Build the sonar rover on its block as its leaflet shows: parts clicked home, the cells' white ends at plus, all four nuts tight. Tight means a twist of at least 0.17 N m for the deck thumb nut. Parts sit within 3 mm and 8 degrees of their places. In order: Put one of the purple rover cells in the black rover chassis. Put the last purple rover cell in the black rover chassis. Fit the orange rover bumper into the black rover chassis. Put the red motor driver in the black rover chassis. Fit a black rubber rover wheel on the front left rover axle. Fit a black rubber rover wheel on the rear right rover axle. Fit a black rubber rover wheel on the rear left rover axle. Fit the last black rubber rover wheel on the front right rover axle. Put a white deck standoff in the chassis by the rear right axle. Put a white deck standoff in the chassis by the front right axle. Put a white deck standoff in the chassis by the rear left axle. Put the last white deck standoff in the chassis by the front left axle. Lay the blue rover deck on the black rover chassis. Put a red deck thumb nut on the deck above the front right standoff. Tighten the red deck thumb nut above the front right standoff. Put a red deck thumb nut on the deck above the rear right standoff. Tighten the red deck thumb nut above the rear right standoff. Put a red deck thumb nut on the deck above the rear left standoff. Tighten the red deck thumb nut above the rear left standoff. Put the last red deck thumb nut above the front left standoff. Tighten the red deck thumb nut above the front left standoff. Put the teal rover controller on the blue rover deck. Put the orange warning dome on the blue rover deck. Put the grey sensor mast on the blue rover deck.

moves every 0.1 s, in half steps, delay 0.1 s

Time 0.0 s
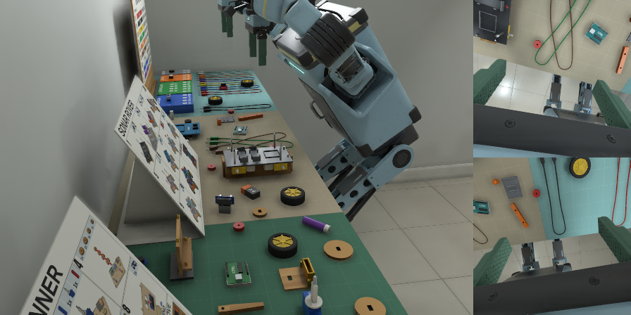C524 R490558653500600500482500598110e503534723 L514563560500600500483500598110e552540500

hold
R496506510500504500500 L497504493
R490514523500510500500 L495510481e494524489
R478528547500520500500 L491522460e500540478
R465542571500532500500 L485536436
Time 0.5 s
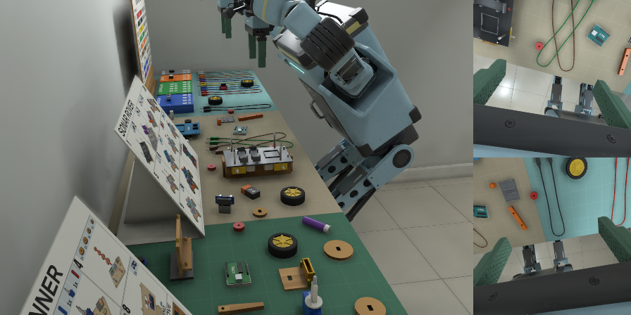C524 R489560656499600500487500599110e503536725 L513565557499600500483500599110e551542499

R457554592500542500500 L480546419
R452560601500546500500e530550574 L476552406
R451562605500548500500e535548569 L475556402
R451560605502548500500 L475556398
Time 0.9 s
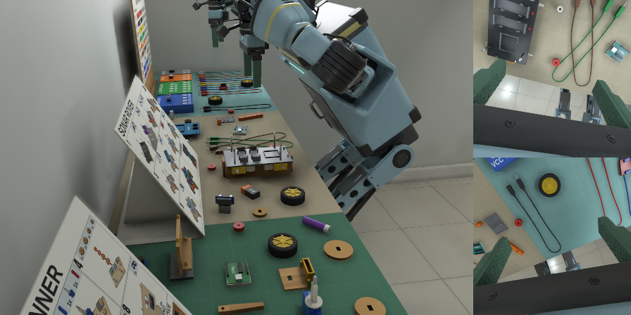C524 R479572676500600499518501598110e507545740 L508575539500600500483499598110e557553491

R451562605502548500500 L475556400e541536477
R449564605500548500500 L473556400e540530481
R452560601500546500500 L474552404
R454556598502544500500 L477548411498498500500
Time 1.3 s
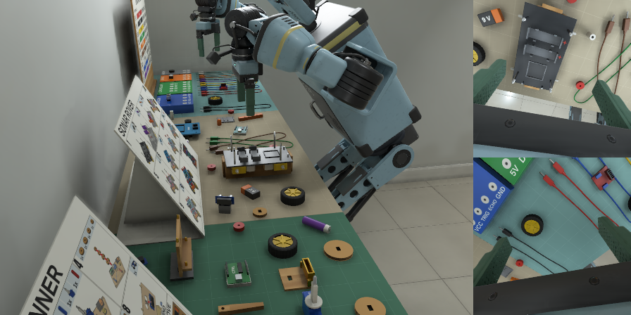C524 R468586699500600499552501585110e515557752 L503587518500600501483499598110e566562486

R464544577502534500500 L483538432
R475530552502522500500 L488526455
R487516528500512500500 L494512479
L497504491
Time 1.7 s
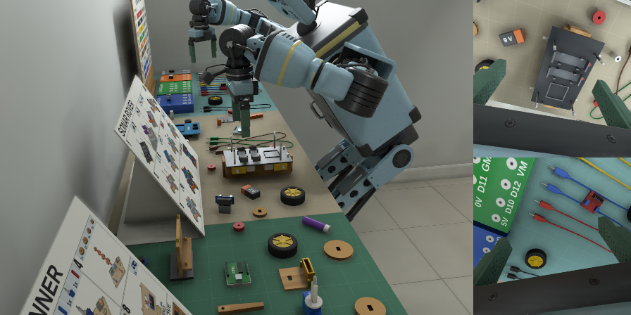C524 R461594713500600500570500572110e519563757 L500594505500600500482500598110e569567484

hold
hold
hold
hold
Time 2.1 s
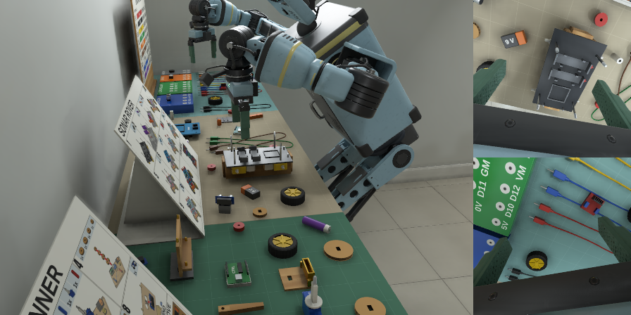C524 R461595714500600500570500571110e519564758 L500594504500600500482500598110e569567484

E497500
E479500
E449500
E416500
E394500
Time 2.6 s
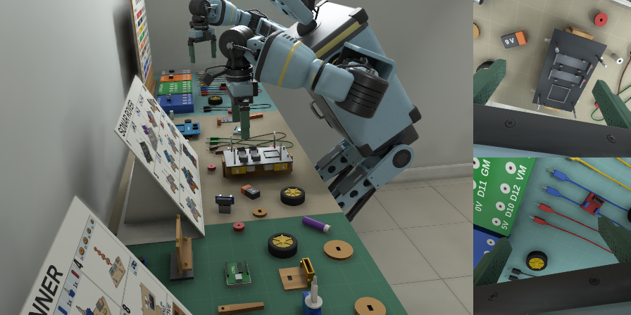C524 R461594714500600500570500571110e519564758 L500594504500600500482500598110e569567484

E392500
E409501
E443501
hold
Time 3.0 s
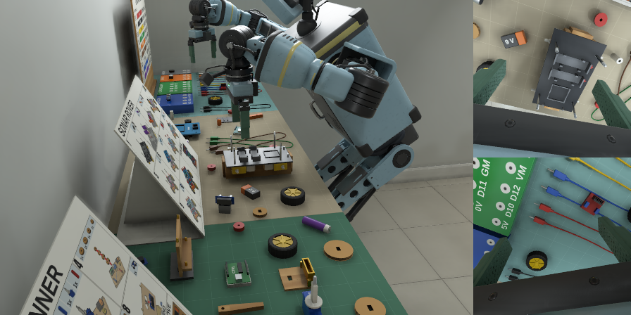C524 R461594714500600500570500571110e519564758 L499594504500600500482500598110e569567484

hold
hold
hold
hold
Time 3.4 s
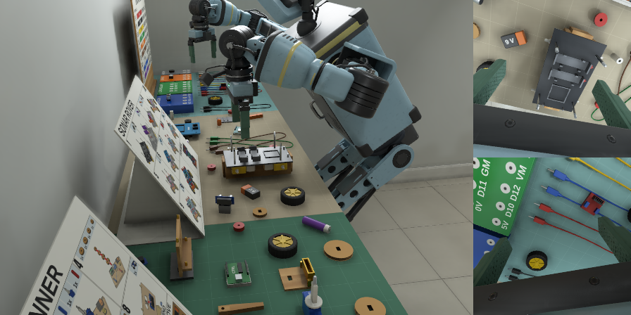C524 R461594714500600500570500571110e519564758 L499594504500600500482500598110e569567484

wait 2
B500502500
B499506499
B498510499
B498514499
B497518498
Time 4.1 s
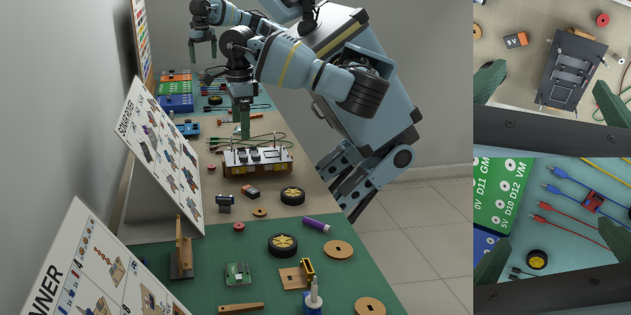C524 R462595712500600500570500571110e520564756 L500594503500600500482500598110e570567482

B497522497
B496525497
B496528498
B496531497
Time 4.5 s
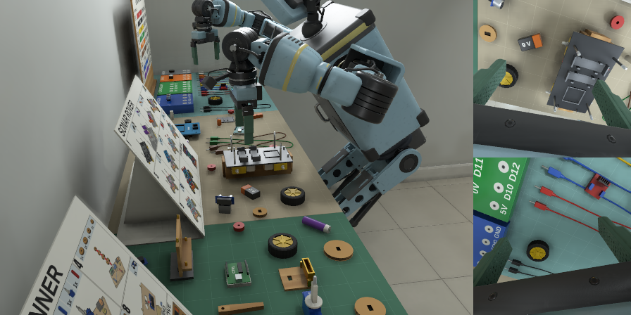C524 R465595704500600500571500571110e524564748 L502594494500600500483500598110e571567474

B495533497
B495535496
B494537496
B494538496
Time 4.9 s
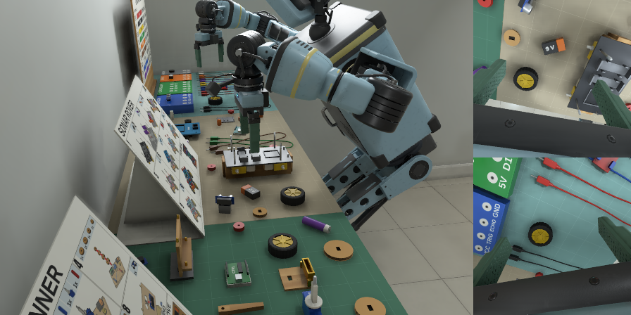C524 R470595692500600500571500570110e530564735 L505594482500600500484500599110e574567460

B494538496
B495539496
B495539496
B495537496
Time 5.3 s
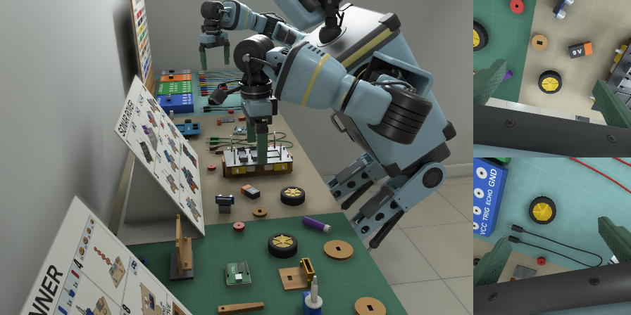C524 R476595678500600500572500569110e536564720 L509594467500600500485500599110e578567445

B494536496
B494535497
B495533497
B496531497
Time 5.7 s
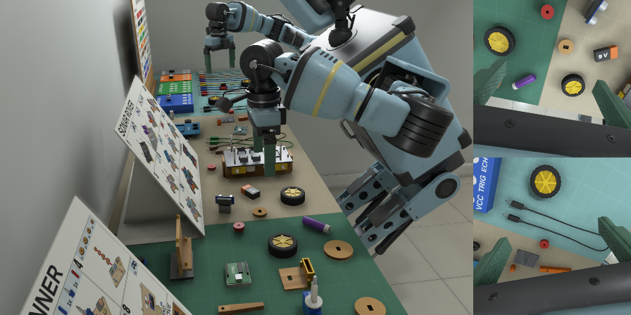C524 R482595664500600500573500568110e542564705 L512594453500600500486500599110e581567430

B496528497
B496524497
B497521498
B498518498
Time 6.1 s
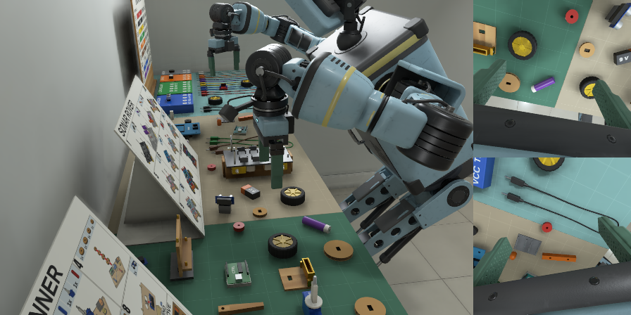C524 R486594653500600500574500568110e547564694 L514594442500600500487500599110e583567418

B498514499
B498510499
B499505499
hold
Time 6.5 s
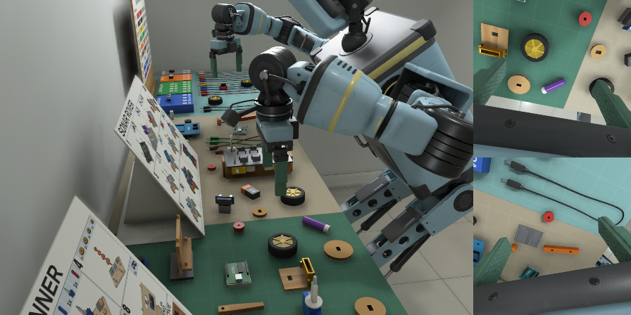C524 R488594647500600500574500567110e549564688 L516594436500600500487500599110e584567412

hold
hold
hold
hold
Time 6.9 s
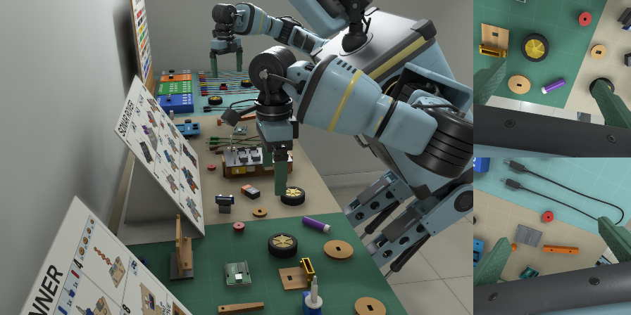C524 R488595648500600500574500567110e549564688 L515594436500600500487500599110e584567412

hold
hold
E514502
E541505
E575510
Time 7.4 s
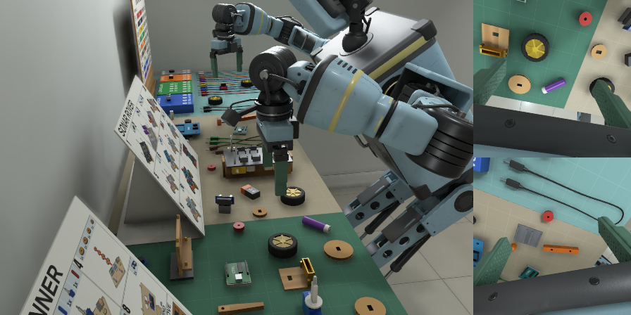C524 R489594647500600500574500567110e549564688 L516594436500600500487500599110e584567412

E601514
E610516
E597514
E568510
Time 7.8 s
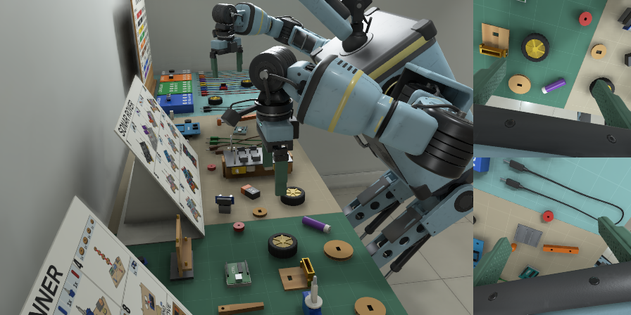C524 R489594647500600500574500567110e549564688 L516594436500600500487500599110e584567412

hold
hold
hold
hold
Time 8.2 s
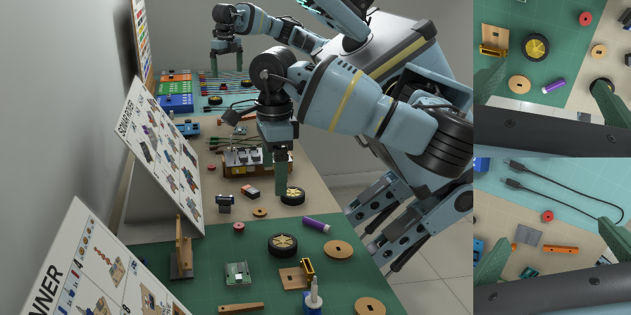C524 R489594647500600500574500567110e549564688 L516594436500600500487500599110e584567412

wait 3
E512498
E538496
E572492
E603489
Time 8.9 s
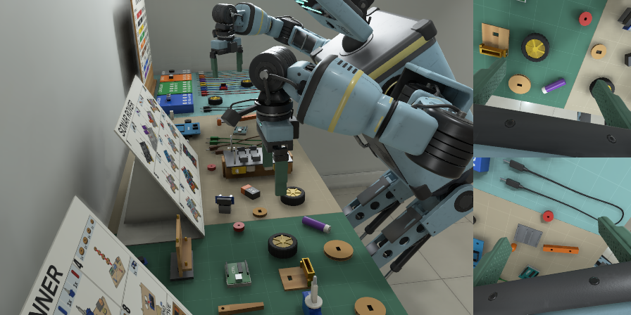C524 R489594647500600500574500567110e549564688 L516594436500600500487500599110e584567412

E622486
E624486
E609488
E577491
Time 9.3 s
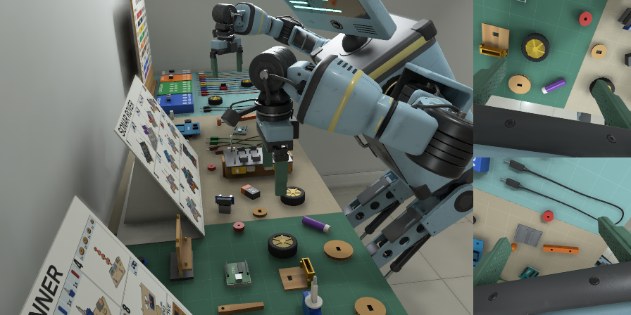C524 R489594647500600500574500567110e549564688 L516594436500600500487500599110e584567412

hold
hold
hold
hold
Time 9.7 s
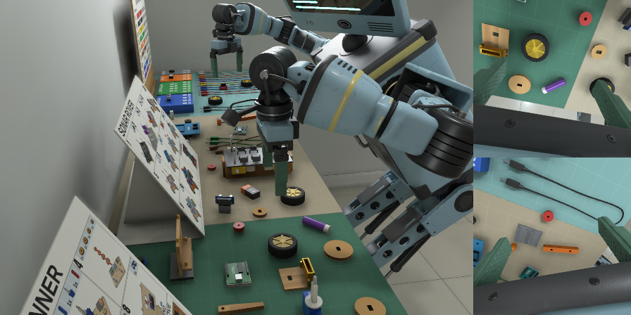C524 R489594647500600500574500567110e549564688 L516594436500600500487500599110e584567412

hold
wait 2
E492501
E468504
E435508
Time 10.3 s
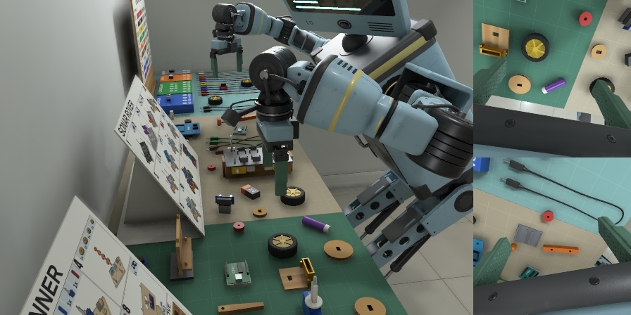C524 R489594647500600500574500567110e549564688 L516594436500600500487500599110e584567412

E402511
E380513
E374514
E387513
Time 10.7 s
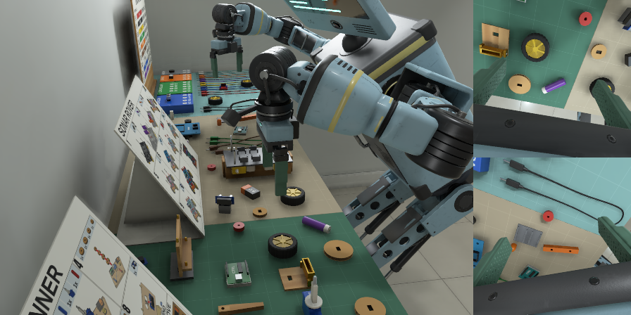C524 R489594647500600500574500567110e549564688 L516594436500600500487500599110e584567412

E416509
hold
hold
hold
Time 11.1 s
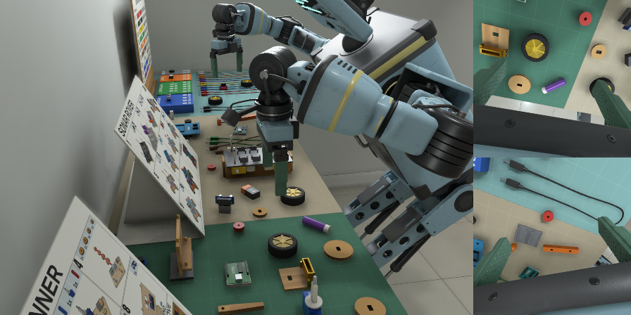C524 R489594647500600500574500567110e549564688 L516594436500600500487500599110e584567412

hold
hold
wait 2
L511510505500510500460
L525522511500524500460
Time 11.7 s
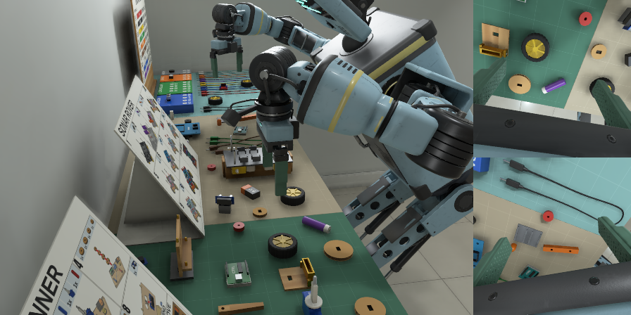C524 R489594647500600500574500567110e549564688 L516594436500600500488500599110e584567412

L541536515500538500460
L550546520500550500460
L556552523502556500460
L557554525502558498472
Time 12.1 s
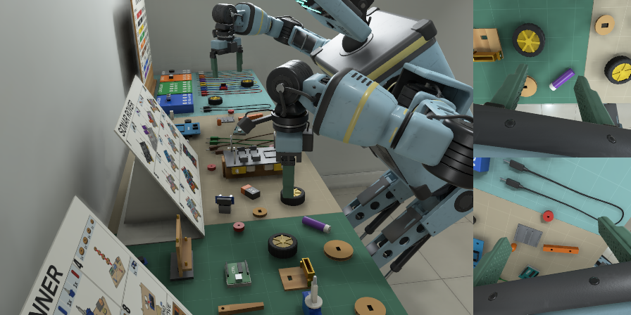C524 R489594647500600500574500567110e549564688 L525603440499600499519501598053e591571410

L555552525500556498500
L554550523500554500500
L544540519502544500500
L533528514502530500500
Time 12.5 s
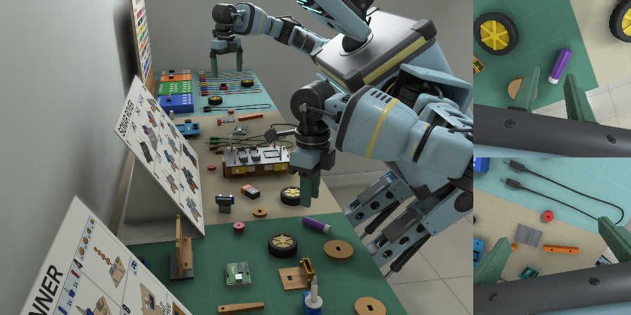C524 R489595647500600500574500567110e549564688 L536614445499600500556501583032e601576408

L517514506500516498500
hold
hold
L500516500
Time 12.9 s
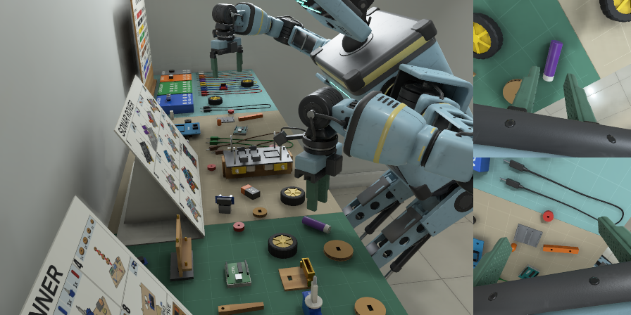C524 R489594647500600500574500567110e549564688 L539617446500600500565500576032e605577408

L500534500
L502546498
L502552498
L500546500
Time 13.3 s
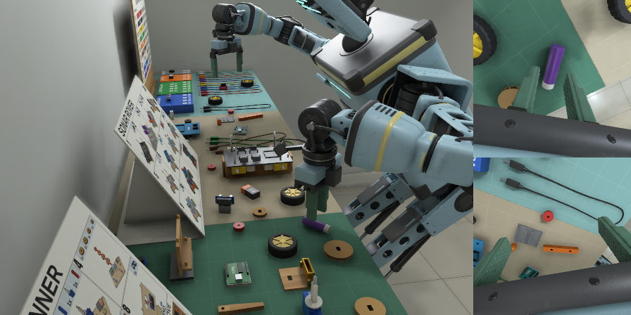C524 R489594647500600500574500567110e549564688 L540624446500600500565500576032e606578408

L500536500
L500520500
hold
hold
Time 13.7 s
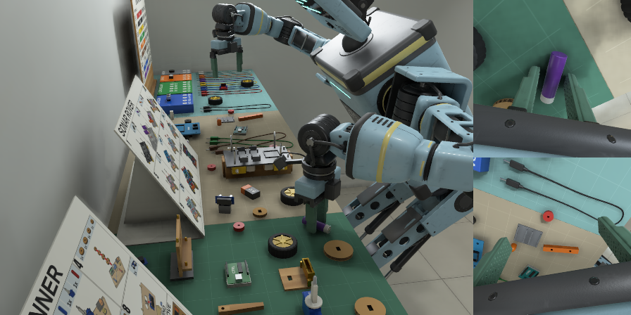C524 R489594647500600500574500567110e549564688 L540631446500600500565500576032e607580408

L500498500500500502468
hold
L500500500
hold
hold
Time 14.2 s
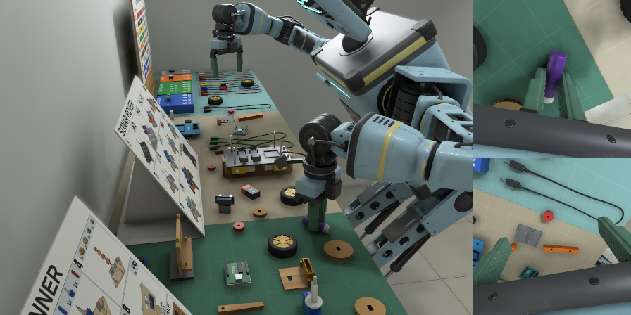C524 R489594647500600500574500567110e549564688 L540630446499600500565500576017e607580408

hold
L500484500
L498466504500496500500
L489446523500478500500
L478440548500458498500
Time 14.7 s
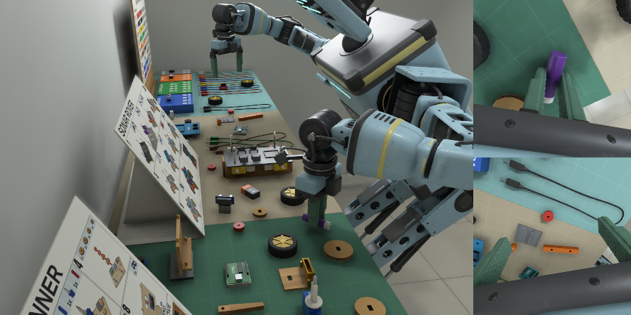C524 R489594647500600500574500567110e549564688 L539627446499600500564500577017e607579408

Re500502500 L468454569500440498500e421470507
L460476582500428500500e410468513
L457486590500420500500e403470521
L459490590500418500500e402472529
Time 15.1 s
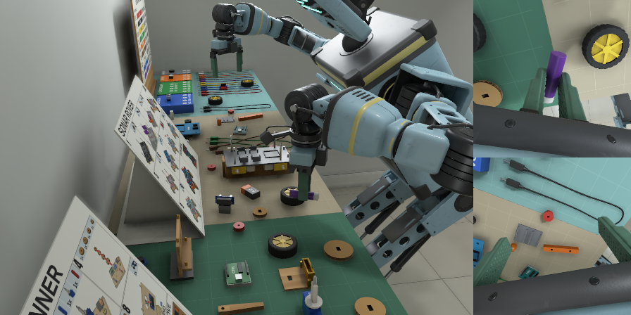C524 R489594647500600500574500567110e549564688 L533617460500600500527500596017e591574410

L459488592500416500500e403468537
L456488595502412500500e402466549
L454490601502408500500e400466559
L451488603500408502500
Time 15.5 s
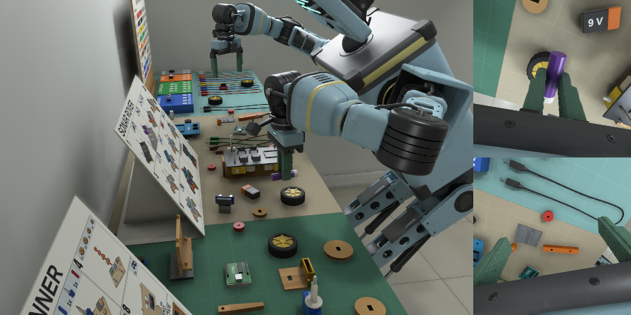C524 R489595647500600500574500567110e549564688 L524615480501600500466500594017e569567418

L451488605500406502500
L449488605502404502500
L448488598502404502500e427468584
L442490584500408500500e440468581
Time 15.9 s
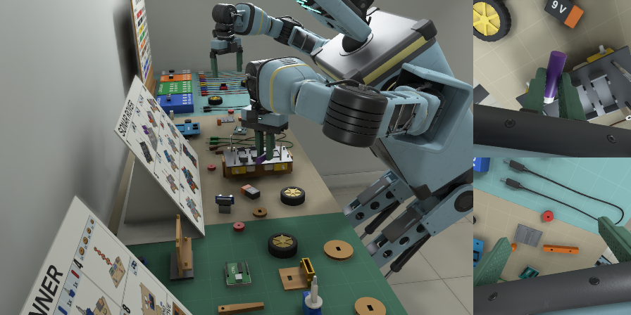C524 R489595647500600500574500567110e549564688 L513613502500600500414500551017e549561433

L440492561500416500500e456478567
L450496530502438502500e475492539
L465498508502462502500e490496517
L480500498
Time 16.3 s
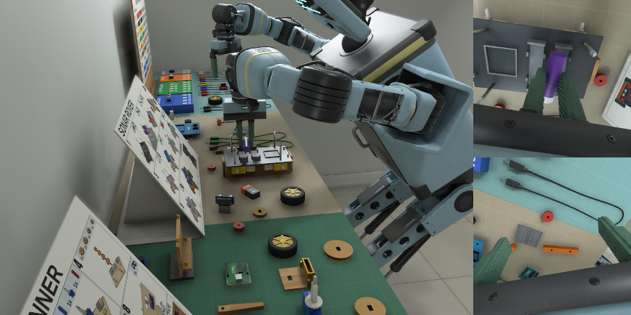C524 R488595648500600500574500567110e549564688 L502611515500600500400500495017e539556447

L494500497500496500500
hold
hold
L504508498496500500500
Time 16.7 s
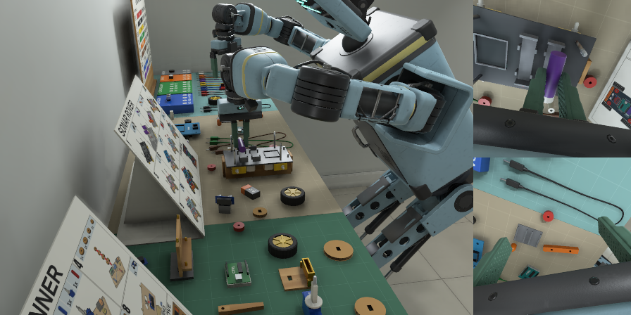C524 R489595647500600500574500567110e549564688 L499611515500600501401500487017e539556448

L506518499494502499500
L504524500
L502520500
L502512500
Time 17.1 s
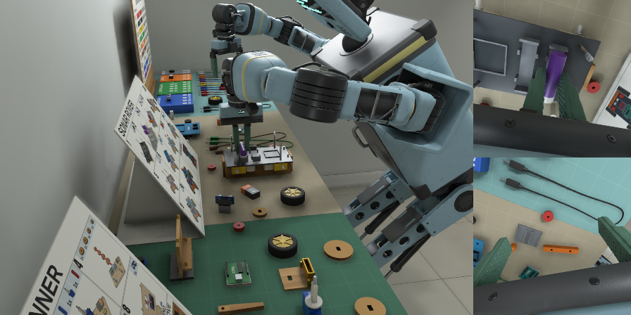C524 R489595647500600500574500567110e549564688 L500615515500600498401500488017e538557449

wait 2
L500500500
hold
L500508500
L500514500
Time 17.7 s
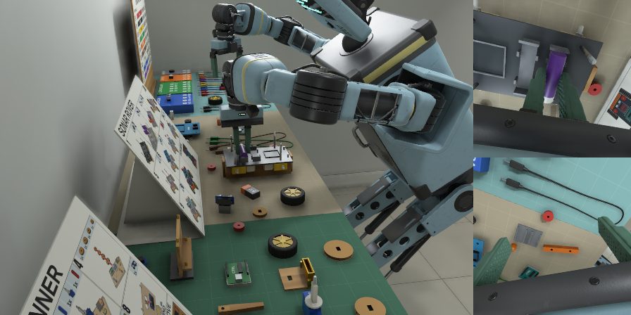C524 R489594647500600500574500567110e549564688 L500616515500600498401500488017e538557449

L500520500
L500524500
hold
hold
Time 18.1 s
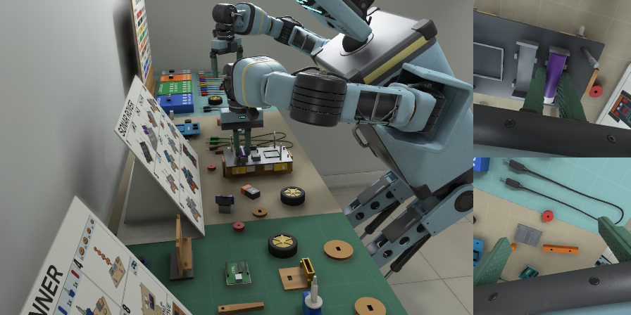C524 R489594647500600500574500567110e549564688 L500617515500600499401499488017e538558448

L500510500498500498500
L500504500
L500500500
L500494500
hold
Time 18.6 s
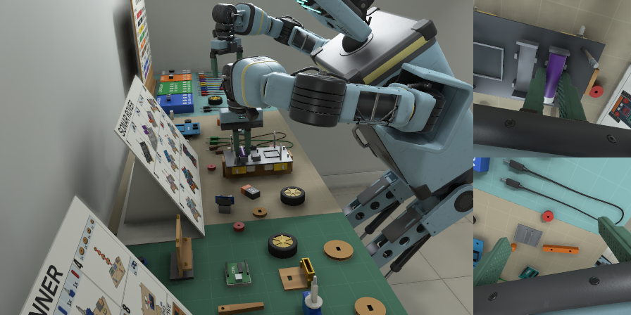C524 R489595647500600500574500567110e549564688 L500617515500600498401500488017e538559448

hold
hold
L500500500
L500504500
hold
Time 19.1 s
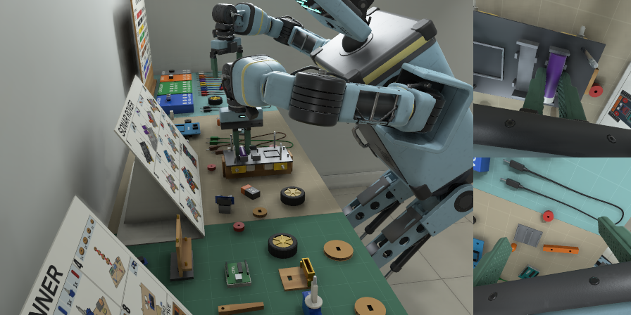C524 R489594647500600500574500567110e549564688 L500617515500600498401500488017e537558449

L502500500500500500510
L502500500498500500506
L500500500
L498500500500500500500
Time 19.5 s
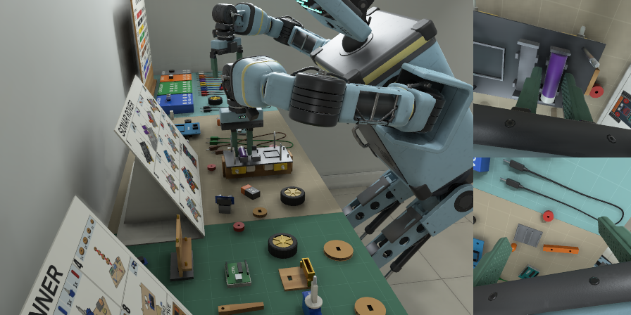C524 R489594647500600500574500567110e549564688 L501617515501600498401500488027e537559449

hold
hold
hold
R499504488500512500460 L500484500
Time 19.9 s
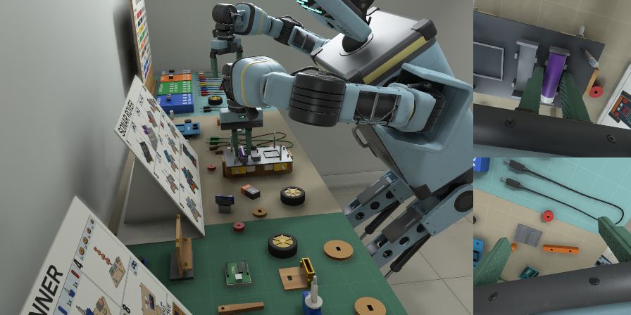C524 R489594647500600500574500567110e549564688 L500617515500600498401500488023e537559449

R500508470500530500460 L500464496500502500500
R500514446500552500460 L505438478500512500500e520470486
R501520426500572500460 L508426453500526500500e534468468
R500524413500584500460 L514442419500546500500
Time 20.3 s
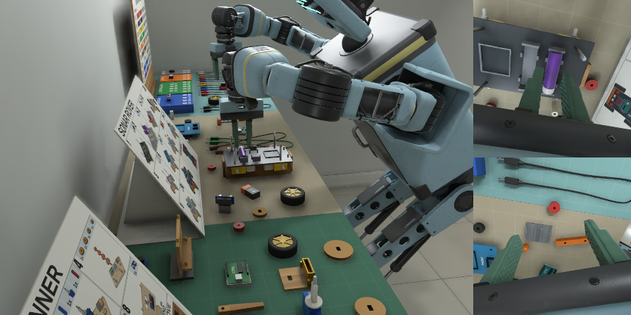C524 R488597639500600500590500544071e547564686 L501608512500600498400500494023e539555447

R501524409500590500468e464476467 L519468390502562500500
R501524405500592500500 L523484374502572498500
R501524405500594500500 L526486370500574498500
R499526407500594502500 L524486370500576500500e581526429
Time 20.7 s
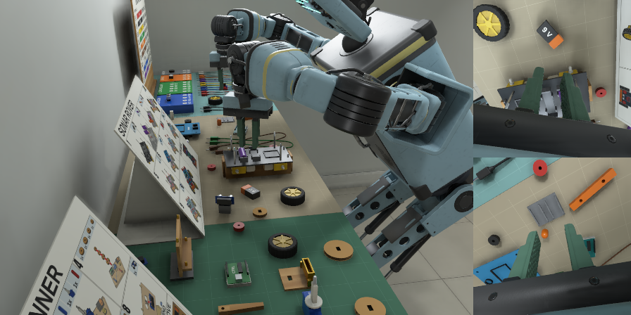C524 R489602619500600500598500480032e539559679 L505601489499600499408500539023e552556432

R499526407500596502500 L524486368500576500500e584524438
R501524405500594500500 L524484370500576498500e579524449
R501526405500594500500 L523486372500576498500e571528458
R499526405500594500500 L523486376500572498500e569522466
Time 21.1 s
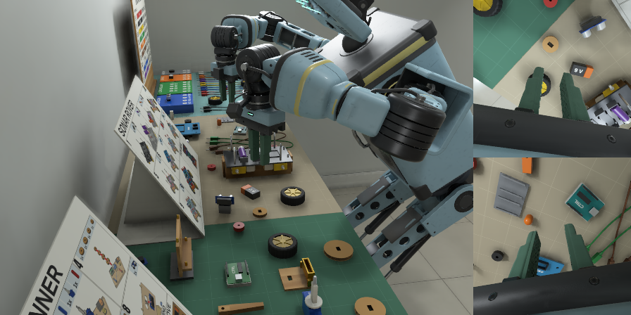C524 R489608599500600500561500421032e529556668 L511597460499600500444499583023e570562418

R499526407500594500500 L522488386500566498500
R497524407500594502500e465482425 L516490413498552500500
R495524411500594502500e469482422 L509494445498534500500
R485522422500594502500e473488424 L503496474498516500500
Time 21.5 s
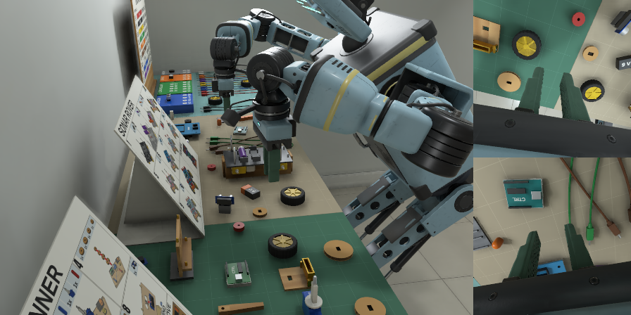C524 R489613579500600501497501400032e520552652 L515595439500600500483500599023e582567413

R470518432500596500500e477492427 L501498492
R450514448498596500500e480496431
R434510460500594502500 L500500500500500500500
R420504476500594502500
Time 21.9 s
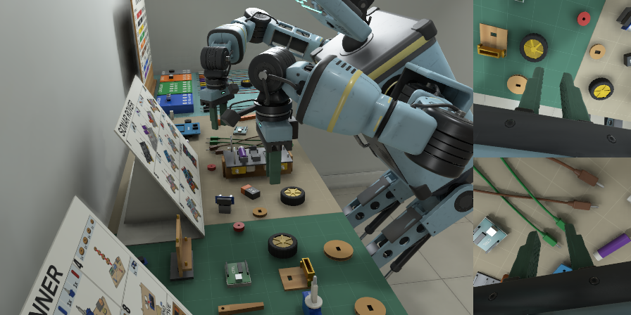C524 R481617565501600500433500426032e514550635 L515595437500600500488500599023e584567412

R409500485500594502500
R404500491500590502500
R413502490500584502500
R432500492500566502500
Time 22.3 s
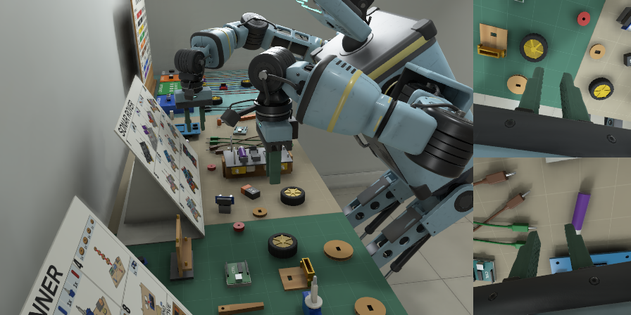C524 R462617562500600500401500485032e511552622 L515595437500600500488500599023e584567412

R456500497500542500500
R478500499500520500500
hold
hold
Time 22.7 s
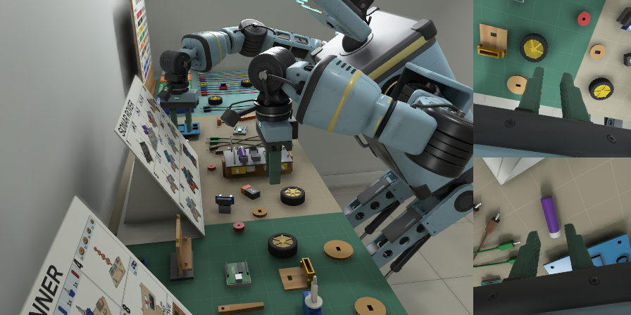C524 R454617561501600500401501513032e510556613 L515595437500600500488500599023e584567412

hold
R500514498500500502500
R500532496
R500546496
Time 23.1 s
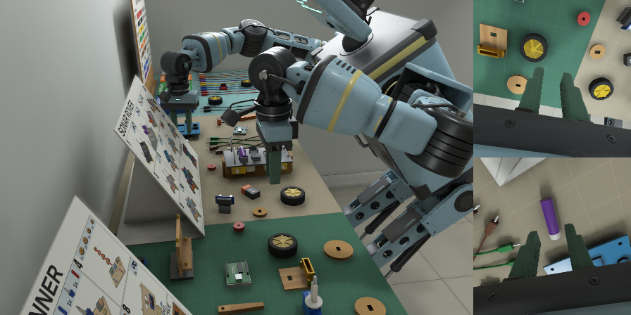C524 R454619561500600500401500513032e510557613 L515595437500600500488500599023e584567412

R500552496
R500546498
R500536498500502500500
R500518500
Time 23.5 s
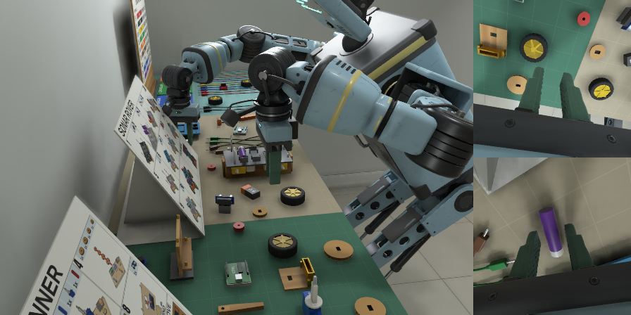C524 R454629560500600500401500513032e509561613 L515595437500600500488500599023e584567412

R500506500
hold
R500500500500500500468
hold
hold
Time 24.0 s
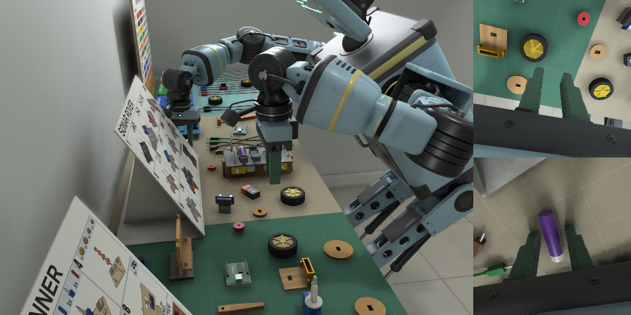C524 R454630560500600500401500514031e508563613 L515595437500600500488500599023e584567412

hold
hold
hold
R500486500
R500466500
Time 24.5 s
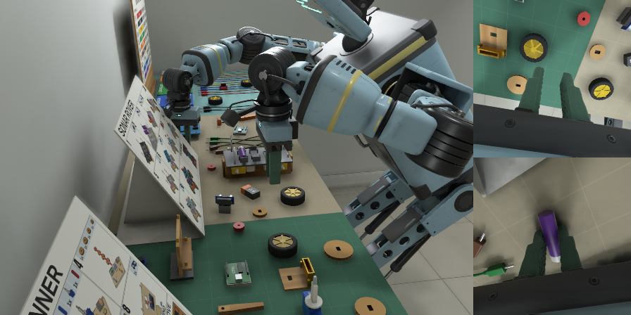C524 R454630560500600500401500514017e508563613 L515595437500600500488500599023e584567412

R500436500 L500500500
R502410498
R518400484500498500500
R541406465500494500500
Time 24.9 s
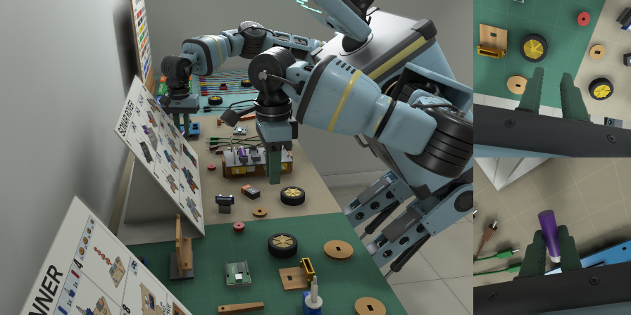C524 R454618560500600500401500514016e510557613 L515595437500600500488500599023e584567412

R567440446500490500500e520448488
R585472430500488500500
R592494424500488500500
R594498423500486500500
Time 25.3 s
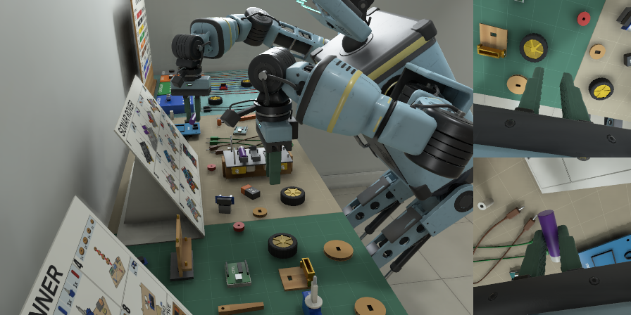C524 R467604549499600500400499507016e514546611 L515595437500600500488500599023e584567412

R596498423500486498500
R596498421500488498500
R594500421498488500500
R594504423498486500500
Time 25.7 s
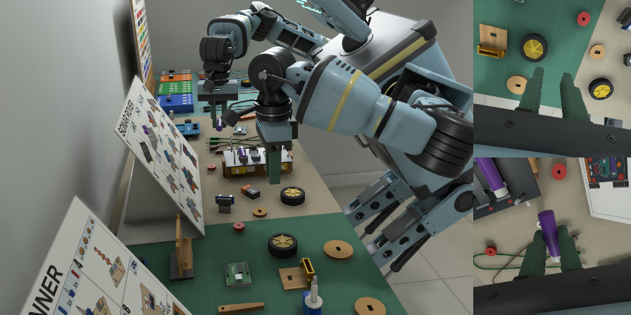C524 R488604533499600500400499498016e517542603 L515595437500600500488500599023e584567412

R585512432500488498500
R571522442500490498500
R545532463
R520532484
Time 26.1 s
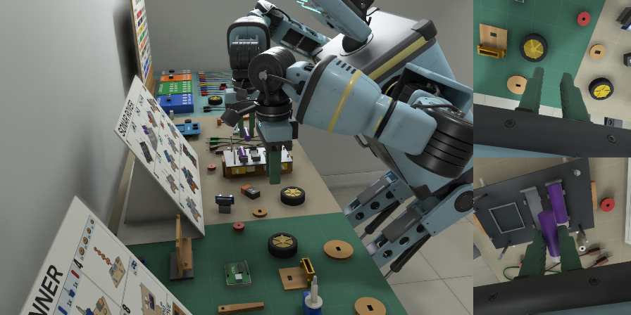C524 R506607518500600500401500489016e520541593 L515595437500600500488500599023e584567412

R504520498
hold
hold
hold
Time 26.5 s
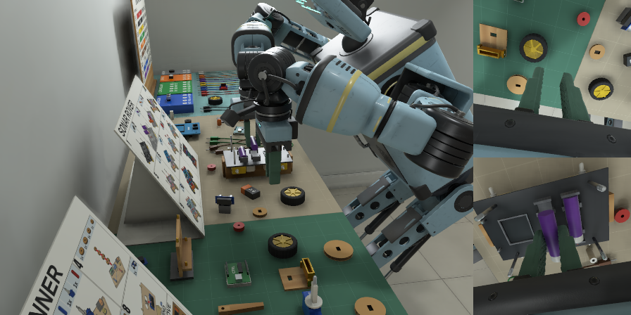C524 R508611516500600500401500488016e520542591 L515595437500600500488500599023e584567412

R503506494498498502500
R505512491
R507510495
R502506498
R500506500
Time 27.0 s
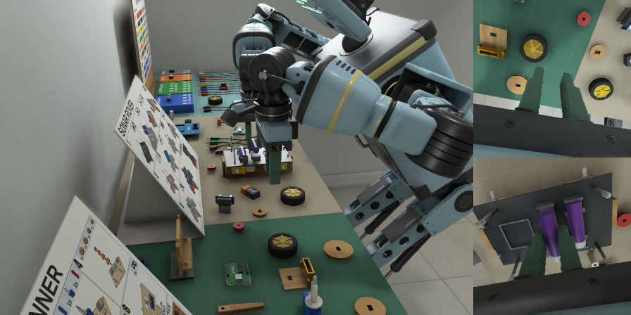C524 R509613515499600499401499487016e520543590 L515595437500600500488500599023e584567412

R500512500
R500514500
R500512500
R500508500
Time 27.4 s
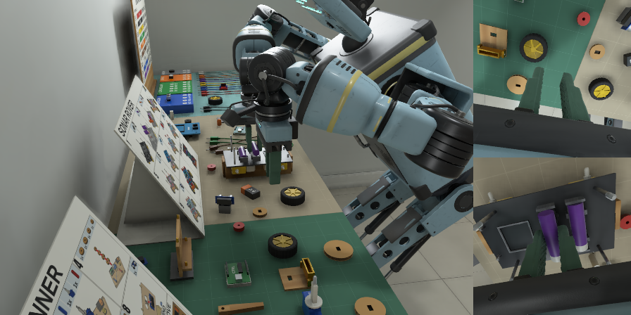C524 R509615515499600499401499487017e520544590 L515595437500600500488500599023e584567412

hold
hold
R500506500
R500514500
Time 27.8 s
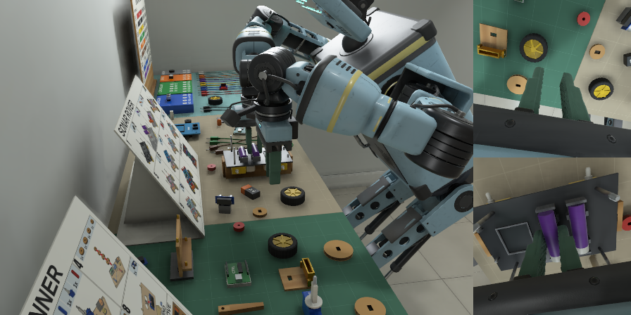C524 R509616515499600499401499487016e520544590 L515595437500600500488500599023e584567412

R500520500
R500522500
R500518500
hold
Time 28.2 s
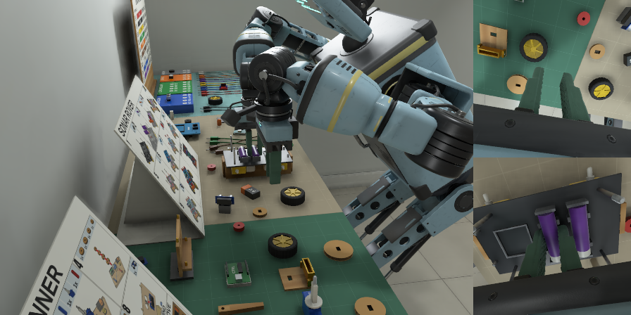C524 R509618515499600499401499487017e519545590 L515595437500600500488500599023e584567412

R500510500
R500504500
R500498500
R500494500
hold
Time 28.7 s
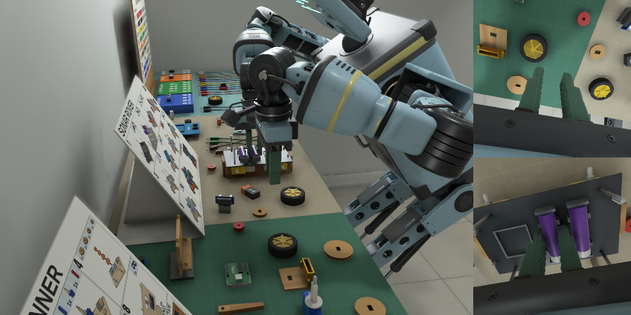C524 R509618515499600499401499487016e519545590 L515595437500600500488500599023e584567412

hold
hold
R500500498
R500502500
hold
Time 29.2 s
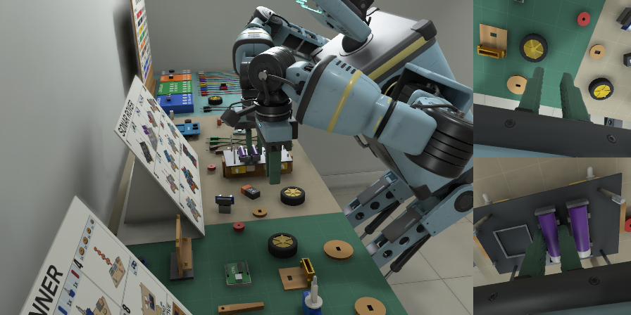C524 R509618515499600499401499487016e519545590 L515595437500600500488500599023e584567412

R500500500498500500510
R500500500498498500506
hold
R500500500500500500500
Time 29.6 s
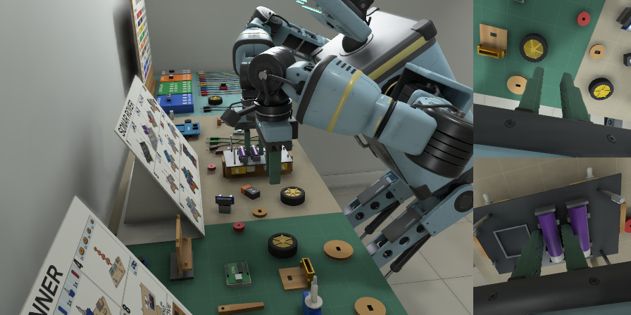C524 R509618515499600498401499487026e519545590 L515595437500600500488500599023e584567412

hold
hold
R500484500
R500464502500498500500
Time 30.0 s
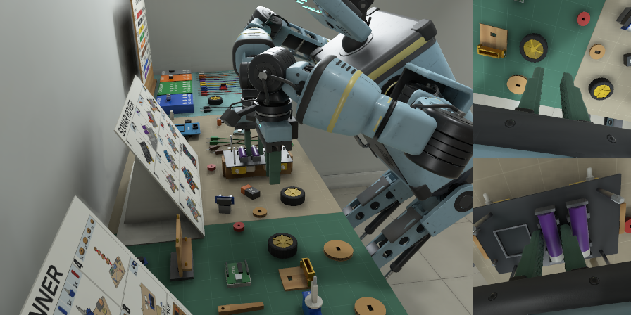C524 R509617515499600499401499487022e519545590 L515595437500600500488500599023e584567412

R499444522500490500500
R500438548502478500500
R502460587500458500500
R502492617500442500506
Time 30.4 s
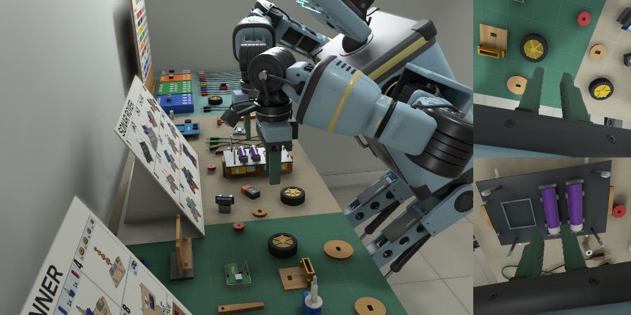C524 R509606522499600499403498475022e520540596 L515595437500600500488500599023e584567412

R500512631502436498500e487502627
R502516631502436498500
R504516631502434498500e496532632
R502516633502434498500e500554637
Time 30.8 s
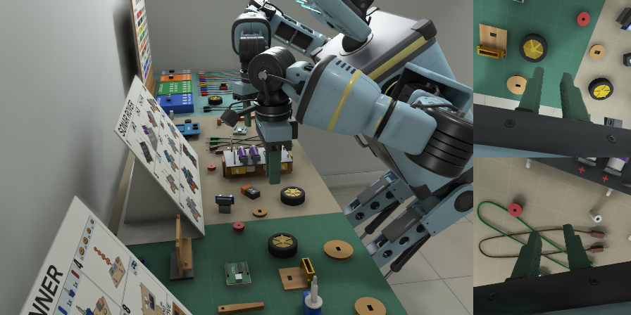C524 R509608549499600499425499434029e517540622 L515595437500600500488500599023e584567412

R500516635502434500500
R500516633500434500500
R502516633502434500500
R502516633502436500500
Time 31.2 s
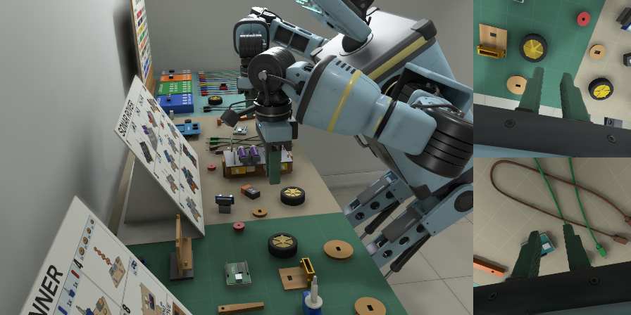C524 R509611578500600498465498406029e520550651 L515595437500600500488500599023e584567412

R502518633502436500500e571544613
R503516629502436498500e580542604
R501514623502438500500e584544591
R501514611502444500500e580542574
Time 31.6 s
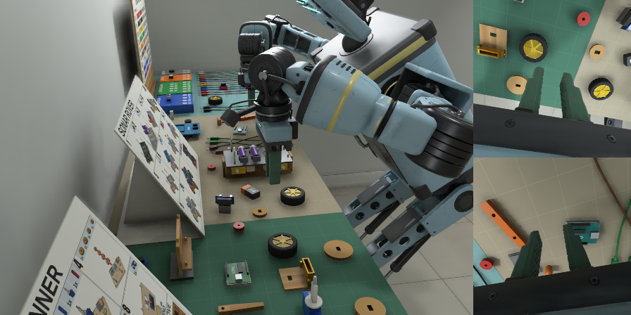C524 R510614606500600499511499401028e535560676 L515595437500600500488500599023e584567412

R500510585502458500500
R502506553502474500500
R499504524502488500500
R499502506
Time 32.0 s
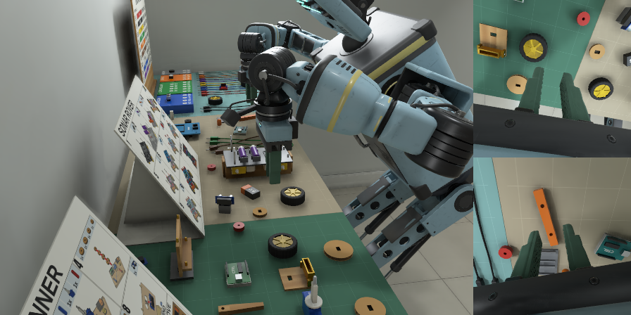C524 R510616622499600500538500407028e548567688 L515595437500600500488500599023e584567412

hold
hold
R500514502
R498530504500500498500
R497546506
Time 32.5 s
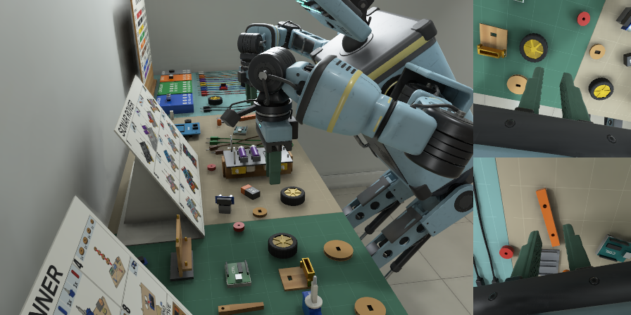C524 R510617622499600500538500407028e549568689 L515595437500600500488500599023e584567412

R497554506500498500500
R500550504
R500536500
R500518498
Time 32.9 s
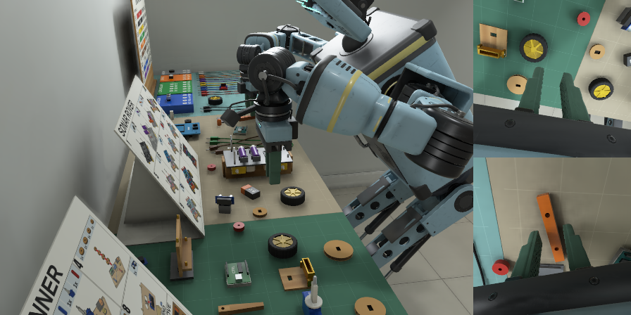C524 R509628623500600500539500408028e549572689 L515595437500600500488500599023e584567412

hold
hold
R500500500500500500471
hold
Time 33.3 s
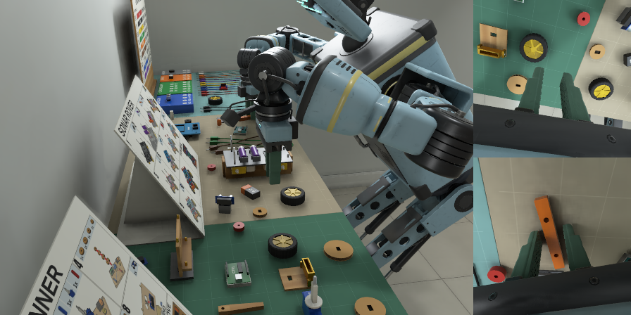C524 R509630623500600500539500408028e549572689 L515595437500600500488500599023e584567412

hold
hold
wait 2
R500482500
R500460500
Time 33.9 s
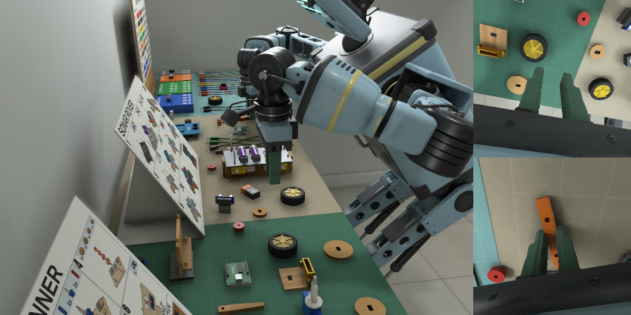C524 R509630623500600500539500408013e549572689 L515595437500600500488500599023e584567412

R500428500e504476500
R500402498e501460494
R502386484500494500500
R506388464500488498500
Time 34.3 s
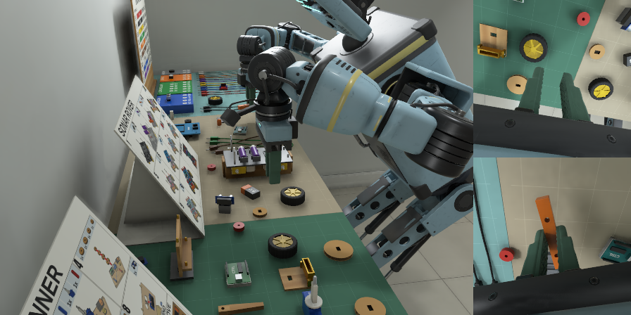C524 R509616623500600500539500408013e549567689 L515595437500600500488500599023e584567412

R513420427500474498500
R521458392500462498500
R525484374500456500500e425448419
R525496372498456500500e428454409
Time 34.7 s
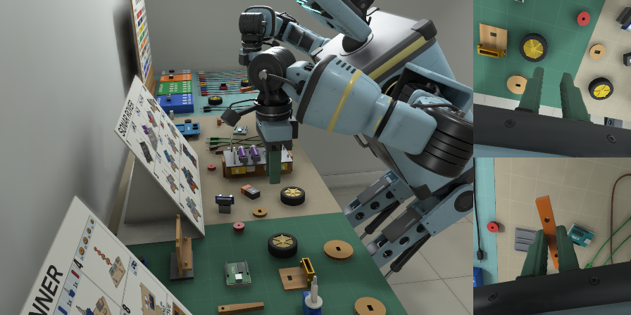C524 R512598609500600500555500417013e539557679 L515595437500600500488500599023e584567412

R526500370498456500500e430460399
R526502370498456500500e433470389
R526502368498454500500e442474382
R526502368498454500500e449482375
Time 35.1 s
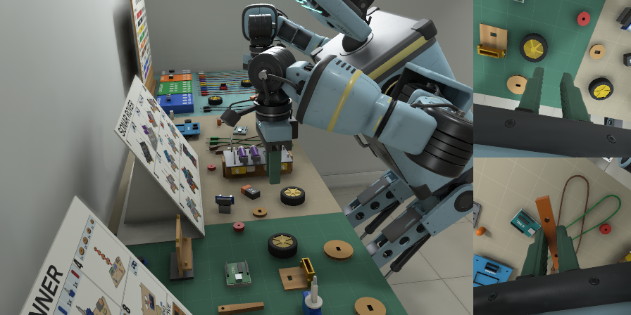C524 R518597581500600501579500439013e525548657 L515595437500600500488500599023e584567412

R526502368498454500500e459486372
R526502368498454500500e469490369
R526502370498456500500
R526502370498454500500
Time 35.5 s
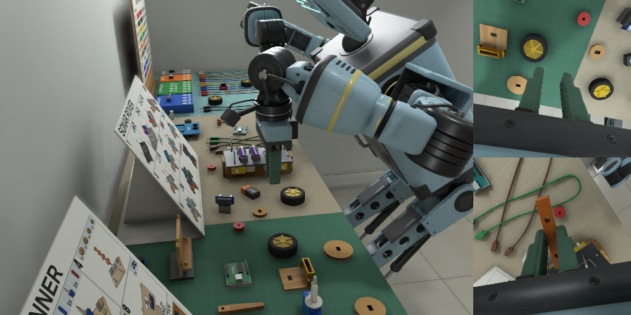C524 R524598553500600501595500469013e516544630 L515595437500600500488500599023e584567412

R525508372498454500500
R525518376498458500500
R517542405498468502500e507524408
R512564437498478502500e501532440
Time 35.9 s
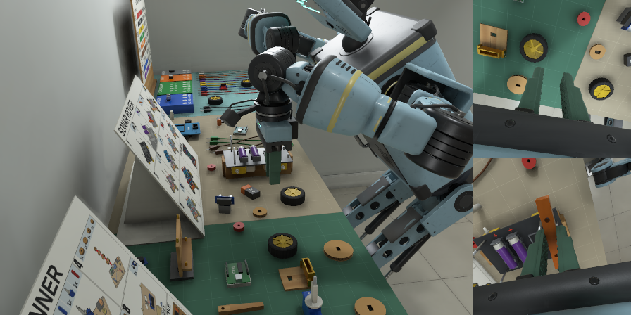C524 R530599526501600501600499501013e515547602 L515595437500600500488500599023e584567412

R504564470498490500500e495530473
R499548492498496500500
R498526502
hold
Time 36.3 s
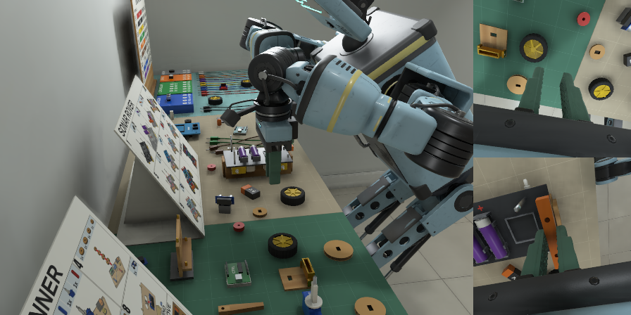C524 R531611518500600501599499512013e515552593 L515595437500600500488500599023e584567412

hold
hold
R496506502
R496512503
R498516504500500502500
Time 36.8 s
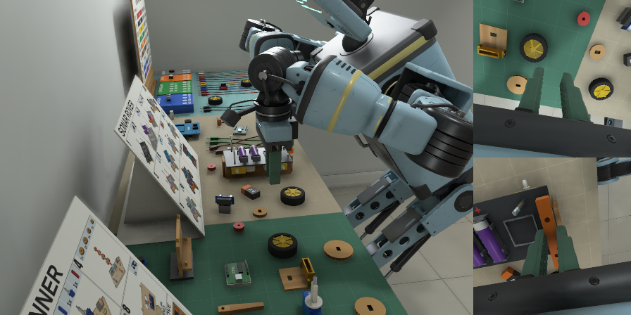C524 R531613518500600500599500512013e515553593 L515595437500600500488500599023e584567412

R498518504
R500516502
R500512500
R500508498
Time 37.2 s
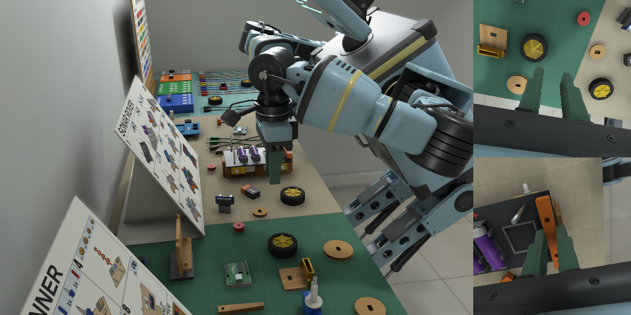C524 R531616519499600500599501512013e514555594 L515595437500600500488500599023e584567412

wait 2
R500500500
hold
R500508500
R500516500
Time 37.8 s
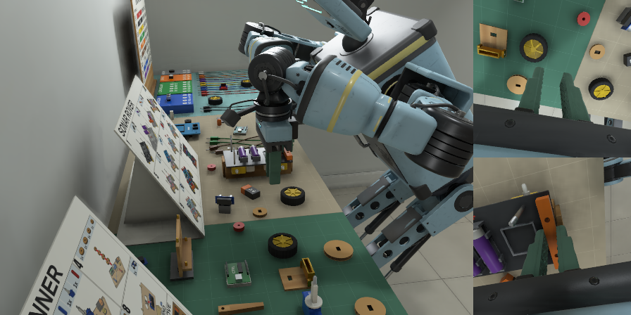C524 R531617518499600500599501512013e514555593 L515595437500600500488500599023e584567412

R500520500
R500526500
R500528500
R500526500
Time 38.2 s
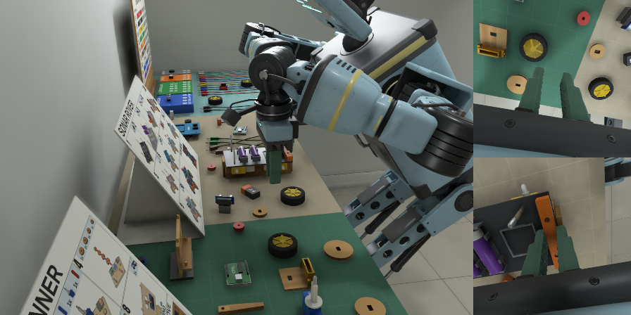C524 R531618519499600500599501511013e514556593 L515594437500600500488500599023e584567412

R500518500
R500510500
R500502500
R500494500
R500492500
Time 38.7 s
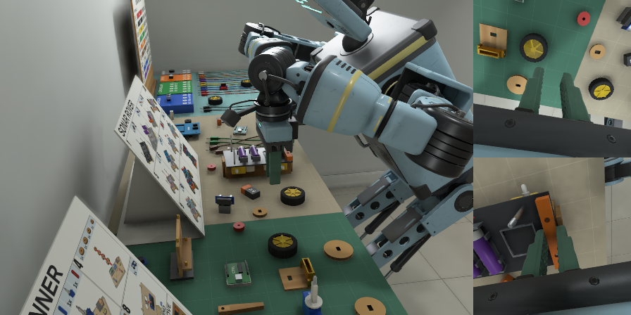C524 R531618519499600500599501512013e514556593 L515595437500600500488500599023e584567412

hold
hold
hold
R500502500
R500504500
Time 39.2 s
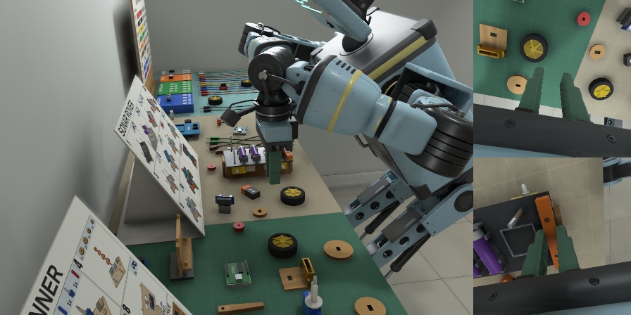C524 R531617519500600500599500512013e514556594 L515595437500600500488500599023e584567412

R500504500
R500502500500500500510
R500500500500500498506
hold
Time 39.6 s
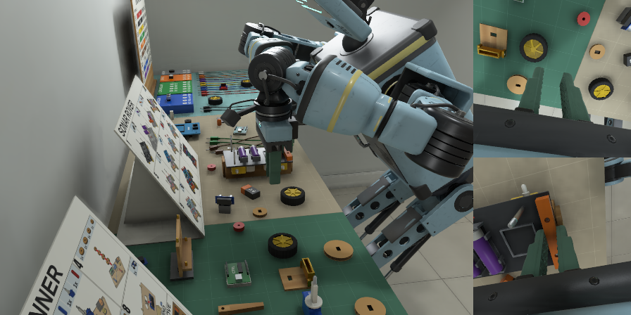C524 R531618519499600500599501512013e514556593 L515595437500600500488500599023e584567412

hold
hold
hold
R500484500
R500464504
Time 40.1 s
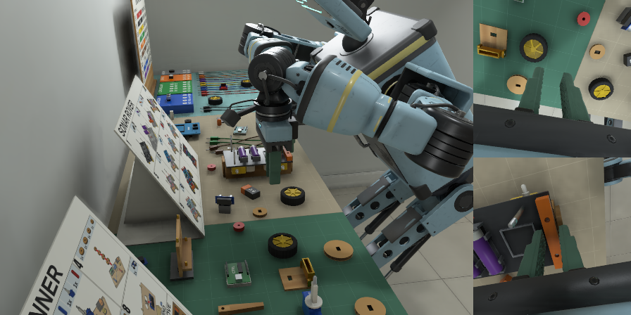C524 R531618519500600500599500512019e514556593 L515595437500600500488500599023e584567412

R494442519
R489432543
R480450580
R475478612500502500533e490486614
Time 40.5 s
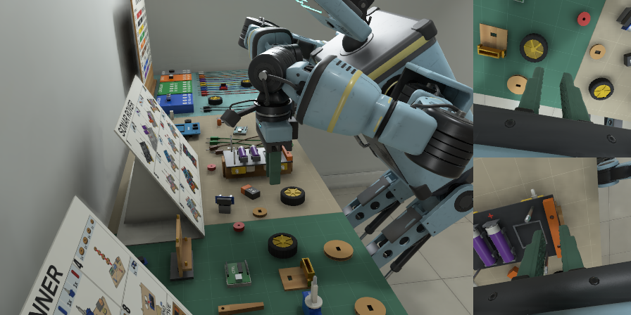C524 R529607523500600500599500512019e514551599 L515595437500600500488500599023e584567412

R471494627e495496628
R470500629e503506629
R471502627
R470502629502502498500
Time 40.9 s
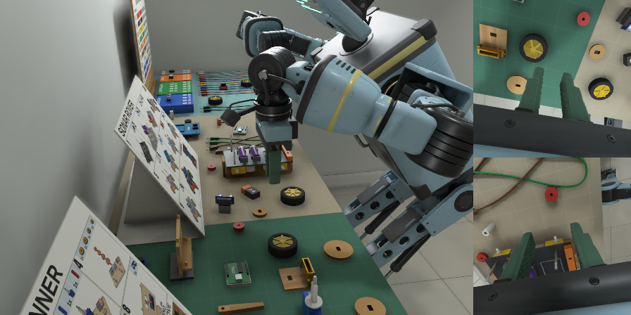C524 R523604548499600499599501511052e513550625 L515595437500600500488500599023e584567412

R470502629
R471502627502502500500e544524624
R468500629e556524622
R469500627502502500500e563530614
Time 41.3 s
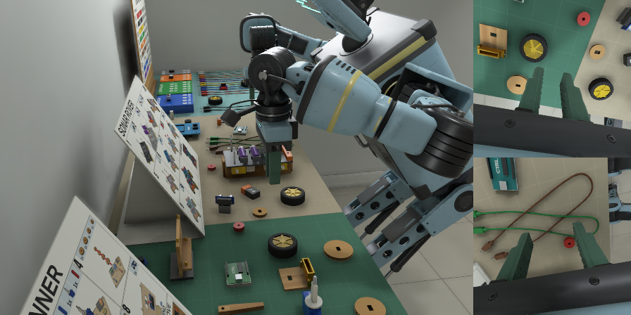C524 R517604576500600500600500509052e519555653 L515595437500600500488500599023e584567412

R471500627e568532601
R469500627e575530594
R468500629500502500500
R468502629
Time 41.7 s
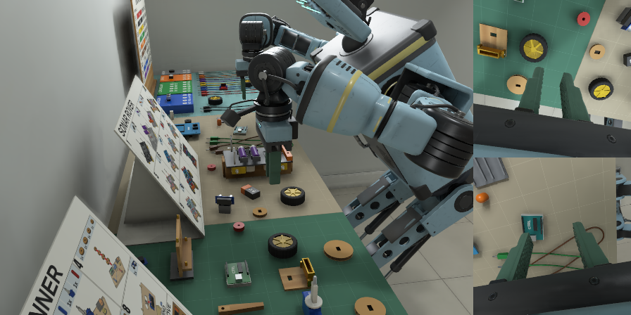C524 R510604603499600500600501508052e534561676 L515595437500600500488500599023e584567412

R468502629502502500500
R469500627
R469500627502502500500
R469500627
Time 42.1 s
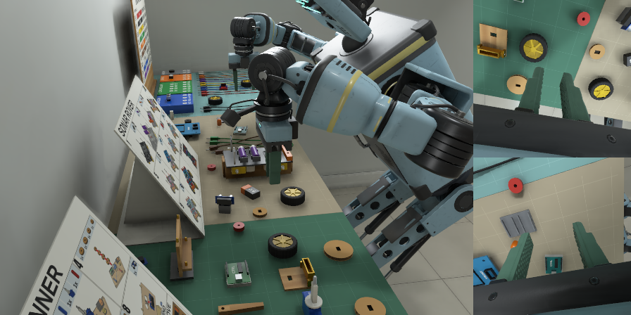C524 R503604630499600499600501507052e550569689 L515595437500600500488500599023e584567412

R468502629502502500500e546512520
R468502629
R469500627502502500500
R466500629502504500500
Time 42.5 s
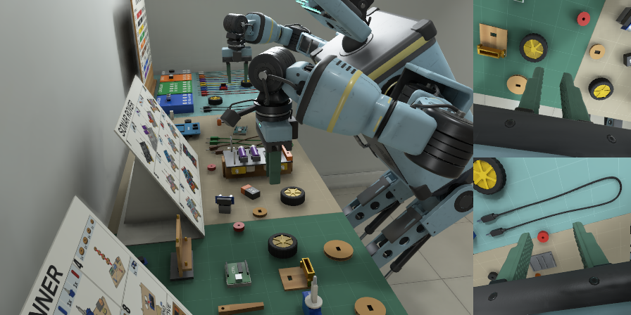C524 R497604658500600499600500506052e561573695 L515595437500600500488500599023e584567412

R466500629
R469500627502502500500
R467500627
R467500627502502500500e471488488
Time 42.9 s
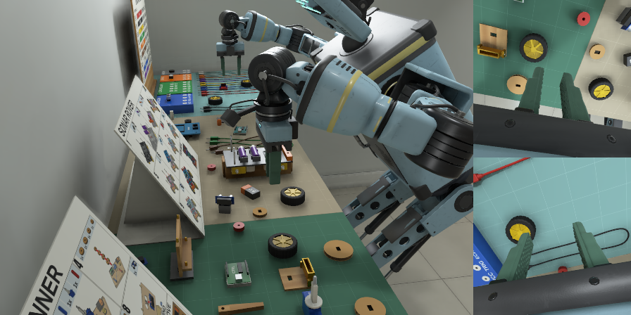C524 R490604685500600499600500504052e563575695 L515595437500600500488500599023e584567412

R467500621e466484484
R471500611e458478479
R474514600e451480476
R475530592504502500500e447482470
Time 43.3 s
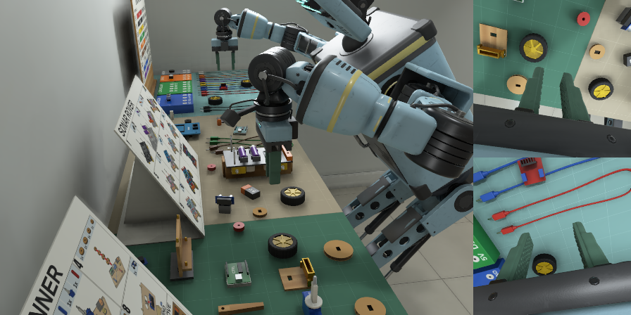C524 R484604710500600499600500503052e556571692 L515595437500600500488500599023e584567412

R480542568e455492472
R488540533e479502487
R495530509
R498514502
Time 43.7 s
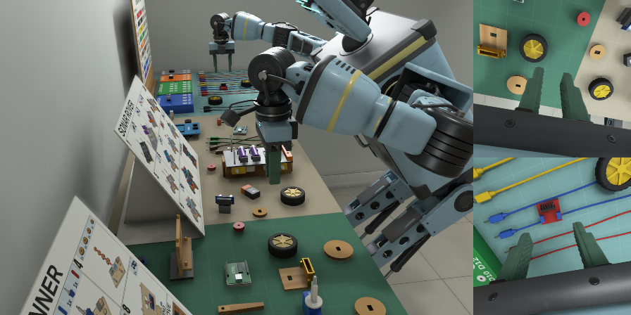C524 R481612724500600499600500502052e547570688 L515595437500600500488500599023e584567412

hold
hold
R498500500
R498508500
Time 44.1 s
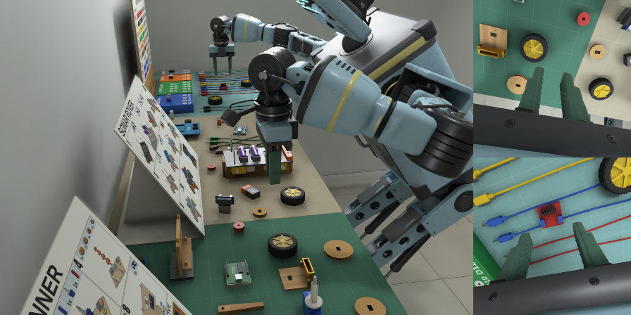C524 R480614725500600500600500502052e547570688 L515595437500600500488500599023e584567412

R498524500
R498542500
R498556498
R498554498
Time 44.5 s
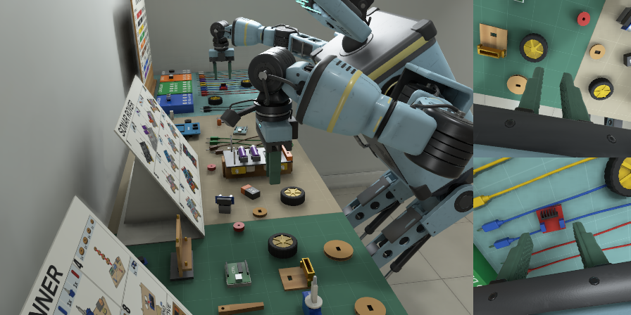C524 R480620725500600500600500502052e548572688 L515595437500600500488500599023e584567412

R498544500
R500528500
R500512500
R500502500
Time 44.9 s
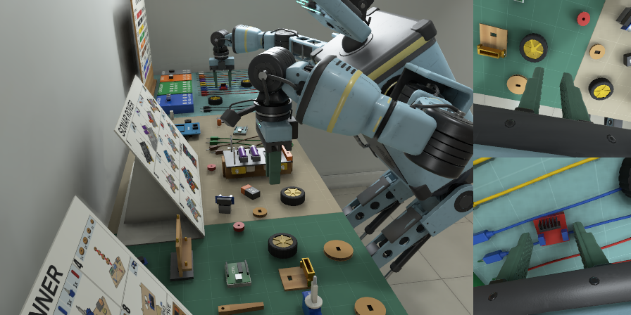C524 R480629724500600500600500502052e548576689 L515595437500600500488500599023e584567412

hold
R500500500500500500460
R500500500500500500460
R500500500500500500460
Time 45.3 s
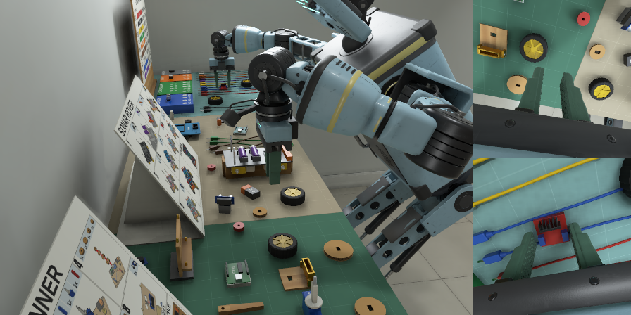C524 R480629724500600500600500502037e548576689 L515595437500600500488500599023e584567412

R500500500500500500490
R500500500500500500490
R500500500500500500490
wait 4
R500484500
R500462500
R498426500
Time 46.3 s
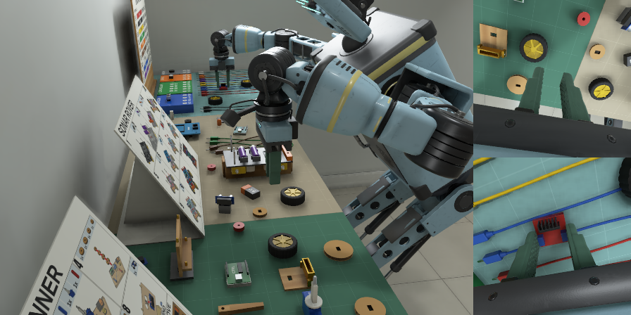C524 R480628725500600500600500502035e548575689 L515595437500600500488500599023e584567412

R500400496
R503388478500496500500
R507394457500490500500
R512430433500484500500
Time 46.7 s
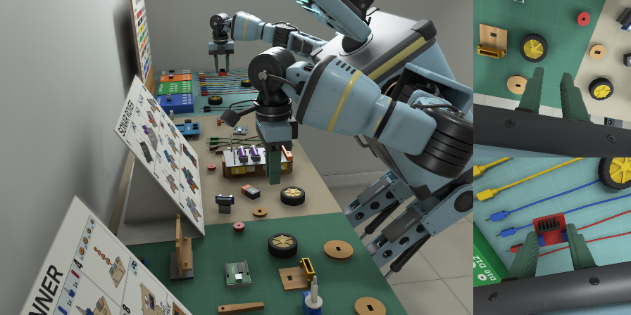C524 R480608723499600500600501503035e547569688 L515595437500600500488500599023e584567412

R518468418498480500500e546500524
R522490404498478498500
R522498388498474498500
R523500374498472500500
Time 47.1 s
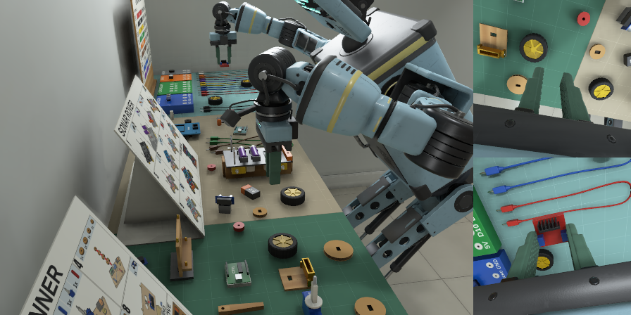C524 R483598706499600501599501517035e556568692 L515595437500600500488500599023e583567412

R526502368498470500500
R528502368496470498500
R526504366496470498500
R526504368498470498500e491490495
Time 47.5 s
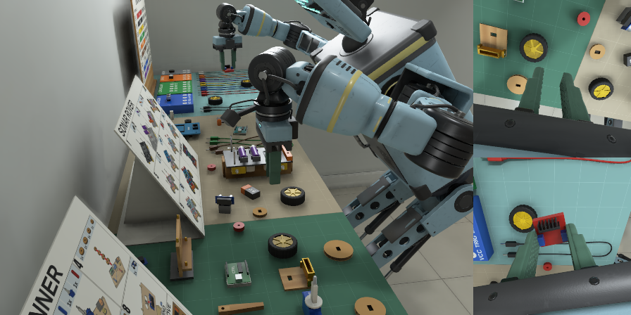C524 R489597679499600501593501538035e560570694 L515595437500600500488500599023e583567412

R526502366498470498500e479484489
R526502368496470500500e472480485
R526504366496468500500e462474477
R526502366498470498500
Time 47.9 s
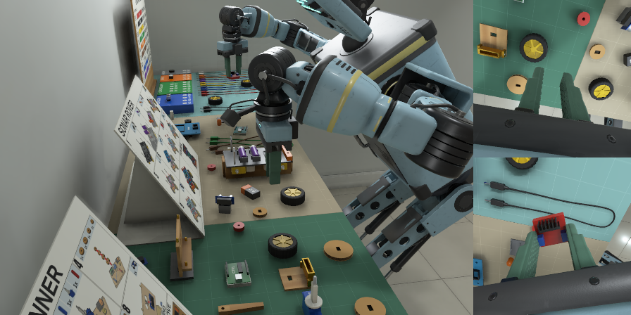C524 R494598652499600501582500557035e556567692 L515595437500600500488500599023e584567412

R526502366498470498500
R526502366498470498500
R526502366496470500500e436466446
R526502366496470498500e435462438
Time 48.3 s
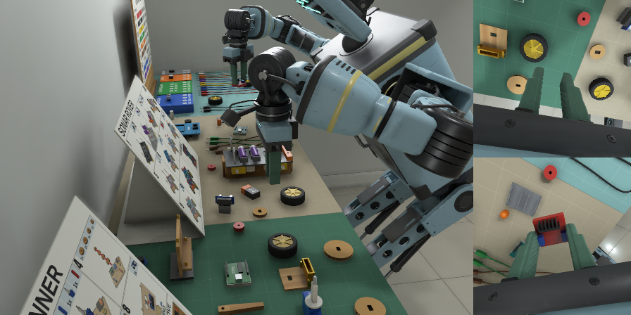C524 R500597624499600501567500574035e544561684 L515595437500600500488500599023e584567412

R528502366498468498500e431462423
R526502368498468500500e432466413
R526502366498470500500e435470408
R528502366498470498500e438472396
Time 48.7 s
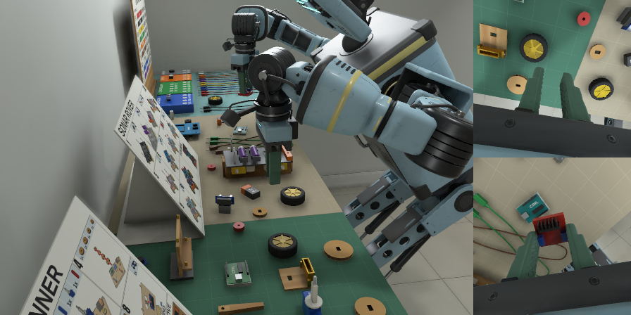C524 R506598596499600500549500587035e530553668 L515595437500600500488500599023e584567412

R528502366498470498500e445474389
R526502368498470500500e453480386
R526502366498470500500e460486378
R526502366498470500500e469490373
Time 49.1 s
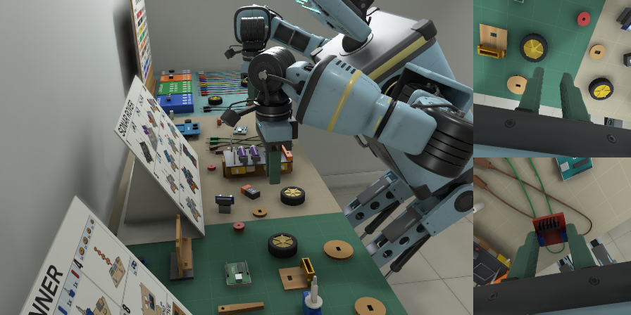C524 R512598568500600500529500596035e518547645 L515595437500600500488500599023e584567412

R526502366498470500500e479494371
R524502370498470500500e489500374
R526504368498470500500e499502371
R525512378498472500500
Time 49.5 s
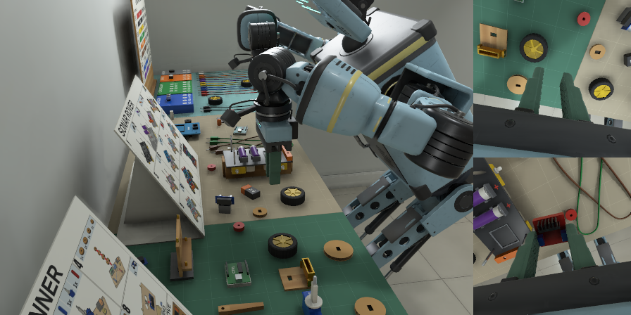C524 R517598540500600500507500600035e514546617 L515595437500600500488500599023e584567412

R520538400498476500500
R512556431498484500500
R504556464500492500500
R499542490
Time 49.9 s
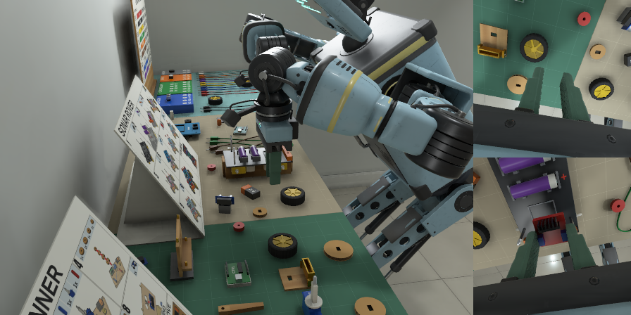C524 R522605519501600500489500599035e515550596 L515595437500600500488500599023e584567412

R500520500
R500506500498500500500
R500500500
hold
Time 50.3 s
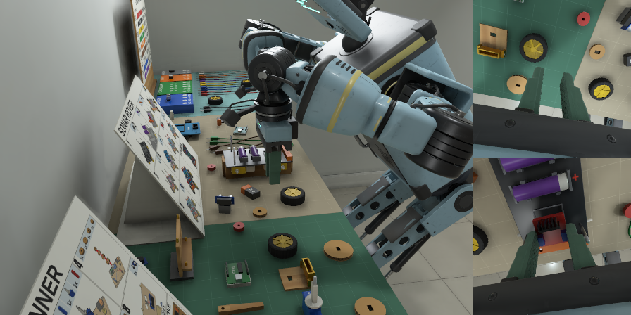C524 R522610517500600500488500599035e514553594 L515595437500600500488500599023e584567412

R500504500
R498518500502500502500
R498528498503500504500
R498528498
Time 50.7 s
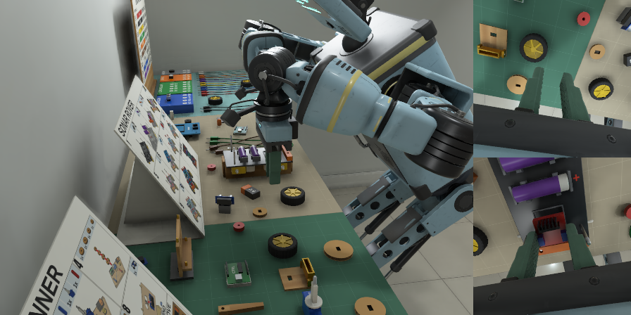C524 R522612517500600500488500599035e514554594 L515595437500600500488500599023e584567412

R498520500
hold
R500502500
R500502500
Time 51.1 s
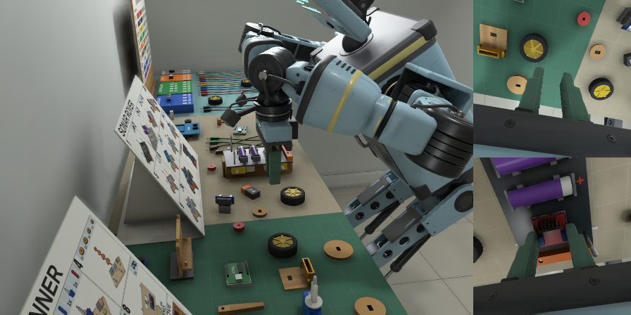C524 R521616517499600501488499599035e514556593 L515595437500600500488500599023e584567412

hold
R500504500
R500510500
R500518500
R500526500e498508498
R500530500e498508498
hold
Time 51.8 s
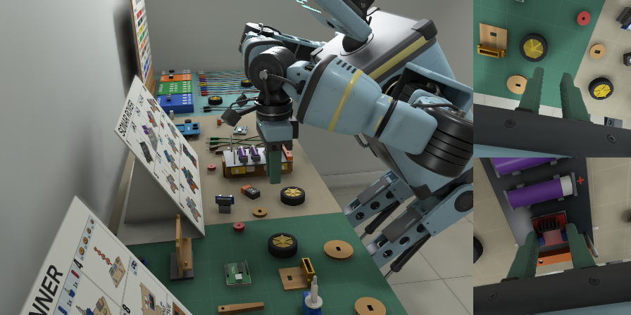C524 R522616517498600500488499599035e514556593 L515594437500600500488500599023e584567412

R500528500
R500520500
R500512500
R500502500
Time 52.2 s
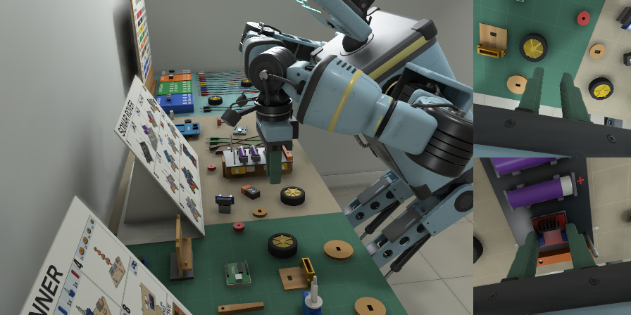C524 R522616517498600500488499599035e514555593 L515595437500600500488500599023e584567412

R500496500
hold
R500496500
hold
hold
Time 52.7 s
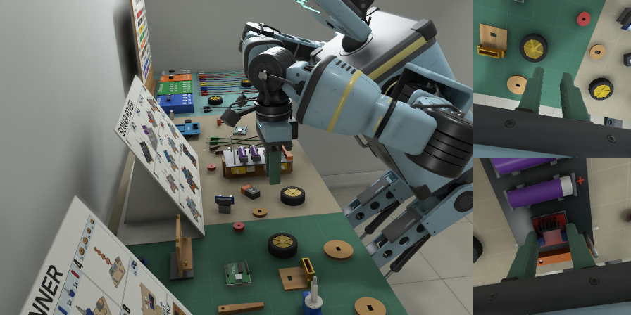C524 R522616517499600501488499599035e514555593 L515595437500600500488500599023e584567412

R500500500
R500504500
hold
R500504500500500500510
R500504500500500500508
hold
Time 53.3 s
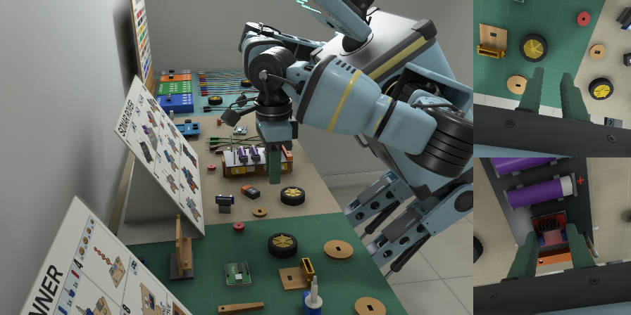C524 R522616517499600500488500599037e514555593 L515595437500600500488500599023e584567412

hold
hold
hold
R500482500 L502508498500492504540
R498464504 L504516497499480508540
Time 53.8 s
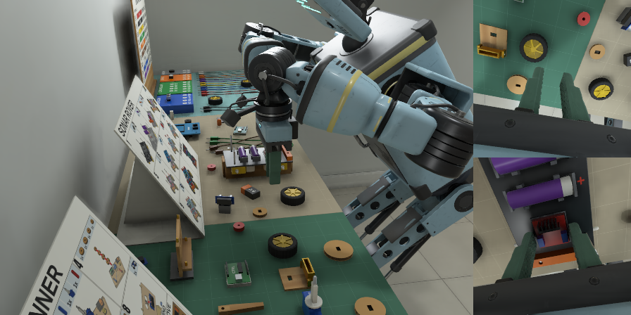C524 R522617517499600500488499599043e514556593 L515595437499600500487500599023e584567412

R493444523500504500500 L509530493496462514540
R488436549502510500500 L513544491492446519538
R482450584500518500500e496468582 L517554490489432523500
R474474612500524500500e495476612 L520554486485428524500
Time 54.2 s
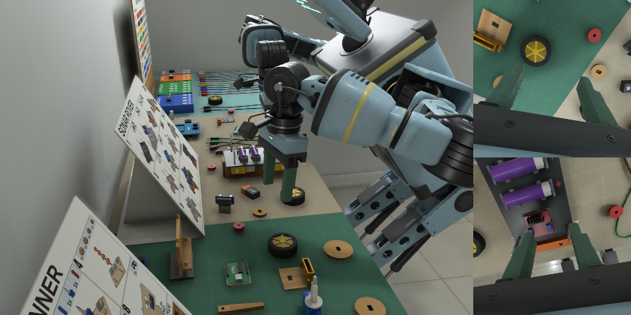C524 R520605524498600501493499600043e514550599 L517602435489599494456501590074e590571410

R471488627500528498500e497490627 L520552486483430522500
R470490629500528498500e505498627 L518546488484438518500
R471492627502526498500e514502622 L513536490486454512500
R471492627502526500500e524504622 L509522493491470507500
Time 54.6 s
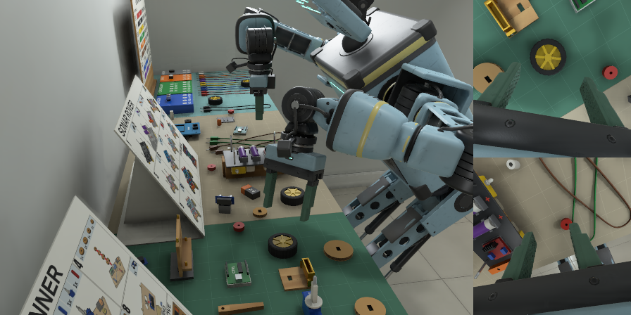C524 R513602551499600500513500599043e514547625 L521613432482595475419500559076e598575409

R470490629502528500500e532510621 L504510497496486503500
R470490629500528498500e541514616
R471492627500526498500e547518608
R469492627502526500500e552522601
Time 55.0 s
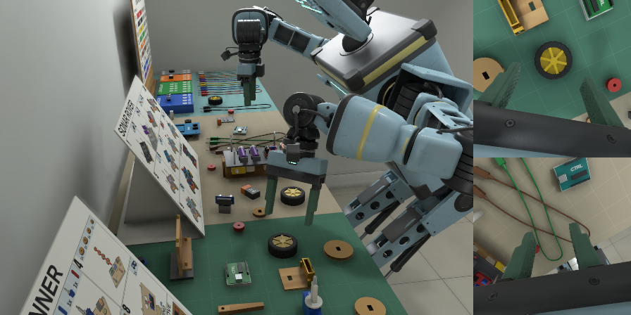C524 R507599578499600500533500594043e520549651 L522615432482594470414500551076e598575409

R471492625502526500500e558522592
R471490627502528498500
R469490627500528498500
R469492625500526500500
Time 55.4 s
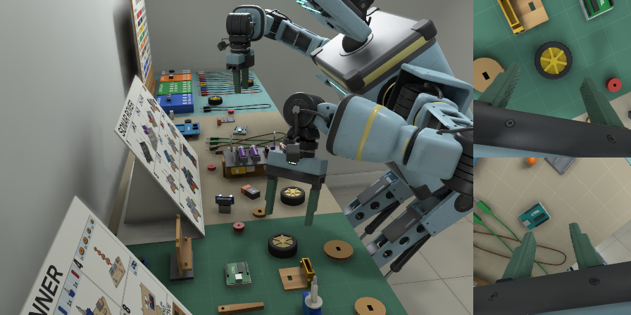C524 R500597606500600500551500586043e532555672 L522615432482594470414500551076e598576409

R471492625502526500500e558524555
R471490625502526500500e553520545
R472490615502526500500e544522536
R474492602502522500500e535518526
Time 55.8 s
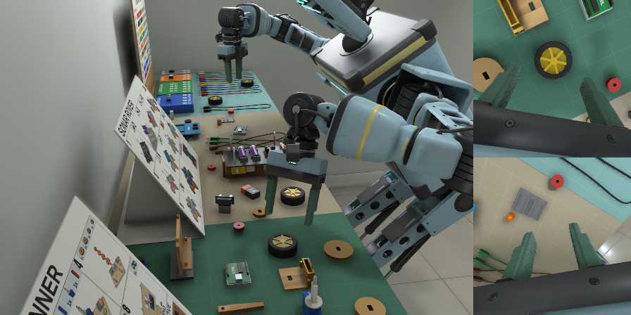C524 R494596632500600500567500575043e545561684 L522615432482594470414500551076e598576409

R478494580502516500500
R488496553502512500500
R493498527
hold
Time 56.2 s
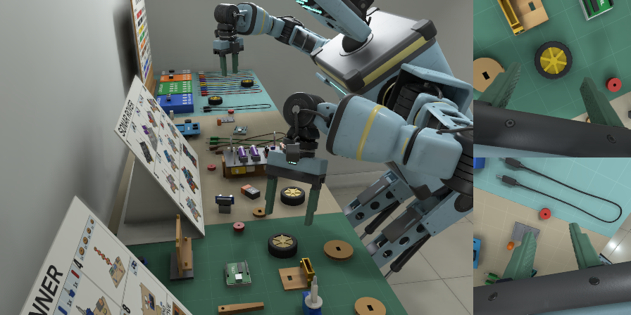C524 R490594647500600500575500566043e550564688 L522615432482594470414500551076e598576409

hold
hold
R500500500 L500510498489500505500
L498520496476500513500
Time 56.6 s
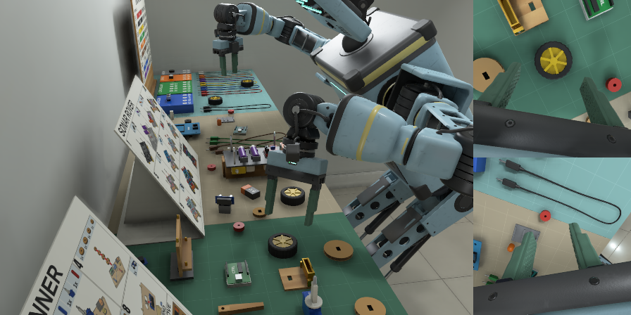C524 R490594648500600501575499566043e550564689 L522615431482593470414500551076e598576409

L497534496459498523500
L495542495450500530500
L491542491461502524500
L488536482478500514500
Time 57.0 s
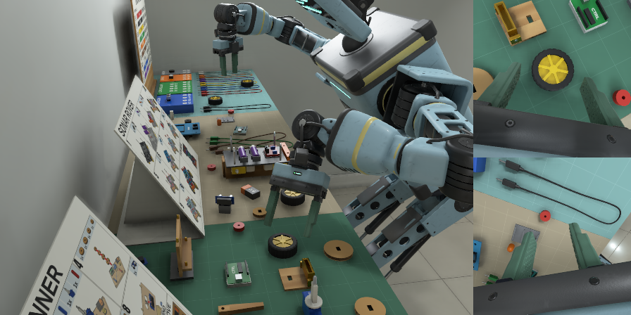C524 R490594648500600501575499566043e551564689 L521623430467576444414501551076e596578409

L486530478491500507500
L488524480498500502460
L493514487500500500460
L496504498500500500460
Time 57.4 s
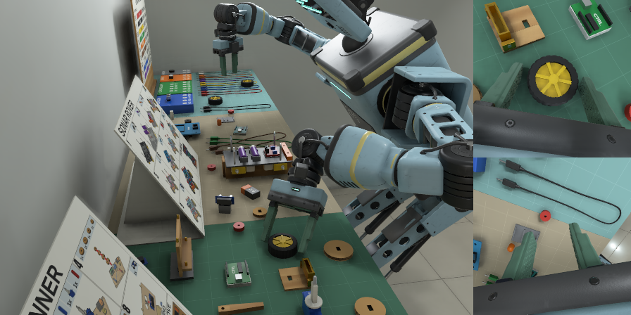C524 R490594648500600501575499566043e551564689 L519629426465571439414500550065e596580409

L500500500500500500460
L500500500500500500490
L500500500500500500490
L500500500500500500490
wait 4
L500484500
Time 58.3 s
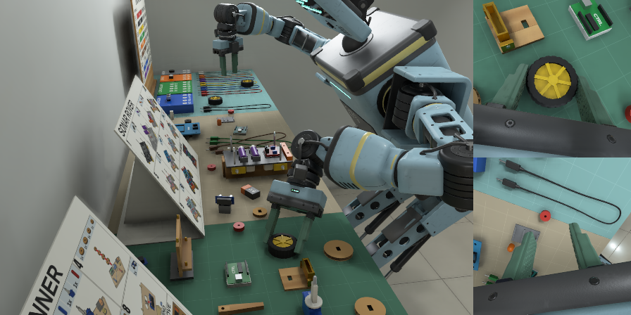C524 R490594648500600501575499566043e550564689 L518629426464571439414500551059e596580409

L500462500
L501428506502500498500
Re500502500 L502406516509496495500e490470503
L510428550530486485500e463460510
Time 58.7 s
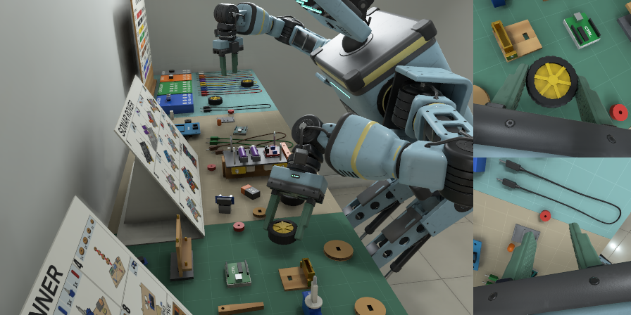C524 R490594648500600501575499566043e550564689 L519618427465572440414500550059e596579409

L516460585549476474500
L521482613564470469500
L524496634578466469500
L525504644586464472500
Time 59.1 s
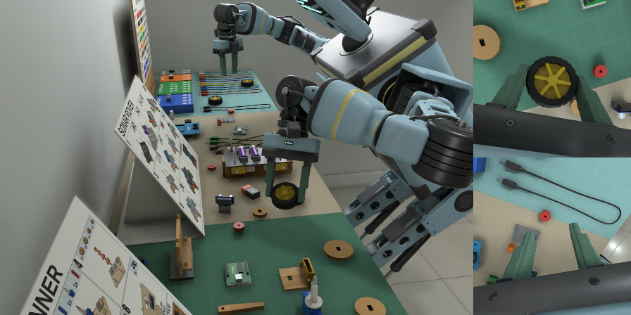C524 R490594648500600501575499566043e550564689 L522610446488594469406499534059e586571411

L521504647589462478500e494504501
L519500647590462485500e517510494
L514496649592462491500
L512508634585464496500
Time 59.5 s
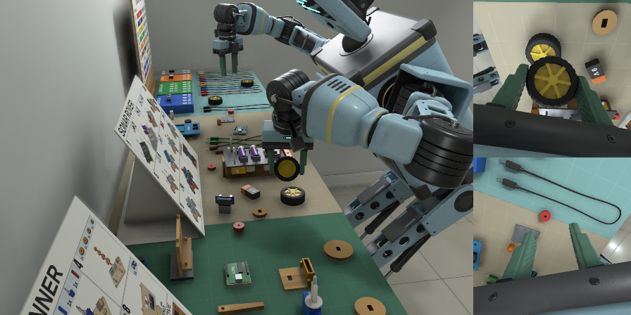C524 R490594648500600501575499566043e550564689 L527610478501595531400499508059e583572412

L509530612574470501500
L505544575552478502500
L502546536526488501500
L499536510
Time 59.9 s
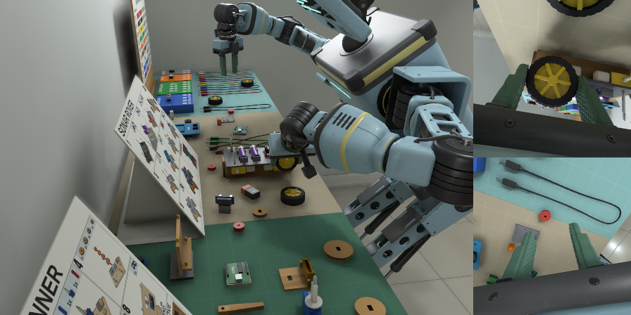C524 R490594648500600501575499566043e550564689 L528616498492572569401500489059e591579410

L500520500
hold
hold
hold
L500510502
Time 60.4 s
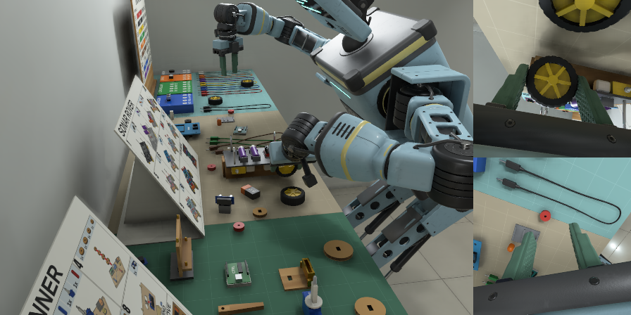C524 R490594648500600501575499566043e550564689 L528620498491571570401500488059e592580409

L500520502
L500524504
L498522504
L498514502
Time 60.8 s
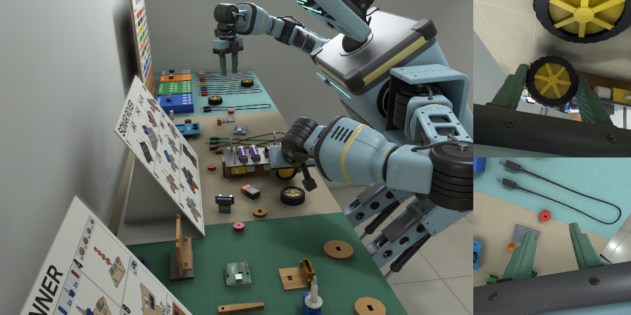C524 R490594648500600501575499566043e550564689 L528623499491571570401500488059e591581409

hold
L500500504
L499500510
L499500512
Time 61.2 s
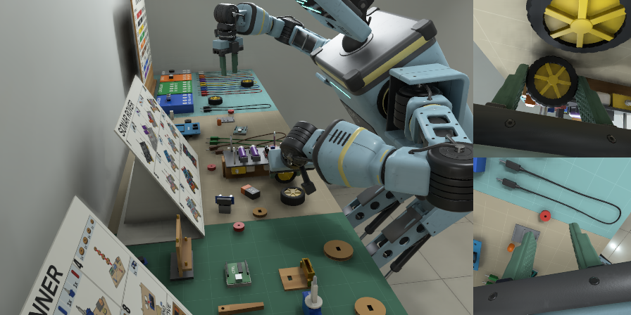C524 R490594648500600501575499566043e550564689 L528625499491571570401500488059e590582410

L499500512
hold
hold
hold
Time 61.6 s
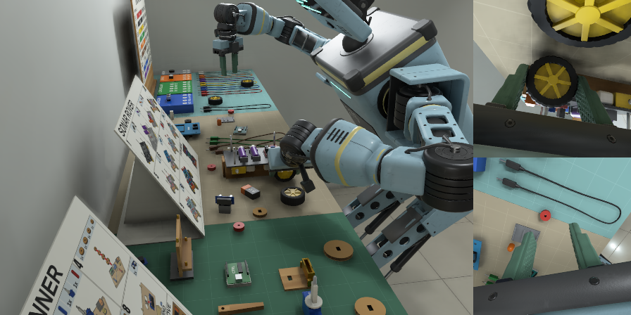C524 R490594647500600501575499566043e550564689 L527625501491571570401500488059e589582410

hold
L499502508
L498504516
L497508522
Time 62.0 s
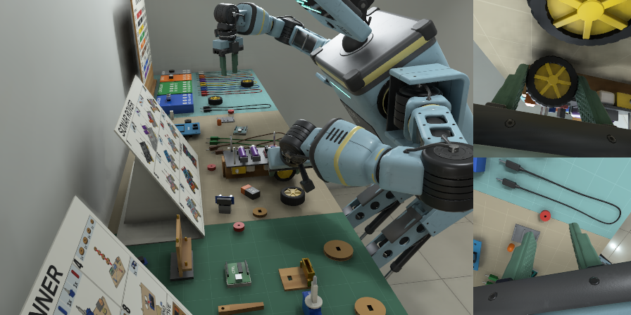C524 R490594648500600501575499566043e550564689 L527625502491571570401500488059e588582410

L497510526
L499510526
hold
L498508516
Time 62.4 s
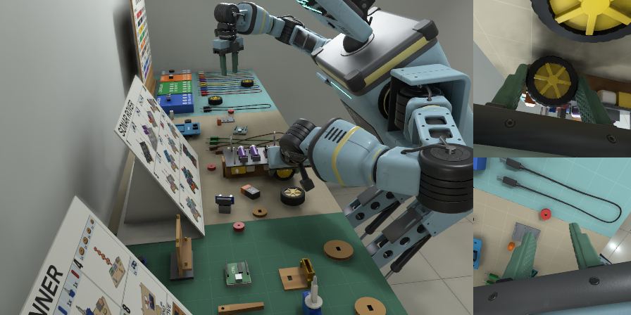C524 R490594647500600501575499566043e550564688 L527625503491571570401500488059e587582410

L499506506
L500502498
L501500492
L501500492
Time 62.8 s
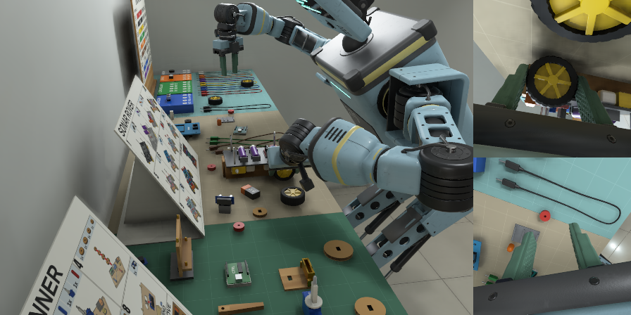C524 R490594648500600501575499566043e551564689 L527625503491571570401500488059e587582410

L501500494
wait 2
L500500496
L500500500
hold
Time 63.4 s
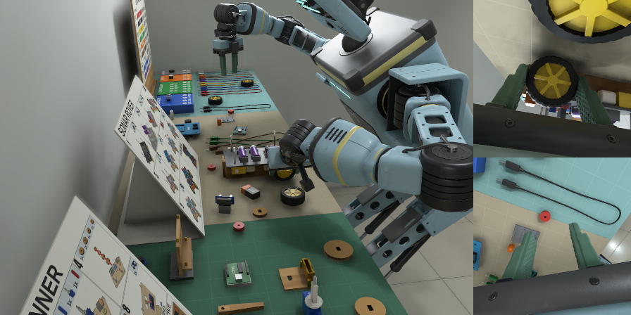C524 R490594648500600501575499566043e550564689 L527625502491571570401500488059e588582410

L500500500500500500514
Le502492498
hold
hold
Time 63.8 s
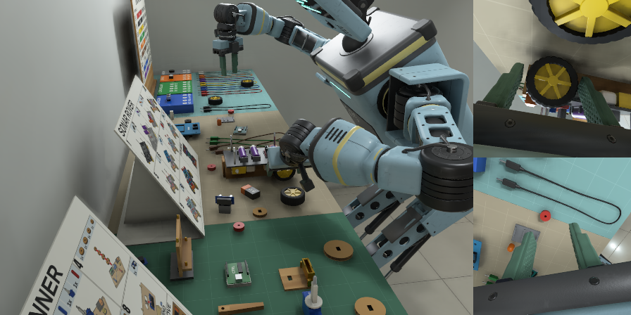C524 R490594648500600501575499566043e550564689 L527625502491571570401500488073e588581410

hold
hold
R491510511504508502533 L501490488
R481524524509518507500 L503474478
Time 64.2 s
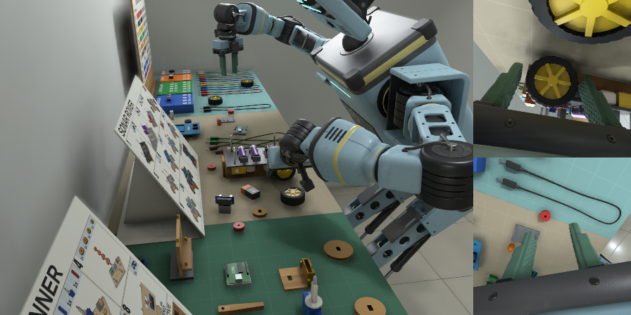C524 R490594648500600501575499566043e551564689 L527625502491571570401500488073e588581410

R467546542517532512500 L504450468
R455562559526546517500 L503434458498506500500
R447570570530552518500 L496432435484530500500
R449568568531552514500 L490440416470560500500
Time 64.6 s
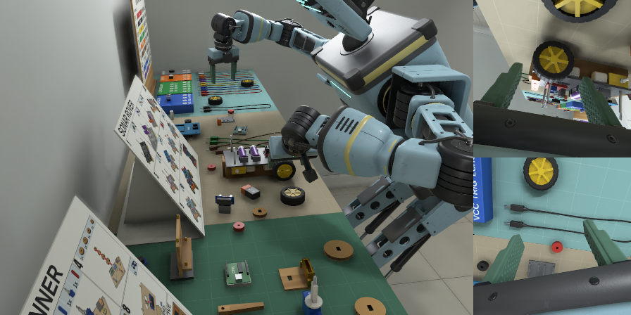C524 R482605658493598517590499543076e550566689 L528613494494572569400499492073e593579409

R461554554525540509500 L484454401463578504500
R476534533517524506500e489504493 L480468397463582510500e431470520
R490514515510512503500e493496495 L479474391462584518500e447468522
R498502504 L477474390463582522500
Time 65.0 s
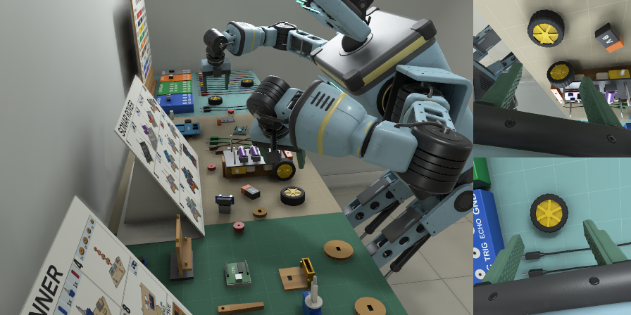C524 R475615668494594533598500519076e546568687 L525604473521588543411498546073e581574412

L473474390467584526500
L468474393472582531500
L468474399478580534500
L469476410482574534500
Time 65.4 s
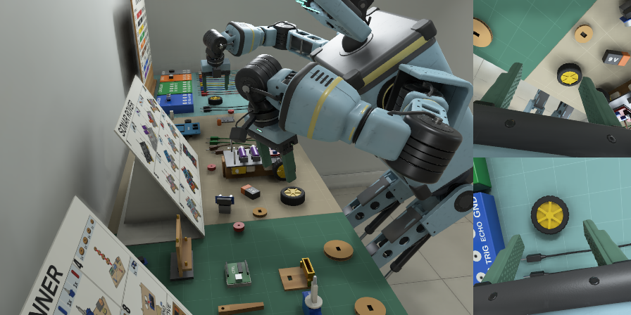C524 R475615668494594534598500518076e546568686 L519598450516598510453499588073e576570414

L476482431489556527500
L483488456494536517500
L490494479497518510500
hold
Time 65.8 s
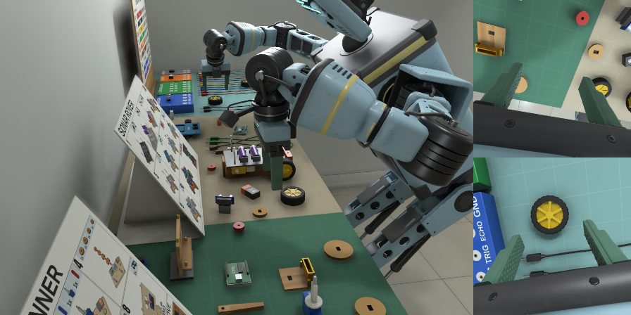C524 R475615668494594534598500518076e546568686 L515595437500600500488500599073e581570413

hold
hold
R500508502512500503500
R497520506528500505500
R497534510545500507500
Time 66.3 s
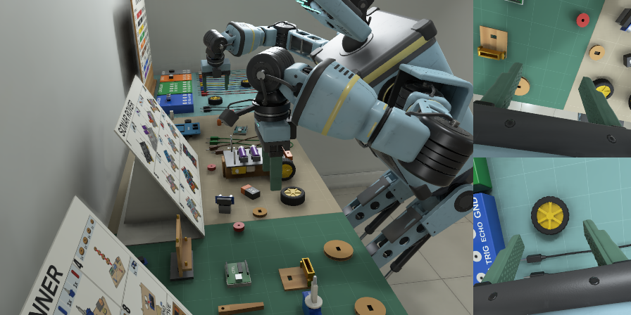C524 R475616668493593537598500518076e545568686 L514595437500600500489500599073e581571412

R496542514557500511500
R494542519545500509500
R495538524526500505500
R497530526512500501500
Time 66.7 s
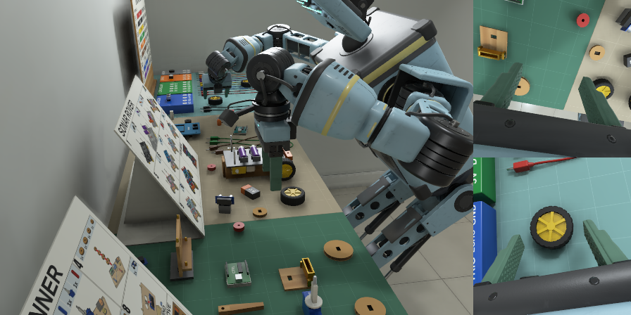C524 R474624671488574566598500518076e540570683 L514595437500600500489500599073e581571412

R497524522504500500460
R498514514500500500460
R499504506500500500460
R500500502500500500460
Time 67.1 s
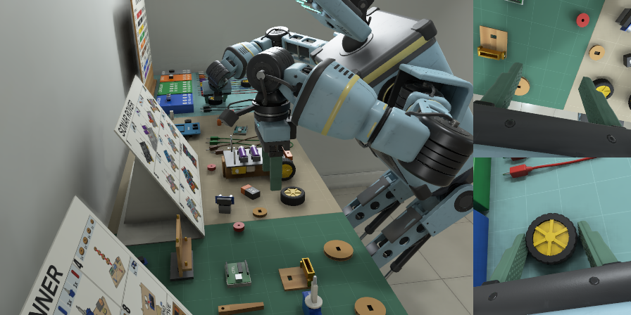C524 R473629676487570570598500518059e539572683 L514595437500600500489500599073e581571412

R500500500498500500490
R500500500498500500490
R500500500500500500490
hold
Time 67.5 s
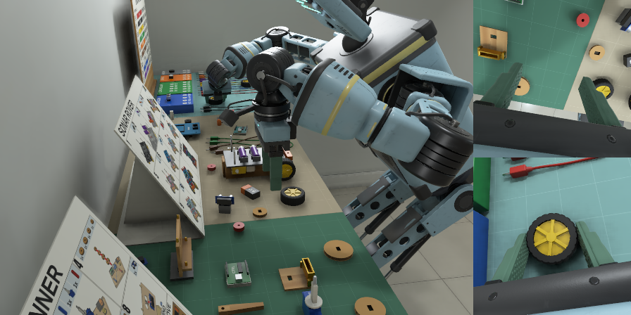C524 R473629676487571570598500518059e540572683 L514595437500600500489500599073e581571412

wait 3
R500484500e500488498
R500464496
R502440480494500499500
R509428459488500499500
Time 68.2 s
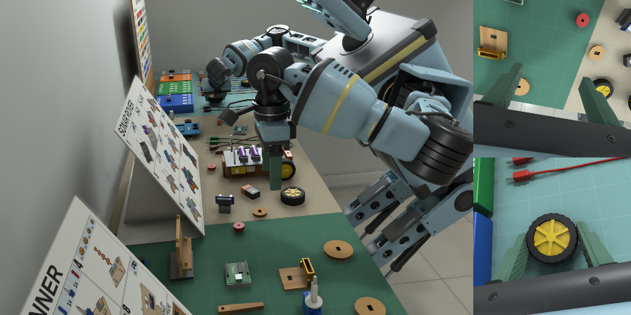C524 R473625675487571570598500518059e540570683 L514595437500600500489500599073e581570412

R518448418476502495500
R526480382466502494500
R530500367461502493500e477482477
R532506365461502493500
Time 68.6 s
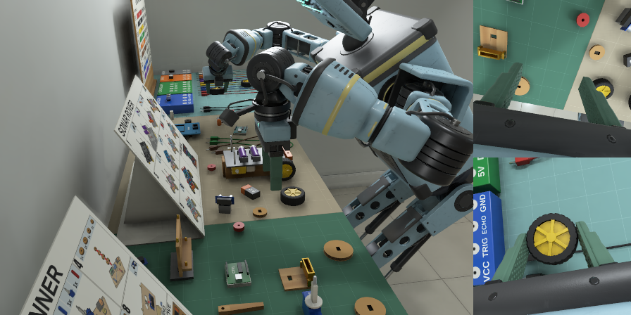C524 R477615659489581557598501517059e538566681 L515595437500600500489500599073e581570412

R533504363459502493500
R531506363459502491500
R531506363459502493500e471496470
R531506361459502493500e472496468 Le500494500
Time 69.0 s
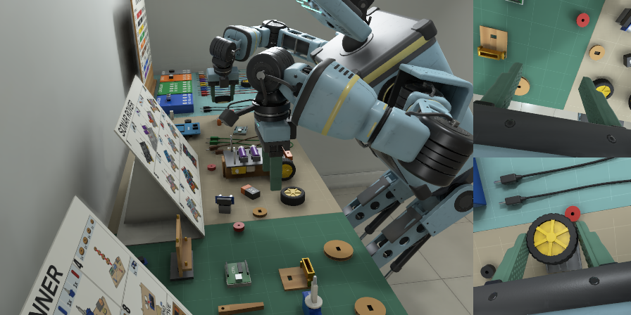C524 R484616630494595532599501516059e532564675 L514595437500600500489500599073e581570412

R531502363459502493500e472500468
R531502361459502493500
R531502359458502495500
R531500359458502495500
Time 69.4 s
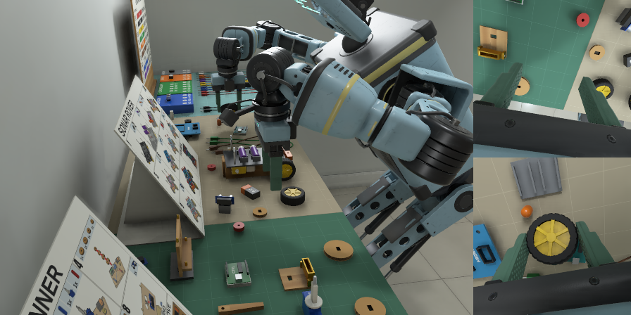C524 R490616601499600503599500515059e526564668 L515595437500600500489500599073e581570412

R533500359459502493500e469514460
R531500361459502493500e471512460
R531498359456502495500
R529498360456502495500
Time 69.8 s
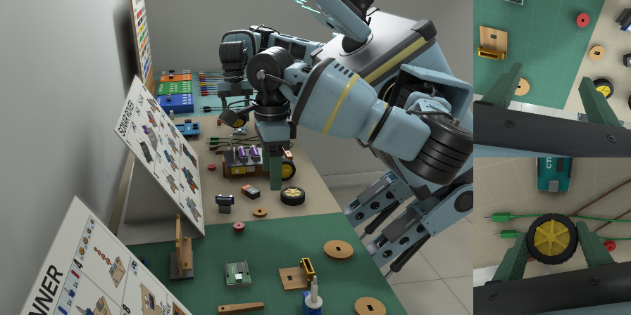C524 R497616572504597474599500514059e519567659 L514595437500600500489500599073e582570412

R525498360456502495500
R512496366454502495500e472538446
R474500394454504495500
R440508430458504495500
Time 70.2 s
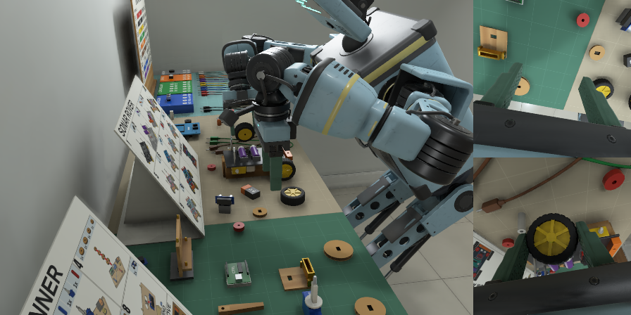C524 R502615543507584446599500513059e513574648 L514595437500600500489500599073e582570412

R444522465472502497500
R469530488
R490520497496502502500
R498508500
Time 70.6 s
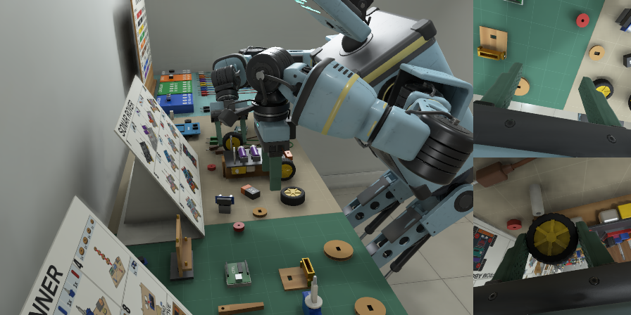C524 R493618533509571430599500512059e512584645 L514595437500600500489500599073e582570412

hold
hold
hold
hold
R498510500500498500500
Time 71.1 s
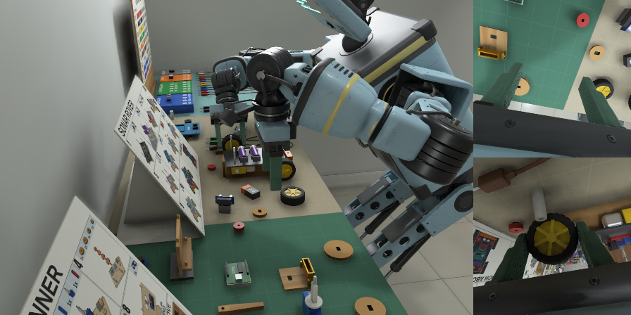C524 R493619533508571430599500511059e512585646 L514595437500600500489500599073e582570412

R498520498
R498524498
R498520498
R500512500
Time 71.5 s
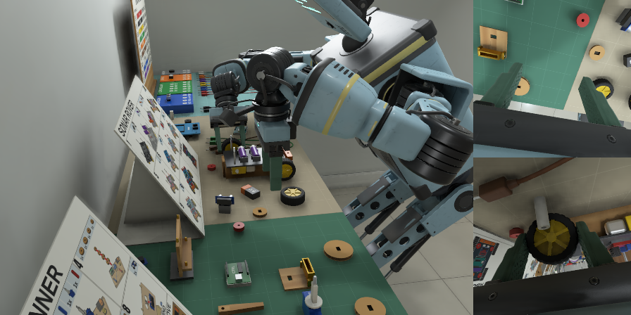C524 R492623533508571430599500512059e512587645 L514595437500600500489500599073e582570412

R500504500
R500500496
R501500490
R501500488
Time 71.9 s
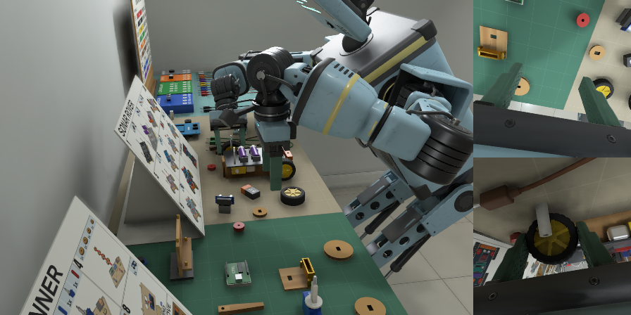C524 R492624533508571430599500512059e512587645 L514595437500600500489500599073e582570412

R501500488
hold
hold
hold
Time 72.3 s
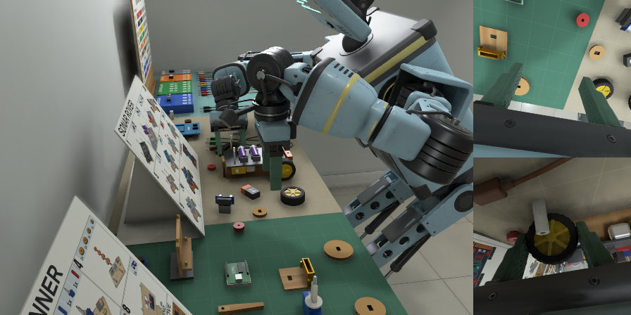C524 R493624530508571430599500512059e511587643 L514595437500600500489500599073e582570412

hold
R501502492
R502504484
R503506478
R503508472
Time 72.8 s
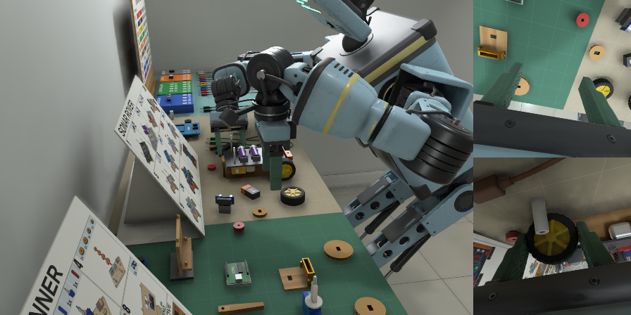C524 R493624530508571430599500512059e511587642 L514595437500600499489500599073e582570412

R503510472
hold
R502508484
R501506492
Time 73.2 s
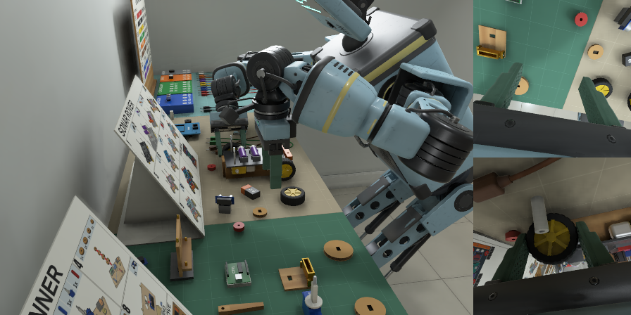C524 R493624530508571430599500512059e510587641 L515594438500600499489501599073e581570413

R500502500e501494506
R499500506
R499500506
hold
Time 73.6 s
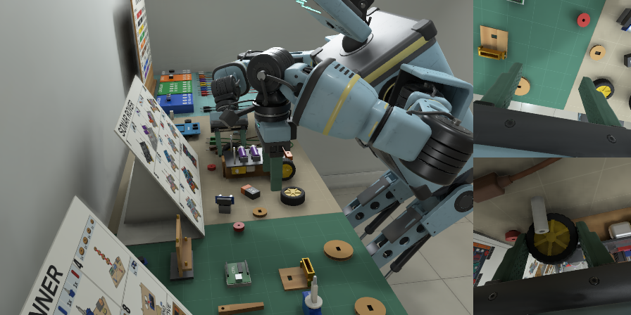C524 R493624530508571430599500512059e511586642 L515595437500600500488500599073e582570412

R500500504
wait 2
R500500502
R500500498
hold
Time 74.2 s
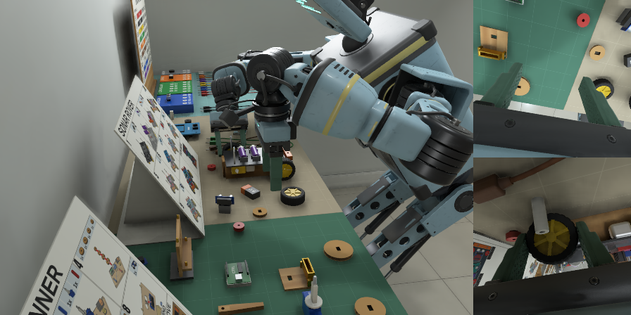C524 R493624530508571430599500512059e511586642 L514595437500600500489500599073e582570412

R500500498500500500513
hold
hold
hold
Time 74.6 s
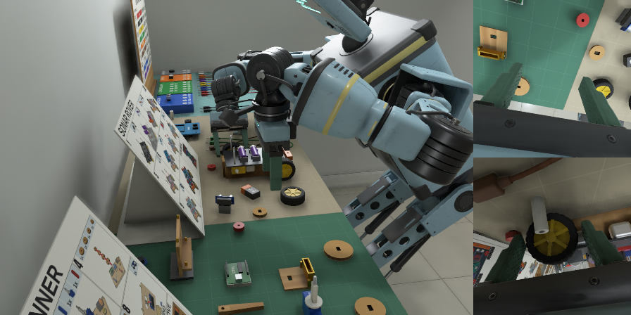C524 R493624530508571430599500512072e511586642 L514595437500600500489500599073e582570412

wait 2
R499490512 L507508513500514504504
R497476524 L513518528501530508500
R496452534 L526532551502554514500
R495434542502498500500 L536544571504574521500
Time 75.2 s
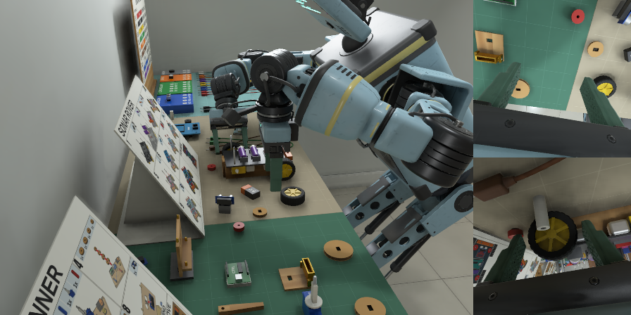C524 R493622532508571430599500512072e511586644 L516597440497600500499500600077e583571412

R498434566510492501500 L542550584509586523500
R499446595518486502500 L545552592513592524500
R500462615522482503500 L547552594518592520500
R501476625526480505500e533468558 L546548586518584516500
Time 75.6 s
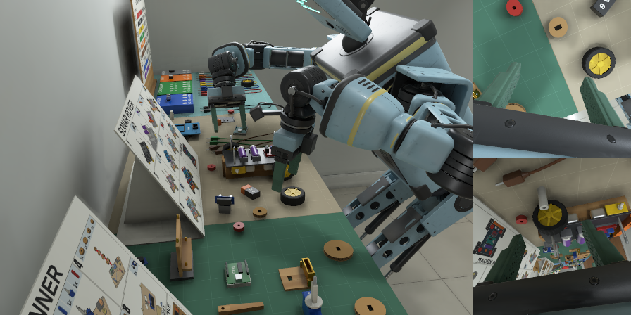C524 R492609546511575435599500517072e515579653 L524607457483598511557500582077e594576409

R501484629528478505500e534468552 L537534565517564512500
R501486629527478507500 L525522543513542508500
R499486629525478507500 L512512522508520503500
R498486631525478507500
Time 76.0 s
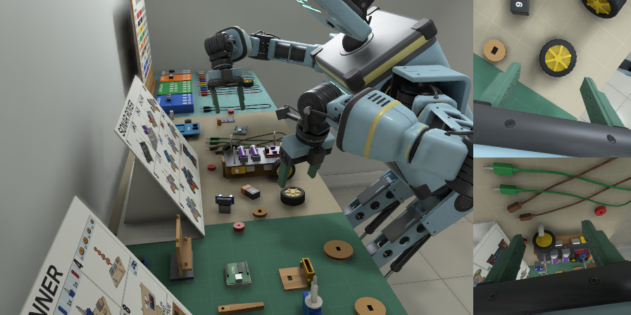C524 R492604573515586452595501531072e522573665 L532615471484594530589501546077e601578408

R496484631525480509500
R496484631527480511500e541484541
R496484632527478511500e545480542
R496482632525478513500
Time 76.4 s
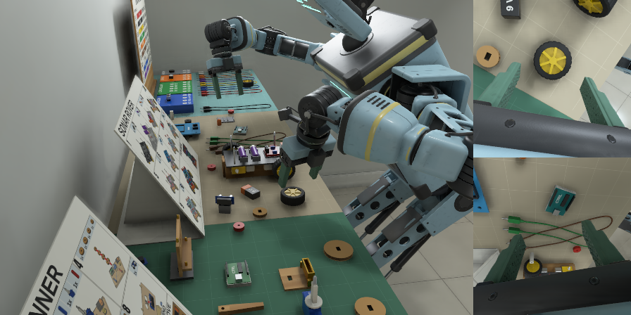C524 R491601601514594471589501545072e530570675 L532615472484594531590500544077e601578408

R496484632525480513500
R494482630524480515500
R494484620522480515500
R495486608519482512500
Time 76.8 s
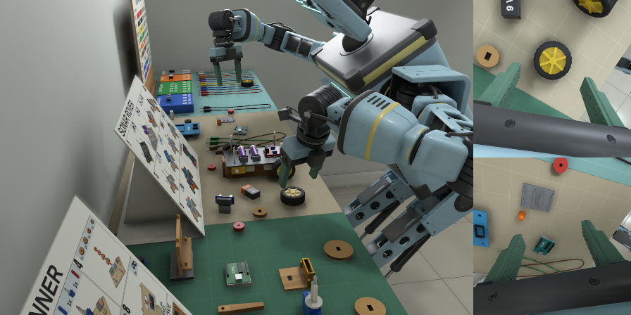C524 R491597629507599489581501558072e541569683 L532615472484594531590500544077e601578408

R497490578513488510500
R496492552509492507500
R497496526
R499500508
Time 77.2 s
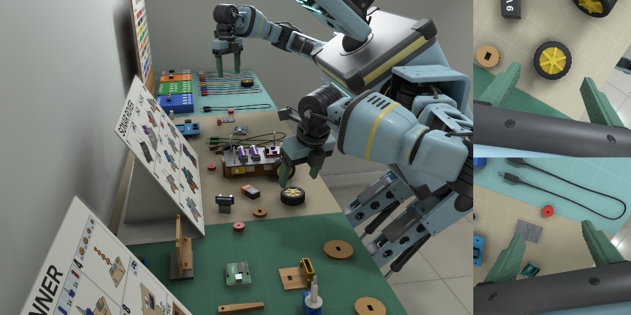C524 R490594646500600499575501566072e547570688 L532615472484594531590500544077e601578408

R500502500502500500500
hold
R500500500
L500508500509502505500
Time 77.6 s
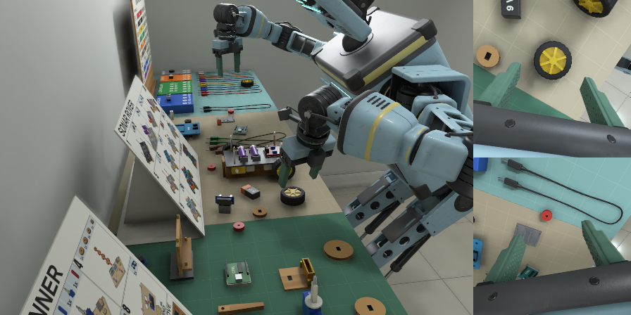C524 R490594647500600500575500567072e548570688 L532615472484594531590500544077e601578408

L500518502523502511500
L501532506542502519500
L499540508553502525500e592508503
Re502494500 L493540511542500521500e558508503
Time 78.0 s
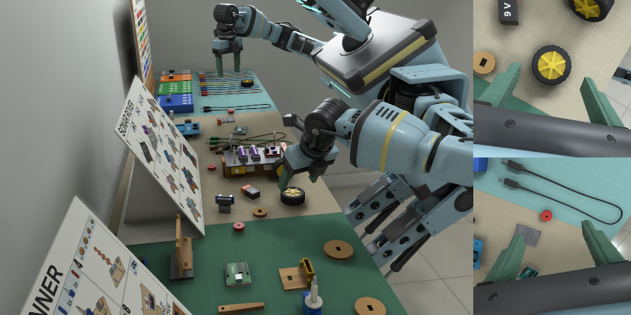C524 R490594648500600500575500567072e548570688 L532619473478586547590500543077e611579408

L488538519525498513500e516506500
L487530523e490504499
L492526519504500500460
L497514512500500500460
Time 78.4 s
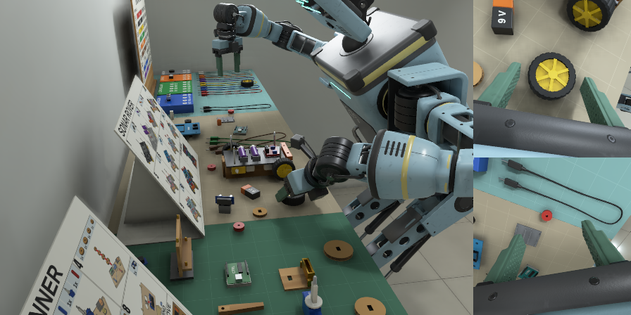C524 R490594647500600500575500567072e548569688 L530627476470571563590500543077e617580409

L500504504500500500460
L500500502500500500490
L500500500500500500490
L500500500500500500490
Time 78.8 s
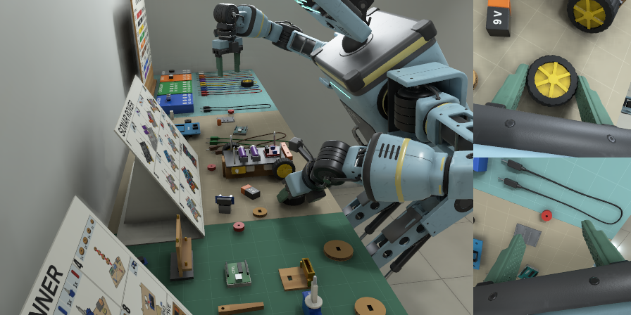C524 R490594647500600500575500567072e548569688 L530629478470571564590500543059e615581409

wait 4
L500484500
L498462500
L496428500496494500500
L492408501492488497500
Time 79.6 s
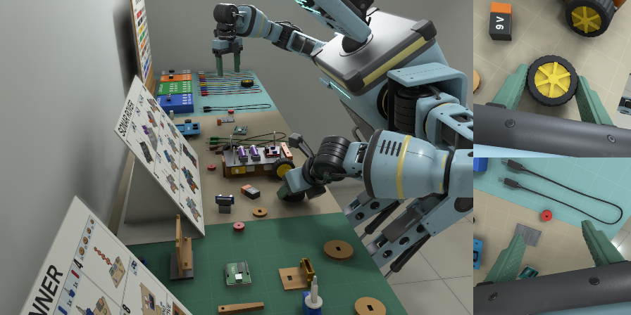C524 R490594647500600500575500567072e548569688 L529625478470571564590500543059e615580409

L484428502485470490500
L476464501480454483500
L474482501476446481500
Re500500498 L472490501477440477500e411484501
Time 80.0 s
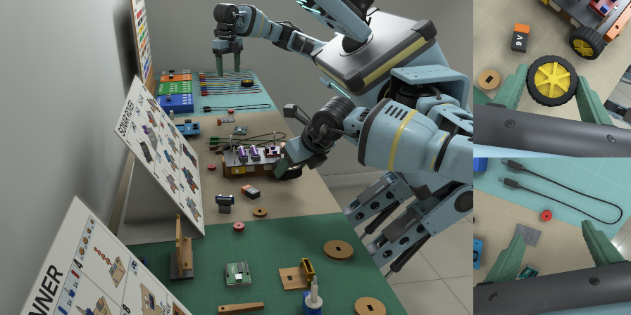C524 R490594647500600500575500567072e548569688 L527611478463579549580499561059e610579408

L471498503477436475500
L473504503480432469500
Re502500500 L473506505483422460500e367472534
L473502509487416456500e372470543
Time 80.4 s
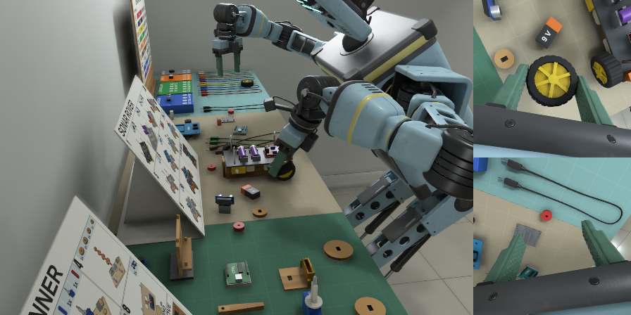C524 R490594647500600500575500567072e548569688 L521610478465592517544500590059e588575410

L474502513494414453500e387472551
L476502515502416452500e412480548
L476502517508416453500e432490542
L475500521515416456500e452500532
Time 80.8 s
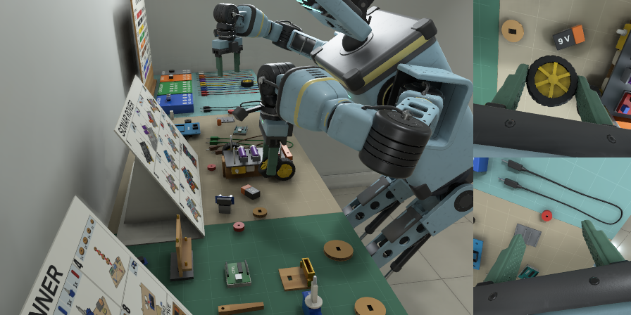C524 R490594648500600500575500567072e548569688 L515610481494600500483499599059e564570420

L475500527523416460500e468508518
L472498529528416465500e487510507
L468498530534416468500
L462494530539416475500
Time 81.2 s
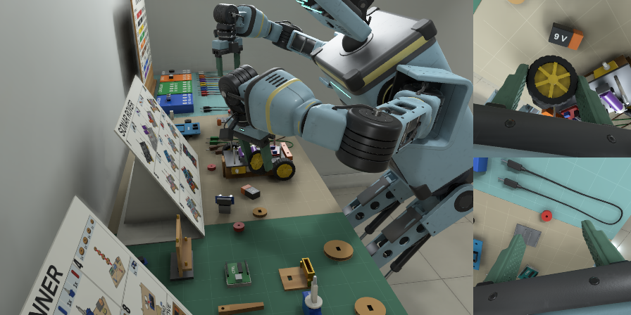C524 R490595648500600500575500567072e548569688 L510611486520596520429500570059e556571425

L458498529545416481500
L458510527544420489500
L459532525541424495500
L470546519532444500500e543532475
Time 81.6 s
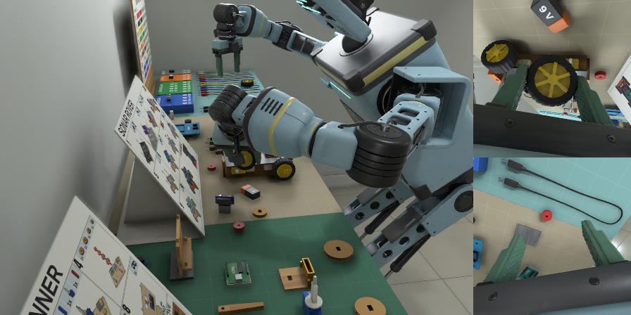C524 R490594647500600500575500567072e548569688 L501611493509580559401500515059e562577421

L483546508518470502500
L496534502
L500518500
L500506500500500500500
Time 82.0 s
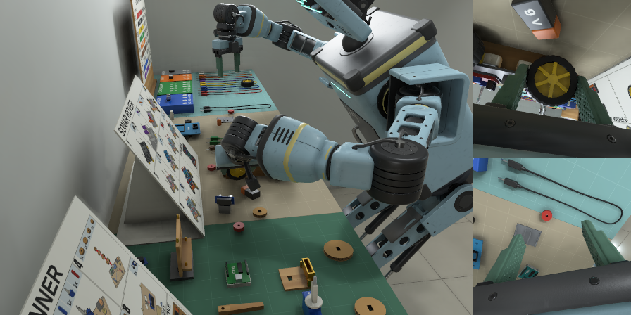C524 R490594647500600500575500567072e548569688 L496619495492570571401500489059e568582417

hold
hold
L502508502
L503516504500498500500
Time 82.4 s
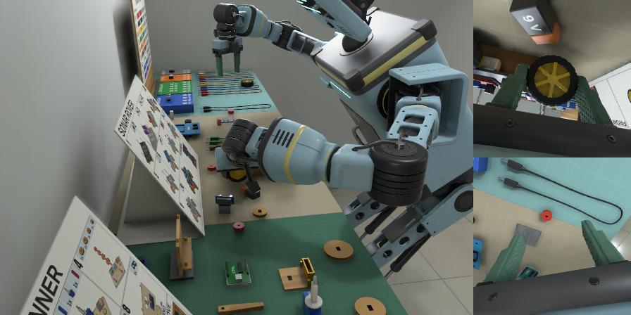C524 R490594647500600500575500567072e548569688 L496620495492570571401500489059e568583417

L503520504
L502518502
hold
L500504502
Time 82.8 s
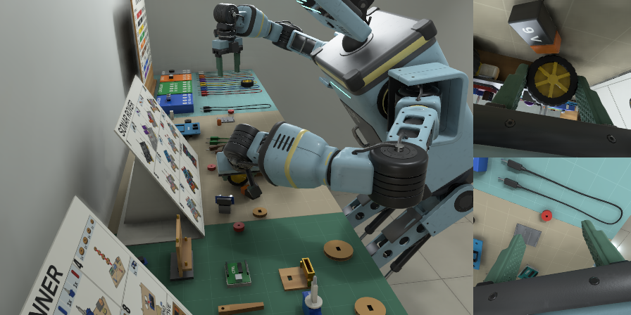C524 R490594647500600500575500567072e548569688 L497624496492570571401500488059e568584417

L500500504
L499500508
L499500512
L499500512
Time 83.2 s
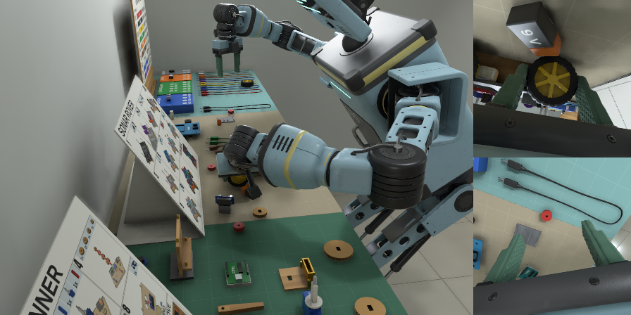C524 R490594647500600500575500567072e548569688 L497624496492570571401500488059e568584417

hold
hold
hold
L499502510
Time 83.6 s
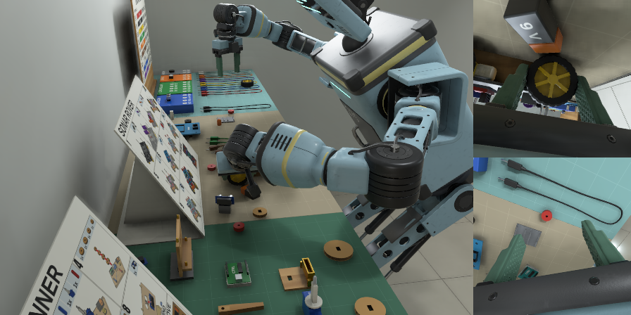C524 R490594647500600500575500567072e548569688 L497624498492570571401500488059e567584418

L500504518
L499506522
L499508528
L499510528
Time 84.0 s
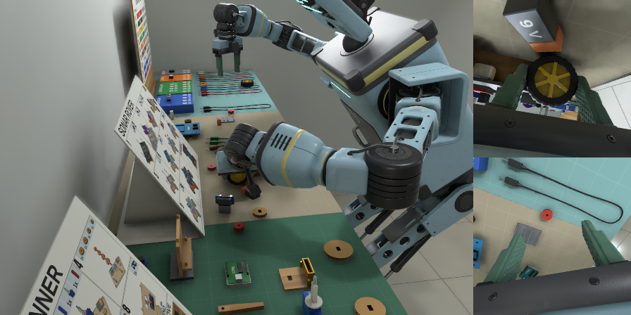C524 R490594647500600500575500567072e548569688 L496624499491570570401500487059e566584418

L499510526
L500508518
L501504508
L502502500
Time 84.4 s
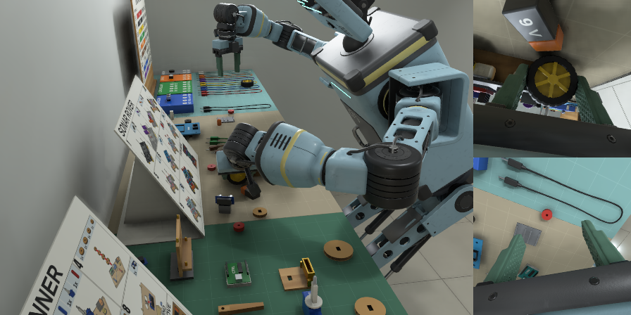C524 R490594647500600500575500567072e548569688 L496624499491571570401500488059e566585418

L503500494
L503500494
hold
L500500496
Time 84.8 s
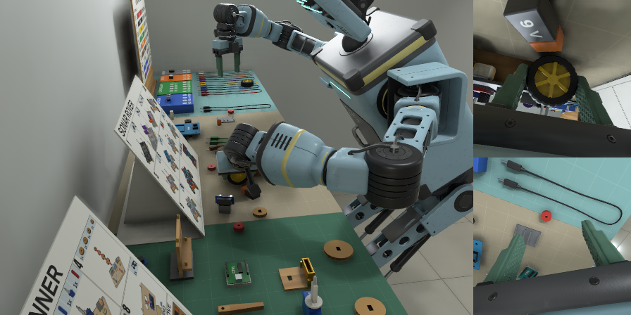C524 R490594648500600500575500567072e548569688 L497624499491570570401500488059e567585418

hold
L500500496
L500500498
L500500502
hold
L500500502500500500513
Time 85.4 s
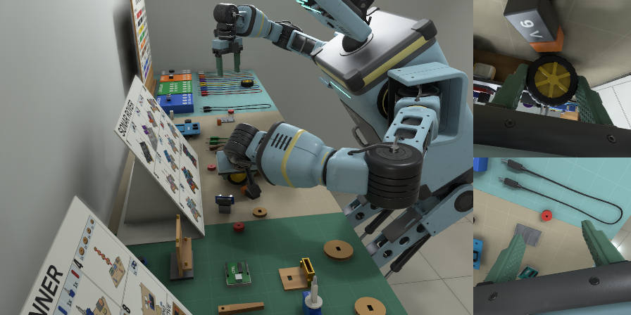C524 R490594647500600500575500567072e548569688 L497624499491571570401500488059e567585418

hold
hold
hold
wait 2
R502504516502510500504 L501490488
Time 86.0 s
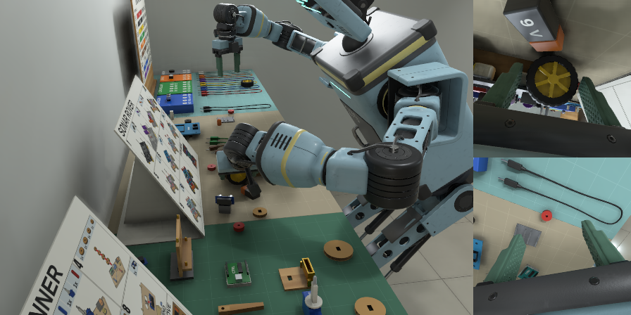C524 R490594647500600500575500567072e548569688 L497624499491571570401500488072e566585418

R505510539504522502500 L503474476
R510516572505542505500 L504450466e517476490
R514522598507560505500 L507432459498504500500
R518528617510570503500 L519432440484530500500
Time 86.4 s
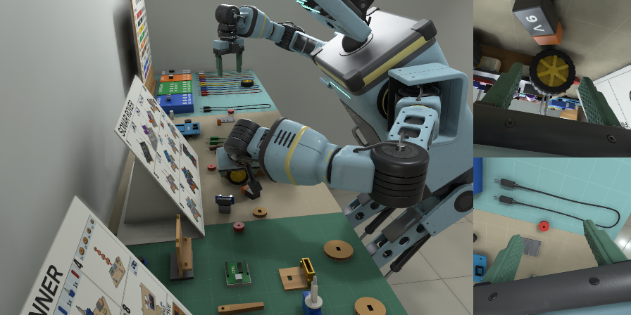C524 R491596656498600503585500553076e553571691 L497619494491570570401500487072e569582417

R519530627512576503500 L532440419470560500500
R521530629514578502500 L537456408461576503500
R523530632514578500500 L538468400461582509500e476464515
R523528630514578498500 L536474398462584516500e491466509
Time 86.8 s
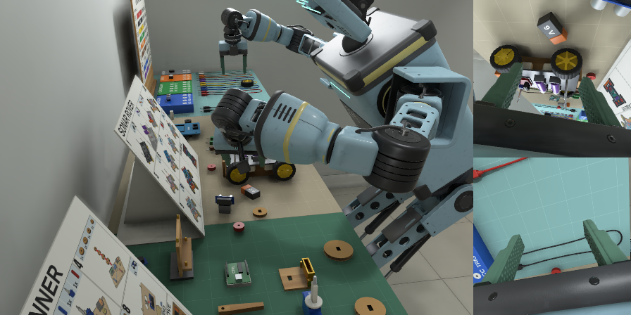C524 R494602682500599511600500500076e564575696 L503606479512582555403499523072e566576418

R525528630514578498500 L533474395463586522500e504474500
R525530628513578495500 L529476397467584526500e525470491
R525530628511578493500 L527474396472584531500e545474481
R522526617511572491500 L524474404478580534500e559486475
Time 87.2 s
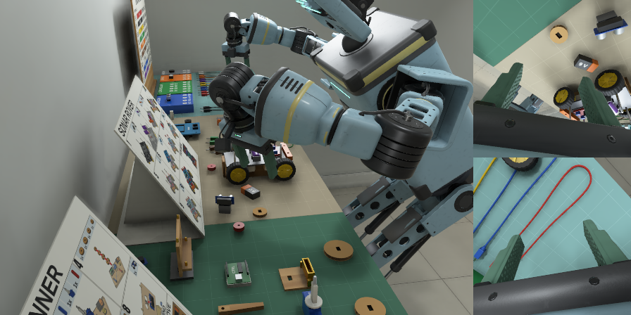C524 R500609710511598516583500445076e567577697 L510600457521596520434499575072e568569418

R520522605509564491500 L520476414484574532500
R515516578507550495500 L514482435489556527500
R510512550504532497500 L507488459494536517500
R503506523504514498500 L502494482497518508500
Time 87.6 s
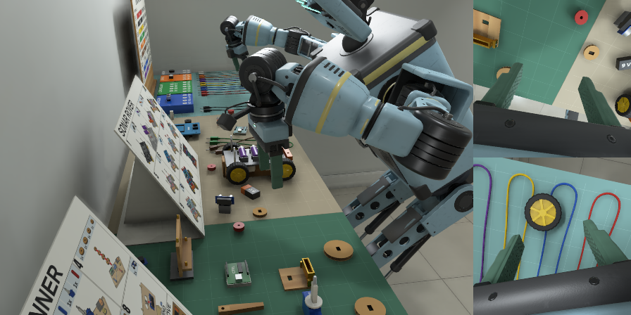C524 R504614732524596512549499413076e560576695 L515595439503600501480500598072e580568413

R497502508 L501498494
hold
hold
hold
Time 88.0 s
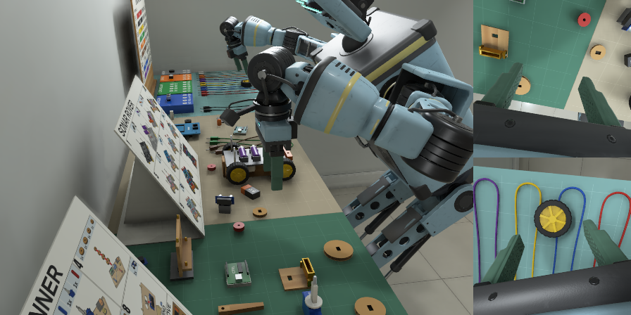C524 R504615735526596512543500410076e558576694 L515594436500600499488501599072e582569412

hold
R502510500503500490500
R502520500511500479500
R502536500518500464500
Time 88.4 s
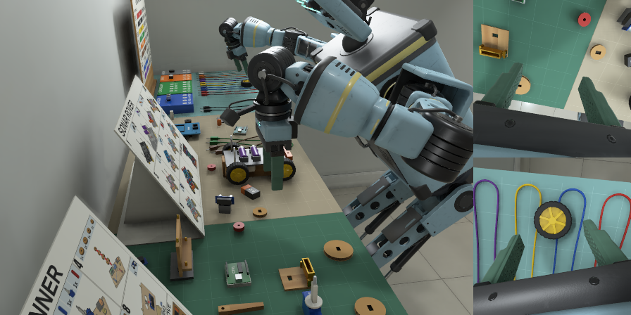C524 R505616735530594514543500410076e557576693 L515594437500600499488501599072e582569412

R506544501522500454500
R512546503516500464500
R517540508508500483500
R521532511503500494500
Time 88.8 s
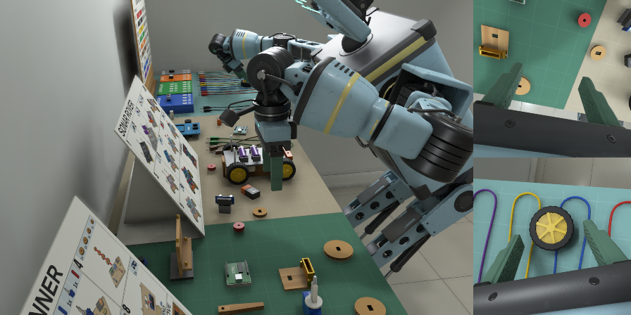C524 R506625735553581525543500410076e547580688 L515595436500600499488501599072e582569412

R519522508500500500460
R510512503500500500460
R502504500500500500460
R498502500500500500460
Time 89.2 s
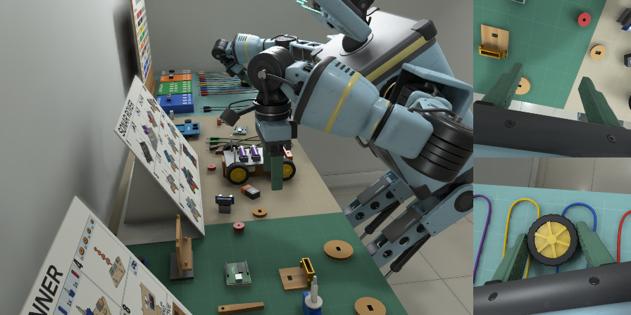C524 R509629737555580526543500410059e549581690 L515594437500600499488501599072e582569412

R498502500500500500490
R500502500500500500490
R500502500500500500490
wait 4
R498486500
R498470498498500502500
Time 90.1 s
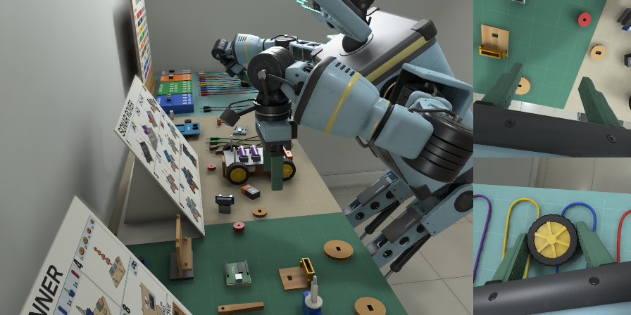C524 R509629737555580526543500410059e549581690 L515594436500600499488501599072e582569412

R500462486498498504500e517476510
R501464472497494506500e532472518
R500468464497492508500e536470516 Le500500502
R503472458495494507500e539470515 Le500500502
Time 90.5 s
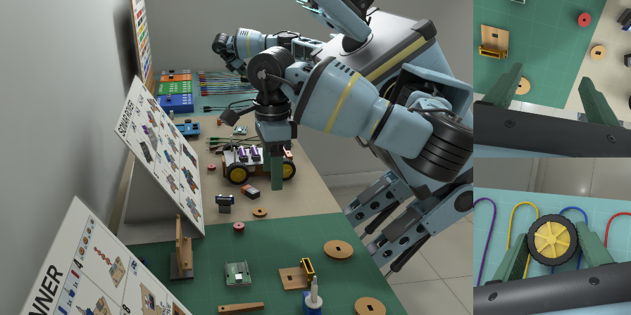C524 R509622734552581526545500411059e553577691 L515594437500600499488501599072e582569412

R503486438491490511500e548480518 Le500500502
R502498418488486517500e556496519
R502506400485482520500e558510519 Le500498502
R500508383483480522500
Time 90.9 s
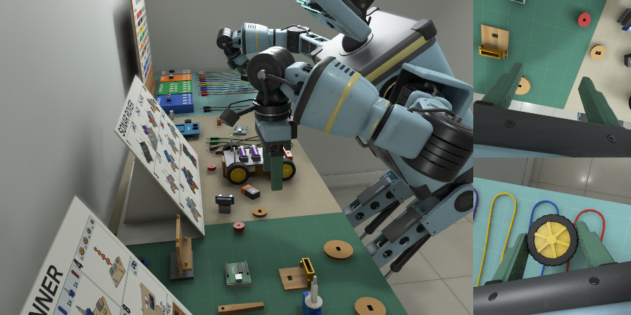C524 R510619721542587526552500415059e563574696 L515594437500600499488501599072e582569412

R502506367481478524500
R506502364479476524500
R506502366477476521500
R504502366475476521500
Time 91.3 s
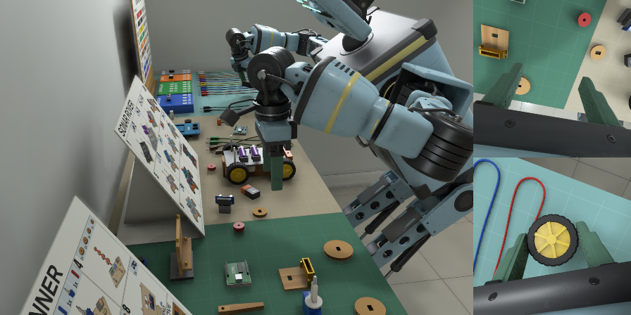C524 R510620694522595520566501425059e573579699 L515595437500600499488501599072e582569412

R504502364475476521500
R505502362475476521500
R505502362474476519500
R505500362472476519500
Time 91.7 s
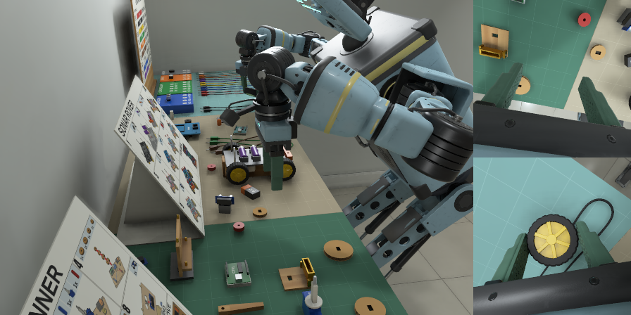C524 R512621665505600507578501438059e575581699 L515594437500600499488501599072e582569412

R506502362472476517500
R507500362472476515500
R507500360470476515500e459488489 Le500500498
R507498360468476514500
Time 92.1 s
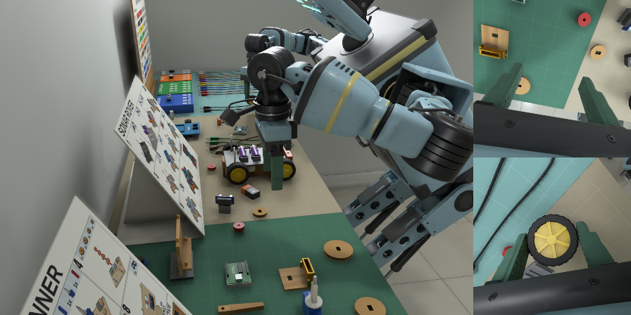C524 R514621636493599487588500453059e571577698 L515594437500600499488501599072e582569412

R507498360468476512500
R507496358468476512500
R507498358469476510500
R509498360467474508500
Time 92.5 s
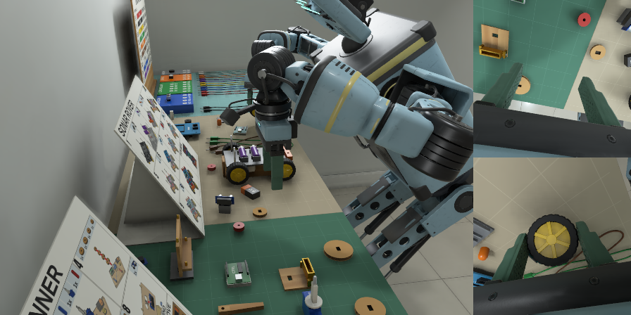C524 R516621606489593465595500469059e558573694 L515594437500600499488501599072e582569412

R511496358467474508500
R511496358467476506500
R511496358465476504500
R511496360465476504500e415510423 Le500498500
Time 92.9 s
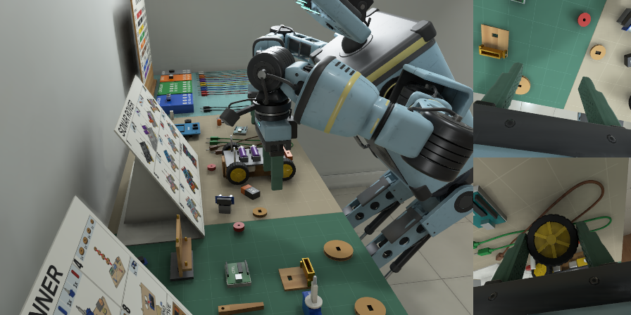C524 R519620577493582444599500487059e540571683 L515594437500600499488501599072e582569412

R512494366468476502500e421514422
R512494383472478501500e433522421
R510496400476482501500e447526435
R508496418478488499500e461526443
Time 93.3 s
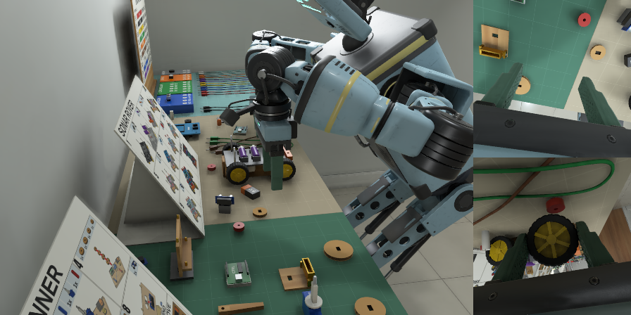C524 R522620550504568427600500505059e523573666 L515594436500600499488501599072e583568412

R503494440484492500500
R500498470
R499500492496498500500
hold
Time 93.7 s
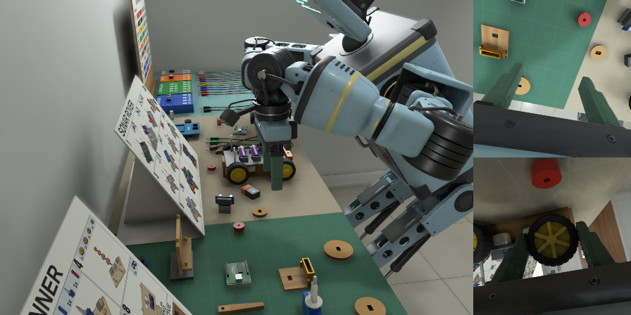C524 R523619537509560421599500511059e517577657 L515594436500600499488501599072e583568412

R500500500500500500500
hold
hold
R500510498502500500500
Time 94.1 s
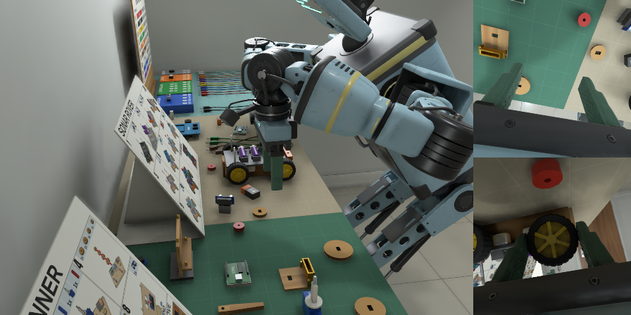C524 R523619537509560420599500512059e517577657 L515594437500600499488501599072e583568412

R500520498504502500500
R500526498506502501500
R500522500506502501500
R500514500
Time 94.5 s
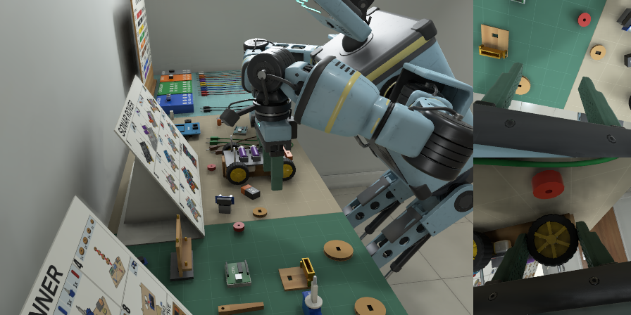C524 R523623537509562422599500511059e516578656 L515594437500600499488501599072e583568412

hold
R503500494
R503500490
R501500488
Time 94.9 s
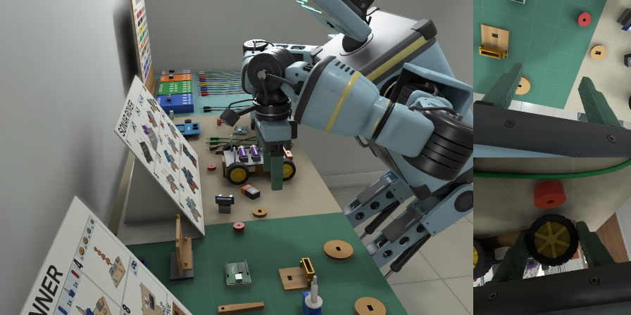C524 R523625536508563423599500510059e516579655 L515594437500600499488501599072e583568412

R499500490
R501500494
hold
hold
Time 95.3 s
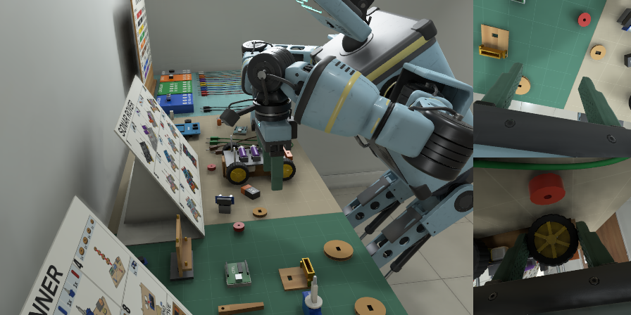C524 R524625534508563423599500510059e515579653 L515594437500600499488501599072e583568412

R501502490e495496491
R502504482e490494479
R503506478e489498475
R503508472e487504470
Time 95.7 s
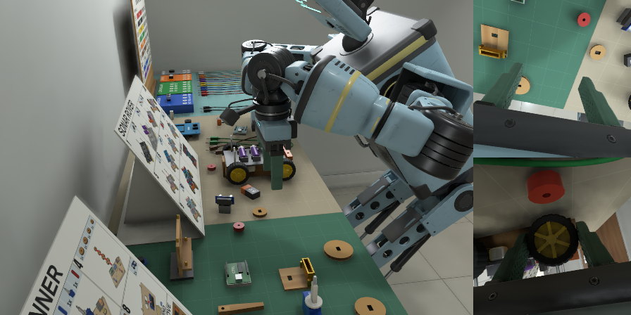C524 R524625533508563423599500510059e514578652 L515594437500600499488501599072e583568412

Re490508479
hold
R502506484
R501504492
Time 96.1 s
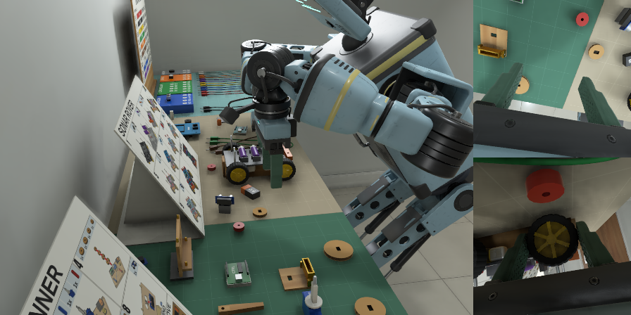C524 R524625533508563423599500510059e514578651 L515594437500600499488501599072e583568412

R500502500
R499500506
R499498508
hold
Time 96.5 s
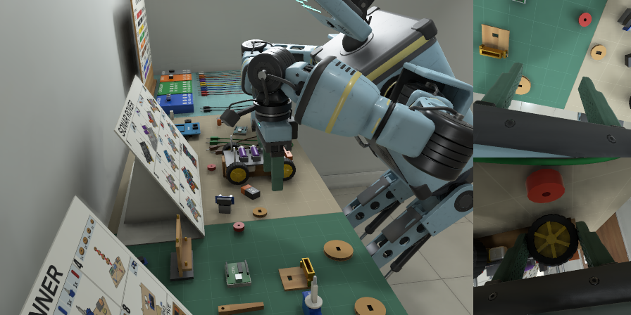C524 R524625533508563423599500510059e514579652 L515595436500600499488501599072e583568412

hold
R500498502
R500498498
hold
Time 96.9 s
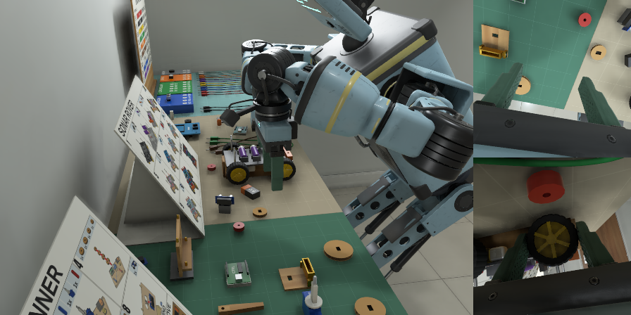C524 R524625533508563423599500511059e514579652 L515594436500600499488501599072e583568412

R500500498500500500513
hold
R500500500
hold
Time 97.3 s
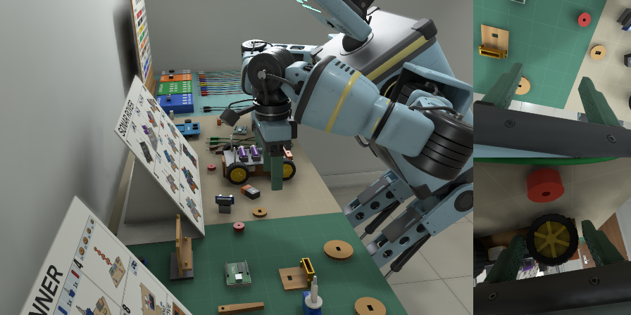C524 R524625533508563423599500511072e514579652 L515594437500600499488501599072e583568412

hold
hold
R499492510
R497480522
R496462536
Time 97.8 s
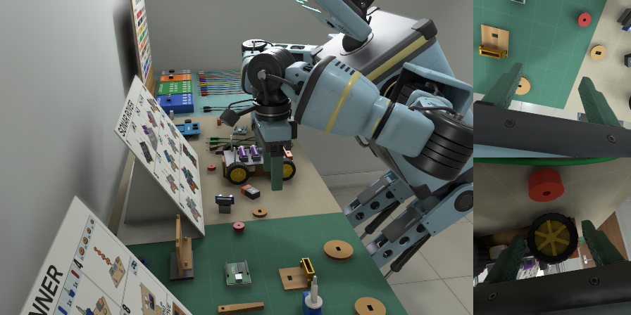C524 R524624535508563423599500510072e515578653 L515595436500600499488501599072e583568412

R491450541504500500500
R465450526524500503500
R435456504548498506500e481414439
R411476489570498506500
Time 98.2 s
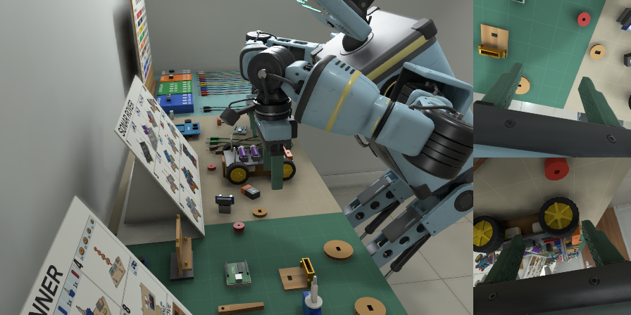C524 R518614541507572431599501510072e518571658 L515594437500600499488501599072e583568412

R402496490580498508460
R400504494579498510460
R410504495571500509460
R434500496554500506473
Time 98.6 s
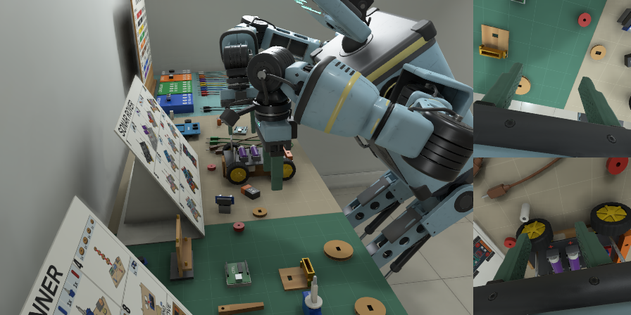C524 R498612539503598478599500512049e512555631 L515594437500600499488501599072e582568412

R458500497534500506500
R478500501518500504500
hold
hold
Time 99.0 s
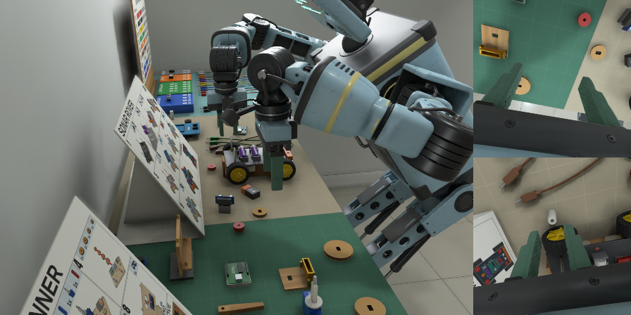C524 R491612539501600500599499512029e512551613 L515594437500600499488501599072e582568412

hold
hold
hold
R500516500
R502534500500500502500
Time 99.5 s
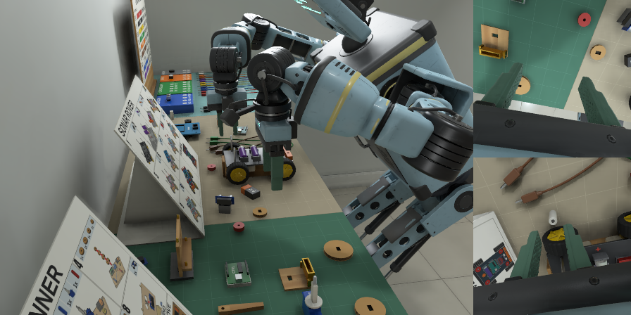C524 R491612539500600500599500512029e512551613 L515594437500600499488501599072e583568412

R502550500e494514497
R502552500
R502548500500502500500
R502536500
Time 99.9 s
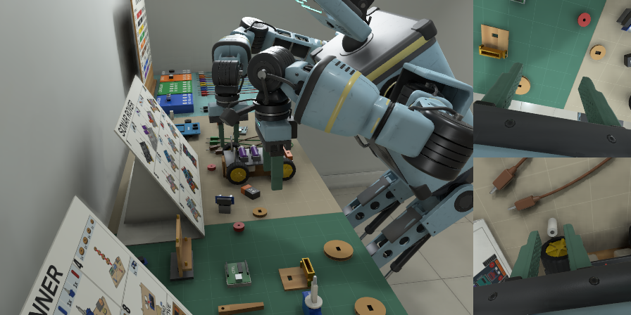C524 R491622539500600500599500512029e511554613 L515594437500600499488501599072e583568412

R500518500
R500506500
hold
R500500500500500500470
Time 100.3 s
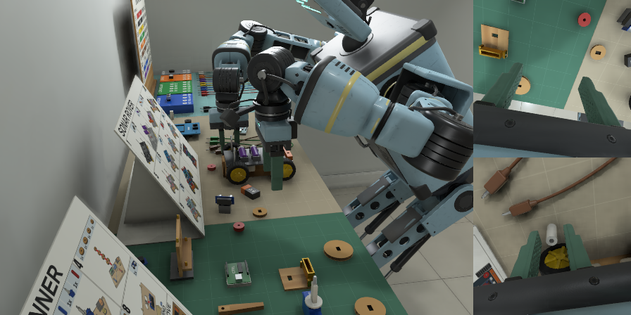C524 R491626539500600500599500511029e510557613 L515594437500600499488501599072e583568412

hold
hold
hold
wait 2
R500486500
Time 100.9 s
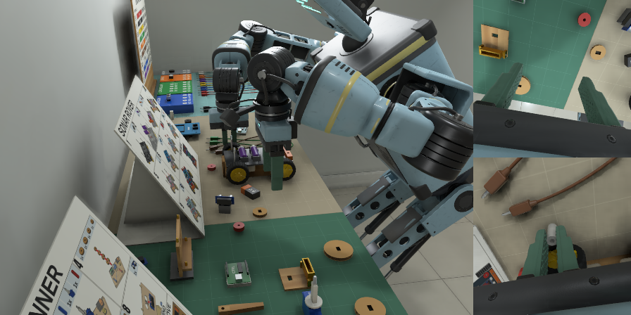C524 R491626539500600500599500511012e510557613 L515594437500600499488501599072e583568412

R500466500
R498436500
R498410498500502500500
R502394486500512500500
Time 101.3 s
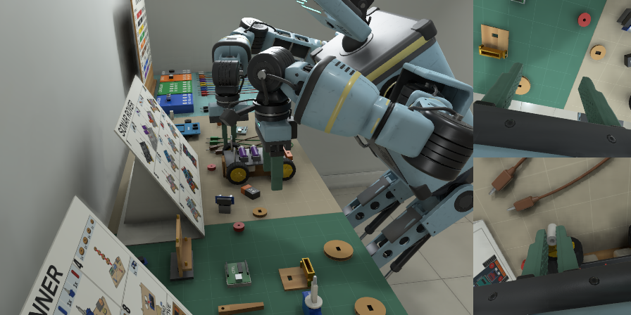C524 R491619539500600500599501511012e511554613 L515594437500600499488501599072e583568412

R504396470502528500500e526446467
R504430448502550500500e525458439
R506470434500566500500
R505498442500558500500
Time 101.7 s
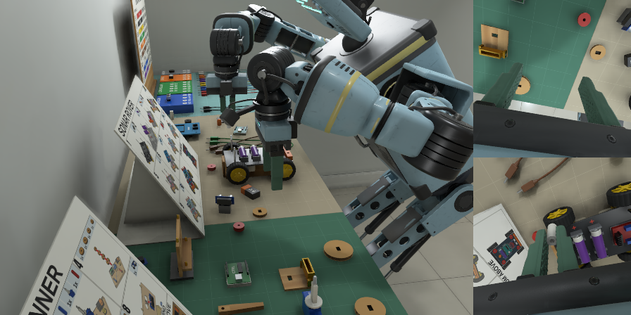C524 R492599533500600500600501491012e516544606 L515594437500600499488501599072e583568412

R502506464500536500500
R502504484500516500500
hold
R500500500
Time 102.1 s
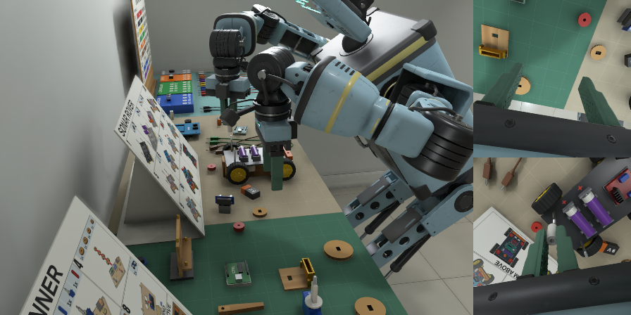C524 R493599524500600501592500461012e518544597 L515594437500600499488501599072e583568412

hold
R500502500
R502510498498500502500
R504518498
R504520500500500502500
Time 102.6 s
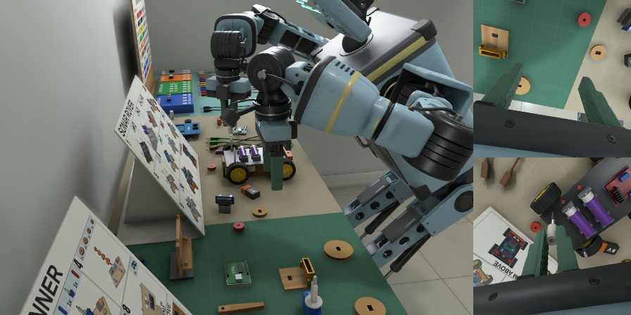C524 R493600524499600500592501461012e517544597 L515594437500600499488501599072e583568412

R502520500
R500512500
hold
hold
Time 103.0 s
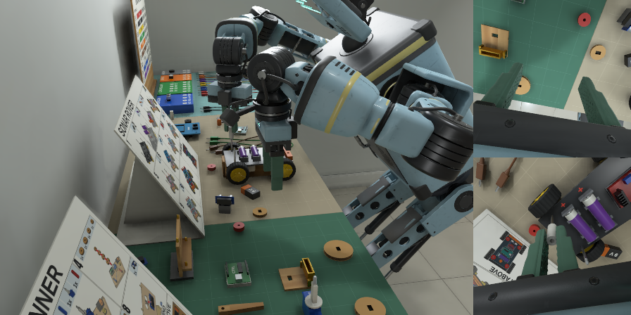C524 R493603524499600500592501461012e517545598 L515594437500600499488501599072e583568412

R500512500
R500526500
R500542500
R500546500
R500538500
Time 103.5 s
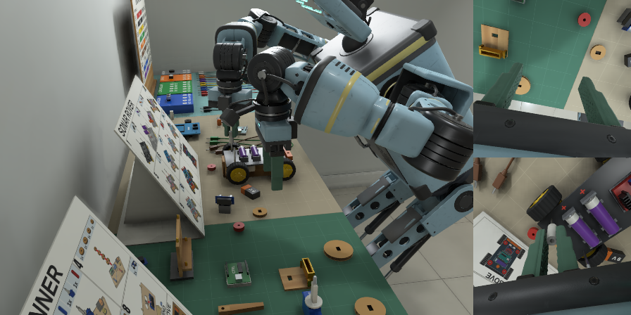C524 R493608524499600500592501461012e516547598 L515594437500600499488501599072e583568412

R500524500
R500514500
R500504500500500500511
hold
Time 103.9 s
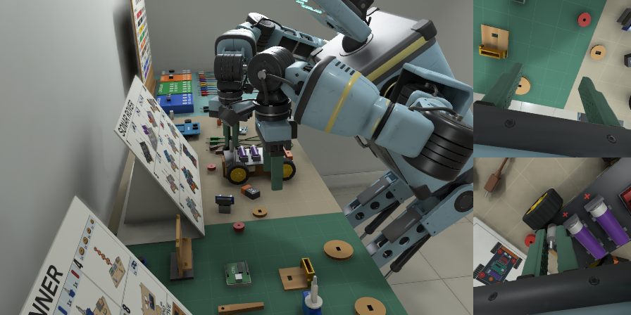C524 R493614524499600500592501461012e515550598 L515594437500600499488501599072e583568412

hold
hold
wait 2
R500482500
R500460502
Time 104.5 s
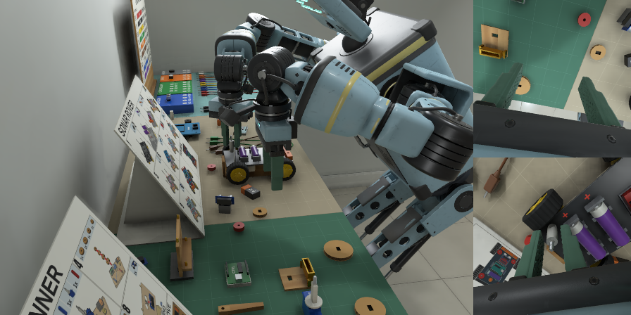C524 R493614524499600500592501461023e515550598 L515594437500600499488501599072e583568412

R495432507500502500500e515464508
R489418521498504500500
R469442561494510503500
R450482601492514503507
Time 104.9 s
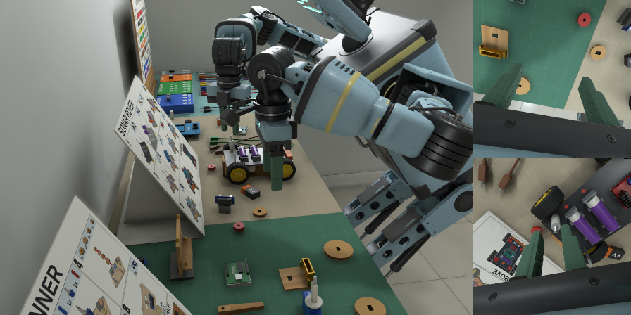C524 R492602526498600500592501460023e517544600 L515594436500600499488501599072e583568412

R441506622492516503500
R441514622489516505500
R442516618491518505500e507510610
R442514618491518505500e512512600
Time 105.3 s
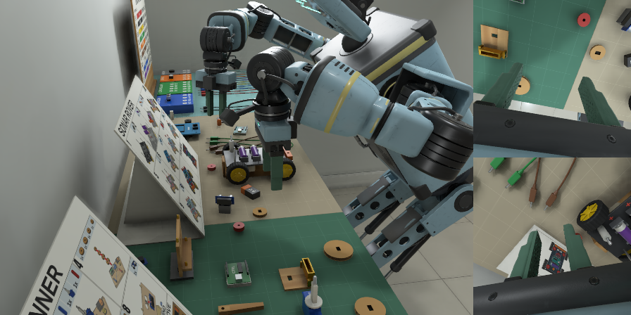C524 R481600549495600493587501450030e515544624 L515594437500600499488501599072e583568412

R442514618491518505500e517518597
R442516618491516507500e519524591
R439516620491516507500e524524585
R439514620491516507500
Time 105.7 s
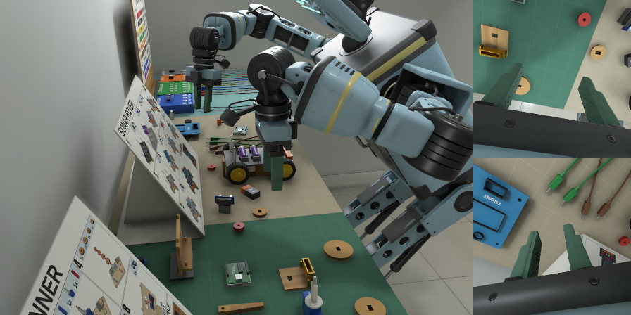C524 R468604575489599487579500439030e518547645 L515595437500600499488501599072e583568412

R441514620493518507500
R441516620493518507500
R439514622493518507500
R439514620493516507500
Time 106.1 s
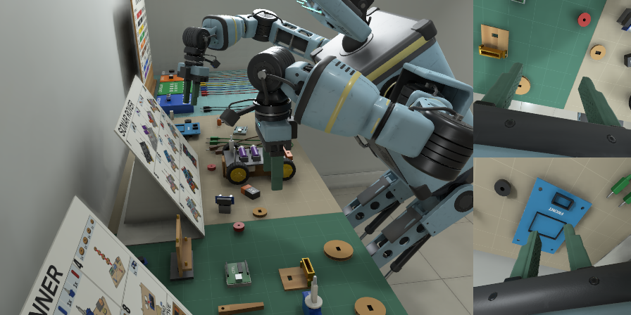C524 R455607600482597482571500429030e523554660 L515594437500600499488501599072e583568412

R444514610493516507500e516524532
R450512601495514507500e512516522
R460508578497510508500
R474506551497508506500
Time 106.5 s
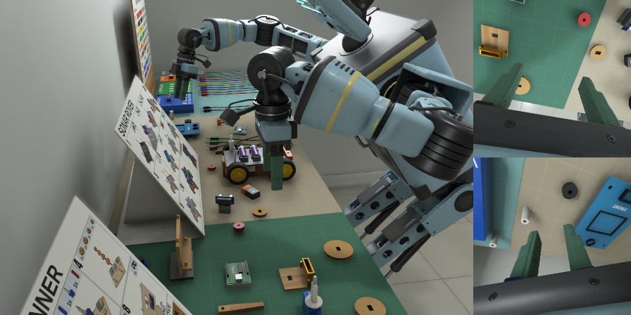C524 R442609624475595480562499422030e526559667 L515594437500600499488501599072e583568412

R487502523
R497500508
hold
hold
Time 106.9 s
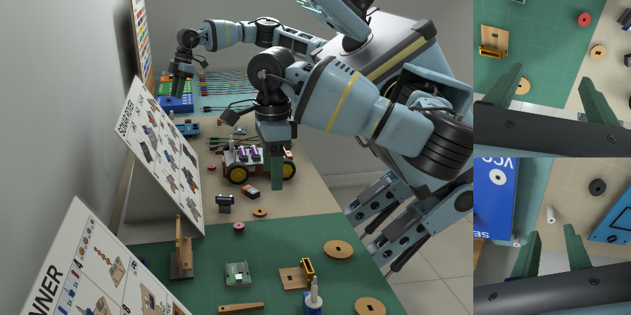C524 R439610631472594479560500420030e527561668 L515594436500600499488501599072e583568412

R496510498
R493522495
R487536492
R485544490502500500500
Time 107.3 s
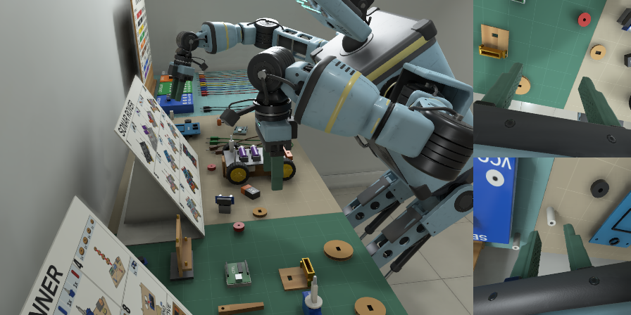C524 R438613631472594479560500420030e526562667 L515594437500600499488501599072e583568412

R485546488
R487538490
R491530495
R495524495
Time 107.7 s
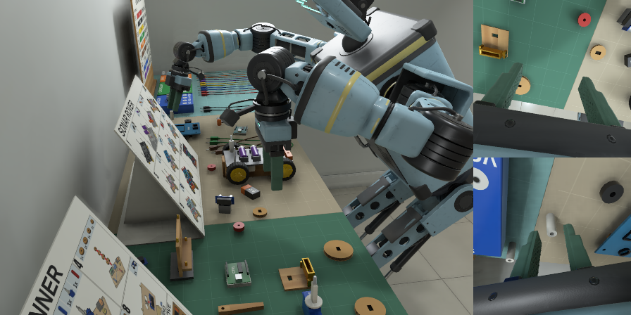C524 R435622628473594480560500420030e523566665 L515594437500600499488501599072e583568412

R496514498
hold
R500500500
R500500500500500500470
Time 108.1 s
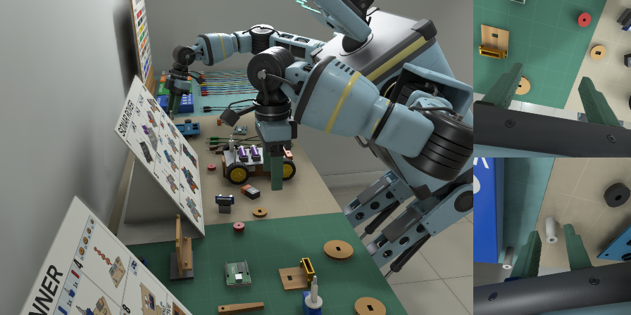C524 R434625628472594480560500420030e522567664 L515594437500600499488501599072e583568412

hold
hold
hold
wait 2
R500484500
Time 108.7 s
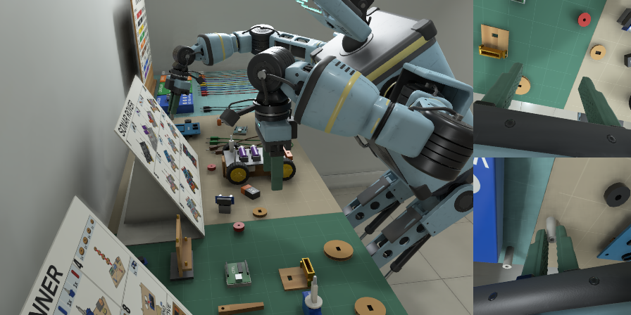C524 R434625628472594480560501420012e522567664 L515594437500600499488501599072e583568412

R504466497
R519444480
R535436458e517458508
R559450430
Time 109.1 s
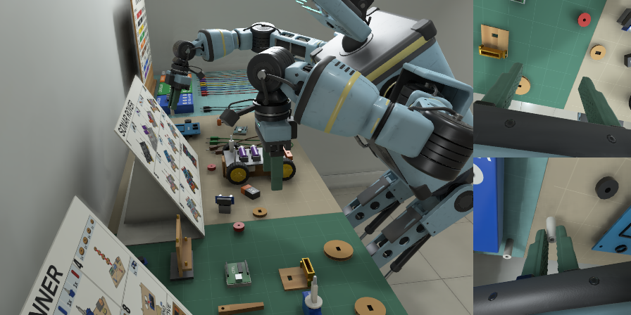C524 R436618626472594480560500420012e523564665 L515594437500600499488501599072e583568412

R577470411
R584484405
R586486404498500498500
R586486402
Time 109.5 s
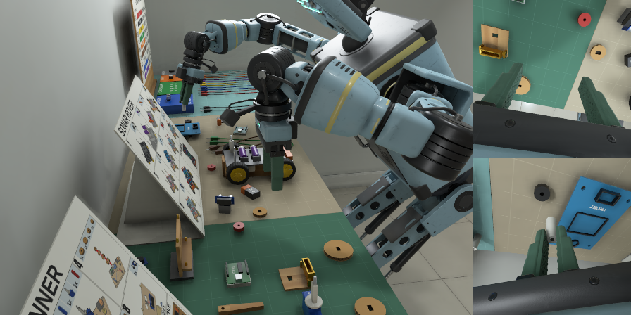C524 R451610609472594481559501420012e527557667 L515594437500600499488501599072e583568412

R584484401e494486485
R586484402e489484476
R586486402e483486470
R586484402e478486461
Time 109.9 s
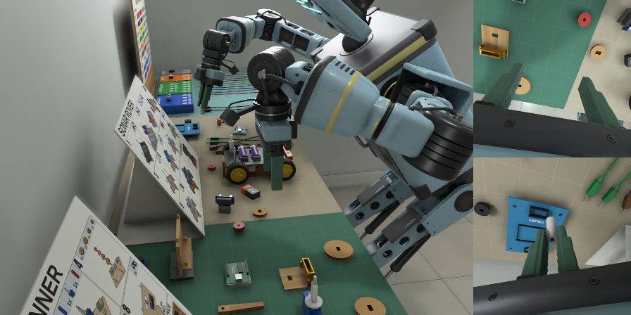C524 R469607589472594480559500419012e527553664 L515594437500600499488501599072e583568412

R586484402e478478451
R584484403
R584484401e472482432
R584486401e471486426
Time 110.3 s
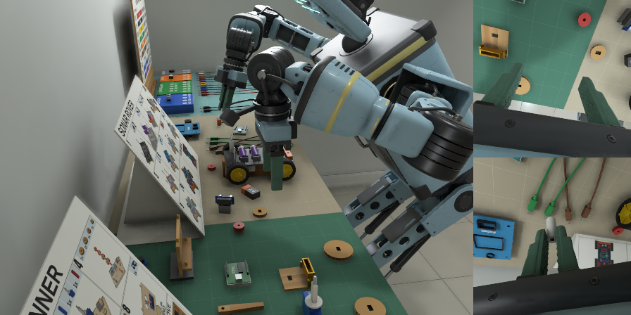C524 R488604568472594480559500420012e522548653 L515594437500600499488501599072e583568412

R586486402e478474415
R586484404e483474407
R586484404498498500500e482490401
R577486411
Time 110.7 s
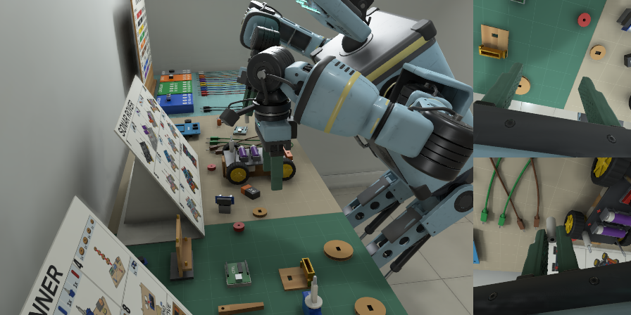C524 R507600547473594480559500420012e517543635 L515594437500600499488501599072e583568412

R568488422
R551492442
R537494458
R519496478
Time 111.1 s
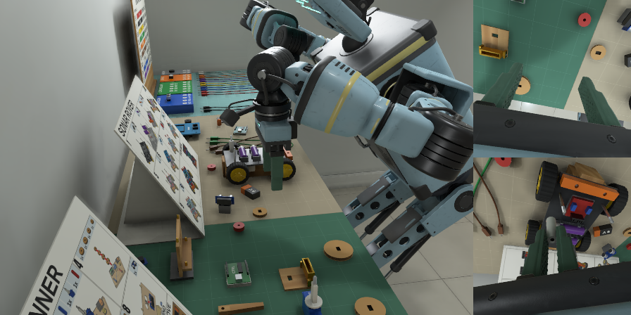C524 R522598530473594480560500420012e517540616 L515594436500600499488501599072e583568412

hold
hold
hold
hold
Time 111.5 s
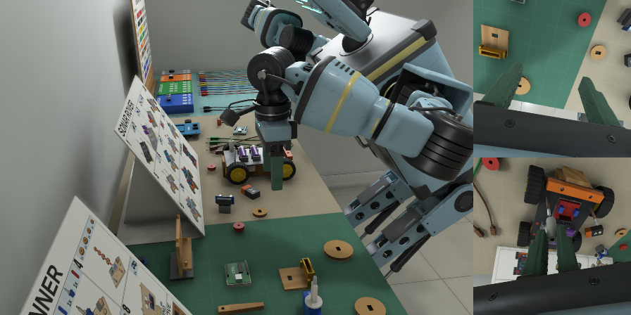C524 R524597528473594479560500420012e517540613 L515594437500600499488501599072e583568412

R500510500502500500500
R498518502504500502500
R498522500504500502500
R500520500
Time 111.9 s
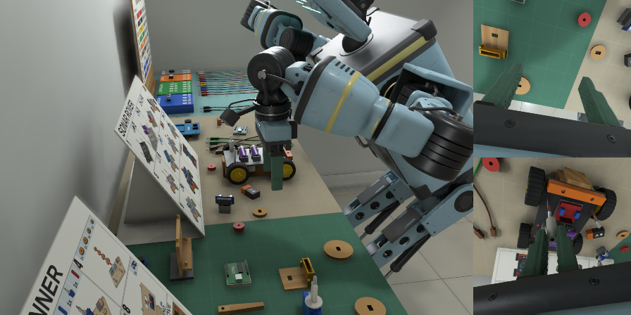C524 R524599528472594480560501420012e517540612 L515594437500600499488501599072e583568412

R502512500
hold
R500500500
hold
R500502500
R500512500
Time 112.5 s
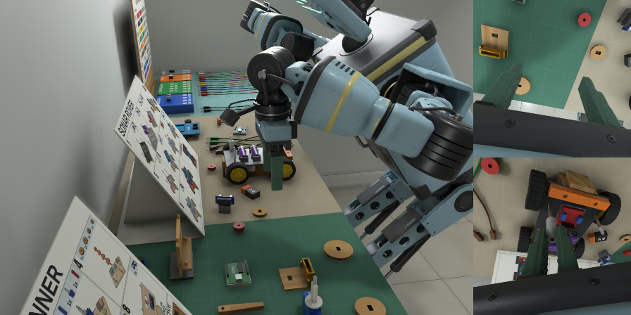C524 R524602528472594481560502420012e516541611 L515594437500600499488501599072e583568412

R500526500
R500540500
R500546500
R500538500e495512493
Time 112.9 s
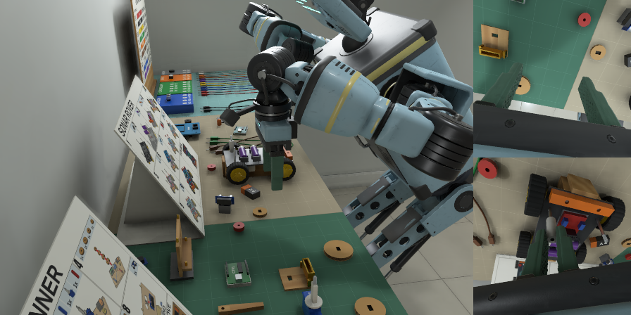C524 R524607528472594481560502420012e515543610 L515594437500600499488501599072e583568412

R502526500e498504496
R502512500
R500504500500500500511
hold
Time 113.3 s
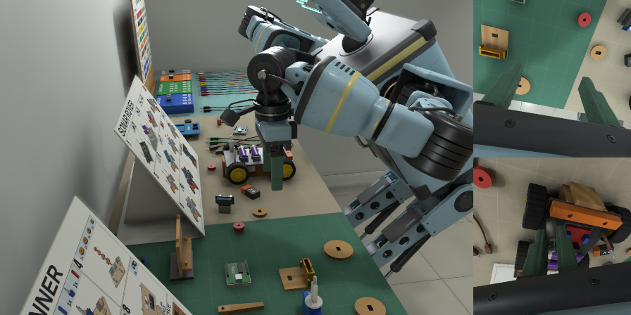C524 R524613528471594481560502420012e515545609 L515594437500600499488501599072e583568412

hold
hold
R500498500
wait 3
R504484502
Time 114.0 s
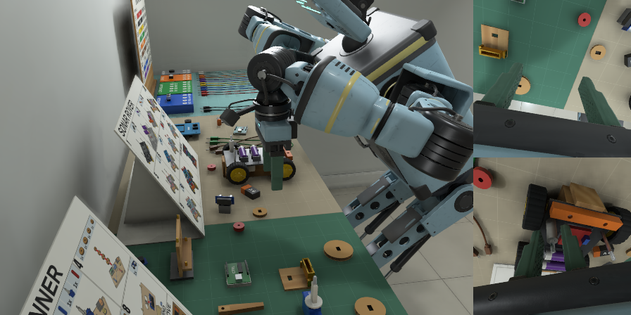C524 R524613528472594481560502420023e515545609 L515594437500600499488501599072e583568412

R509466507
R513438510
R508420515e509478525
R473436543498502502500e495508558
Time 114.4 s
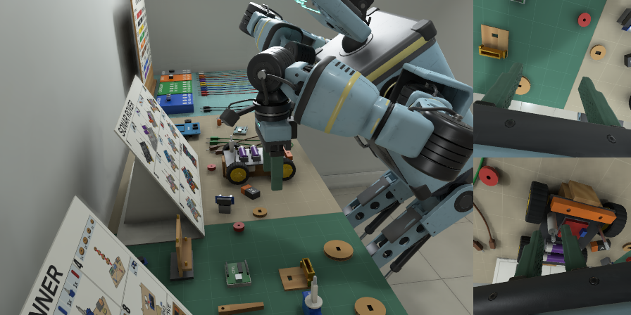C524 R526606529472594481560502420023e516542611 L515594437500600499488501599072e583568412

R435470573
R415498590498502504500
R410508596497504506507
R412514594496504503500
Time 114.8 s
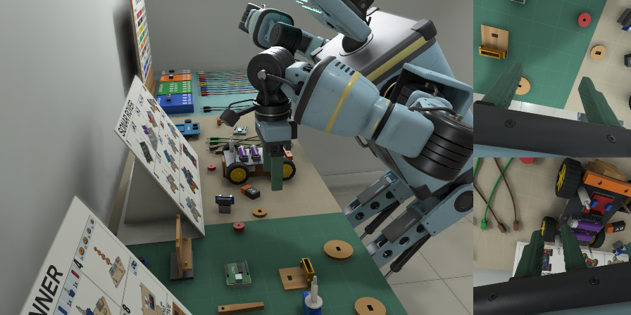C524 R514597542470593480559501419023e515545629 L515595437500600499488501599072e583568412

R412516592496502503500e520540605
R412516594497502506500e527536596
R412514594497502506500e532536588
R412514594497504506500
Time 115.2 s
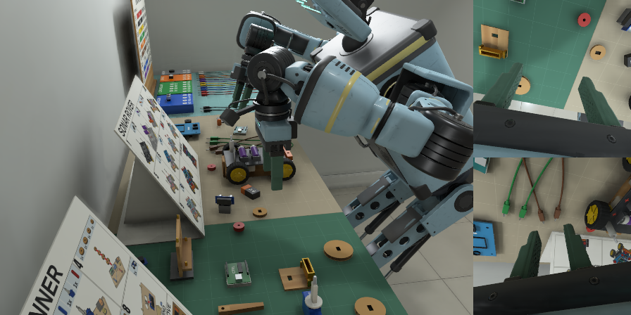C524 R495600562466591477557501418030e519554652 L515594437500600499488501599072e583568412

R412514594497504506500
R412514592497502506500
R410514594495502505500
R410514594495504505500e527524540
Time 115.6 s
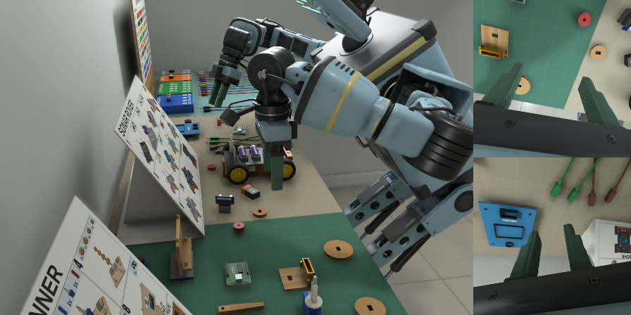C524 R476603583463590476556501417030e526563667 L515594437500600499488501599072e583568412

R410514594497504506500e521520529
R412512592497502506500e516518520 Le496508500
R410514594497502506500
R412514594497504506500
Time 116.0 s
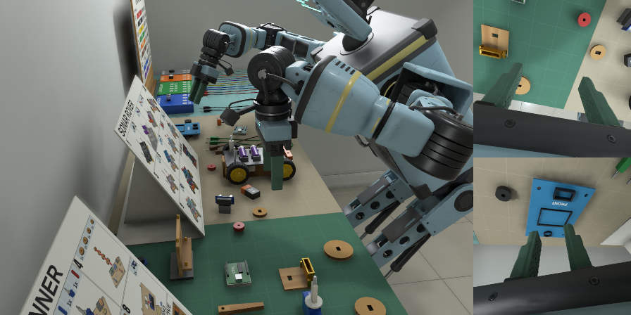C524 R457606603459588474554500416030e530568674 L515594437500600499488501599072e583569412

R410512594497504506500
R410514594497504506500
R412512592497502506500
R419512585497502506500
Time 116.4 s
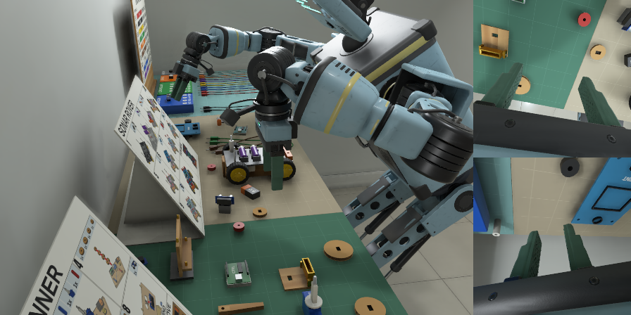C524 R437609623456585473552500415030e529572674 L515594437500600499488501599072e582569412

R429510574497502506500
R447508554498502504500
R461504536
R480502518
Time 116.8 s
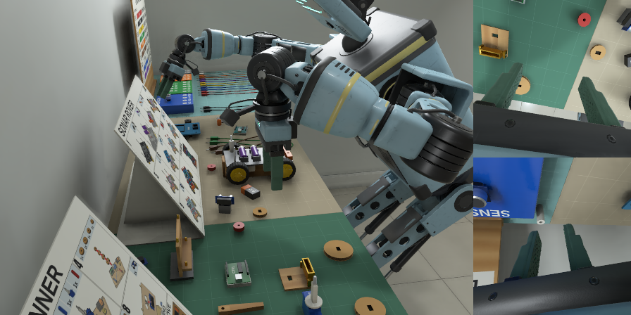C524 R422611639453583471551499414030e524575668 L515594437500600499488501599072e582569412

R491500505
hold
hold
R495508495
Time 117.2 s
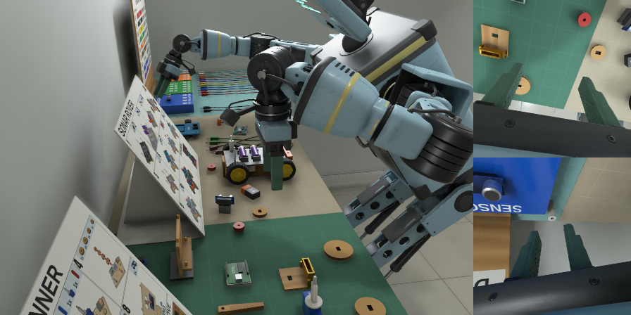C524 R420612641453583471551499414030e522575665 L515594437500600499488501599072e582569412

R489516493500502502500
R481530488
R478538483
R476536483
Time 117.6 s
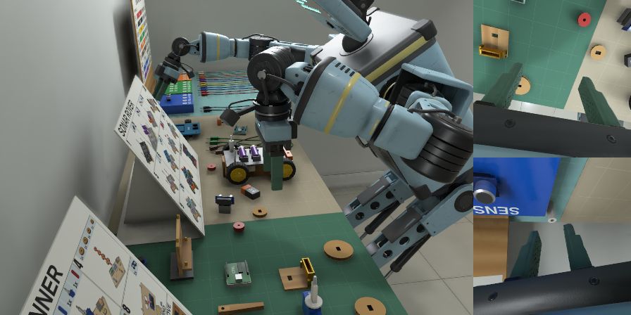C524 R417615640452583471550500414030e521577663 L515594437500600499488501599072e582569412

R479532487
R485528490502500502500
R489522495
R494512497
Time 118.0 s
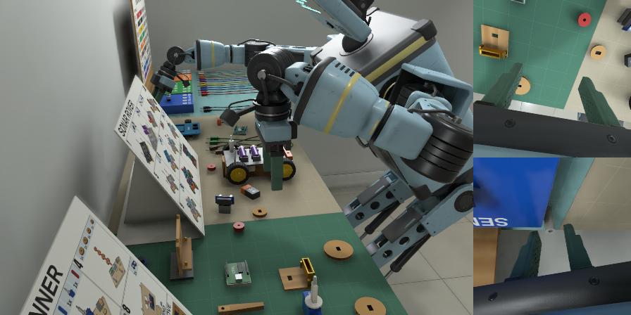C524 R413622637451583472550500414030e517580657 L515594436500600499488501599072e582569412

hold
R500500500
R500500500500500500470
hold
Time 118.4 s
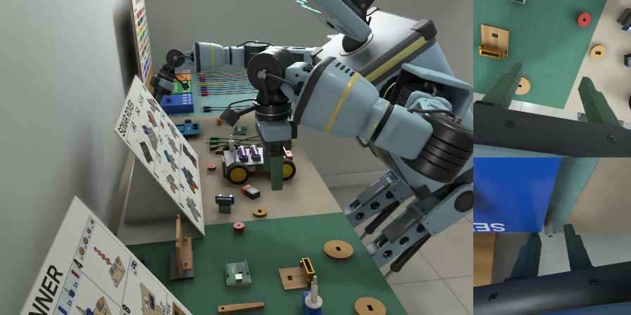C524 R412624637451583472550501414030e516581656 L515594437500600499488501599072e582569412

hold
hold
hold
hold
R498484500
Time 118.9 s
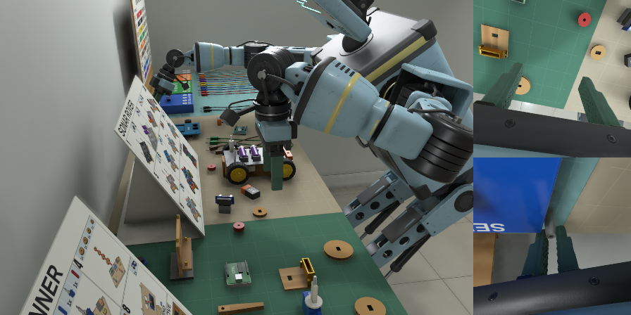C524 R412624637451583472551501414012e516581656 L515594437500600499488501599072e582569412

R500466496
R513446479
R527440457e515460526
R540452432500502500500
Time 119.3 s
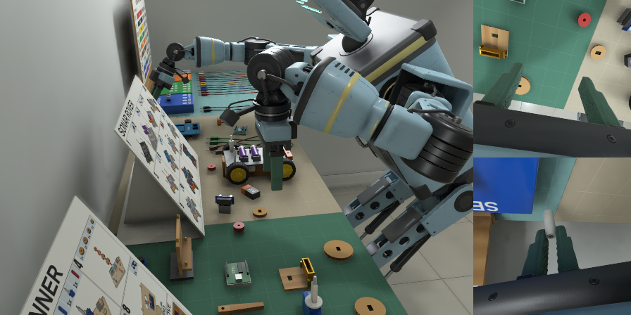C524 R414616634451583472550501414012e517578657 L515594437500600499488501599072e582569412

R553474412
R561488398
R563486395498500498500
R565488391
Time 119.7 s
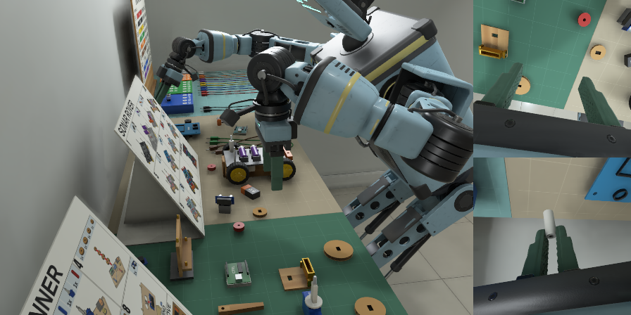C524 R426610615451583473549501413012e521572664 L515595437500600499488501599072e582569412

R566488389
R565488391500502500500e490478481
R563488393e489472475
R563486391
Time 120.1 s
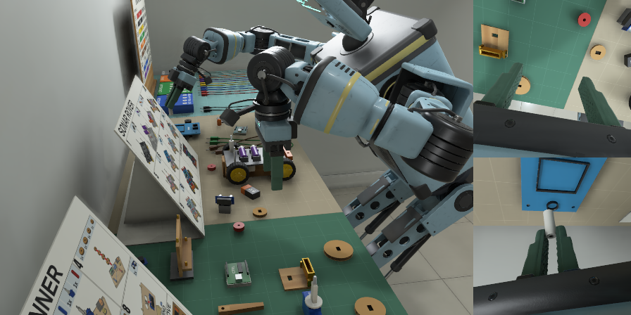C524 R440607591450583473548501412012e521568662 L515594437500600499488501599072e582569412

R563488393
R565486391498502498500
R565488393
R563486393e478470433
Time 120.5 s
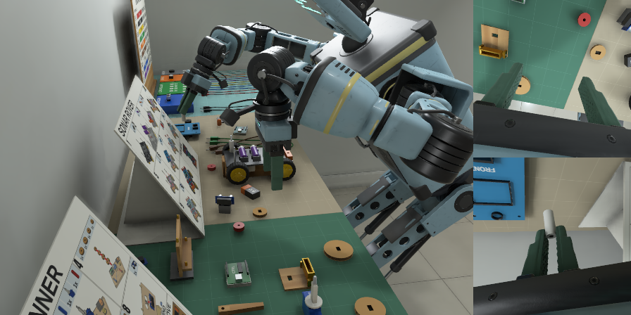C524 R454605568451583473547500412012e517563653 L515594437500600499488501599072e582569412

R563488393
R565488391500502500500
R565488393
R563486393e491472406
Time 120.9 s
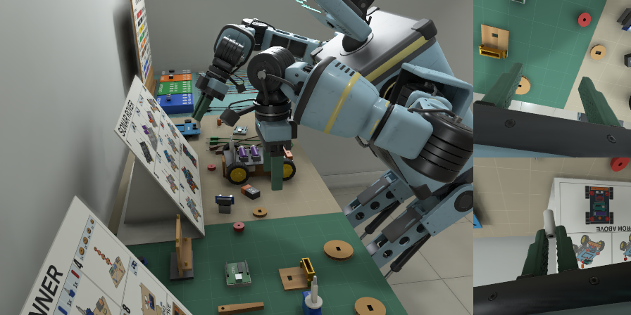C524 R468602545451583474547500411012e512558637 L515594437500600499488501599072e582569412

R563488393
R563488393500502500500
R563486393
R558488400
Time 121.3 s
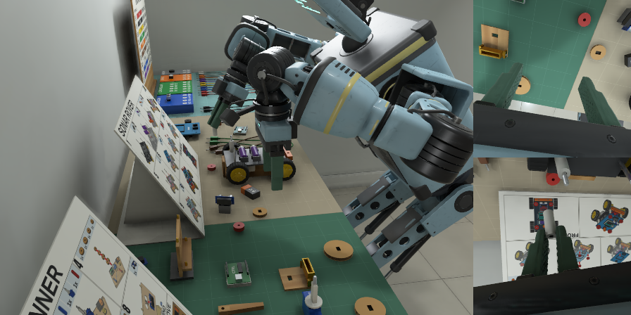C524 R482599522451583475546500411012e511553616 L515594437500600499488501599072e582569412

R550490415
R540492434
R530494451
R517496472
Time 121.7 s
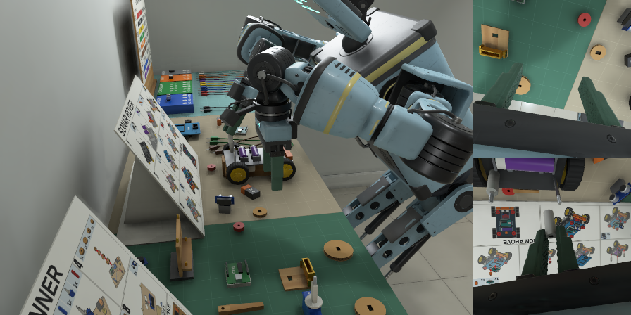C524 R492597505451583475546500411012e514551598 L515594436500600499488501599072e582569412

hold
R500500498498502500500
hold
R500500500500500500500
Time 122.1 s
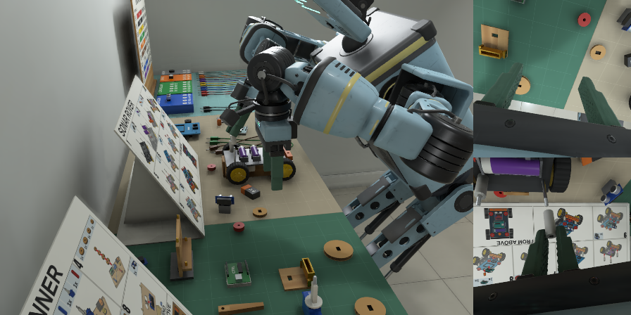C524 R494597503450583474545499411012e515551594 L515594437500600499488501599072e582569412

hold
R500506502502500502500e502494498
R500516502504500502500e502496496
R502520500502500502500
R502520500
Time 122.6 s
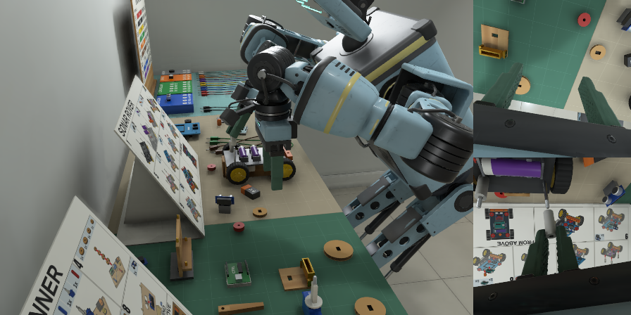C524 R494598503449583475545501411012e516550593 L515594437500600499488501599072e582569412

R500512500
R500506500
hold
hold
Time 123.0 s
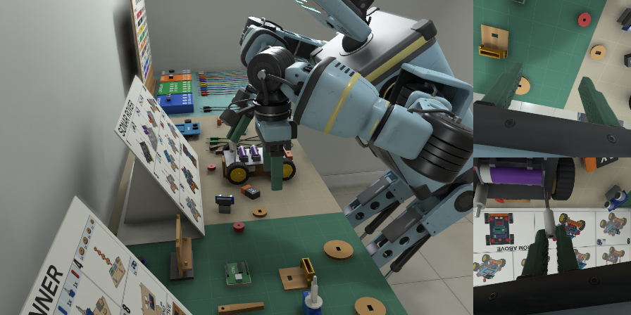C524 R494601503449582475545501411012e515551593 L515594437500600499488501599072e582569412

R500512500
R500526500
R500540500
R500546500
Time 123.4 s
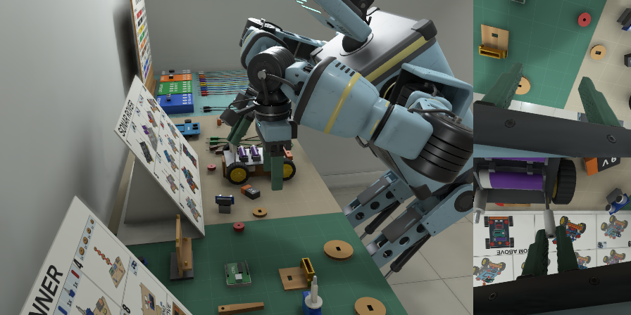C524 R494604503449582475545501411012e515553593 L515594437500600499488501599072e582569412

R500540500
R500526500
hold
R500502500500500500511
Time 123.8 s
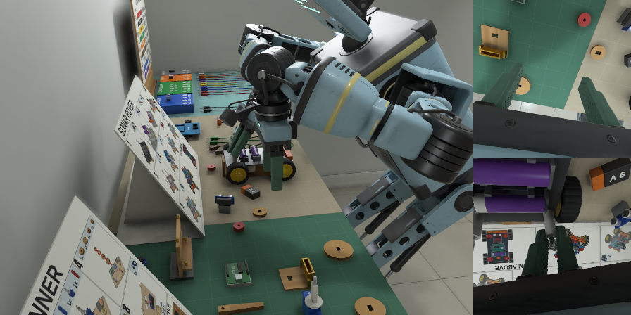C524 R494612503449582475545501411012e514557592 L515594437500600499488501599072e582569412

hold
R500502500
hold
hold
hold
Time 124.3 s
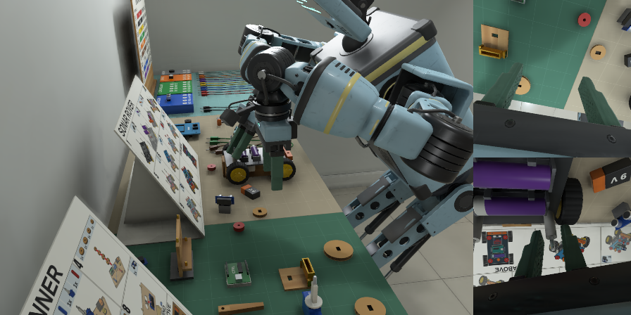C524 R494612503449582475545501411023e513557592 L515594437500600499488501599072e582569412

R508486503
R517468508
R525442513
R526424521502496500500
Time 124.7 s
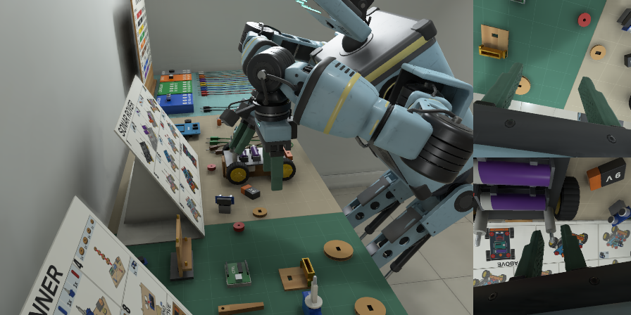C524 R496608504449582475545501411023e514555593 L515594437500600499488501599072e582569412

R513434556505480495500
R500458597507464489500e485484621
R493482622508456487500
R495496626510452487500
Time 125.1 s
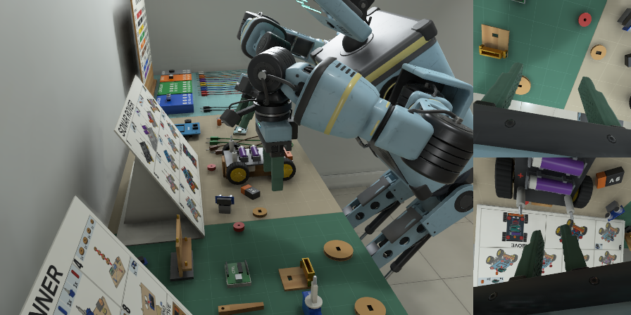C524 R498596519458585470560502420023e513549608 L515595436500600499488501599072e582569412

R495502628512450487500
R494502630514450488500
R494502632515452490500
R494502632515452490500e533530611
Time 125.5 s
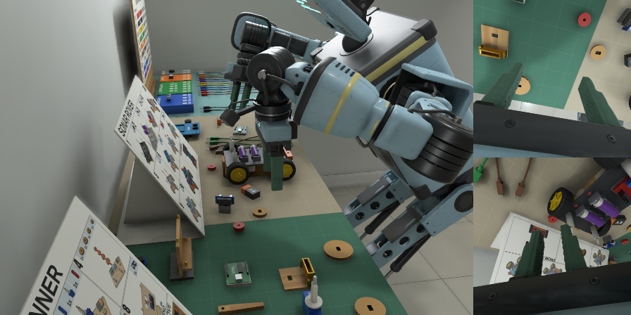C524 R497595546476591466584502447023e513555638 L515594437500600499488501599072e582569412

R492502634515450492500e538528599
R492502632515450494500e542528590
R492502632517450494500e543522578
R492502634519450496500
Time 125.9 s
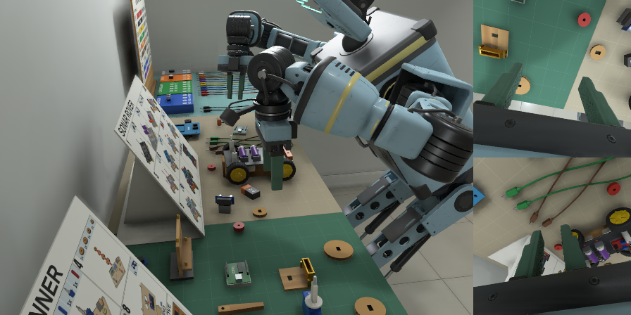C524 R496595574492595470598502480023e521561660 L515594437500600499488501599072e582569412

R490500636518452498500
R490500638518452498500
R490500638518450500500
R490500636516450502500e547510546
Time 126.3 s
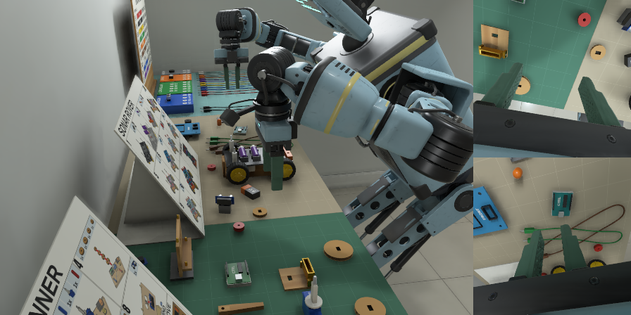C524 R493595603502598481599501516023e530566673 L515594437500600499488501599072e582569412

R488500636516452504500e549508544
R486500633518452504500e546508538
R487500625515454506500
R489500611513460506500
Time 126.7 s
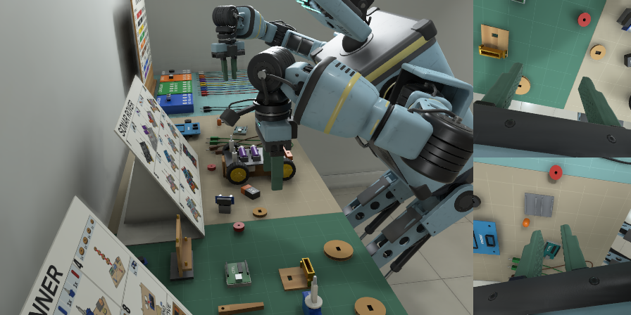C524 R491595631503600493587501550023e540568683 L515595437500600499488501599072e582569412

R492500586509470505500
R493502558508480503500
R496502530506490503500
hold
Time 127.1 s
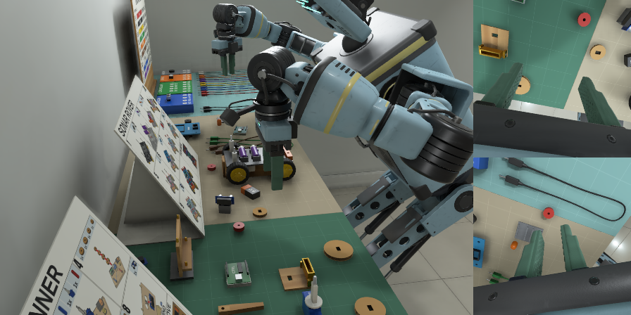C524 R489594647500600499575500566023e547570688 L515594437500600499488501599072e582569412

R500500502
R498500500500500500500
hold
R500500500
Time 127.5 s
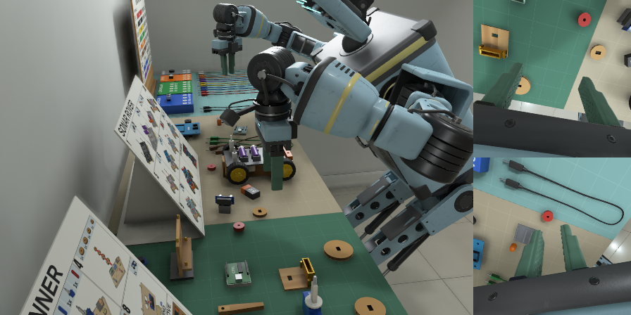C524 R489594647499600500575501567023e548570688 L515594437500600499488501599072e582569412

B500502500
B500505500
B500510500
B500514500
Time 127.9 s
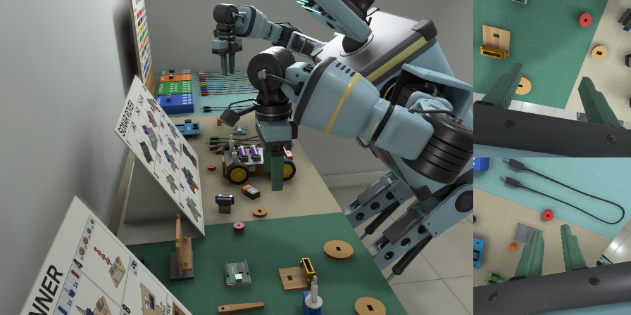C524 R489595646499600500575501567023e548570687 L515594435500600499488501599072e582569411

B501518500
B501522500
B501525500
B500528500
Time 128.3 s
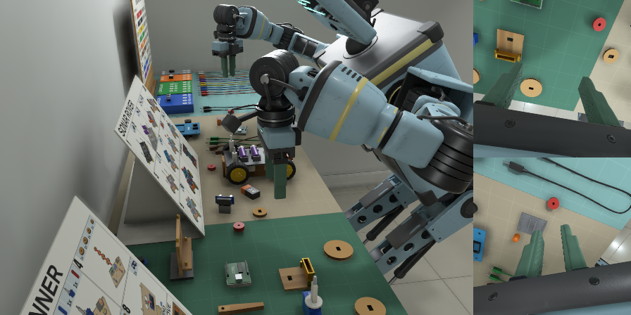C524 R490595638499600500575501567023e548570680 L516594427500600499488501599072e583569404

B500531500
B500533500
B501535500
B501537500
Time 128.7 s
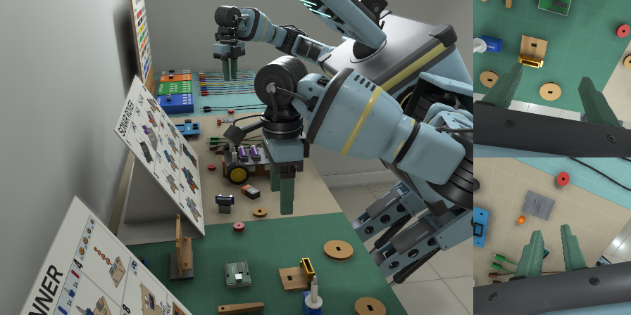C524 R492594625499600500575501567023e550570667 L517594414500600499488501599072e584569391

B501538500
B501539500
B501539500
B501538500
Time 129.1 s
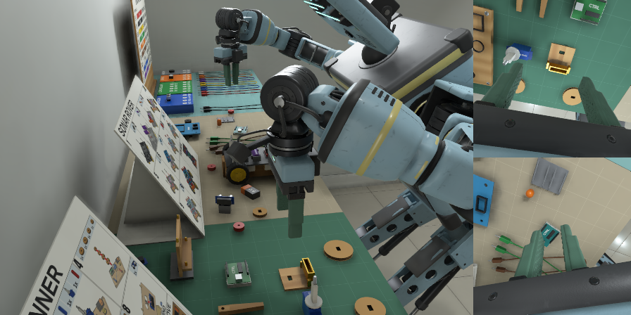C524 R493594608499600500575501567023e551570651 L519594397500600499488501599072e586569375

B501537500
B500537500
B500535500
B501533500
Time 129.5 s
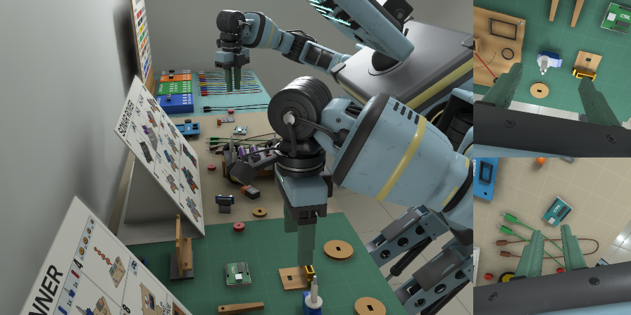C524 R495594592500600500575500567023e553570634 L521594381500600499488501599072e588569359

B501531500
B501528500
B500525500
B500521500
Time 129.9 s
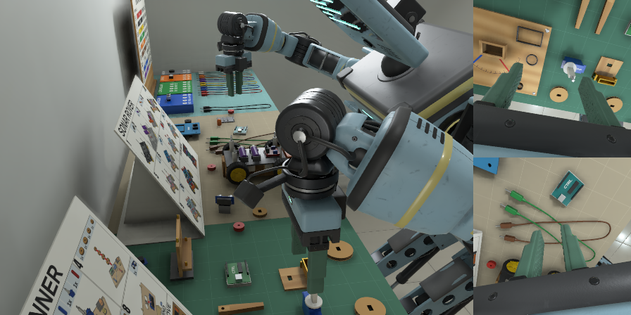C524 R496594579499600500575500567023e554570621 L522595368500600499488501599072e589569345

B500518500
B501514500
B500510500
B500506500
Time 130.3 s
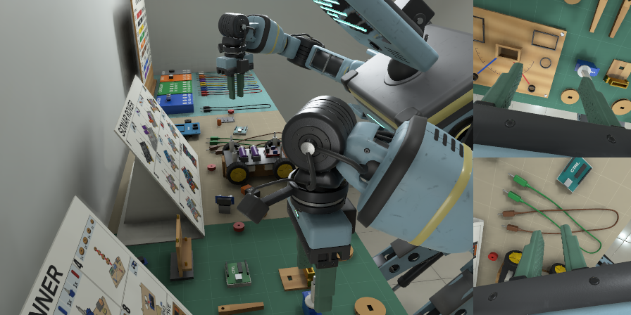C524 R497594572499600500575500567023e555570613 L523595361500600500488500599072e590569337

hold
hold
hold
hold
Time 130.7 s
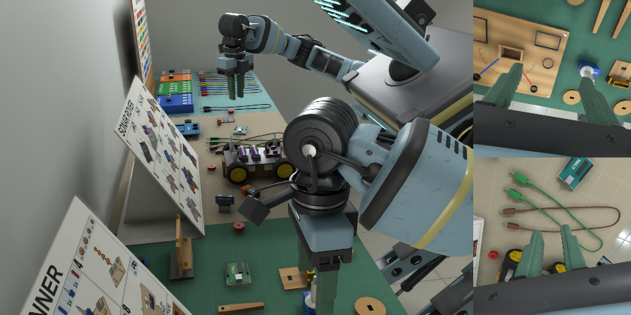C524 R497594571499600500575501567023e556570612 L523594360500600499488501599072e590569336

hold
L495506489500500500460
L486514478500500500460
L475526459500500500465
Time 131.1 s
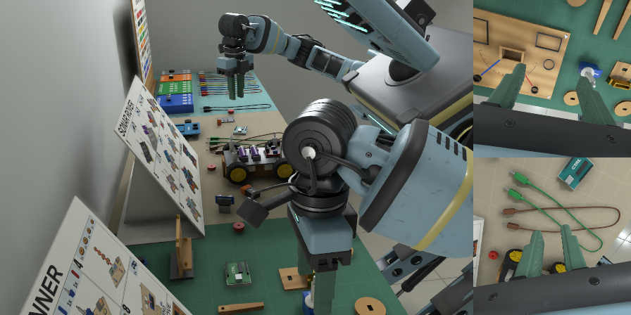C524 R497594571499600500575501567023e556570612 L522595359500600499488501599058e590569336

L465538441
L456548426
L451550420500500500500
L453548422
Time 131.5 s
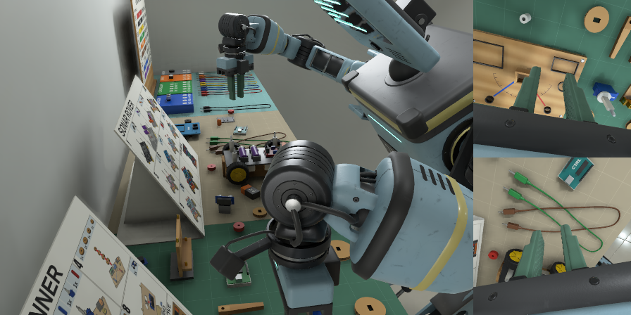C524 R497594571499600500575501567023e556570612 L514604346500600500488500599030e588572336

L460544433
L472532450
L481518470
L492508485
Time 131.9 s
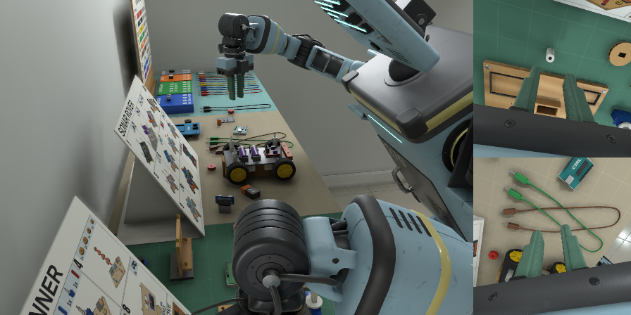C524 R497594571499600500575501567023e556570612 L507612333500600500488500599030e582574338

L497502496
hold
hold
hold
L500514502
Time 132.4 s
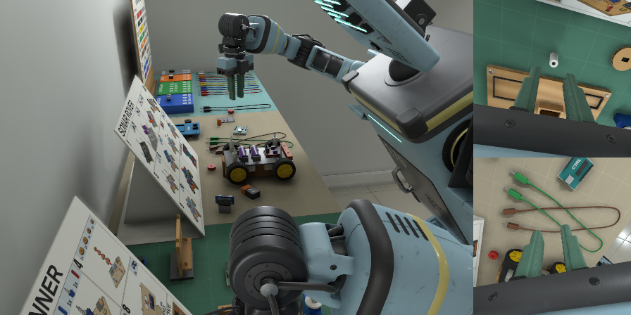C524 R497594571499600500575501567023e556570612 L506612332500600500488500599030e581574339

L498532502502502500500e504502497
L498546502
L498550502
L500546502
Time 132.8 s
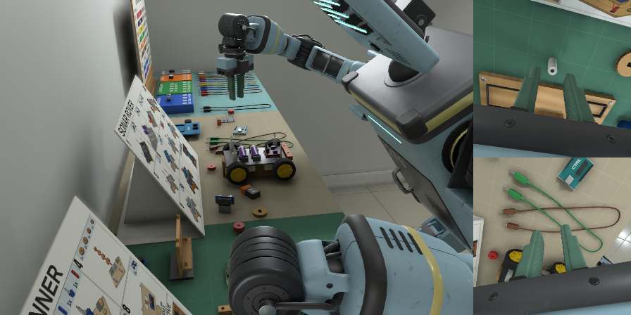C524 R497594571499600500575501567023e555570612 L505619332500600500489500599030e582575338

L500536500
L500520500
hold
hold
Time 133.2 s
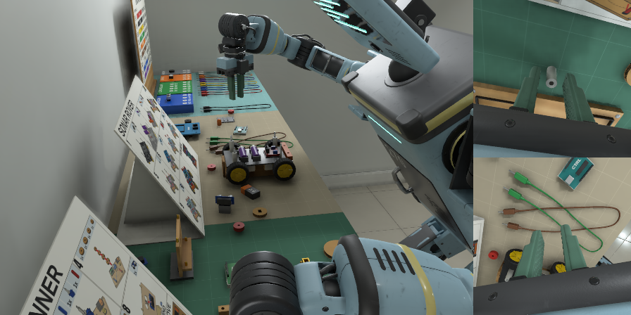C524 R497594571499600500575501567023e555570612 L505626332500600500489500599030e582578338

L502498500500500500470
hold
L500500500
hold
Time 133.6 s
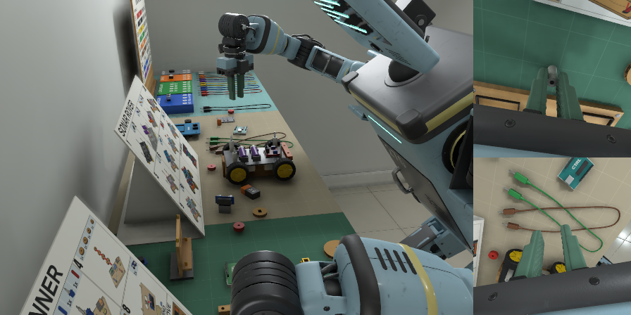C524 R497594571499600500575501567023e555570612 L506626332500600500489500599012e582578338

hold
hold
L500484500
L500464500
L498434500
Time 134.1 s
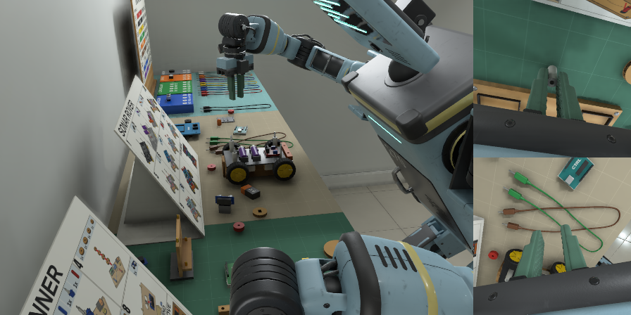C524 R497594571499600500575501567023e555570612 L505623332500600500489500599012e582577338

L500416500
L500428500
L500450500
L500478500
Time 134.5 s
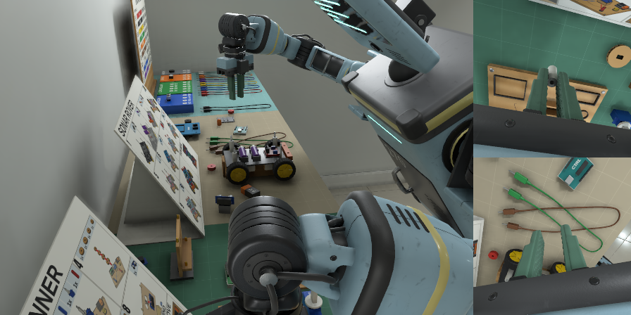C524 R497594571499600500575501567023e555570612 L505608332500600500489500599012e581573339

hold
L500500500
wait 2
B500498500
B500494500
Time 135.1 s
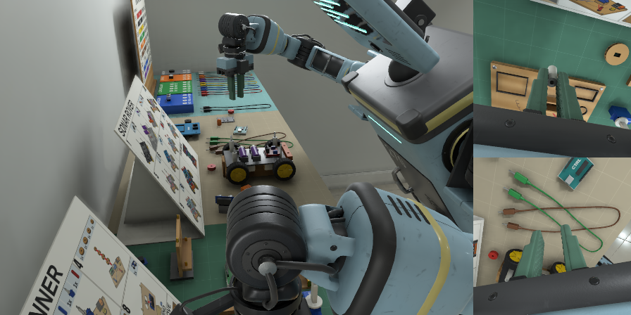C524 R497594571499600500575501567023e555570612 L505606332500600500489500599012e580572339

B500490500
B500486500
B499482500
B499478500
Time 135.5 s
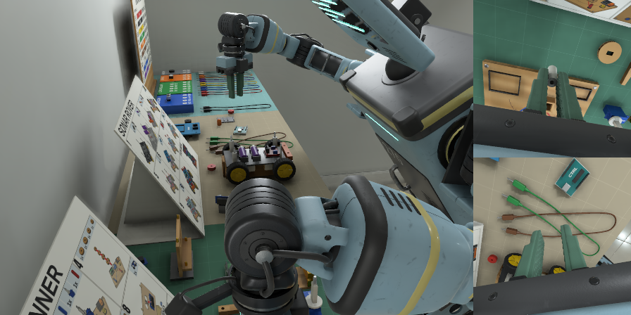C524 R497594576499600500575500567023e555570615 L505607337500600501489499599012e579572343

B499475500
B500472499
B500469499
B499467500
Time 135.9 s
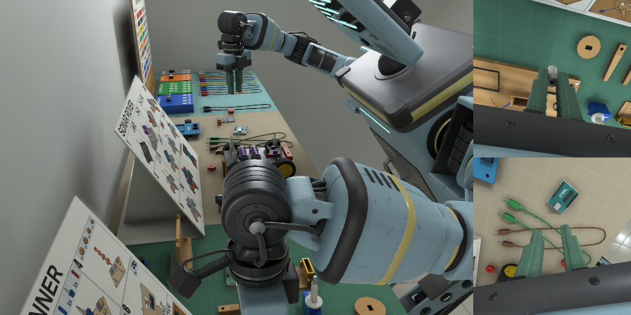C524 R496594587499600500575501566023e554570626 L504606348500600500489500599012e578572354

B499464500
B499463500
B499462499
B499462500
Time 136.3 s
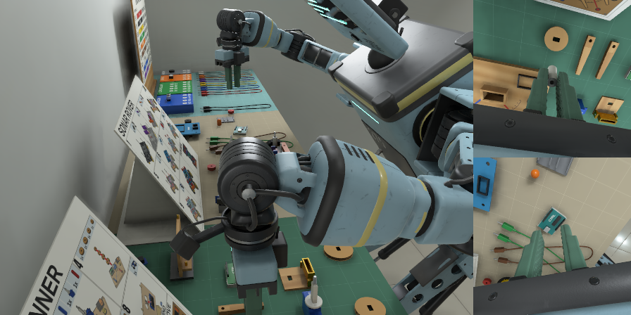C524 R494594603499600500575501566023e553570641 L502606364500600500489500599012e577572368

B499462500
B499461500
B499461499
B499463499
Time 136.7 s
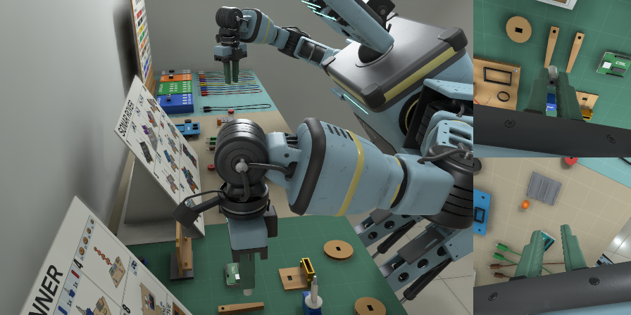C524 R493594619499600500575501566023e551570657 L500606380500600500489500599012e575572385

B499465500
B499467500
B500469500
B500471499
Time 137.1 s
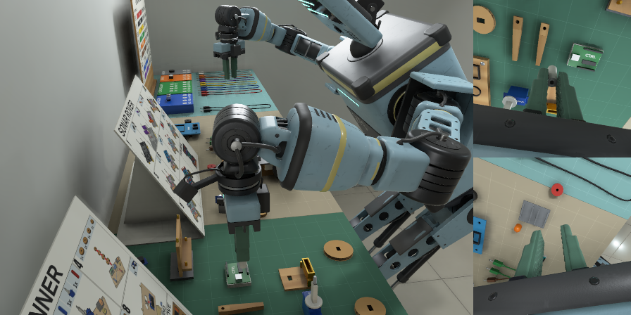C524 R491594634499600500575501566023e550570673 L499606395500600500489500599012e573572400

B499475500
B499478500
B500482500
B500485500
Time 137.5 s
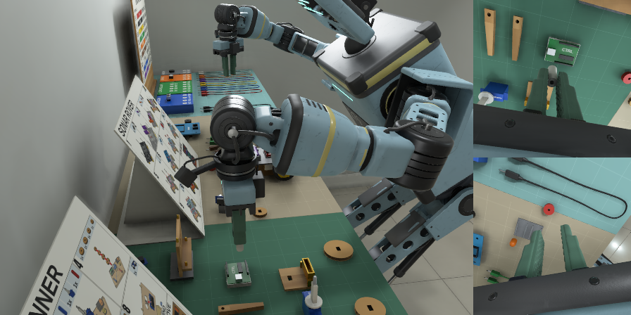C524 R490594645499600500575501566023e549570684 L498606406500600500489500599012e572572411

B500489500
B500494500
hold
hold
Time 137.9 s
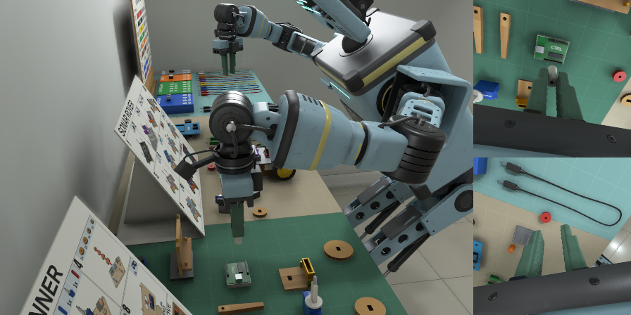C524 R490595649499600500575501566023e548570689 L497606410500600500489500599012e572572416

hold
hold
L502498504
L506498517
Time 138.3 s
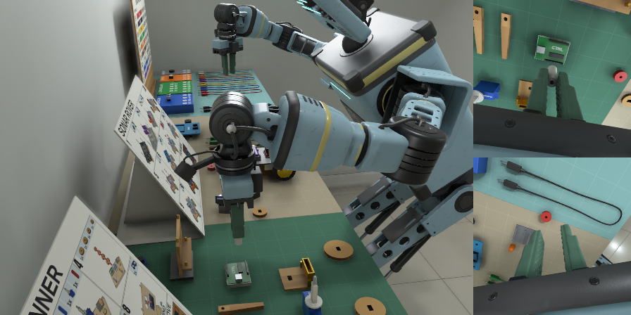C524 R490594648499600500575501566023e548570688 L497606410500600500489500599012e572572416

L510498535
L519494567
L528492592
L533490613
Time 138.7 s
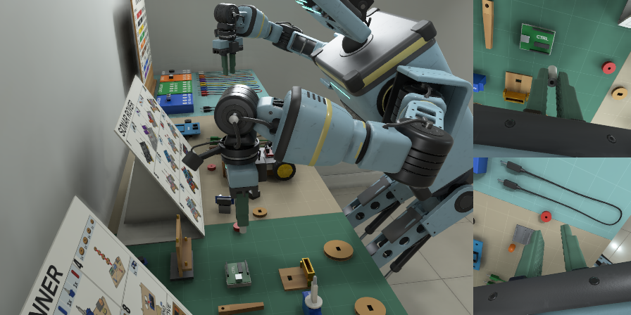C524 R490594648499600500575501566023e548570689 L500606420500600500489500599012e574573415

L534490621e506496499
L536490625e496488504
L536488627
L535488629
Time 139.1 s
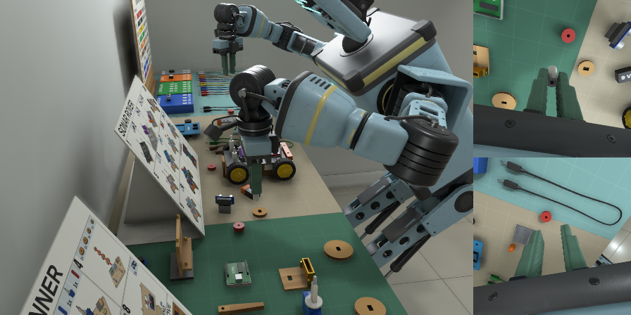C524 R490594648499600500575501566023e548570689 L508604446500600500489500599012e575572415

L535488629
L536490627e457482523
L536490627502498500500e448476532
L535488629e439474541
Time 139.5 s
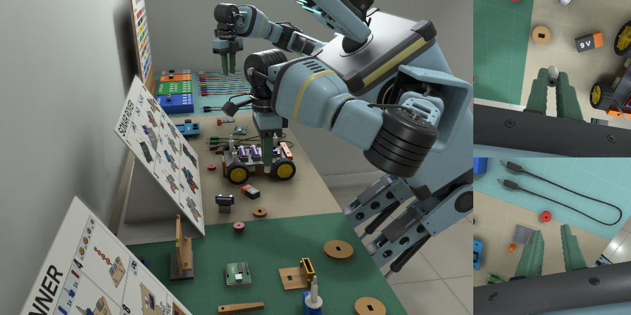C524 R490594648499600500575500566023e548570689 L515601472500600500489500599012e568569418

L536488627e436468549
L533490619
L530492606
L523494579
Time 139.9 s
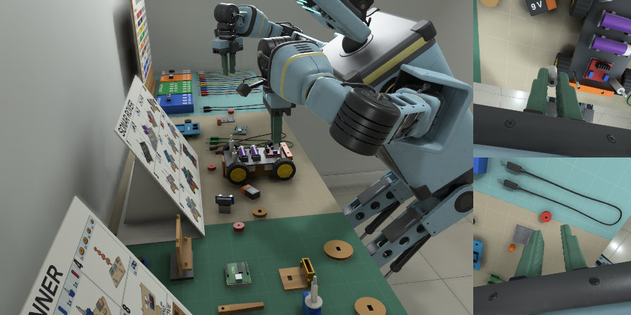C524 R490594648499600500575501566023e548570689 L523599498500600500488500599012e555563428

L514494554
L507496527
L503500508500500500500
hold
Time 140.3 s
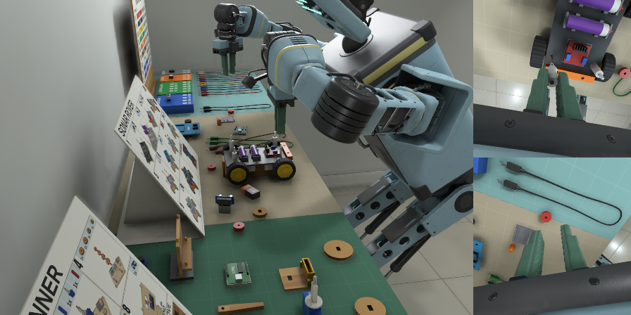C524 R490594648499600500575501566023e548570689 L525598508500600500488500599012e548560435

hold
L500508500498500500500
L502516500
L502520500498500500500
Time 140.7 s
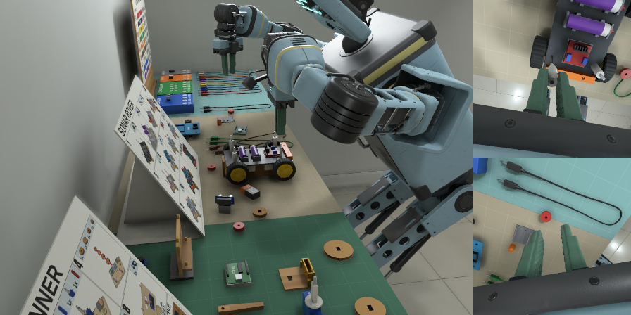C524 R490594648499600500575501566023e548570689 L526600508500600499488501599012e548560435

L500518498
L500510500
L500504500
hold
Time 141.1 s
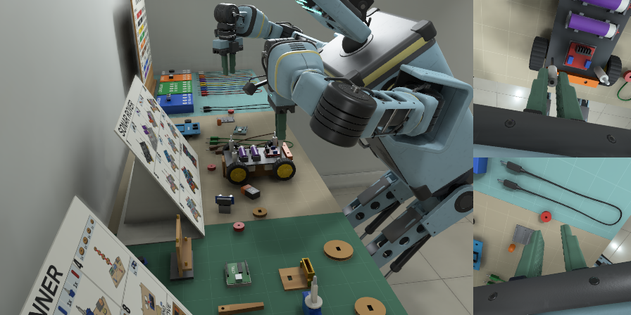C524 R490594648499600500575501566023e548570689 L526603508500600499488501599012e547562435

hold
L500512500
L500526500
L500540500
L500546500
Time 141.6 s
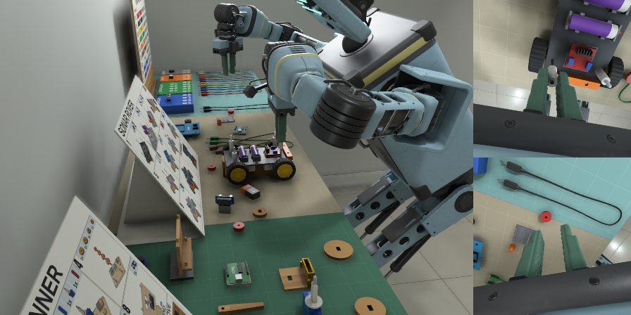C524 R490594648499600500575501566023e548570689 L526605508500600499488501599012e547563435

L500540500
L500526500
hold
L500504500500500500511
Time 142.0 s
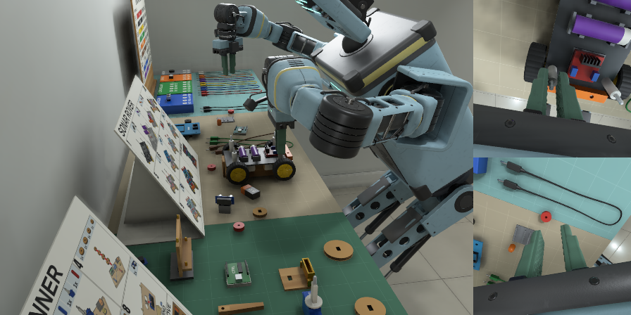C524 R490594648499600500575501566023e548570689 L526613508500600499488501599012e546568434

hold
hold
hold
hold
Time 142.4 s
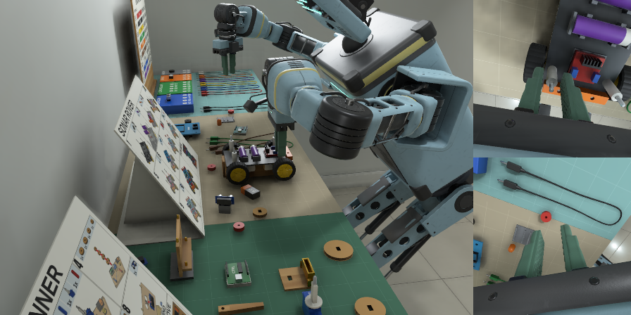C524 R490594648499600500575501566023e548570689 L526614508500600499488501599023e546568434

hold
R491504487500494500540 L500484500e502486502
R481510472500486500540 L500464498e504476504
R466518448500474500540 L498436496e508462503
R452524428500464500540 L496418485
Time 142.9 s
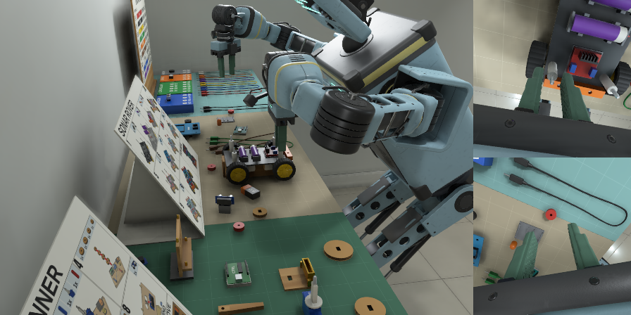C524 R487596644499600500570501571047e546570687 L526609508500600499488501599023e547565435

R442528411500456500540 L490432447
R437532402500452500540 L485462404
R433530400500452500527 L480484379500500498500
R433532400500452500500 L480492375
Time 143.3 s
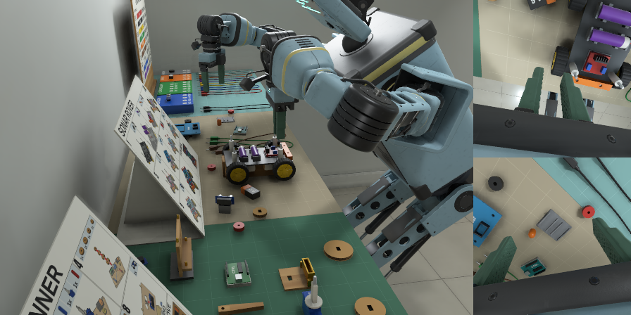C524 R474602625500600500543500590105e532570676 L523596494500600499488501599023e554562429

R433534400500450500500 L480496375
R435532402500452502500 L478498375500502500500e569522458
R438528406500454502500e450500408 L478498373e564518465
R445526417500458502500 L480496375e558514472
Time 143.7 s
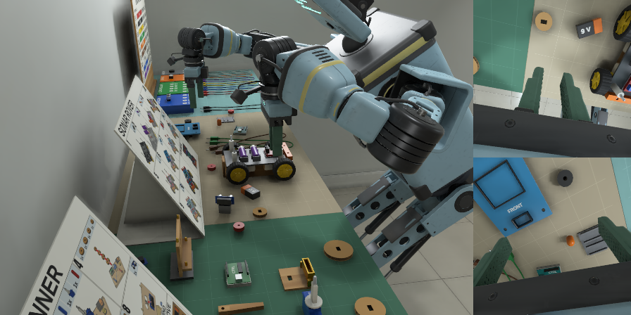C524 R461609604501600500508500600110e517571656 L519595467501600500489500599023e570567418

R459518439500470502500 L481496383
R474512465500482502500 L482498395
R487504486500492502500 L487498424
L491498453
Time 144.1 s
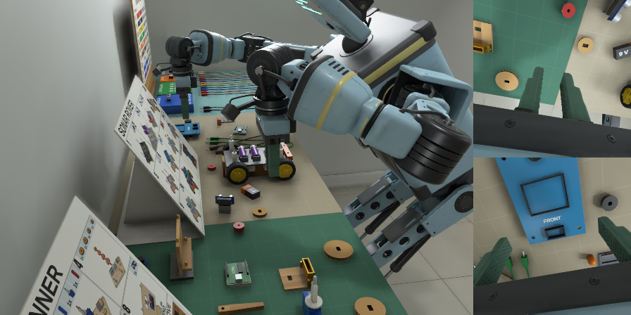C524 R453612592500600500488500599110e511572641 L515595443501600500489500599023e579570413

R500500500500500500500 L495500477
hold
hold
L500500502500500500500
R500502500
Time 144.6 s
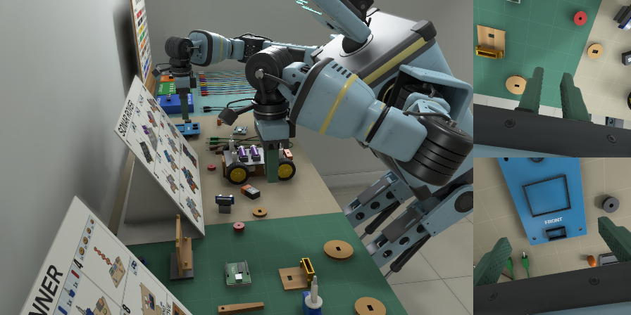C524 R453612592500600500488500599110e511572641 L514595438500600500489500599023e580571413

R498512500
R498524502
R496542502
R496554502
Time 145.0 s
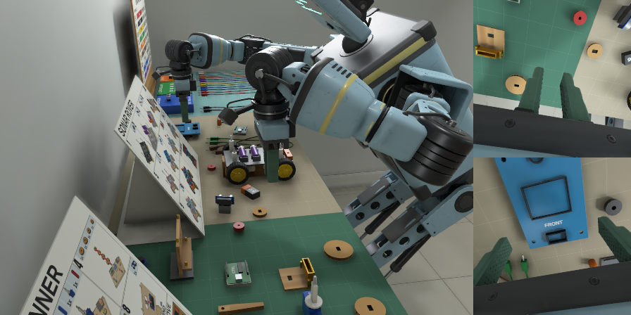C524 R452616592500600500488500599110e511573641 L514595439501600500489500599023e580571413

R498554502
R500546500
R500536500
R500528500
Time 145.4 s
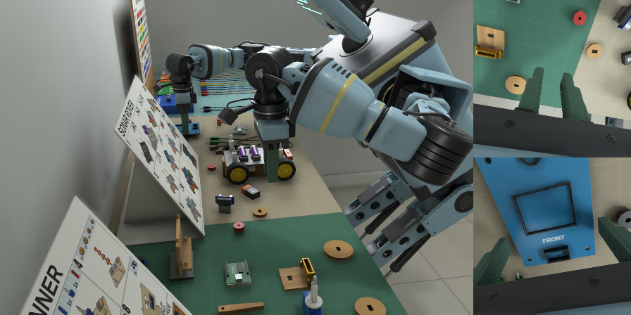C524 R452627592500600500488500599110e511578642 L514594439500600500489500599023e580571413

R500516500
hold
hold
R500500500500502500460
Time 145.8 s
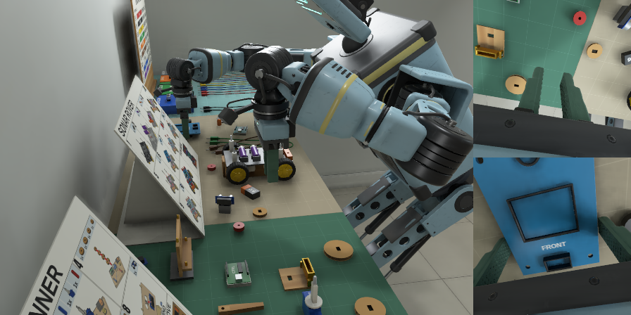C524 R452630592500600500488500599110e511580642 L514594439500600500489500599023e580571413

R500500500500502500460
R500500500500500500460
R500500500500498500490
R500500500500500500490
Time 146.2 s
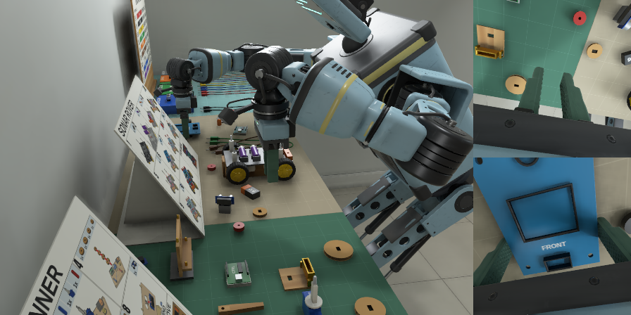C524 R452630592500600500489500599103e511580642 L514594439500600500489500599023e580571413

R500500500500500500490
hold
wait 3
R500484500
R500462500
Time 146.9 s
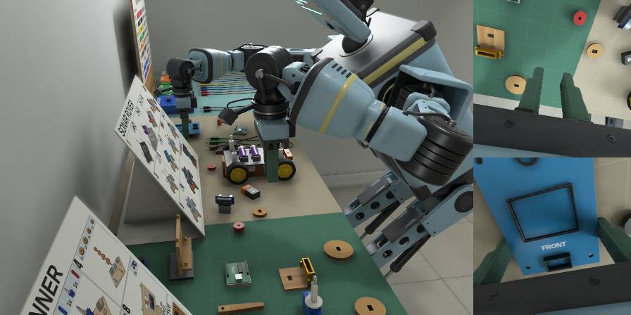C524 R452630592500600500488500599103e511580642 L514595439501600500489500599023e580571413

R498426500
R500398498
R510382487
R526388471
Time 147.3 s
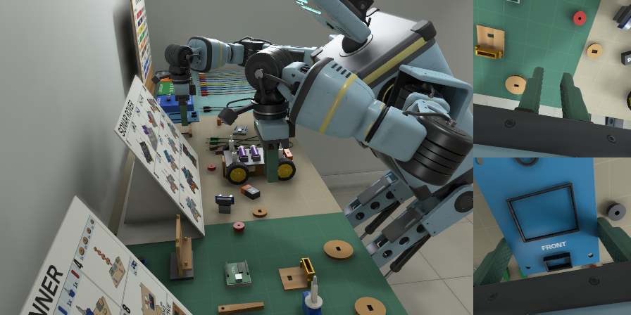C524 R452615592500600500488500599103e511573641 L514594439501600500489500599023e580571413

R549420443e504452482
R570458415e504454480
R580484402e503472478
R584494399e496486467
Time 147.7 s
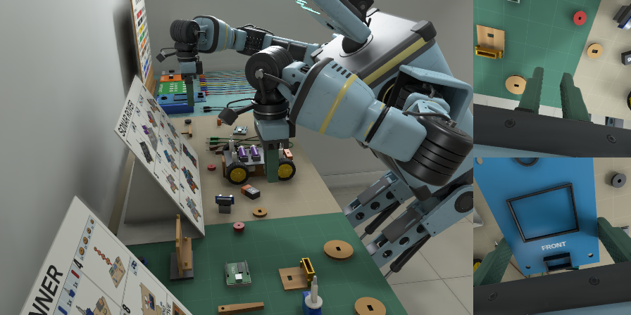C524 R462598581500600500488500599103e511563637 L514595439501600500489500599023e580571413

R584500401e494492461
R586502399
R586500399
R584500399
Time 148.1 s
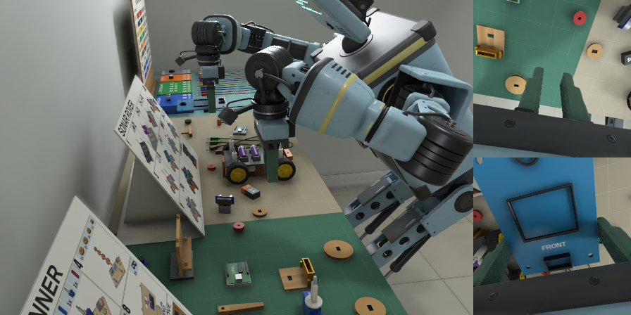C524 R480597559500600500488500599103e510560628 L514595439501600500489500599023e580571413

R586500399
R586500399
R584500401e509486419
R582502403e515484419
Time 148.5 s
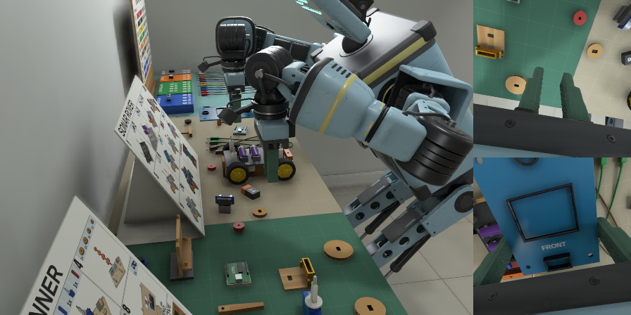C524 R499598538500600501488499599103e510558612 L514595439501600500489500599023e580571413

R575516412
R563532427
R537538456
R514536482
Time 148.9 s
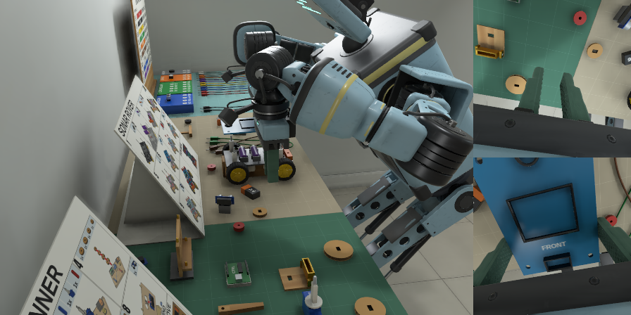C524 R515601519500600501488499599103e513557595 L515595438501600500489500599023e580571413

R502522498
hold
R500500500
hold
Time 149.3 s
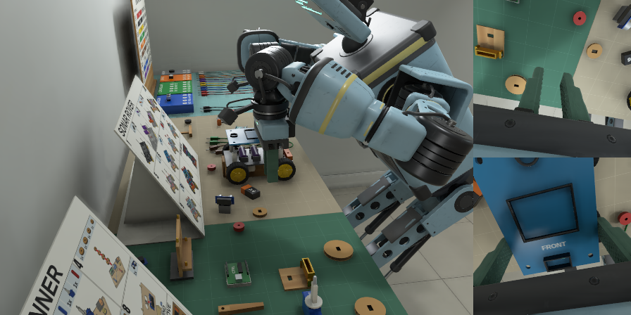C524 R517606517500600500488500599103e513560594 L514595439501600500489500599023e580571413

hold
hold
R500508502
R500514500498502500500
R500518500
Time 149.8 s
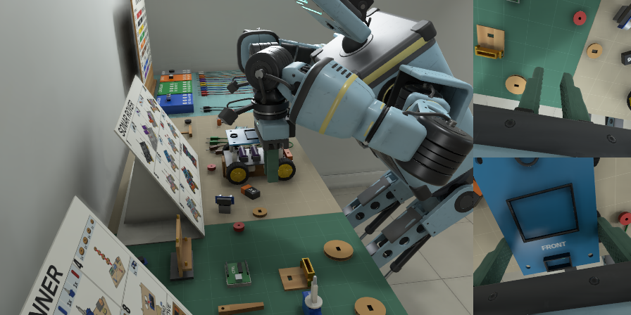C524 R517607517500600500488500599103e513560593 L514594439500600500489500599023e580571413

R498516500
R500510500
R500504500
hold
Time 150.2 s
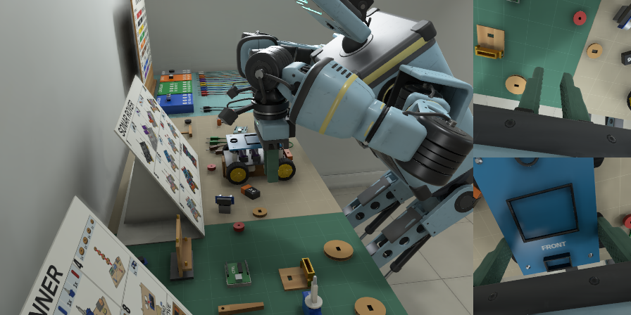C524 R517610517500600499489501599103e512562594 L514595439501600500489500599023e580571413

hold
R500504500
R500508500
R500512500
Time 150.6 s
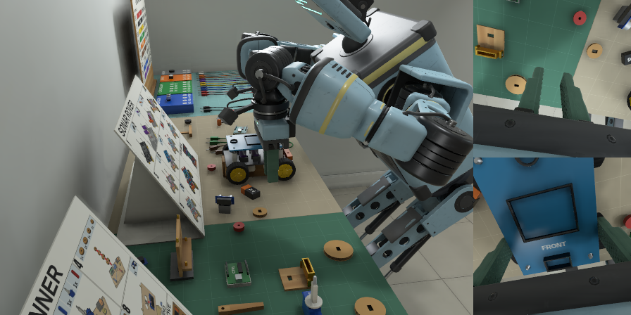C524 R517611517500600499489501599103e512562594 L514594439500600500489500599023e580571413

R500512500
hold
R500502500500500502510
hold
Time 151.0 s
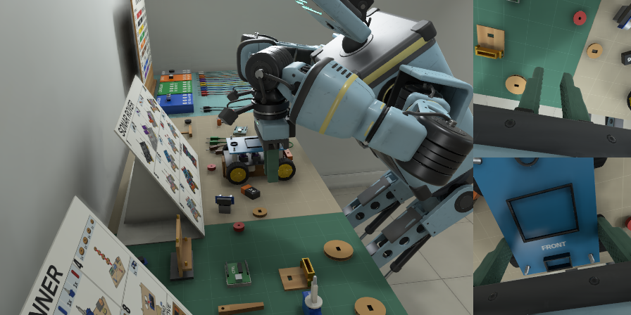C524 R517612517500600500489500599104e512563594 L514594439500600500489500599023e580571413

hold
hold
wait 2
R500482500
R500462502500504500500
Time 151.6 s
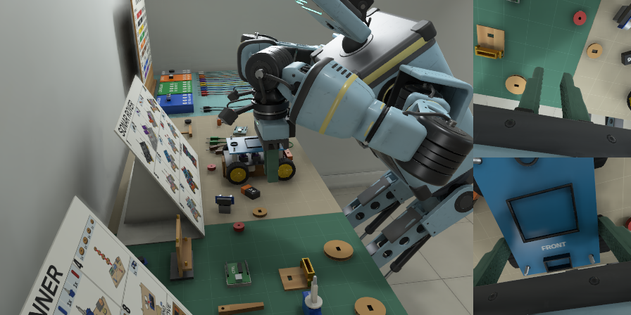C524 R517613517500600499489501599110e512563594 L514595439501600500489500599023e580571413

R501444508500520500500
R504436515500542498500
R505454523500568500500
R507484531502586500460e503470530
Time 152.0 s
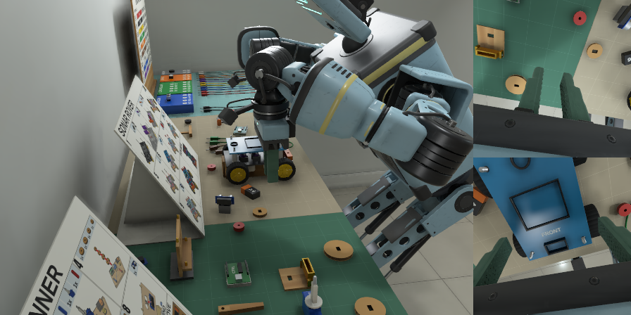C524 R517602518500600499505501600110e513557595 L514595439500600500489500599023e580571413

R508502535500596498460e500476536
R508504535500598500460e502474536
R508504535500600500460
R510504535500600500467
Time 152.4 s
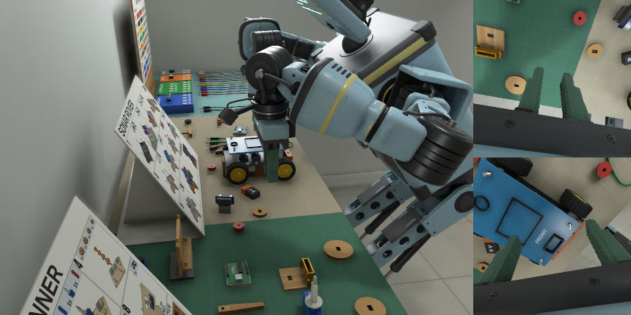C524 R518600525500600500566501575074e514552602 L514595439501600500489500599023e580571413

R510506535500598498500
R508506535500598498500
R506504535500598500500e510472533
R508504535500598500500e514466534
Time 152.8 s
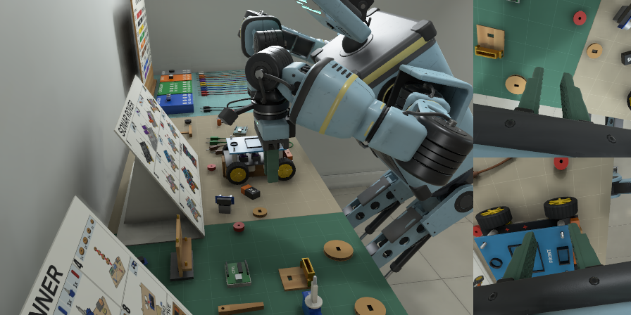C524 R520601533500600500599500511041e514547610 L514595439501600500489500599023e580571413

R510504533500598500500e514468532
R508504535500598500500e504490533
R508504535500598500500e502498532
R508506535500598498500e498508532
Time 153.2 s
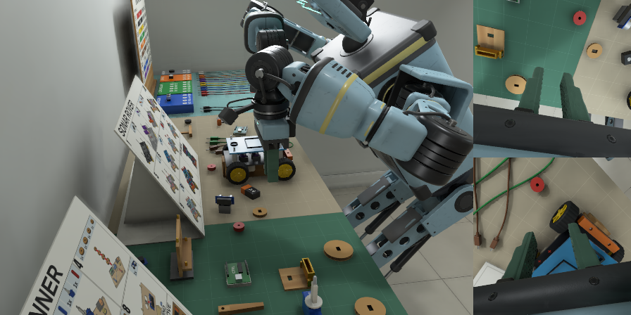C524 R522602540499600499581500442041e517542618 L515594439500600500489500599023e580570413

R508504535500598498500e500504532
R508510535500598500500e496512532
R508532531502590500500e495514526
R507554527502578500500
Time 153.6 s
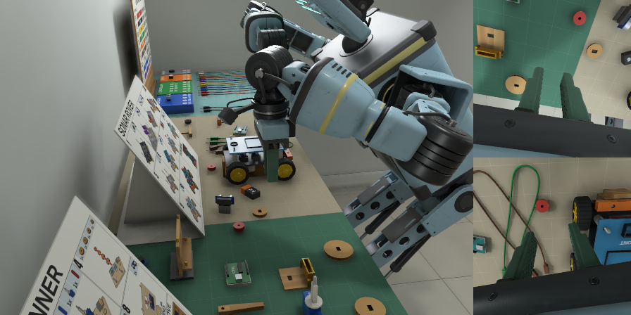C524 R524604548500600499522499402041e516543625 L514594439500600500489500599023e580570413

R504556517500548500500
R501542506500518500500
R500524500
hold
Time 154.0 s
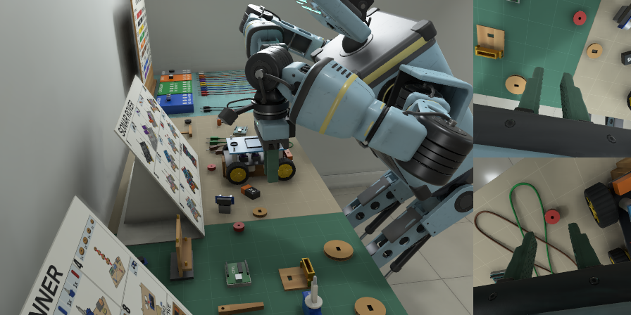C524 R525614552500600500484500401041e515546627 L514595439501600500489500599023e580571413

hold
hold
R500514500
R500530500
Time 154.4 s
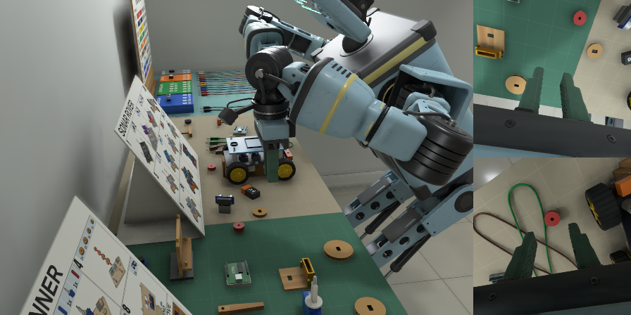C524 R525616552500600500484500401041e515547627 L514594439500600500489500599023e580571413

R502548500
R502556500
R502550500
R500534500
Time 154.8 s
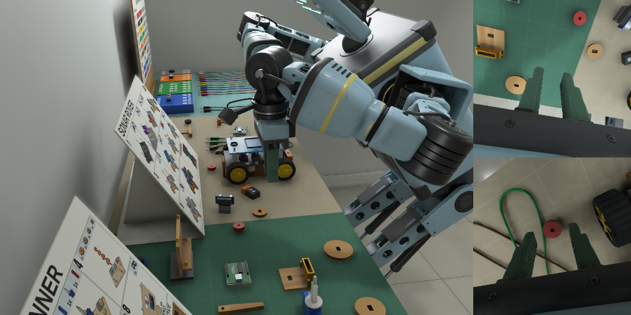C524 R525626552500600500484500401041e513551625 L514595439501600500489500599023e580571413

R500518500
hold
hold
R500500500500498500460
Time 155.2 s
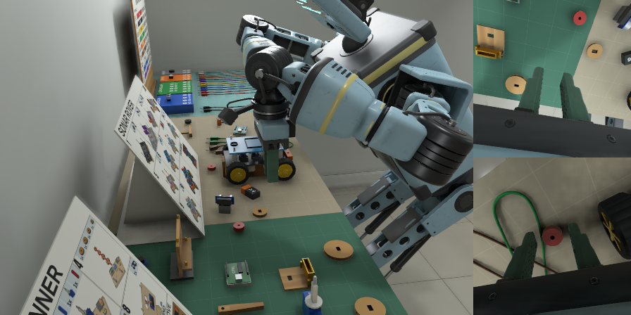C524 R525629552500600500484500401041e512554625 L514594439500600500489500599023e580571413

hold
hold
hold
hold
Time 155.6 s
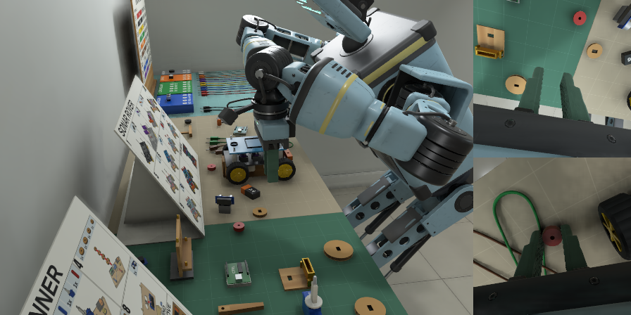C524 R525629552500600500485500401024e512554625 L514594439500600500489500599023e580571413

hold
R500486500
R500470500
R498442500500502500500e513468510
R499420494500508498500e519454506
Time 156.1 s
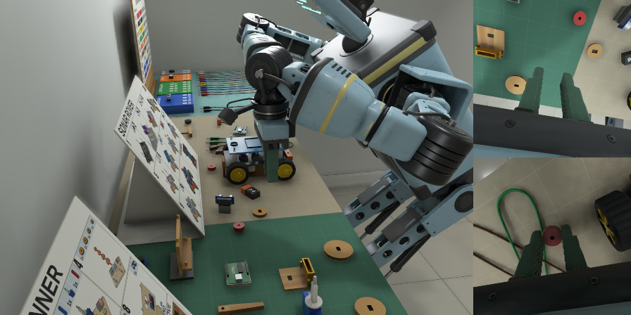C524 R525625552500600500485500401023e512552625 L514595439501600500489500599023e580571413

R499414470500532500500
R498424443500558500500
R496442429500574500500e507478436 L500500498
R497458425500582500500e506488430
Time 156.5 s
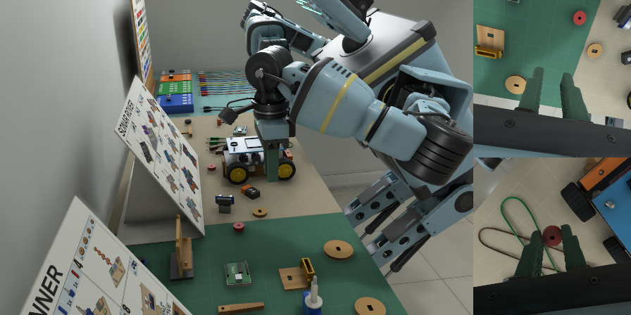C524 R525608544500600500456500410023e517542621 L515594439500600500489500599023e580571413

R498470427500580500500
R498474433500572500500
R498480449498554500500
R499488470498534500500
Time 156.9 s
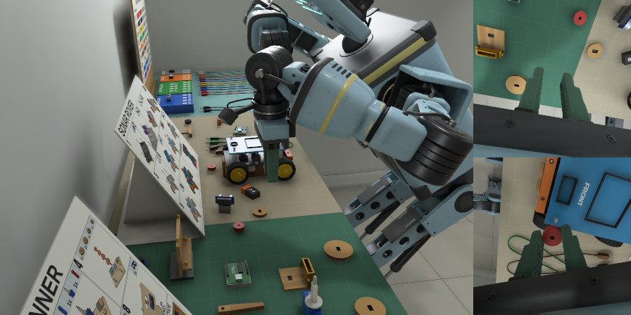C524 R524601529500600500415500447023e519538607 L515594438501600500489500599023e580571413

R499496488500516500500
R500500496
hold
hold
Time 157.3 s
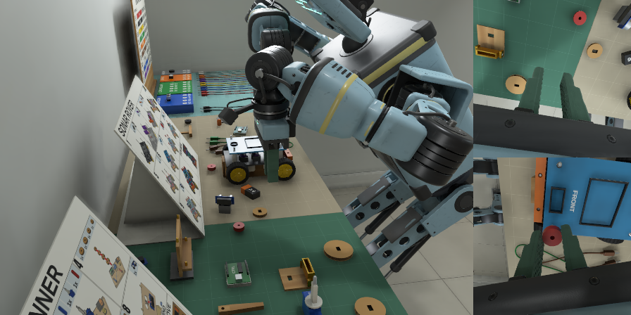C524 R524600526500600500410500456023e521537603 L514594438500600500489500599023e580571413

R500506504498500502500
R499512506
R497516506
R500514504
R500508504
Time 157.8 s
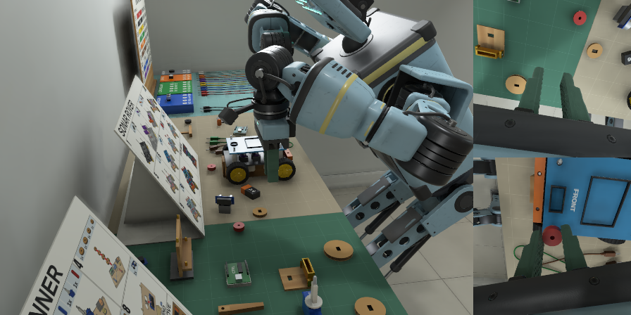C524 R524602527500600499410499456023e520538604 L515594439500600500489500599023e580571413

R500504502
R500508500
R500516500
R500518500
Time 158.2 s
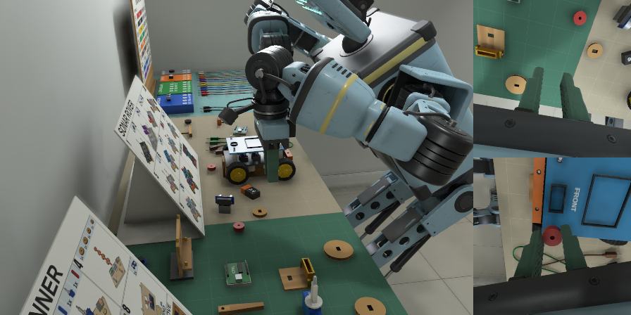C524 R524604527500600499410499456023e520538604 L515594439500600500489500599023e580571413

R500516500
R500510500
hold
hold
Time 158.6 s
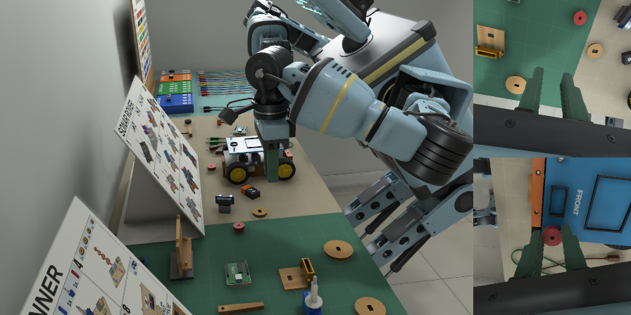C524 R524607527500600499410499456023e519539604 L515594438500600500489500599023e580571413

hold
R500502500500500500510
R500502500500500500507
hold
hold
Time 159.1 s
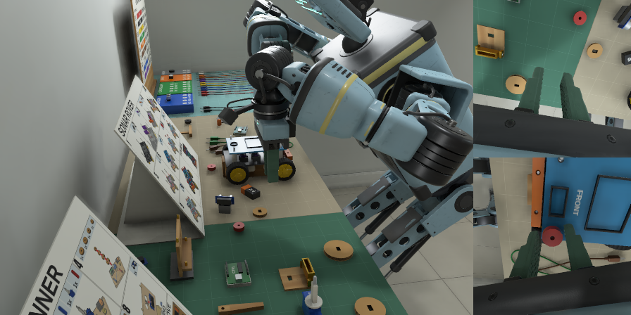C524 R524607527500600499410499456030e519539604 L514594438501600500489500599023e580571413

R500500500500492500500
R500500500500450500500
R500500500500406500500
R500500500500384500500
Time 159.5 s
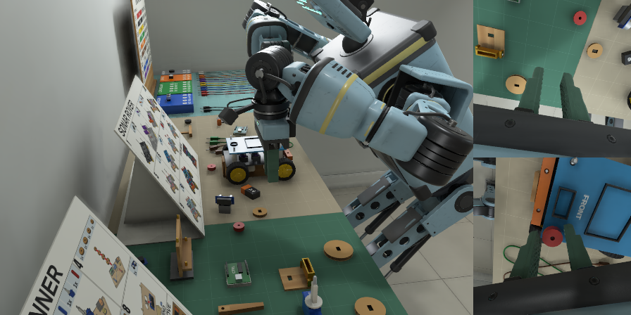C524 R524607527500600499424499435030e518541604 L515594438500600500489500599023e580571413

R500500500500382500500
R500500500500380500500
R500500500500382500500e488528501
R500500500500382500500
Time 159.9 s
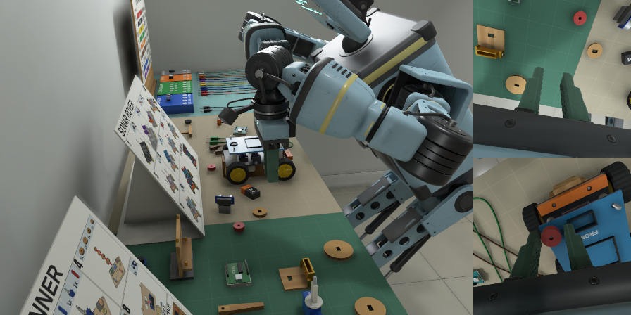C524 R524607527500600499501499400030e514549604 L514594438500600500489500599023e580571413

R500500500500380500500
R500500500498382500500
R500500500500380500500
R500500500500380500500e494520495
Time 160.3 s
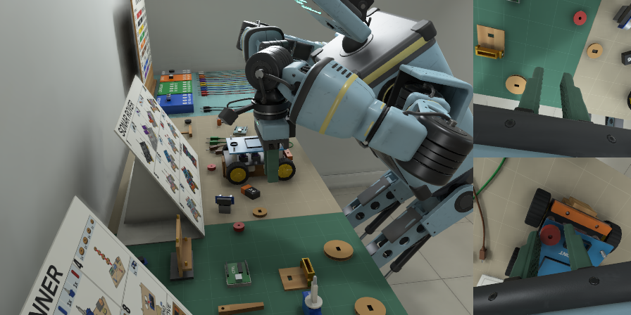C524 R524607528501600499578499437030e512555604 L514594438501600500489500599023e580571413

R500500500500380500500
R500500500500380500500
R500500500500382500500
R500500500500382500500
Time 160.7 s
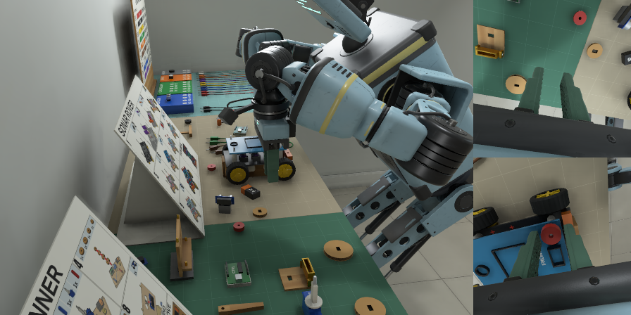C524 R524607528501600501598499520030e511560603 L514594438500600500489500599023e581570413

R500500500500380500500
R500500500500380500500
R500500500500380500500
R500500500500380500500e498512498
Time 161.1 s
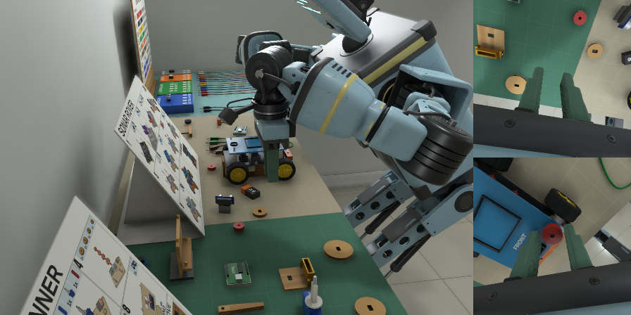C524 R524607528500600501546499589030e510565602 L515594438501600500489500599023e581570413

R500500500500380500500
R500500500500382500500
R500500500500382500500
R500500500502380500500
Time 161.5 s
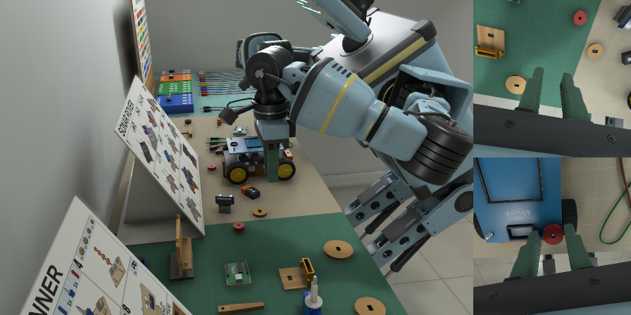C524 R524607528499600500461500592030e509568602 L514594438500600500489500599023e581570413

R500500500502378500500
R498500500500380500500
R498500500500390500500
R500500500500428500500
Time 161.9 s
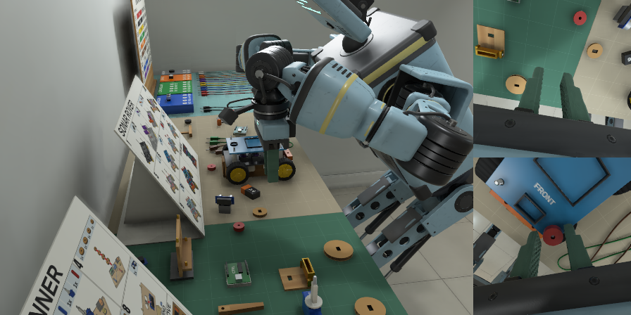C524 R524607528499600500404499529030e509571601 L515594438500600500489500599023e581570413

hold
R500500500500496500500
hold
hold
R500500500500502500469
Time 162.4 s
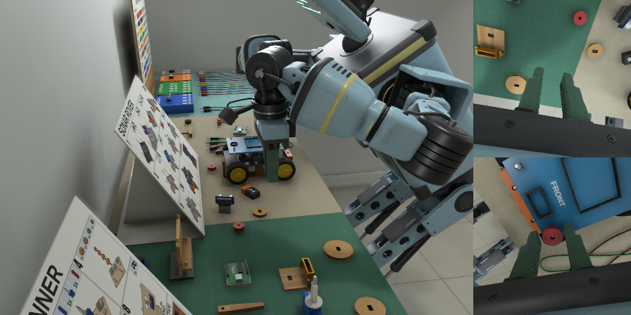C524 R524607528499600500400499507030e509572601 L514594438500600500489500599023e581570413

hold
R500500500500500500500
hold
R500500500500508500500e502482502
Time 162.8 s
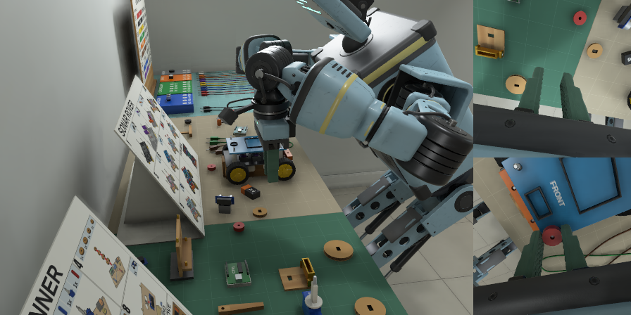C524 R524607528499600500400499508024e509572601 L514594438501600500489500599023e580570413

R500500500500548500500e503462508
R500500500500592500500
R500500502500614500500e504474504 Le500502500
R500500502500616500500
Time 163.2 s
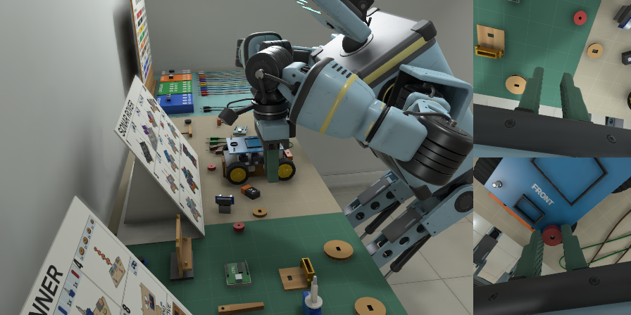C524 R524607528499600500414499551024e509567602 L515594438501600500489500599023e581571413

R502500500500618500500
R502500500500620500500
R500500500500618500500e504480504
R502500500500618500500
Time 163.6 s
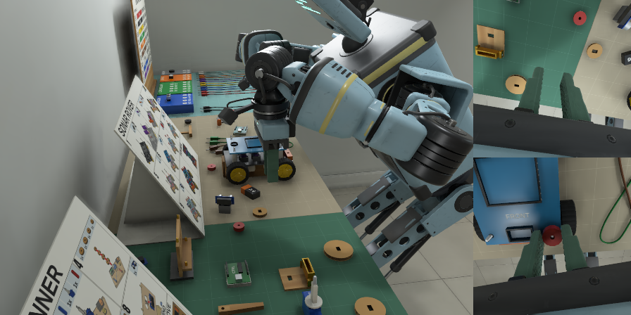C524 R524607528499600501484499599024e510563603 L514594439501600500489500599023e580570413

R502500500500618500500
R502500498500618500500e508472503
R500500498500618500500
R500500498500618500500
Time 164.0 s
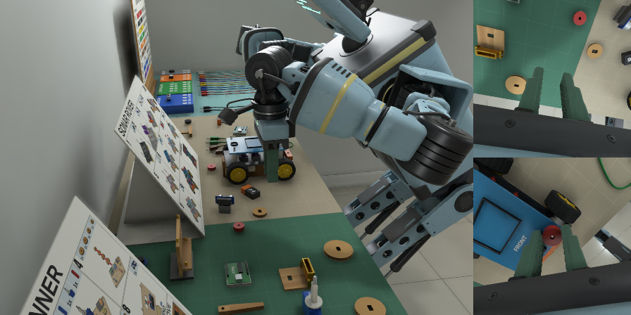C524 R524607528500600501565499576024e511558603 L514595439501600500489500599023e581571413

R500500498500614500500
R500502498500610500500e502492502
R500502498500612500500
R498502498500616500500
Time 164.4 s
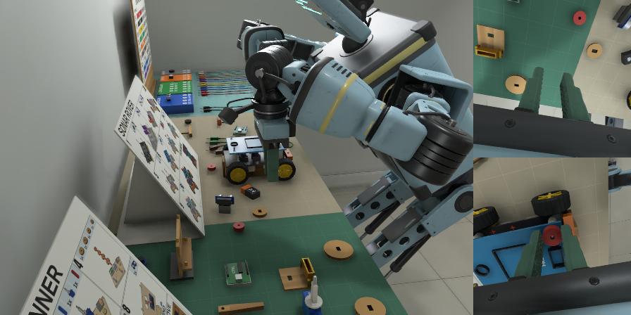C524 R524607528501600501600499502024e512554604 L514594439500600500489500599023e580571413

R498502498500616500500e510472503
R498502498500618500500
R496502498500618500500
R496502498500620502500
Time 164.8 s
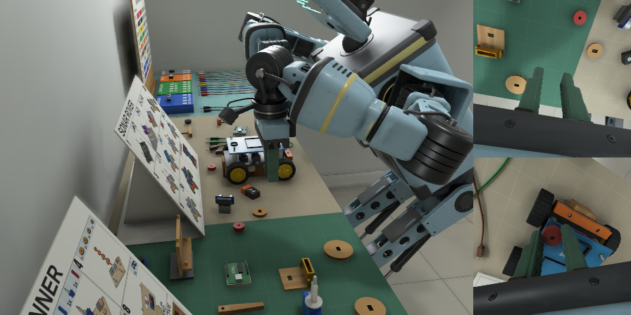C524 R524607528501600500566499425024e514549604 L515594439500600500489500599023e581570413

R496502498500618502500e518462500
R496502500500618502500
R496502500500618500500
R496502500500620500500
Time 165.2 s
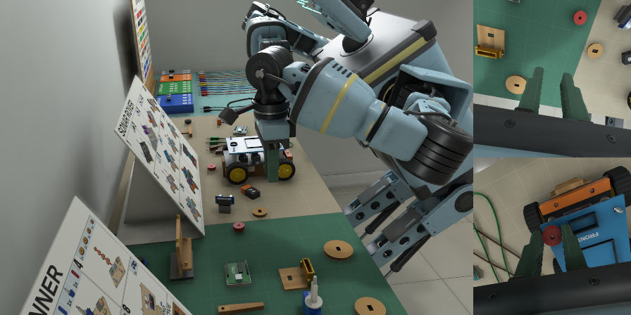C524 R524607528500600499486499401024e518542604 L515594438500600500489500599023e581570413

R496502502502620500500
R496502502502616500500e529458489
R498502502502578500500
R498500502502534500510
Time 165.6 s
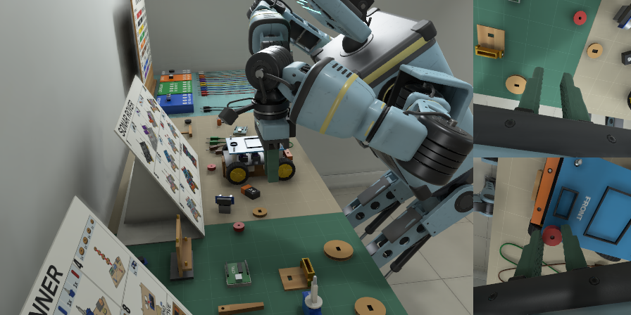C524 R524607527500600499417499445024e522534603 L515594438500600500489500599023e581570413

R498500502500508500507
hold
R500500500
R500500498502496500500
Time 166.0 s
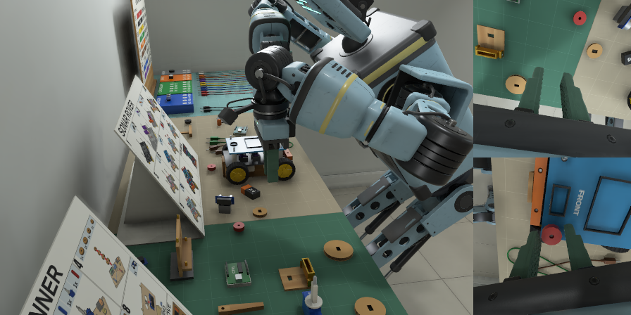C524 R524607528500600499413499451031e524533603 L514594439501600500489500599023e580570413

R500500498502458500500e477532505
R500500500500412500500
R500502502498386500500
R502502500500378500500
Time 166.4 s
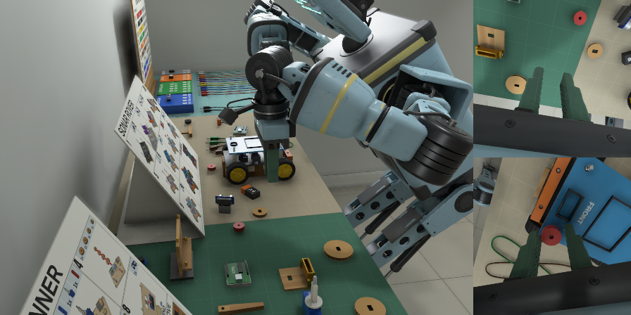C524 R523607528500600499441499419031e520538604 L514594438500600500489500599023e581570413

R502500498500378500500
R500500498500380500500
R500500502500380500500
R500500502500380500500
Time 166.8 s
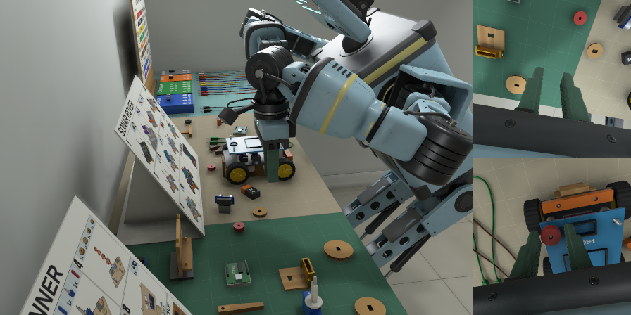C524 R524607528501600500526499403031e515547604 L514594438500600500489500599023e581570413

R500500500500378500500
R500502500500378500500
R500502500500384500500e494518497
R500500500500392500500e498506498
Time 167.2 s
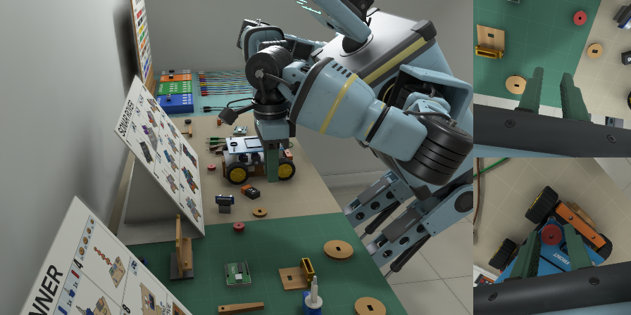C524 R524607528501600500592499460031e512554604 L514594438501600500489500599023e581570413

R500500500500390500500
R500500500500384498500
R500500500500380498500e494522497
R500500500500378500500
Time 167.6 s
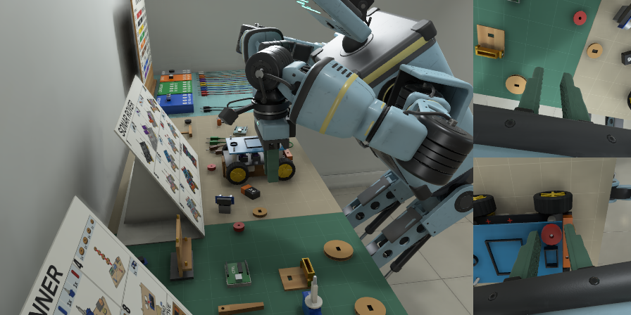C524 R524607528501600501591499541031e511557603 L514594438501600500489500599023e581570413

R502500500500378500500
R500500500500380500500
R500500500500380500500
R500502498500378500500e496518500
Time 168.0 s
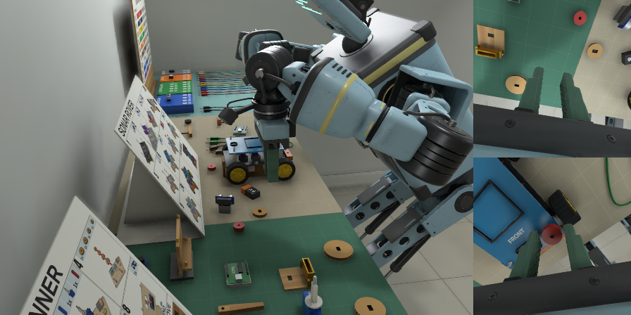C524 R524607528500600501525499597031e510562603 L515594438500600500489500599023e580571413

R500500498500378500500
R500500500500380500500
R500500500500378498500
R500500500500378500500
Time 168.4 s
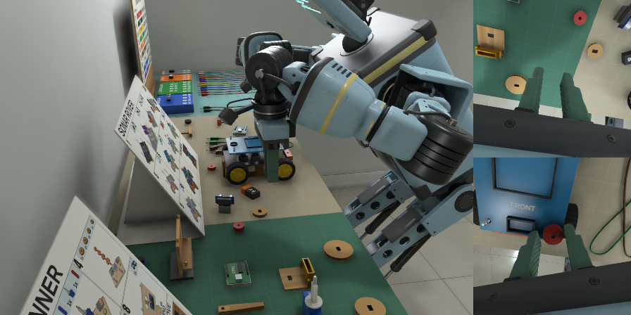C524 R524607528499600500440499580031e510566602 L514594438501600500489500599023e581570413

R500500500500378500500
R500500500500378500500e498510500
R500500498500404500500 Le500500500
R500500500500454500500
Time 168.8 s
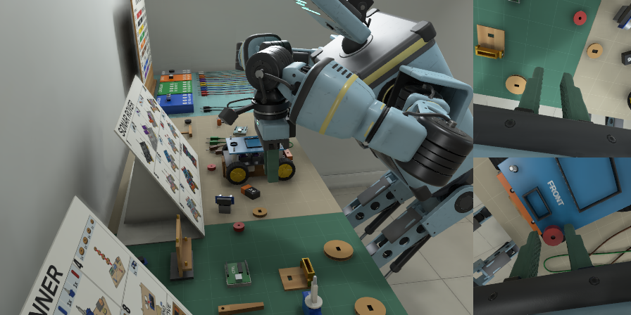C524 R524608528499600499400499505031e509570602 L515595438501600500489500599023e580571413

R500498500500488500500
hold
hold
hold
R500500500500500500469
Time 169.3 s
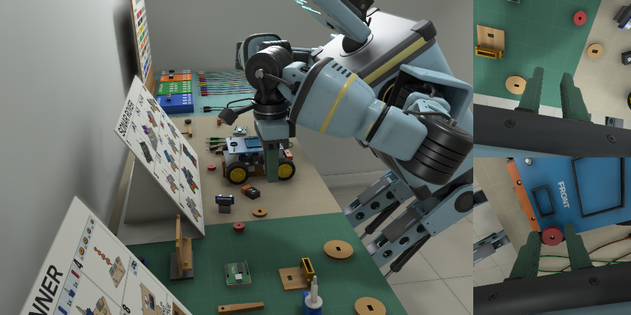C524 R524607528500600500400500493031e509569602 L514595438501600500489500599023e581570413

hold
hold
hold
R500502500500508500500
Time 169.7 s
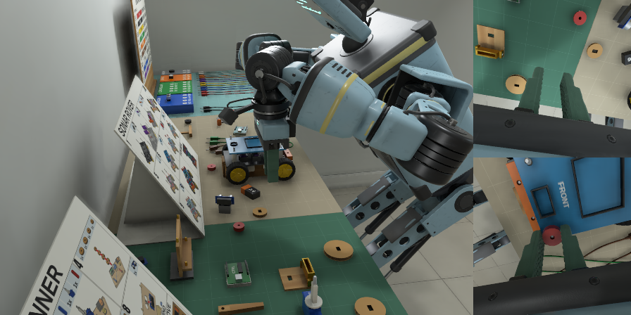C524 R524607528499600500400499493022e509569602 L515594438500600500489500599023e581570413

R500502500500550500500e504470504 Le500502500
R500502500500594500500
R500502500500616500500
R500502500502622500500e506474501
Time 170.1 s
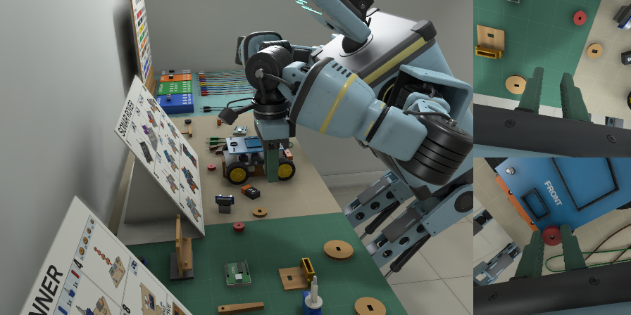C524 R523607528499600500404500528022e510565603 L515594439500600500489500599023e581570413

R500502500502622500500
R502502500500622500500
R502502500500622502500
R500502500500622500500
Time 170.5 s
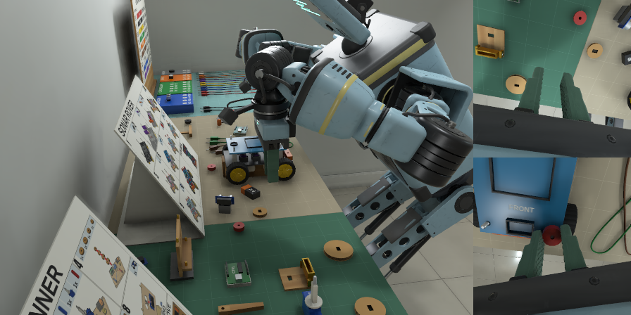C524 R523607528500600501462499592022e511560603 L515594438501600500489500599023e580571413

R500502500500622500500e506476501
R500502500502620500500
R500502500502616500500
R500502498500608500500
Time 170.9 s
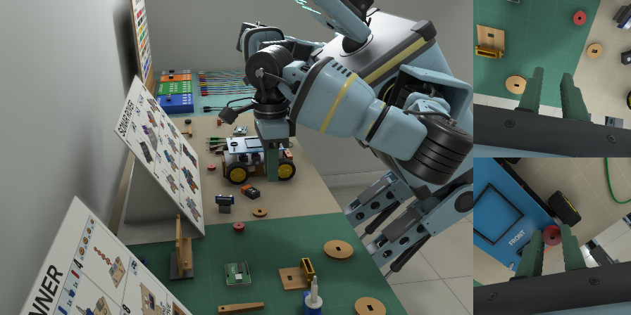C524 R524607528500600501549499587022e512555604 L514594439500600500489500599023e581570413

R498502498500610500500
R498502498500616500500
R498502498500622500500
R498502498500622500500
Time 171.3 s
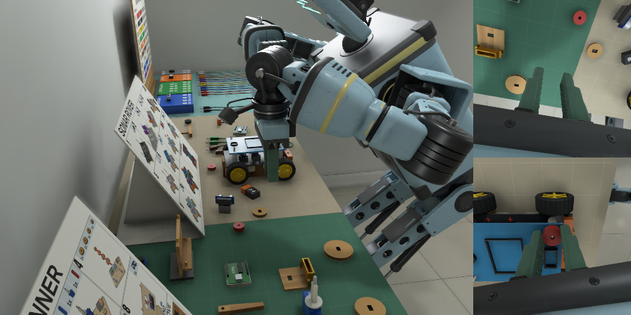C524 R524607528501600500597499523022e513551604 L515594439500600500489500599023e581570413

R496502498500622500500
R496502498500624500500e516464500
R498502498500622500500
R498502500502622500500
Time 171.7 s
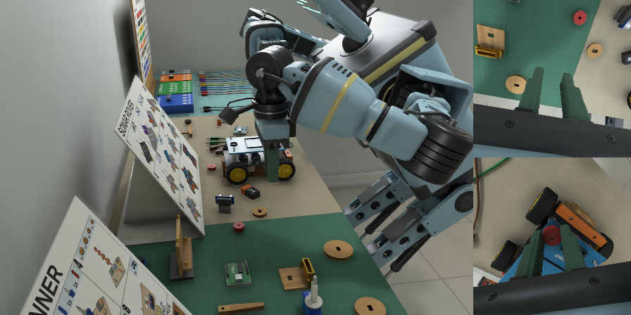C524 R524607528501600499578499438022e516545605 L515594439500600500489500599023e581570413

R496502500502620500500
R496502500502622502500
R496502500502622502500e529456491
R496502502502622502500
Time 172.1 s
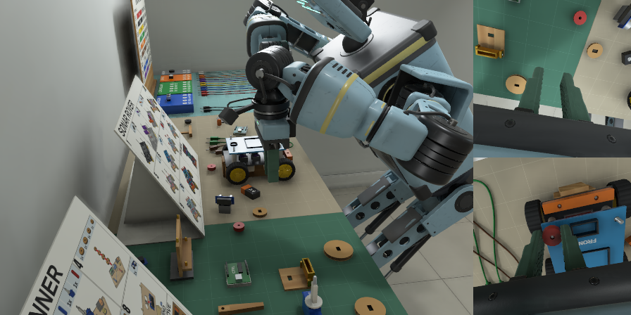C524 R524607528501600499501499400022e520538604 L515594438500600500489500599023e581570413

R496502502502620502500
R498502502502620500500
R498502502502588500500
R498502502502538500510
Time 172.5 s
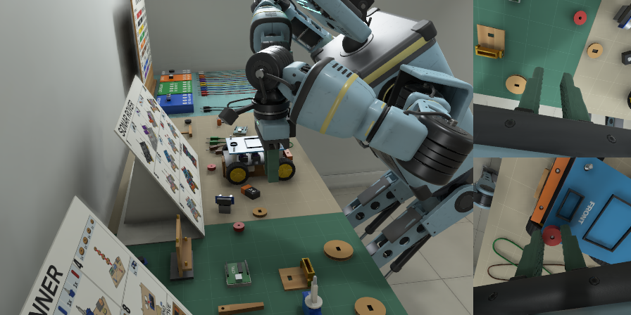C524 R524607527500600499422499437022e526529602 L515594438500600500489500599023e581570413

R498502502502508500509
hold
hold
R500498500500498500500
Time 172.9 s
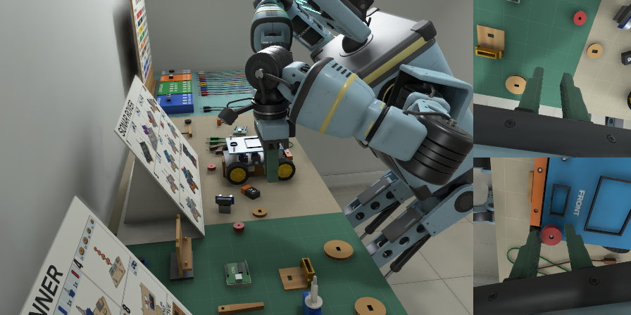C524 R523608528500600499413500451031e528528601 L514594439501600500489500599023e581570413

R502500498500462500500e472532513
R502500498500414500500e437582523
R500502500500388500500e439586521
R498500500498382500500
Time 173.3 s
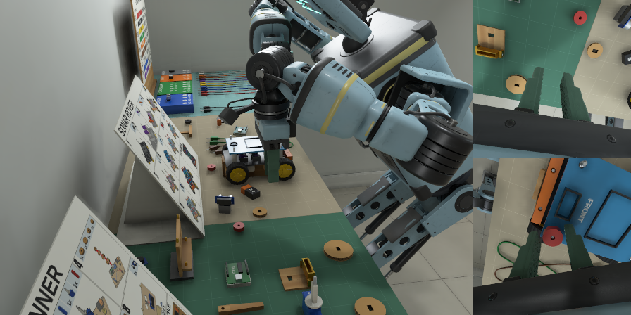C524 R524608528500600500432500427031e522536603 L515594438500600500489500599023e581570413

R502500498500380500500
R504502498500378500500
R502502500500378500500
R500502502500378500500
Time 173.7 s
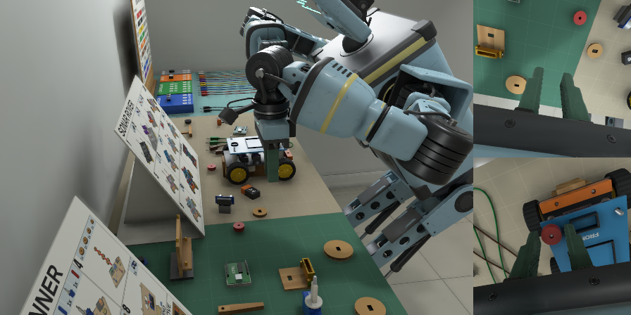C524 R524608527500600499513499401031e515547604 L515594438500600500489500599023e581570413

R502502500500378500500
R502502500500378500500e490528497
R502502500500384500500
R500500500500392500500e498506496
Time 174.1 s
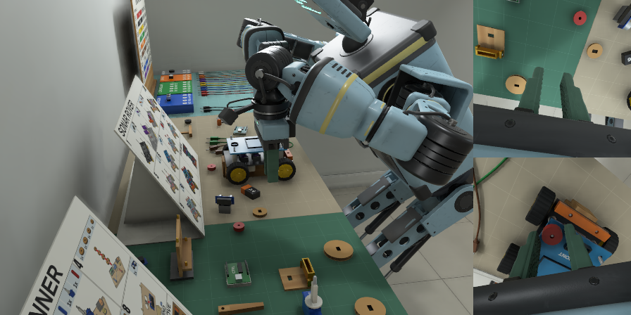C524 R524608528501600500586499449031e512554604 L515594438501600500489500599023e581570413

R500500500500390500500
R500498500500386500500
R502500500500380500500
R500500500500380500500
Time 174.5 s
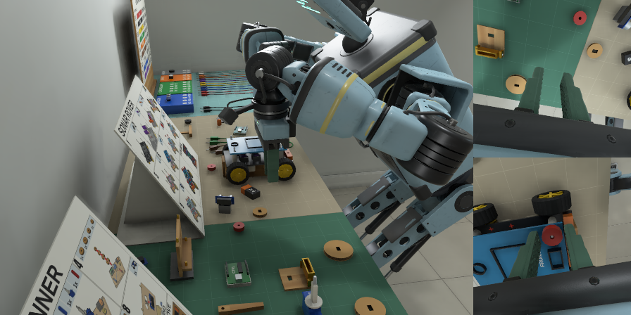C524 R524608528501600500596499528031e511557604 L515594438500600500489500599023e581570413

R500500498500380500500e496516498
R500500498500380500500
R500500500500378500500
R508500497500376498500
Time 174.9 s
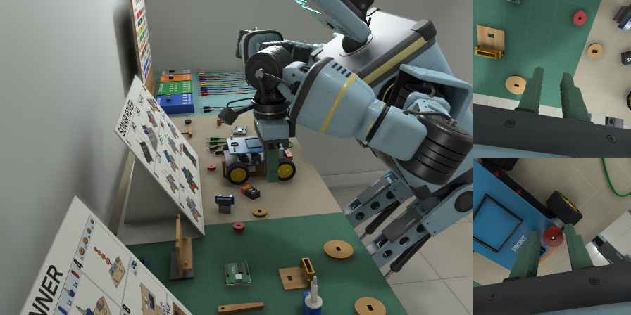C524 R523608528499600501539500592031e510561603 L514594439501600500489500599023e581570413

R506500497500378498500
R502500496500378498500
R504502496500376500500
R507502495500378500500
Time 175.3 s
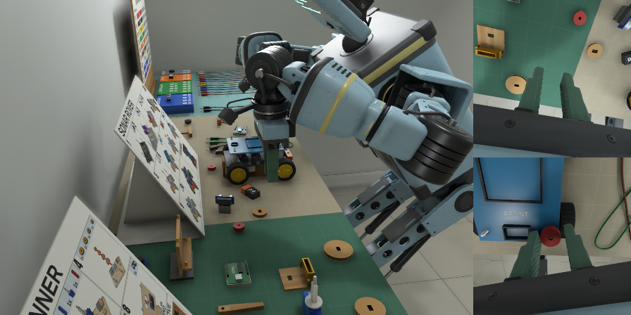C524 R523608528499600501452499588030e510566602 L514594439501600500489500599023e581570413

R504500496500376498500e498514498
R500500500500378498500
R500500502500402500500
R500500500500448500500
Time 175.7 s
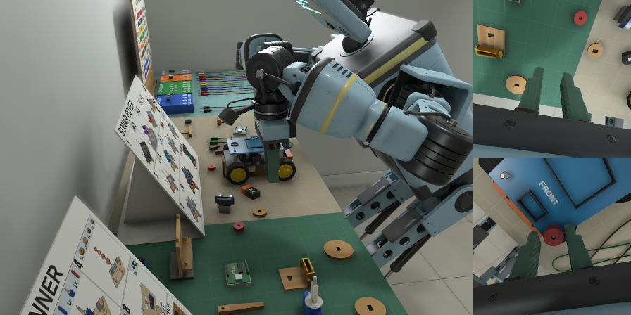C524 R524608527499600500401499517031e509570601 L515594438501600500489500599023e581570413

R500500498500484500500
hold
hold
R500500502500502500469
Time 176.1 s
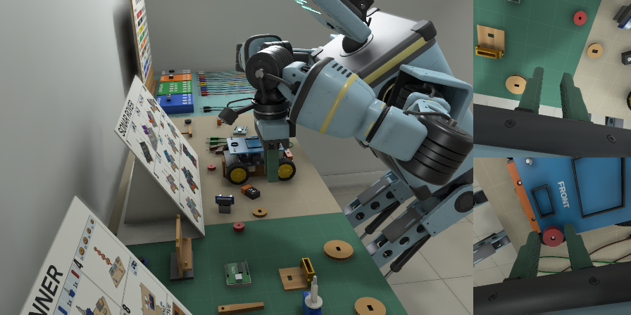C524 R524608527499600500400499493031e509571601 L515594438500600500489500599023e581570413

hold
hold
hold
R500500500500522500500e503472506 Le500502500
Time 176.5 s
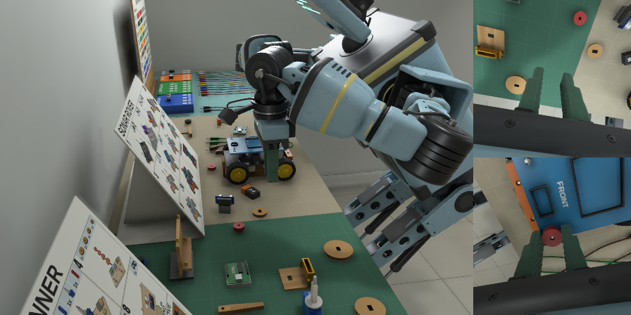C524 R524608527499600500400499494024e509571601 L514594438501600500489500599023e581570413

R500500500500568500500e505458511
R500500500500606500500
R500500498500618500500e504478502
R500500498500620500500
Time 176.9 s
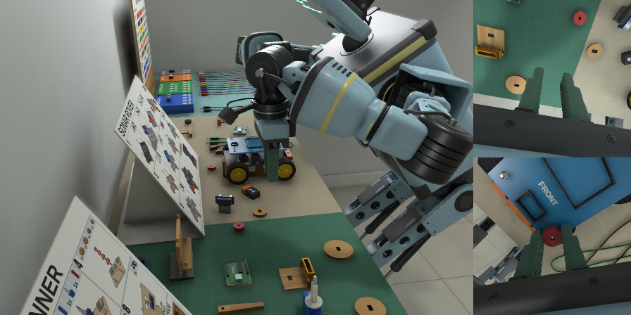C524 R524608527499600500407499537024e510565602 L514594438500600500489500599023e581570413

R500500498500620500500
R500500498500622500500e506476505
R500500498500622500500
R500500498500620500500
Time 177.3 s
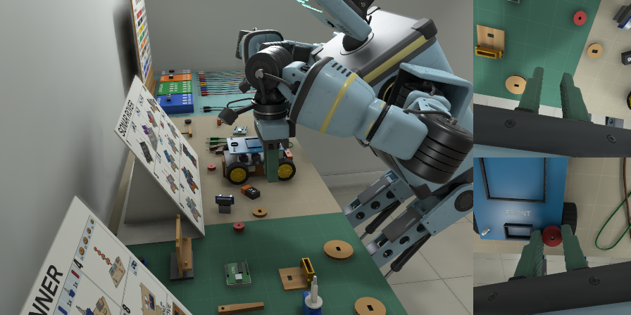C524 R524608528500600501471499596024e511560603 L514595439501600500489500599023e581570413

R498500498500620500500
R498500498500620500500e508474501
R498500498500612500500e506482501
R498500498500610500500
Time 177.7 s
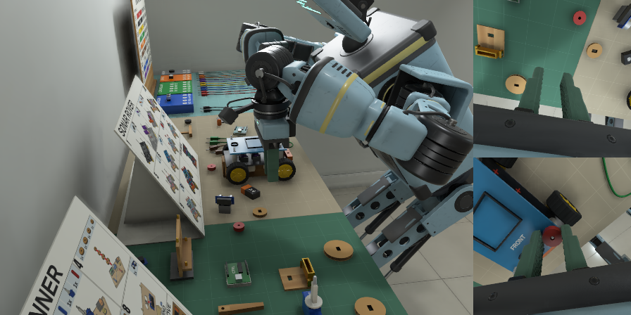C524 R524608528501600501556499583024e512555603 L515594439500600500489500599023e581570413

R498500498500614500500
R496500498500618500500
R496502500500622500500
R498502500500622500500e512468503
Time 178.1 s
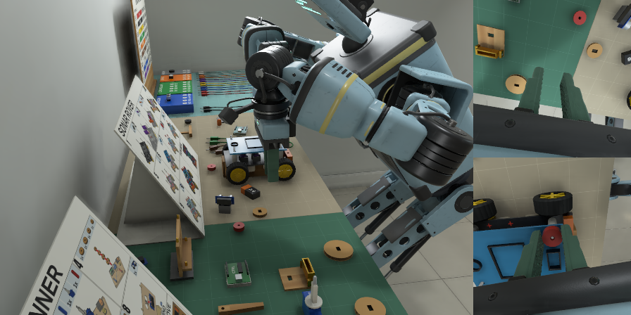C524 R524608528501600501599499514024e513552604 L515594439500600500489500599023e580571413

R498500500500622500500
R498500500500620500500
R498500500500622500500
R498500500502622500500e523460497
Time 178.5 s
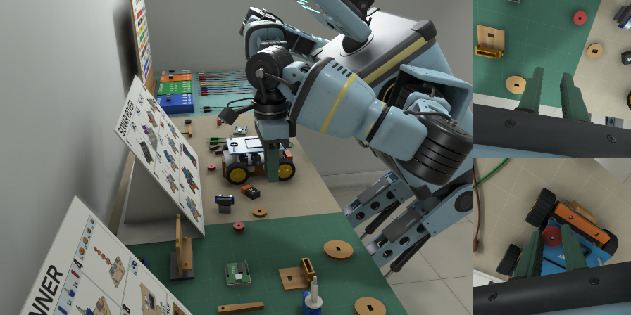C524 R524608528501600499573499432024e516545605 L515594438500600500489500599023e581570413

R498500500502622500500
R498500502502622502500
R498500502502622502500
R500500500502620500500e532456488
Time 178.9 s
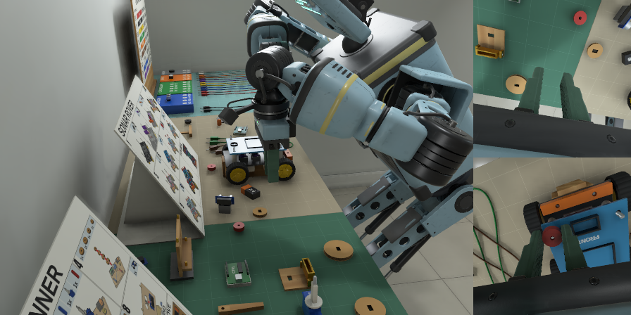C524 R524608528501600499491499400024e521537604 L515594438500600500489500599023e580571413

R500500500502622500500
R500500500502610500500
R500500502502566500500
R500500502500524500510
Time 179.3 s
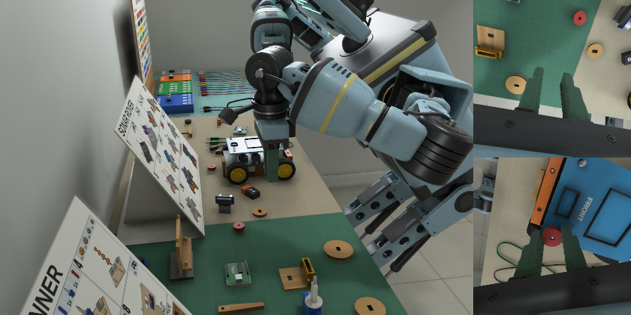C524 R524608527499600499419499442024e527528601 L514594438501600500489500599023e580571413

R500500502500504500507
hold
hold
hold
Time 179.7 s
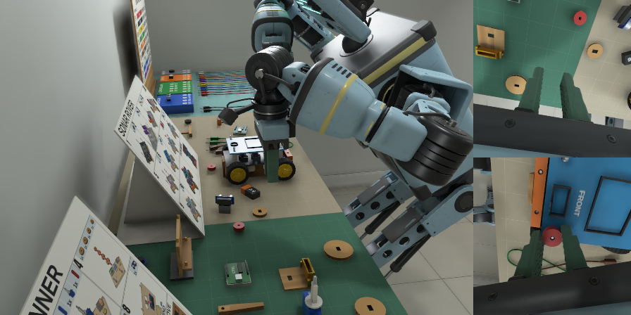C524 R524608527499600499413499451024e528527601 L514594438501600500489500599023e580571413

hold
R500500500500488500500
R502500498502448500500e458550515
R502500498500410500500e431592522
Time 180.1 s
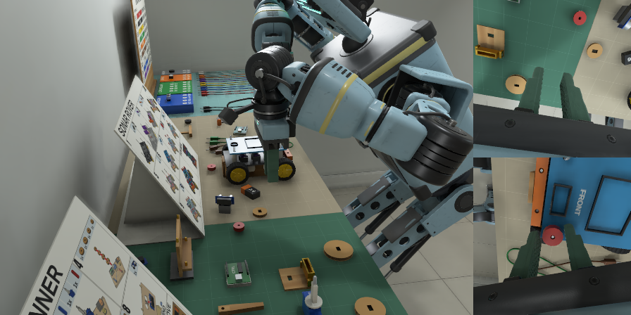C524 R524608528499600499414499449031e528528601 L515594439500600500489500599023e580571413

R498500500500392500500
R498500502500388500500
R502500498500388500500
R504500498500388498500
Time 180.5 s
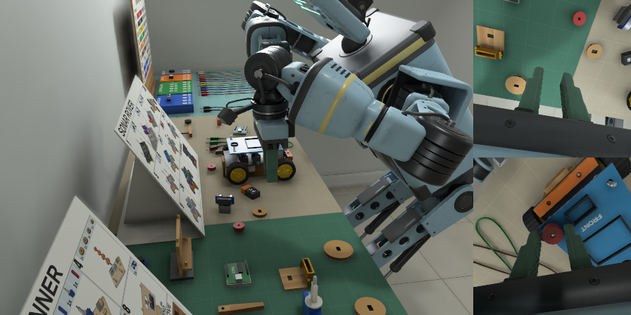C524 R524608528500600499471499404031e517542604 L514594439501600500489500599023e580571413

R502500498500388498500
R500502498498388500500
R502502498498390500500
R504500498500388500500
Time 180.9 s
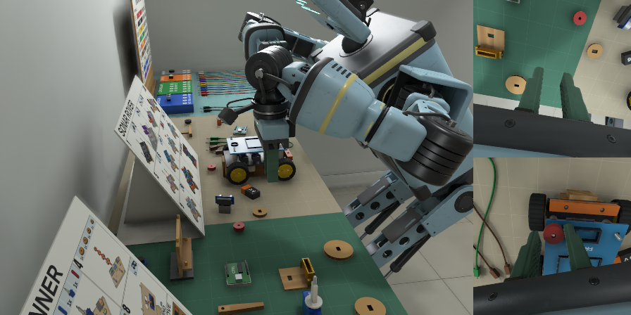C524 R523608528501600500550499413030e514550605 L514594439501600500489500599023e580571413

R502500498500390500500
R500500500500394498500e496512498
R500500502500390500500
R500500500500388500500e496512498
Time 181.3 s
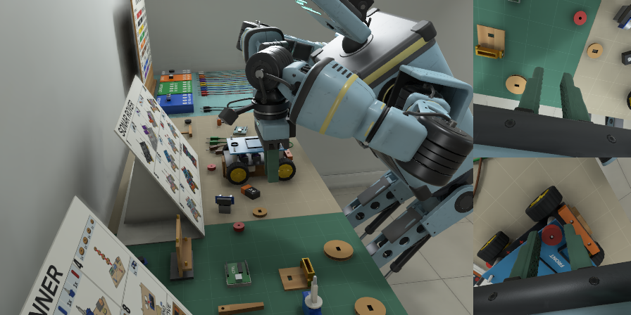C524 R524608528501600500597499476031e512555604 L514594438500600500489500599023e580571413

R500502500500388500500
R500500500500390500500
R500500502500390500500
R500498500500398500500
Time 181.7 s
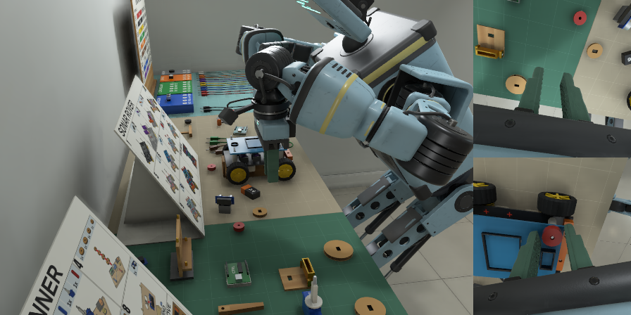C524 R524608528500600501583499556031e511559603 L514594438501600500489500599023e581570413

R500500500500434500500
R500500500500476500469
hold
hold
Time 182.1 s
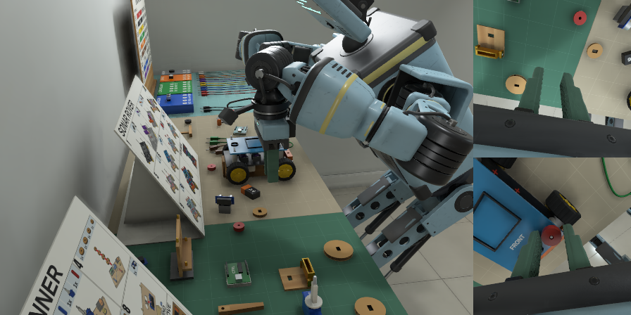C524 R524608528500600501547500588024e510562603 L514594438501600500489500599023e581570413

hold
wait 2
R500500500500546500500e504484500
R502502500500590500500
R502502500500608500500
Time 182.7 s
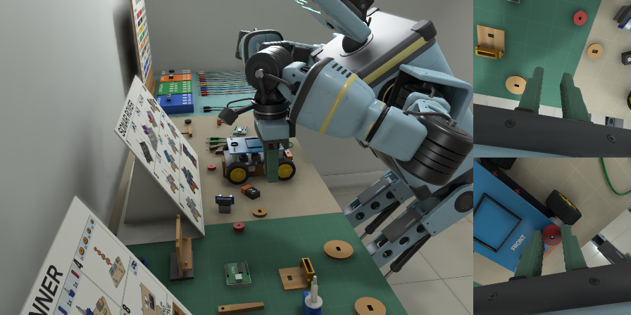C524 R524608528500600501557499582023e511561603 L514594438501600500489500599023e580571413

R500502498500610500500
R500502498500610500500
R500502498500610500500e508474503
R500502498500610500500
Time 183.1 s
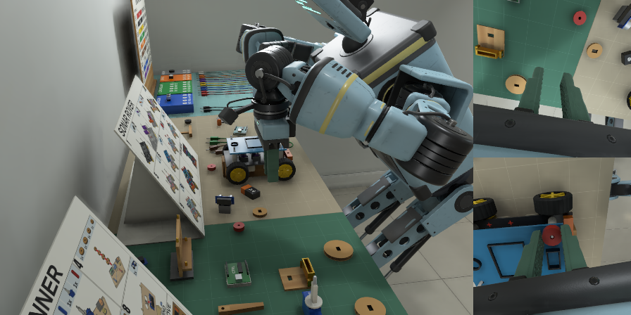C524 R524608528501600500599499516023e512557604 L515594439500600500489500599023e580571413

R500502498500610500500
R498502498500610500500
R498502500500612500500
R498502500500610500500e514466502
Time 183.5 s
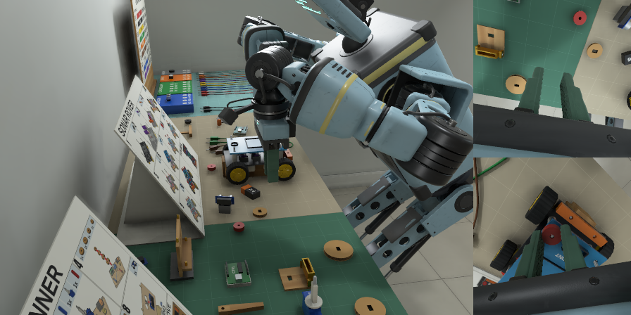C524 R524608528501600500579499439022e513551604 L514594438500600500489500599023e580571413

R498502500500612500500
R498502500500614500500
R498502500500612500500
R498502500500612500500
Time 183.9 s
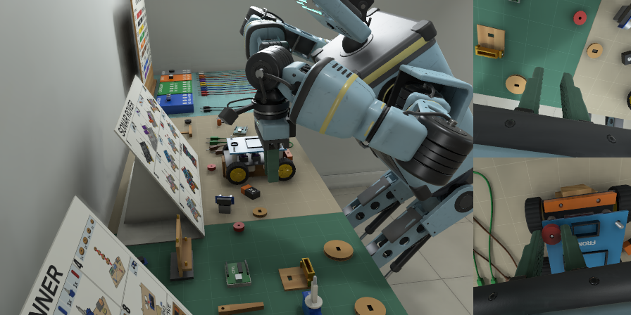C524 R524608528501600499511499401023e516545605 L515594439500600500489500599023e580571413

R500502500500606500500
R500500498500568500500
R500500498500526500500
R498500498
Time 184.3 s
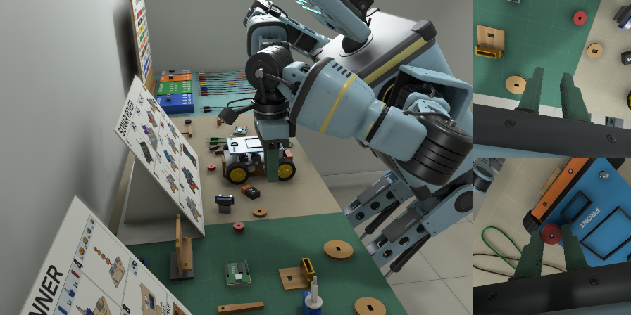C524 R524608528500600499445499416024e519539604 L515594439500600500489500599023e580571413

hold
R498500498500500500510
R498500498500500500508
hold
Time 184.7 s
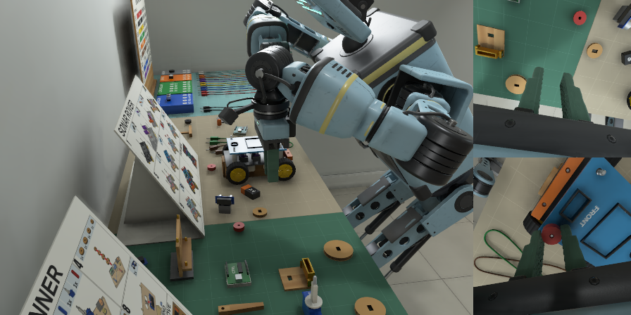C524 R524608528500600499443499418027e519539604 L515594439500600500489500599023e580571413

hold
hold
hold
R500484500e500500504
R500468504e495506509
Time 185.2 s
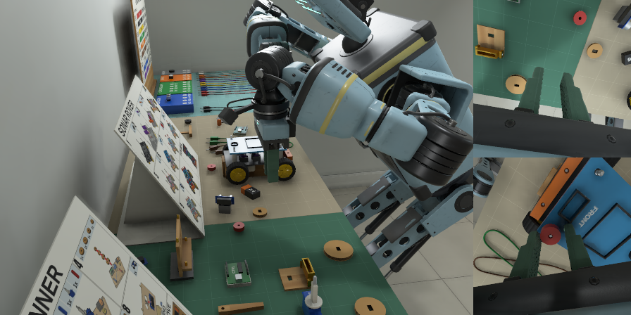C524 R524608528500600499443500418031e519539604 L514594438500600500489500599023e580571413

R495450522500504500500e495502530
R487446547500510500500e490506551
R476470582500518500500e490506583
R472504607500524500510e496508606
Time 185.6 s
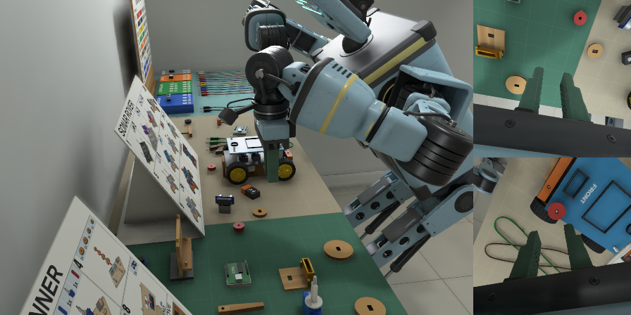C524 R522598534500600499439499421031e518540610 L515594438500600500489500599023e580571413

R468518619502526500500
R468520621502526500500
R468522621500528500500
R468524621500528500500
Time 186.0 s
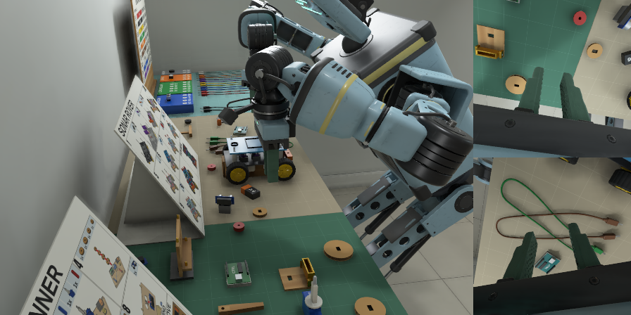C524 R515601560499600499425499434041e518542634 L514594438500600500489500599023e580571413

R468522619502526498500
R468522621502526498500
R468522619502526500500e541552601
R470524619502526500500e548552594
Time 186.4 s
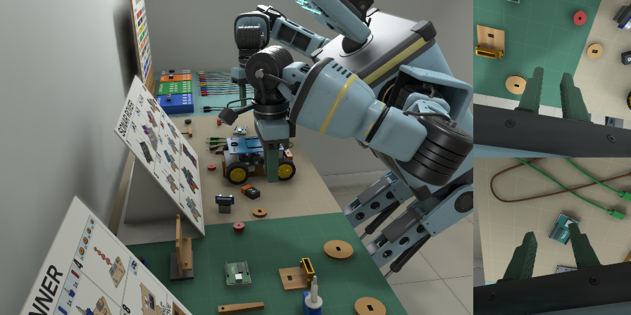C524 R507606586500600499413499450041e525549658 L514594438500600500489500599023e580571413

R468522619502528500500
R468522619502528500500
R468522621502526500500
R468522621502526500500
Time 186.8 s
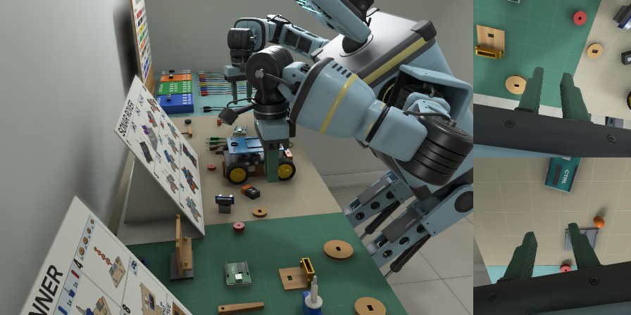C524 R500611612499600500405499469041e536560677 L515594438500600500489500599023e580571413

R469520609502524500500e555528547
R473518596500522500500e543520531
R480512572500516500500
R486508549502510500500
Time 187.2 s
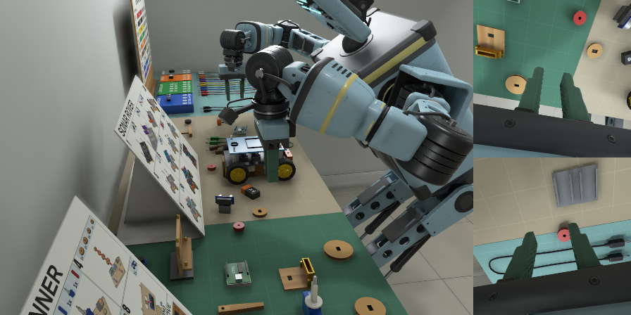C524 R494615634500600499401500486041e548567688 L515594438500600500489500599023e581571413

R493504523502506500500
hold
hold
hold
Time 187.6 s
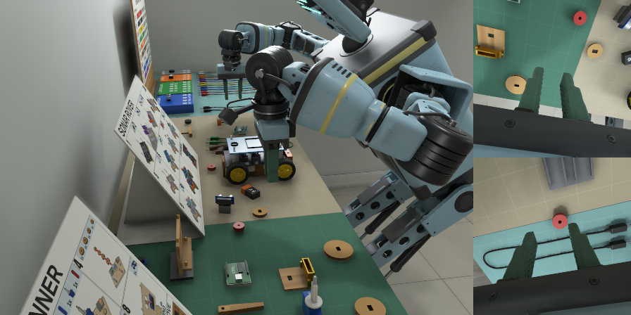C524 R493616639500600500401500490041e551568690 L515594438501600500489500599023e580571413

hold
hold
hold
R500500498
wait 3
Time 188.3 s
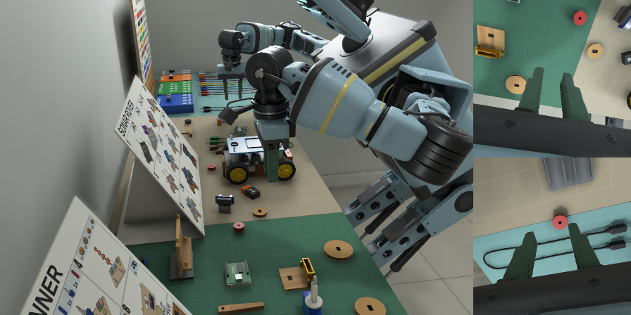C524 R493616638500600500401500490041e551568689 L514594438500600500489500599023e580571413

R496514504
R489530505
R487548507
R487554507
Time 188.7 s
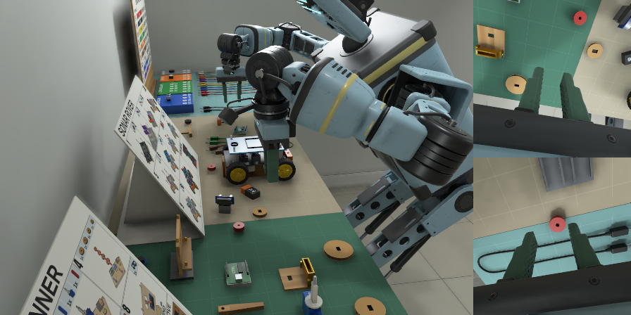C524 R492620639500600500401500490041e550569689 L515594438500600500489500599023e580570413

R491548507
R496534504
R500518500
hold
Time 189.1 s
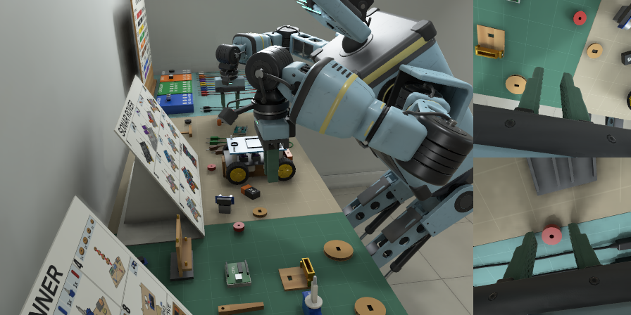C524 R490629640500600500401500490041e549572689 L514594439500600500489500599023e580571413

R500500500
R500500500500500500460
hold
hold
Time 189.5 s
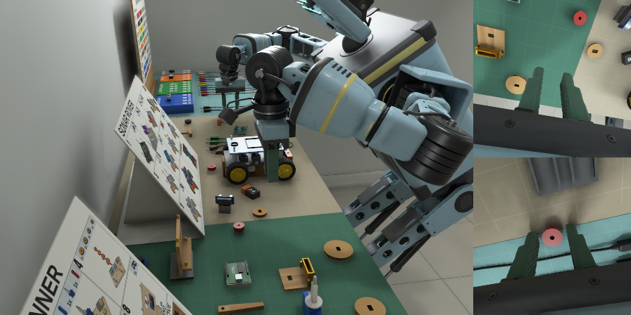C524 R490630640500600500401500490028e549572689 L514594438500600500489500599023e580570413

hold
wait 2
R498484500
R498466496
R501446476e487474488
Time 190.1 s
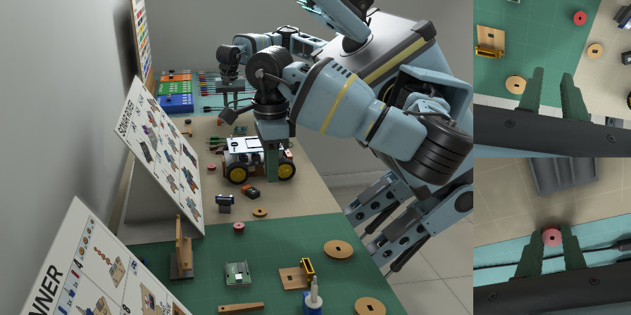C524 R490629640500600500401500490023e549572689 L514594439501600500489500599023e580571413

R500436448
R502448412
R503468386
R502478375e431460434
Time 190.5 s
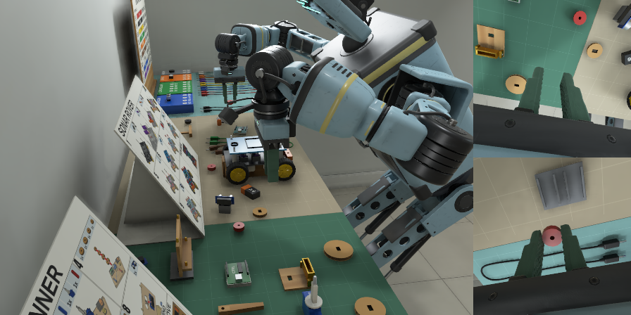C524 R490617629499600500401499490023e544566685 L515594439500600500489500599023e581570413

R503480373
R503482373
R502482373
R503482371
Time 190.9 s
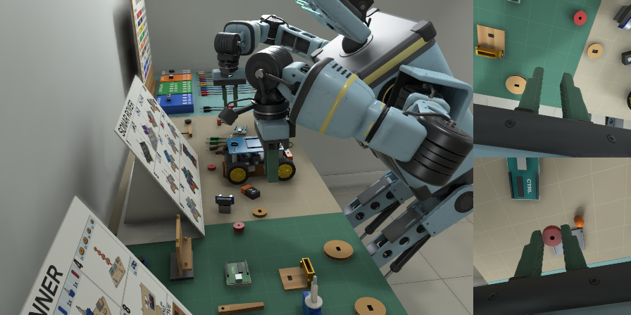C524 R491613602500600501401500490023e529558669 L515594438501600500489500599023e580571413

R503482371e449472400
R502482373e458470394
R502480375e464478391
R503480373e473480388
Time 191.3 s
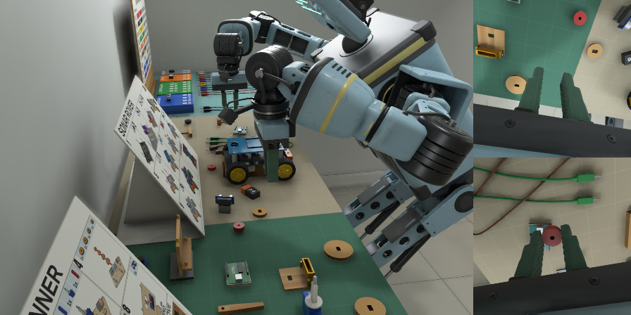C524 R492609575500600501401500490023e518552647 L514594438500600500489500599023e580571413

R503482373
R502482373
R502482375
R501482383
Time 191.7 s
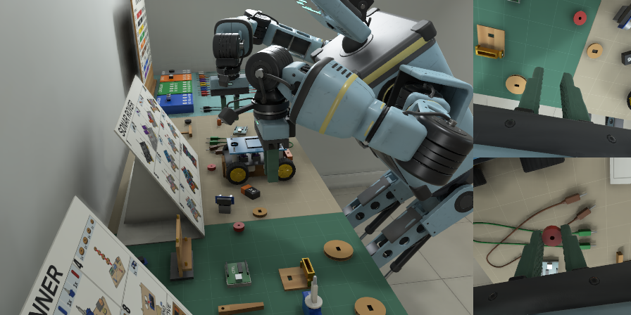C524 R493604548500600501401500490023e513549622 L514594438501600500489500599023e580571413

R502486400
R503490424
R500492450
R499494476
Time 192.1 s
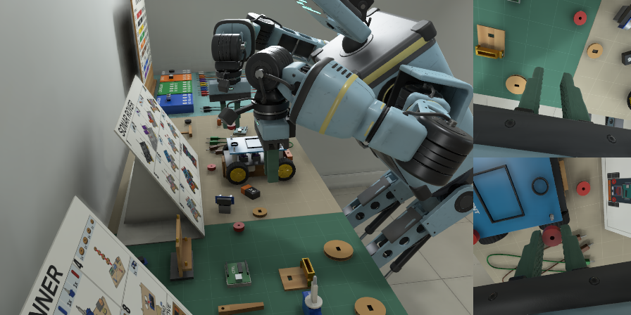C524 R494601526501600500401501489023e515550600 L515594438501600500489500599023e580571413

hold
hold
hold
hold
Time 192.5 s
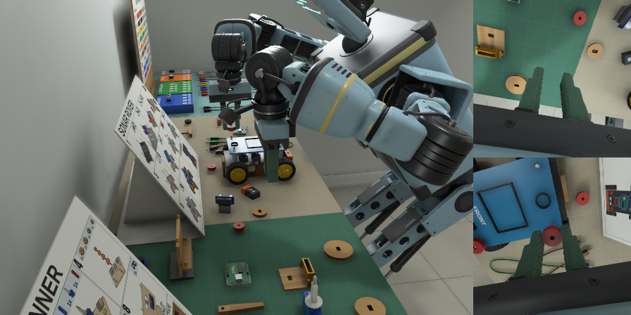C524 R494601523500600500401500490023e516550596 L514594439500600500489500599023e580571413

hold
R500506502
R499512506498500502500
R497516506
R497514506500500502500
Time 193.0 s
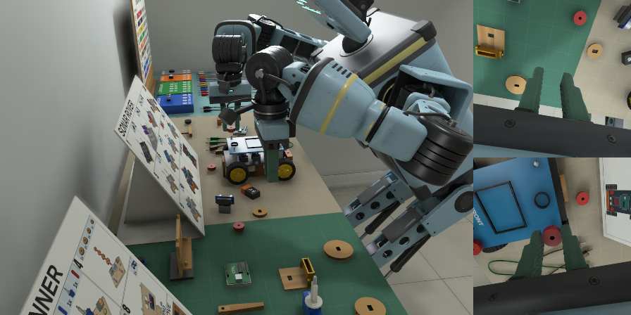C524 R493602523499600499401499489023e515550597 L514594438500600500489500599023e580571413

hold
R502504502
R502508500
R500514500
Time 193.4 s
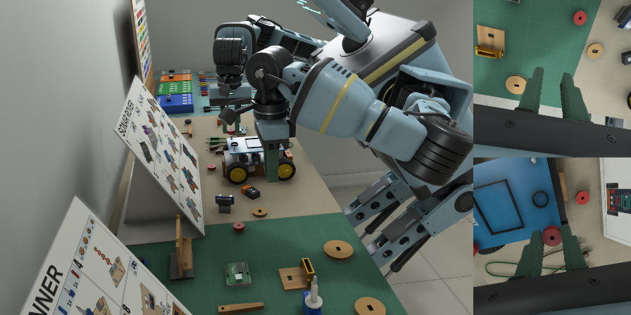C524 R493604524499600499401499489023e515551599 L515594438500600500489500599023e580571413

R498518500
R500518500
R500512500
hold
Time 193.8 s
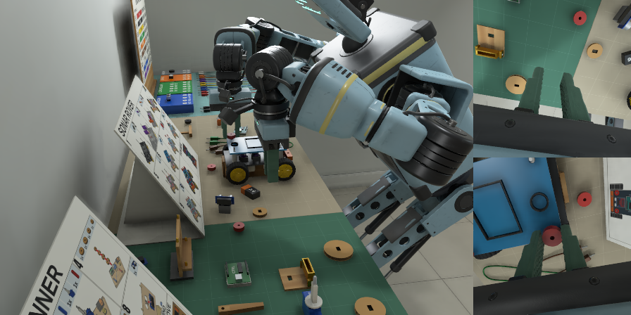C524 R493607524499600499401499490023e514552599 L514594438501600500489500599023e580571413

hold
hold
R500502500500498502510
R500502500500500502508
hold
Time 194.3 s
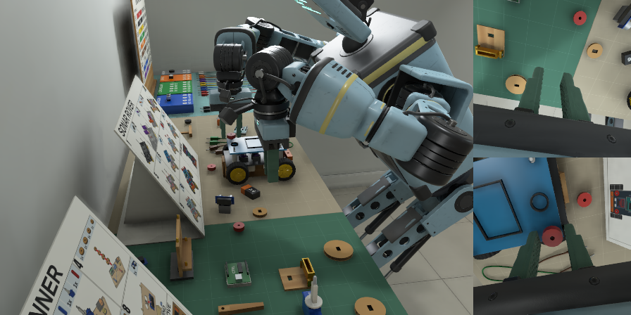C524 R493608524498600499401498489033e514552599 L514594438501600500489500599023e580571413

R500500500
R500500500500490500500
R500500500500450500500
R500500500500406498500
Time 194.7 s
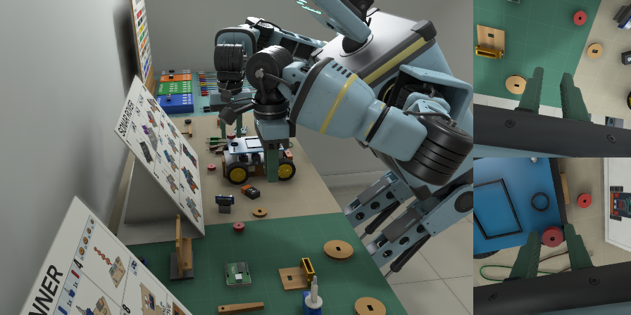C524 R493608524498600499402498482031e514552599 L515594438500600500489500599023e580571413

R500500500500386498500
R500500500500382500500
R500500498498382500500
R502500498500380500500
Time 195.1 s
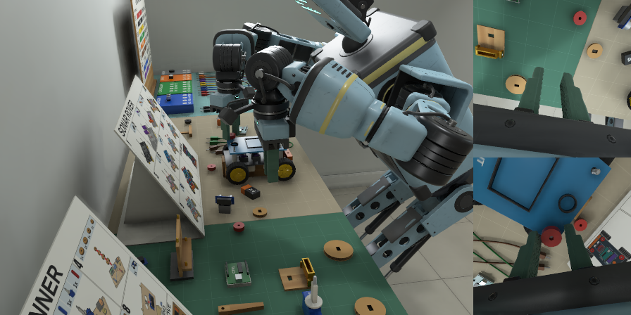C524 R493608524500600498447498415031e513556599 L514594438500600500489500599023e580571413

R500500500500380500500
R502500500500378500500
R500500500500380500500
R500500500500380500500
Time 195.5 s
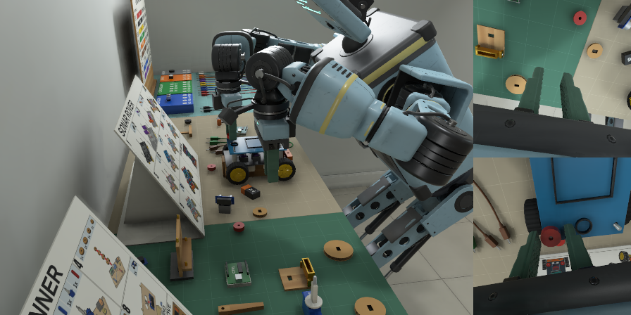C524 R493608524501600499533498406031e512560599 L514594438500600500489500599023e580571413

R500500500500380500500
R500500502500380500500e500502498
R500500500500380500500
R500500500500380500500
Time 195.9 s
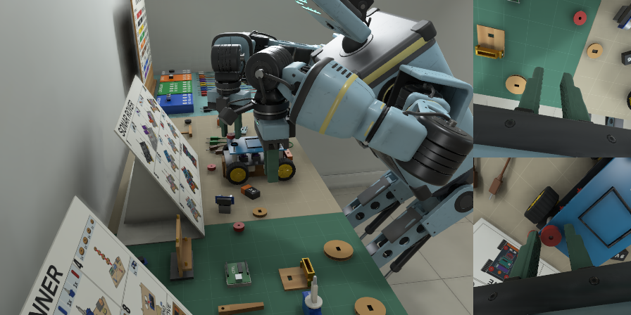C524 R493608524502600500594498465031e511562598 L514594438501600500489500599023e580571413

R500500500500380498500
R500500500500380500500
R500500500500380500500
R500500500500380500500
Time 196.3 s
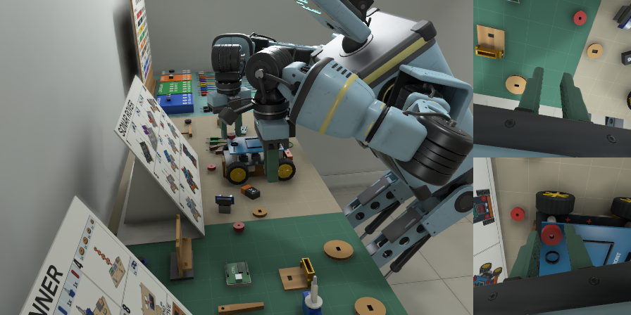C524 R493608524501600501586499551031e511564597 L514594438501600500489500599023e580571413

R500500500500380500500
R500500500500380500500
R500500500500382500500
R500500500500382500500
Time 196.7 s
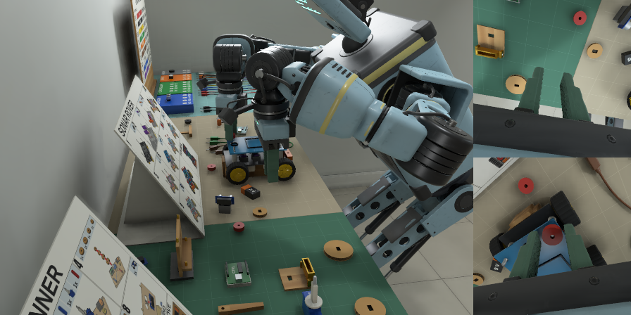C524 R493607524499600501515499599031e511566597 L514594438500600500489500599023e580571413

R498500500500380500500
R498500500502380500500
R500500500502378500500
R500500498500386500500
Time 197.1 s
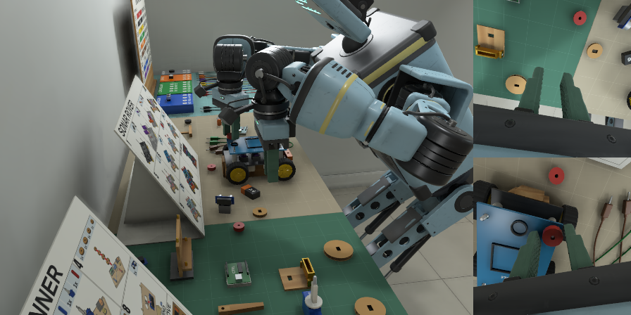C524 R493607524498600501432498574031e510567598 L514594438500600500489500599023e580571413

R500500500500430500500
hold
hold
hold
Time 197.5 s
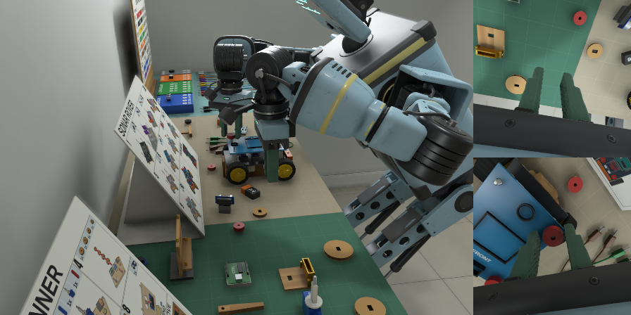C524 R493607524498600500408498539031e510568598 L514594438500600500489500599023e580571413

R500500500500500500469
hold
hold
hold
R500500500500526500500
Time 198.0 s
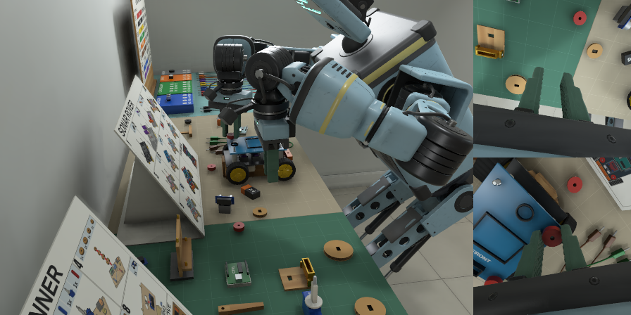C524 R493607524498600500408498539023e510568598 L514594438501600500489500599023e580571413

R500500500500574500500
R502500500500608500500
R502500500500618500500e502488498
R502500500500620500500
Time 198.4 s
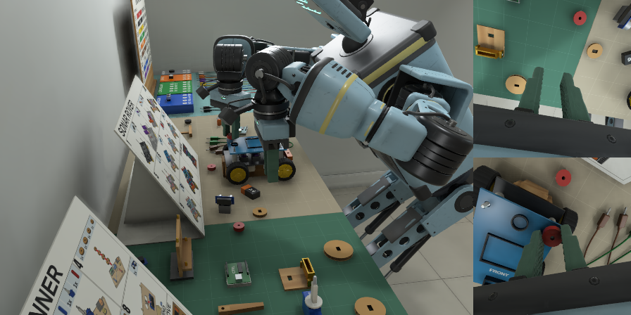C524 R493607524498600501435498576023e510568598 L514594438501600500489500599023e580571413

R502500500500620500500
R502500498500622500500
R502500498500620500500
R504500498500620500500
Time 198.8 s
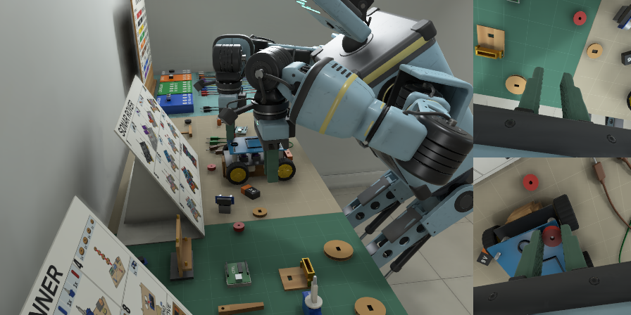C524 R493608524499600502519498598023e511566597 L514594439501600500489500599023e581570413

R504500498500622500500
R504500498500618500500
R502500498500620500500e502490502
R502500498500620500500
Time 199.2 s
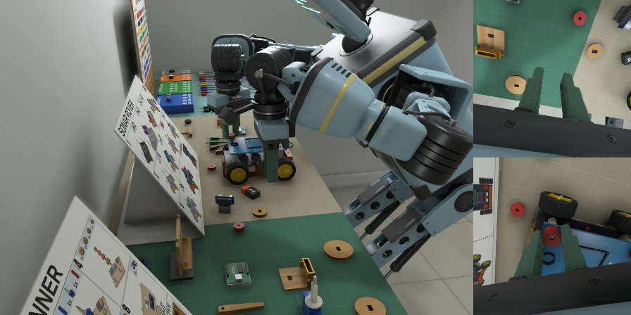C524 R493608524501600502588498547023e511565597 L514594439501600500489500599023e581570413

R502500498500620500500
R502500498500620502500
R502500498500620502500
R500500498500620500500
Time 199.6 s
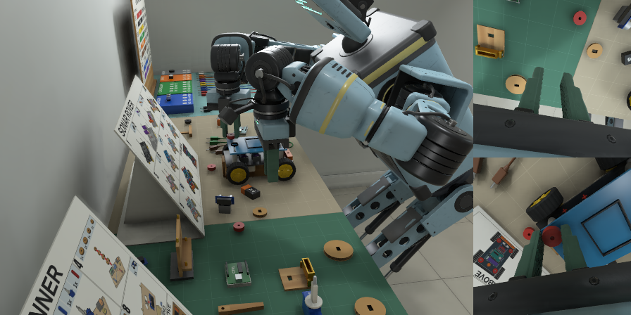C524 R493608524502600500592498462023e511563598 L514594439501600500489500599023e580571413

R500500498500620500500e504482504
R500500498500620500500
R500500498500620502500
R500500498500620502500
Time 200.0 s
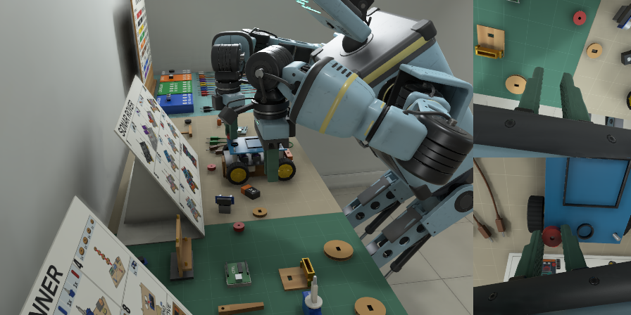C524 R493608524502600499529498404023e512560599 L514594439500600500489500599023e581570413

R498500500500620500500
R498500500500620500500
R498500500500620500500
R498500500500620500500
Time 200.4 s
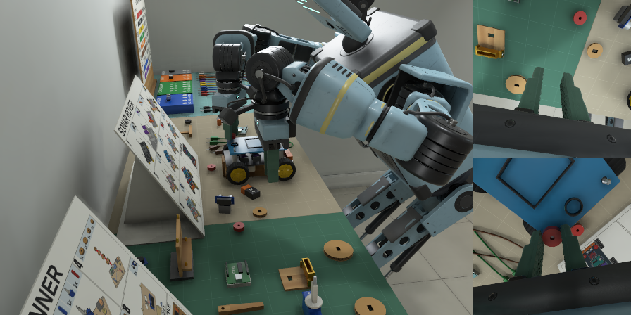C524 R493608524500600498444498417023e512557600 L515594438501600500489500599023e581570413

R498500500500620500500e508478497
R500500502500594500500
R500500502500548500500
R500500500500512500510
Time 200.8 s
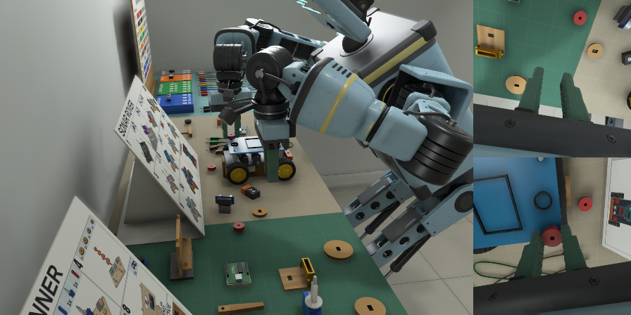C524 R493608524499600499401499485023e514553599 L515594438501600500489500599023e581570413

R500500500500500500508
hold
hold
R500500500500474500500
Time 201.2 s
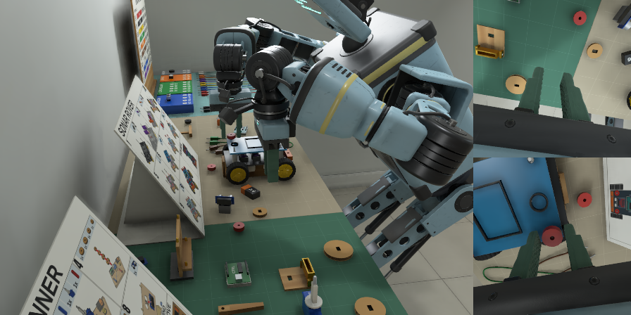C524 R493608524499600499401499490031e514553599 L514594438500600500489500599023e580570413

R500500500500426500500
R500500500500392500500
R500500500500380500500
R500500500500378500500
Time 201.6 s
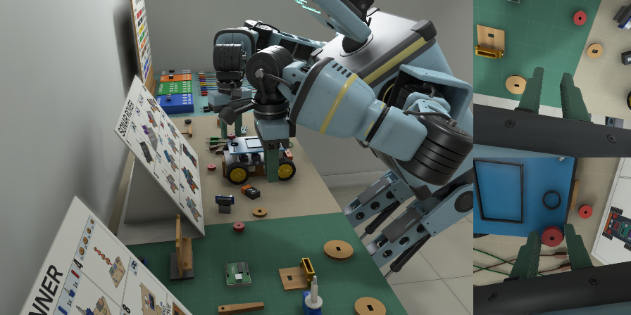C524 R493608524499600498415499447031e513555599 L514594438500600500489500599023e580570413

R500500500500382500500
R500500500500384500500
R502500498500384500500
R502500498500384500500
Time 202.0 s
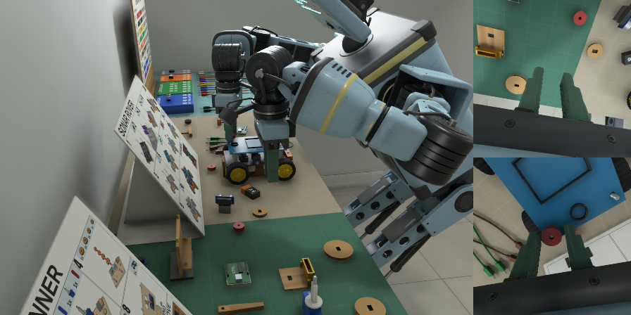C524 R493608524501600498487499401031e512559599 L514594438500600500489500599023e580570413

R500500500500384500500
R500500502500384500500
R500500502500386500500
R500500500500384500500
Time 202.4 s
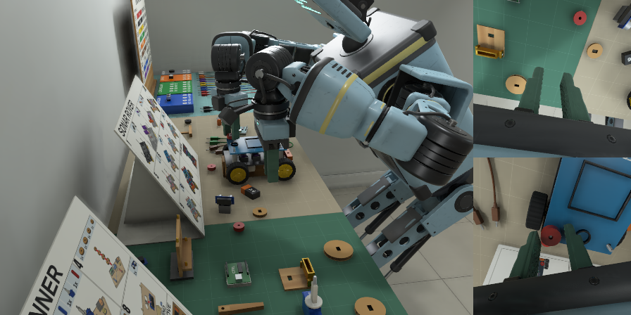C524 R493607524502600500566499425031e511562598 L514594438501600500489500599023e580570413

R500500500500382500500
R500500500500384500500e500504498
R500500500500382498500
R500500500500380498500
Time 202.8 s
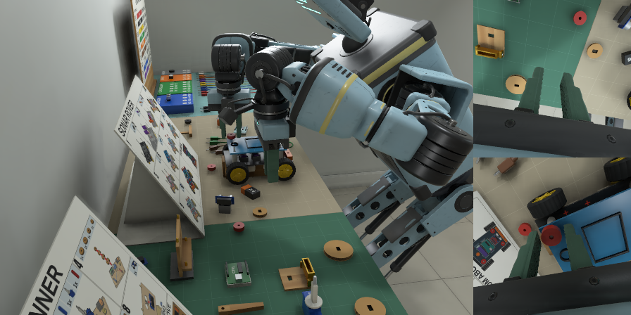C524 R493608524501600501600499501031e511564598 L514594438501600500489500599023e580571413

R500500500500378500500
R500500500500378500500
R500500500500380500500
R500500500500378500500
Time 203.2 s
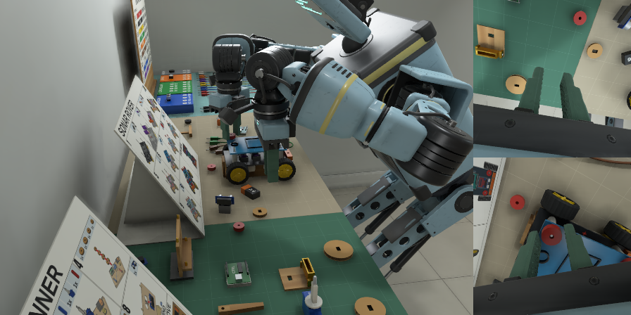C524 R493607524500600502562498579031e511566597 L515594438500600500489500599023e580571413

R500500500500378500500
R498500500500380498500
R498500500500380498500
R500500500500378500500
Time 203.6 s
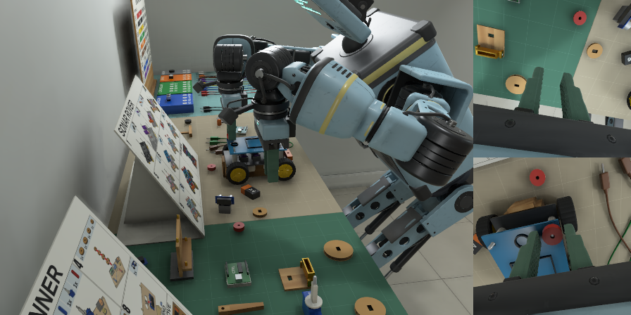C524 R493607524499600501477498597031e510567597 L515594438500600500489500599023e580571413

R500500500500382500500
R500500500500390500500
R500500498500426500500
R500500498500470500500
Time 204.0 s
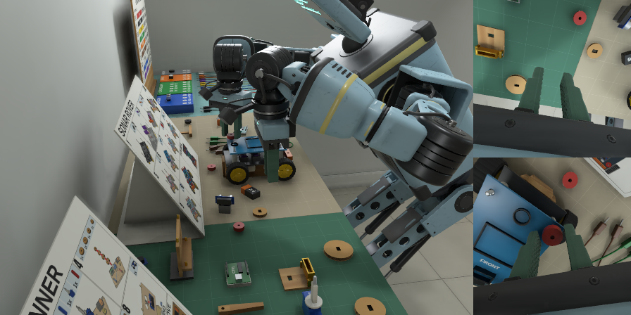C524 R493607524498600500411499546031e510569598 L515594438500600500489500599023e580571413

R500500500
hold
hold
hold
R500500500500500500469
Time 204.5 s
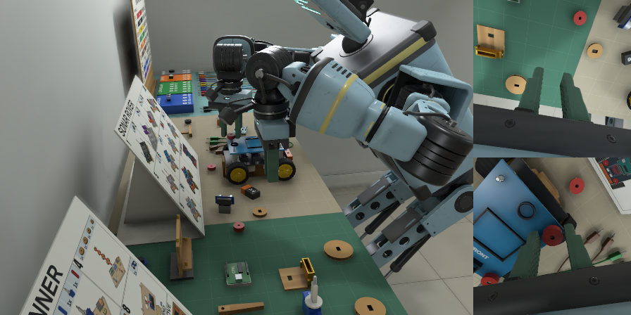C524 R493607524498600500406499534031e510569598 L514594438501600500489500599023e580571413

hold
hold
hold
R500500500500522500500e502478502
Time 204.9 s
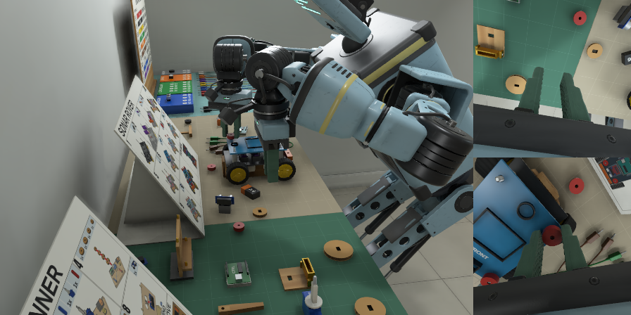C524 R493607524498600500406499534024e510569598 L514594438501600500489500599023e580571413

R500500500500570500500e506466501
R500500500500608500500
R500500500500620500500
R502500502500620500500
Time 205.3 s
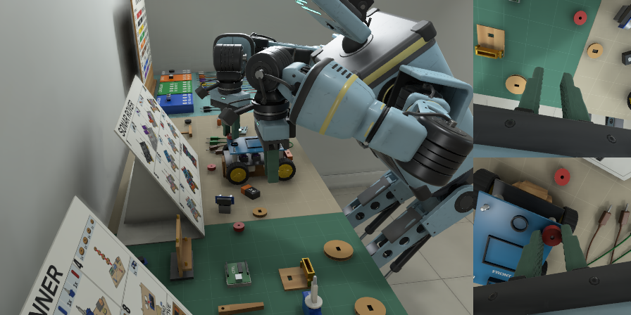C524 R493607524499600501438499579024e511564598 L515595438501600500489500599023e580571413

R502500502500622500500
R502500500500620500500
R502500500502620500500e504486496
R502500500500622500500
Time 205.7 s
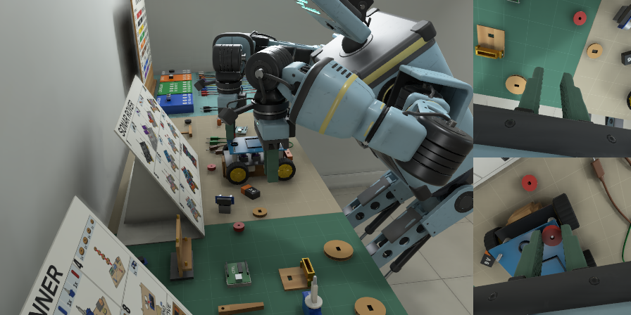C524 R493607524500600501523499597024e511563598 L514594439501600500489500599023e580571413

R504500500500622500500
R504500500502620500500
R504500498500620500500
R504500498500620500500e504482498
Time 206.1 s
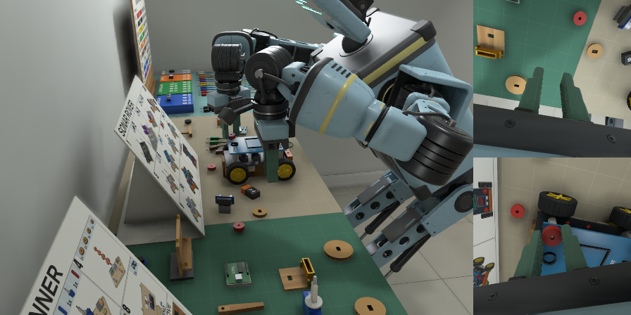C524 R493608524501600501591499542024e512560598 L514595439501600500489500599023e580571413

R504500498500620500500
R504500498500620500500
R502500498500620500500
R502500498500618500500
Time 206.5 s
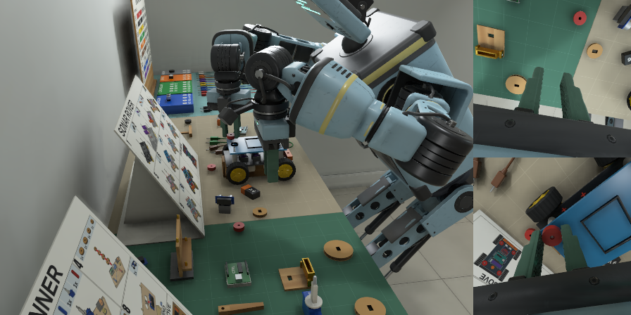C524 R493608524502600500590498456024e513557598 L514594438501600500489500599023e580571413

R502500498500614500500
R502500498500610500500
R502500498500612500500
R502500498500618500500
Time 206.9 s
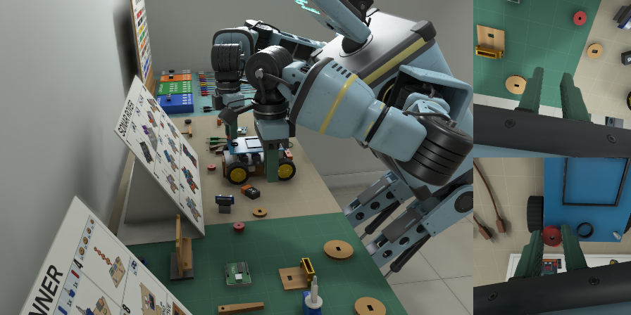C524 R493608524501600498527498404024e513554599 L514594439501600500489500599023e580571413

R500500498500620500500
R500500498500622500500
R500500500500620500500
R500500500500620500500
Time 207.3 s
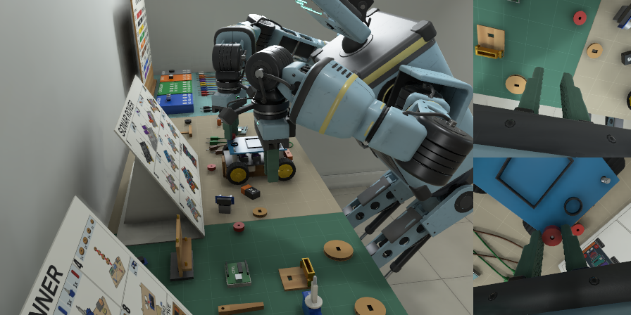C524 R493608524500600498443498418024e515550599 L515594439501600500489500599023e580571413

R500500500502622500500
R500500500502612500500
R500500500500568500500
R500500500500524500510
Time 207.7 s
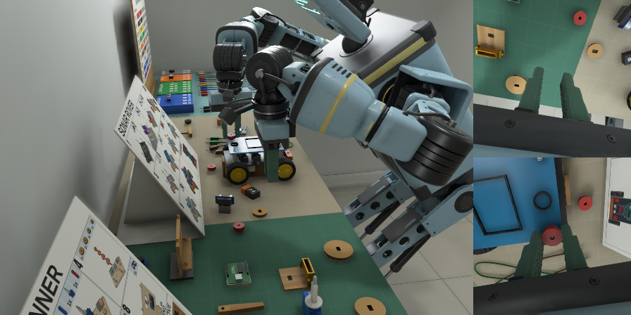C524 R493608524499600499401498486024e517546598 L514594438501600500489500599023e580571413

R500500500500504500507
hold
hold
R500500502500488500500
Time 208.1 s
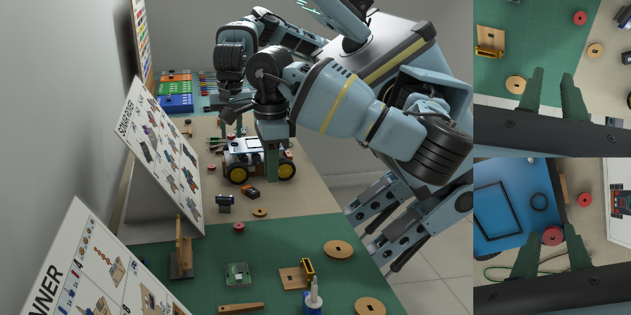C524 R493608524499600499400498491031e518545597 L515594438500600500489500599023e580571413

R500500500500444500500
R500500500500402500500
R500502500500382500500
R500502500500380500500
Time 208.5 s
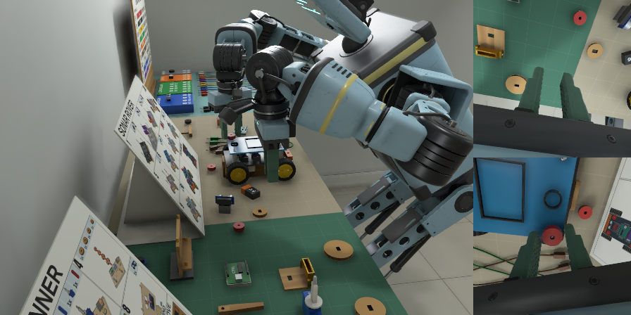C524 R493608524499600498417498445031e516548598 L514594438500600500489500599023e580571413

R500500498500378500500e492520503
R500500500500378500500
R500500500500380500500
R500500500500380500500
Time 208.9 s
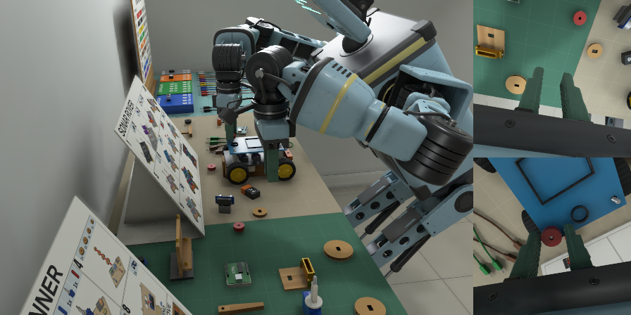C524 R493608524501600498492498400031e514553599 L515594438500600500489500599023e580570413

R500500500500378500500
R500500500500380500500
R502500500500380500500
R500500500500378500500e498508496
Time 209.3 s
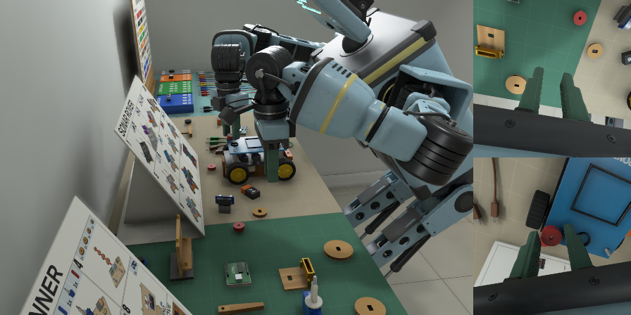C524 R493608524502600499572498431031e512557599 L515594438501600500489500599023e580571413

R500500500500378500500
R500500500500380500500
R500502500500378498500
R500500500500378500500
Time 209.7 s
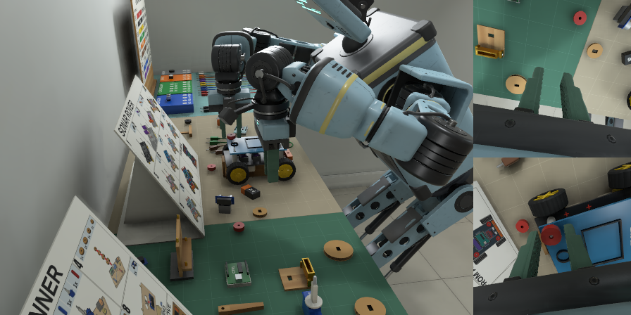C524 R493608524501600501599499514031e512560598 L515594438500600500489500599023e580571413

R500500500500380500500
R500500502500380500500
R500500500500378500500
R500500500500378500500
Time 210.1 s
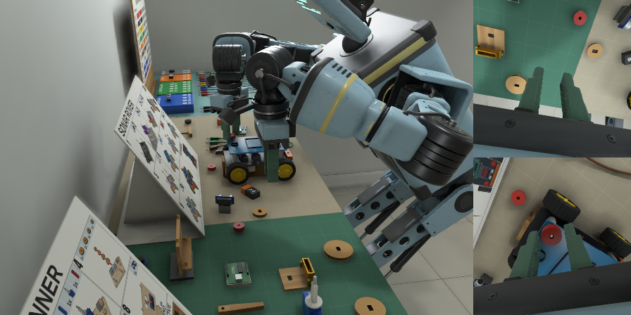C524 R493608524500600502551499586031e511562598 L515594438500600500489500599023e580571413

R500500500502378500500
R498500500500378500500
R500500498500380498500e500502502
R500502500500380500500
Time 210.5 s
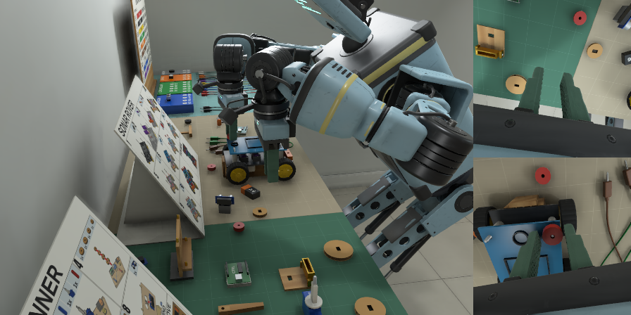C524 R493608524499600501465499594031e511565598 L515594438500600500489500599023e580571413

R500500500500378500500
R500500500500390500500
R500500500500434500500
R500500500500478500500
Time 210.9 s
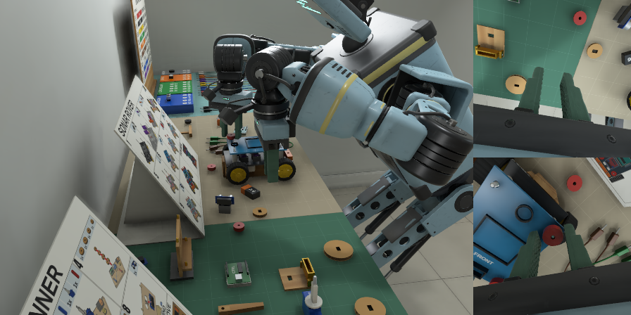C524 R493608524498600499408499538031e510566598 L514594438501600500489500599023e581570413

hold
hold
R500500500500500500469
hold
hold
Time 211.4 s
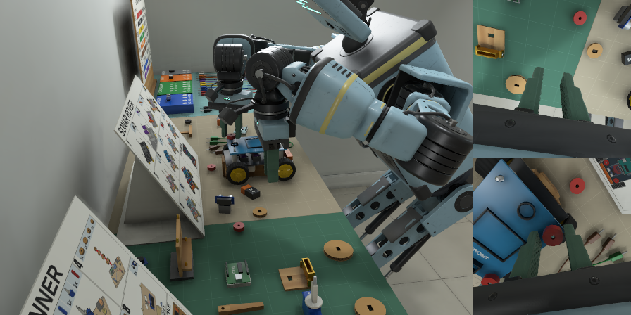C524 R493608524498600499406499534024e510566599 L514594438501600500489500599023e581570413

hold
R500500500500512500500
R500500500500554500500
R500500500500598500500
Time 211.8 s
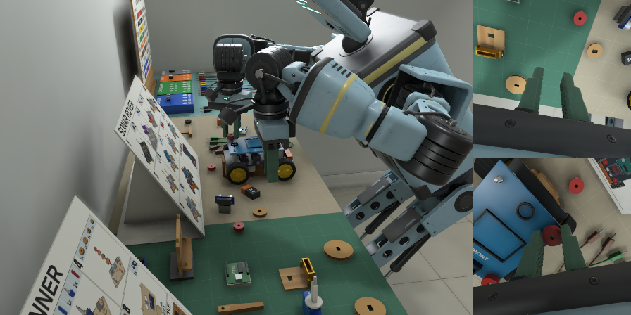C524 R493608524498600500407498537022e510566599 L514594438501600500489500599023e581570413

R500500502500618500500
R502500502500620500500
R502500502500620500500e502486496
R502500500500622500500
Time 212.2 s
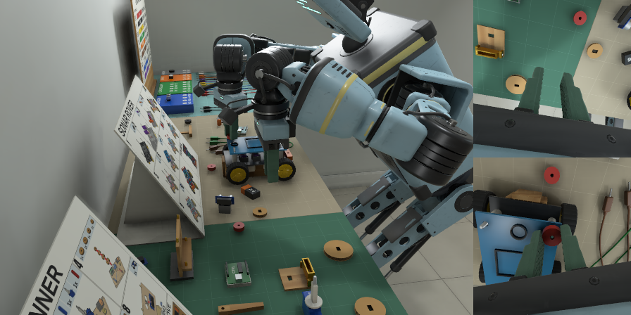C524 R493608524499600501462499592022e511565598 L514594438501600500489500599023e581570413

R502500500500622500500
R502500502500620500500
R504500500500620500500
R504500500500622500500
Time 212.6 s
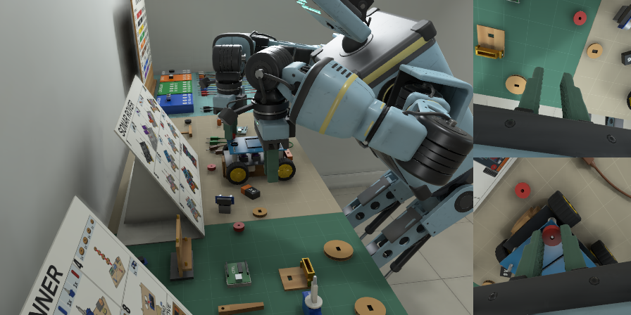C524 R493608524500600502548499588022e511563598 L514594438501600500489500599023e580570413

R504500500500622500500e504484504
R504500500500622500500
R504500500500620500500
R504500498500622500500
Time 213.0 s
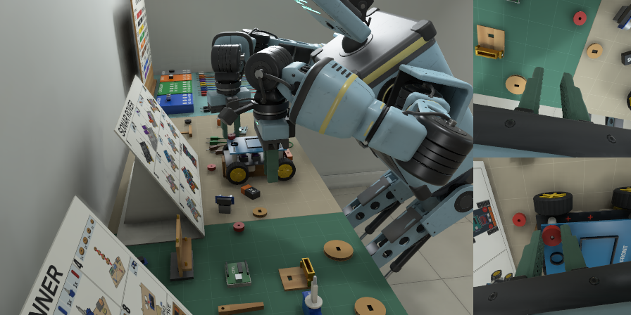C524 R493608524501600501599498517022e512560598 L514594438501600500489500599023e580570413

R504500498500620500500
R504502498500622500500
R504502498500622500500
R504502498500622500500e506478501
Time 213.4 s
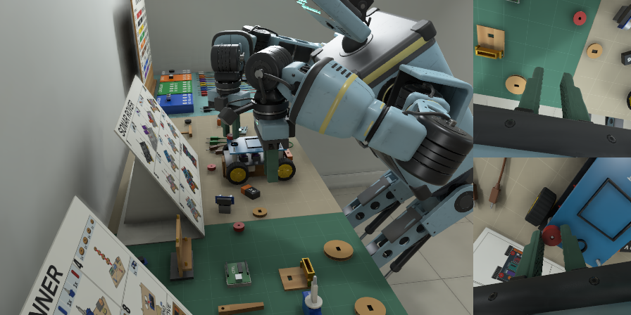C524 R493608524502600499575498434022e512558599 L514594439501600500489500599023e580570413

R504502498500622500500
R502502496500620500500
R502502496500620500500
R502502498500620500500
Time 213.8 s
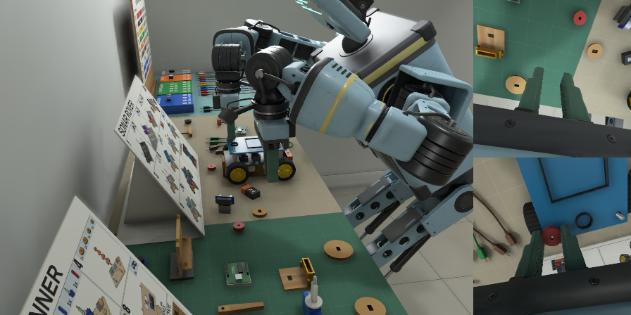C524 R493608524501600498494498400022e514554599 L514594439501600500489500599023e580571413

R502502498500622500500
R500502498500622500500e513472493
R500502498500622500500
R500502500500610500500
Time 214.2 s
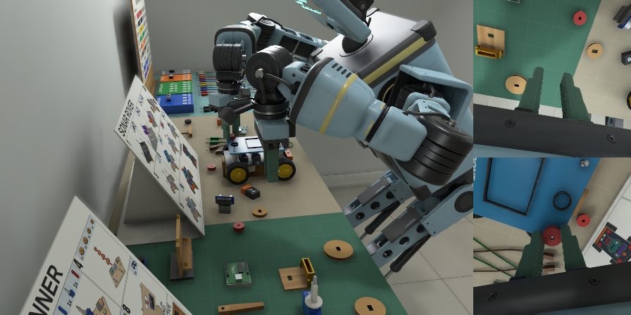C524 R493608524499600498418498442022e516549599 L514594439500600500489500599023e580570413

R500502500500568500500
R500502500500522500510
R500502500500502500509
R500500500
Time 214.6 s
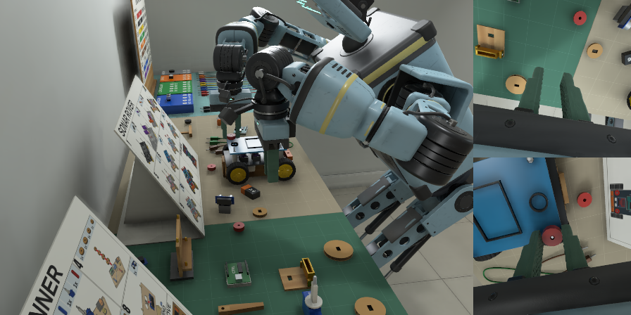C524 R493608524499600499400498491032e517546598 L515594438501600500489500599023e581570413

hold
R500498500500490500500
R500498500500452500500
R498500500500412500500
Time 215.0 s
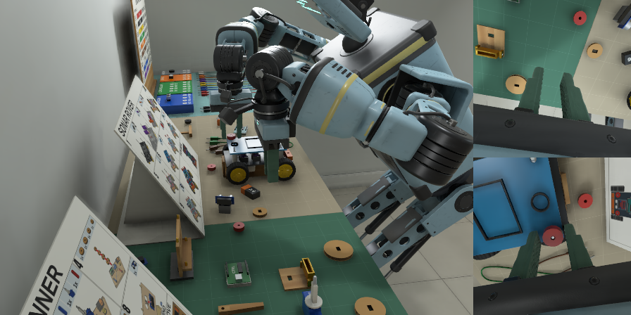C524 R493608524499600499401498484031e517546598 L515594438500600500489500599023e581570413

R500502500500394500500
R500502500500392500500
R500500500500392500500
R500500500500390500500
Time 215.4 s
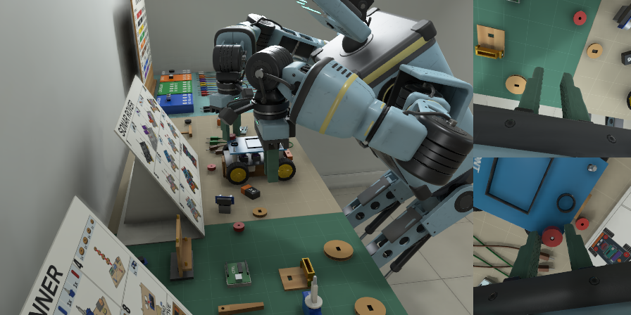C524 R493608524500600498440498420031e515550599 L514594438500600500489500599023e581570413

R500500500500390500500
R500500500500392500500
R500500500500392500500
R500500500500392500500e498510500
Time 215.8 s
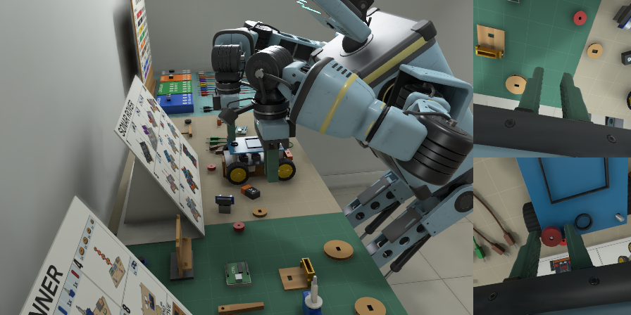C524 R493608524501600499517498401031e513555599 L514594438500600500489500599023e581570413

R500500500500392500500
R500500500500392500500
R500500500500390500500
R500502500500390500500
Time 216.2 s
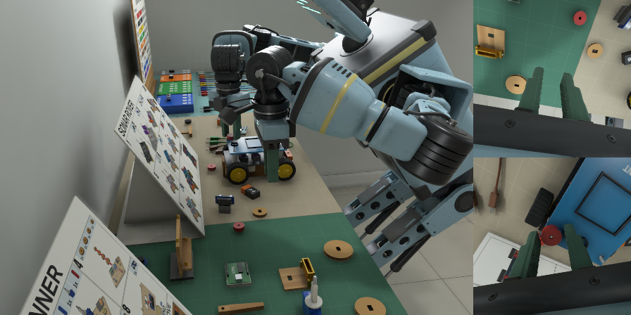C524 R493608524502600500583498444031e512558599 L515594438500600500489500599023e581570413

R500500500500392500500
R500500500500392500500
R500500500500392500500
R500500500500400500500
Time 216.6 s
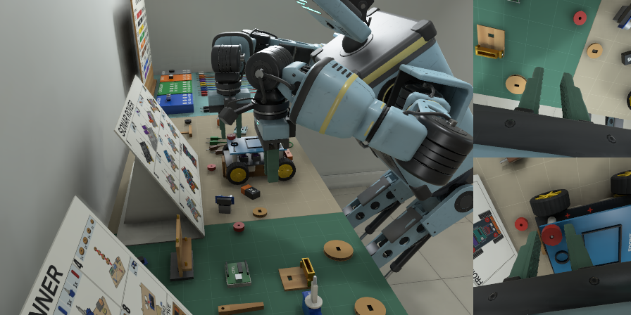C524 R493608524501600501598499520031e512561598 L515594438500600500489500599023e581570413

R500500500500440500500
R500500500500480500469
hold
hold
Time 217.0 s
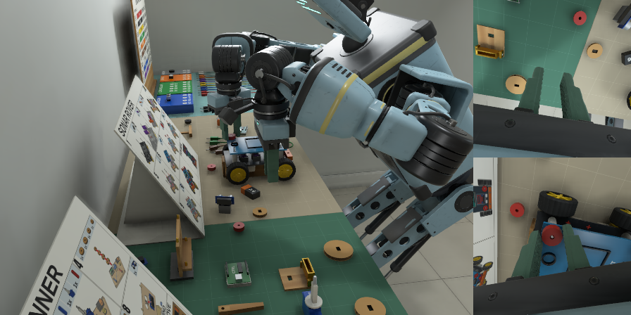C524 R493608524501600501584499554024e511562598 L514594438500600500489500599023e581570413

hold
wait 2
R500500500500544500500
R500500500500588500500e504484502
R500500500500604500500
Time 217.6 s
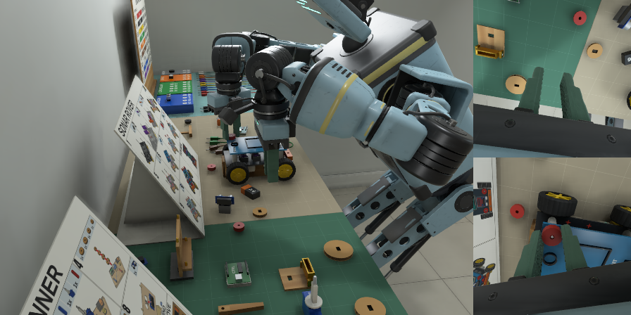C524 R493608524501600501590499543024e511562598 L514594438501600500489500599023e580570413

R500500502500606500500
R500500502500606500500
R502502502500608500500
R502502502500606500500
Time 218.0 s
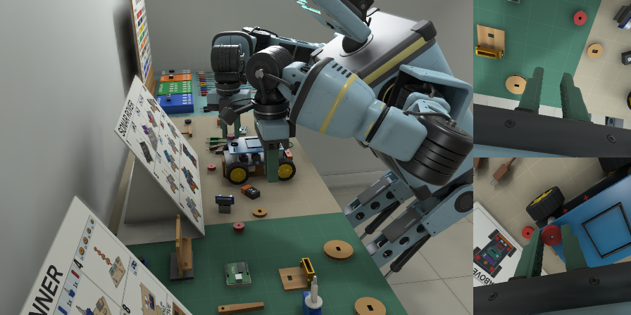C524 R493608524502600500594498467024e512559598 L514594438501600500489500599023e581570413

R502502502500606500500
R502502502500606500500
R502502502500608500500e506480505
R504502500500608500500
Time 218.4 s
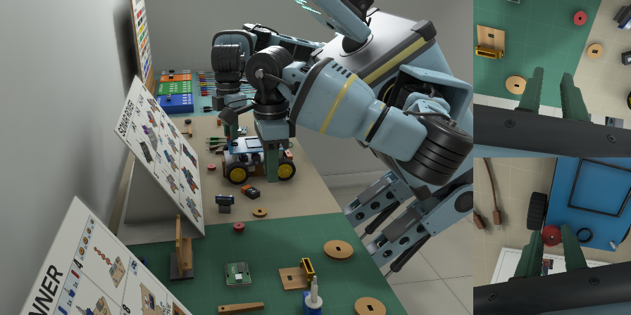C524 R493608524501600499544498410024e512557600 L514594438501600500489500599023e580570413

R504502500500608498500
R502502500500608498500
R500502502500608500500
R500502502500608500500
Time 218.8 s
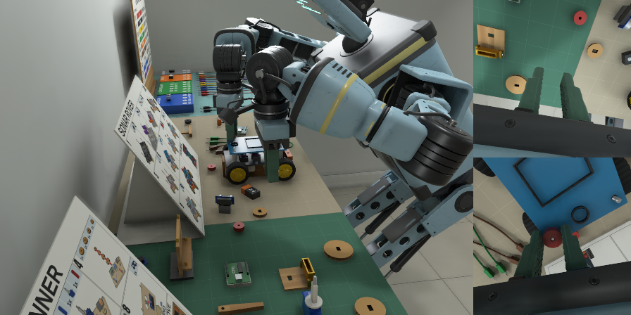C524 R494608524501600498467498406023e514553600 L515594438500600500489500599023e581571413

R500500504500602500500
R500500504502566500500
R502500504502528500500
R502500504
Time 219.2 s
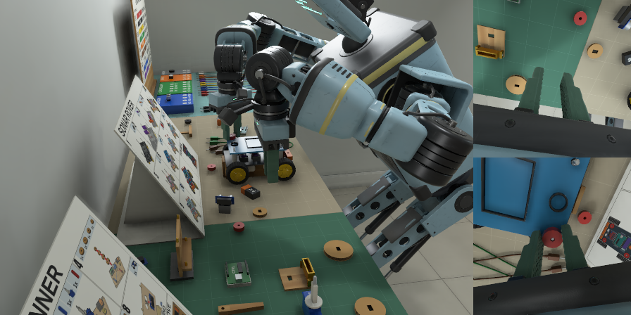C524 R494608524499600498416498445024e515549599 L514595438501600500489500599023e580571413

hold
R502500504500502498510
R502500504500500498507
hold
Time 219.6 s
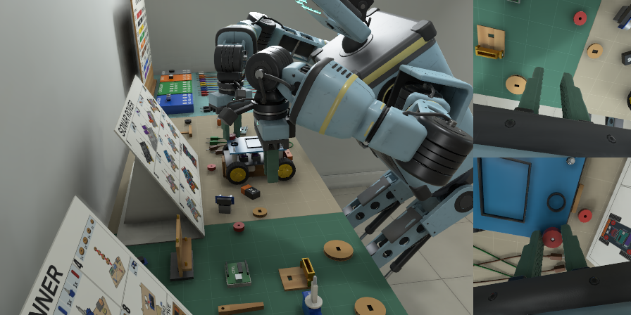C524 R494608524499600498415498448029e515549599 L514595438501600500489500599023e580571413

hold
hold
hold
hold
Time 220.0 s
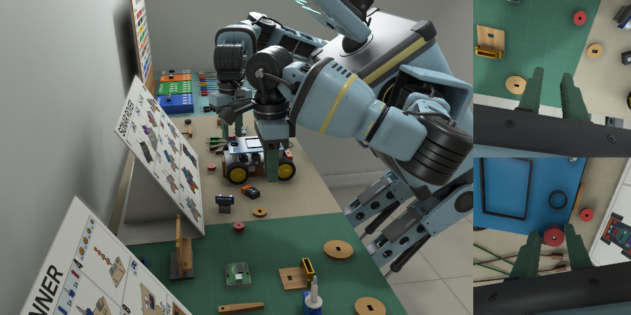C524 R494608524499600498415498448031e515549599 L514594438500600500489500599023e580571413

R500486500 L499510506500488500518
R500468504500498500500e510478503 L501526512500470500500
R499446522500484500500 L504546521500446500500
R501436544502466500500 L503562529500424502500
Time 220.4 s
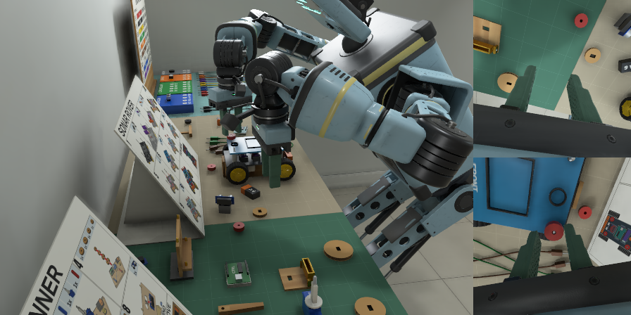C524 R494604525499600498416498446031e516547599 L515598440501600500474500597041e581571413

R501454579502442500500 L494568532500412502500e502512500
R502480607500420500500 L485562528500408500500e492508501
R500496621500410498500 L469548521500406500500e477506507
R500500621500408498500 L456536513500406500500e464502512
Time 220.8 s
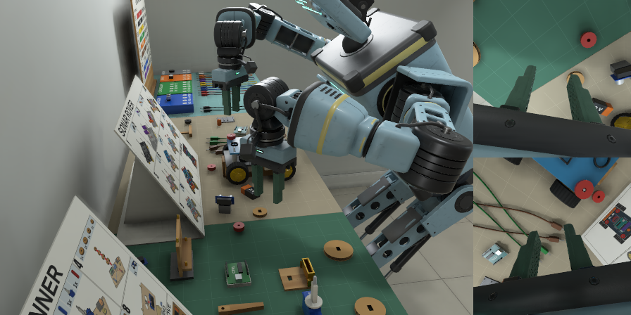C524 R494595543499600498450498413031e516544615 L513612446500600500421500561041e581574413

R500500621500408500500 L443524504500408500500
R502498621502408500500 L436512497498416500500
R502500621502408500500 L446504496498438502500
R500500623502406498500 L462500498500458502500
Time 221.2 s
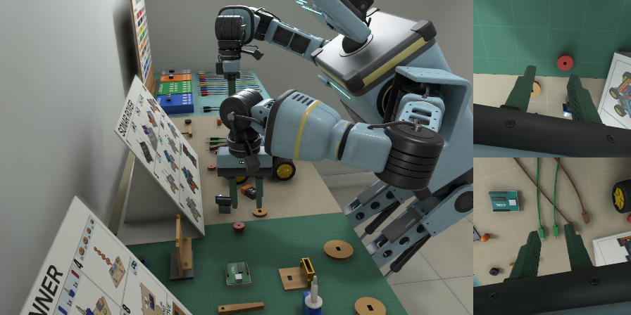C524 R494595569500600499516499401031e517549640 L500616447501600500400501502041e571574416

R500498621502406500500 L482500498500480502500
R502498619500408500500e544530592
R500498621500408500500e550530588
R500500621500408500500e553528579
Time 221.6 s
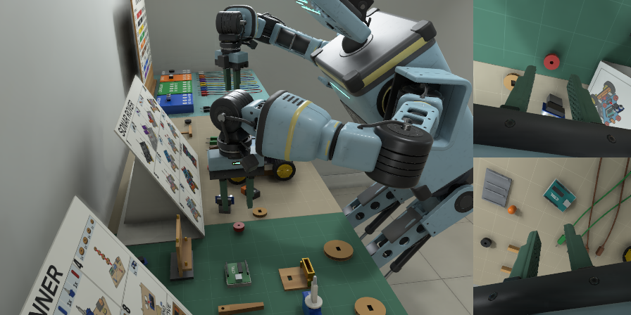C524 R494595596500600499575499434031e524556662 L497616446500600500401500488041e568574418

R501500617502410500500
R501500615502410500500
R501498611500414500500
R499498611500414500500
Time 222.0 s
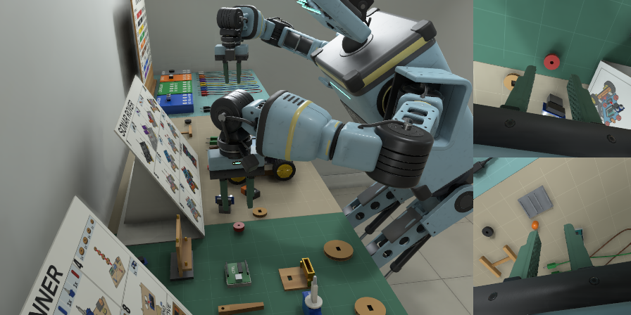C524 R494595621500600499600500495031e536563678 L497616446500600500401500489041e568574418

R500498607500418500500
R500500601502422498500
R501500583502436498500
R499500558500454500500
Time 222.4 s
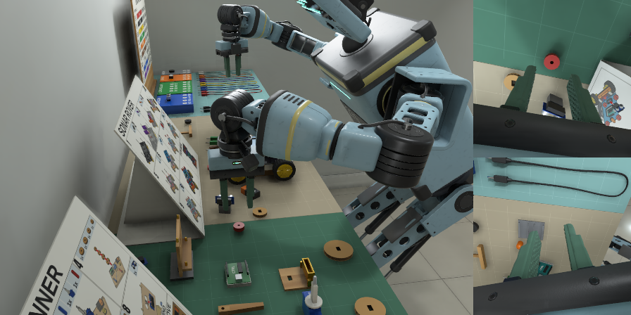C524 R494595643501600500586500551031e548569688 L497616446500600500401500489041e568574418

R500498532500474500500
hold
R500500502502498500500
Re504492500
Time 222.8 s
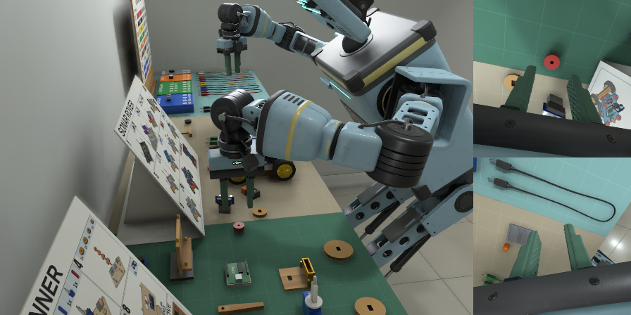C524 R494594649501600500576500564031e551571690 L497616446500600500401500489041e568574418

R500500500500500500500
hold
hold
L500510500
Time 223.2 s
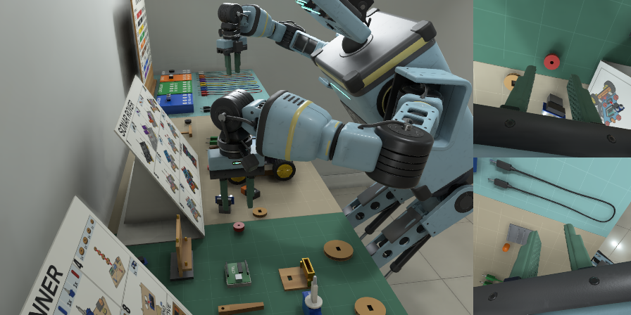C524 R494594649500600500576500565031e552570690 L497616446500600500401500489041e568575418

L500524500
L502540500
L502550500
L500550498
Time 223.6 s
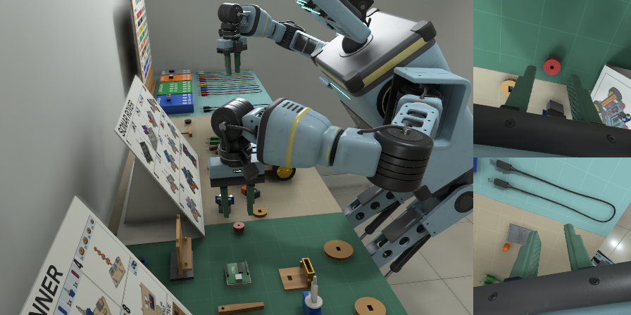C524 R494594649500600500576500565031e552570690 L497622446500600500401500489041e568576417

L500540498e502508498
L500522500
R500500500 L500508500
hold
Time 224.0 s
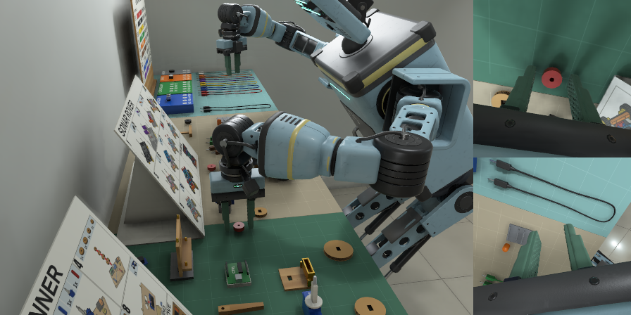C524 R494594649501600500576500565031e552570690 L497629446500600500401500489041e569579417

L502500500500500498460
hold
hold
hold
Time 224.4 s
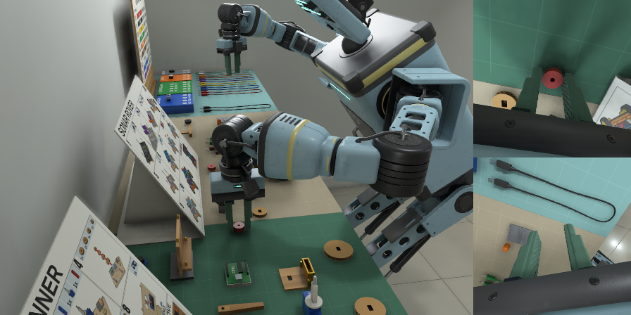C524 R494594649500600500576500565031e552570690 L497629446501600500401501489024e568579417

hold
hold
L498486500
L500468504
L500446520500498500500
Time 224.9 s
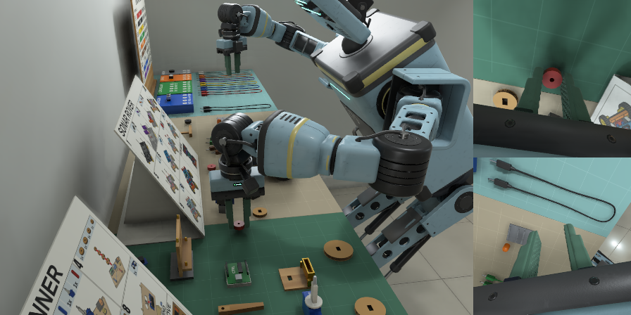C524 R494595649501600500576500565031e552570690 L497627446500600500401500489024e568578417

L497432540500496500500
L496436574500492500500
L496450602500490500500e454472529
L496462618500490500500e445472538
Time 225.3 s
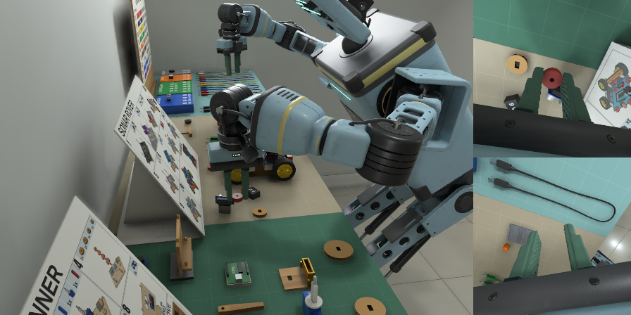C524 R494594649500600500576500565031e552570690 L497615458500600500401500485024e564574420

L496464618500490500500e442472546
L497466616500490500500e442478550
L497466614502490502500e443472556
L498468608502490500500
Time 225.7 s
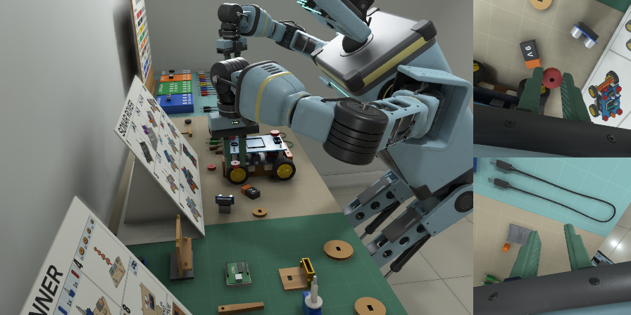C524 R494595649501600500576500565031e552569690 L496607483500600499403500477024e552568429

L497470598500490500500
L496478572e469474545
L499488544502496500500e489468525
L500494520502498500500
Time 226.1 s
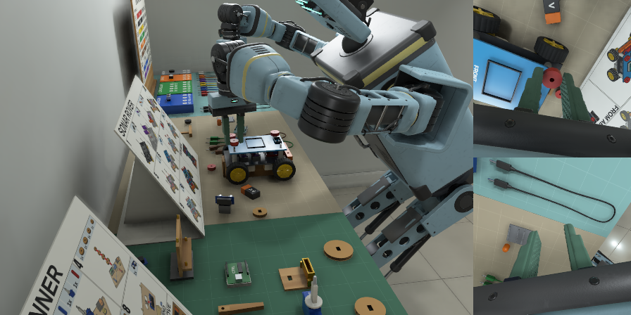C524 R494595649501600500576500565031e552570690 L495601502500600499404500472024e542563441

hold
hold
hold
L500508504
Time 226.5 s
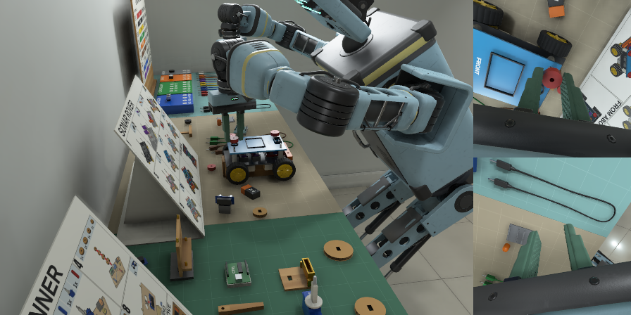C524 R494595649501600500576500565031e552569690 L495601503500600500404500471024e541560442

R500500500 L499518506
L499524506
L500522502
L502518500
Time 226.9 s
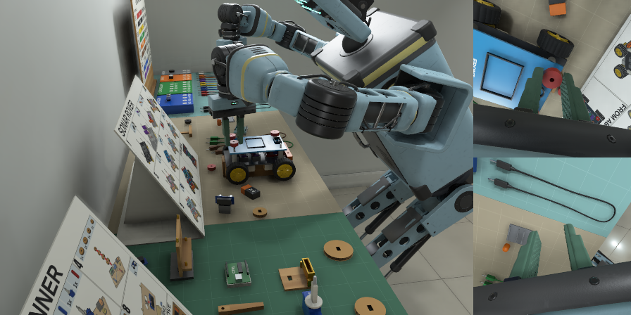C524 R494595649500600500576500565031e552569690 L495605504500600500404500471024e541561443

L500516500
L500510500
L500504500
hold
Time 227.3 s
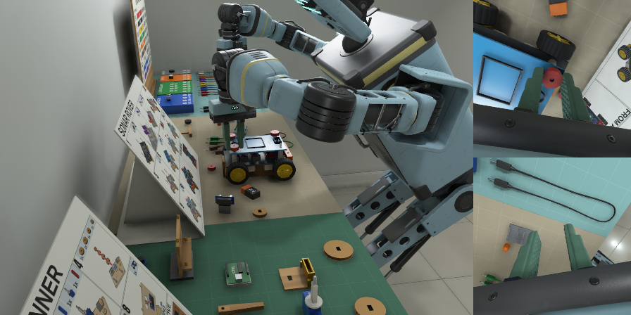C524 R494595649500600500576500565031e552569690 L495607504500600500404500471024e541563442

hold
L500502500500550500500
L500502500500600500500e498508500
L500502498500620500500
L500502498500620500500
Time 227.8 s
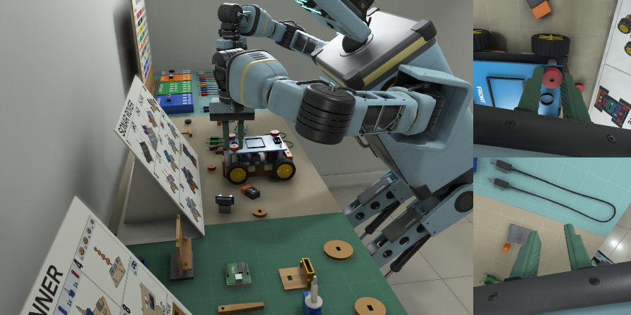C524 R494594649500600500576500565031e552569690 L495607504500600500401500517024e540564442

L500502498500620498500e498510500
L500502498500622498500
L500502498500622498500
L500502500500622500500e498512500
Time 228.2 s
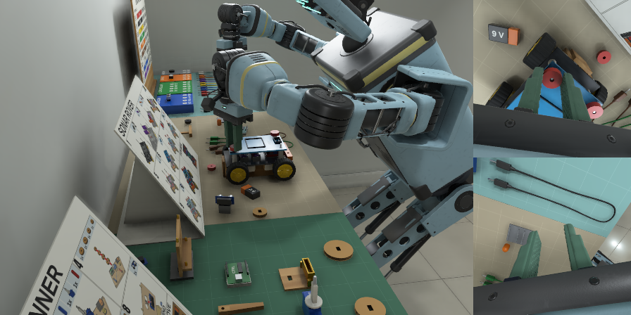C524 R494595649500600500576500565031e552569690 L495607504500600500452500588024e540566442

L500502500500620500500
L500502498500620500500
L500502498500622498500e498512500
L498502498500620498500
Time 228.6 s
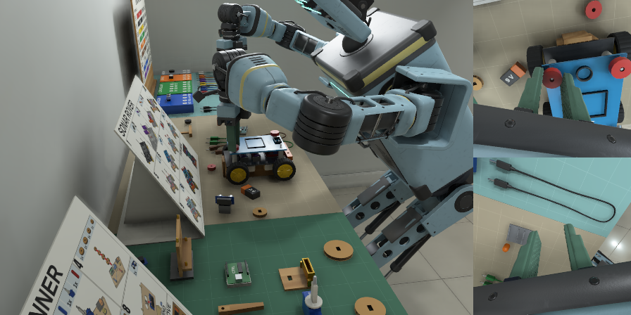C524 R494595649500600500576500565031e552569690 L495607504499600500538500593024e539569442

L498502498500622500500e498506502
L498502498502622500500
L498502498502620500500
L498502500500622500500e498506502
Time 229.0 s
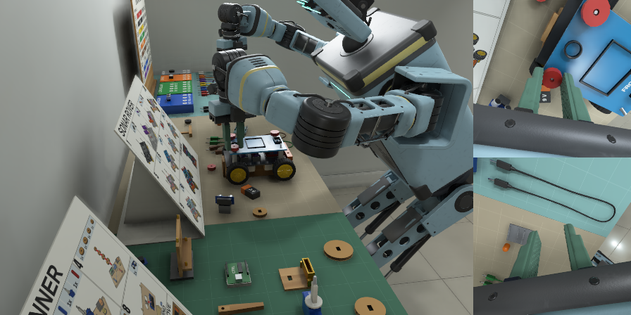C524 R494594649500600500576500565031e552569690 L495607504500600500596500528024e539571443

L498502500500620500500
L498502500500622500500
L498502498500620500500e498506502
L498504498500620500500
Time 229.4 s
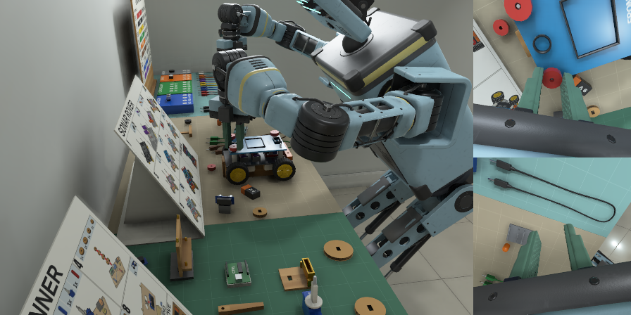C524 R494595649500600500576500565031e552569690 L495607504500600500582500443024e538573443

L498504500500620500500
L498504500500620500500e498508502
L498504500500622500500
L500504500500620500500
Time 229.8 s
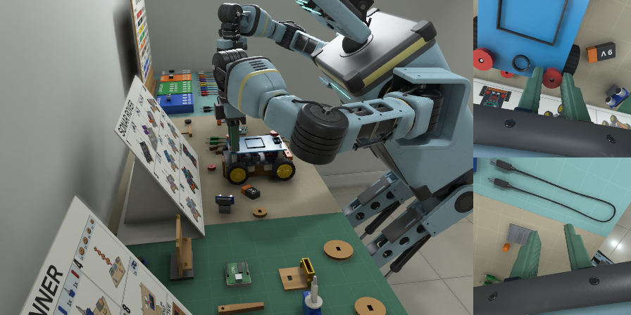C524 R494595649500600500576500565031e552570690 L495607504500600500507500400024e538574443

L500504500502620500500e500504500
L500504500500612498500
L500504500500574498500
L500504500502528500510
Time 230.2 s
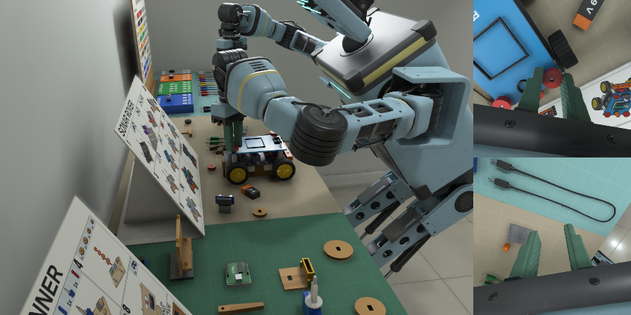C524 R494594649500600500576500565031e552569690 L495607504500600500431500427024e538575443

L500504500502504500508
hold
hold
L500498502500494500500
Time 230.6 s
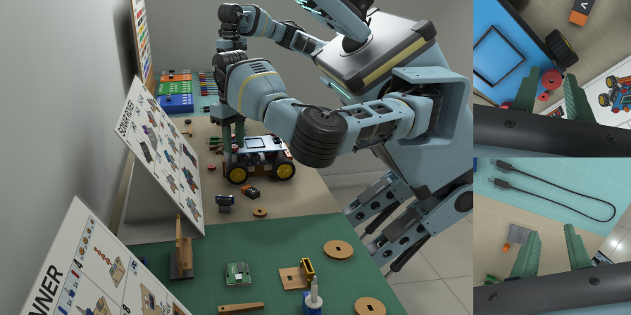C524 R494595649501600500576500565031e552569690 L495608504500600500427500431032e538576443

L500498502500458500500e504464498
L500500500500414500500e509454495
L500498498500388500500
L500498500500386500500
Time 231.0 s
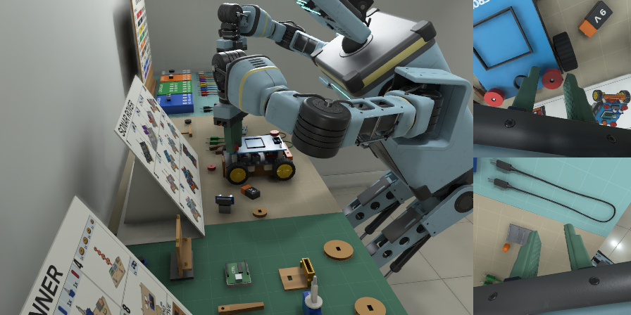C524 R494594649500600500576500565031e552570690 L495608504500600500462500408032e539571443

L500502500498384500500e502488498
L500500500498384500500
L500498500500384500500
L500500500500386500500e504488498
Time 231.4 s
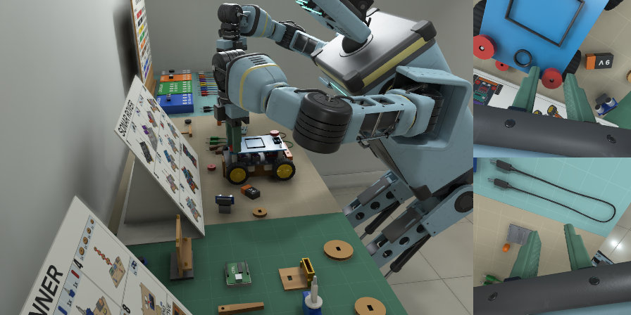C524 R494595649501600500576500565031e552570690 L495608504500600500545500411032e539568442

L500500500500384500500
L500498500500380500500
L500500500500380500500e502486502
L500500500498378500500
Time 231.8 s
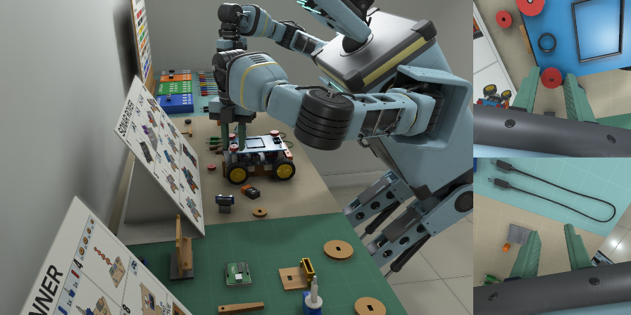C524 R494595649501600500576500565031e552569690 L495608504500600500597500477032e540567442

L500500500498378500500
L500500500500378500500e502486502
L500500500500380500500
L500498500500380500500
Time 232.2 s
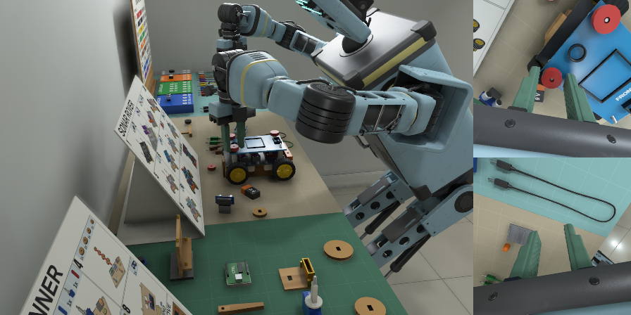C524 R494594649500600500576500565031e552569690 L495608504500600500579500562032e540564442

L500500500500378500500e504486500
L500500500500380500500
L500500500500378500500
L500500500500378500500e504482502
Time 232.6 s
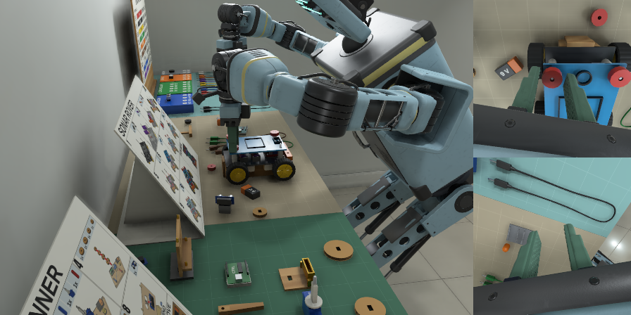C524 R494595649501600500576500565031e552570690 L495608504500600500501500600032e541561442

L500500500500380500500
L500498500500380500500
L500500500500378500500e504482504
L500500500500380500500
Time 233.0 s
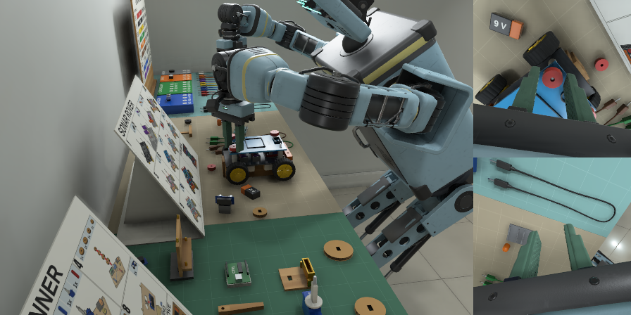C524 R494595649500600500576500565031e552569690 L495608504500600500422500563032e542558443

L502500500498378500500
L500500500500378500500e506478505
L500500502500404500500
L500498500500454500500
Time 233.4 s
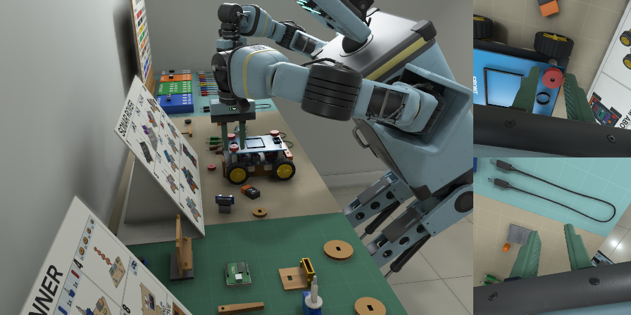C524 R494594649500600500576500565031e552569690 L495607504500600500402500480032e543554443

L500500500500488500500
hold
hold
L500500500500502500469
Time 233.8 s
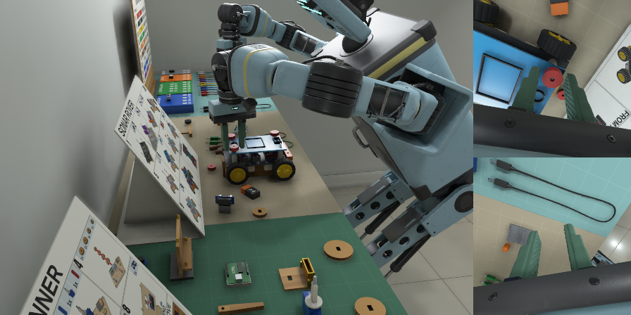C524 R494595649500600500576500565031e552569690 L495607504500600500405500469032e543552444

hold
hold
hold
L500500500500526500500
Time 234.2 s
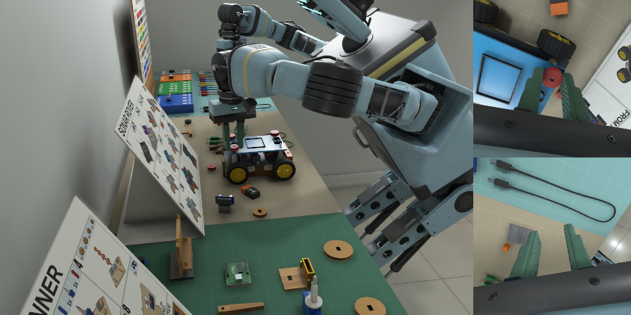C524 R494595649500600500576500565031e552569690 L495607504500600500405500469024e543553444

L500500500500574500500
L500500500500608500500
L500500500500618500500e496514498
L500500500500620500500
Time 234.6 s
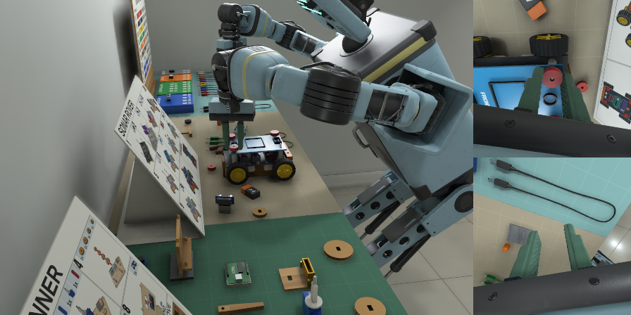C524 R494595649500600500576500565031e552569690 L495607504500600500403500526024e543555443

L500500500500620500500
L500500500502620500500e496516498
L500502500502620498500
L500502500500620500500
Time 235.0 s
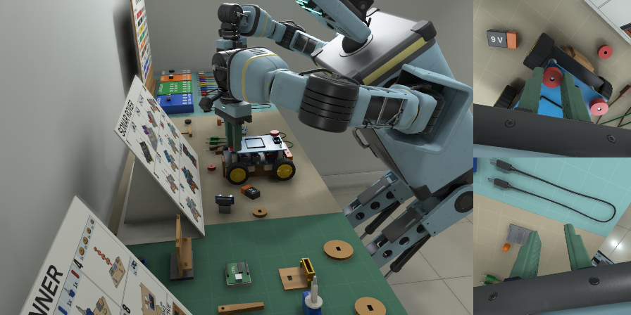C524 R494595649500600500576500565031e552570690 L495607504500600500459500591024e542559443

L500502500502622500500e498510498
L500502500502620500500
L500502500500620500500
L500502500500620498500
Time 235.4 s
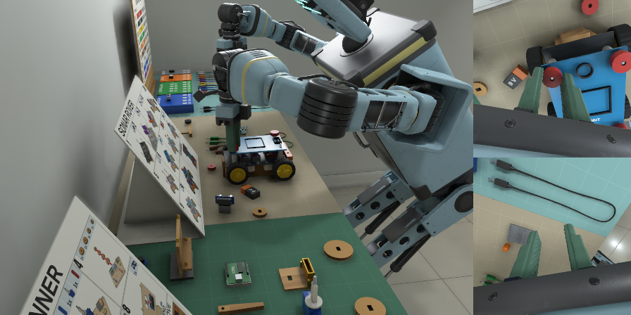C524 R494594649500600500576500565031e552569690 L495607504499600500545501589024e541561442

L500502500500622498500e496512502
L500502500500622498500
L500502500502622498500
L500502500502622498500e498514498
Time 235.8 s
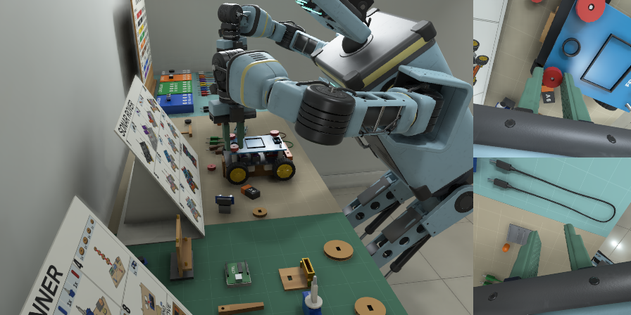C524 R494595649500600500576500565031e552570690 L495607504500600500598501520024e540564442

L500502500500620500500
L500502500500620500500e498510500
L500502500500622500500
L502502500500620500500e498508500
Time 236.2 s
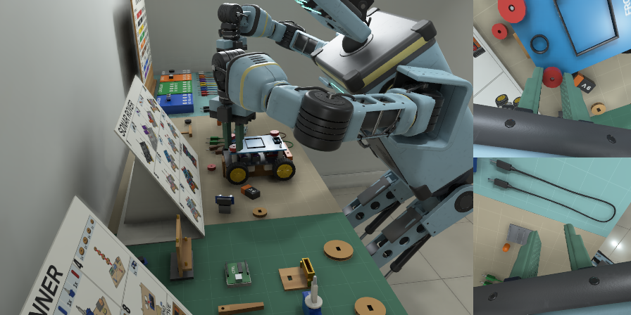C524 R494595649500600500576500565031e552569690 L495608504500600500577500436024e540567442

L502502500500620500500
L502502500500622498500
L500502500500620498500e498506502
L500502500502620500500
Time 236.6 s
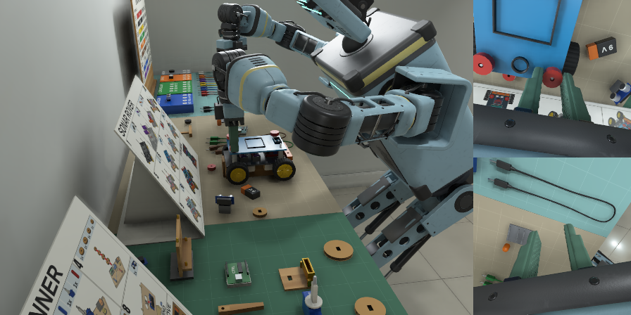C524 R494595649500600500576500565031e552569690 L495608504500600500499500400024e539570443

L500502500502620500500
L500502500500594500500
L500502500500546498500
L500502500500512498510
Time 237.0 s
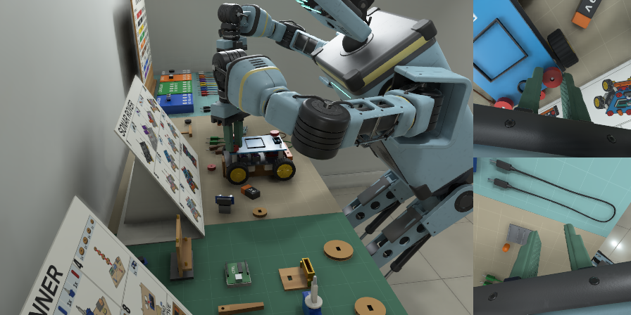C524 R494595649501600500576500565031e552569690 L495608504500600500431499427024e539572443

L500502500500502500507
hold
hold
L500498500500472498500e507474495
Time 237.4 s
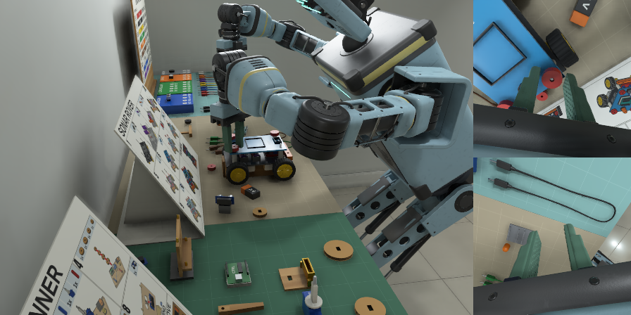C524 R494595649500600500576500565031e552569690 L495608504500600500430499429031e539572443

L500498500500424500500e511464495
L500498500500392500500
L500500500500382500500e506484497
L500502500500380500500
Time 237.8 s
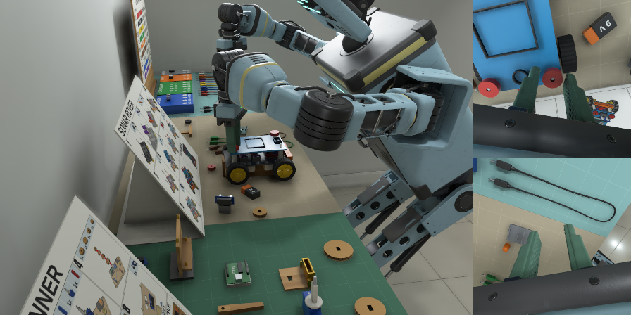C524 R494594649500600500576500565031e552569690 L495608504500600500480500402031e540567442

L500498500500378500500
L500498500498378500500e502486502
L500500500498378500500
L500500500500378500500e504484500
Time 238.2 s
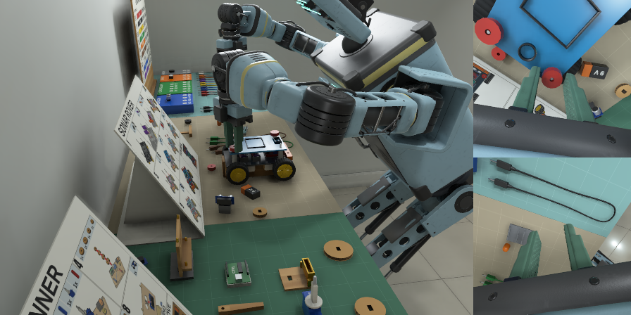C524 R494594649500600500576500565031e552570690 L495608504500600500565500424031e540565442

L500500500500378500500
L500500500498380500500
L500500500498380500500e504484500
L500500500500380500500
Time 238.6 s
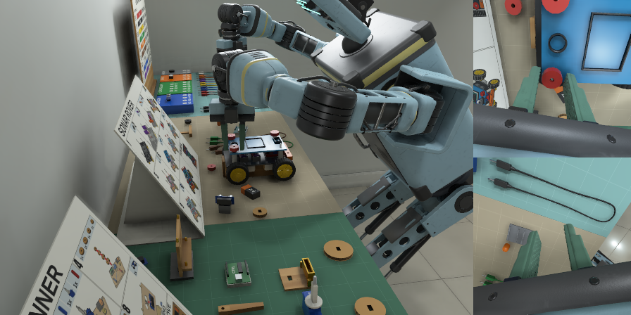C524 R494594649500600500576500565031e552570690 L495608504500600500600500503031e541562442

L500500500500378500500e506484499
L500502500500382500500
L500498500498386500500
L500500500500386500500
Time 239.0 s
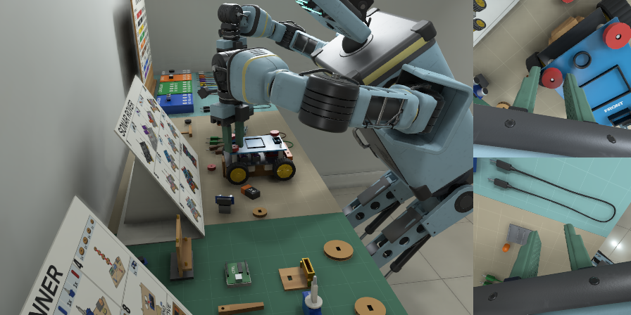C524 R494595649501600500576500565031e552570690 L495608504500600500561500579031e542559443

L500500500500384500500
L500500500500382500500
L500500500500380500500e504482504
L500500500500380500500
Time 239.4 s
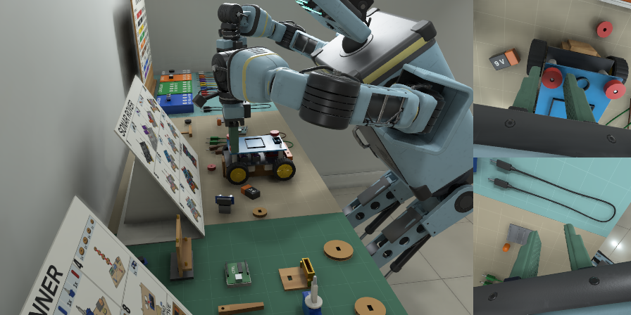C524 R494595649500600500576500565031e552570690 L495608504500600500479500598031e542557443

L500498500500378500500e506478505
L500500500500378500500
L500500500498380500500
L502500500498378500500e505478507
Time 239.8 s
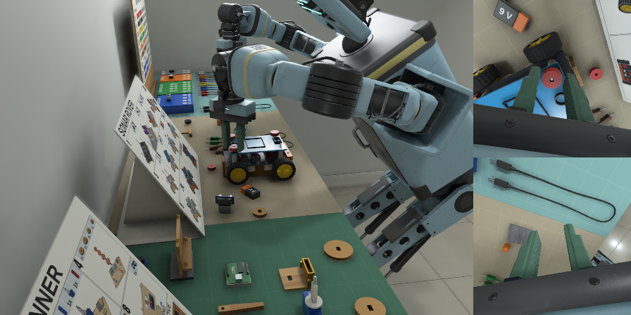C524 R494594649500600500576500565031e552570690 L495608504500600500411500545031e543553444

L500500500500378500500
L500500500500398500500
L500500500500444500500
L500500500500482500500
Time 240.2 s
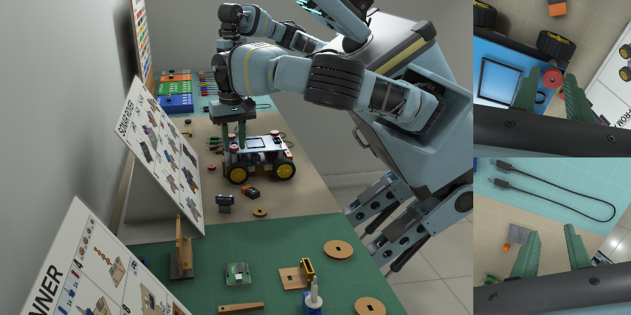C524 R494595649500600500576500565031e552570690 L495608504500600500405500468031e544550445

L500500500
hold
L500500500500500500469
hold
hold
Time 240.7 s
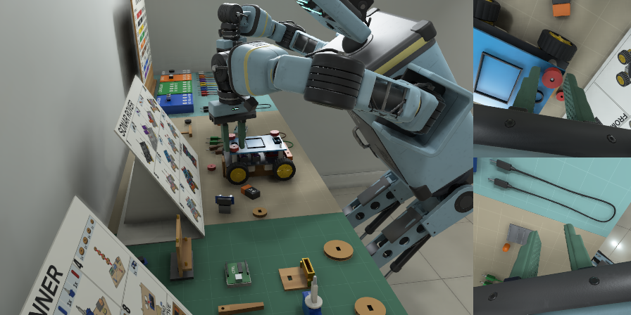C524 R494595649500600500576500565031e552570690 L495608504500600500406500465031e544549445

hold
L500500500500520500500e502496500
L500500500500566500500
L500500500502604500500
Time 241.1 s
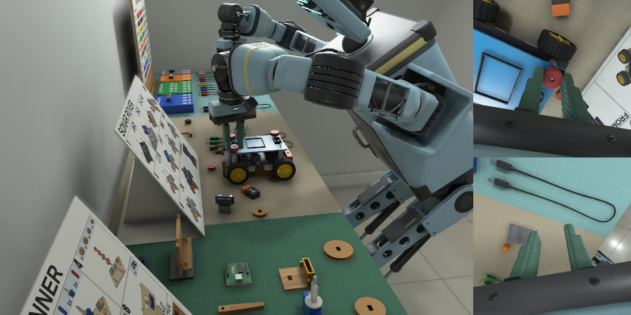C524 R494595649500600500576500565031e552570690 L495608504500600500405500470023e544549445

L500500500502618500500e494518495
L500500500502620500500
L500500500500620500500
L500500500500620500500e494518497
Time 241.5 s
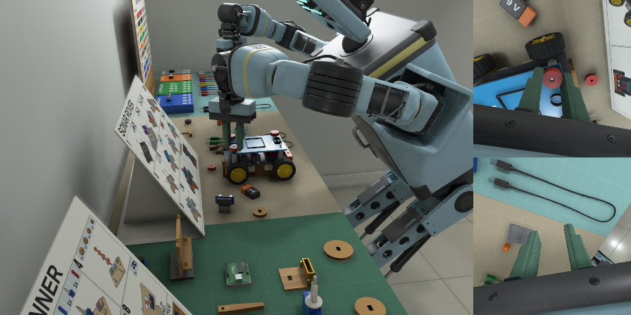C524 R494594649500600500576500565031e552569690 L495608504500600500413500549023e543553444

L500500500500622500500
L500500500502622500500e496514498
L500500500502622500500
L500500500502620500500
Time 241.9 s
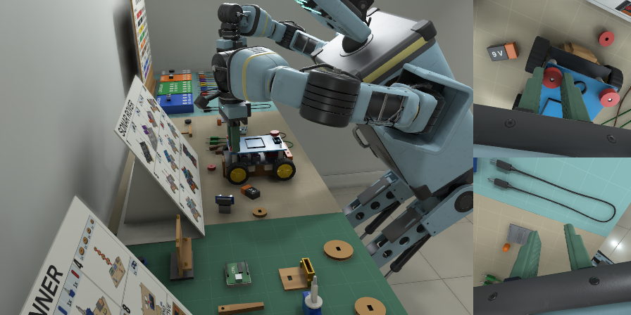C524 R494595649500600500576500565031e552569690 L495608504500600500484500599023e542557443

L500500500500620500500e496514500
L500500502500620500500
L500500500502620500500e496514500
L500500500502622500500
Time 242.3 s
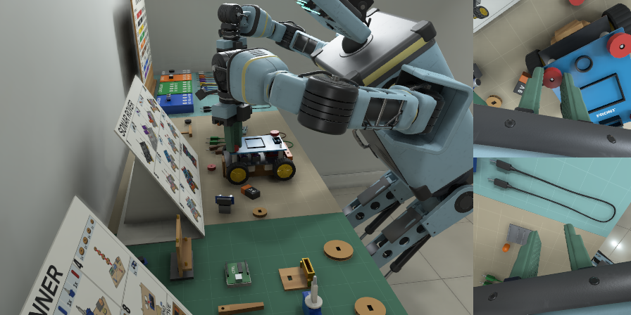C524 R494595649501600500576500565031e552570690 L495608504500600500567500574023e541560443

L500500500502622500500e496514500
L500500500500622500500
L500502500500620500500e498508500
L500502500500622498500
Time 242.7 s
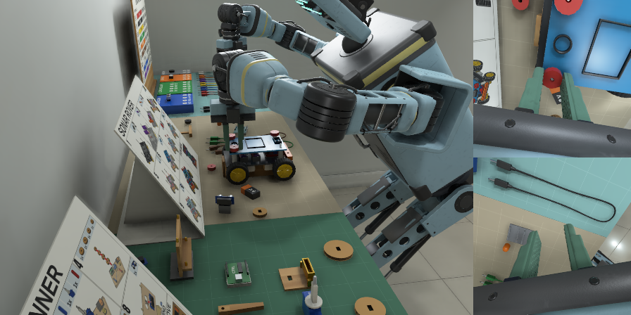C524 R494594649500600500576500565031e552570690 L495608504500600500600500494023e541563442

L500502500500620498500
L500502500502622500500e498514498
L500502500502620500500
L500502500500622500500e498510500
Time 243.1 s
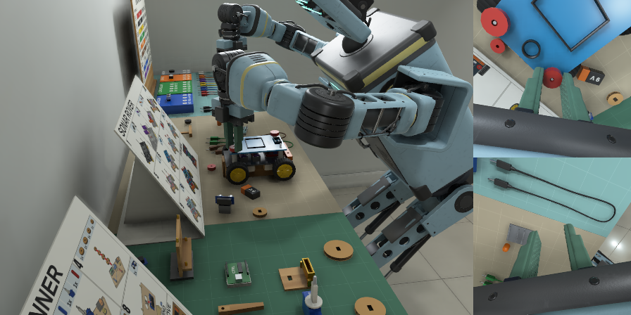C524 R494595649500600500576500565031e552569690 L495608504500600500558500419023e540566442

L500502500500622500500
L500502500500622500500e498508500
L500502500500622500500
L500502500500602500500
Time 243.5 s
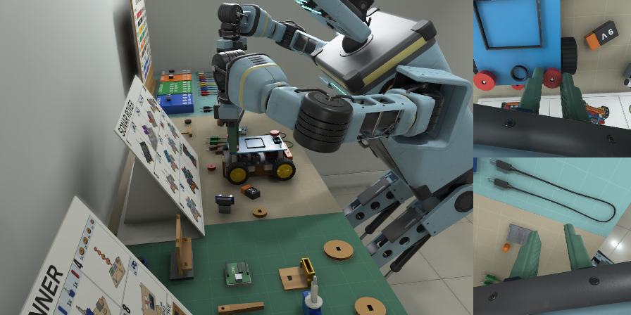C524 R494595649500600500576500565031e552569690 L495608504500600500473500404023e539568442

L500502500500558500500
L500502500500518500510
L500502500500502500509
hold
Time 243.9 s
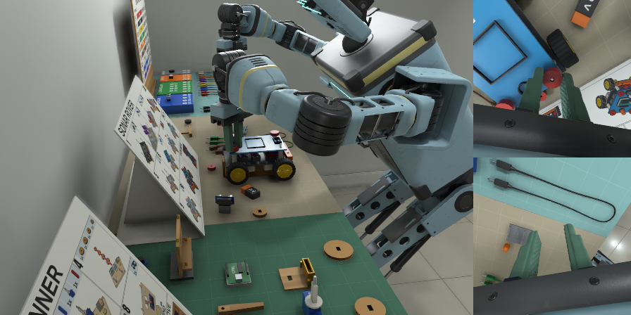C524 R494595649500600500576500565031e552569690 L495608504500600500432500427027e539570443

hold
L500498500500482500500
L500498500500442500500e502490498
L500500500500406500500
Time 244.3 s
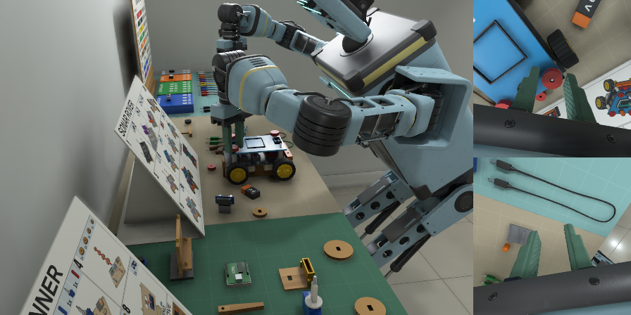C524 R494595649500600500576500565031e552569690 L495608504500600500435500424032e539570443

L500500500500392500500e504486500
L500500500500390500500
L500498500500392500500
L500500500500392500500e502492500
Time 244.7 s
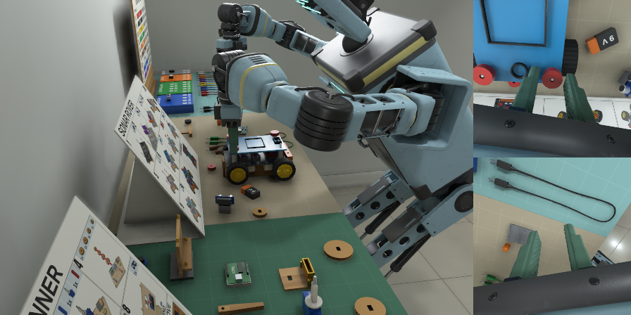C524 R494594649500600500576500565031e552569690 L495608504500600500504500400032e540567442

L500500500500392500500
L500498500500392500500e504486498
L500498500498392500500
L500500500498390500500
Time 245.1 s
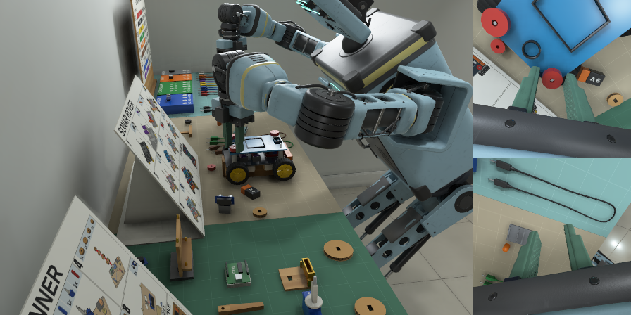C524 R494594649500600500576500565031e552569690 L495608504500600500574500433032e540565442

L500502500500390500500e502488502
L500500500500390500500
L500498498500390500500
L500500500500392500500e504486500
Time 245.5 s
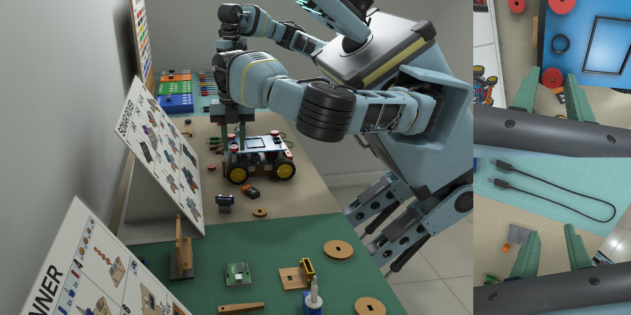C524 R494595649501600500576500565031e552570690 L495608504500600500600500509032e541563442

L500500500500392500500
L500500500500392500500
L500500500500392500500e504482502
L500500500500408498500
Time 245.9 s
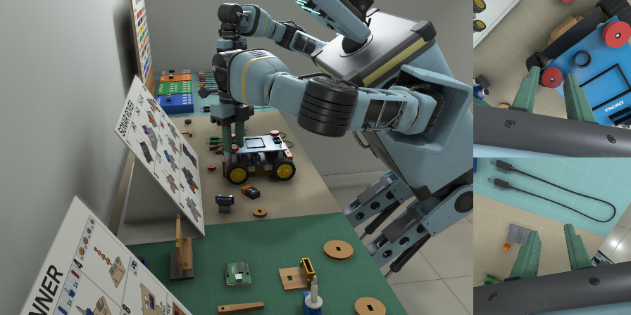C524 R494595649500600500576500565031e552570690 L495608504499600500563500578032e541561442

L500498500500448500500
L500502500500484500469
L500500500
hold
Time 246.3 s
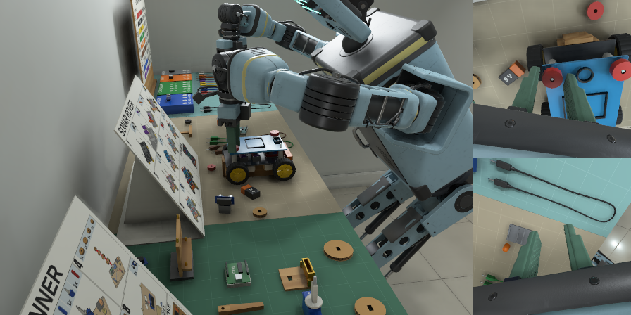C524 R494595649500600500576500565031e552569690 L495608504500600500524500597028e542558443

hold
hold
hold
L500500500500546500500
L500500500500590500500
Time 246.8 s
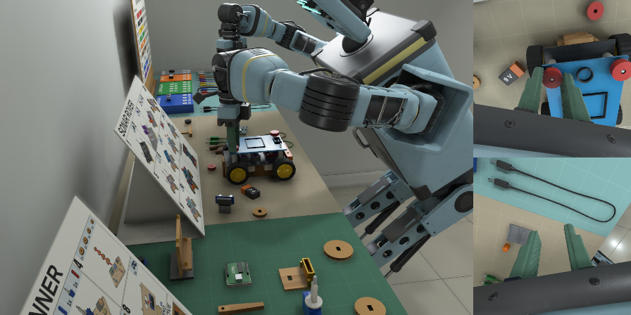C524 R494595649500600500576500565031e552569690 L495608504500600500528500596024e542558443

L500500500500606500500e498510498
L500500500500606500500
L500500500500606500500
L500500500500608500500e498512498
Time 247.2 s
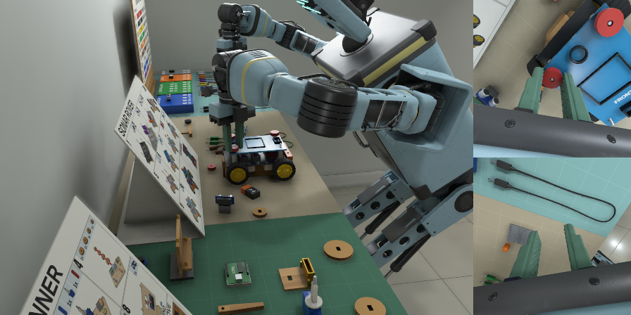C524 R494595649500600500576500565031e552569690 L495608504500600500587500549024e541561442

L502500500502608500500
L502500500502608500500
L500500500500608500500e498510500
L500500500500608500500
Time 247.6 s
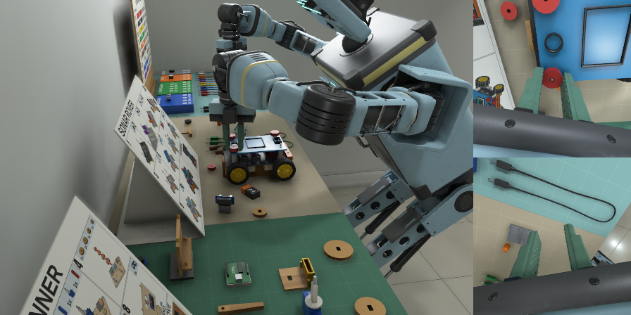C524 R494595649501600500576500565031e552569690 L495608504500600500596500472024e541564442

L500500500500608500500e498508500
L500500500500610500500
L500500498500610500500
L502500498500612498500e498508502
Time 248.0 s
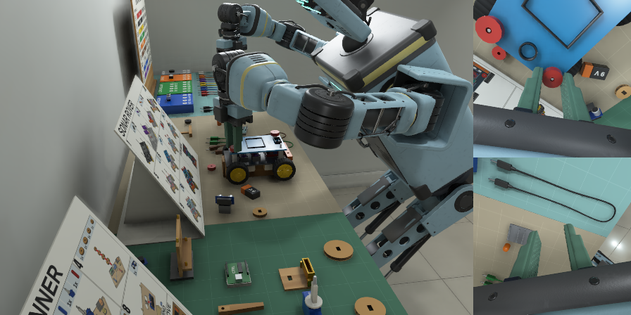C524 R494595649500600500576500565031e552569690 L495608504500600500548500412025e540566442

L502500498500610500500
L500500500500600500500
L500500498500564500500
L500500498500526500500
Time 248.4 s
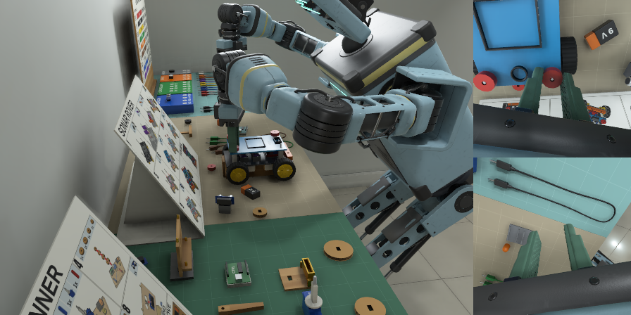C524 R494595649500600500576500565031e552570690 L495608504500600500476500403024e539568442

hold
hold
L500500498500502500510
L500500498500502500508
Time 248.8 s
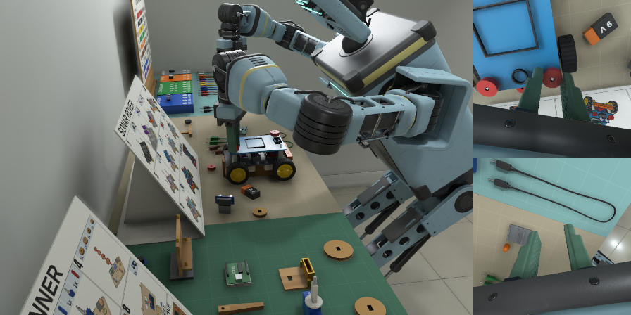C524 R494595649500600500576500565031e552570690 L495608504500600500472500404024e539569442

hold
hold
hold
hold
L500486500e502484504
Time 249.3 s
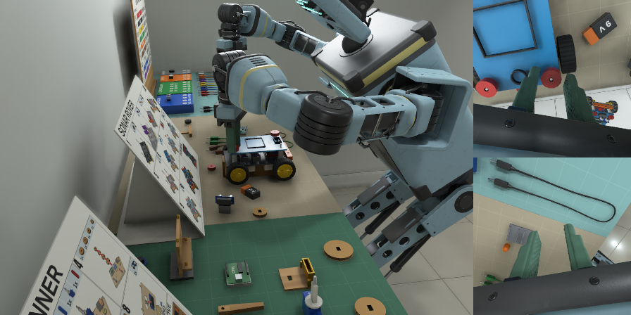C524 R494595649500600500576500565031e552570690 L495608504500600500471500404032e539569442

L500468502500496500500
L499450506500480500500
L500446514500462500500
L499464522500438500500
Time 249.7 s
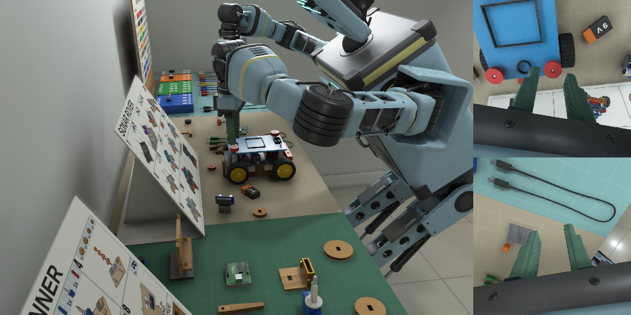C524 R494595649501600500576500565031e552569690 L495600505500600500481500402032e539565443

L499492528500418500510e492482519
L499510530498408498500e492486519
L499514530498406500500e492488519
L501516530500406500500e492492517
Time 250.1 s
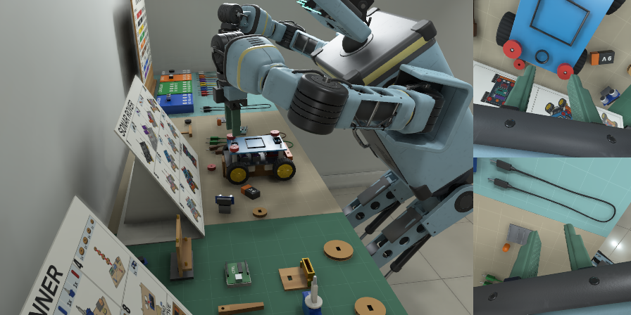C524 R494595649501600500576500565031e552569690 L495599511500600500539500408042e538561448

L501512530500406500500e492492517
L501514530500406500500e492490519
L499514530500408500500e492488521
L495512526500406500500
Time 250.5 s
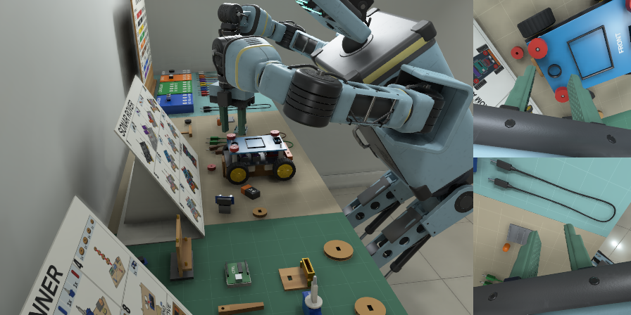C524 R494594649500600500576500565031e552570690 L495602517500600500589500455042e536559452

L492510521500408500500
L484508516500408500500
L479506512500406500500e496486518
L473504503500406500500e498482516
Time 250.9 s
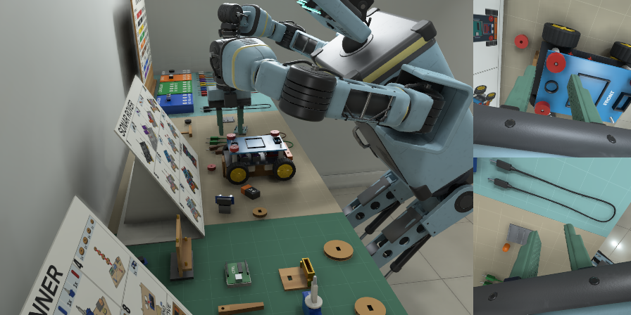C524 R494595649500600500576500565031e552569690 L492604521500600500598500522042e534558456

L470500499500408500500
L468500496500406500500
L468502496500408500500
L466504498500406500500e496492518
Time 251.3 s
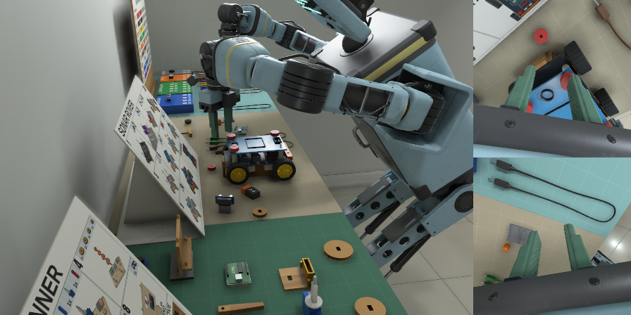C524 R494595649500600500576500565031e552569690 L486604521500600500561500579042e533555459

L466508498500408500500e496490520
L470528497498416500500e494502515
L476552497498430500500e491516511
L486554498500460500500
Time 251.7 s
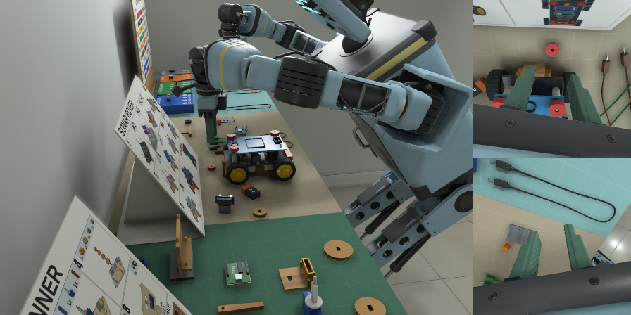C524 R494595649500600500576500565031e552570690 L479608521500600500501500600042e532554463

L494540499500484502500
L500522498
L502508500
hold
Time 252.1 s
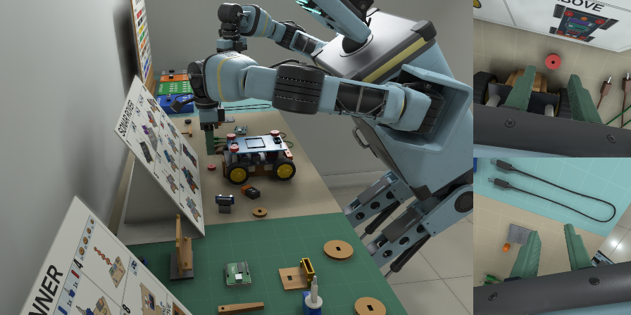C524 R494594649500600500576500565031e552570690 L478616520500600500489500599042e530558464

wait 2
L500512500
L498528500
L498546502500502498500
L498554502
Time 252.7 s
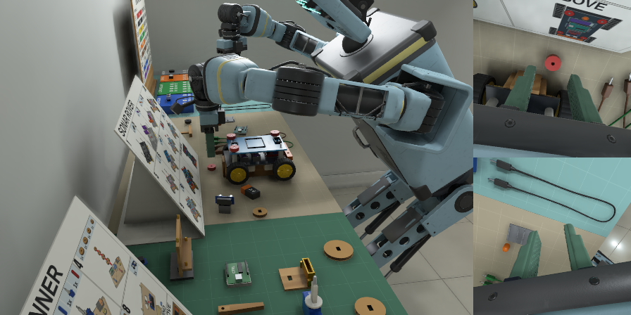C524 R494595649500600500576500565031e552570690 L478618520499600500489500599042e530559463

L500548502
L500534500e498514498
L500518500e500502500
hold
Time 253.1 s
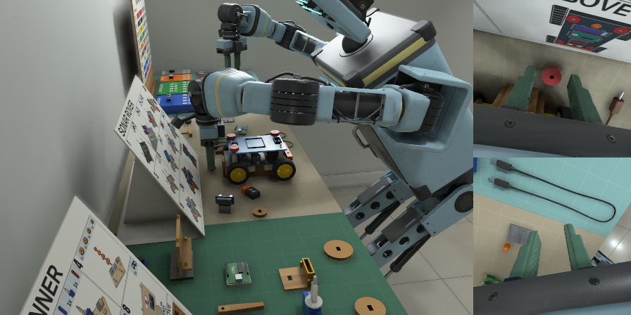C524 R494594649500600500576500565031e552569690 L477628521500600500490500599042e529564464

hold
L500500500502500500460
L500500500
L500500500500500500500
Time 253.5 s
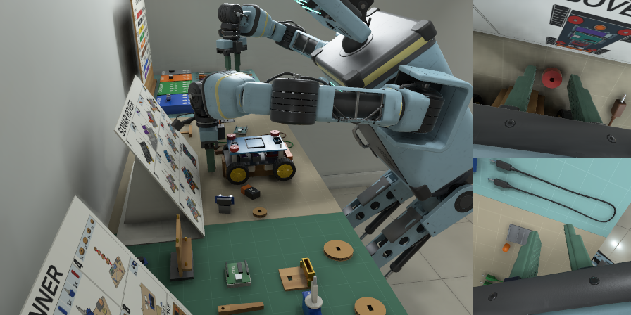C524 R494595649500600500576500565031e552569690 L477629521500600500490500599039e529564463

hold
hold
hold
L500486500
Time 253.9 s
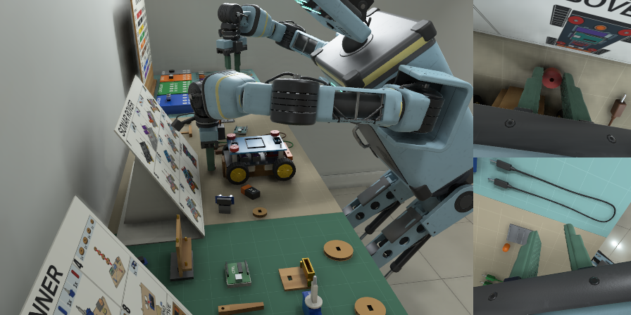C524 R494595649500600500576500565031e552569690 L477629521500600500490500599024e529564463

L500468500
L500438500
L502412500500498500500
L508392497500492500500e516444502
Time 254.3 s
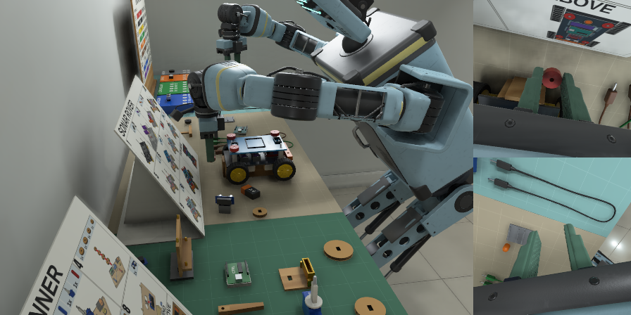C524 R494595649501600500576500565031e552569690 L478619521500600500490500599024e529561463

L523392493498480500500e523438497
L554414482498454500500e536444468
L584446473500430498500e547454443
L600476467500418498500e554460434
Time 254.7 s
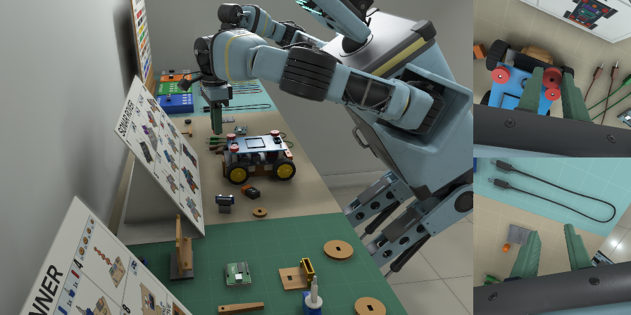C524 R494595649501600500576500565031e552570690 L486599518499600500466500594024e535550461

L604494468500414498500e558466434
L604500468500414498500
L602500470500414498500e552496437
L600504469498416498500e535528438
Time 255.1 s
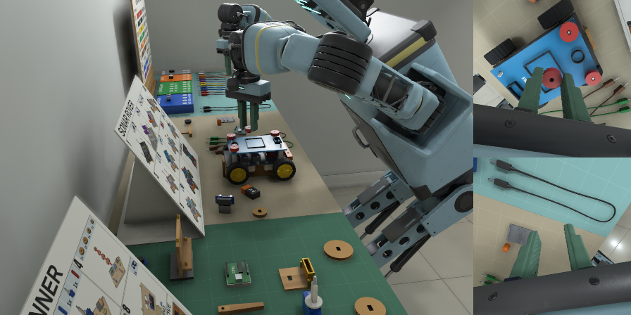C524 R494595649501600500576500565031e552569690 L508597511499600500417499556024e547542447

L590508470498422498500e529538443
L565512479500444498500e522524462
L540516488500466498500
L519512496
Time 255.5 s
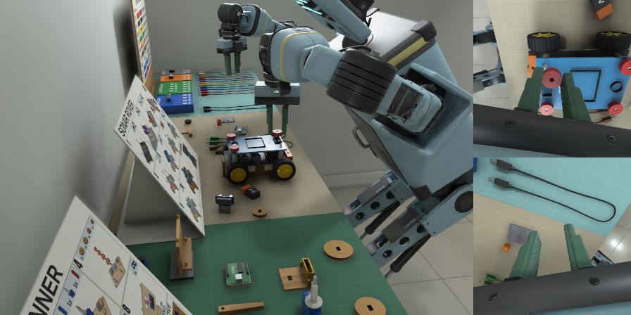C524 R494594649500600500576500565031e552570690 L524599506500600500401500511024e554547436

L506506499500496500500
hold
hold
L500506502
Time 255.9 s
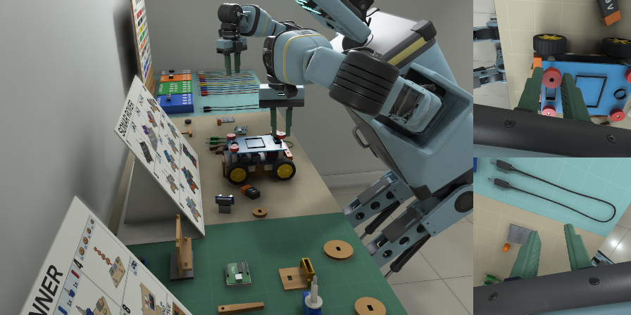C524 R494595649500600500576500565031e552569690 L526600506500600500400500507024e555547434

L499512506500500502500
L499514506
L501514506502500502500
hold
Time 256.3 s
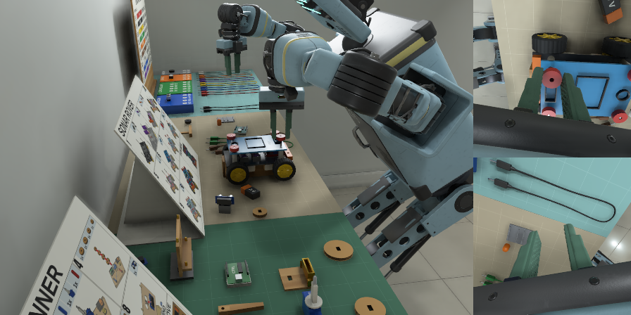C524 R494595649500600500576500565031e552569690 L526602507499600500400499507024e554548435

L500504502
L500508500
L500514500
L500518500
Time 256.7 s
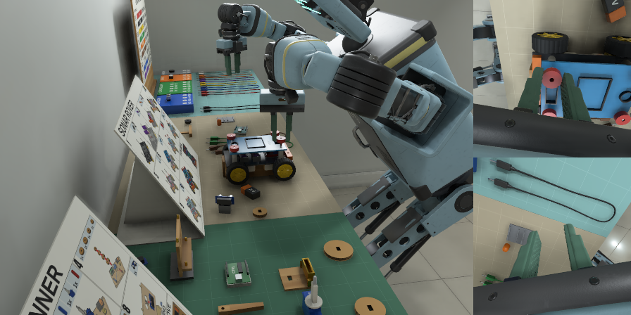C524 R494595649500600500576500565031e552569690 L526604507499600501400498507024e554549435

L500518500
hold
hold
hold
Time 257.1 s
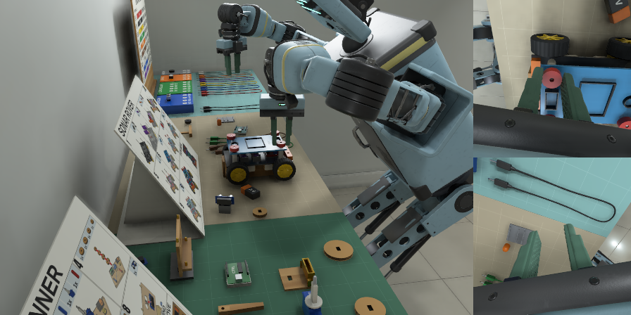C524 R494595649500600500576500565031e552569690 L526607507499600501400499507024e553550434

L498502500500548502500
L498502500500598502500e494518495
L498502500502618500500
L500502500502620500500
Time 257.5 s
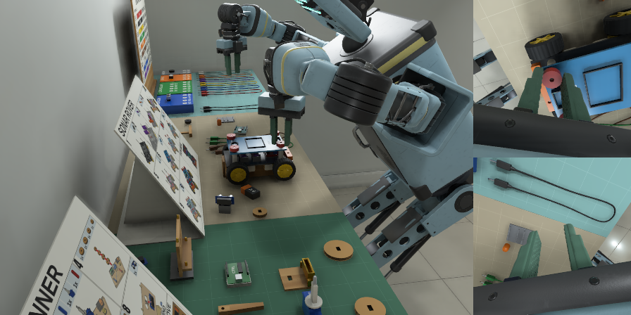C524 R494594649500600500576500565031e552569690 L526607507499600501413499550024e553552434

L500502500502620502500e492524499
L500502500500620502500
L500502500500620500500e492518499
L500502500500620500500
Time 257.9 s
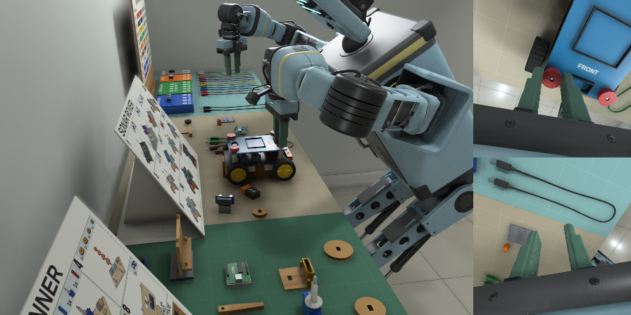C524 R494595649501600500576500565031e552569690 L526607508500600502483498599024e551557433

L500502500500620500500
L500502500500620500500e490520503
L500502498500620498500
L500502498500618498500
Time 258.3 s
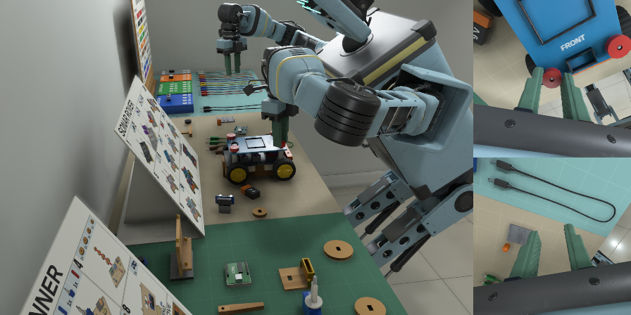C524 R494594649500600500576500565031e552569690 L526607508501600501566499575024e549561434

L500502498500620500500e492520503
L500502498500620500500
L498502498500620498500e494514501
L498502498500620498500
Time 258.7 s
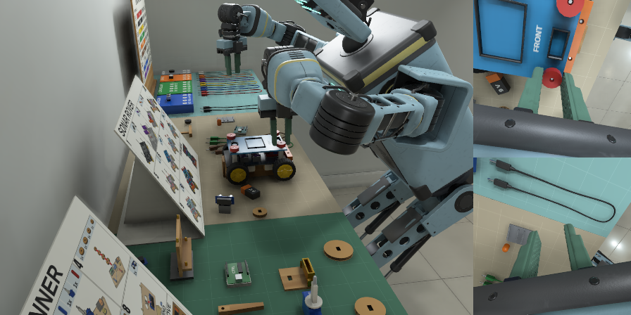C524 R494595649500600500576500565031e552569690 L526607508501600499600499497024e547566435

L498502498500618500500
L498502498500620500500
L498502498500620500500e493518505
L498502498500618500500
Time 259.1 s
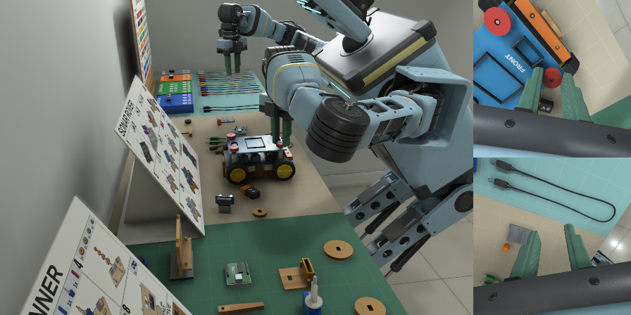C524 R494595649500600500576500565031e552569690 L526607508500600499561499421024e545570435

L498502498500618500500e496516504
L498502498500620500500
L498502498500620500500e498516500
L498502500500618500500
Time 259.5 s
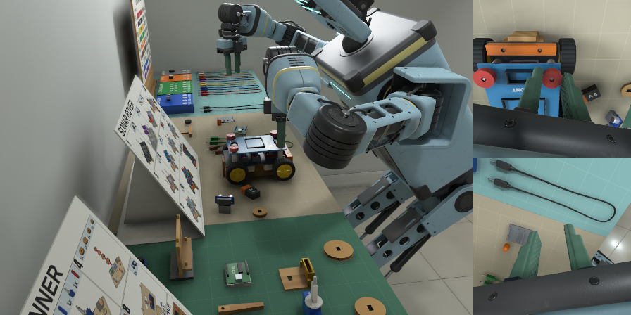C524 R494594649500600500576500565031e552569690 L526607508499600498478498402024e544573436

L498502500500620500500
L498502500502610500500e500516500
L500502500502570498500
L500502500500528498510
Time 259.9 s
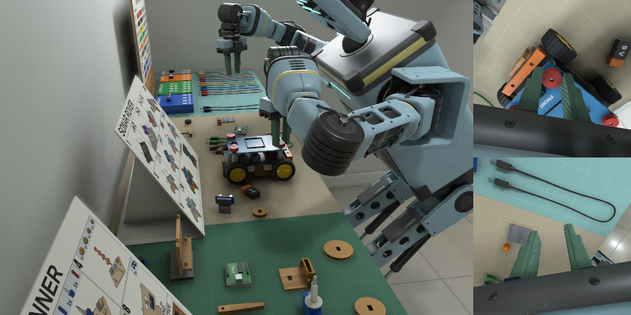C524 R494594649500600500576500565031e552569690 L526607507498600499414497449024e543577436

L500502500500506498507
hold
hold
L500500500500490500500e502494496
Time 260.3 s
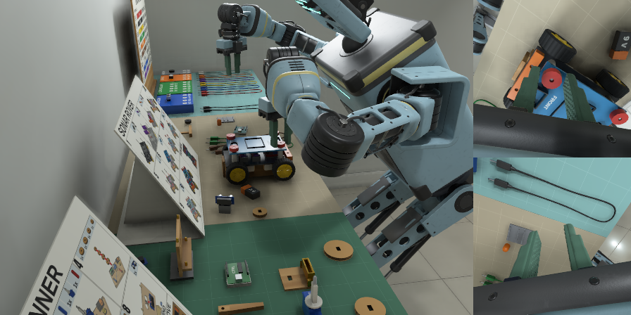C524 R494595649500600500576500565031e552569690 L526608507498600499411498454031e544577436

L500500500500448500500e507478493
L500500500500406500500
L500498500500384500500
L500500500500378500500e504480498
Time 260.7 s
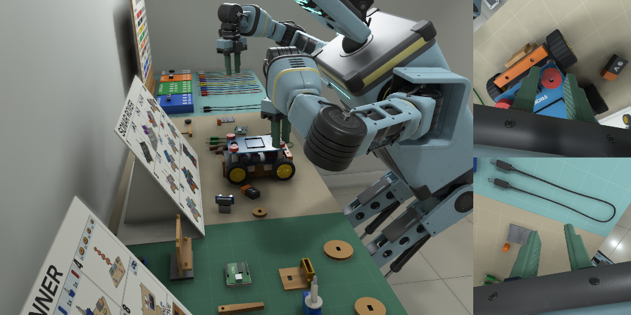C524 R494595649500600500576500565031e552570690 L526608507499600499441498419031e544574436

L500500500500378500500
L500500500498380500500
Re500500500 L500500500498380500500e504480498
L500500500500378500500
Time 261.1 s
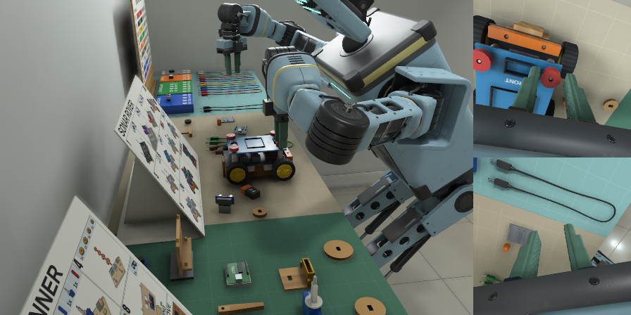C524 R494595649500600500576500565031e552569690 L526608507500600498527498404031e545571435

L500500500500378500500
L500500500500378500500e508478497
L500500500498380500500
L500498500498380500500
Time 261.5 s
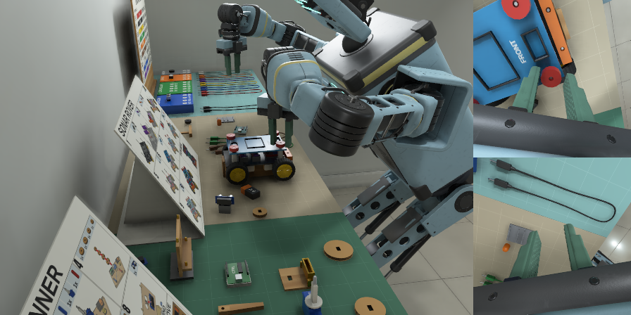C524 R494595649501600500576500565031e552569690 L526608507501600499592498462031e546566435

L500498502500380500500e508480497
L500500500500380500500
L500500500500378500500
L500500500500378500500e510482497
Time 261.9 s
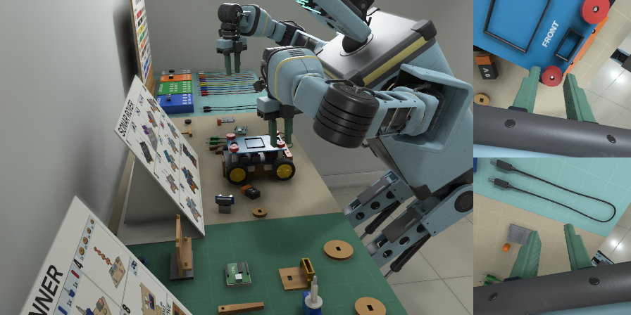C524 R494594649500600500576500565031e552569690 L526607507502600500588498547031e548562434

L500498500500376500500
L500498502500378500500e510476499
L500500502500380500500
L500500500500378500500
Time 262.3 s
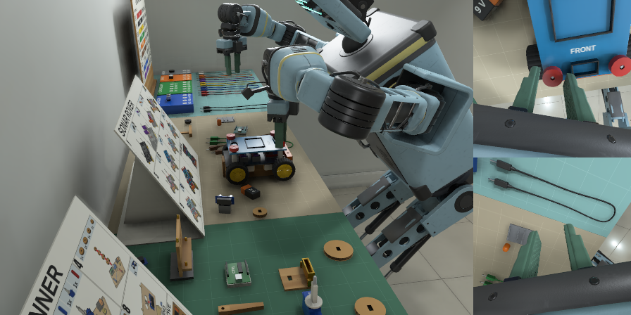C524 R494594649500600500576500565031e552569690 L526607508501600502517498598031e550558434

L498500500500378500500e510478501
L498500500500380500500
L500500500500380500500e509474505
L500500500500380500500
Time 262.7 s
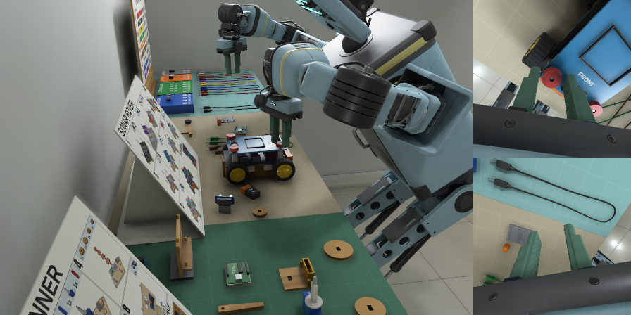C524 R494595649501600500576500565031e552570690 L526607508499600502434498575031e552554434

L500498500500378500500e509472507
L500500500500386498500
L500500500500428500500
hold
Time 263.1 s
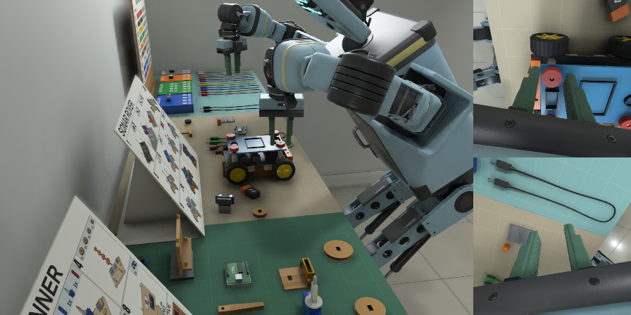C524 R494595649500600500576500565031e552570690 L526607508498600501400498501031e554548435

hold
hold
L500500500500500500469
hold
hold
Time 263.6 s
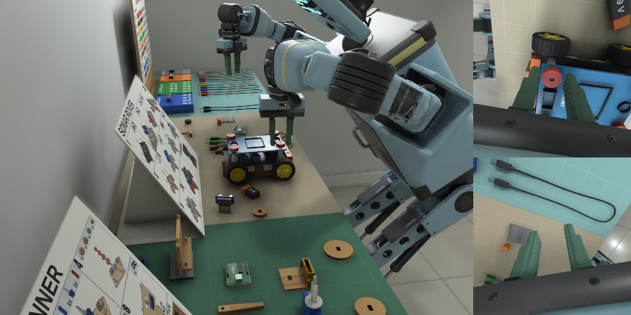C524 R494595649500600500576500565031e552570690 L526607508498600500400498496027e554548435

hold
L498500500500528500500
L500500500500574500500
L500500500500608500500e485542492
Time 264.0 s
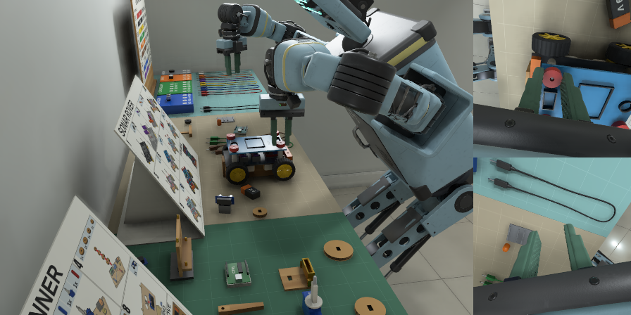C524 R494595649500600500576500565031e552570690 L526607508498600500400498504023e554548435

L500500500500620500500
L500500500502620500500
L500500500502620500500e492524499
L500500500500620500500
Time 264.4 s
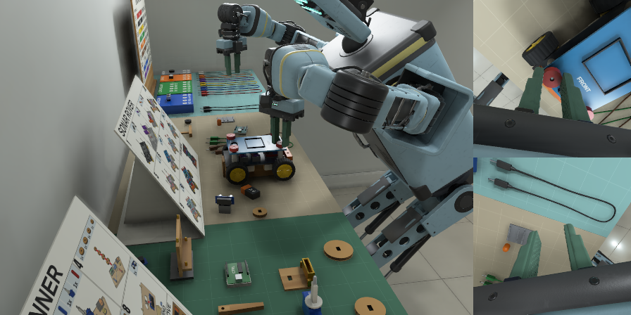C524 R494595649500600500576500565031e552570690 L526607508499600502436498577023e551556433

L500500500500620500500e492518501
L502500500500618500500e496508500
L502500498500612500500e498504500
L502500498500610498500
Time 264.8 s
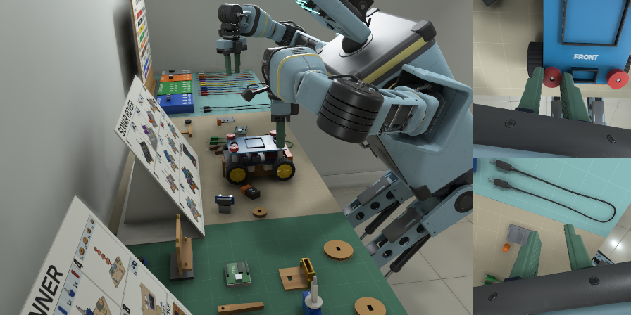C524 R494595649501600500576500565031e552570690 L526607508500600501519499598023e550560434

L502500498500614498500
L500500498500618498500e492514503
L500500498500622500500
L500500498500622500500
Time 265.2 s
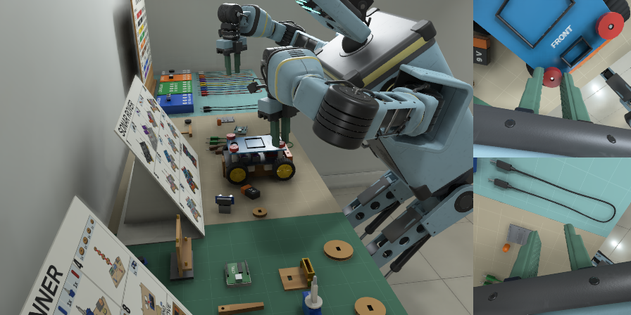C524 R494595649501600500576500565031e552569690 L526607508502600501586498552023e548563434

L500500496500620500500
L500500496500620500500e494518503
L500500496500622500500
L498500496500620500500e494514503
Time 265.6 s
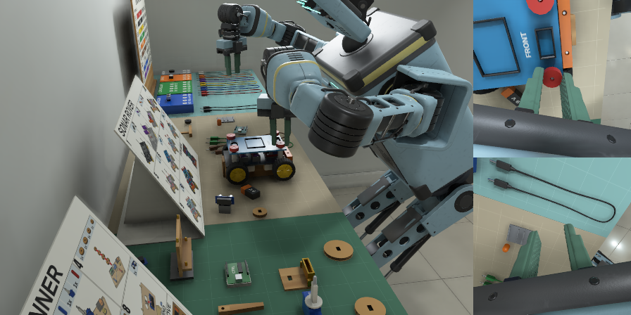C524 R494595649500600500576500565031e552570690 L526607508501600499594499465023e546567435

L498500496500620500500
L498500496500622500500e496512504
L498500496500622500500
L498500498500620502500
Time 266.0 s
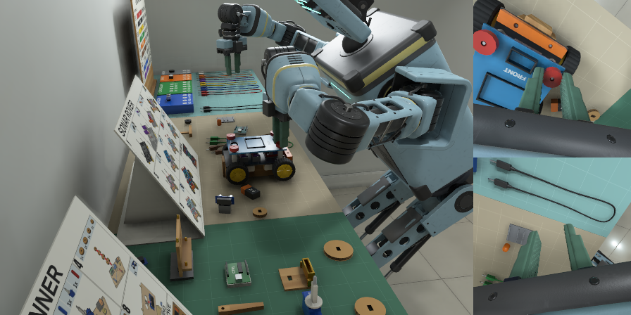C524 R494595649500600500576500565031e552570690 L526607508500600499530498405023e545571435

L498500498500620502500e498514500
L498500498500620500500
L498500498500620500500
L498500498500606500500
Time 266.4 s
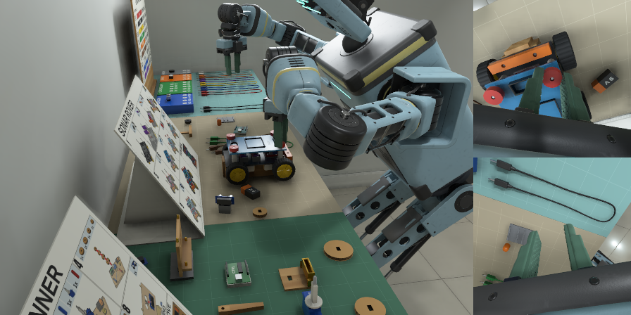C524 R494594649500600500576500565031e552569690 L526607508499600499445498416023e544574436

L498500498500562500500
L498500498500520500510
L498500498500502500509
hold
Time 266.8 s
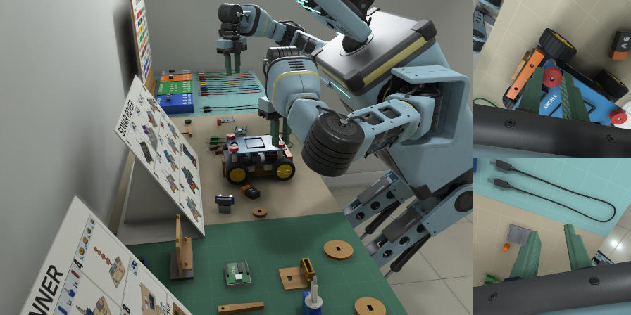C524 R494595649500600500576500565031e552569690 L526607508498600499412498453025e544577436

hold
L500500502500486500500e505482494
L500500500500440500500
L500500500500398500500e507474495
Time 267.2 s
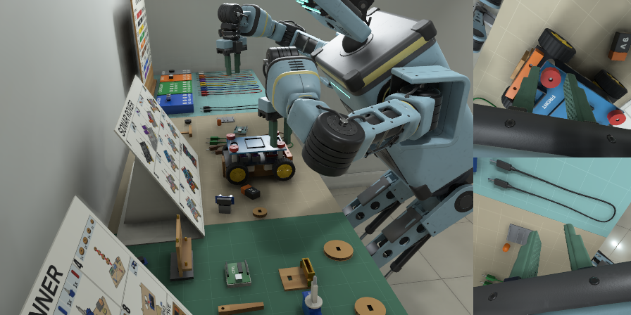C524 R494595649500600500576500565031e552569690 L526608507498600499414498450032e544576436

L500500500500382500500
L502500500500380500500
L502500500500378500500e504480498
L500500500500380500500
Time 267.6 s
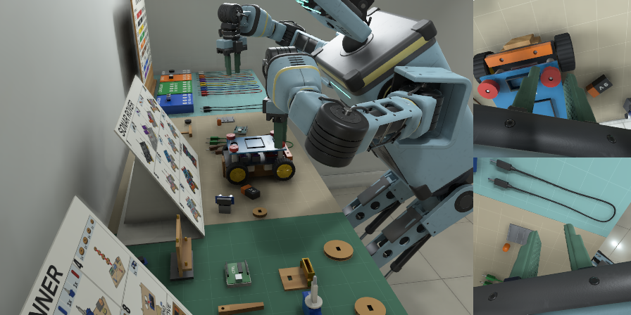C524 R494595649500600500576500565031e552569690 L526608507499600499477498403032e545572435

L500500500498378500500
L500500500498378500500e504480500
L500500500500380500500
L500500500500378500500e509482495
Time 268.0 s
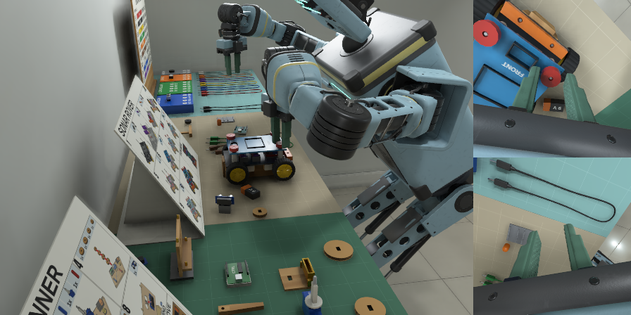C524 R494595649500600500576500565031e552569690 L526607507501600498561498421031e546567435

L500500500500378500500
L502500500500378500500e510476497
L502500500500378500500
L500500500500378500500
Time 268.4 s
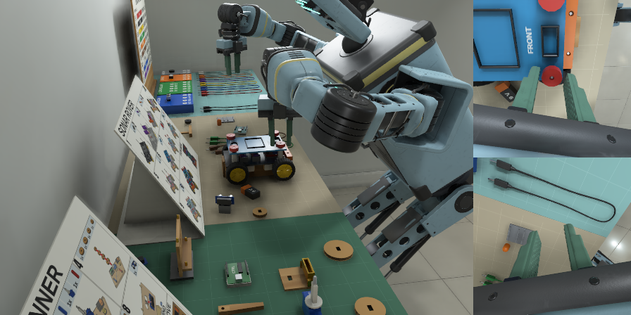C524 R494594649500600500576500565031e552569690 L526608507502600500600498499032e548563434

L500500502500380500500e508482499
L500500502500378500500
L500500502500378500500e510478497
L500500500500380498500
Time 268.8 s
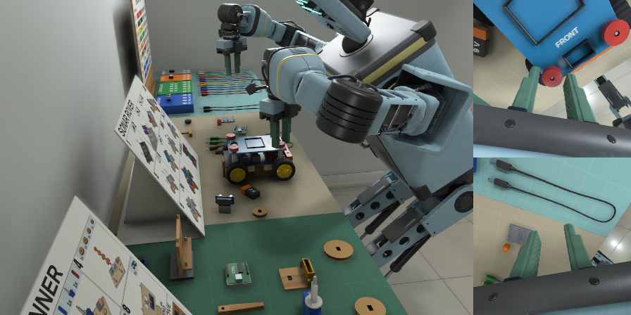C524 R494595649501600500576500565031e552570690 L526608508501600501563499578032e550559434

L500498500500378498500
L500500500500380500500e510478501
L500500500498378500500
L500500500500378500500e512472503
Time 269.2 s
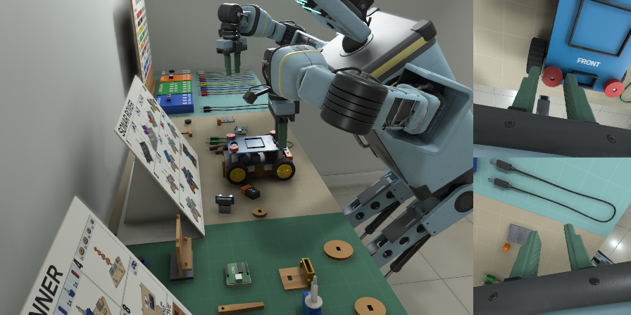C524 R494595649501600500576500565031e552569690 L526608508500600502479498598032e552555434

L500500500500380500500
L500500500500380500500
L500500500500378500500e509474505
L500498500500394500500
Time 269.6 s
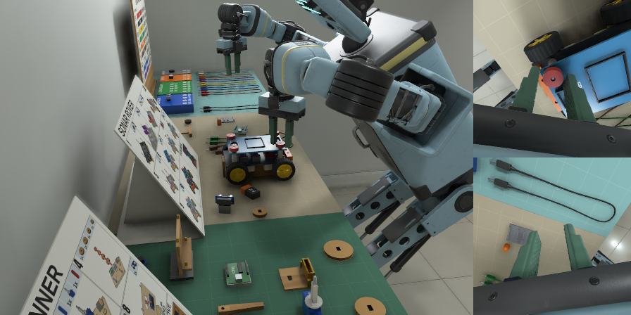C524 R494595649500600500576500565031e552570690 L526608508499600501410498544032e553550434

L500498500500438500500
L500500500500478500500
hold
hold
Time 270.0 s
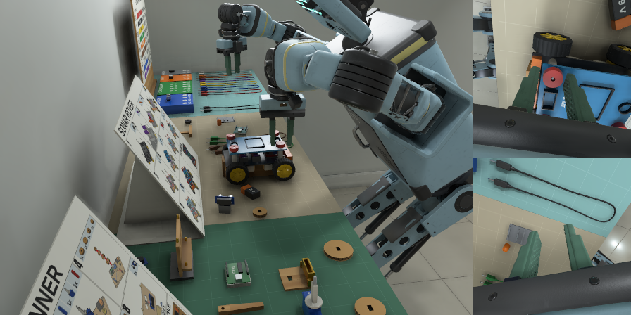C524 R494595649500600500576500565031e552570690 L526607508498600501400498495032e555547435

L500500500500502500469
hold
hold
hold
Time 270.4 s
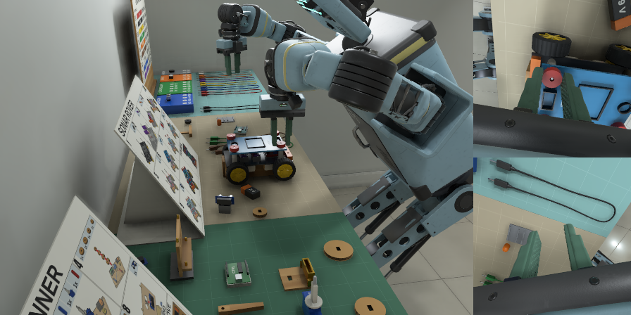C524 R494595649500600500576500565031e552570690 L526607508498600501400498496024e555547435

L500500500500514500500
L500500500500560500500e489532493
L500500500500600500500
L500500498500616500500
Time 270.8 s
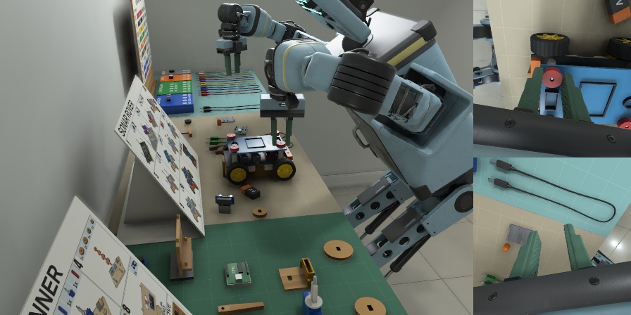C524 R494595649500600500576500565031e552570690 L526607508498600501401498515024e554550435

L500500500500622500500
L500500498500622500500e492522497
L500500498500620500500
L500500498500622500500
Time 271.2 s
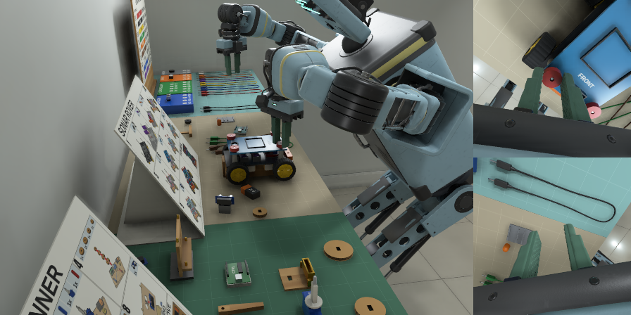C524 R494594649500600500576500565031e552570690 L526608508499600502448498586024e551556433

L500500498500618500500e494518497
L500500498500612500500e498502502
L500500498500610500500
L500500498500614500500e494512501
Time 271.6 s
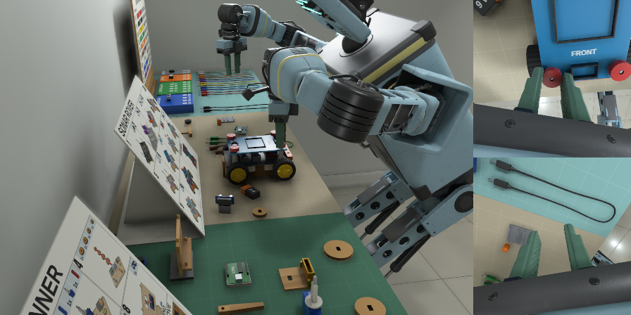C524 R494595649501600500576500565031e552570690 L526608508501600502532498595024e550559433

L498500498500618498500
L498502498500620498500
L498502496500622500500e491516505
L498502498500622500500
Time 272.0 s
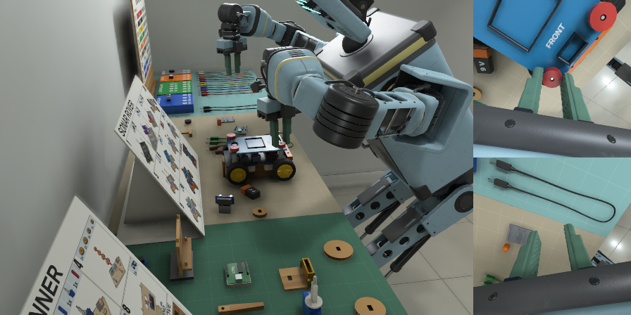C524 R494595649500600500576500565031e552570690 L526608508502600500592498538024e548563434

L498502498500620500500
L498502498500620498500e494516501
L498502498500622498500
L498502498500622500500
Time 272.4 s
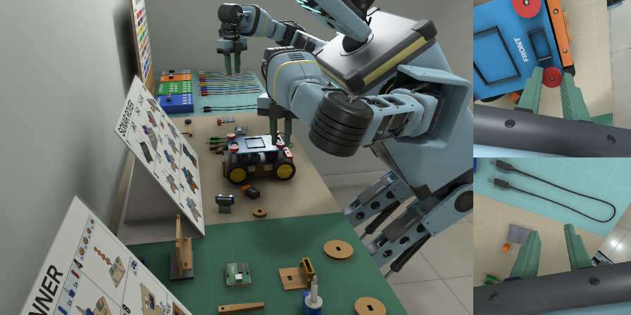C524 R494595649501600500576500565031e552569690 L526608508501600499587499451024e546567435

L498502498500622500500e493516505
L498502498500620500500
L500502498500622500500
L500502498500622500500e496516504
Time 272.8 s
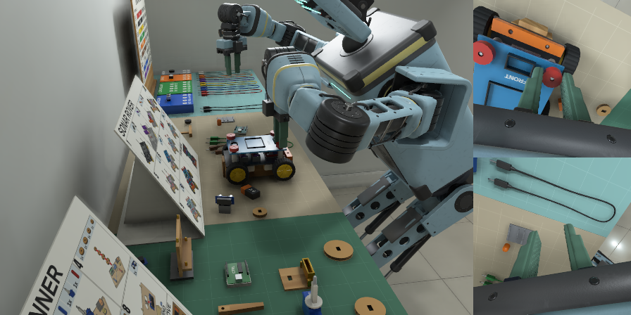C524 R494595649500600500576500565031e552569690 L526608508500600499516499401024e545571435

L500502500500622500500
L500502500500622500500
L500502500500616500500e498518500
L500502498502576500500
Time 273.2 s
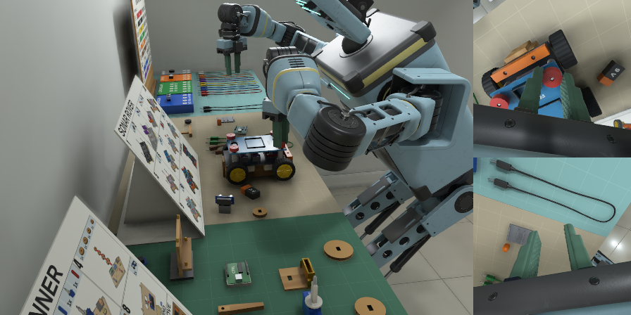C524 R494594649500600500576500565031e552570690 L526608508498600499432498426024e544575436

L500502498502532500510
L500502500500504498507
hold
L500500500
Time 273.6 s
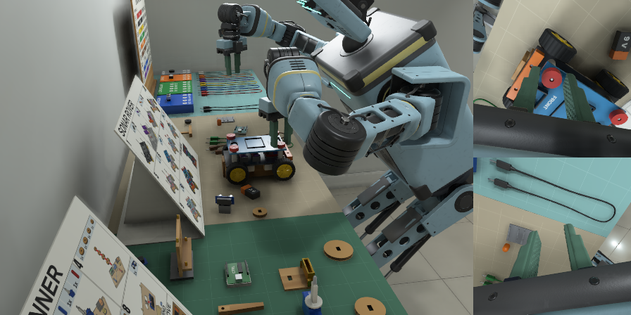C524 R494595649501600500576500565031e552569690 L526608507498600500412498453031e544576436

L500500500500496500500
L500498500500460500500e509468493
L500500500500416500500
L500498498500394500500e508468497
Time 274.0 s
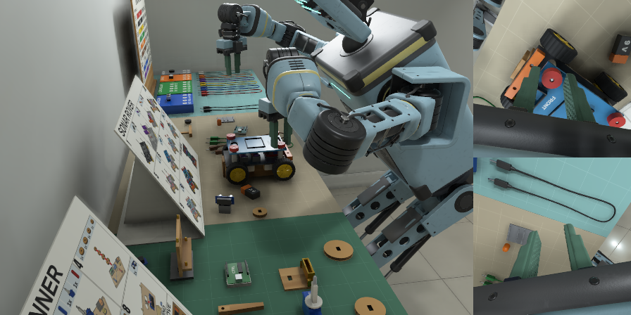C524 R494595649500600500576500565031e552570690 L526608508499600499418499443031e544574435

L502500500500392500500
L500500500498390500500
L494500499498388502500e504480498
L494500499500390500500
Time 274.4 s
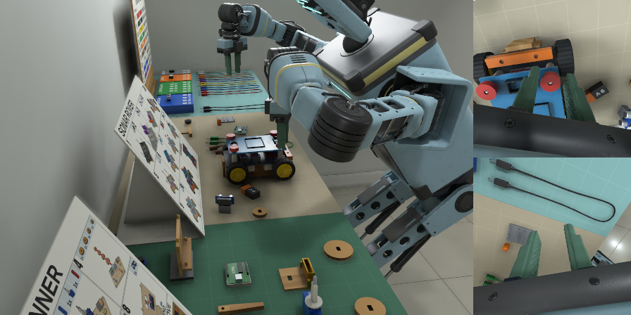C524 R494594649500600500576500565031e552569690 L527608507500600498483498401031e546569435

L500500500500390500500
L504500500500390500500e506484499
L502498500498390502500
L496498498498388502500
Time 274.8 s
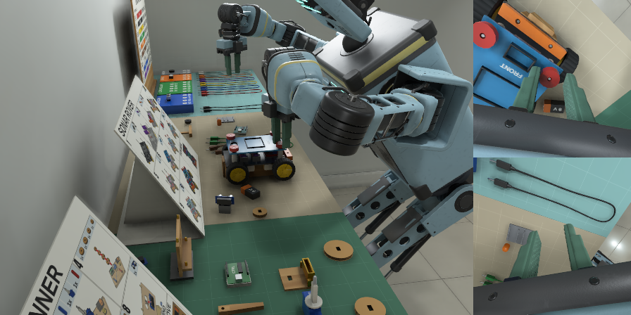C524 R494595649500600500576500565031e552569690 L527608508501600499560498420031e547565435

L492498497498388502500e509480495
L498500498500388500500e511478495
L500500500500390500500
L502500500500390500500
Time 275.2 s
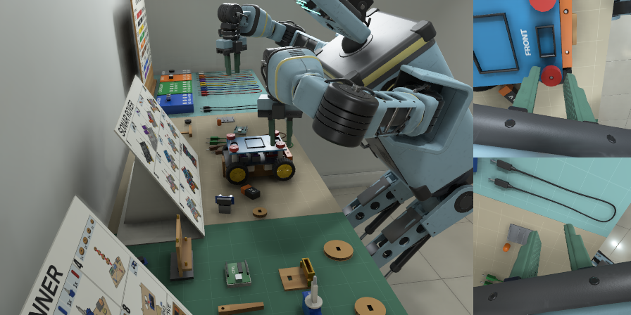C524 R494594649500600500576500565031e552570690 L526608507502600499599498489031e548561434

L500500500500390500500
L500500500500390500500
L500500500500394500500
L500498500500430500500
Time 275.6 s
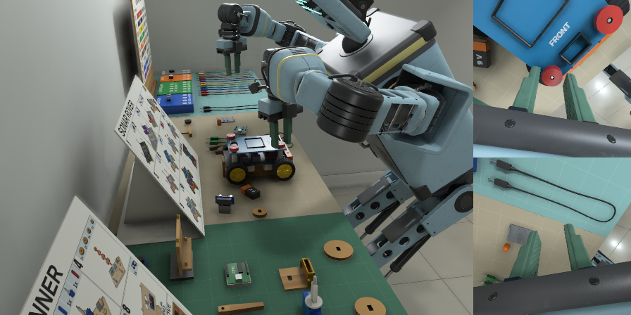C524 R494595649501600500576500565031e552570690 L526608507501600501576498564031e550559434

L500500500500474500469
hold
hold
L500500500
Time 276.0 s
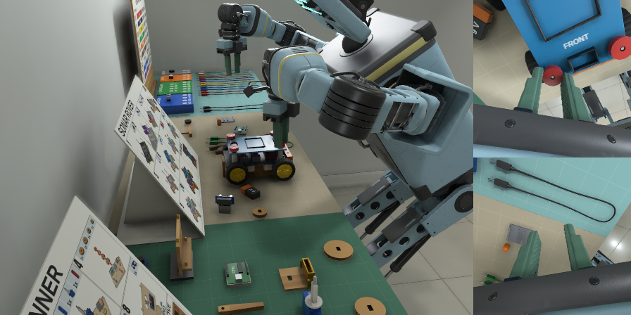C524 R494595649500600500576500565031e552570690 L526608507501600502553498585024e550558433

hold
hold
L500500500500544500500e498502502
L500500500500590500500
L500500500500608500500
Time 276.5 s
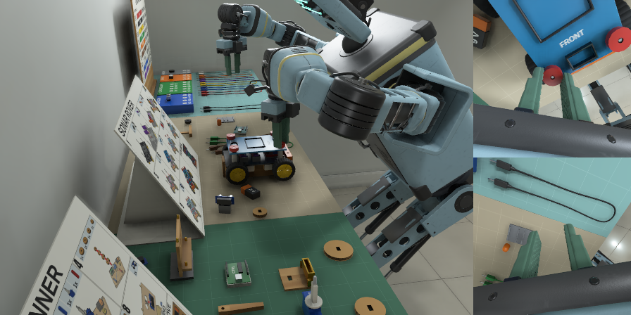C524 R494595649501600500576500565031e552570690 L526608507501600501570498571023e550558433

L500500500500608500500e492514503
L500500500500608500500
L500500500500608500500
L500500498500608500500e494516501
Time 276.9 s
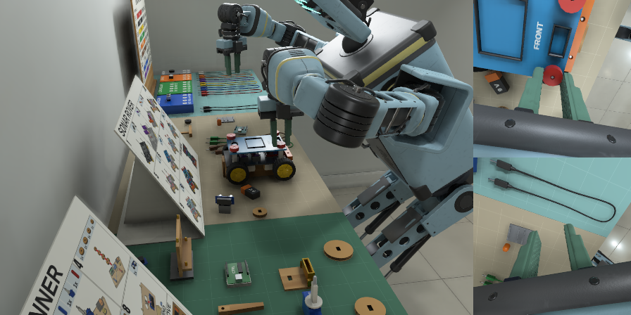C524 R494594649500600500576500565031e552569690 L526608507502600500600498500023e548562434

L500500498500610500500
L500500498500608500500
L500500498500608500500e494516503
L500502498500610500500
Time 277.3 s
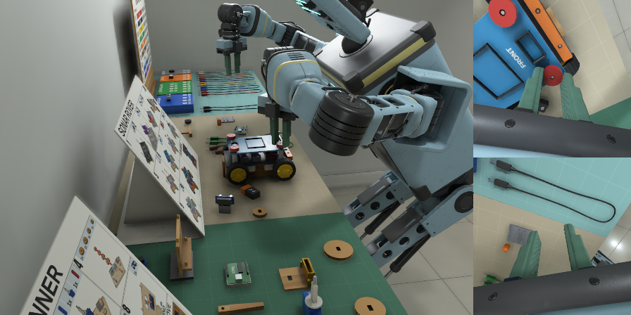C524 R494595649501600500576500565031e552570690 L526608507501600498570498428023e547566435

L500502498500610500500e496514500
L500502498500610500500
L500502498500612500500
L502502496500612498500e498516500
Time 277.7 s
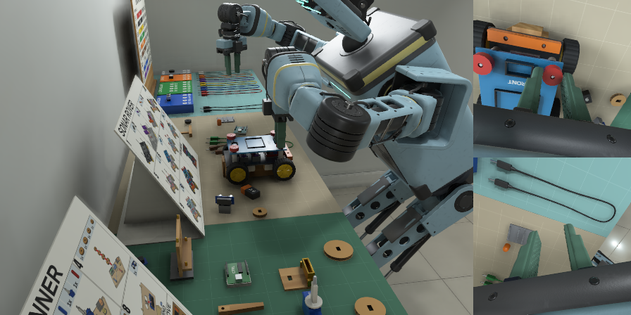C524 R494595649500600500576500565031e552569690 L525608508499600499497499400025e545569435

L502502496498604500500e505490494
L502502496498568500500
hold
hold
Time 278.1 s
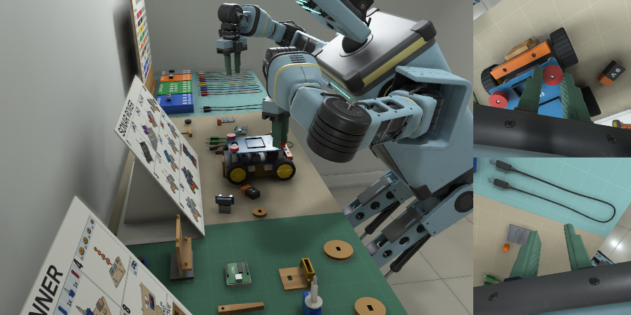C524 R494595649500600500576500565031e552570690 L525608508498600499442498419024e546569435

hold
L503500494498500498510
L503500494498500498507
hold
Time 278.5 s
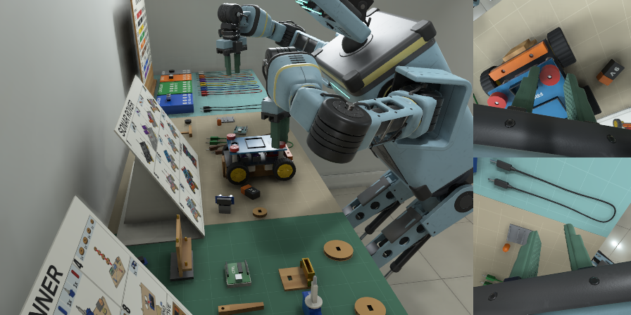C524 R494595649501600500576500565031e552570690 L525608507499600499441498419033e546570435

hold
hold
hold
R502506484500506500527 L500484500e504482498
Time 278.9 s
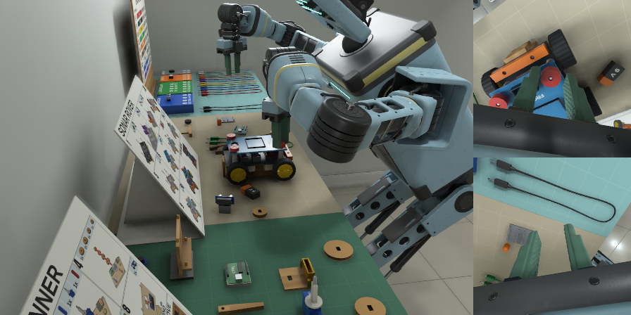C524 R494595649500600500576500565031e552570690 L526608507499600499441498419031e546570435

R504512462500516500500 L500464498500496500500e506472499
R508524430500528500500 L500446484500478500500
R511532403500540500500 L500442466500456500500e532456482
R513538385500548500500 L502458448500432500500e552456464
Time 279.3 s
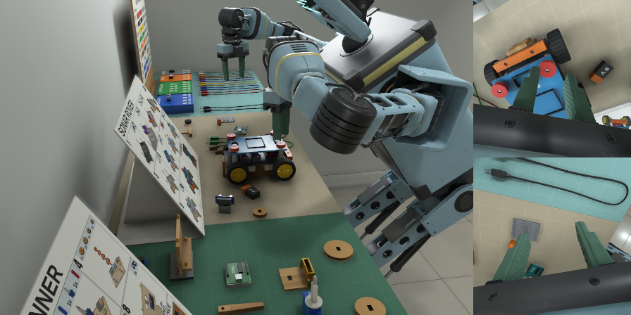C524 R495598639501600500585500552058e549569689 L526599505499600499450498413031e547565434

R514542377500552502500 L506480434500412500500e559478457
R514542375500554502500 L504494428500404500500e557498456
R514542377500554500500 L504500430500404500500e557504458
R514540381500552500500 L504500430500404500500e556504464
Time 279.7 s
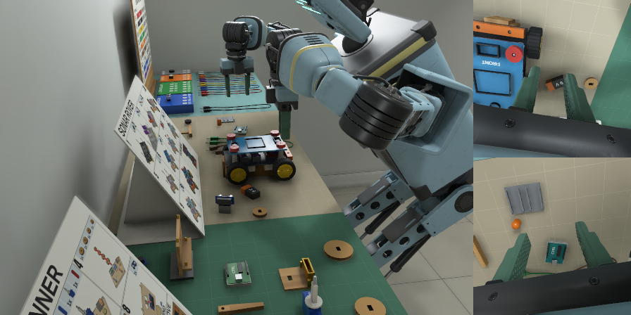C524 R498607613500600500599500517058e537568680 L527595491500600499512499401031e559560426

R513538391500548500500 L506500428498402500500
R509526419498536500500 L506500428498402500500
R506518450498522500500 L504500430498404500500
R503508478 L504498432500404500500
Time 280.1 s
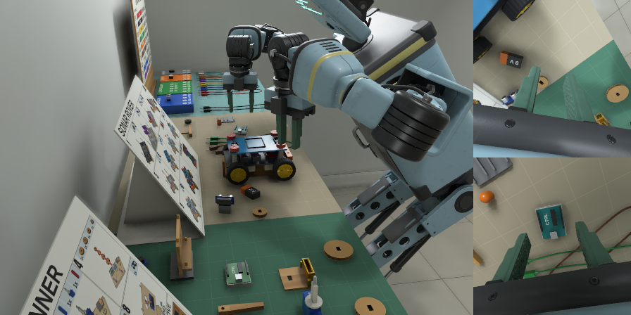C524 R501614592500600501599500486058e524567666 L528595476501600499575499434031e571562418

L504498432500404500500
L504500430498402500500
R500500500 L504500430498404500500
R500500500500502500500 L504500430498404500500
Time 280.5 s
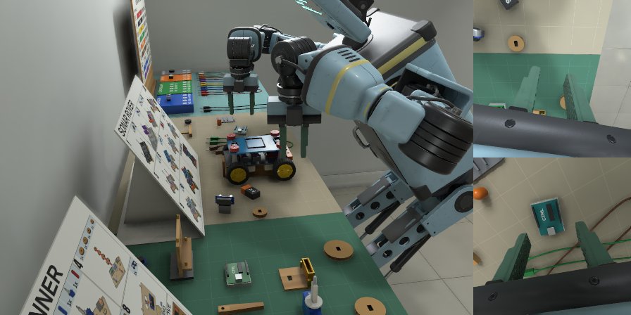C524 R501615591500600500599500484058e523567664 L529595461501600500600499500031e582566413

L504500430498404500500e544512487
L500500434498404500500e535504492
L491500441498404502500
L479500451498404500500
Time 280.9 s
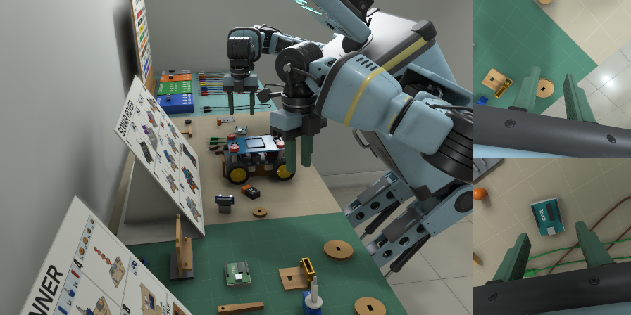C524 R501615591500600500599500483058e523567664 L529595446501600500576499565031e590568411

L468500462498404500500
L455500475498406500500
L447500484498414502500
L455500491500434502500e473484509
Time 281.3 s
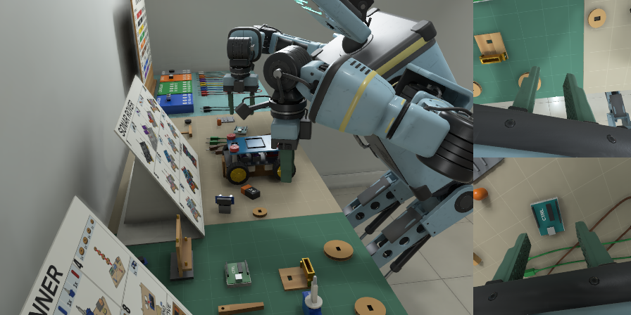C524 R501615591500600500599500483058e523567664 L521595439501600500516500599031e589568411

L470500495500456500500
L486500498500480500500
hold
hold
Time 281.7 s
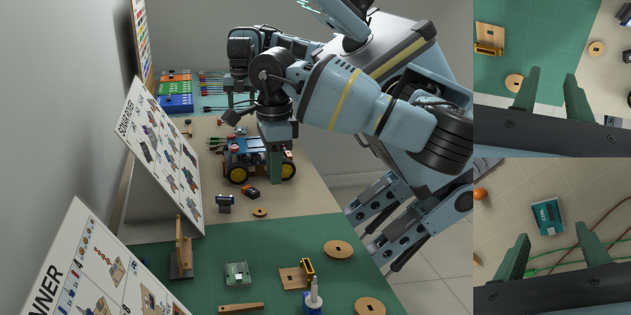C524 R501615591500600500599500483058e523567664 L516595438501600501488499599031e584566413

hold
R498514502
R496532502500498500500
R494548503
R494554503498498502500
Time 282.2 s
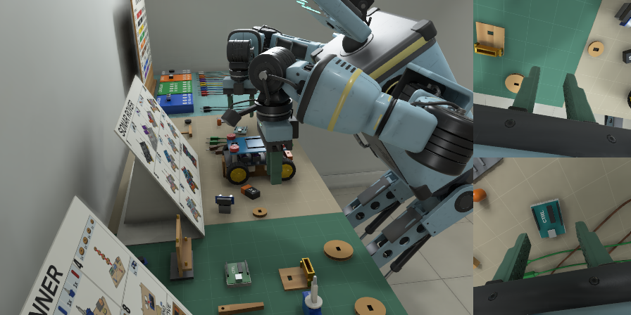C524 R500618591500600500599500484058e523568664 L516595438500600501489499599031e584566413

R496550502
R498536502500500500500
R500518500 L500500500500498500500
hold
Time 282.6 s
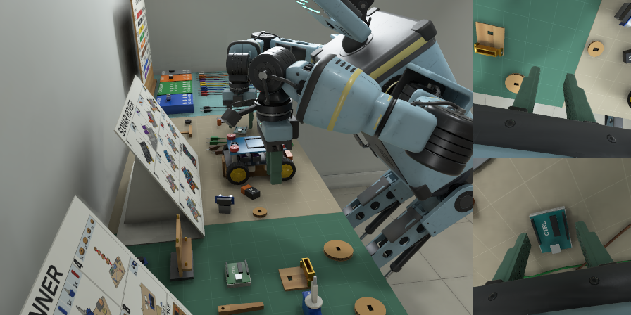C524 R499628591500600500599500484058e523573665 L516595438500600501489499599031e584566413

R500500500
R500500500500500500460
R500500500500500500460
R500500500500500500460
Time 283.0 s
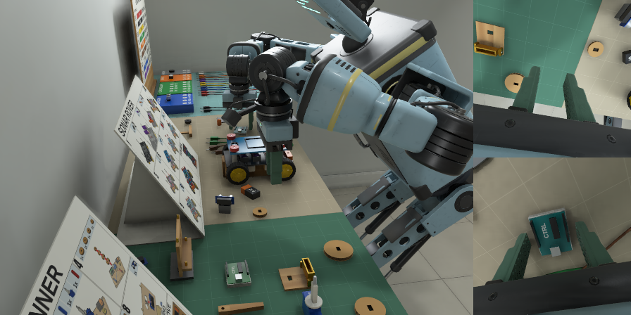C524 R499629591500600500599500484054e522574665 L516595438500600501488499599031e584566413

R500500500500500500461
hold
hold
R500486500e502488502
R500466500e500476496
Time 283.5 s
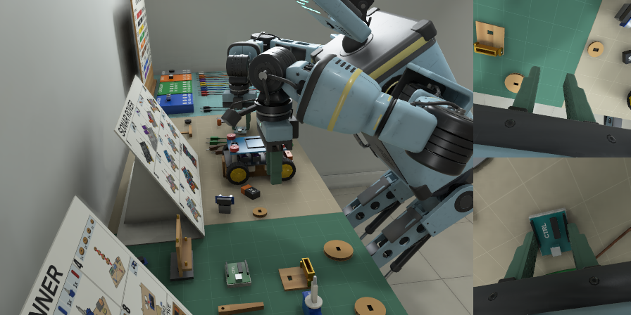C524 R499629591500600500599500484038e522574665 L516595438500600501488499599031e584566413

R500434500
R499410494
R502404468500496500500
R507416436500494500500
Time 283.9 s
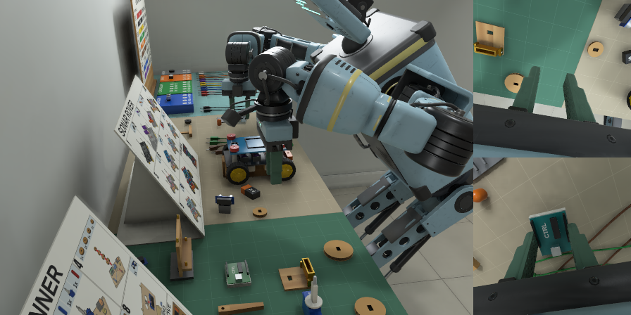C524 R499616591500600500599500484038e523567664 L516595438500600501488499599031e584567413

R513446405500490500500e463456415
R515478387500488500500
R514494379500488500500
R514498379500488500500
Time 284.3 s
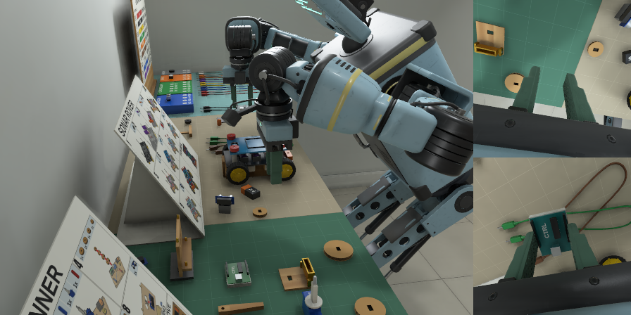C524 R502603573500600500600500491038e516559648 L516595438500600501488500599031e584566413

R516498377500488502500
R516496375498488502500e487484382
R516496377498488500500
R514496379498488500500
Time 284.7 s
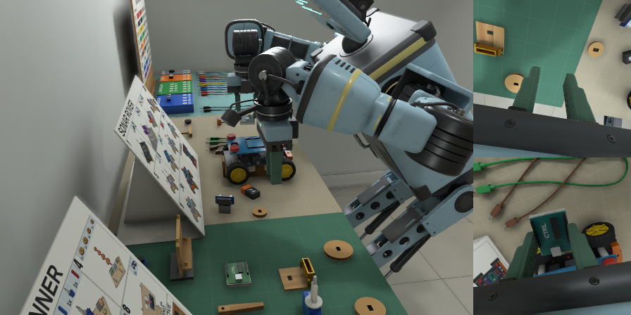C524 R505603546500600500600500500038e511557623 L516595438500600500488500599031e584566413

R513498385500488502500
R512498397500490502500
R509498424498492502500
R505498456
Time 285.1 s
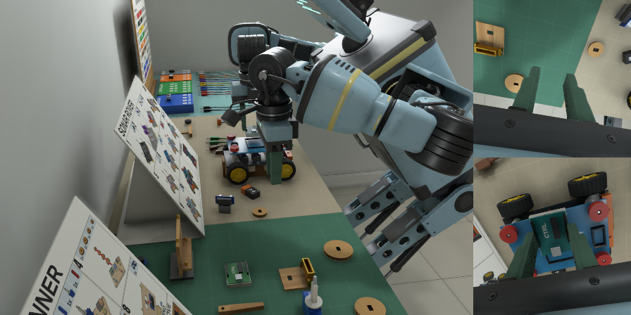C524 R509602522500600501600500508038e513556598 L516595438500600500488500599031e584566413

R500500480
R499500494500498500500
hold
R500500502500500500500
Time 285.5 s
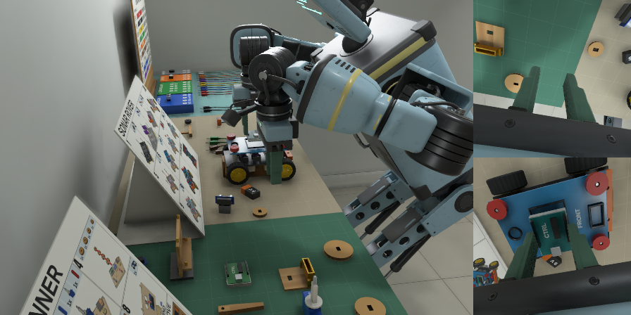C524 R510602516500600500599500511038e515556592 L516595438500600501488500599031e584566413

R500502502
R500510504
R500518504498498500500
R498520502
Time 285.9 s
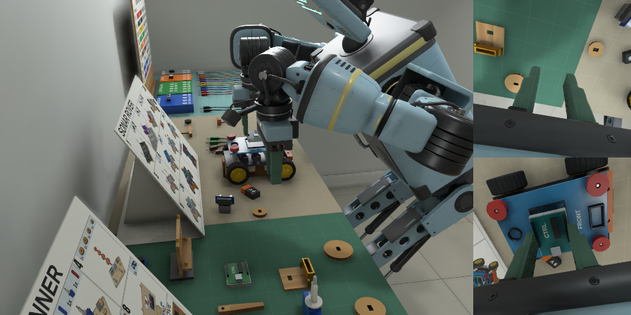C524 R510603516500600500599500511038e514557593 L516595438500600501488499599031e584566413

R498518502
hold
hold
R500500500
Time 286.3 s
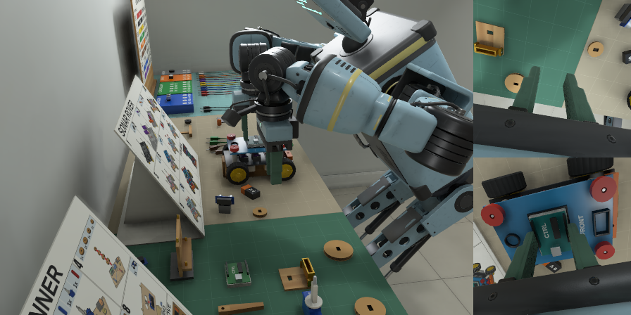C524 R509606516500600499599500512038e513559594 L516595438500600501488499599031e584566413

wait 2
R500508500
R500516500
R500522500
R500528500
R500528502
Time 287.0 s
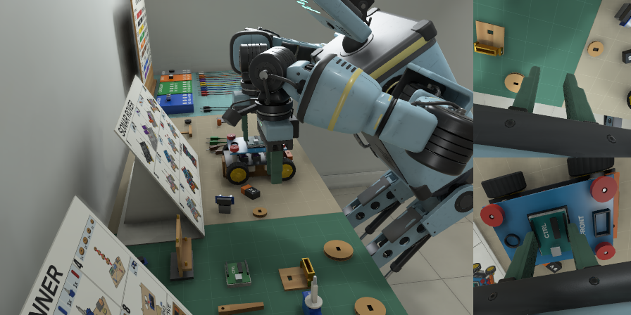C524 R509607516500600499599501512038e513559594 L516595438500600501488500599031e584566413

hold
R500520502
R500512502
R500502502
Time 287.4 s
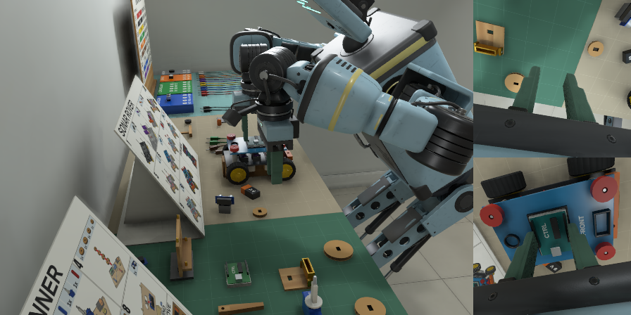C524 R509607516500600498599501512038e513559594 L516595438500600501488499599031e584566413

R500494502
R500492502
R500492500
hold
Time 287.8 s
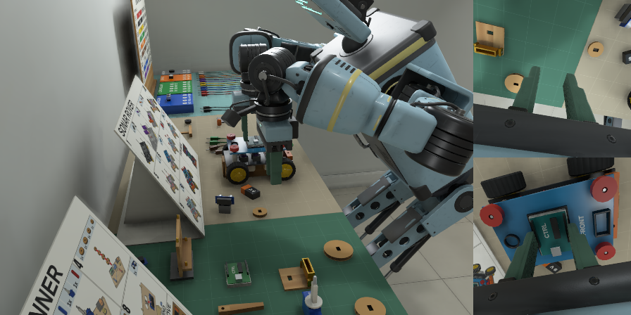C524 R509607516500600499599500512038e513559594 L516595438500600501488499599031e584566413

hold
hold
R500500500
R500504500
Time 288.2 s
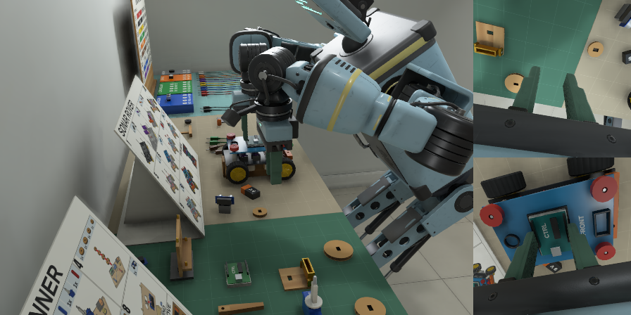C524 R509606516500600499599500512038e513559594 L516595438500600501488499599031e584566413

hold
R502502500500500500510
R502502500500500500508
hold
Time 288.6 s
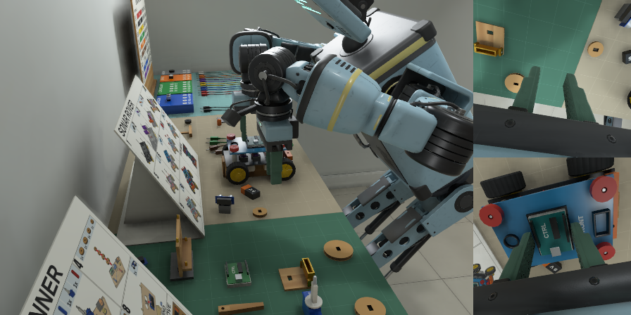C524 R509607516500600499599500512048e513559594 L516595438500600501488499599031e584566413

hold
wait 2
R500484500
R498468504
R494450519
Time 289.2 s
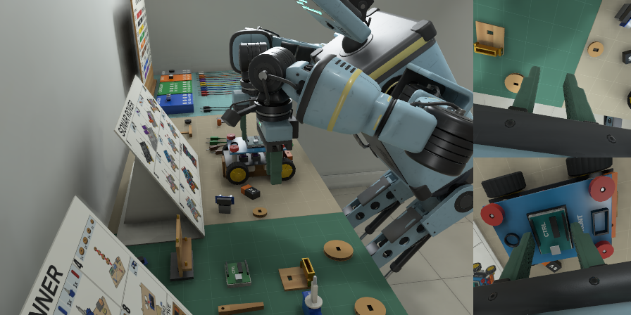C524 R509605516500600499599500512046e513559594 L516595438500600501488499599031e584566413

R487448541500504500500
R477472574500506500500e490482567
R468504603502508498484e485498599
R464522619502510498500
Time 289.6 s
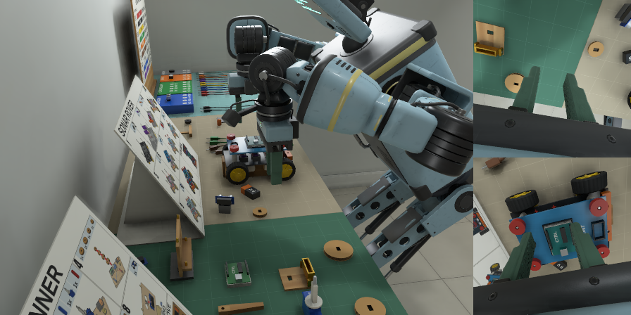C524 R506597528499600499600501509046e513554602 L516595438500600501488499599031e584566413

R464526619500510498500
R467526615500510500500
R465526615502510500500
R465526613502508498500
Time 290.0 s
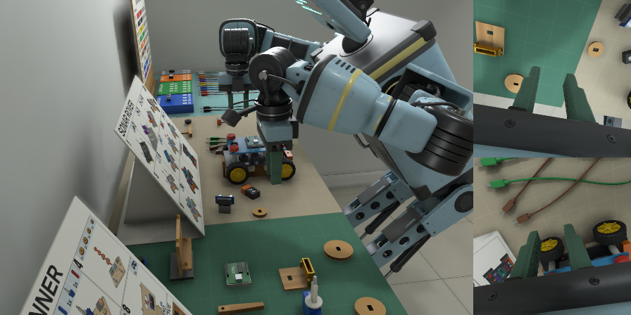C524 R498603553500600499600500501030e511558626 L516595438500600501488499599031e584566413

R465526615502508498500e521518595
R464526617502510500500
R467526615500510500500
R467528615500508500500
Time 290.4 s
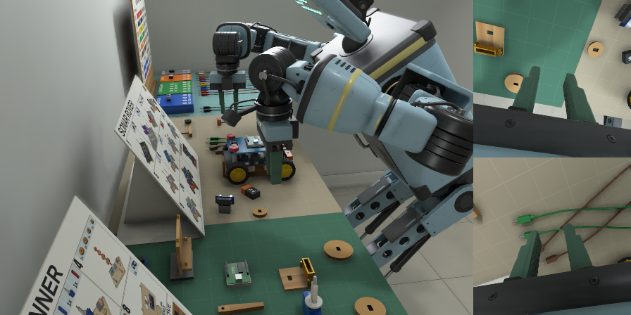C524 R490608578500600500600500494030e515562648 L516595438500600501488499599031e584566413

R465526613502508500500
R468522603502508500500e537518563
R471520593502508500500e536508552
R478516570502506500500e528510539
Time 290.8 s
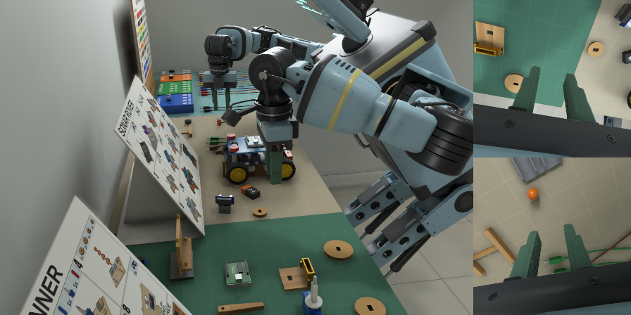C524 R483614601500600500599500488030e523568664 L516595438500600501488499599031e584566413

R487510543500504500500e516510522
R494504519e507502509
hold
R500500500
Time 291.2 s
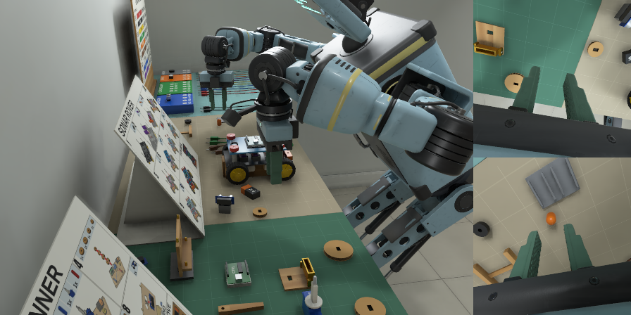C524 R480616609500600500599500486030e527569670 L516595438500600501488499599031e584566413

hold
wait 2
R500514502
R500530502
R500546502
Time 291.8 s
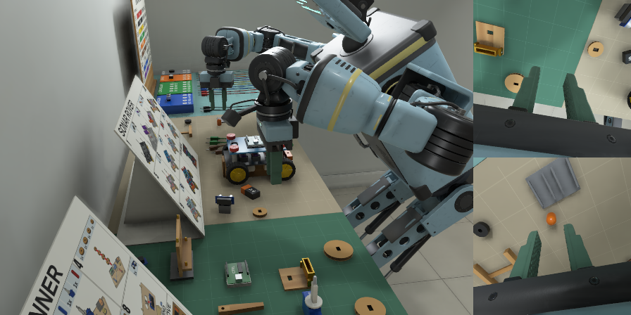C524 R480617610500600500599500486030e527570670 L516595438500600501488499599031e584566413

R500554502500502500500
R500548502
R500534500
R500518500
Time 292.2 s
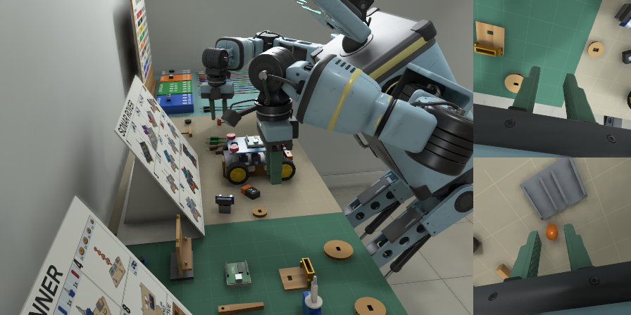C524 R480627610500600500599500485030e527574671 L516595438500600501488499599031e584566413

hold
hold
R500500500500500500470
hold
hold
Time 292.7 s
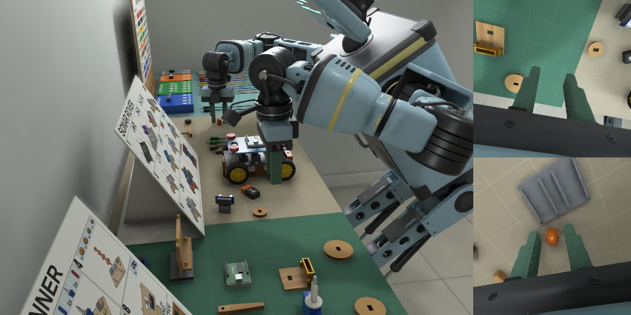C524 R480629610500600500599500485030e527575671 L516595438500600501488499599031e584566413

hold
hold
hold
R500484500
R500464500
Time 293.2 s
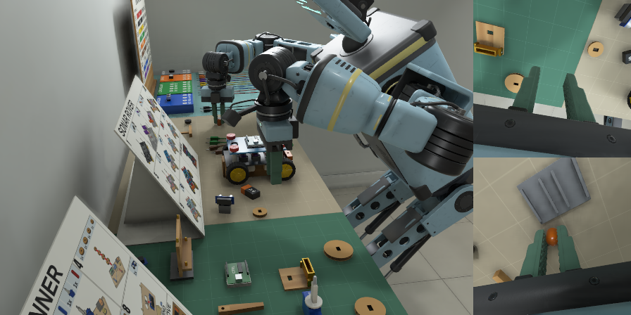C524 R480629610500600500599500485014e527575671 L516595438500600501488499599031e584566413

R500434498
R500408496e499458490
R502390486502504500500e494446481
R504392468502510500500
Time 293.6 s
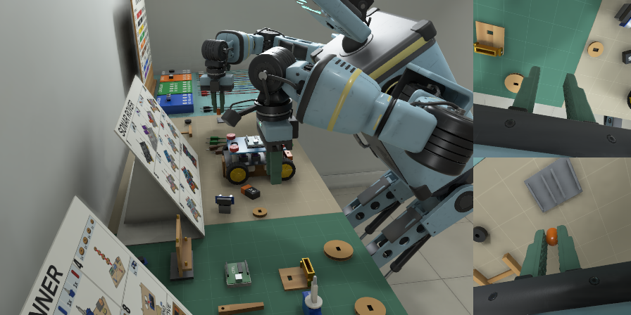C524 R480616610500600500599500485014e527570670 L516595438500600501488500599031e584566413

R510420433500522500500
R513454401500534500500
R518480381500540500500
R518494375500542500500e462472413
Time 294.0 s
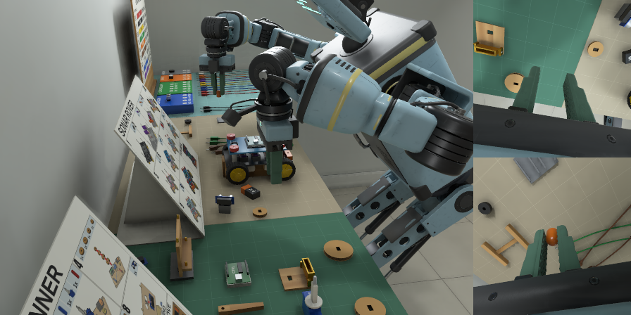C524 R482599597500600501595500470014e522561660 L516595438500600500488500599031e584566413

R518502375500542500500e466474408
R518502375500542500500e471476402
R518500377498542500500
R520498376498542502500
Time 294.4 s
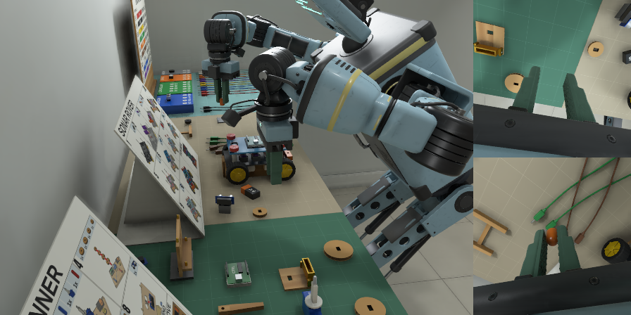C524 R486598570501600501581500442014e514555640 L516595438500600500488500599031e584566413

R520500378500542502500
R518500375500542502500
R518500375498542500500
R518502375498542500500
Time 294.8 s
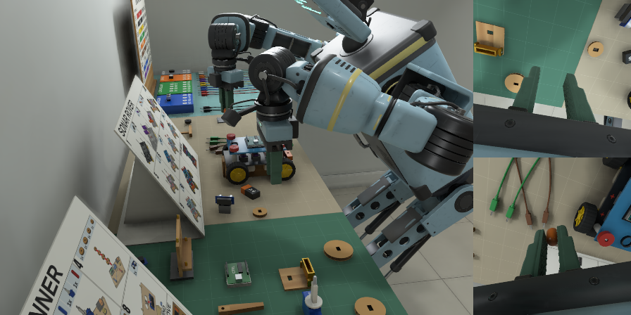C524 R491598543500600501559500420014e512552616 L516595438500600500488500599031e584566413

R517508385500540502500
R516514399500534502500
R510520433500522502500
R504524468500510500500
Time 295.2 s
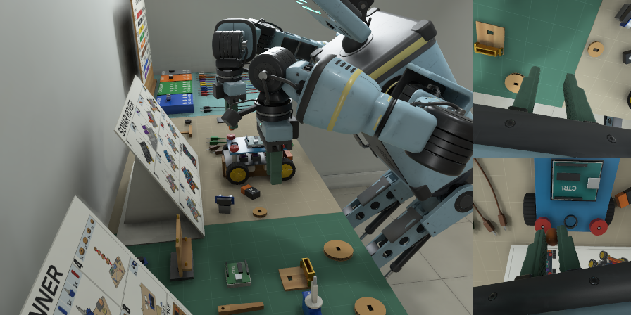C524 R495599518501600501534500406014e516553592 L516595438500600501488500599031e584566413

R499518492498504500500
R500506500
hold
hold
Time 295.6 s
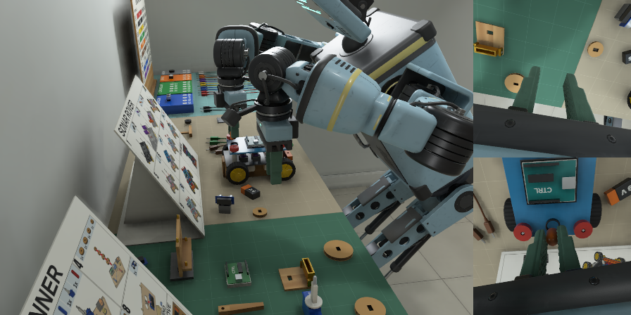C524 R495603514501600500529500404014e517555588 L516595438500600501488500599031e584566413

R502510500
R502520500498500500500
R502524500
R500518500
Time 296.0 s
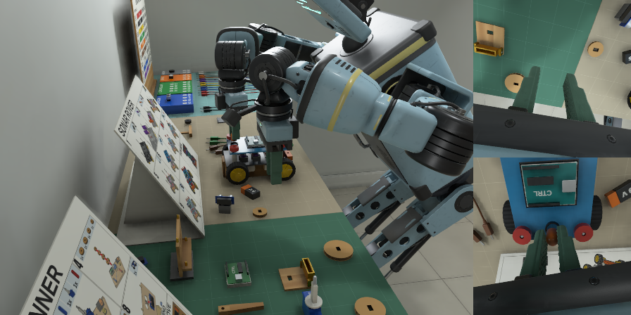C524 R496605514501600499529499404014e516556589 L516595438500600501488499599031e584566413

R500512500
R500504500
hold
hold
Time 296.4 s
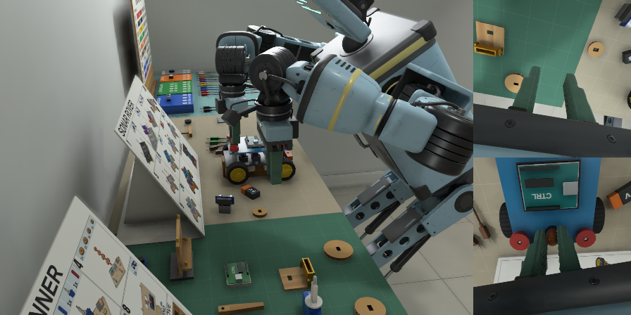C524 R496607514501600499529499404014e515557589 L516595438500600501488499599031e584566413

R500508500
R500516500e500498498
R500522500e498504498
R500528500
R500528500
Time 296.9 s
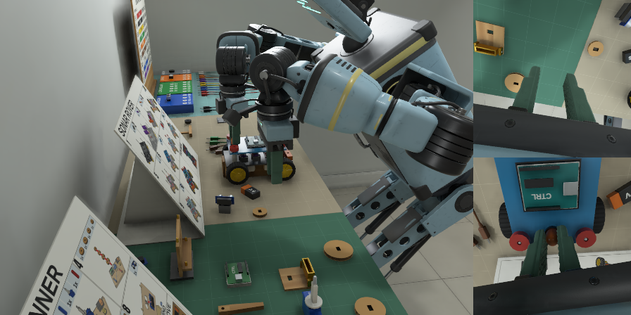C524 R496607514500600499529499404014e516556589 L516595438500600501488500599031e584566413

hold
R500520500
R500510500
R500502500
R500494500
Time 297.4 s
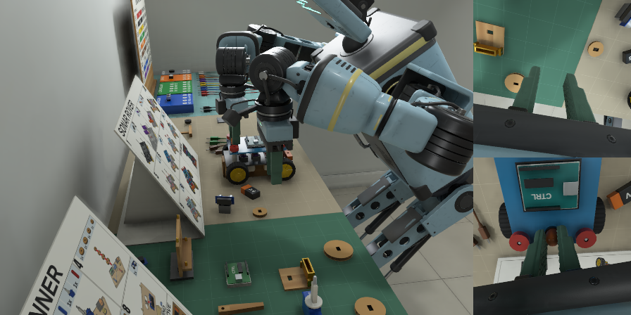C524 R496608514500600499529499404014e516556589 L516595438500600501488499599031e584566413

hold
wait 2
R500498500
R500502500
hold
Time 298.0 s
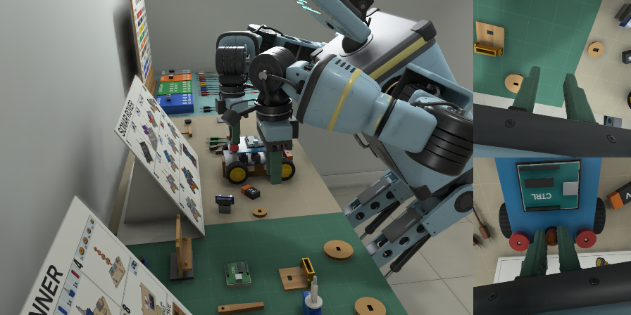C524 R496607514500600499529499404014e516556589 L516595438500600501488499599031e584566413

R500500500500500500510
R500500500500500500509
hold
hold
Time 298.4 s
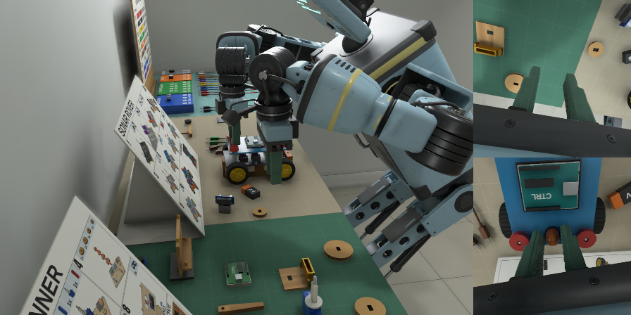C524 R496608514500600499529499404023e516556589 L516595438500600501488499599031e584566413

hold
hold
R502484500 L491506509500504500509
R502466504500498500500 L480514520500508500500
R500442520500490500500 L461526540500512500500
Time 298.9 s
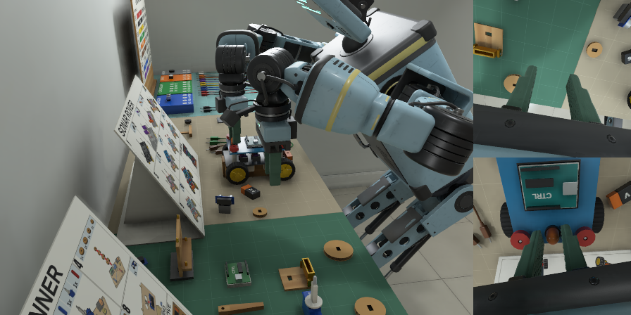C524 R496605514500600499529499404023e516556589 L515596439500600501490499599040e583566413

R497432546500480500500 L445536558500516500500
R496452584500466500500 L433544573498520502500
R497480616500452498500 L429546576500522502500e423494537
R497496633500444498500 L431546575500522502500e427496540
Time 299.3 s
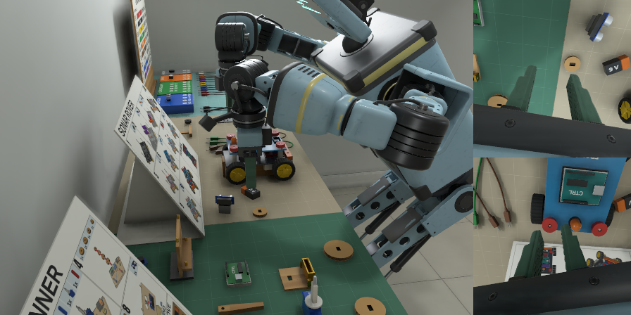C524 R496594527500600499547499412023e515550599 L502604452500600500503500600040e572566417

R499502635502444500500 L438540565500520502500e435502539
R499502633502444500500 L456530547500514502500e452504531
R499502633502444498500 L473518529500508500500e471500521
R499500635500444498500 L486508513
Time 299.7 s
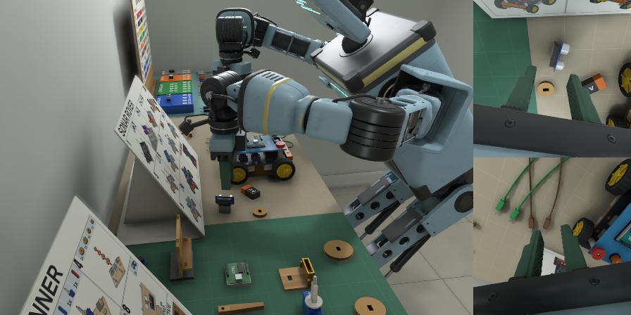C524 R495594556500600500579500438023e513552626 L491611464500600499515501599040e558566425

R499500631500444498500e529520616
R499502631502444498500e538518609 L500500500
R499502631502444500500
R497502633500444500500
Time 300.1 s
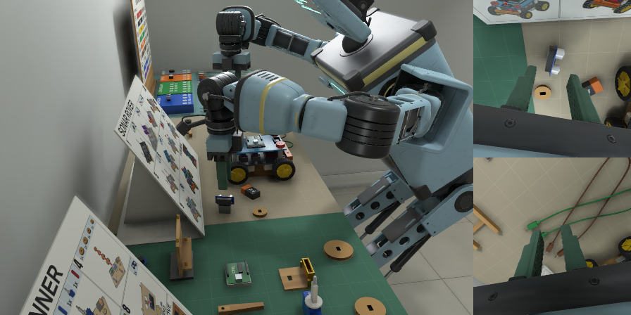C524 R494594584500600500597500475023e518557652 L490612465500600499516500599040e556565427

R497500633500444498500
R499500633502444498500
R497500631502444500500e566522576
R497500633500442500500
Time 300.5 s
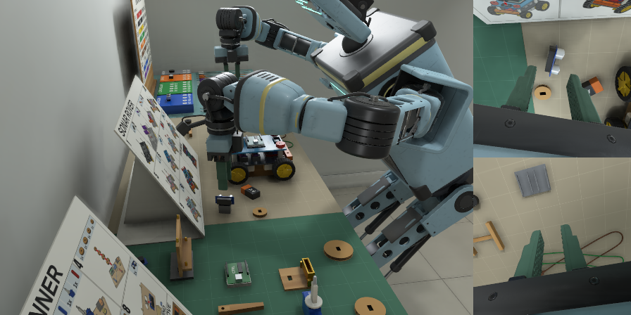C524 R493594613500600500599500517023e530564672 L490612465500600499516500599040e556565426

R497500629500444500500
R498500621502448500500
R498500606502454500500
R497500582502464500500
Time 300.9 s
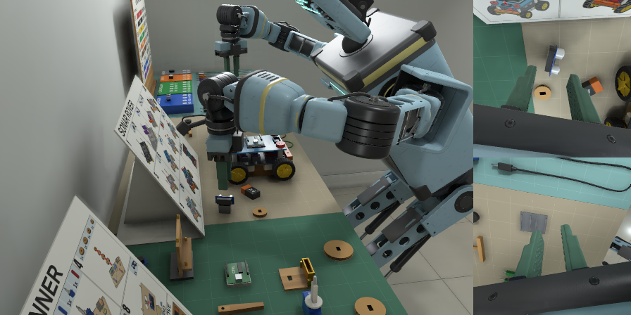C524 R493594639500600500584500553023e544569686 L490612465500600499516501599040e556565426

R498500554500476500500
R499500528500488500500
hold
hold
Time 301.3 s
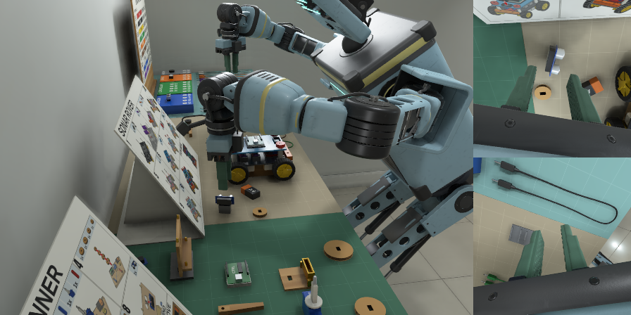C524 R492594650499600499575501566023e550571690 L490612465500600499516501599040e556565426

hold
L498516502502502500500
L495532506
L496544504
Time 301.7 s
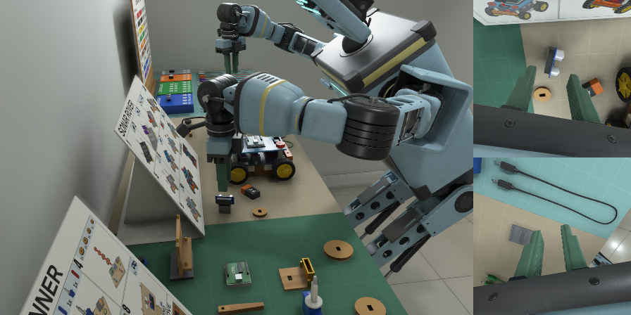C524 R492594650499600500576501566023e550571690 L490614466500600500517500599040e556566426

L496546504
L500544502
L500536500
L500520500
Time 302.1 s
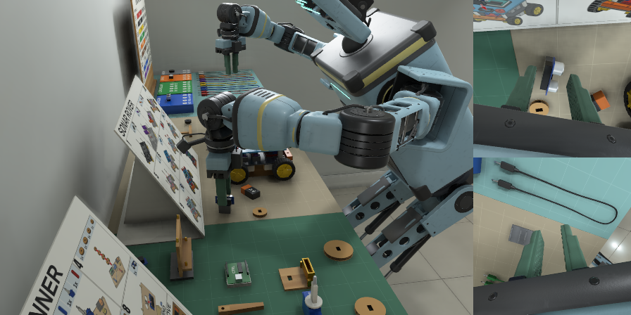C524 R492594649500600500576501565023e550571690 L489624466500600500517500599040e555570426

hold
hold
L500500500500500502460
hold
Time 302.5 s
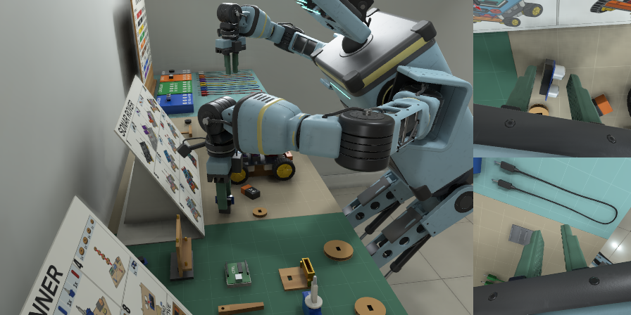C524 R492594649499600500576501565023e550571690 L489625466500600500517500599040e555571426

L500498498500500500500
hold
L500500500
hold
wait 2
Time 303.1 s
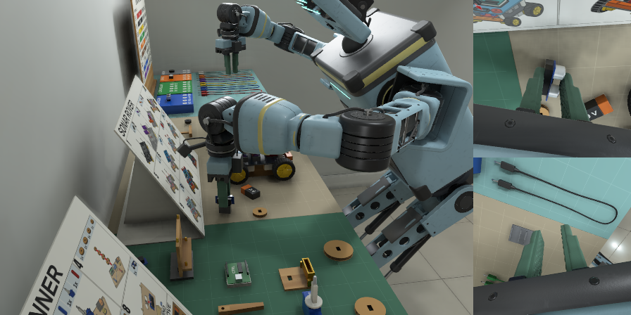C524 R492594649500600500576501565023e550571690 L489625466499600500517500599021e555571426

L500482500
L500460500
L498426500
L504400500500502500500e501456508
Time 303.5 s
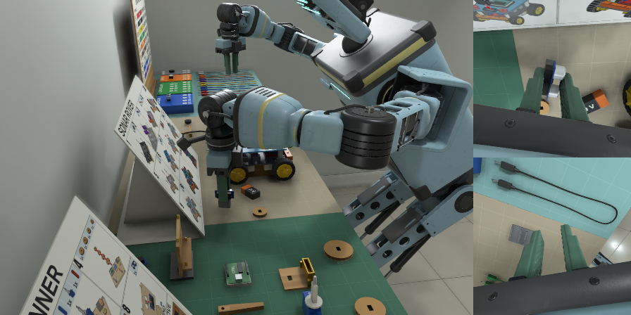C524 R492594649500600500576500565023e550571690 L489620466500600500517500599021e556570426

L526392505500514500500e512454501
L553404512500530500500e523462493
L574444541500552498500e525476489
L584480576500570498500
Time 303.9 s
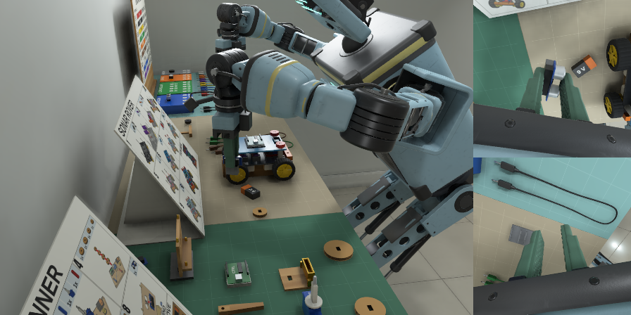C524 R492594649500600500576501565023e550571690 L496598468499600500532500595021e559561426

L579498602500576498500
L565500616500574498500
L558502621500574498500
L559502619502572500500e452480549
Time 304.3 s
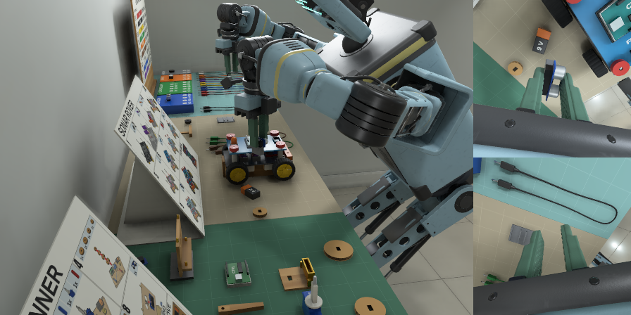C524 R492594649500600500576500565023e550571690 L512598490500600499577500564021e557559427

L557502615502568500500e451478555
L550502606502564498500e449482561
L537504579502548498500
L523504549502528500500
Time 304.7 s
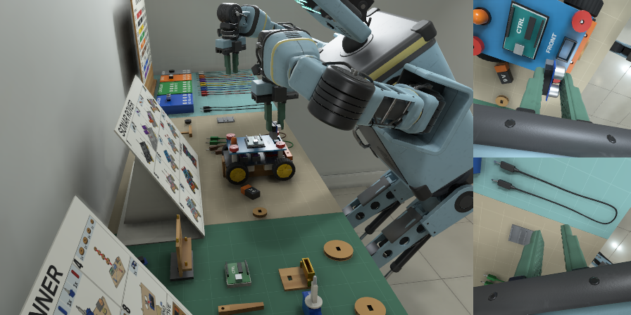C524 R492594649499600500576501565023e550571690 L523598513500600499598500521021e546555439

L512504521500514500500
hold
L500500502
hold
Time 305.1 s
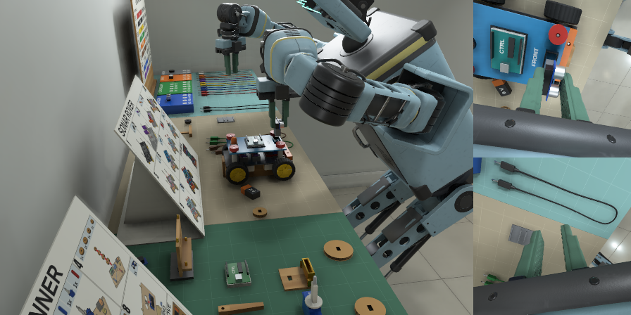C524 R492594649500600500576500566023e550571690 L525598518500600500599500512021e543555443

L500502502
L500512502502500500500
L500522504502502502500
L500524504
L500520502
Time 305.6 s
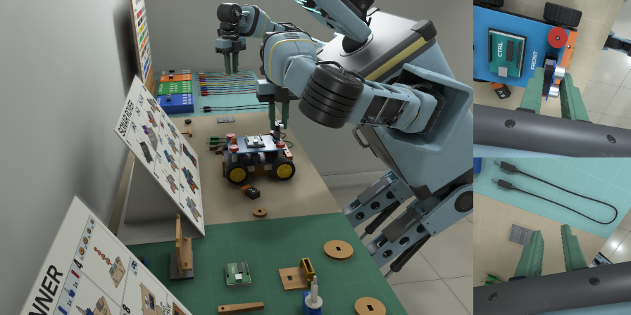C524 R492594649500600500576501565023e550571690 L525601518499600500599501511021e543556443

L500512500
hold
hold
L498504500
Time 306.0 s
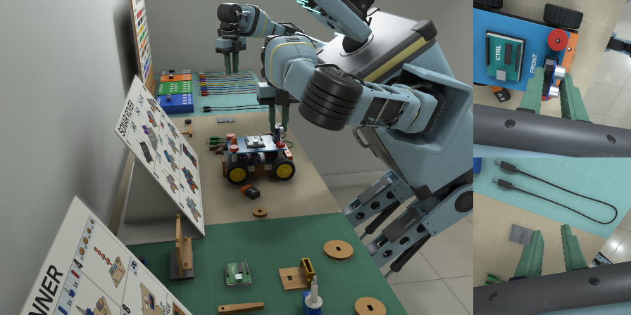C524 R493594649499600500576501565023e550571690 L525602518499600501599501511021e542557443

L498498500
L500490502
L500484502
hold
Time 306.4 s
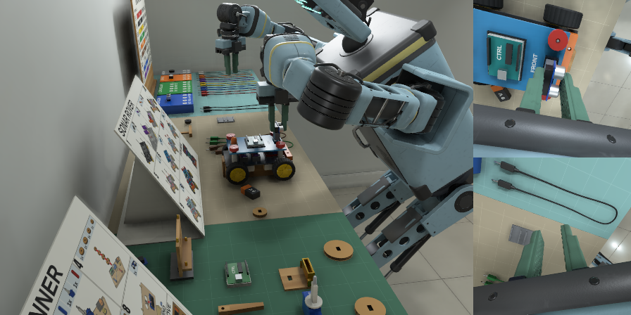C524 R492594649500600500576500565023e550571690 L525601519499600500599501511021e542556443

hold
hold
L500506498
L500512498498500500500
L500516498
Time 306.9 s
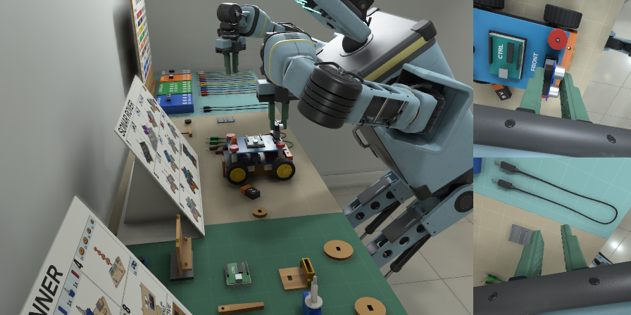C524 R492594649500600500576501565023e550571690 L525601518499600500599501511021e542556443

L500516498
hold
hold
L498504500
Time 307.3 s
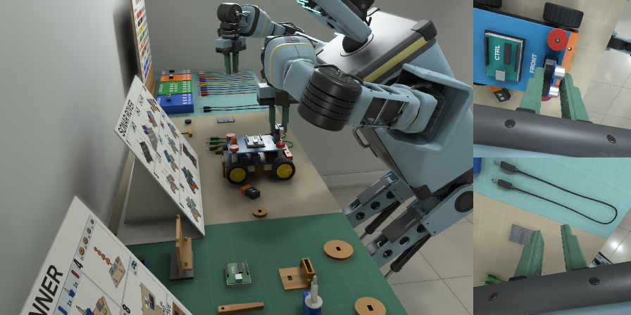C524 R493594649499600500576501565023e550571690 L525603518499600500599501511021e542557443

hold
hold
L498508500
L498516500
L498522500
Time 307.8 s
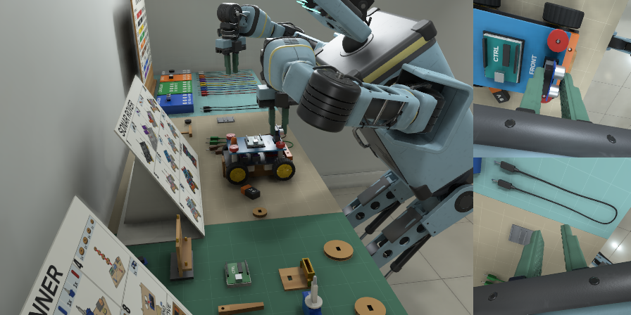C524 R493594649499600500576501565023e550571690 L525604518499600500599501511021e542558443

L498528500
L498528500
hold
L498520500e500502500
L498512500
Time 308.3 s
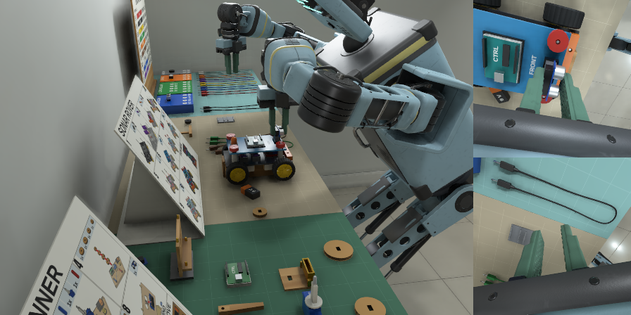C524 R493594649499600500576501565023e550571690 L525604518499600500599502511021e542558443

L498504500
L498496500
L498494500
hold
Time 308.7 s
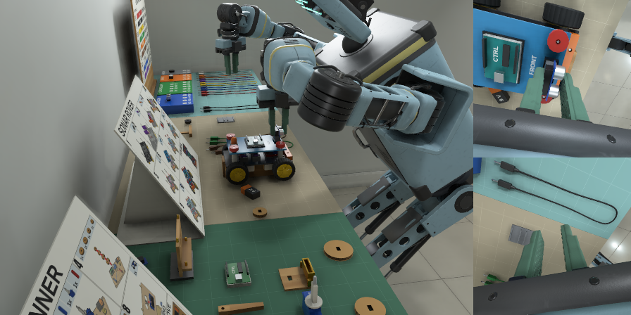C524 R492594649500600500576501565023e550571690 L525604518499600500599501511021e542557443

L500496500
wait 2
L500500500
L500504500
hold
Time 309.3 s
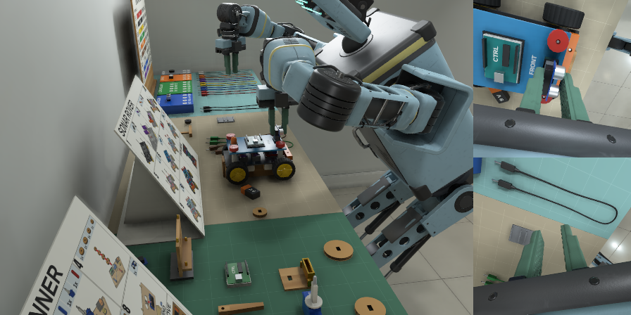C524 R492594649499600500576501565023e550571690 L525604518500600500599500511021e542557443

L498502500500502500510
L498502500500502500509
L500502500500500500500
hold
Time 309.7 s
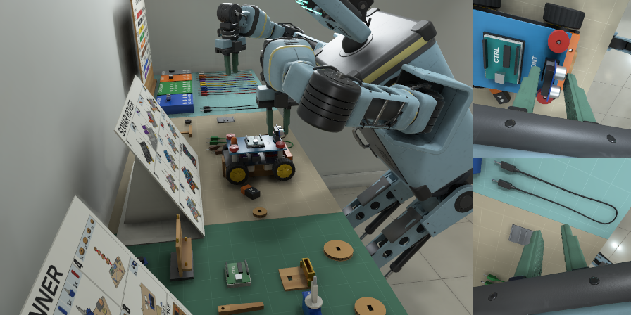C524 R492594649500600500576501565023e550571690 L525604518499600500599501510031e542558443

hold
hold
L500482500
L500462496500498500500
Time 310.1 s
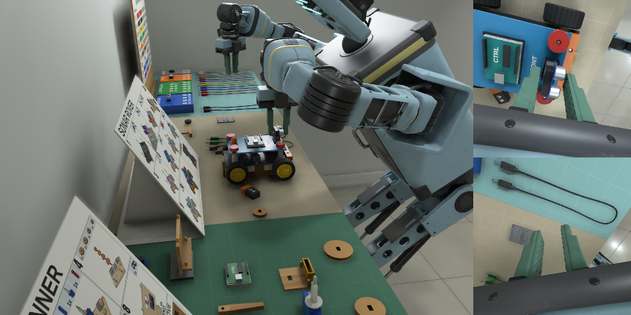C524 R492594649500600500576501565023e550571690 L525604518499600500599501511030e542558443

L496440479500488500500
L493432455500474500500e535468476
L490454416500454500500e557484446
L485486384498434500500e571508426
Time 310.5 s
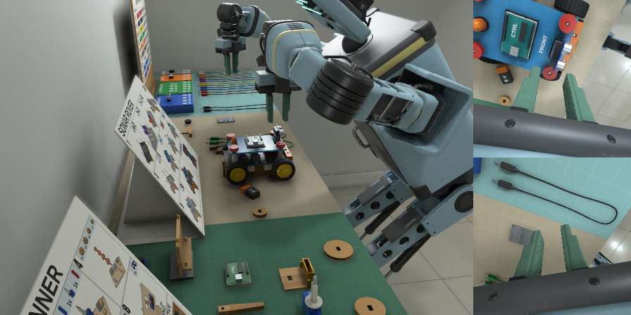C524 R492594650499600500576501565023e550571690 L524591511499600500597501524030e546553440

L483504367500426498500e577526422
L481508365500424498500e578530431
L481510367498424500500e577528440
L481510369498426500500
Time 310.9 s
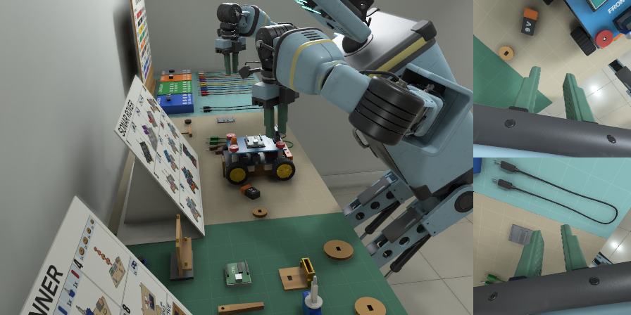C524 R492594649500600500576500566023e550571690 L521592483500600500570500571030e563557424

L483508369498426500500
L483510369498426500500
L482510375498428500500
L483508385498434500500e536516484
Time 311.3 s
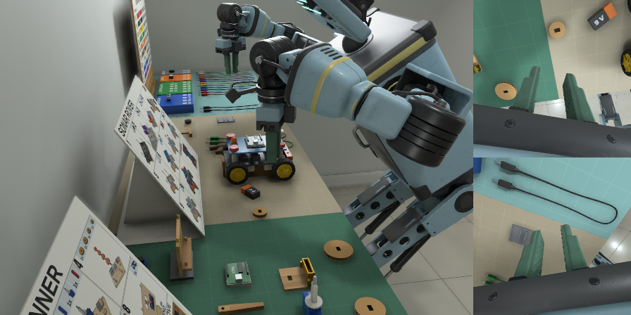C524 R492594649499600500576501565023e550571690 L517594455500600500522500598030e577563416

L488504414498452500500e525506491
L492502445498468500500
L495502475
L497500492500496502500
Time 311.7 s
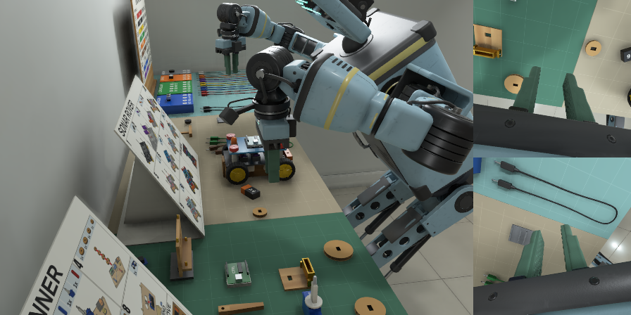C524 R492594649500600500576501565023e550571690 L515595439501600500490500599030e583566413

hold
hold
hold
hold
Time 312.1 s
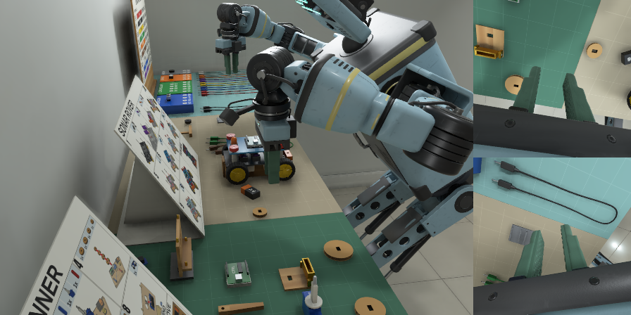C524 R492594649499600500576501565023e550571690 L515595438500600500489500599030e583566413

hold
hold
hold
hold
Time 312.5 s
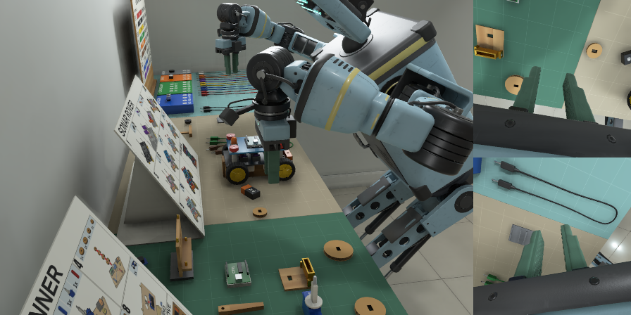C524 R492594649500600500576501565023e550571690 L515595439500600500490500599030e583566413

hold
hold
hold
hold
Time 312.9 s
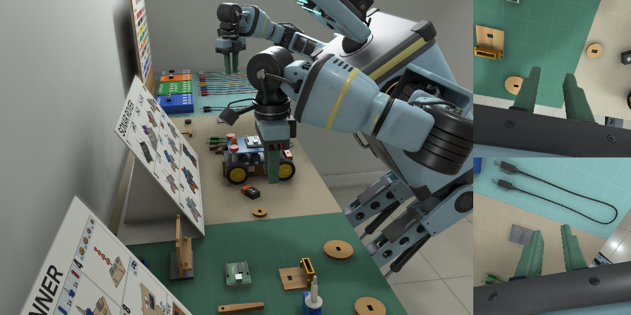C524 R492594649500600500576501565023e550571690 L515595439500600500490500599030e583566413

done
